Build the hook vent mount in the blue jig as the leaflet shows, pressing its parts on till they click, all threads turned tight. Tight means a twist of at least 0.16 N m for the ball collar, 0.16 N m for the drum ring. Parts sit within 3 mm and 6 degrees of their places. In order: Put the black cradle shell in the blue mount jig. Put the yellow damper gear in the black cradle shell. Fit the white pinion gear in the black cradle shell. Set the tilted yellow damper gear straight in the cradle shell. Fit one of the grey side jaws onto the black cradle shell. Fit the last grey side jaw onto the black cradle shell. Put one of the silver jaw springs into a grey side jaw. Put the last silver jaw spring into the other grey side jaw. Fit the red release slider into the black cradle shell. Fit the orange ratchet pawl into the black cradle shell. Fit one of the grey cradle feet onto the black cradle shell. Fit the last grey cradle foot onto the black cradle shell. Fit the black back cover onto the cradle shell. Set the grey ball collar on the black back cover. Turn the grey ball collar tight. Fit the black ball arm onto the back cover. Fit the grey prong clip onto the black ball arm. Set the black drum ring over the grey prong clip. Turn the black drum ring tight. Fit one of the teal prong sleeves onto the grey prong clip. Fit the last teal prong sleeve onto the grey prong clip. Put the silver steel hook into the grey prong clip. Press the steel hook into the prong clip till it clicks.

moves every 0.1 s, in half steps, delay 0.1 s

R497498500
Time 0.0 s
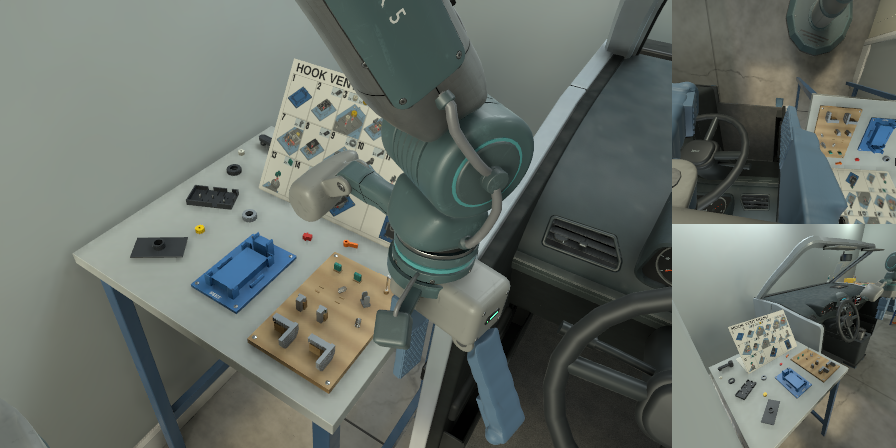C539 R520606329500600500431500572090e463469304

E503510
E511534
E523568
E534599
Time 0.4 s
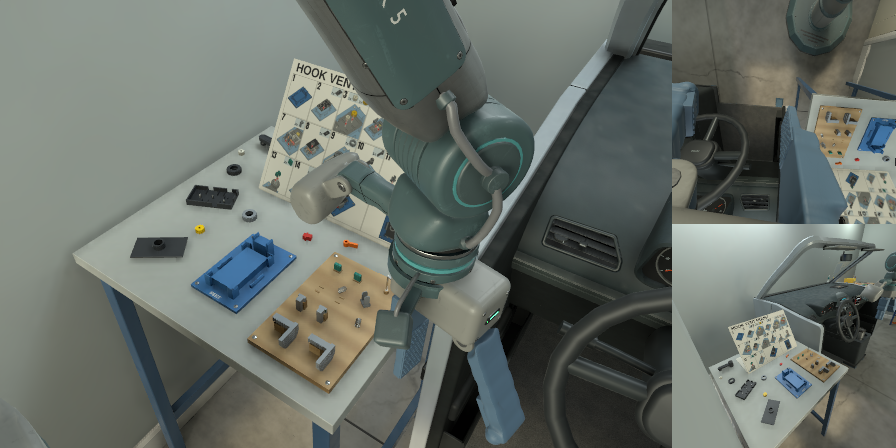C539 R520606329500600500431500572090e463469304

E540619
E541622
E536608
E526577
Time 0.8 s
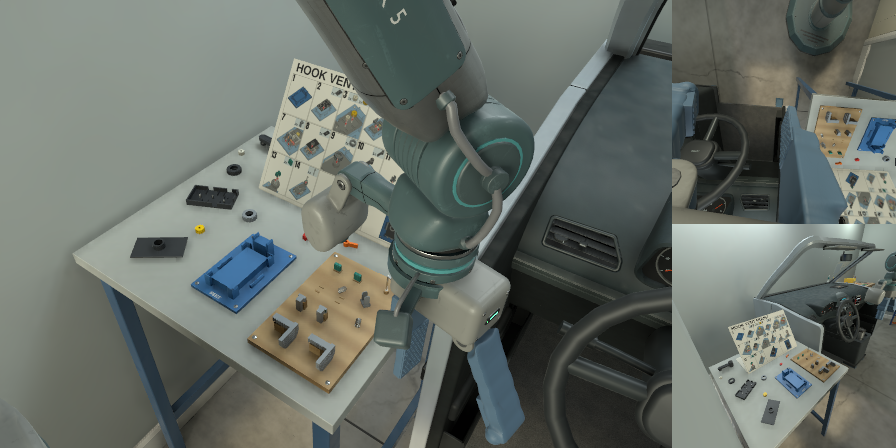C539 R520606329500600500431500572090e463469304

hold
hold
hold
hold
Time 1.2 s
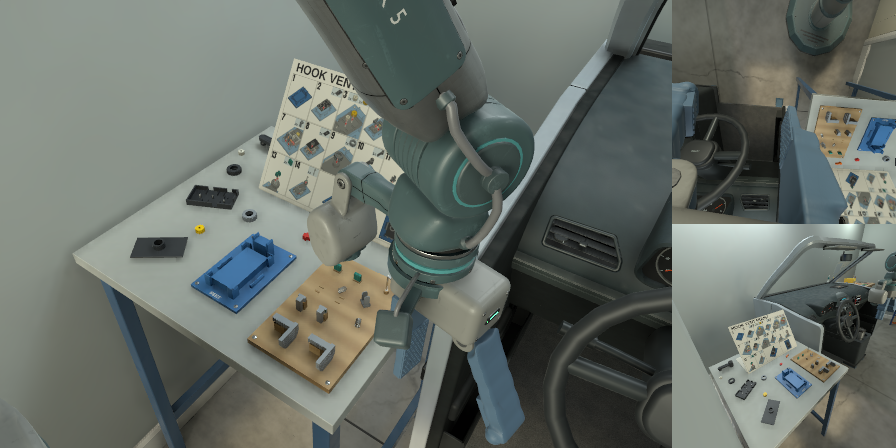C539 R520606329500600500431500572090e463469304

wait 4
R497496500
hold
Re496506499
hold
Re493510499
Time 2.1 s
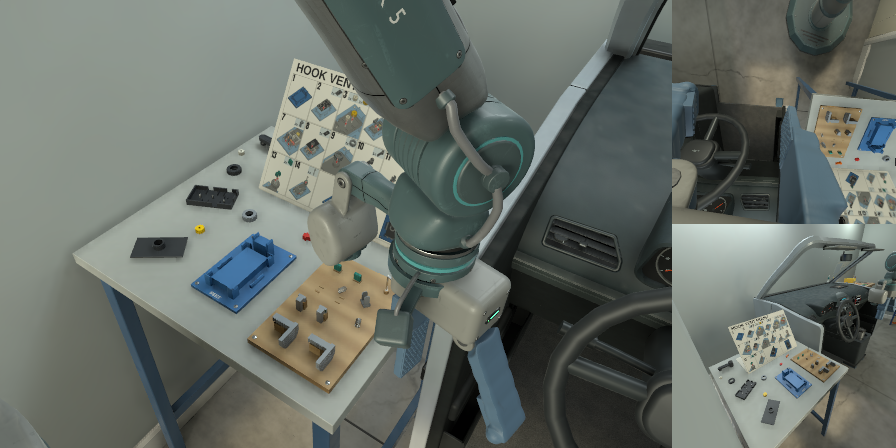C539 R520606329500600500431500572090e462469304

Re491510497
Re490514496
Re490514496
Re490514496
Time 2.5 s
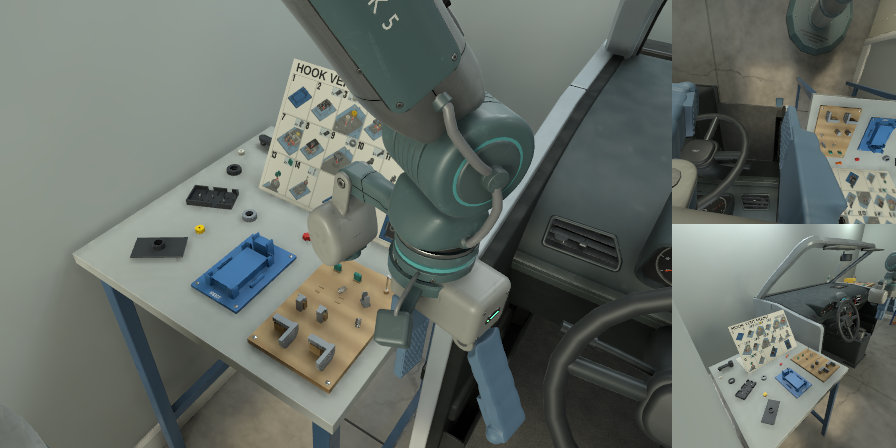C539 R520606329500600500431500572090e460471303

Re487516496
Re486518495
Re486520495
Re484522493
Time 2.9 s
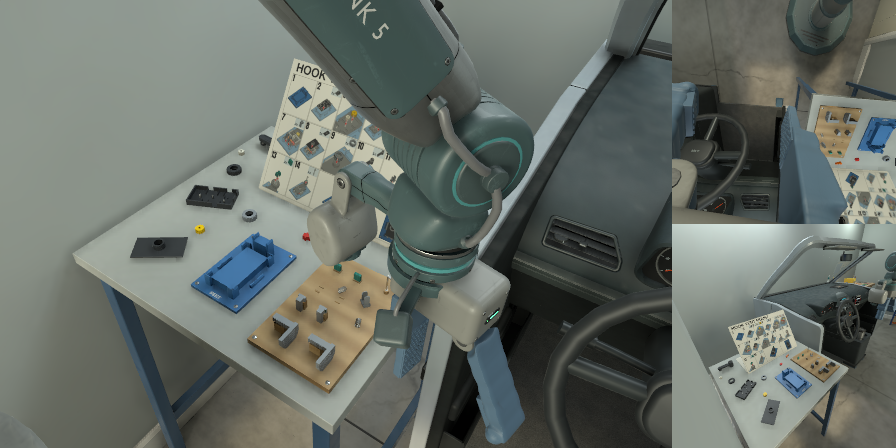C539 R520606329500600500431500572090e457474302

R497496500e484524493
Re484524493
Re484526493
Re481530493
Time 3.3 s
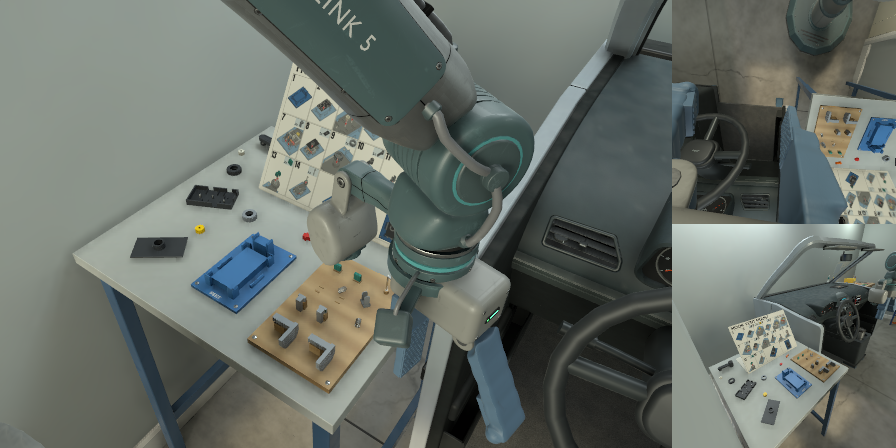C539 R520606329500600500431500572090e453479300

Re481532493
Re481532493
Re483532492
Re484534493
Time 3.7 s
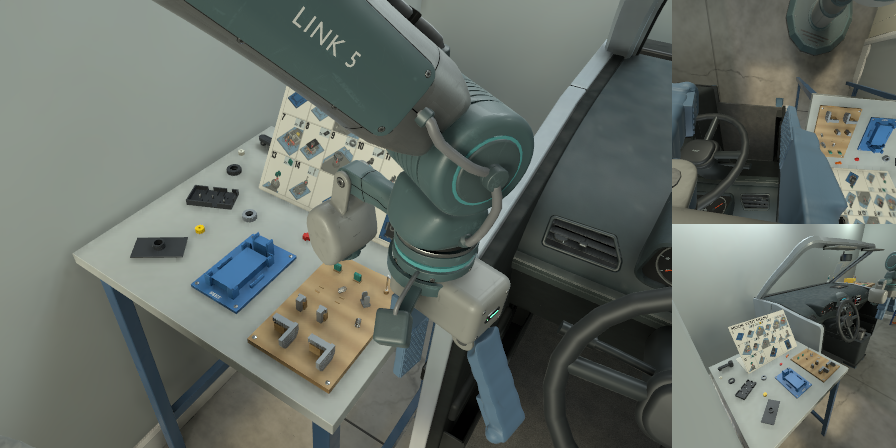C539 R519606329500600500431500572090e447487298

Re484534493
Re484534493
Re484536493
Re484538493
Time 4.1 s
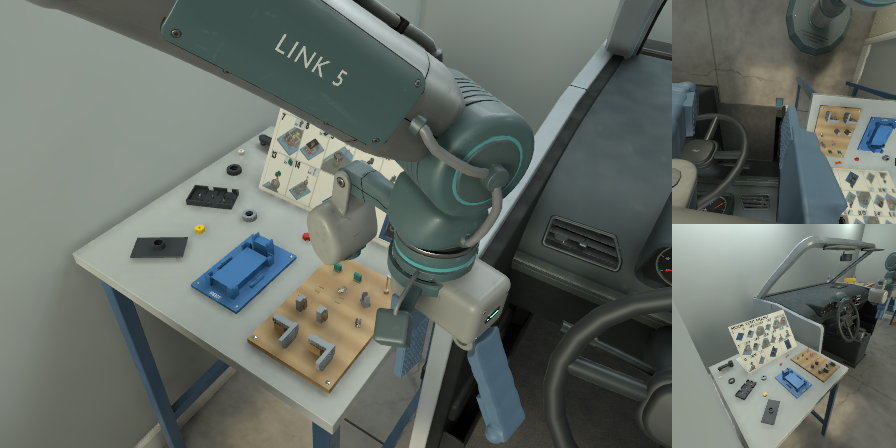C539 R519606329500600500431500572090e443494296

Re486538495
Re486538495
Re489538495
Re490538496
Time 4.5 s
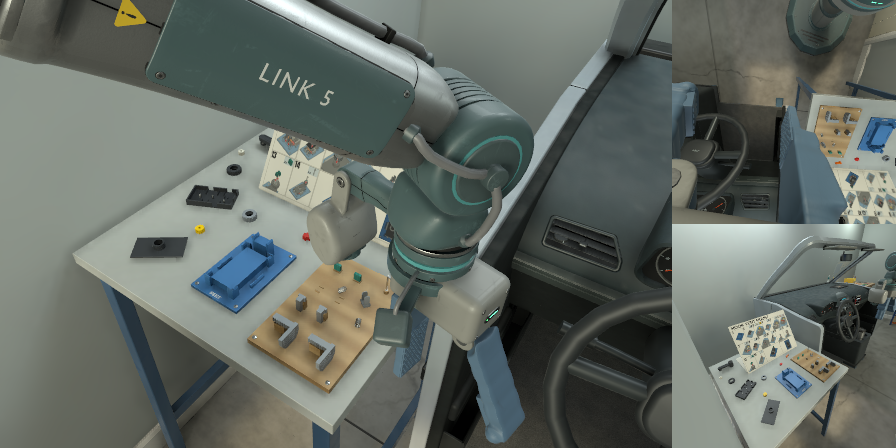C539 R519606329500600500431500572090e440500295

R499498499e490538496
Re490540496
Re490540496
Re491540497
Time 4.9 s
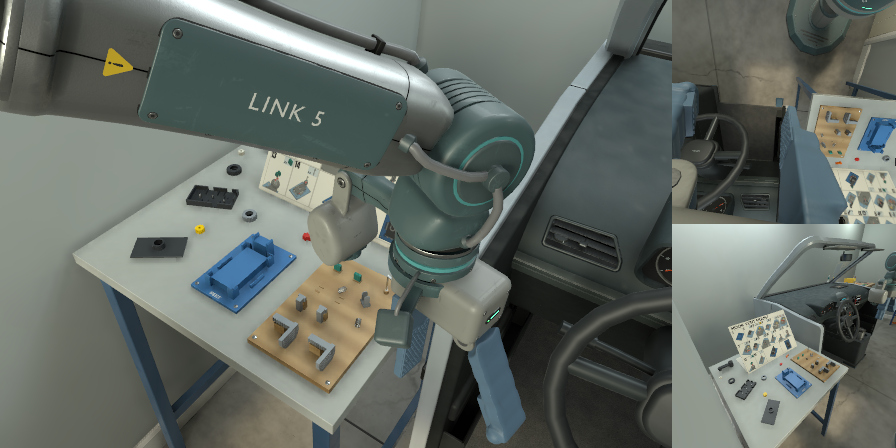C539 R520606329500600500431500572090e437510293

R497498500e491540497
Re493540499
Re494540497
Re494540497
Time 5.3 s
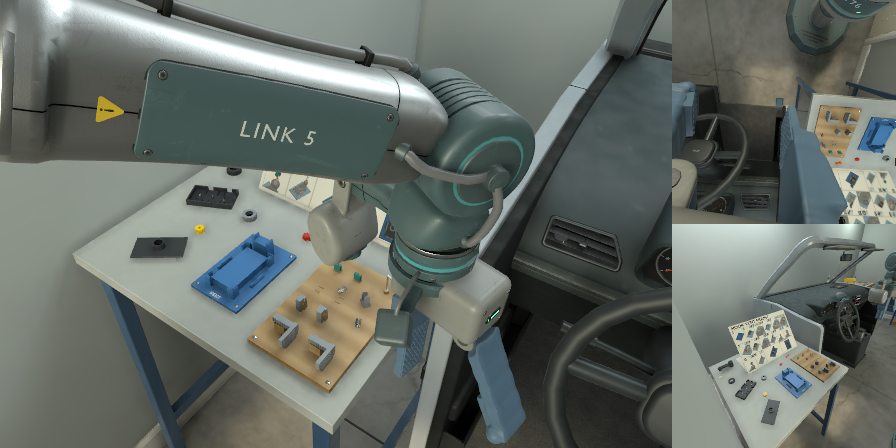C539 R519606329500600500431500572090e435516292

Re496540499
Re496540499
Re496540499
Re497540500
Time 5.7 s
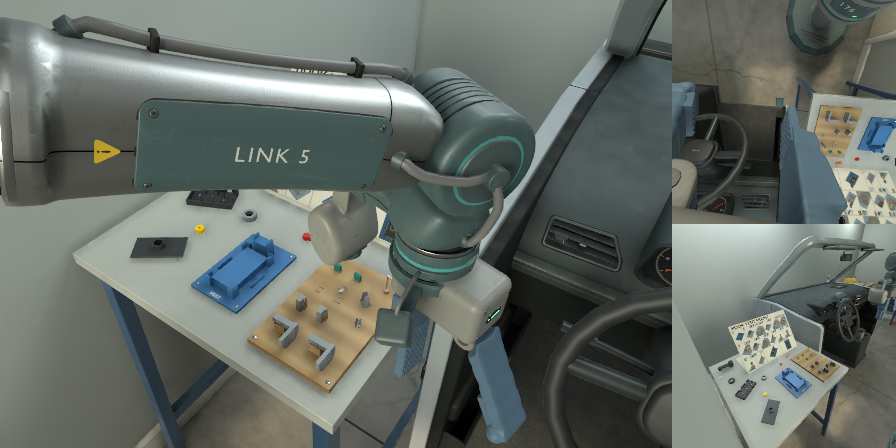C539 R519606329500600500431500572090e433527292

Re500540500
Re500540500
Re500540500
Re501542501
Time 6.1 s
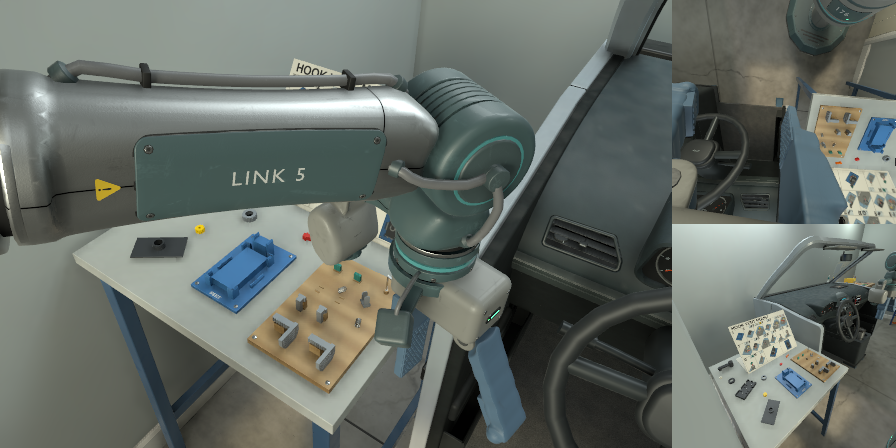C539 R519606329500600500431500572090e432533291

Re501544501
Re503544503
Re504540501
R497500500e504534501
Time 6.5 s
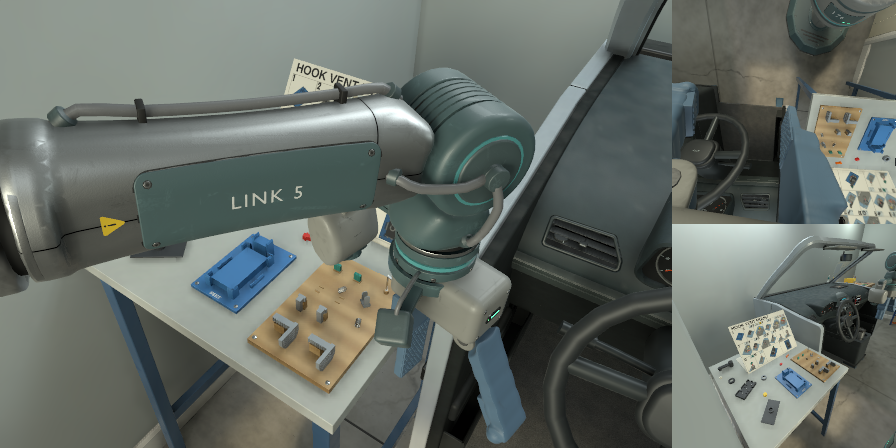C539 R519606329500600500431500572090e432542291

Re506530503
Re506526503
Re506524503
Re506524503
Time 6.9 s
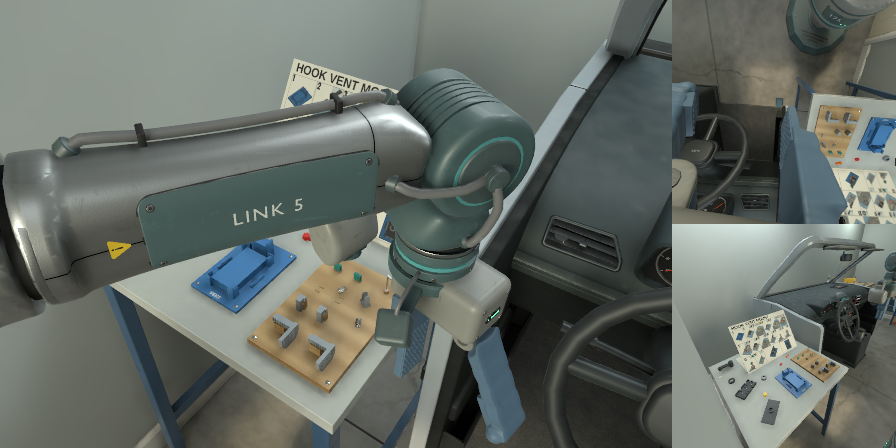C539 R519606329500600500431500572090e432549291

Re506522503
Re504518501
Re504516501
hold
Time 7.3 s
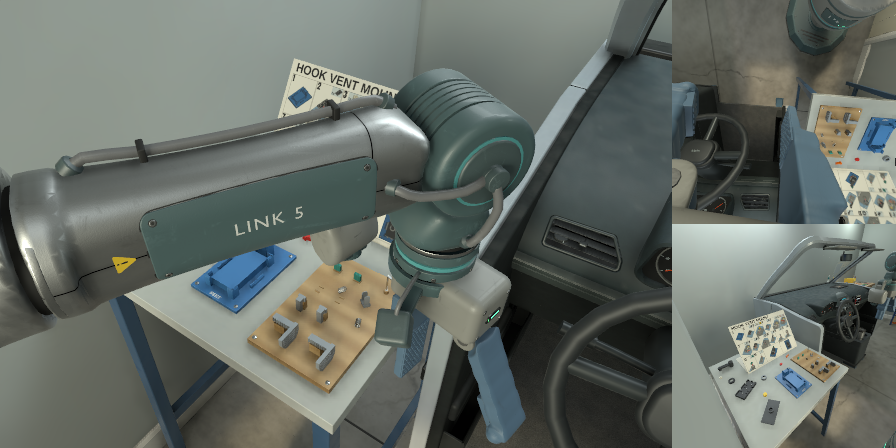C539 R519606329500600500431500572090e433554292

R499500499e504510501
Re504510501
hold
hold
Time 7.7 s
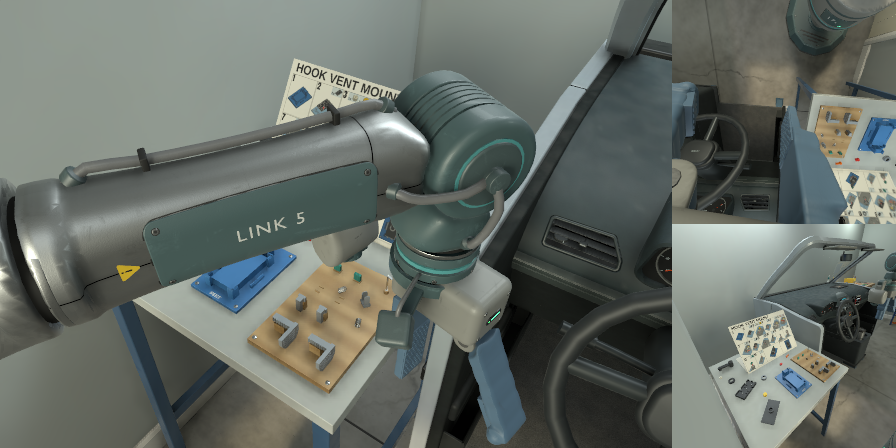C539 R520606328500600500431500572090e433556292

hold
R497498500
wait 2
B501501500
B506505503
B514511507
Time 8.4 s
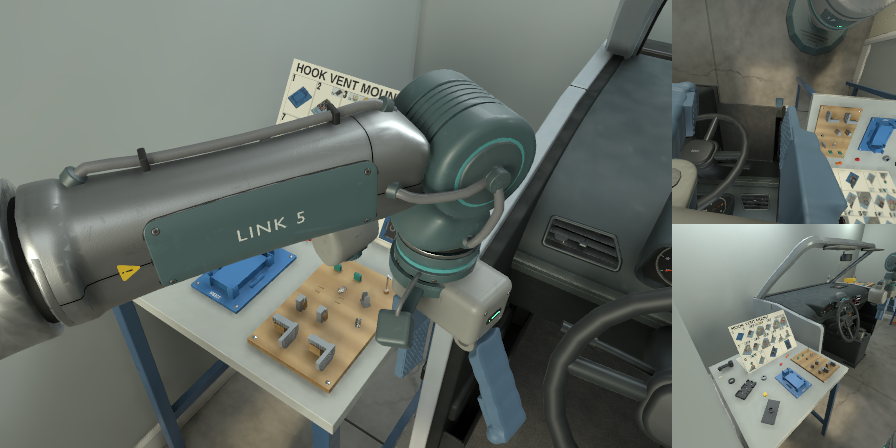C539 R519606329500600500431500572090e433556293

B522519511
B530526514
B537532518
B543536521
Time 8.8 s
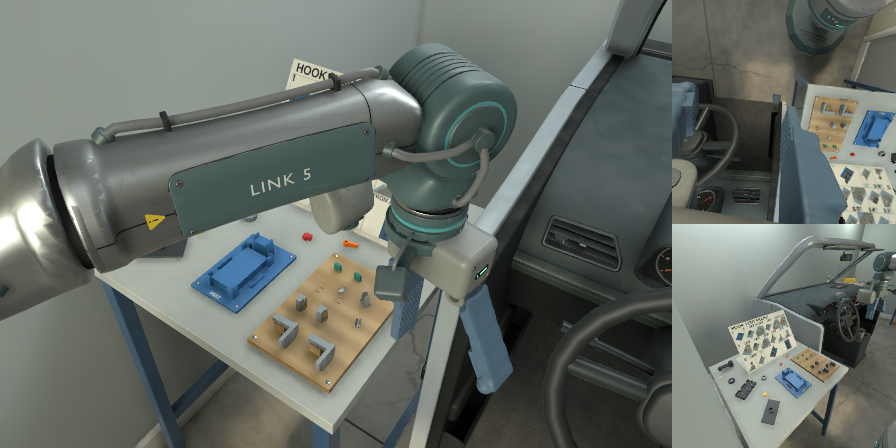C539 R519606347500600500428500570090e434556310

B547540523
B550543524
B551544525
B551544526
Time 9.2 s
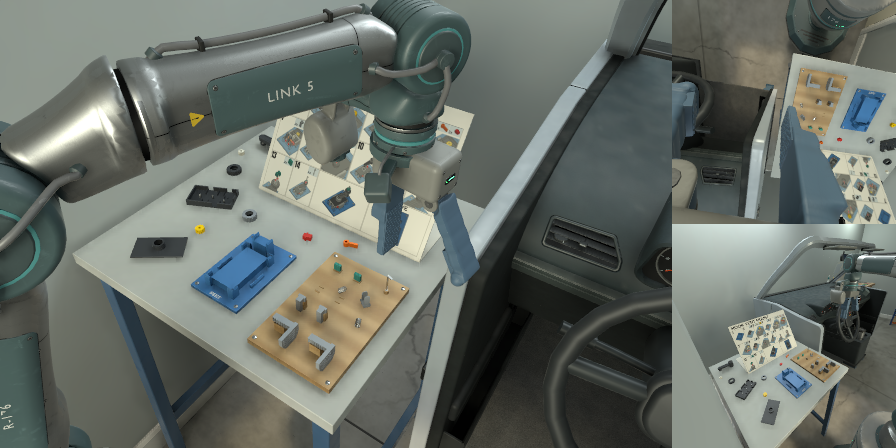C539 R517606376500600500424500565090e435556331

B550543525
B547540523
B542536520
B536531517
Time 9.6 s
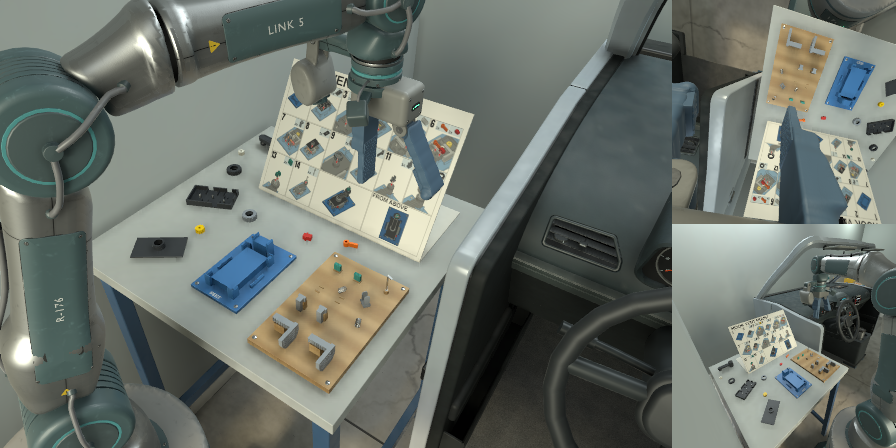C539 R512606412500600500420500560090e433556361

B529525514
B521518511
B513510507
hold
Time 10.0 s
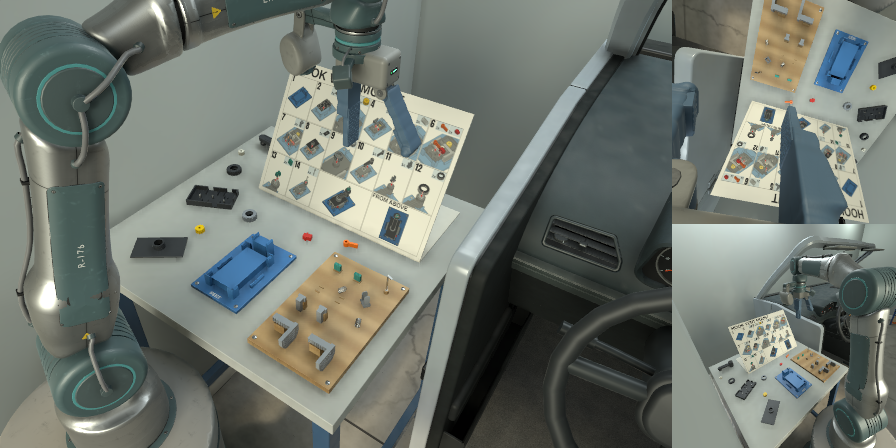C539 R507606433500600500417500556090e431556379

hold
hold
hold
hold
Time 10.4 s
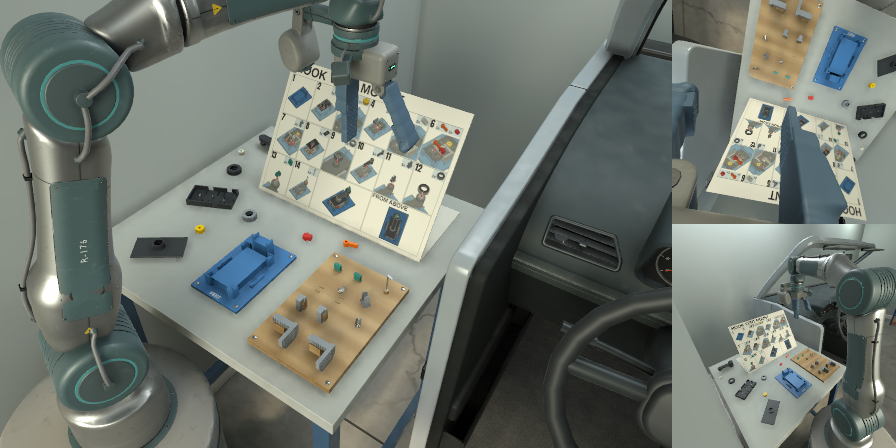C539 R507606435500600500417500556090e431556380

hold
hold
R485508506500490500480
R470522516501478502500
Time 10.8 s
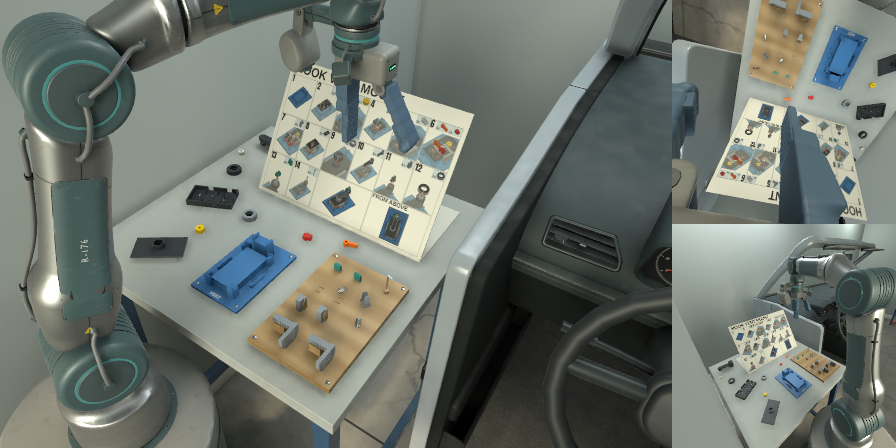C539 R507607435500600500417500555090e431556380

R448538531502464503500
R435550539502454503500
R426558544502448504500
R422560543502446506500
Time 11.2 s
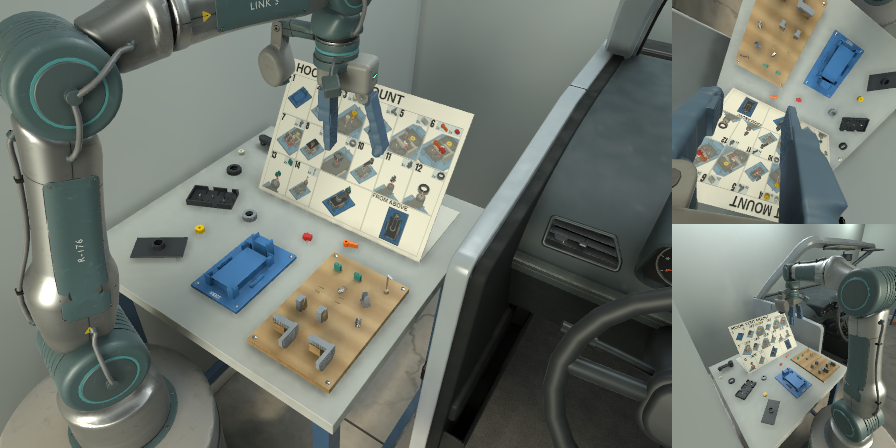C539 R498614441498600501406498534070e427555379

R423560545502444508500
R424560544501444506500
R424560545500446506500
R423560543500446506500
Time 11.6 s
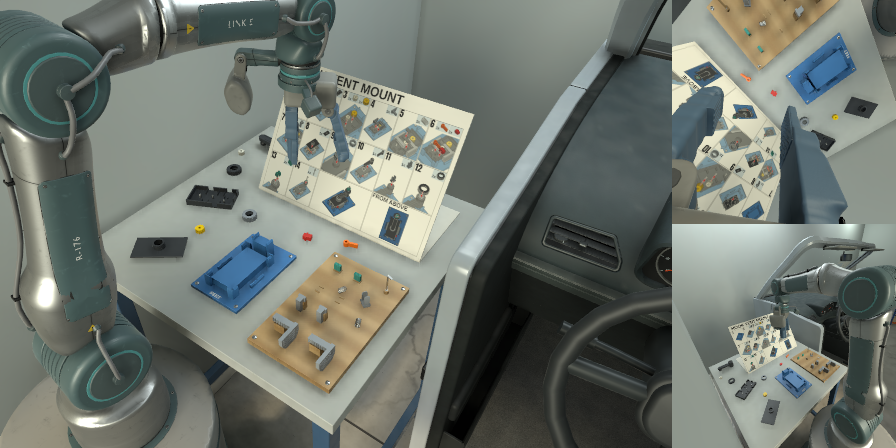C539 R482628451494600499400494493070e424555380

R424560544499444506500
R424560543498444506500
R425560543498446506500
R426560543499446506500
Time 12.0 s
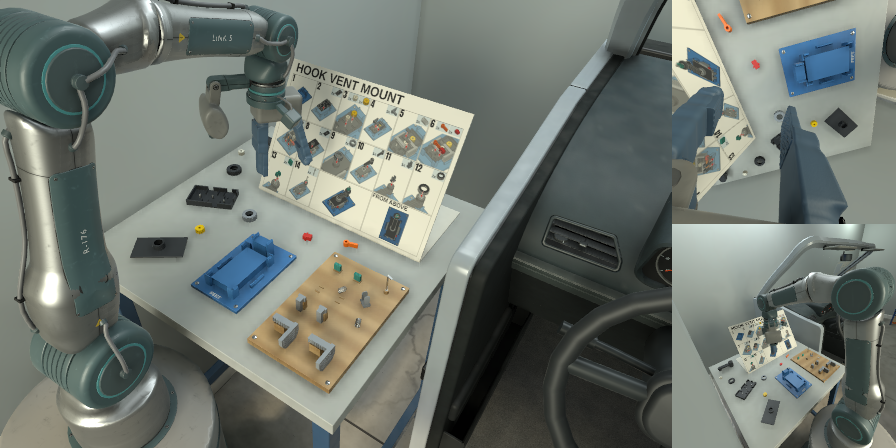C539 R466641461492600495412490453070e424555385

R426560543498446506500
R426560543496446505500
R428560544496446504500
R427560544497446505500
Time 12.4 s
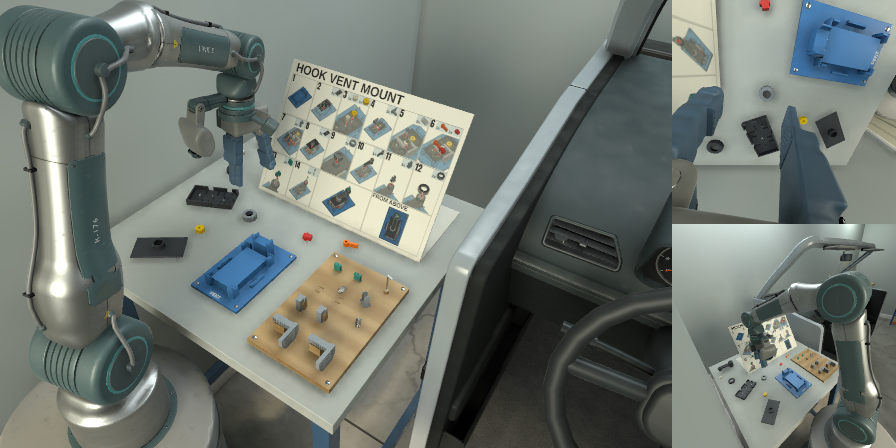C539 R450655470492599488438486423070e424558395

R429558541498446504500
R434554538497450504500
R451540530497462503500
R470526517499476502500
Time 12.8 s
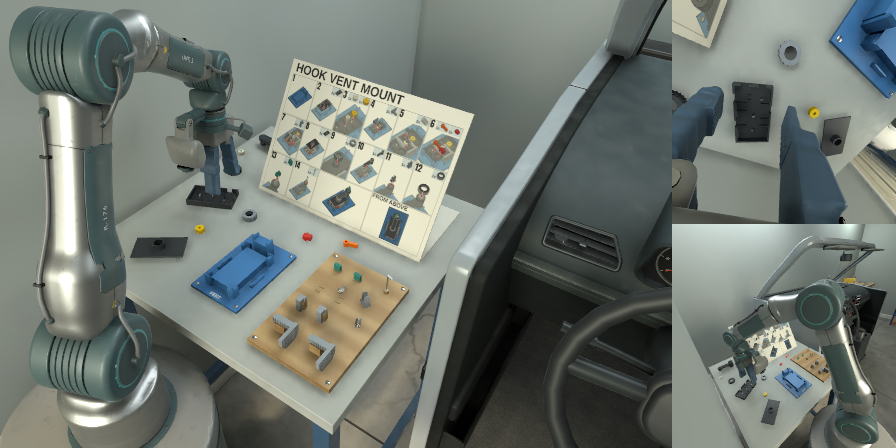C539 R435668480496598482473482405070e421562408

R485510507500488500500
hold
hold
hold
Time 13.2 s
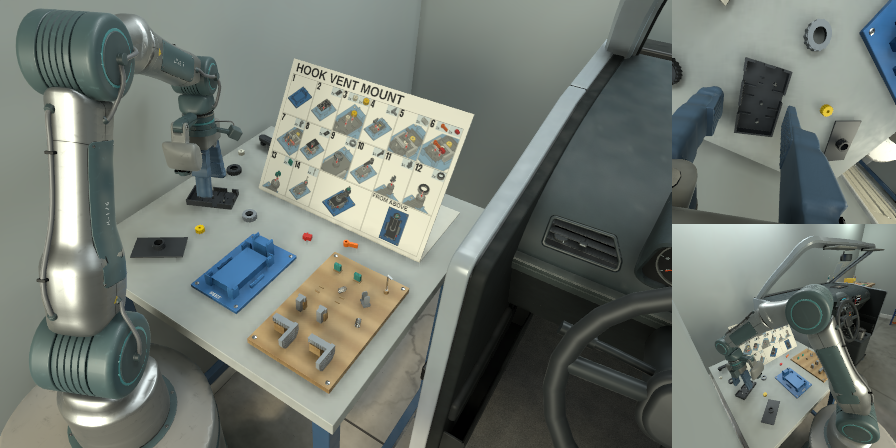C539 R430672483498598480485480403070e420564412

hold
hold
R501496496
hold
R501496496
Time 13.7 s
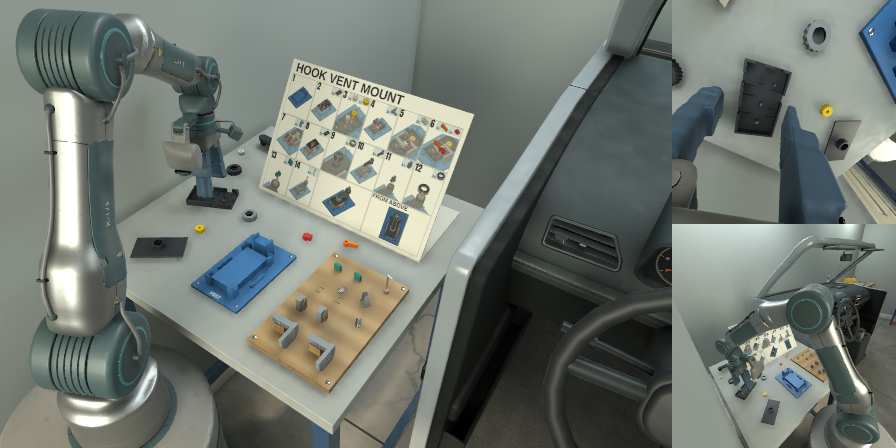C539 R431672482498598481485481403070e420564412

hold
hold
R499512496502500502495
R499528496
R501532496
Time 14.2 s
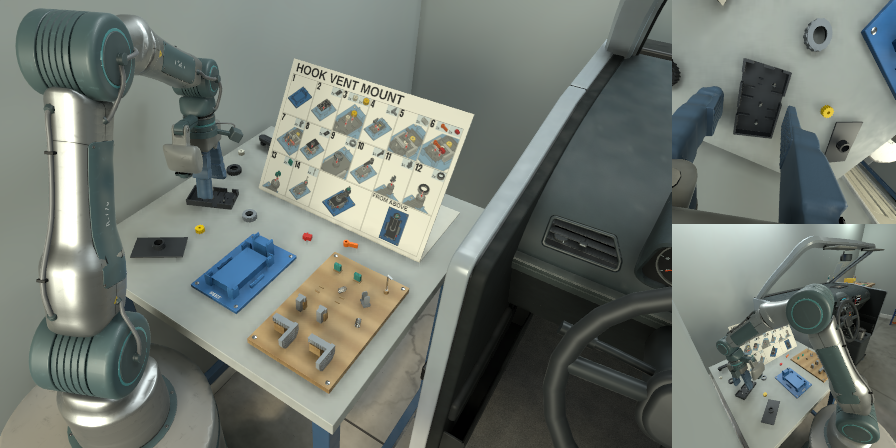C539 R431674482497598482485481403070e420564412

R501526496
R499512496
R500502498
hold
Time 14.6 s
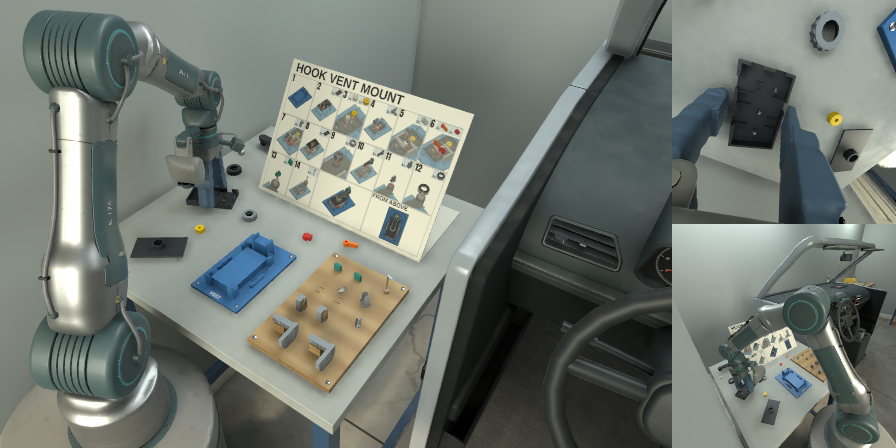C539 R431678482497598482485481403065e420565414

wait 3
R499496496500500500484
hold
hold
R502498498
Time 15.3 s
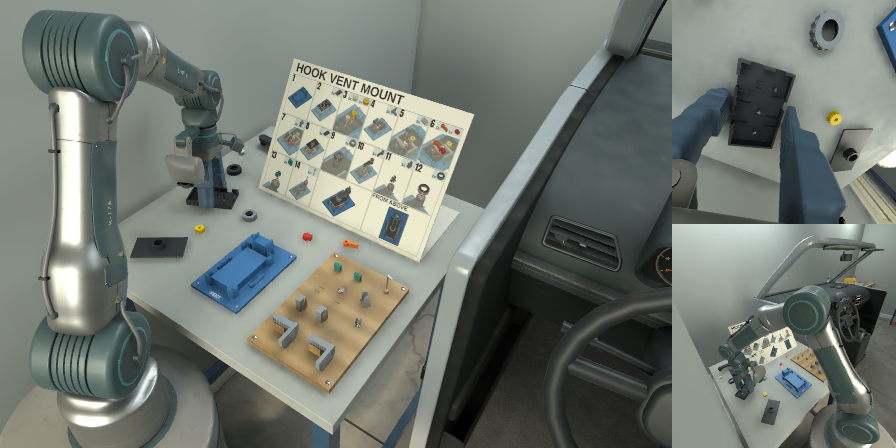C539 R431678482497598481485481403057e420565414

hold
hold
R499490496500500500492
R497474492
R489454480500502500500
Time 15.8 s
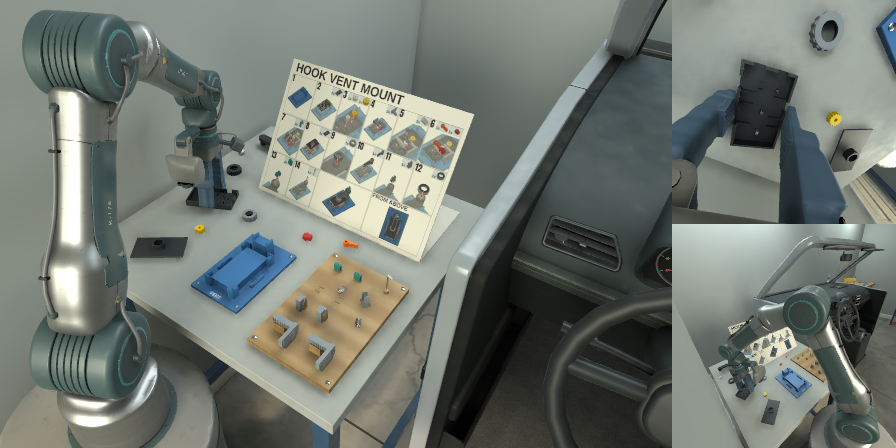C539 R431678482497598481485481403056e420565414

R475436460500504500500
R475436439500520500500
R490448421500546500500
R509468414499572502500
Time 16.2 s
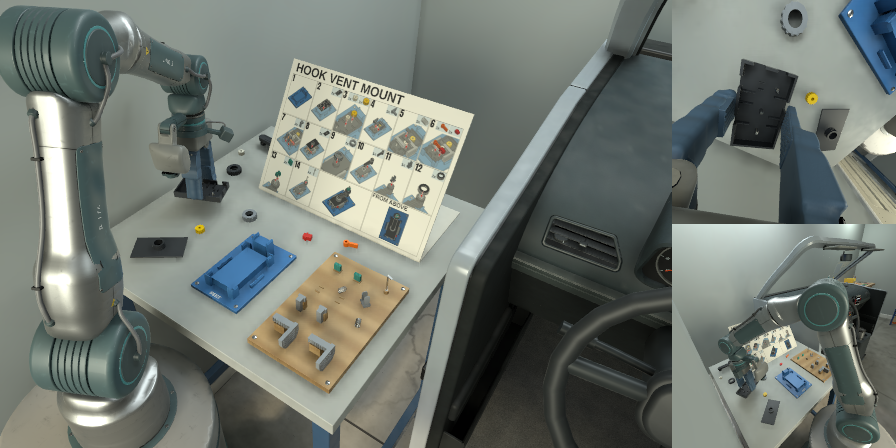C539 R426665472495598482474482405056e418558397

R523486414499590503500
R531496416498598501500
R532498414499600498500
R531498416498600499500
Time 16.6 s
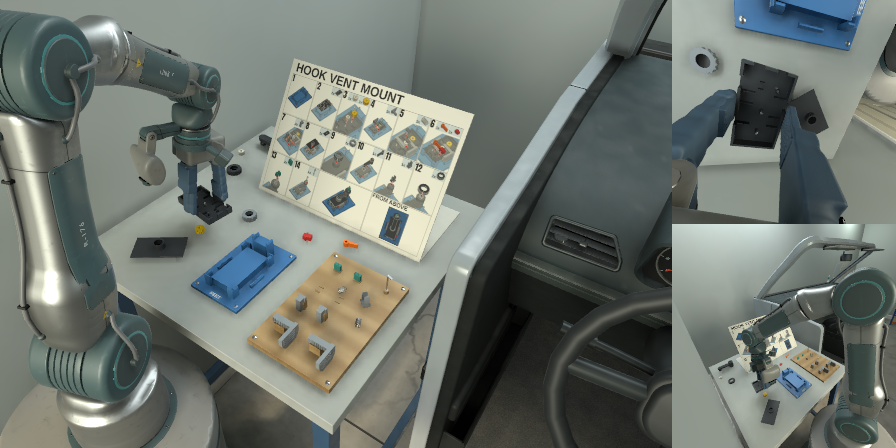C539 R431663456485598488427481435056e418555383

R533498417498600499500
R534498419498600499500
R533498418498598498500
R540504437498590498500
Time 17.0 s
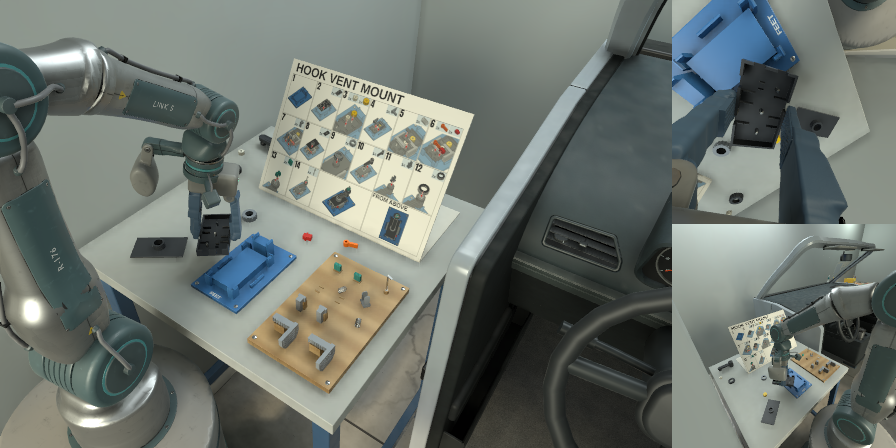C539 R438663439480598501402480502056e412553365

R549516471500576498500
R551522504497550499500
R538518522499522498500
R520510523
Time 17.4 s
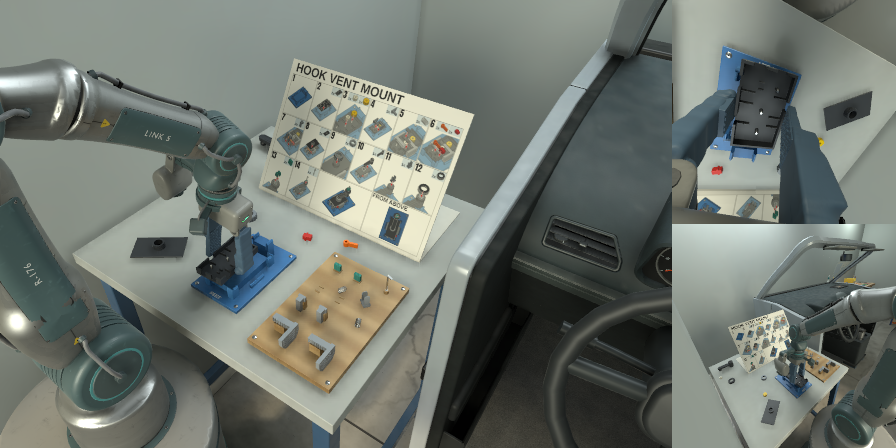C539 R447666431483598511418480554056e408554361

R507504510
hold
hold
hold
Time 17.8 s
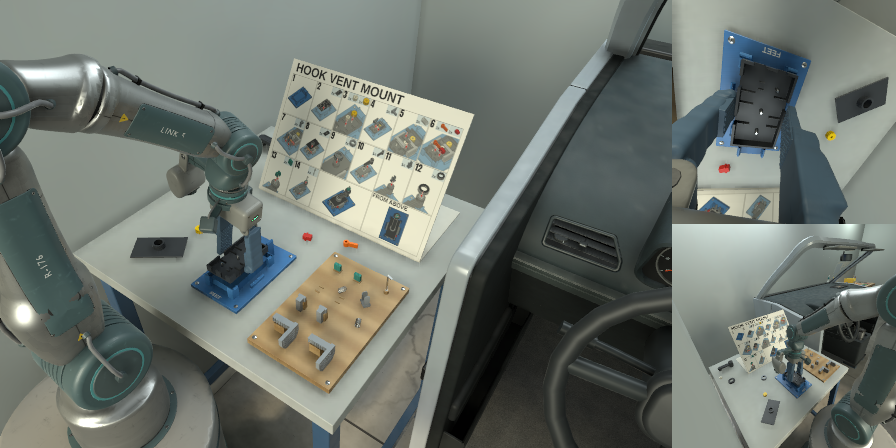C539 R450668434484598511419481556056e410553364

hold
hold
R497498500
R496498501
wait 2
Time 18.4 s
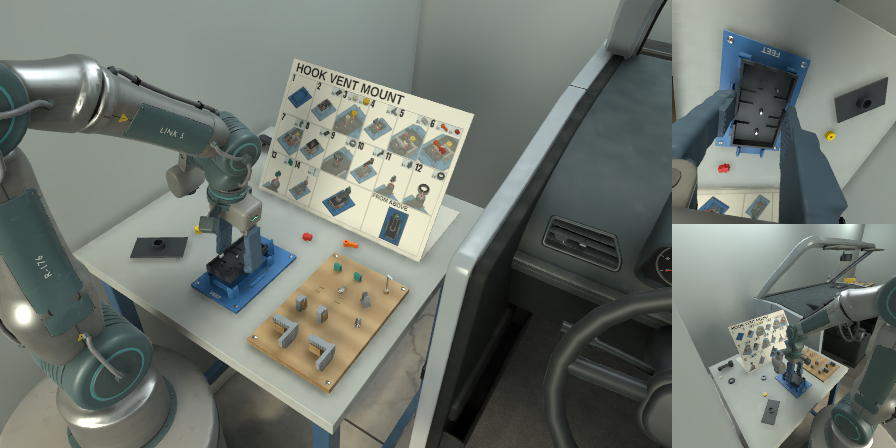C539 R450668434484598511419481555056e410553364

hold
R502502499
R502506499497502499500
R502510499
R500514500
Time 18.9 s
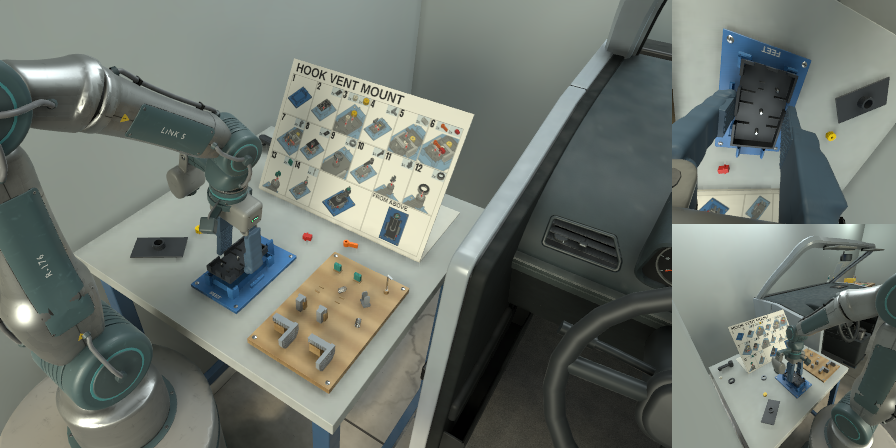C539 R450669435484598510420481556056e412553366

R499514498
R499512498
R499506498
R499504498
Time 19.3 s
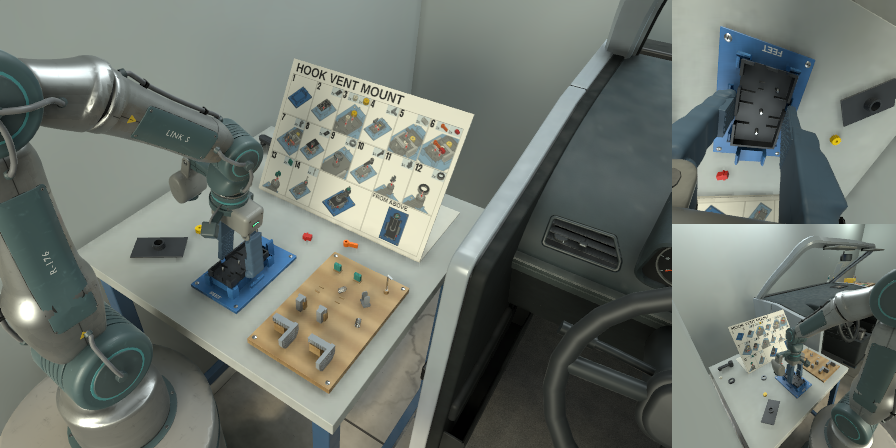C539 R450672435485598510419482556056e413553367

hold
hold
R499500498500500500510
R499500498500500500505
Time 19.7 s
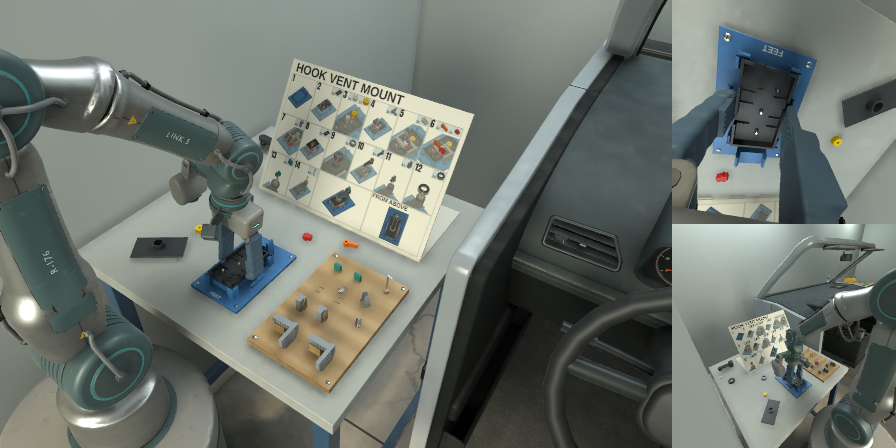C539 R450672435485598510419482556056e413553367

hold
hold
R499494498
R499476498500502500500
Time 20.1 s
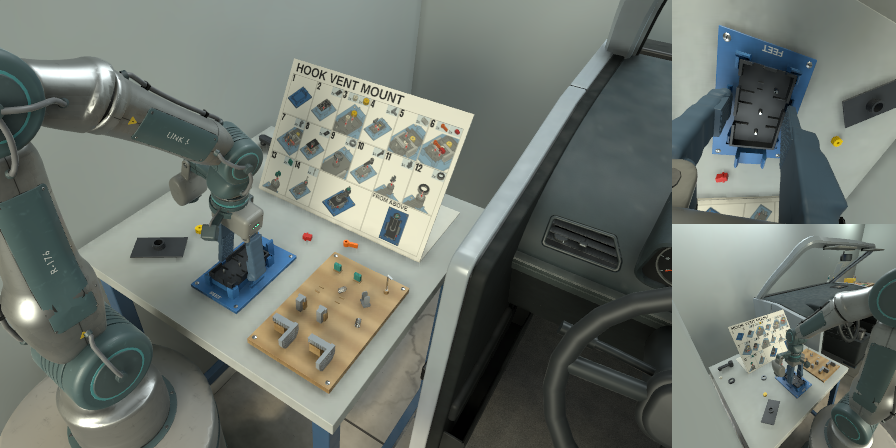C539 R450672435485598510419482556061e413553367

R496458505501508502500
R482454533505532504500
R465462564508556507500
R453478586511566509500
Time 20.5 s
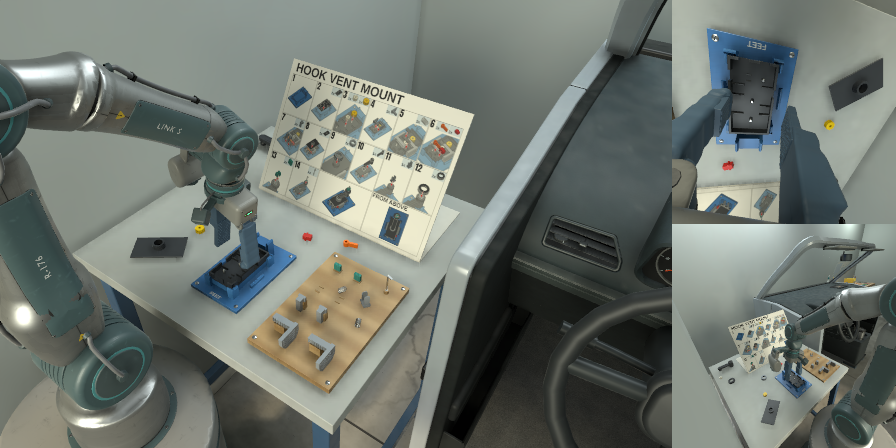C539 R448665439485598515430479568061e410553364

R447494595512564508500
R440508592511554505500
R438516582512542504500
R446516560507524503500
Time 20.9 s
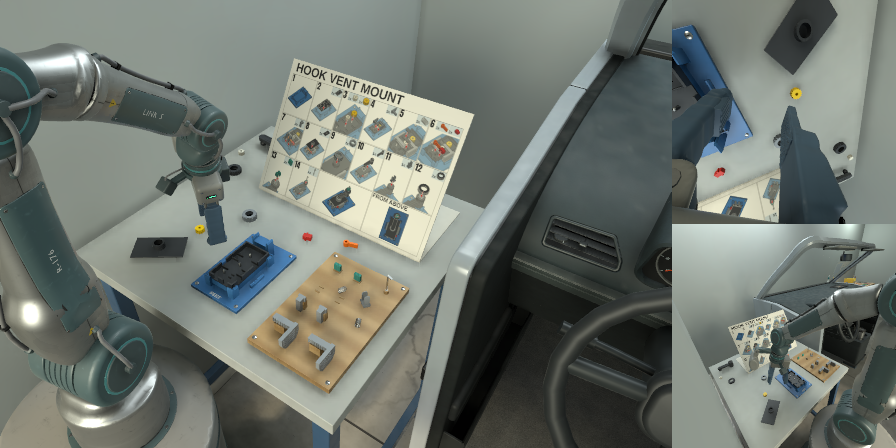C539 R436665459490596527465471589061e412553365

R460514535504510501500
R478508516
hold
hold
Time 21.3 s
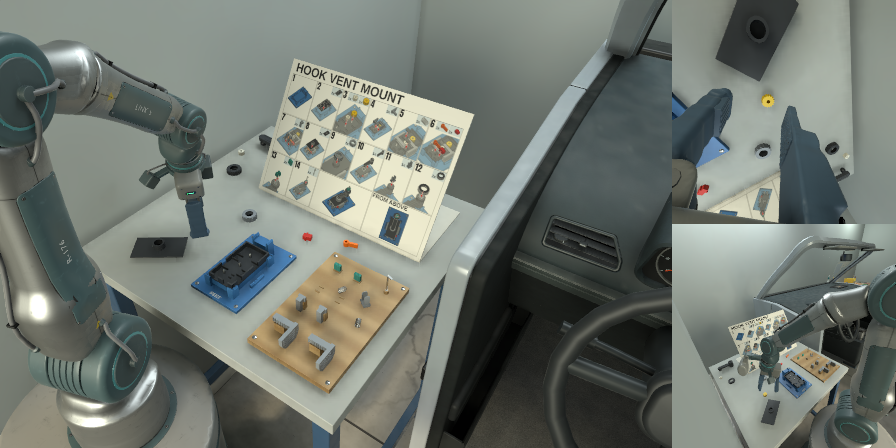C539 R429667466491595530473469591061e414553370

hold
hold
hold
R501508498502500501460
R501516498
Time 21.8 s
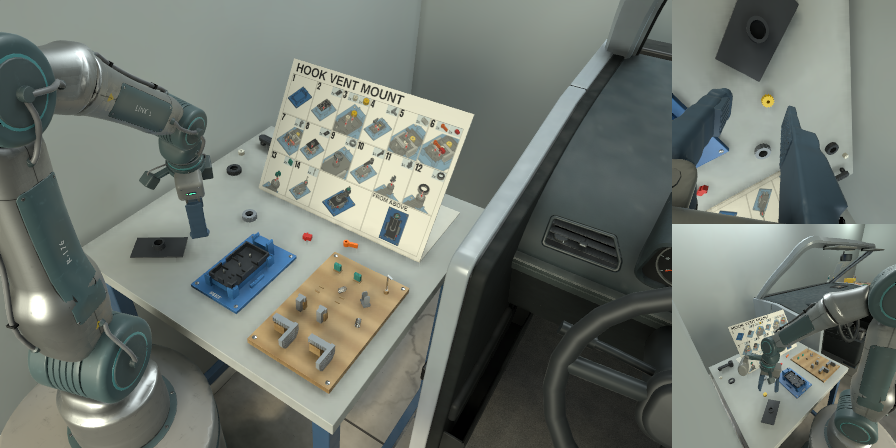C539 R429667466491595530473468591061e414553370

R501522498500500500500
R498522499
R499522498
R499522498
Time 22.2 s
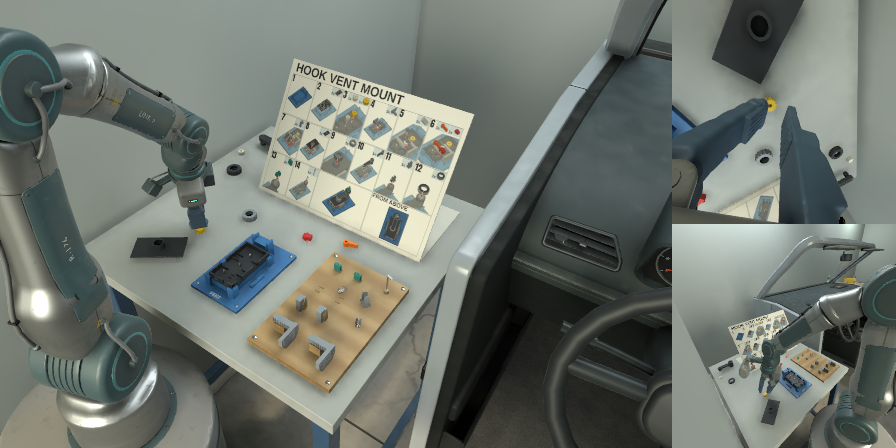C539 R429672466491595530473468591021e415553373

R499526498
R501528498
R501526498
R501518498
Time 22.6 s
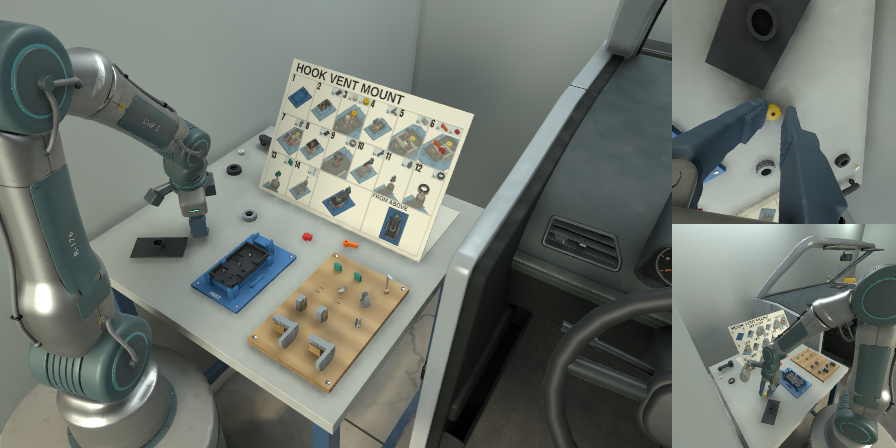C539 R429678466491595530473468591021e416554378

R499510498
hold
hold
R498508501502500501493
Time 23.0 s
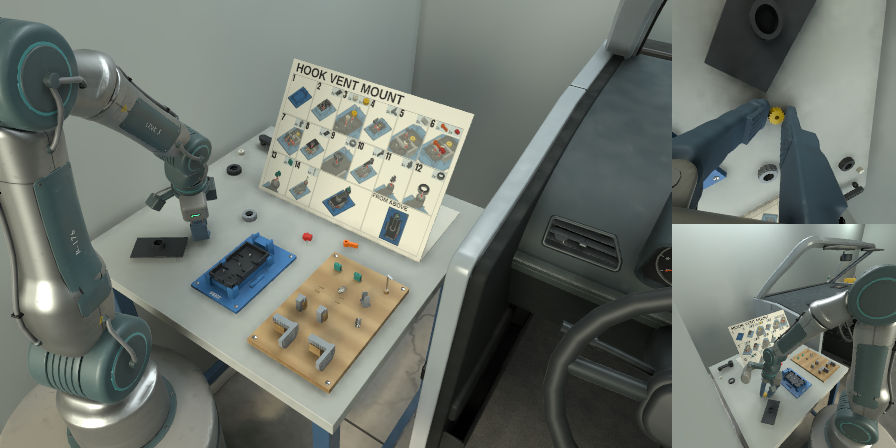C539 R429680465491595530473469591020e416554379

hold
hold
hold
hold
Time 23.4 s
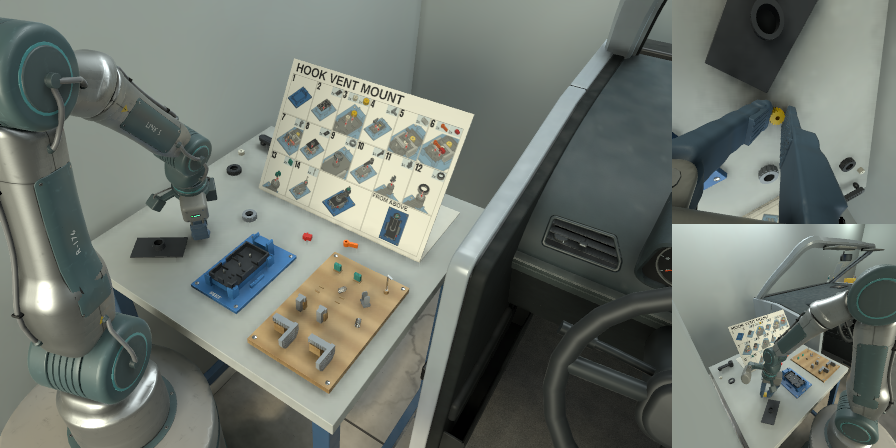C539 R429680466491595530473469591016e417554379

hold
R498496499500500500496
R501478498
R514456489500502500500
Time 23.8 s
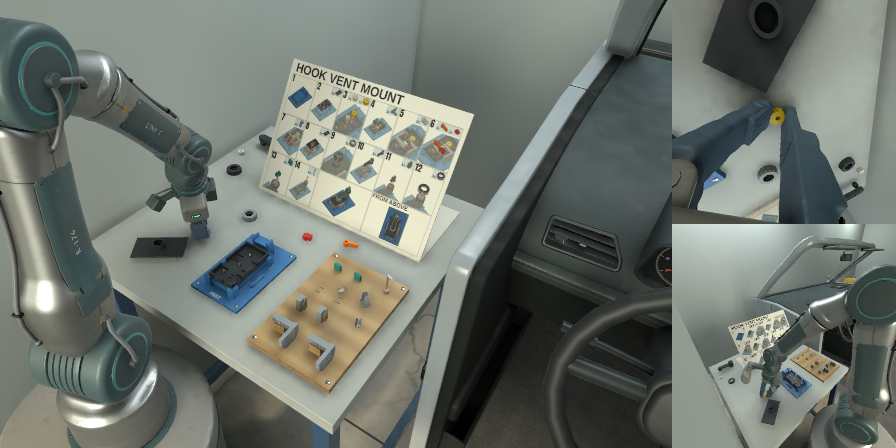C539 R429680466491595530473468591016e416554378

R536440471500506500500
R556438456500514500500
R569444444500526500500
R577456438500542500500
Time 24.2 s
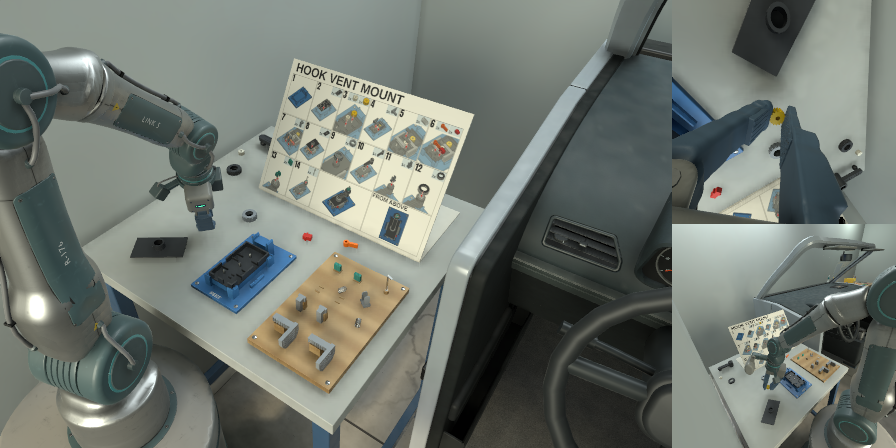C539 R436669461492595531477468592016e413553368

R580474431498556500500
R579492429498568498500
R577506431498574498500
R560514443498568498500
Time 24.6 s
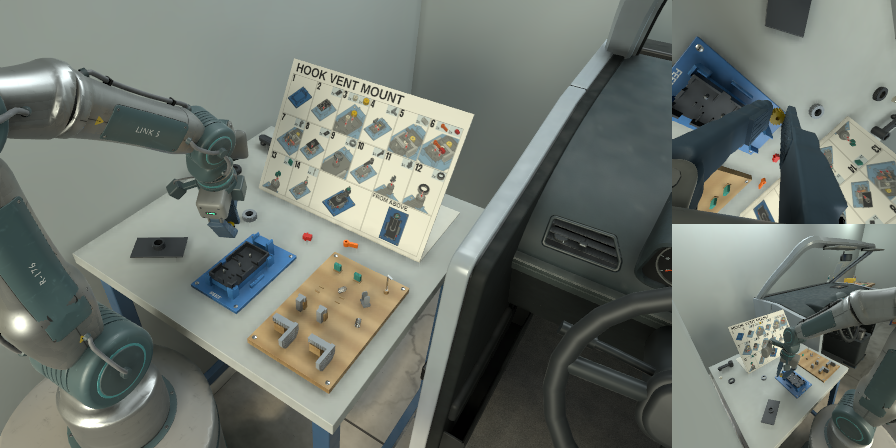C539 R453663447503595532514467594016e407554357

R537520464497550497500
R516518482498530496500
R506510495499514498500
R501502497
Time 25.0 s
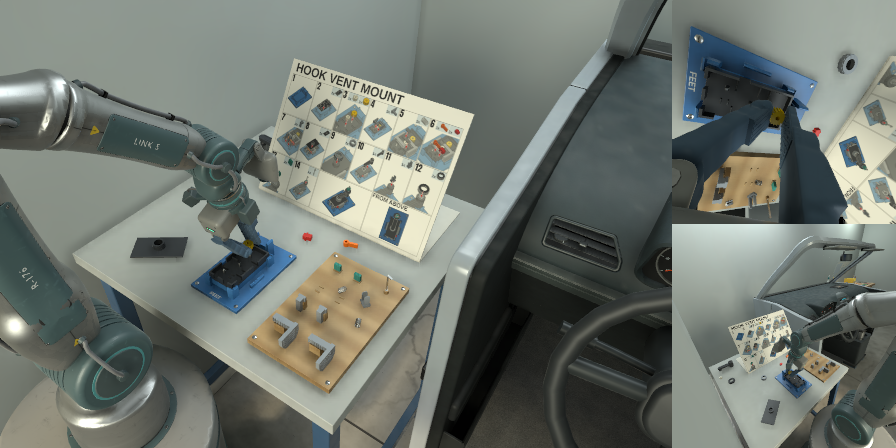C539 R462667439515595528547468582016e405554356

hold
hold
hold
R499504498498504501500
R500510496498508501500
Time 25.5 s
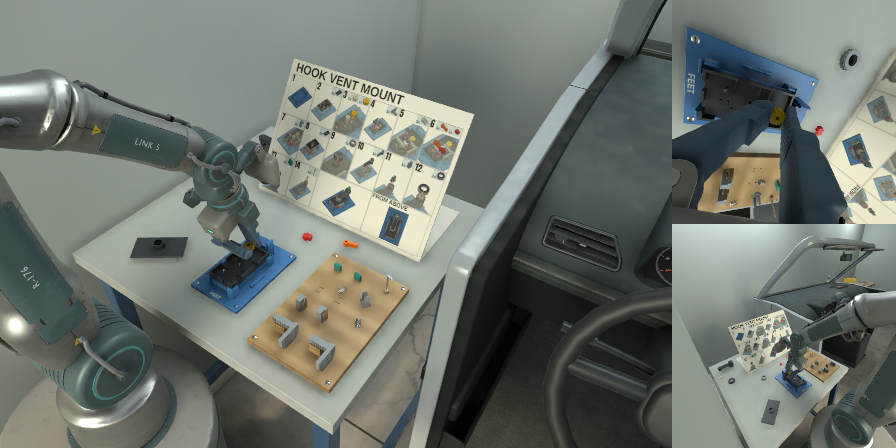C539 R462668439516595527549468581016e405554357

R501514497498506501500
R501512497
R499508498
R499504498
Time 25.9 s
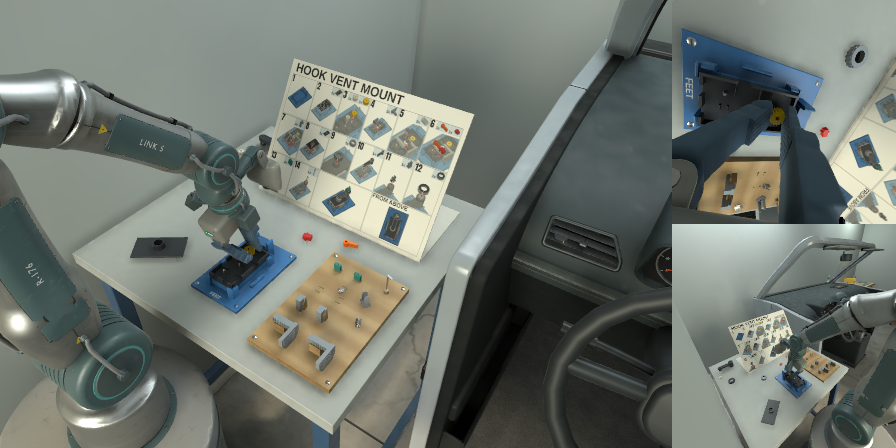C539 R462670438516595526552470580016e407554359

hold
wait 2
R499498498500500500510
R499498498500500500503
R498490504
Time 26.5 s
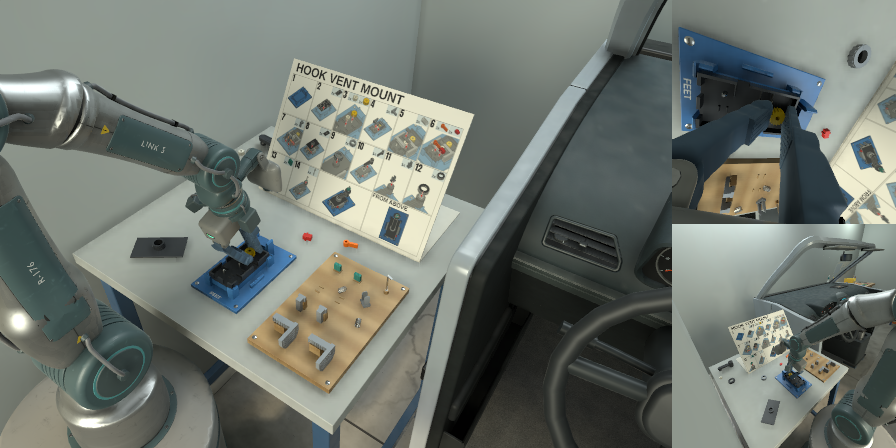C539 R462671438516595526552470580016e407554359

R495474515
R491464534
R486460559
R486466569
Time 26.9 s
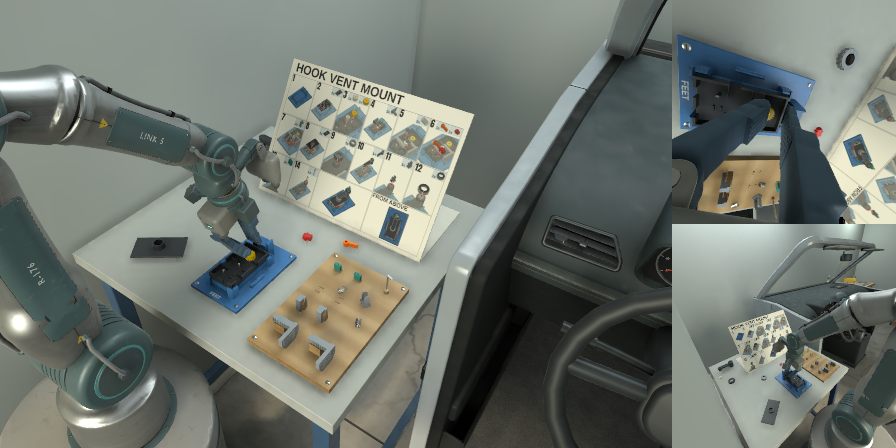C539 R461666444516595526552470580019e409554360

R490474557
R493484533
R496490512
hold
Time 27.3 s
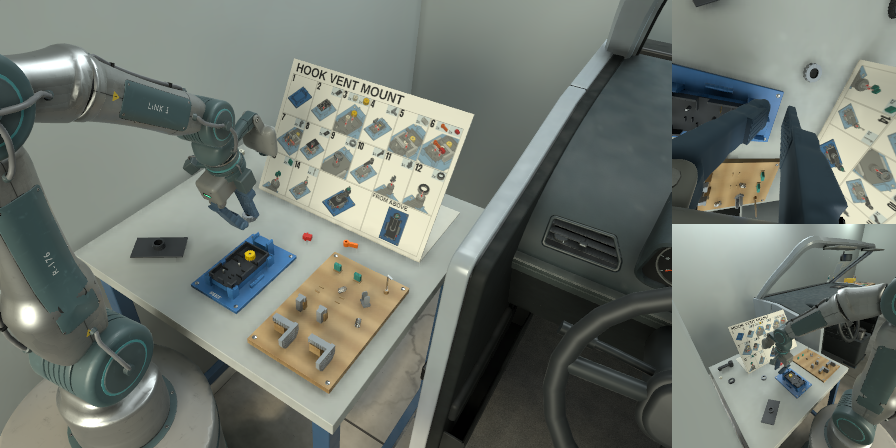C539 R459661455516595525552470580019e411553364

hold
hold
hold
R497484499500484500511
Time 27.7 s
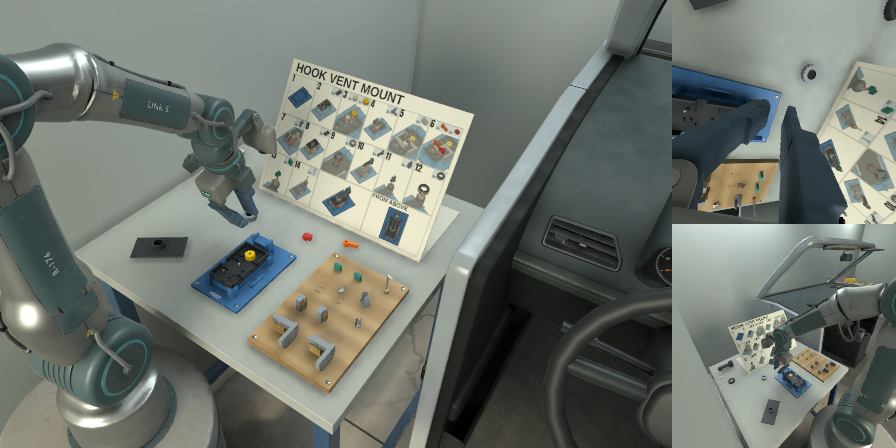C539 R459661454516595526552470580019e411553364

R494468506499462498500
R488456523497436499500
R482456542496414497500
R476468562497400497500
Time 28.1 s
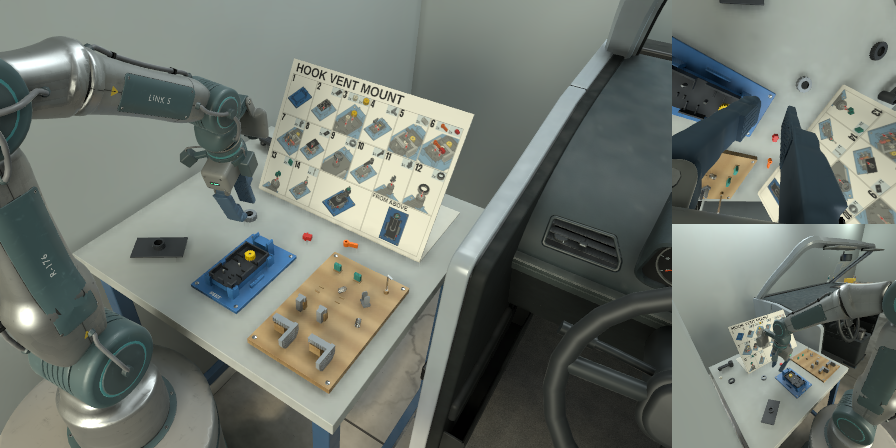C539 R457655458508596528521471593030e411553363

R469480577497396496500
R464492588498396496500
R463496592499396494500
R463498593503394495500
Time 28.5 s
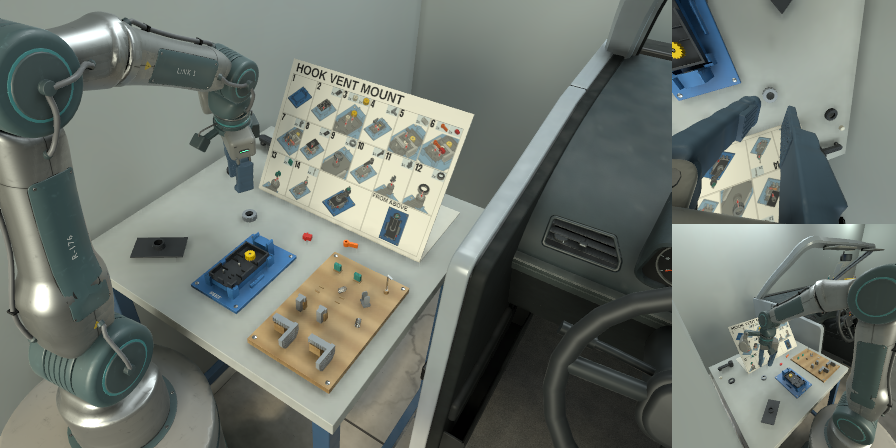C539 R451651475491596525450474582030e418554377

R463498592502394497500
R465498592504396496500
R465498592505396497500
R466498592505396496500
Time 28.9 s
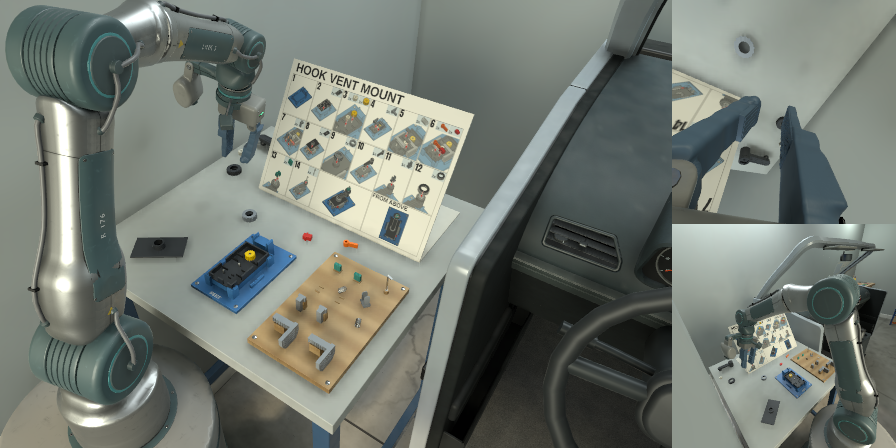C539 R443651495479597513405477523030e425559399

R468500592506398497500
R469502593508398498500
R473508592508400500500
R484530587506416501500
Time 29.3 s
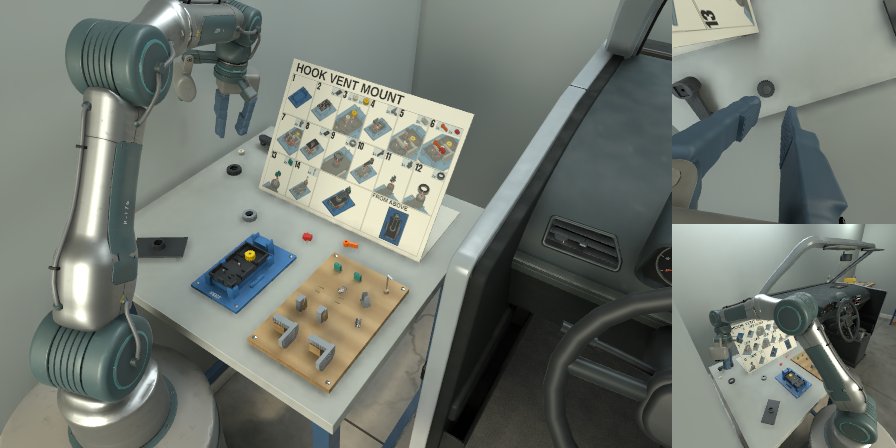C539 R436652516477597499416479450030e428570422

R496552580506436502500
R511570565504460501500
R521576548503480500500
R520564533
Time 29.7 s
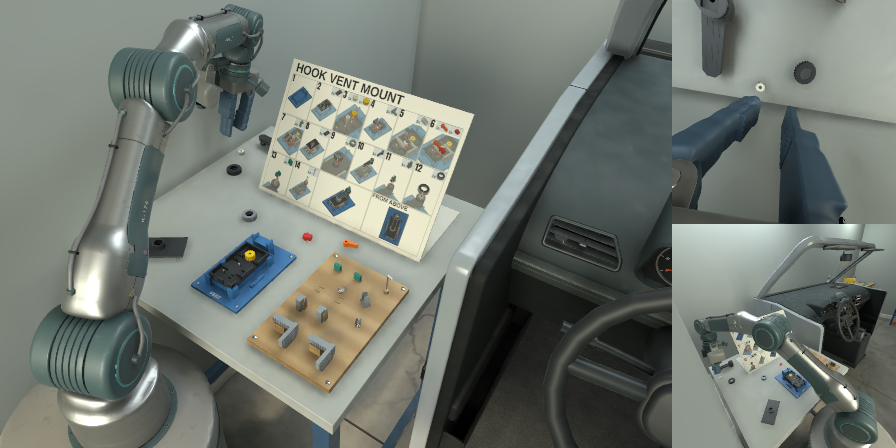C539 R436664532478597492444480419030e430588443

R514544519
R507520507503500500500
hold
hold
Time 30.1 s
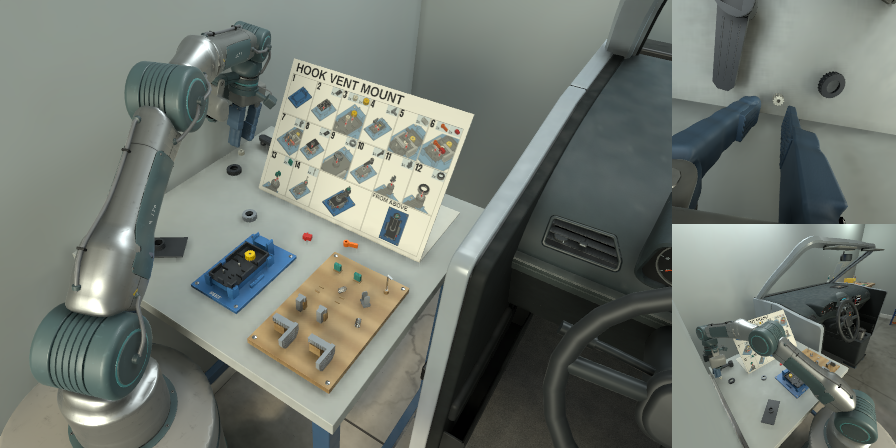C539 R439673536478597492446481418030e432596449

hold
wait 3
R501496494
hold
hold
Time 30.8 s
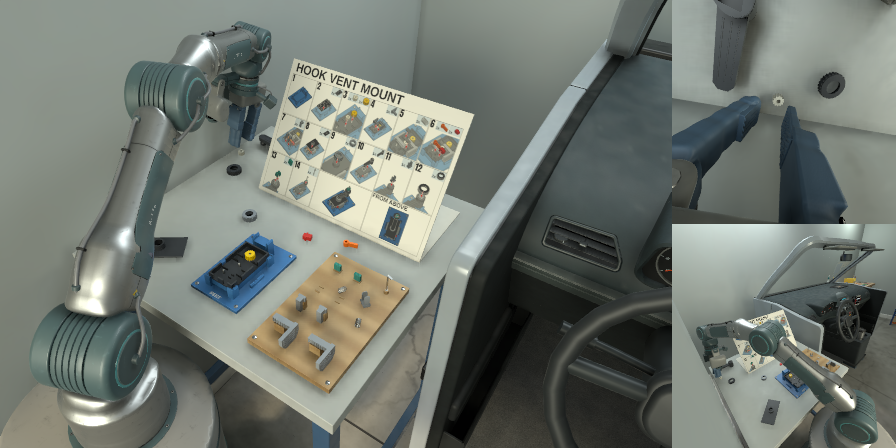C539 R439673536478597492446481418030e432596449

hold
R503512493500500500491
R505528489
R504532492500502500500
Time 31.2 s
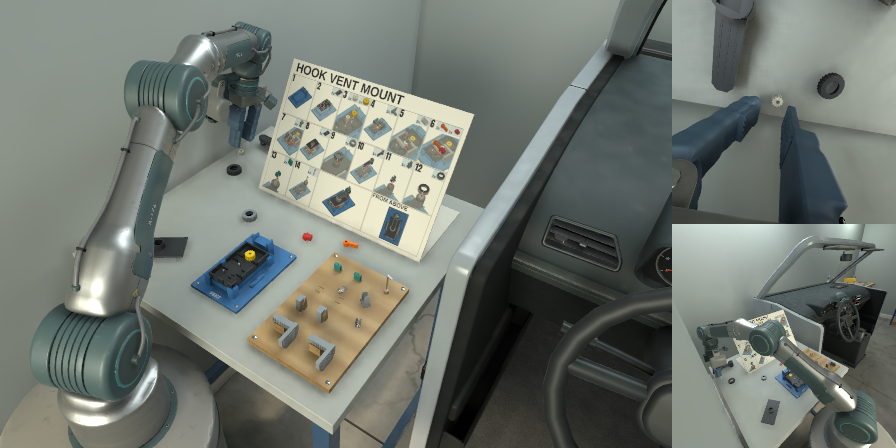C539 R439674535478597493446481418029e432596448

R502526496
R500514497
hold
hold
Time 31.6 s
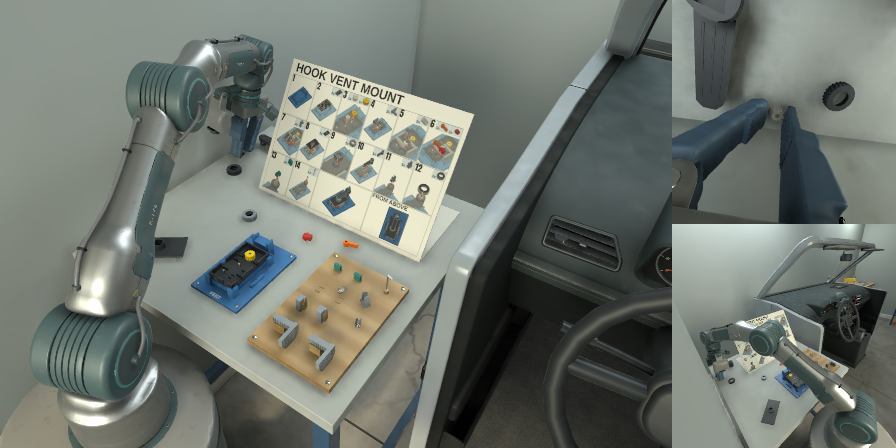C539 R439680535478597492445481419021e433596449

hold
R500498497500500500492
hold
hold
hold
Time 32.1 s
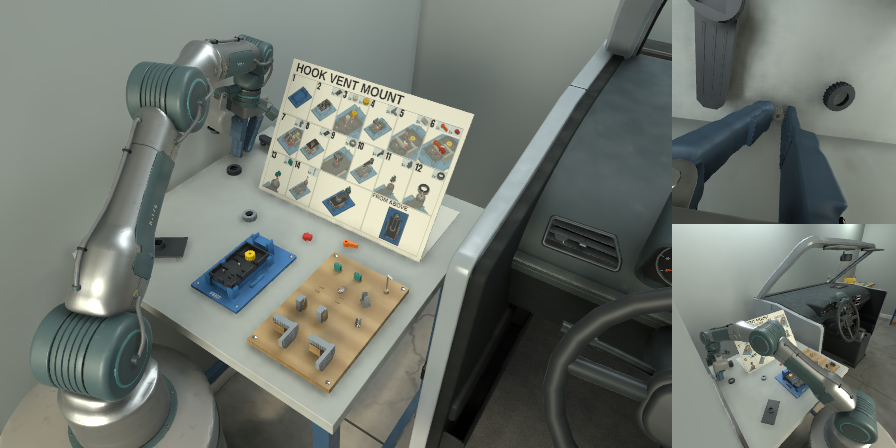C539 R440680535478597492445481419013e433597449

hold
hold
R503496490500492500500
R507496482500484500500
R510496479500480500500
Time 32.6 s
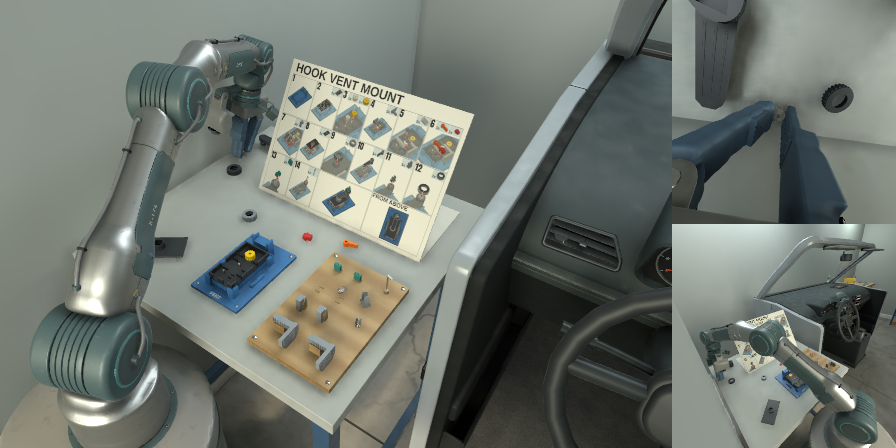C539 R440680534478597491448481417013e433597449

R510496479500480500500
R509498480500480500500
R508498482500484500500
R505496488500490500500
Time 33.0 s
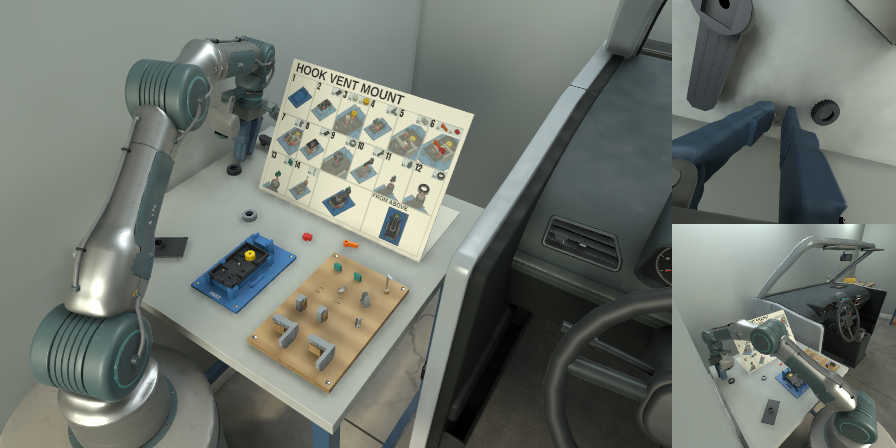C539 R442680530479597488461481410013e433595448

hold
hold
hold
R499498498500500500517
hold
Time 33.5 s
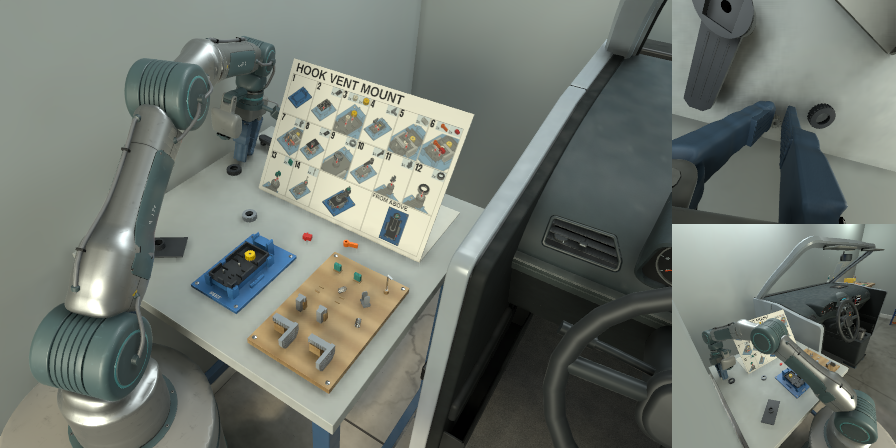C539 R442680529480597488463481409013e433595447

hold
hold
hold
hold
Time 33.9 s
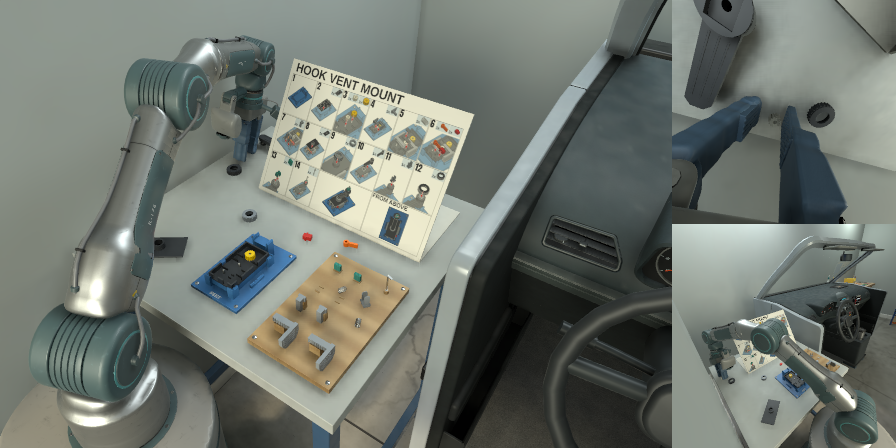C539 R442679529480597488463481409029e433595447

R500494496
R500480496498502501500
R497470497490510498500
R492470501476524495500
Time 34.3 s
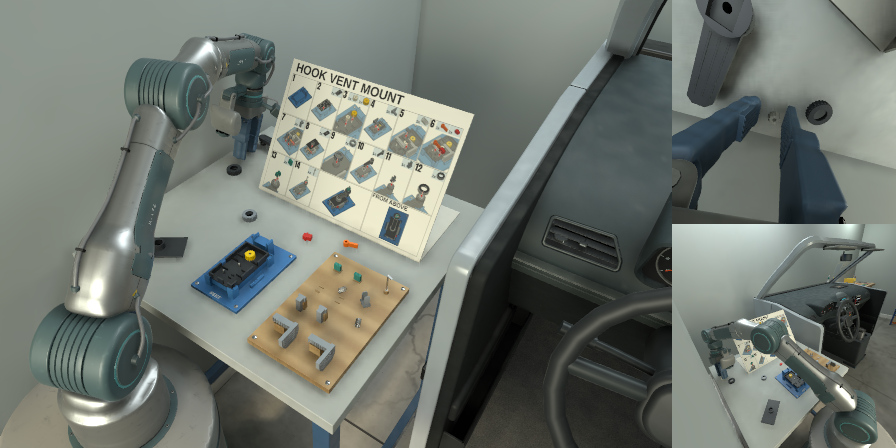C539 R442677529480597487462480410030e433594447

R488480503471528494500
R490488503473524497500
R493488497483516499500
hold
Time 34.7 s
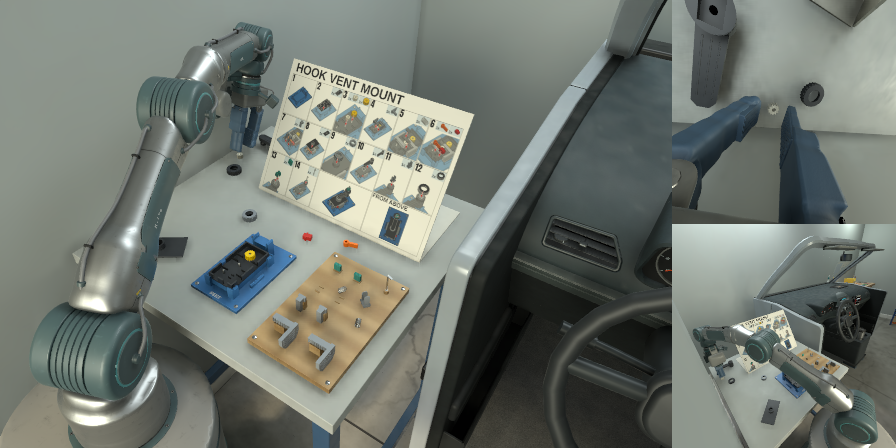C539 R440673530479594472445465424030e433608456

hold
hold
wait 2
R498510497500500500486
R498522497
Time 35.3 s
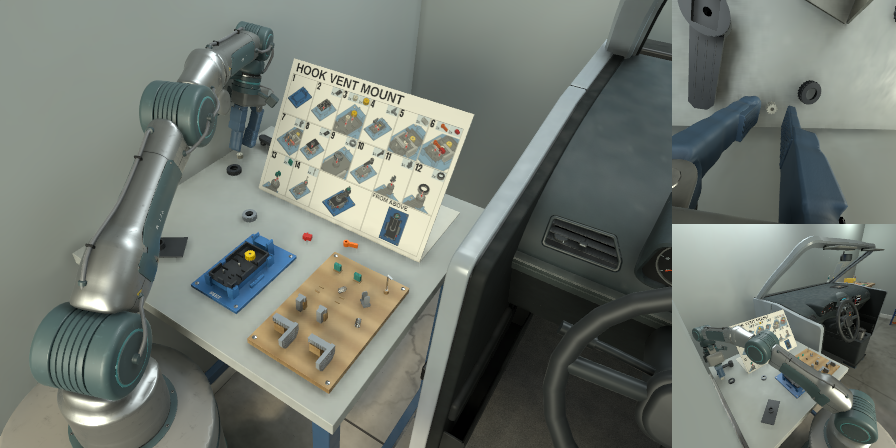C539 R440673530479593471445464425030e433608456

R499528496
R500524497
R500520497
R500516497
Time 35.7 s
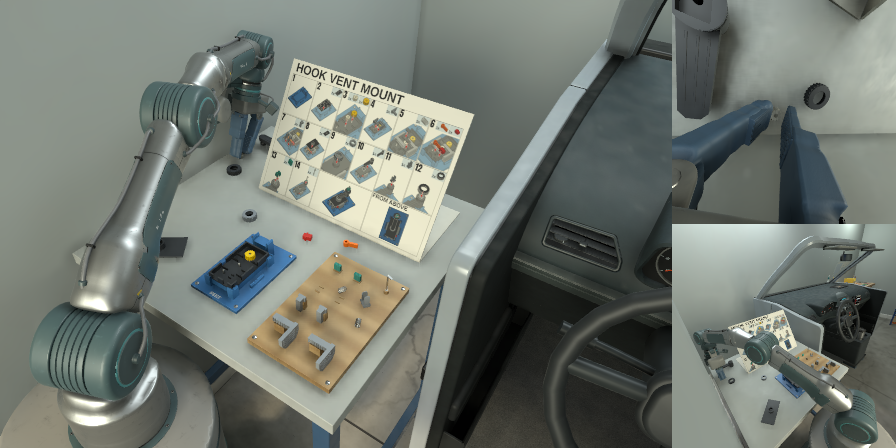C539 R440679530479593471445464425016e433609456

hold
R499506496
hold
hold
R499506496498500501494
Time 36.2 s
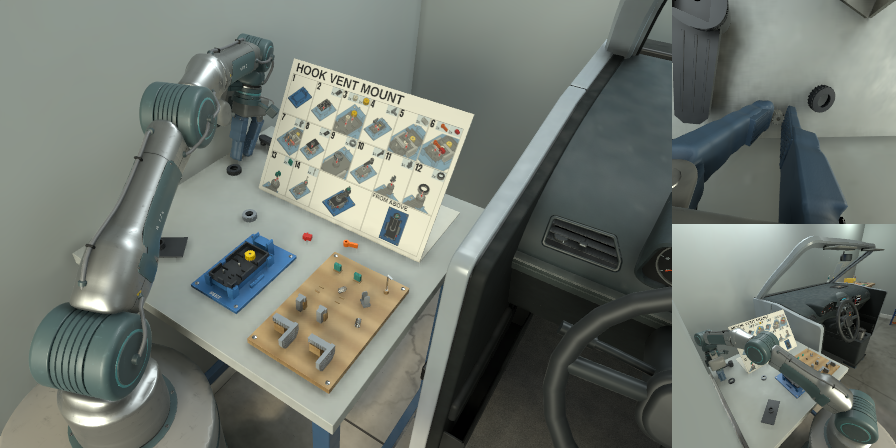C539 R440680530479594472445465424015e433609456

hold
hold
hold
R500494493
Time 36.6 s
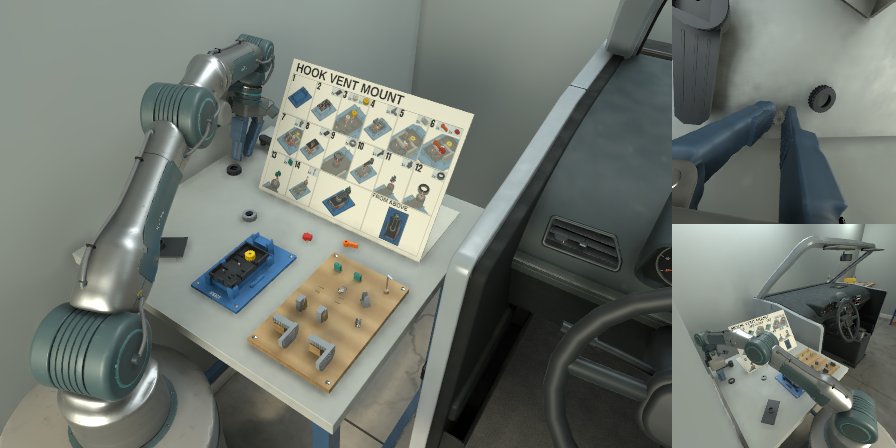C539 R440680530479594472445465424013e433609457

R500478493
R503448483
R507422465
R509406451
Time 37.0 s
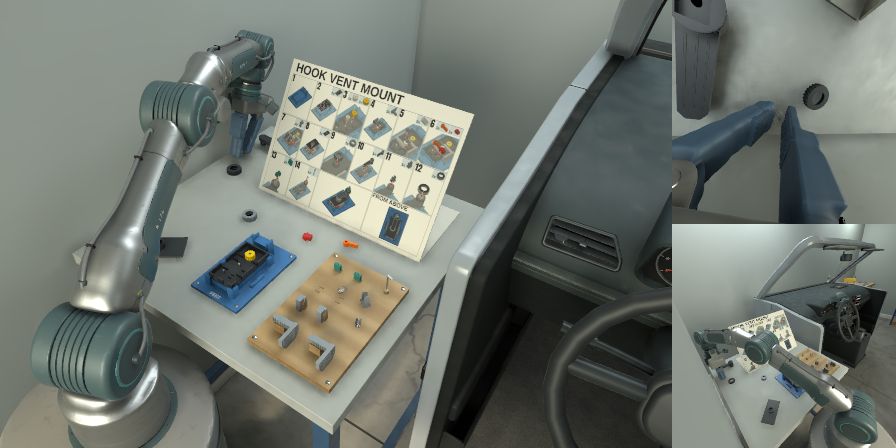C539 R440676529479593471445464425013e433607455

R510400446
R513406440497510500500
R517414433497526500500
R523436426500550500500
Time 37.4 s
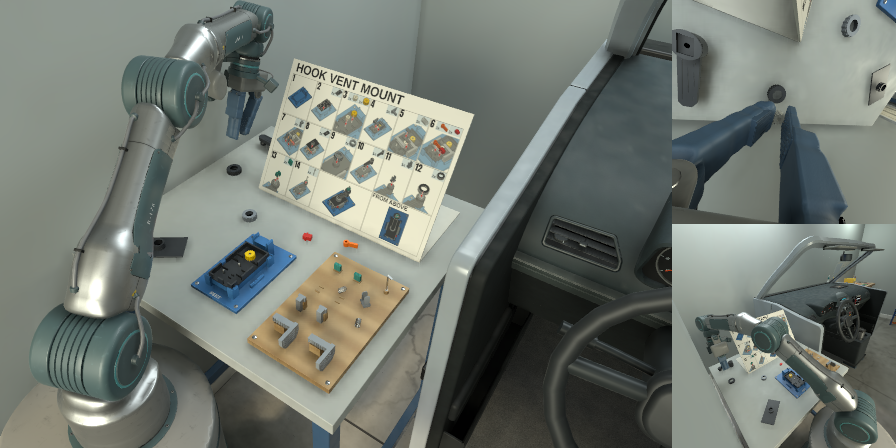C539 R442656519478594472443465426013e433591444

R532464421500580500500
R538488419500600500500
R541496420500606500500
R541496421500606500500
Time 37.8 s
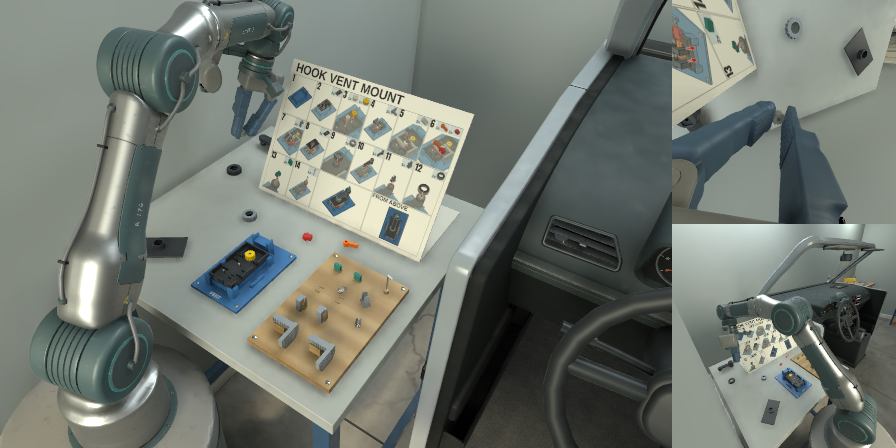C539 R449648503467593487413464466013e436573424

R542496422500606500500
R544498421500608498500
R545498420500608498500
R544498420499606498500
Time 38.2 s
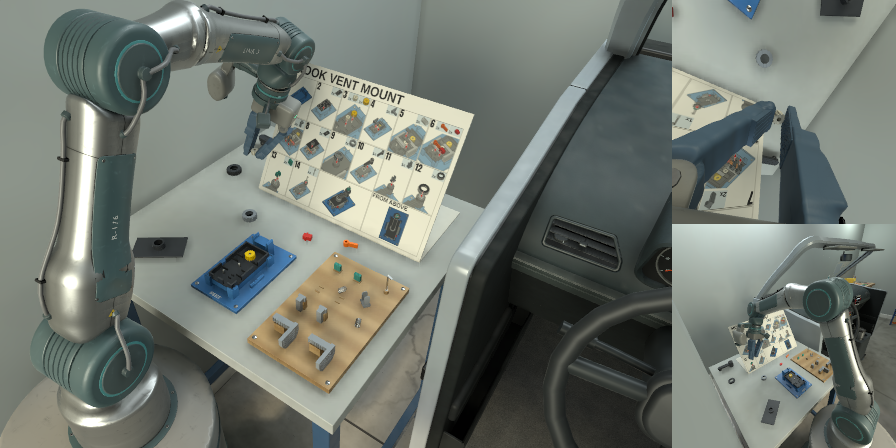C539 R459648484469593519420464547013e430558392

R545498419499606498500
R546500420497606497500
R545500420497606498500
R541512432498602499500
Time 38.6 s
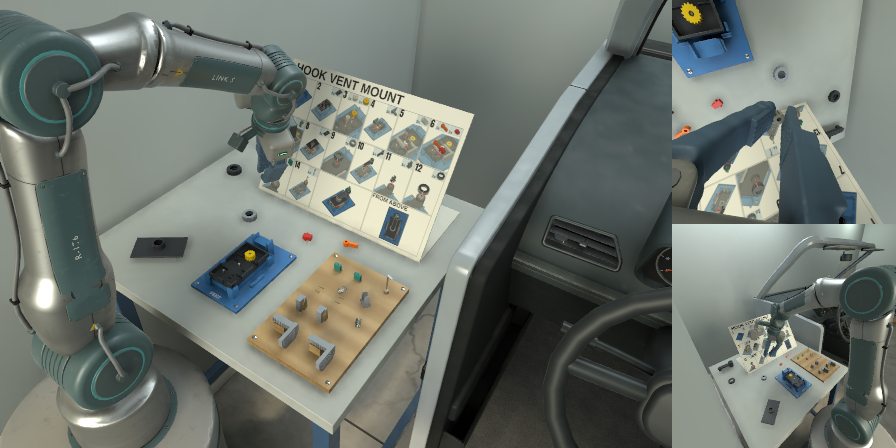C539 R469648467491593535477464590013e418554373

R531532452498596498500
R519542473498584498500
R508538488498562498500
R502528495499540498500
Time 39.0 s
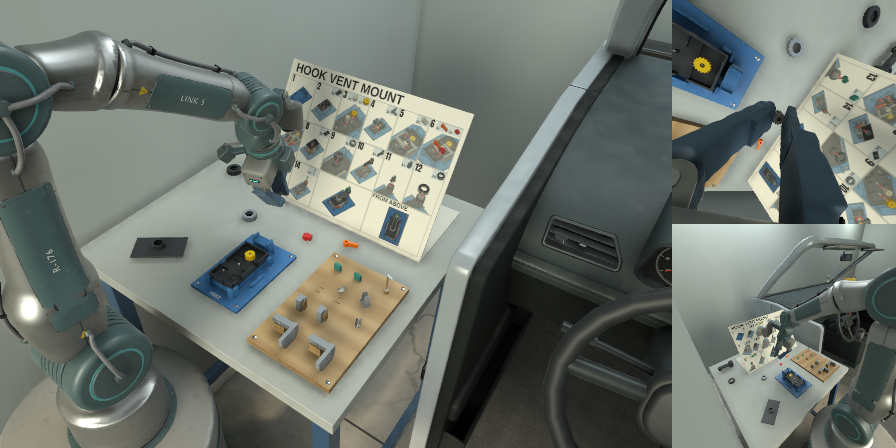C539 R475654458512593534533464587013e414553369

R499514498
hold
hold
hold
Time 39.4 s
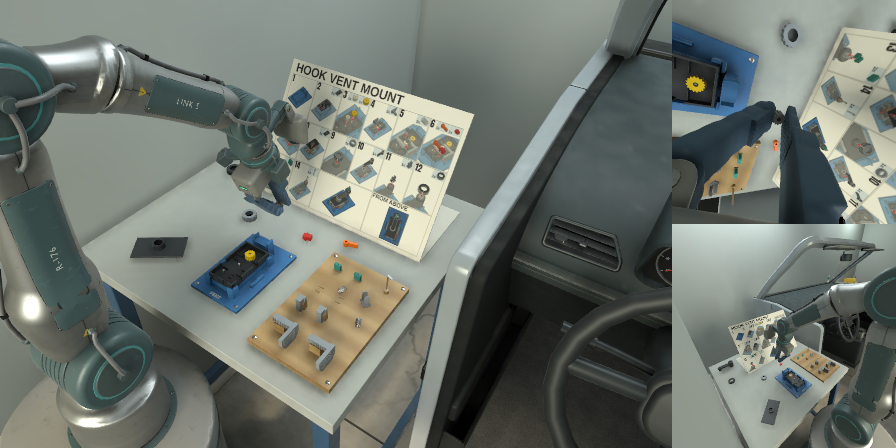C539 R475658458519593531548464580013e414553369

hold
hold
R497500499500502500500
hold
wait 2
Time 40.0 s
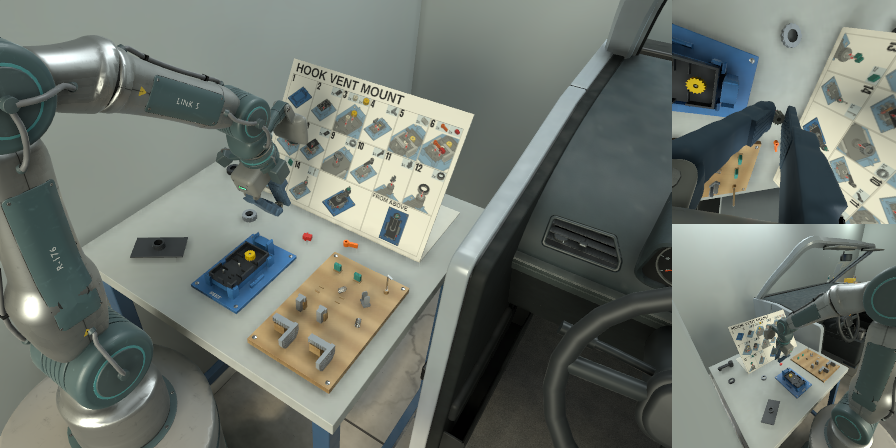C539 R475658458519593531549464580013e414553369

B497500500
B487500500
B471500500
B457500500
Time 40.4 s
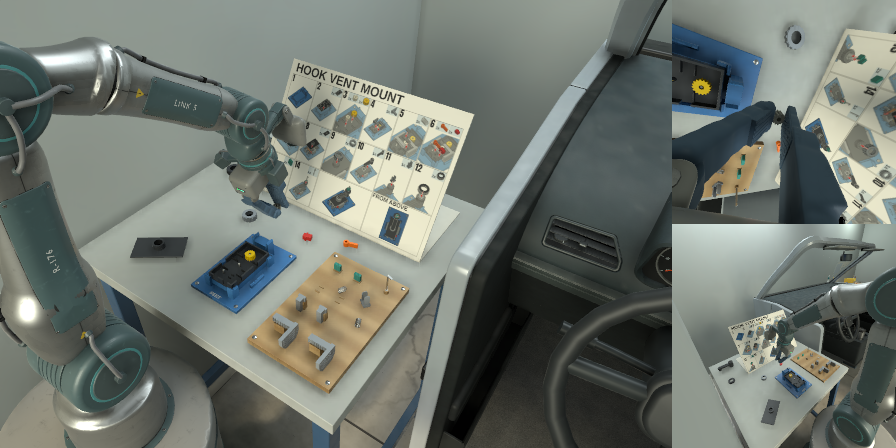C539 R473658456518593530549465580013e413553368

B449500500
B449500500
B456500499
B469500499
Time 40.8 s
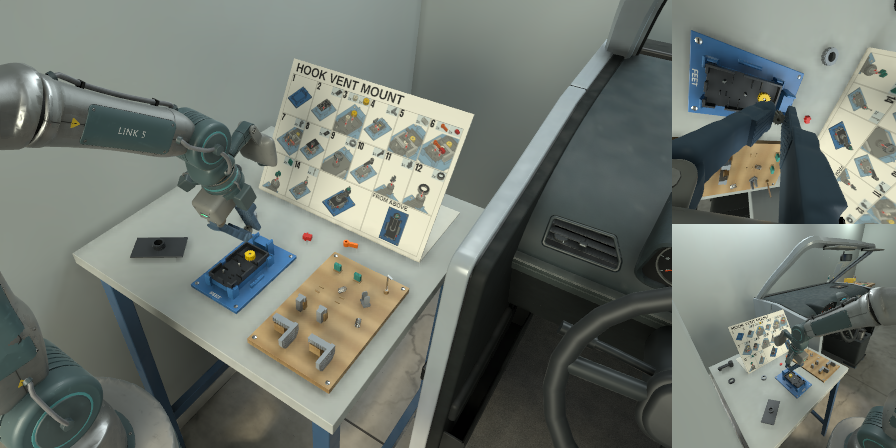C539 R461658437519593531548464580013e402553351

B485500500
hold
R502500503498500501500
hold
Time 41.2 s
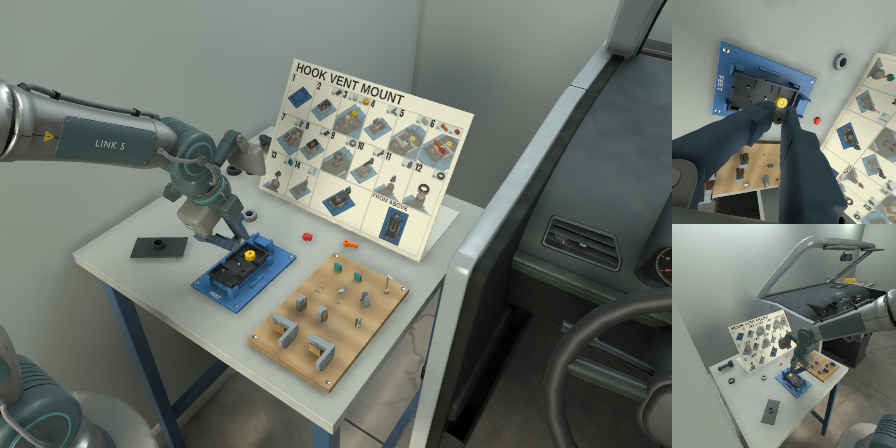C539 R458658433519593531549464580013e397553344

hold
hold
R497518495
R497538495
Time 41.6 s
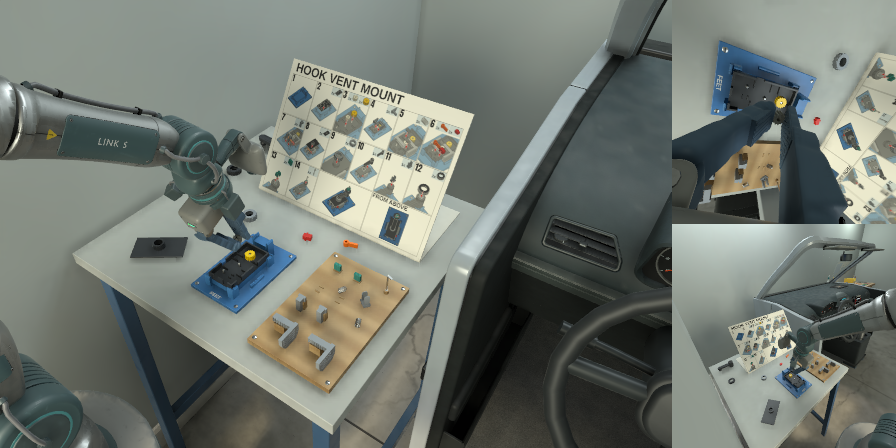C539 R458659433518593530549465580013e398553345

R497546495
R497538495
R498522497
hold
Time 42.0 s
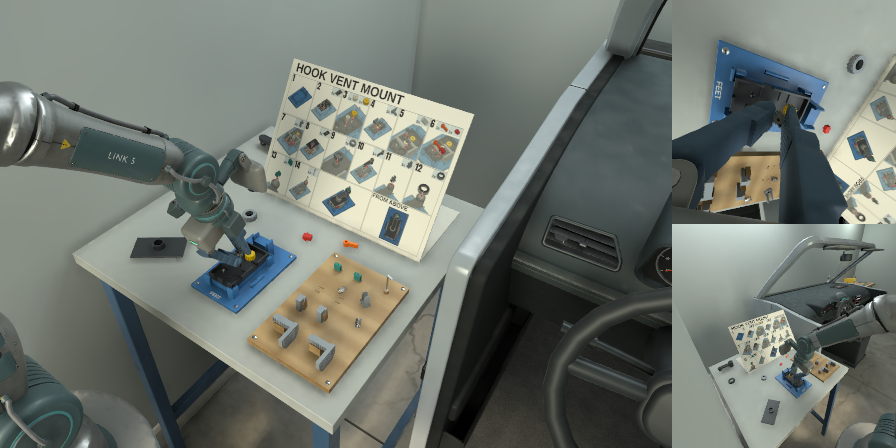C539 R458667432518594530549465580013e400554348

hold
hold
R499504498503498498500
R499510498505498497500
R499512498
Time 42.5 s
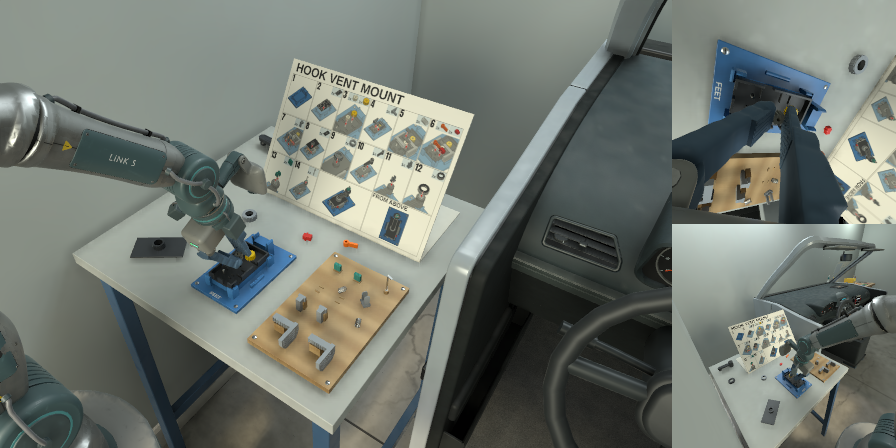C539 R458668432519593531548464580013e401554349

R496512498502500499500
R499510498
R499506498
hold
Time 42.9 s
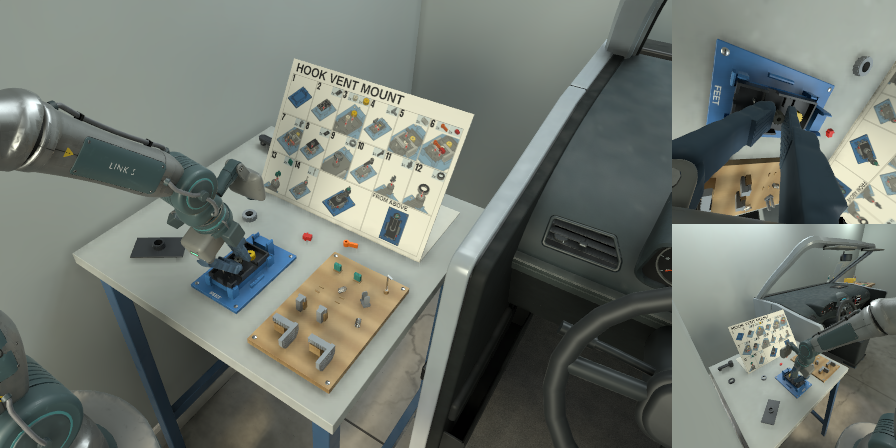C539 R457671432520592533547462579013e401554349

hold
hold
R499498498500500500510
hold
R501490497500496500500
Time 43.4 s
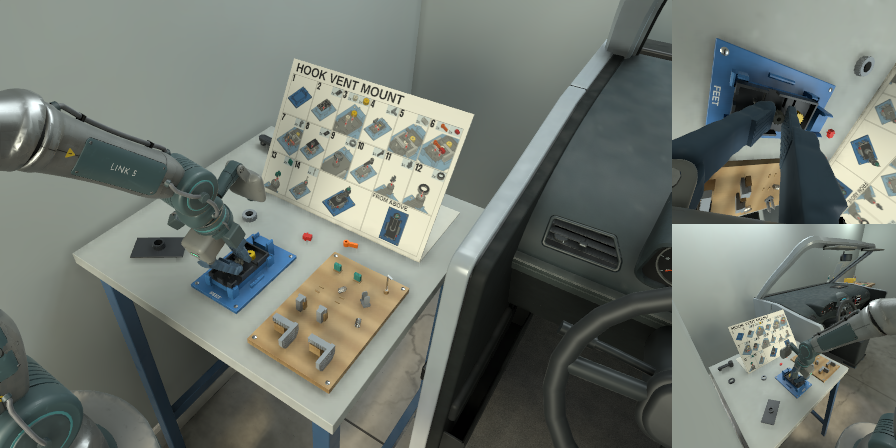C539 R457672432520592533547462579013e401554350

R500478493498492501500
R503476473497478502500
R512478456494456501494
R521480453494442501500
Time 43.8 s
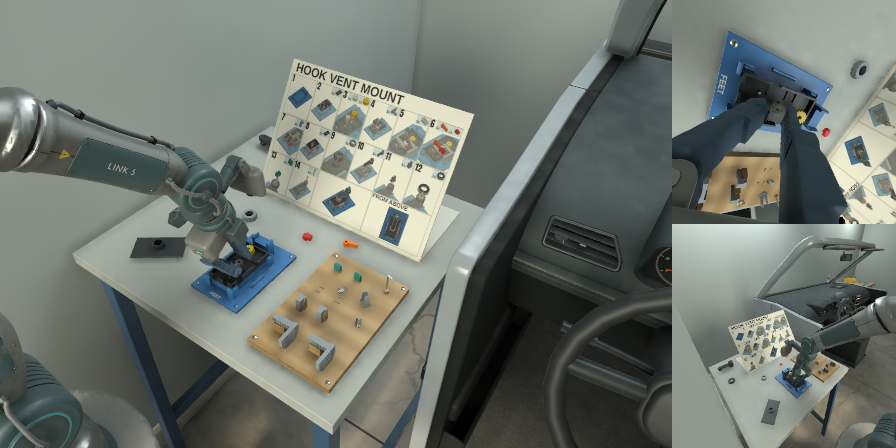C539 R459668430515593534538463585023e400554348

R526482447490430502500
R530480434488416501500
R533478423488406500500
R535476419488402498500
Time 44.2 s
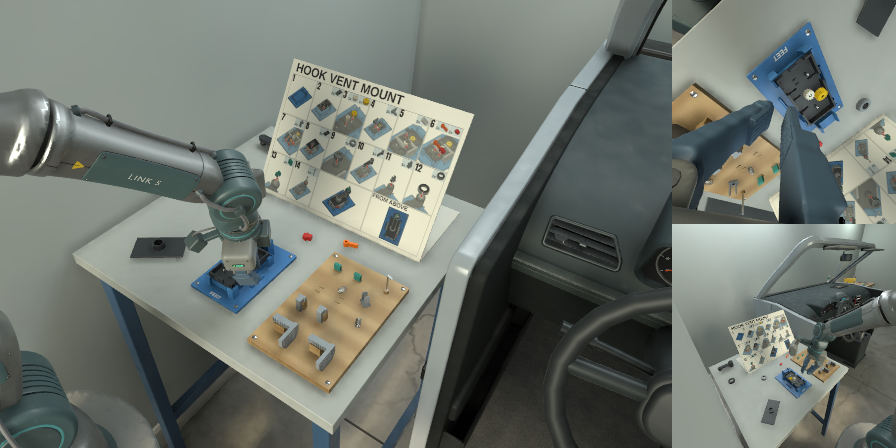C539 R465664417497595531487469594015e402554347

R536478420489406495500
R533478425490412494500
R527482439492430495500
R519488458494452495500
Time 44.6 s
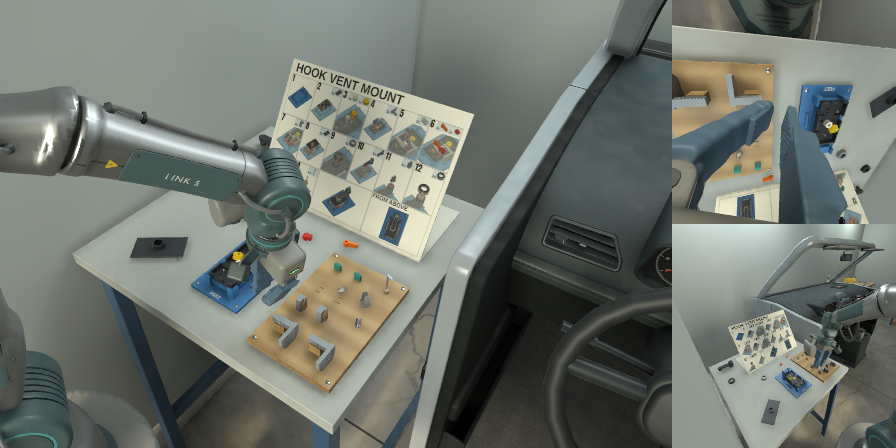C539 R472659401484597518431476568015e408554349

R510494475494472497500
hold
hold
hold
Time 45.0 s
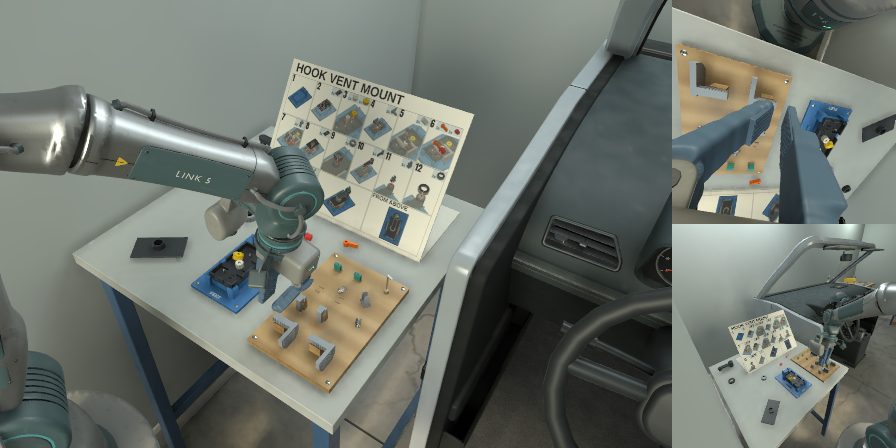C539 R474658397483598512419479555015e409554350

hold
hold
R499506498500500500533
R499514498
R497518500
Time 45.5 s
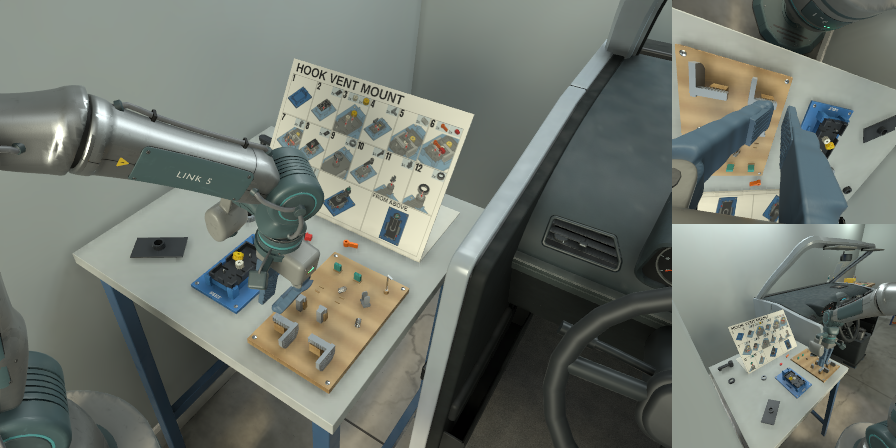C539 R474660397483598512420479556018e410555350

R497518500
R497520500
R498520497
R499520498
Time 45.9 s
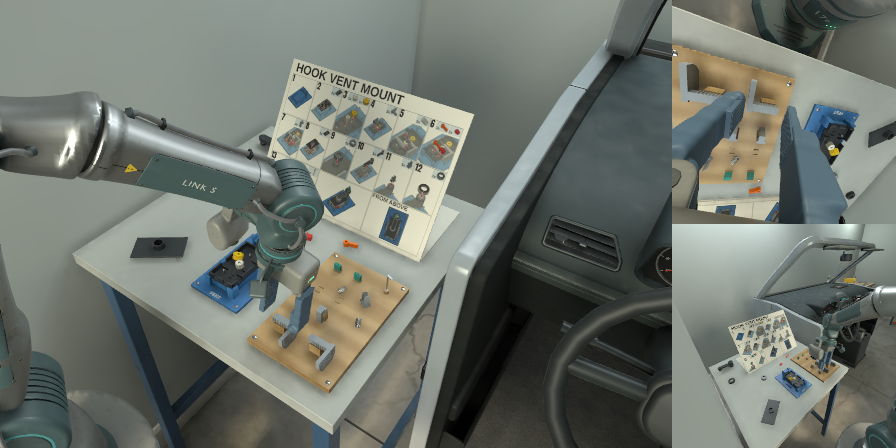C539 R474664397483598512420479556048e412555351

R497520500
R497524500
R497524500
R499514498
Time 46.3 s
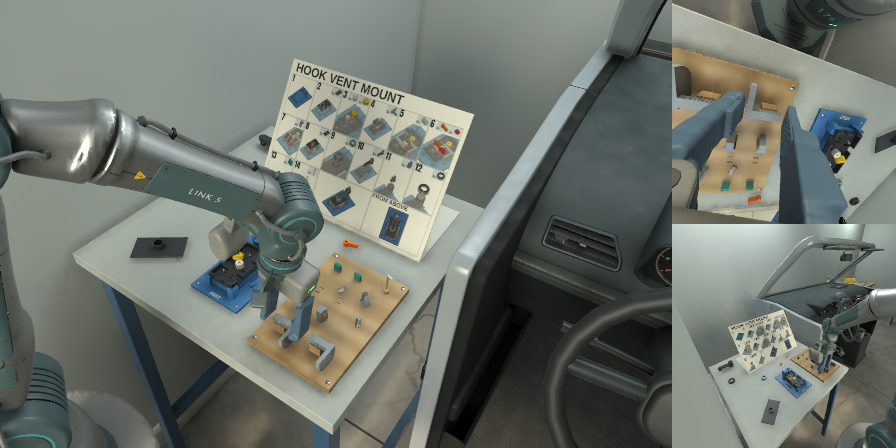C539 R474670397483598512420479556048e414555352

hold
hold
R497498500
hold
hold
R497498500
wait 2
R497498500499500498489
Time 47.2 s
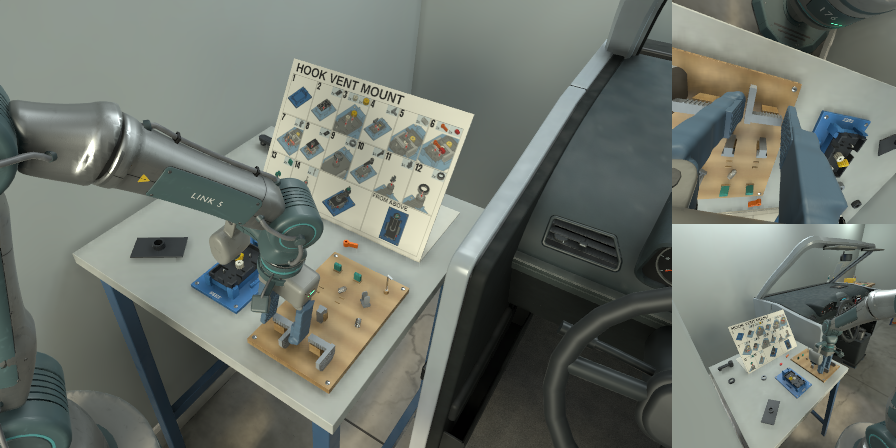C539 R474671397483598512420479556048e415556352

hold
hold
hold
R497488500
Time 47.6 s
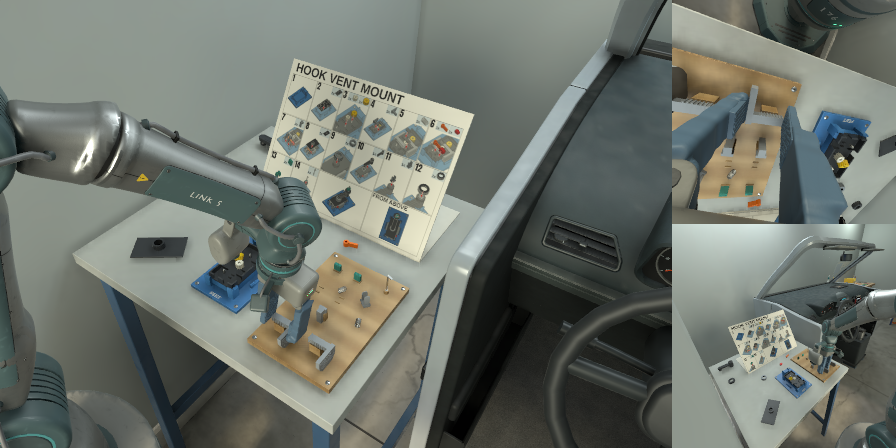C539 R474671397483598511419480556043e415555352

R497472500502500499493
R495454503502500499504
R491442509
R475446530
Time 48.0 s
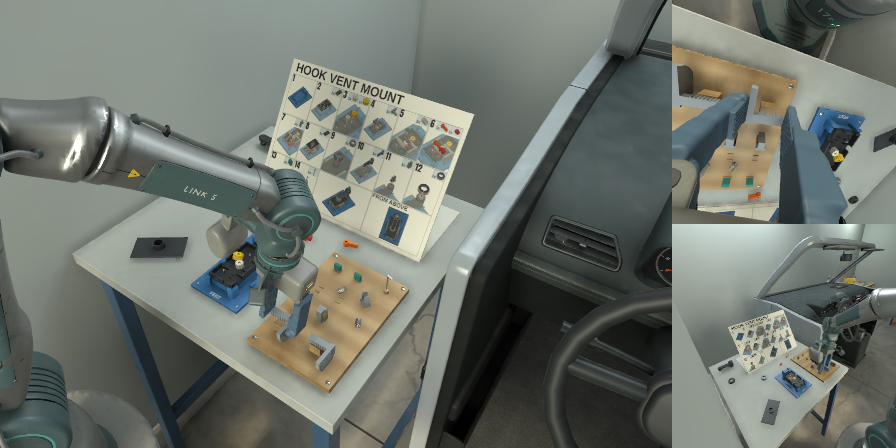C539 R474666397484598512419480556043e412555351

R451466559
R439488580
R441500590
R449508594
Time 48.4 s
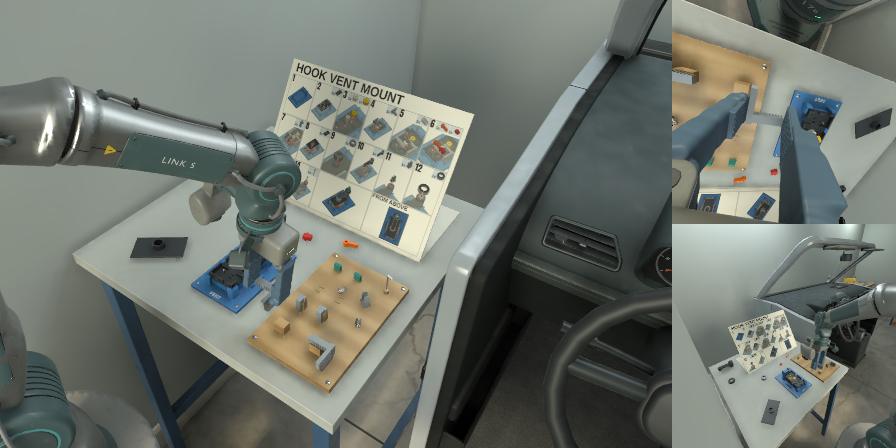C539 R466659408484598511419481556043e407554350

R457516596
R468518583
R480514563
R491508536
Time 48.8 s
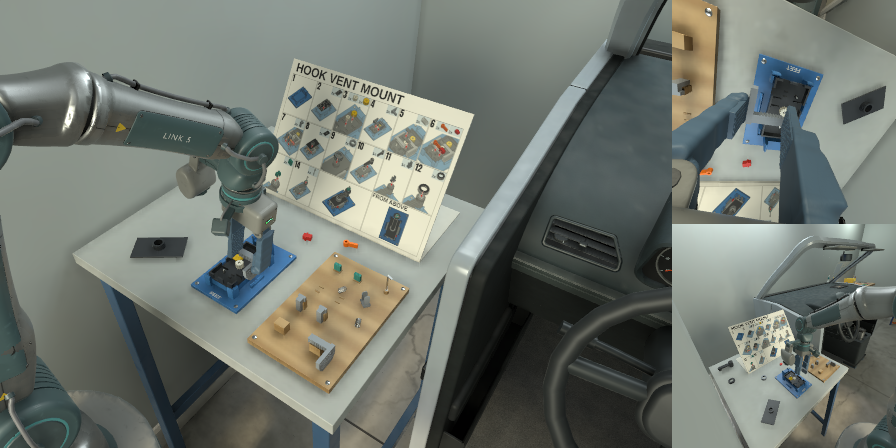C539 R456662429484598511419480556043e411556359

R498502514
hold
R499498498
hold
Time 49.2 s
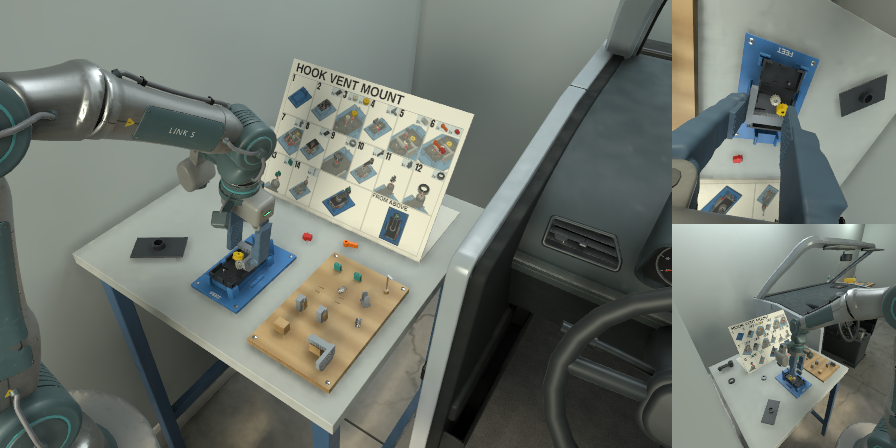C539 R455663432484598512419480555043e411556360

R499500498495500503500
R500504497490498510500
R499510498485498513500
R499516498483500514500
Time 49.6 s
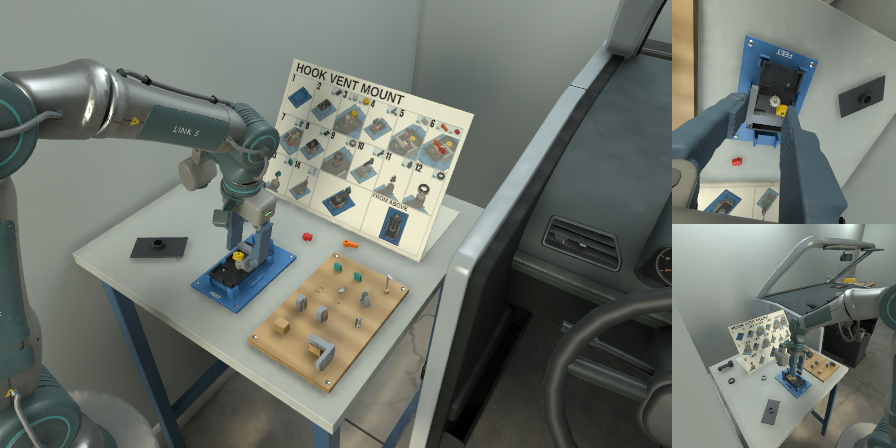C539 R455663432480598509420479556043e413557363

R499518498484500511500
R499518498485500510500
R497516499488500508500
R497512499
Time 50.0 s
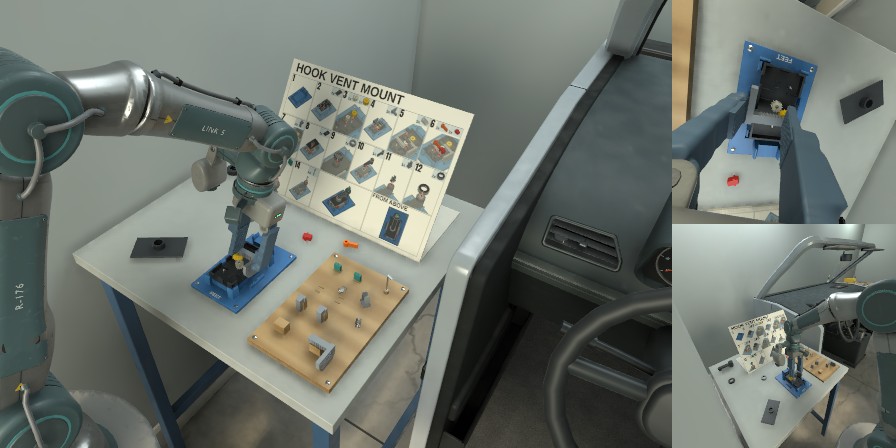C539 R456667432472596497422479558043e420560371

R498506501
R498504501
R498504501507500495500
R498506501515500490500
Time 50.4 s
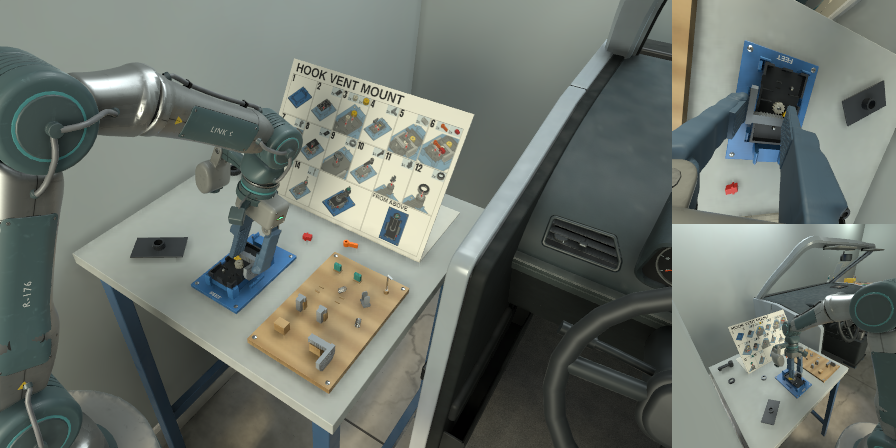C539 R456669433470595495422479559043e422561373

R497508499521500485500
R494510499523500484500
R496510498518500487500
R498514497508500494500
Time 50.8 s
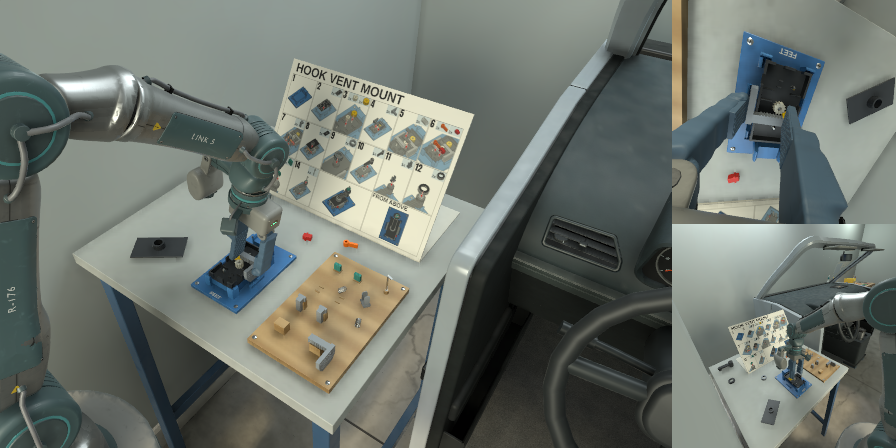C539 R456670433480598509420479556043e415557365

hold
R499514498
hold
hold
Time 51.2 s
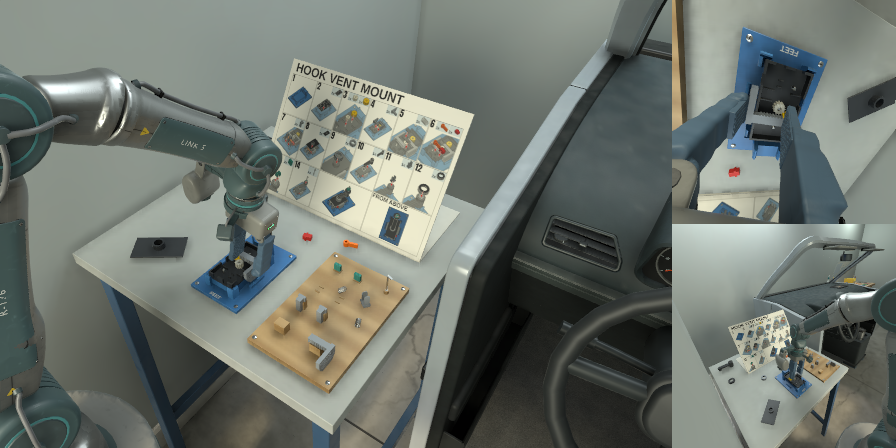C539 R456670433481597512420478555043e415557364

R498508497
R498500497
R498494497
R496488498
hold
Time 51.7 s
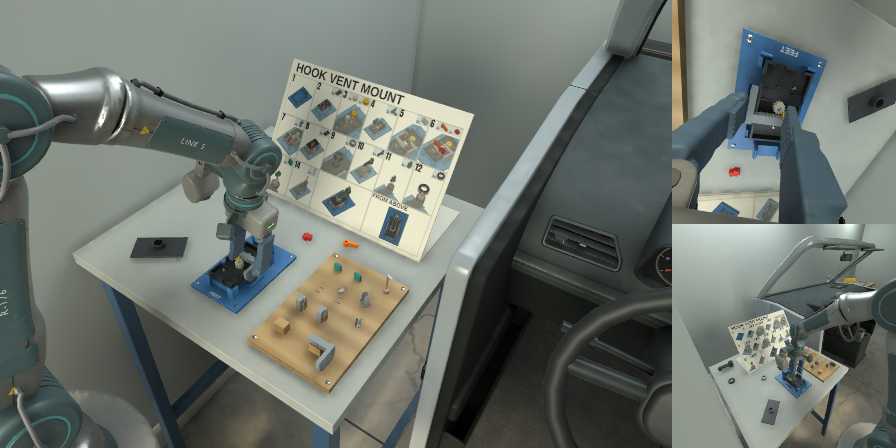C539 R456670433481598511420478555043e415557364

R499494498
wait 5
R501498497
hold
hold
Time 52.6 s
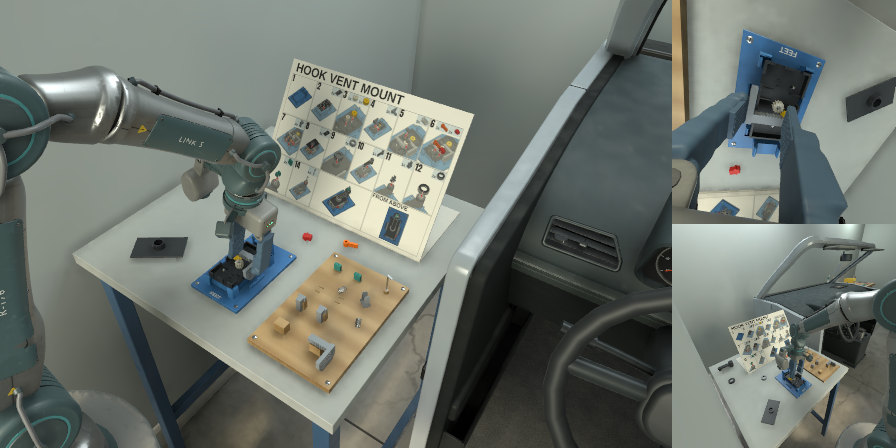C539 R456669432481598511420478555043e414557363

hold
R497496499482500513500
R497496499466500521500
R499502503471500518500
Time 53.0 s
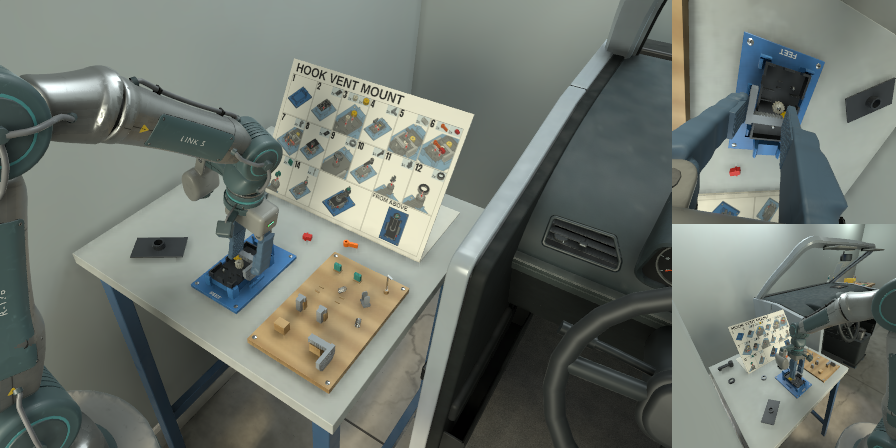C539 R455668432478597507420478556043e416558366

R497506500
R496502498
R500500500503500498500
R501500502510500493500
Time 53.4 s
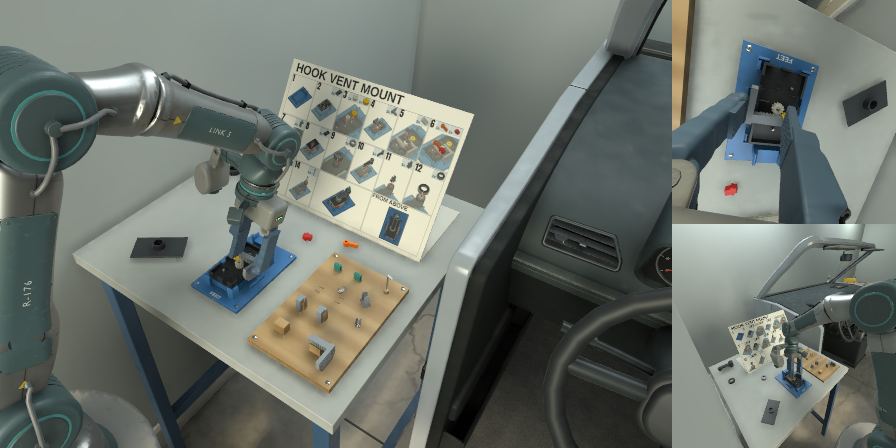C539 R455669433471596495422480559043e421561372

R499502498518500487500
R499504498523498484500
R498508497521498485500
R499510498513500491500
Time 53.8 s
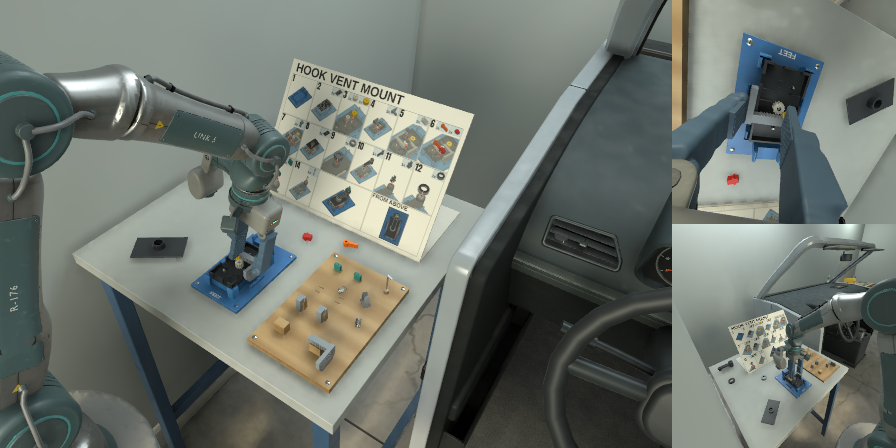C539 R456670433478597505420479556043e417558367

R497514499
R497514499500500500500
hold
hold
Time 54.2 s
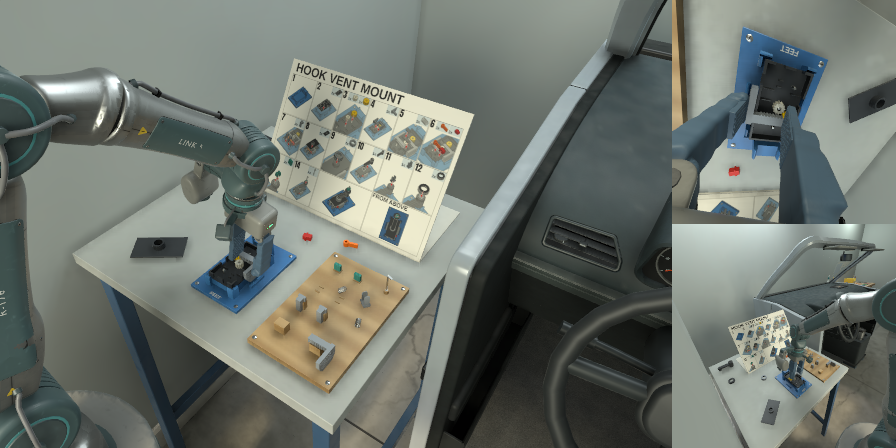C539 R455670433482598512419479555043e415557364

R499506498
R499500498
R499494498
R497488499
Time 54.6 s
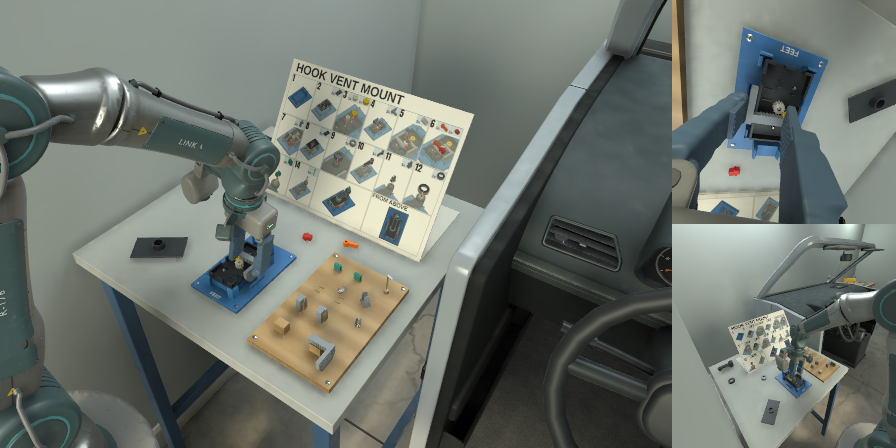C539 R456670433482598512419479555043e414557364

hold
R498494497
hold
hold
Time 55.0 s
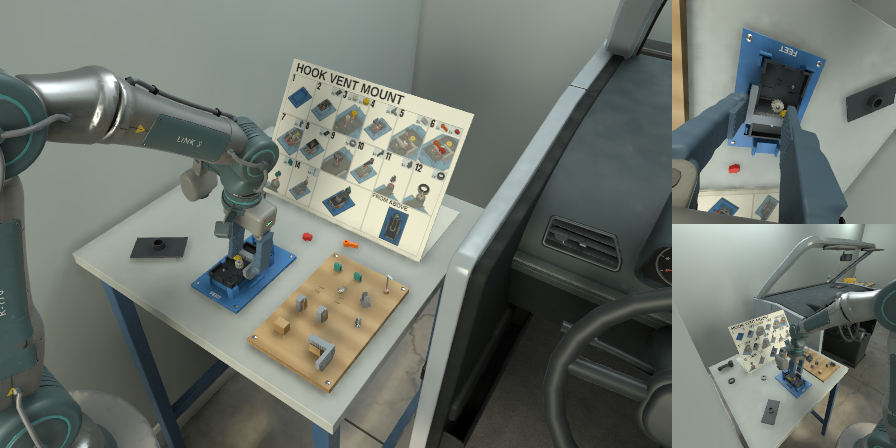C539 R455669433482598512419479555043e414557363

R499498498480500514500
R499498498464502525500
R503504501472502519500
R499504498490500510500
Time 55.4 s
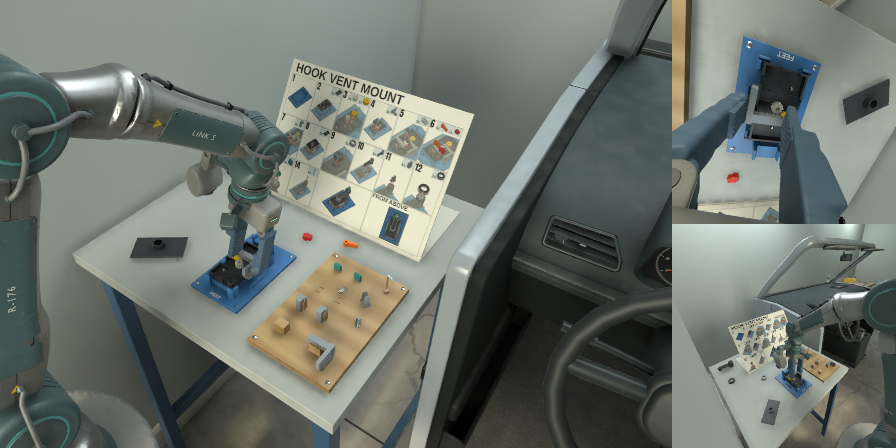C539 R455669433474597499421479558043e419560370

R498500497
R500500500502500499500
R501502502509500492500
R498504501520500486500
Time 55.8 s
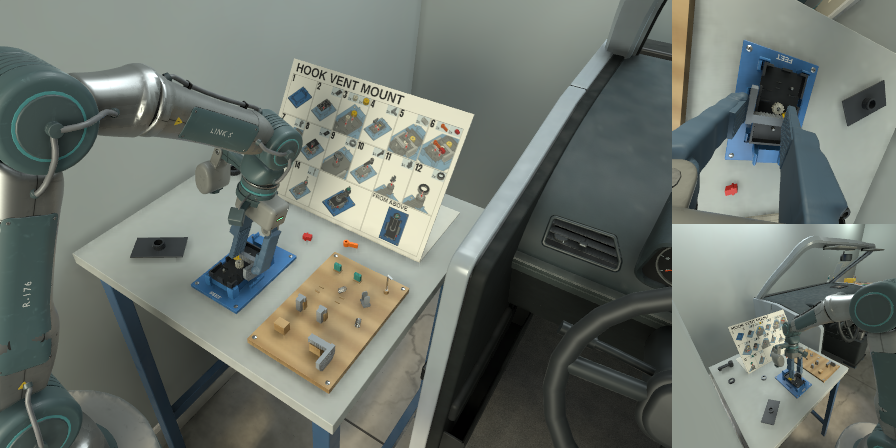C539 R456669433470595495422479559043e422561373

R497504500525500483500
R498506497521500485500
R498510497511500492500
R498514497503500498500
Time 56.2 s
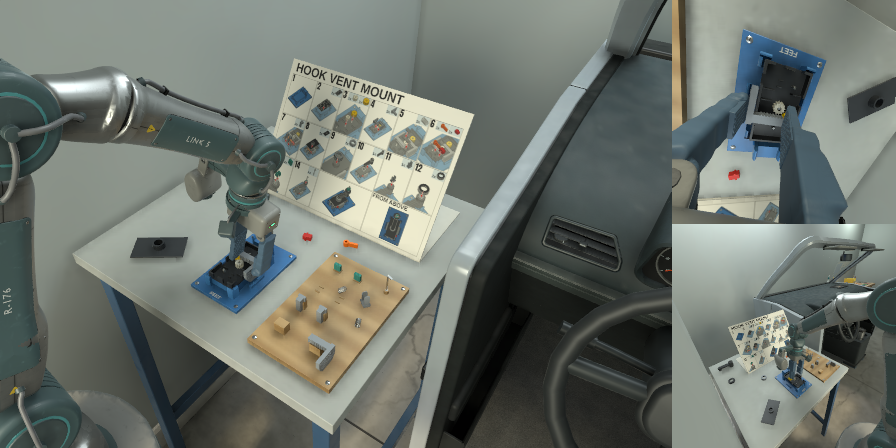C539 R456670433481598510420478556043e415558365

hold
hold
R498506497
R498500497
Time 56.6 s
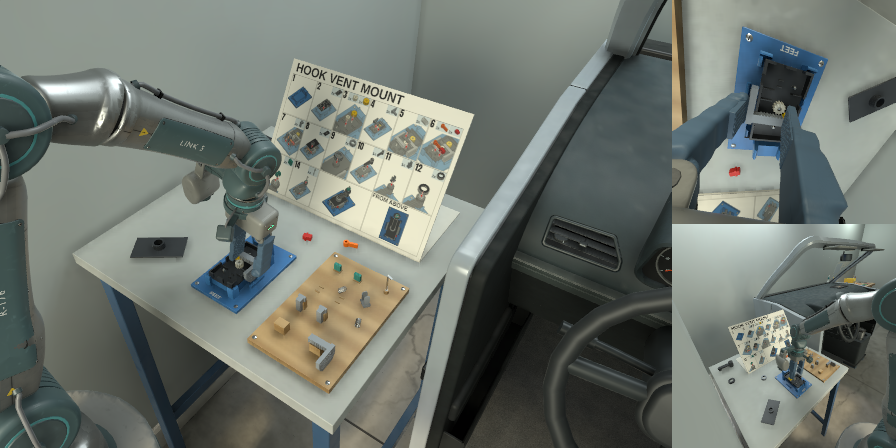C539 R456670433481597512420478556043e415557364

R498492497
R498488497
R496488498
hold
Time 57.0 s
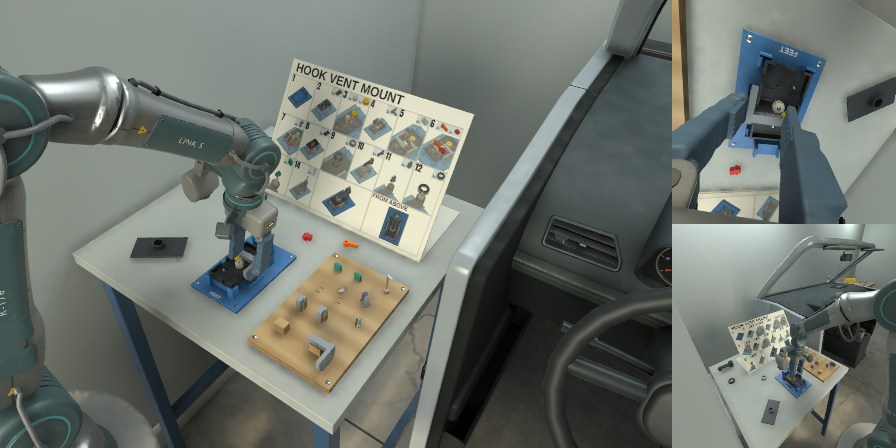C539 R455669433482598512420478556043e414557363

hold
hold
R502498499481498511500
R502498499464498522500
R501504502472500519500
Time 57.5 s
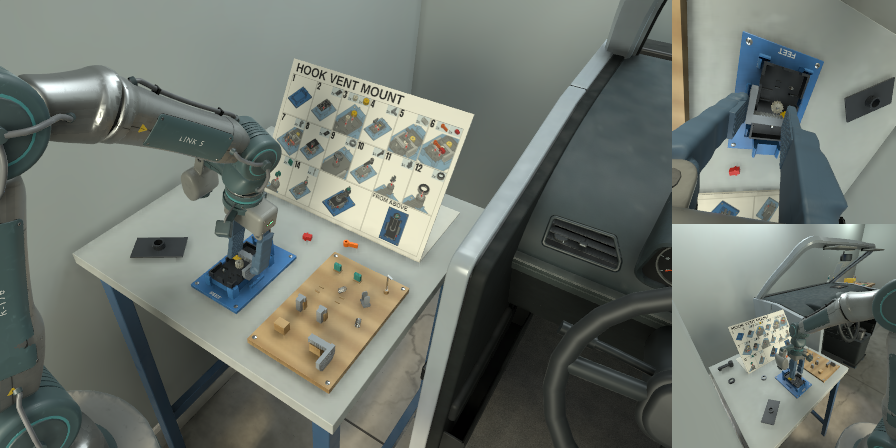C539 R455668432479598507420479556043e416558366

R499506498
R499502498
hold
R499502503508500494500
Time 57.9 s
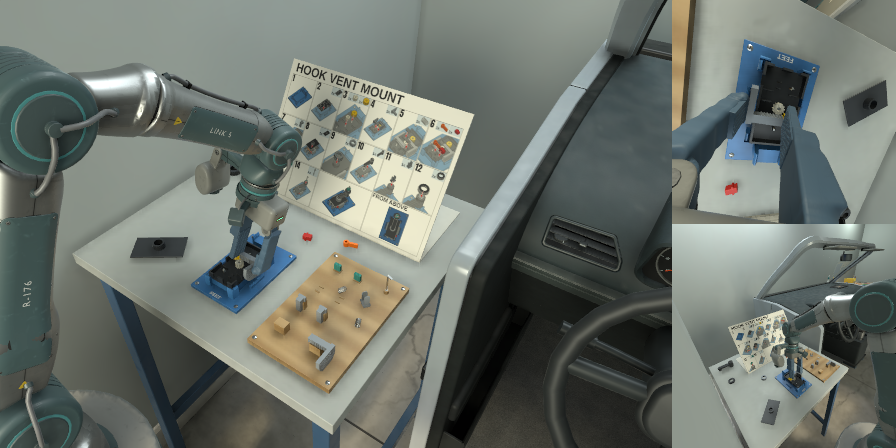C539 R456670433471596495422479559043e422561373

R500502500518500487500
R499504498525500483500
R499508498523500484500
R499512498512498489500
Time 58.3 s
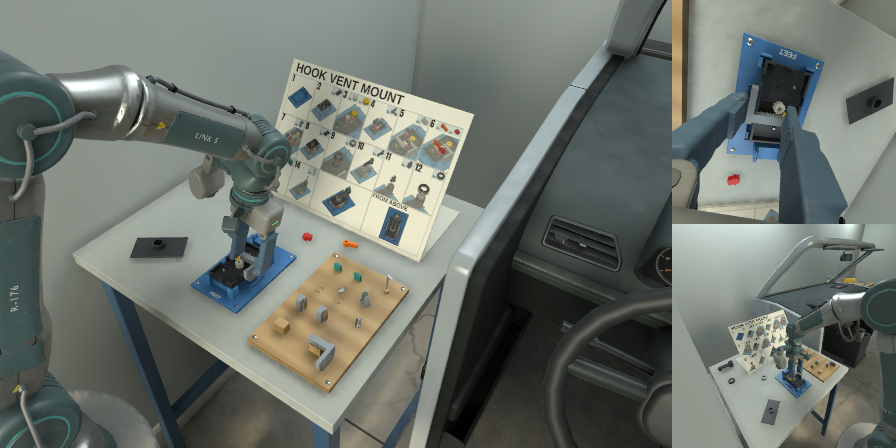C539 R456670433480598508420478556043e416558365

R499514498
hold
hold
R499508498500500500500
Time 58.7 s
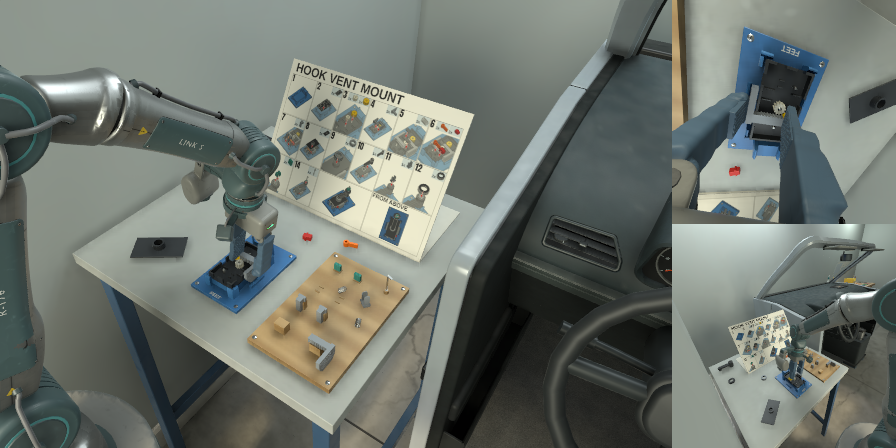C539 R456670433482598512419479555043e415557364

R497500499
R497494499
R497488499
hold
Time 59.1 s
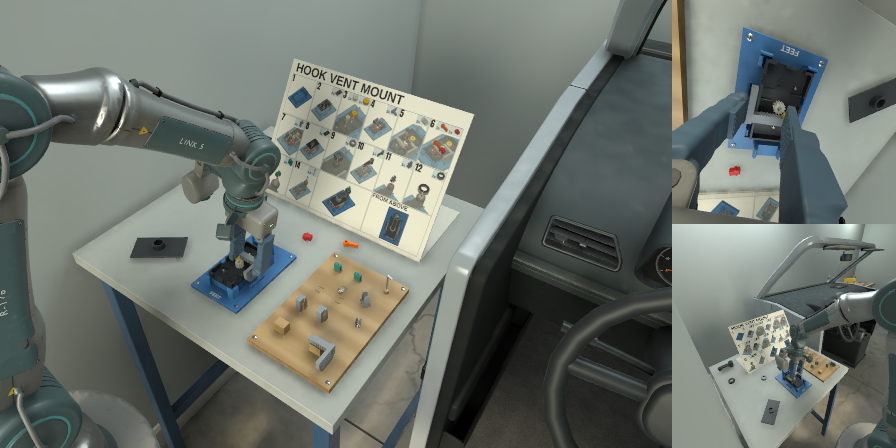C539 R456670433482598512419479555043e414557364

hold
hold
R501480497
R500462490
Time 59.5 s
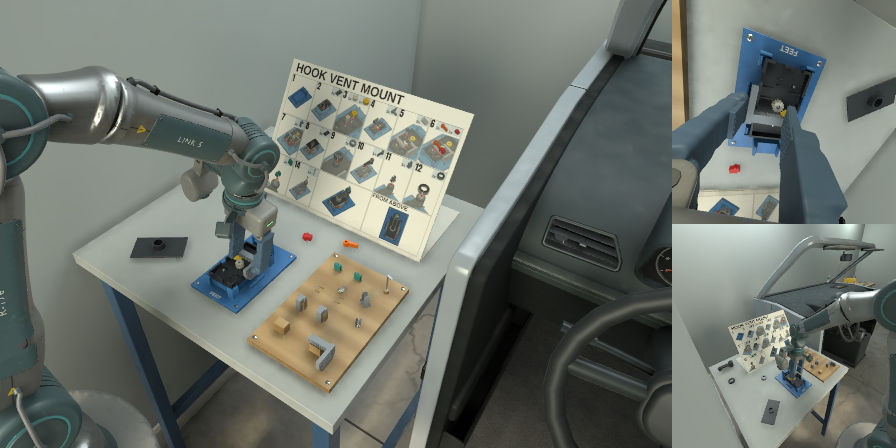C539 R456668433482598512419479555043e414557363

R506456459
R515462427
R525472403
R534480394
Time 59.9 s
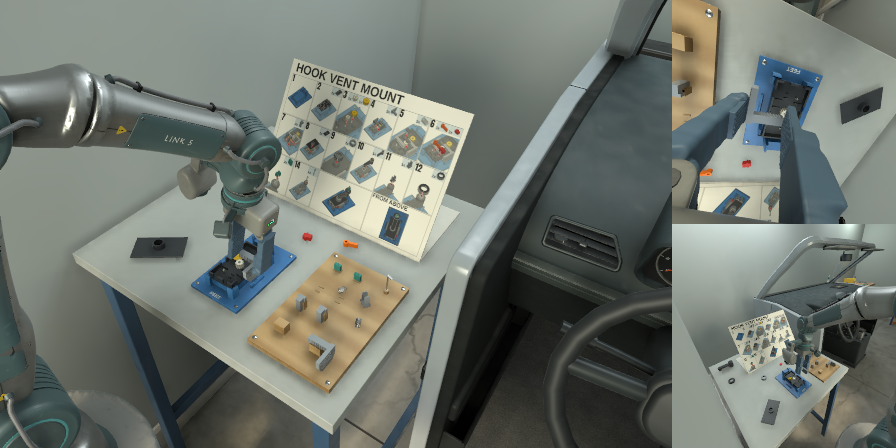C539 R458660422482598513419478555043e410555356

R545494396
R556506405499500498500
R558520426
R551530448499498498500
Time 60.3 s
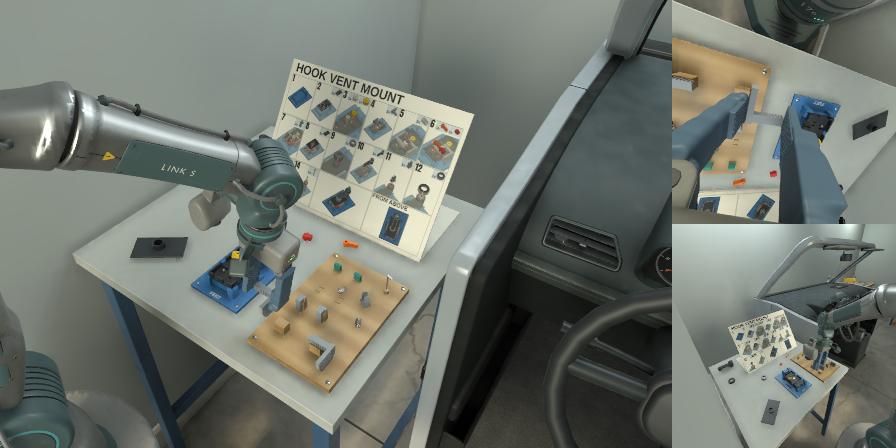C539 R468660402482597513419478555043e407554350

R532540473
R514544488
R502536496
R499524498
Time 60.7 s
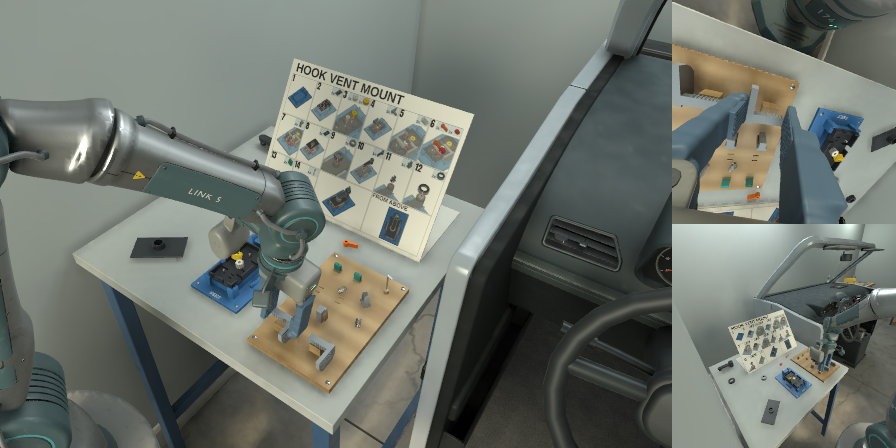C539 R475669396482598513419478554043e415555352

R497512499
hold
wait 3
R497498499500500500510
R499498498500500500504
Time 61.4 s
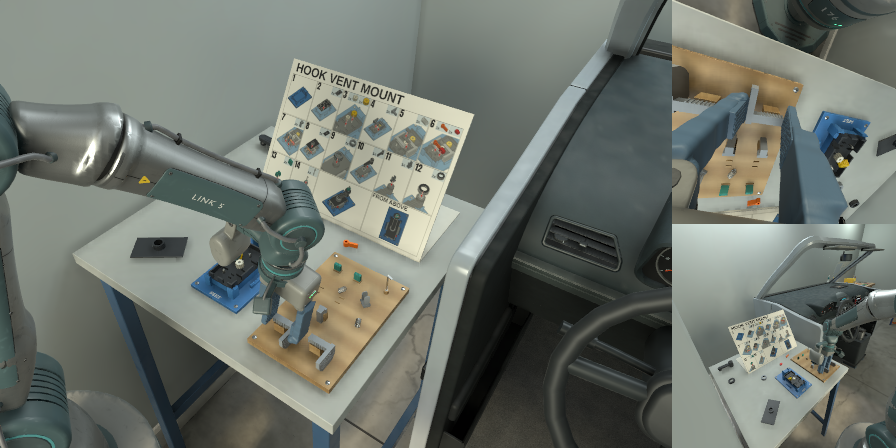C539 R475671396483598513419479554043e415556352

hold
hold
R497488499500504500500
R496468501499508498500
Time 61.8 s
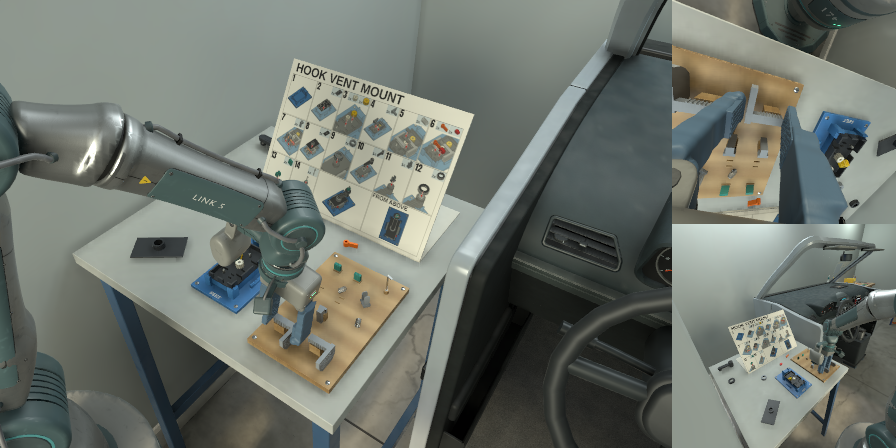C539 R475671396482598513419478555047e415556352

R494460512498530497500
R488470531494568492500
R482486547491592492500
R477494551490596494500
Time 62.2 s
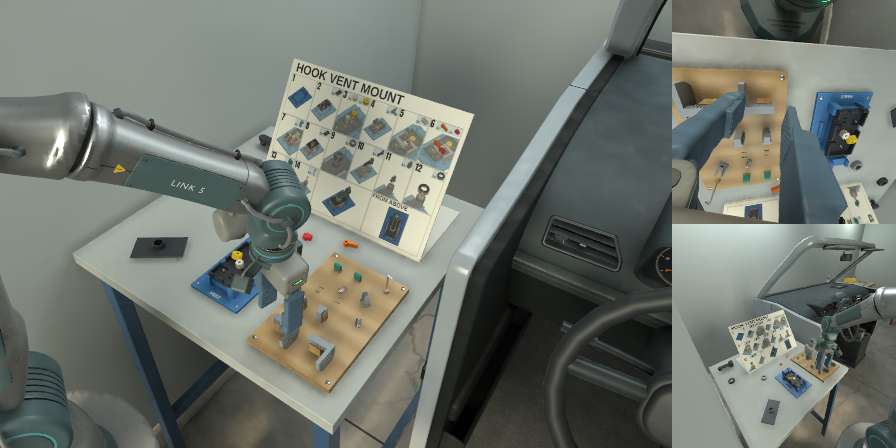C539 R473665401491599514442483579047e409554350

R479496550490596494500
R477498549489594496500
R476498551488594498500
R475498554490598500500
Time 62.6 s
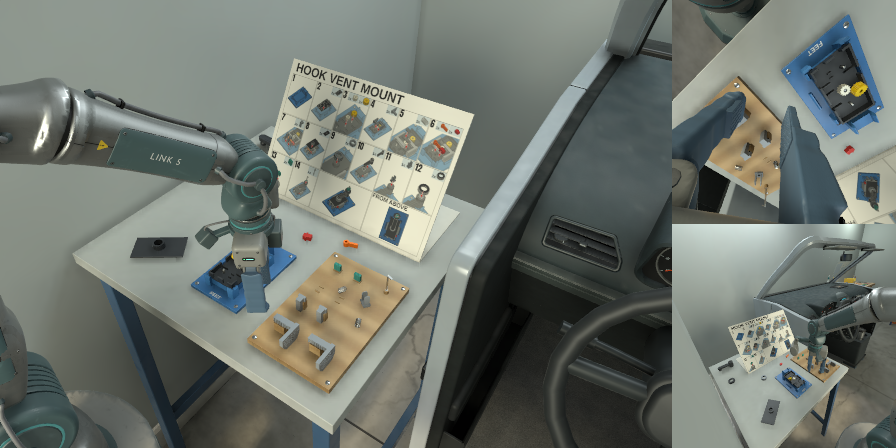C539 R469665412502600507506493600047e406554351

R472498555490602502500
R471498555489604506500
R471498557491606508500
R468498558492606509500
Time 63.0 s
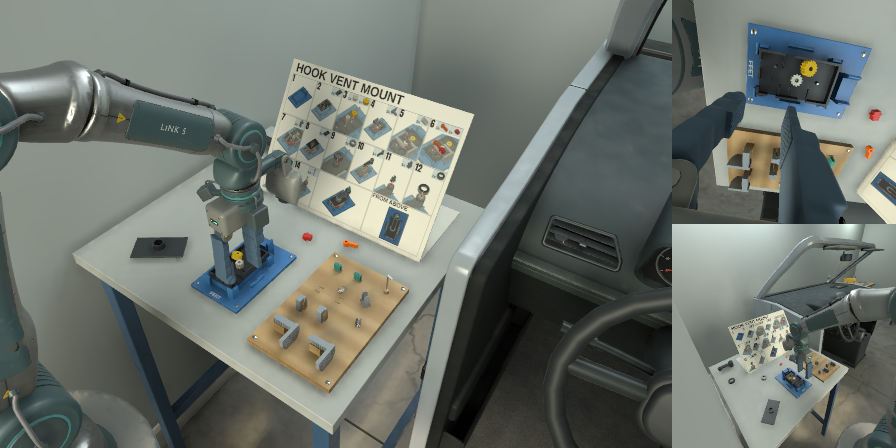C539 R463665424501600497573501568047e409555359

R469498557494602511500
R475498546497584510500
R483498533498558506500
R490496517499532504500
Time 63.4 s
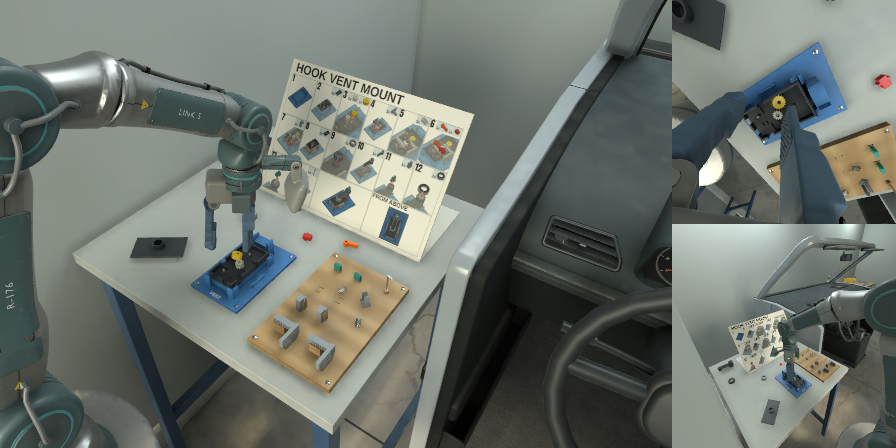C539 R457665435491599495599509508047e414558368

hold
hold
hold
R500508500502500500473
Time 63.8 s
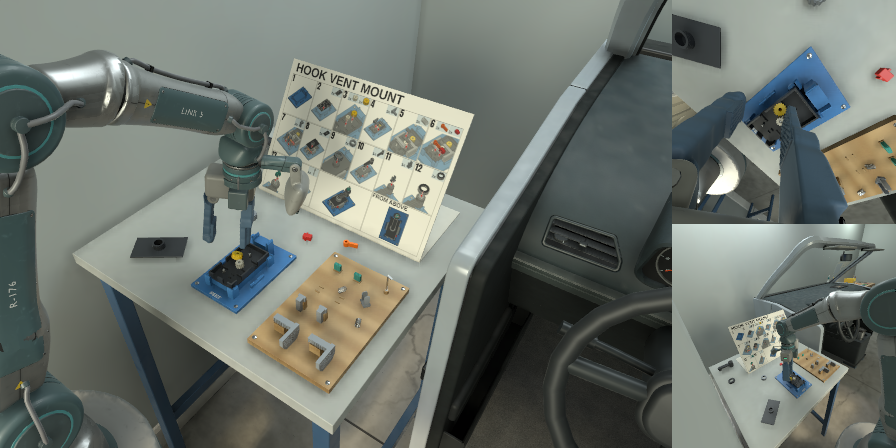C539 R457665437489599496599511499047e415559369

R502516502
R504520504
R502518504
R500516502
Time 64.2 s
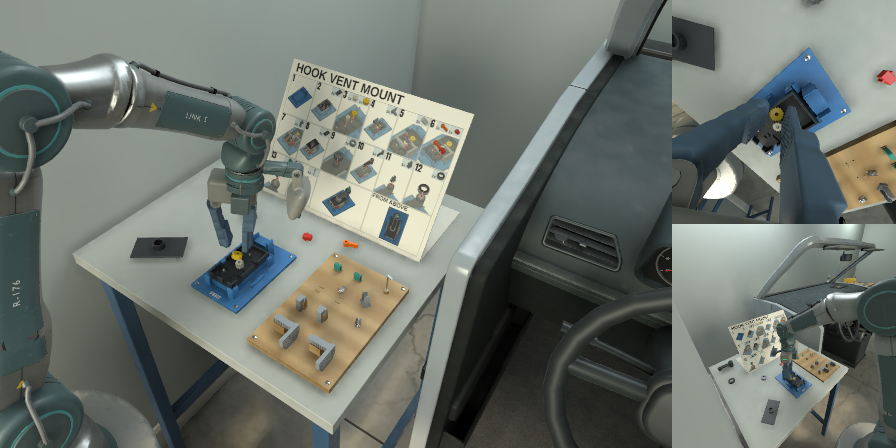C539 R457669438489599496599511499020e416559371

R498512498
R496510498
R496508498
R498506496
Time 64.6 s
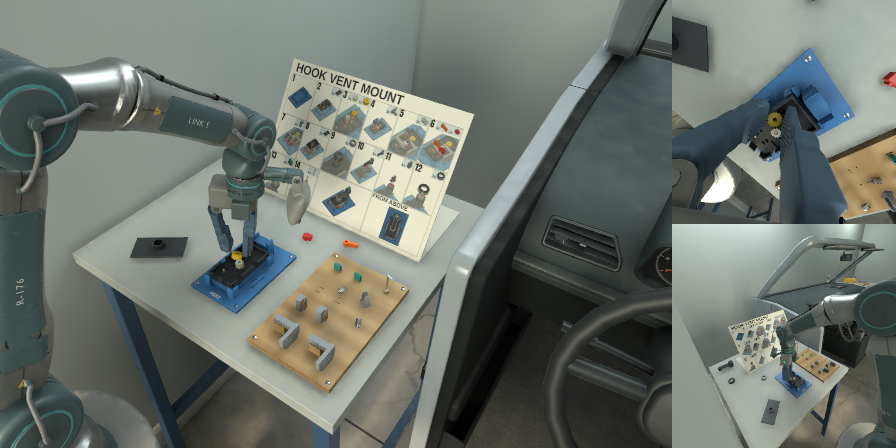C539 R457671438489599497599511499020e417560372

R498506494
R496510494
R496512492
hold
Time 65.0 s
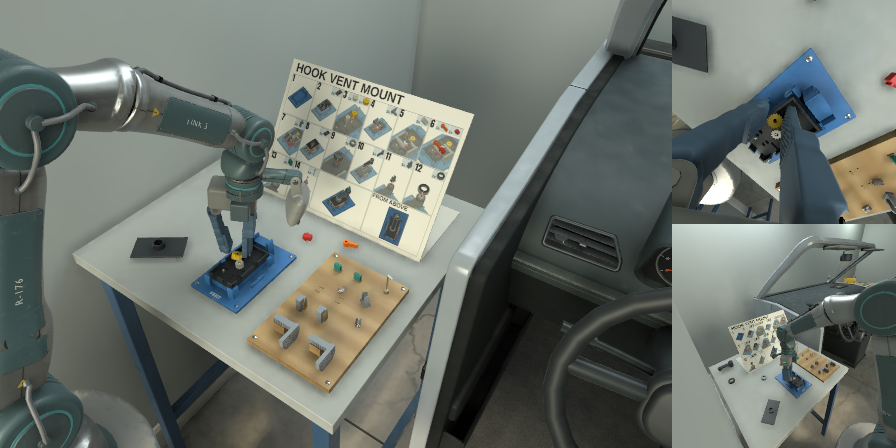C539 R457672438490599497599510499020e417560372

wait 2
R498504496500500500500
R500498498500498500500
R500494498502492500500
R500494500504484502500
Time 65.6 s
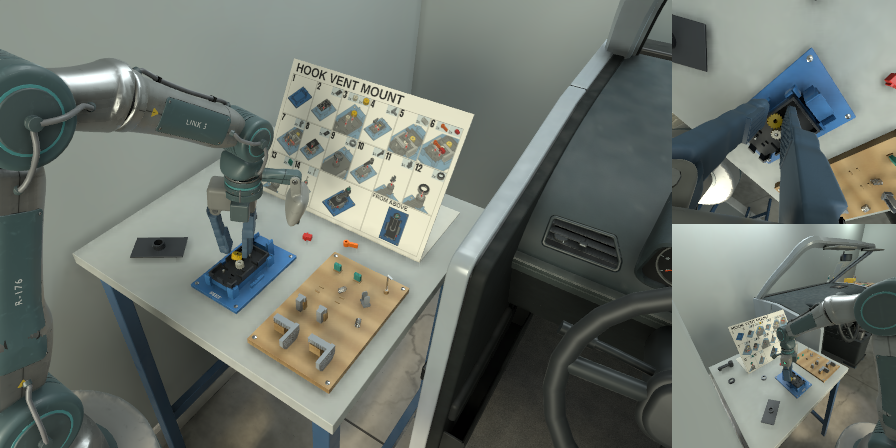C539 R457672438490599497600510500020e416560372

R498494500504480502500
R500498502504480500500
R500500502502488500500
R498502500
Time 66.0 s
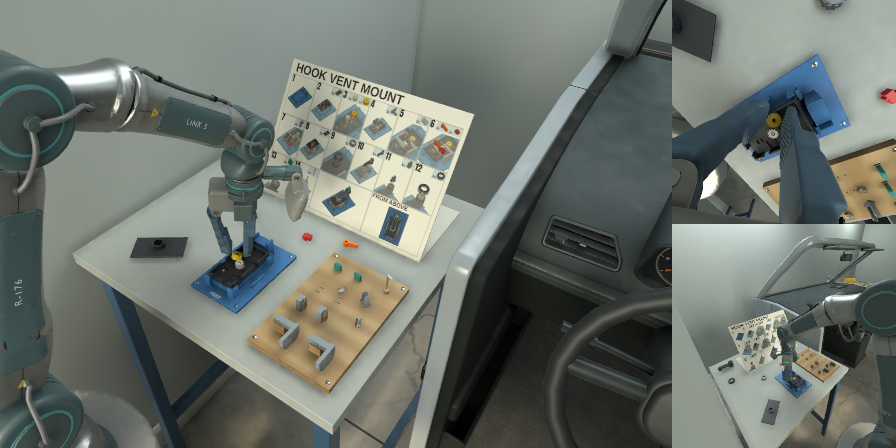C539 R457671438490599498598510514020e416559371

R498504498
R498506498
R498506498
R498504498
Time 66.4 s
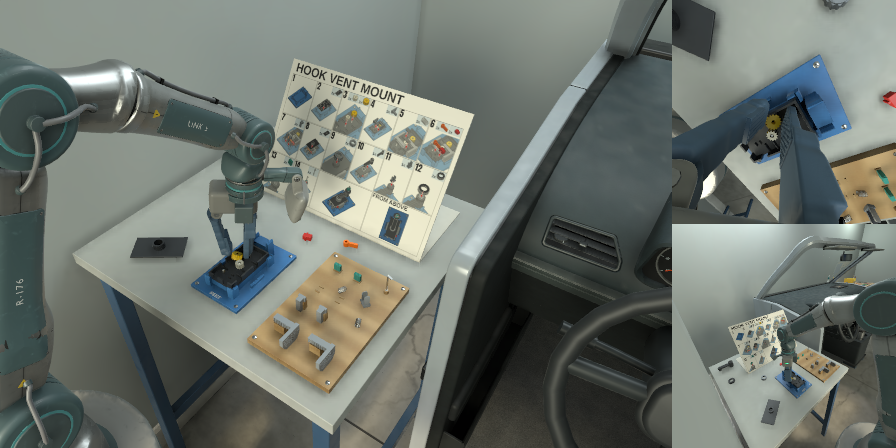C539 R457673438490599498598510514020e417560372

R498506498
hold
R496504497
hold
hold
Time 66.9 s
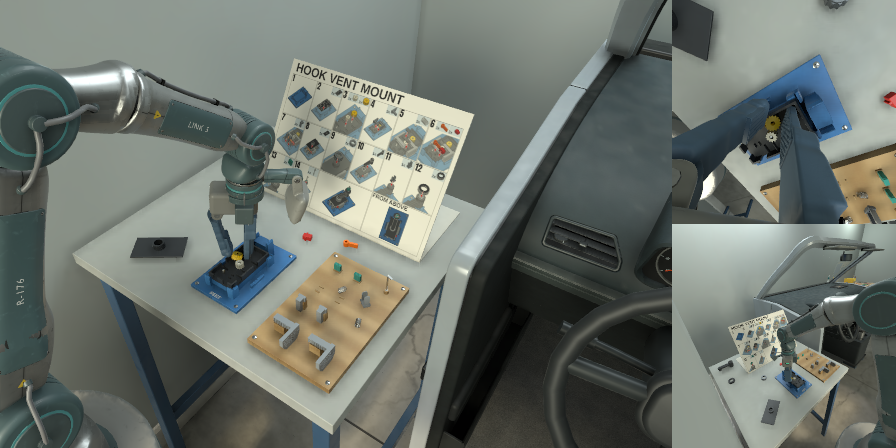C539 R457673438490599498598511514020e417560372

R496504497500500500492
hold
hold
R498504498
hold
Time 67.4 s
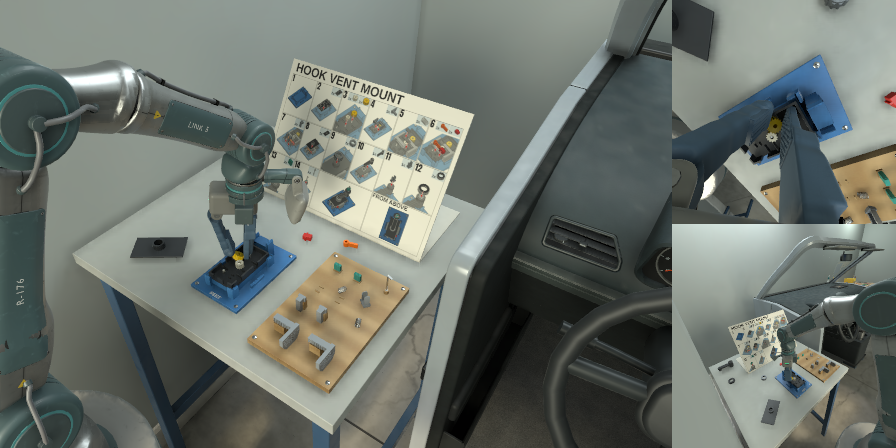C539 R457673438490599498598511514015e417560372

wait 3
R498502498
R498498498
hold
R500496498
R500494498
hold
R498494498
hold
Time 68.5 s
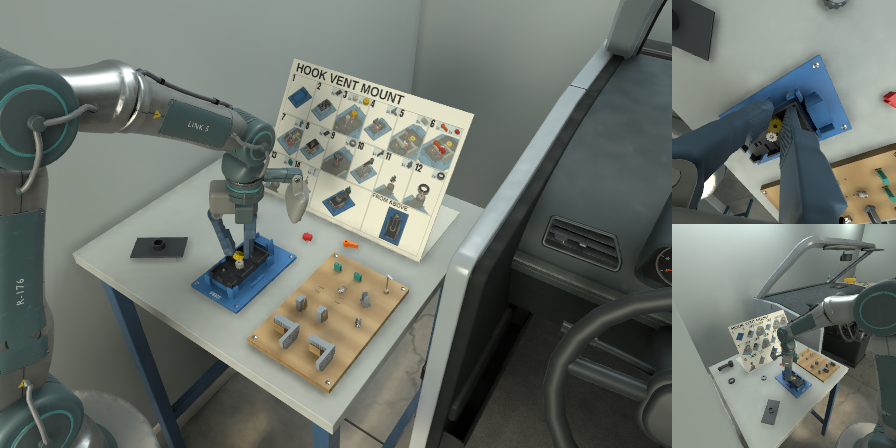C539 R457673438490599498598511514015e417560372

hold
hold
R500498498500504500500
R500500500500510500500
R500500500500514500500
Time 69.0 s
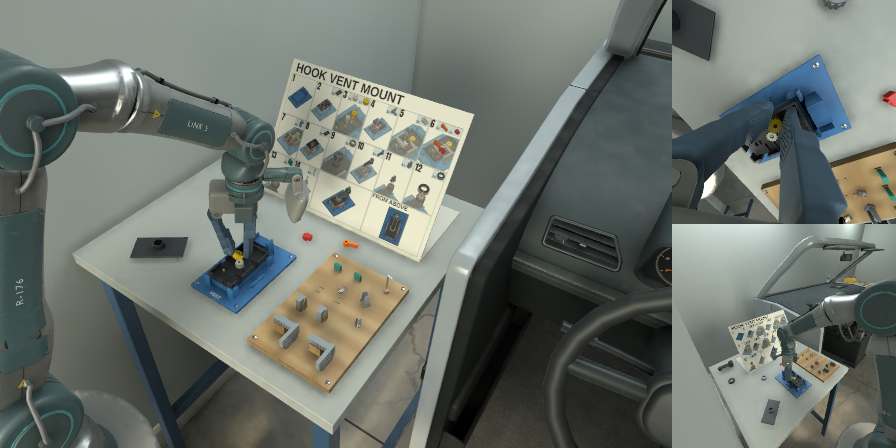C539 R457672438490599498599511513015e417560372

R500498500500512500500
R498498500500508500500
R498498498
hold
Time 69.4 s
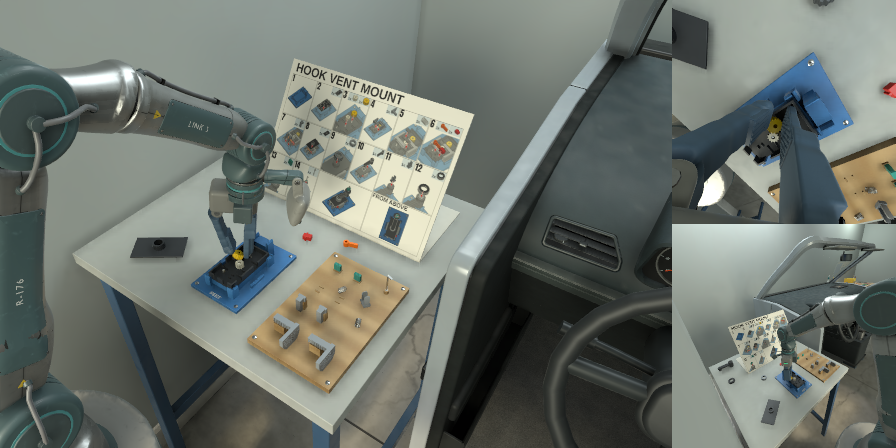C539 R457673438489599499599511505015e417560372

hold
R500496498
R500492498
R500484498
R500478498502498496500
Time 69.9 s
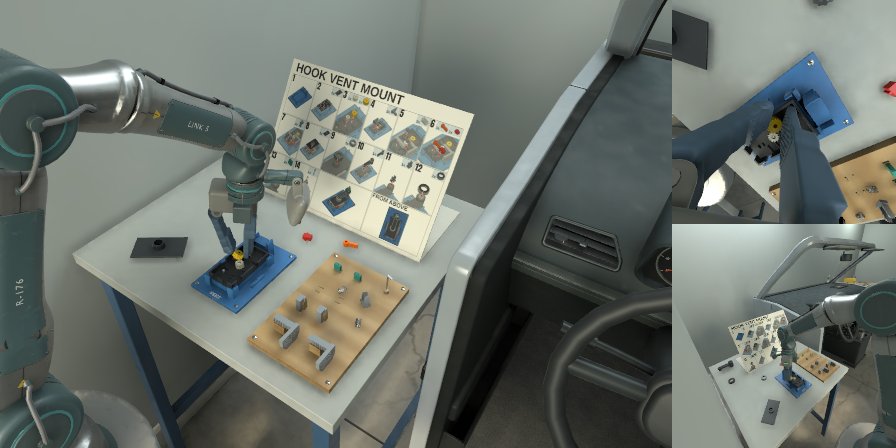C539 R457672438489599499599511505015e417560372

R506482500511488486500
R508490502517480475500
R510494503520476469500
R510494503524474471500
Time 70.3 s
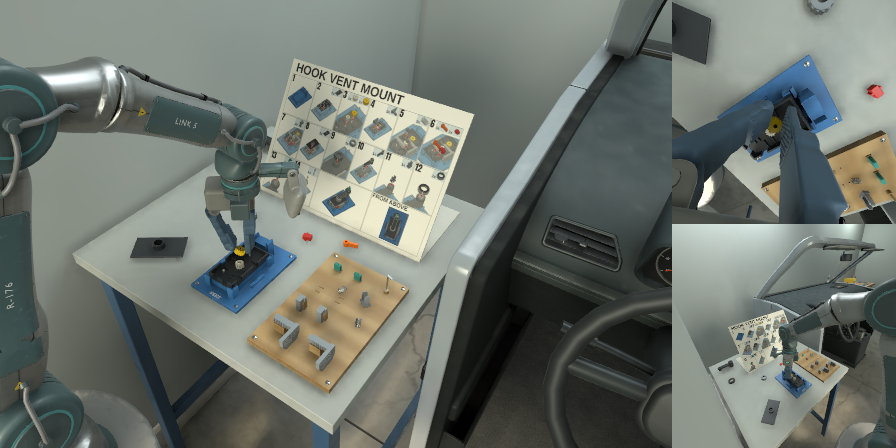C539 R459669439501600507599497515015e411557364

R511494504525474472500
R510494502527476473500
R507494504526478476500
R506496502522482480500
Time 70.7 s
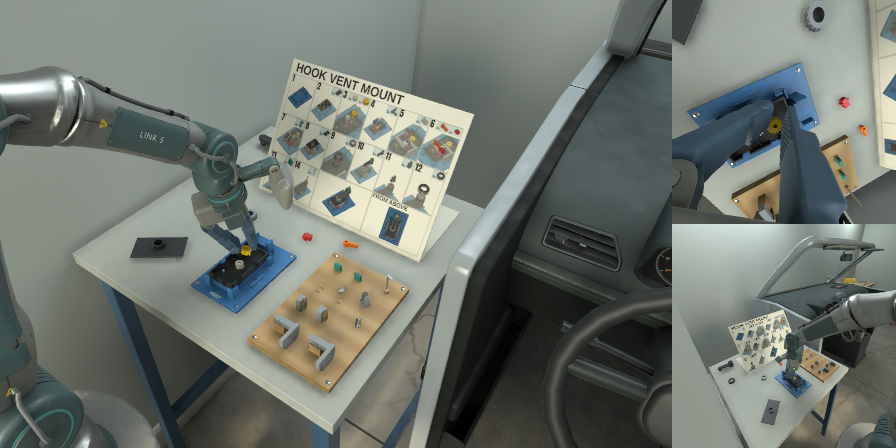C539 R461668440517596524593476529015e406555357

R504496502513490490500
hold
hold
hold
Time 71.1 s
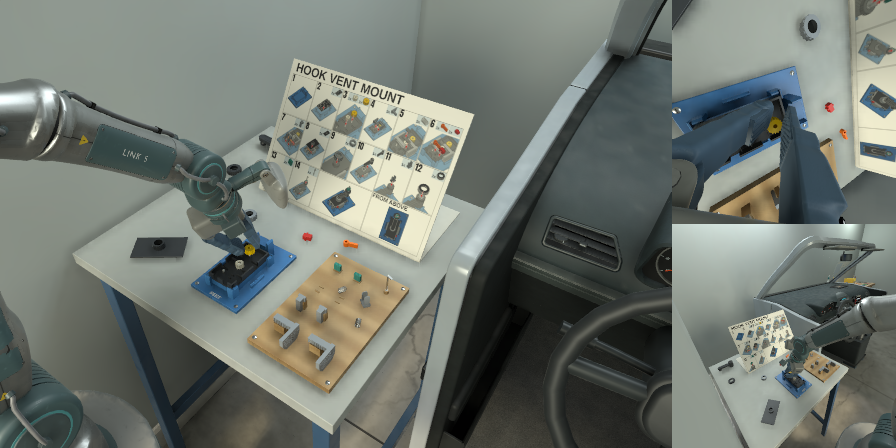C539 R462668440522591536588465534015e404554353

R498502499
R498506499
R498508499
R499506497
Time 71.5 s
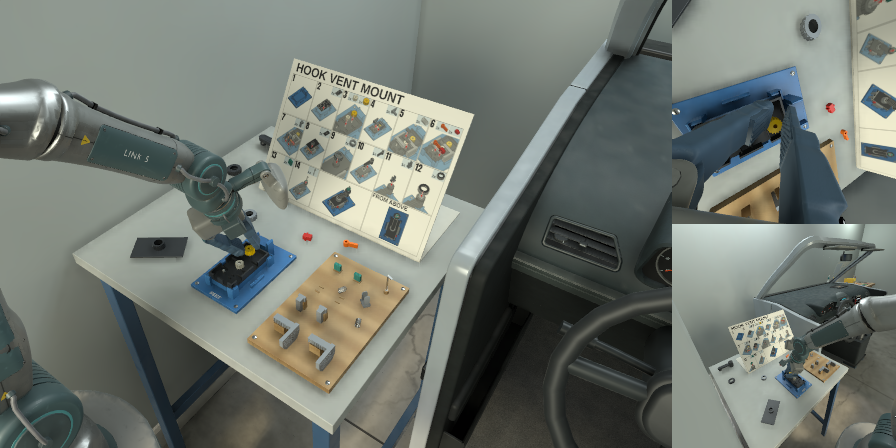C539 R462669440522591536588465534015e404554354

R499504497
R498504499
R498502499
hold
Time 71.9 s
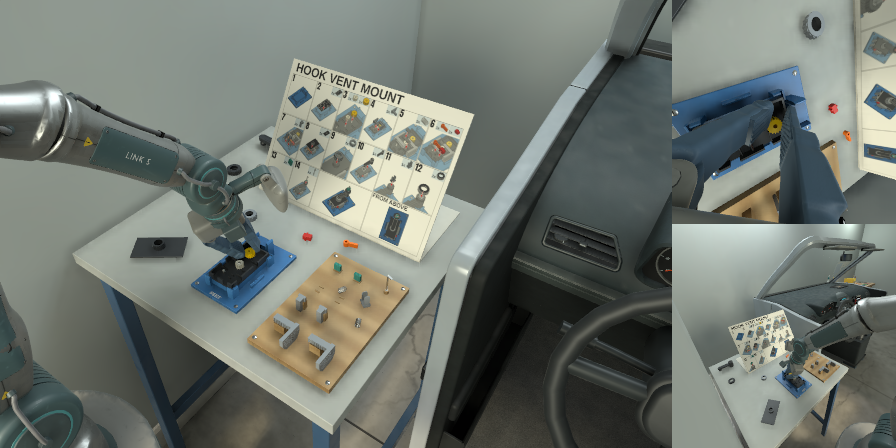C539 R461670440522591535588466534015e404554355

hold
R499498497501500498503
hold
hold
hold
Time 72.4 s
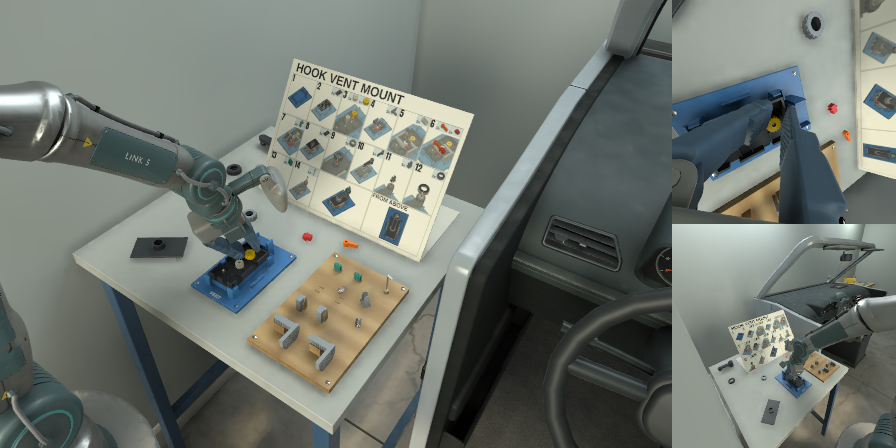C539 R462670440523590536587465533017e404554354

R500492496
R501476489
R509468471
R522472440
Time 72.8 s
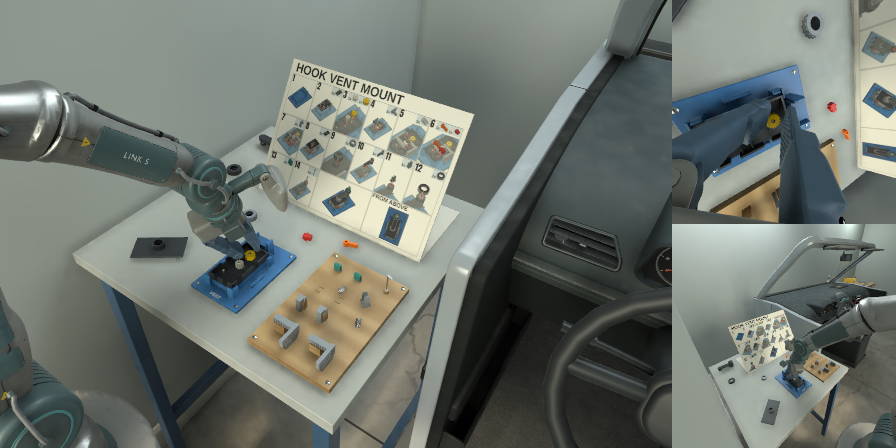C539 R462668439523591536587465534018e403554353

R526482428
R521488439
R513492464
R506496483
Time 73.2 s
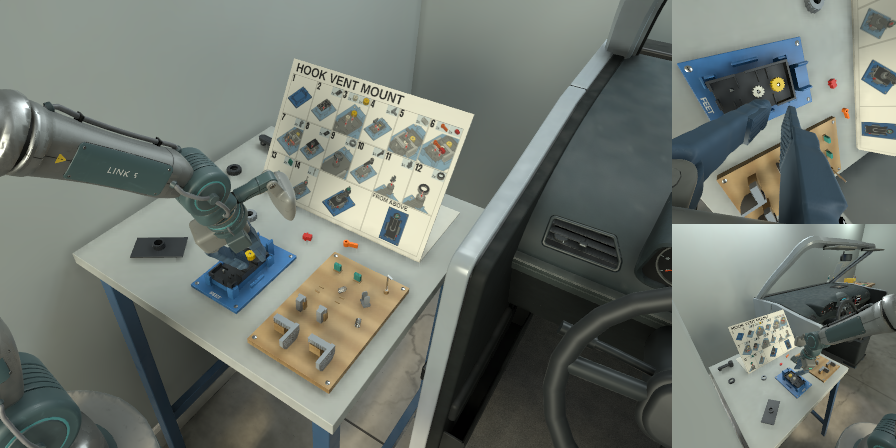C539 R466664427523590536587465533018e399553345

hold
hold
hold
R497490496497482501535
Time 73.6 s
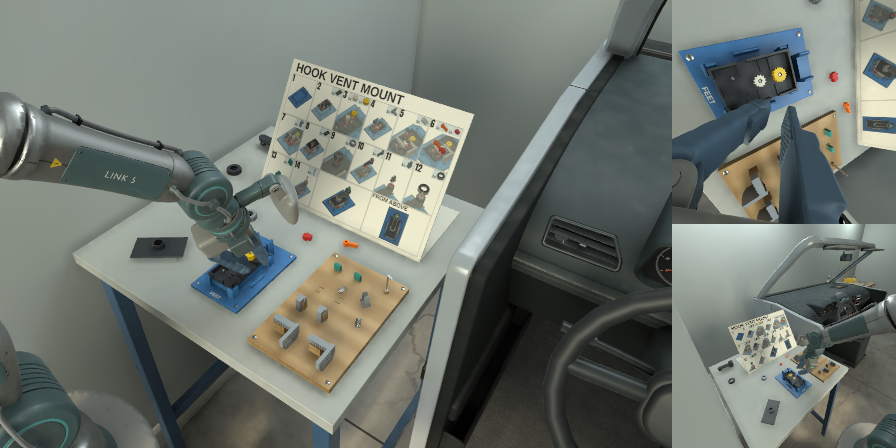C539 R467664425523591536587465533018e398553344

R499482493495460502500
R502480480493440501500
R503482471491426499500
R505484460490414497500
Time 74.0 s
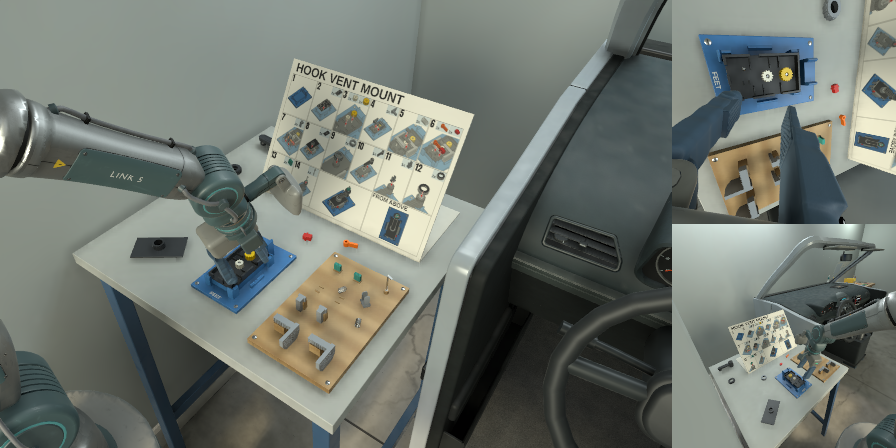C539 R467661423513592537576467556053e399553345

R510490451489406494500
R512496443490402492500
R514498438492402490500
R514500438491402487500
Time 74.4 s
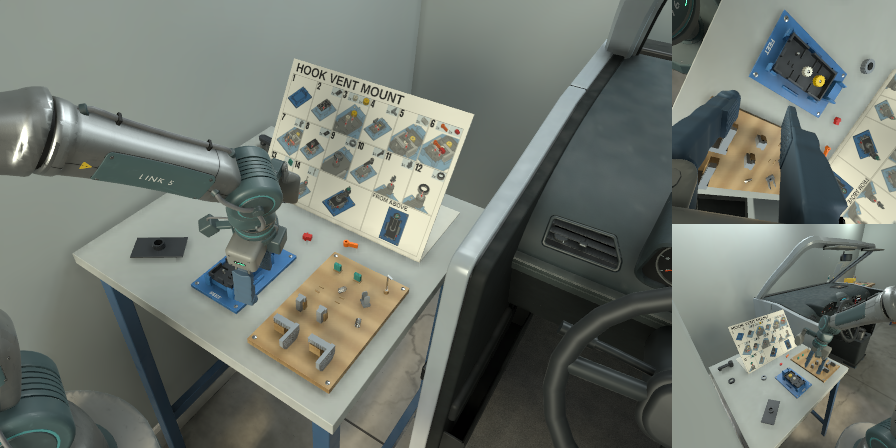C539 R470659412491595530514471595053e405554348

R515502440494402486500
R512508447496402487500
R512514453498406487500
R507518467500422488500
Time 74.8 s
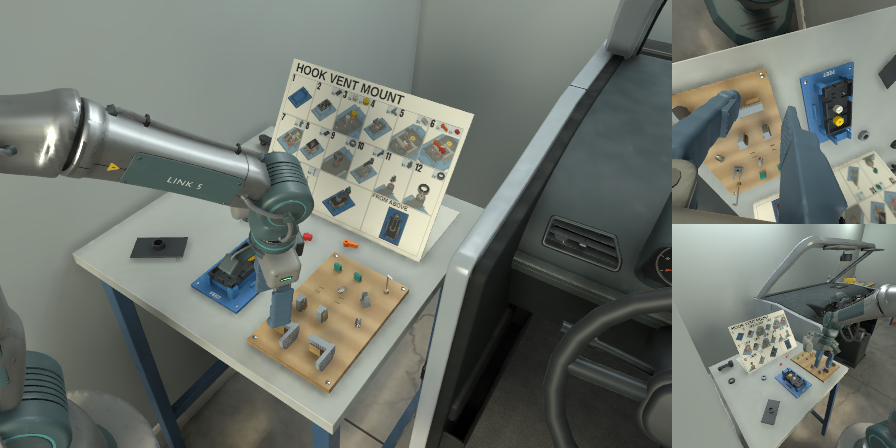C539 R473660401484597519453475585053e409554349

R502518481501444493500
R499512493500468497500
R499504498500488497500
R497498500
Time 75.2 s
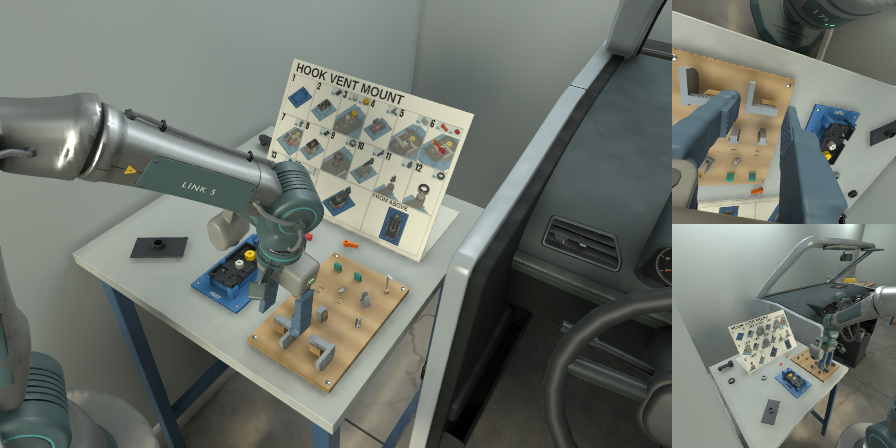C539 R474664396482598512419479555053e412555351

hold
hold
hold
R499512498500502500495
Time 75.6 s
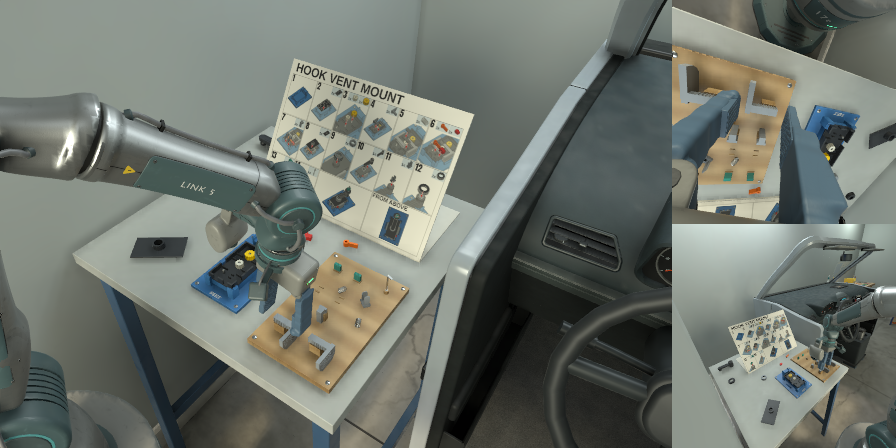C539 R474664396483598512419479555053e411555351

R502528499
R502532499500502500500
R499526498
R496512498
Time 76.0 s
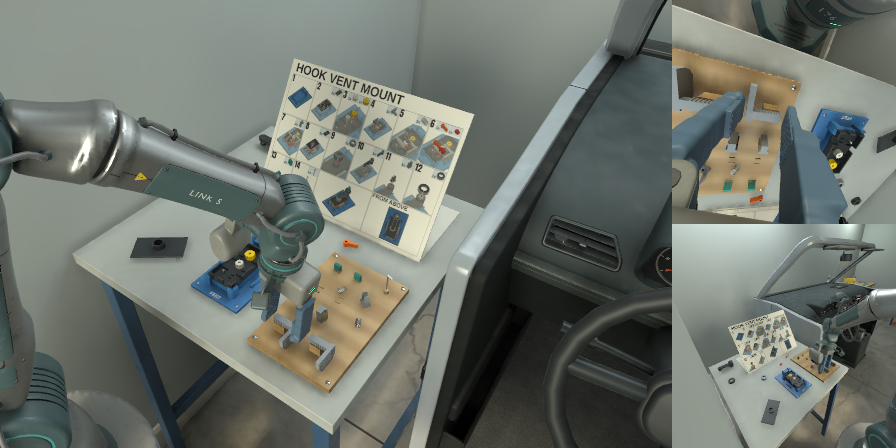C539 R475670396483598512420479556048e415555352

hold
R498498501
hold
hold
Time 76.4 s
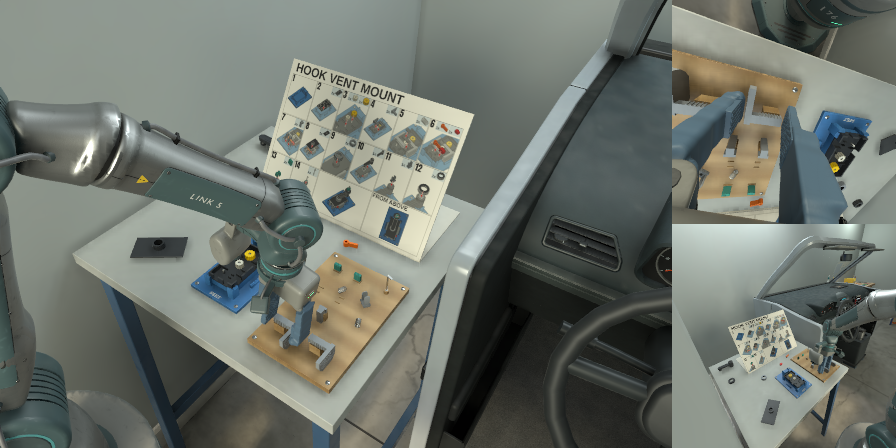C539 R475671396483598512420479556048e415555352

hold
R497498500500500500489
hold
hold
hold
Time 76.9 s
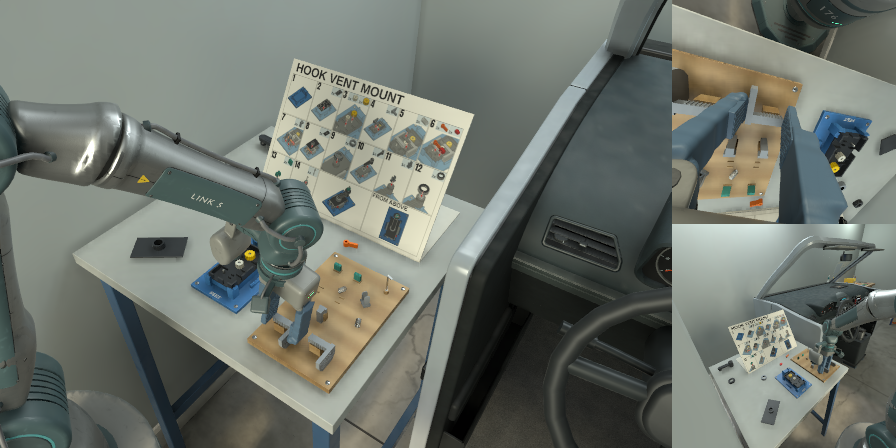C539 R475671396483598512420479556044e415556352

R499488498
R499472498500500500493
R494456502
R490442510500500500504
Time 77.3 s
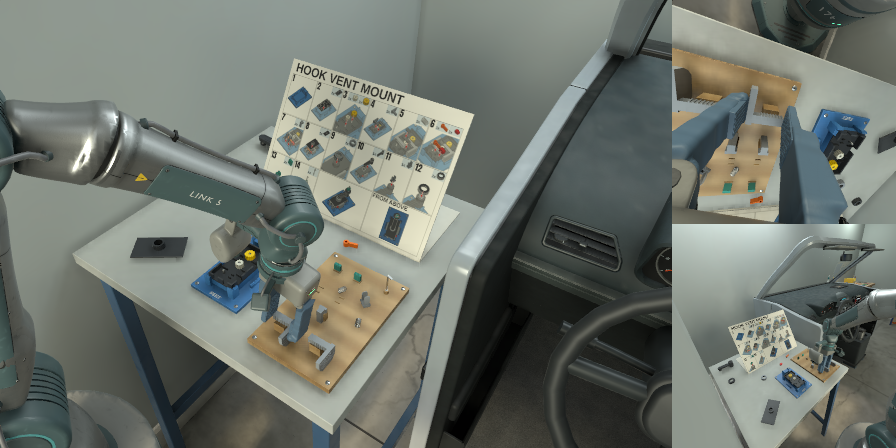C539 R475669396483598512420479556043e414555352

R475446530
R451466559
R438488582500498500500
R439500590
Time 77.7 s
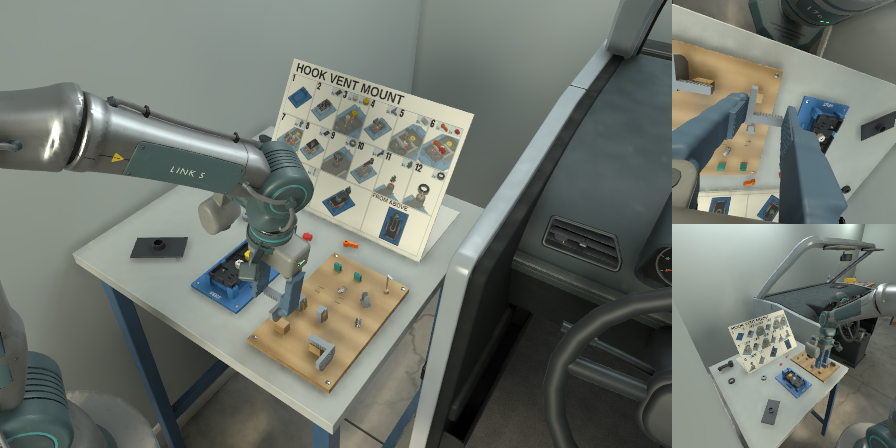C539 R468659405483598511420480556043e407554351

R449508595
R457516596
R469518585
R480514563
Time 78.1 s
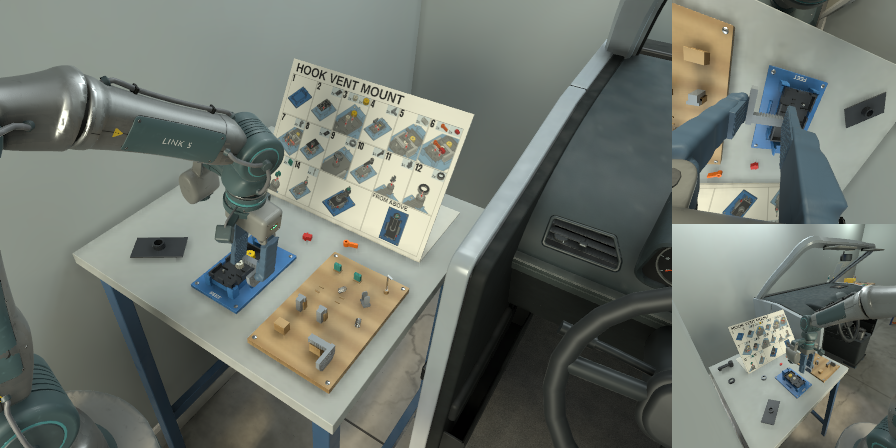C539 R458661423483598511420480556043e409555356

R491508536
hold
R498498501
R499498498
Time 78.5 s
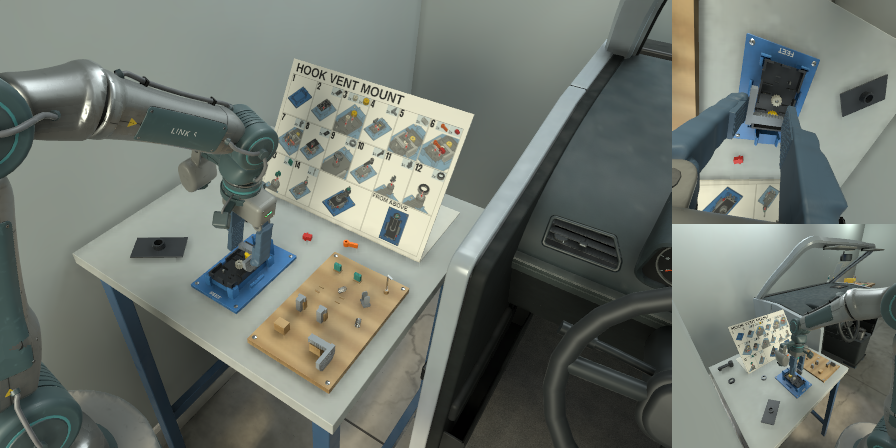C539 R456663432483598512420479556043e412556361

hold
R499502498495498503500
R498504497489498508500
R496510498484500511500
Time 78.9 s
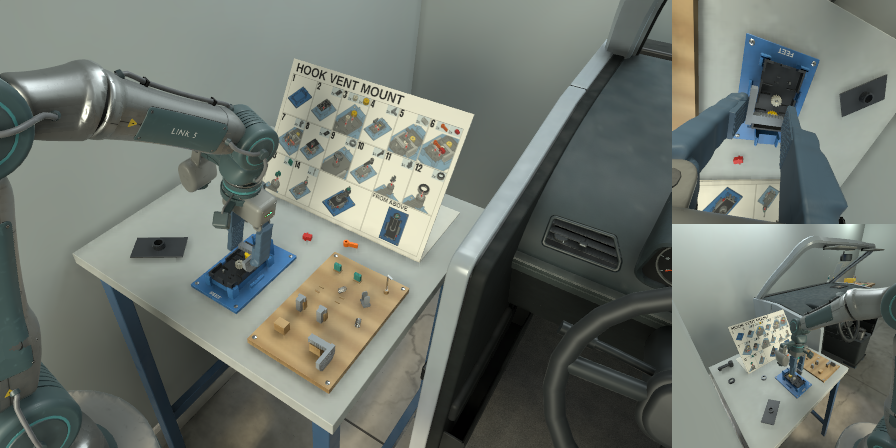C539 R456663432482598511420479556043e412556361

R497514499484500511500
R497518500484500511500
R499518498485500510500
R499516498489500508500
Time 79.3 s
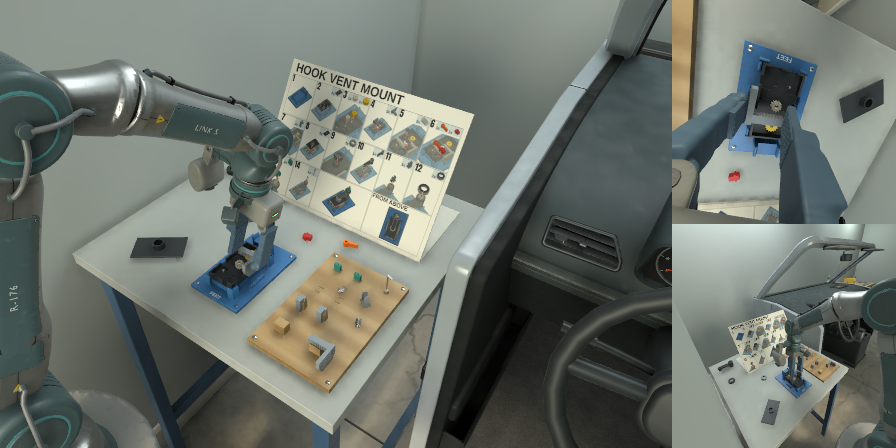C539 R455667432474597499421479558043e418559369

R497512500
R497506500
R500500500
R501500502507500495500
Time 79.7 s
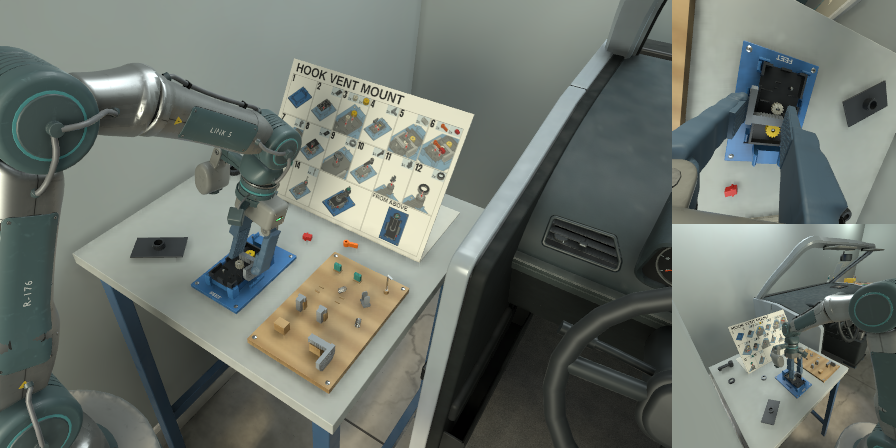C539 R455670432470595494422479559043e421561373

R500502500515500490500
R499502498521500485500
R499504498523500484500
R498506497518500487500
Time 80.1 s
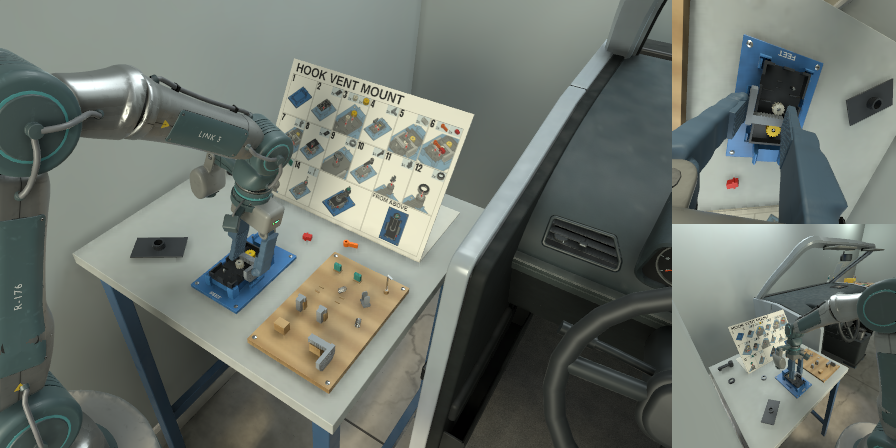C539 R456670433476597503421479557043e418559368

R498506497
R499506498
R500502500500500500500
hold
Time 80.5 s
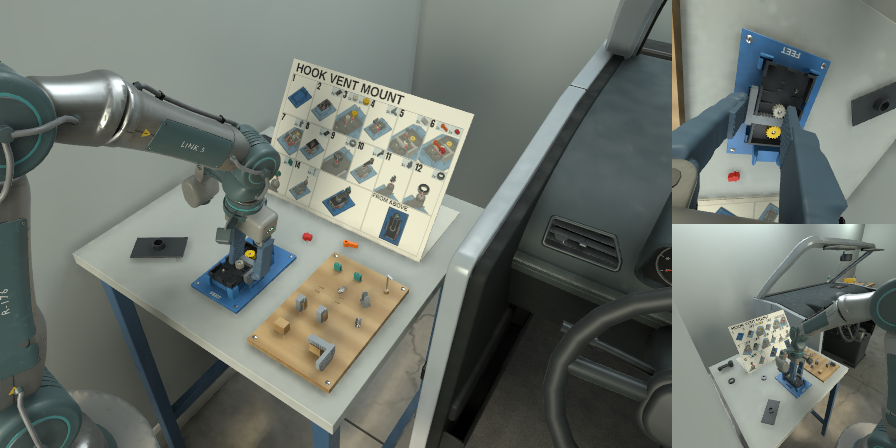C539 R455672432482598511420479556043e415558365

hold
R499498498500500500510
hold
hold
hold
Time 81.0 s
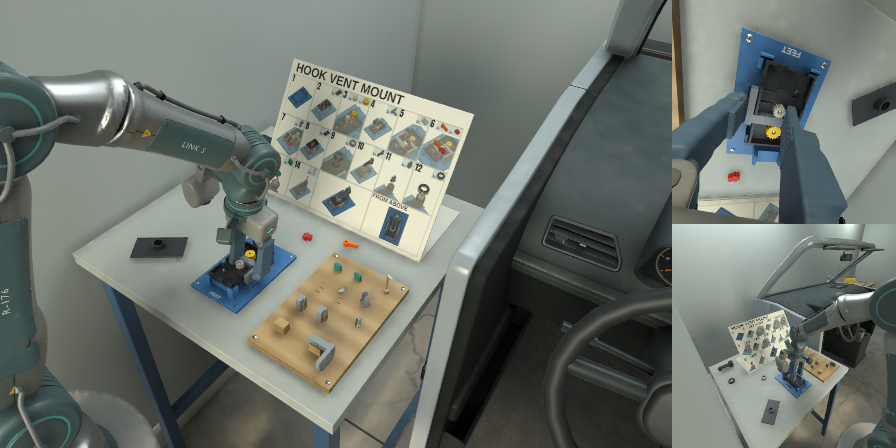C539 R455672433482598511420479556051e415558365

hold
hold
R499488498
R499472498
R514462485
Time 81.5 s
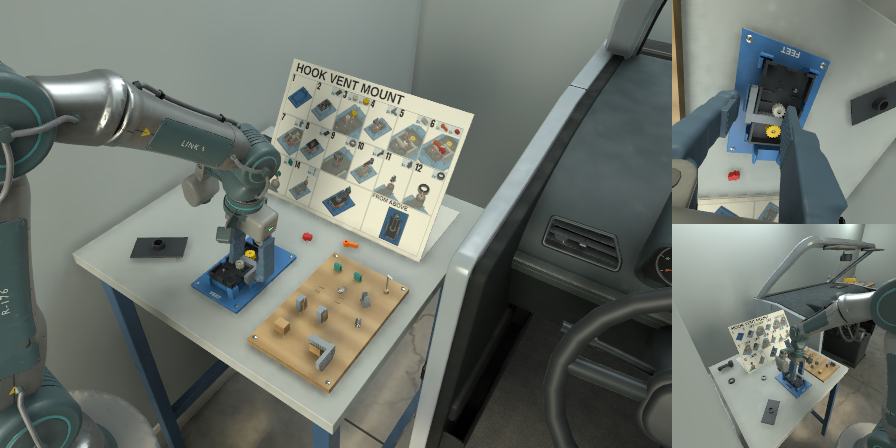C539 R455671433482598511420479556054e415557365

R541466461
R562476438
R565484425
R561490419
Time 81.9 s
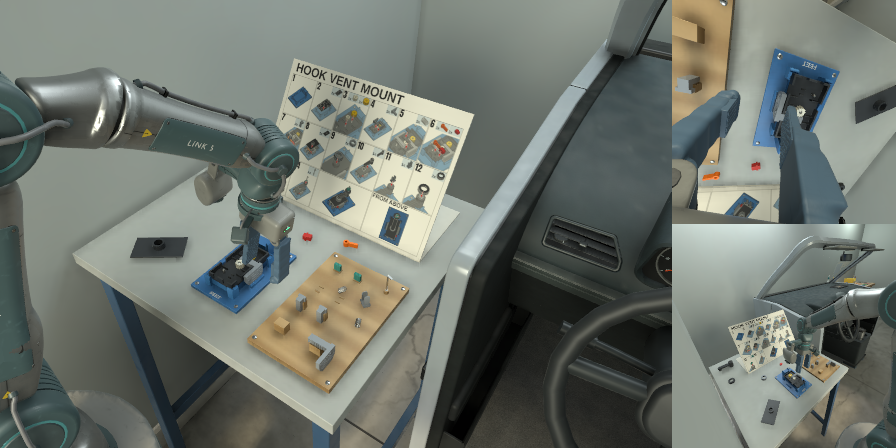C539 R467664421481598511420478556054e415556359

R558496416500500497500
R556498412
R556498412
R555500415
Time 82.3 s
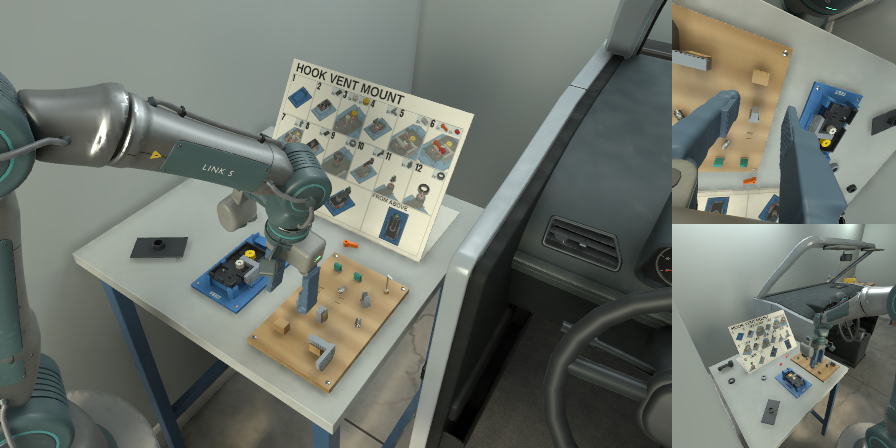C539 R478664405482598512420478555054e417556355

R554500416
R545500427
R531498447499500498500
R517498469
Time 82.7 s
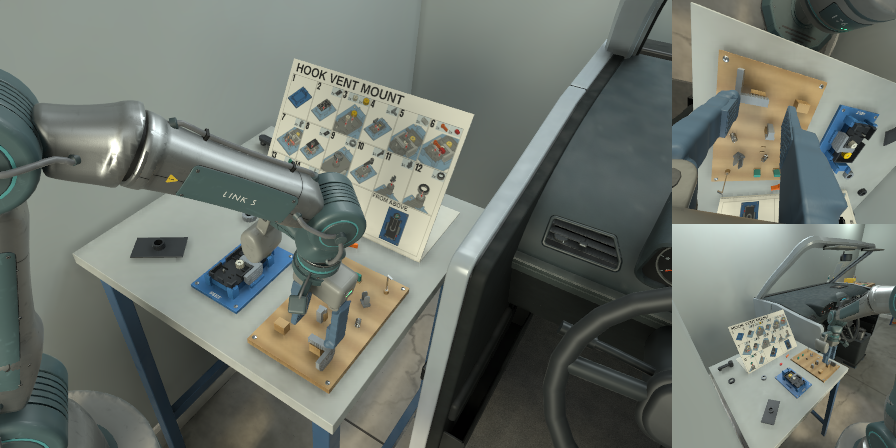C539 R489664389482598512420478555054e421557352

hold
hold
hold
hold
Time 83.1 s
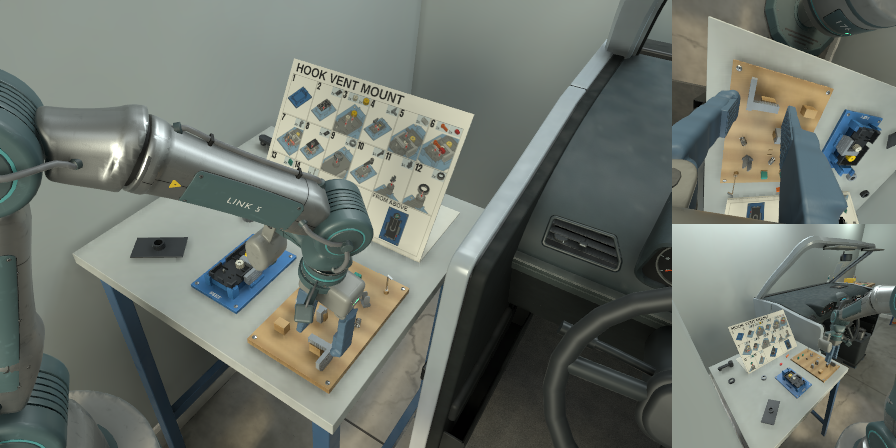C539 R490664387483598512420479556054e422557351

hold
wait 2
R497514500500500500494
R497528500
R498532501
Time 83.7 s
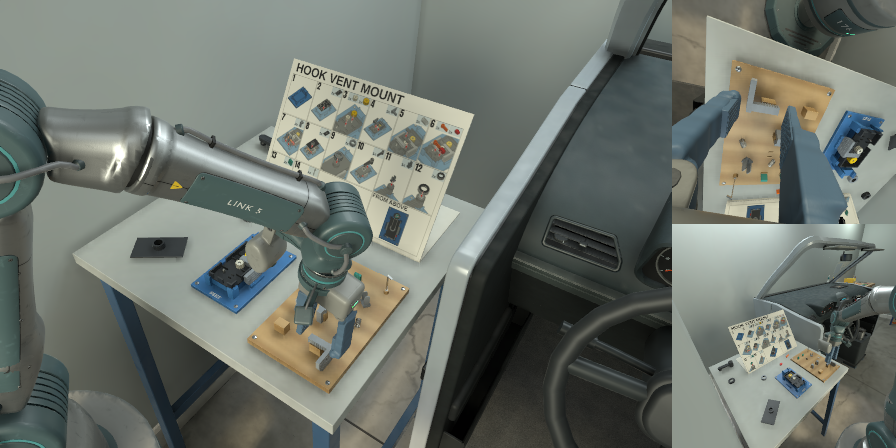C539 R490666387483598512420479556048e422557352

R497524500
R497514500
hold
hold
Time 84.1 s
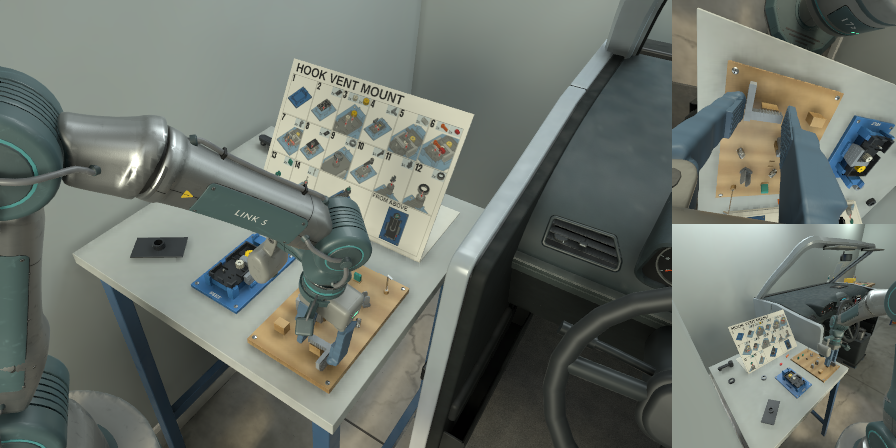C539 R490671387483598512420479556048e425558353

hold
R497498500500500500489
hold
hold
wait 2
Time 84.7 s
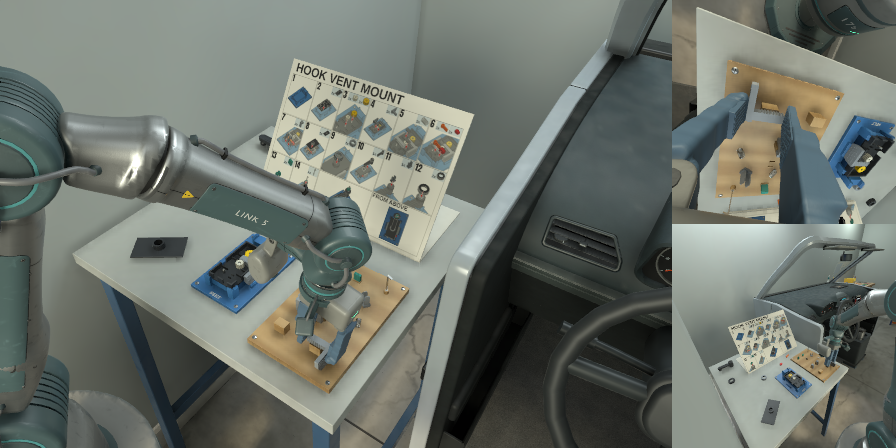C539 R490671387482598512420479556044e425558353

hold
R497488500
R497472500
R497456500499488498500
R494446502500468500500
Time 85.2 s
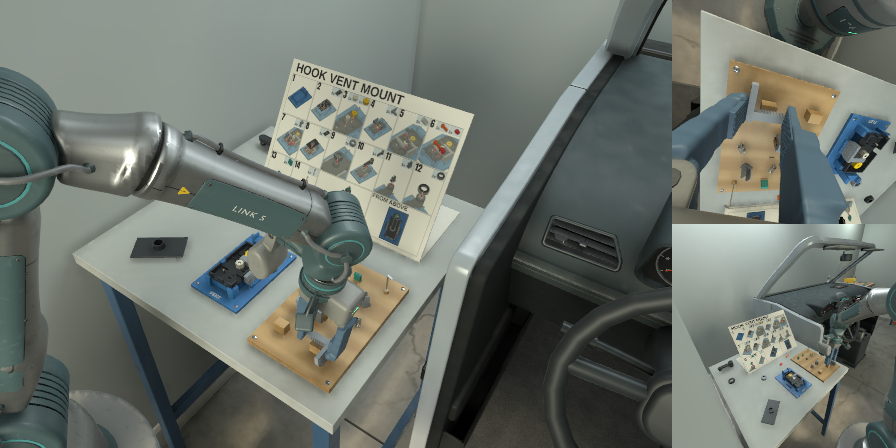C539 R490668387483598512419479555043e424558352

R484450513500440500500
R471466525500414500500
R460480539500398500500
R454490548500394502500
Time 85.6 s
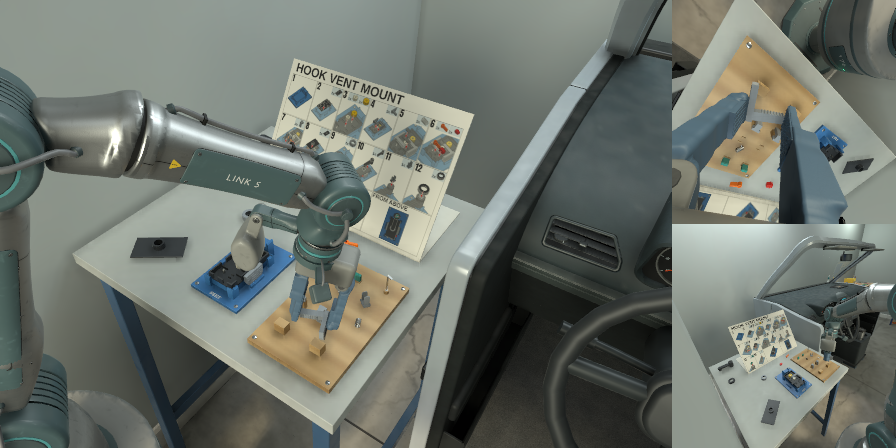C539 R486659391480598502402480509043e421557353

R452494552500394502500
R450498553500394500500
R449498554502394501500
R449498553502394501500
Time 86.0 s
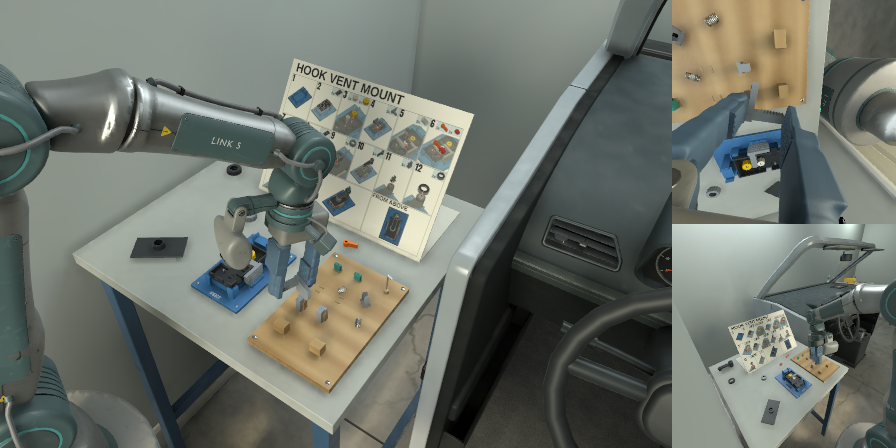C539 R475659403486598484432479429043e416557359

R452498554501394501500
R453498556501394502500
R453498557501394502500
R453500555502394500500
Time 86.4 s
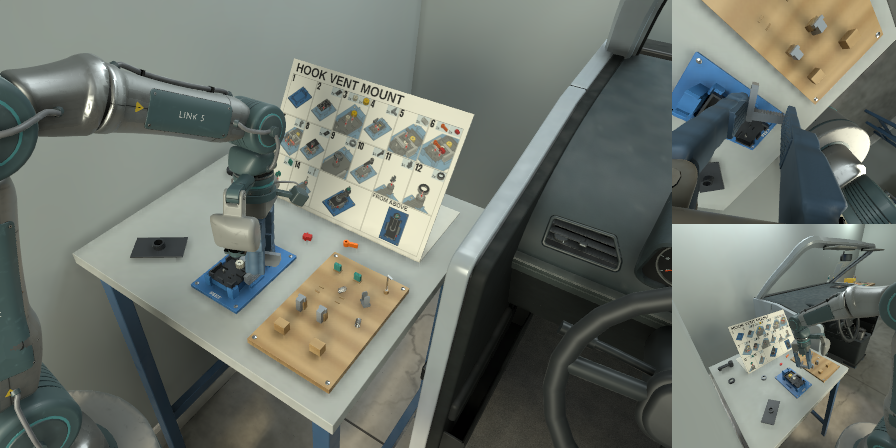C539 R466659414499598478494478403043e413556361

R456504553502394500500
R462510549502396500500
R472514538501410503500
R482518522502432501500
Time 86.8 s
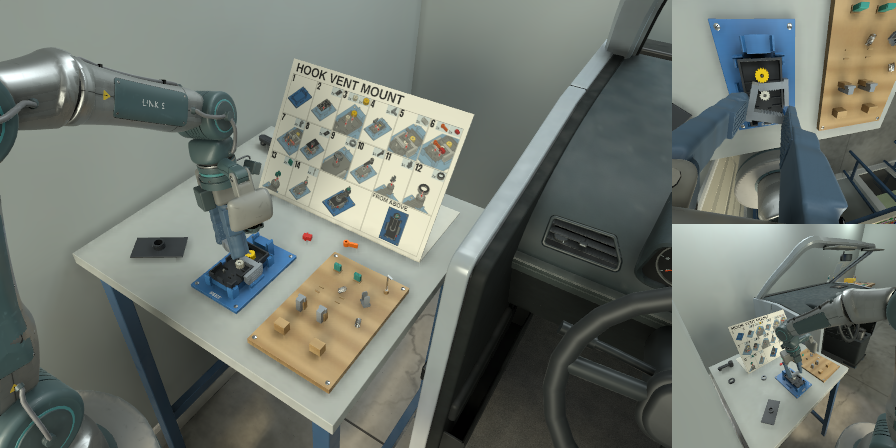C539 R457660425514598483564478426043e407556362

R493516507501460501500
R497506500501484502500
hold
hold
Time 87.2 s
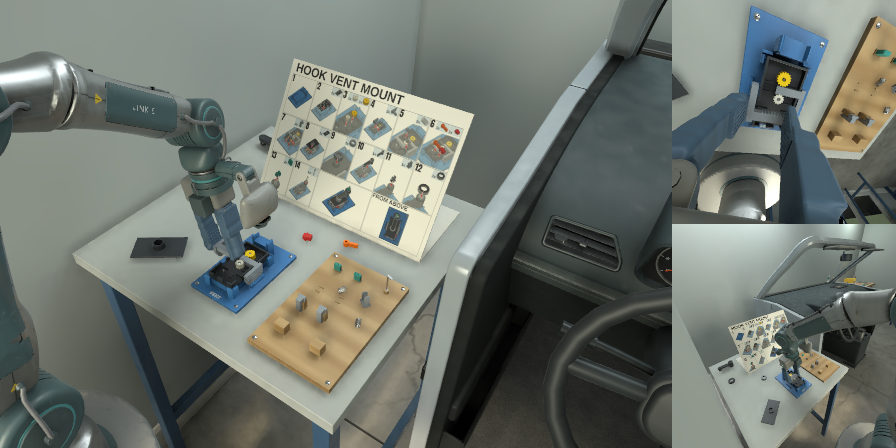C539 R456663427517598488581479445043e406555361

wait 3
R500498497
hold
R500498497
hold
hold
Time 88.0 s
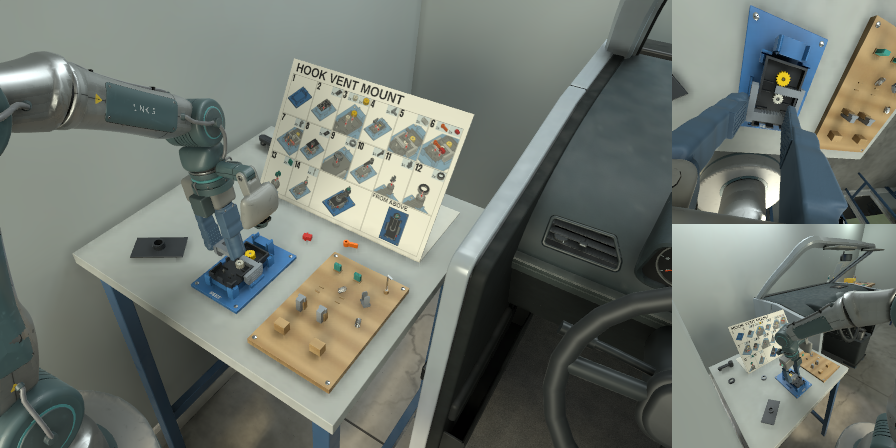C539 R456663427517598488580479444043e406555361

R500502500507500493500
R500508500515500487500
R499514498520500486500
R500518497518500487500
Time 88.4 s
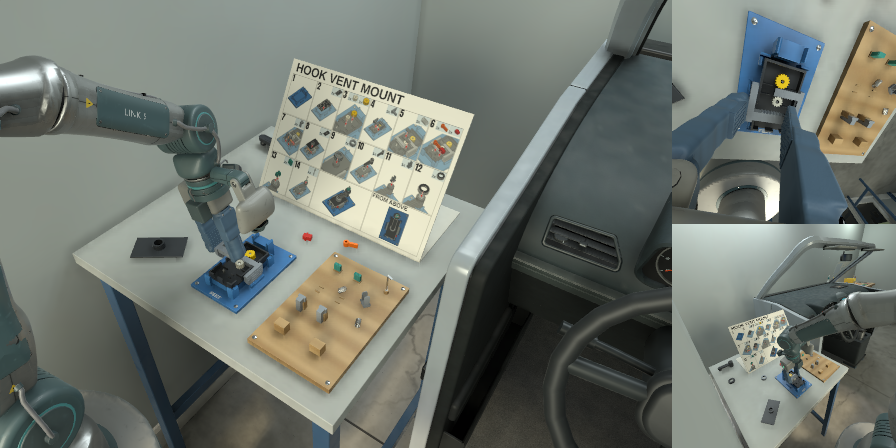C539 R456665427524597496579479442043e404555357

R502518499516500488500
R500518497513500491500
R499514498508500494500
R499508498
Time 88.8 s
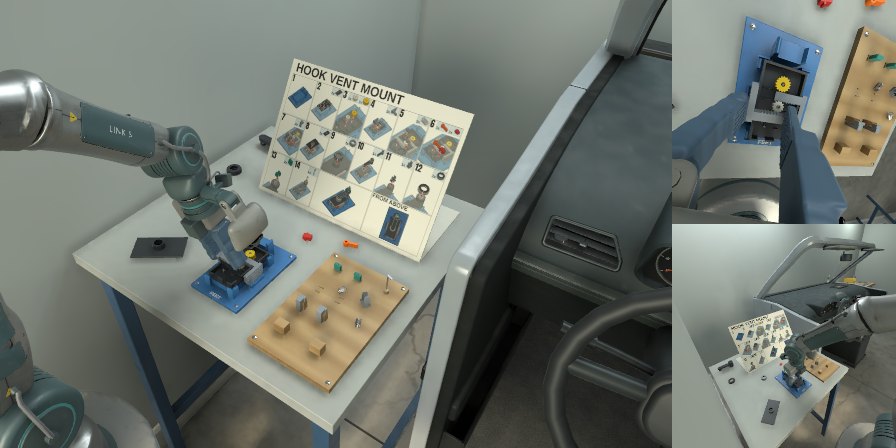C539 R457669427530595505578479441043e402554354

R498502497
R498502494498500501500
R498504494490500507500
R499504498482500513500
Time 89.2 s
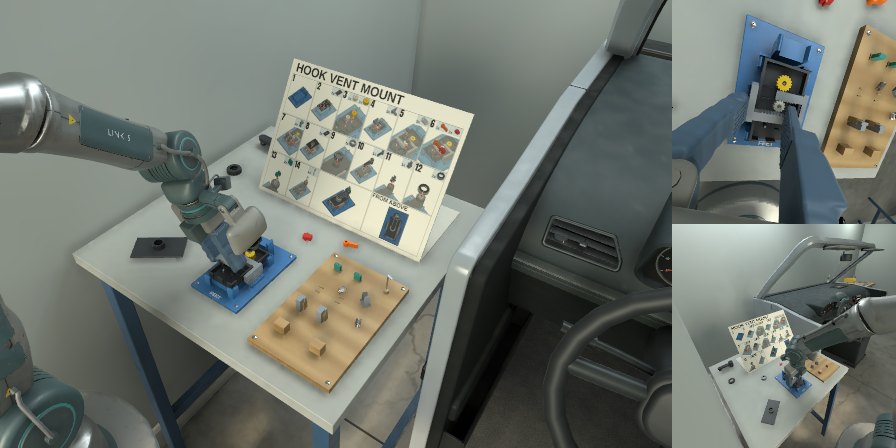C539 R456670427529595505578479441043e402554354

R500504500477500516500
R500504500477500516500
R500506500485500510500
R499506498
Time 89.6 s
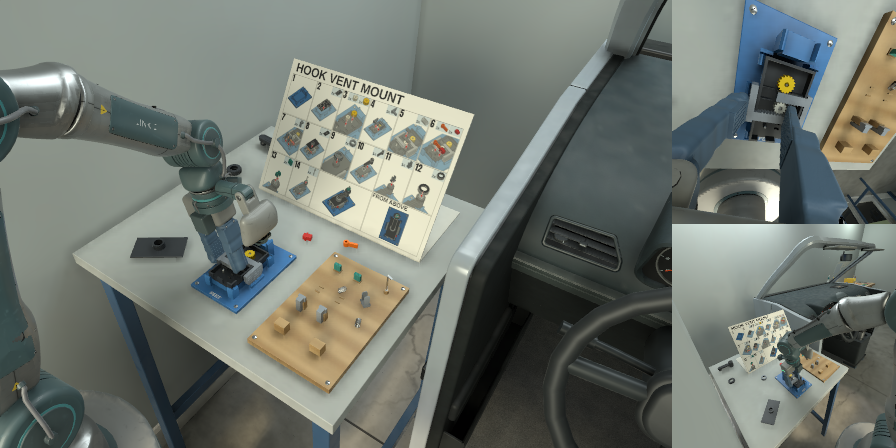C539 R456672427518598488580478444043e408556364

hold
hold
hold
R500498500500500500510
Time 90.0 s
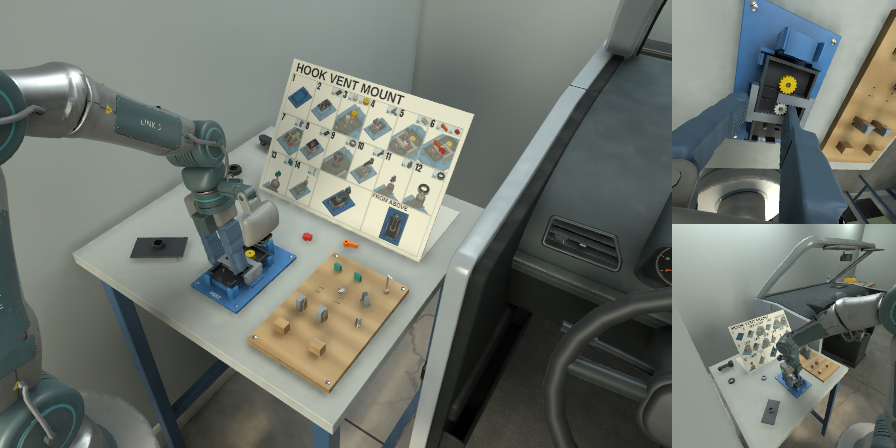C539 R456672427518598489580478444043e408556365

R500498500500500500503
R500496497
R500482497
R499464498
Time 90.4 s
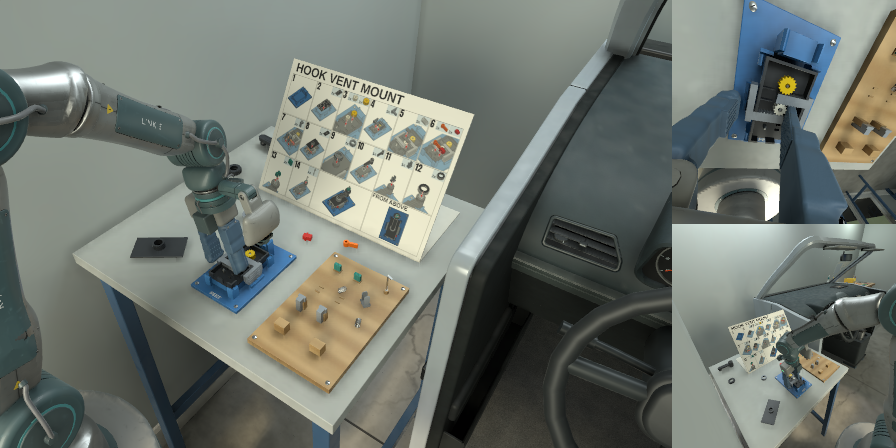C539 R457672427518598488580478444048e408556365

R499458498
R499462498
R499478498
R499492498
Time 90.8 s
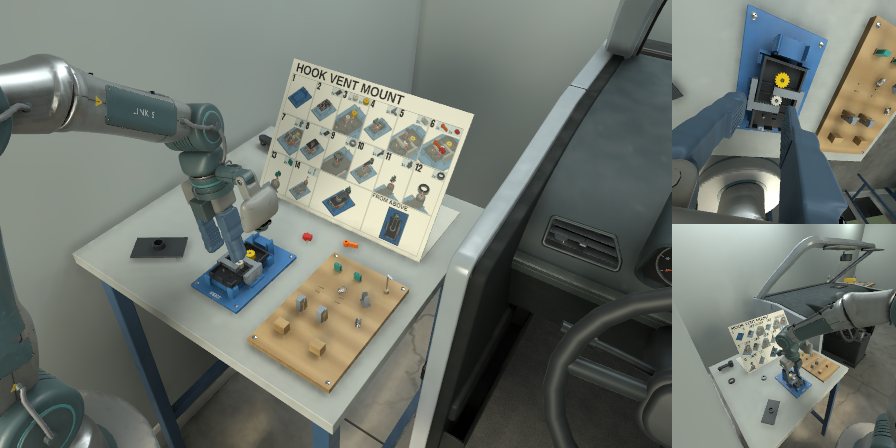C539 R457664427518598489580478444047e406555361

hold
hold
R500490497502524499488
R504482495503550500500
R513478494503576503500
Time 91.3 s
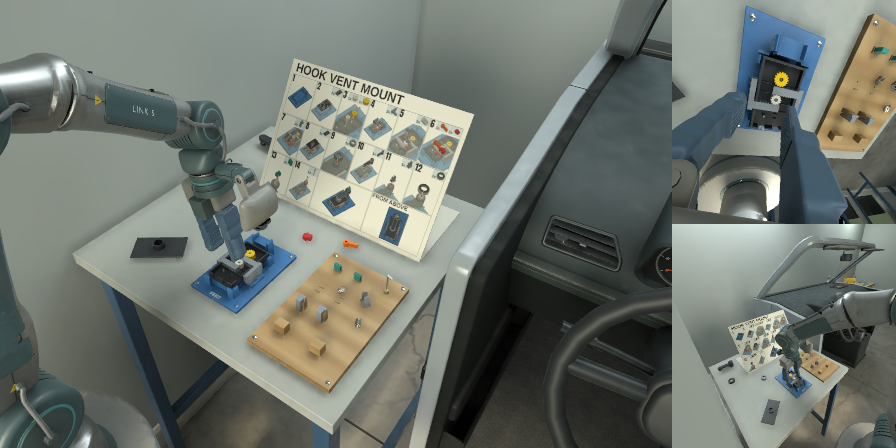C539 R457663427518598488576478439047e406555361

R521480493503596503500
R530486492503606502500
R535492492504606502500
R539496491504606499500
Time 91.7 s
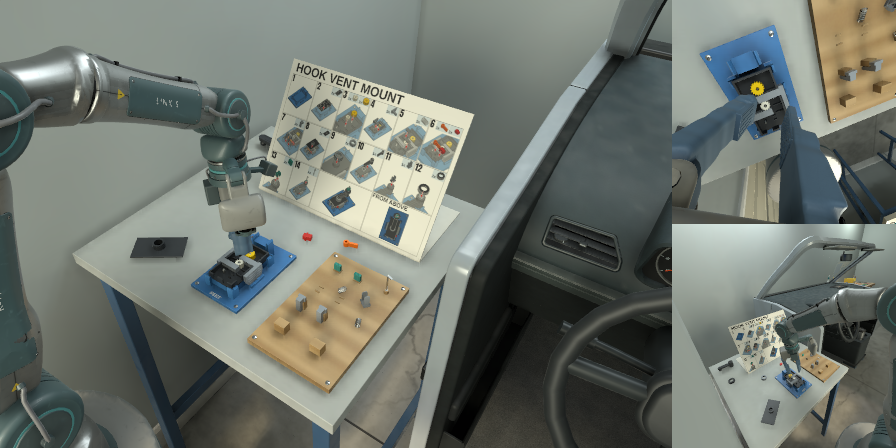C539 R461660426506598482523482404035e411557365

R540498491504606498500
R543498491504606497500
R544498492503606497500
R543498494502606496500
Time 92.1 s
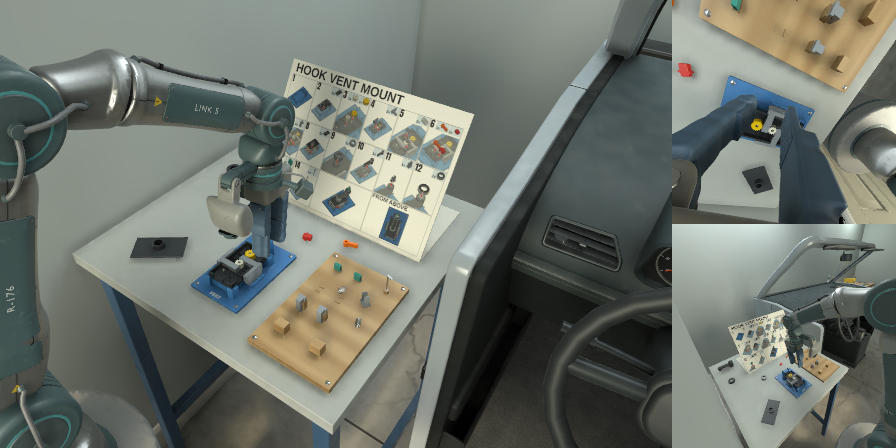C539 R471660424492599487440485421035e419559367

R544498494503606494500
R543498494503606495500
R544496493502606495500
R546498494499606494500
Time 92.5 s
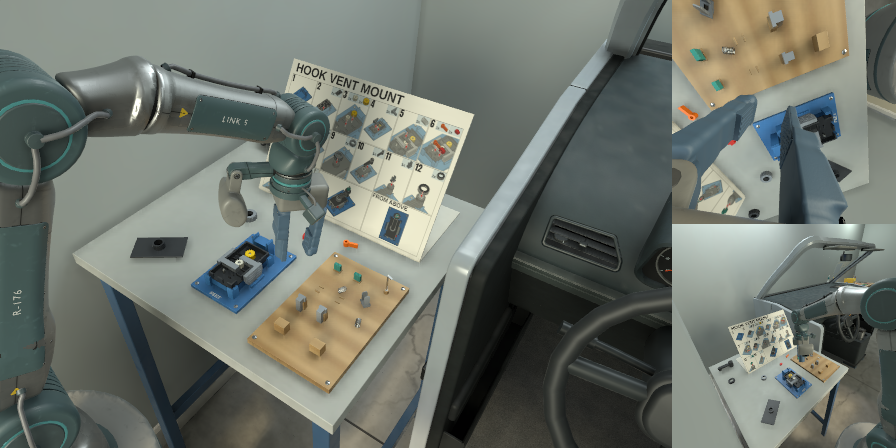C539 R480660423489599497403488478035e422559366

R546498493498606494500
R545498492499606494500
R546498492498606494500
R547498491497606495500
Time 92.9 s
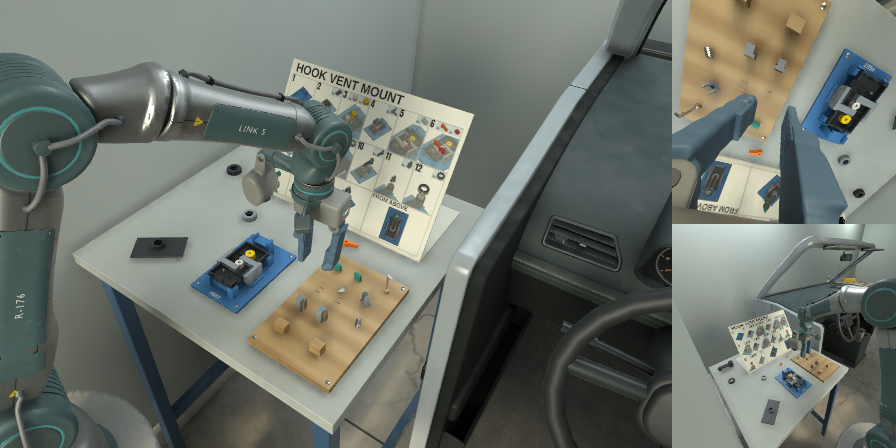C539 R490660422492600504416492553035e425560365

R545498492496606496500
R542500492498606496500
R538506492497606497500
R530514492494606499500
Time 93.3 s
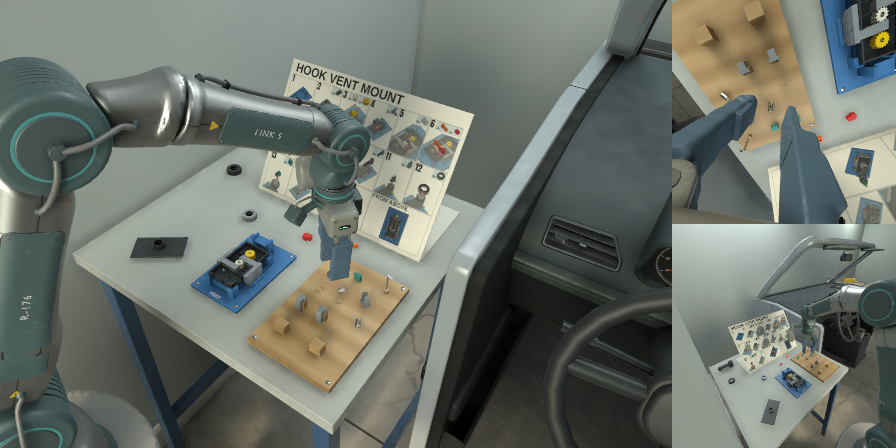C539 R500660420498600505479495598035e429561366

R524520494494606500500
R515526495496606501500
R509530496496602500500
R502526496497582499500
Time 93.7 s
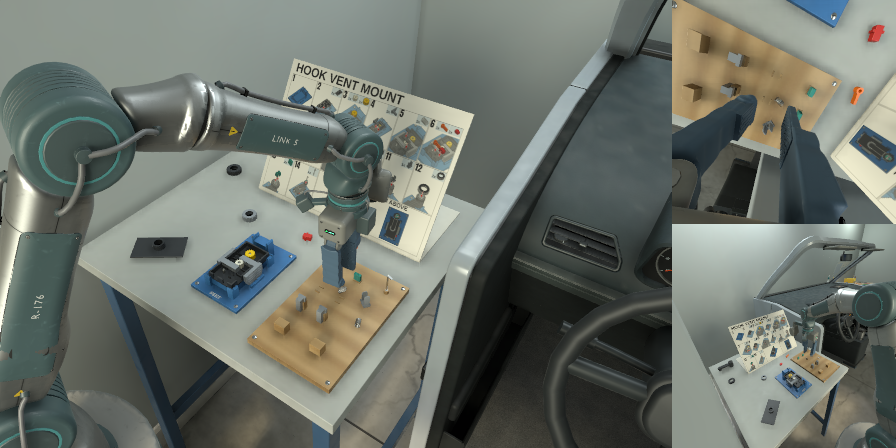C539 R506664419500600502554498584035e433564368

R499520499497556500500
R498508499500530500500
hold
hold
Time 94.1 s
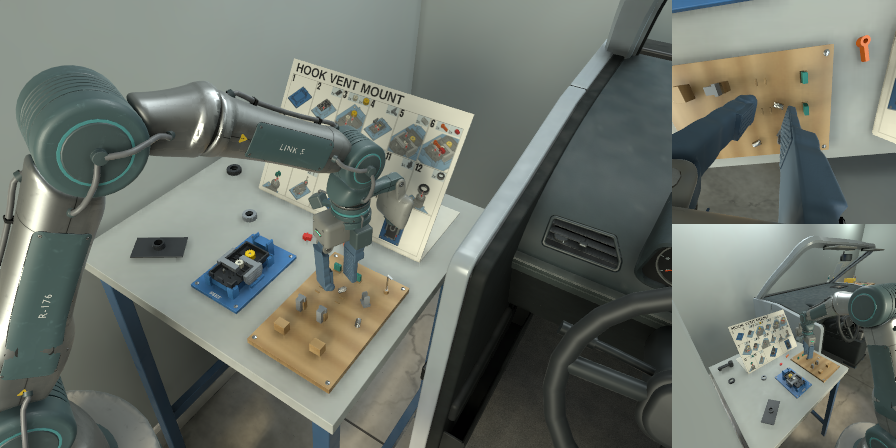C539 R507669419500600500586500551035e436565370

R496498500
R497500501500500500495
R497514501
R497528501
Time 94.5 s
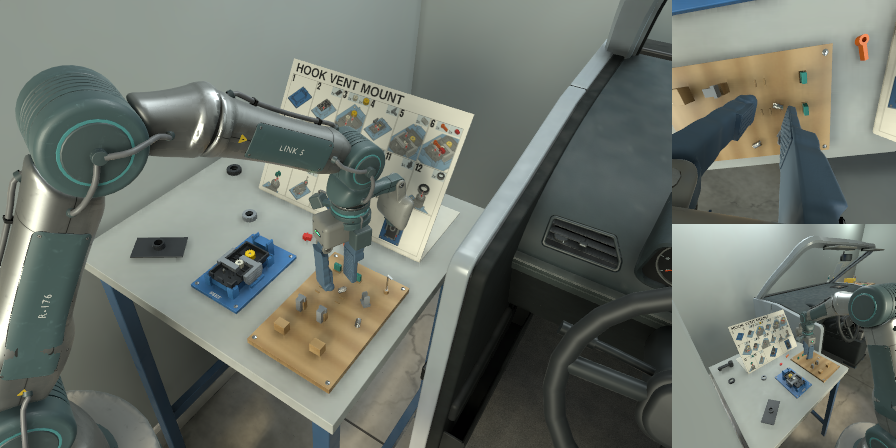C539 R507669419500600500586500551035e436565370

R497532501
R498524499
R497512498
hold
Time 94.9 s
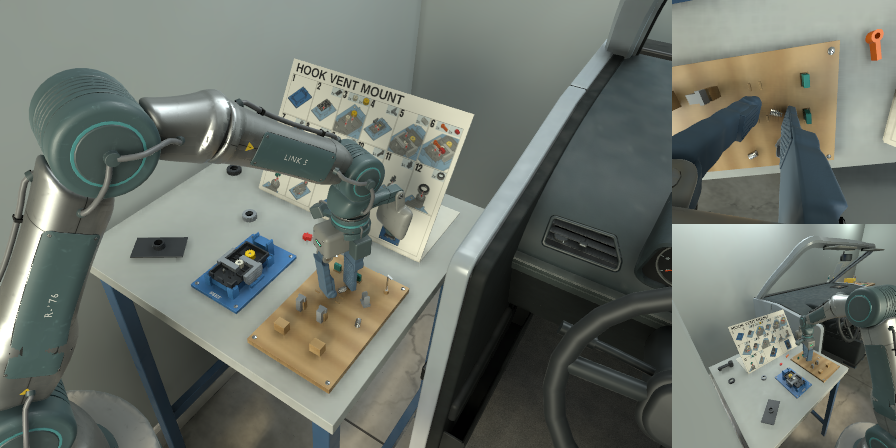C539 R507676419500600500586500551030e438567371

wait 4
R497496501
hold
hold
hold
R496498500
hold
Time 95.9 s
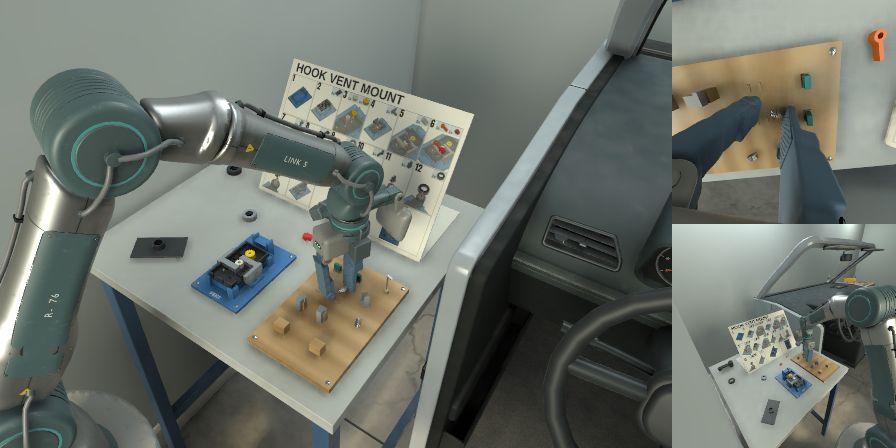C539 R507676419500600500586500551030e438567371

R495498497
R495498497
R495496497
R495496497
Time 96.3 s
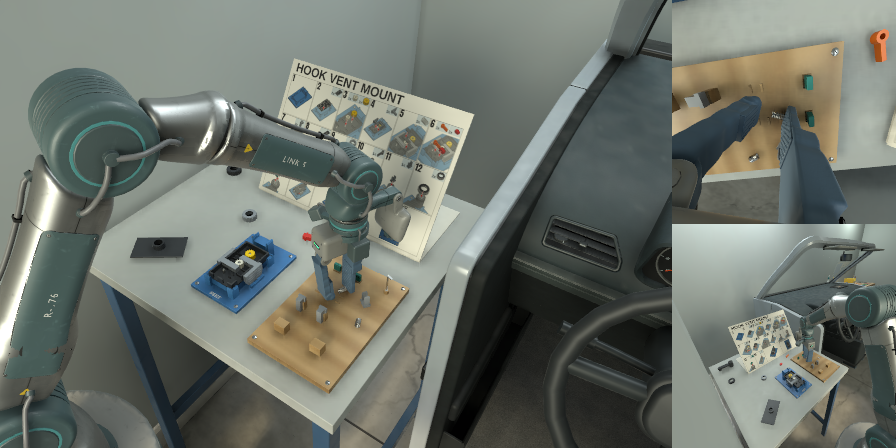C539 R506676419500600500586500551030e437566371

R495498497
R495498497
R494498499
R494496499
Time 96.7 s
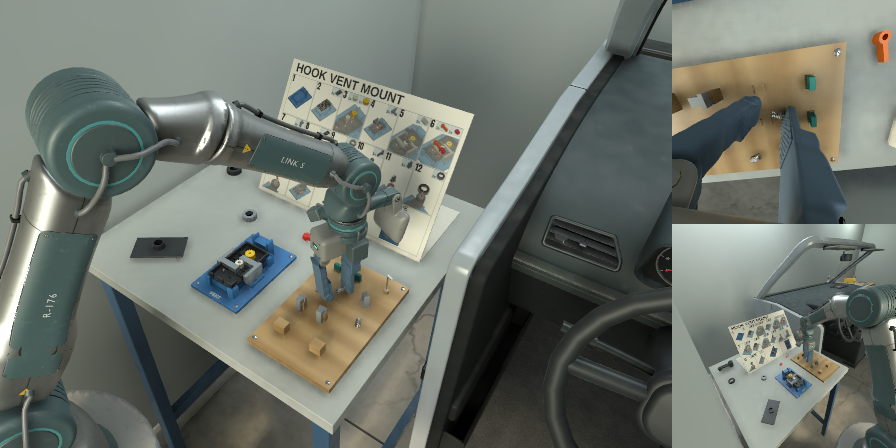C539 R506676419500600500586500551030e437566371

R495496497
R495498497
R495498497
hold
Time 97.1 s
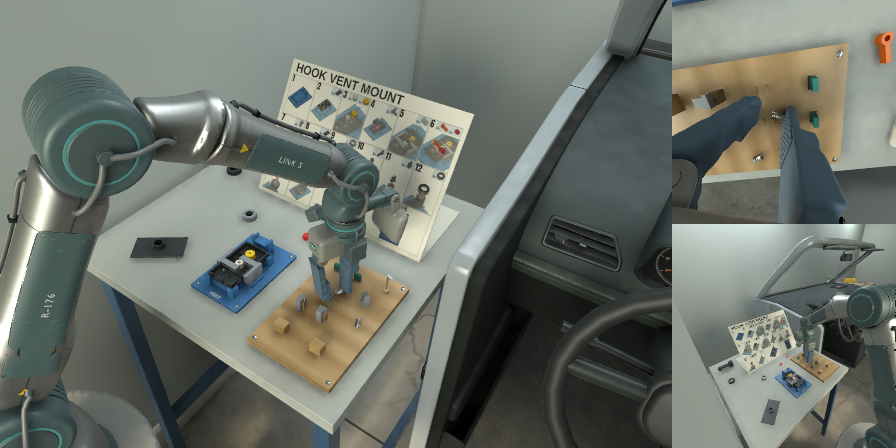C539 R505676418500600500586500551030e436566370

R495496497
R495496497
R496486500
R497474501
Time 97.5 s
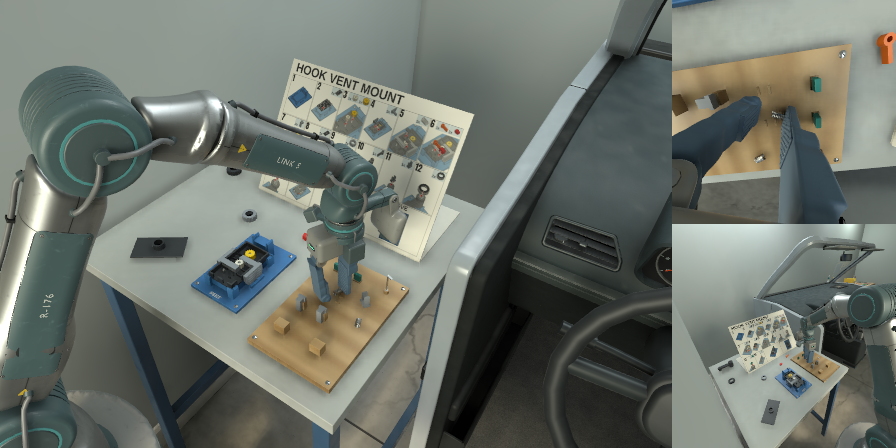C539 R504676418500600500586500551030e436565370

R498466499
R498464499
R498476499
hold
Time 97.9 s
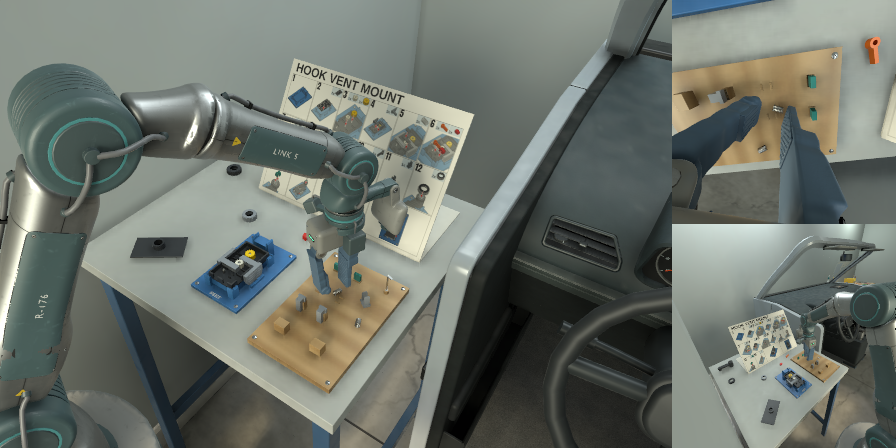C539 R504669418500600500586500551030e434564369

hold
hold
hold
R497488501501478498500
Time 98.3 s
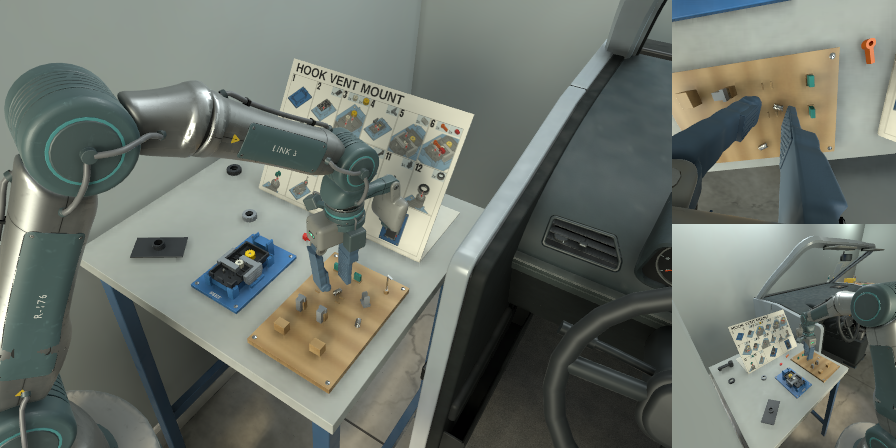C539 R504669418500600500586500551030e434564369

R497476501503454495500
R497462501506428494500
R499454502508408494500
R499452501509398495500
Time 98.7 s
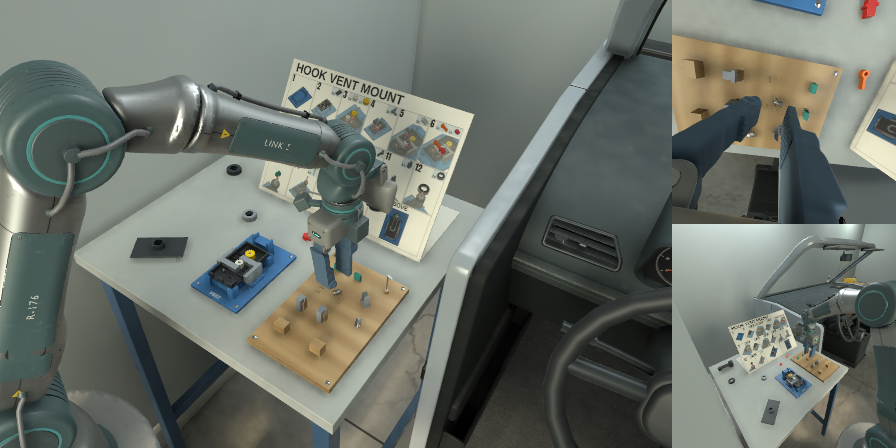C539 R504663418503600505551495586030e430562366

R497452502510396497500
R494454500511396500500
R490460500512396502500
R484480497512396504500
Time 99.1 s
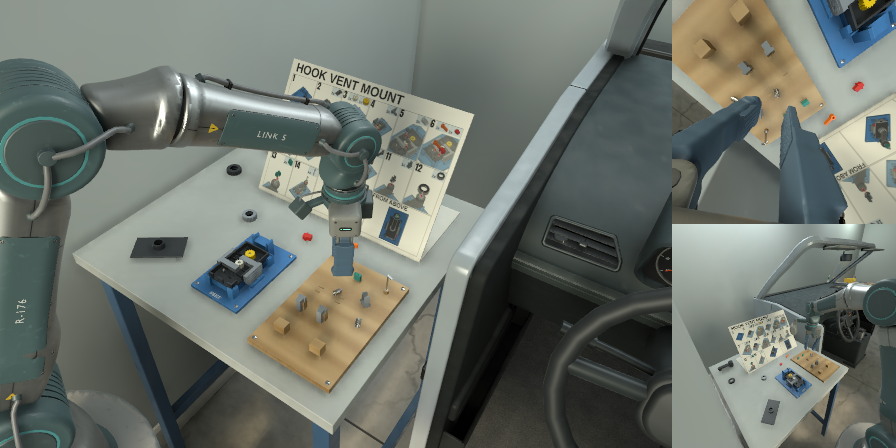C539 R504654418498599512486488598030e428561363

R479500495511396505500
R480522495507396508500
R486534495506396509500
R492542497505394511500
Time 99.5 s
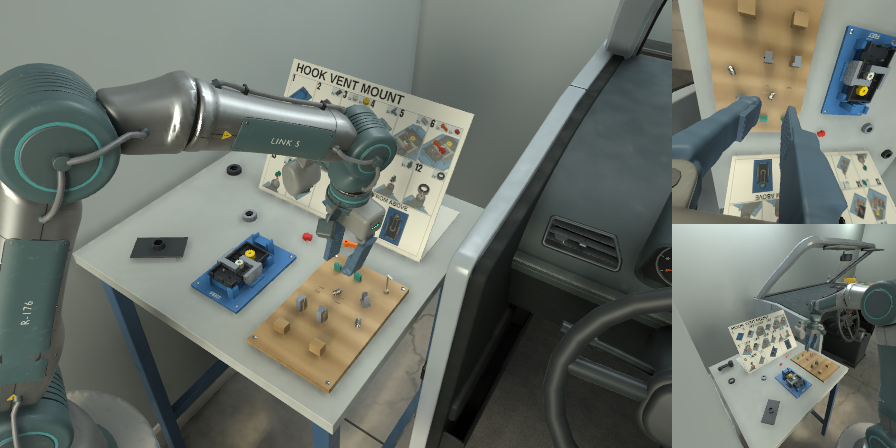C539 R500656418484598512423480560030e432562363

R495544496505396511500
R494544496502396510500
R495540495500402510500
R496530494498422508500
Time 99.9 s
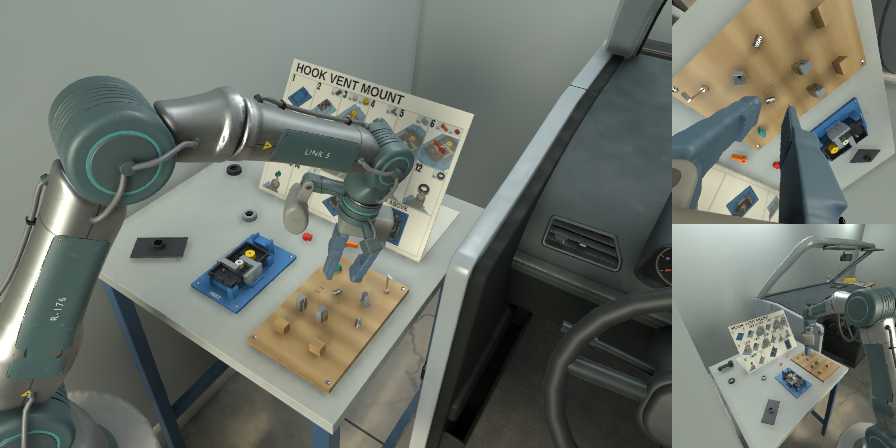C539 R500666417472596497405472489030e442568371

R497520495497446506500
R497508497499472502500
R498502499500490500500
hold
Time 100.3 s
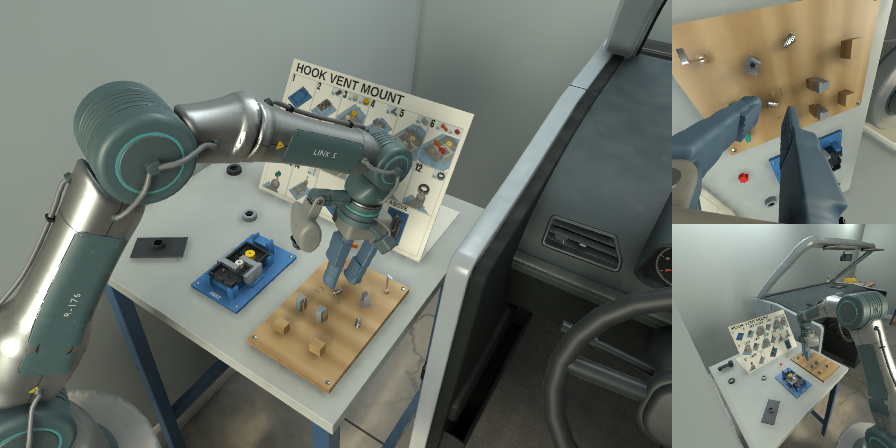C539 R500670416472595486415469458030e445572376

hold
R496510498500488500489
R496520498500476500500
R496526500500482500500
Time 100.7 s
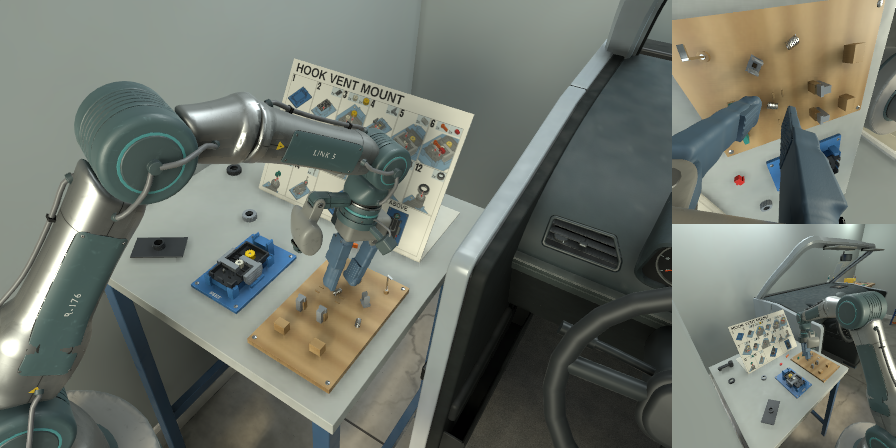C539 R499672416473595484418468453030e445572376

R496526500
R498524499
R498520499
R497512498
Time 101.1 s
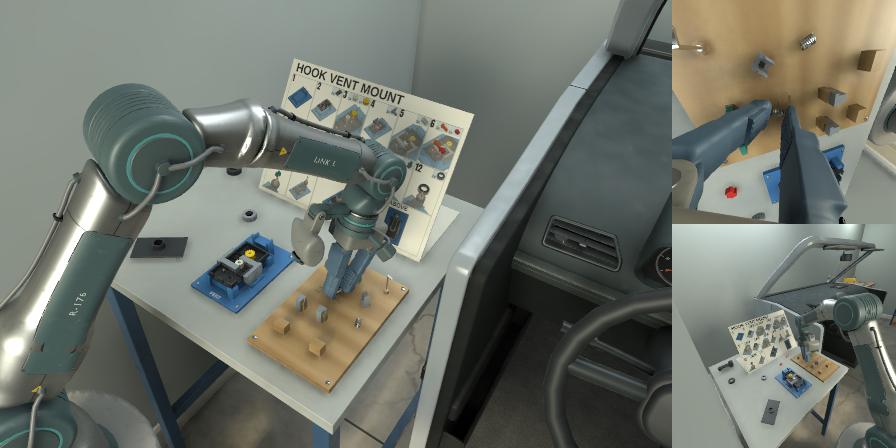C539 R500677416474595483420469448017e447574378

hold
hold
R495510497499500502496
hold
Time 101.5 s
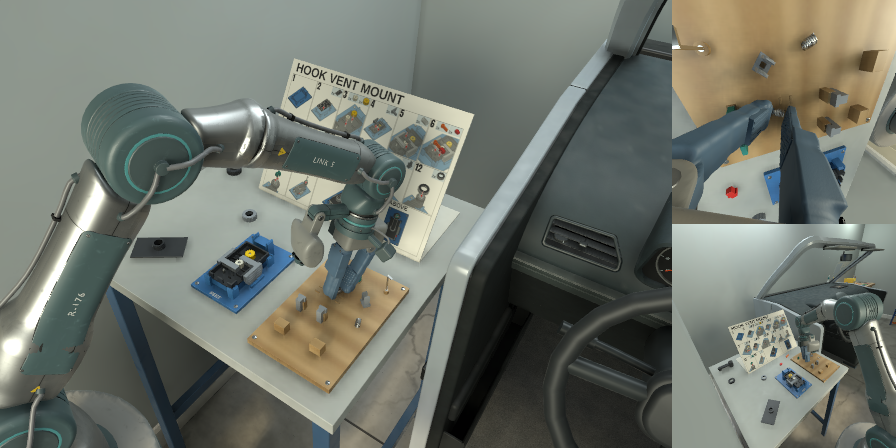C539 R500677416475595484420470448017e447574378

R495500497
R492482497
R477458507497504501500
R452438524498510499500
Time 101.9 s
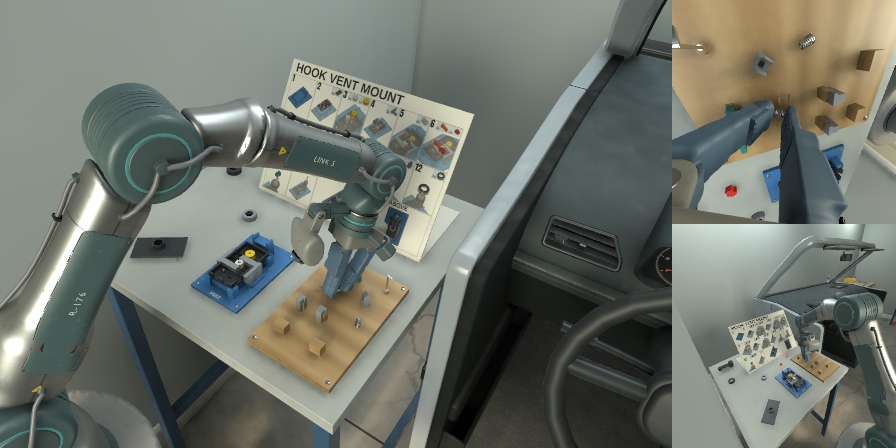C539 R498674417473595483420468449015e445572377

R425438533500526500500
R405450534500546500500
R395468529500568500500
R388484522502586501500
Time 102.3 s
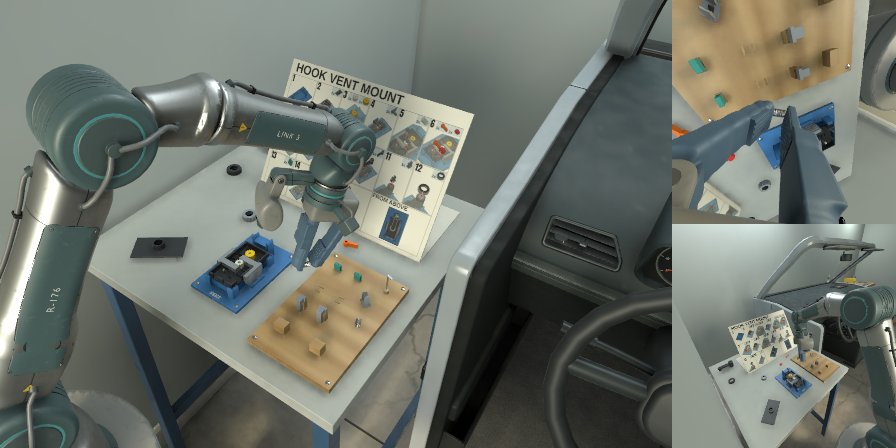C539 R480664424470595492408469477014e432565373

R390496518502596500500
R397506517502600502500
R419514513502588502500
R452520506501564502500
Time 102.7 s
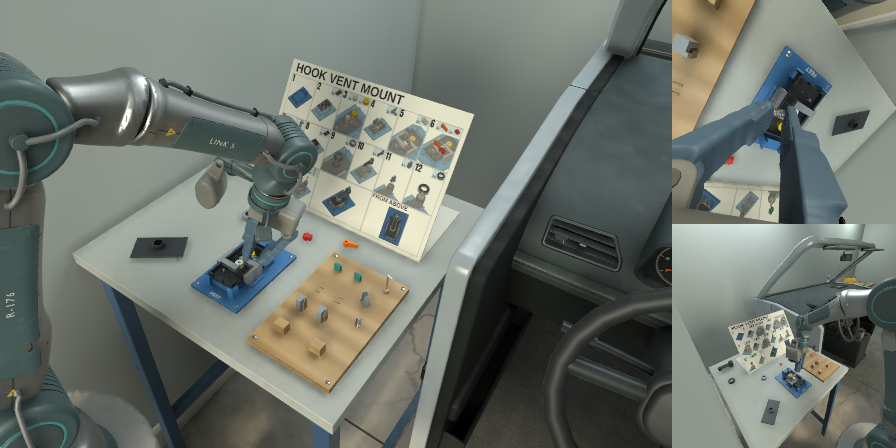C539 R459665427472595513414469540014e417557362

R479518503501538502500
R494510501501516502500
hold
hold
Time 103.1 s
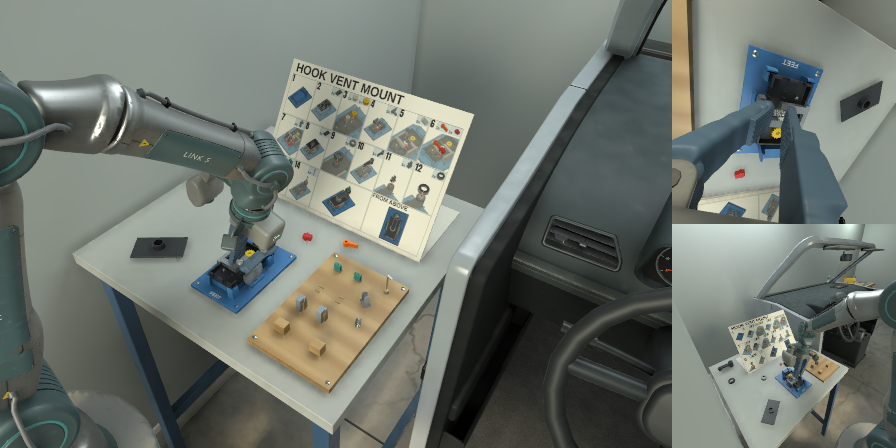C539 R456668428474595518422468554014e415557360

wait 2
R499504498
R497510500
R497512500
R497508500
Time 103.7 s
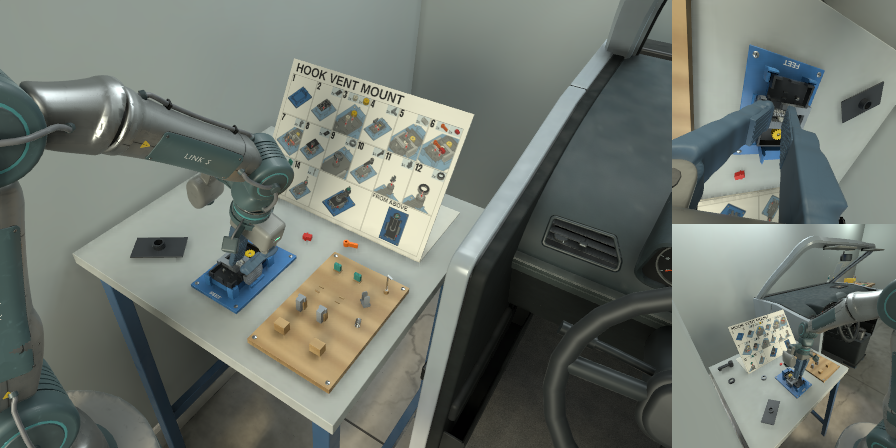C539 R456669428474595518422468554014e415557361

hold
hold
R499498498
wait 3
R499498498500502500503
hold
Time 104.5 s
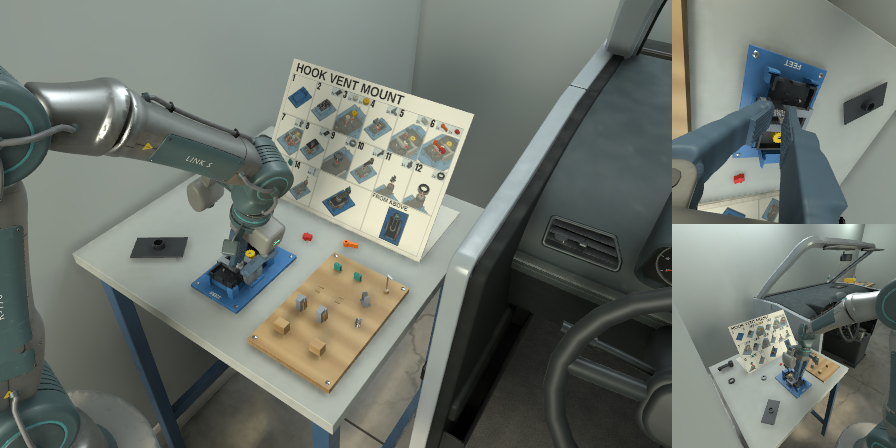C539 R456670428474595518422468554014e416557361

R503490498
R508478494
R515474490
R520476486
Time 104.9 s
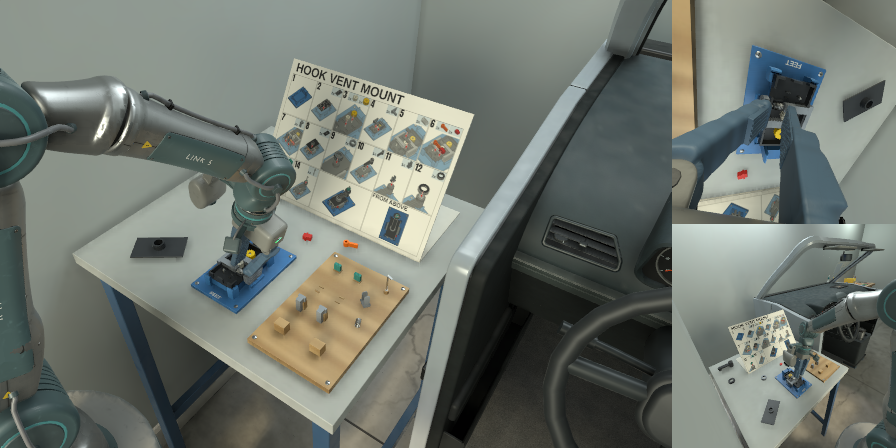C539 R458667427474595518423468555018e415557360

R517484490
R508492494
hold
R499498498
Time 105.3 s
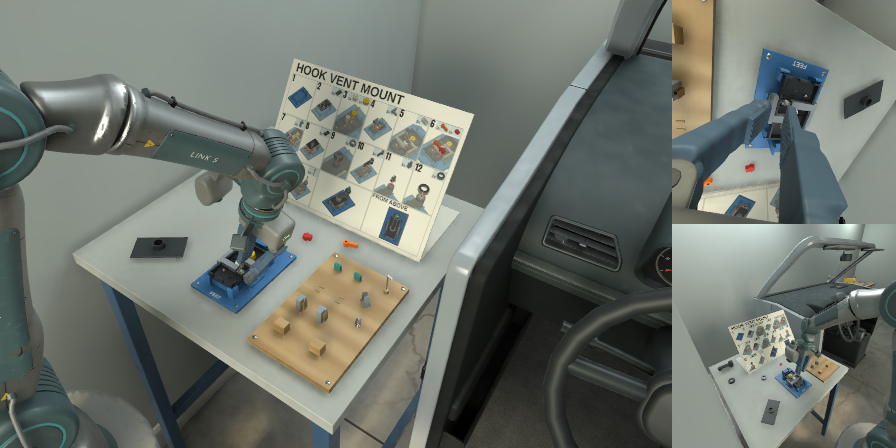C539 R461665426474595518423468555018e416557360

hold
R503492498499506498512
R509482496500518497500
R528476487502538499500
R555478476500556500500
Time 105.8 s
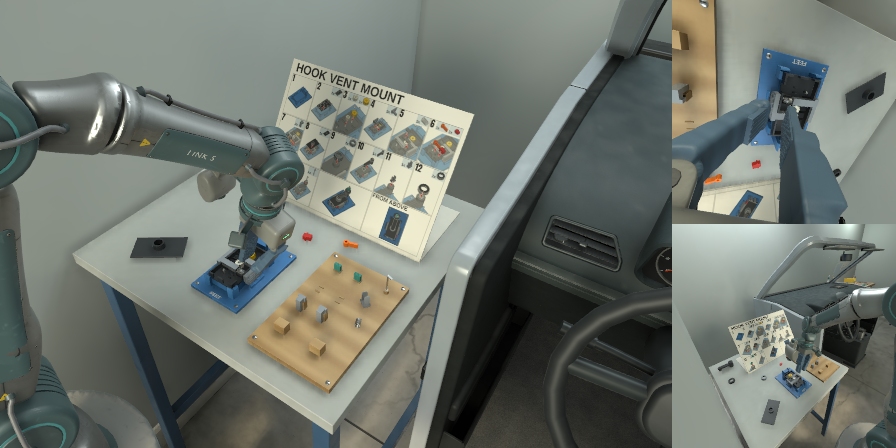C539 R463663425477595521428469562025e415556358

R579486466500568500500
R589492462500570500500
R592496458501570498500
R594498457499570497500
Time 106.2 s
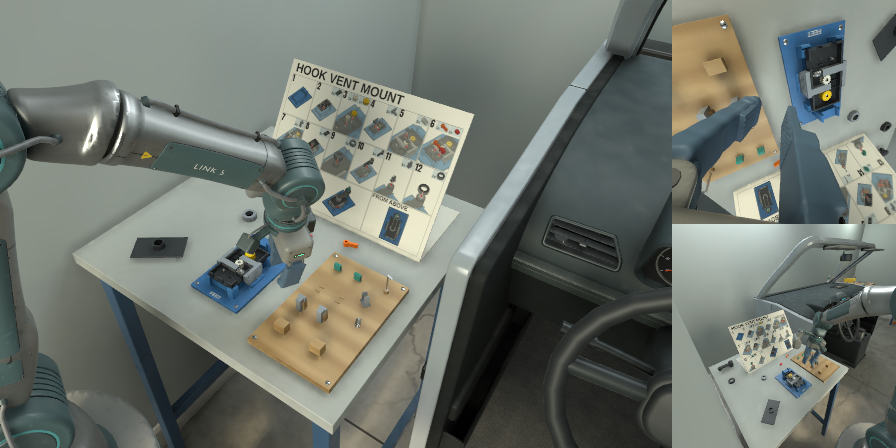C539 R482661417490595530472468590030e416556354

R593502457499568497500
R591510457500560498500
R586522456500550498500
R580532457498536498500
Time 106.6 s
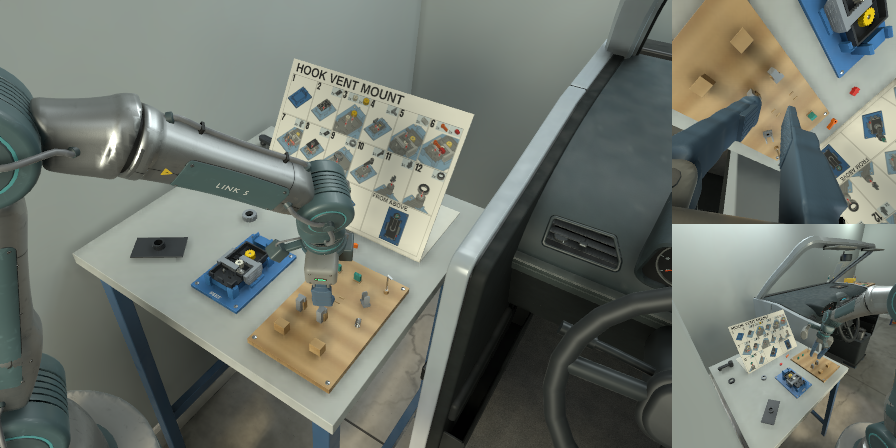C539 R499662409503595532510468594030e420557354

R561536465498522498500
R540530475500510498500
R519518485500504498500
hold
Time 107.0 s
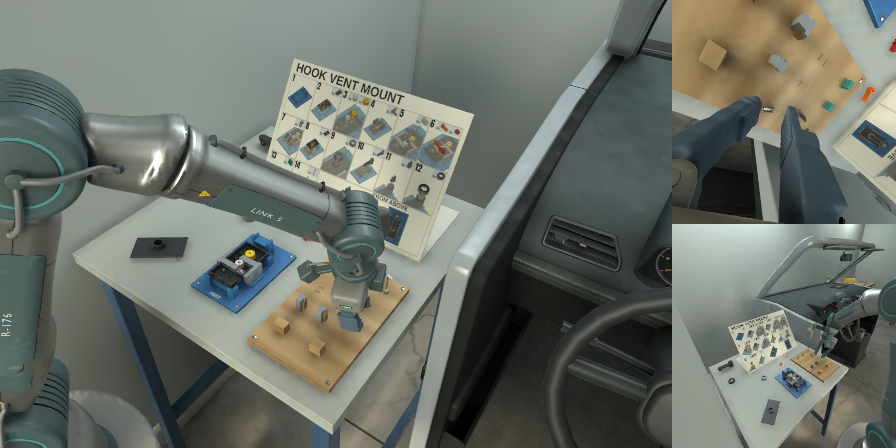C539 R512670402507595531524468592030e430560355

R499500498499500498500
hold
hold
R498510499500498500489
R498524499500496500500
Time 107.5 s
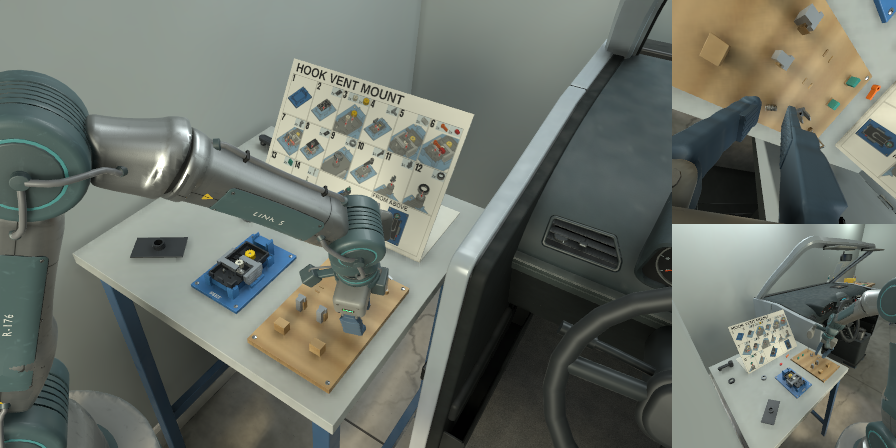C539 R512670402508595531523468592030e430560355

R498530500500496500500
R498526500
R498520499
R498516499
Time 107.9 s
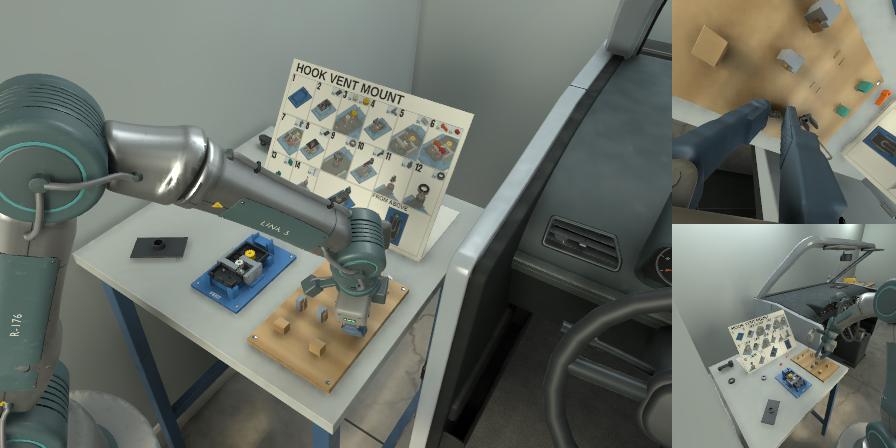C539 R512677402507595531521468592018e434561356

R498512500
hold
hold
R499512502502500500496
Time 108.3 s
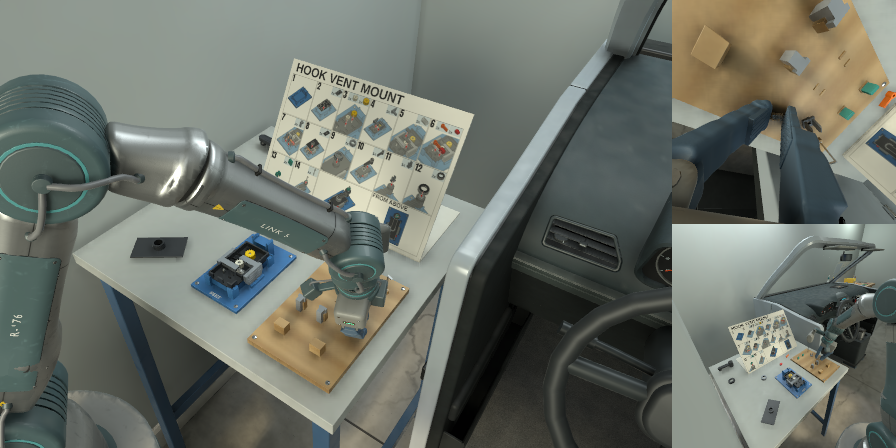C539 R512677401507595530521469593017e434561356

hold
R499502502
R499482502502498500500
R489456507502480500500
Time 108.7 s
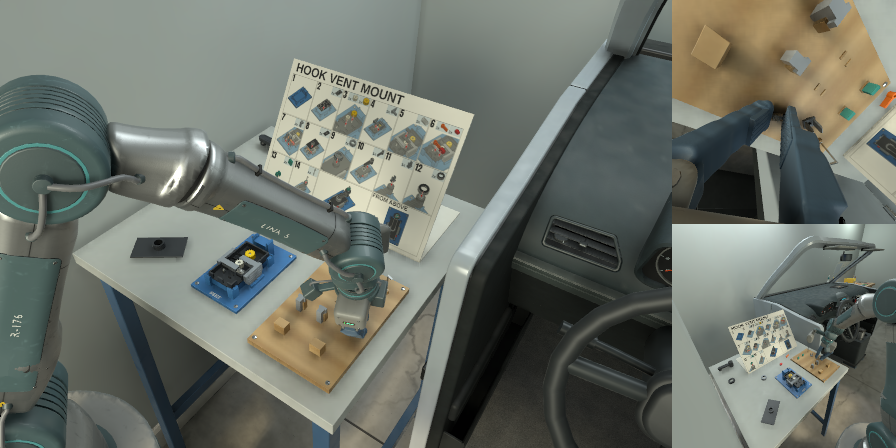C539 R512677401507595530521469593015e434561356

R474430512502452500500
R450430525500430500500
R422450539500418500500
R402474551500416500500
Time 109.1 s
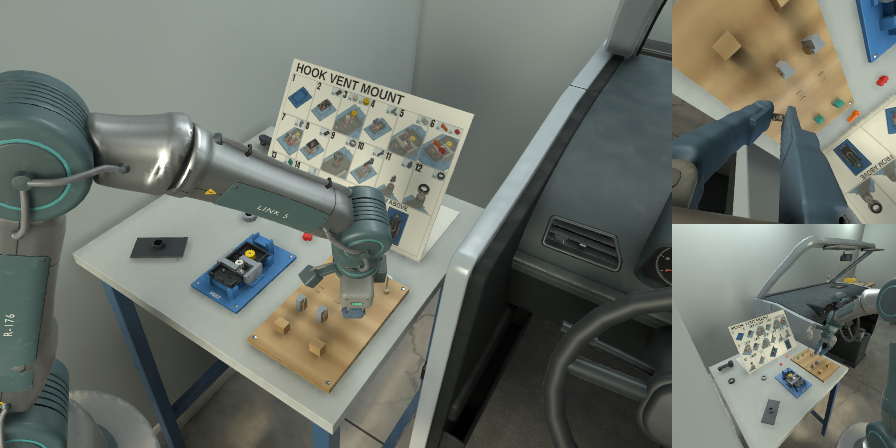C539 R507666404498595531492469595015e430560355

R397488556500420502500
R396498555501428503500
R396504555501438503500
R397506555500452503500
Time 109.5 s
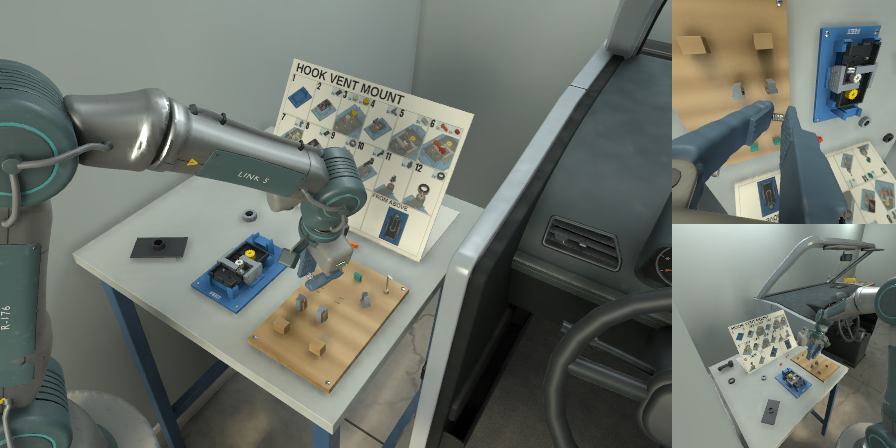C539 R484663417480595524438469572015e423558359

R400508559500464500500
R403510560501476501500
R405512560501488502500
R419514552
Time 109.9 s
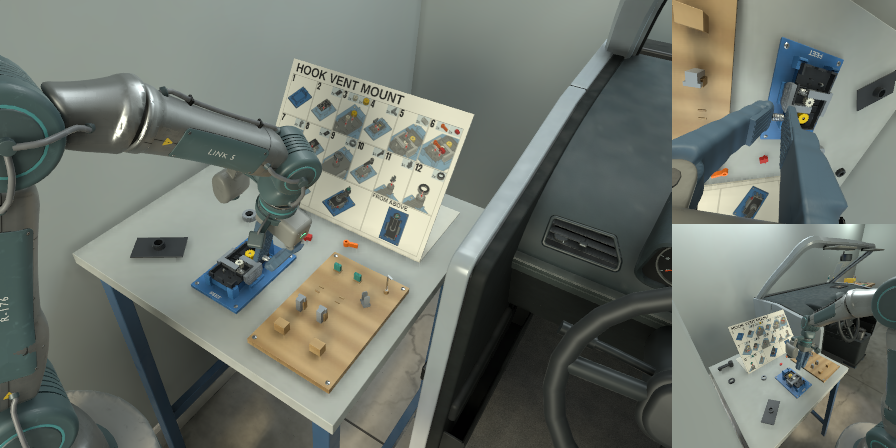C539 R466665428475595518423469556015e419558362

R439510538
R464504523
R484500509
hold
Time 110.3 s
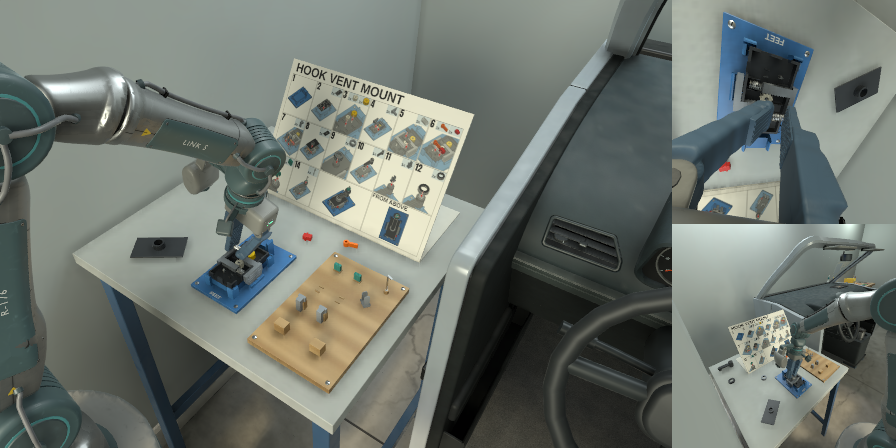C539 R453668437475595518422469554015e415557364

hold
hold
hold
R500504500
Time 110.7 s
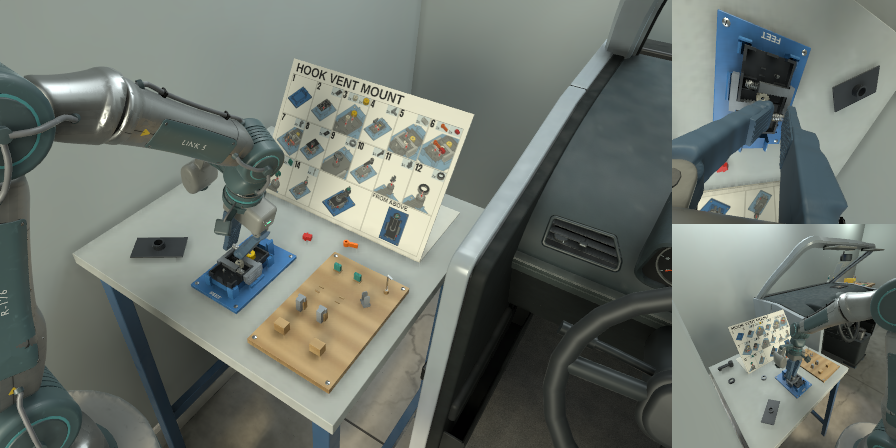C539 R452668437474595518422469554015e415557364

R500510500
R500512500
R499508498
R499504498
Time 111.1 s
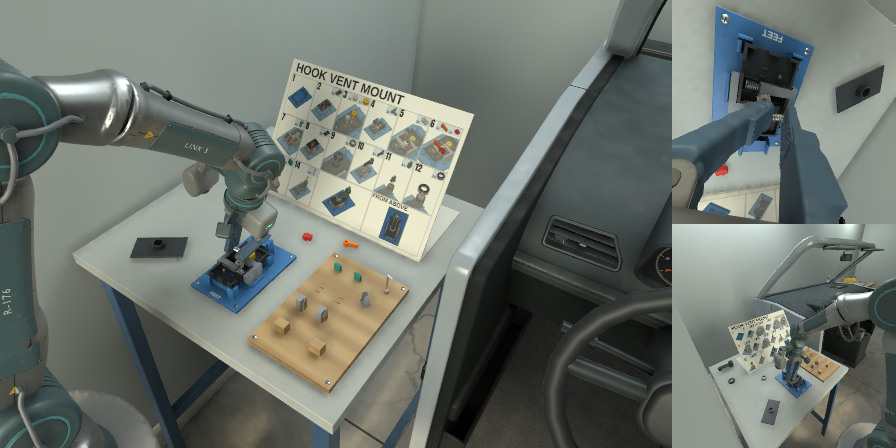C539 R453670437474595518422469555015e416558365

hold
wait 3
R499498498500500500503
hold
R499494498
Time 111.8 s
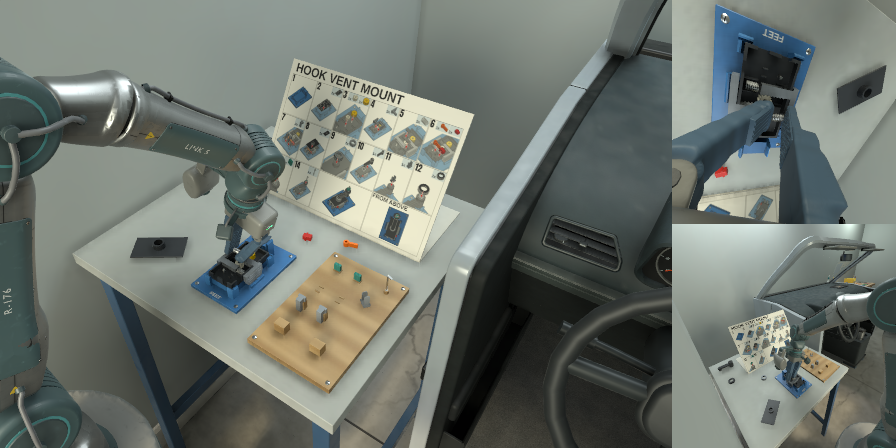C539 R453670437474595518422469555015e416558365

R504478502
R512462506
R518456512
R519460513
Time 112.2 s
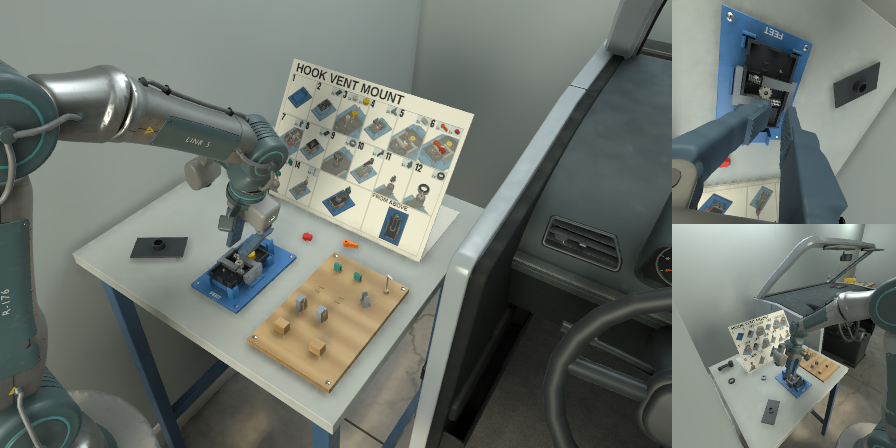C539 R454665438474595518422469554018e416558365

R513476508
hold
hold
hold
hold
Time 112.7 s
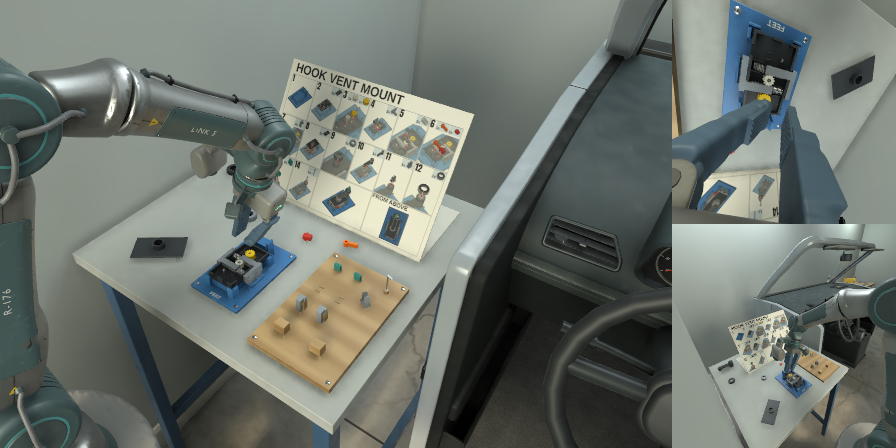C539 R457661440474595518422469555018e416558365

R507498510500492500512
R519498523500484500500
R535500541499472498500
R548502550499464498500
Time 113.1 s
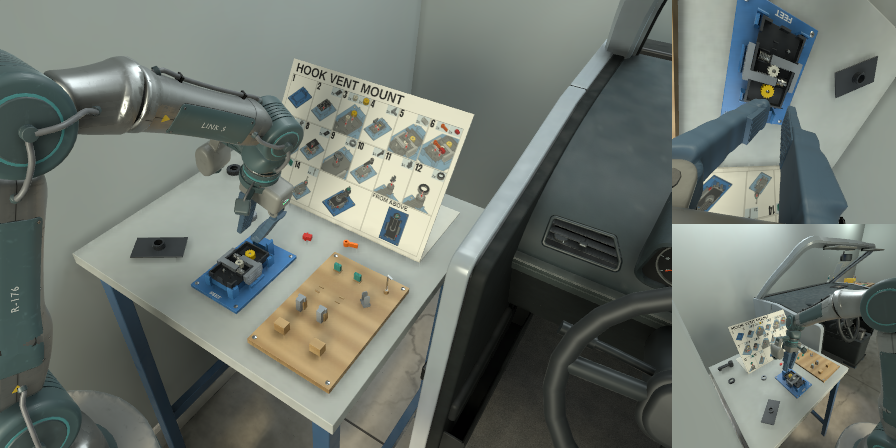C539 R460661443473595516418469548027e419559368

R562514550500468500500
R569528541500476500500
R570538526
R565542516502496499500
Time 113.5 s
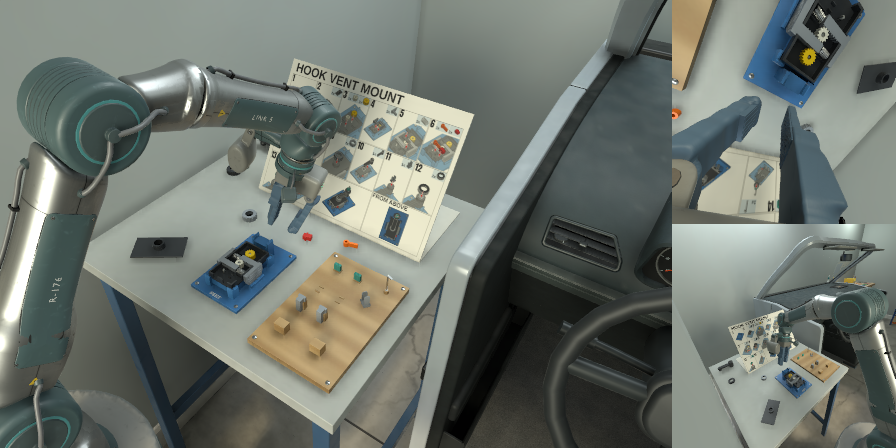C539 R473666454470595509410469530030e431567381

R549534507
R531522505
R515508501
hold
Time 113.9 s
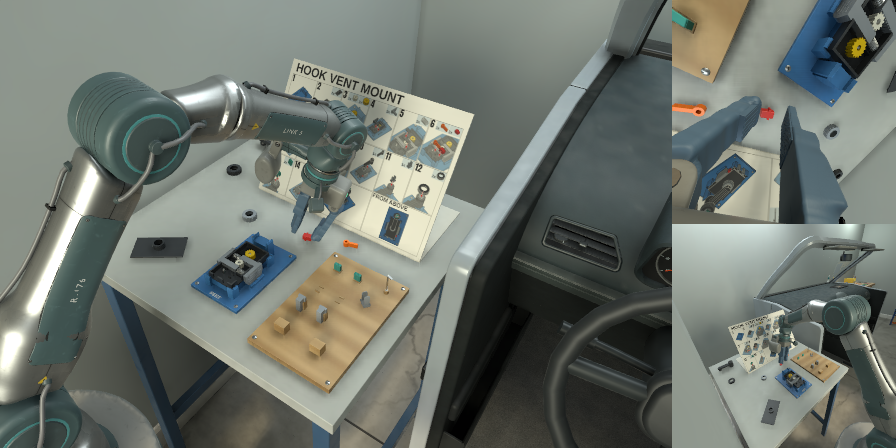C539 R483673455470595509409469529030e440574387

hold
hold
R498510501499500498493
R496522501499502498500
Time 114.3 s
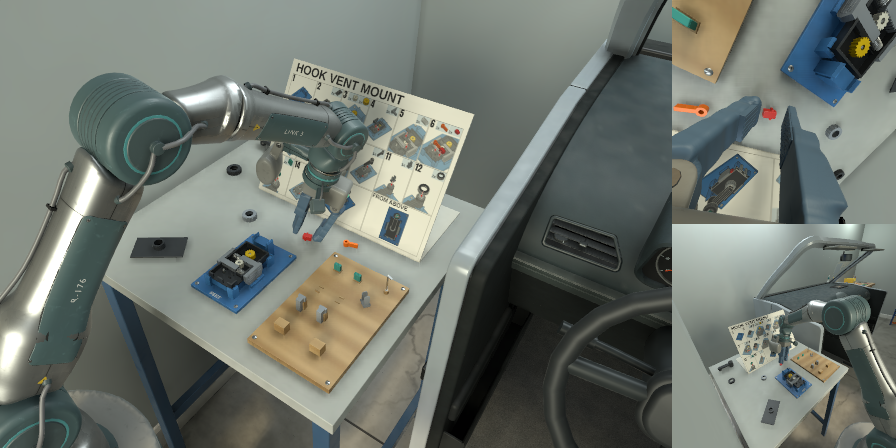C539 R483673455471595509409469529030e440575387

R496528499500502500500
R497524499
R499520498
R497516499
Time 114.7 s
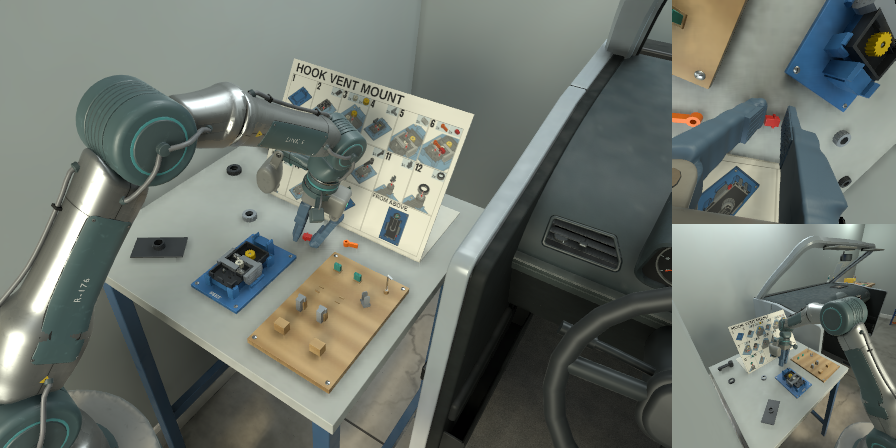C539 R483679456471595509410469530022e442576388

R497508499
hold
hold
R496508499501500502492
hold
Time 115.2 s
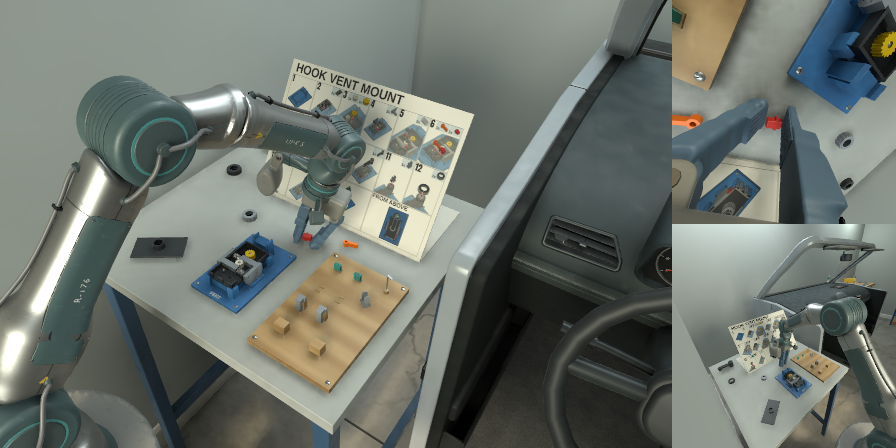C539 R483679456472595510409470530021e442576388

hold
hold
R496496499
R495480497
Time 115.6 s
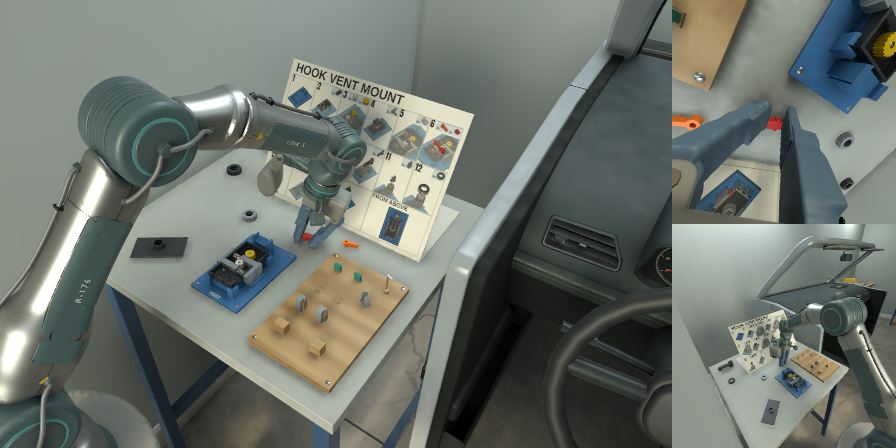C539 R484680456471595510409470530017e442576388

R488456489
R478434472
R466428456500502500500
R458434444500506500500
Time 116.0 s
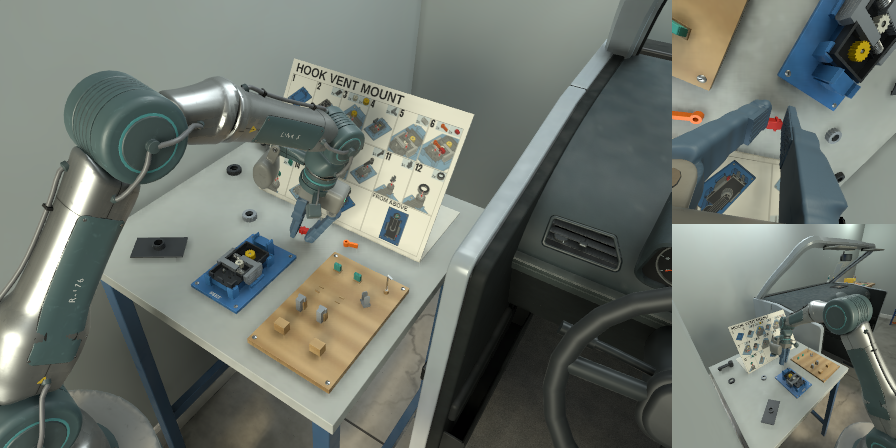C539 R480670452471595510410469530017e436570382

R448456435498510501500
R438478427498516501500
R432494423498518501500
R430498423498520501500
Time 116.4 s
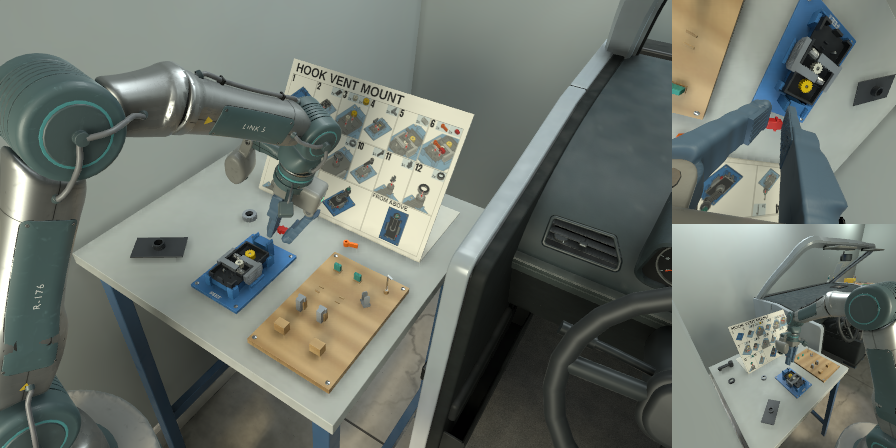C539 R469663438472595513413470538017e423560368

R432500426498520501500
R436502428500520500500
R449510442500516500500
R471522468498512501500
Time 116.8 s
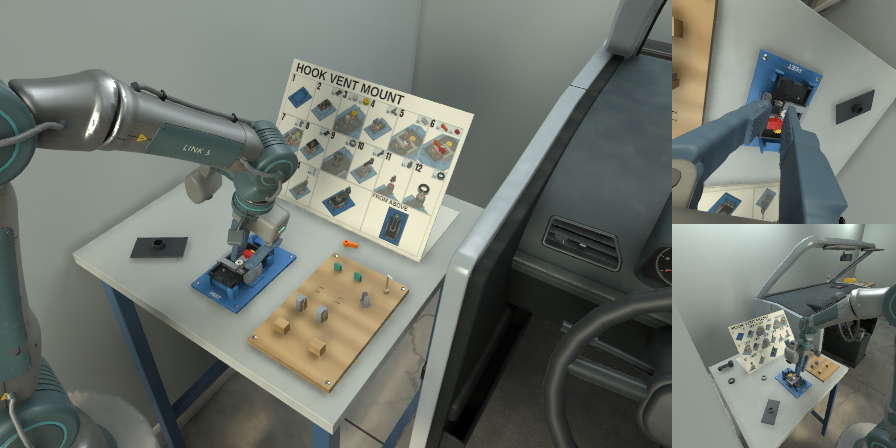C539 R457663424474595516419470549017e412556357

R492524491498508501500
R499512498
hold
hold
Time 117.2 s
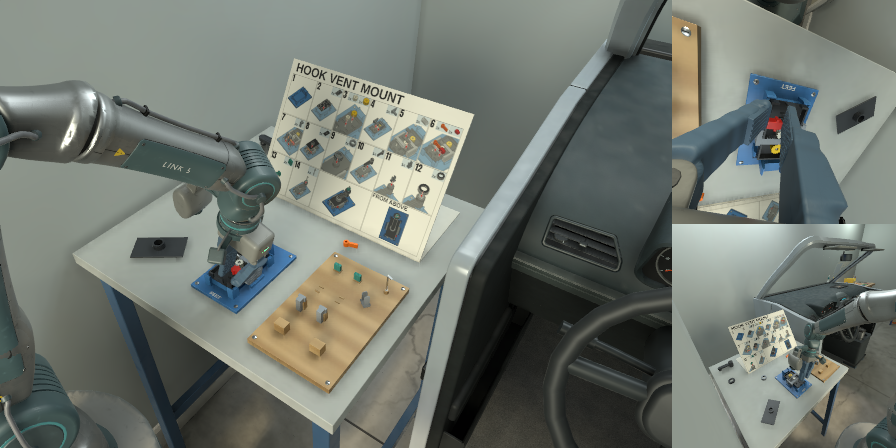C539 R453668420475595518422469555017e410555355

R499498498
hold
hold
R499500498
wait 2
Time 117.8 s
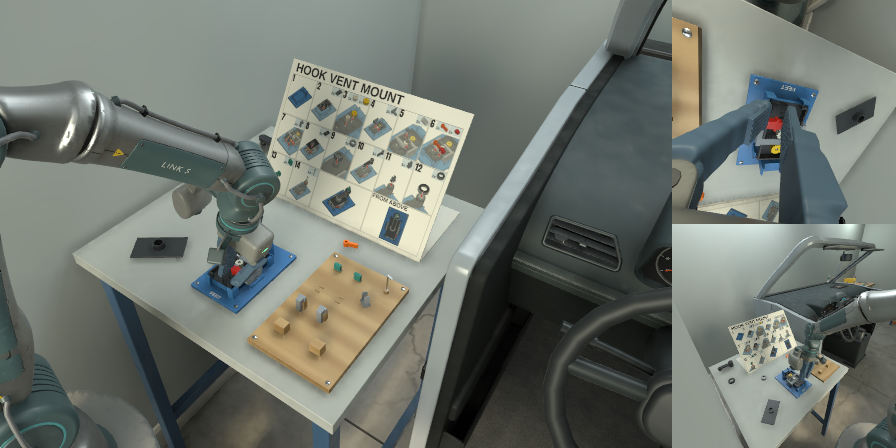C539 R453668420475595518422470555017e410555355

hold
R499502498508500494500
R502506499517498490500
R499508498522498487500
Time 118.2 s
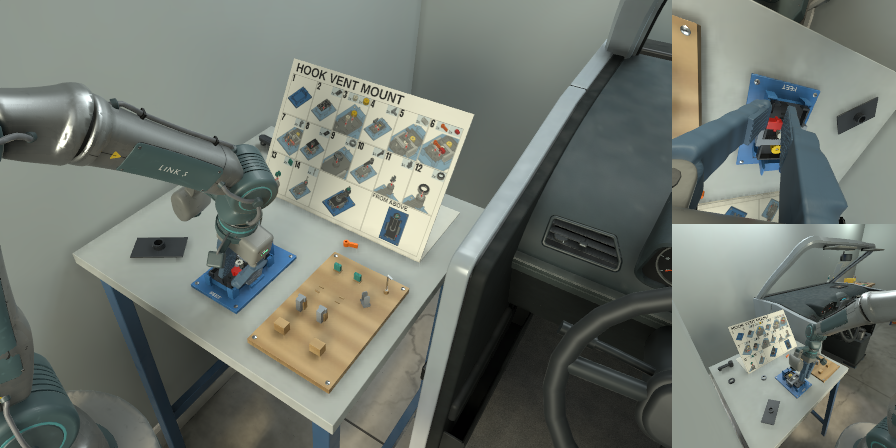C539 R453668420477595521421469553017e409555354

R499510498520500486500
R499508498512500492500
R500504500
R497502499
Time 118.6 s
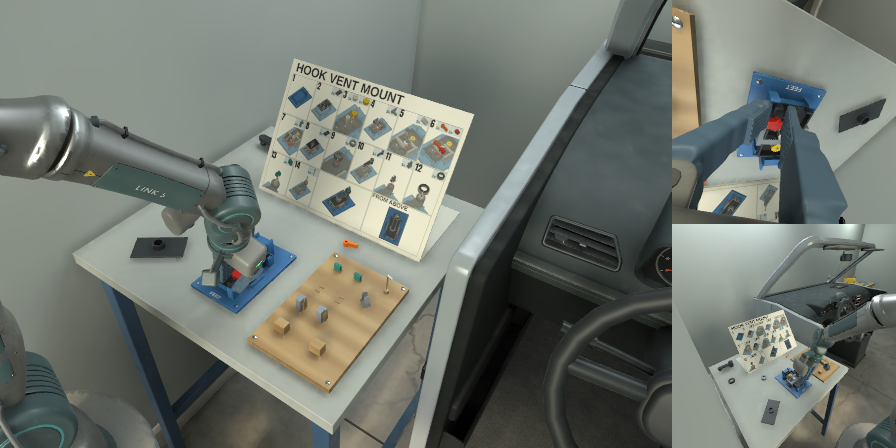C539 R453670420484593532418469549017e405554350

R495500496
R497498495492500506500
R499498498485500510500
R500502500480500514500
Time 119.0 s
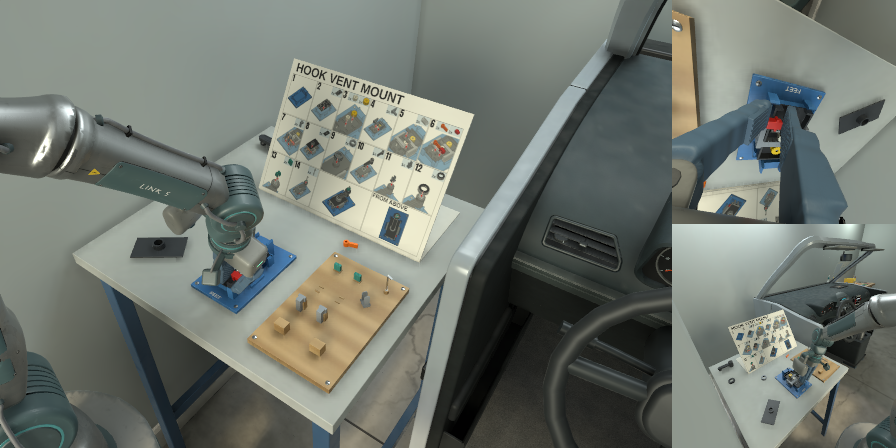C539 R453671419481594528419469550017e406554351

R499502498482500513500
R499500498488500508500
hold
hold
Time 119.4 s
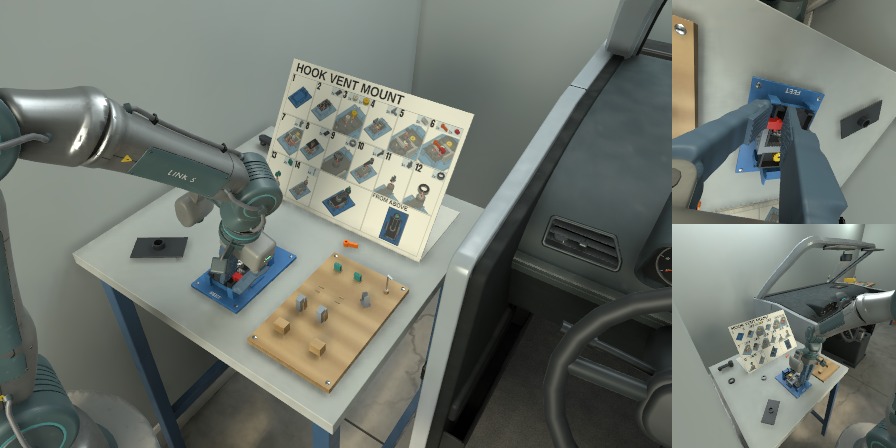C539 R453672420474595518422468554017e412555356

hold
hold
R500498500500500500510
R500498500500500500503
R501488502
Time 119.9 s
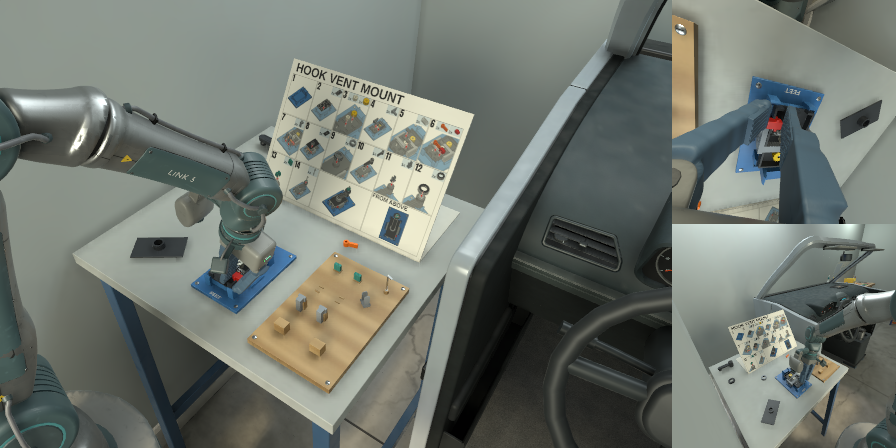C539 R453671420474595518422468554018e412555356

R505474504
R510466508
R520470511
R520480511
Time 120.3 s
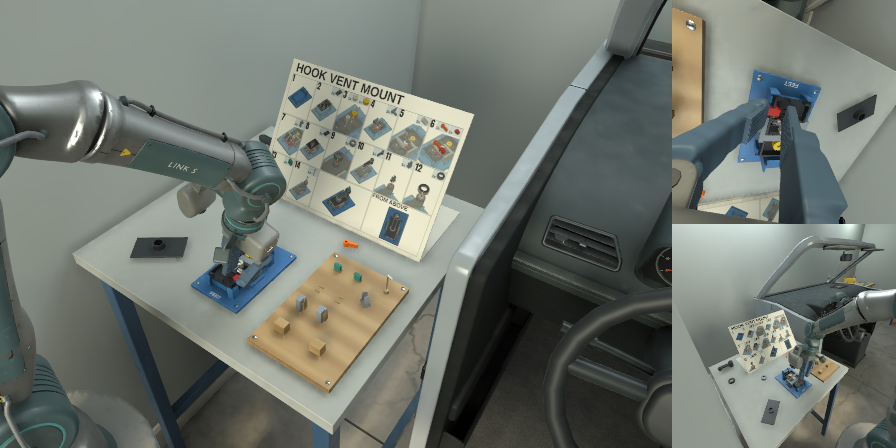C539 R455666421474595518422468554020e411555356

R511492505
hold
hold
R517498510499496498519
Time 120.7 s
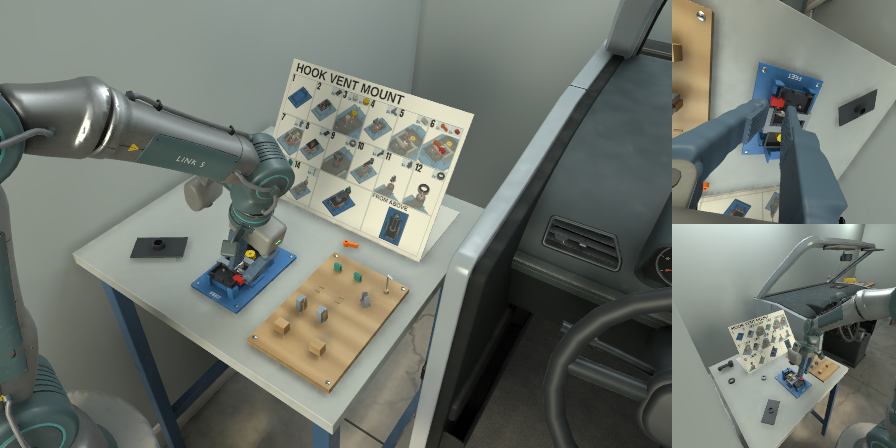C539 R457665422474595518422468554020e412556357

R542498522498492497500
R568498536498488497500
R586498544497484495500
R598498548497480495500
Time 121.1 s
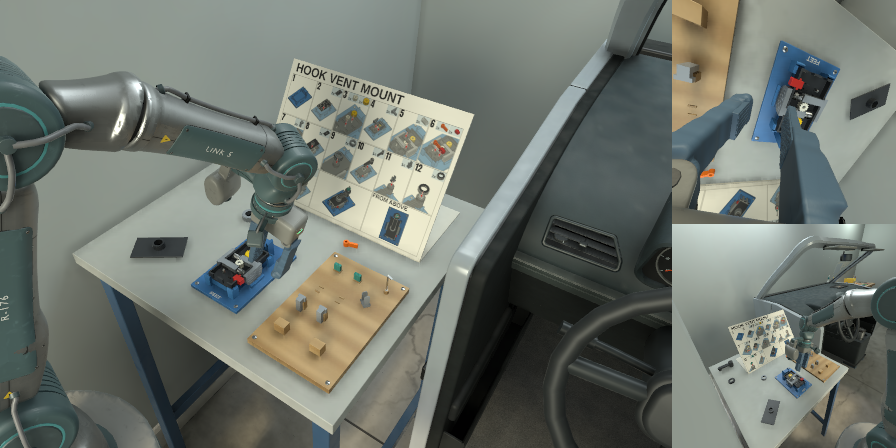C539 R468665428475596515418471548039e419558362

R599500552499480494500
R597504553498482492500
R594508558498484492500
R586516563499488494500
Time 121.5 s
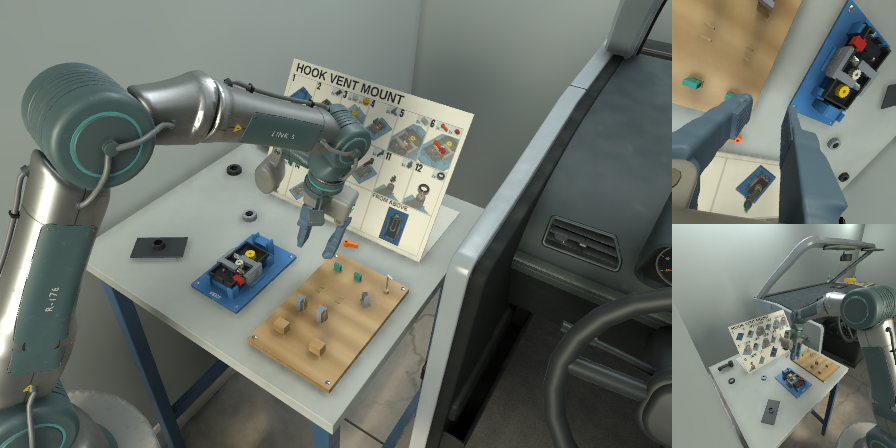C539 R490666439477597509410475537039e435566375

R575524565500492496500
R555526554
R533522537501498497500
R513510519
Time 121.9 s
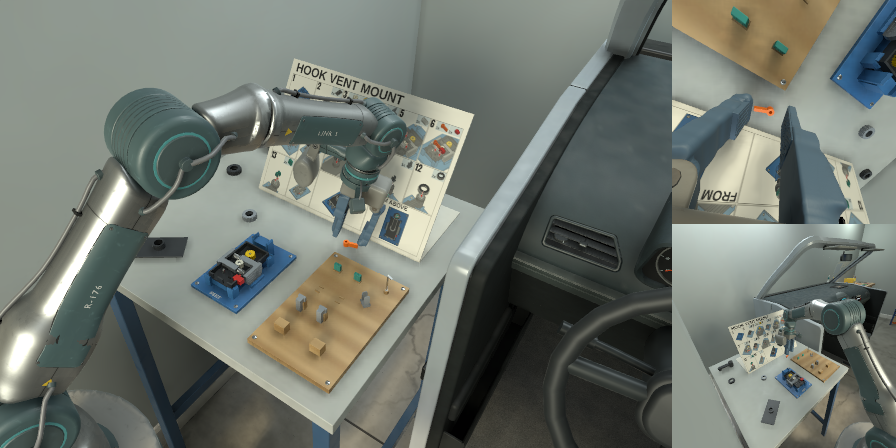C539 R504671452478597507408477532039e448579387

hold
hold
hold
hold
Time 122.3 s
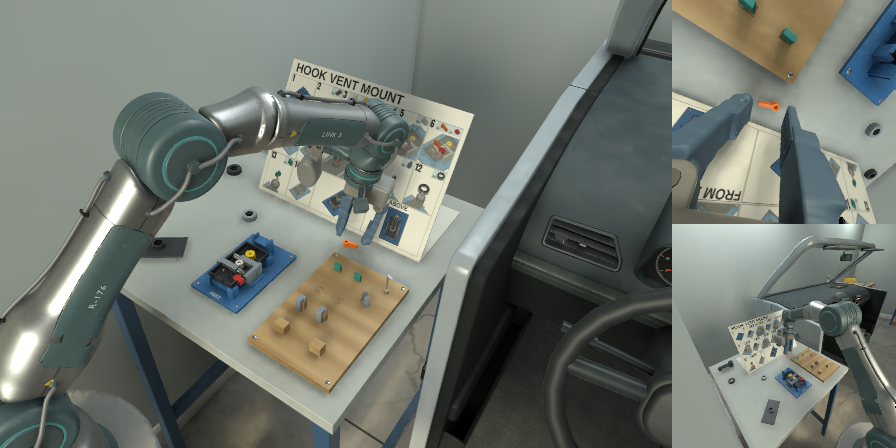C539 R505672453479597508408478532039e450582389

hold
hold
R496496501
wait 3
R497514497500500500495
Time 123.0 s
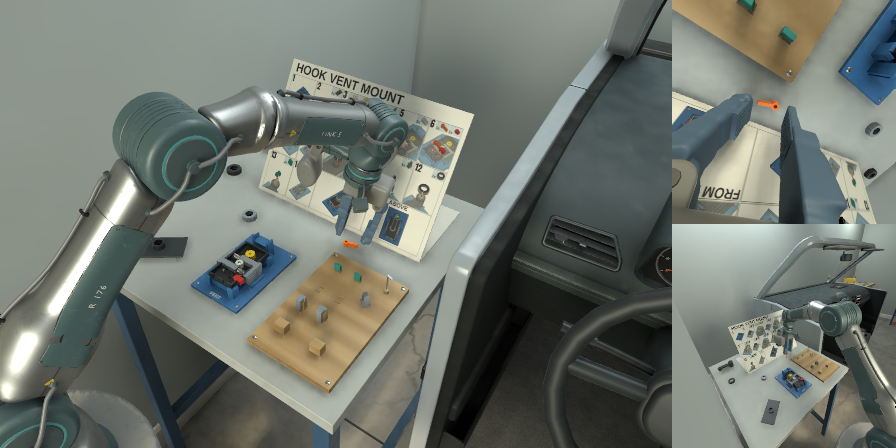C539 R505672453479597508408478532039e450581389

R497530497
R499534498
R499526498
R497514499
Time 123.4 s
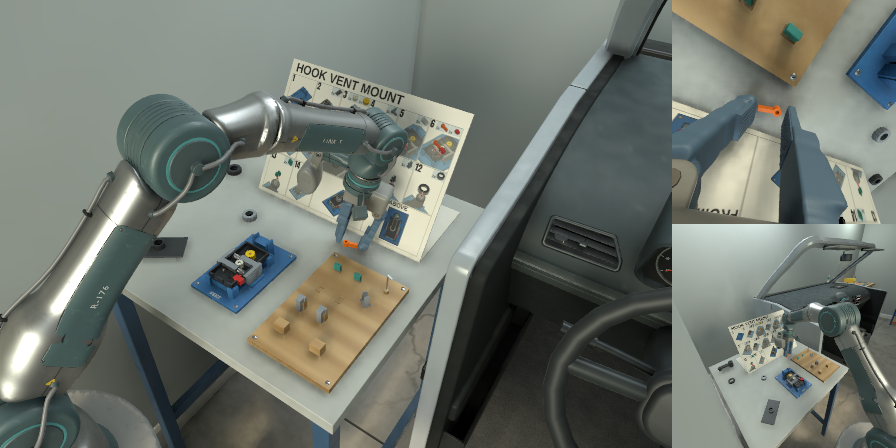C539 R505677453479597508408478532034e451583389

hold
hold
R497500499500500500491
hold
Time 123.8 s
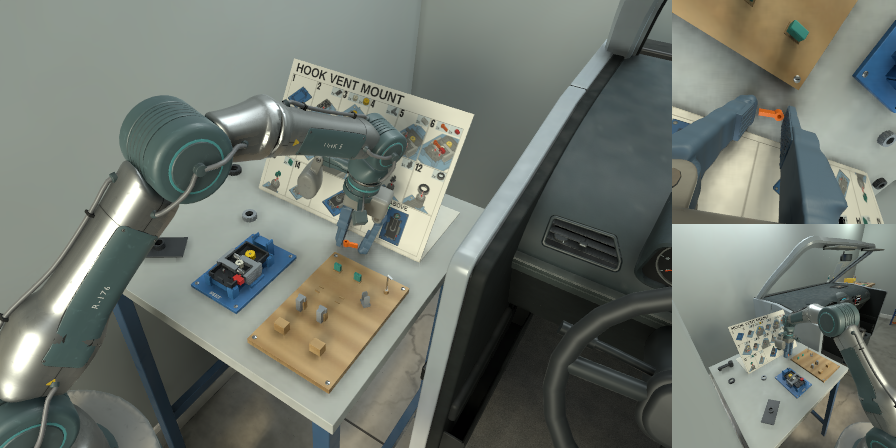C539 R505679453479598508408478532034e451583390

hold
hold
hold
hold
R496490499500500500495
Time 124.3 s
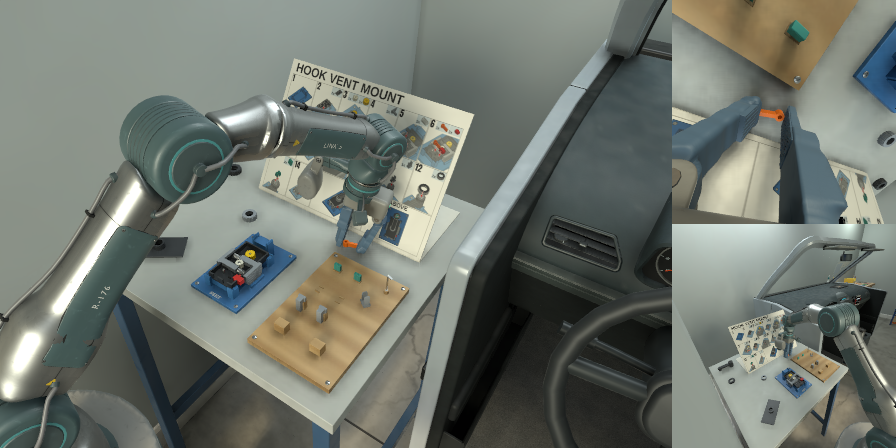C539 R505679453479597508408478532029e451583390

R491476499
R475460490
R448452478
R426446469
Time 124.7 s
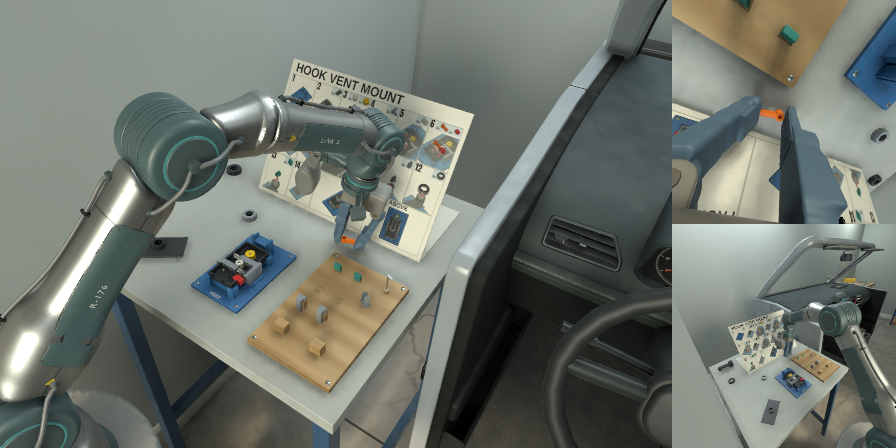C539 R503675452479597508408478532029e449581388

R419444467498500501500
R415452464498502501500
R412462461498506501500
R409474459499512503500
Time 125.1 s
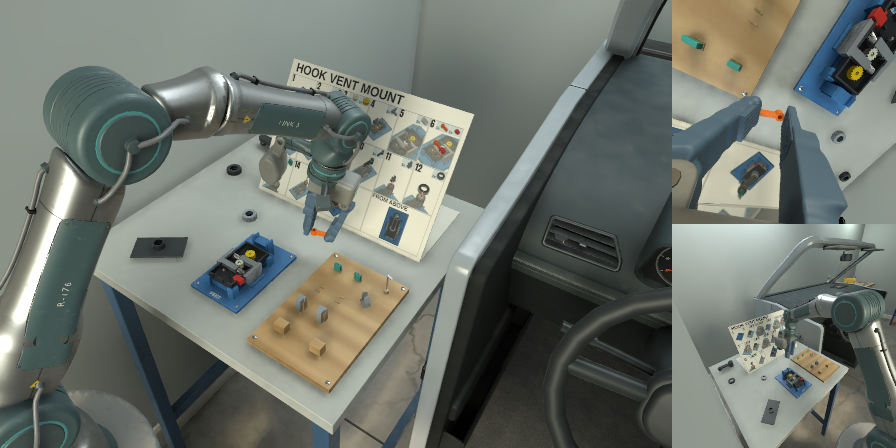C539 R487665445480598508408478532029e435568379

R408486455501516502500
R408496455501516502500
R405498455500516500500
R409500455498518501500
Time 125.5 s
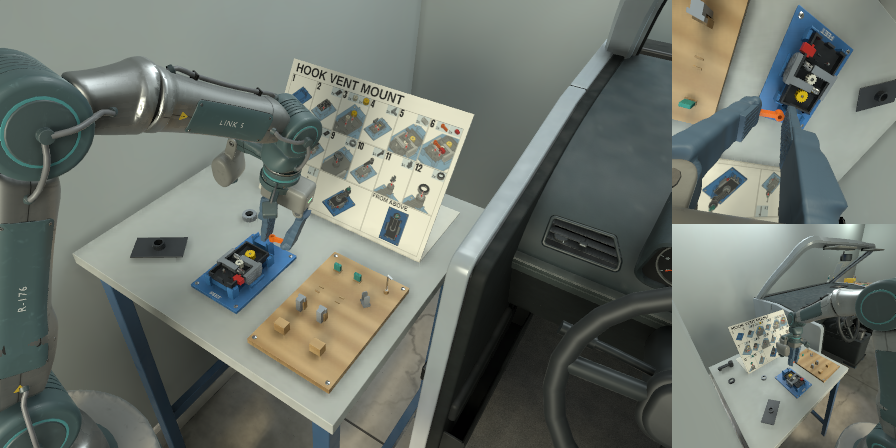C539 R468662436480598510412478542029e420559368

R413504458498518501500
R430512466499516503500
R457522479501512502500
R482520490500508500500
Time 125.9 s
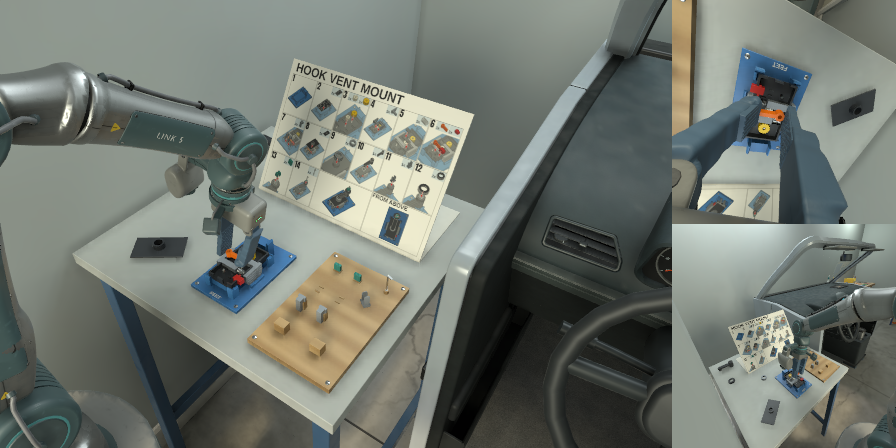C539 R450663428482598512418478553029e408555356

R495510496
hold
hold
hold
hold
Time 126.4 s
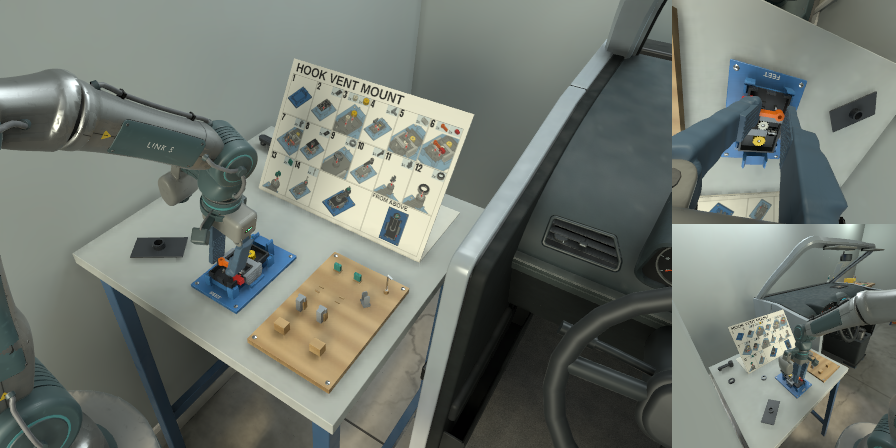C539 R448666427482598513420478556029e407555356

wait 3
R500506497
R502512499500500503500
R500512500
R500508500500500500500
R499504498
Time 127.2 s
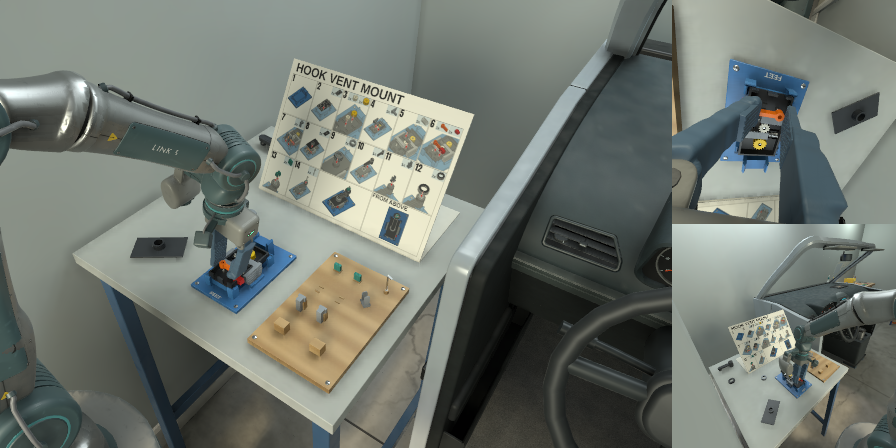C539 R448668427481597512420477556029e409555357

hold
R499498498
hold
R499498498500500500510
R499498498500500500503
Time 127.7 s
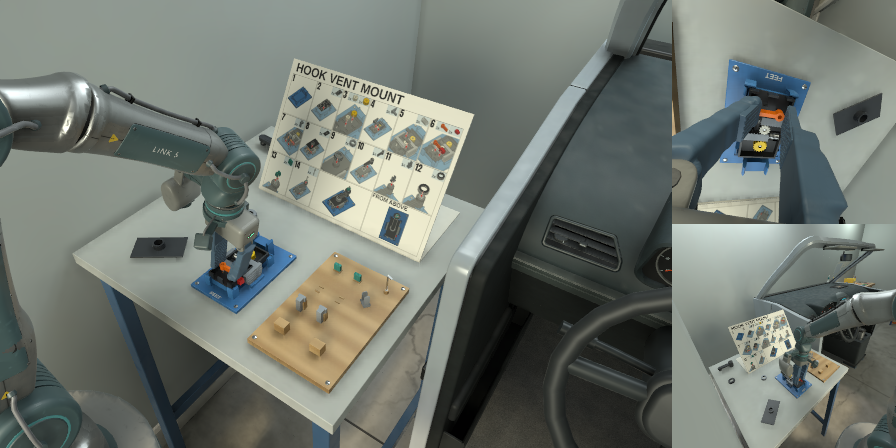C539 R448669427481597512420478556029e409555357

R499496498
R505488497
R511480492
R526478484
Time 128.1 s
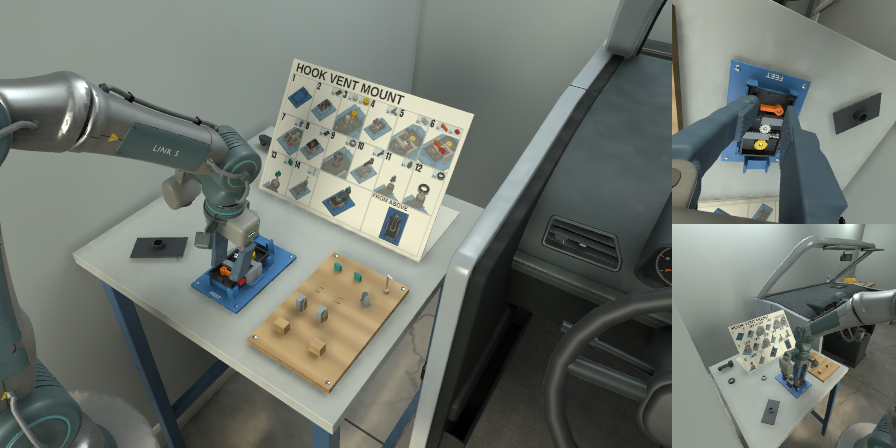C539 R450667426481597512420478556032e408555357

R538480478
R538486481
R524490486
R511494492
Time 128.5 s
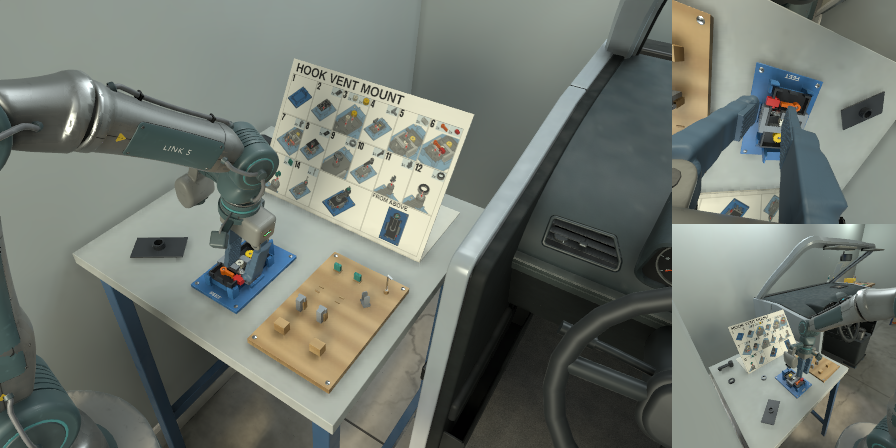C539 R456665423481597512420477556032e410555356

hold
hold
hold
R513498494501520502497
R530498487504544502500
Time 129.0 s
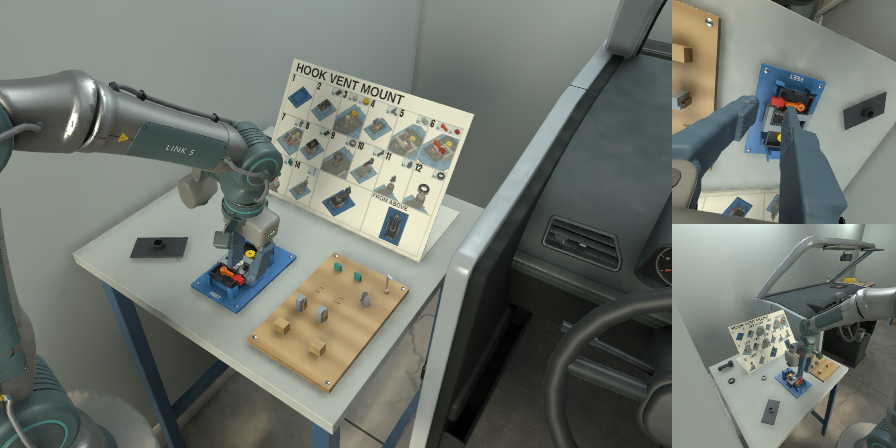C539 R457664422481597512420478556032e410555356

R553496476505572503500
R570496469508596503500
R580498465510608503500
R583498463511610501500
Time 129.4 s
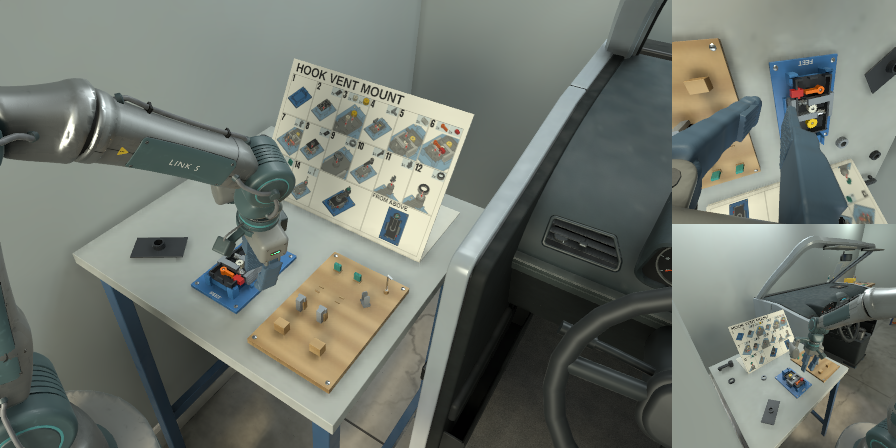C539 R468664418488596524457473586029e410555353

R582500464509610498500
R576500466508604496500
R557504473505584495500
R536504483504558494500
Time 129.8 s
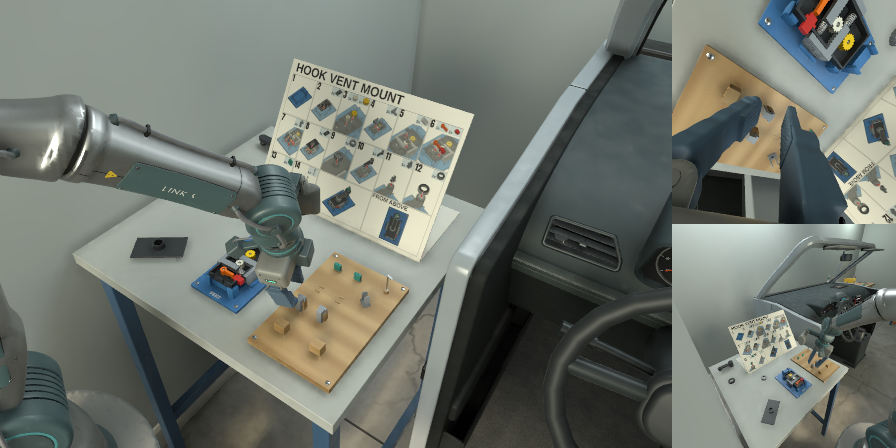C539 R485664410510594533531466589029e408554349

R516502492502530495500
hold
hold
hold
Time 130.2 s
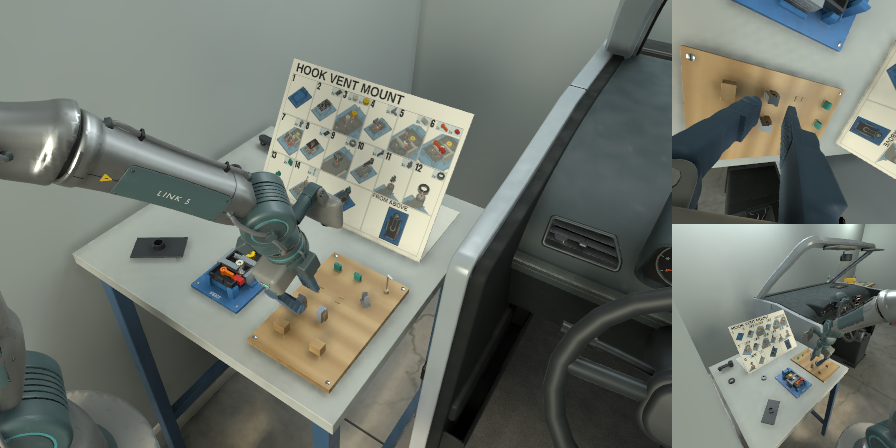C539 R490665408521593530553463576029e407554349

R499514498500500500490
R500530500
R500534500
R497526500
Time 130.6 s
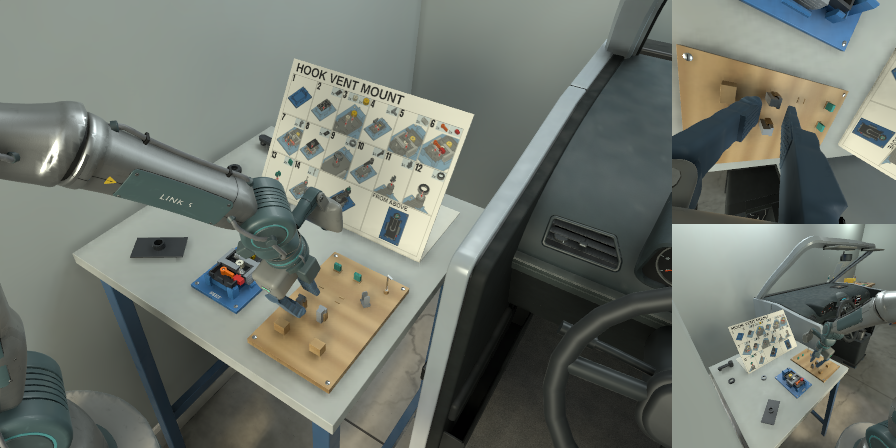C539 R491668408521593530553463576025e409554350

R496512498
hold
hold
hold
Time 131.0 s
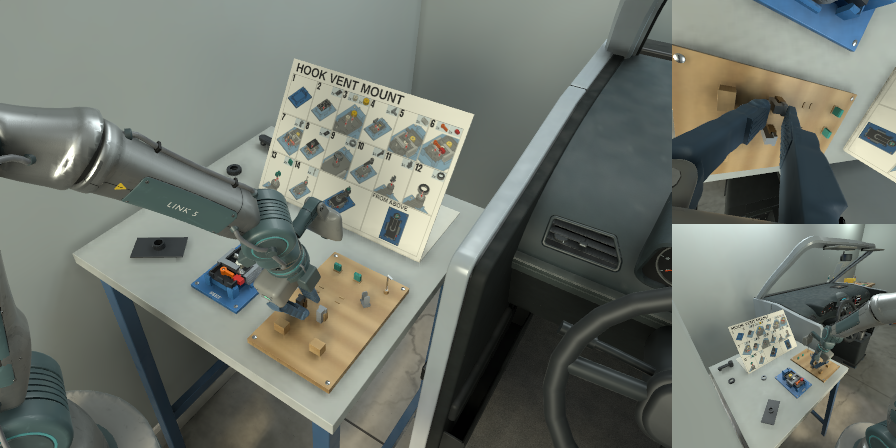C539 R491672408521593530553463576019e411555351

R499498498500500500491
hold
hold
hold
R497494500
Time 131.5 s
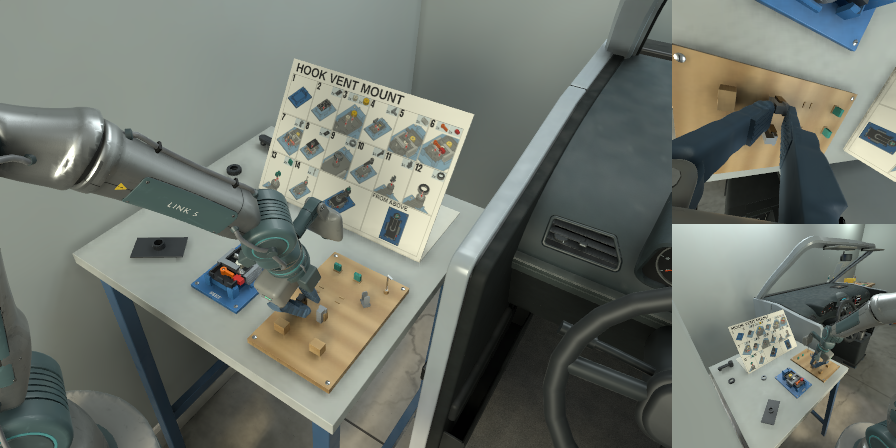C539 R491672408521593530553463576014e411555351

R497480500500500500496
R496464501
R487448502
R472442505
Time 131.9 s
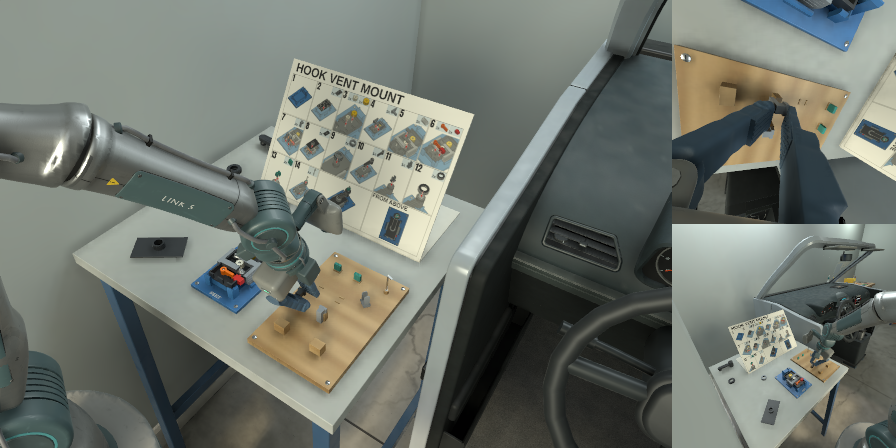C539 R490667408521593530553463576014e409554350

R438454512
R407476521
R391494526
R390502529
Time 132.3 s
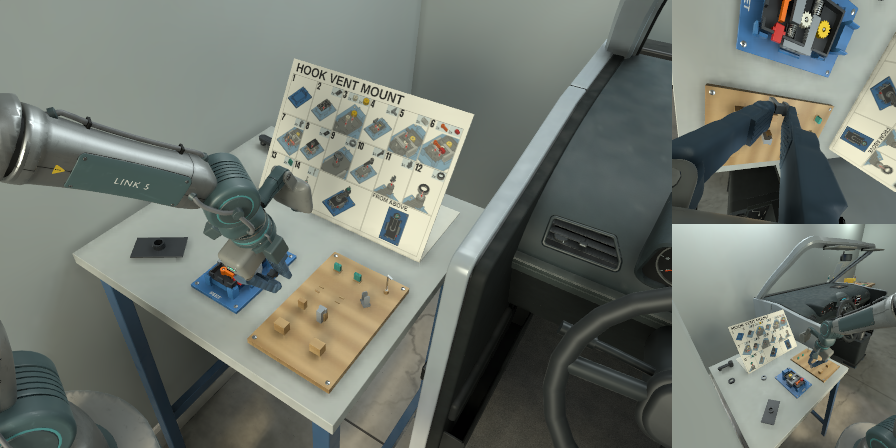C539 R473660412522593530553463576014e394553341

R394512534
R403518537
R426518533
R450514523
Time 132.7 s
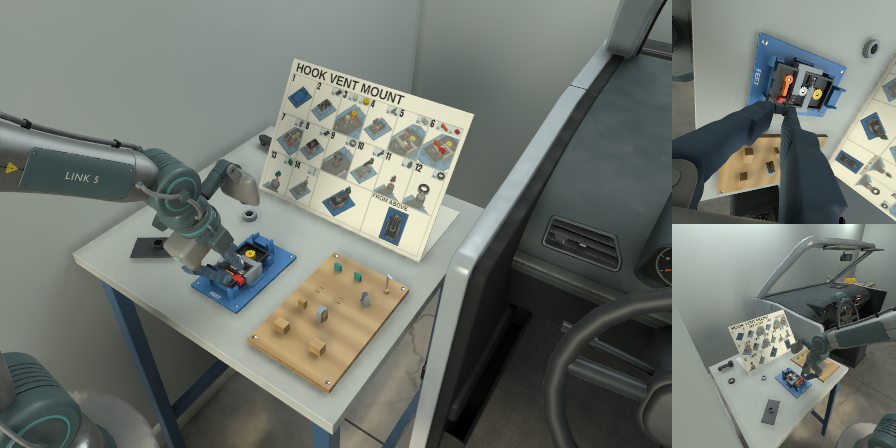C539 R455663419522593530553463576014e391554336

R475508513
hold
R499498498500500500500
hold
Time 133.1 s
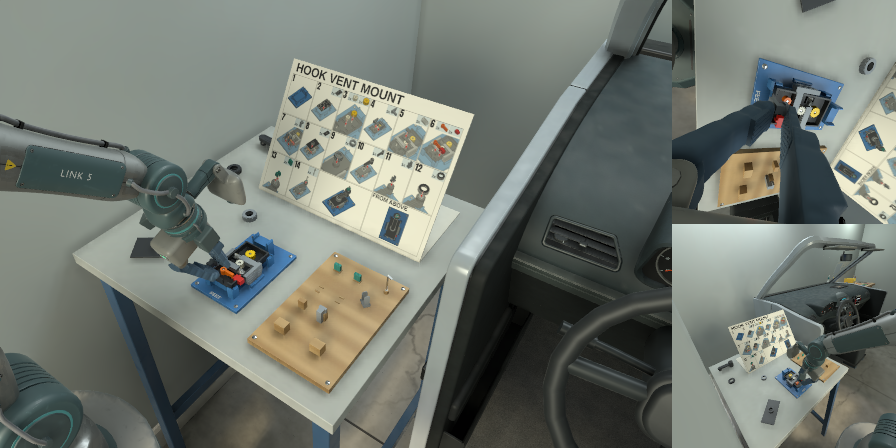C539 R450664422521593530553463576014e391554336

R499498498
R499500498499500498500
R502502499499500491500
R502506499497502485500
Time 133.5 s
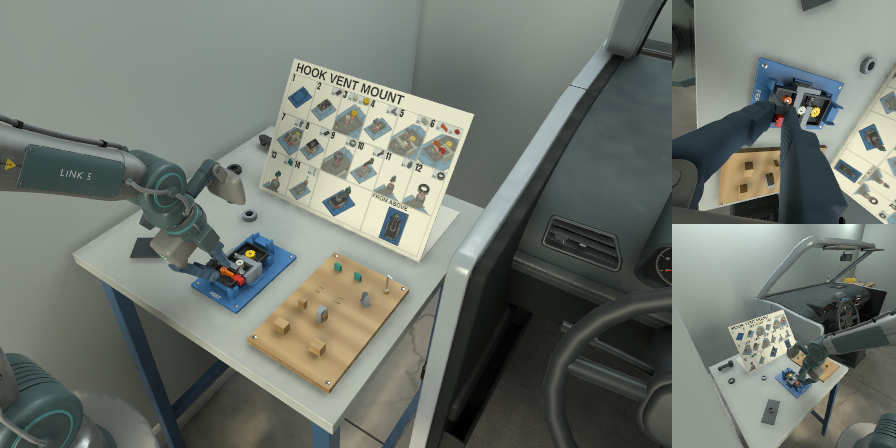C539 R450664421522593530553463576014e392554336

R500508497494502482500
R502512499489500481500
R502514499487500482500
R501516502490500485500
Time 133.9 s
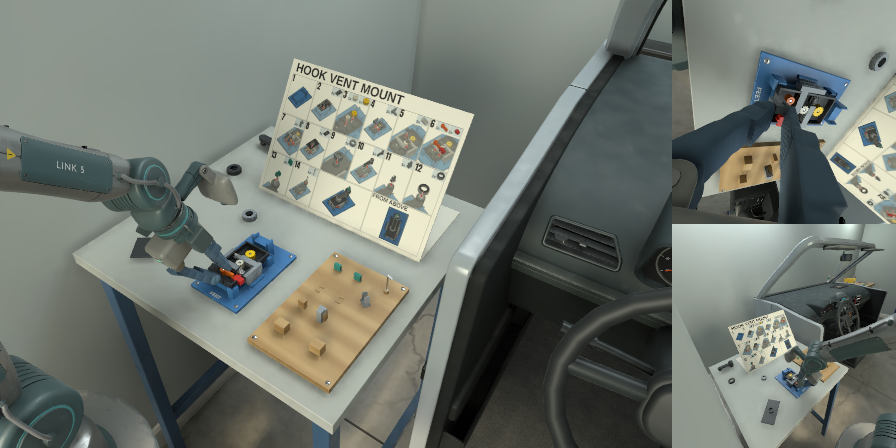C539 R451667421534591524548461578014e393554336

R500512500496500491500
R499510498
R497504500
R496500501501500502500
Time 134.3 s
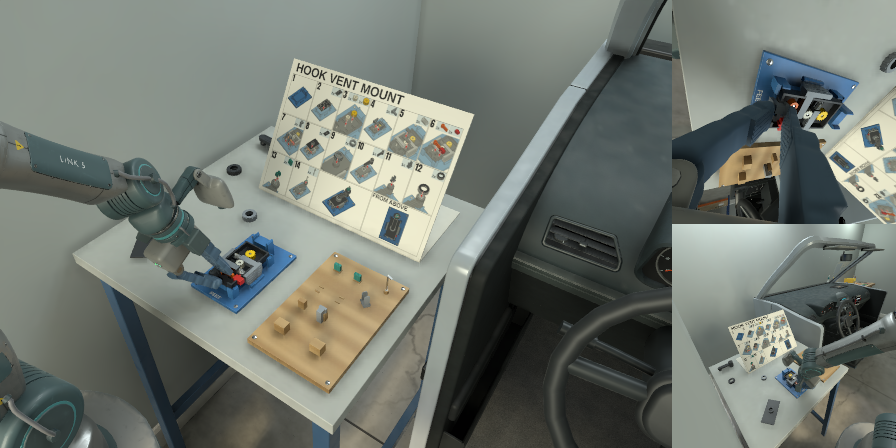C539 R451670422539589521546461580014e395553340

R496502501508500511500
R499504498515500521500
R500504497519500526500
R499502498518500524500
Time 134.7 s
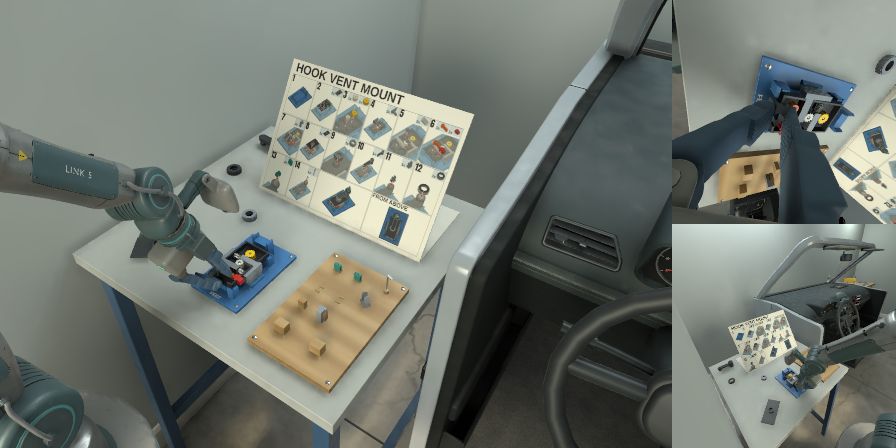C539 R450671422530591527550460577014e395553339

R500500500512500516500
hold
R499498498
hold
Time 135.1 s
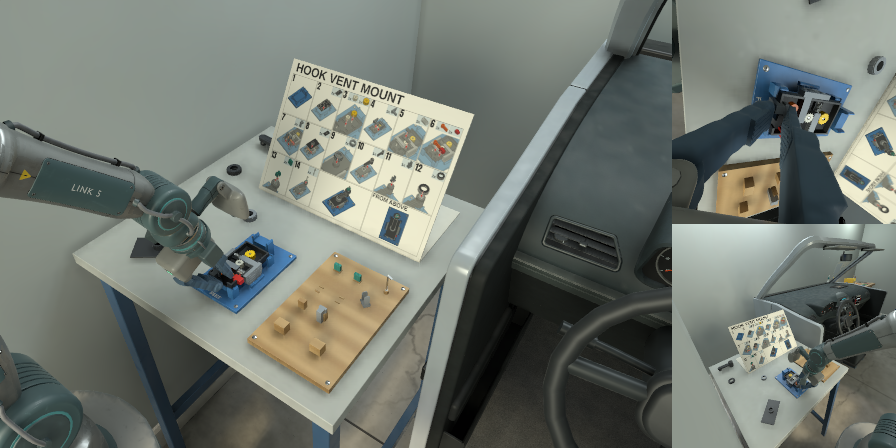C539 R451671422521592534554460574014e394553339

hold
hold
R499498498500500500516
hold
hold
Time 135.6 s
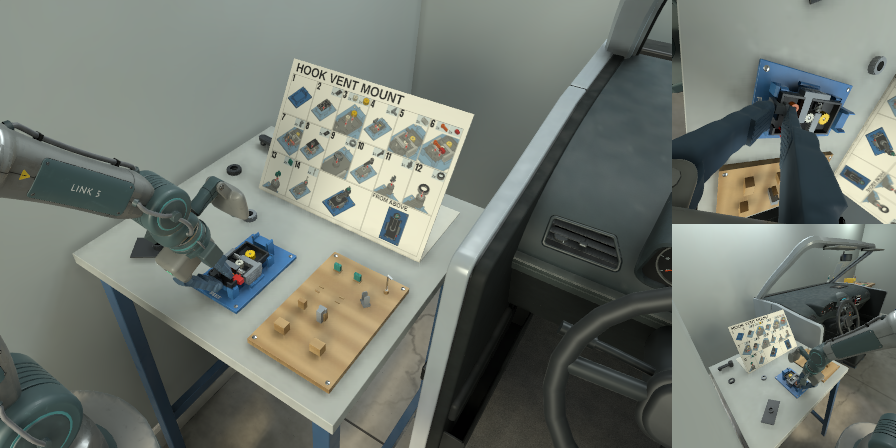C539 R451671422521592534554460574014e394553339

hold
R502490499
R505474496
R524468485
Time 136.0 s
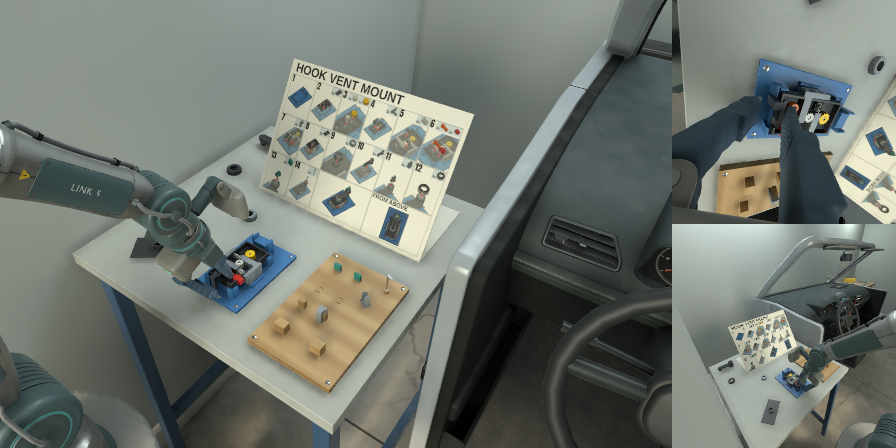C539 R451670422521592534554460574030e393554338

R554474469
R580484460499500498500
R591490459497500500500
R596492463
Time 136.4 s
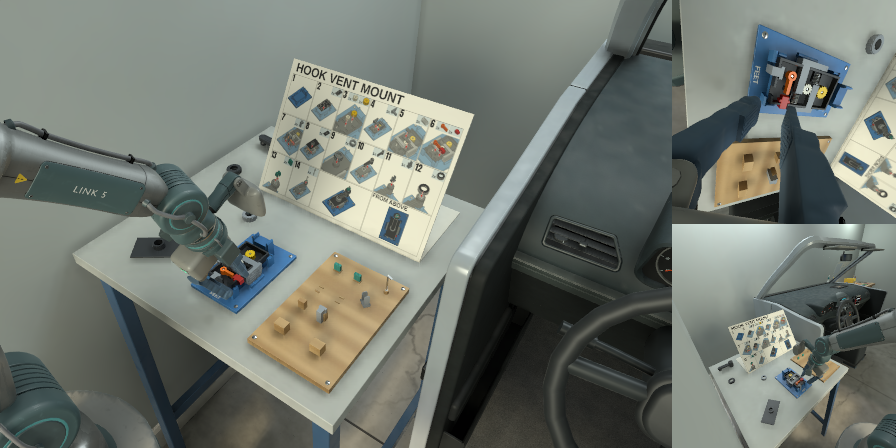C539 R461666417521592534554460574030e392553339

R598496465496500498500
R596498469496498498500
R591498470496498498500
R579498474496500498500
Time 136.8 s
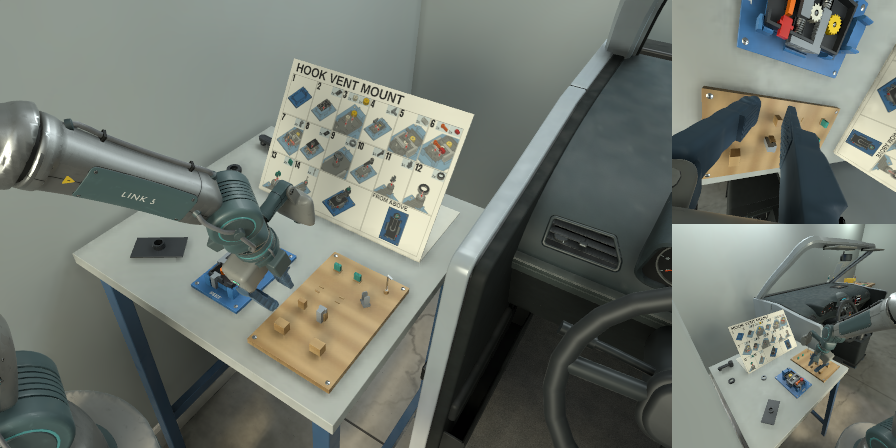C539 R482665409520593532553462576030e401553346

R557498480
R531500488
R511498495499500498500
hold
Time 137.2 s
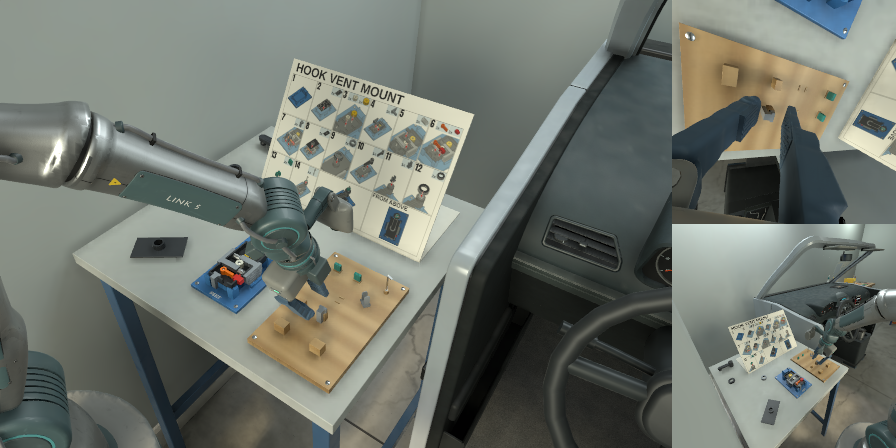C539 R495665405521593531553463576030e409554349

hold
hold
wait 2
R497498500
hold
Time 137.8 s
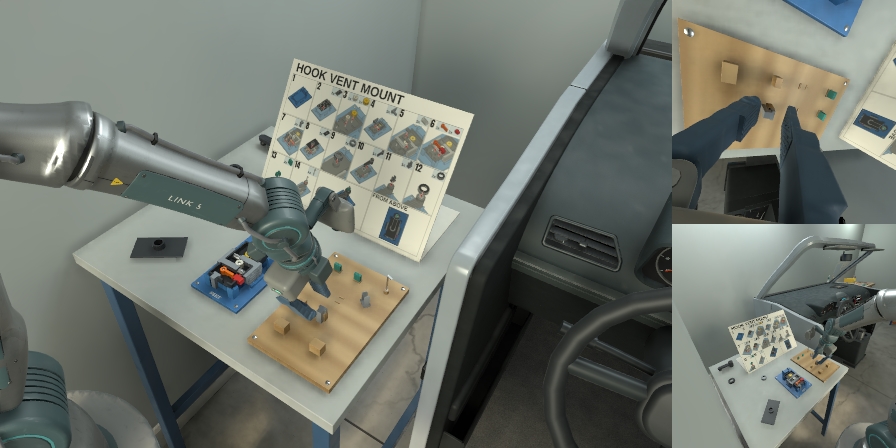C539 R495665405521593530553463577030e410554349

hold
R497514500500500500489
R496530501
R497532500
R497524500
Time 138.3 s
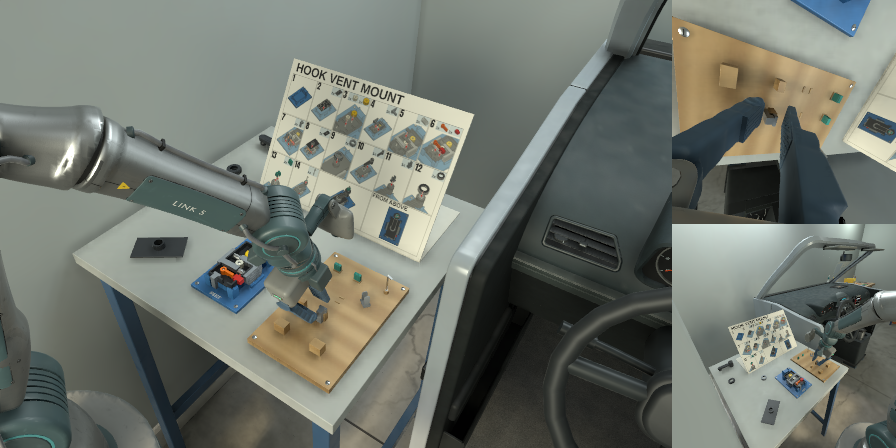C539 R495670405521593530553463577019e411555350

R499512498500502500500
hold
hold
hold
R497498500500500500491
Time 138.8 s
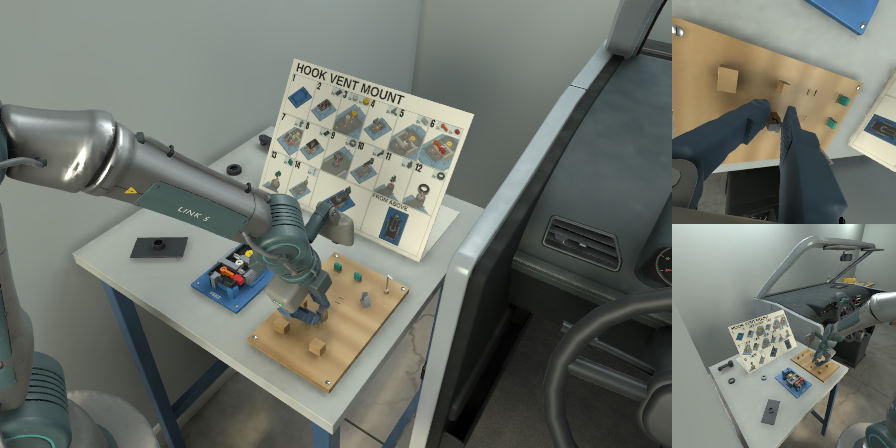C539 R495672405521593530553464576019e413555351

hold
hold
hold
hold
hold
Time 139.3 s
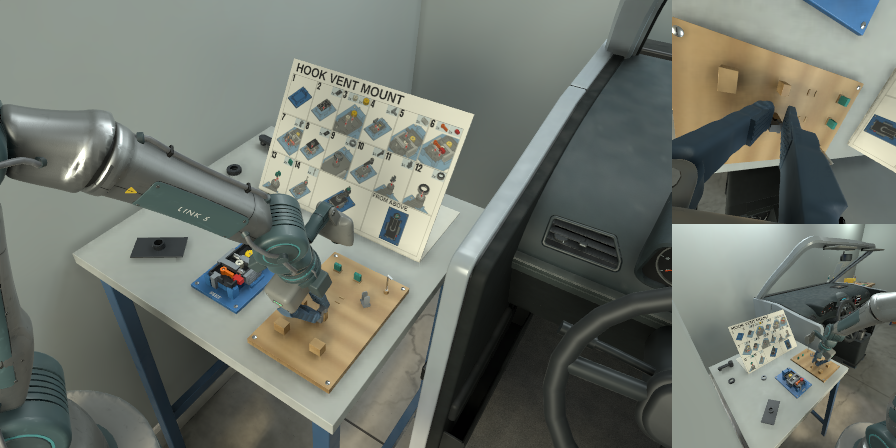C539 R495672405521593530553464576014e414555351

R497488500500500500496
R497474500500500500505
R496458501
R493446500
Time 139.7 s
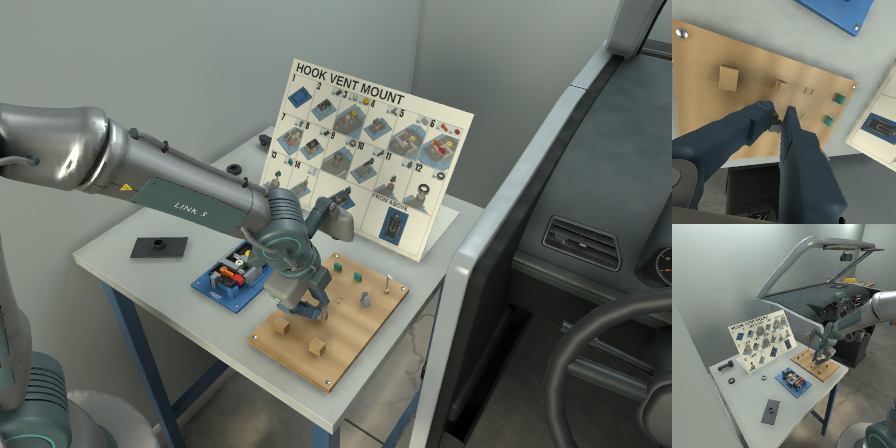C539 R495669405521593530553464576014e412555351

R470448506
R434464517
R407480524
R398492526
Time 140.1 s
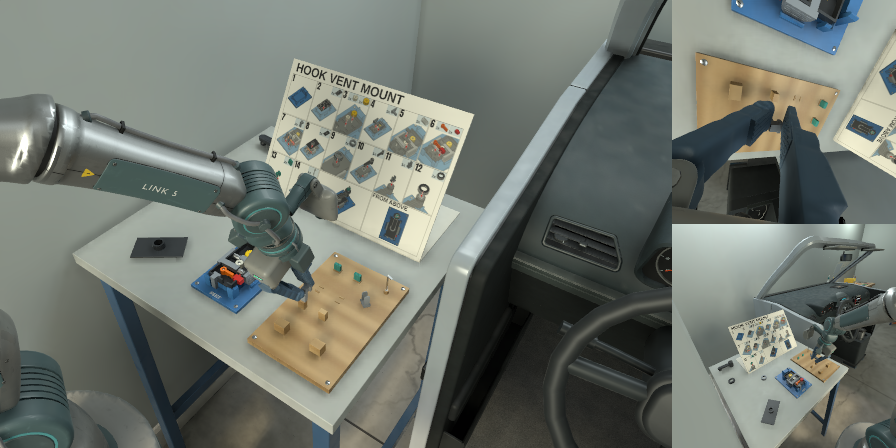C539 R483660409521593530553464576014e399553345

R399500527
R403504532
R405510536
R409516538
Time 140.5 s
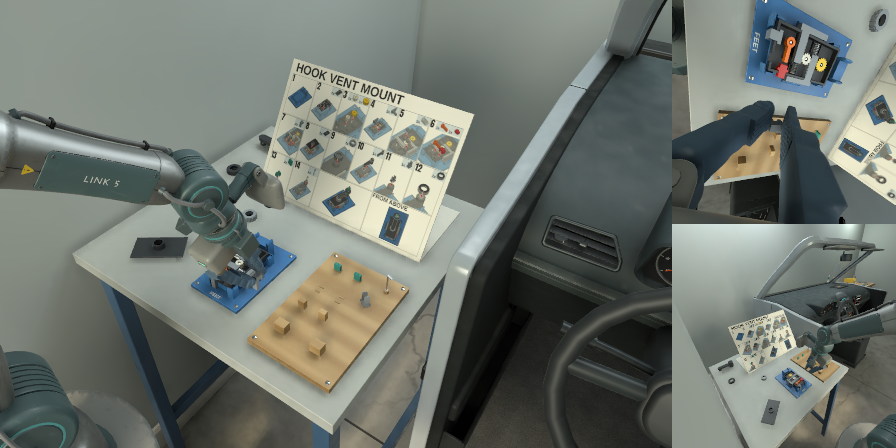C539 R465660414522593529553463576014e392554339

R424516535
R448514527
R470508516
R487504506
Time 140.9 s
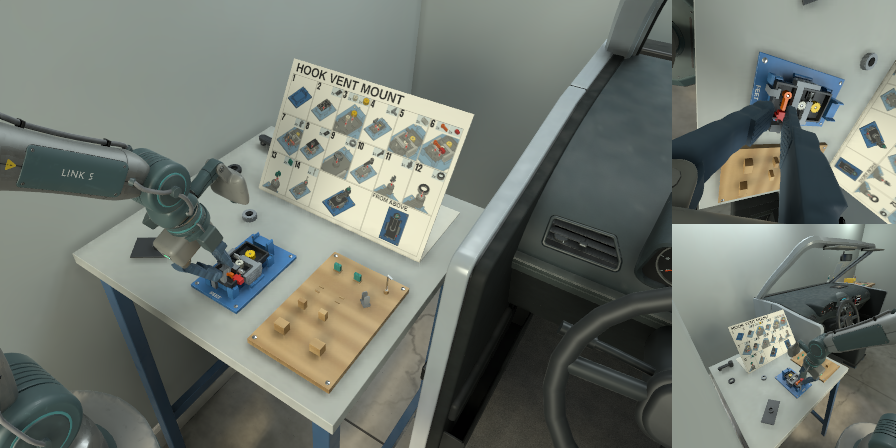C539 R451664421521593530553464576014e391554336

R496500501500500500500
hold
hold
hold
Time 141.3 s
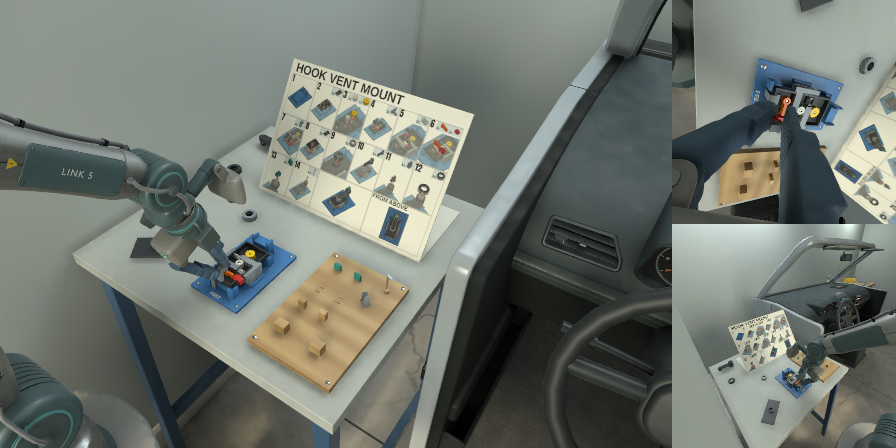C539 R450664422521593530553464576014e392554336

hold
hold
R500498497
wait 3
R497502500512500506500
R496506501522500514500
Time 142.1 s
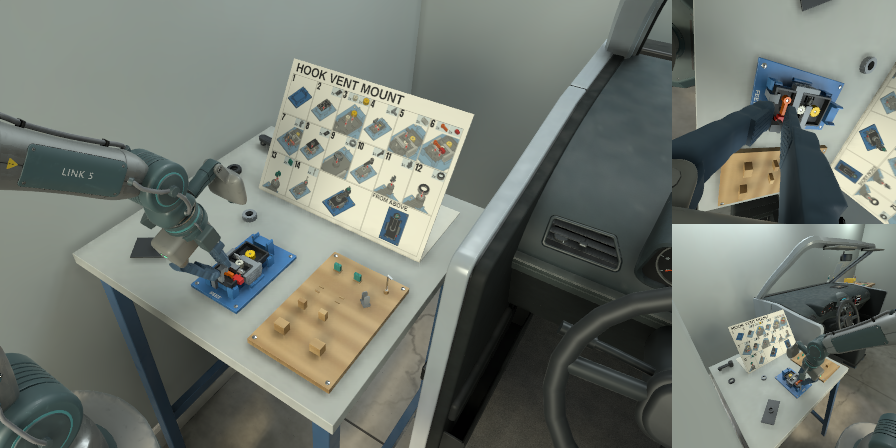C539 R450664422521593530553464576014e392554336

R497508500523502518500
R500510500515502518500
R500516500513500518500
R500516500511500515500
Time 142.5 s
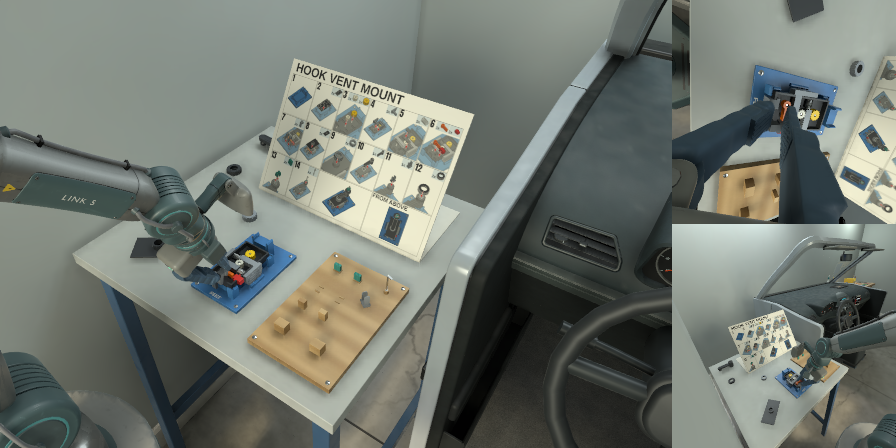C539 R450666422510590542559460570014e391554337

R500512500507500510500
R500508500
R500504500
R500502497498500497500
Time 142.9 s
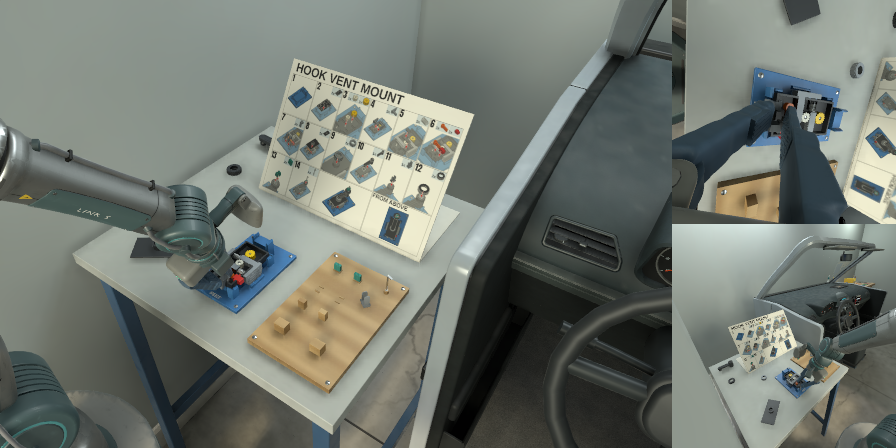C539 R450670422503588547562461569014e394553341

R499502496492500489500
R499504496485500479500
R499504498483500473500
R500502500483500473500
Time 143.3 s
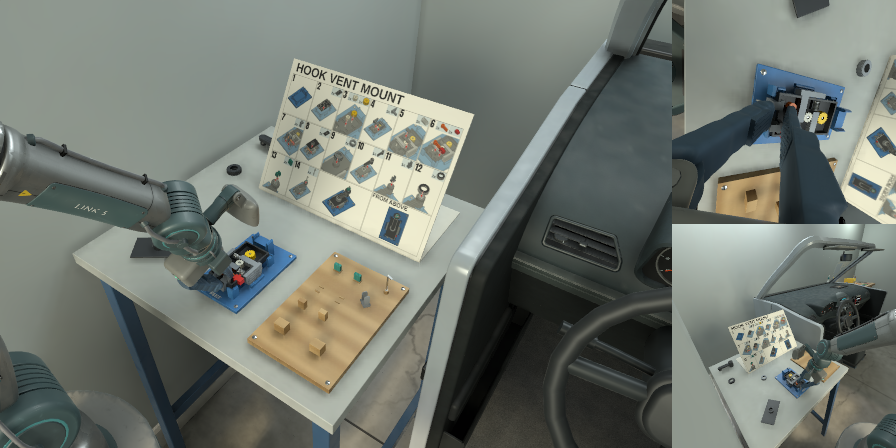C539 R451671422510590541559461571014e394553340

R498500501490500483500
hold
hold
hold
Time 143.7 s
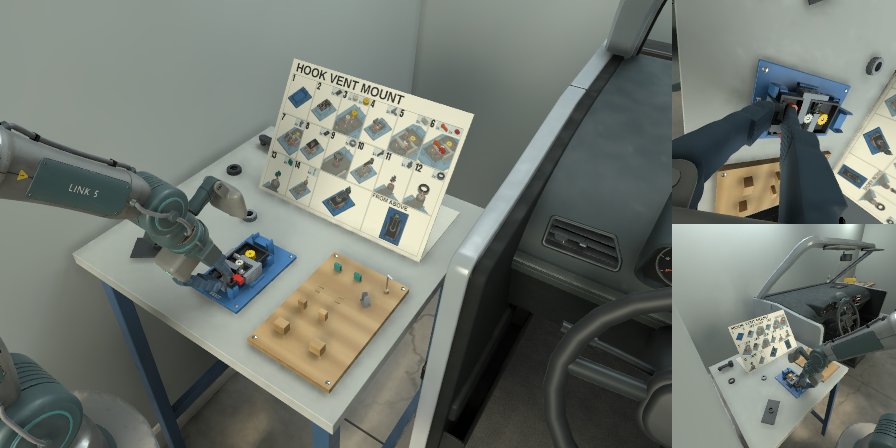C539 R450671422522591534553459574014e394553339

R499500498500500500510
R499500498500500500503
R499492498
R497480500
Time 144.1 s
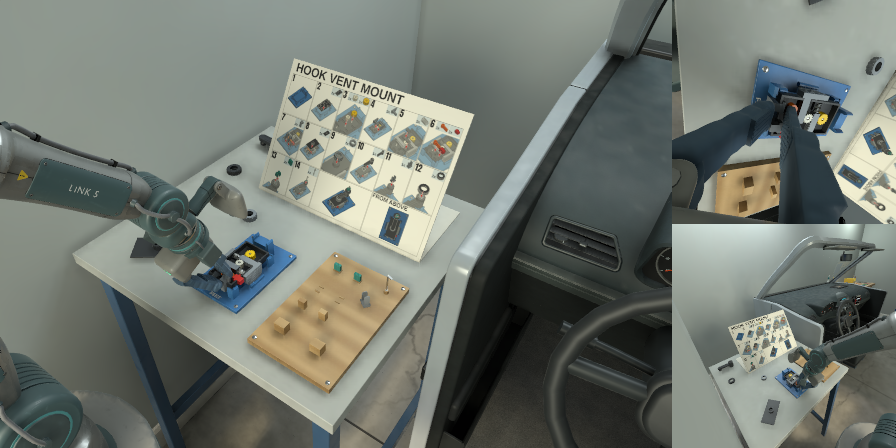C539 R450671422522591534553459574014e394553339

R487470509
R467470523
R461476528
R466484522
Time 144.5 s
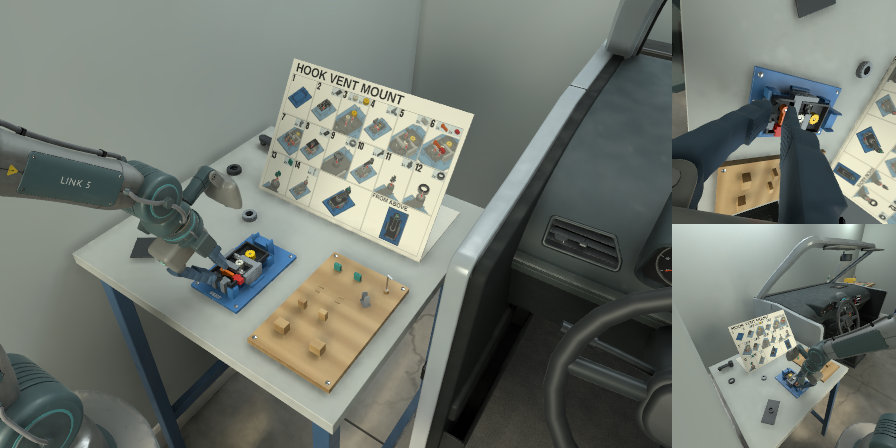C539 R446666426522591534553459574017e392554335

R479490512
R491494504
hold
hold
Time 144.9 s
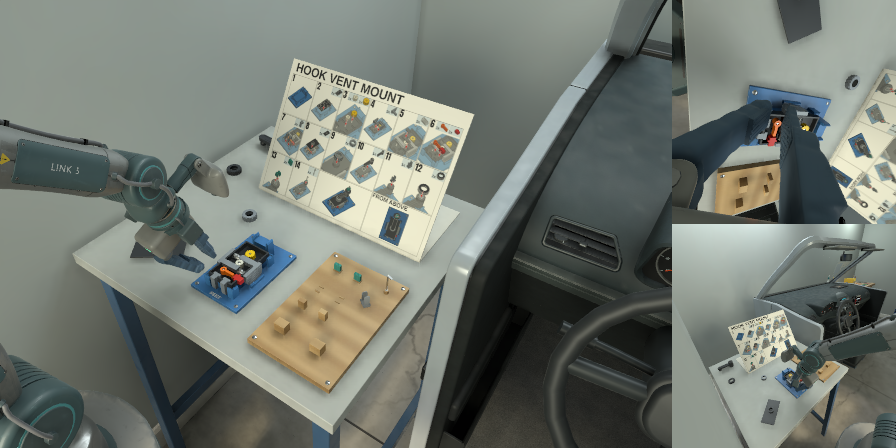C539 R443665428522591534553459574017e393554335

R487502509497500502516
R474504521493500505500
R455510537489498505500
R439512549487498507500
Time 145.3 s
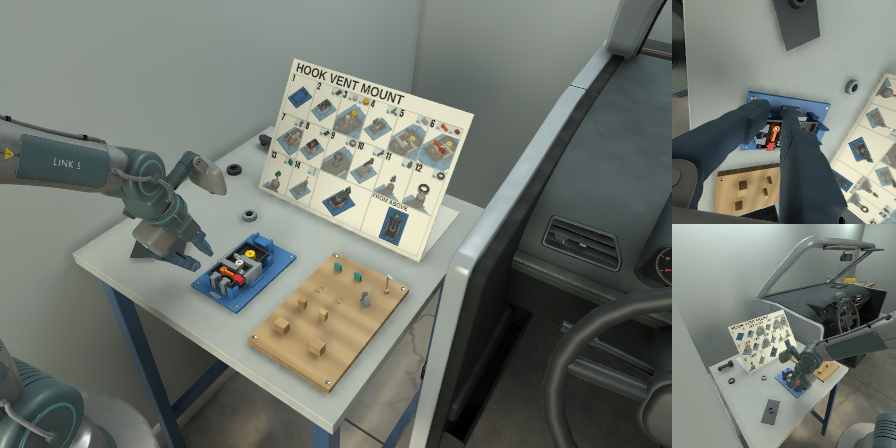C539 R440665430521592532554462575027e394554337

R430516557485498510500
R428516558485498510500
R429514555485498510500
R434512552487498509500
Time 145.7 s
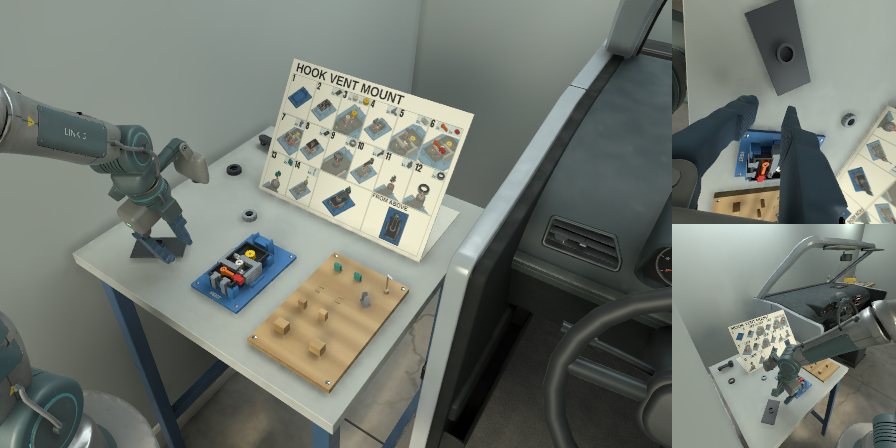C539 R426669442515596522555473579033e398554351

R450510540489500508500
R468506524492500506500
R484500509
hold
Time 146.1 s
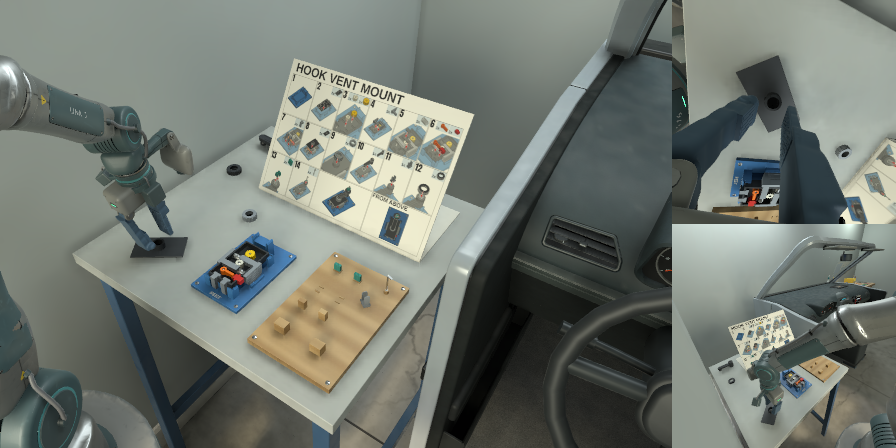C539 R415671451510599513556483581033e399556364

R500498497
hold
hold
hold
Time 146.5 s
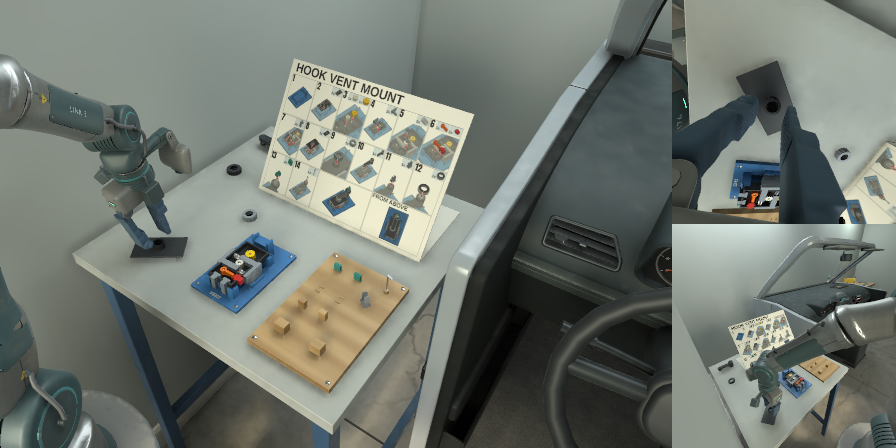C539 R415671452510599513556484581033e399556364

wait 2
R502498496
hold
R501496497
hold
R497506499501500502495
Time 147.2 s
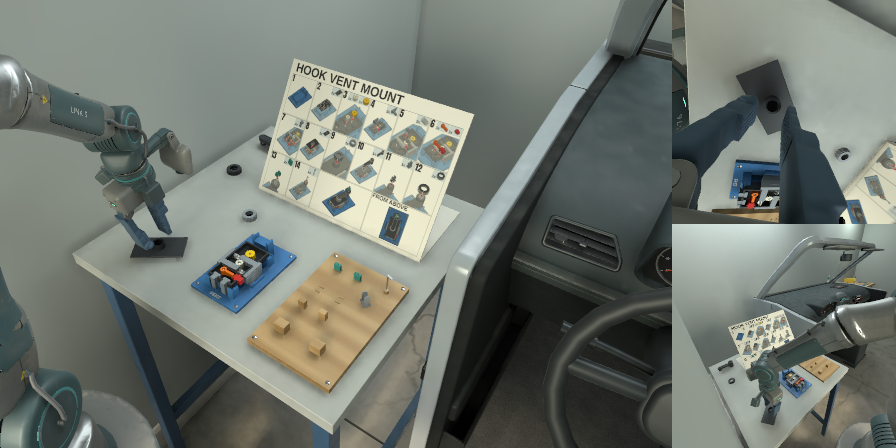C539 R415671451510599513556484581033e399556364

R497524499
R498532501
R498530501
R499520498
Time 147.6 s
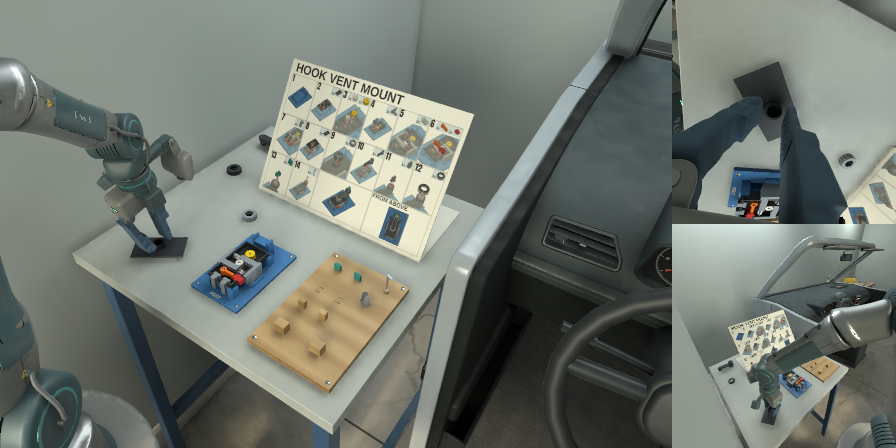C539 R415676452509599513556484581028e399556367

hold
hold
hold
hold
R501498497502500499487
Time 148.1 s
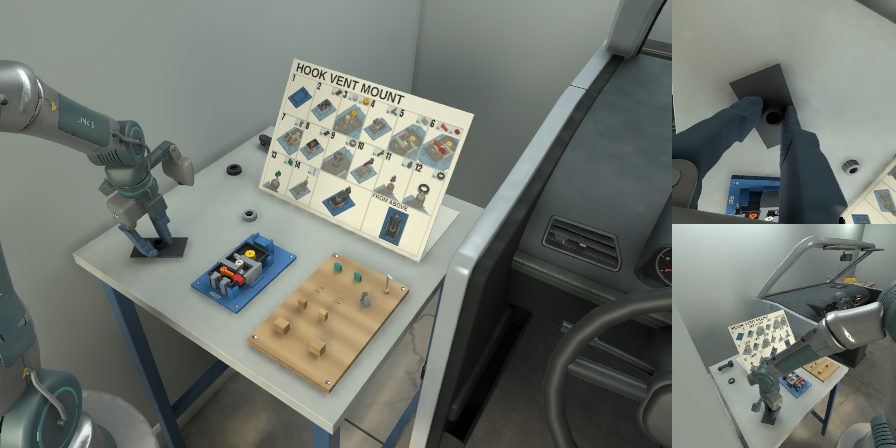C539 R414678452509599513556484581028e400557368

hold
hold
hold
hold
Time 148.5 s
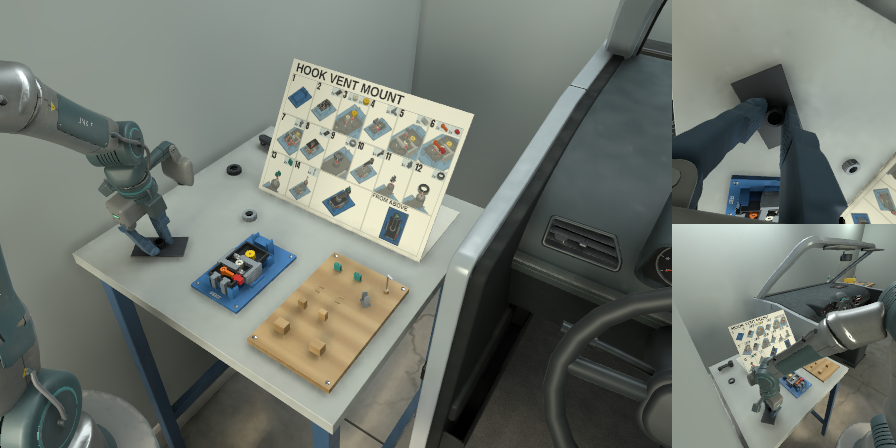C539 R414678452509599514556483581023e399557368

R499498498500500500492
R503490498
R508474494
R523460484500496500500
R546450468500488500500
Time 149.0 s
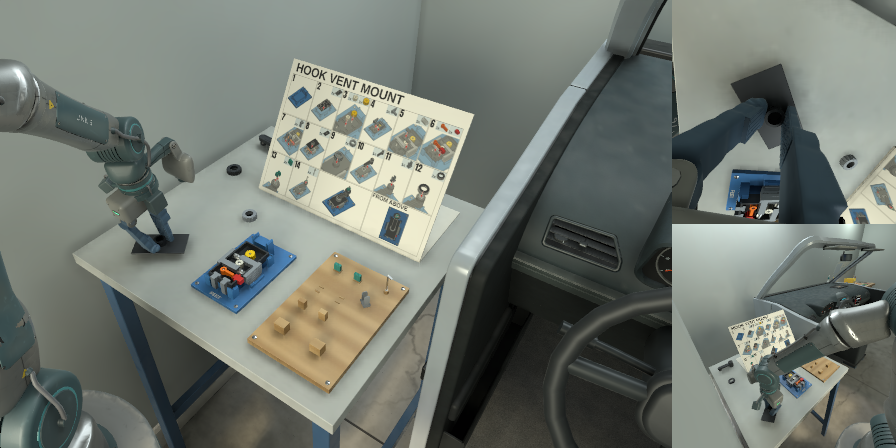C539 R416675451509599514555483581022e399556366

R570452457500476500500
R583460455500462500500
R589472459500446500500
R593484462499432498500
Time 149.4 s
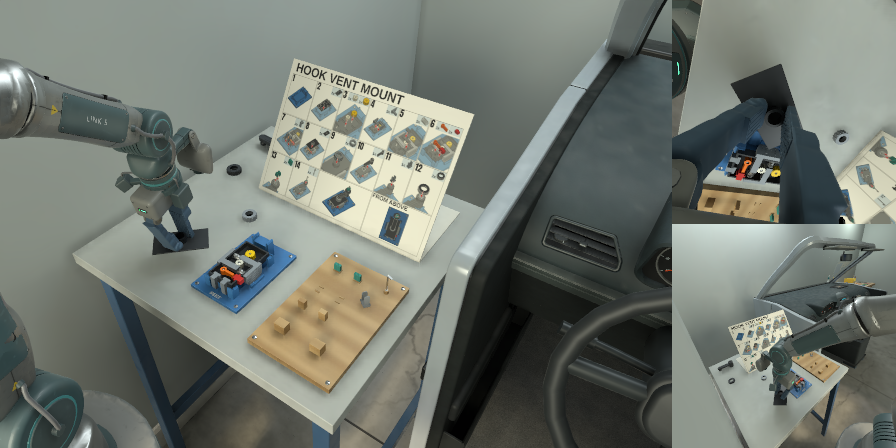C539 R431666443505599516536483592022e400554356

R591494463499424498500
R587498465500424498500
R573498473500436498500
R550498479498454498500
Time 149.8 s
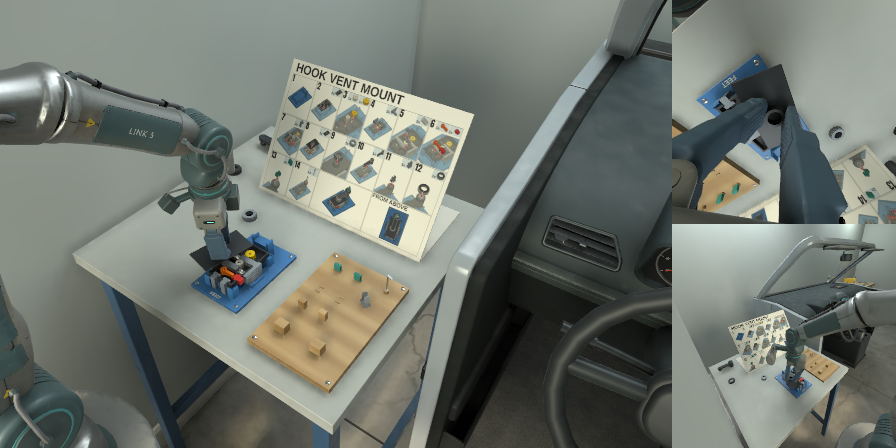C539 R450665436497598517484483597022e405554356

R527498487498472498500
hold
R501498498500498500500
R498498499
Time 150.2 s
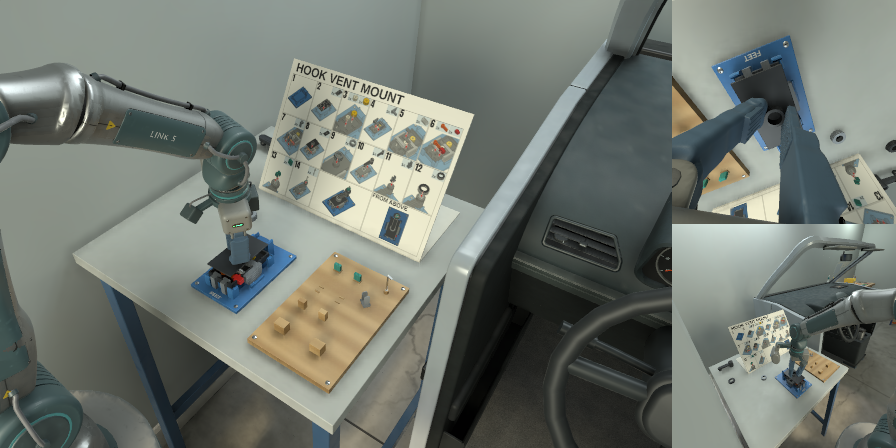C539 R455665434495599516468483593022e408555358

hold
R498502499
R499508497
R499512497497502501500
R499512497
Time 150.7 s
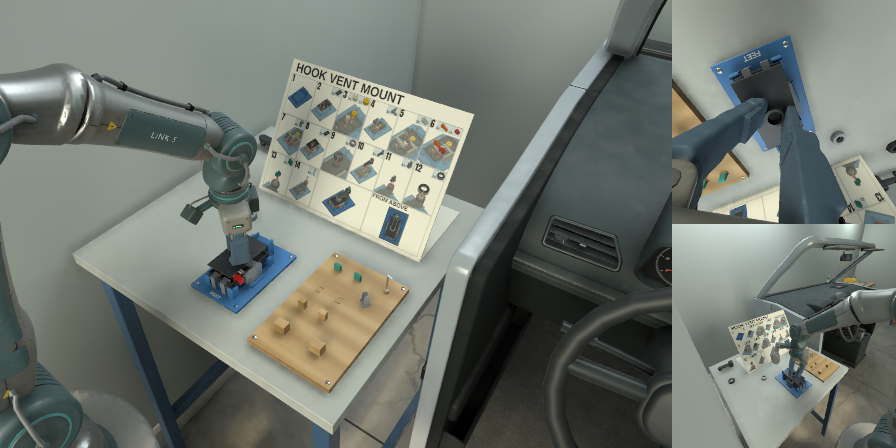C539 R455666434495599516468483593022e408555358

R499510497500500500500
R499508497
R498510499
R498516499
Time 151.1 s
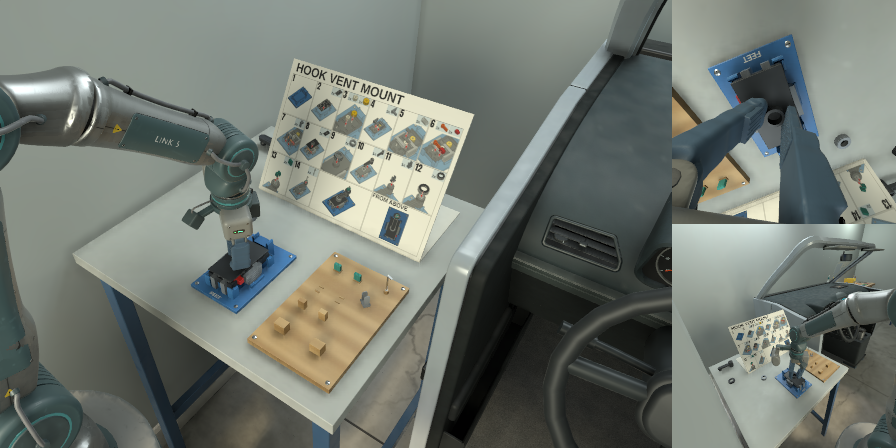C539 R455669433494599515468484593022e410556360

R498520499
R498528499
R497532501
hold
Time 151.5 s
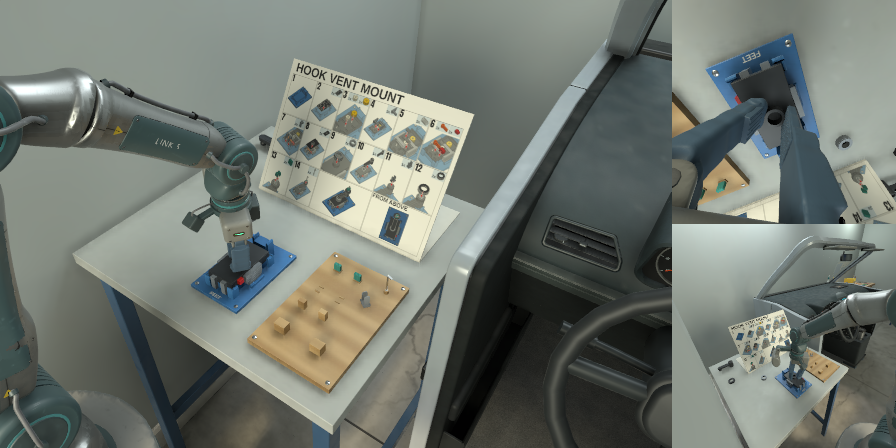C539 R455670433495599515468484593022e410556360

hold
hold
R497520501
R498510499
R498504499
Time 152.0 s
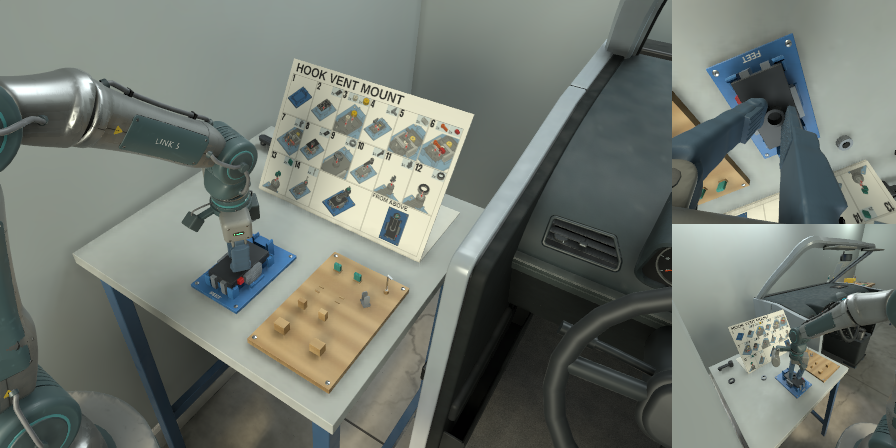C539 R455670433495599515468484594022e410556360

R500500500
R500498500
hold
hold
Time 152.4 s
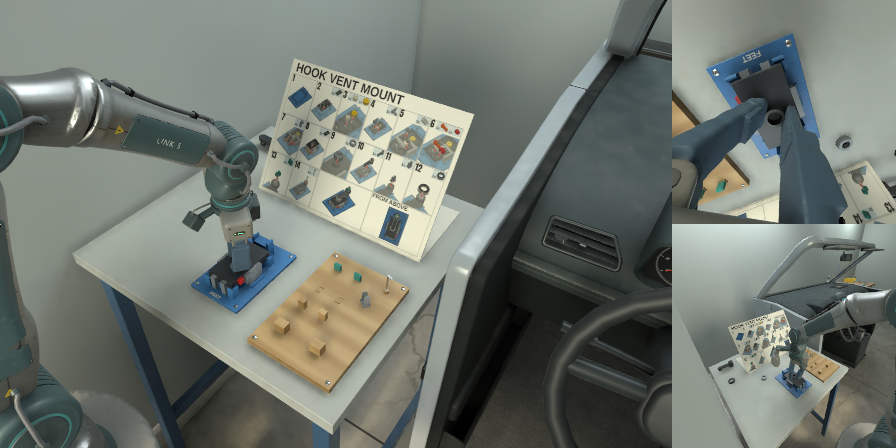C539 R455670433494599515468484593022e410556360

hold
hold
R498498499500500500510
R498498499500500500505
hold
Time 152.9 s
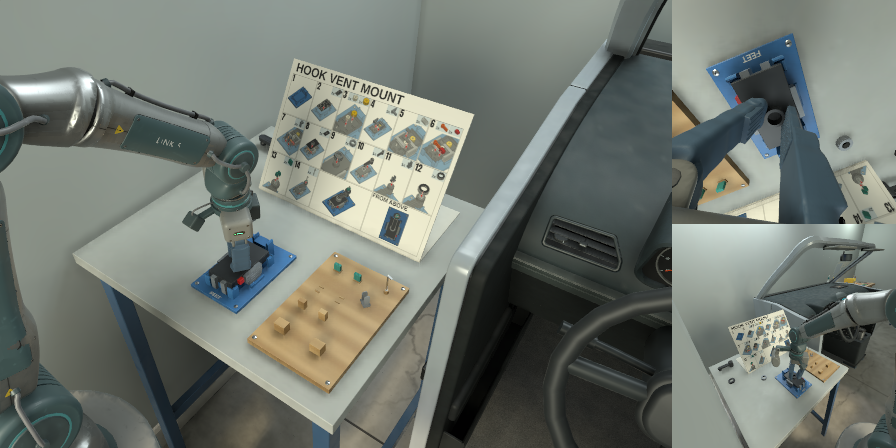C539 R455670433495599515468484594022e410556360

hold
hold
hold
R499490497
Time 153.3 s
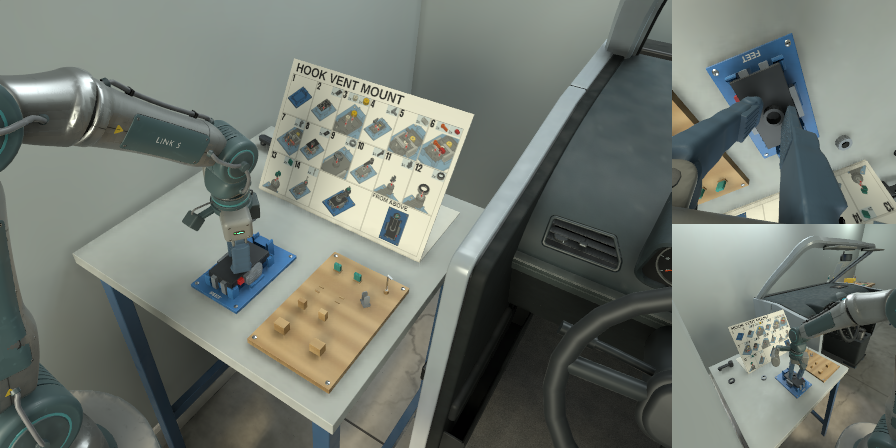C539 R455670434495599515468484593027e410556360

R498470499
R496456511500478500500
R491454533500442500500
R489464560498414499500
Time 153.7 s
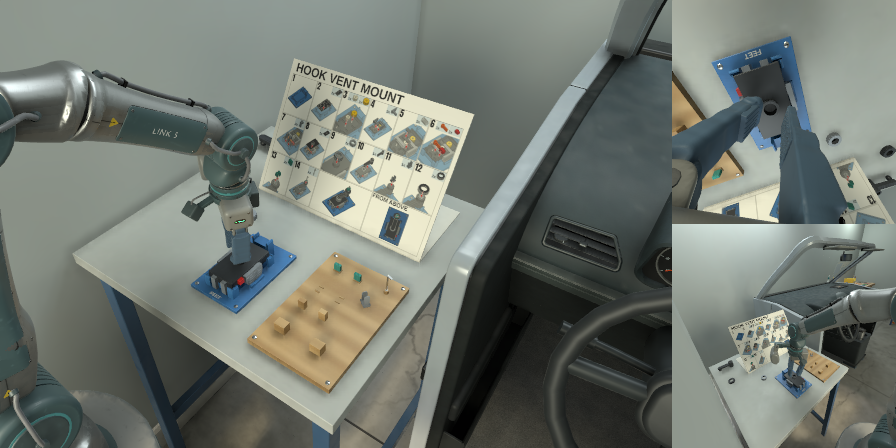C539 R455663435493599514457484589028e409555359

R486480582498400499500
R482494594498396499500
R481500600500394497500
R482506598502400499500
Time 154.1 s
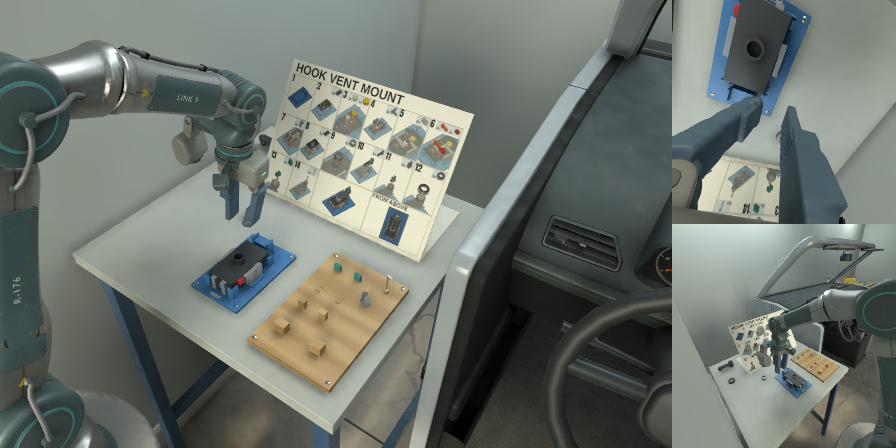C539 R451660456487599503405487528028e416561377

R488516591502410499500
R496526573502432500500
R502532546502462498500
R503524521502484498500
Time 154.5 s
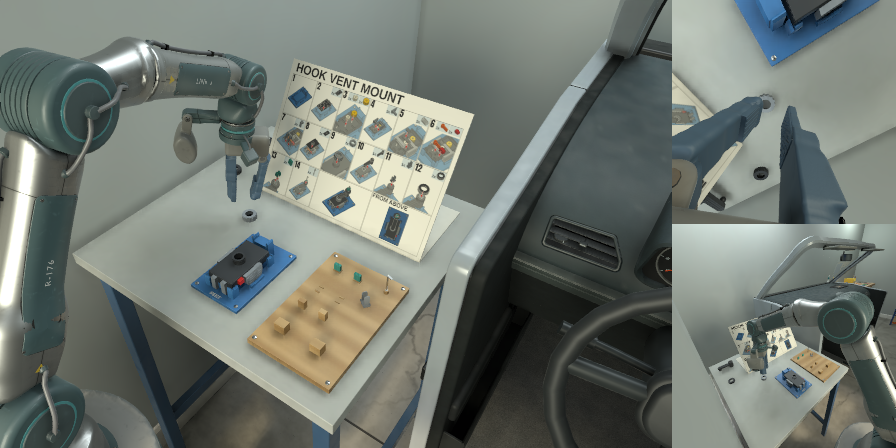C539 R450665471488599497403487480028e419568391

R501510504
hold
hold
hold
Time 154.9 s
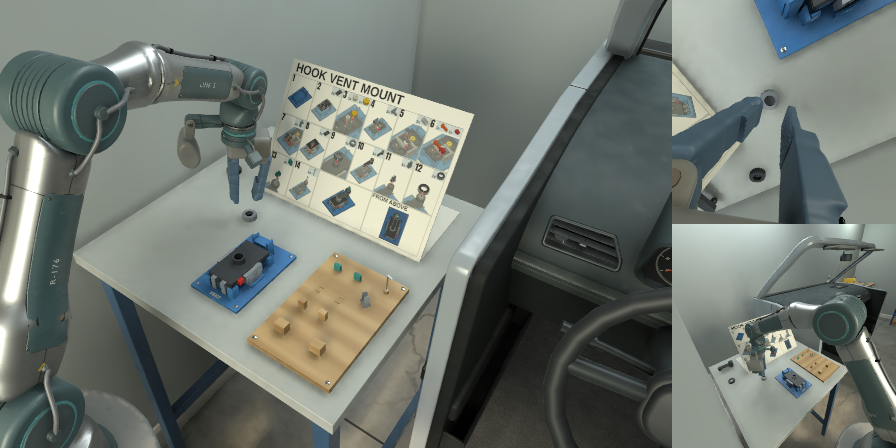C539 R450667473488599497404488476028e420570394

R500506498500502500509
R500514498
R500520498
R501520496
R501518496
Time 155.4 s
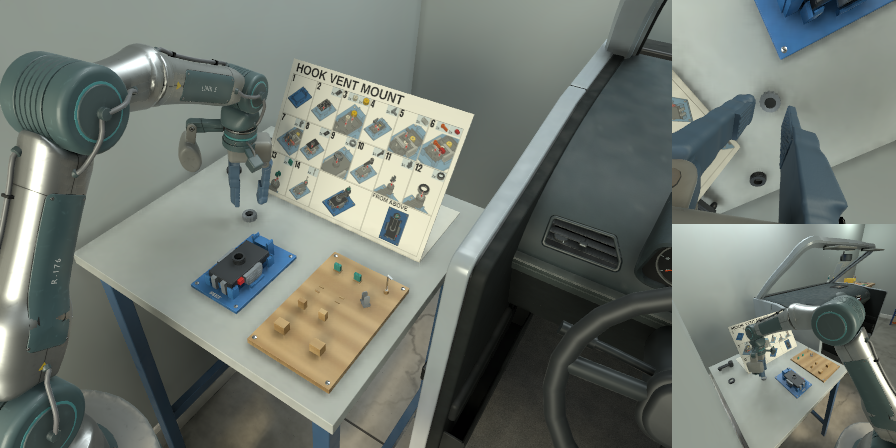C539 R450670473488599497403488477037e421571395

R500518498
R499522498
R499528498
R499526498
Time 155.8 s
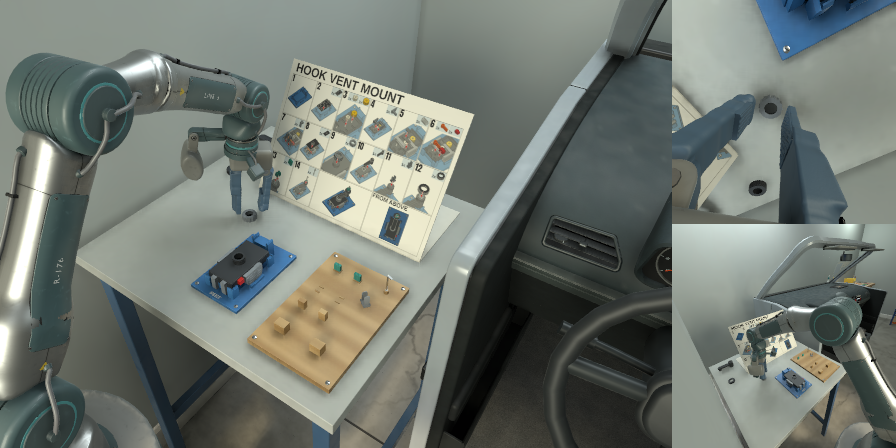C539 R450675473488599497403488477037e421572396

R500520498
R500508498
hold
hold
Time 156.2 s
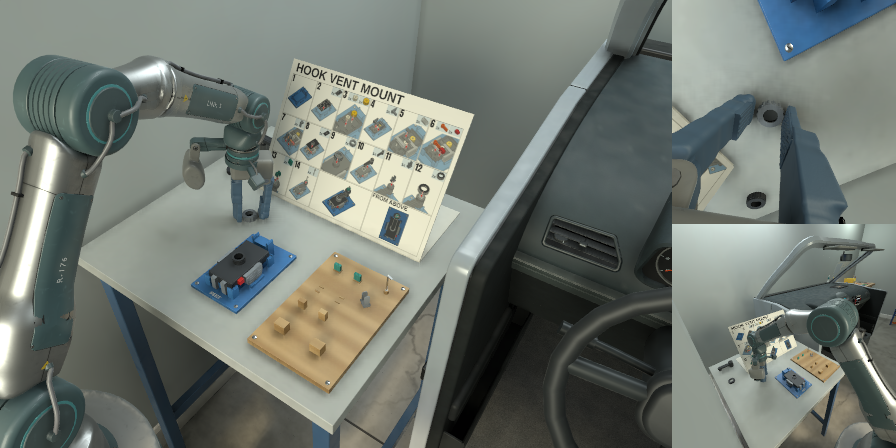C539 R450680473488599497403488477037e422573397

hold
R499498498500500500488
hold
hold
R500498498
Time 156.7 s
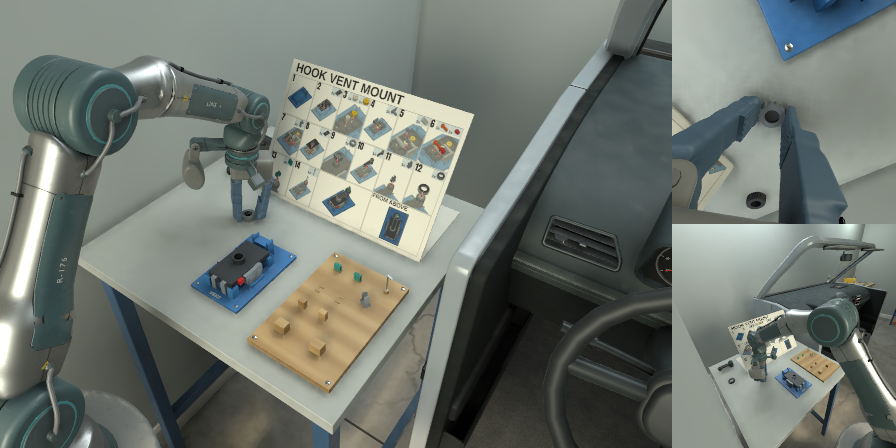C539 R450680473488599497403488477030e422573397

R500494498
R500478498500494500500
R501458496500482500500
R500432490500450500500
R503418482500420500500
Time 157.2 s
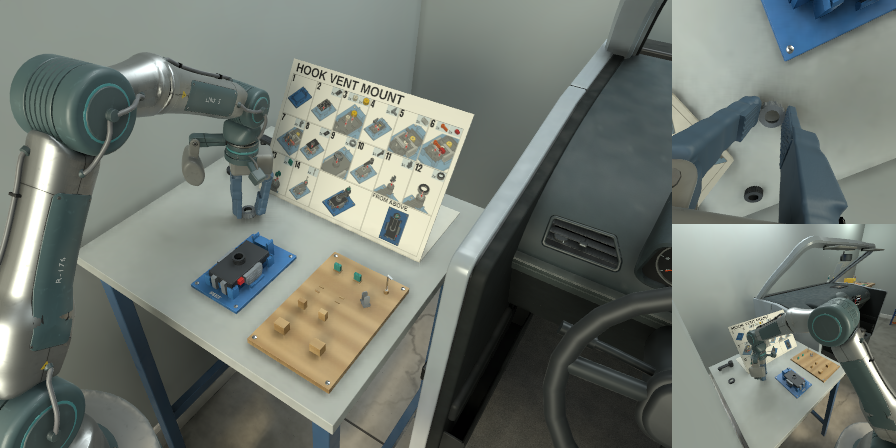C539 R451676473489599496405488471030e421572396

R507422459499400502500
R511440436499394502500
R517464411500392500500
R520484394500394500500
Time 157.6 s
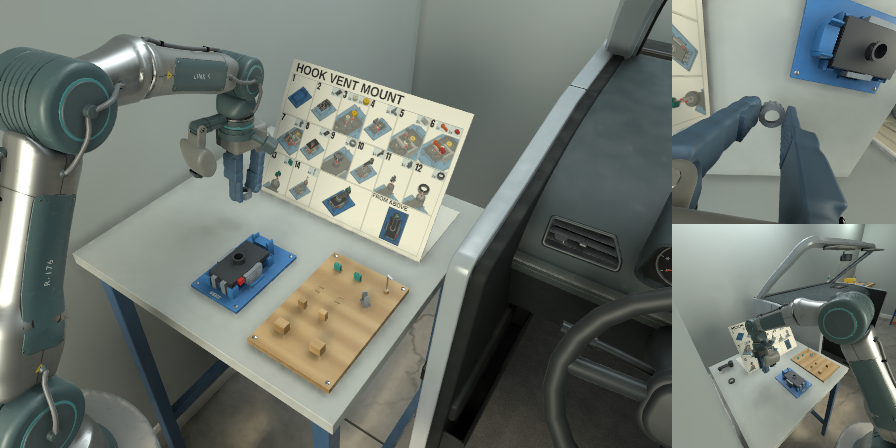C539 R452660465493599490444488418030e418567389

R521494385500396500500
R521498385498396498500
R519504394498396498500
R517512408498402500500
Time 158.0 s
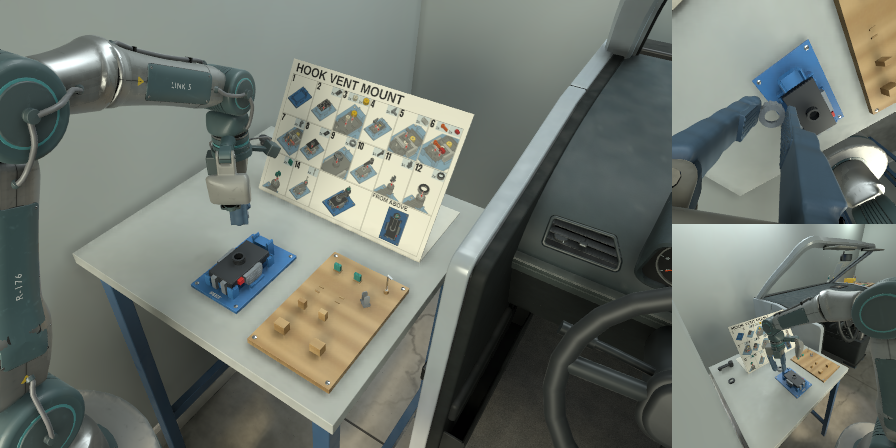C539 R456659442502599489518489402030e412559372

R512518436498424499500
R505520465498450499500
R500514487500474500500
hold
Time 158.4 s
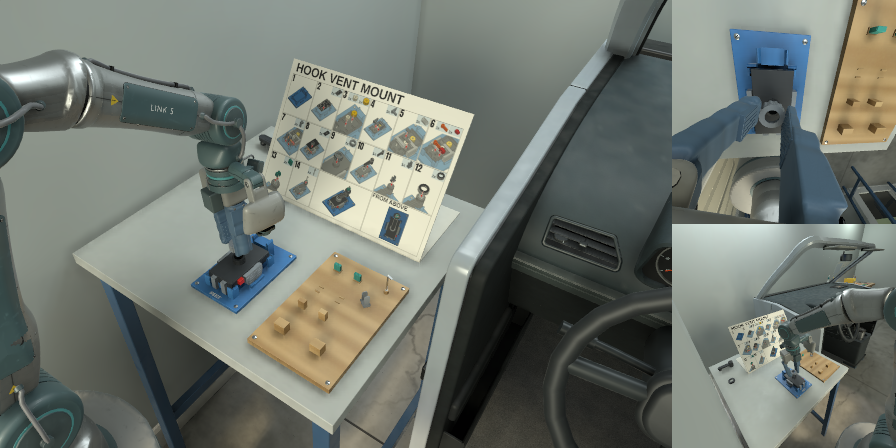C539 R459662428508599491568488428030e408556362

R500498497
hold
R499498499499500499500
R497504500493500493500
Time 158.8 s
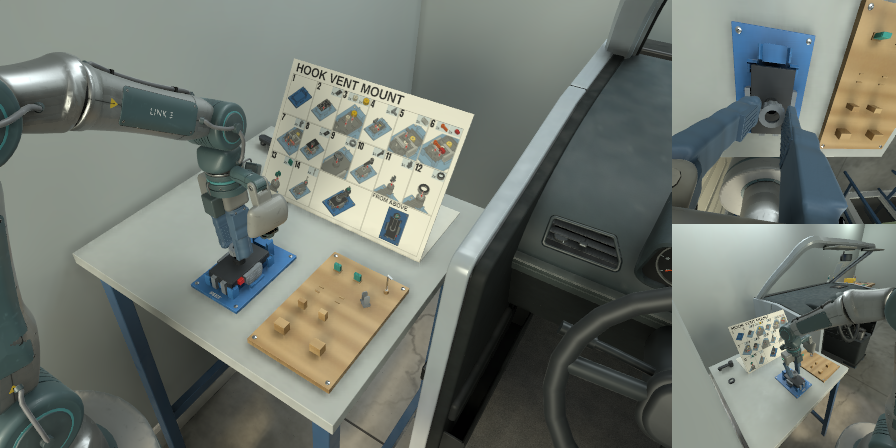C539 R459663427508599492571488431030e408556361

R497508500489500486500
R497510500486500486500
R499510499489500489500
R501506496494500494500
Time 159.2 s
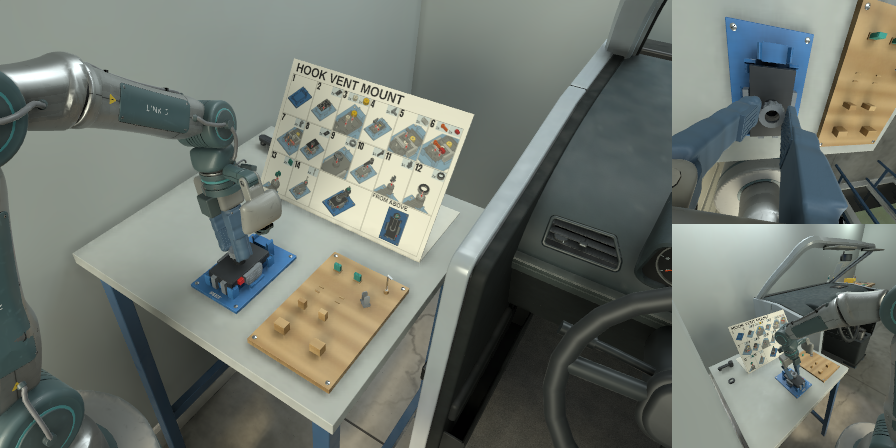C539 R459665428517597483569476432030e409557366

R503500494
R503498494503500503500
R501500496504500504500
R501502496507500507500
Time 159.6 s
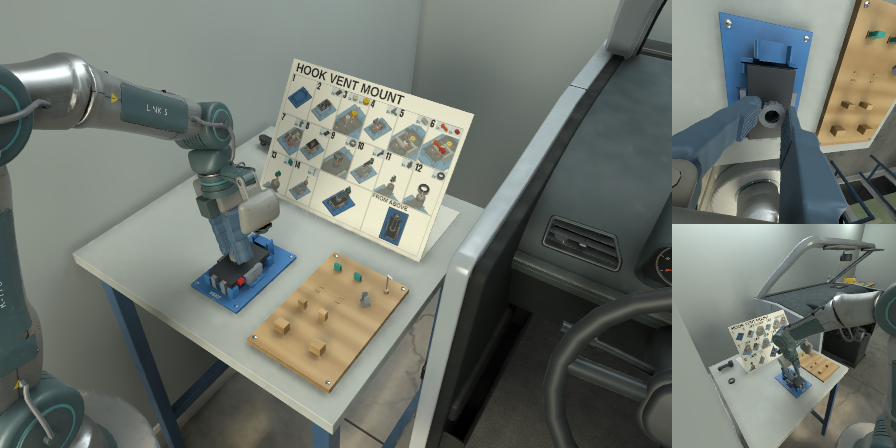C539 R459666427518597483569475432030e409557366

R501502496508500506500
R501502496507500507500
R499504499507500507500
R499504499
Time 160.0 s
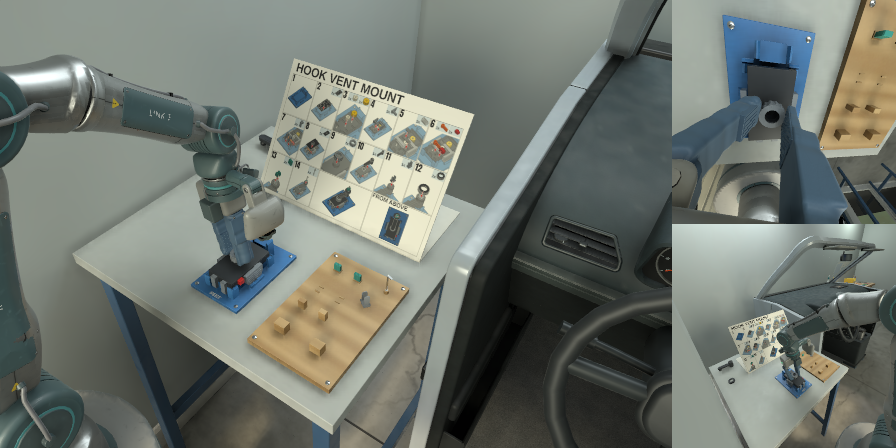C539 R459667427512599489571484431030e409556363

R499504499
hold
R499504499501500501500
hold
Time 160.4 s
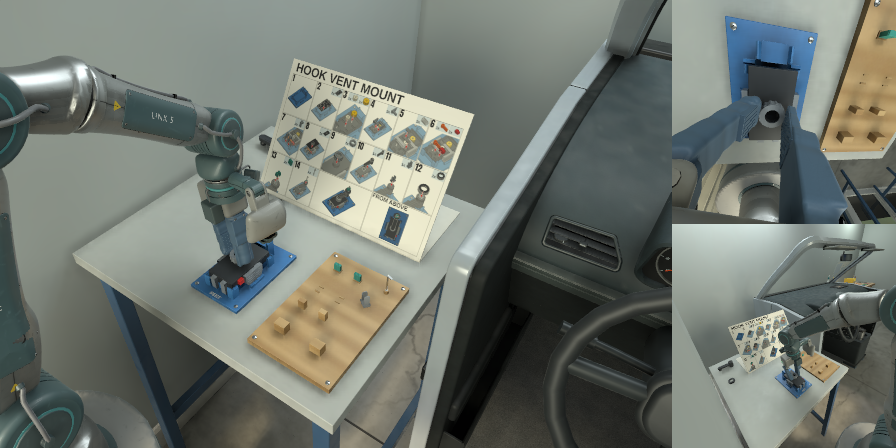C539 R459667427511599490571485431030e409556363

hold
hold
R496502496500524500500
R493502493500550500500
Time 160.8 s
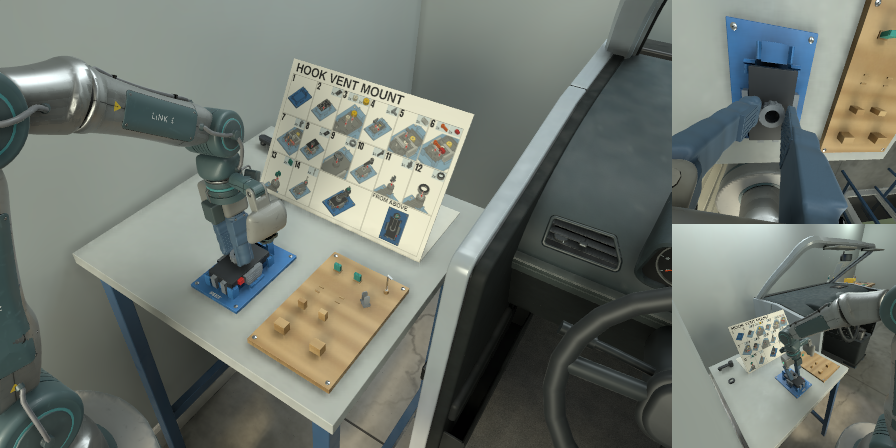C539 R459667427510599490570485430030e409556364

R490502493500578500500
R485502494500598500500
R484502496500610500500
R484502500502612501500
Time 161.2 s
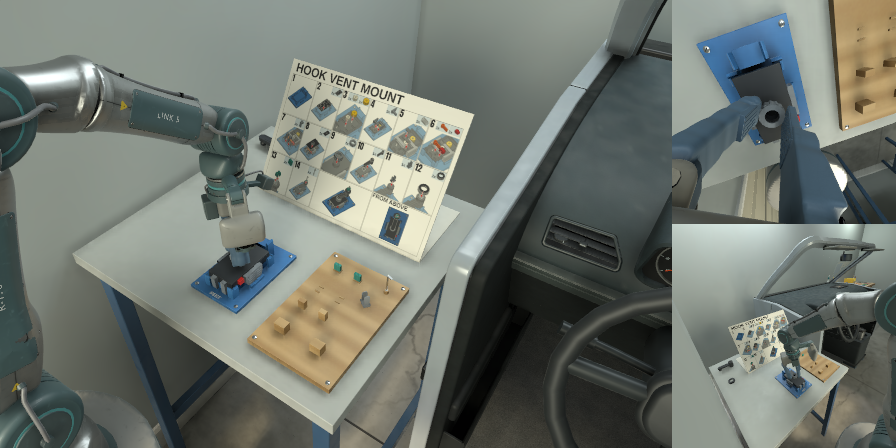C539 R457667426505599486527485405030e410557365

R484502501502612500500
R486502504502612500500
R487500507500612500500
R489500509500612500500
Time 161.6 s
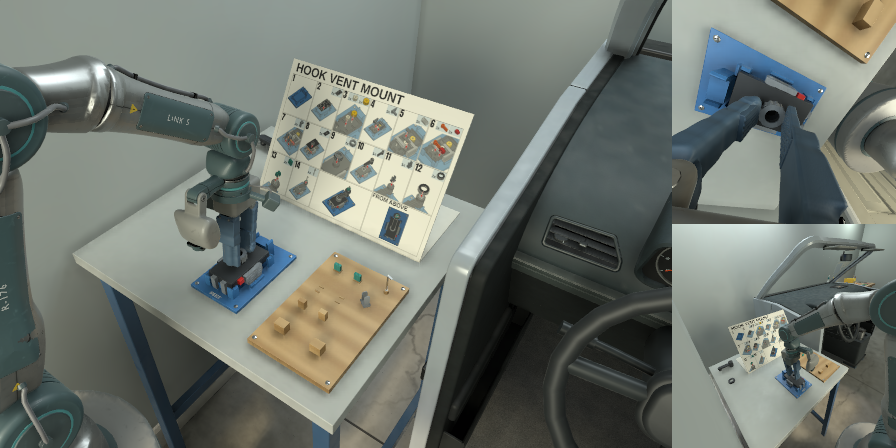C539 R454667427493599488449486415030e412557366

R493500512501612499500
R495500514501612498500
R499500513501612498500
R502500513500612498500
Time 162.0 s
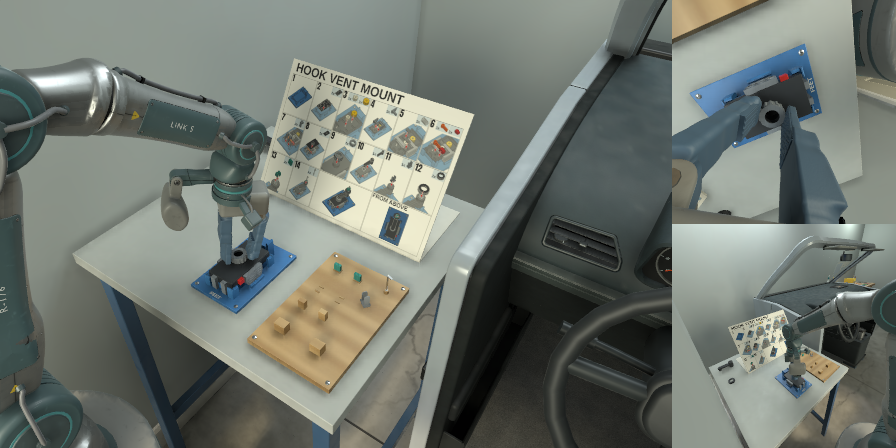C539 R452667429486599497403485480030e413557365

R504500512500612498500
R508500510500612498500
R510502509499610498500
R512502506499610498500
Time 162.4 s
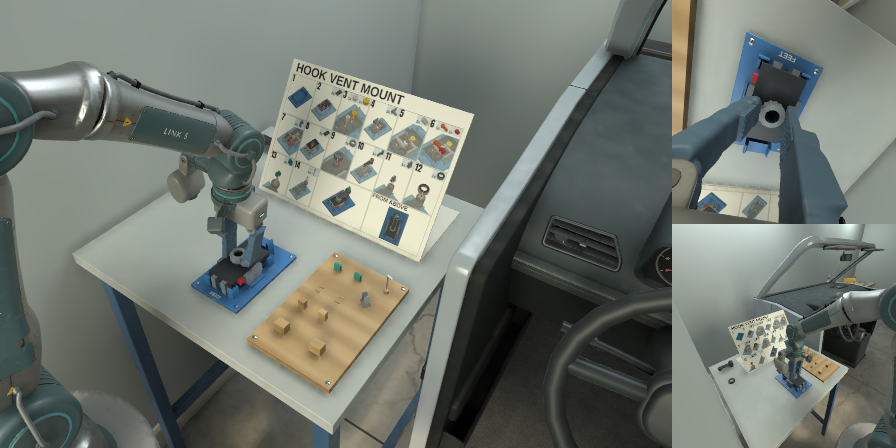C539 R453667433488599508419485557030e411556362

R514502502499612499500
R516500500498612499500
R516502497498612499500
R515502494498610498500
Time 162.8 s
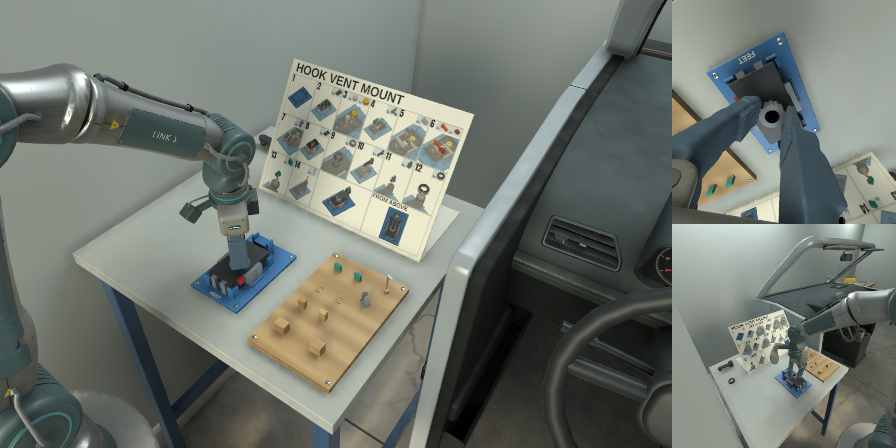C539 R456667434498599514486485598030e409555359

R515500491498610498500
R513500488500610500500
R511500486500612500500
R507502484499612498500
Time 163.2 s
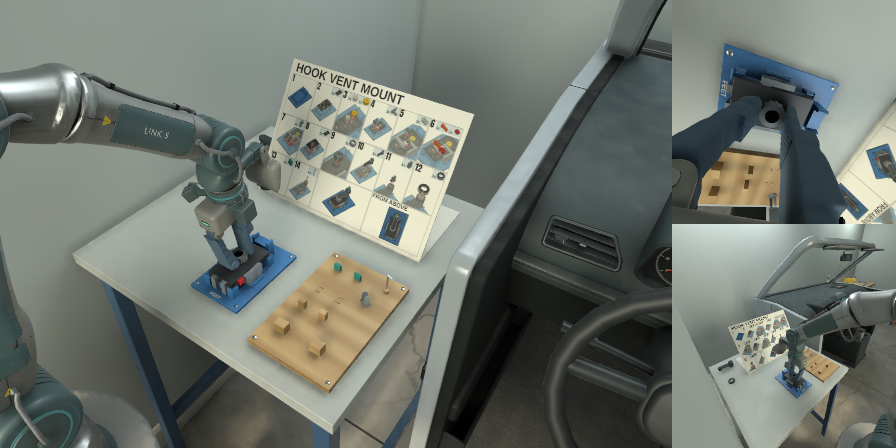C539 R459667433509599512562485577030e407555358

R505502484498610499500
R505500482500606500500
R502500486500588500500
R499500488498564500500
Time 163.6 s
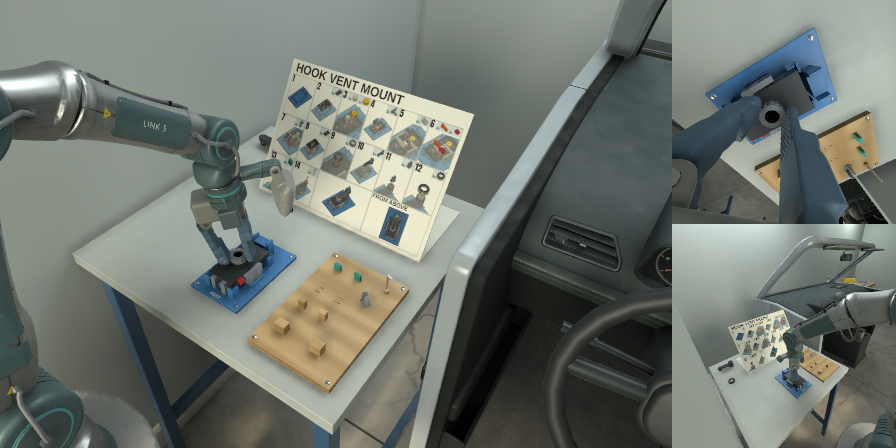C539 R460668430514599502599486509030e407555360

R499500492498536498500
hold
R502500498500502500500
hold
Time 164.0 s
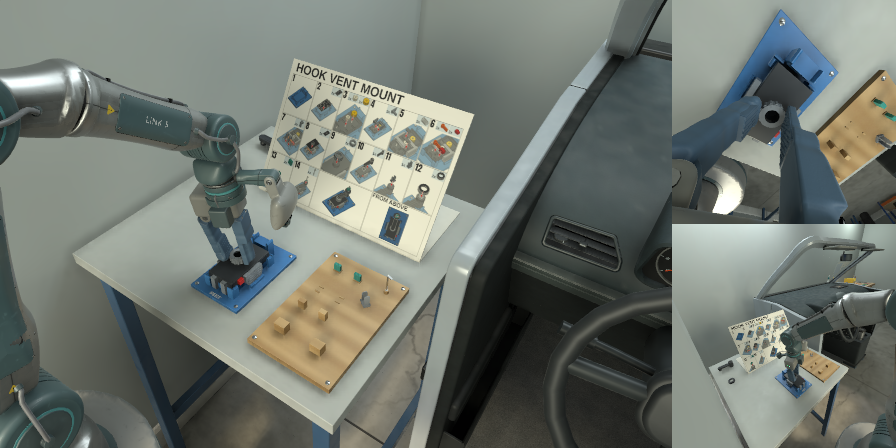C539 R460668429514599497597485479030e408556361

hold
R503500497500500500510
R506500499500496502508
R506500501500476502500
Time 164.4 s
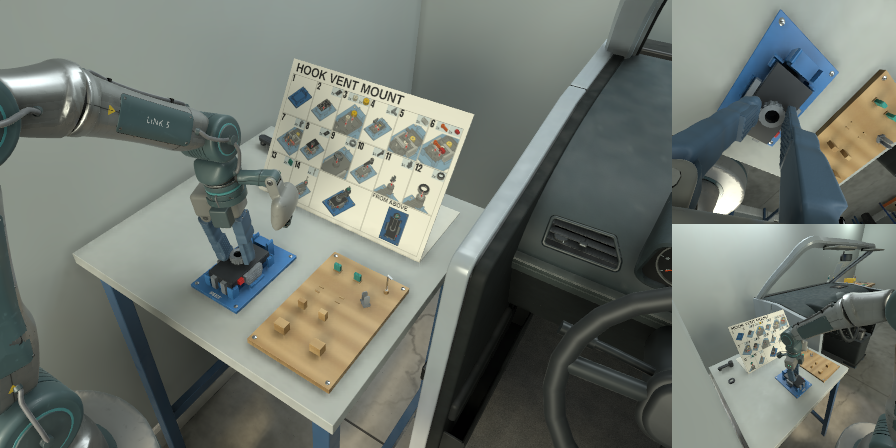C539 R460668429513599497597486478030e408556362

R505500505500450500500
R498496511500420500500
R495496514500398500500
R492498517502386500500
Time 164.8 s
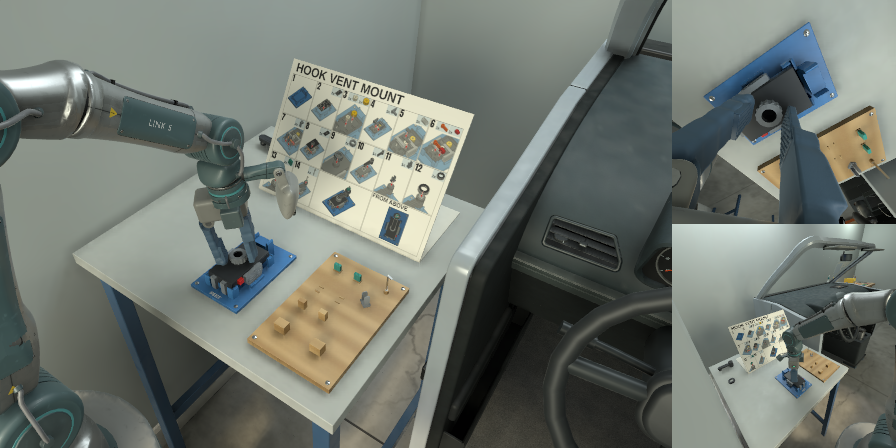C539 R461668431513599502597487522038e408556361

R489498515502384501500
R487498511500384500500
R485498508500384500500
R482498505501384502500
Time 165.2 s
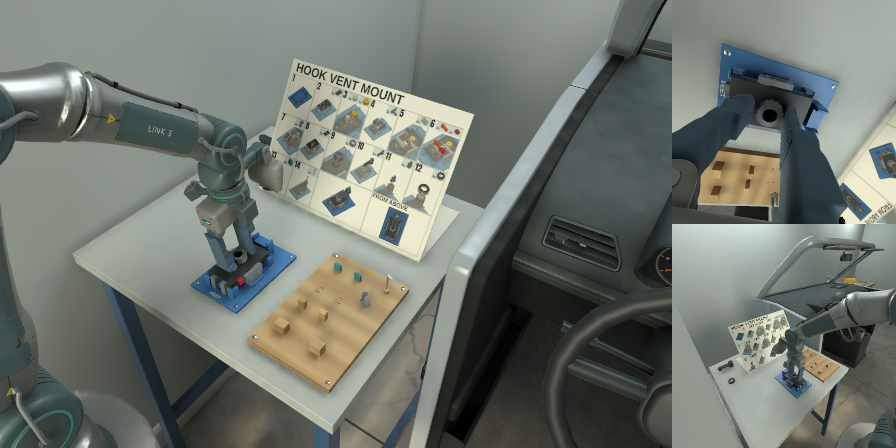C539 R459668434507599511547487588038e408555360

R479498502501384502500
R479498498500384502500
R482498493500386502500
R484496490502386501500
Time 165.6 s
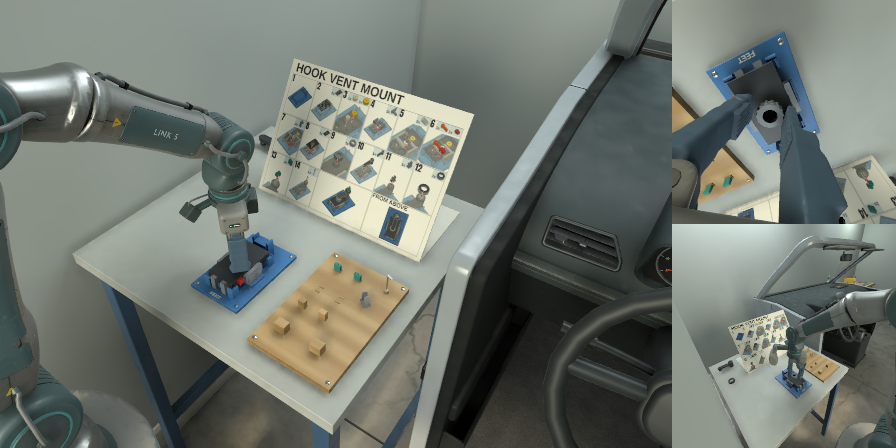C539 R454668434494599511455487588038e410556361

R485498486502384501500
R487498482500384500500
R491498482498384501500
R495498480498384501500
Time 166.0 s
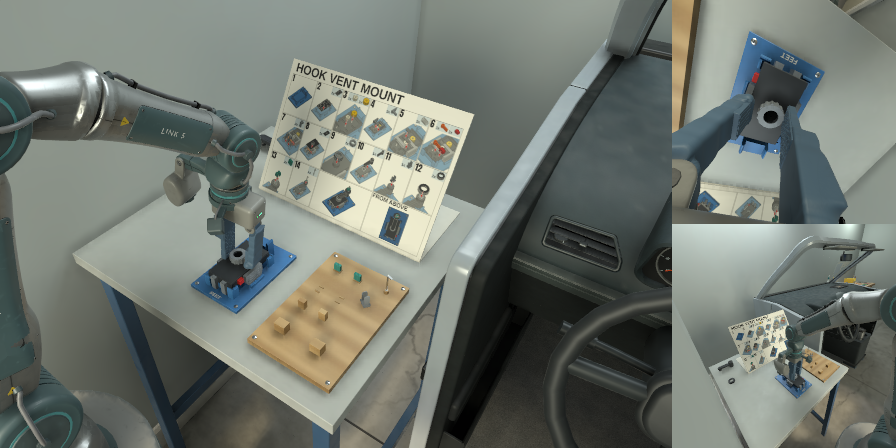C539 R452668432488599505407487534038e411556362

R499498480500384500500
R503498480500386500500
R508498481500386500500
R511498485499384502500
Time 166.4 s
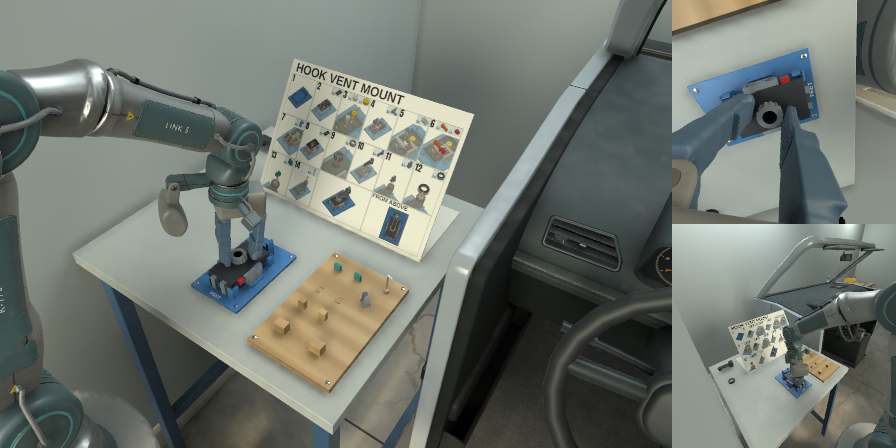C539 R453668427490599493419487443038e412557364

R514498487499388502500
R512498492500410500500
R509498495500434500500
R504498498499464498500
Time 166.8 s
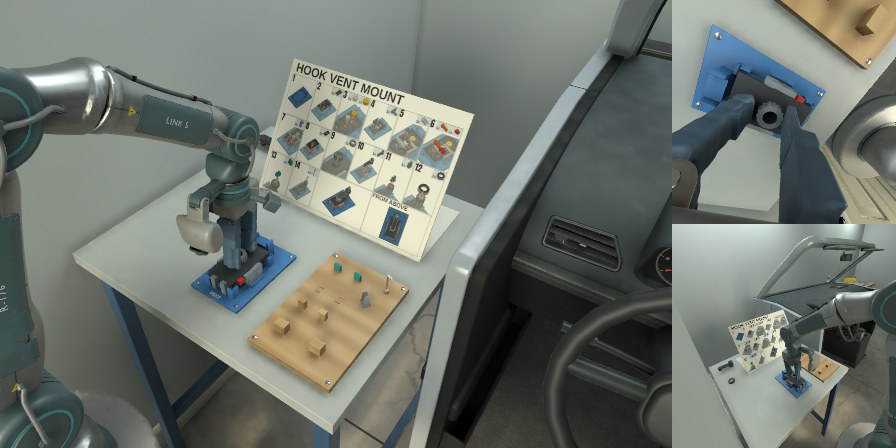C539 R455668426495599488468487406038e412557365

hold
R500498498
hold
R500498498500500500487
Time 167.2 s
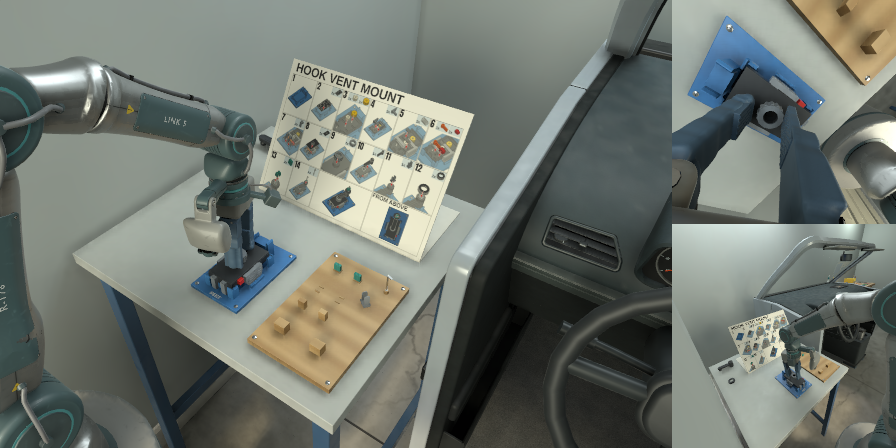C539 R455668426497599487478487403038e411557365

hold
R498500500500504500500
R496500499500524500500
R492502500502550500500
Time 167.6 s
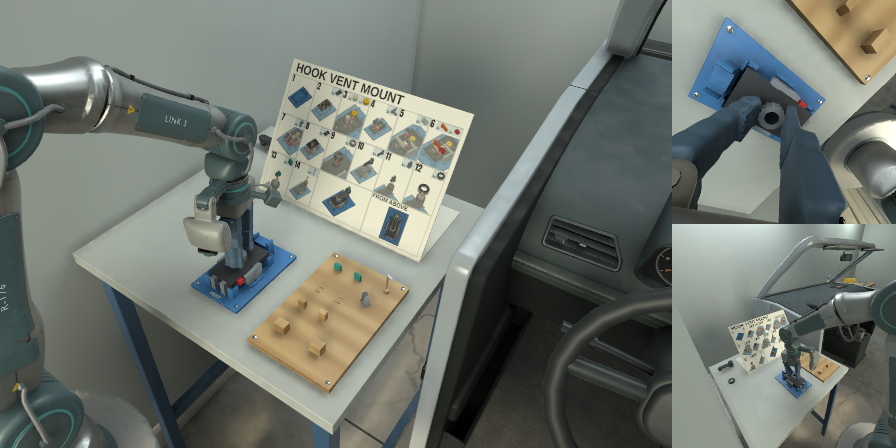C539 R455668426497599487475486404030e412557366

R489502504502580499500
R486500508500604500500
R488500510500614500500
R490500513501616499500
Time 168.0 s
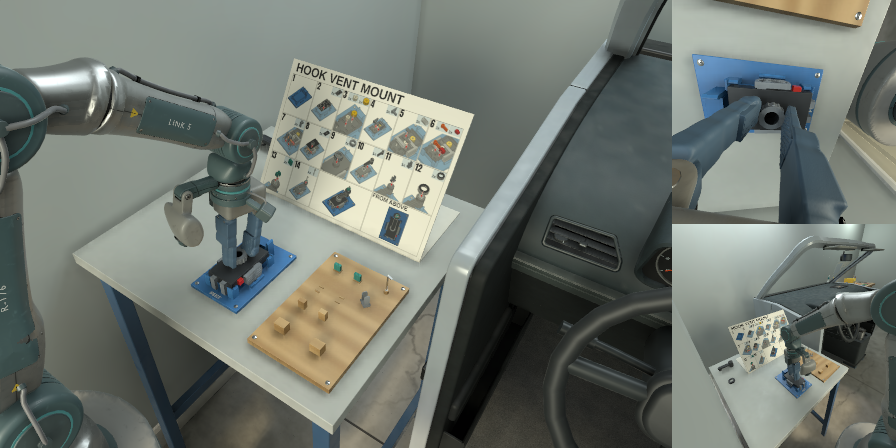C539 R453668427490599491423487437030e412557366

R493500515501616498500
R496500516500616500500
R502500516500616500500
R505500516500616498500
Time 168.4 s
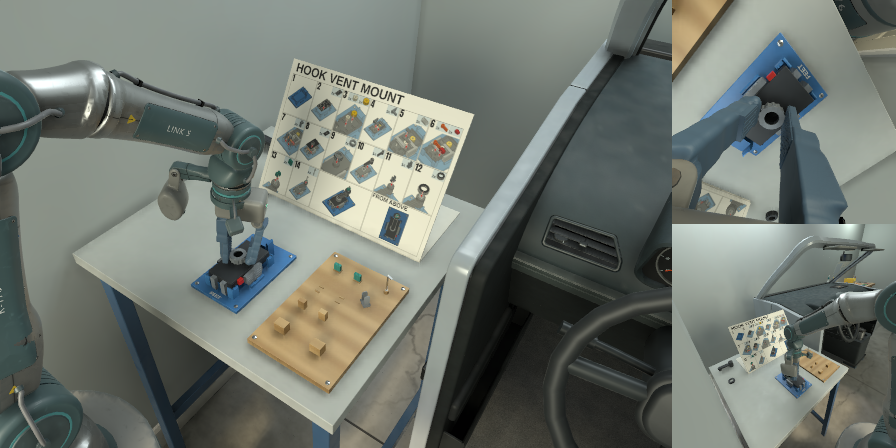C539 R452668431487599502402487517030e412557364

R508500514501614498500
R511500512501614497500
R515500508500616497500
R516500505500616497500
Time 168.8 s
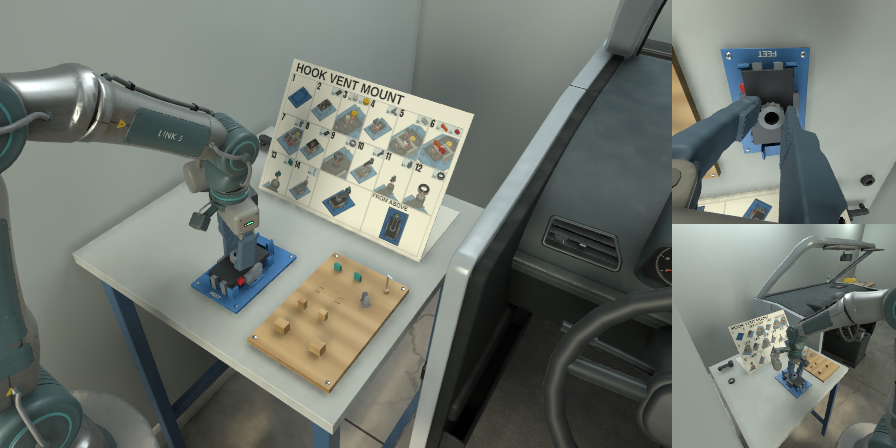C539 R454668434493599511449487585030e410556361

R517500501501614498500
R519500498500614498500
R518500494500616498500
R516500490500616498500
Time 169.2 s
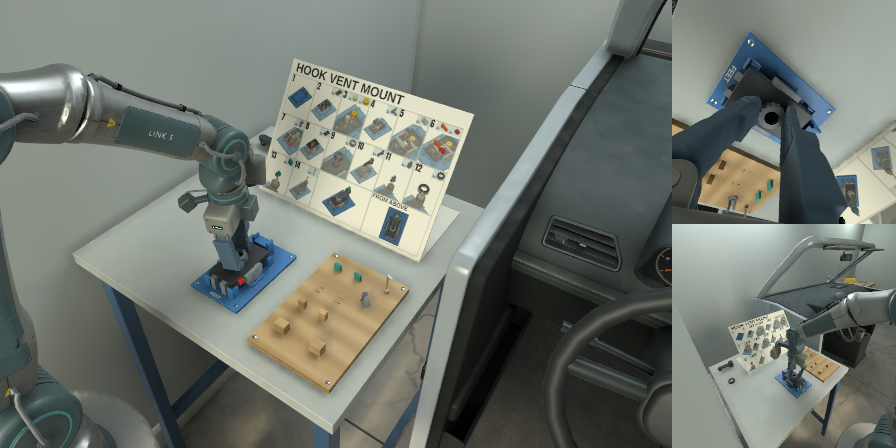C539 R458668434505599512540487591030e408555359

R516500486500614500500
R512500483500614500500
R509502481498616499500
R506502481497612498500
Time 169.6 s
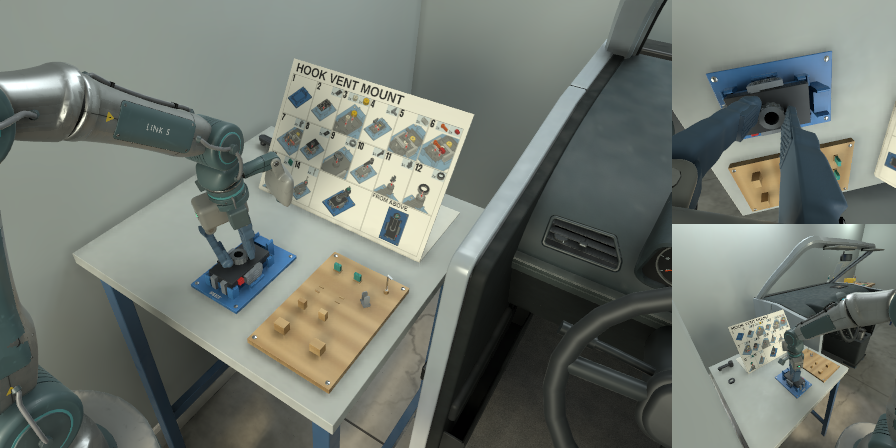C539 R460668432511599506591487539030e408555360

R503500482498590499500
R501500486500566498500
R501500490500536498500
hold
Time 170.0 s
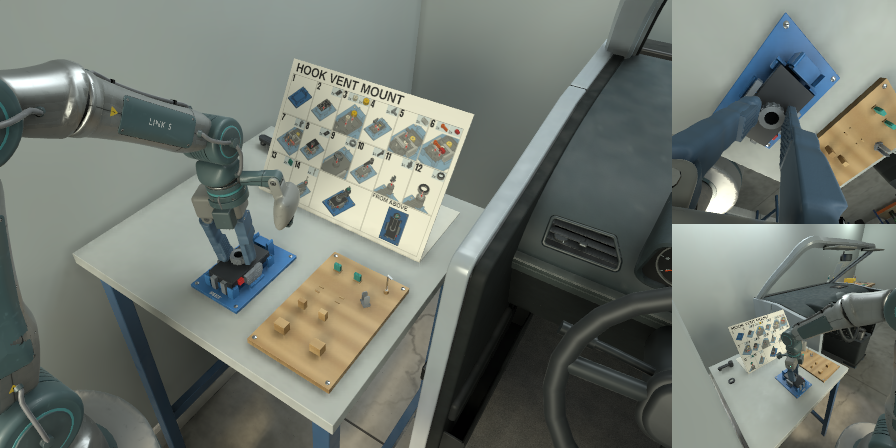C539 R460668430513599498597487479030e408556362

hold
R503498495498498500510
R505498495498494500508
R506498499500476498500
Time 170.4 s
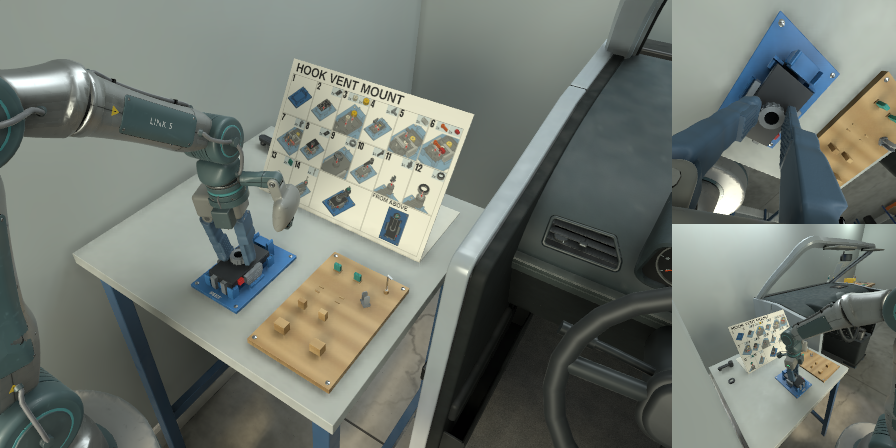C539 R460668430512599497597488478030e409556362

R505496503500450498500
R503496508500418498500
R499498514500396500500
R492498515500386500500
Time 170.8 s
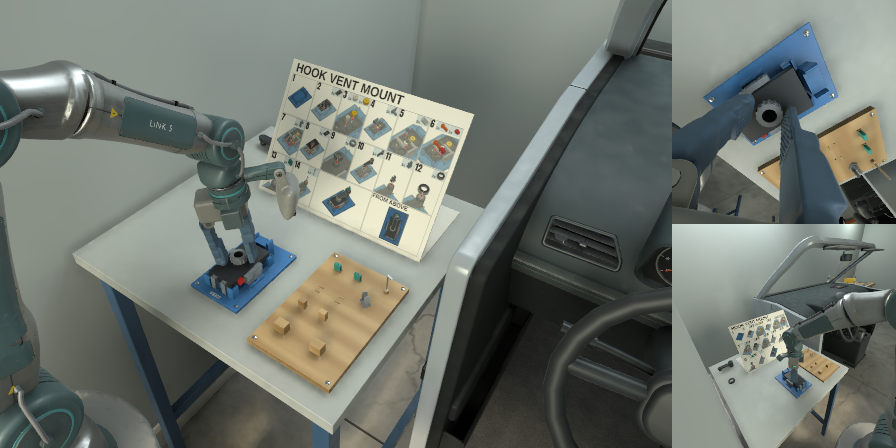C539 R461668431512599503597487522038e408556361

R489498513500384500500
R486496512502384501500
R483498509501384501500
R482498505503384501500
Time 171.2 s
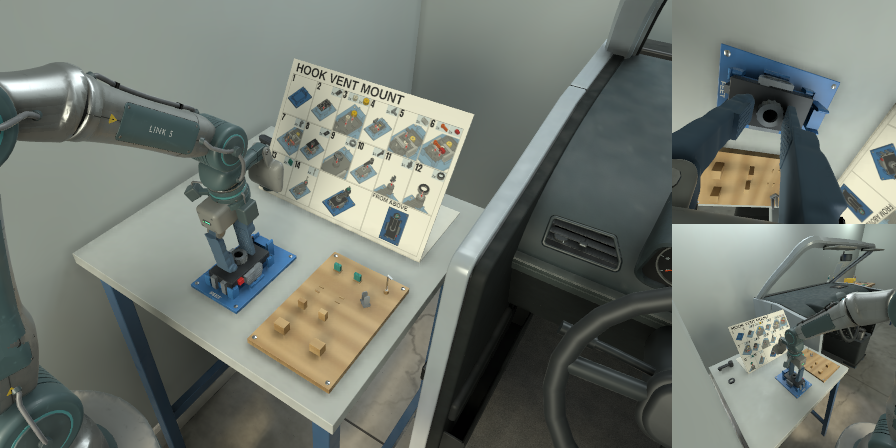C539 R459668434506599511547487587038e408555360

R480498499501384502500
R481498495500384500500
R482498495500384500500
R482498491501386502500
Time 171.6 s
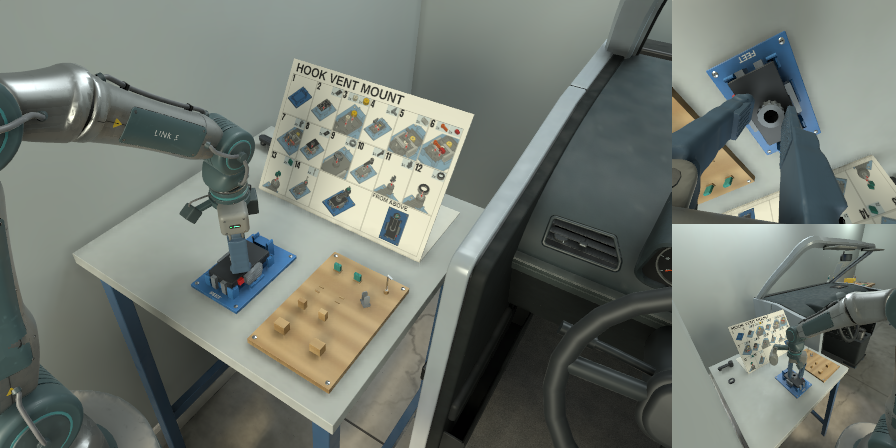C539 R455668434496599512464488593038e409556360

R485498486501386503500
R488498483500384500500
R490498482500384500500
R495498480500384500500
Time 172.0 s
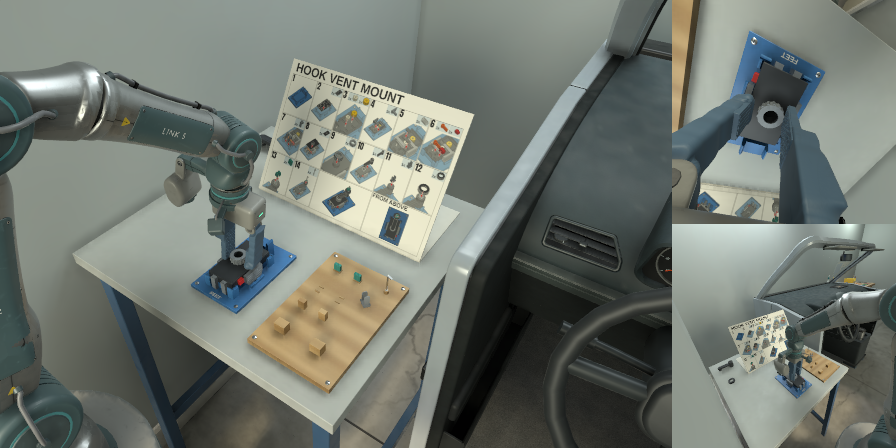C539 R452668432488599505407487534038e411556362

R499498480500384500500
R503496480498384500500
R508498481498386502500
R511498485499386502500
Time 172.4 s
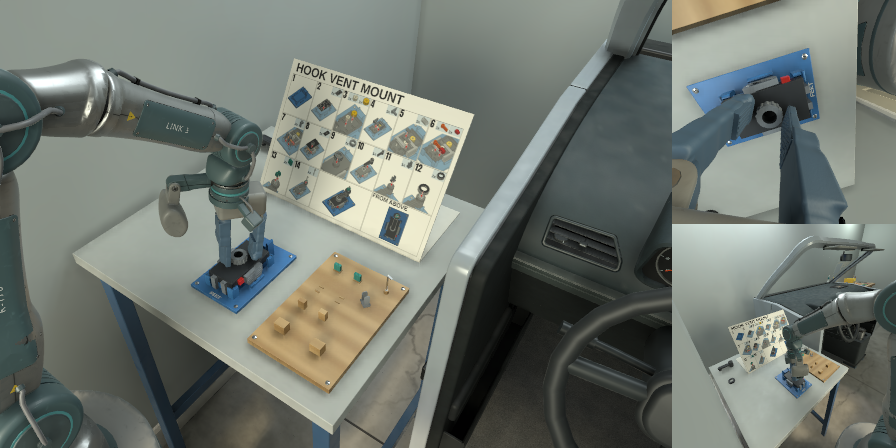C539 R452668428489599494413487452038e412557364

R512498486500388500500
R510498490500408500500
R509498495500434500500
R506498500500466500500
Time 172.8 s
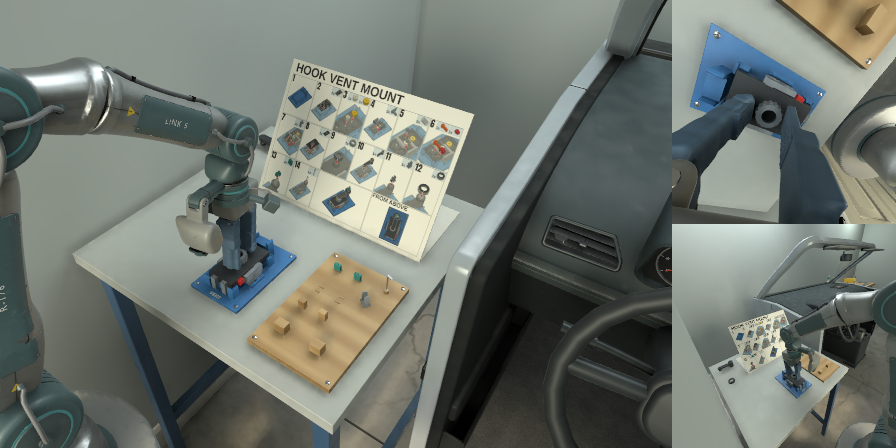C539 R455668426496599487473487405038e412557365

R502498499
hold
R500498498500500500500
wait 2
R498498499
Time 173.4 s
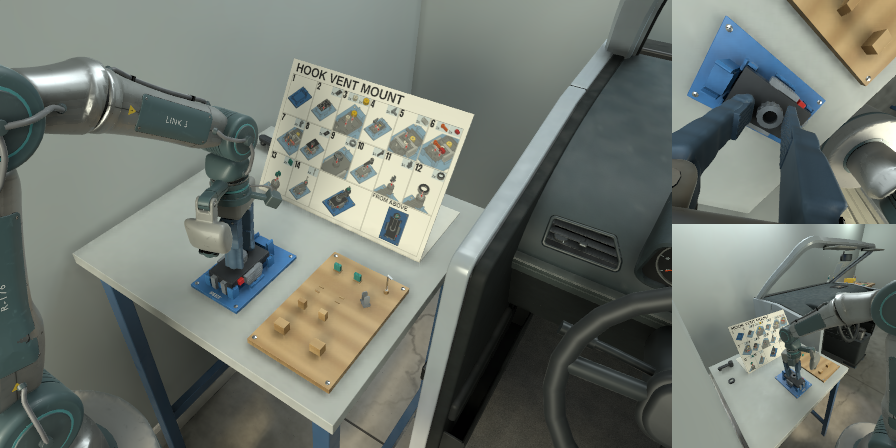C539 R455668426497599487478487403038e412557366

hold
R498498499
R496498499
hold
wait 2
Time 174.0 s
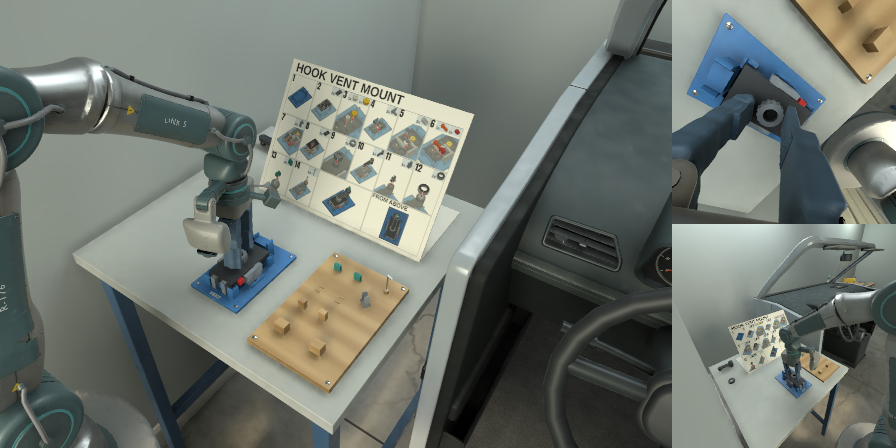C539 R455668426497599487478487403038e411557365

R500500500500500500487
R500500500500504500500
R496500501500524498500
R492500502501548498500
R489500504502580499500
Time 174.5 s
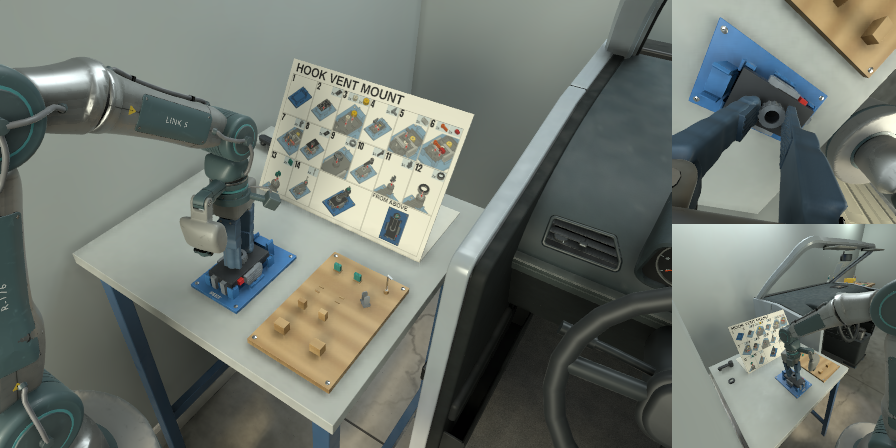C539 R454669426495599488461487409030e412557366

R487500506500604500500
R488500510500614500500
R490500513500614500500
R493500515501616498500
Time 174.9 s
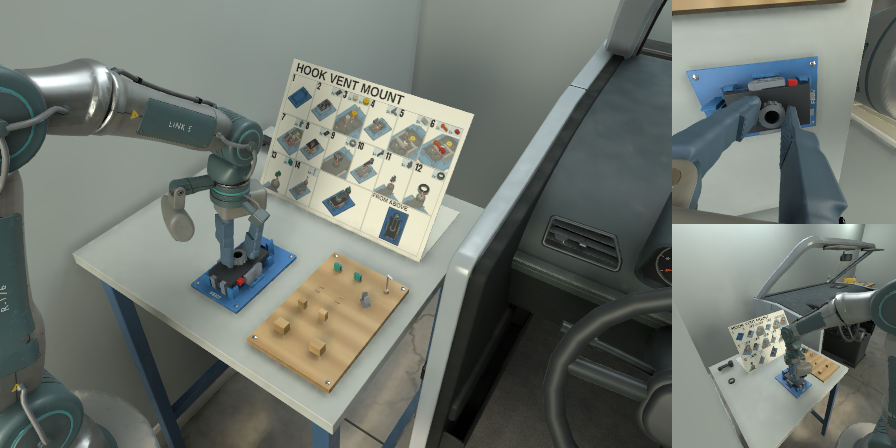C539 R452669428488599493412487455030e412557365

R496500516501616498500
R500500514500616498500
R503500514502614500500
R506500513502614499500
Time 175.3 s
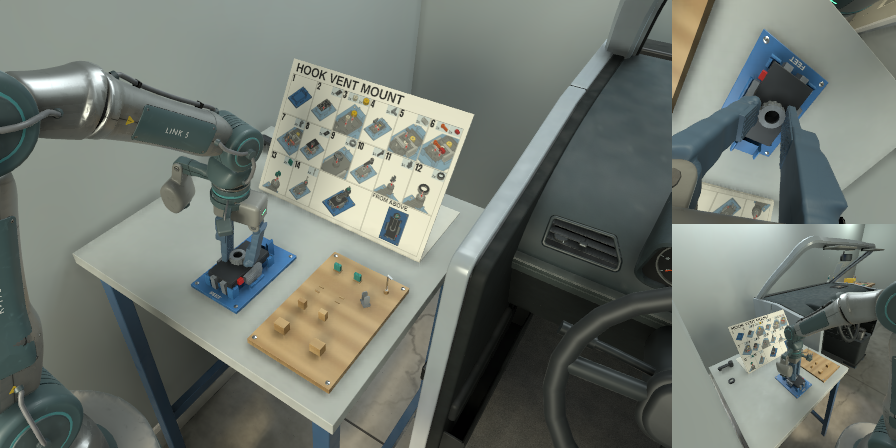C539 R452669432488599504408487538030e412557363

R508500511500616500500
R512500508499616498500
R514500505498616499500
R514500502501616498500
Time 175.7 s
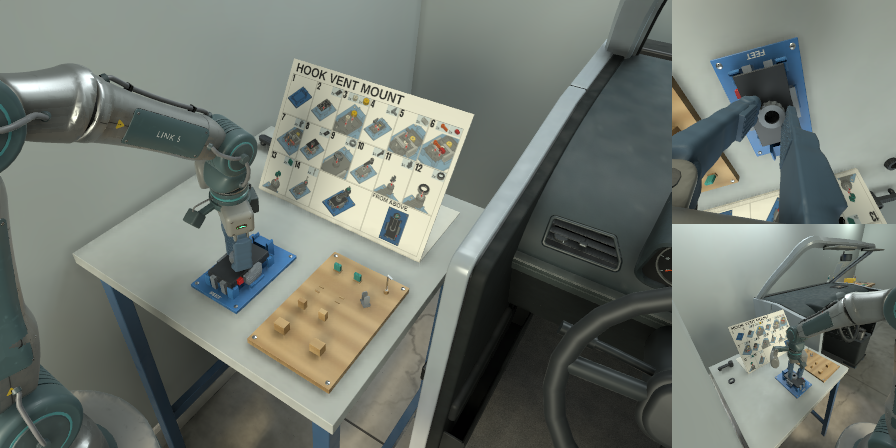C539 R455669434497599512478487597030e409556360

R515500499500614498500
R514500494500614498500
R512500491498616500500
R510500489498616501500
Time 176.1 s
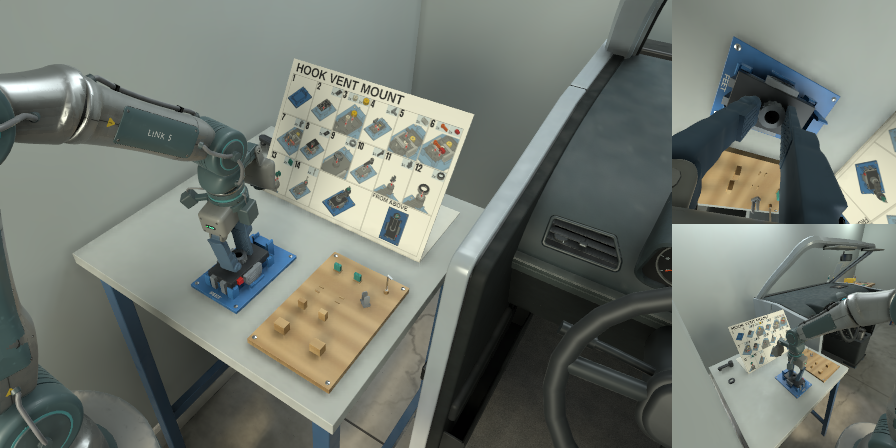C539 R459669433508599511558487580030e408555360

R508500487499616498500
R506500484498616499500
R503500483500612500500
R500498485500592500500
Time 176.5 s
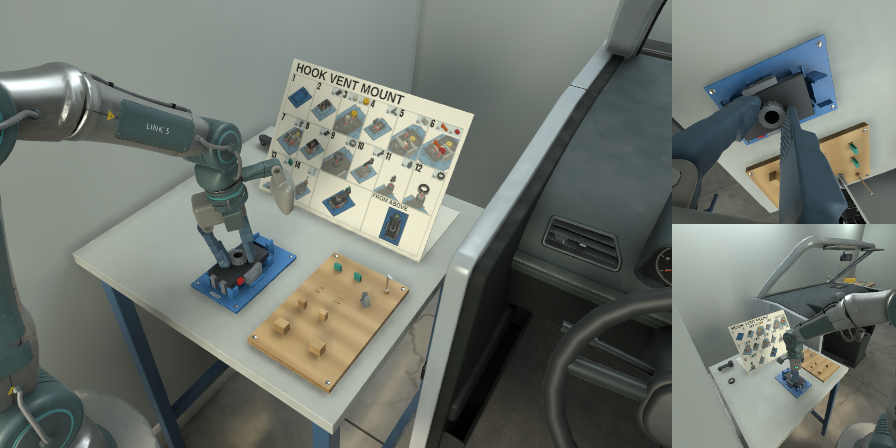C539 R460669431513599503597487519030e408556361

R499498490498566500500
R500498494498536500500
hold
hold
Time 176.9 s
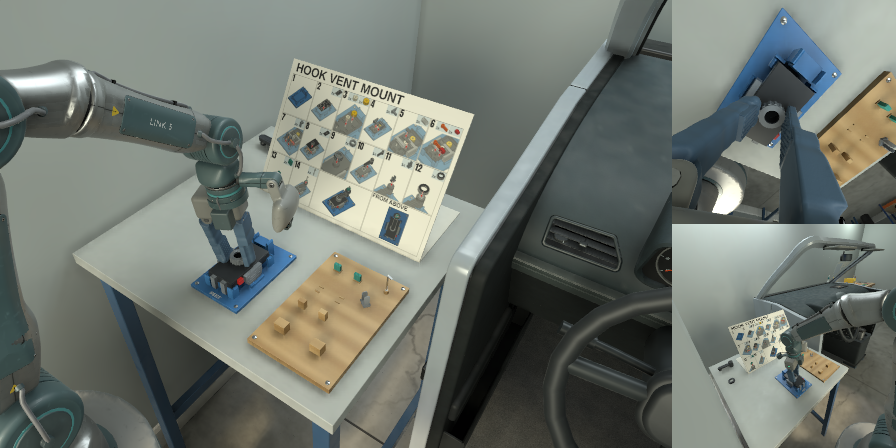C539 R460669429513599497597487479030e409556362

hold
hold
R500498498502500500510
R502496500502496500508
R502496502500476500500
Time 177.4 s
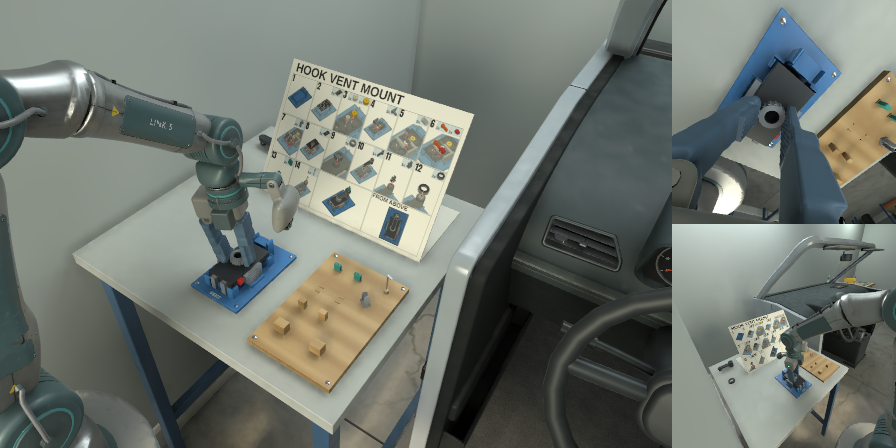C539 R460669429513599497597487479030e409556362

R501496506500452500500
R498496510500422500500
R497496514500398500500
R492498515500386500500
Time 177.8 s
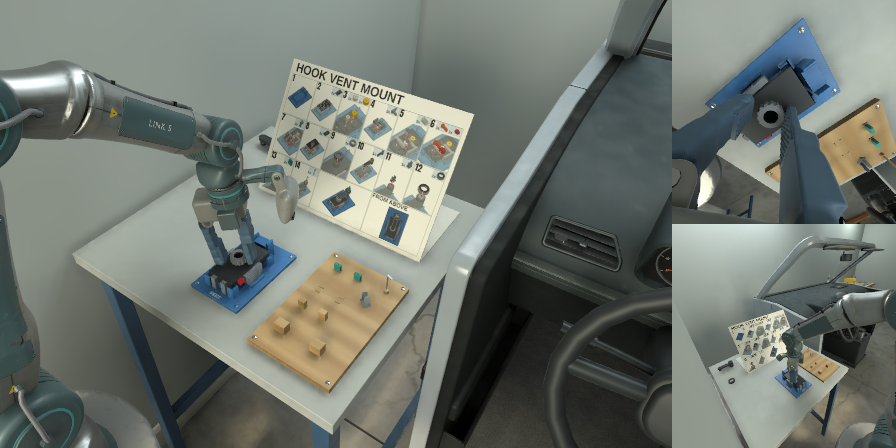C539 R461669431513599501598487512038e408556361

R489498515502384501500
R486498512502384501500
R485498508501384501500
R481498504500384500500
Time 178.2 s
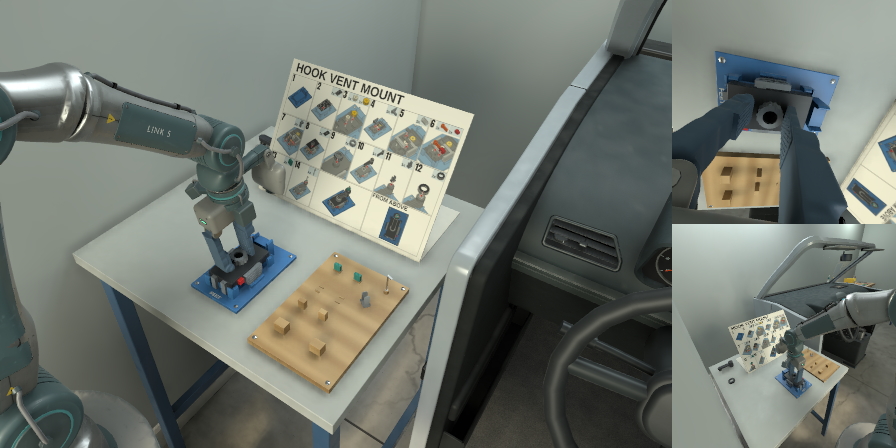C539 R459669434508599511556487582038e408555360

R481498501500384500500
R481498497500384502500
R482498493500386502500
R482498489499384502500
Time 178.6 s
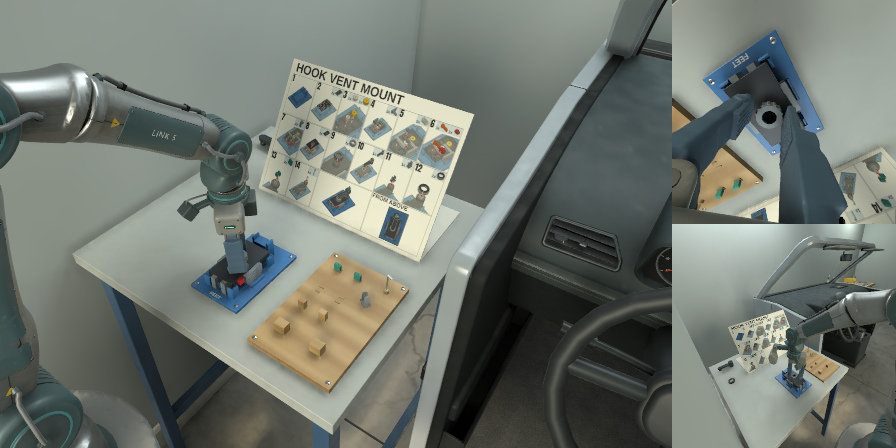C539 R455669435497599512475487596038e409556361

R484498488500384500500
R487498484502384501500
R489498480500384503500
R496498479498386501500
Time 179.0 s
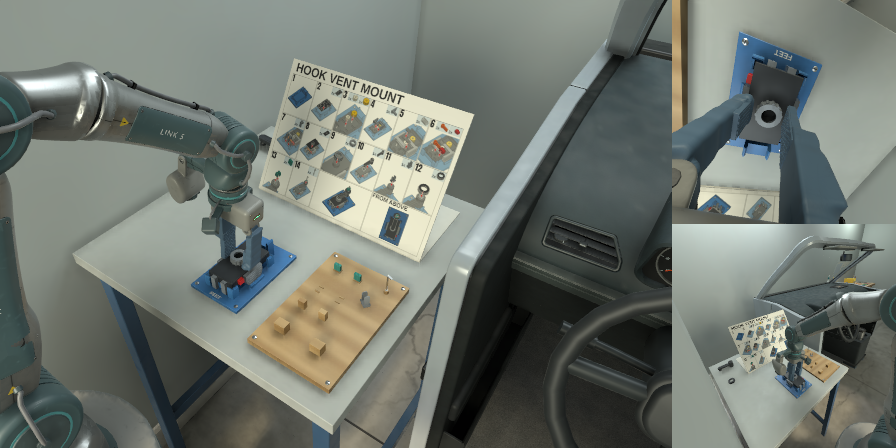C539 R452669432489599506411487544038e411556362

R499498482500386500500
R503498480500384500500
R507498481500384500500
R511498483500386500500
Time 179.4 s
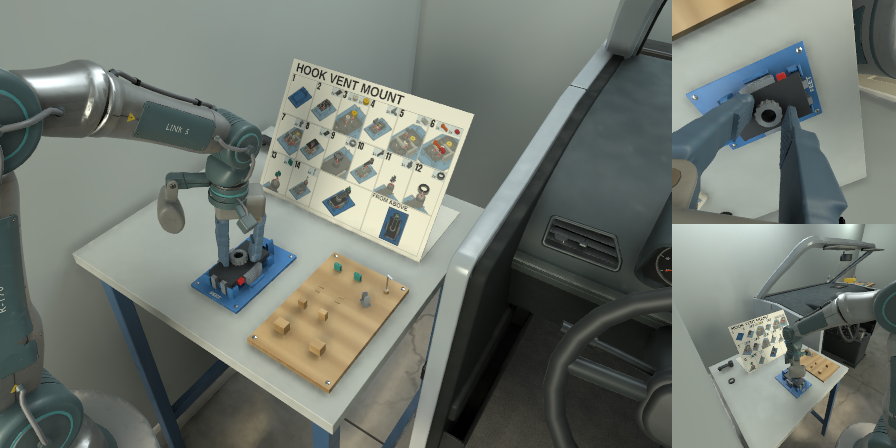C539 R452669428489599494413487452038e412557365

R512498486500390500500
R512498492500408500500
R510498496500434500500
R506498498500464500500
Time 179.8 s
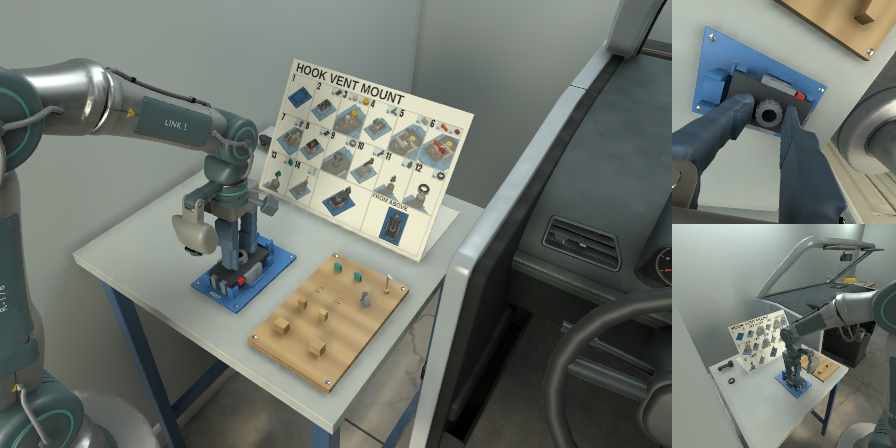C539 R454669426495599488463487408038e412557365

hold
hold
hold
R498498500500500498483
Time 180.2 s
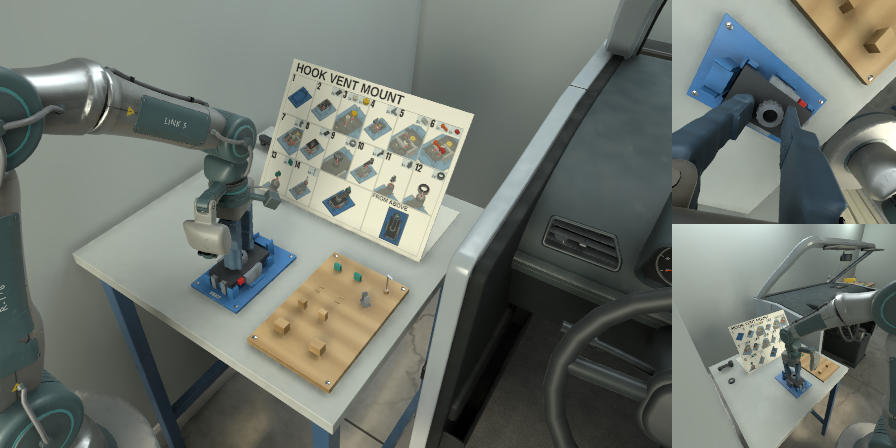C539 R455669426497599488478487403038e411557365

R498500500500504500500
R496500501500524500500
R494500501500550500500
R490500503500580500500
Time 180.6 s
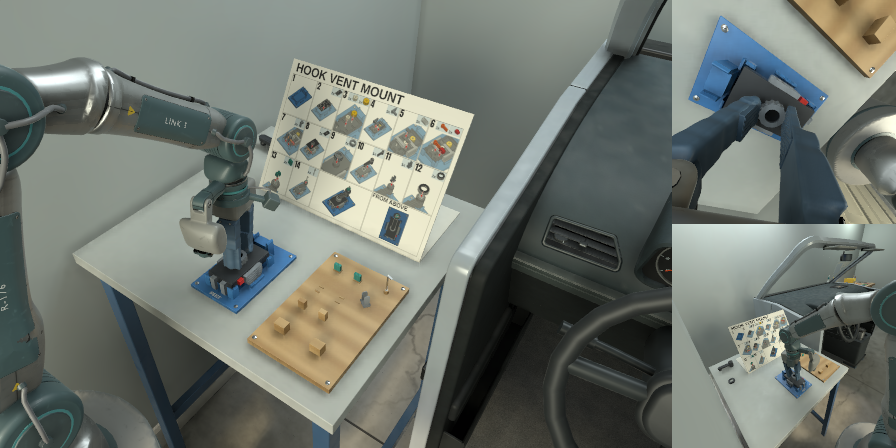C539 R454669426496599488467487407030e412557366

R488500507500604500500
R489500509499614498500
R491500511501616499500
R494500513501618498500
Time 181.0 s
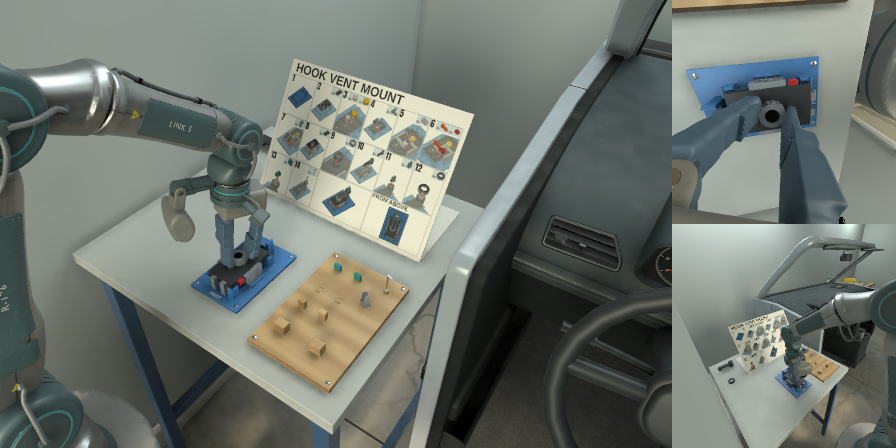C539 R452669429489599493412487454030e412557366

R495500513500618500500
R500500514500616500500
R501500512500616498500
R505500511499616498500
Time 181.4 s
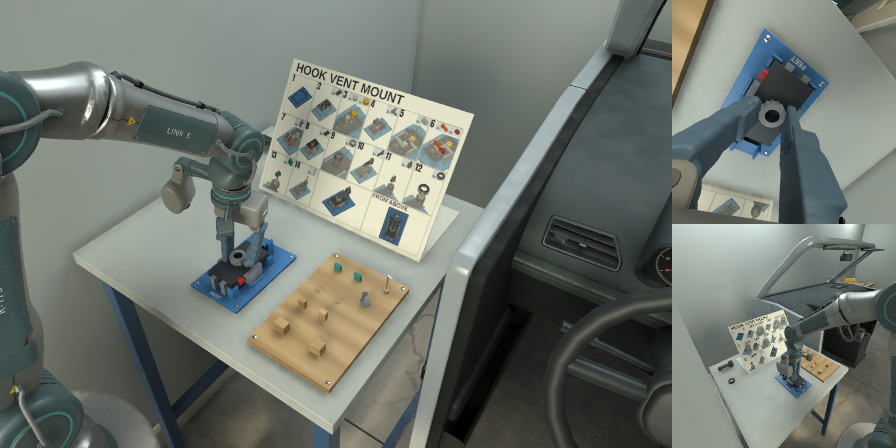C539 R453669432488599505408487537030e412557364

R507500510500616500500
R509502508500618500500
R512502504500618500500
R513502501500616500500
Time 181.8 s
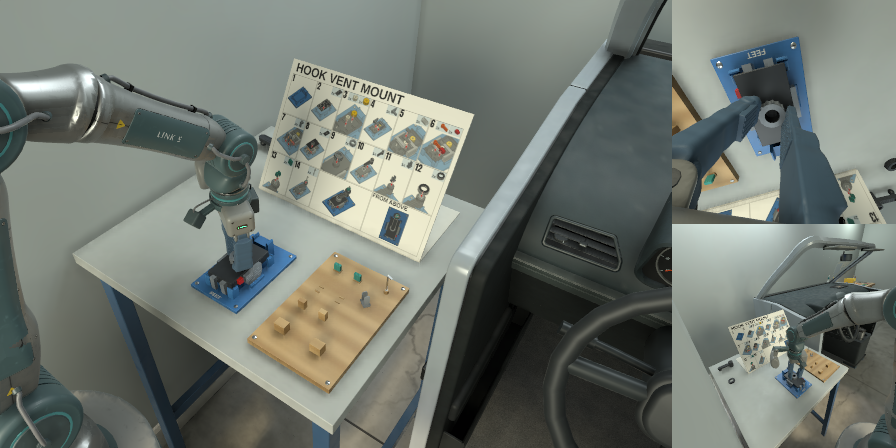C539 R455669434497599513478487597030e409556361

R513500499500616498500
R512500494498616498500
R513502491500616500500
R510502489500618500500
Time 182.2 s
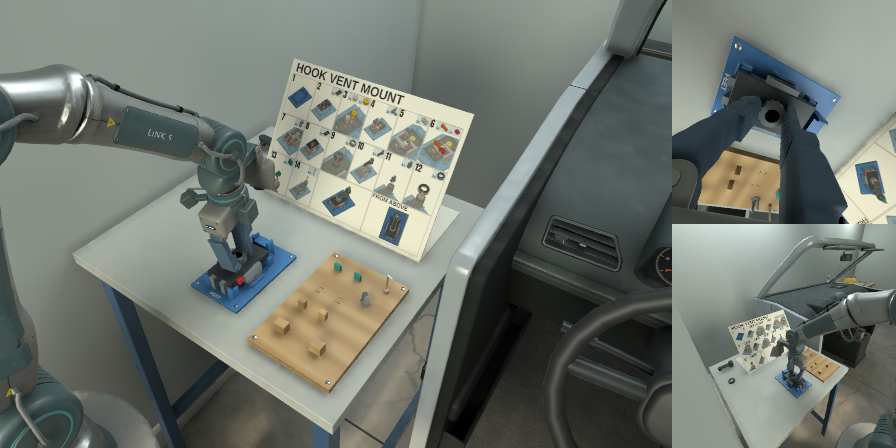C539 R458669434507599511549487586030e408555360

R508500487500618500500
R505500486499618501500
R503500483498616499500
R500500485499596497500
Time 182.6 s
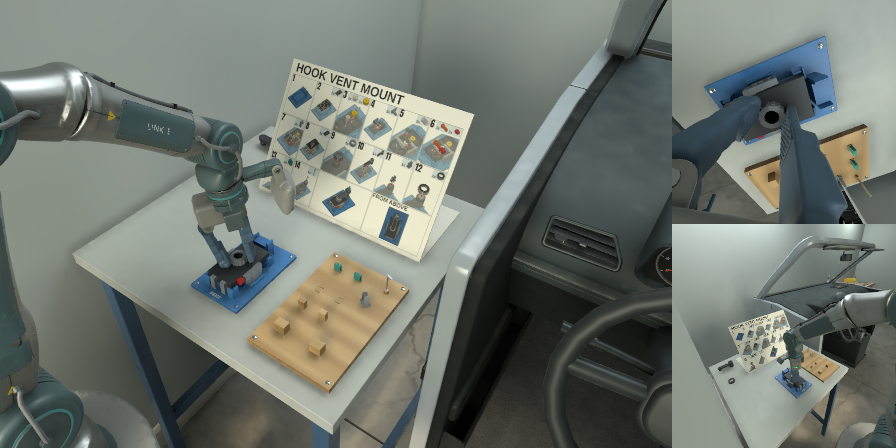C539 R460669431512599503597488521030e408556361

R499500488500572498500
R498500492500540500500
hold
R500500498
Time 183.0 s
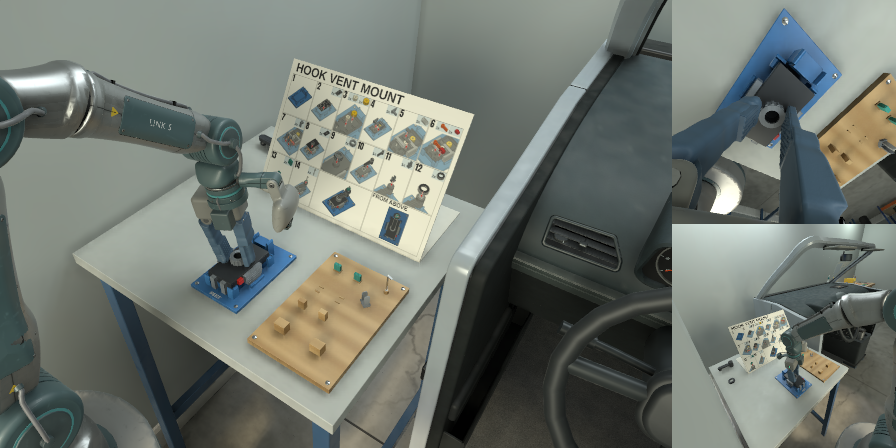C539 R460669429513599497597487480029e409556362

hold
R500500498500502500510
R500500498500502500509
hold
hold
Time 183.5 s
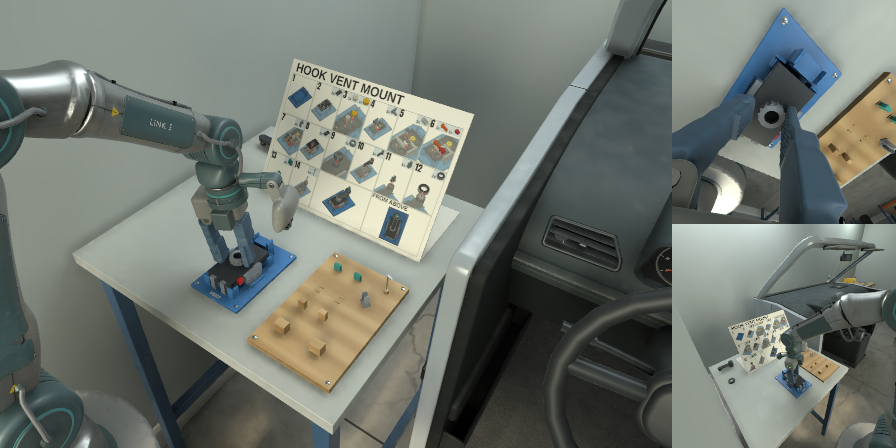C539 R460669429513599497597487479038e409556362

hold
R502492500
R504482499
R502468508
R498458517
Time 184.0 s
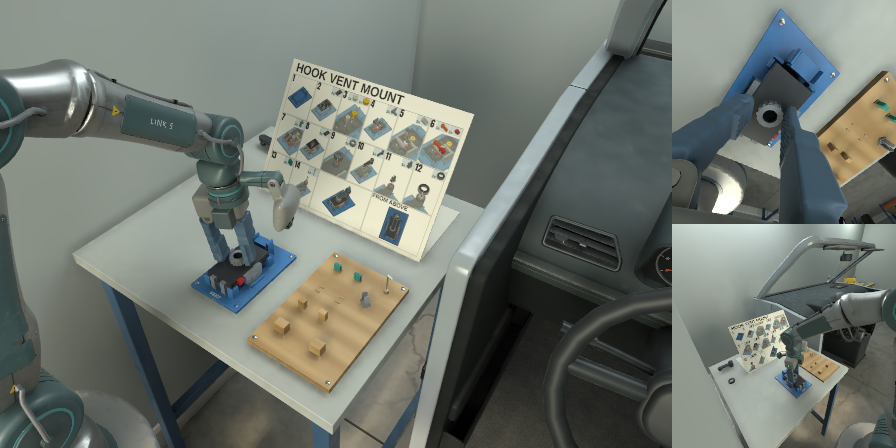C539 R461667429513599497597487479038e408556362

R497464523
R497478521
R497490513
hold
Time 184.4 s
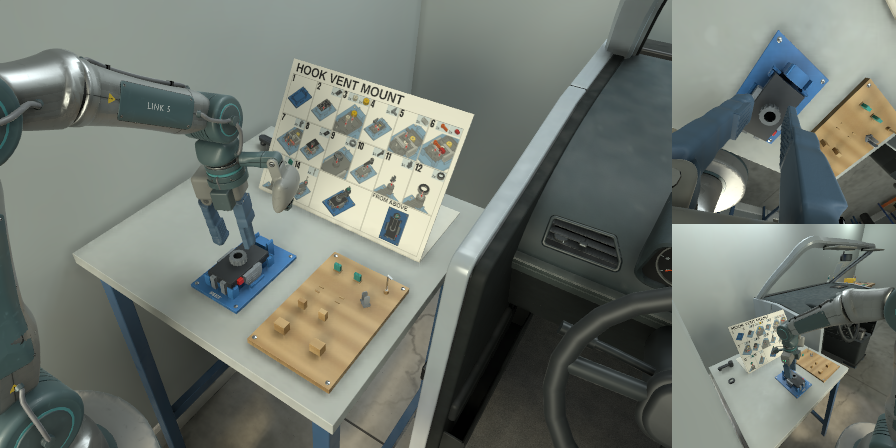C539 R460661434513599497597487479038e408556362

hold
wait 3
R502498498
hold
hold
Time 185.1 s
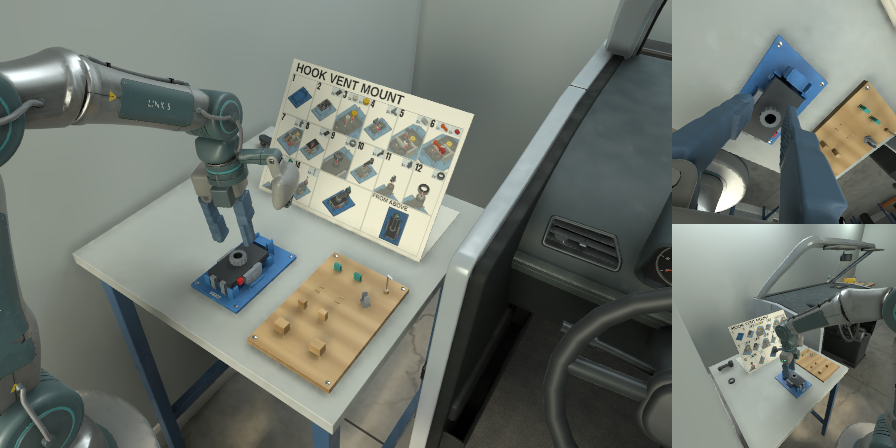C539 R460661434513599497597487479038e408556363

hold
B504500500
B516500500
B530500500
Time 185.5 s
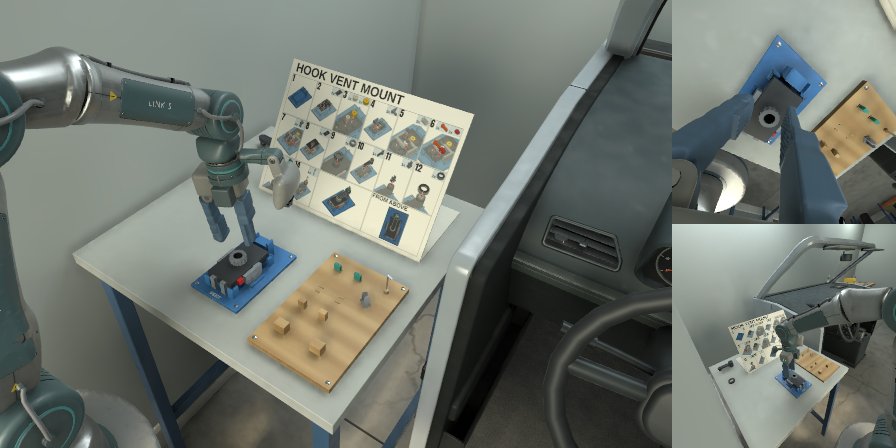C539 R461661435513599497597487479038e409556363

R503500503 B536500500
B531500500
B516500499
hold
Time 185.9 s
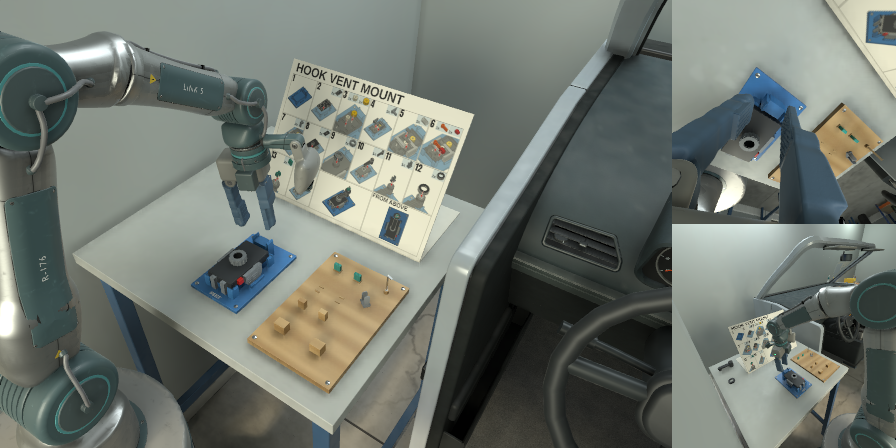C539 R469661447512599497597487479038e416556374

hold
hold
hold
hold
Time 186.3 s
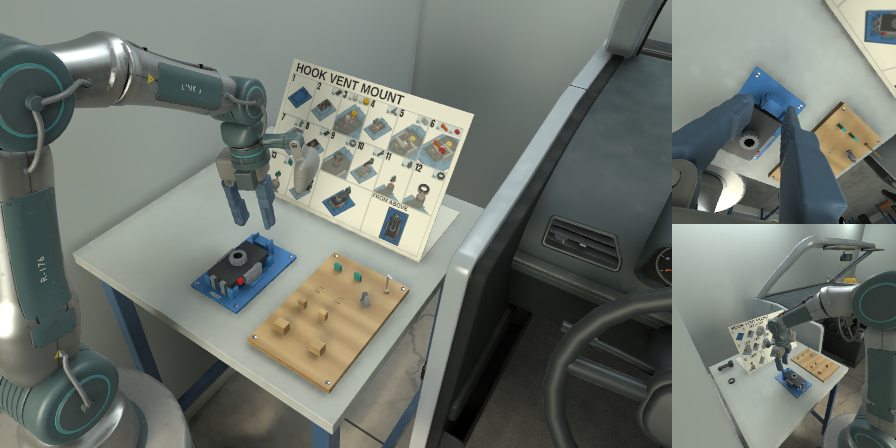C539 R469661446513599497597487479038e416556374

hold
R493478504500500500494
R484454510
R473424516
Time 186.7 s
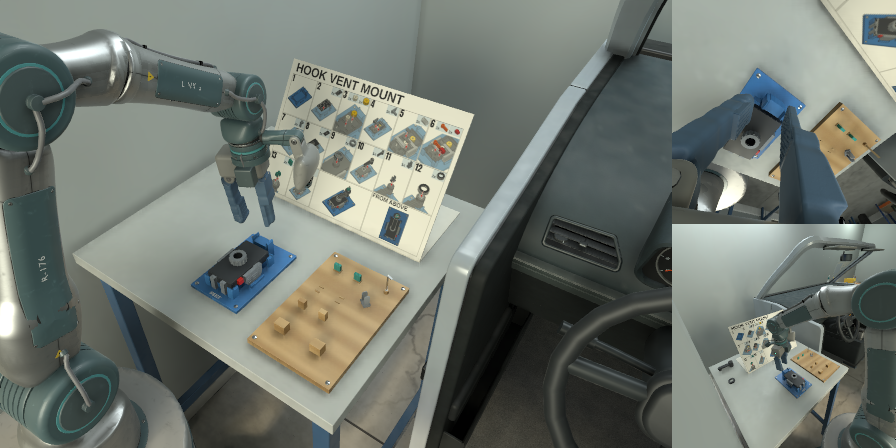C539 R468658447512599497597487479038e416556374

R466406524500498500500
R465404543502492500500
R466414561504486499500
R472436583504474497500
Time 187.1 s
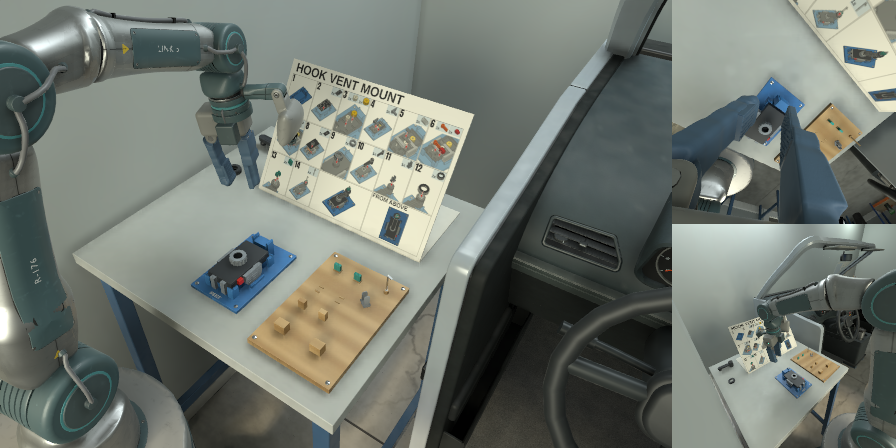C539 R461639454513599498598487482032e413555371

R479460601506464497500
R486482612508460497500
R491494616510458500500
R492500618510454500500
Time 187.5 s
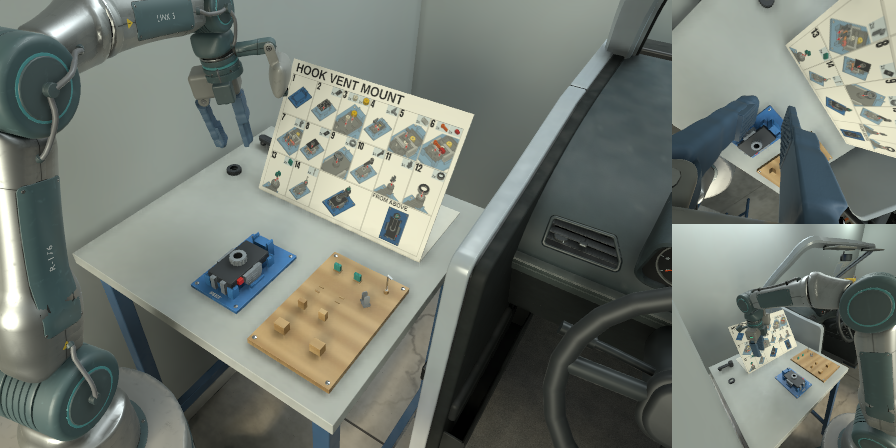C539 R457632479515599507598485511032e415559385

R493500618512454499500
R493500617513454498500
R491500616513454499500
R491500619512456502500
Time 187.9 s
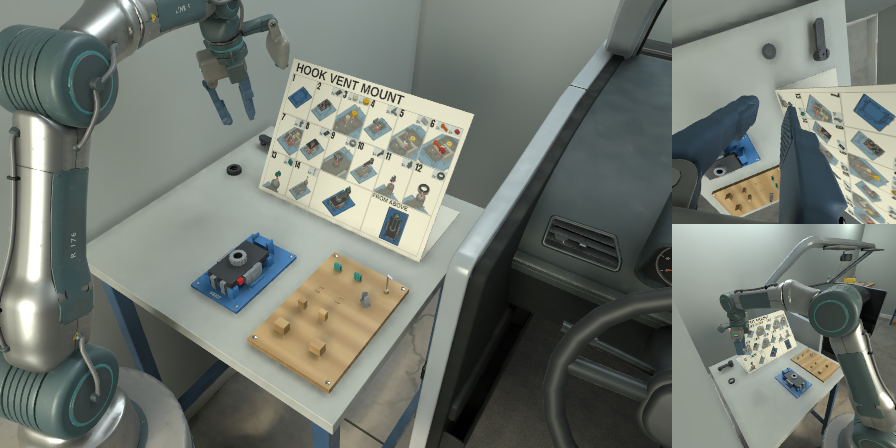C539 R455632504511598518589483542032e419566401

R492500618512456503500
R494506617512456503500
R494514613512458504500
R498538602510464503500
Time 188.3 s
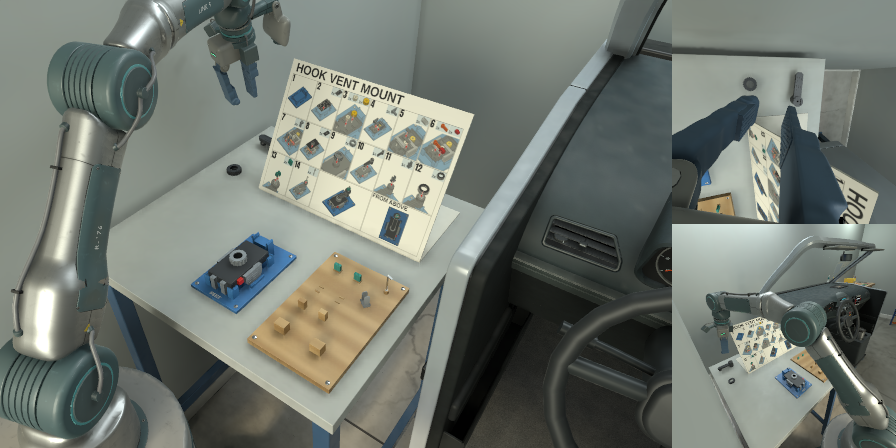C539 R453632526503597526575481564032e423576416

R506564589509470503500
R512586567506482503500
R518600544504492502500
R520606532
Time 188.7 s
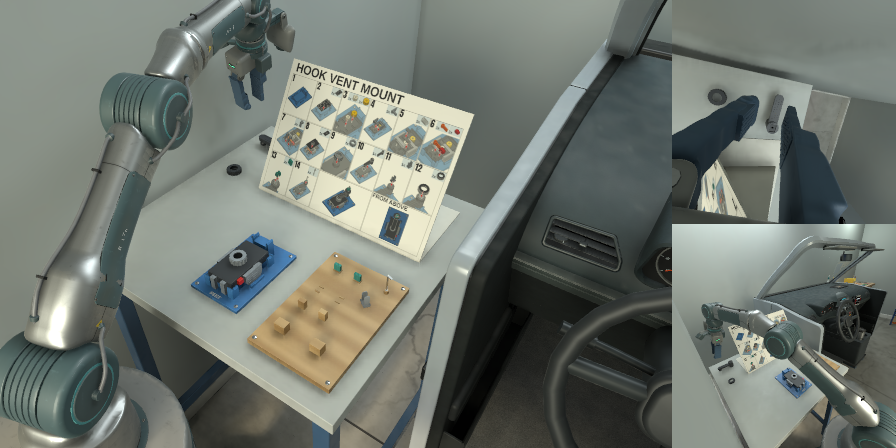C539 R454647543496596529563480575032e429594433

R521602524
R516582518
R510554510
R505524504
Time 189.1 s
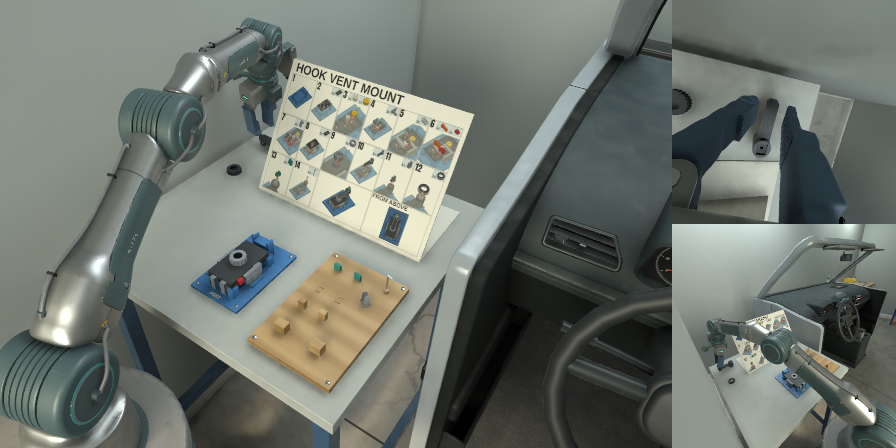C539 R458667549495595530562479575032e431603438

hold
hold
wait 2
R500498497500498500500
R499506496500498500495
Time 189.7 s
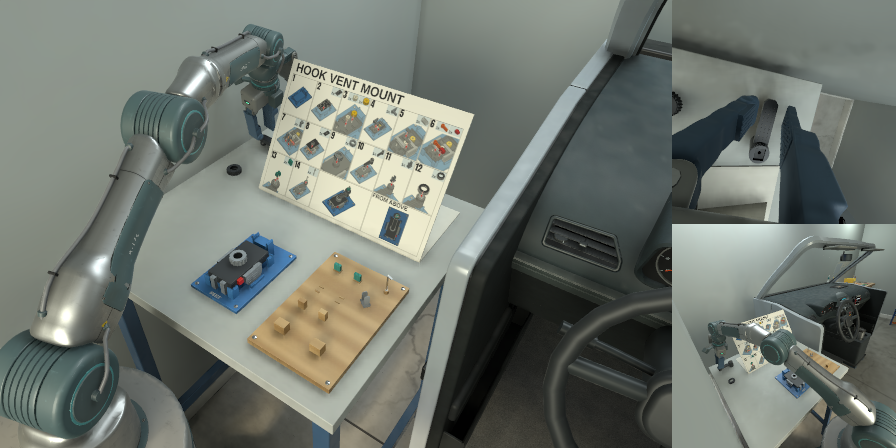C539 R458669549496595530562479575032e432605439

R500520493500500500500
R497528492
R498528494
R499518496
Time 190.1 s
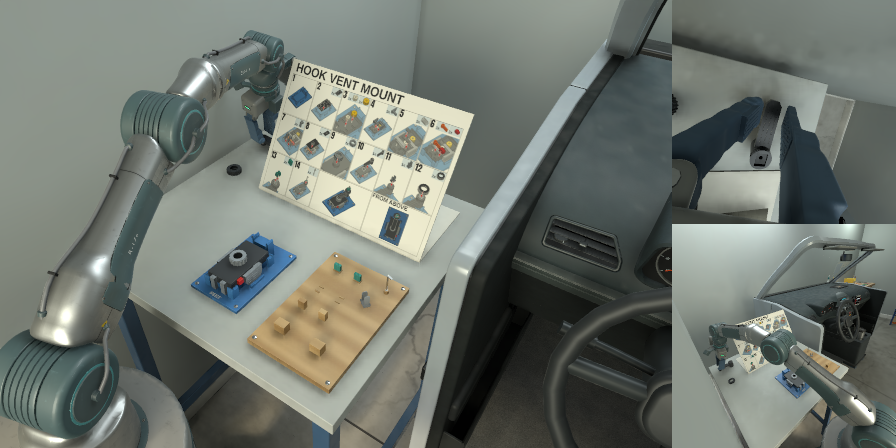C539 R458673549496595530562479576027e432604439

R502508496
hold
hold
hold
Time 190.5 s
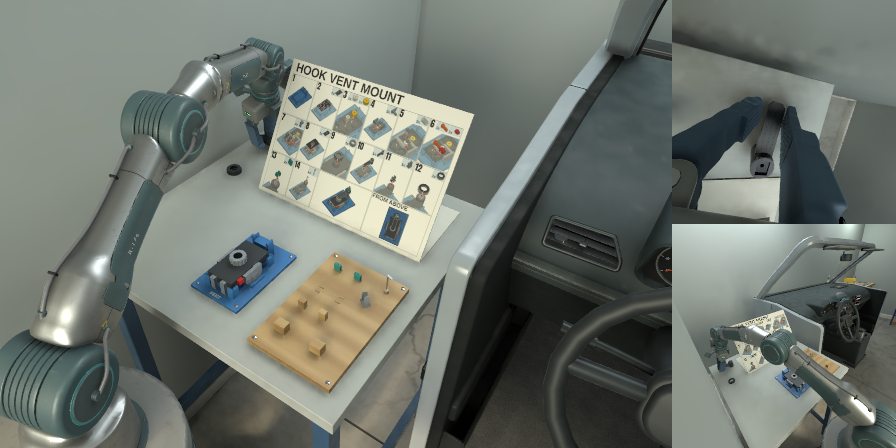C539 R458676548496595530562479576027e432604439

hold
hold
R499496496
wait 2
R500496497
hold
R500496497500500500482
hold
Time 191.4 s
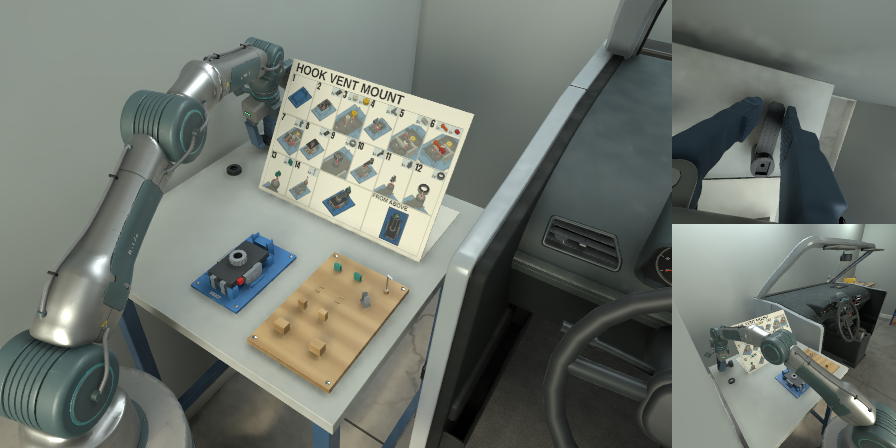C539 R458676548496595530562479576027e432604439

hold
hold
R499494496
R498476494
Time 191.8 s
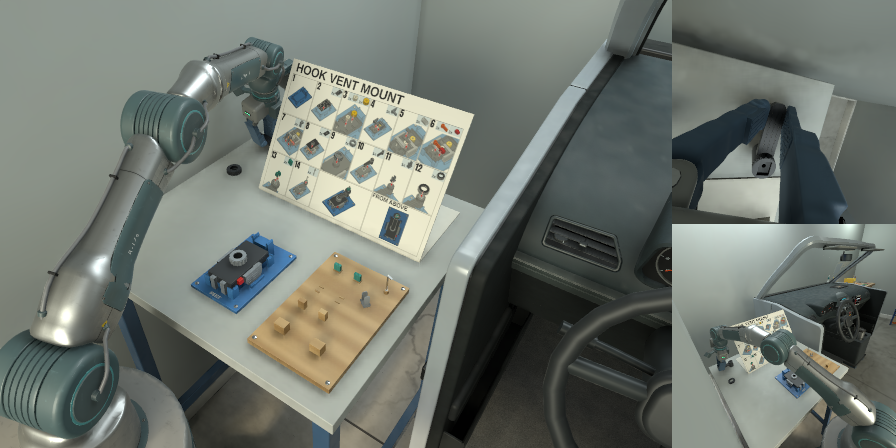C539 R458676548496595530562479576019e432604439

R497452492
R494422485
R488400477
R484388472
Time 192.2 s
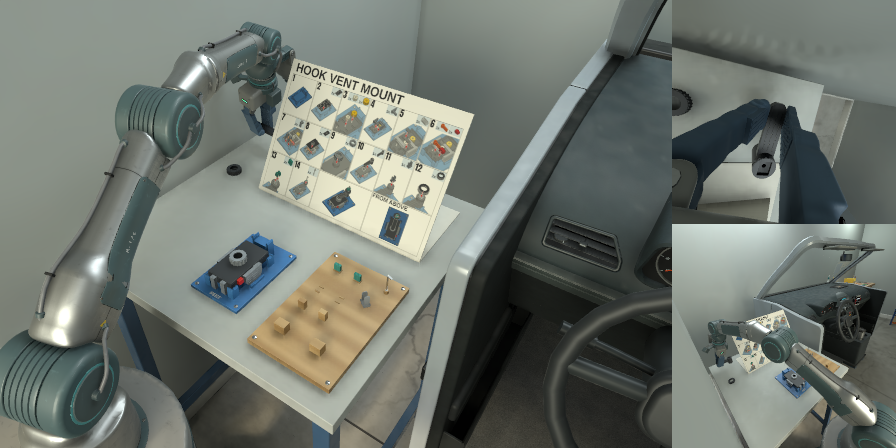C539 R457664547496595530562479576019e431601437

R483388470
R485392464500496500500
R487398450500492500500
R490416425498482501500
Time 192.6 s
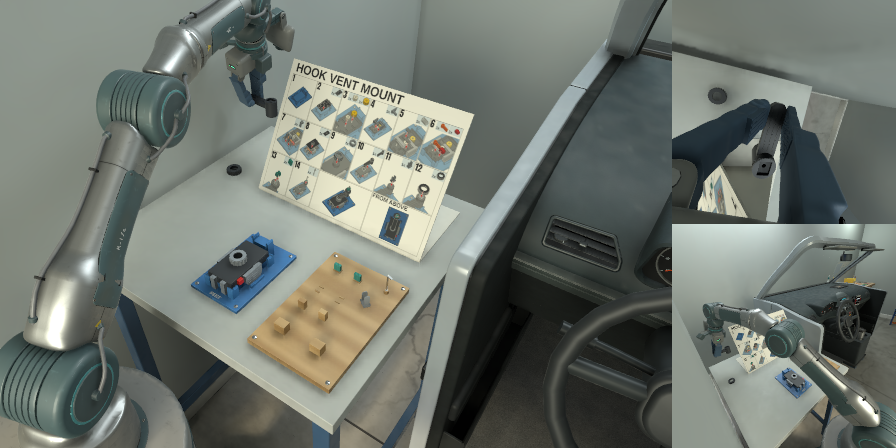C539 R453641540495595530560479577019e428592431

R492438405498472501500
R497464392500464500500
R501484384500462500500
R503494381498460501500
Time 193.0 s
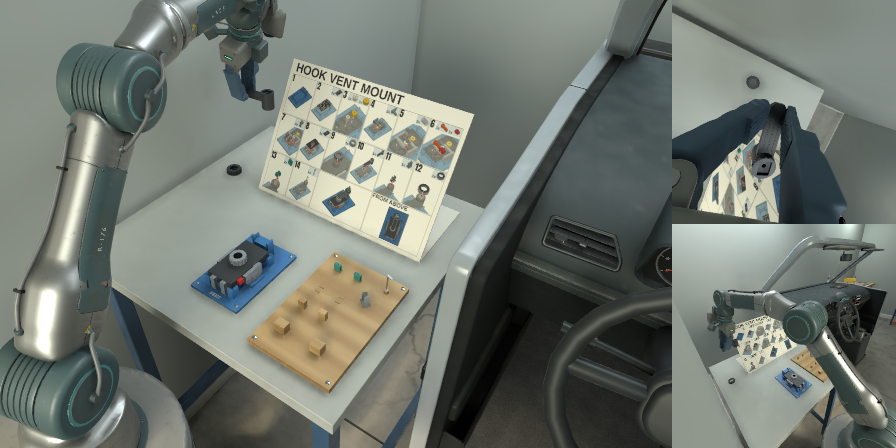C539 R452630520489595529542478588019e426576415

R504496383498458501500
R504498382498458501500
R503498383498460500500
R504496382496460501500
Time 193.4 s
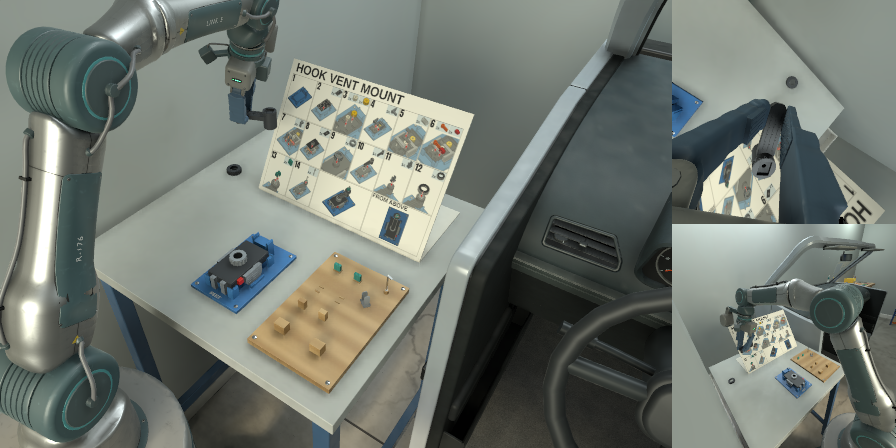C539 R453630495481595524514478597019e424564396

R504496381496458500500
R503498382498458500500
R502498382498460500500
R503496383498460500500
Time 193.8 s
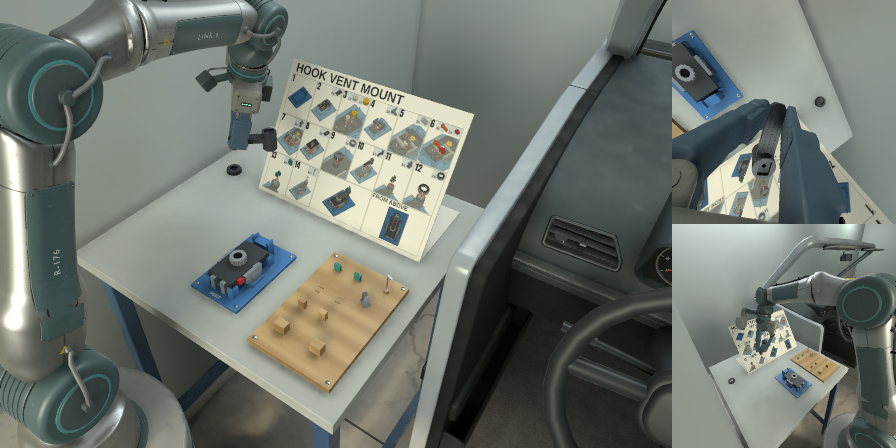C539 R453630471475595518485478596019e420558381

R506498382498458501500
R506506384497456501500
R505518388496454498500
R503548405496450498500
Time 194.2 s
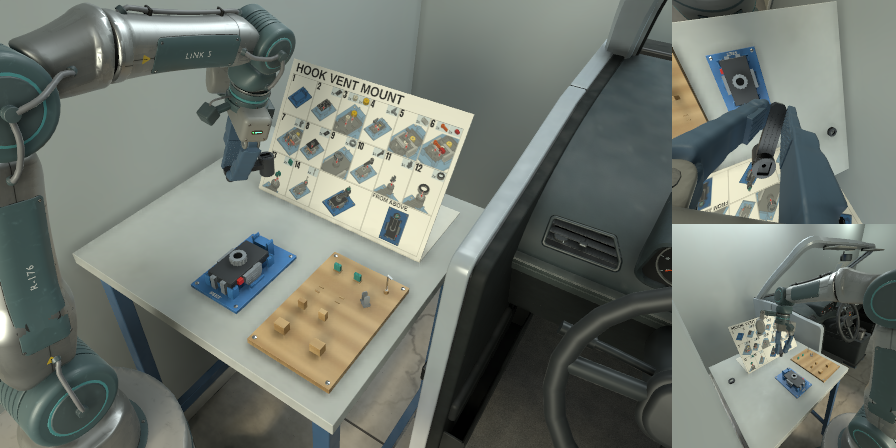C539 R454632446470595509456478587019e415555368

R502576428497446501500
R503598460497450500500
R502600483499458499500
R500580494499470499500
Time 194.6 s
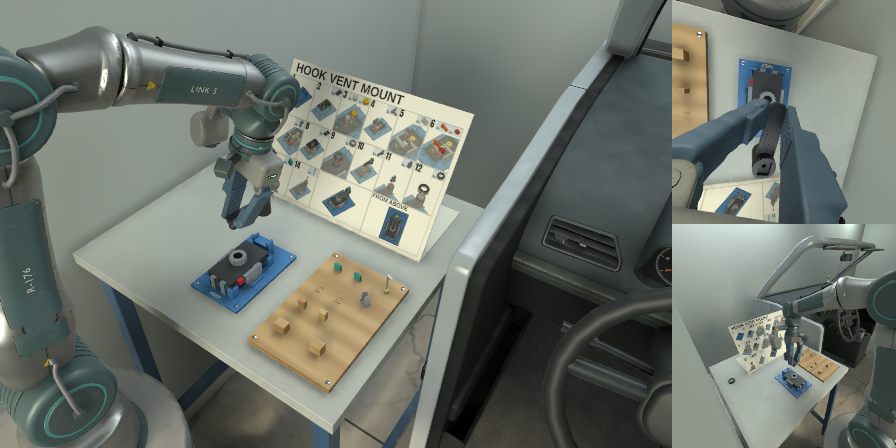C539 R455649433469595497427479565019e415555367

R498552497499480498500
R498524497502490499500
hold
hold
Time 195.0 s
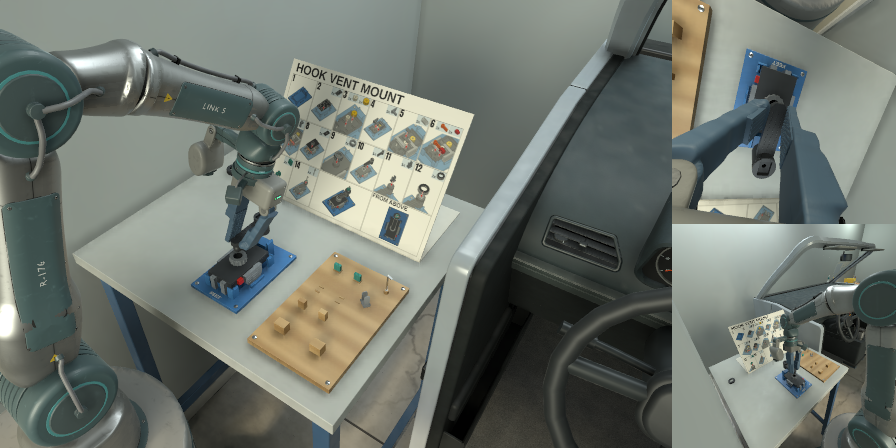C539 R455659433470595493419479555019e419556372

R500496500
hold
hold
R498498501
hold
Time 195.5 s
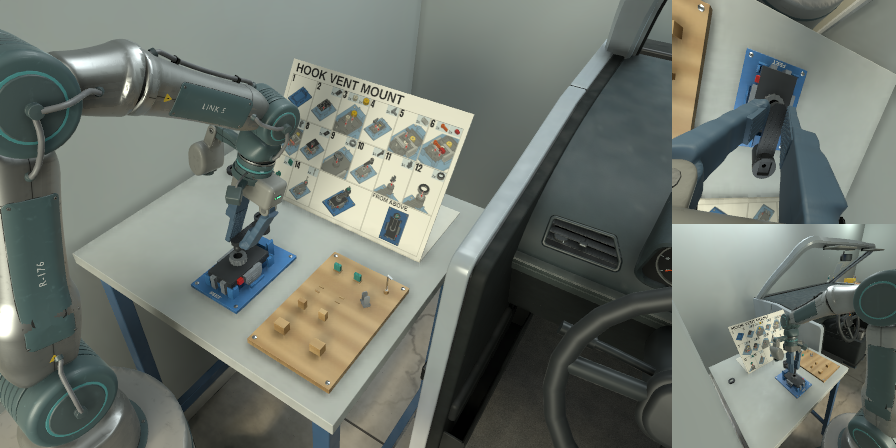C539 R455659433470595493420479556019e419556372

hold
hold
R497504499502498503500
R496510498504498507500
R498516497503498505500
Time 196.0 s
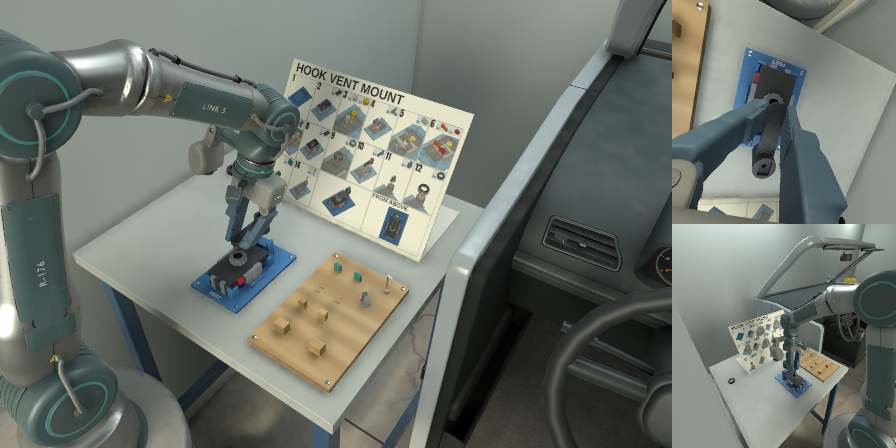C539 R455660433469595494419477555019e420556373

R498518497
R497518499
R497514499
R499514498
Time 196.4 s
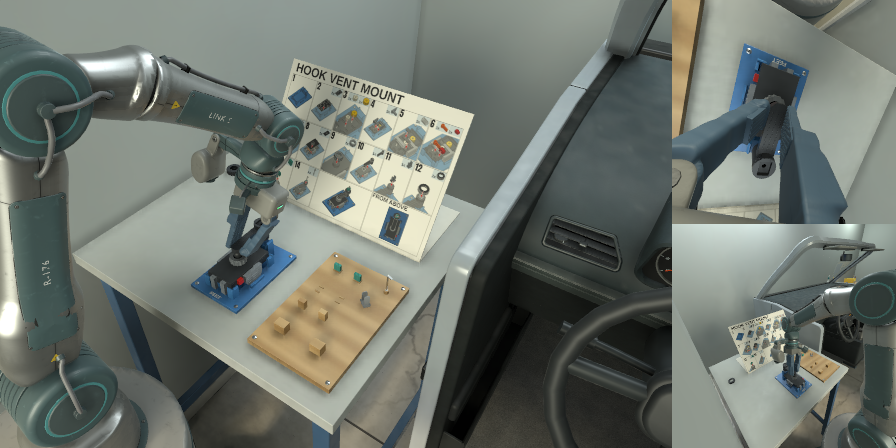C539 R455664433467594494420475554019e421557374

R498518497
R496520498
R495526499
R495526499
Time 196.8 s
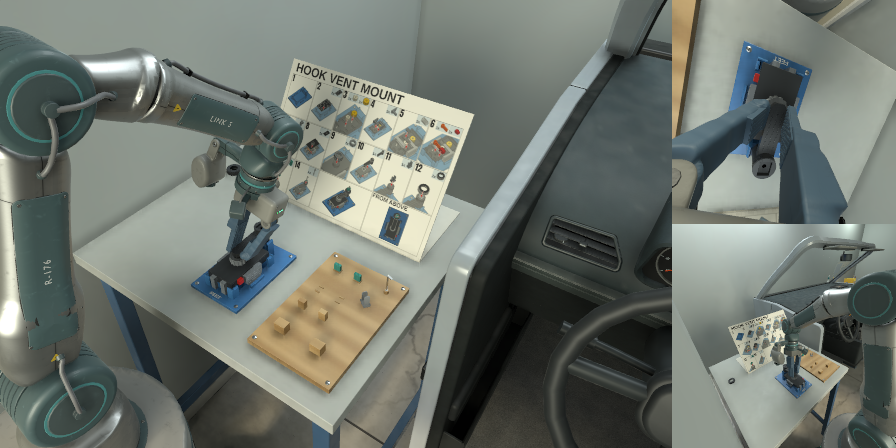C539 R455666433468595494419476554019e422557375

hold
hold
R496514498
R499506498
R499500498
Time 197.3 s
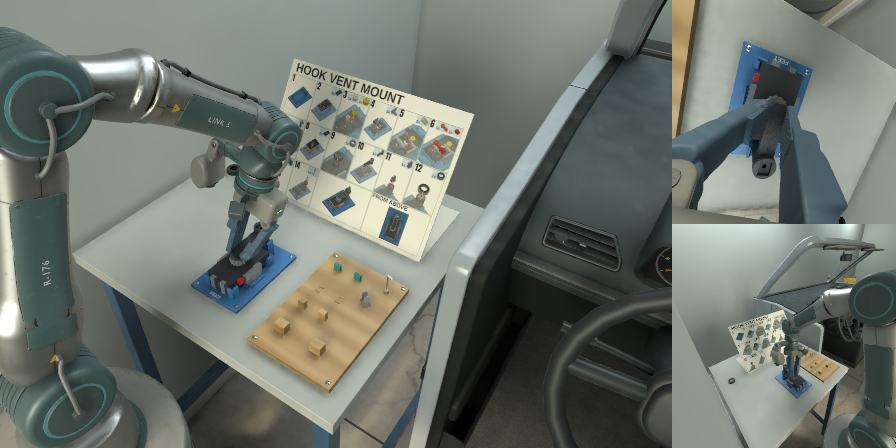C539 R455666433469595495419476554019e422557375

R499496498
R499496498
hold
hold
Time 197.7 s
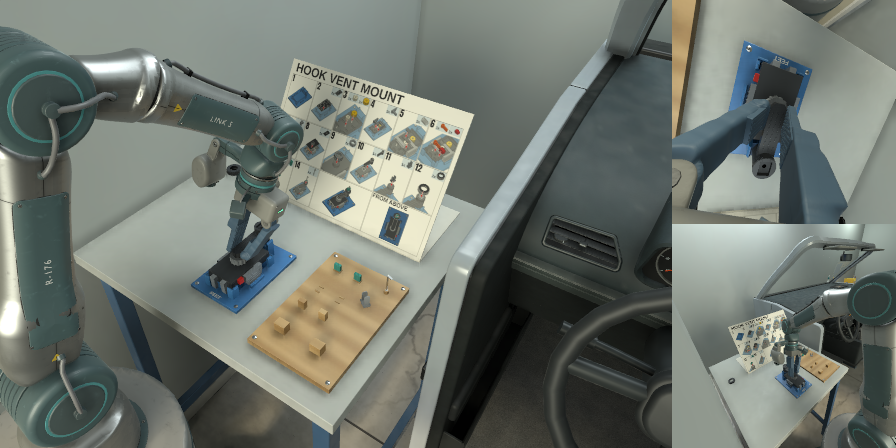C539 R455666433468594494419476554019e422557375

hold
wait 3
R498498497500500500511
hold
hold
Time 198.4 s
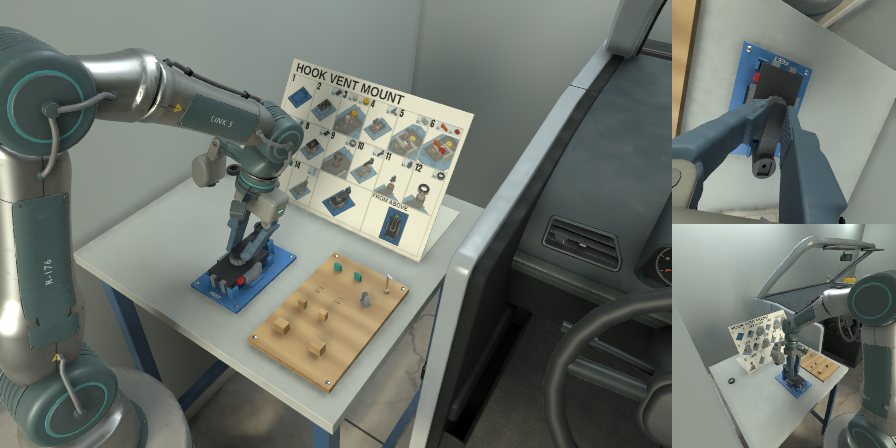C539 R455665433468594494419476554019e422557374

hold
hold
hold
R499488498
R497468499
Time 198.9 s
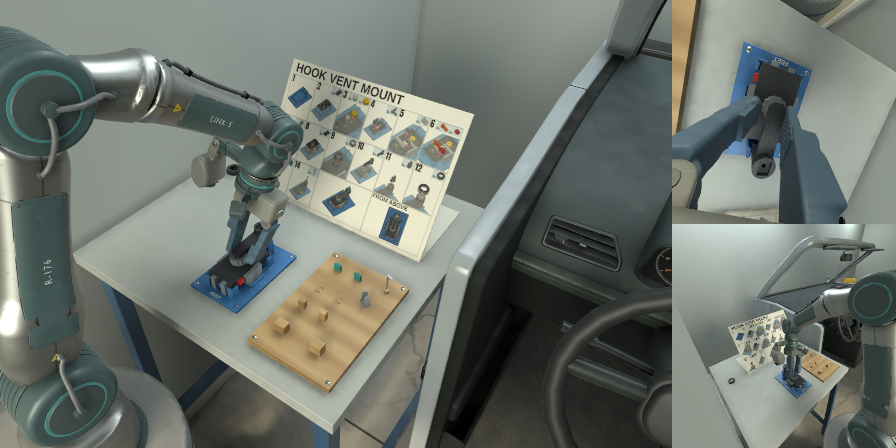C539 R454665433468594494419476554030e422557374

R502448499502508499500
R510438497503520493500
R534446486503538486500
R569466469504558478500
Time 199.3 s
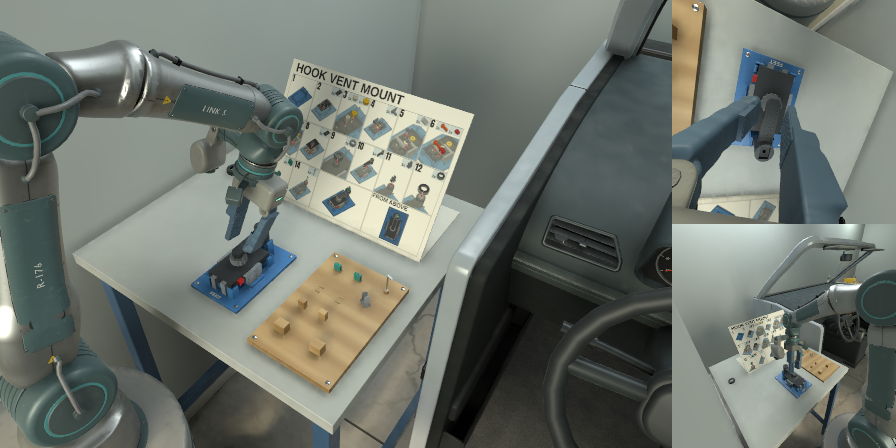C539 R455656433469595498423476559030e418555370

R596488459504568473500
R604502455500564476500
R603514458499552480500
R605522462497538485500
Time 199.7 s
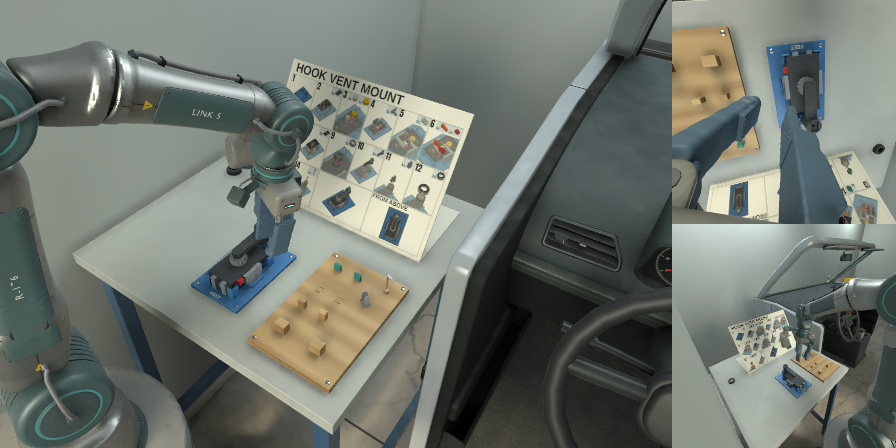C539 R476653424489599510457486589030e415554363

R602530466497524488500
R602536471498512493500
R599540473499504496500
R597542475
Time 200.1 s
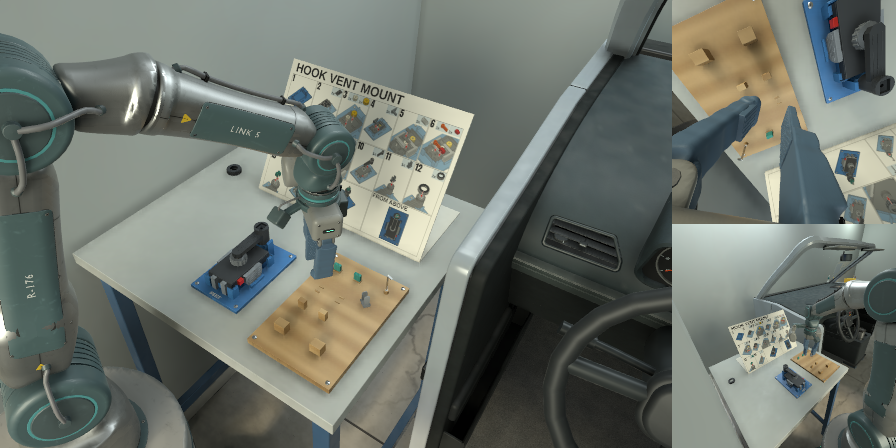C539 R498659417496599511471489595030e428557368

R581536480
R558526486
R534516491
hold
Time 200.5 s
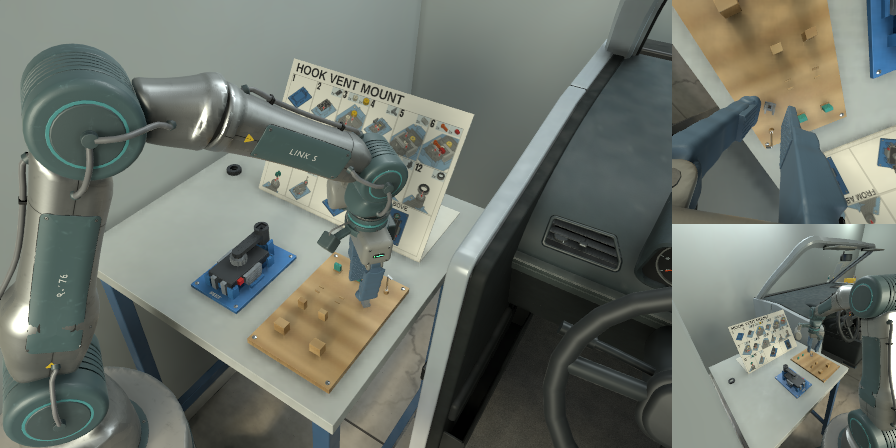C539 R514666413497599510471489595030e439561371

hold
hold
hold
hold
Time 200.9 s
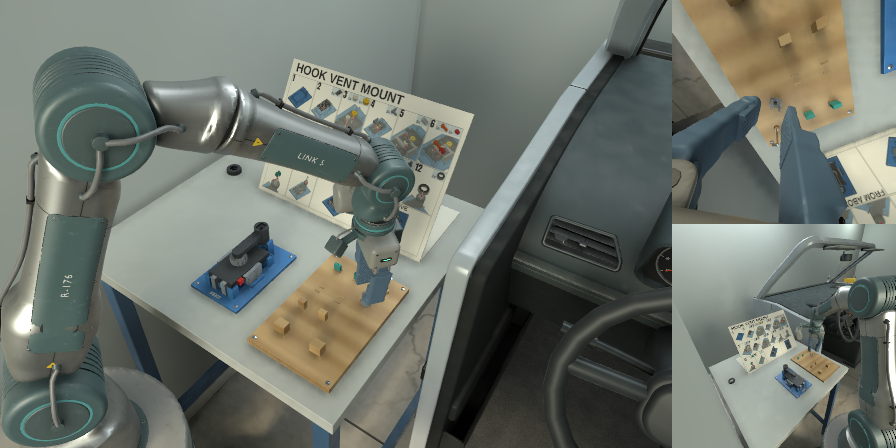C539 R515667413497599510471490595030e439561371

R498498501
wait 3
R496510499500500500490
R495522496
R497528497
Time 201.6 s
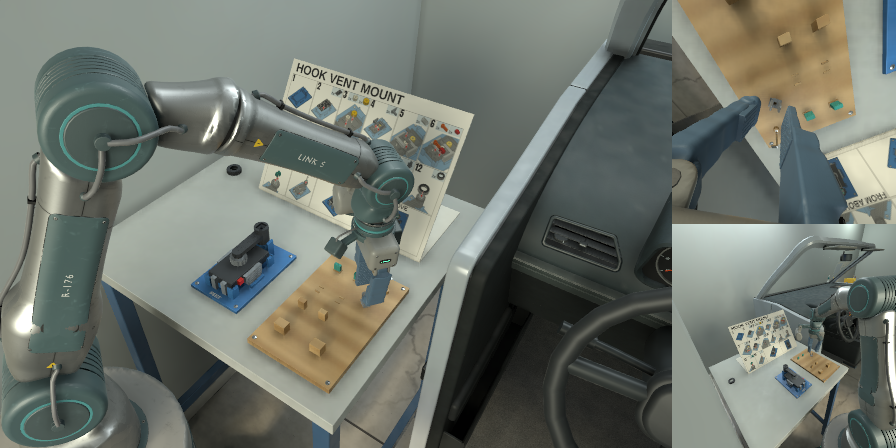C539 R515669413497599510471490595030e440561371

R497526497
R496522499
R498516499
R498508499
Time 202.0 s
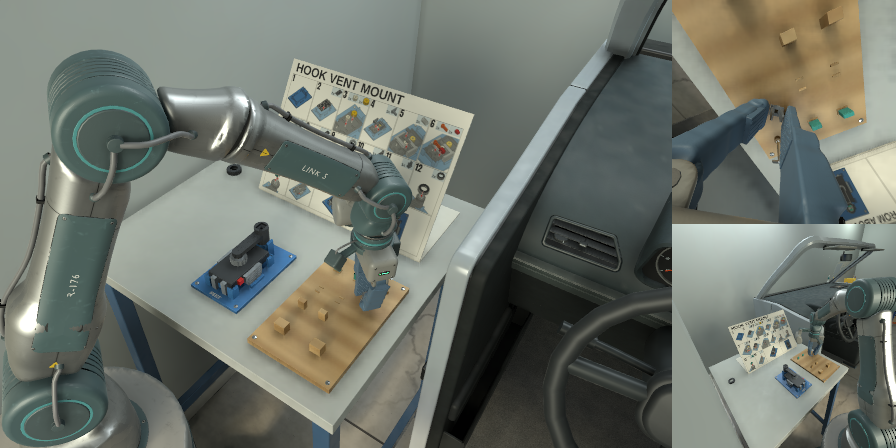C539 R515675413497599510471490595020e442562372

hold
hold
R496496501500500500487
hold
R498498499
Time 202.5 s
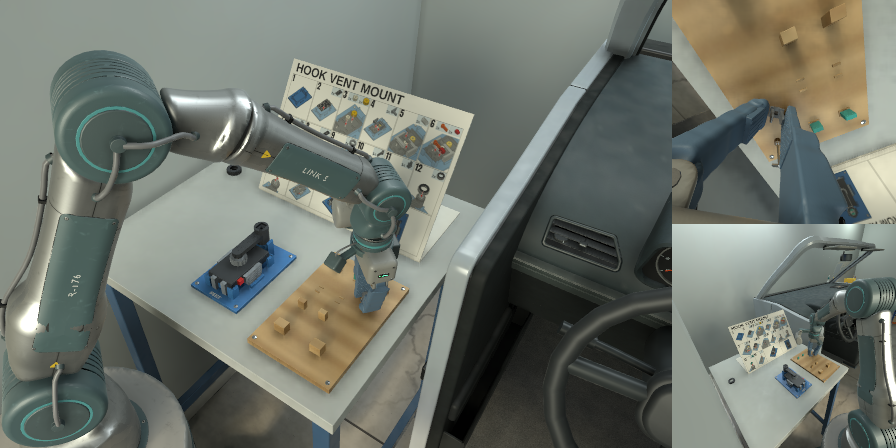C539 R514675413497599510471490595020e442562372

hold
hold
R498498499
R498496501
R493482504
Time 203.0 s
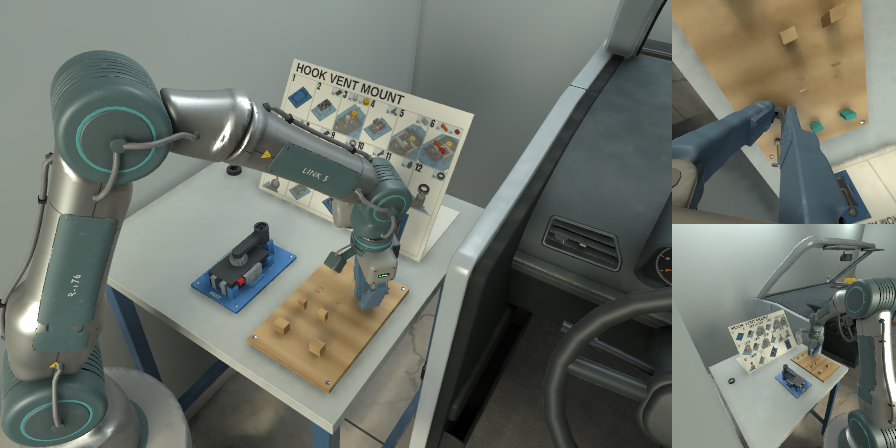C539 R515675413497599510471489595013e442562372

R483466509
R457450525
R435444541
R424440551
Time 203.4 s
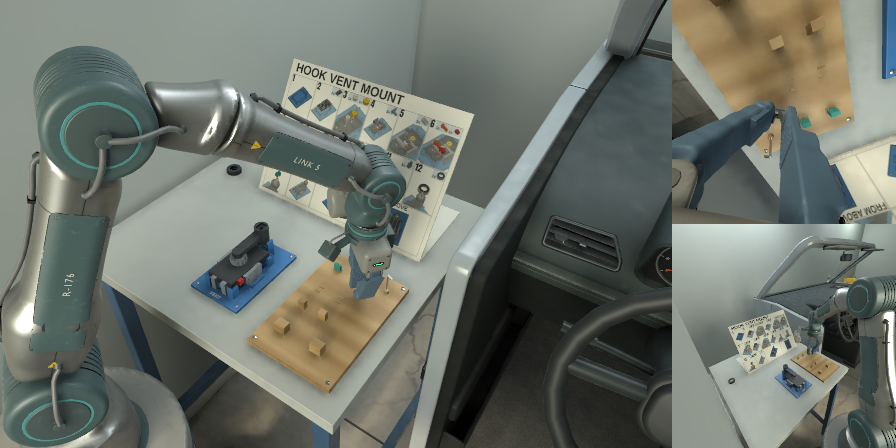C539 R511669416497599510471490595013e438560371

R422440552500502500500
R419448553499516502500
R415460556501534502500
R413476559502558500500
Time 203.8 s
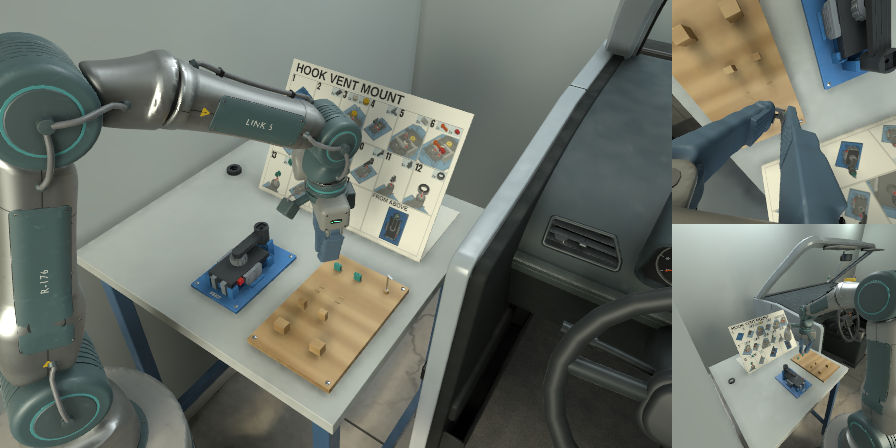C539 R492657428498600509479491597013e422556369

R411490560502580500500
R414498558502586500500
R422498554502580500500
R441498540501562502500
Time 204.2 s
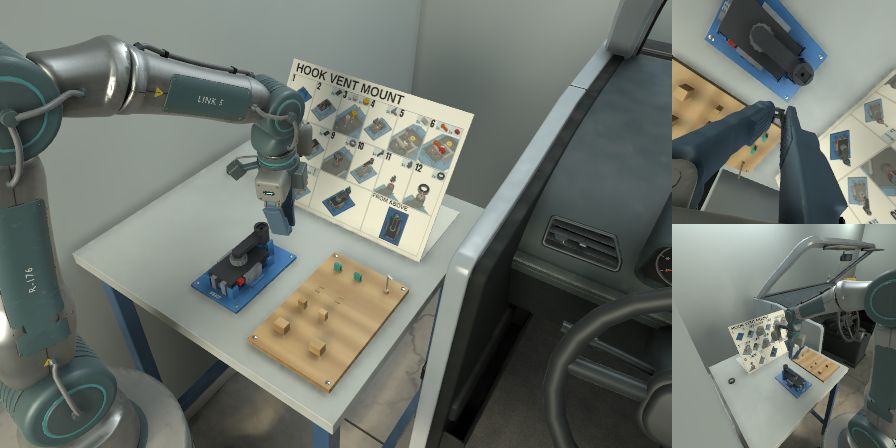C539 R476655440504599510527490596013e416555367

R463498525501540502500
R483498510501520502500
hold
hold
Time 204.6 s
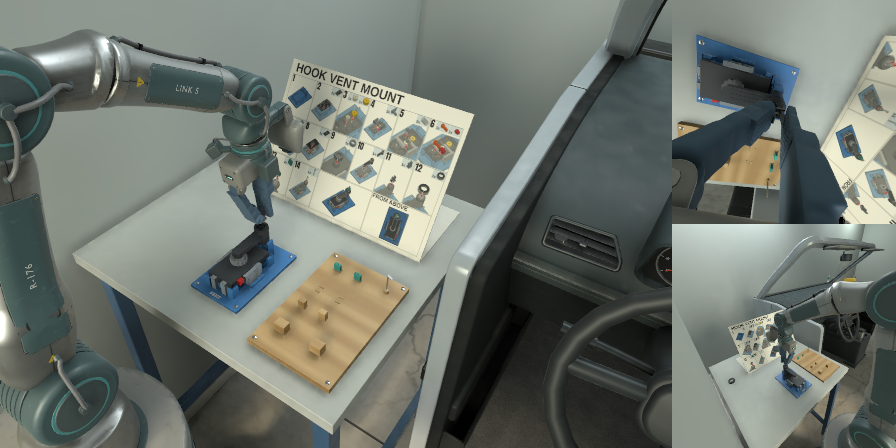C539 R467655446506599508557490582013e414555368

hold
hold
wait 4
R500504497498500494500
R501512494493500490500
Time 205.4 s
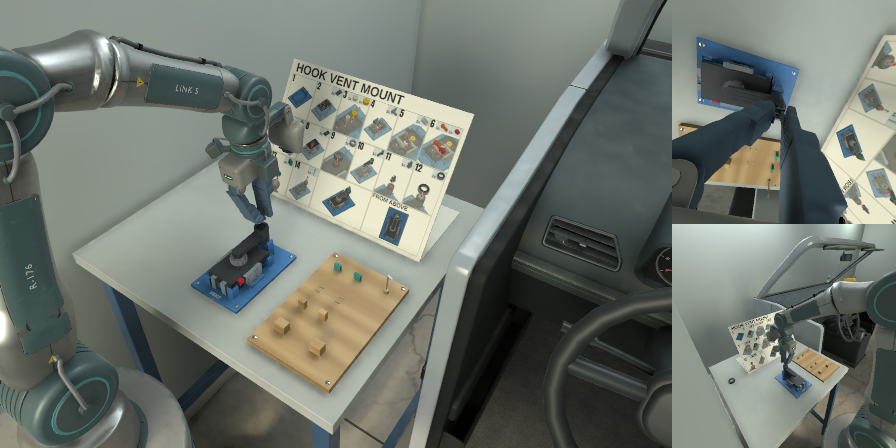C539 R467655446506599508557490582013e414555368

R499512496486500490500
R500510500481500494500
R500508500
R499506498494500499500
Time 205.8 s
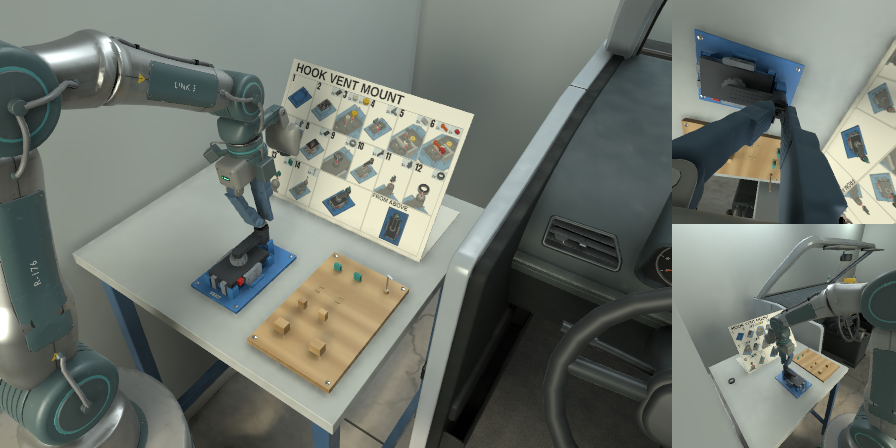C539 R467658446512599499556494583013e415555372

R497502500
R498500504503500501500
R499498503511500502500
R501498497519500504500
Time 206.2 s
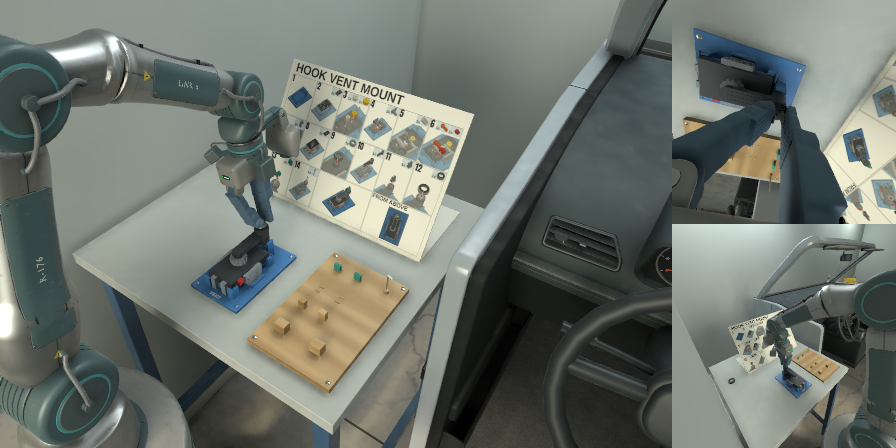C539 R467659446512599498556495583013e416556373

R499498496522500504500
R500500497522500504500
R499502498
R499502498506500501500
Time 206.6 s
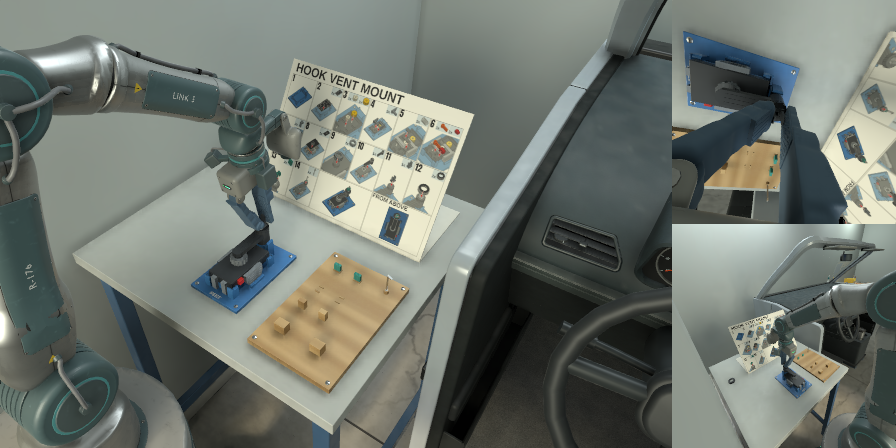C539 R467659446509599512556485581013e413554367

R499502498
hold
hold
R499508498
R499514498
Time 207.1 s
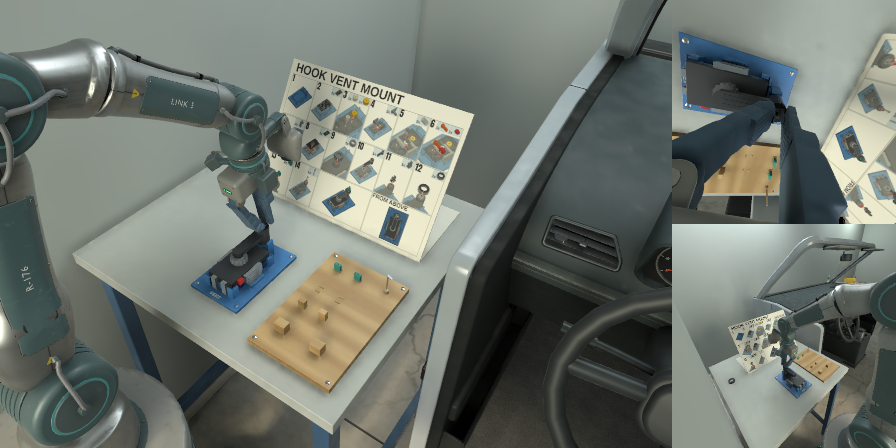C539 R467659446509599515556483581013e413554367

R499524498
R499530498
R502530499
hold
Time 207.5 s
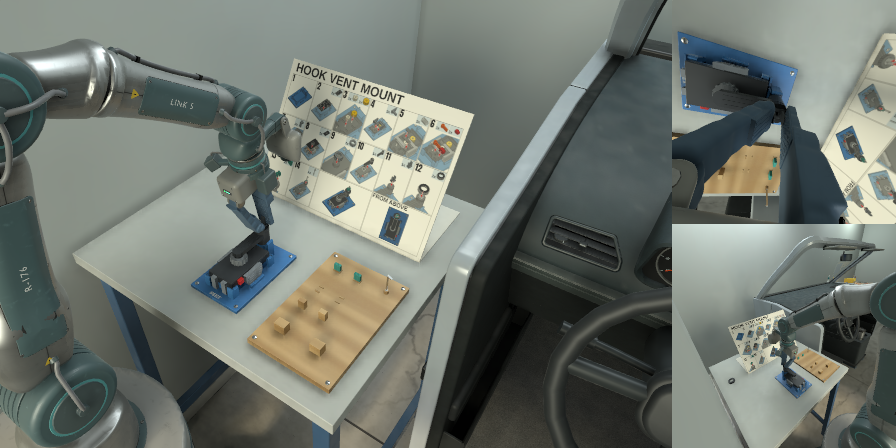C539 R467660446509598515556483581013e413554367

hold
R499520498
R499510498
R499502498
R500498497
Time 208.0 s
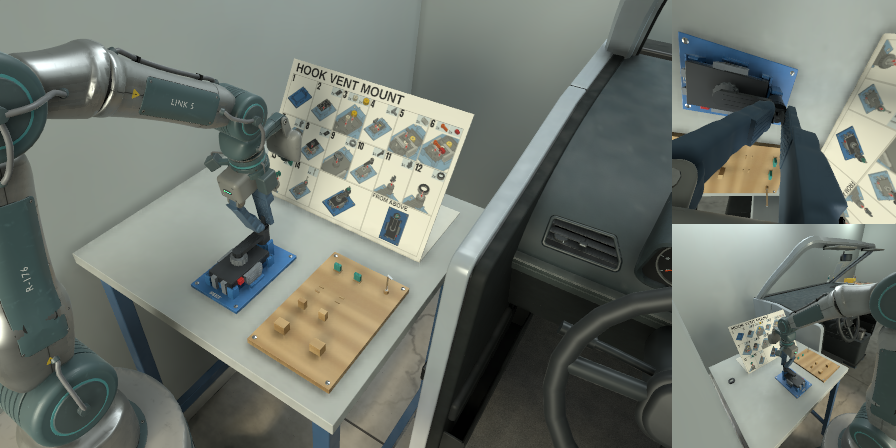C539 R467660446509599515556483581013e413554367

hold
hold
R498498497499500498532
hold
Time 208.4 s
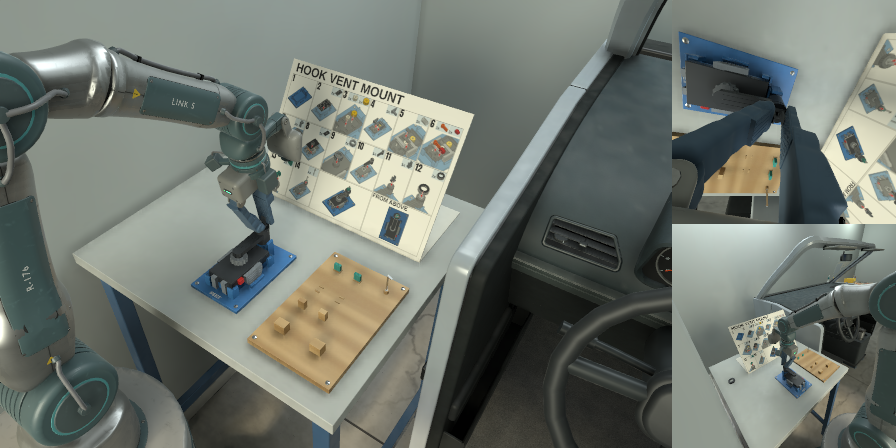C539 R467660446509599514556483581013e413554367

hold
hold
hold
hold
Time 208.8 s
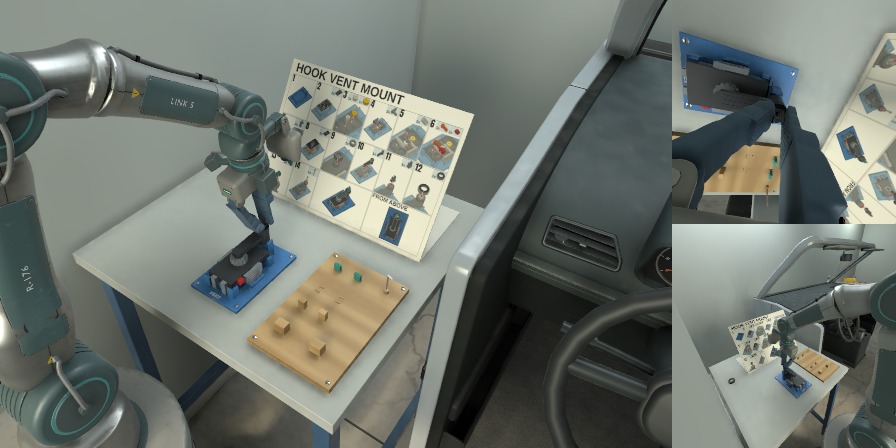C539 R467660446509599514556483581015e413554367

hold
hold
R499494498
R500478500
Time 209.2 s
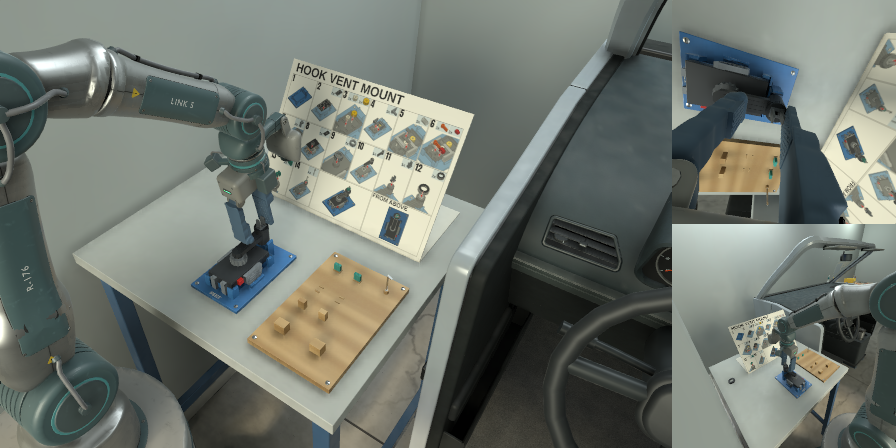C539 R467660446509599514556483581046e413554367

R500460503500494500500
R495450513500466500500
R489450529500434500500
R481466552498410501500
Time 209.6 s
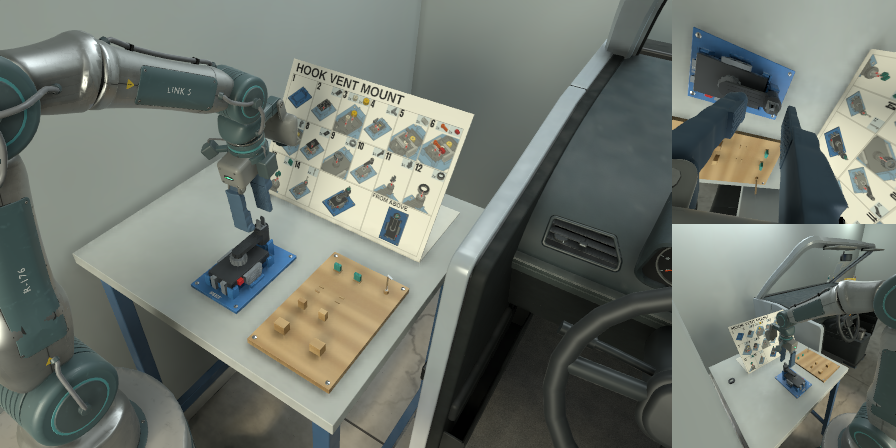C539 R466650449506599515535484592046e412554366

R474484568498398501500
R470496579498392502500
R469498582498392502500
R468498581498392500500
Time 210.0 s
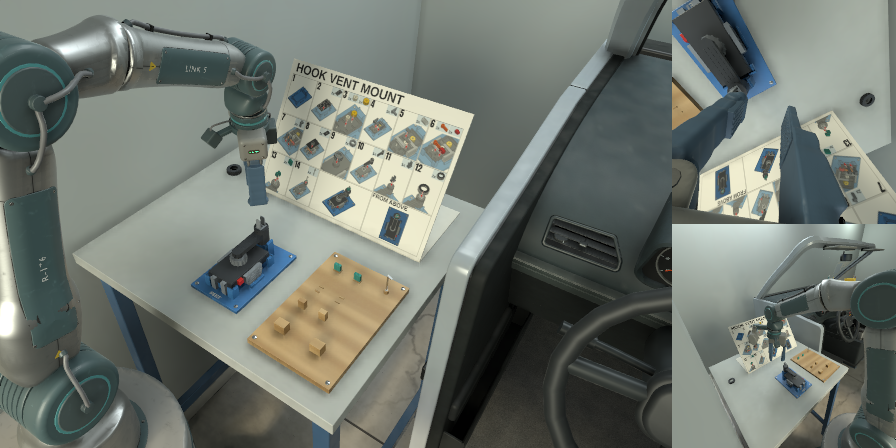C539 R461648463495599513469486594046e417556375

R469498580500392500500
R468498580500394500500
R471500580500394500500
R472500579502392499500
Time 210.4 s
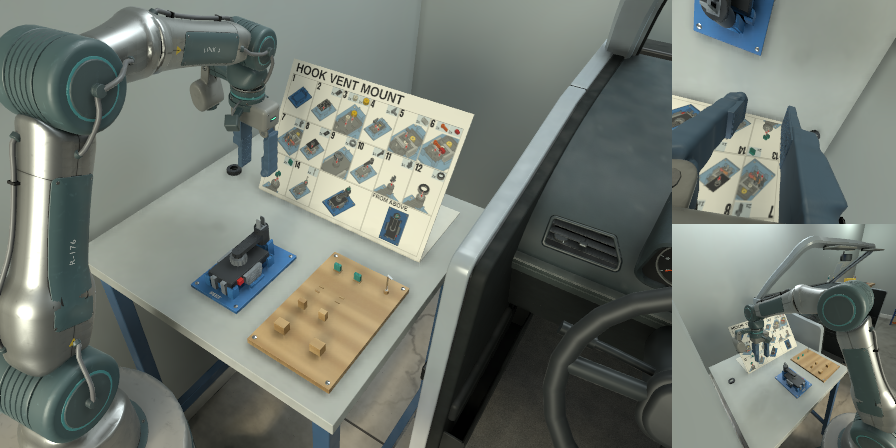C539 R455648481489599504411488544046e422562392

R473500581502392499500
R471504582502394498500
R467516581502398498500
R462538573502414500500
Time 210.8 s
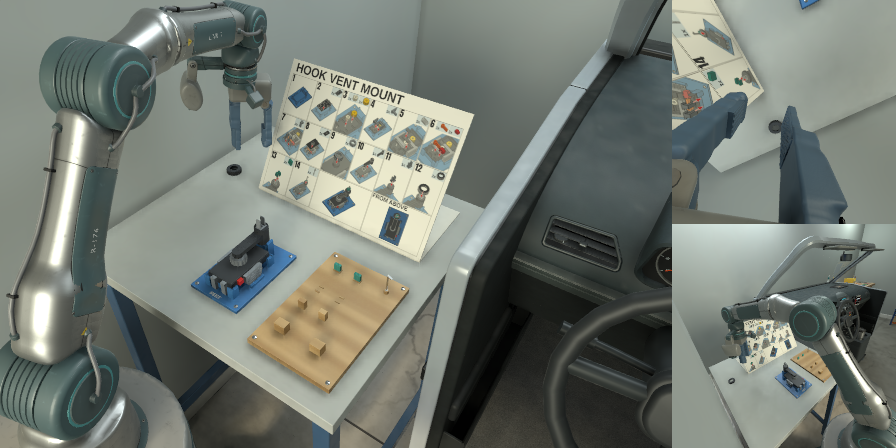C539 R448650501491599495410489458046e424575414

R460562563502436501500
R461580549503464499500
R464584532503484500500
R473568518
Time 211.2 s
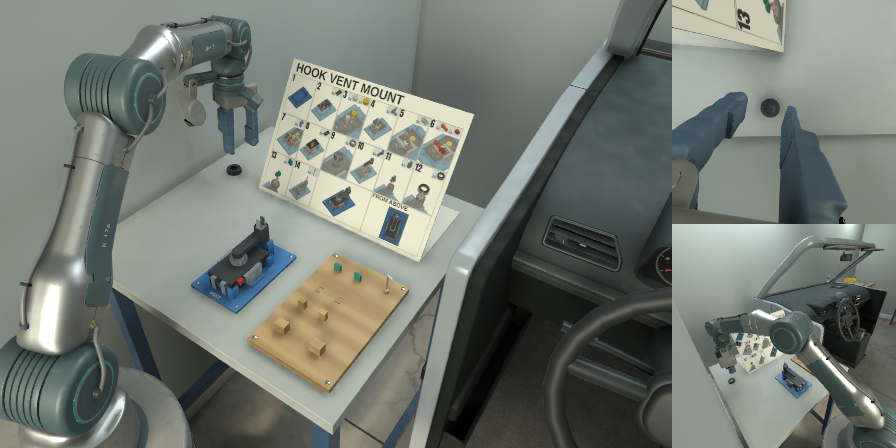C539 R440664512493599492427489432046e423583424

R483546509
R492520503
hold
R500498497
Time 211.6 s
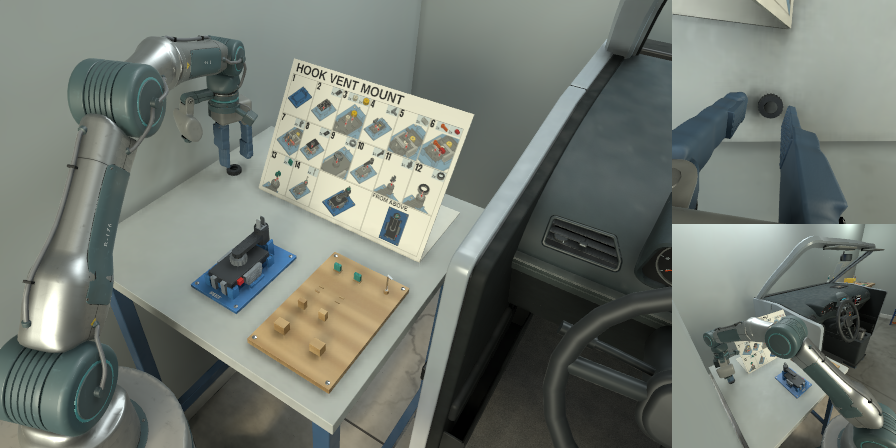C539 R437673514493599493428490432046e421587428

R500498497500500500500
R500500497500500500495
R500514497
R498528496
R498530496
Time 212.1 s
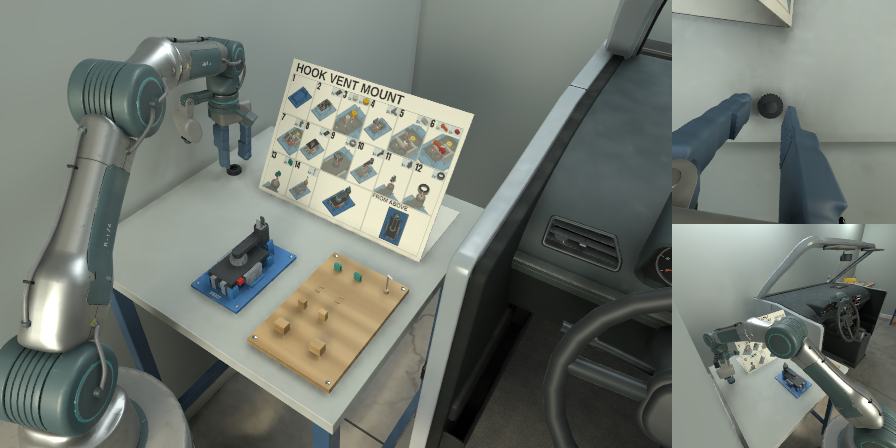C539 R437675514493599493428490432041e421587429

R500522497
R501512496
hold
hold
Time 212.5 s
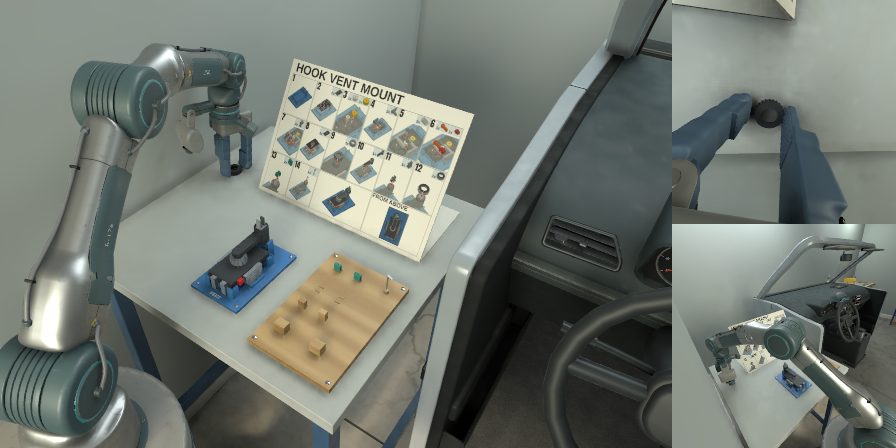C539 R437680514493599493428490432040e421588429

R500498497500500500487
hold
hold
hold
hold
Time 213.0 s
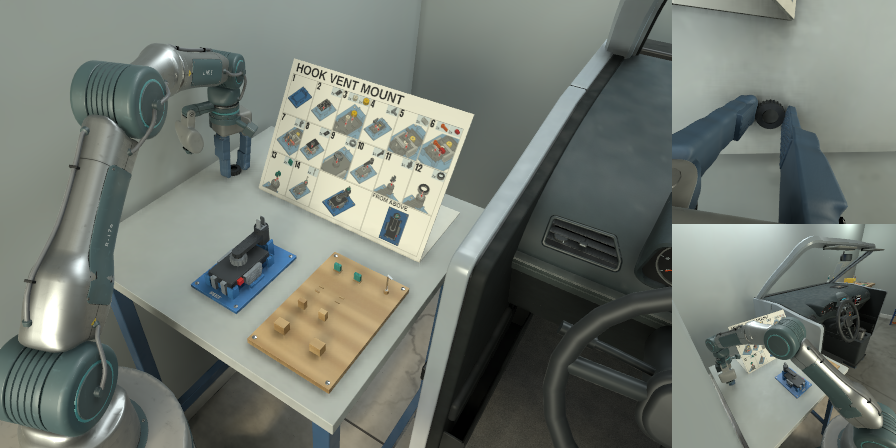C539 R437680514493599493428490432034e421588429

hold
R501488496
R501472493
R504448481
R506426464
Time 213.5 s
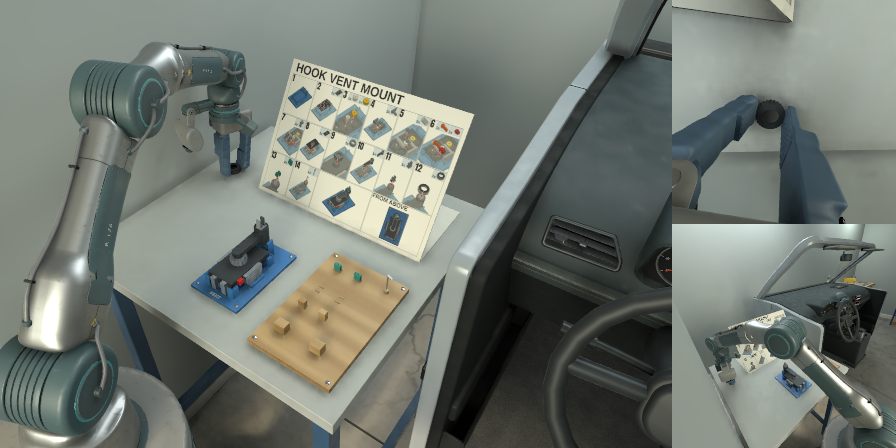C539 R437678513493599493428490432033e421587428

R511414450500498500500
R512410443500494500500
R515418435497484500500
R522428423497470500500
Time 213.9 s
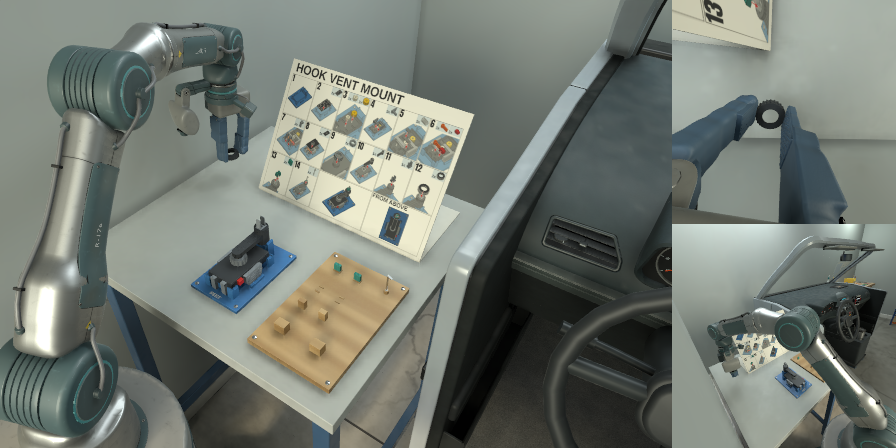C539 R438661504493600494429490430033e420577418

R529448414499452501500
R534466407498436501500
R538482402499424498500
R539492400499416498500
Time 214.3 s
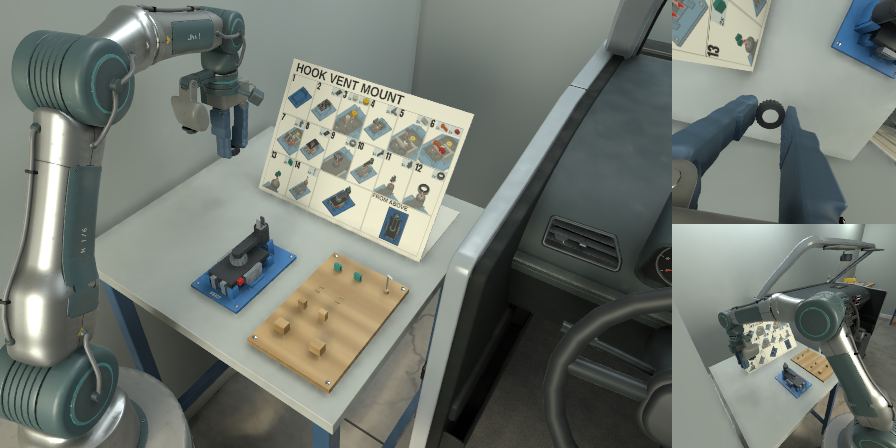C539 R444650487495599491456490411033e420567404

R540496398498412501500
R541498400498412500500
R543500402498414500500
R545502402500418498500
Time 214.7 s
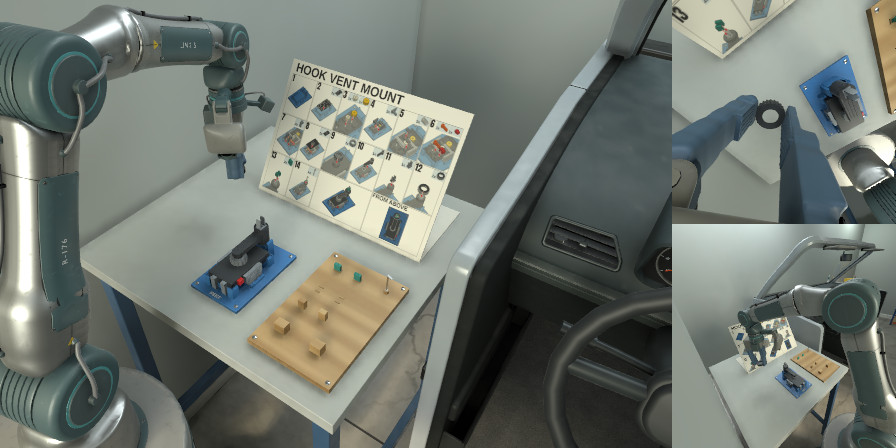C539 R453649466501599490518490402033e418560387

R548506409501428498500
R552512417498444499500
R550516435498462499500
R540516458498480499500
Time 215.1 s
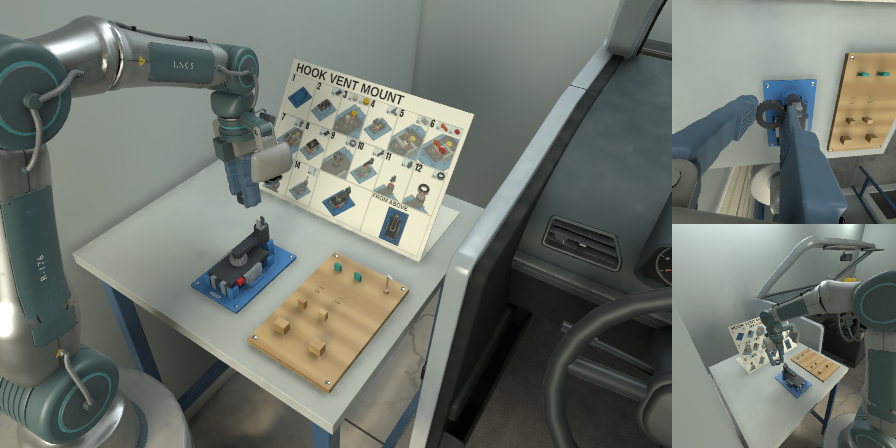C539 R465652445507599492567490427033e415555372

R525510477
hold
hold
hold
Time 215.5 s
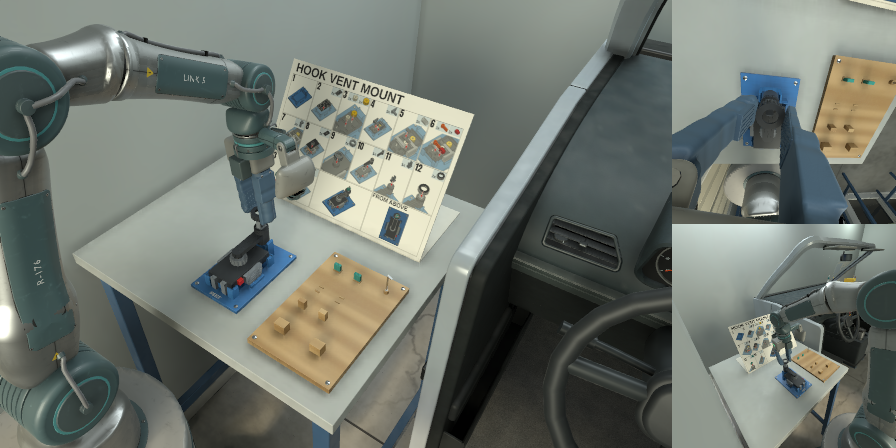C539 R469654441508599492571489430033e416555372

hold
R499504499
R499510499500500497500
R500514497
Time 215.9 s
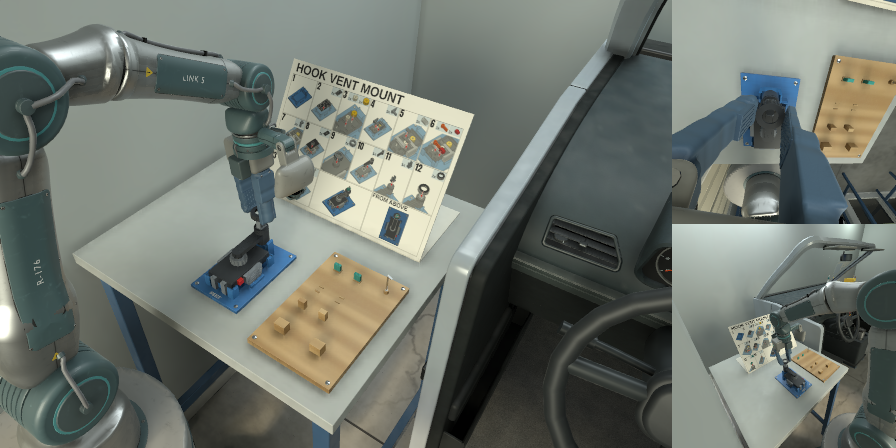C539 R469654441508599492571489430033e416555372

R499516499500500500500
R500518497504500504500
R500518497507500507500
R500512497506500506500
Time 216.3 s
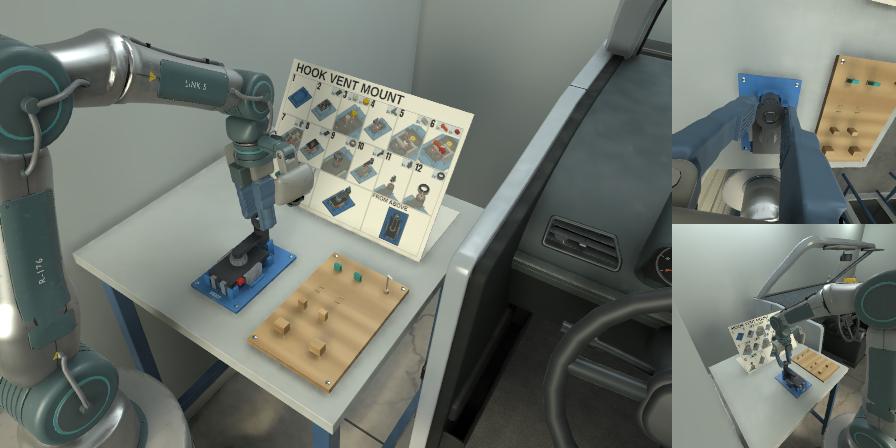C539 R469658441508599493571490430033e416556373

R499508499503500503500
R497504500
R496502501
R496498501499500499500
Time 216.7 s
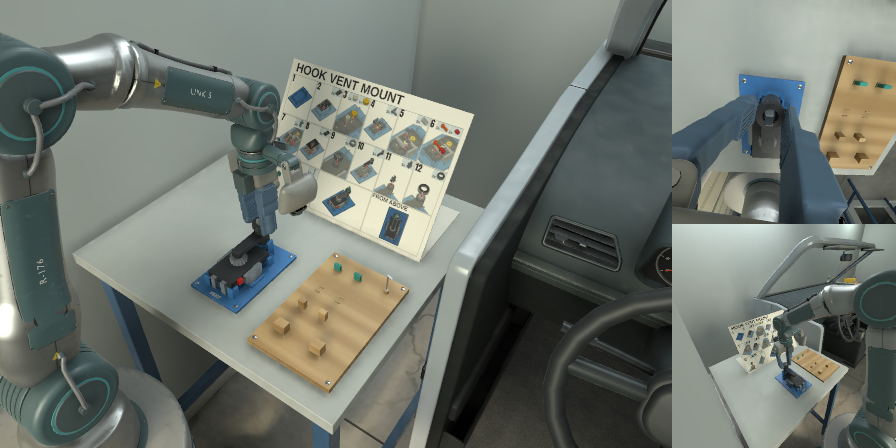C539 R469660441505600496571494430033e417556373

R497498500496500496500
R500498497496500493500
R500498497497500494500
R500498497497500497500
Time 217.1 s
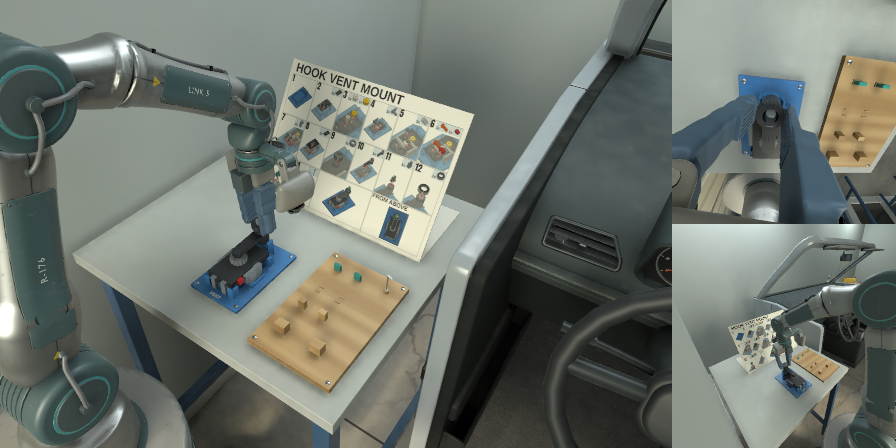C539 R469661441507599493571490430033e417556374

R500500497
hold
hold
R496500496500522500500
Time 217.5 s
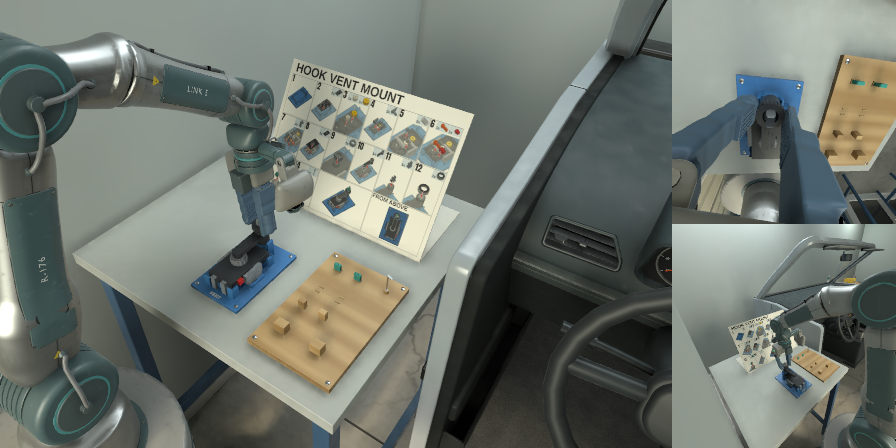C539 R469661441508599492571488430033e417556374

R493500493500548500500
R490500494500578500500
R486500492500600500500
R484500497500610500500
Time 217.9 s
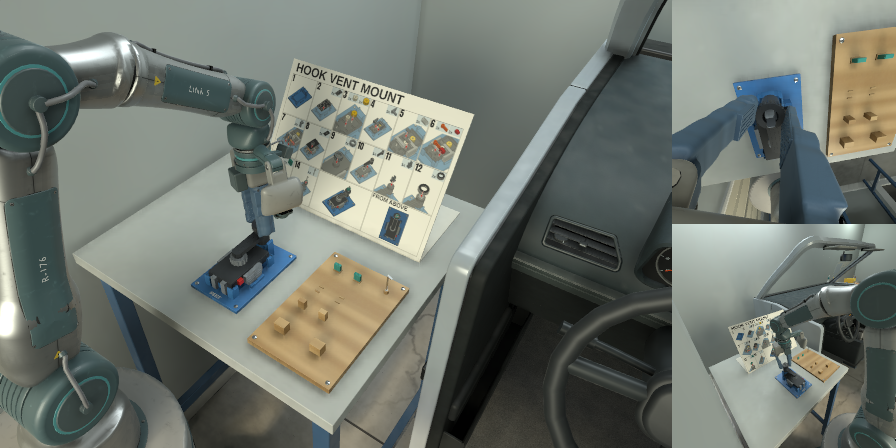C539 R468661440504599490535489407033e418556375

R482500497500612500500
R484500501500612500500
R485500504500612500500
R486500508500610500500
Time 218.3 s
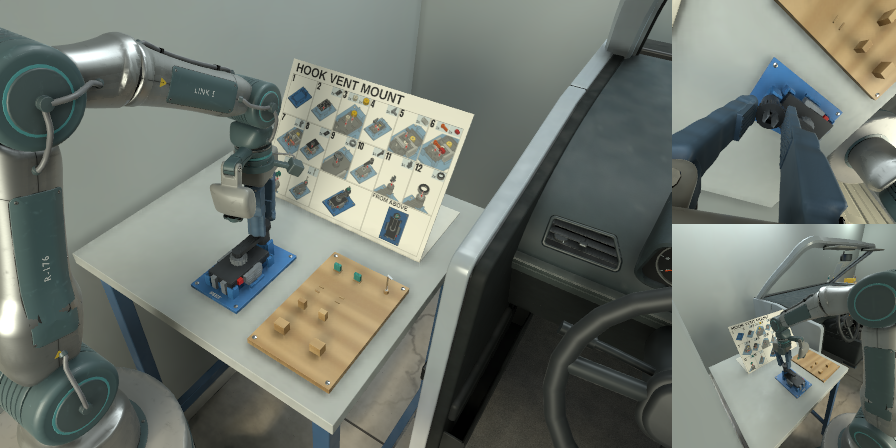C539 R464661440495599490456489411033e419557376

R488500510500610500500
R490500513500612500500
R494500515500612500500
R498500514500612500500
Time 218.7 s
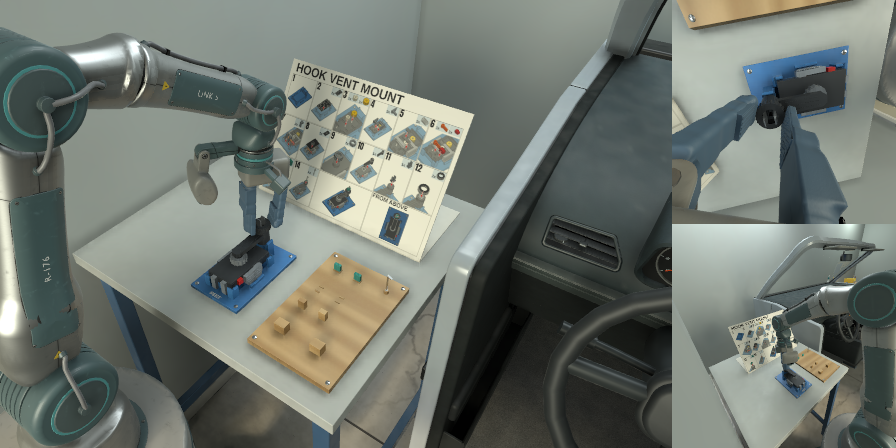C539 R462661443489599496405489472033e419556375

R501500514500612500500
R504500514500612498500
R507500513500612498500
R511500510502612499500
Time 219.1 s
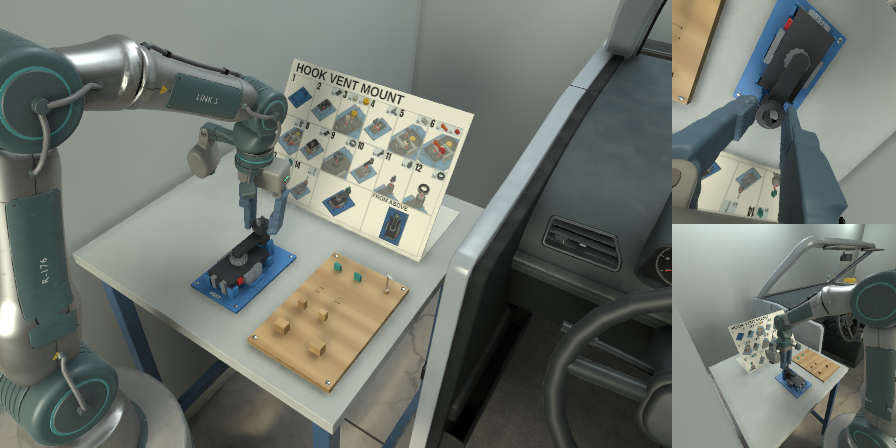C539 R462661446490599505415489551033e418556373

R513500508502612499500
R515500505500610497500
R515500502499610497500
R516500497501612498500
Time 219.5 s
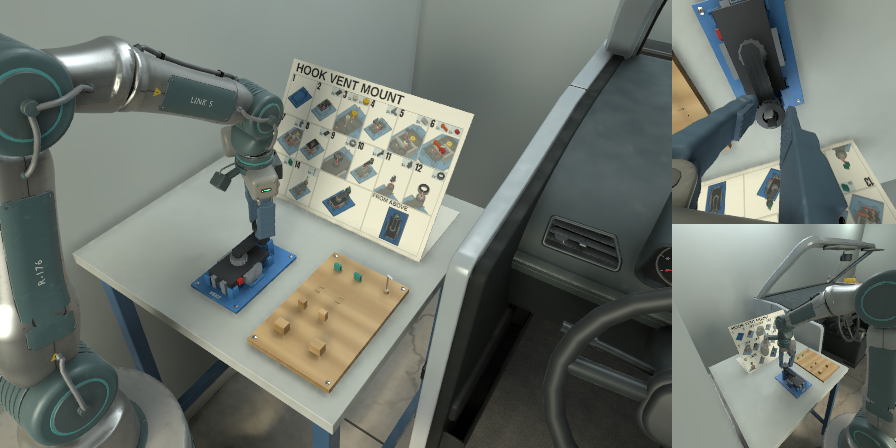C539 R465661449497599511479489597033e417555372

R517500494500612500500
R515500490500612500500
R513500489499612498500
R511500487499610498500
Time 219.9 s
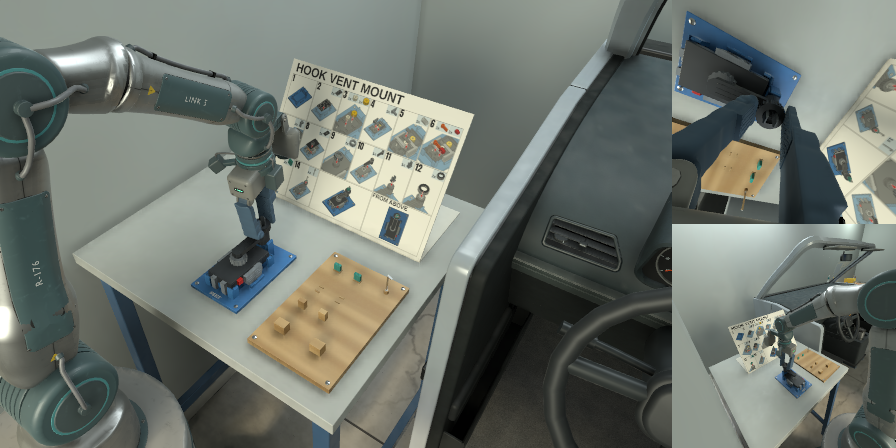C539 R468661448505599511549488586033e416555371

R509500484499610499500
R506500482498612499500
R502500481498608499500
R500500484500588500500
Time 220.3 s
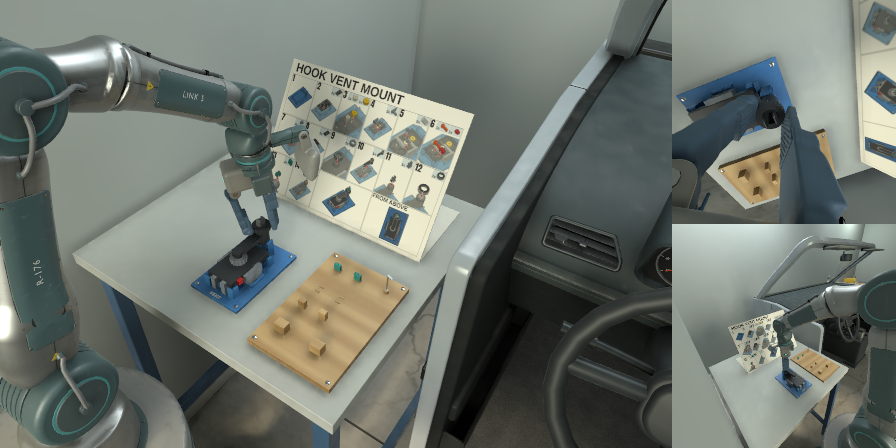C539 R470661445511599503597488523033e416555372

R498500488500564500500
R499500492498536500500
R499500496
hold
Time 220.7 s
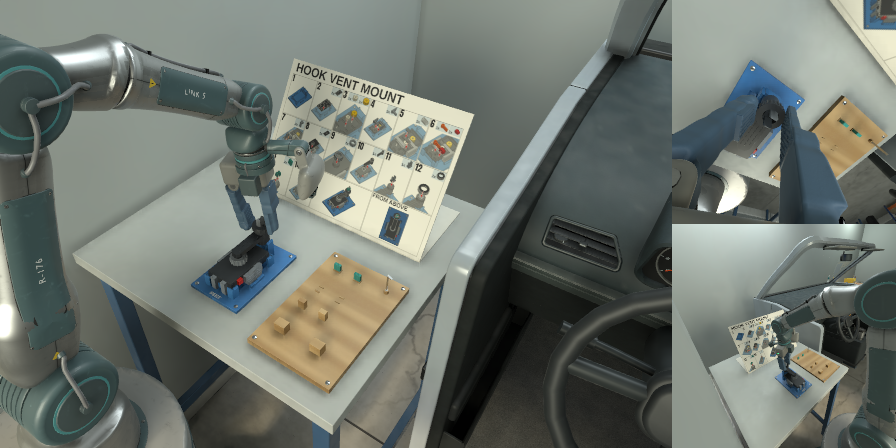C539 R470661443511599497596489473033e417556373

hold
R501498498499498498510
R504498499499494498508
R504498501499476498500
R504498505500450500500
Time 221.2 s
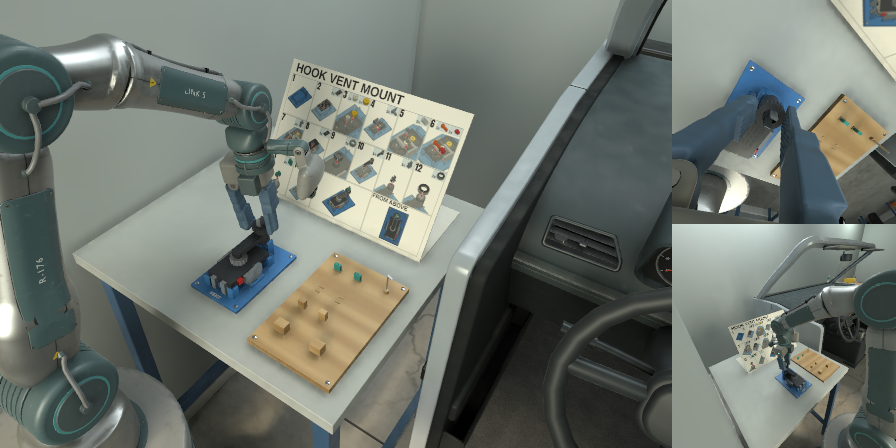C539 R470661443511599497596488474035e417556373

R501496512500420500500
R498496516500398500500
R493498518502388500500
R489498516502384501500
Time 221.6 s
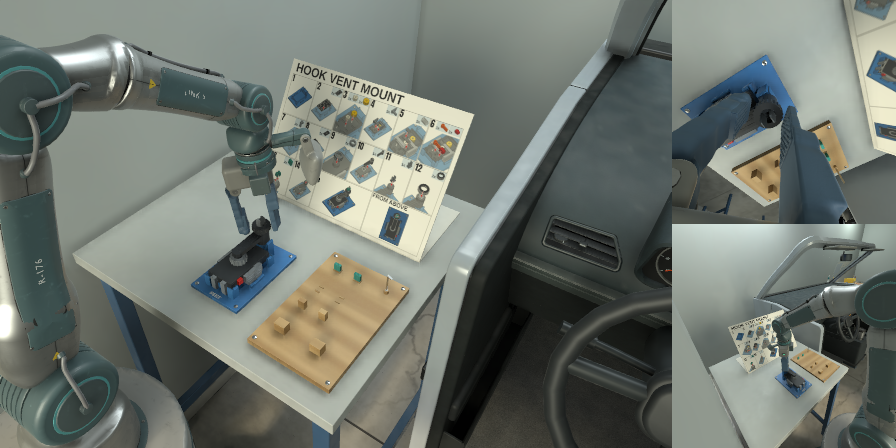C539 R471661445512599503595488527042e416556372

R486498513502384501500
R484498510500384500500
R479498506500386500500
R479496503501386502500
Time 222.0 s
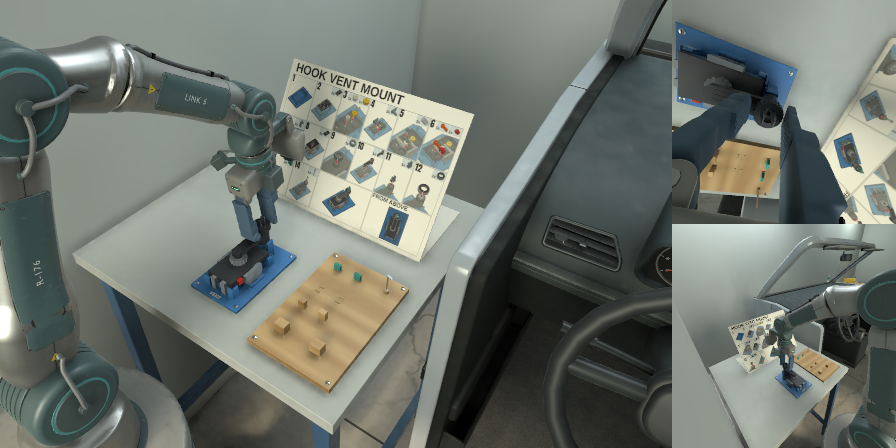C539 R468661449505599511532488594042e416555371

R479496499500384502500
R480498494500384502500
R480500488500386500500
R484498487502386501500
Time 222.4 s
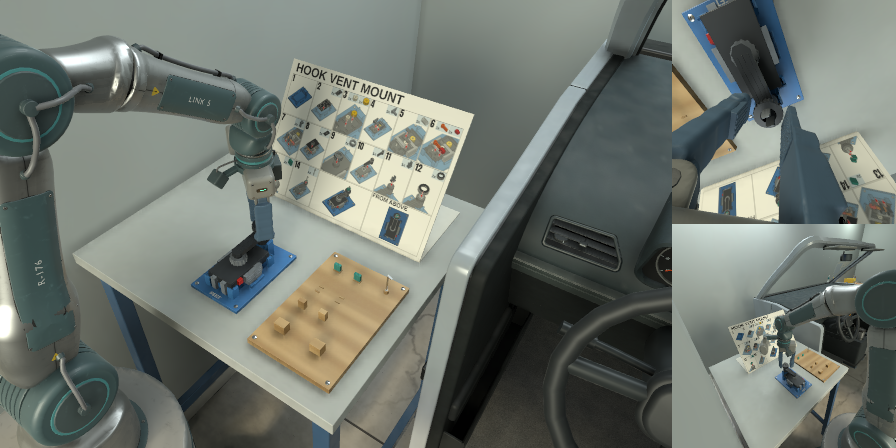C539 R464661449495599511460488591042e417556372

R487496484500384503500
R491498481499384501500
R492498479500386500500
R495498478500386500500
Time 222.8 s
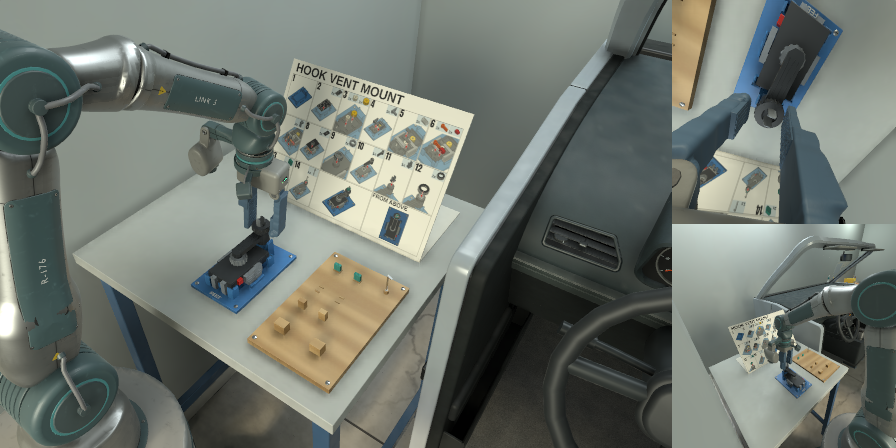C539 R461661446489599504405488530042e418556374

R502498478500384500500
R506498479498384500500
R510498482500386500500
R513498487499390502500
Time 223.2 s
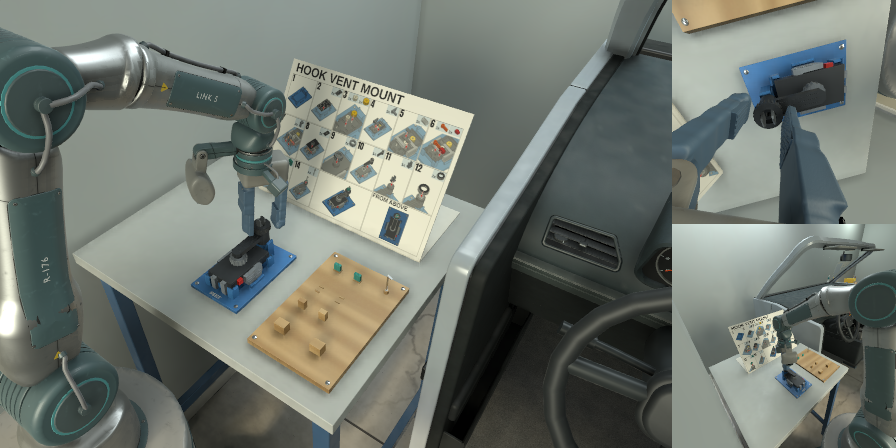C539 R462661441491599493421488440042e419556375

R514498491499410501500
R511498495500434500500
R504498496499464498500
hold
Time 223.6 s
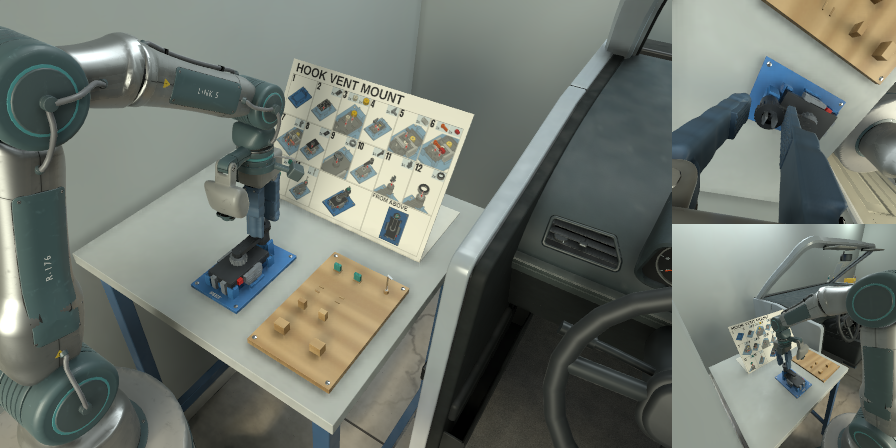C539 R465661440495599489466488407042e419557376

hold
hold
R500498500502500499486
R498500501502504499500
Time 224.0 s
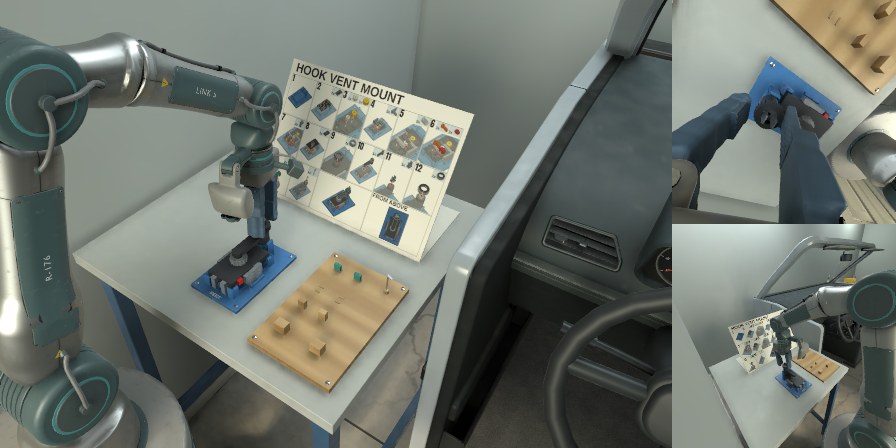C539 R465661439497599488471487405041e419557376

R496500501500524500500
R492500502500550500500
R490500506500580500500
R487500509500602500500
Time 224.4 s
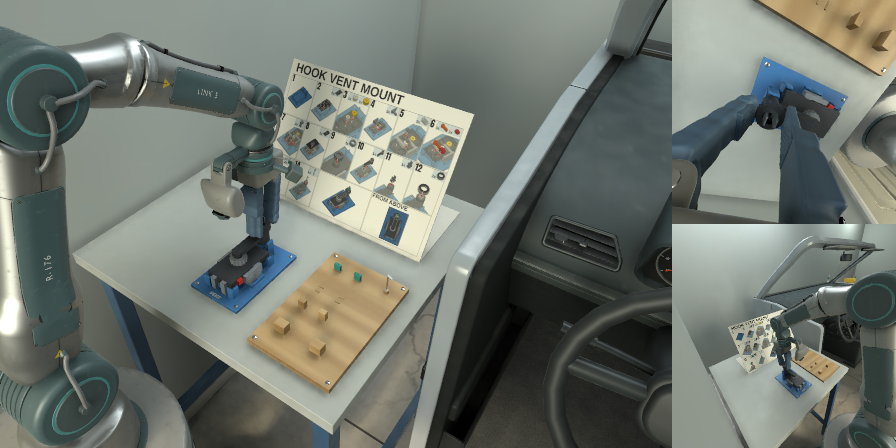C539 R464662440494599489448488415034e419557376

R487500512502612499500
R490500515501616498500
R496500516500616500500
R499500516500614500500
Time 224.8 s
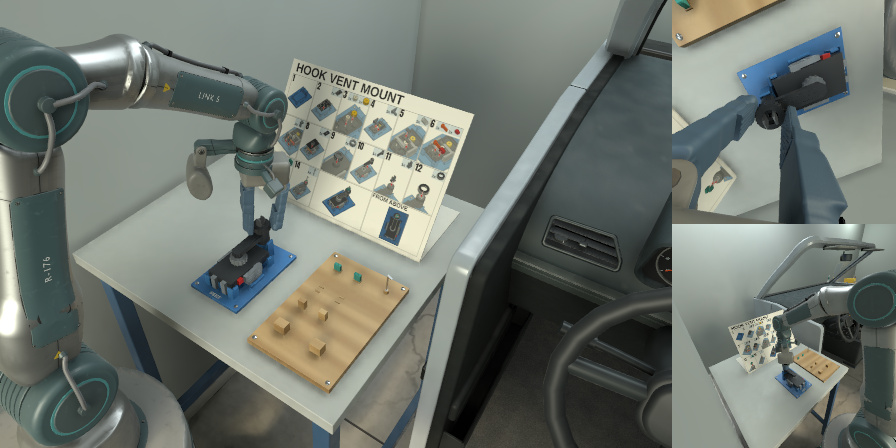C539 R462662443488599497402488481034e419557375

R503500516502614498500
R506500515502616498500
R509500514501616497500
R512500511499614498500
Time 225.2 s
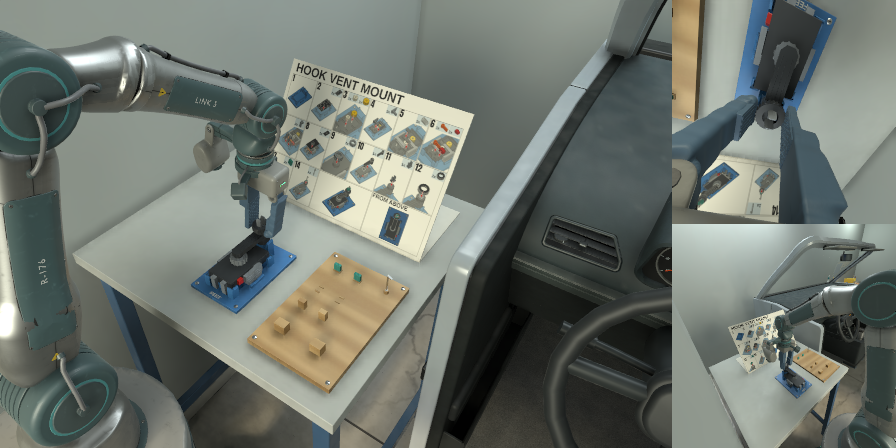C539 R462662447490599507422488561034e418556374

R515500507499614499500
R517500504501614498500
R518500498501616498500
R517500497500616498500
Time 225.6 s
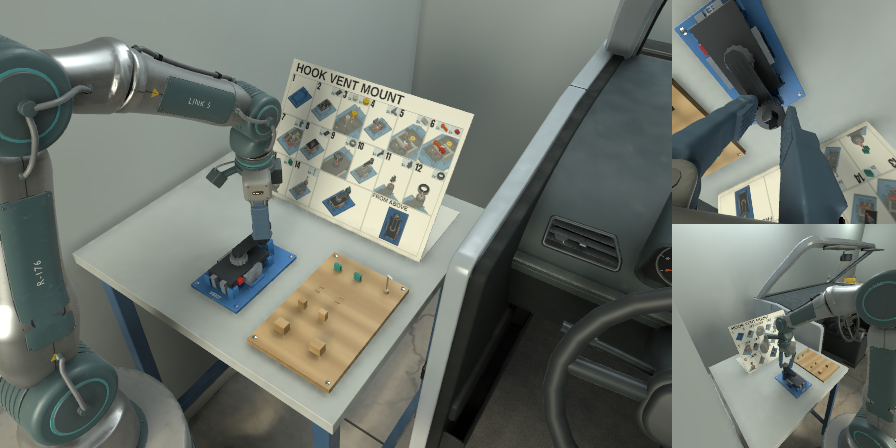C539 R466662449499599512494488599034e417556372

R518500493498614498500
R516500489500614500500
R512500485500616500500
R509500482499616498500
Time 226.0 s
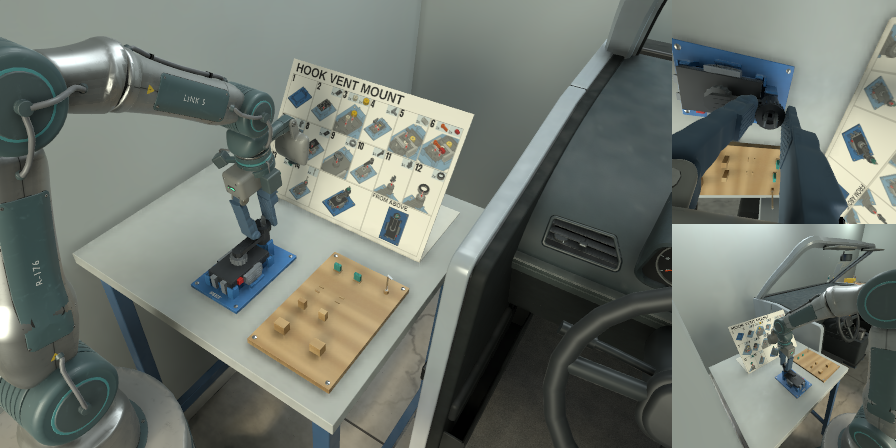C539 R470662447509599508578488562034e416555371

R506500482498614499500
R503500479498610499500
R500500482500592500500
R499500486500566500500
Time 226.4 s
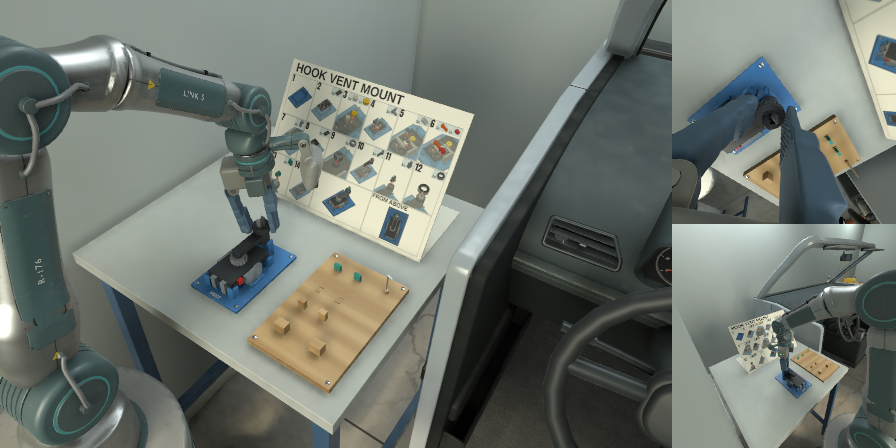C539 R471662444512599500599488496034e416556372

R499500492498536500500
hold
hold
hold
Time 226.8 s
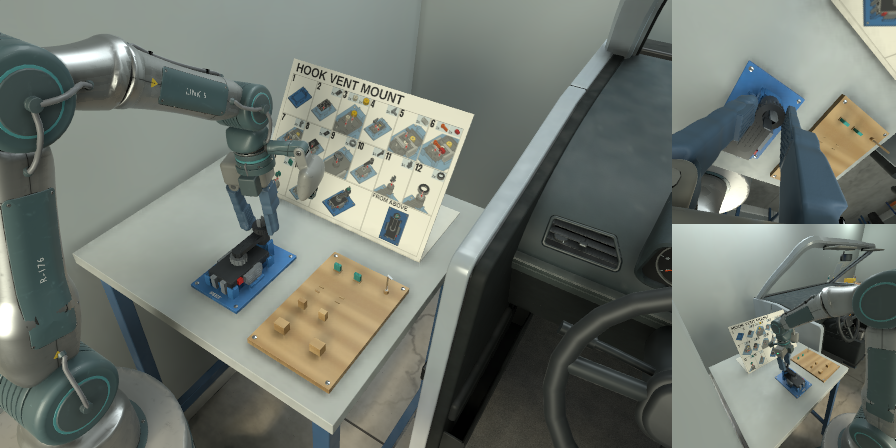C539 R470662443512599497596488473034e417556374

R501498496500500500510
R501498498500496500508
R502496501499476498500
R502496506500450500500
R500496510500420500500
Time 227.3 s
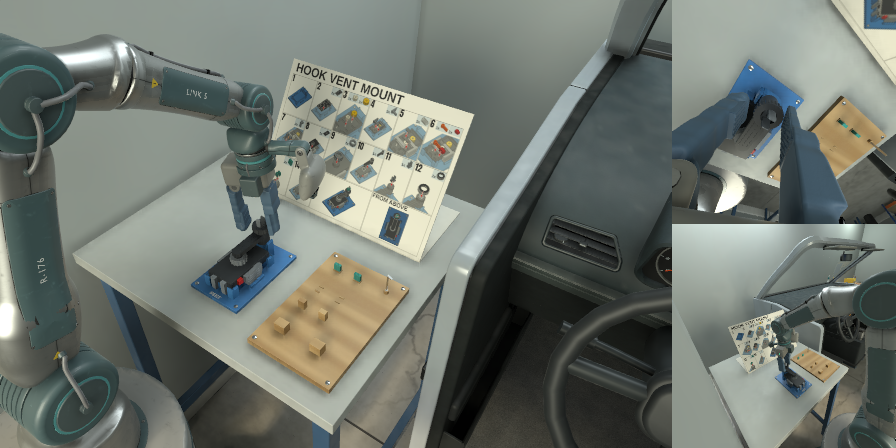C539 R471662443512599498598488485042e417556373

R498498516500398500500
R493498518502388500500
R489498516502384501500
R485496512502384501500
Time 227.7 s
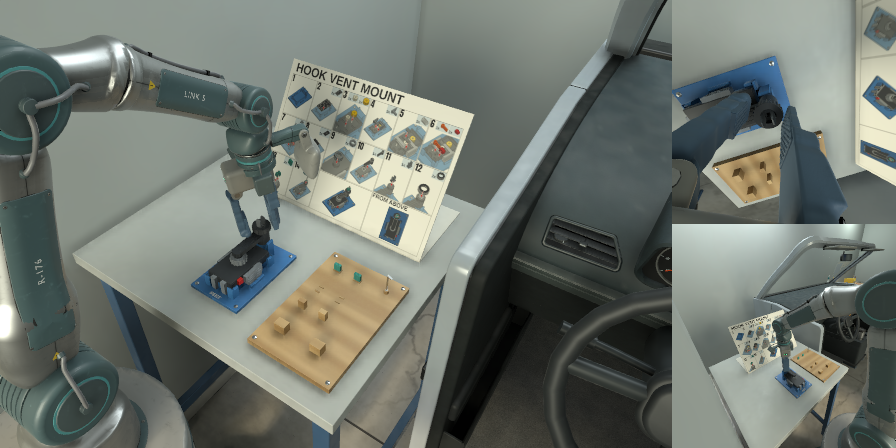C539 R470662447511599505588488547042e416555372

R483498511500384500500
R482498506500386500500
R479498503501386502500
R479498497500384502500
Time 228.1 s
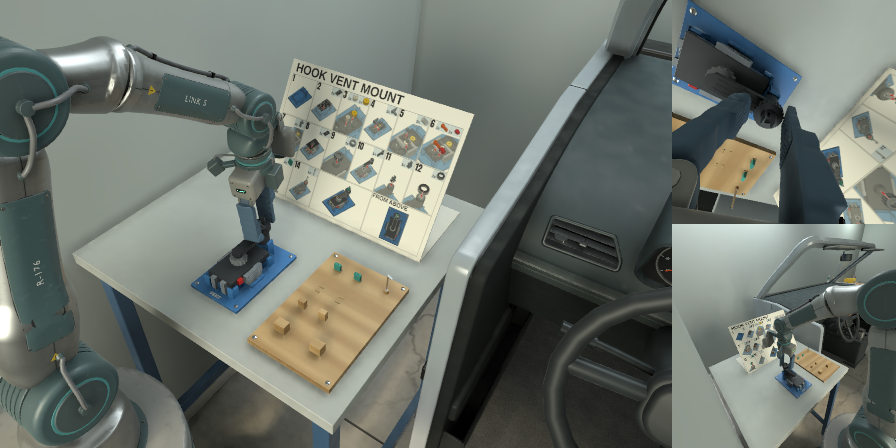C539 R467662449502599512512488599042e417555372

R480498492500384500500
R482498490500386500500
R484498487499386502500
R486498482499384502500
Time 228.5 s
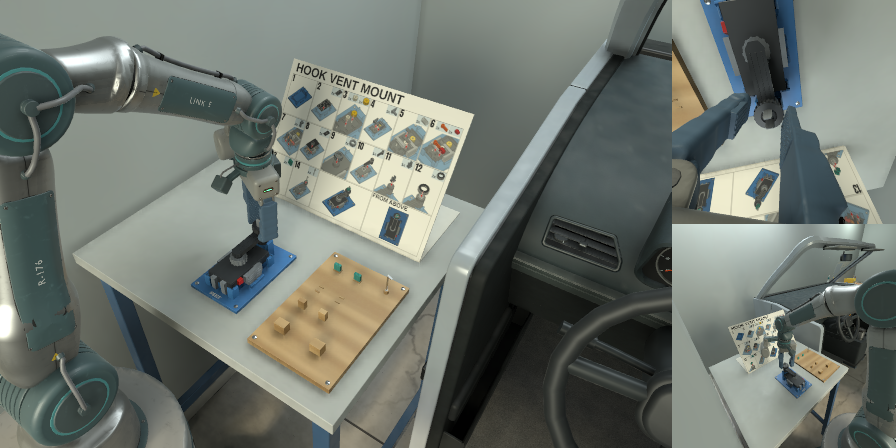C539 R463662448494599510442488581042e417556372

R490496480500384503500
R492496479501384502500
R498498480500386500500
R502500480500386500500
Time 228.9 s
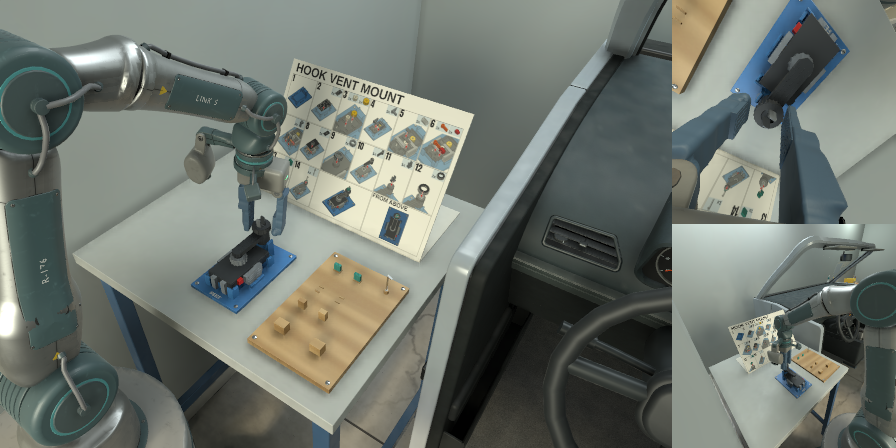C539 R461661444488599502401488509042e419556374

R506498481498386500500
R510498482500386500500
R512498484500388500500
R512498490500408500500
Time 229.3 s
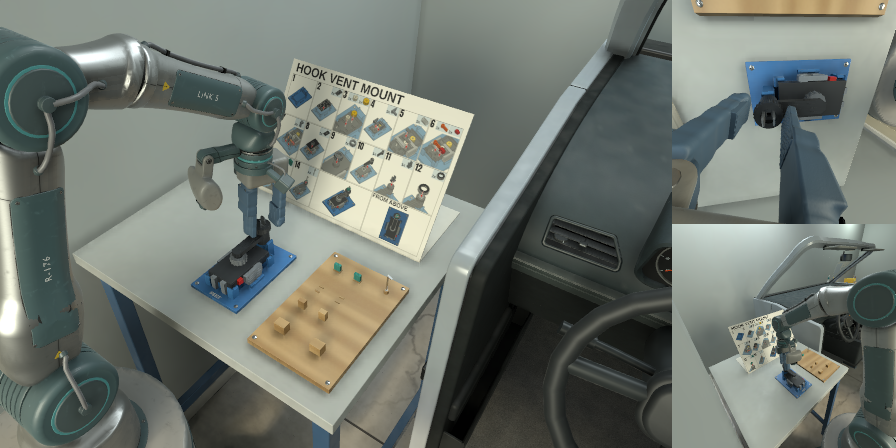C539 R462662441491599492428488432042e419557375

R509498496500434500500
R505498497500466500500
R501498497499488498500
hold
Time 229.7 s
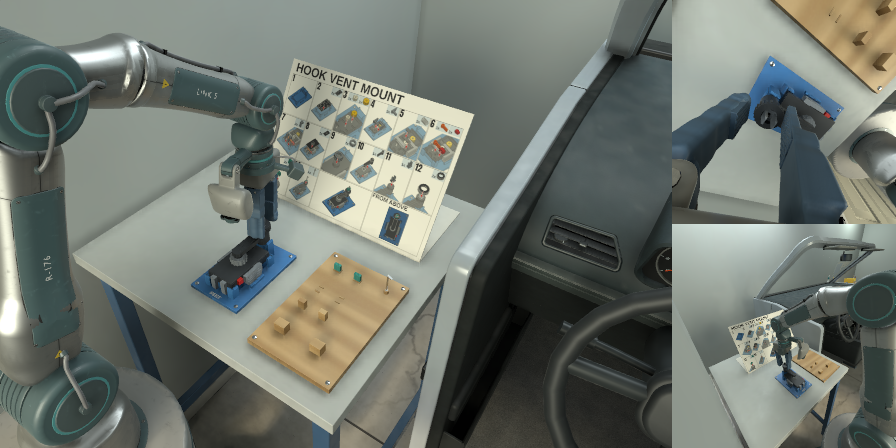C539 R465662439496599489470488405042e419557376

hold
R500498500500502500486
R500500500500506500500
R496500501500524500500
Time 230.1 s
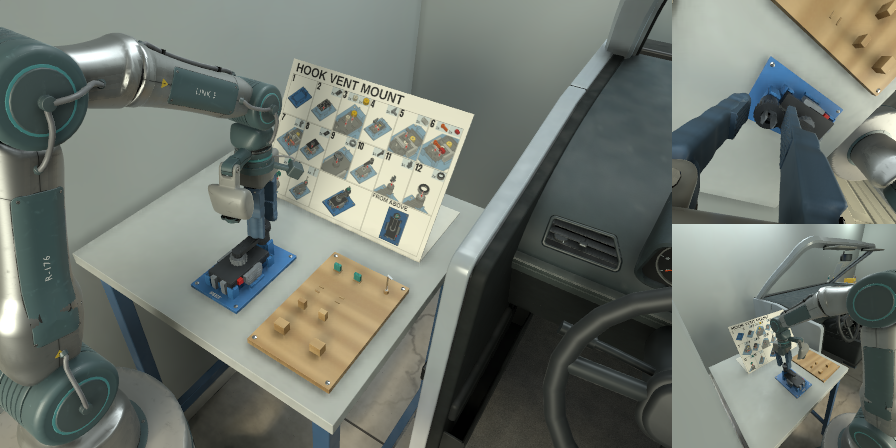C539 R465662439497599488471488405040e419557376

R492500502500548500500
R490502506502580499500
R487500509502604499500
R487500512502614499500
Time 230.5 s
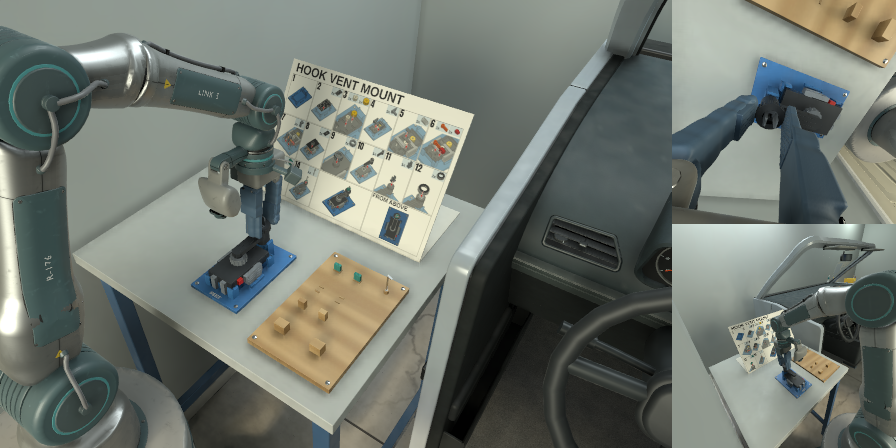C539 R463662440493599490441488420034e419557376

R490502515501614498500
R496500516501614498500
R499500516500616500500
R503500516502616500500
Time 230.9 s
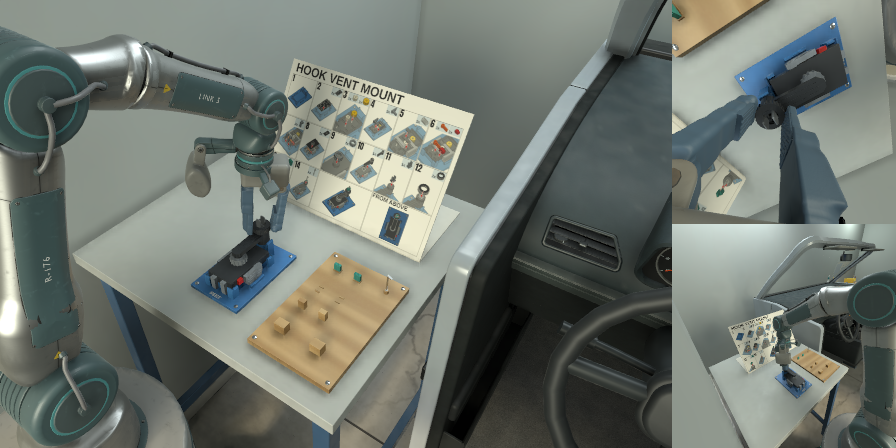C539 R461662444488599498401488491034e419557375

R506500515502614498500
R509502514501614497500
R512500511499616498500
R515500507499616499500
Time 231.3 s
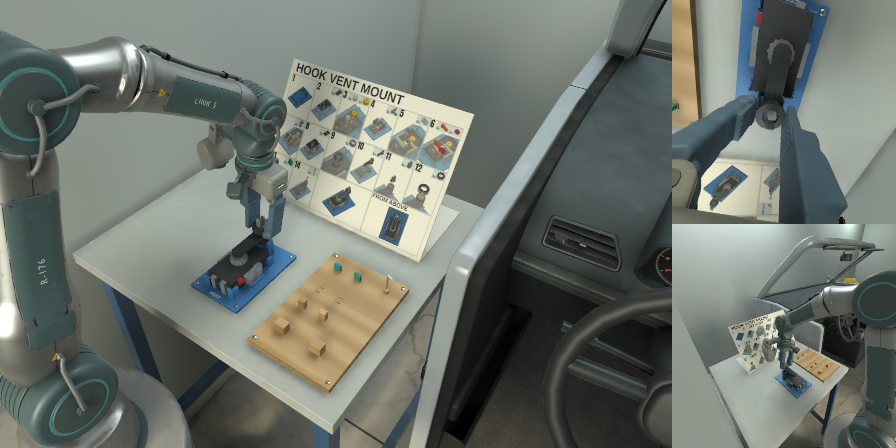C539 R463662447491599509428488569034e418556373

R517502504499614497500
R518500498501614498500
R517500495500614498500
R516500491500614500500
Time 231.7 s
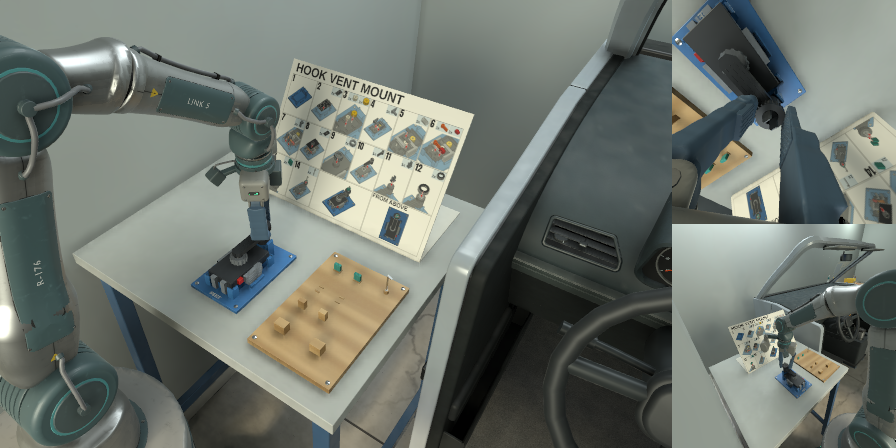C539 R466662449501599512505488599034e417555372

R515500488499614498500
R512500485499616498500
R510502484499616498500
R508500481500614500500
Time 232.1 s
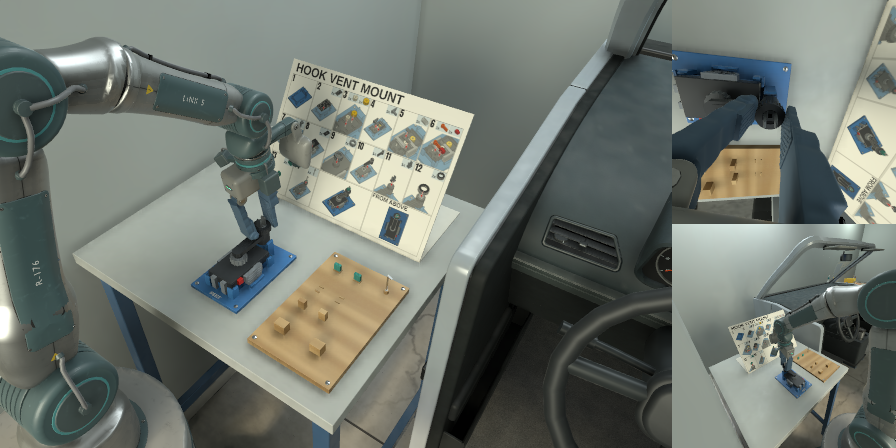C539 R469662447510599508578487562034e416555371

R503500479500610500500
R500500484498592500500
R499500488498568500500
R499500492500536500500
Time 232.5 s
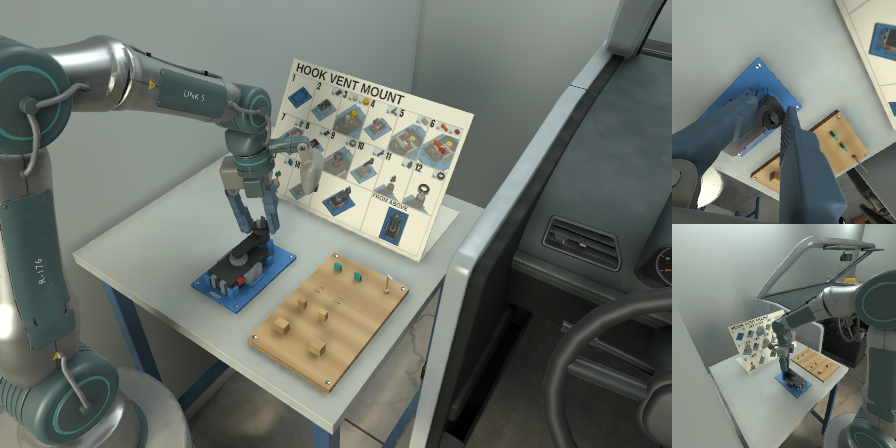C539 R470662444512599499599488489034e416556373

R499500496500512500500
hold
hold
R501498498500498500510
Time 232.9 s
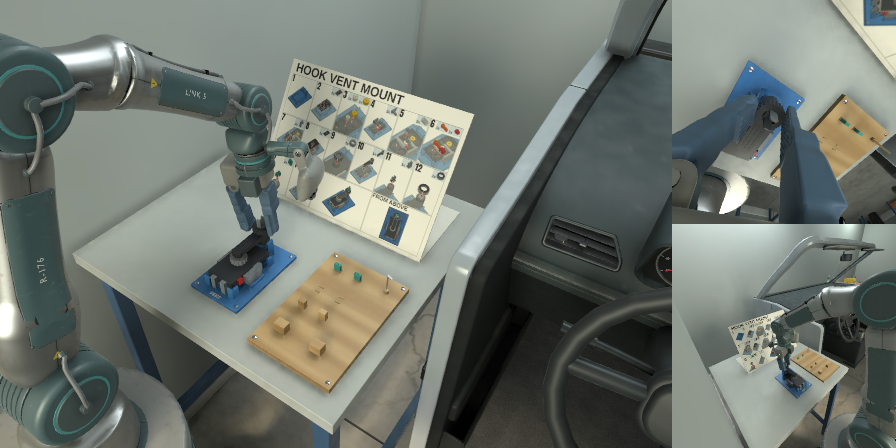C539 R470662443512599497596488473034e417556374

R503498497500494500508
R504496501500476500500
R504496505500452500500
R498496511500420500500
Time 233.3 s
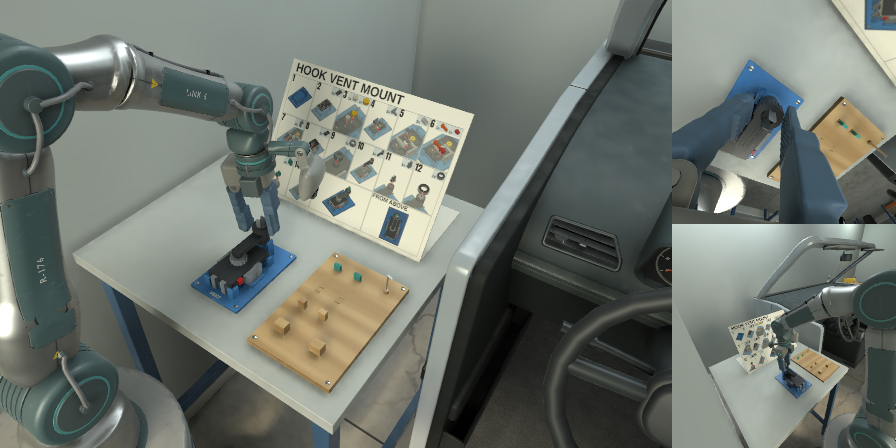C539 R471662443512599498597488480042e417556373

R495498515500396500500
R493498518500386500500
R491498516502386501500
R486498513502386501500
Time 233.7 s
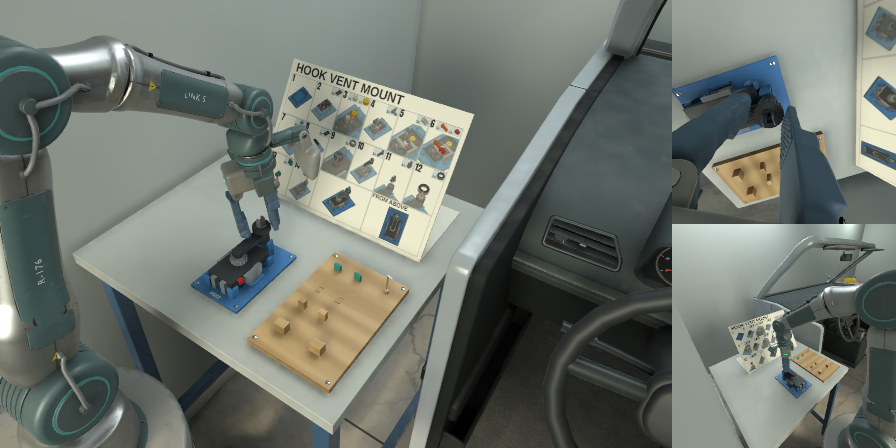C539 R470662446511599505587488547042e416556372

R482498509502386501500
R481498508500384500500
R479498503500384500500
R479498499500384502500
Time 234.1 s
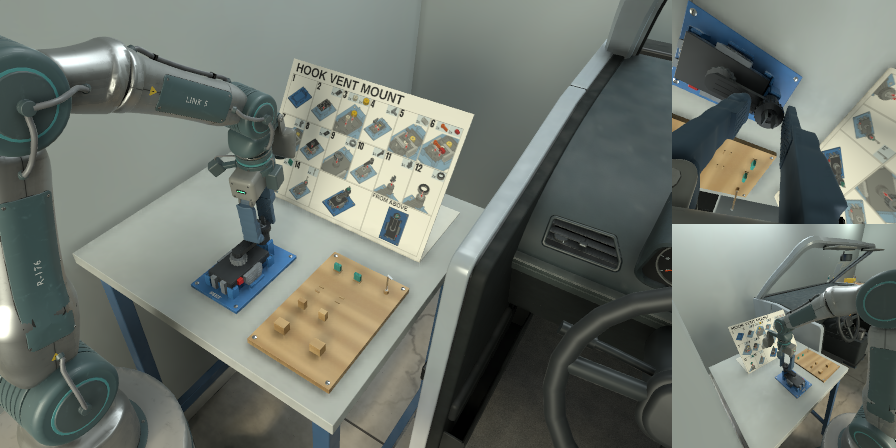C539 R467662449503599511522488597042e416555372

R480498492500386502500
R482498490502386502500
R482496486502384501500
R486496482500384500500
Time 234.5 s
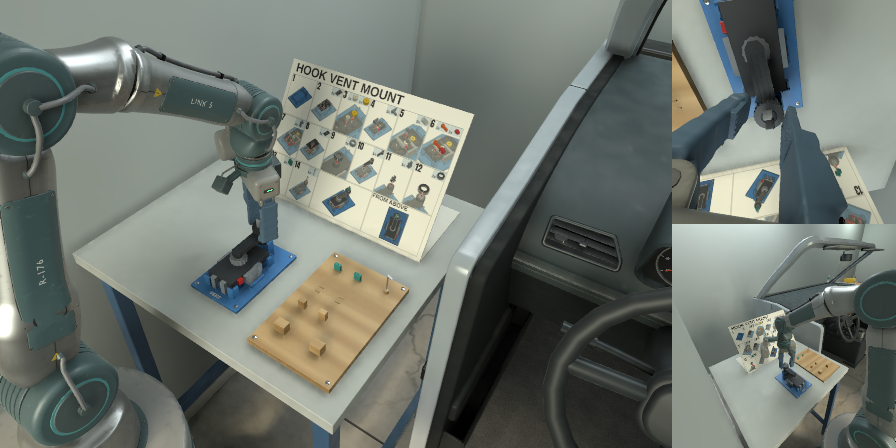C539 R463662448493599510442488581042e418556373

R490498480500386500500
R495498480498386501500
R500498479498384501500
R502498480500384500500
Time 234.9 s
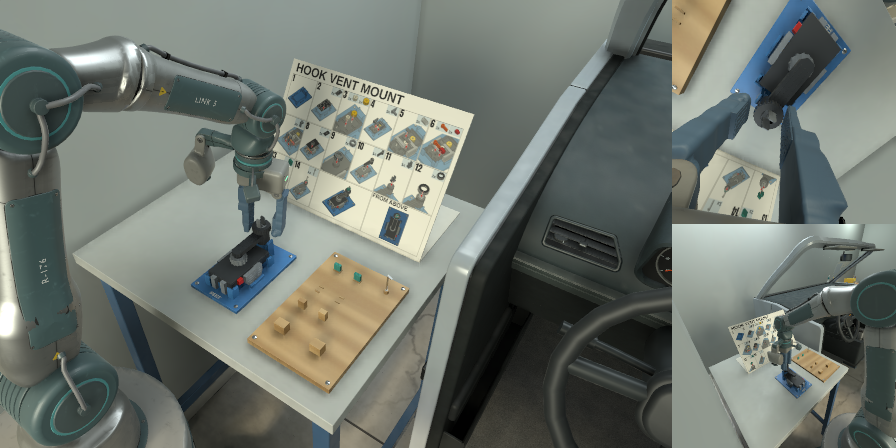C539 R461662444488599500401488499042e419556375

R504498480500386502500
R510498482500386500500
R514498485500390500500
R512498490500410500500
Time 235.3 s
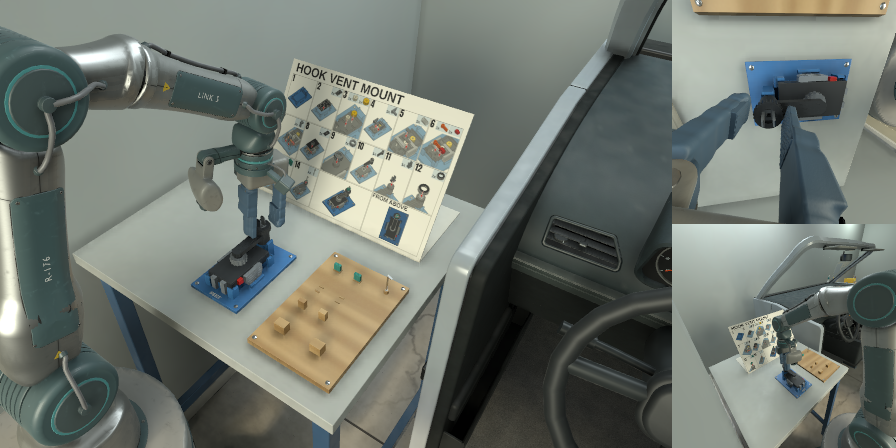C539 R463662440492599491435488425042e419557376

R508498494499434498500
R504500498499464498500
R499498498500488500500
hold
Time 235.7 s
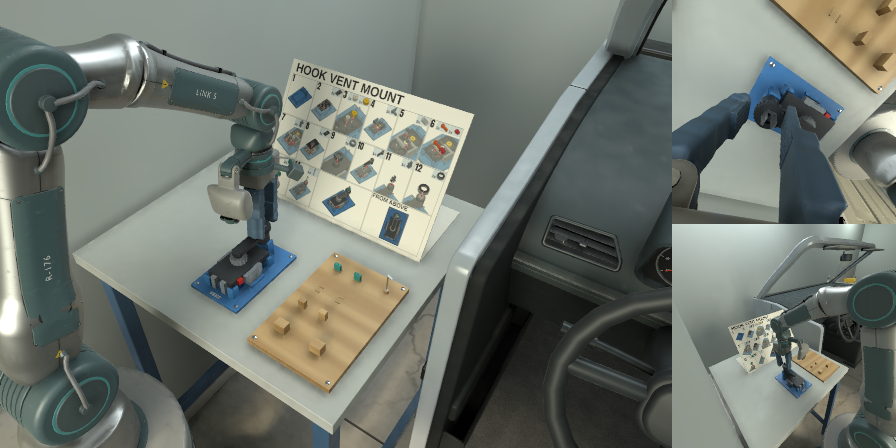C539 R464662439497599488470488405042e419557376

hold
R500498500500500500483
R501500502500504500500
R496500501500524500500
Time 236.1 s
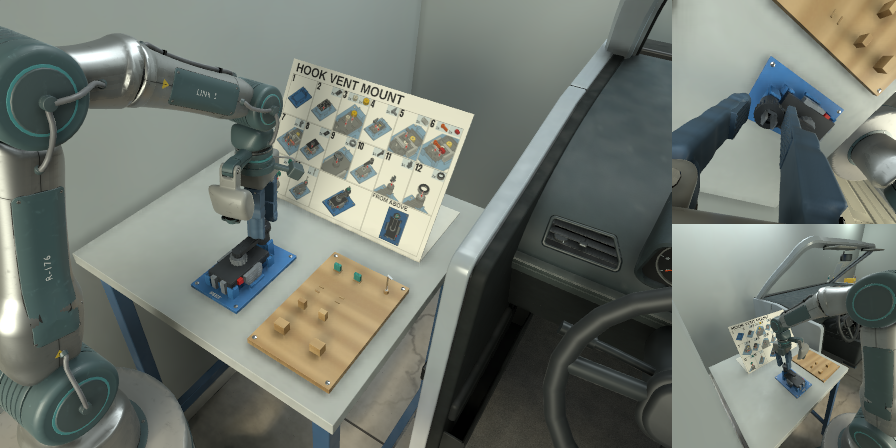C539 R465662440496599488471488405037e419557376

R492500502500550500500
R489500504500580500500
R487500509499602498500
R487500512500614497500
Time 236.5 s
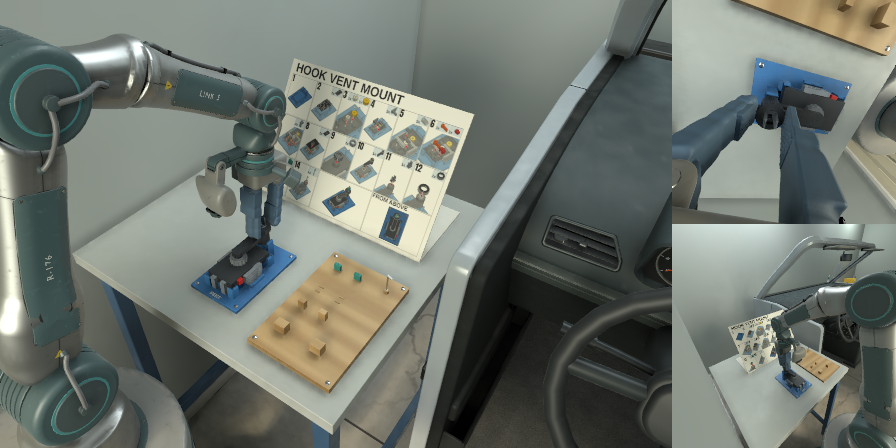C539 R463662441492599491433487427034e420557377

R490500515501616498500
R496500516503614499500
R499500516502614499500
R503500516500616498500
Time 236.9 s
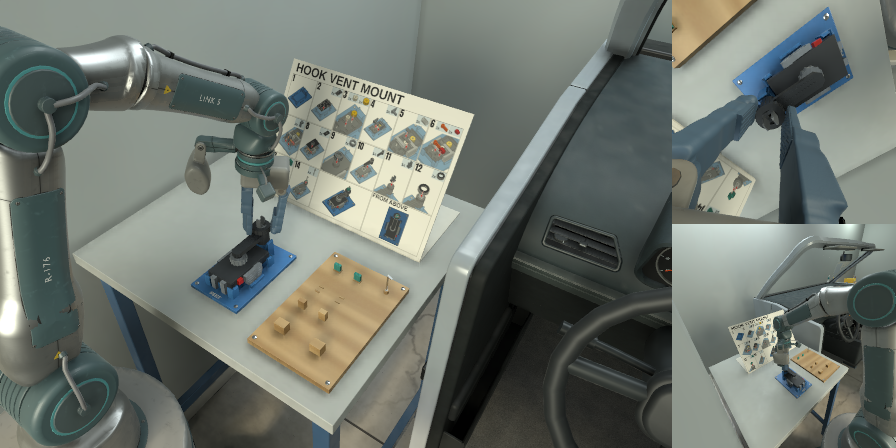C539 R461662444488599500401488502034e419557375

R506500515500616498500
R509500514501614497500
R514500510501614497500
R515500507501614499500
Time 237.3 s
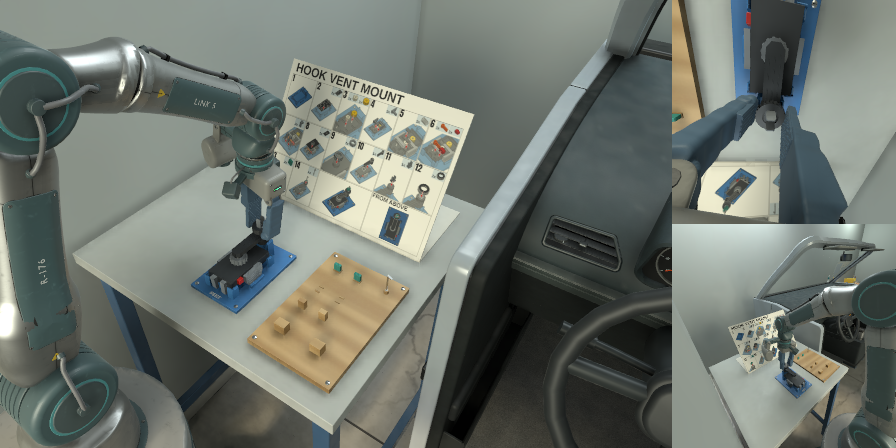C539 R463662448492599509436488576034e418556373

R517500504501614498500
R518500498499614497500
R517500497498616500500
R516500491498616500500
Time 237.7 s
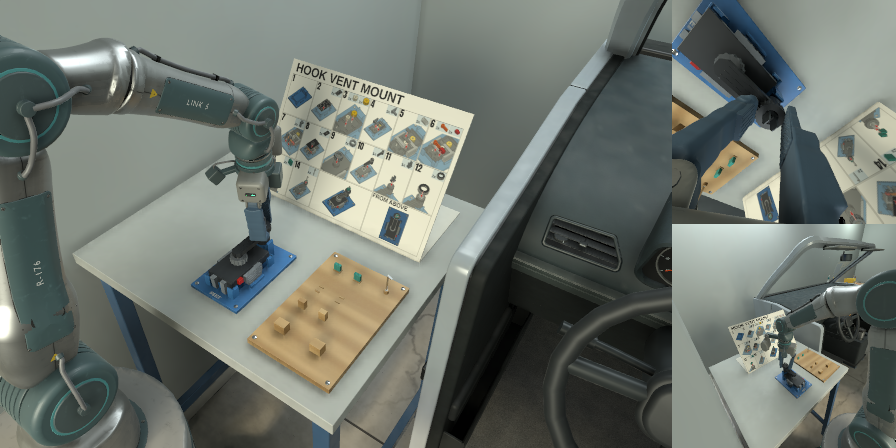C539 R467662449502599512515488598034e417555372

R515500488499614498500
R512500485499614498500
R509500482500616500500
R505500481500618500500
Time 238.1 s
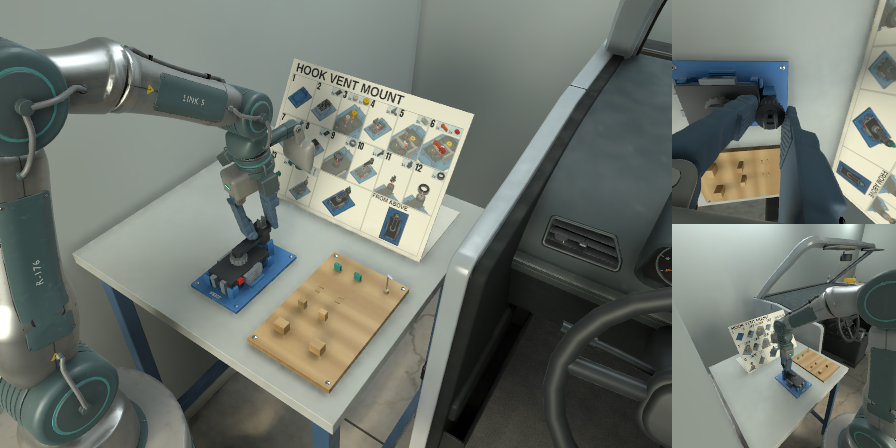C539 R470662446511599506588488545034e416555372

R504500479498614499500
R500500484498596499500
R499500488498570500500
R499500494500540498500
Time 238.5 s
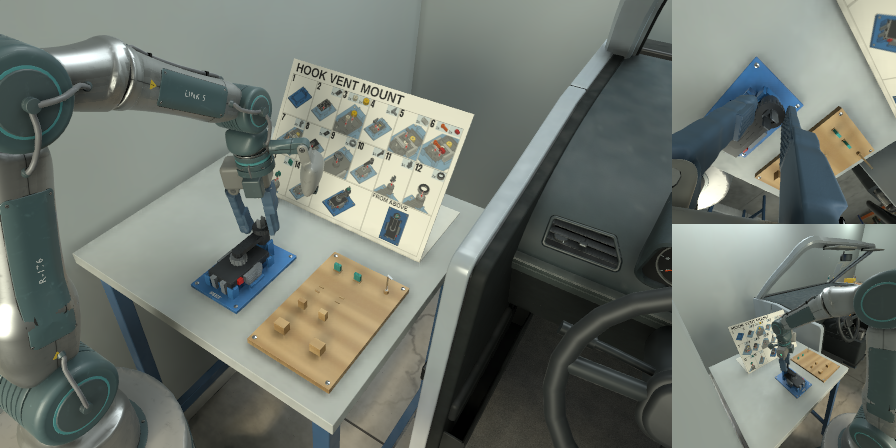C539 R470662443512599498597488481034e417556373

R499500496500516498500
hold
R499500496500502500500
R499500496500502500510
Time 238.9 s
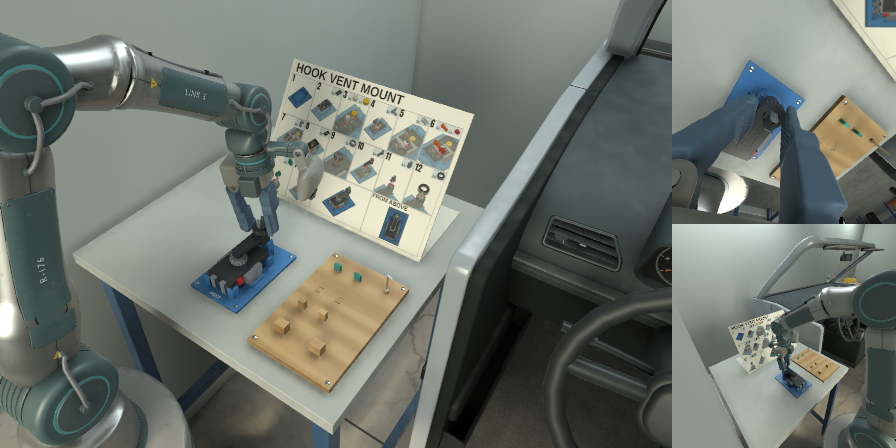C539 R470662443512599497596488474033e417556374

R499500498500502500509
hold
hold
R499498496
R501498496
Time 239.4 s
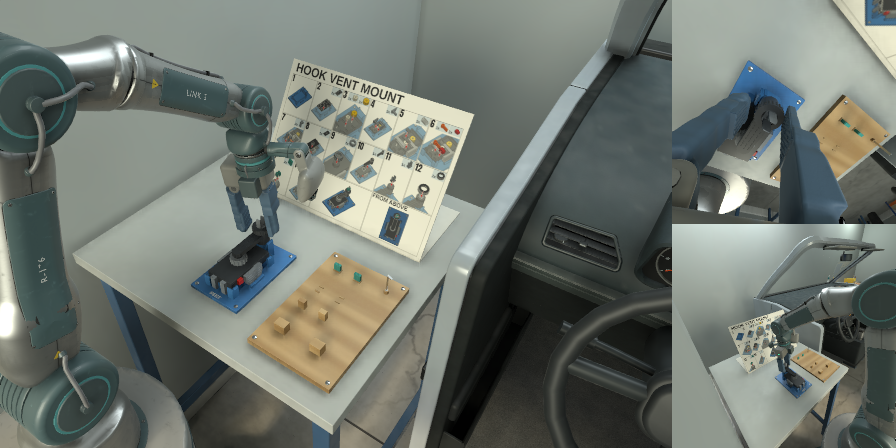C539 R470663443512599497596488473042e417556374

R503494497
R502476499
R499456498500496500500
R501440498500482500500
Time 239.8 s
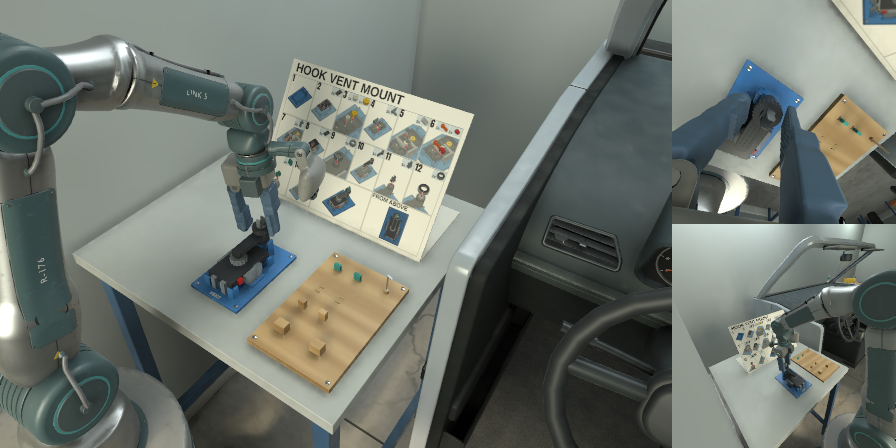C539 R471661443512599496596488474042e417556373

R508438498499462498500
R525452492500430498500
R541472486500404498500
R554486481502396498500
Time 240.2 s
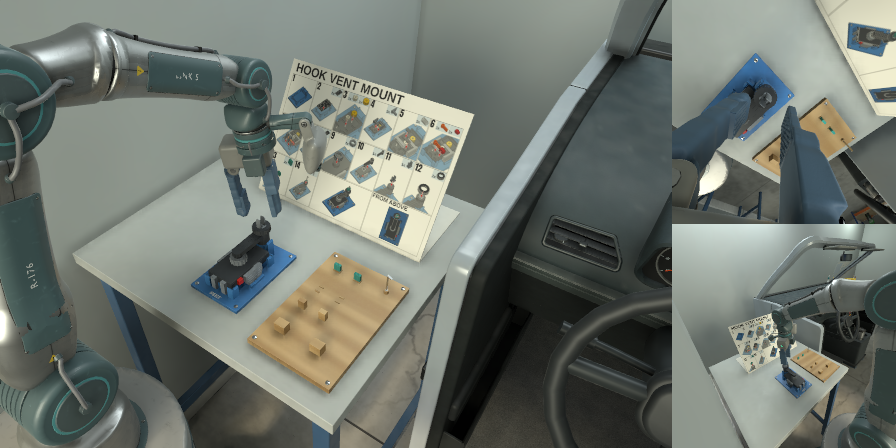C539 R475649442513599501598487512042e414555367

R558494480503396497500
R559498479503398497500
R559498480502398497500
R556500480503396497500
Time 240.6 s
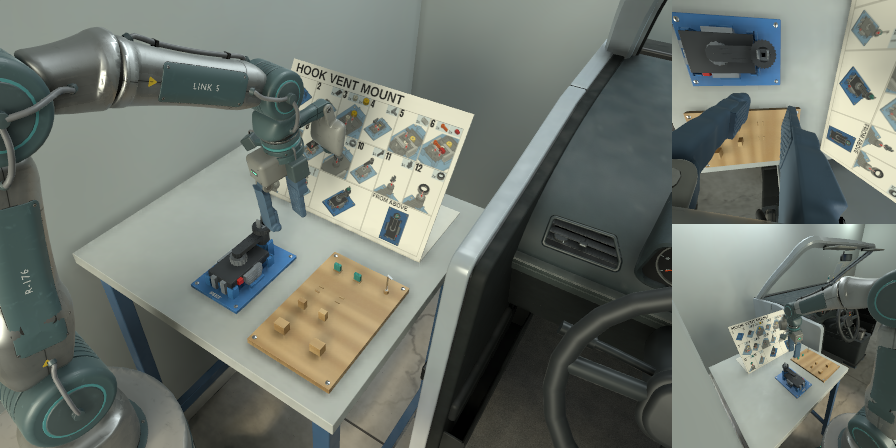C539 R485648438511599511570485570042e416555366

R551506479503394498500
R545514483504392498500
R534526487504390501500
R522540490504390502500
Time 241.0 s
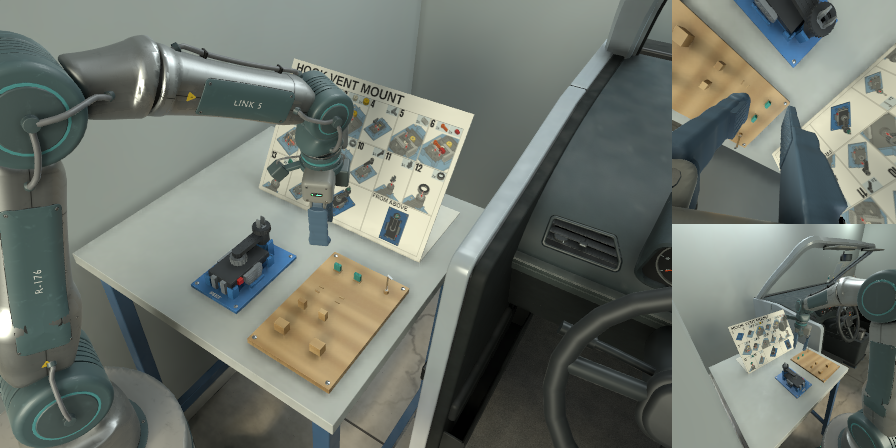C539 R497650434500598518500482598042e424556369

R512550492504390501500
R502550494502404501500
R498540496502430501500
R496522496500458500500
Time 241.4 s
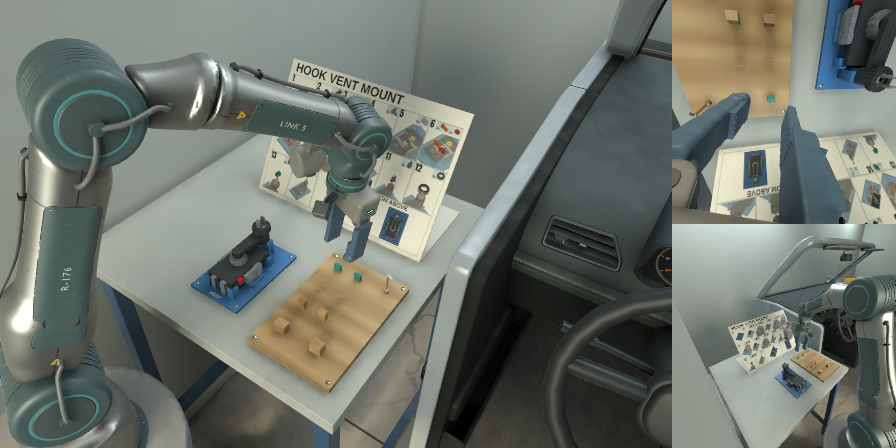C539 R501660433486598514432480570042e436561375

R496508498500482500500
hold
hold
hold
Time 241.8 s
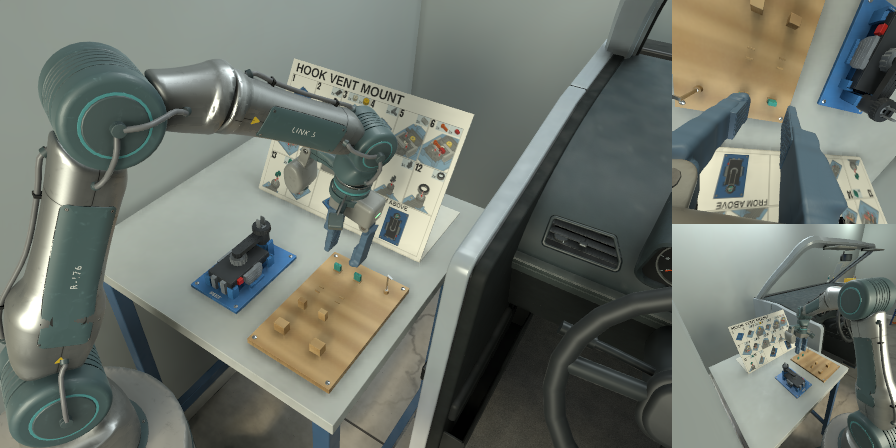C539 R500663432482598512420479556042e439562377

hold
hold
R497496500
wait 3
R497510500502500499479
R497522500
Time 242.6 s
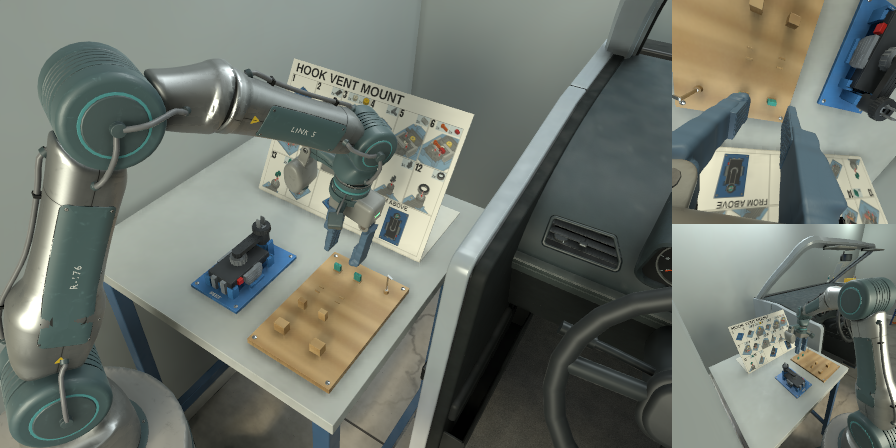C539 R500663433483598512420479556042e439562377

R498528501
R500530500
R500532500
R497532500
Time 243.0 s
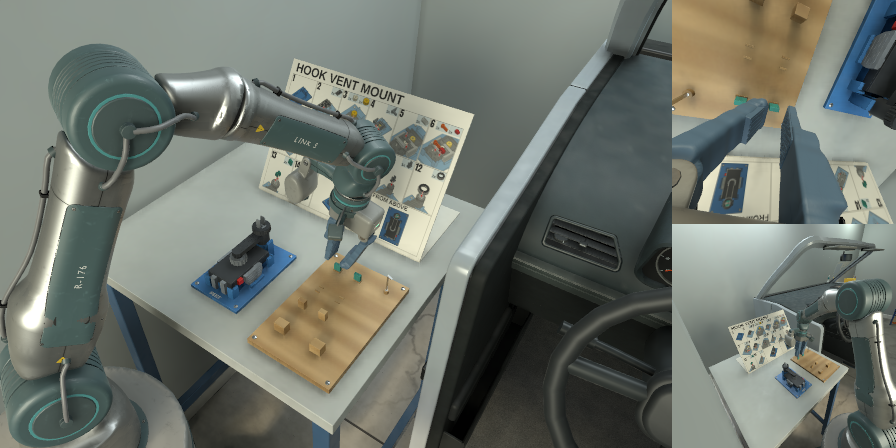C539 R501670433483598512420479556021e441563378

R497528500
R497522500
R499512498
hold
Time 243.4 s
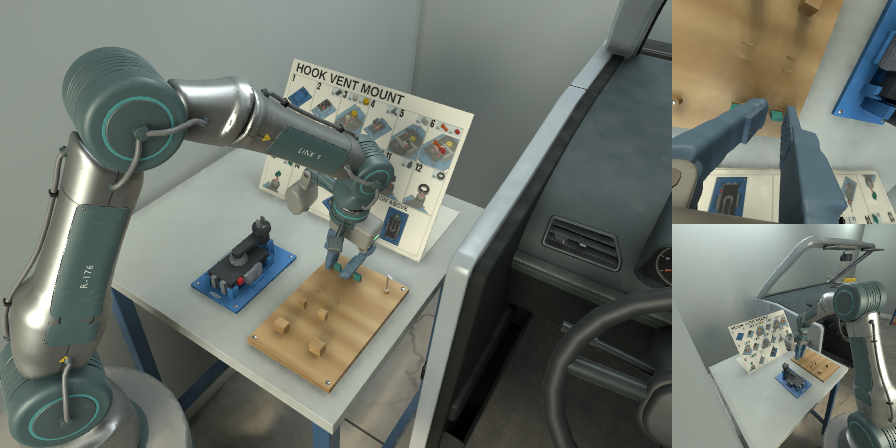C539 R501676433483598512420479556021e443564380

hold
R497496500
R497496500499500498486
hold
R497498500500500500500
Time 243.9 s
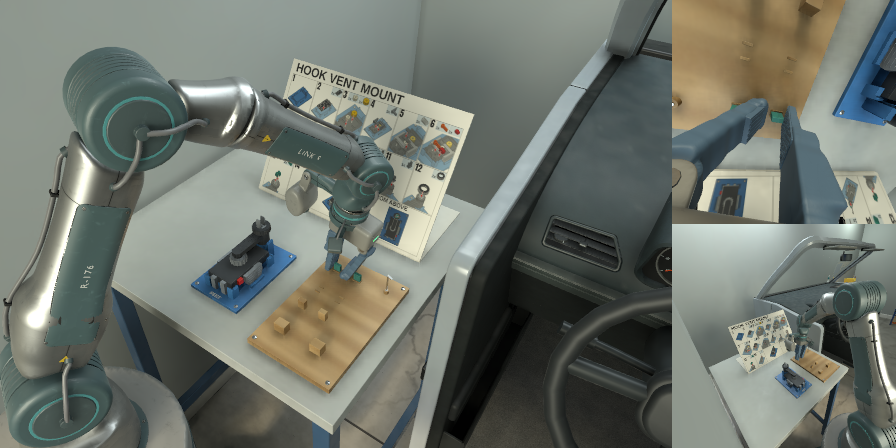C539 R501676433483598512420479556018e443564380

hold
R497496500
R498480501
R492462503
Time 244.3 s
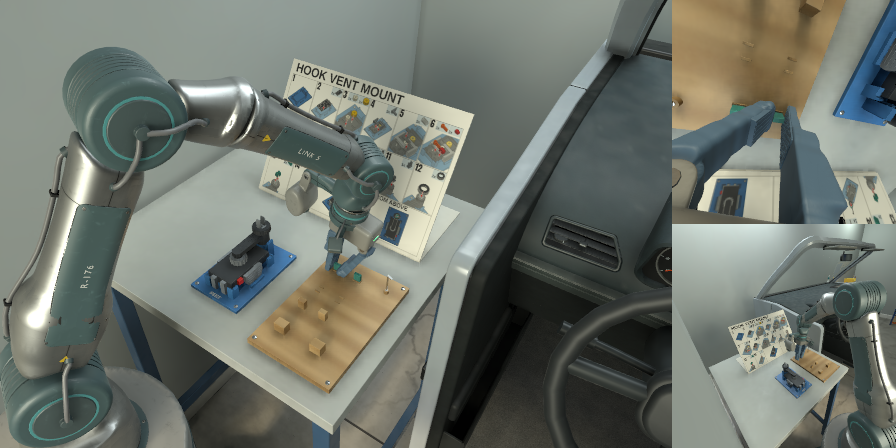C539 R501676433483598512420479556013e443564380

R469450507
R442444511
R421438516
R411438519
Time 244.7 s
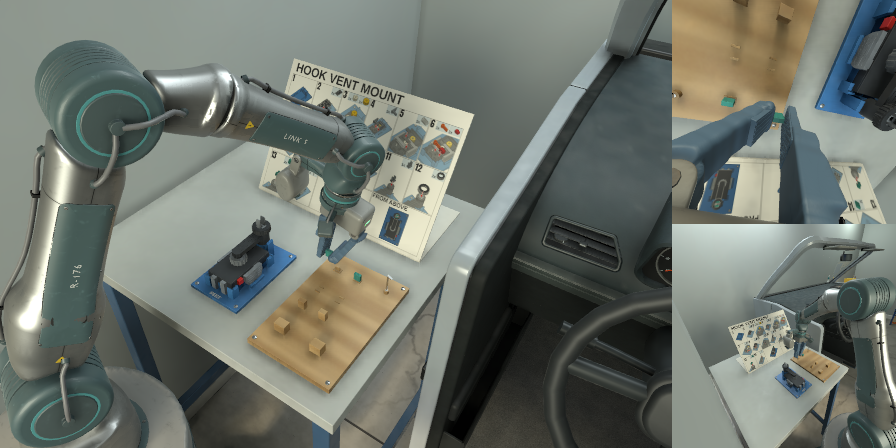C539 R493665435484598512420480556013e432559376

R406440522
R406440527
R412446535
R421460541500498503500
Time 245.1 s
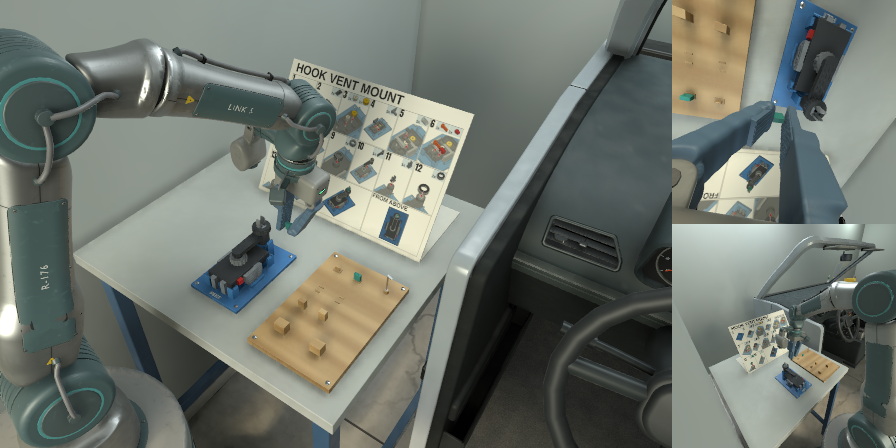C539 R473653440484598512419480556013e419556370

R451492535500496503500
R479520522501496502500
R497520509
R498506501
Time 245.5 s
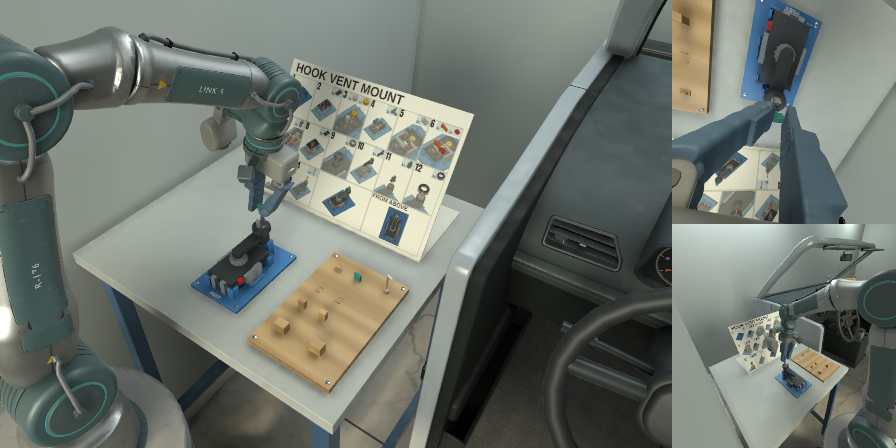C539 R465652446483598511418480554013e418556371

hold
hold
hold
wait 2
R502500499
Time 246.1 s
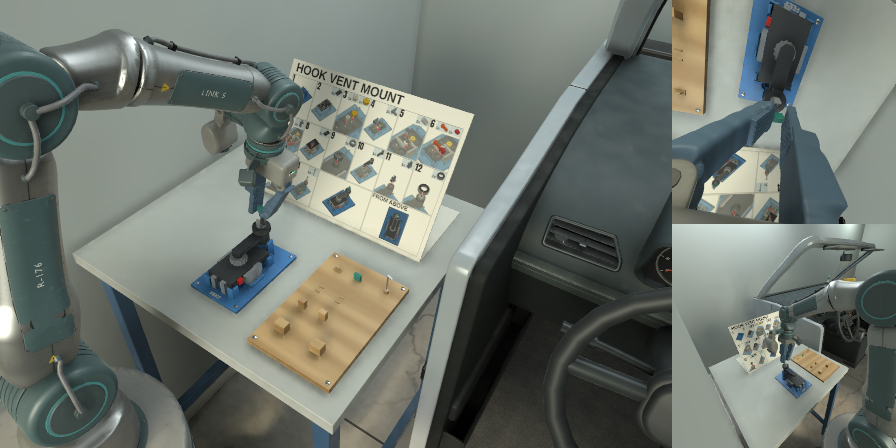C539 R465653447483598512418479554013e418556371

hold
R499498498
hold
hold
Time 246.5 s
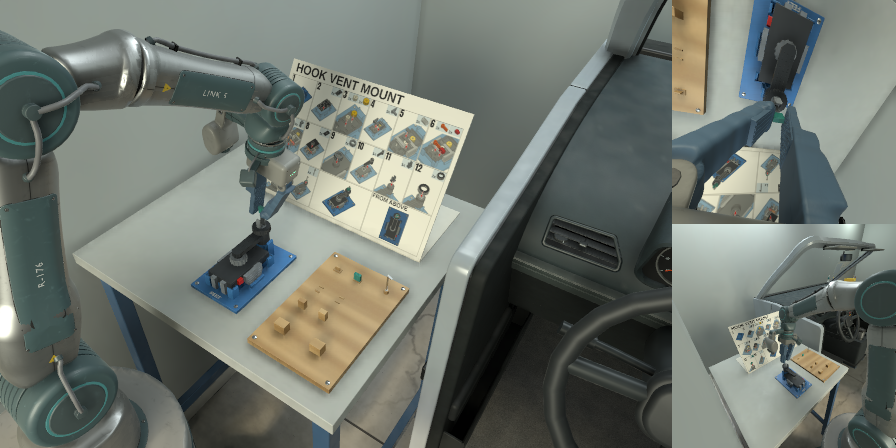C539 R465653447483598512418479554013e419556371

R499502498501504502500
R498506501502506503500
R498510501
R499510498500502500500
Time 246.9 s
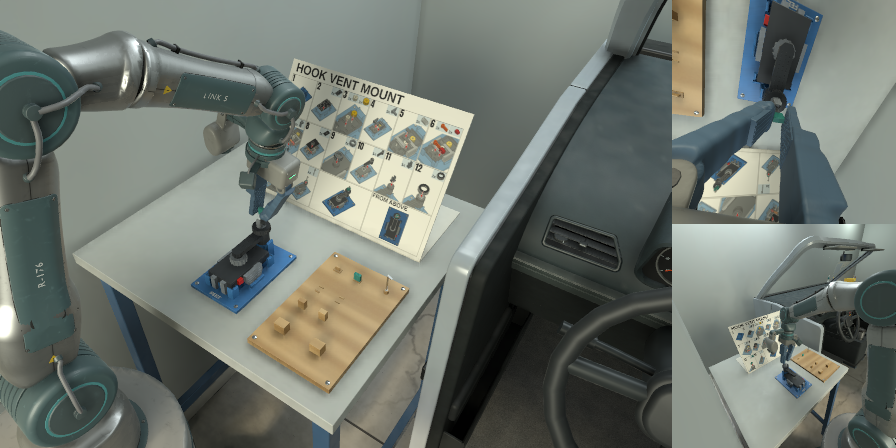C539 R465654447482597513420478556013e419556372

R499512498
R499514498
R497518500
R497520500
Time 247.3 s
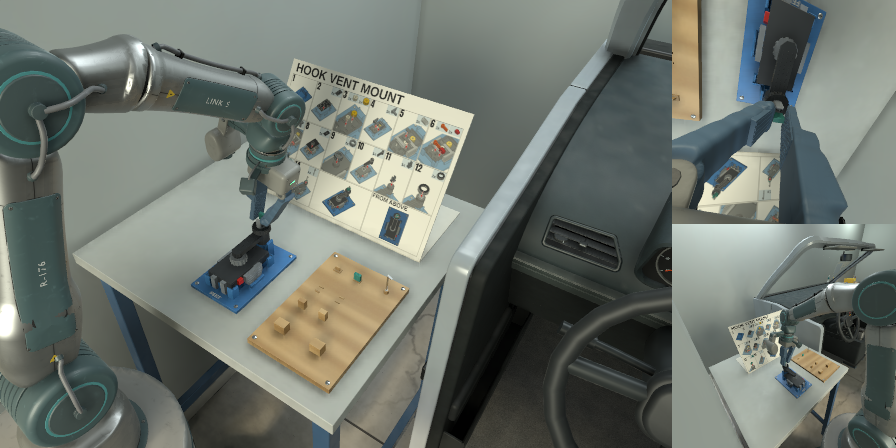C539 R465658447482598513420478556013e420556373

R497522500
R496530501
R496530501
hold
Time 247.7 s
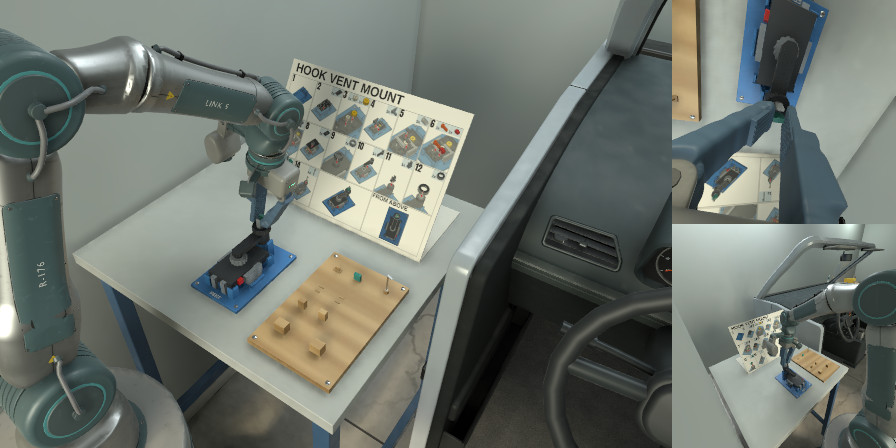C539 R465658447483598513420478556013e420556373

hold
R497520500
R497510500
R497504500
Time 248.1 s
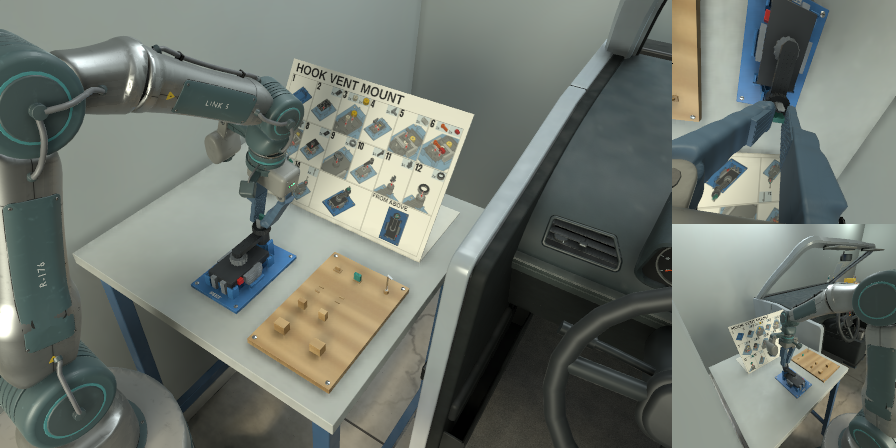C539 R465658447482598513420478557013e420556373

R499500498
hold
hold
R498498497
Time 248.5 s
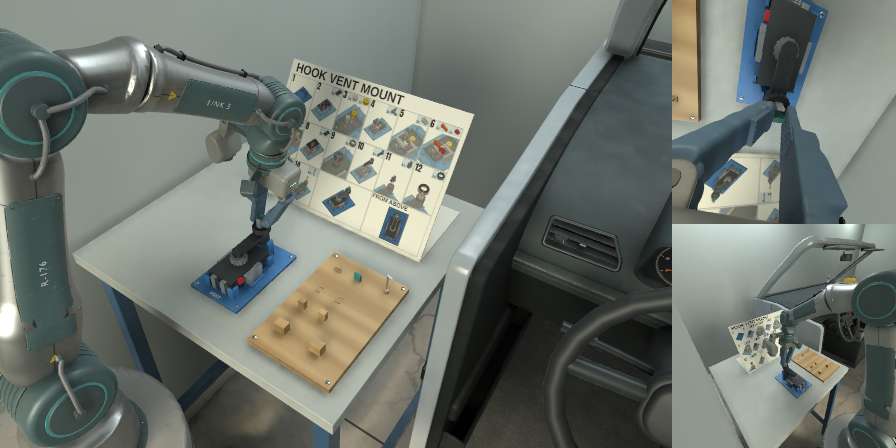C539 R465658447482598513420478557013e420556373

hold
R499498498500500500517
hold
hold
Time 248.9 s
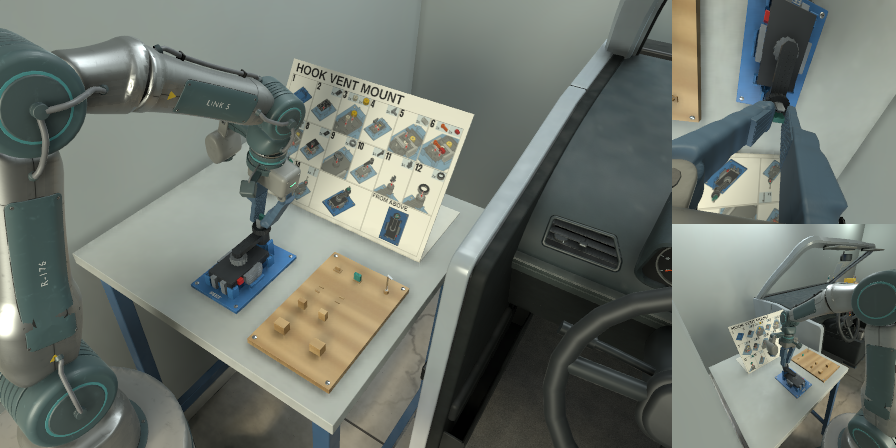C539 R465658447482598513420478556013e420556373

hold
hold
hold
R497490500
R497472500
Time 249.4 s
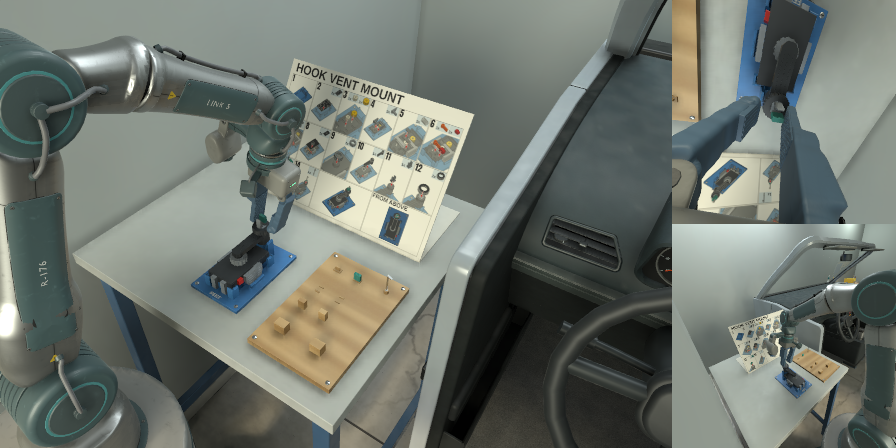C539 R465658447482598513421478557030e420556373

R513458491
R542456472
R569466463
R586480465499498498500
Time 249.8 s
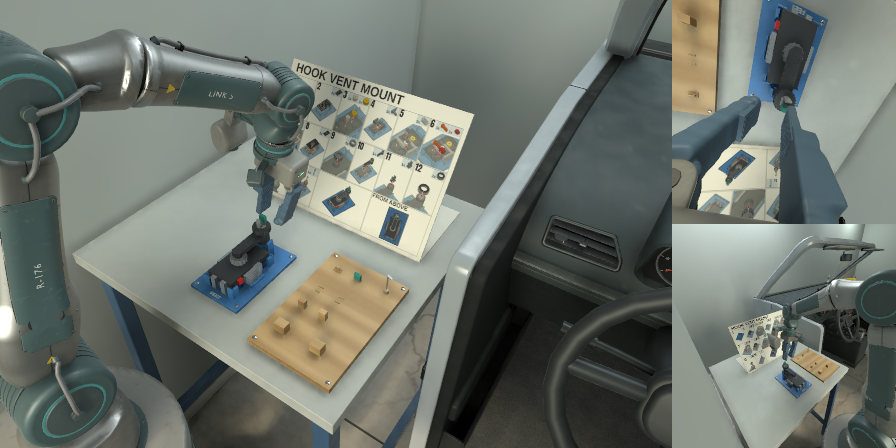C539 R471650443482598513421478557030e420556371

R590502467
R586526466
R579544459499498498500
R571552455
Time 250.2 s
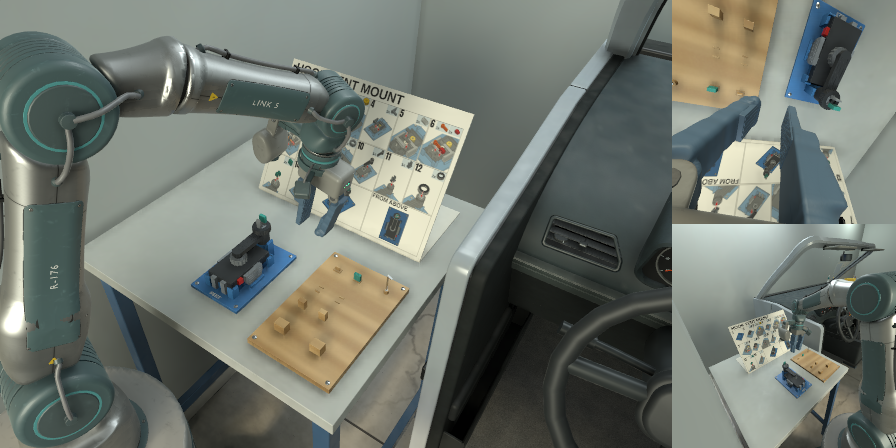C539 R490653436482598512420478556030e428558373

R566556454
R563556454
R554548462
R537534472
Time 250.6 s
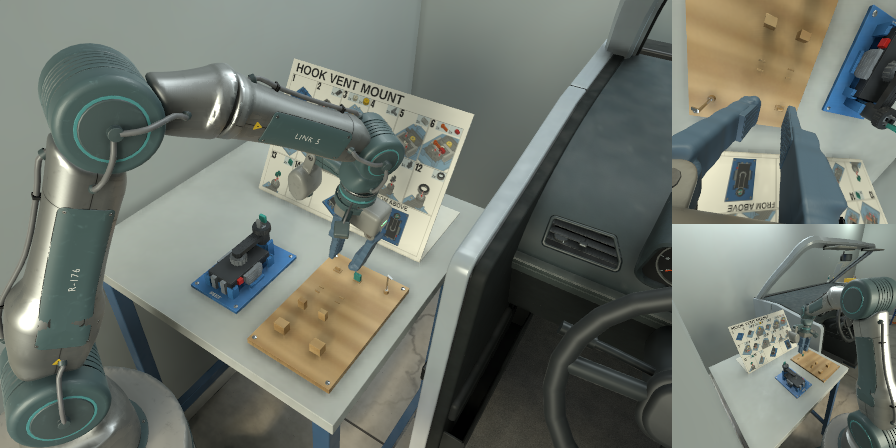C539 R504665427482598512419478555030e439562375

R520518484
hold
hold
hold
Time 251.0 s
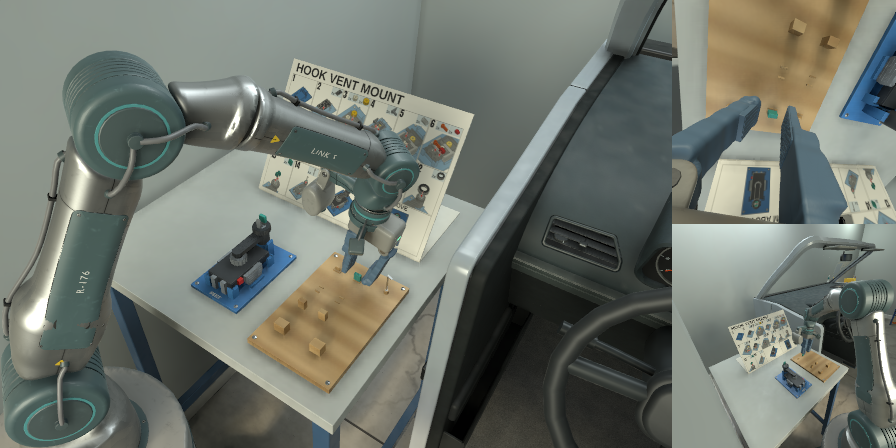C539 R508669424483598512419479555030e444564376

hold
hold
hold
R496496501
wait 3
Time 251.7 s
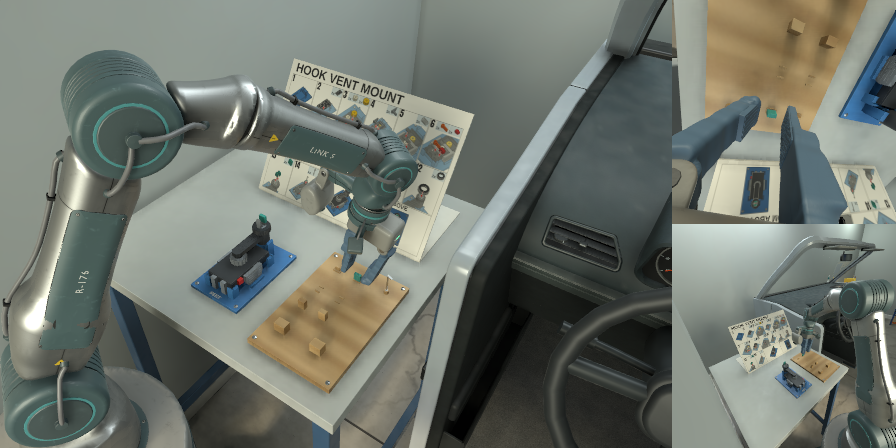C539 R508668424483598512419479555030e444564376

R497510499500502500491
R496522498
R499526498
R499524498
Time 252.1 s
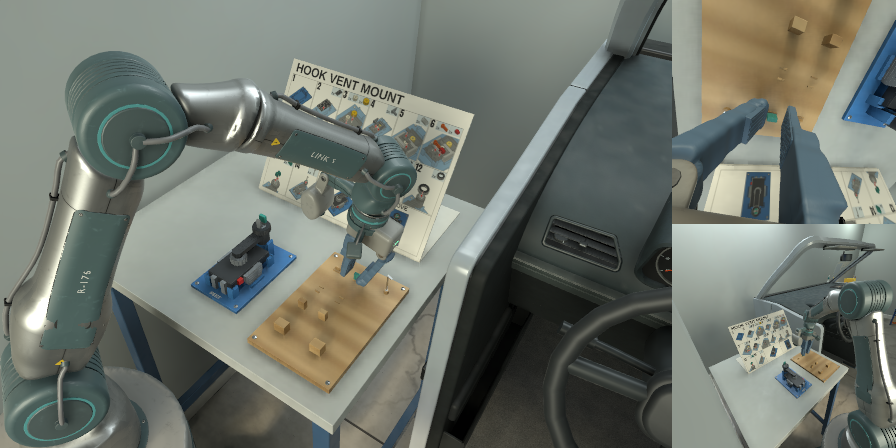C539 R508672424483598512420479556021e445564376

R497520500
R497516500
hold
R497500500
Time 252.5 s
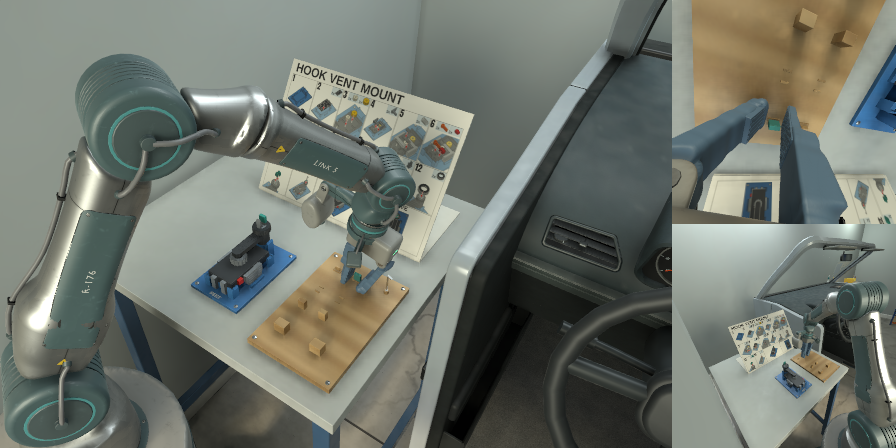C539 R508676424483598512420479556021e447565377

hold
hold
R497498500500500500486
hold
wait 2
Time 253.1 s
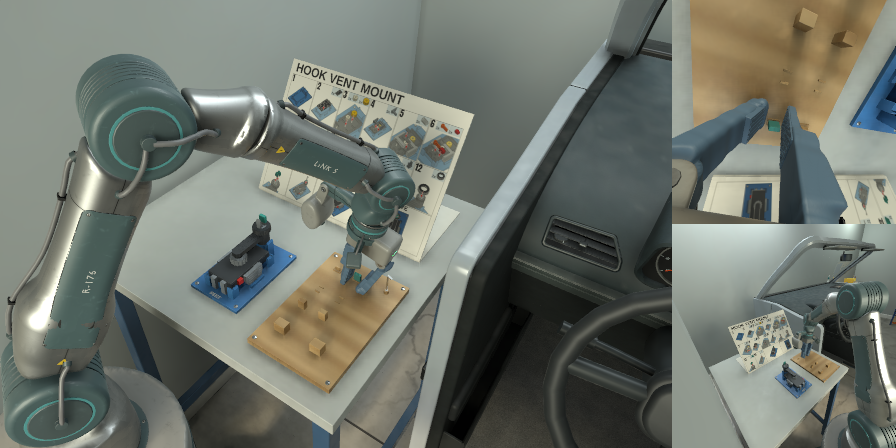C539 R508676424483598512420479556019e447565377

hold
hold
R497494500
R497480500
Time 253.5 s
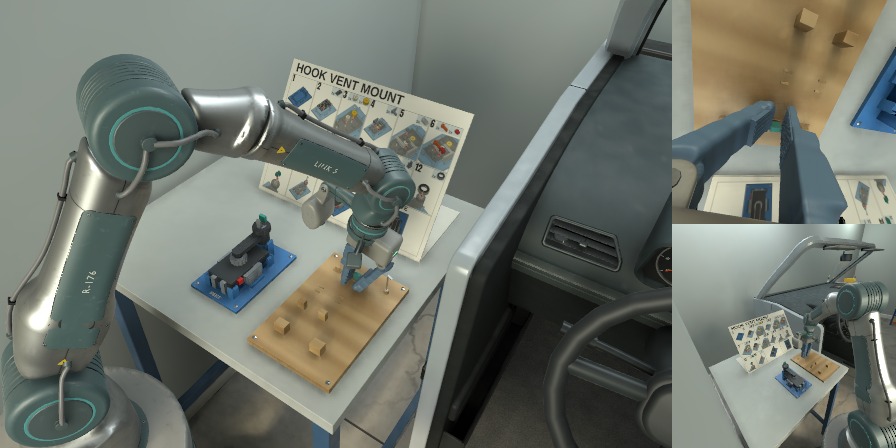C539 R508676424483598512420479556013e447565377

R494464502
R473452507
R449446511
R426442516
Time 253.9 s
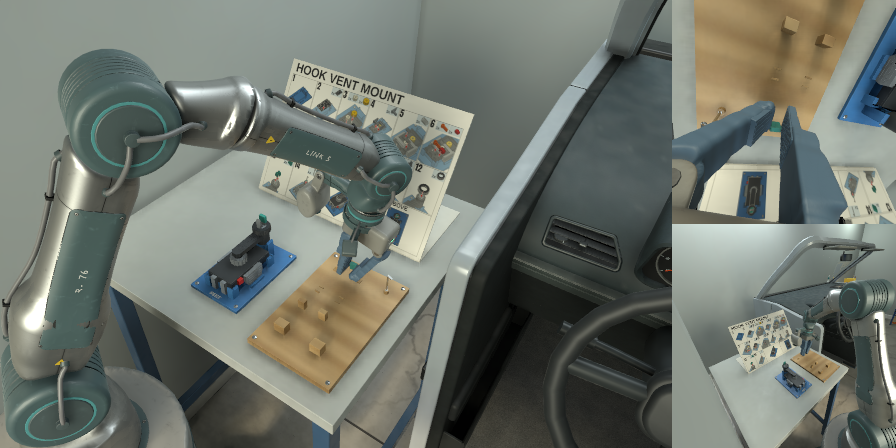C539 R503667425483598512420479556013e440562375

R415440518
R409440520
R407442521
R409444523
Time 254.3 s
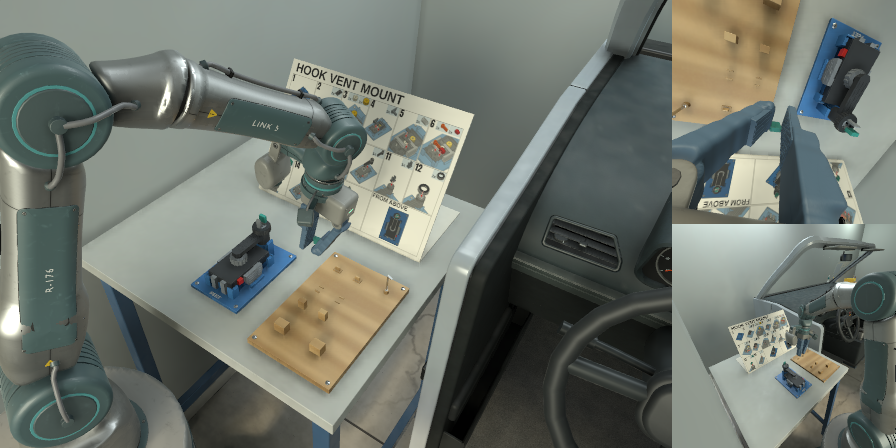C539 R487657429484598512420480556013e428557371

R410452529
R414480541
R420508549
R438520544
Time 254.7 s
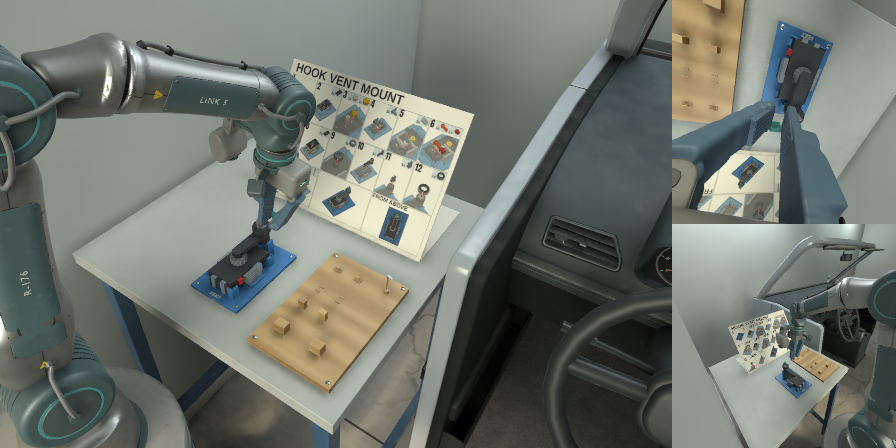C539 R466651438483598511420480556013e416555366

R459514529
R479506512
hold
hold
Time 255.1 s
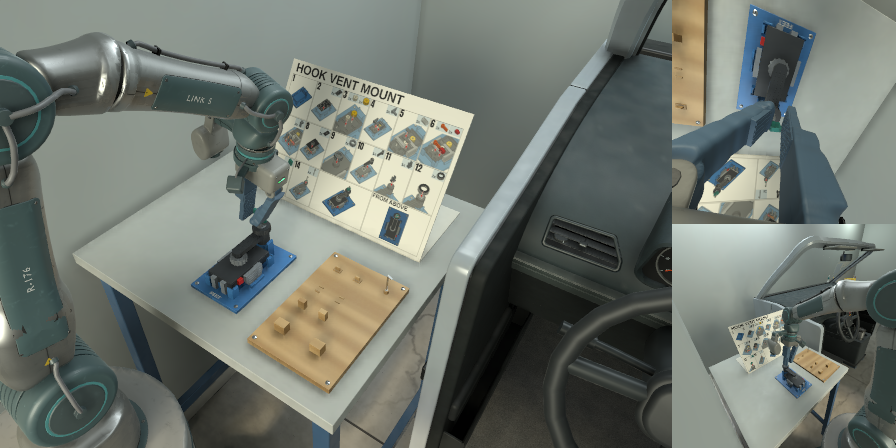C539 R461653442483598512420479556013e415555367

hold
hold
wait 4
R500504497501500502500
R500508497502500503500
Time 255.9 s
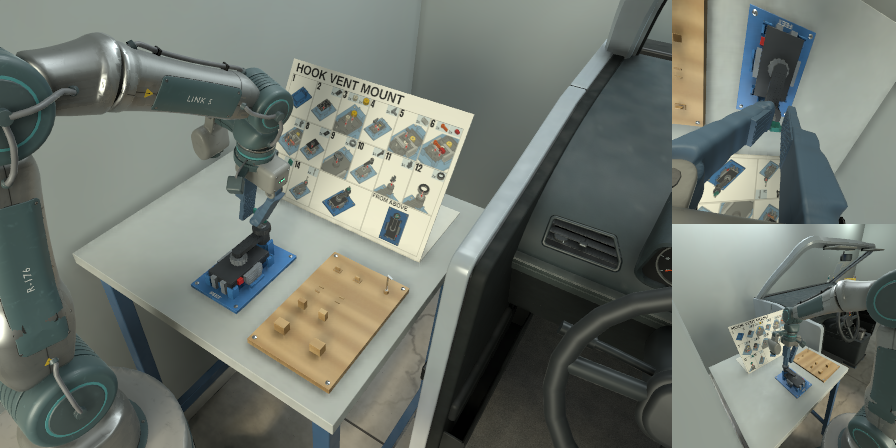C539 R461653442483598512420479556013e415555367

R500510500501500504500
R499510498
R499512498
R499514498
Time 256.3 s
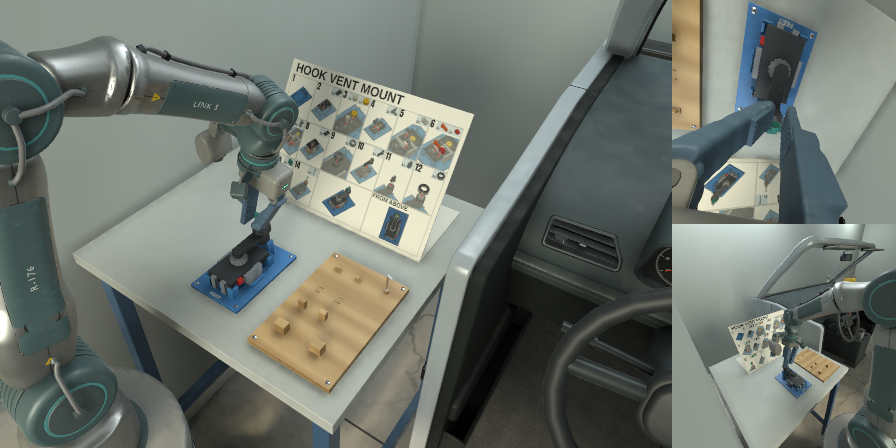C539 R461656442480597512420477556013e416555368

R497518500
R497522500
R497522500
R496528501
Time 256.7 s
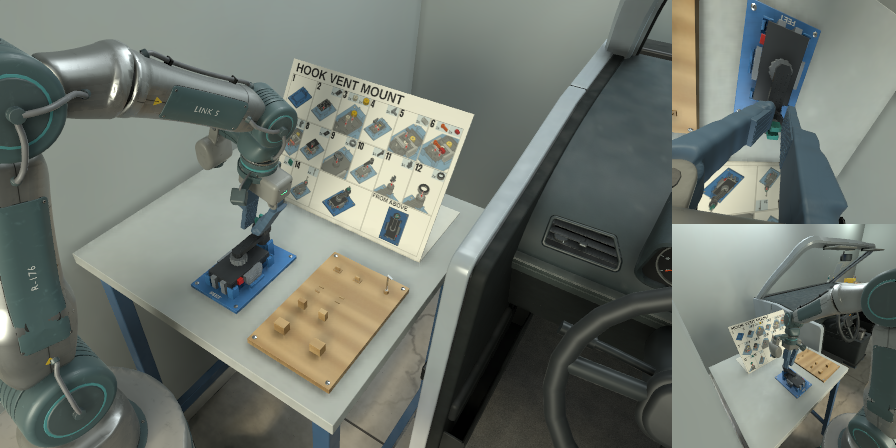C539 R461658442481597513420477556013e417555369

R496530501
hold
R496528501498500504500
hold
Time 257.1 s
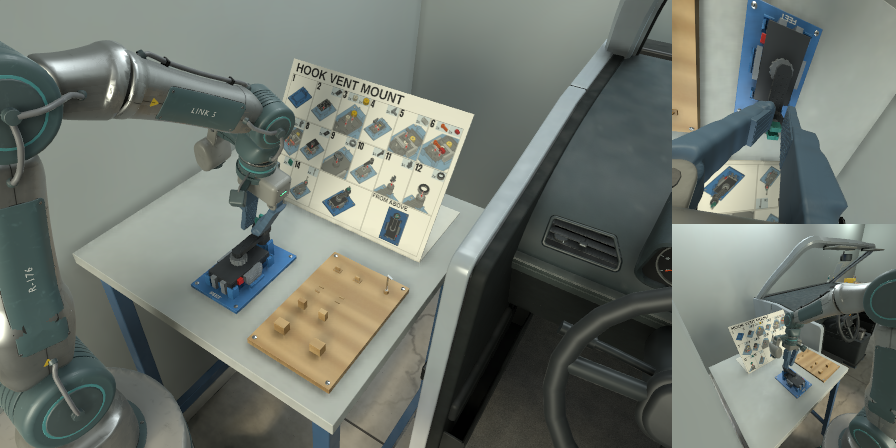C539 R461658442482597514420477556013e417555369

hold
R497518500
R497508500
R499504498
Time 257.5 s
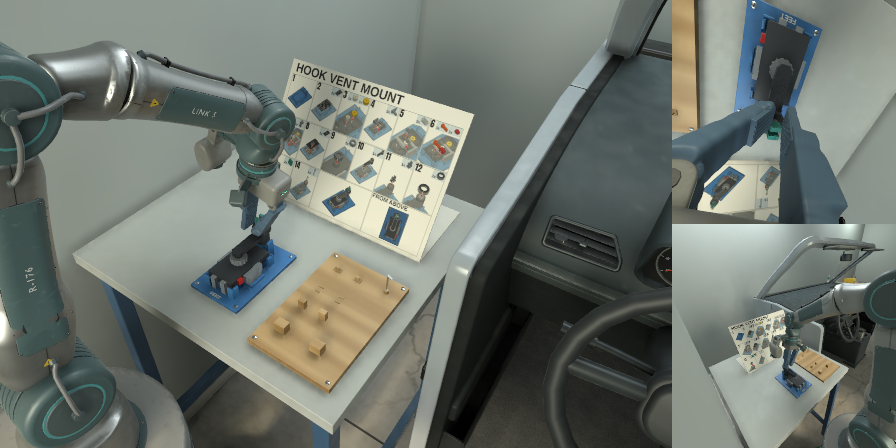C539 R461658442481597514420477556013e417555369

R499500498
hold
hold
hold
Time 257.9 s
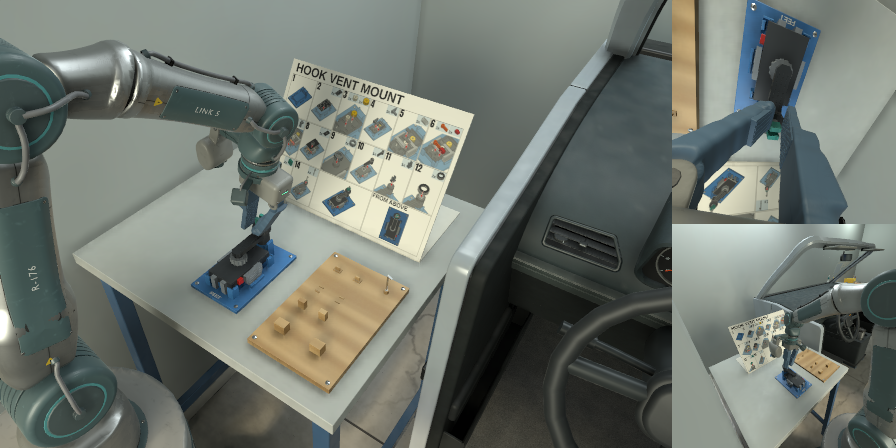C539 R461658442480597513420476556013e417555369

R499500498500500500517
hold
hold
hold
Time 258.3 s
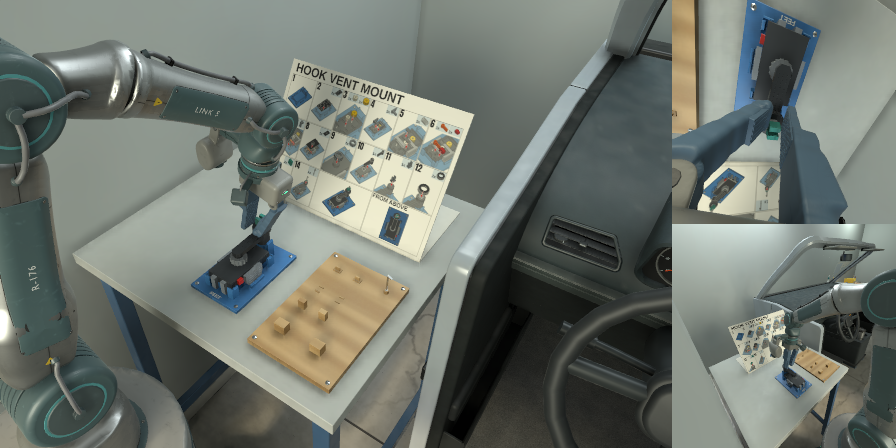C539 R461658442480597513421476556025e417555369

hold
hold
R499488498
R497470500
R514458488499500498500
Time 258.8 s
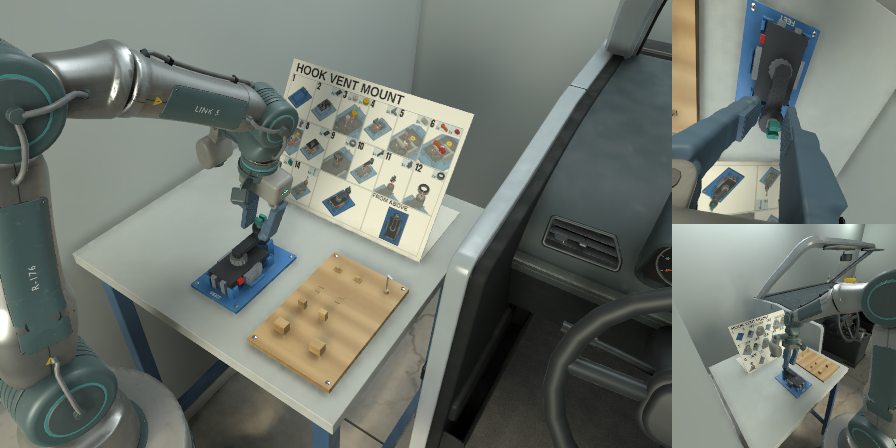C539 R461657442480597513420476556030e417555369

R544458469
R573466454495500493500
R587476446491500487500
R591488445487500482500
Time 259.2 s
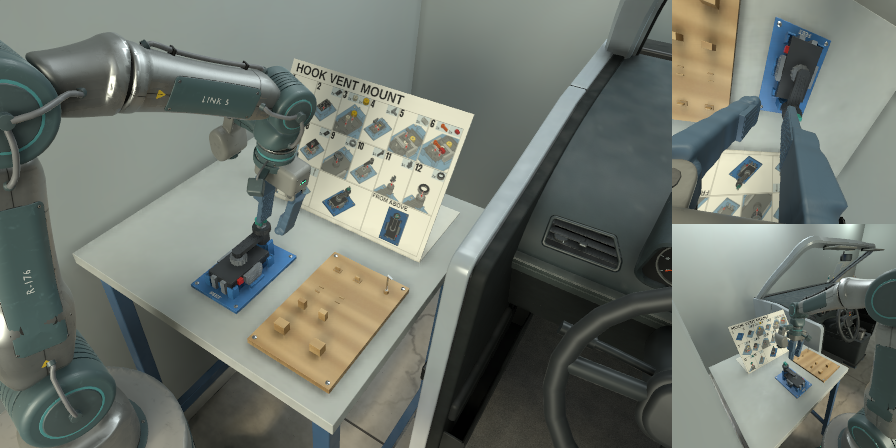C539 R472649435484598511420480556030e417555367

R596500449487498478500
R599510457488498479500
R600520464490500485500
R600528472493500490500
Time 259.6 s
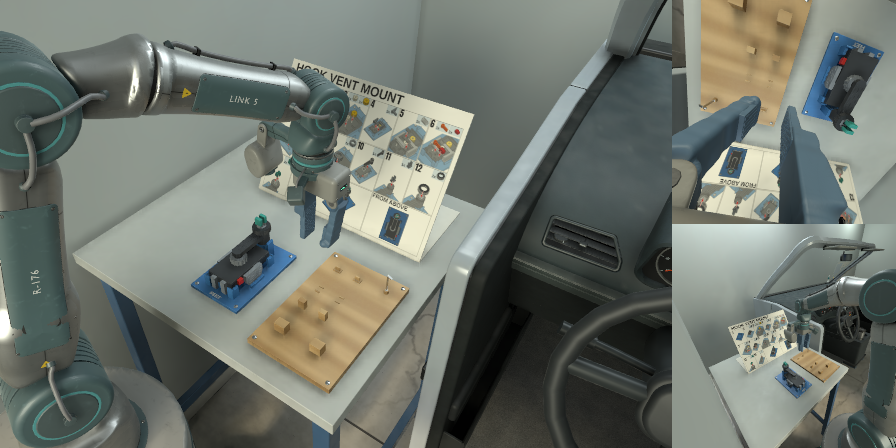C539 R493650425497600502418496557030e422556368

R598534475
R596534477
R594534478
R579530481
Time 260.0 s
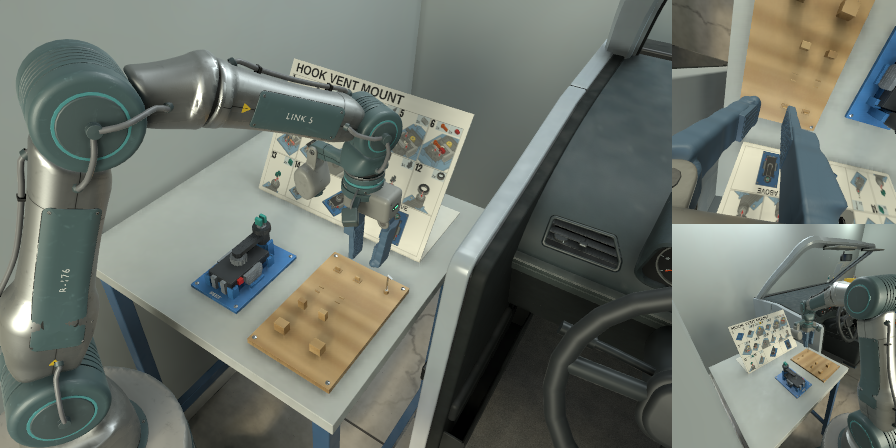C539 R514657420499600500418499557030e435560373

R557522487499500496500
R531512493
hold
R500498500
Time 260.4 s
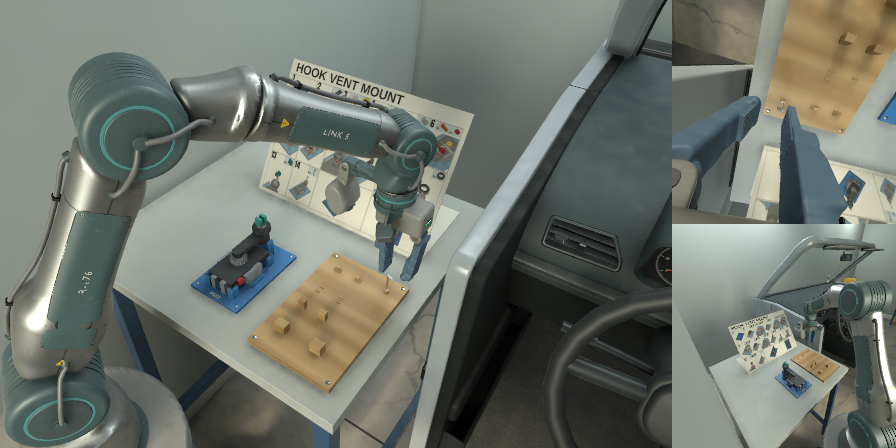C539 R525661417500600500418500557030e445564376

hold
hold
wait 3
R496498501
hold
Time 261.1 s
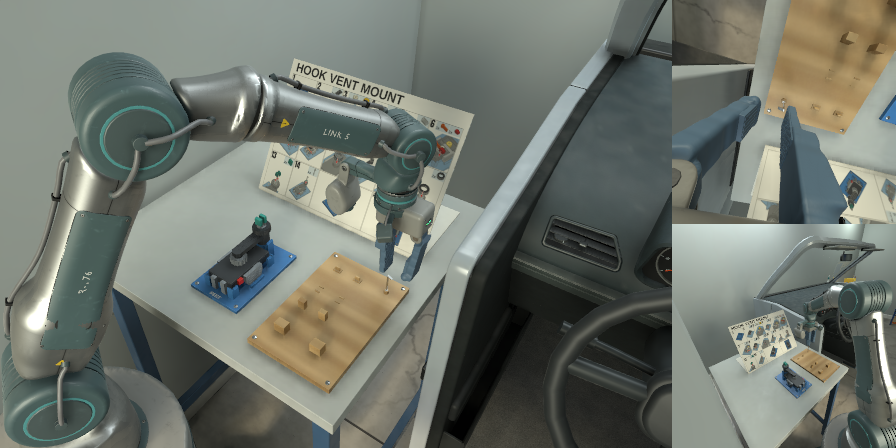C539 R525661417501600500418501557030e445564376

hold
hold
R497512500500500500489
R497526500
R497530500
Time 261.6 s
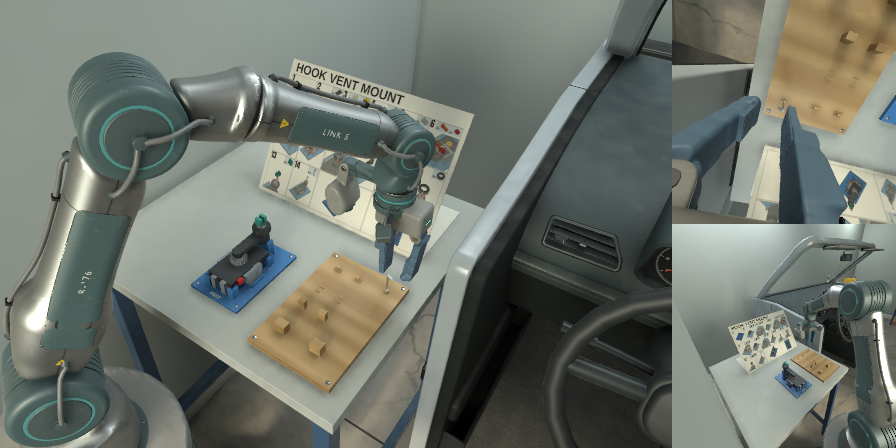C539 R525662418501600500418501557030e445564376

R496526498
R496522498
R497520500
hold
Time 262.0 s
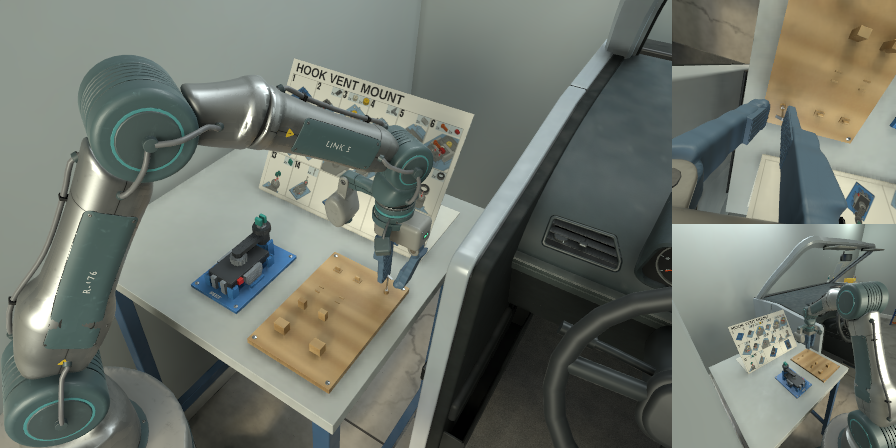C539 R525669417500600500418500557019e447565377

R497502500
hold
hold
R497496500500500500481
hold
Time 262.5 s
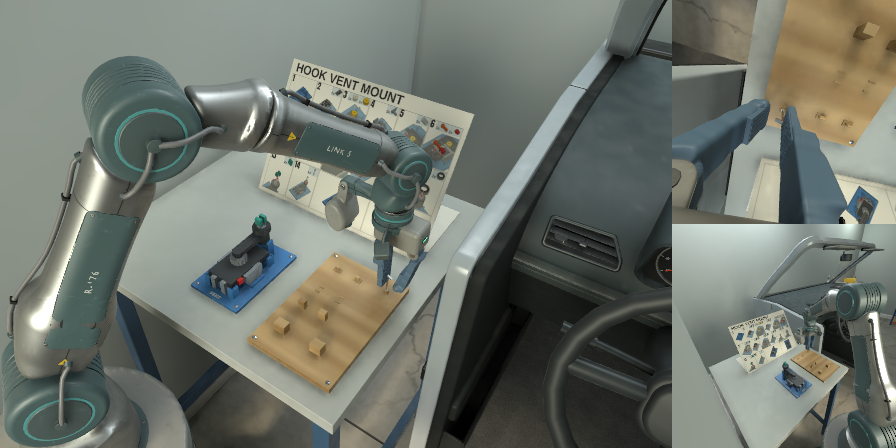C539 R525671417500600500418500557019e448566377

hold
hold
hold
hold
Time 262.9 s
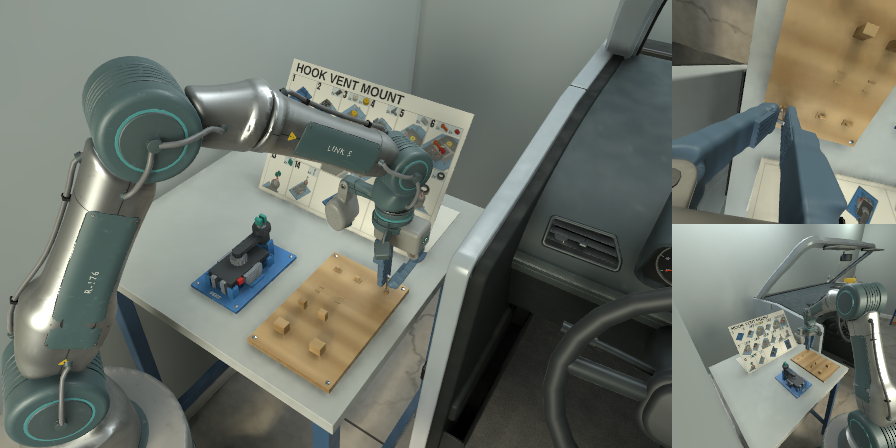C539 R525671417500600500418500557008e448566377

R497494500
R497482500
R496466501
R490454502
R478448503
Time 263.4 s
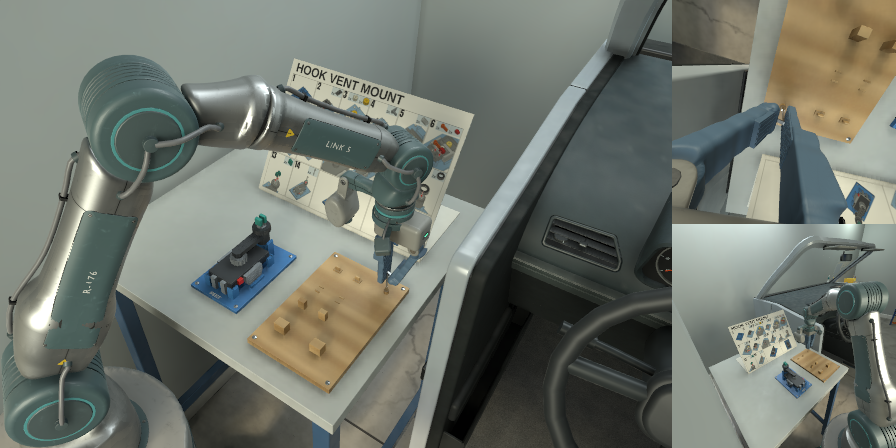C539 R525667418500600500418500557008e447565377

R452444509
R425442516
R413440519
R412442517
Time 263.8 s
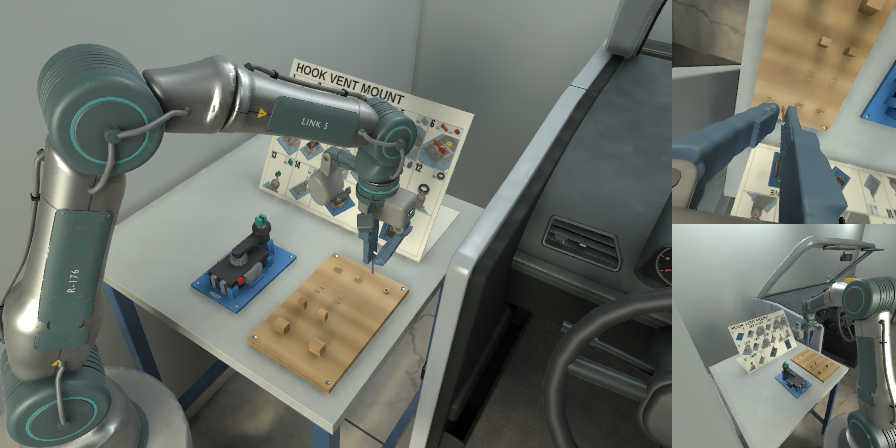C539 R515656420501600500418501557008e437561374

R413442519
R413444522
R415452532
R415466542
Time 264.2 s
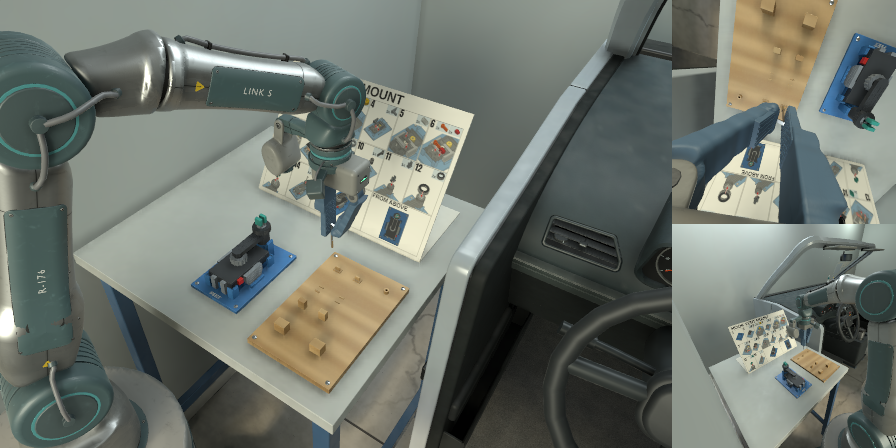C539 R497644424501600500418501557008e423556369

R415488552
R416506558
R419514559
R421516555
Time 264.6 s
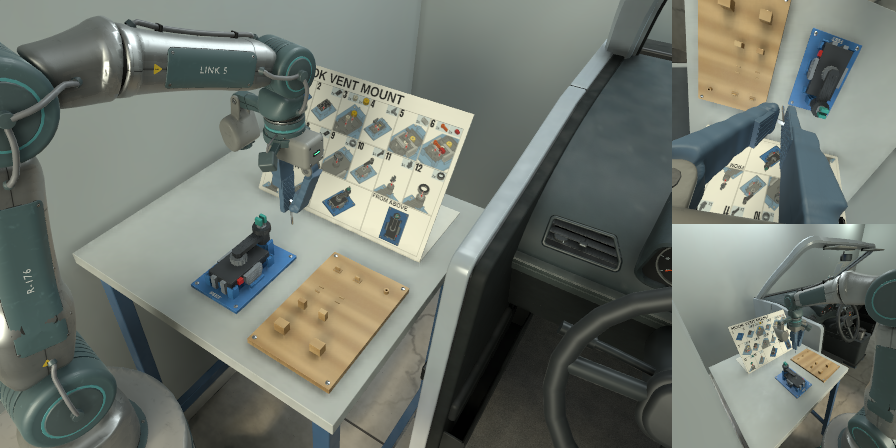C539 R479641435501600499418501557008e416555367

R438512541
R458508527
R479502512
hold
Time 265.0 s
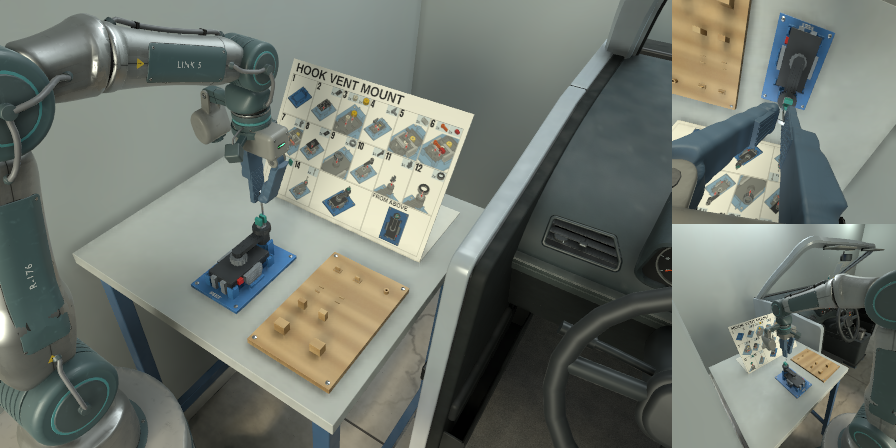C539 R466644444501600500418501557008e414555368

hold
hold
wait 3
R502498499
hold
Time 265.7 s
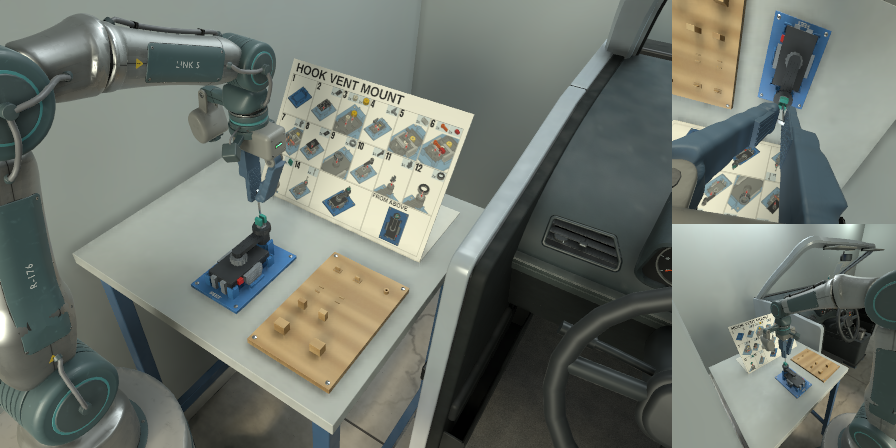C539 R466644444500600500418500557008e414555368

hold
hold
R497506500500498503500
R497512500500498507500
R499516498
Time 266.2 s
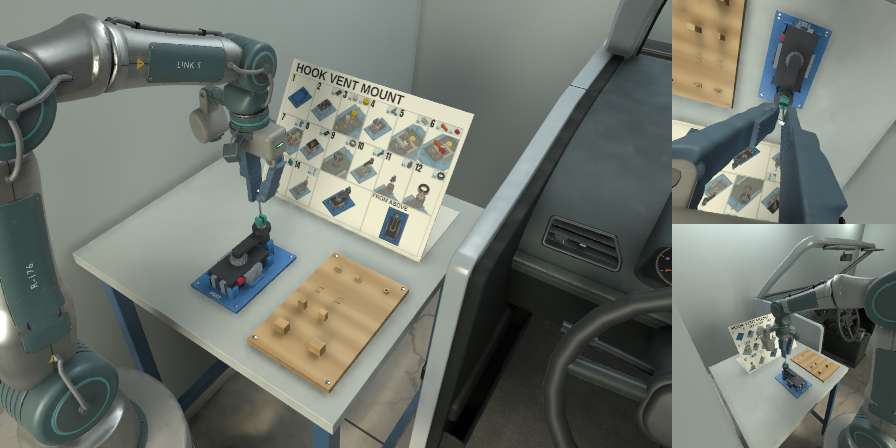C539 R466644444500600500417500556008e414555369

R501518497
R499518498
R499518498
R499514498
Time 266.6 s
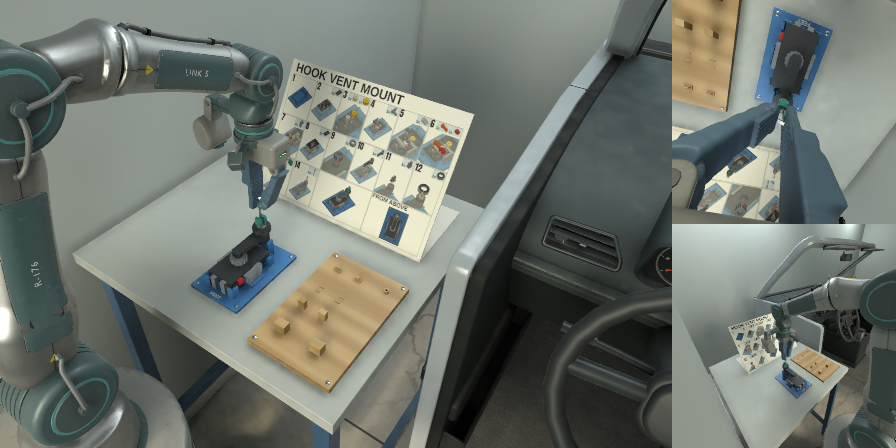C539 R466649444497600500417498556008e416555371

R499508498
R499502498
R498500497
R498500497
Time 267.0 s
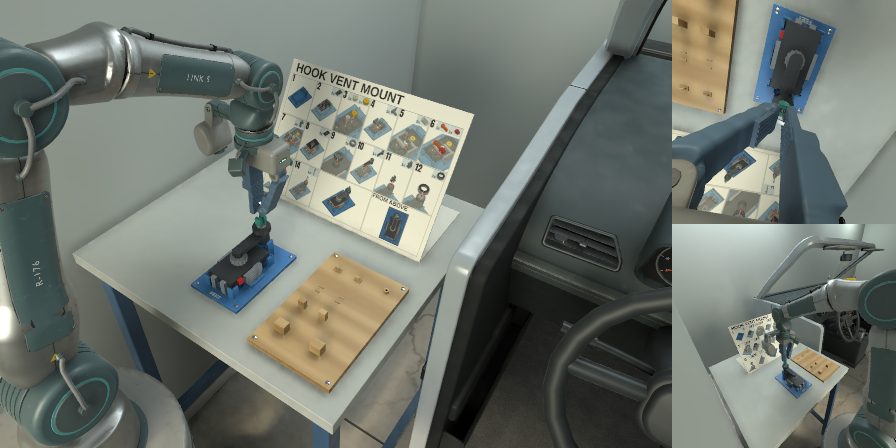C539 R466651444497600500417498556008e416555371

R499502498
R500506500
R500510500
R499512498
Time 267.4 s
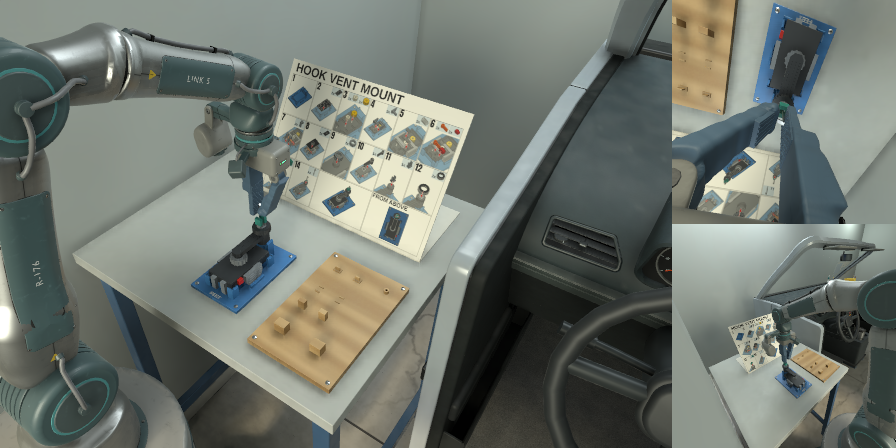C539 R466652444497600500417498556008e416555372

R499510498
hold
R499500498
hold
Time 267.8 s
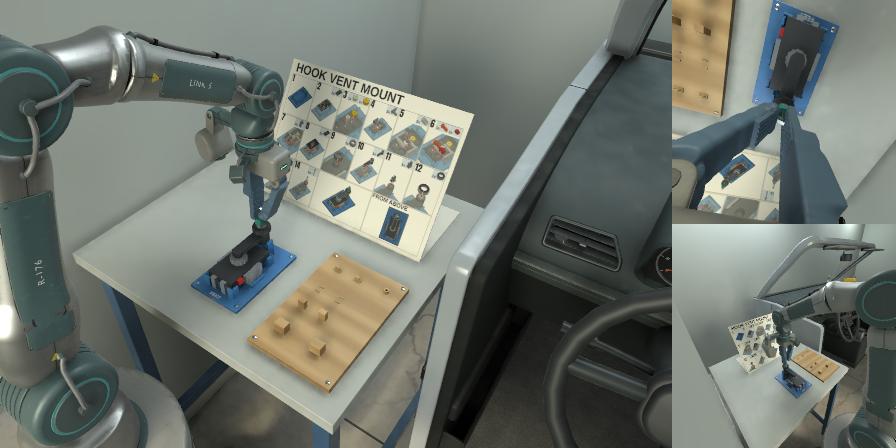C539 R466654444497600500417498556008e417556372

hold
R499498498500500500511
hold
hold
hold
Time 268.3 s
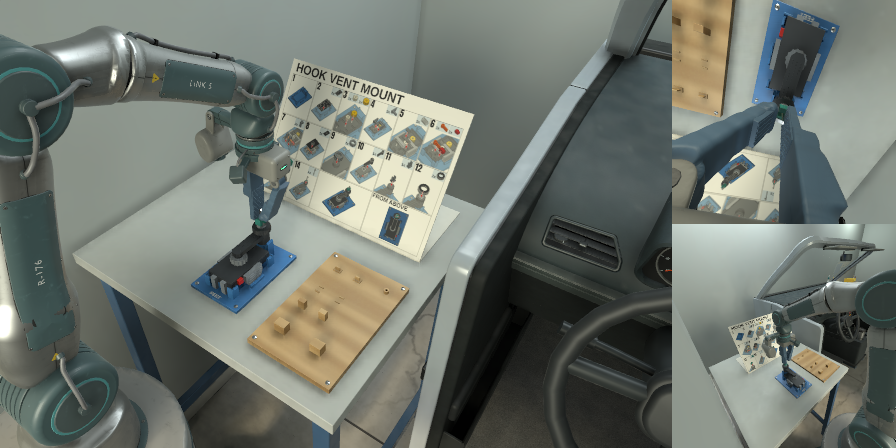C539 R466655444497600500417498556018e417556372

hold
R497496499
R496492501
R496480501501500497500
R497470499499502496500
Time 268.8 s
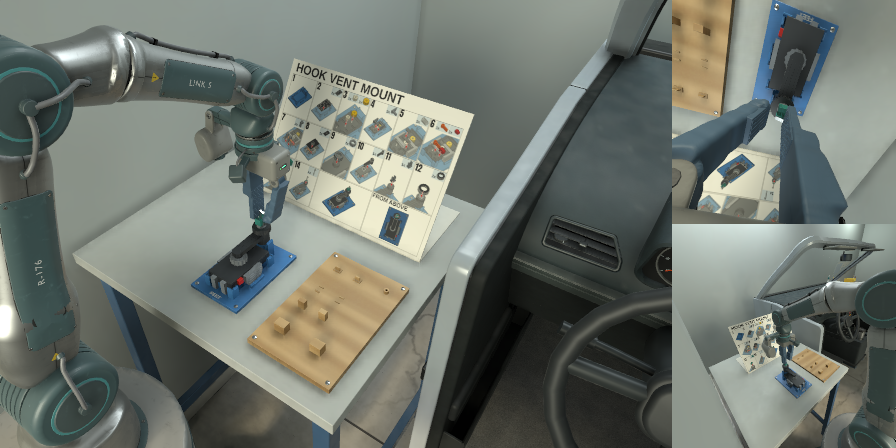C539 R465654445497600500417498556019e417556372

R497468499499502496500
R497474499
R499484498500500497500
hold
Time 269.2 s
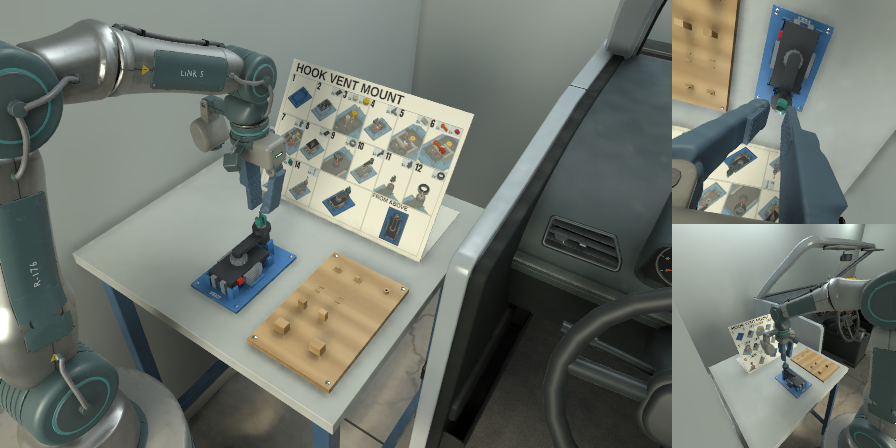C539 R465648445500600500418500557019e415555370

R499498498
hold
R500498497500500500526
R505502494
R512506489
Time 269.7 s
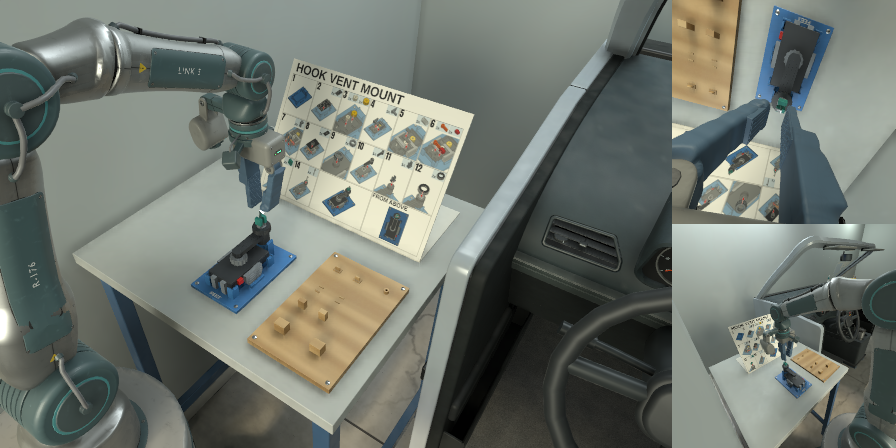C539 R465648445501600500418501557019e414555370

R509508491
R502510496
R499514498
R499518498
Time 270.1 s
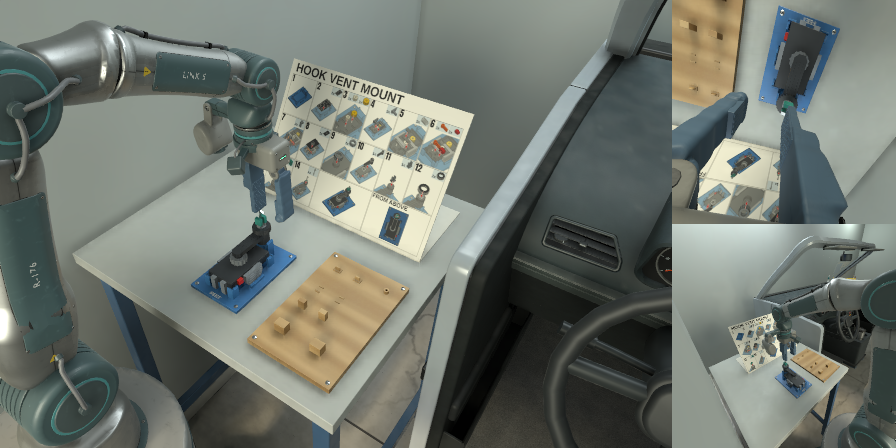C539 R467650444500600500418500557045e415555370

R499524498
R498530497
R498532497
R498528497
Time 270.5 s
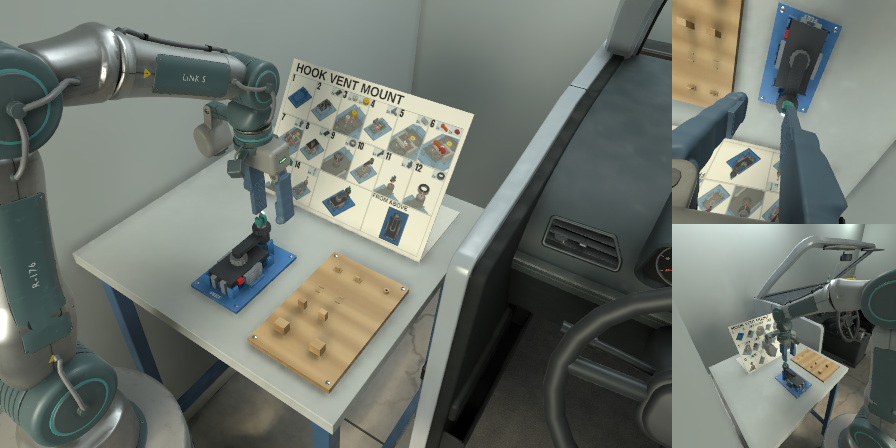C539 R467651444501600501418500557045e415555370

R498518497
R498508497
R498500497
R498492497
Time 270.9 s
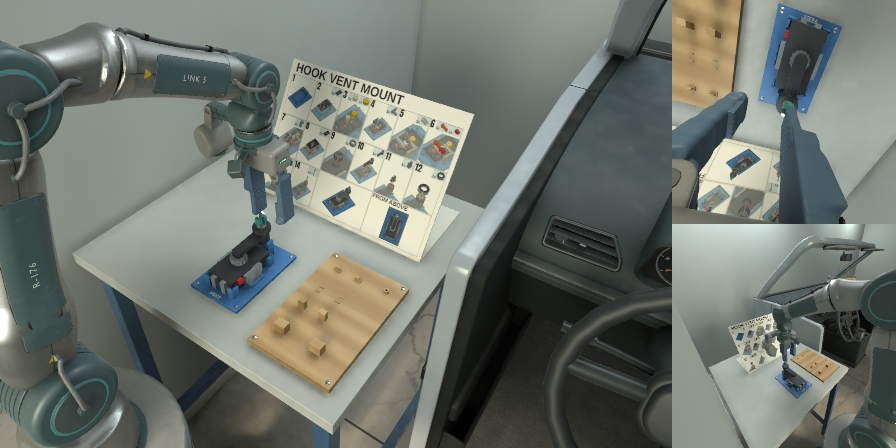C539 R467651444501600500418500557045e415555370

R494474492
R490454485
R483432475
R478422469
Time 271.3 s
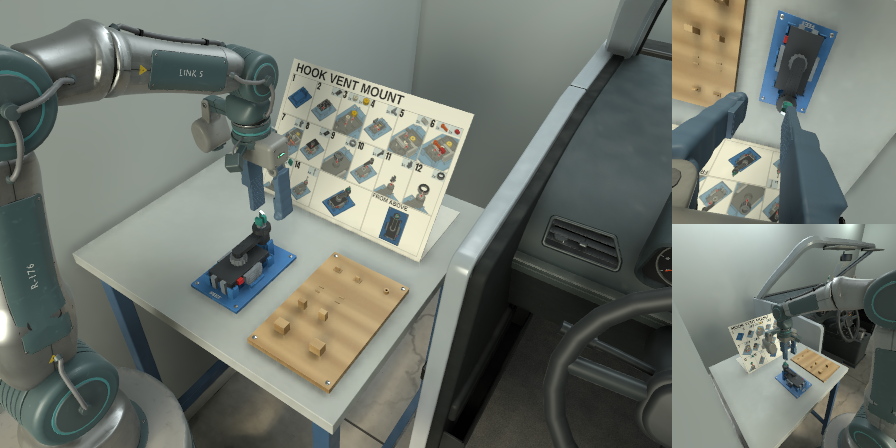C539 R466646442501600500418501557045e414555368

R479432470
R484452477
R492476489
hold
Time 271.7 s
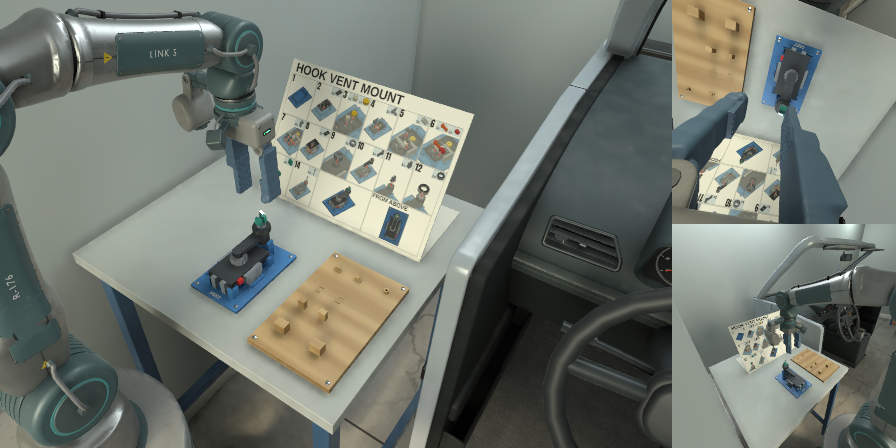C539 R462632436501600500418501557045e408553359

hold
hold
hold
hold
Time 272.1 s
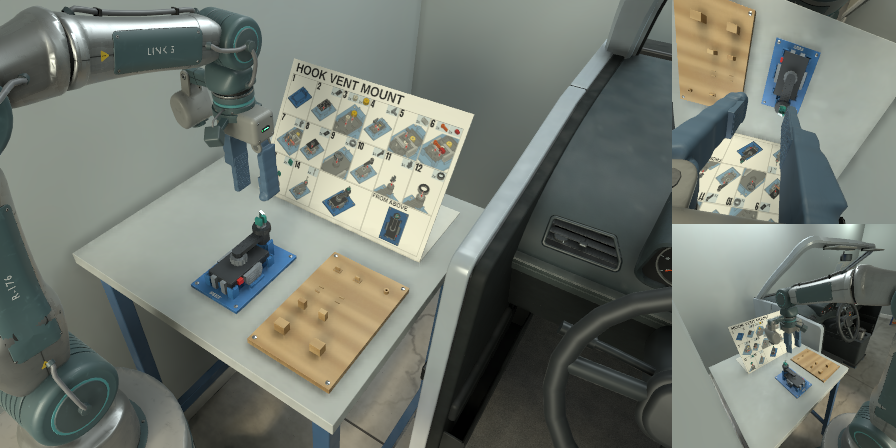C539 R462632436501600500418501557045e408554360

hold
hold
hold
hold
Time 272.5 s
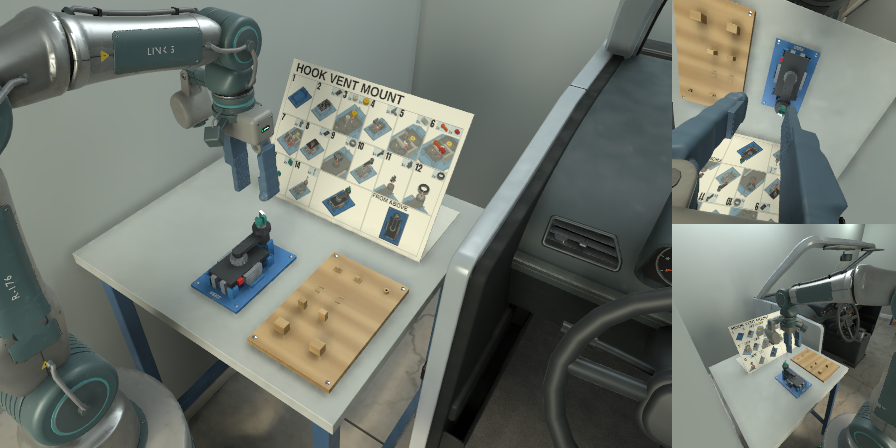C539 R462632436501600500418501557045e408554360

hold
hold
hold
hold
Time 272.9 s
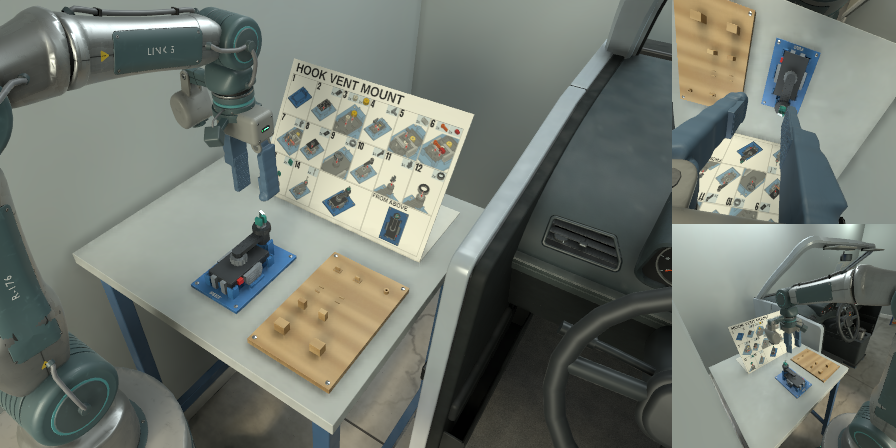C539 R462632436501600500418501557045e408554360

done
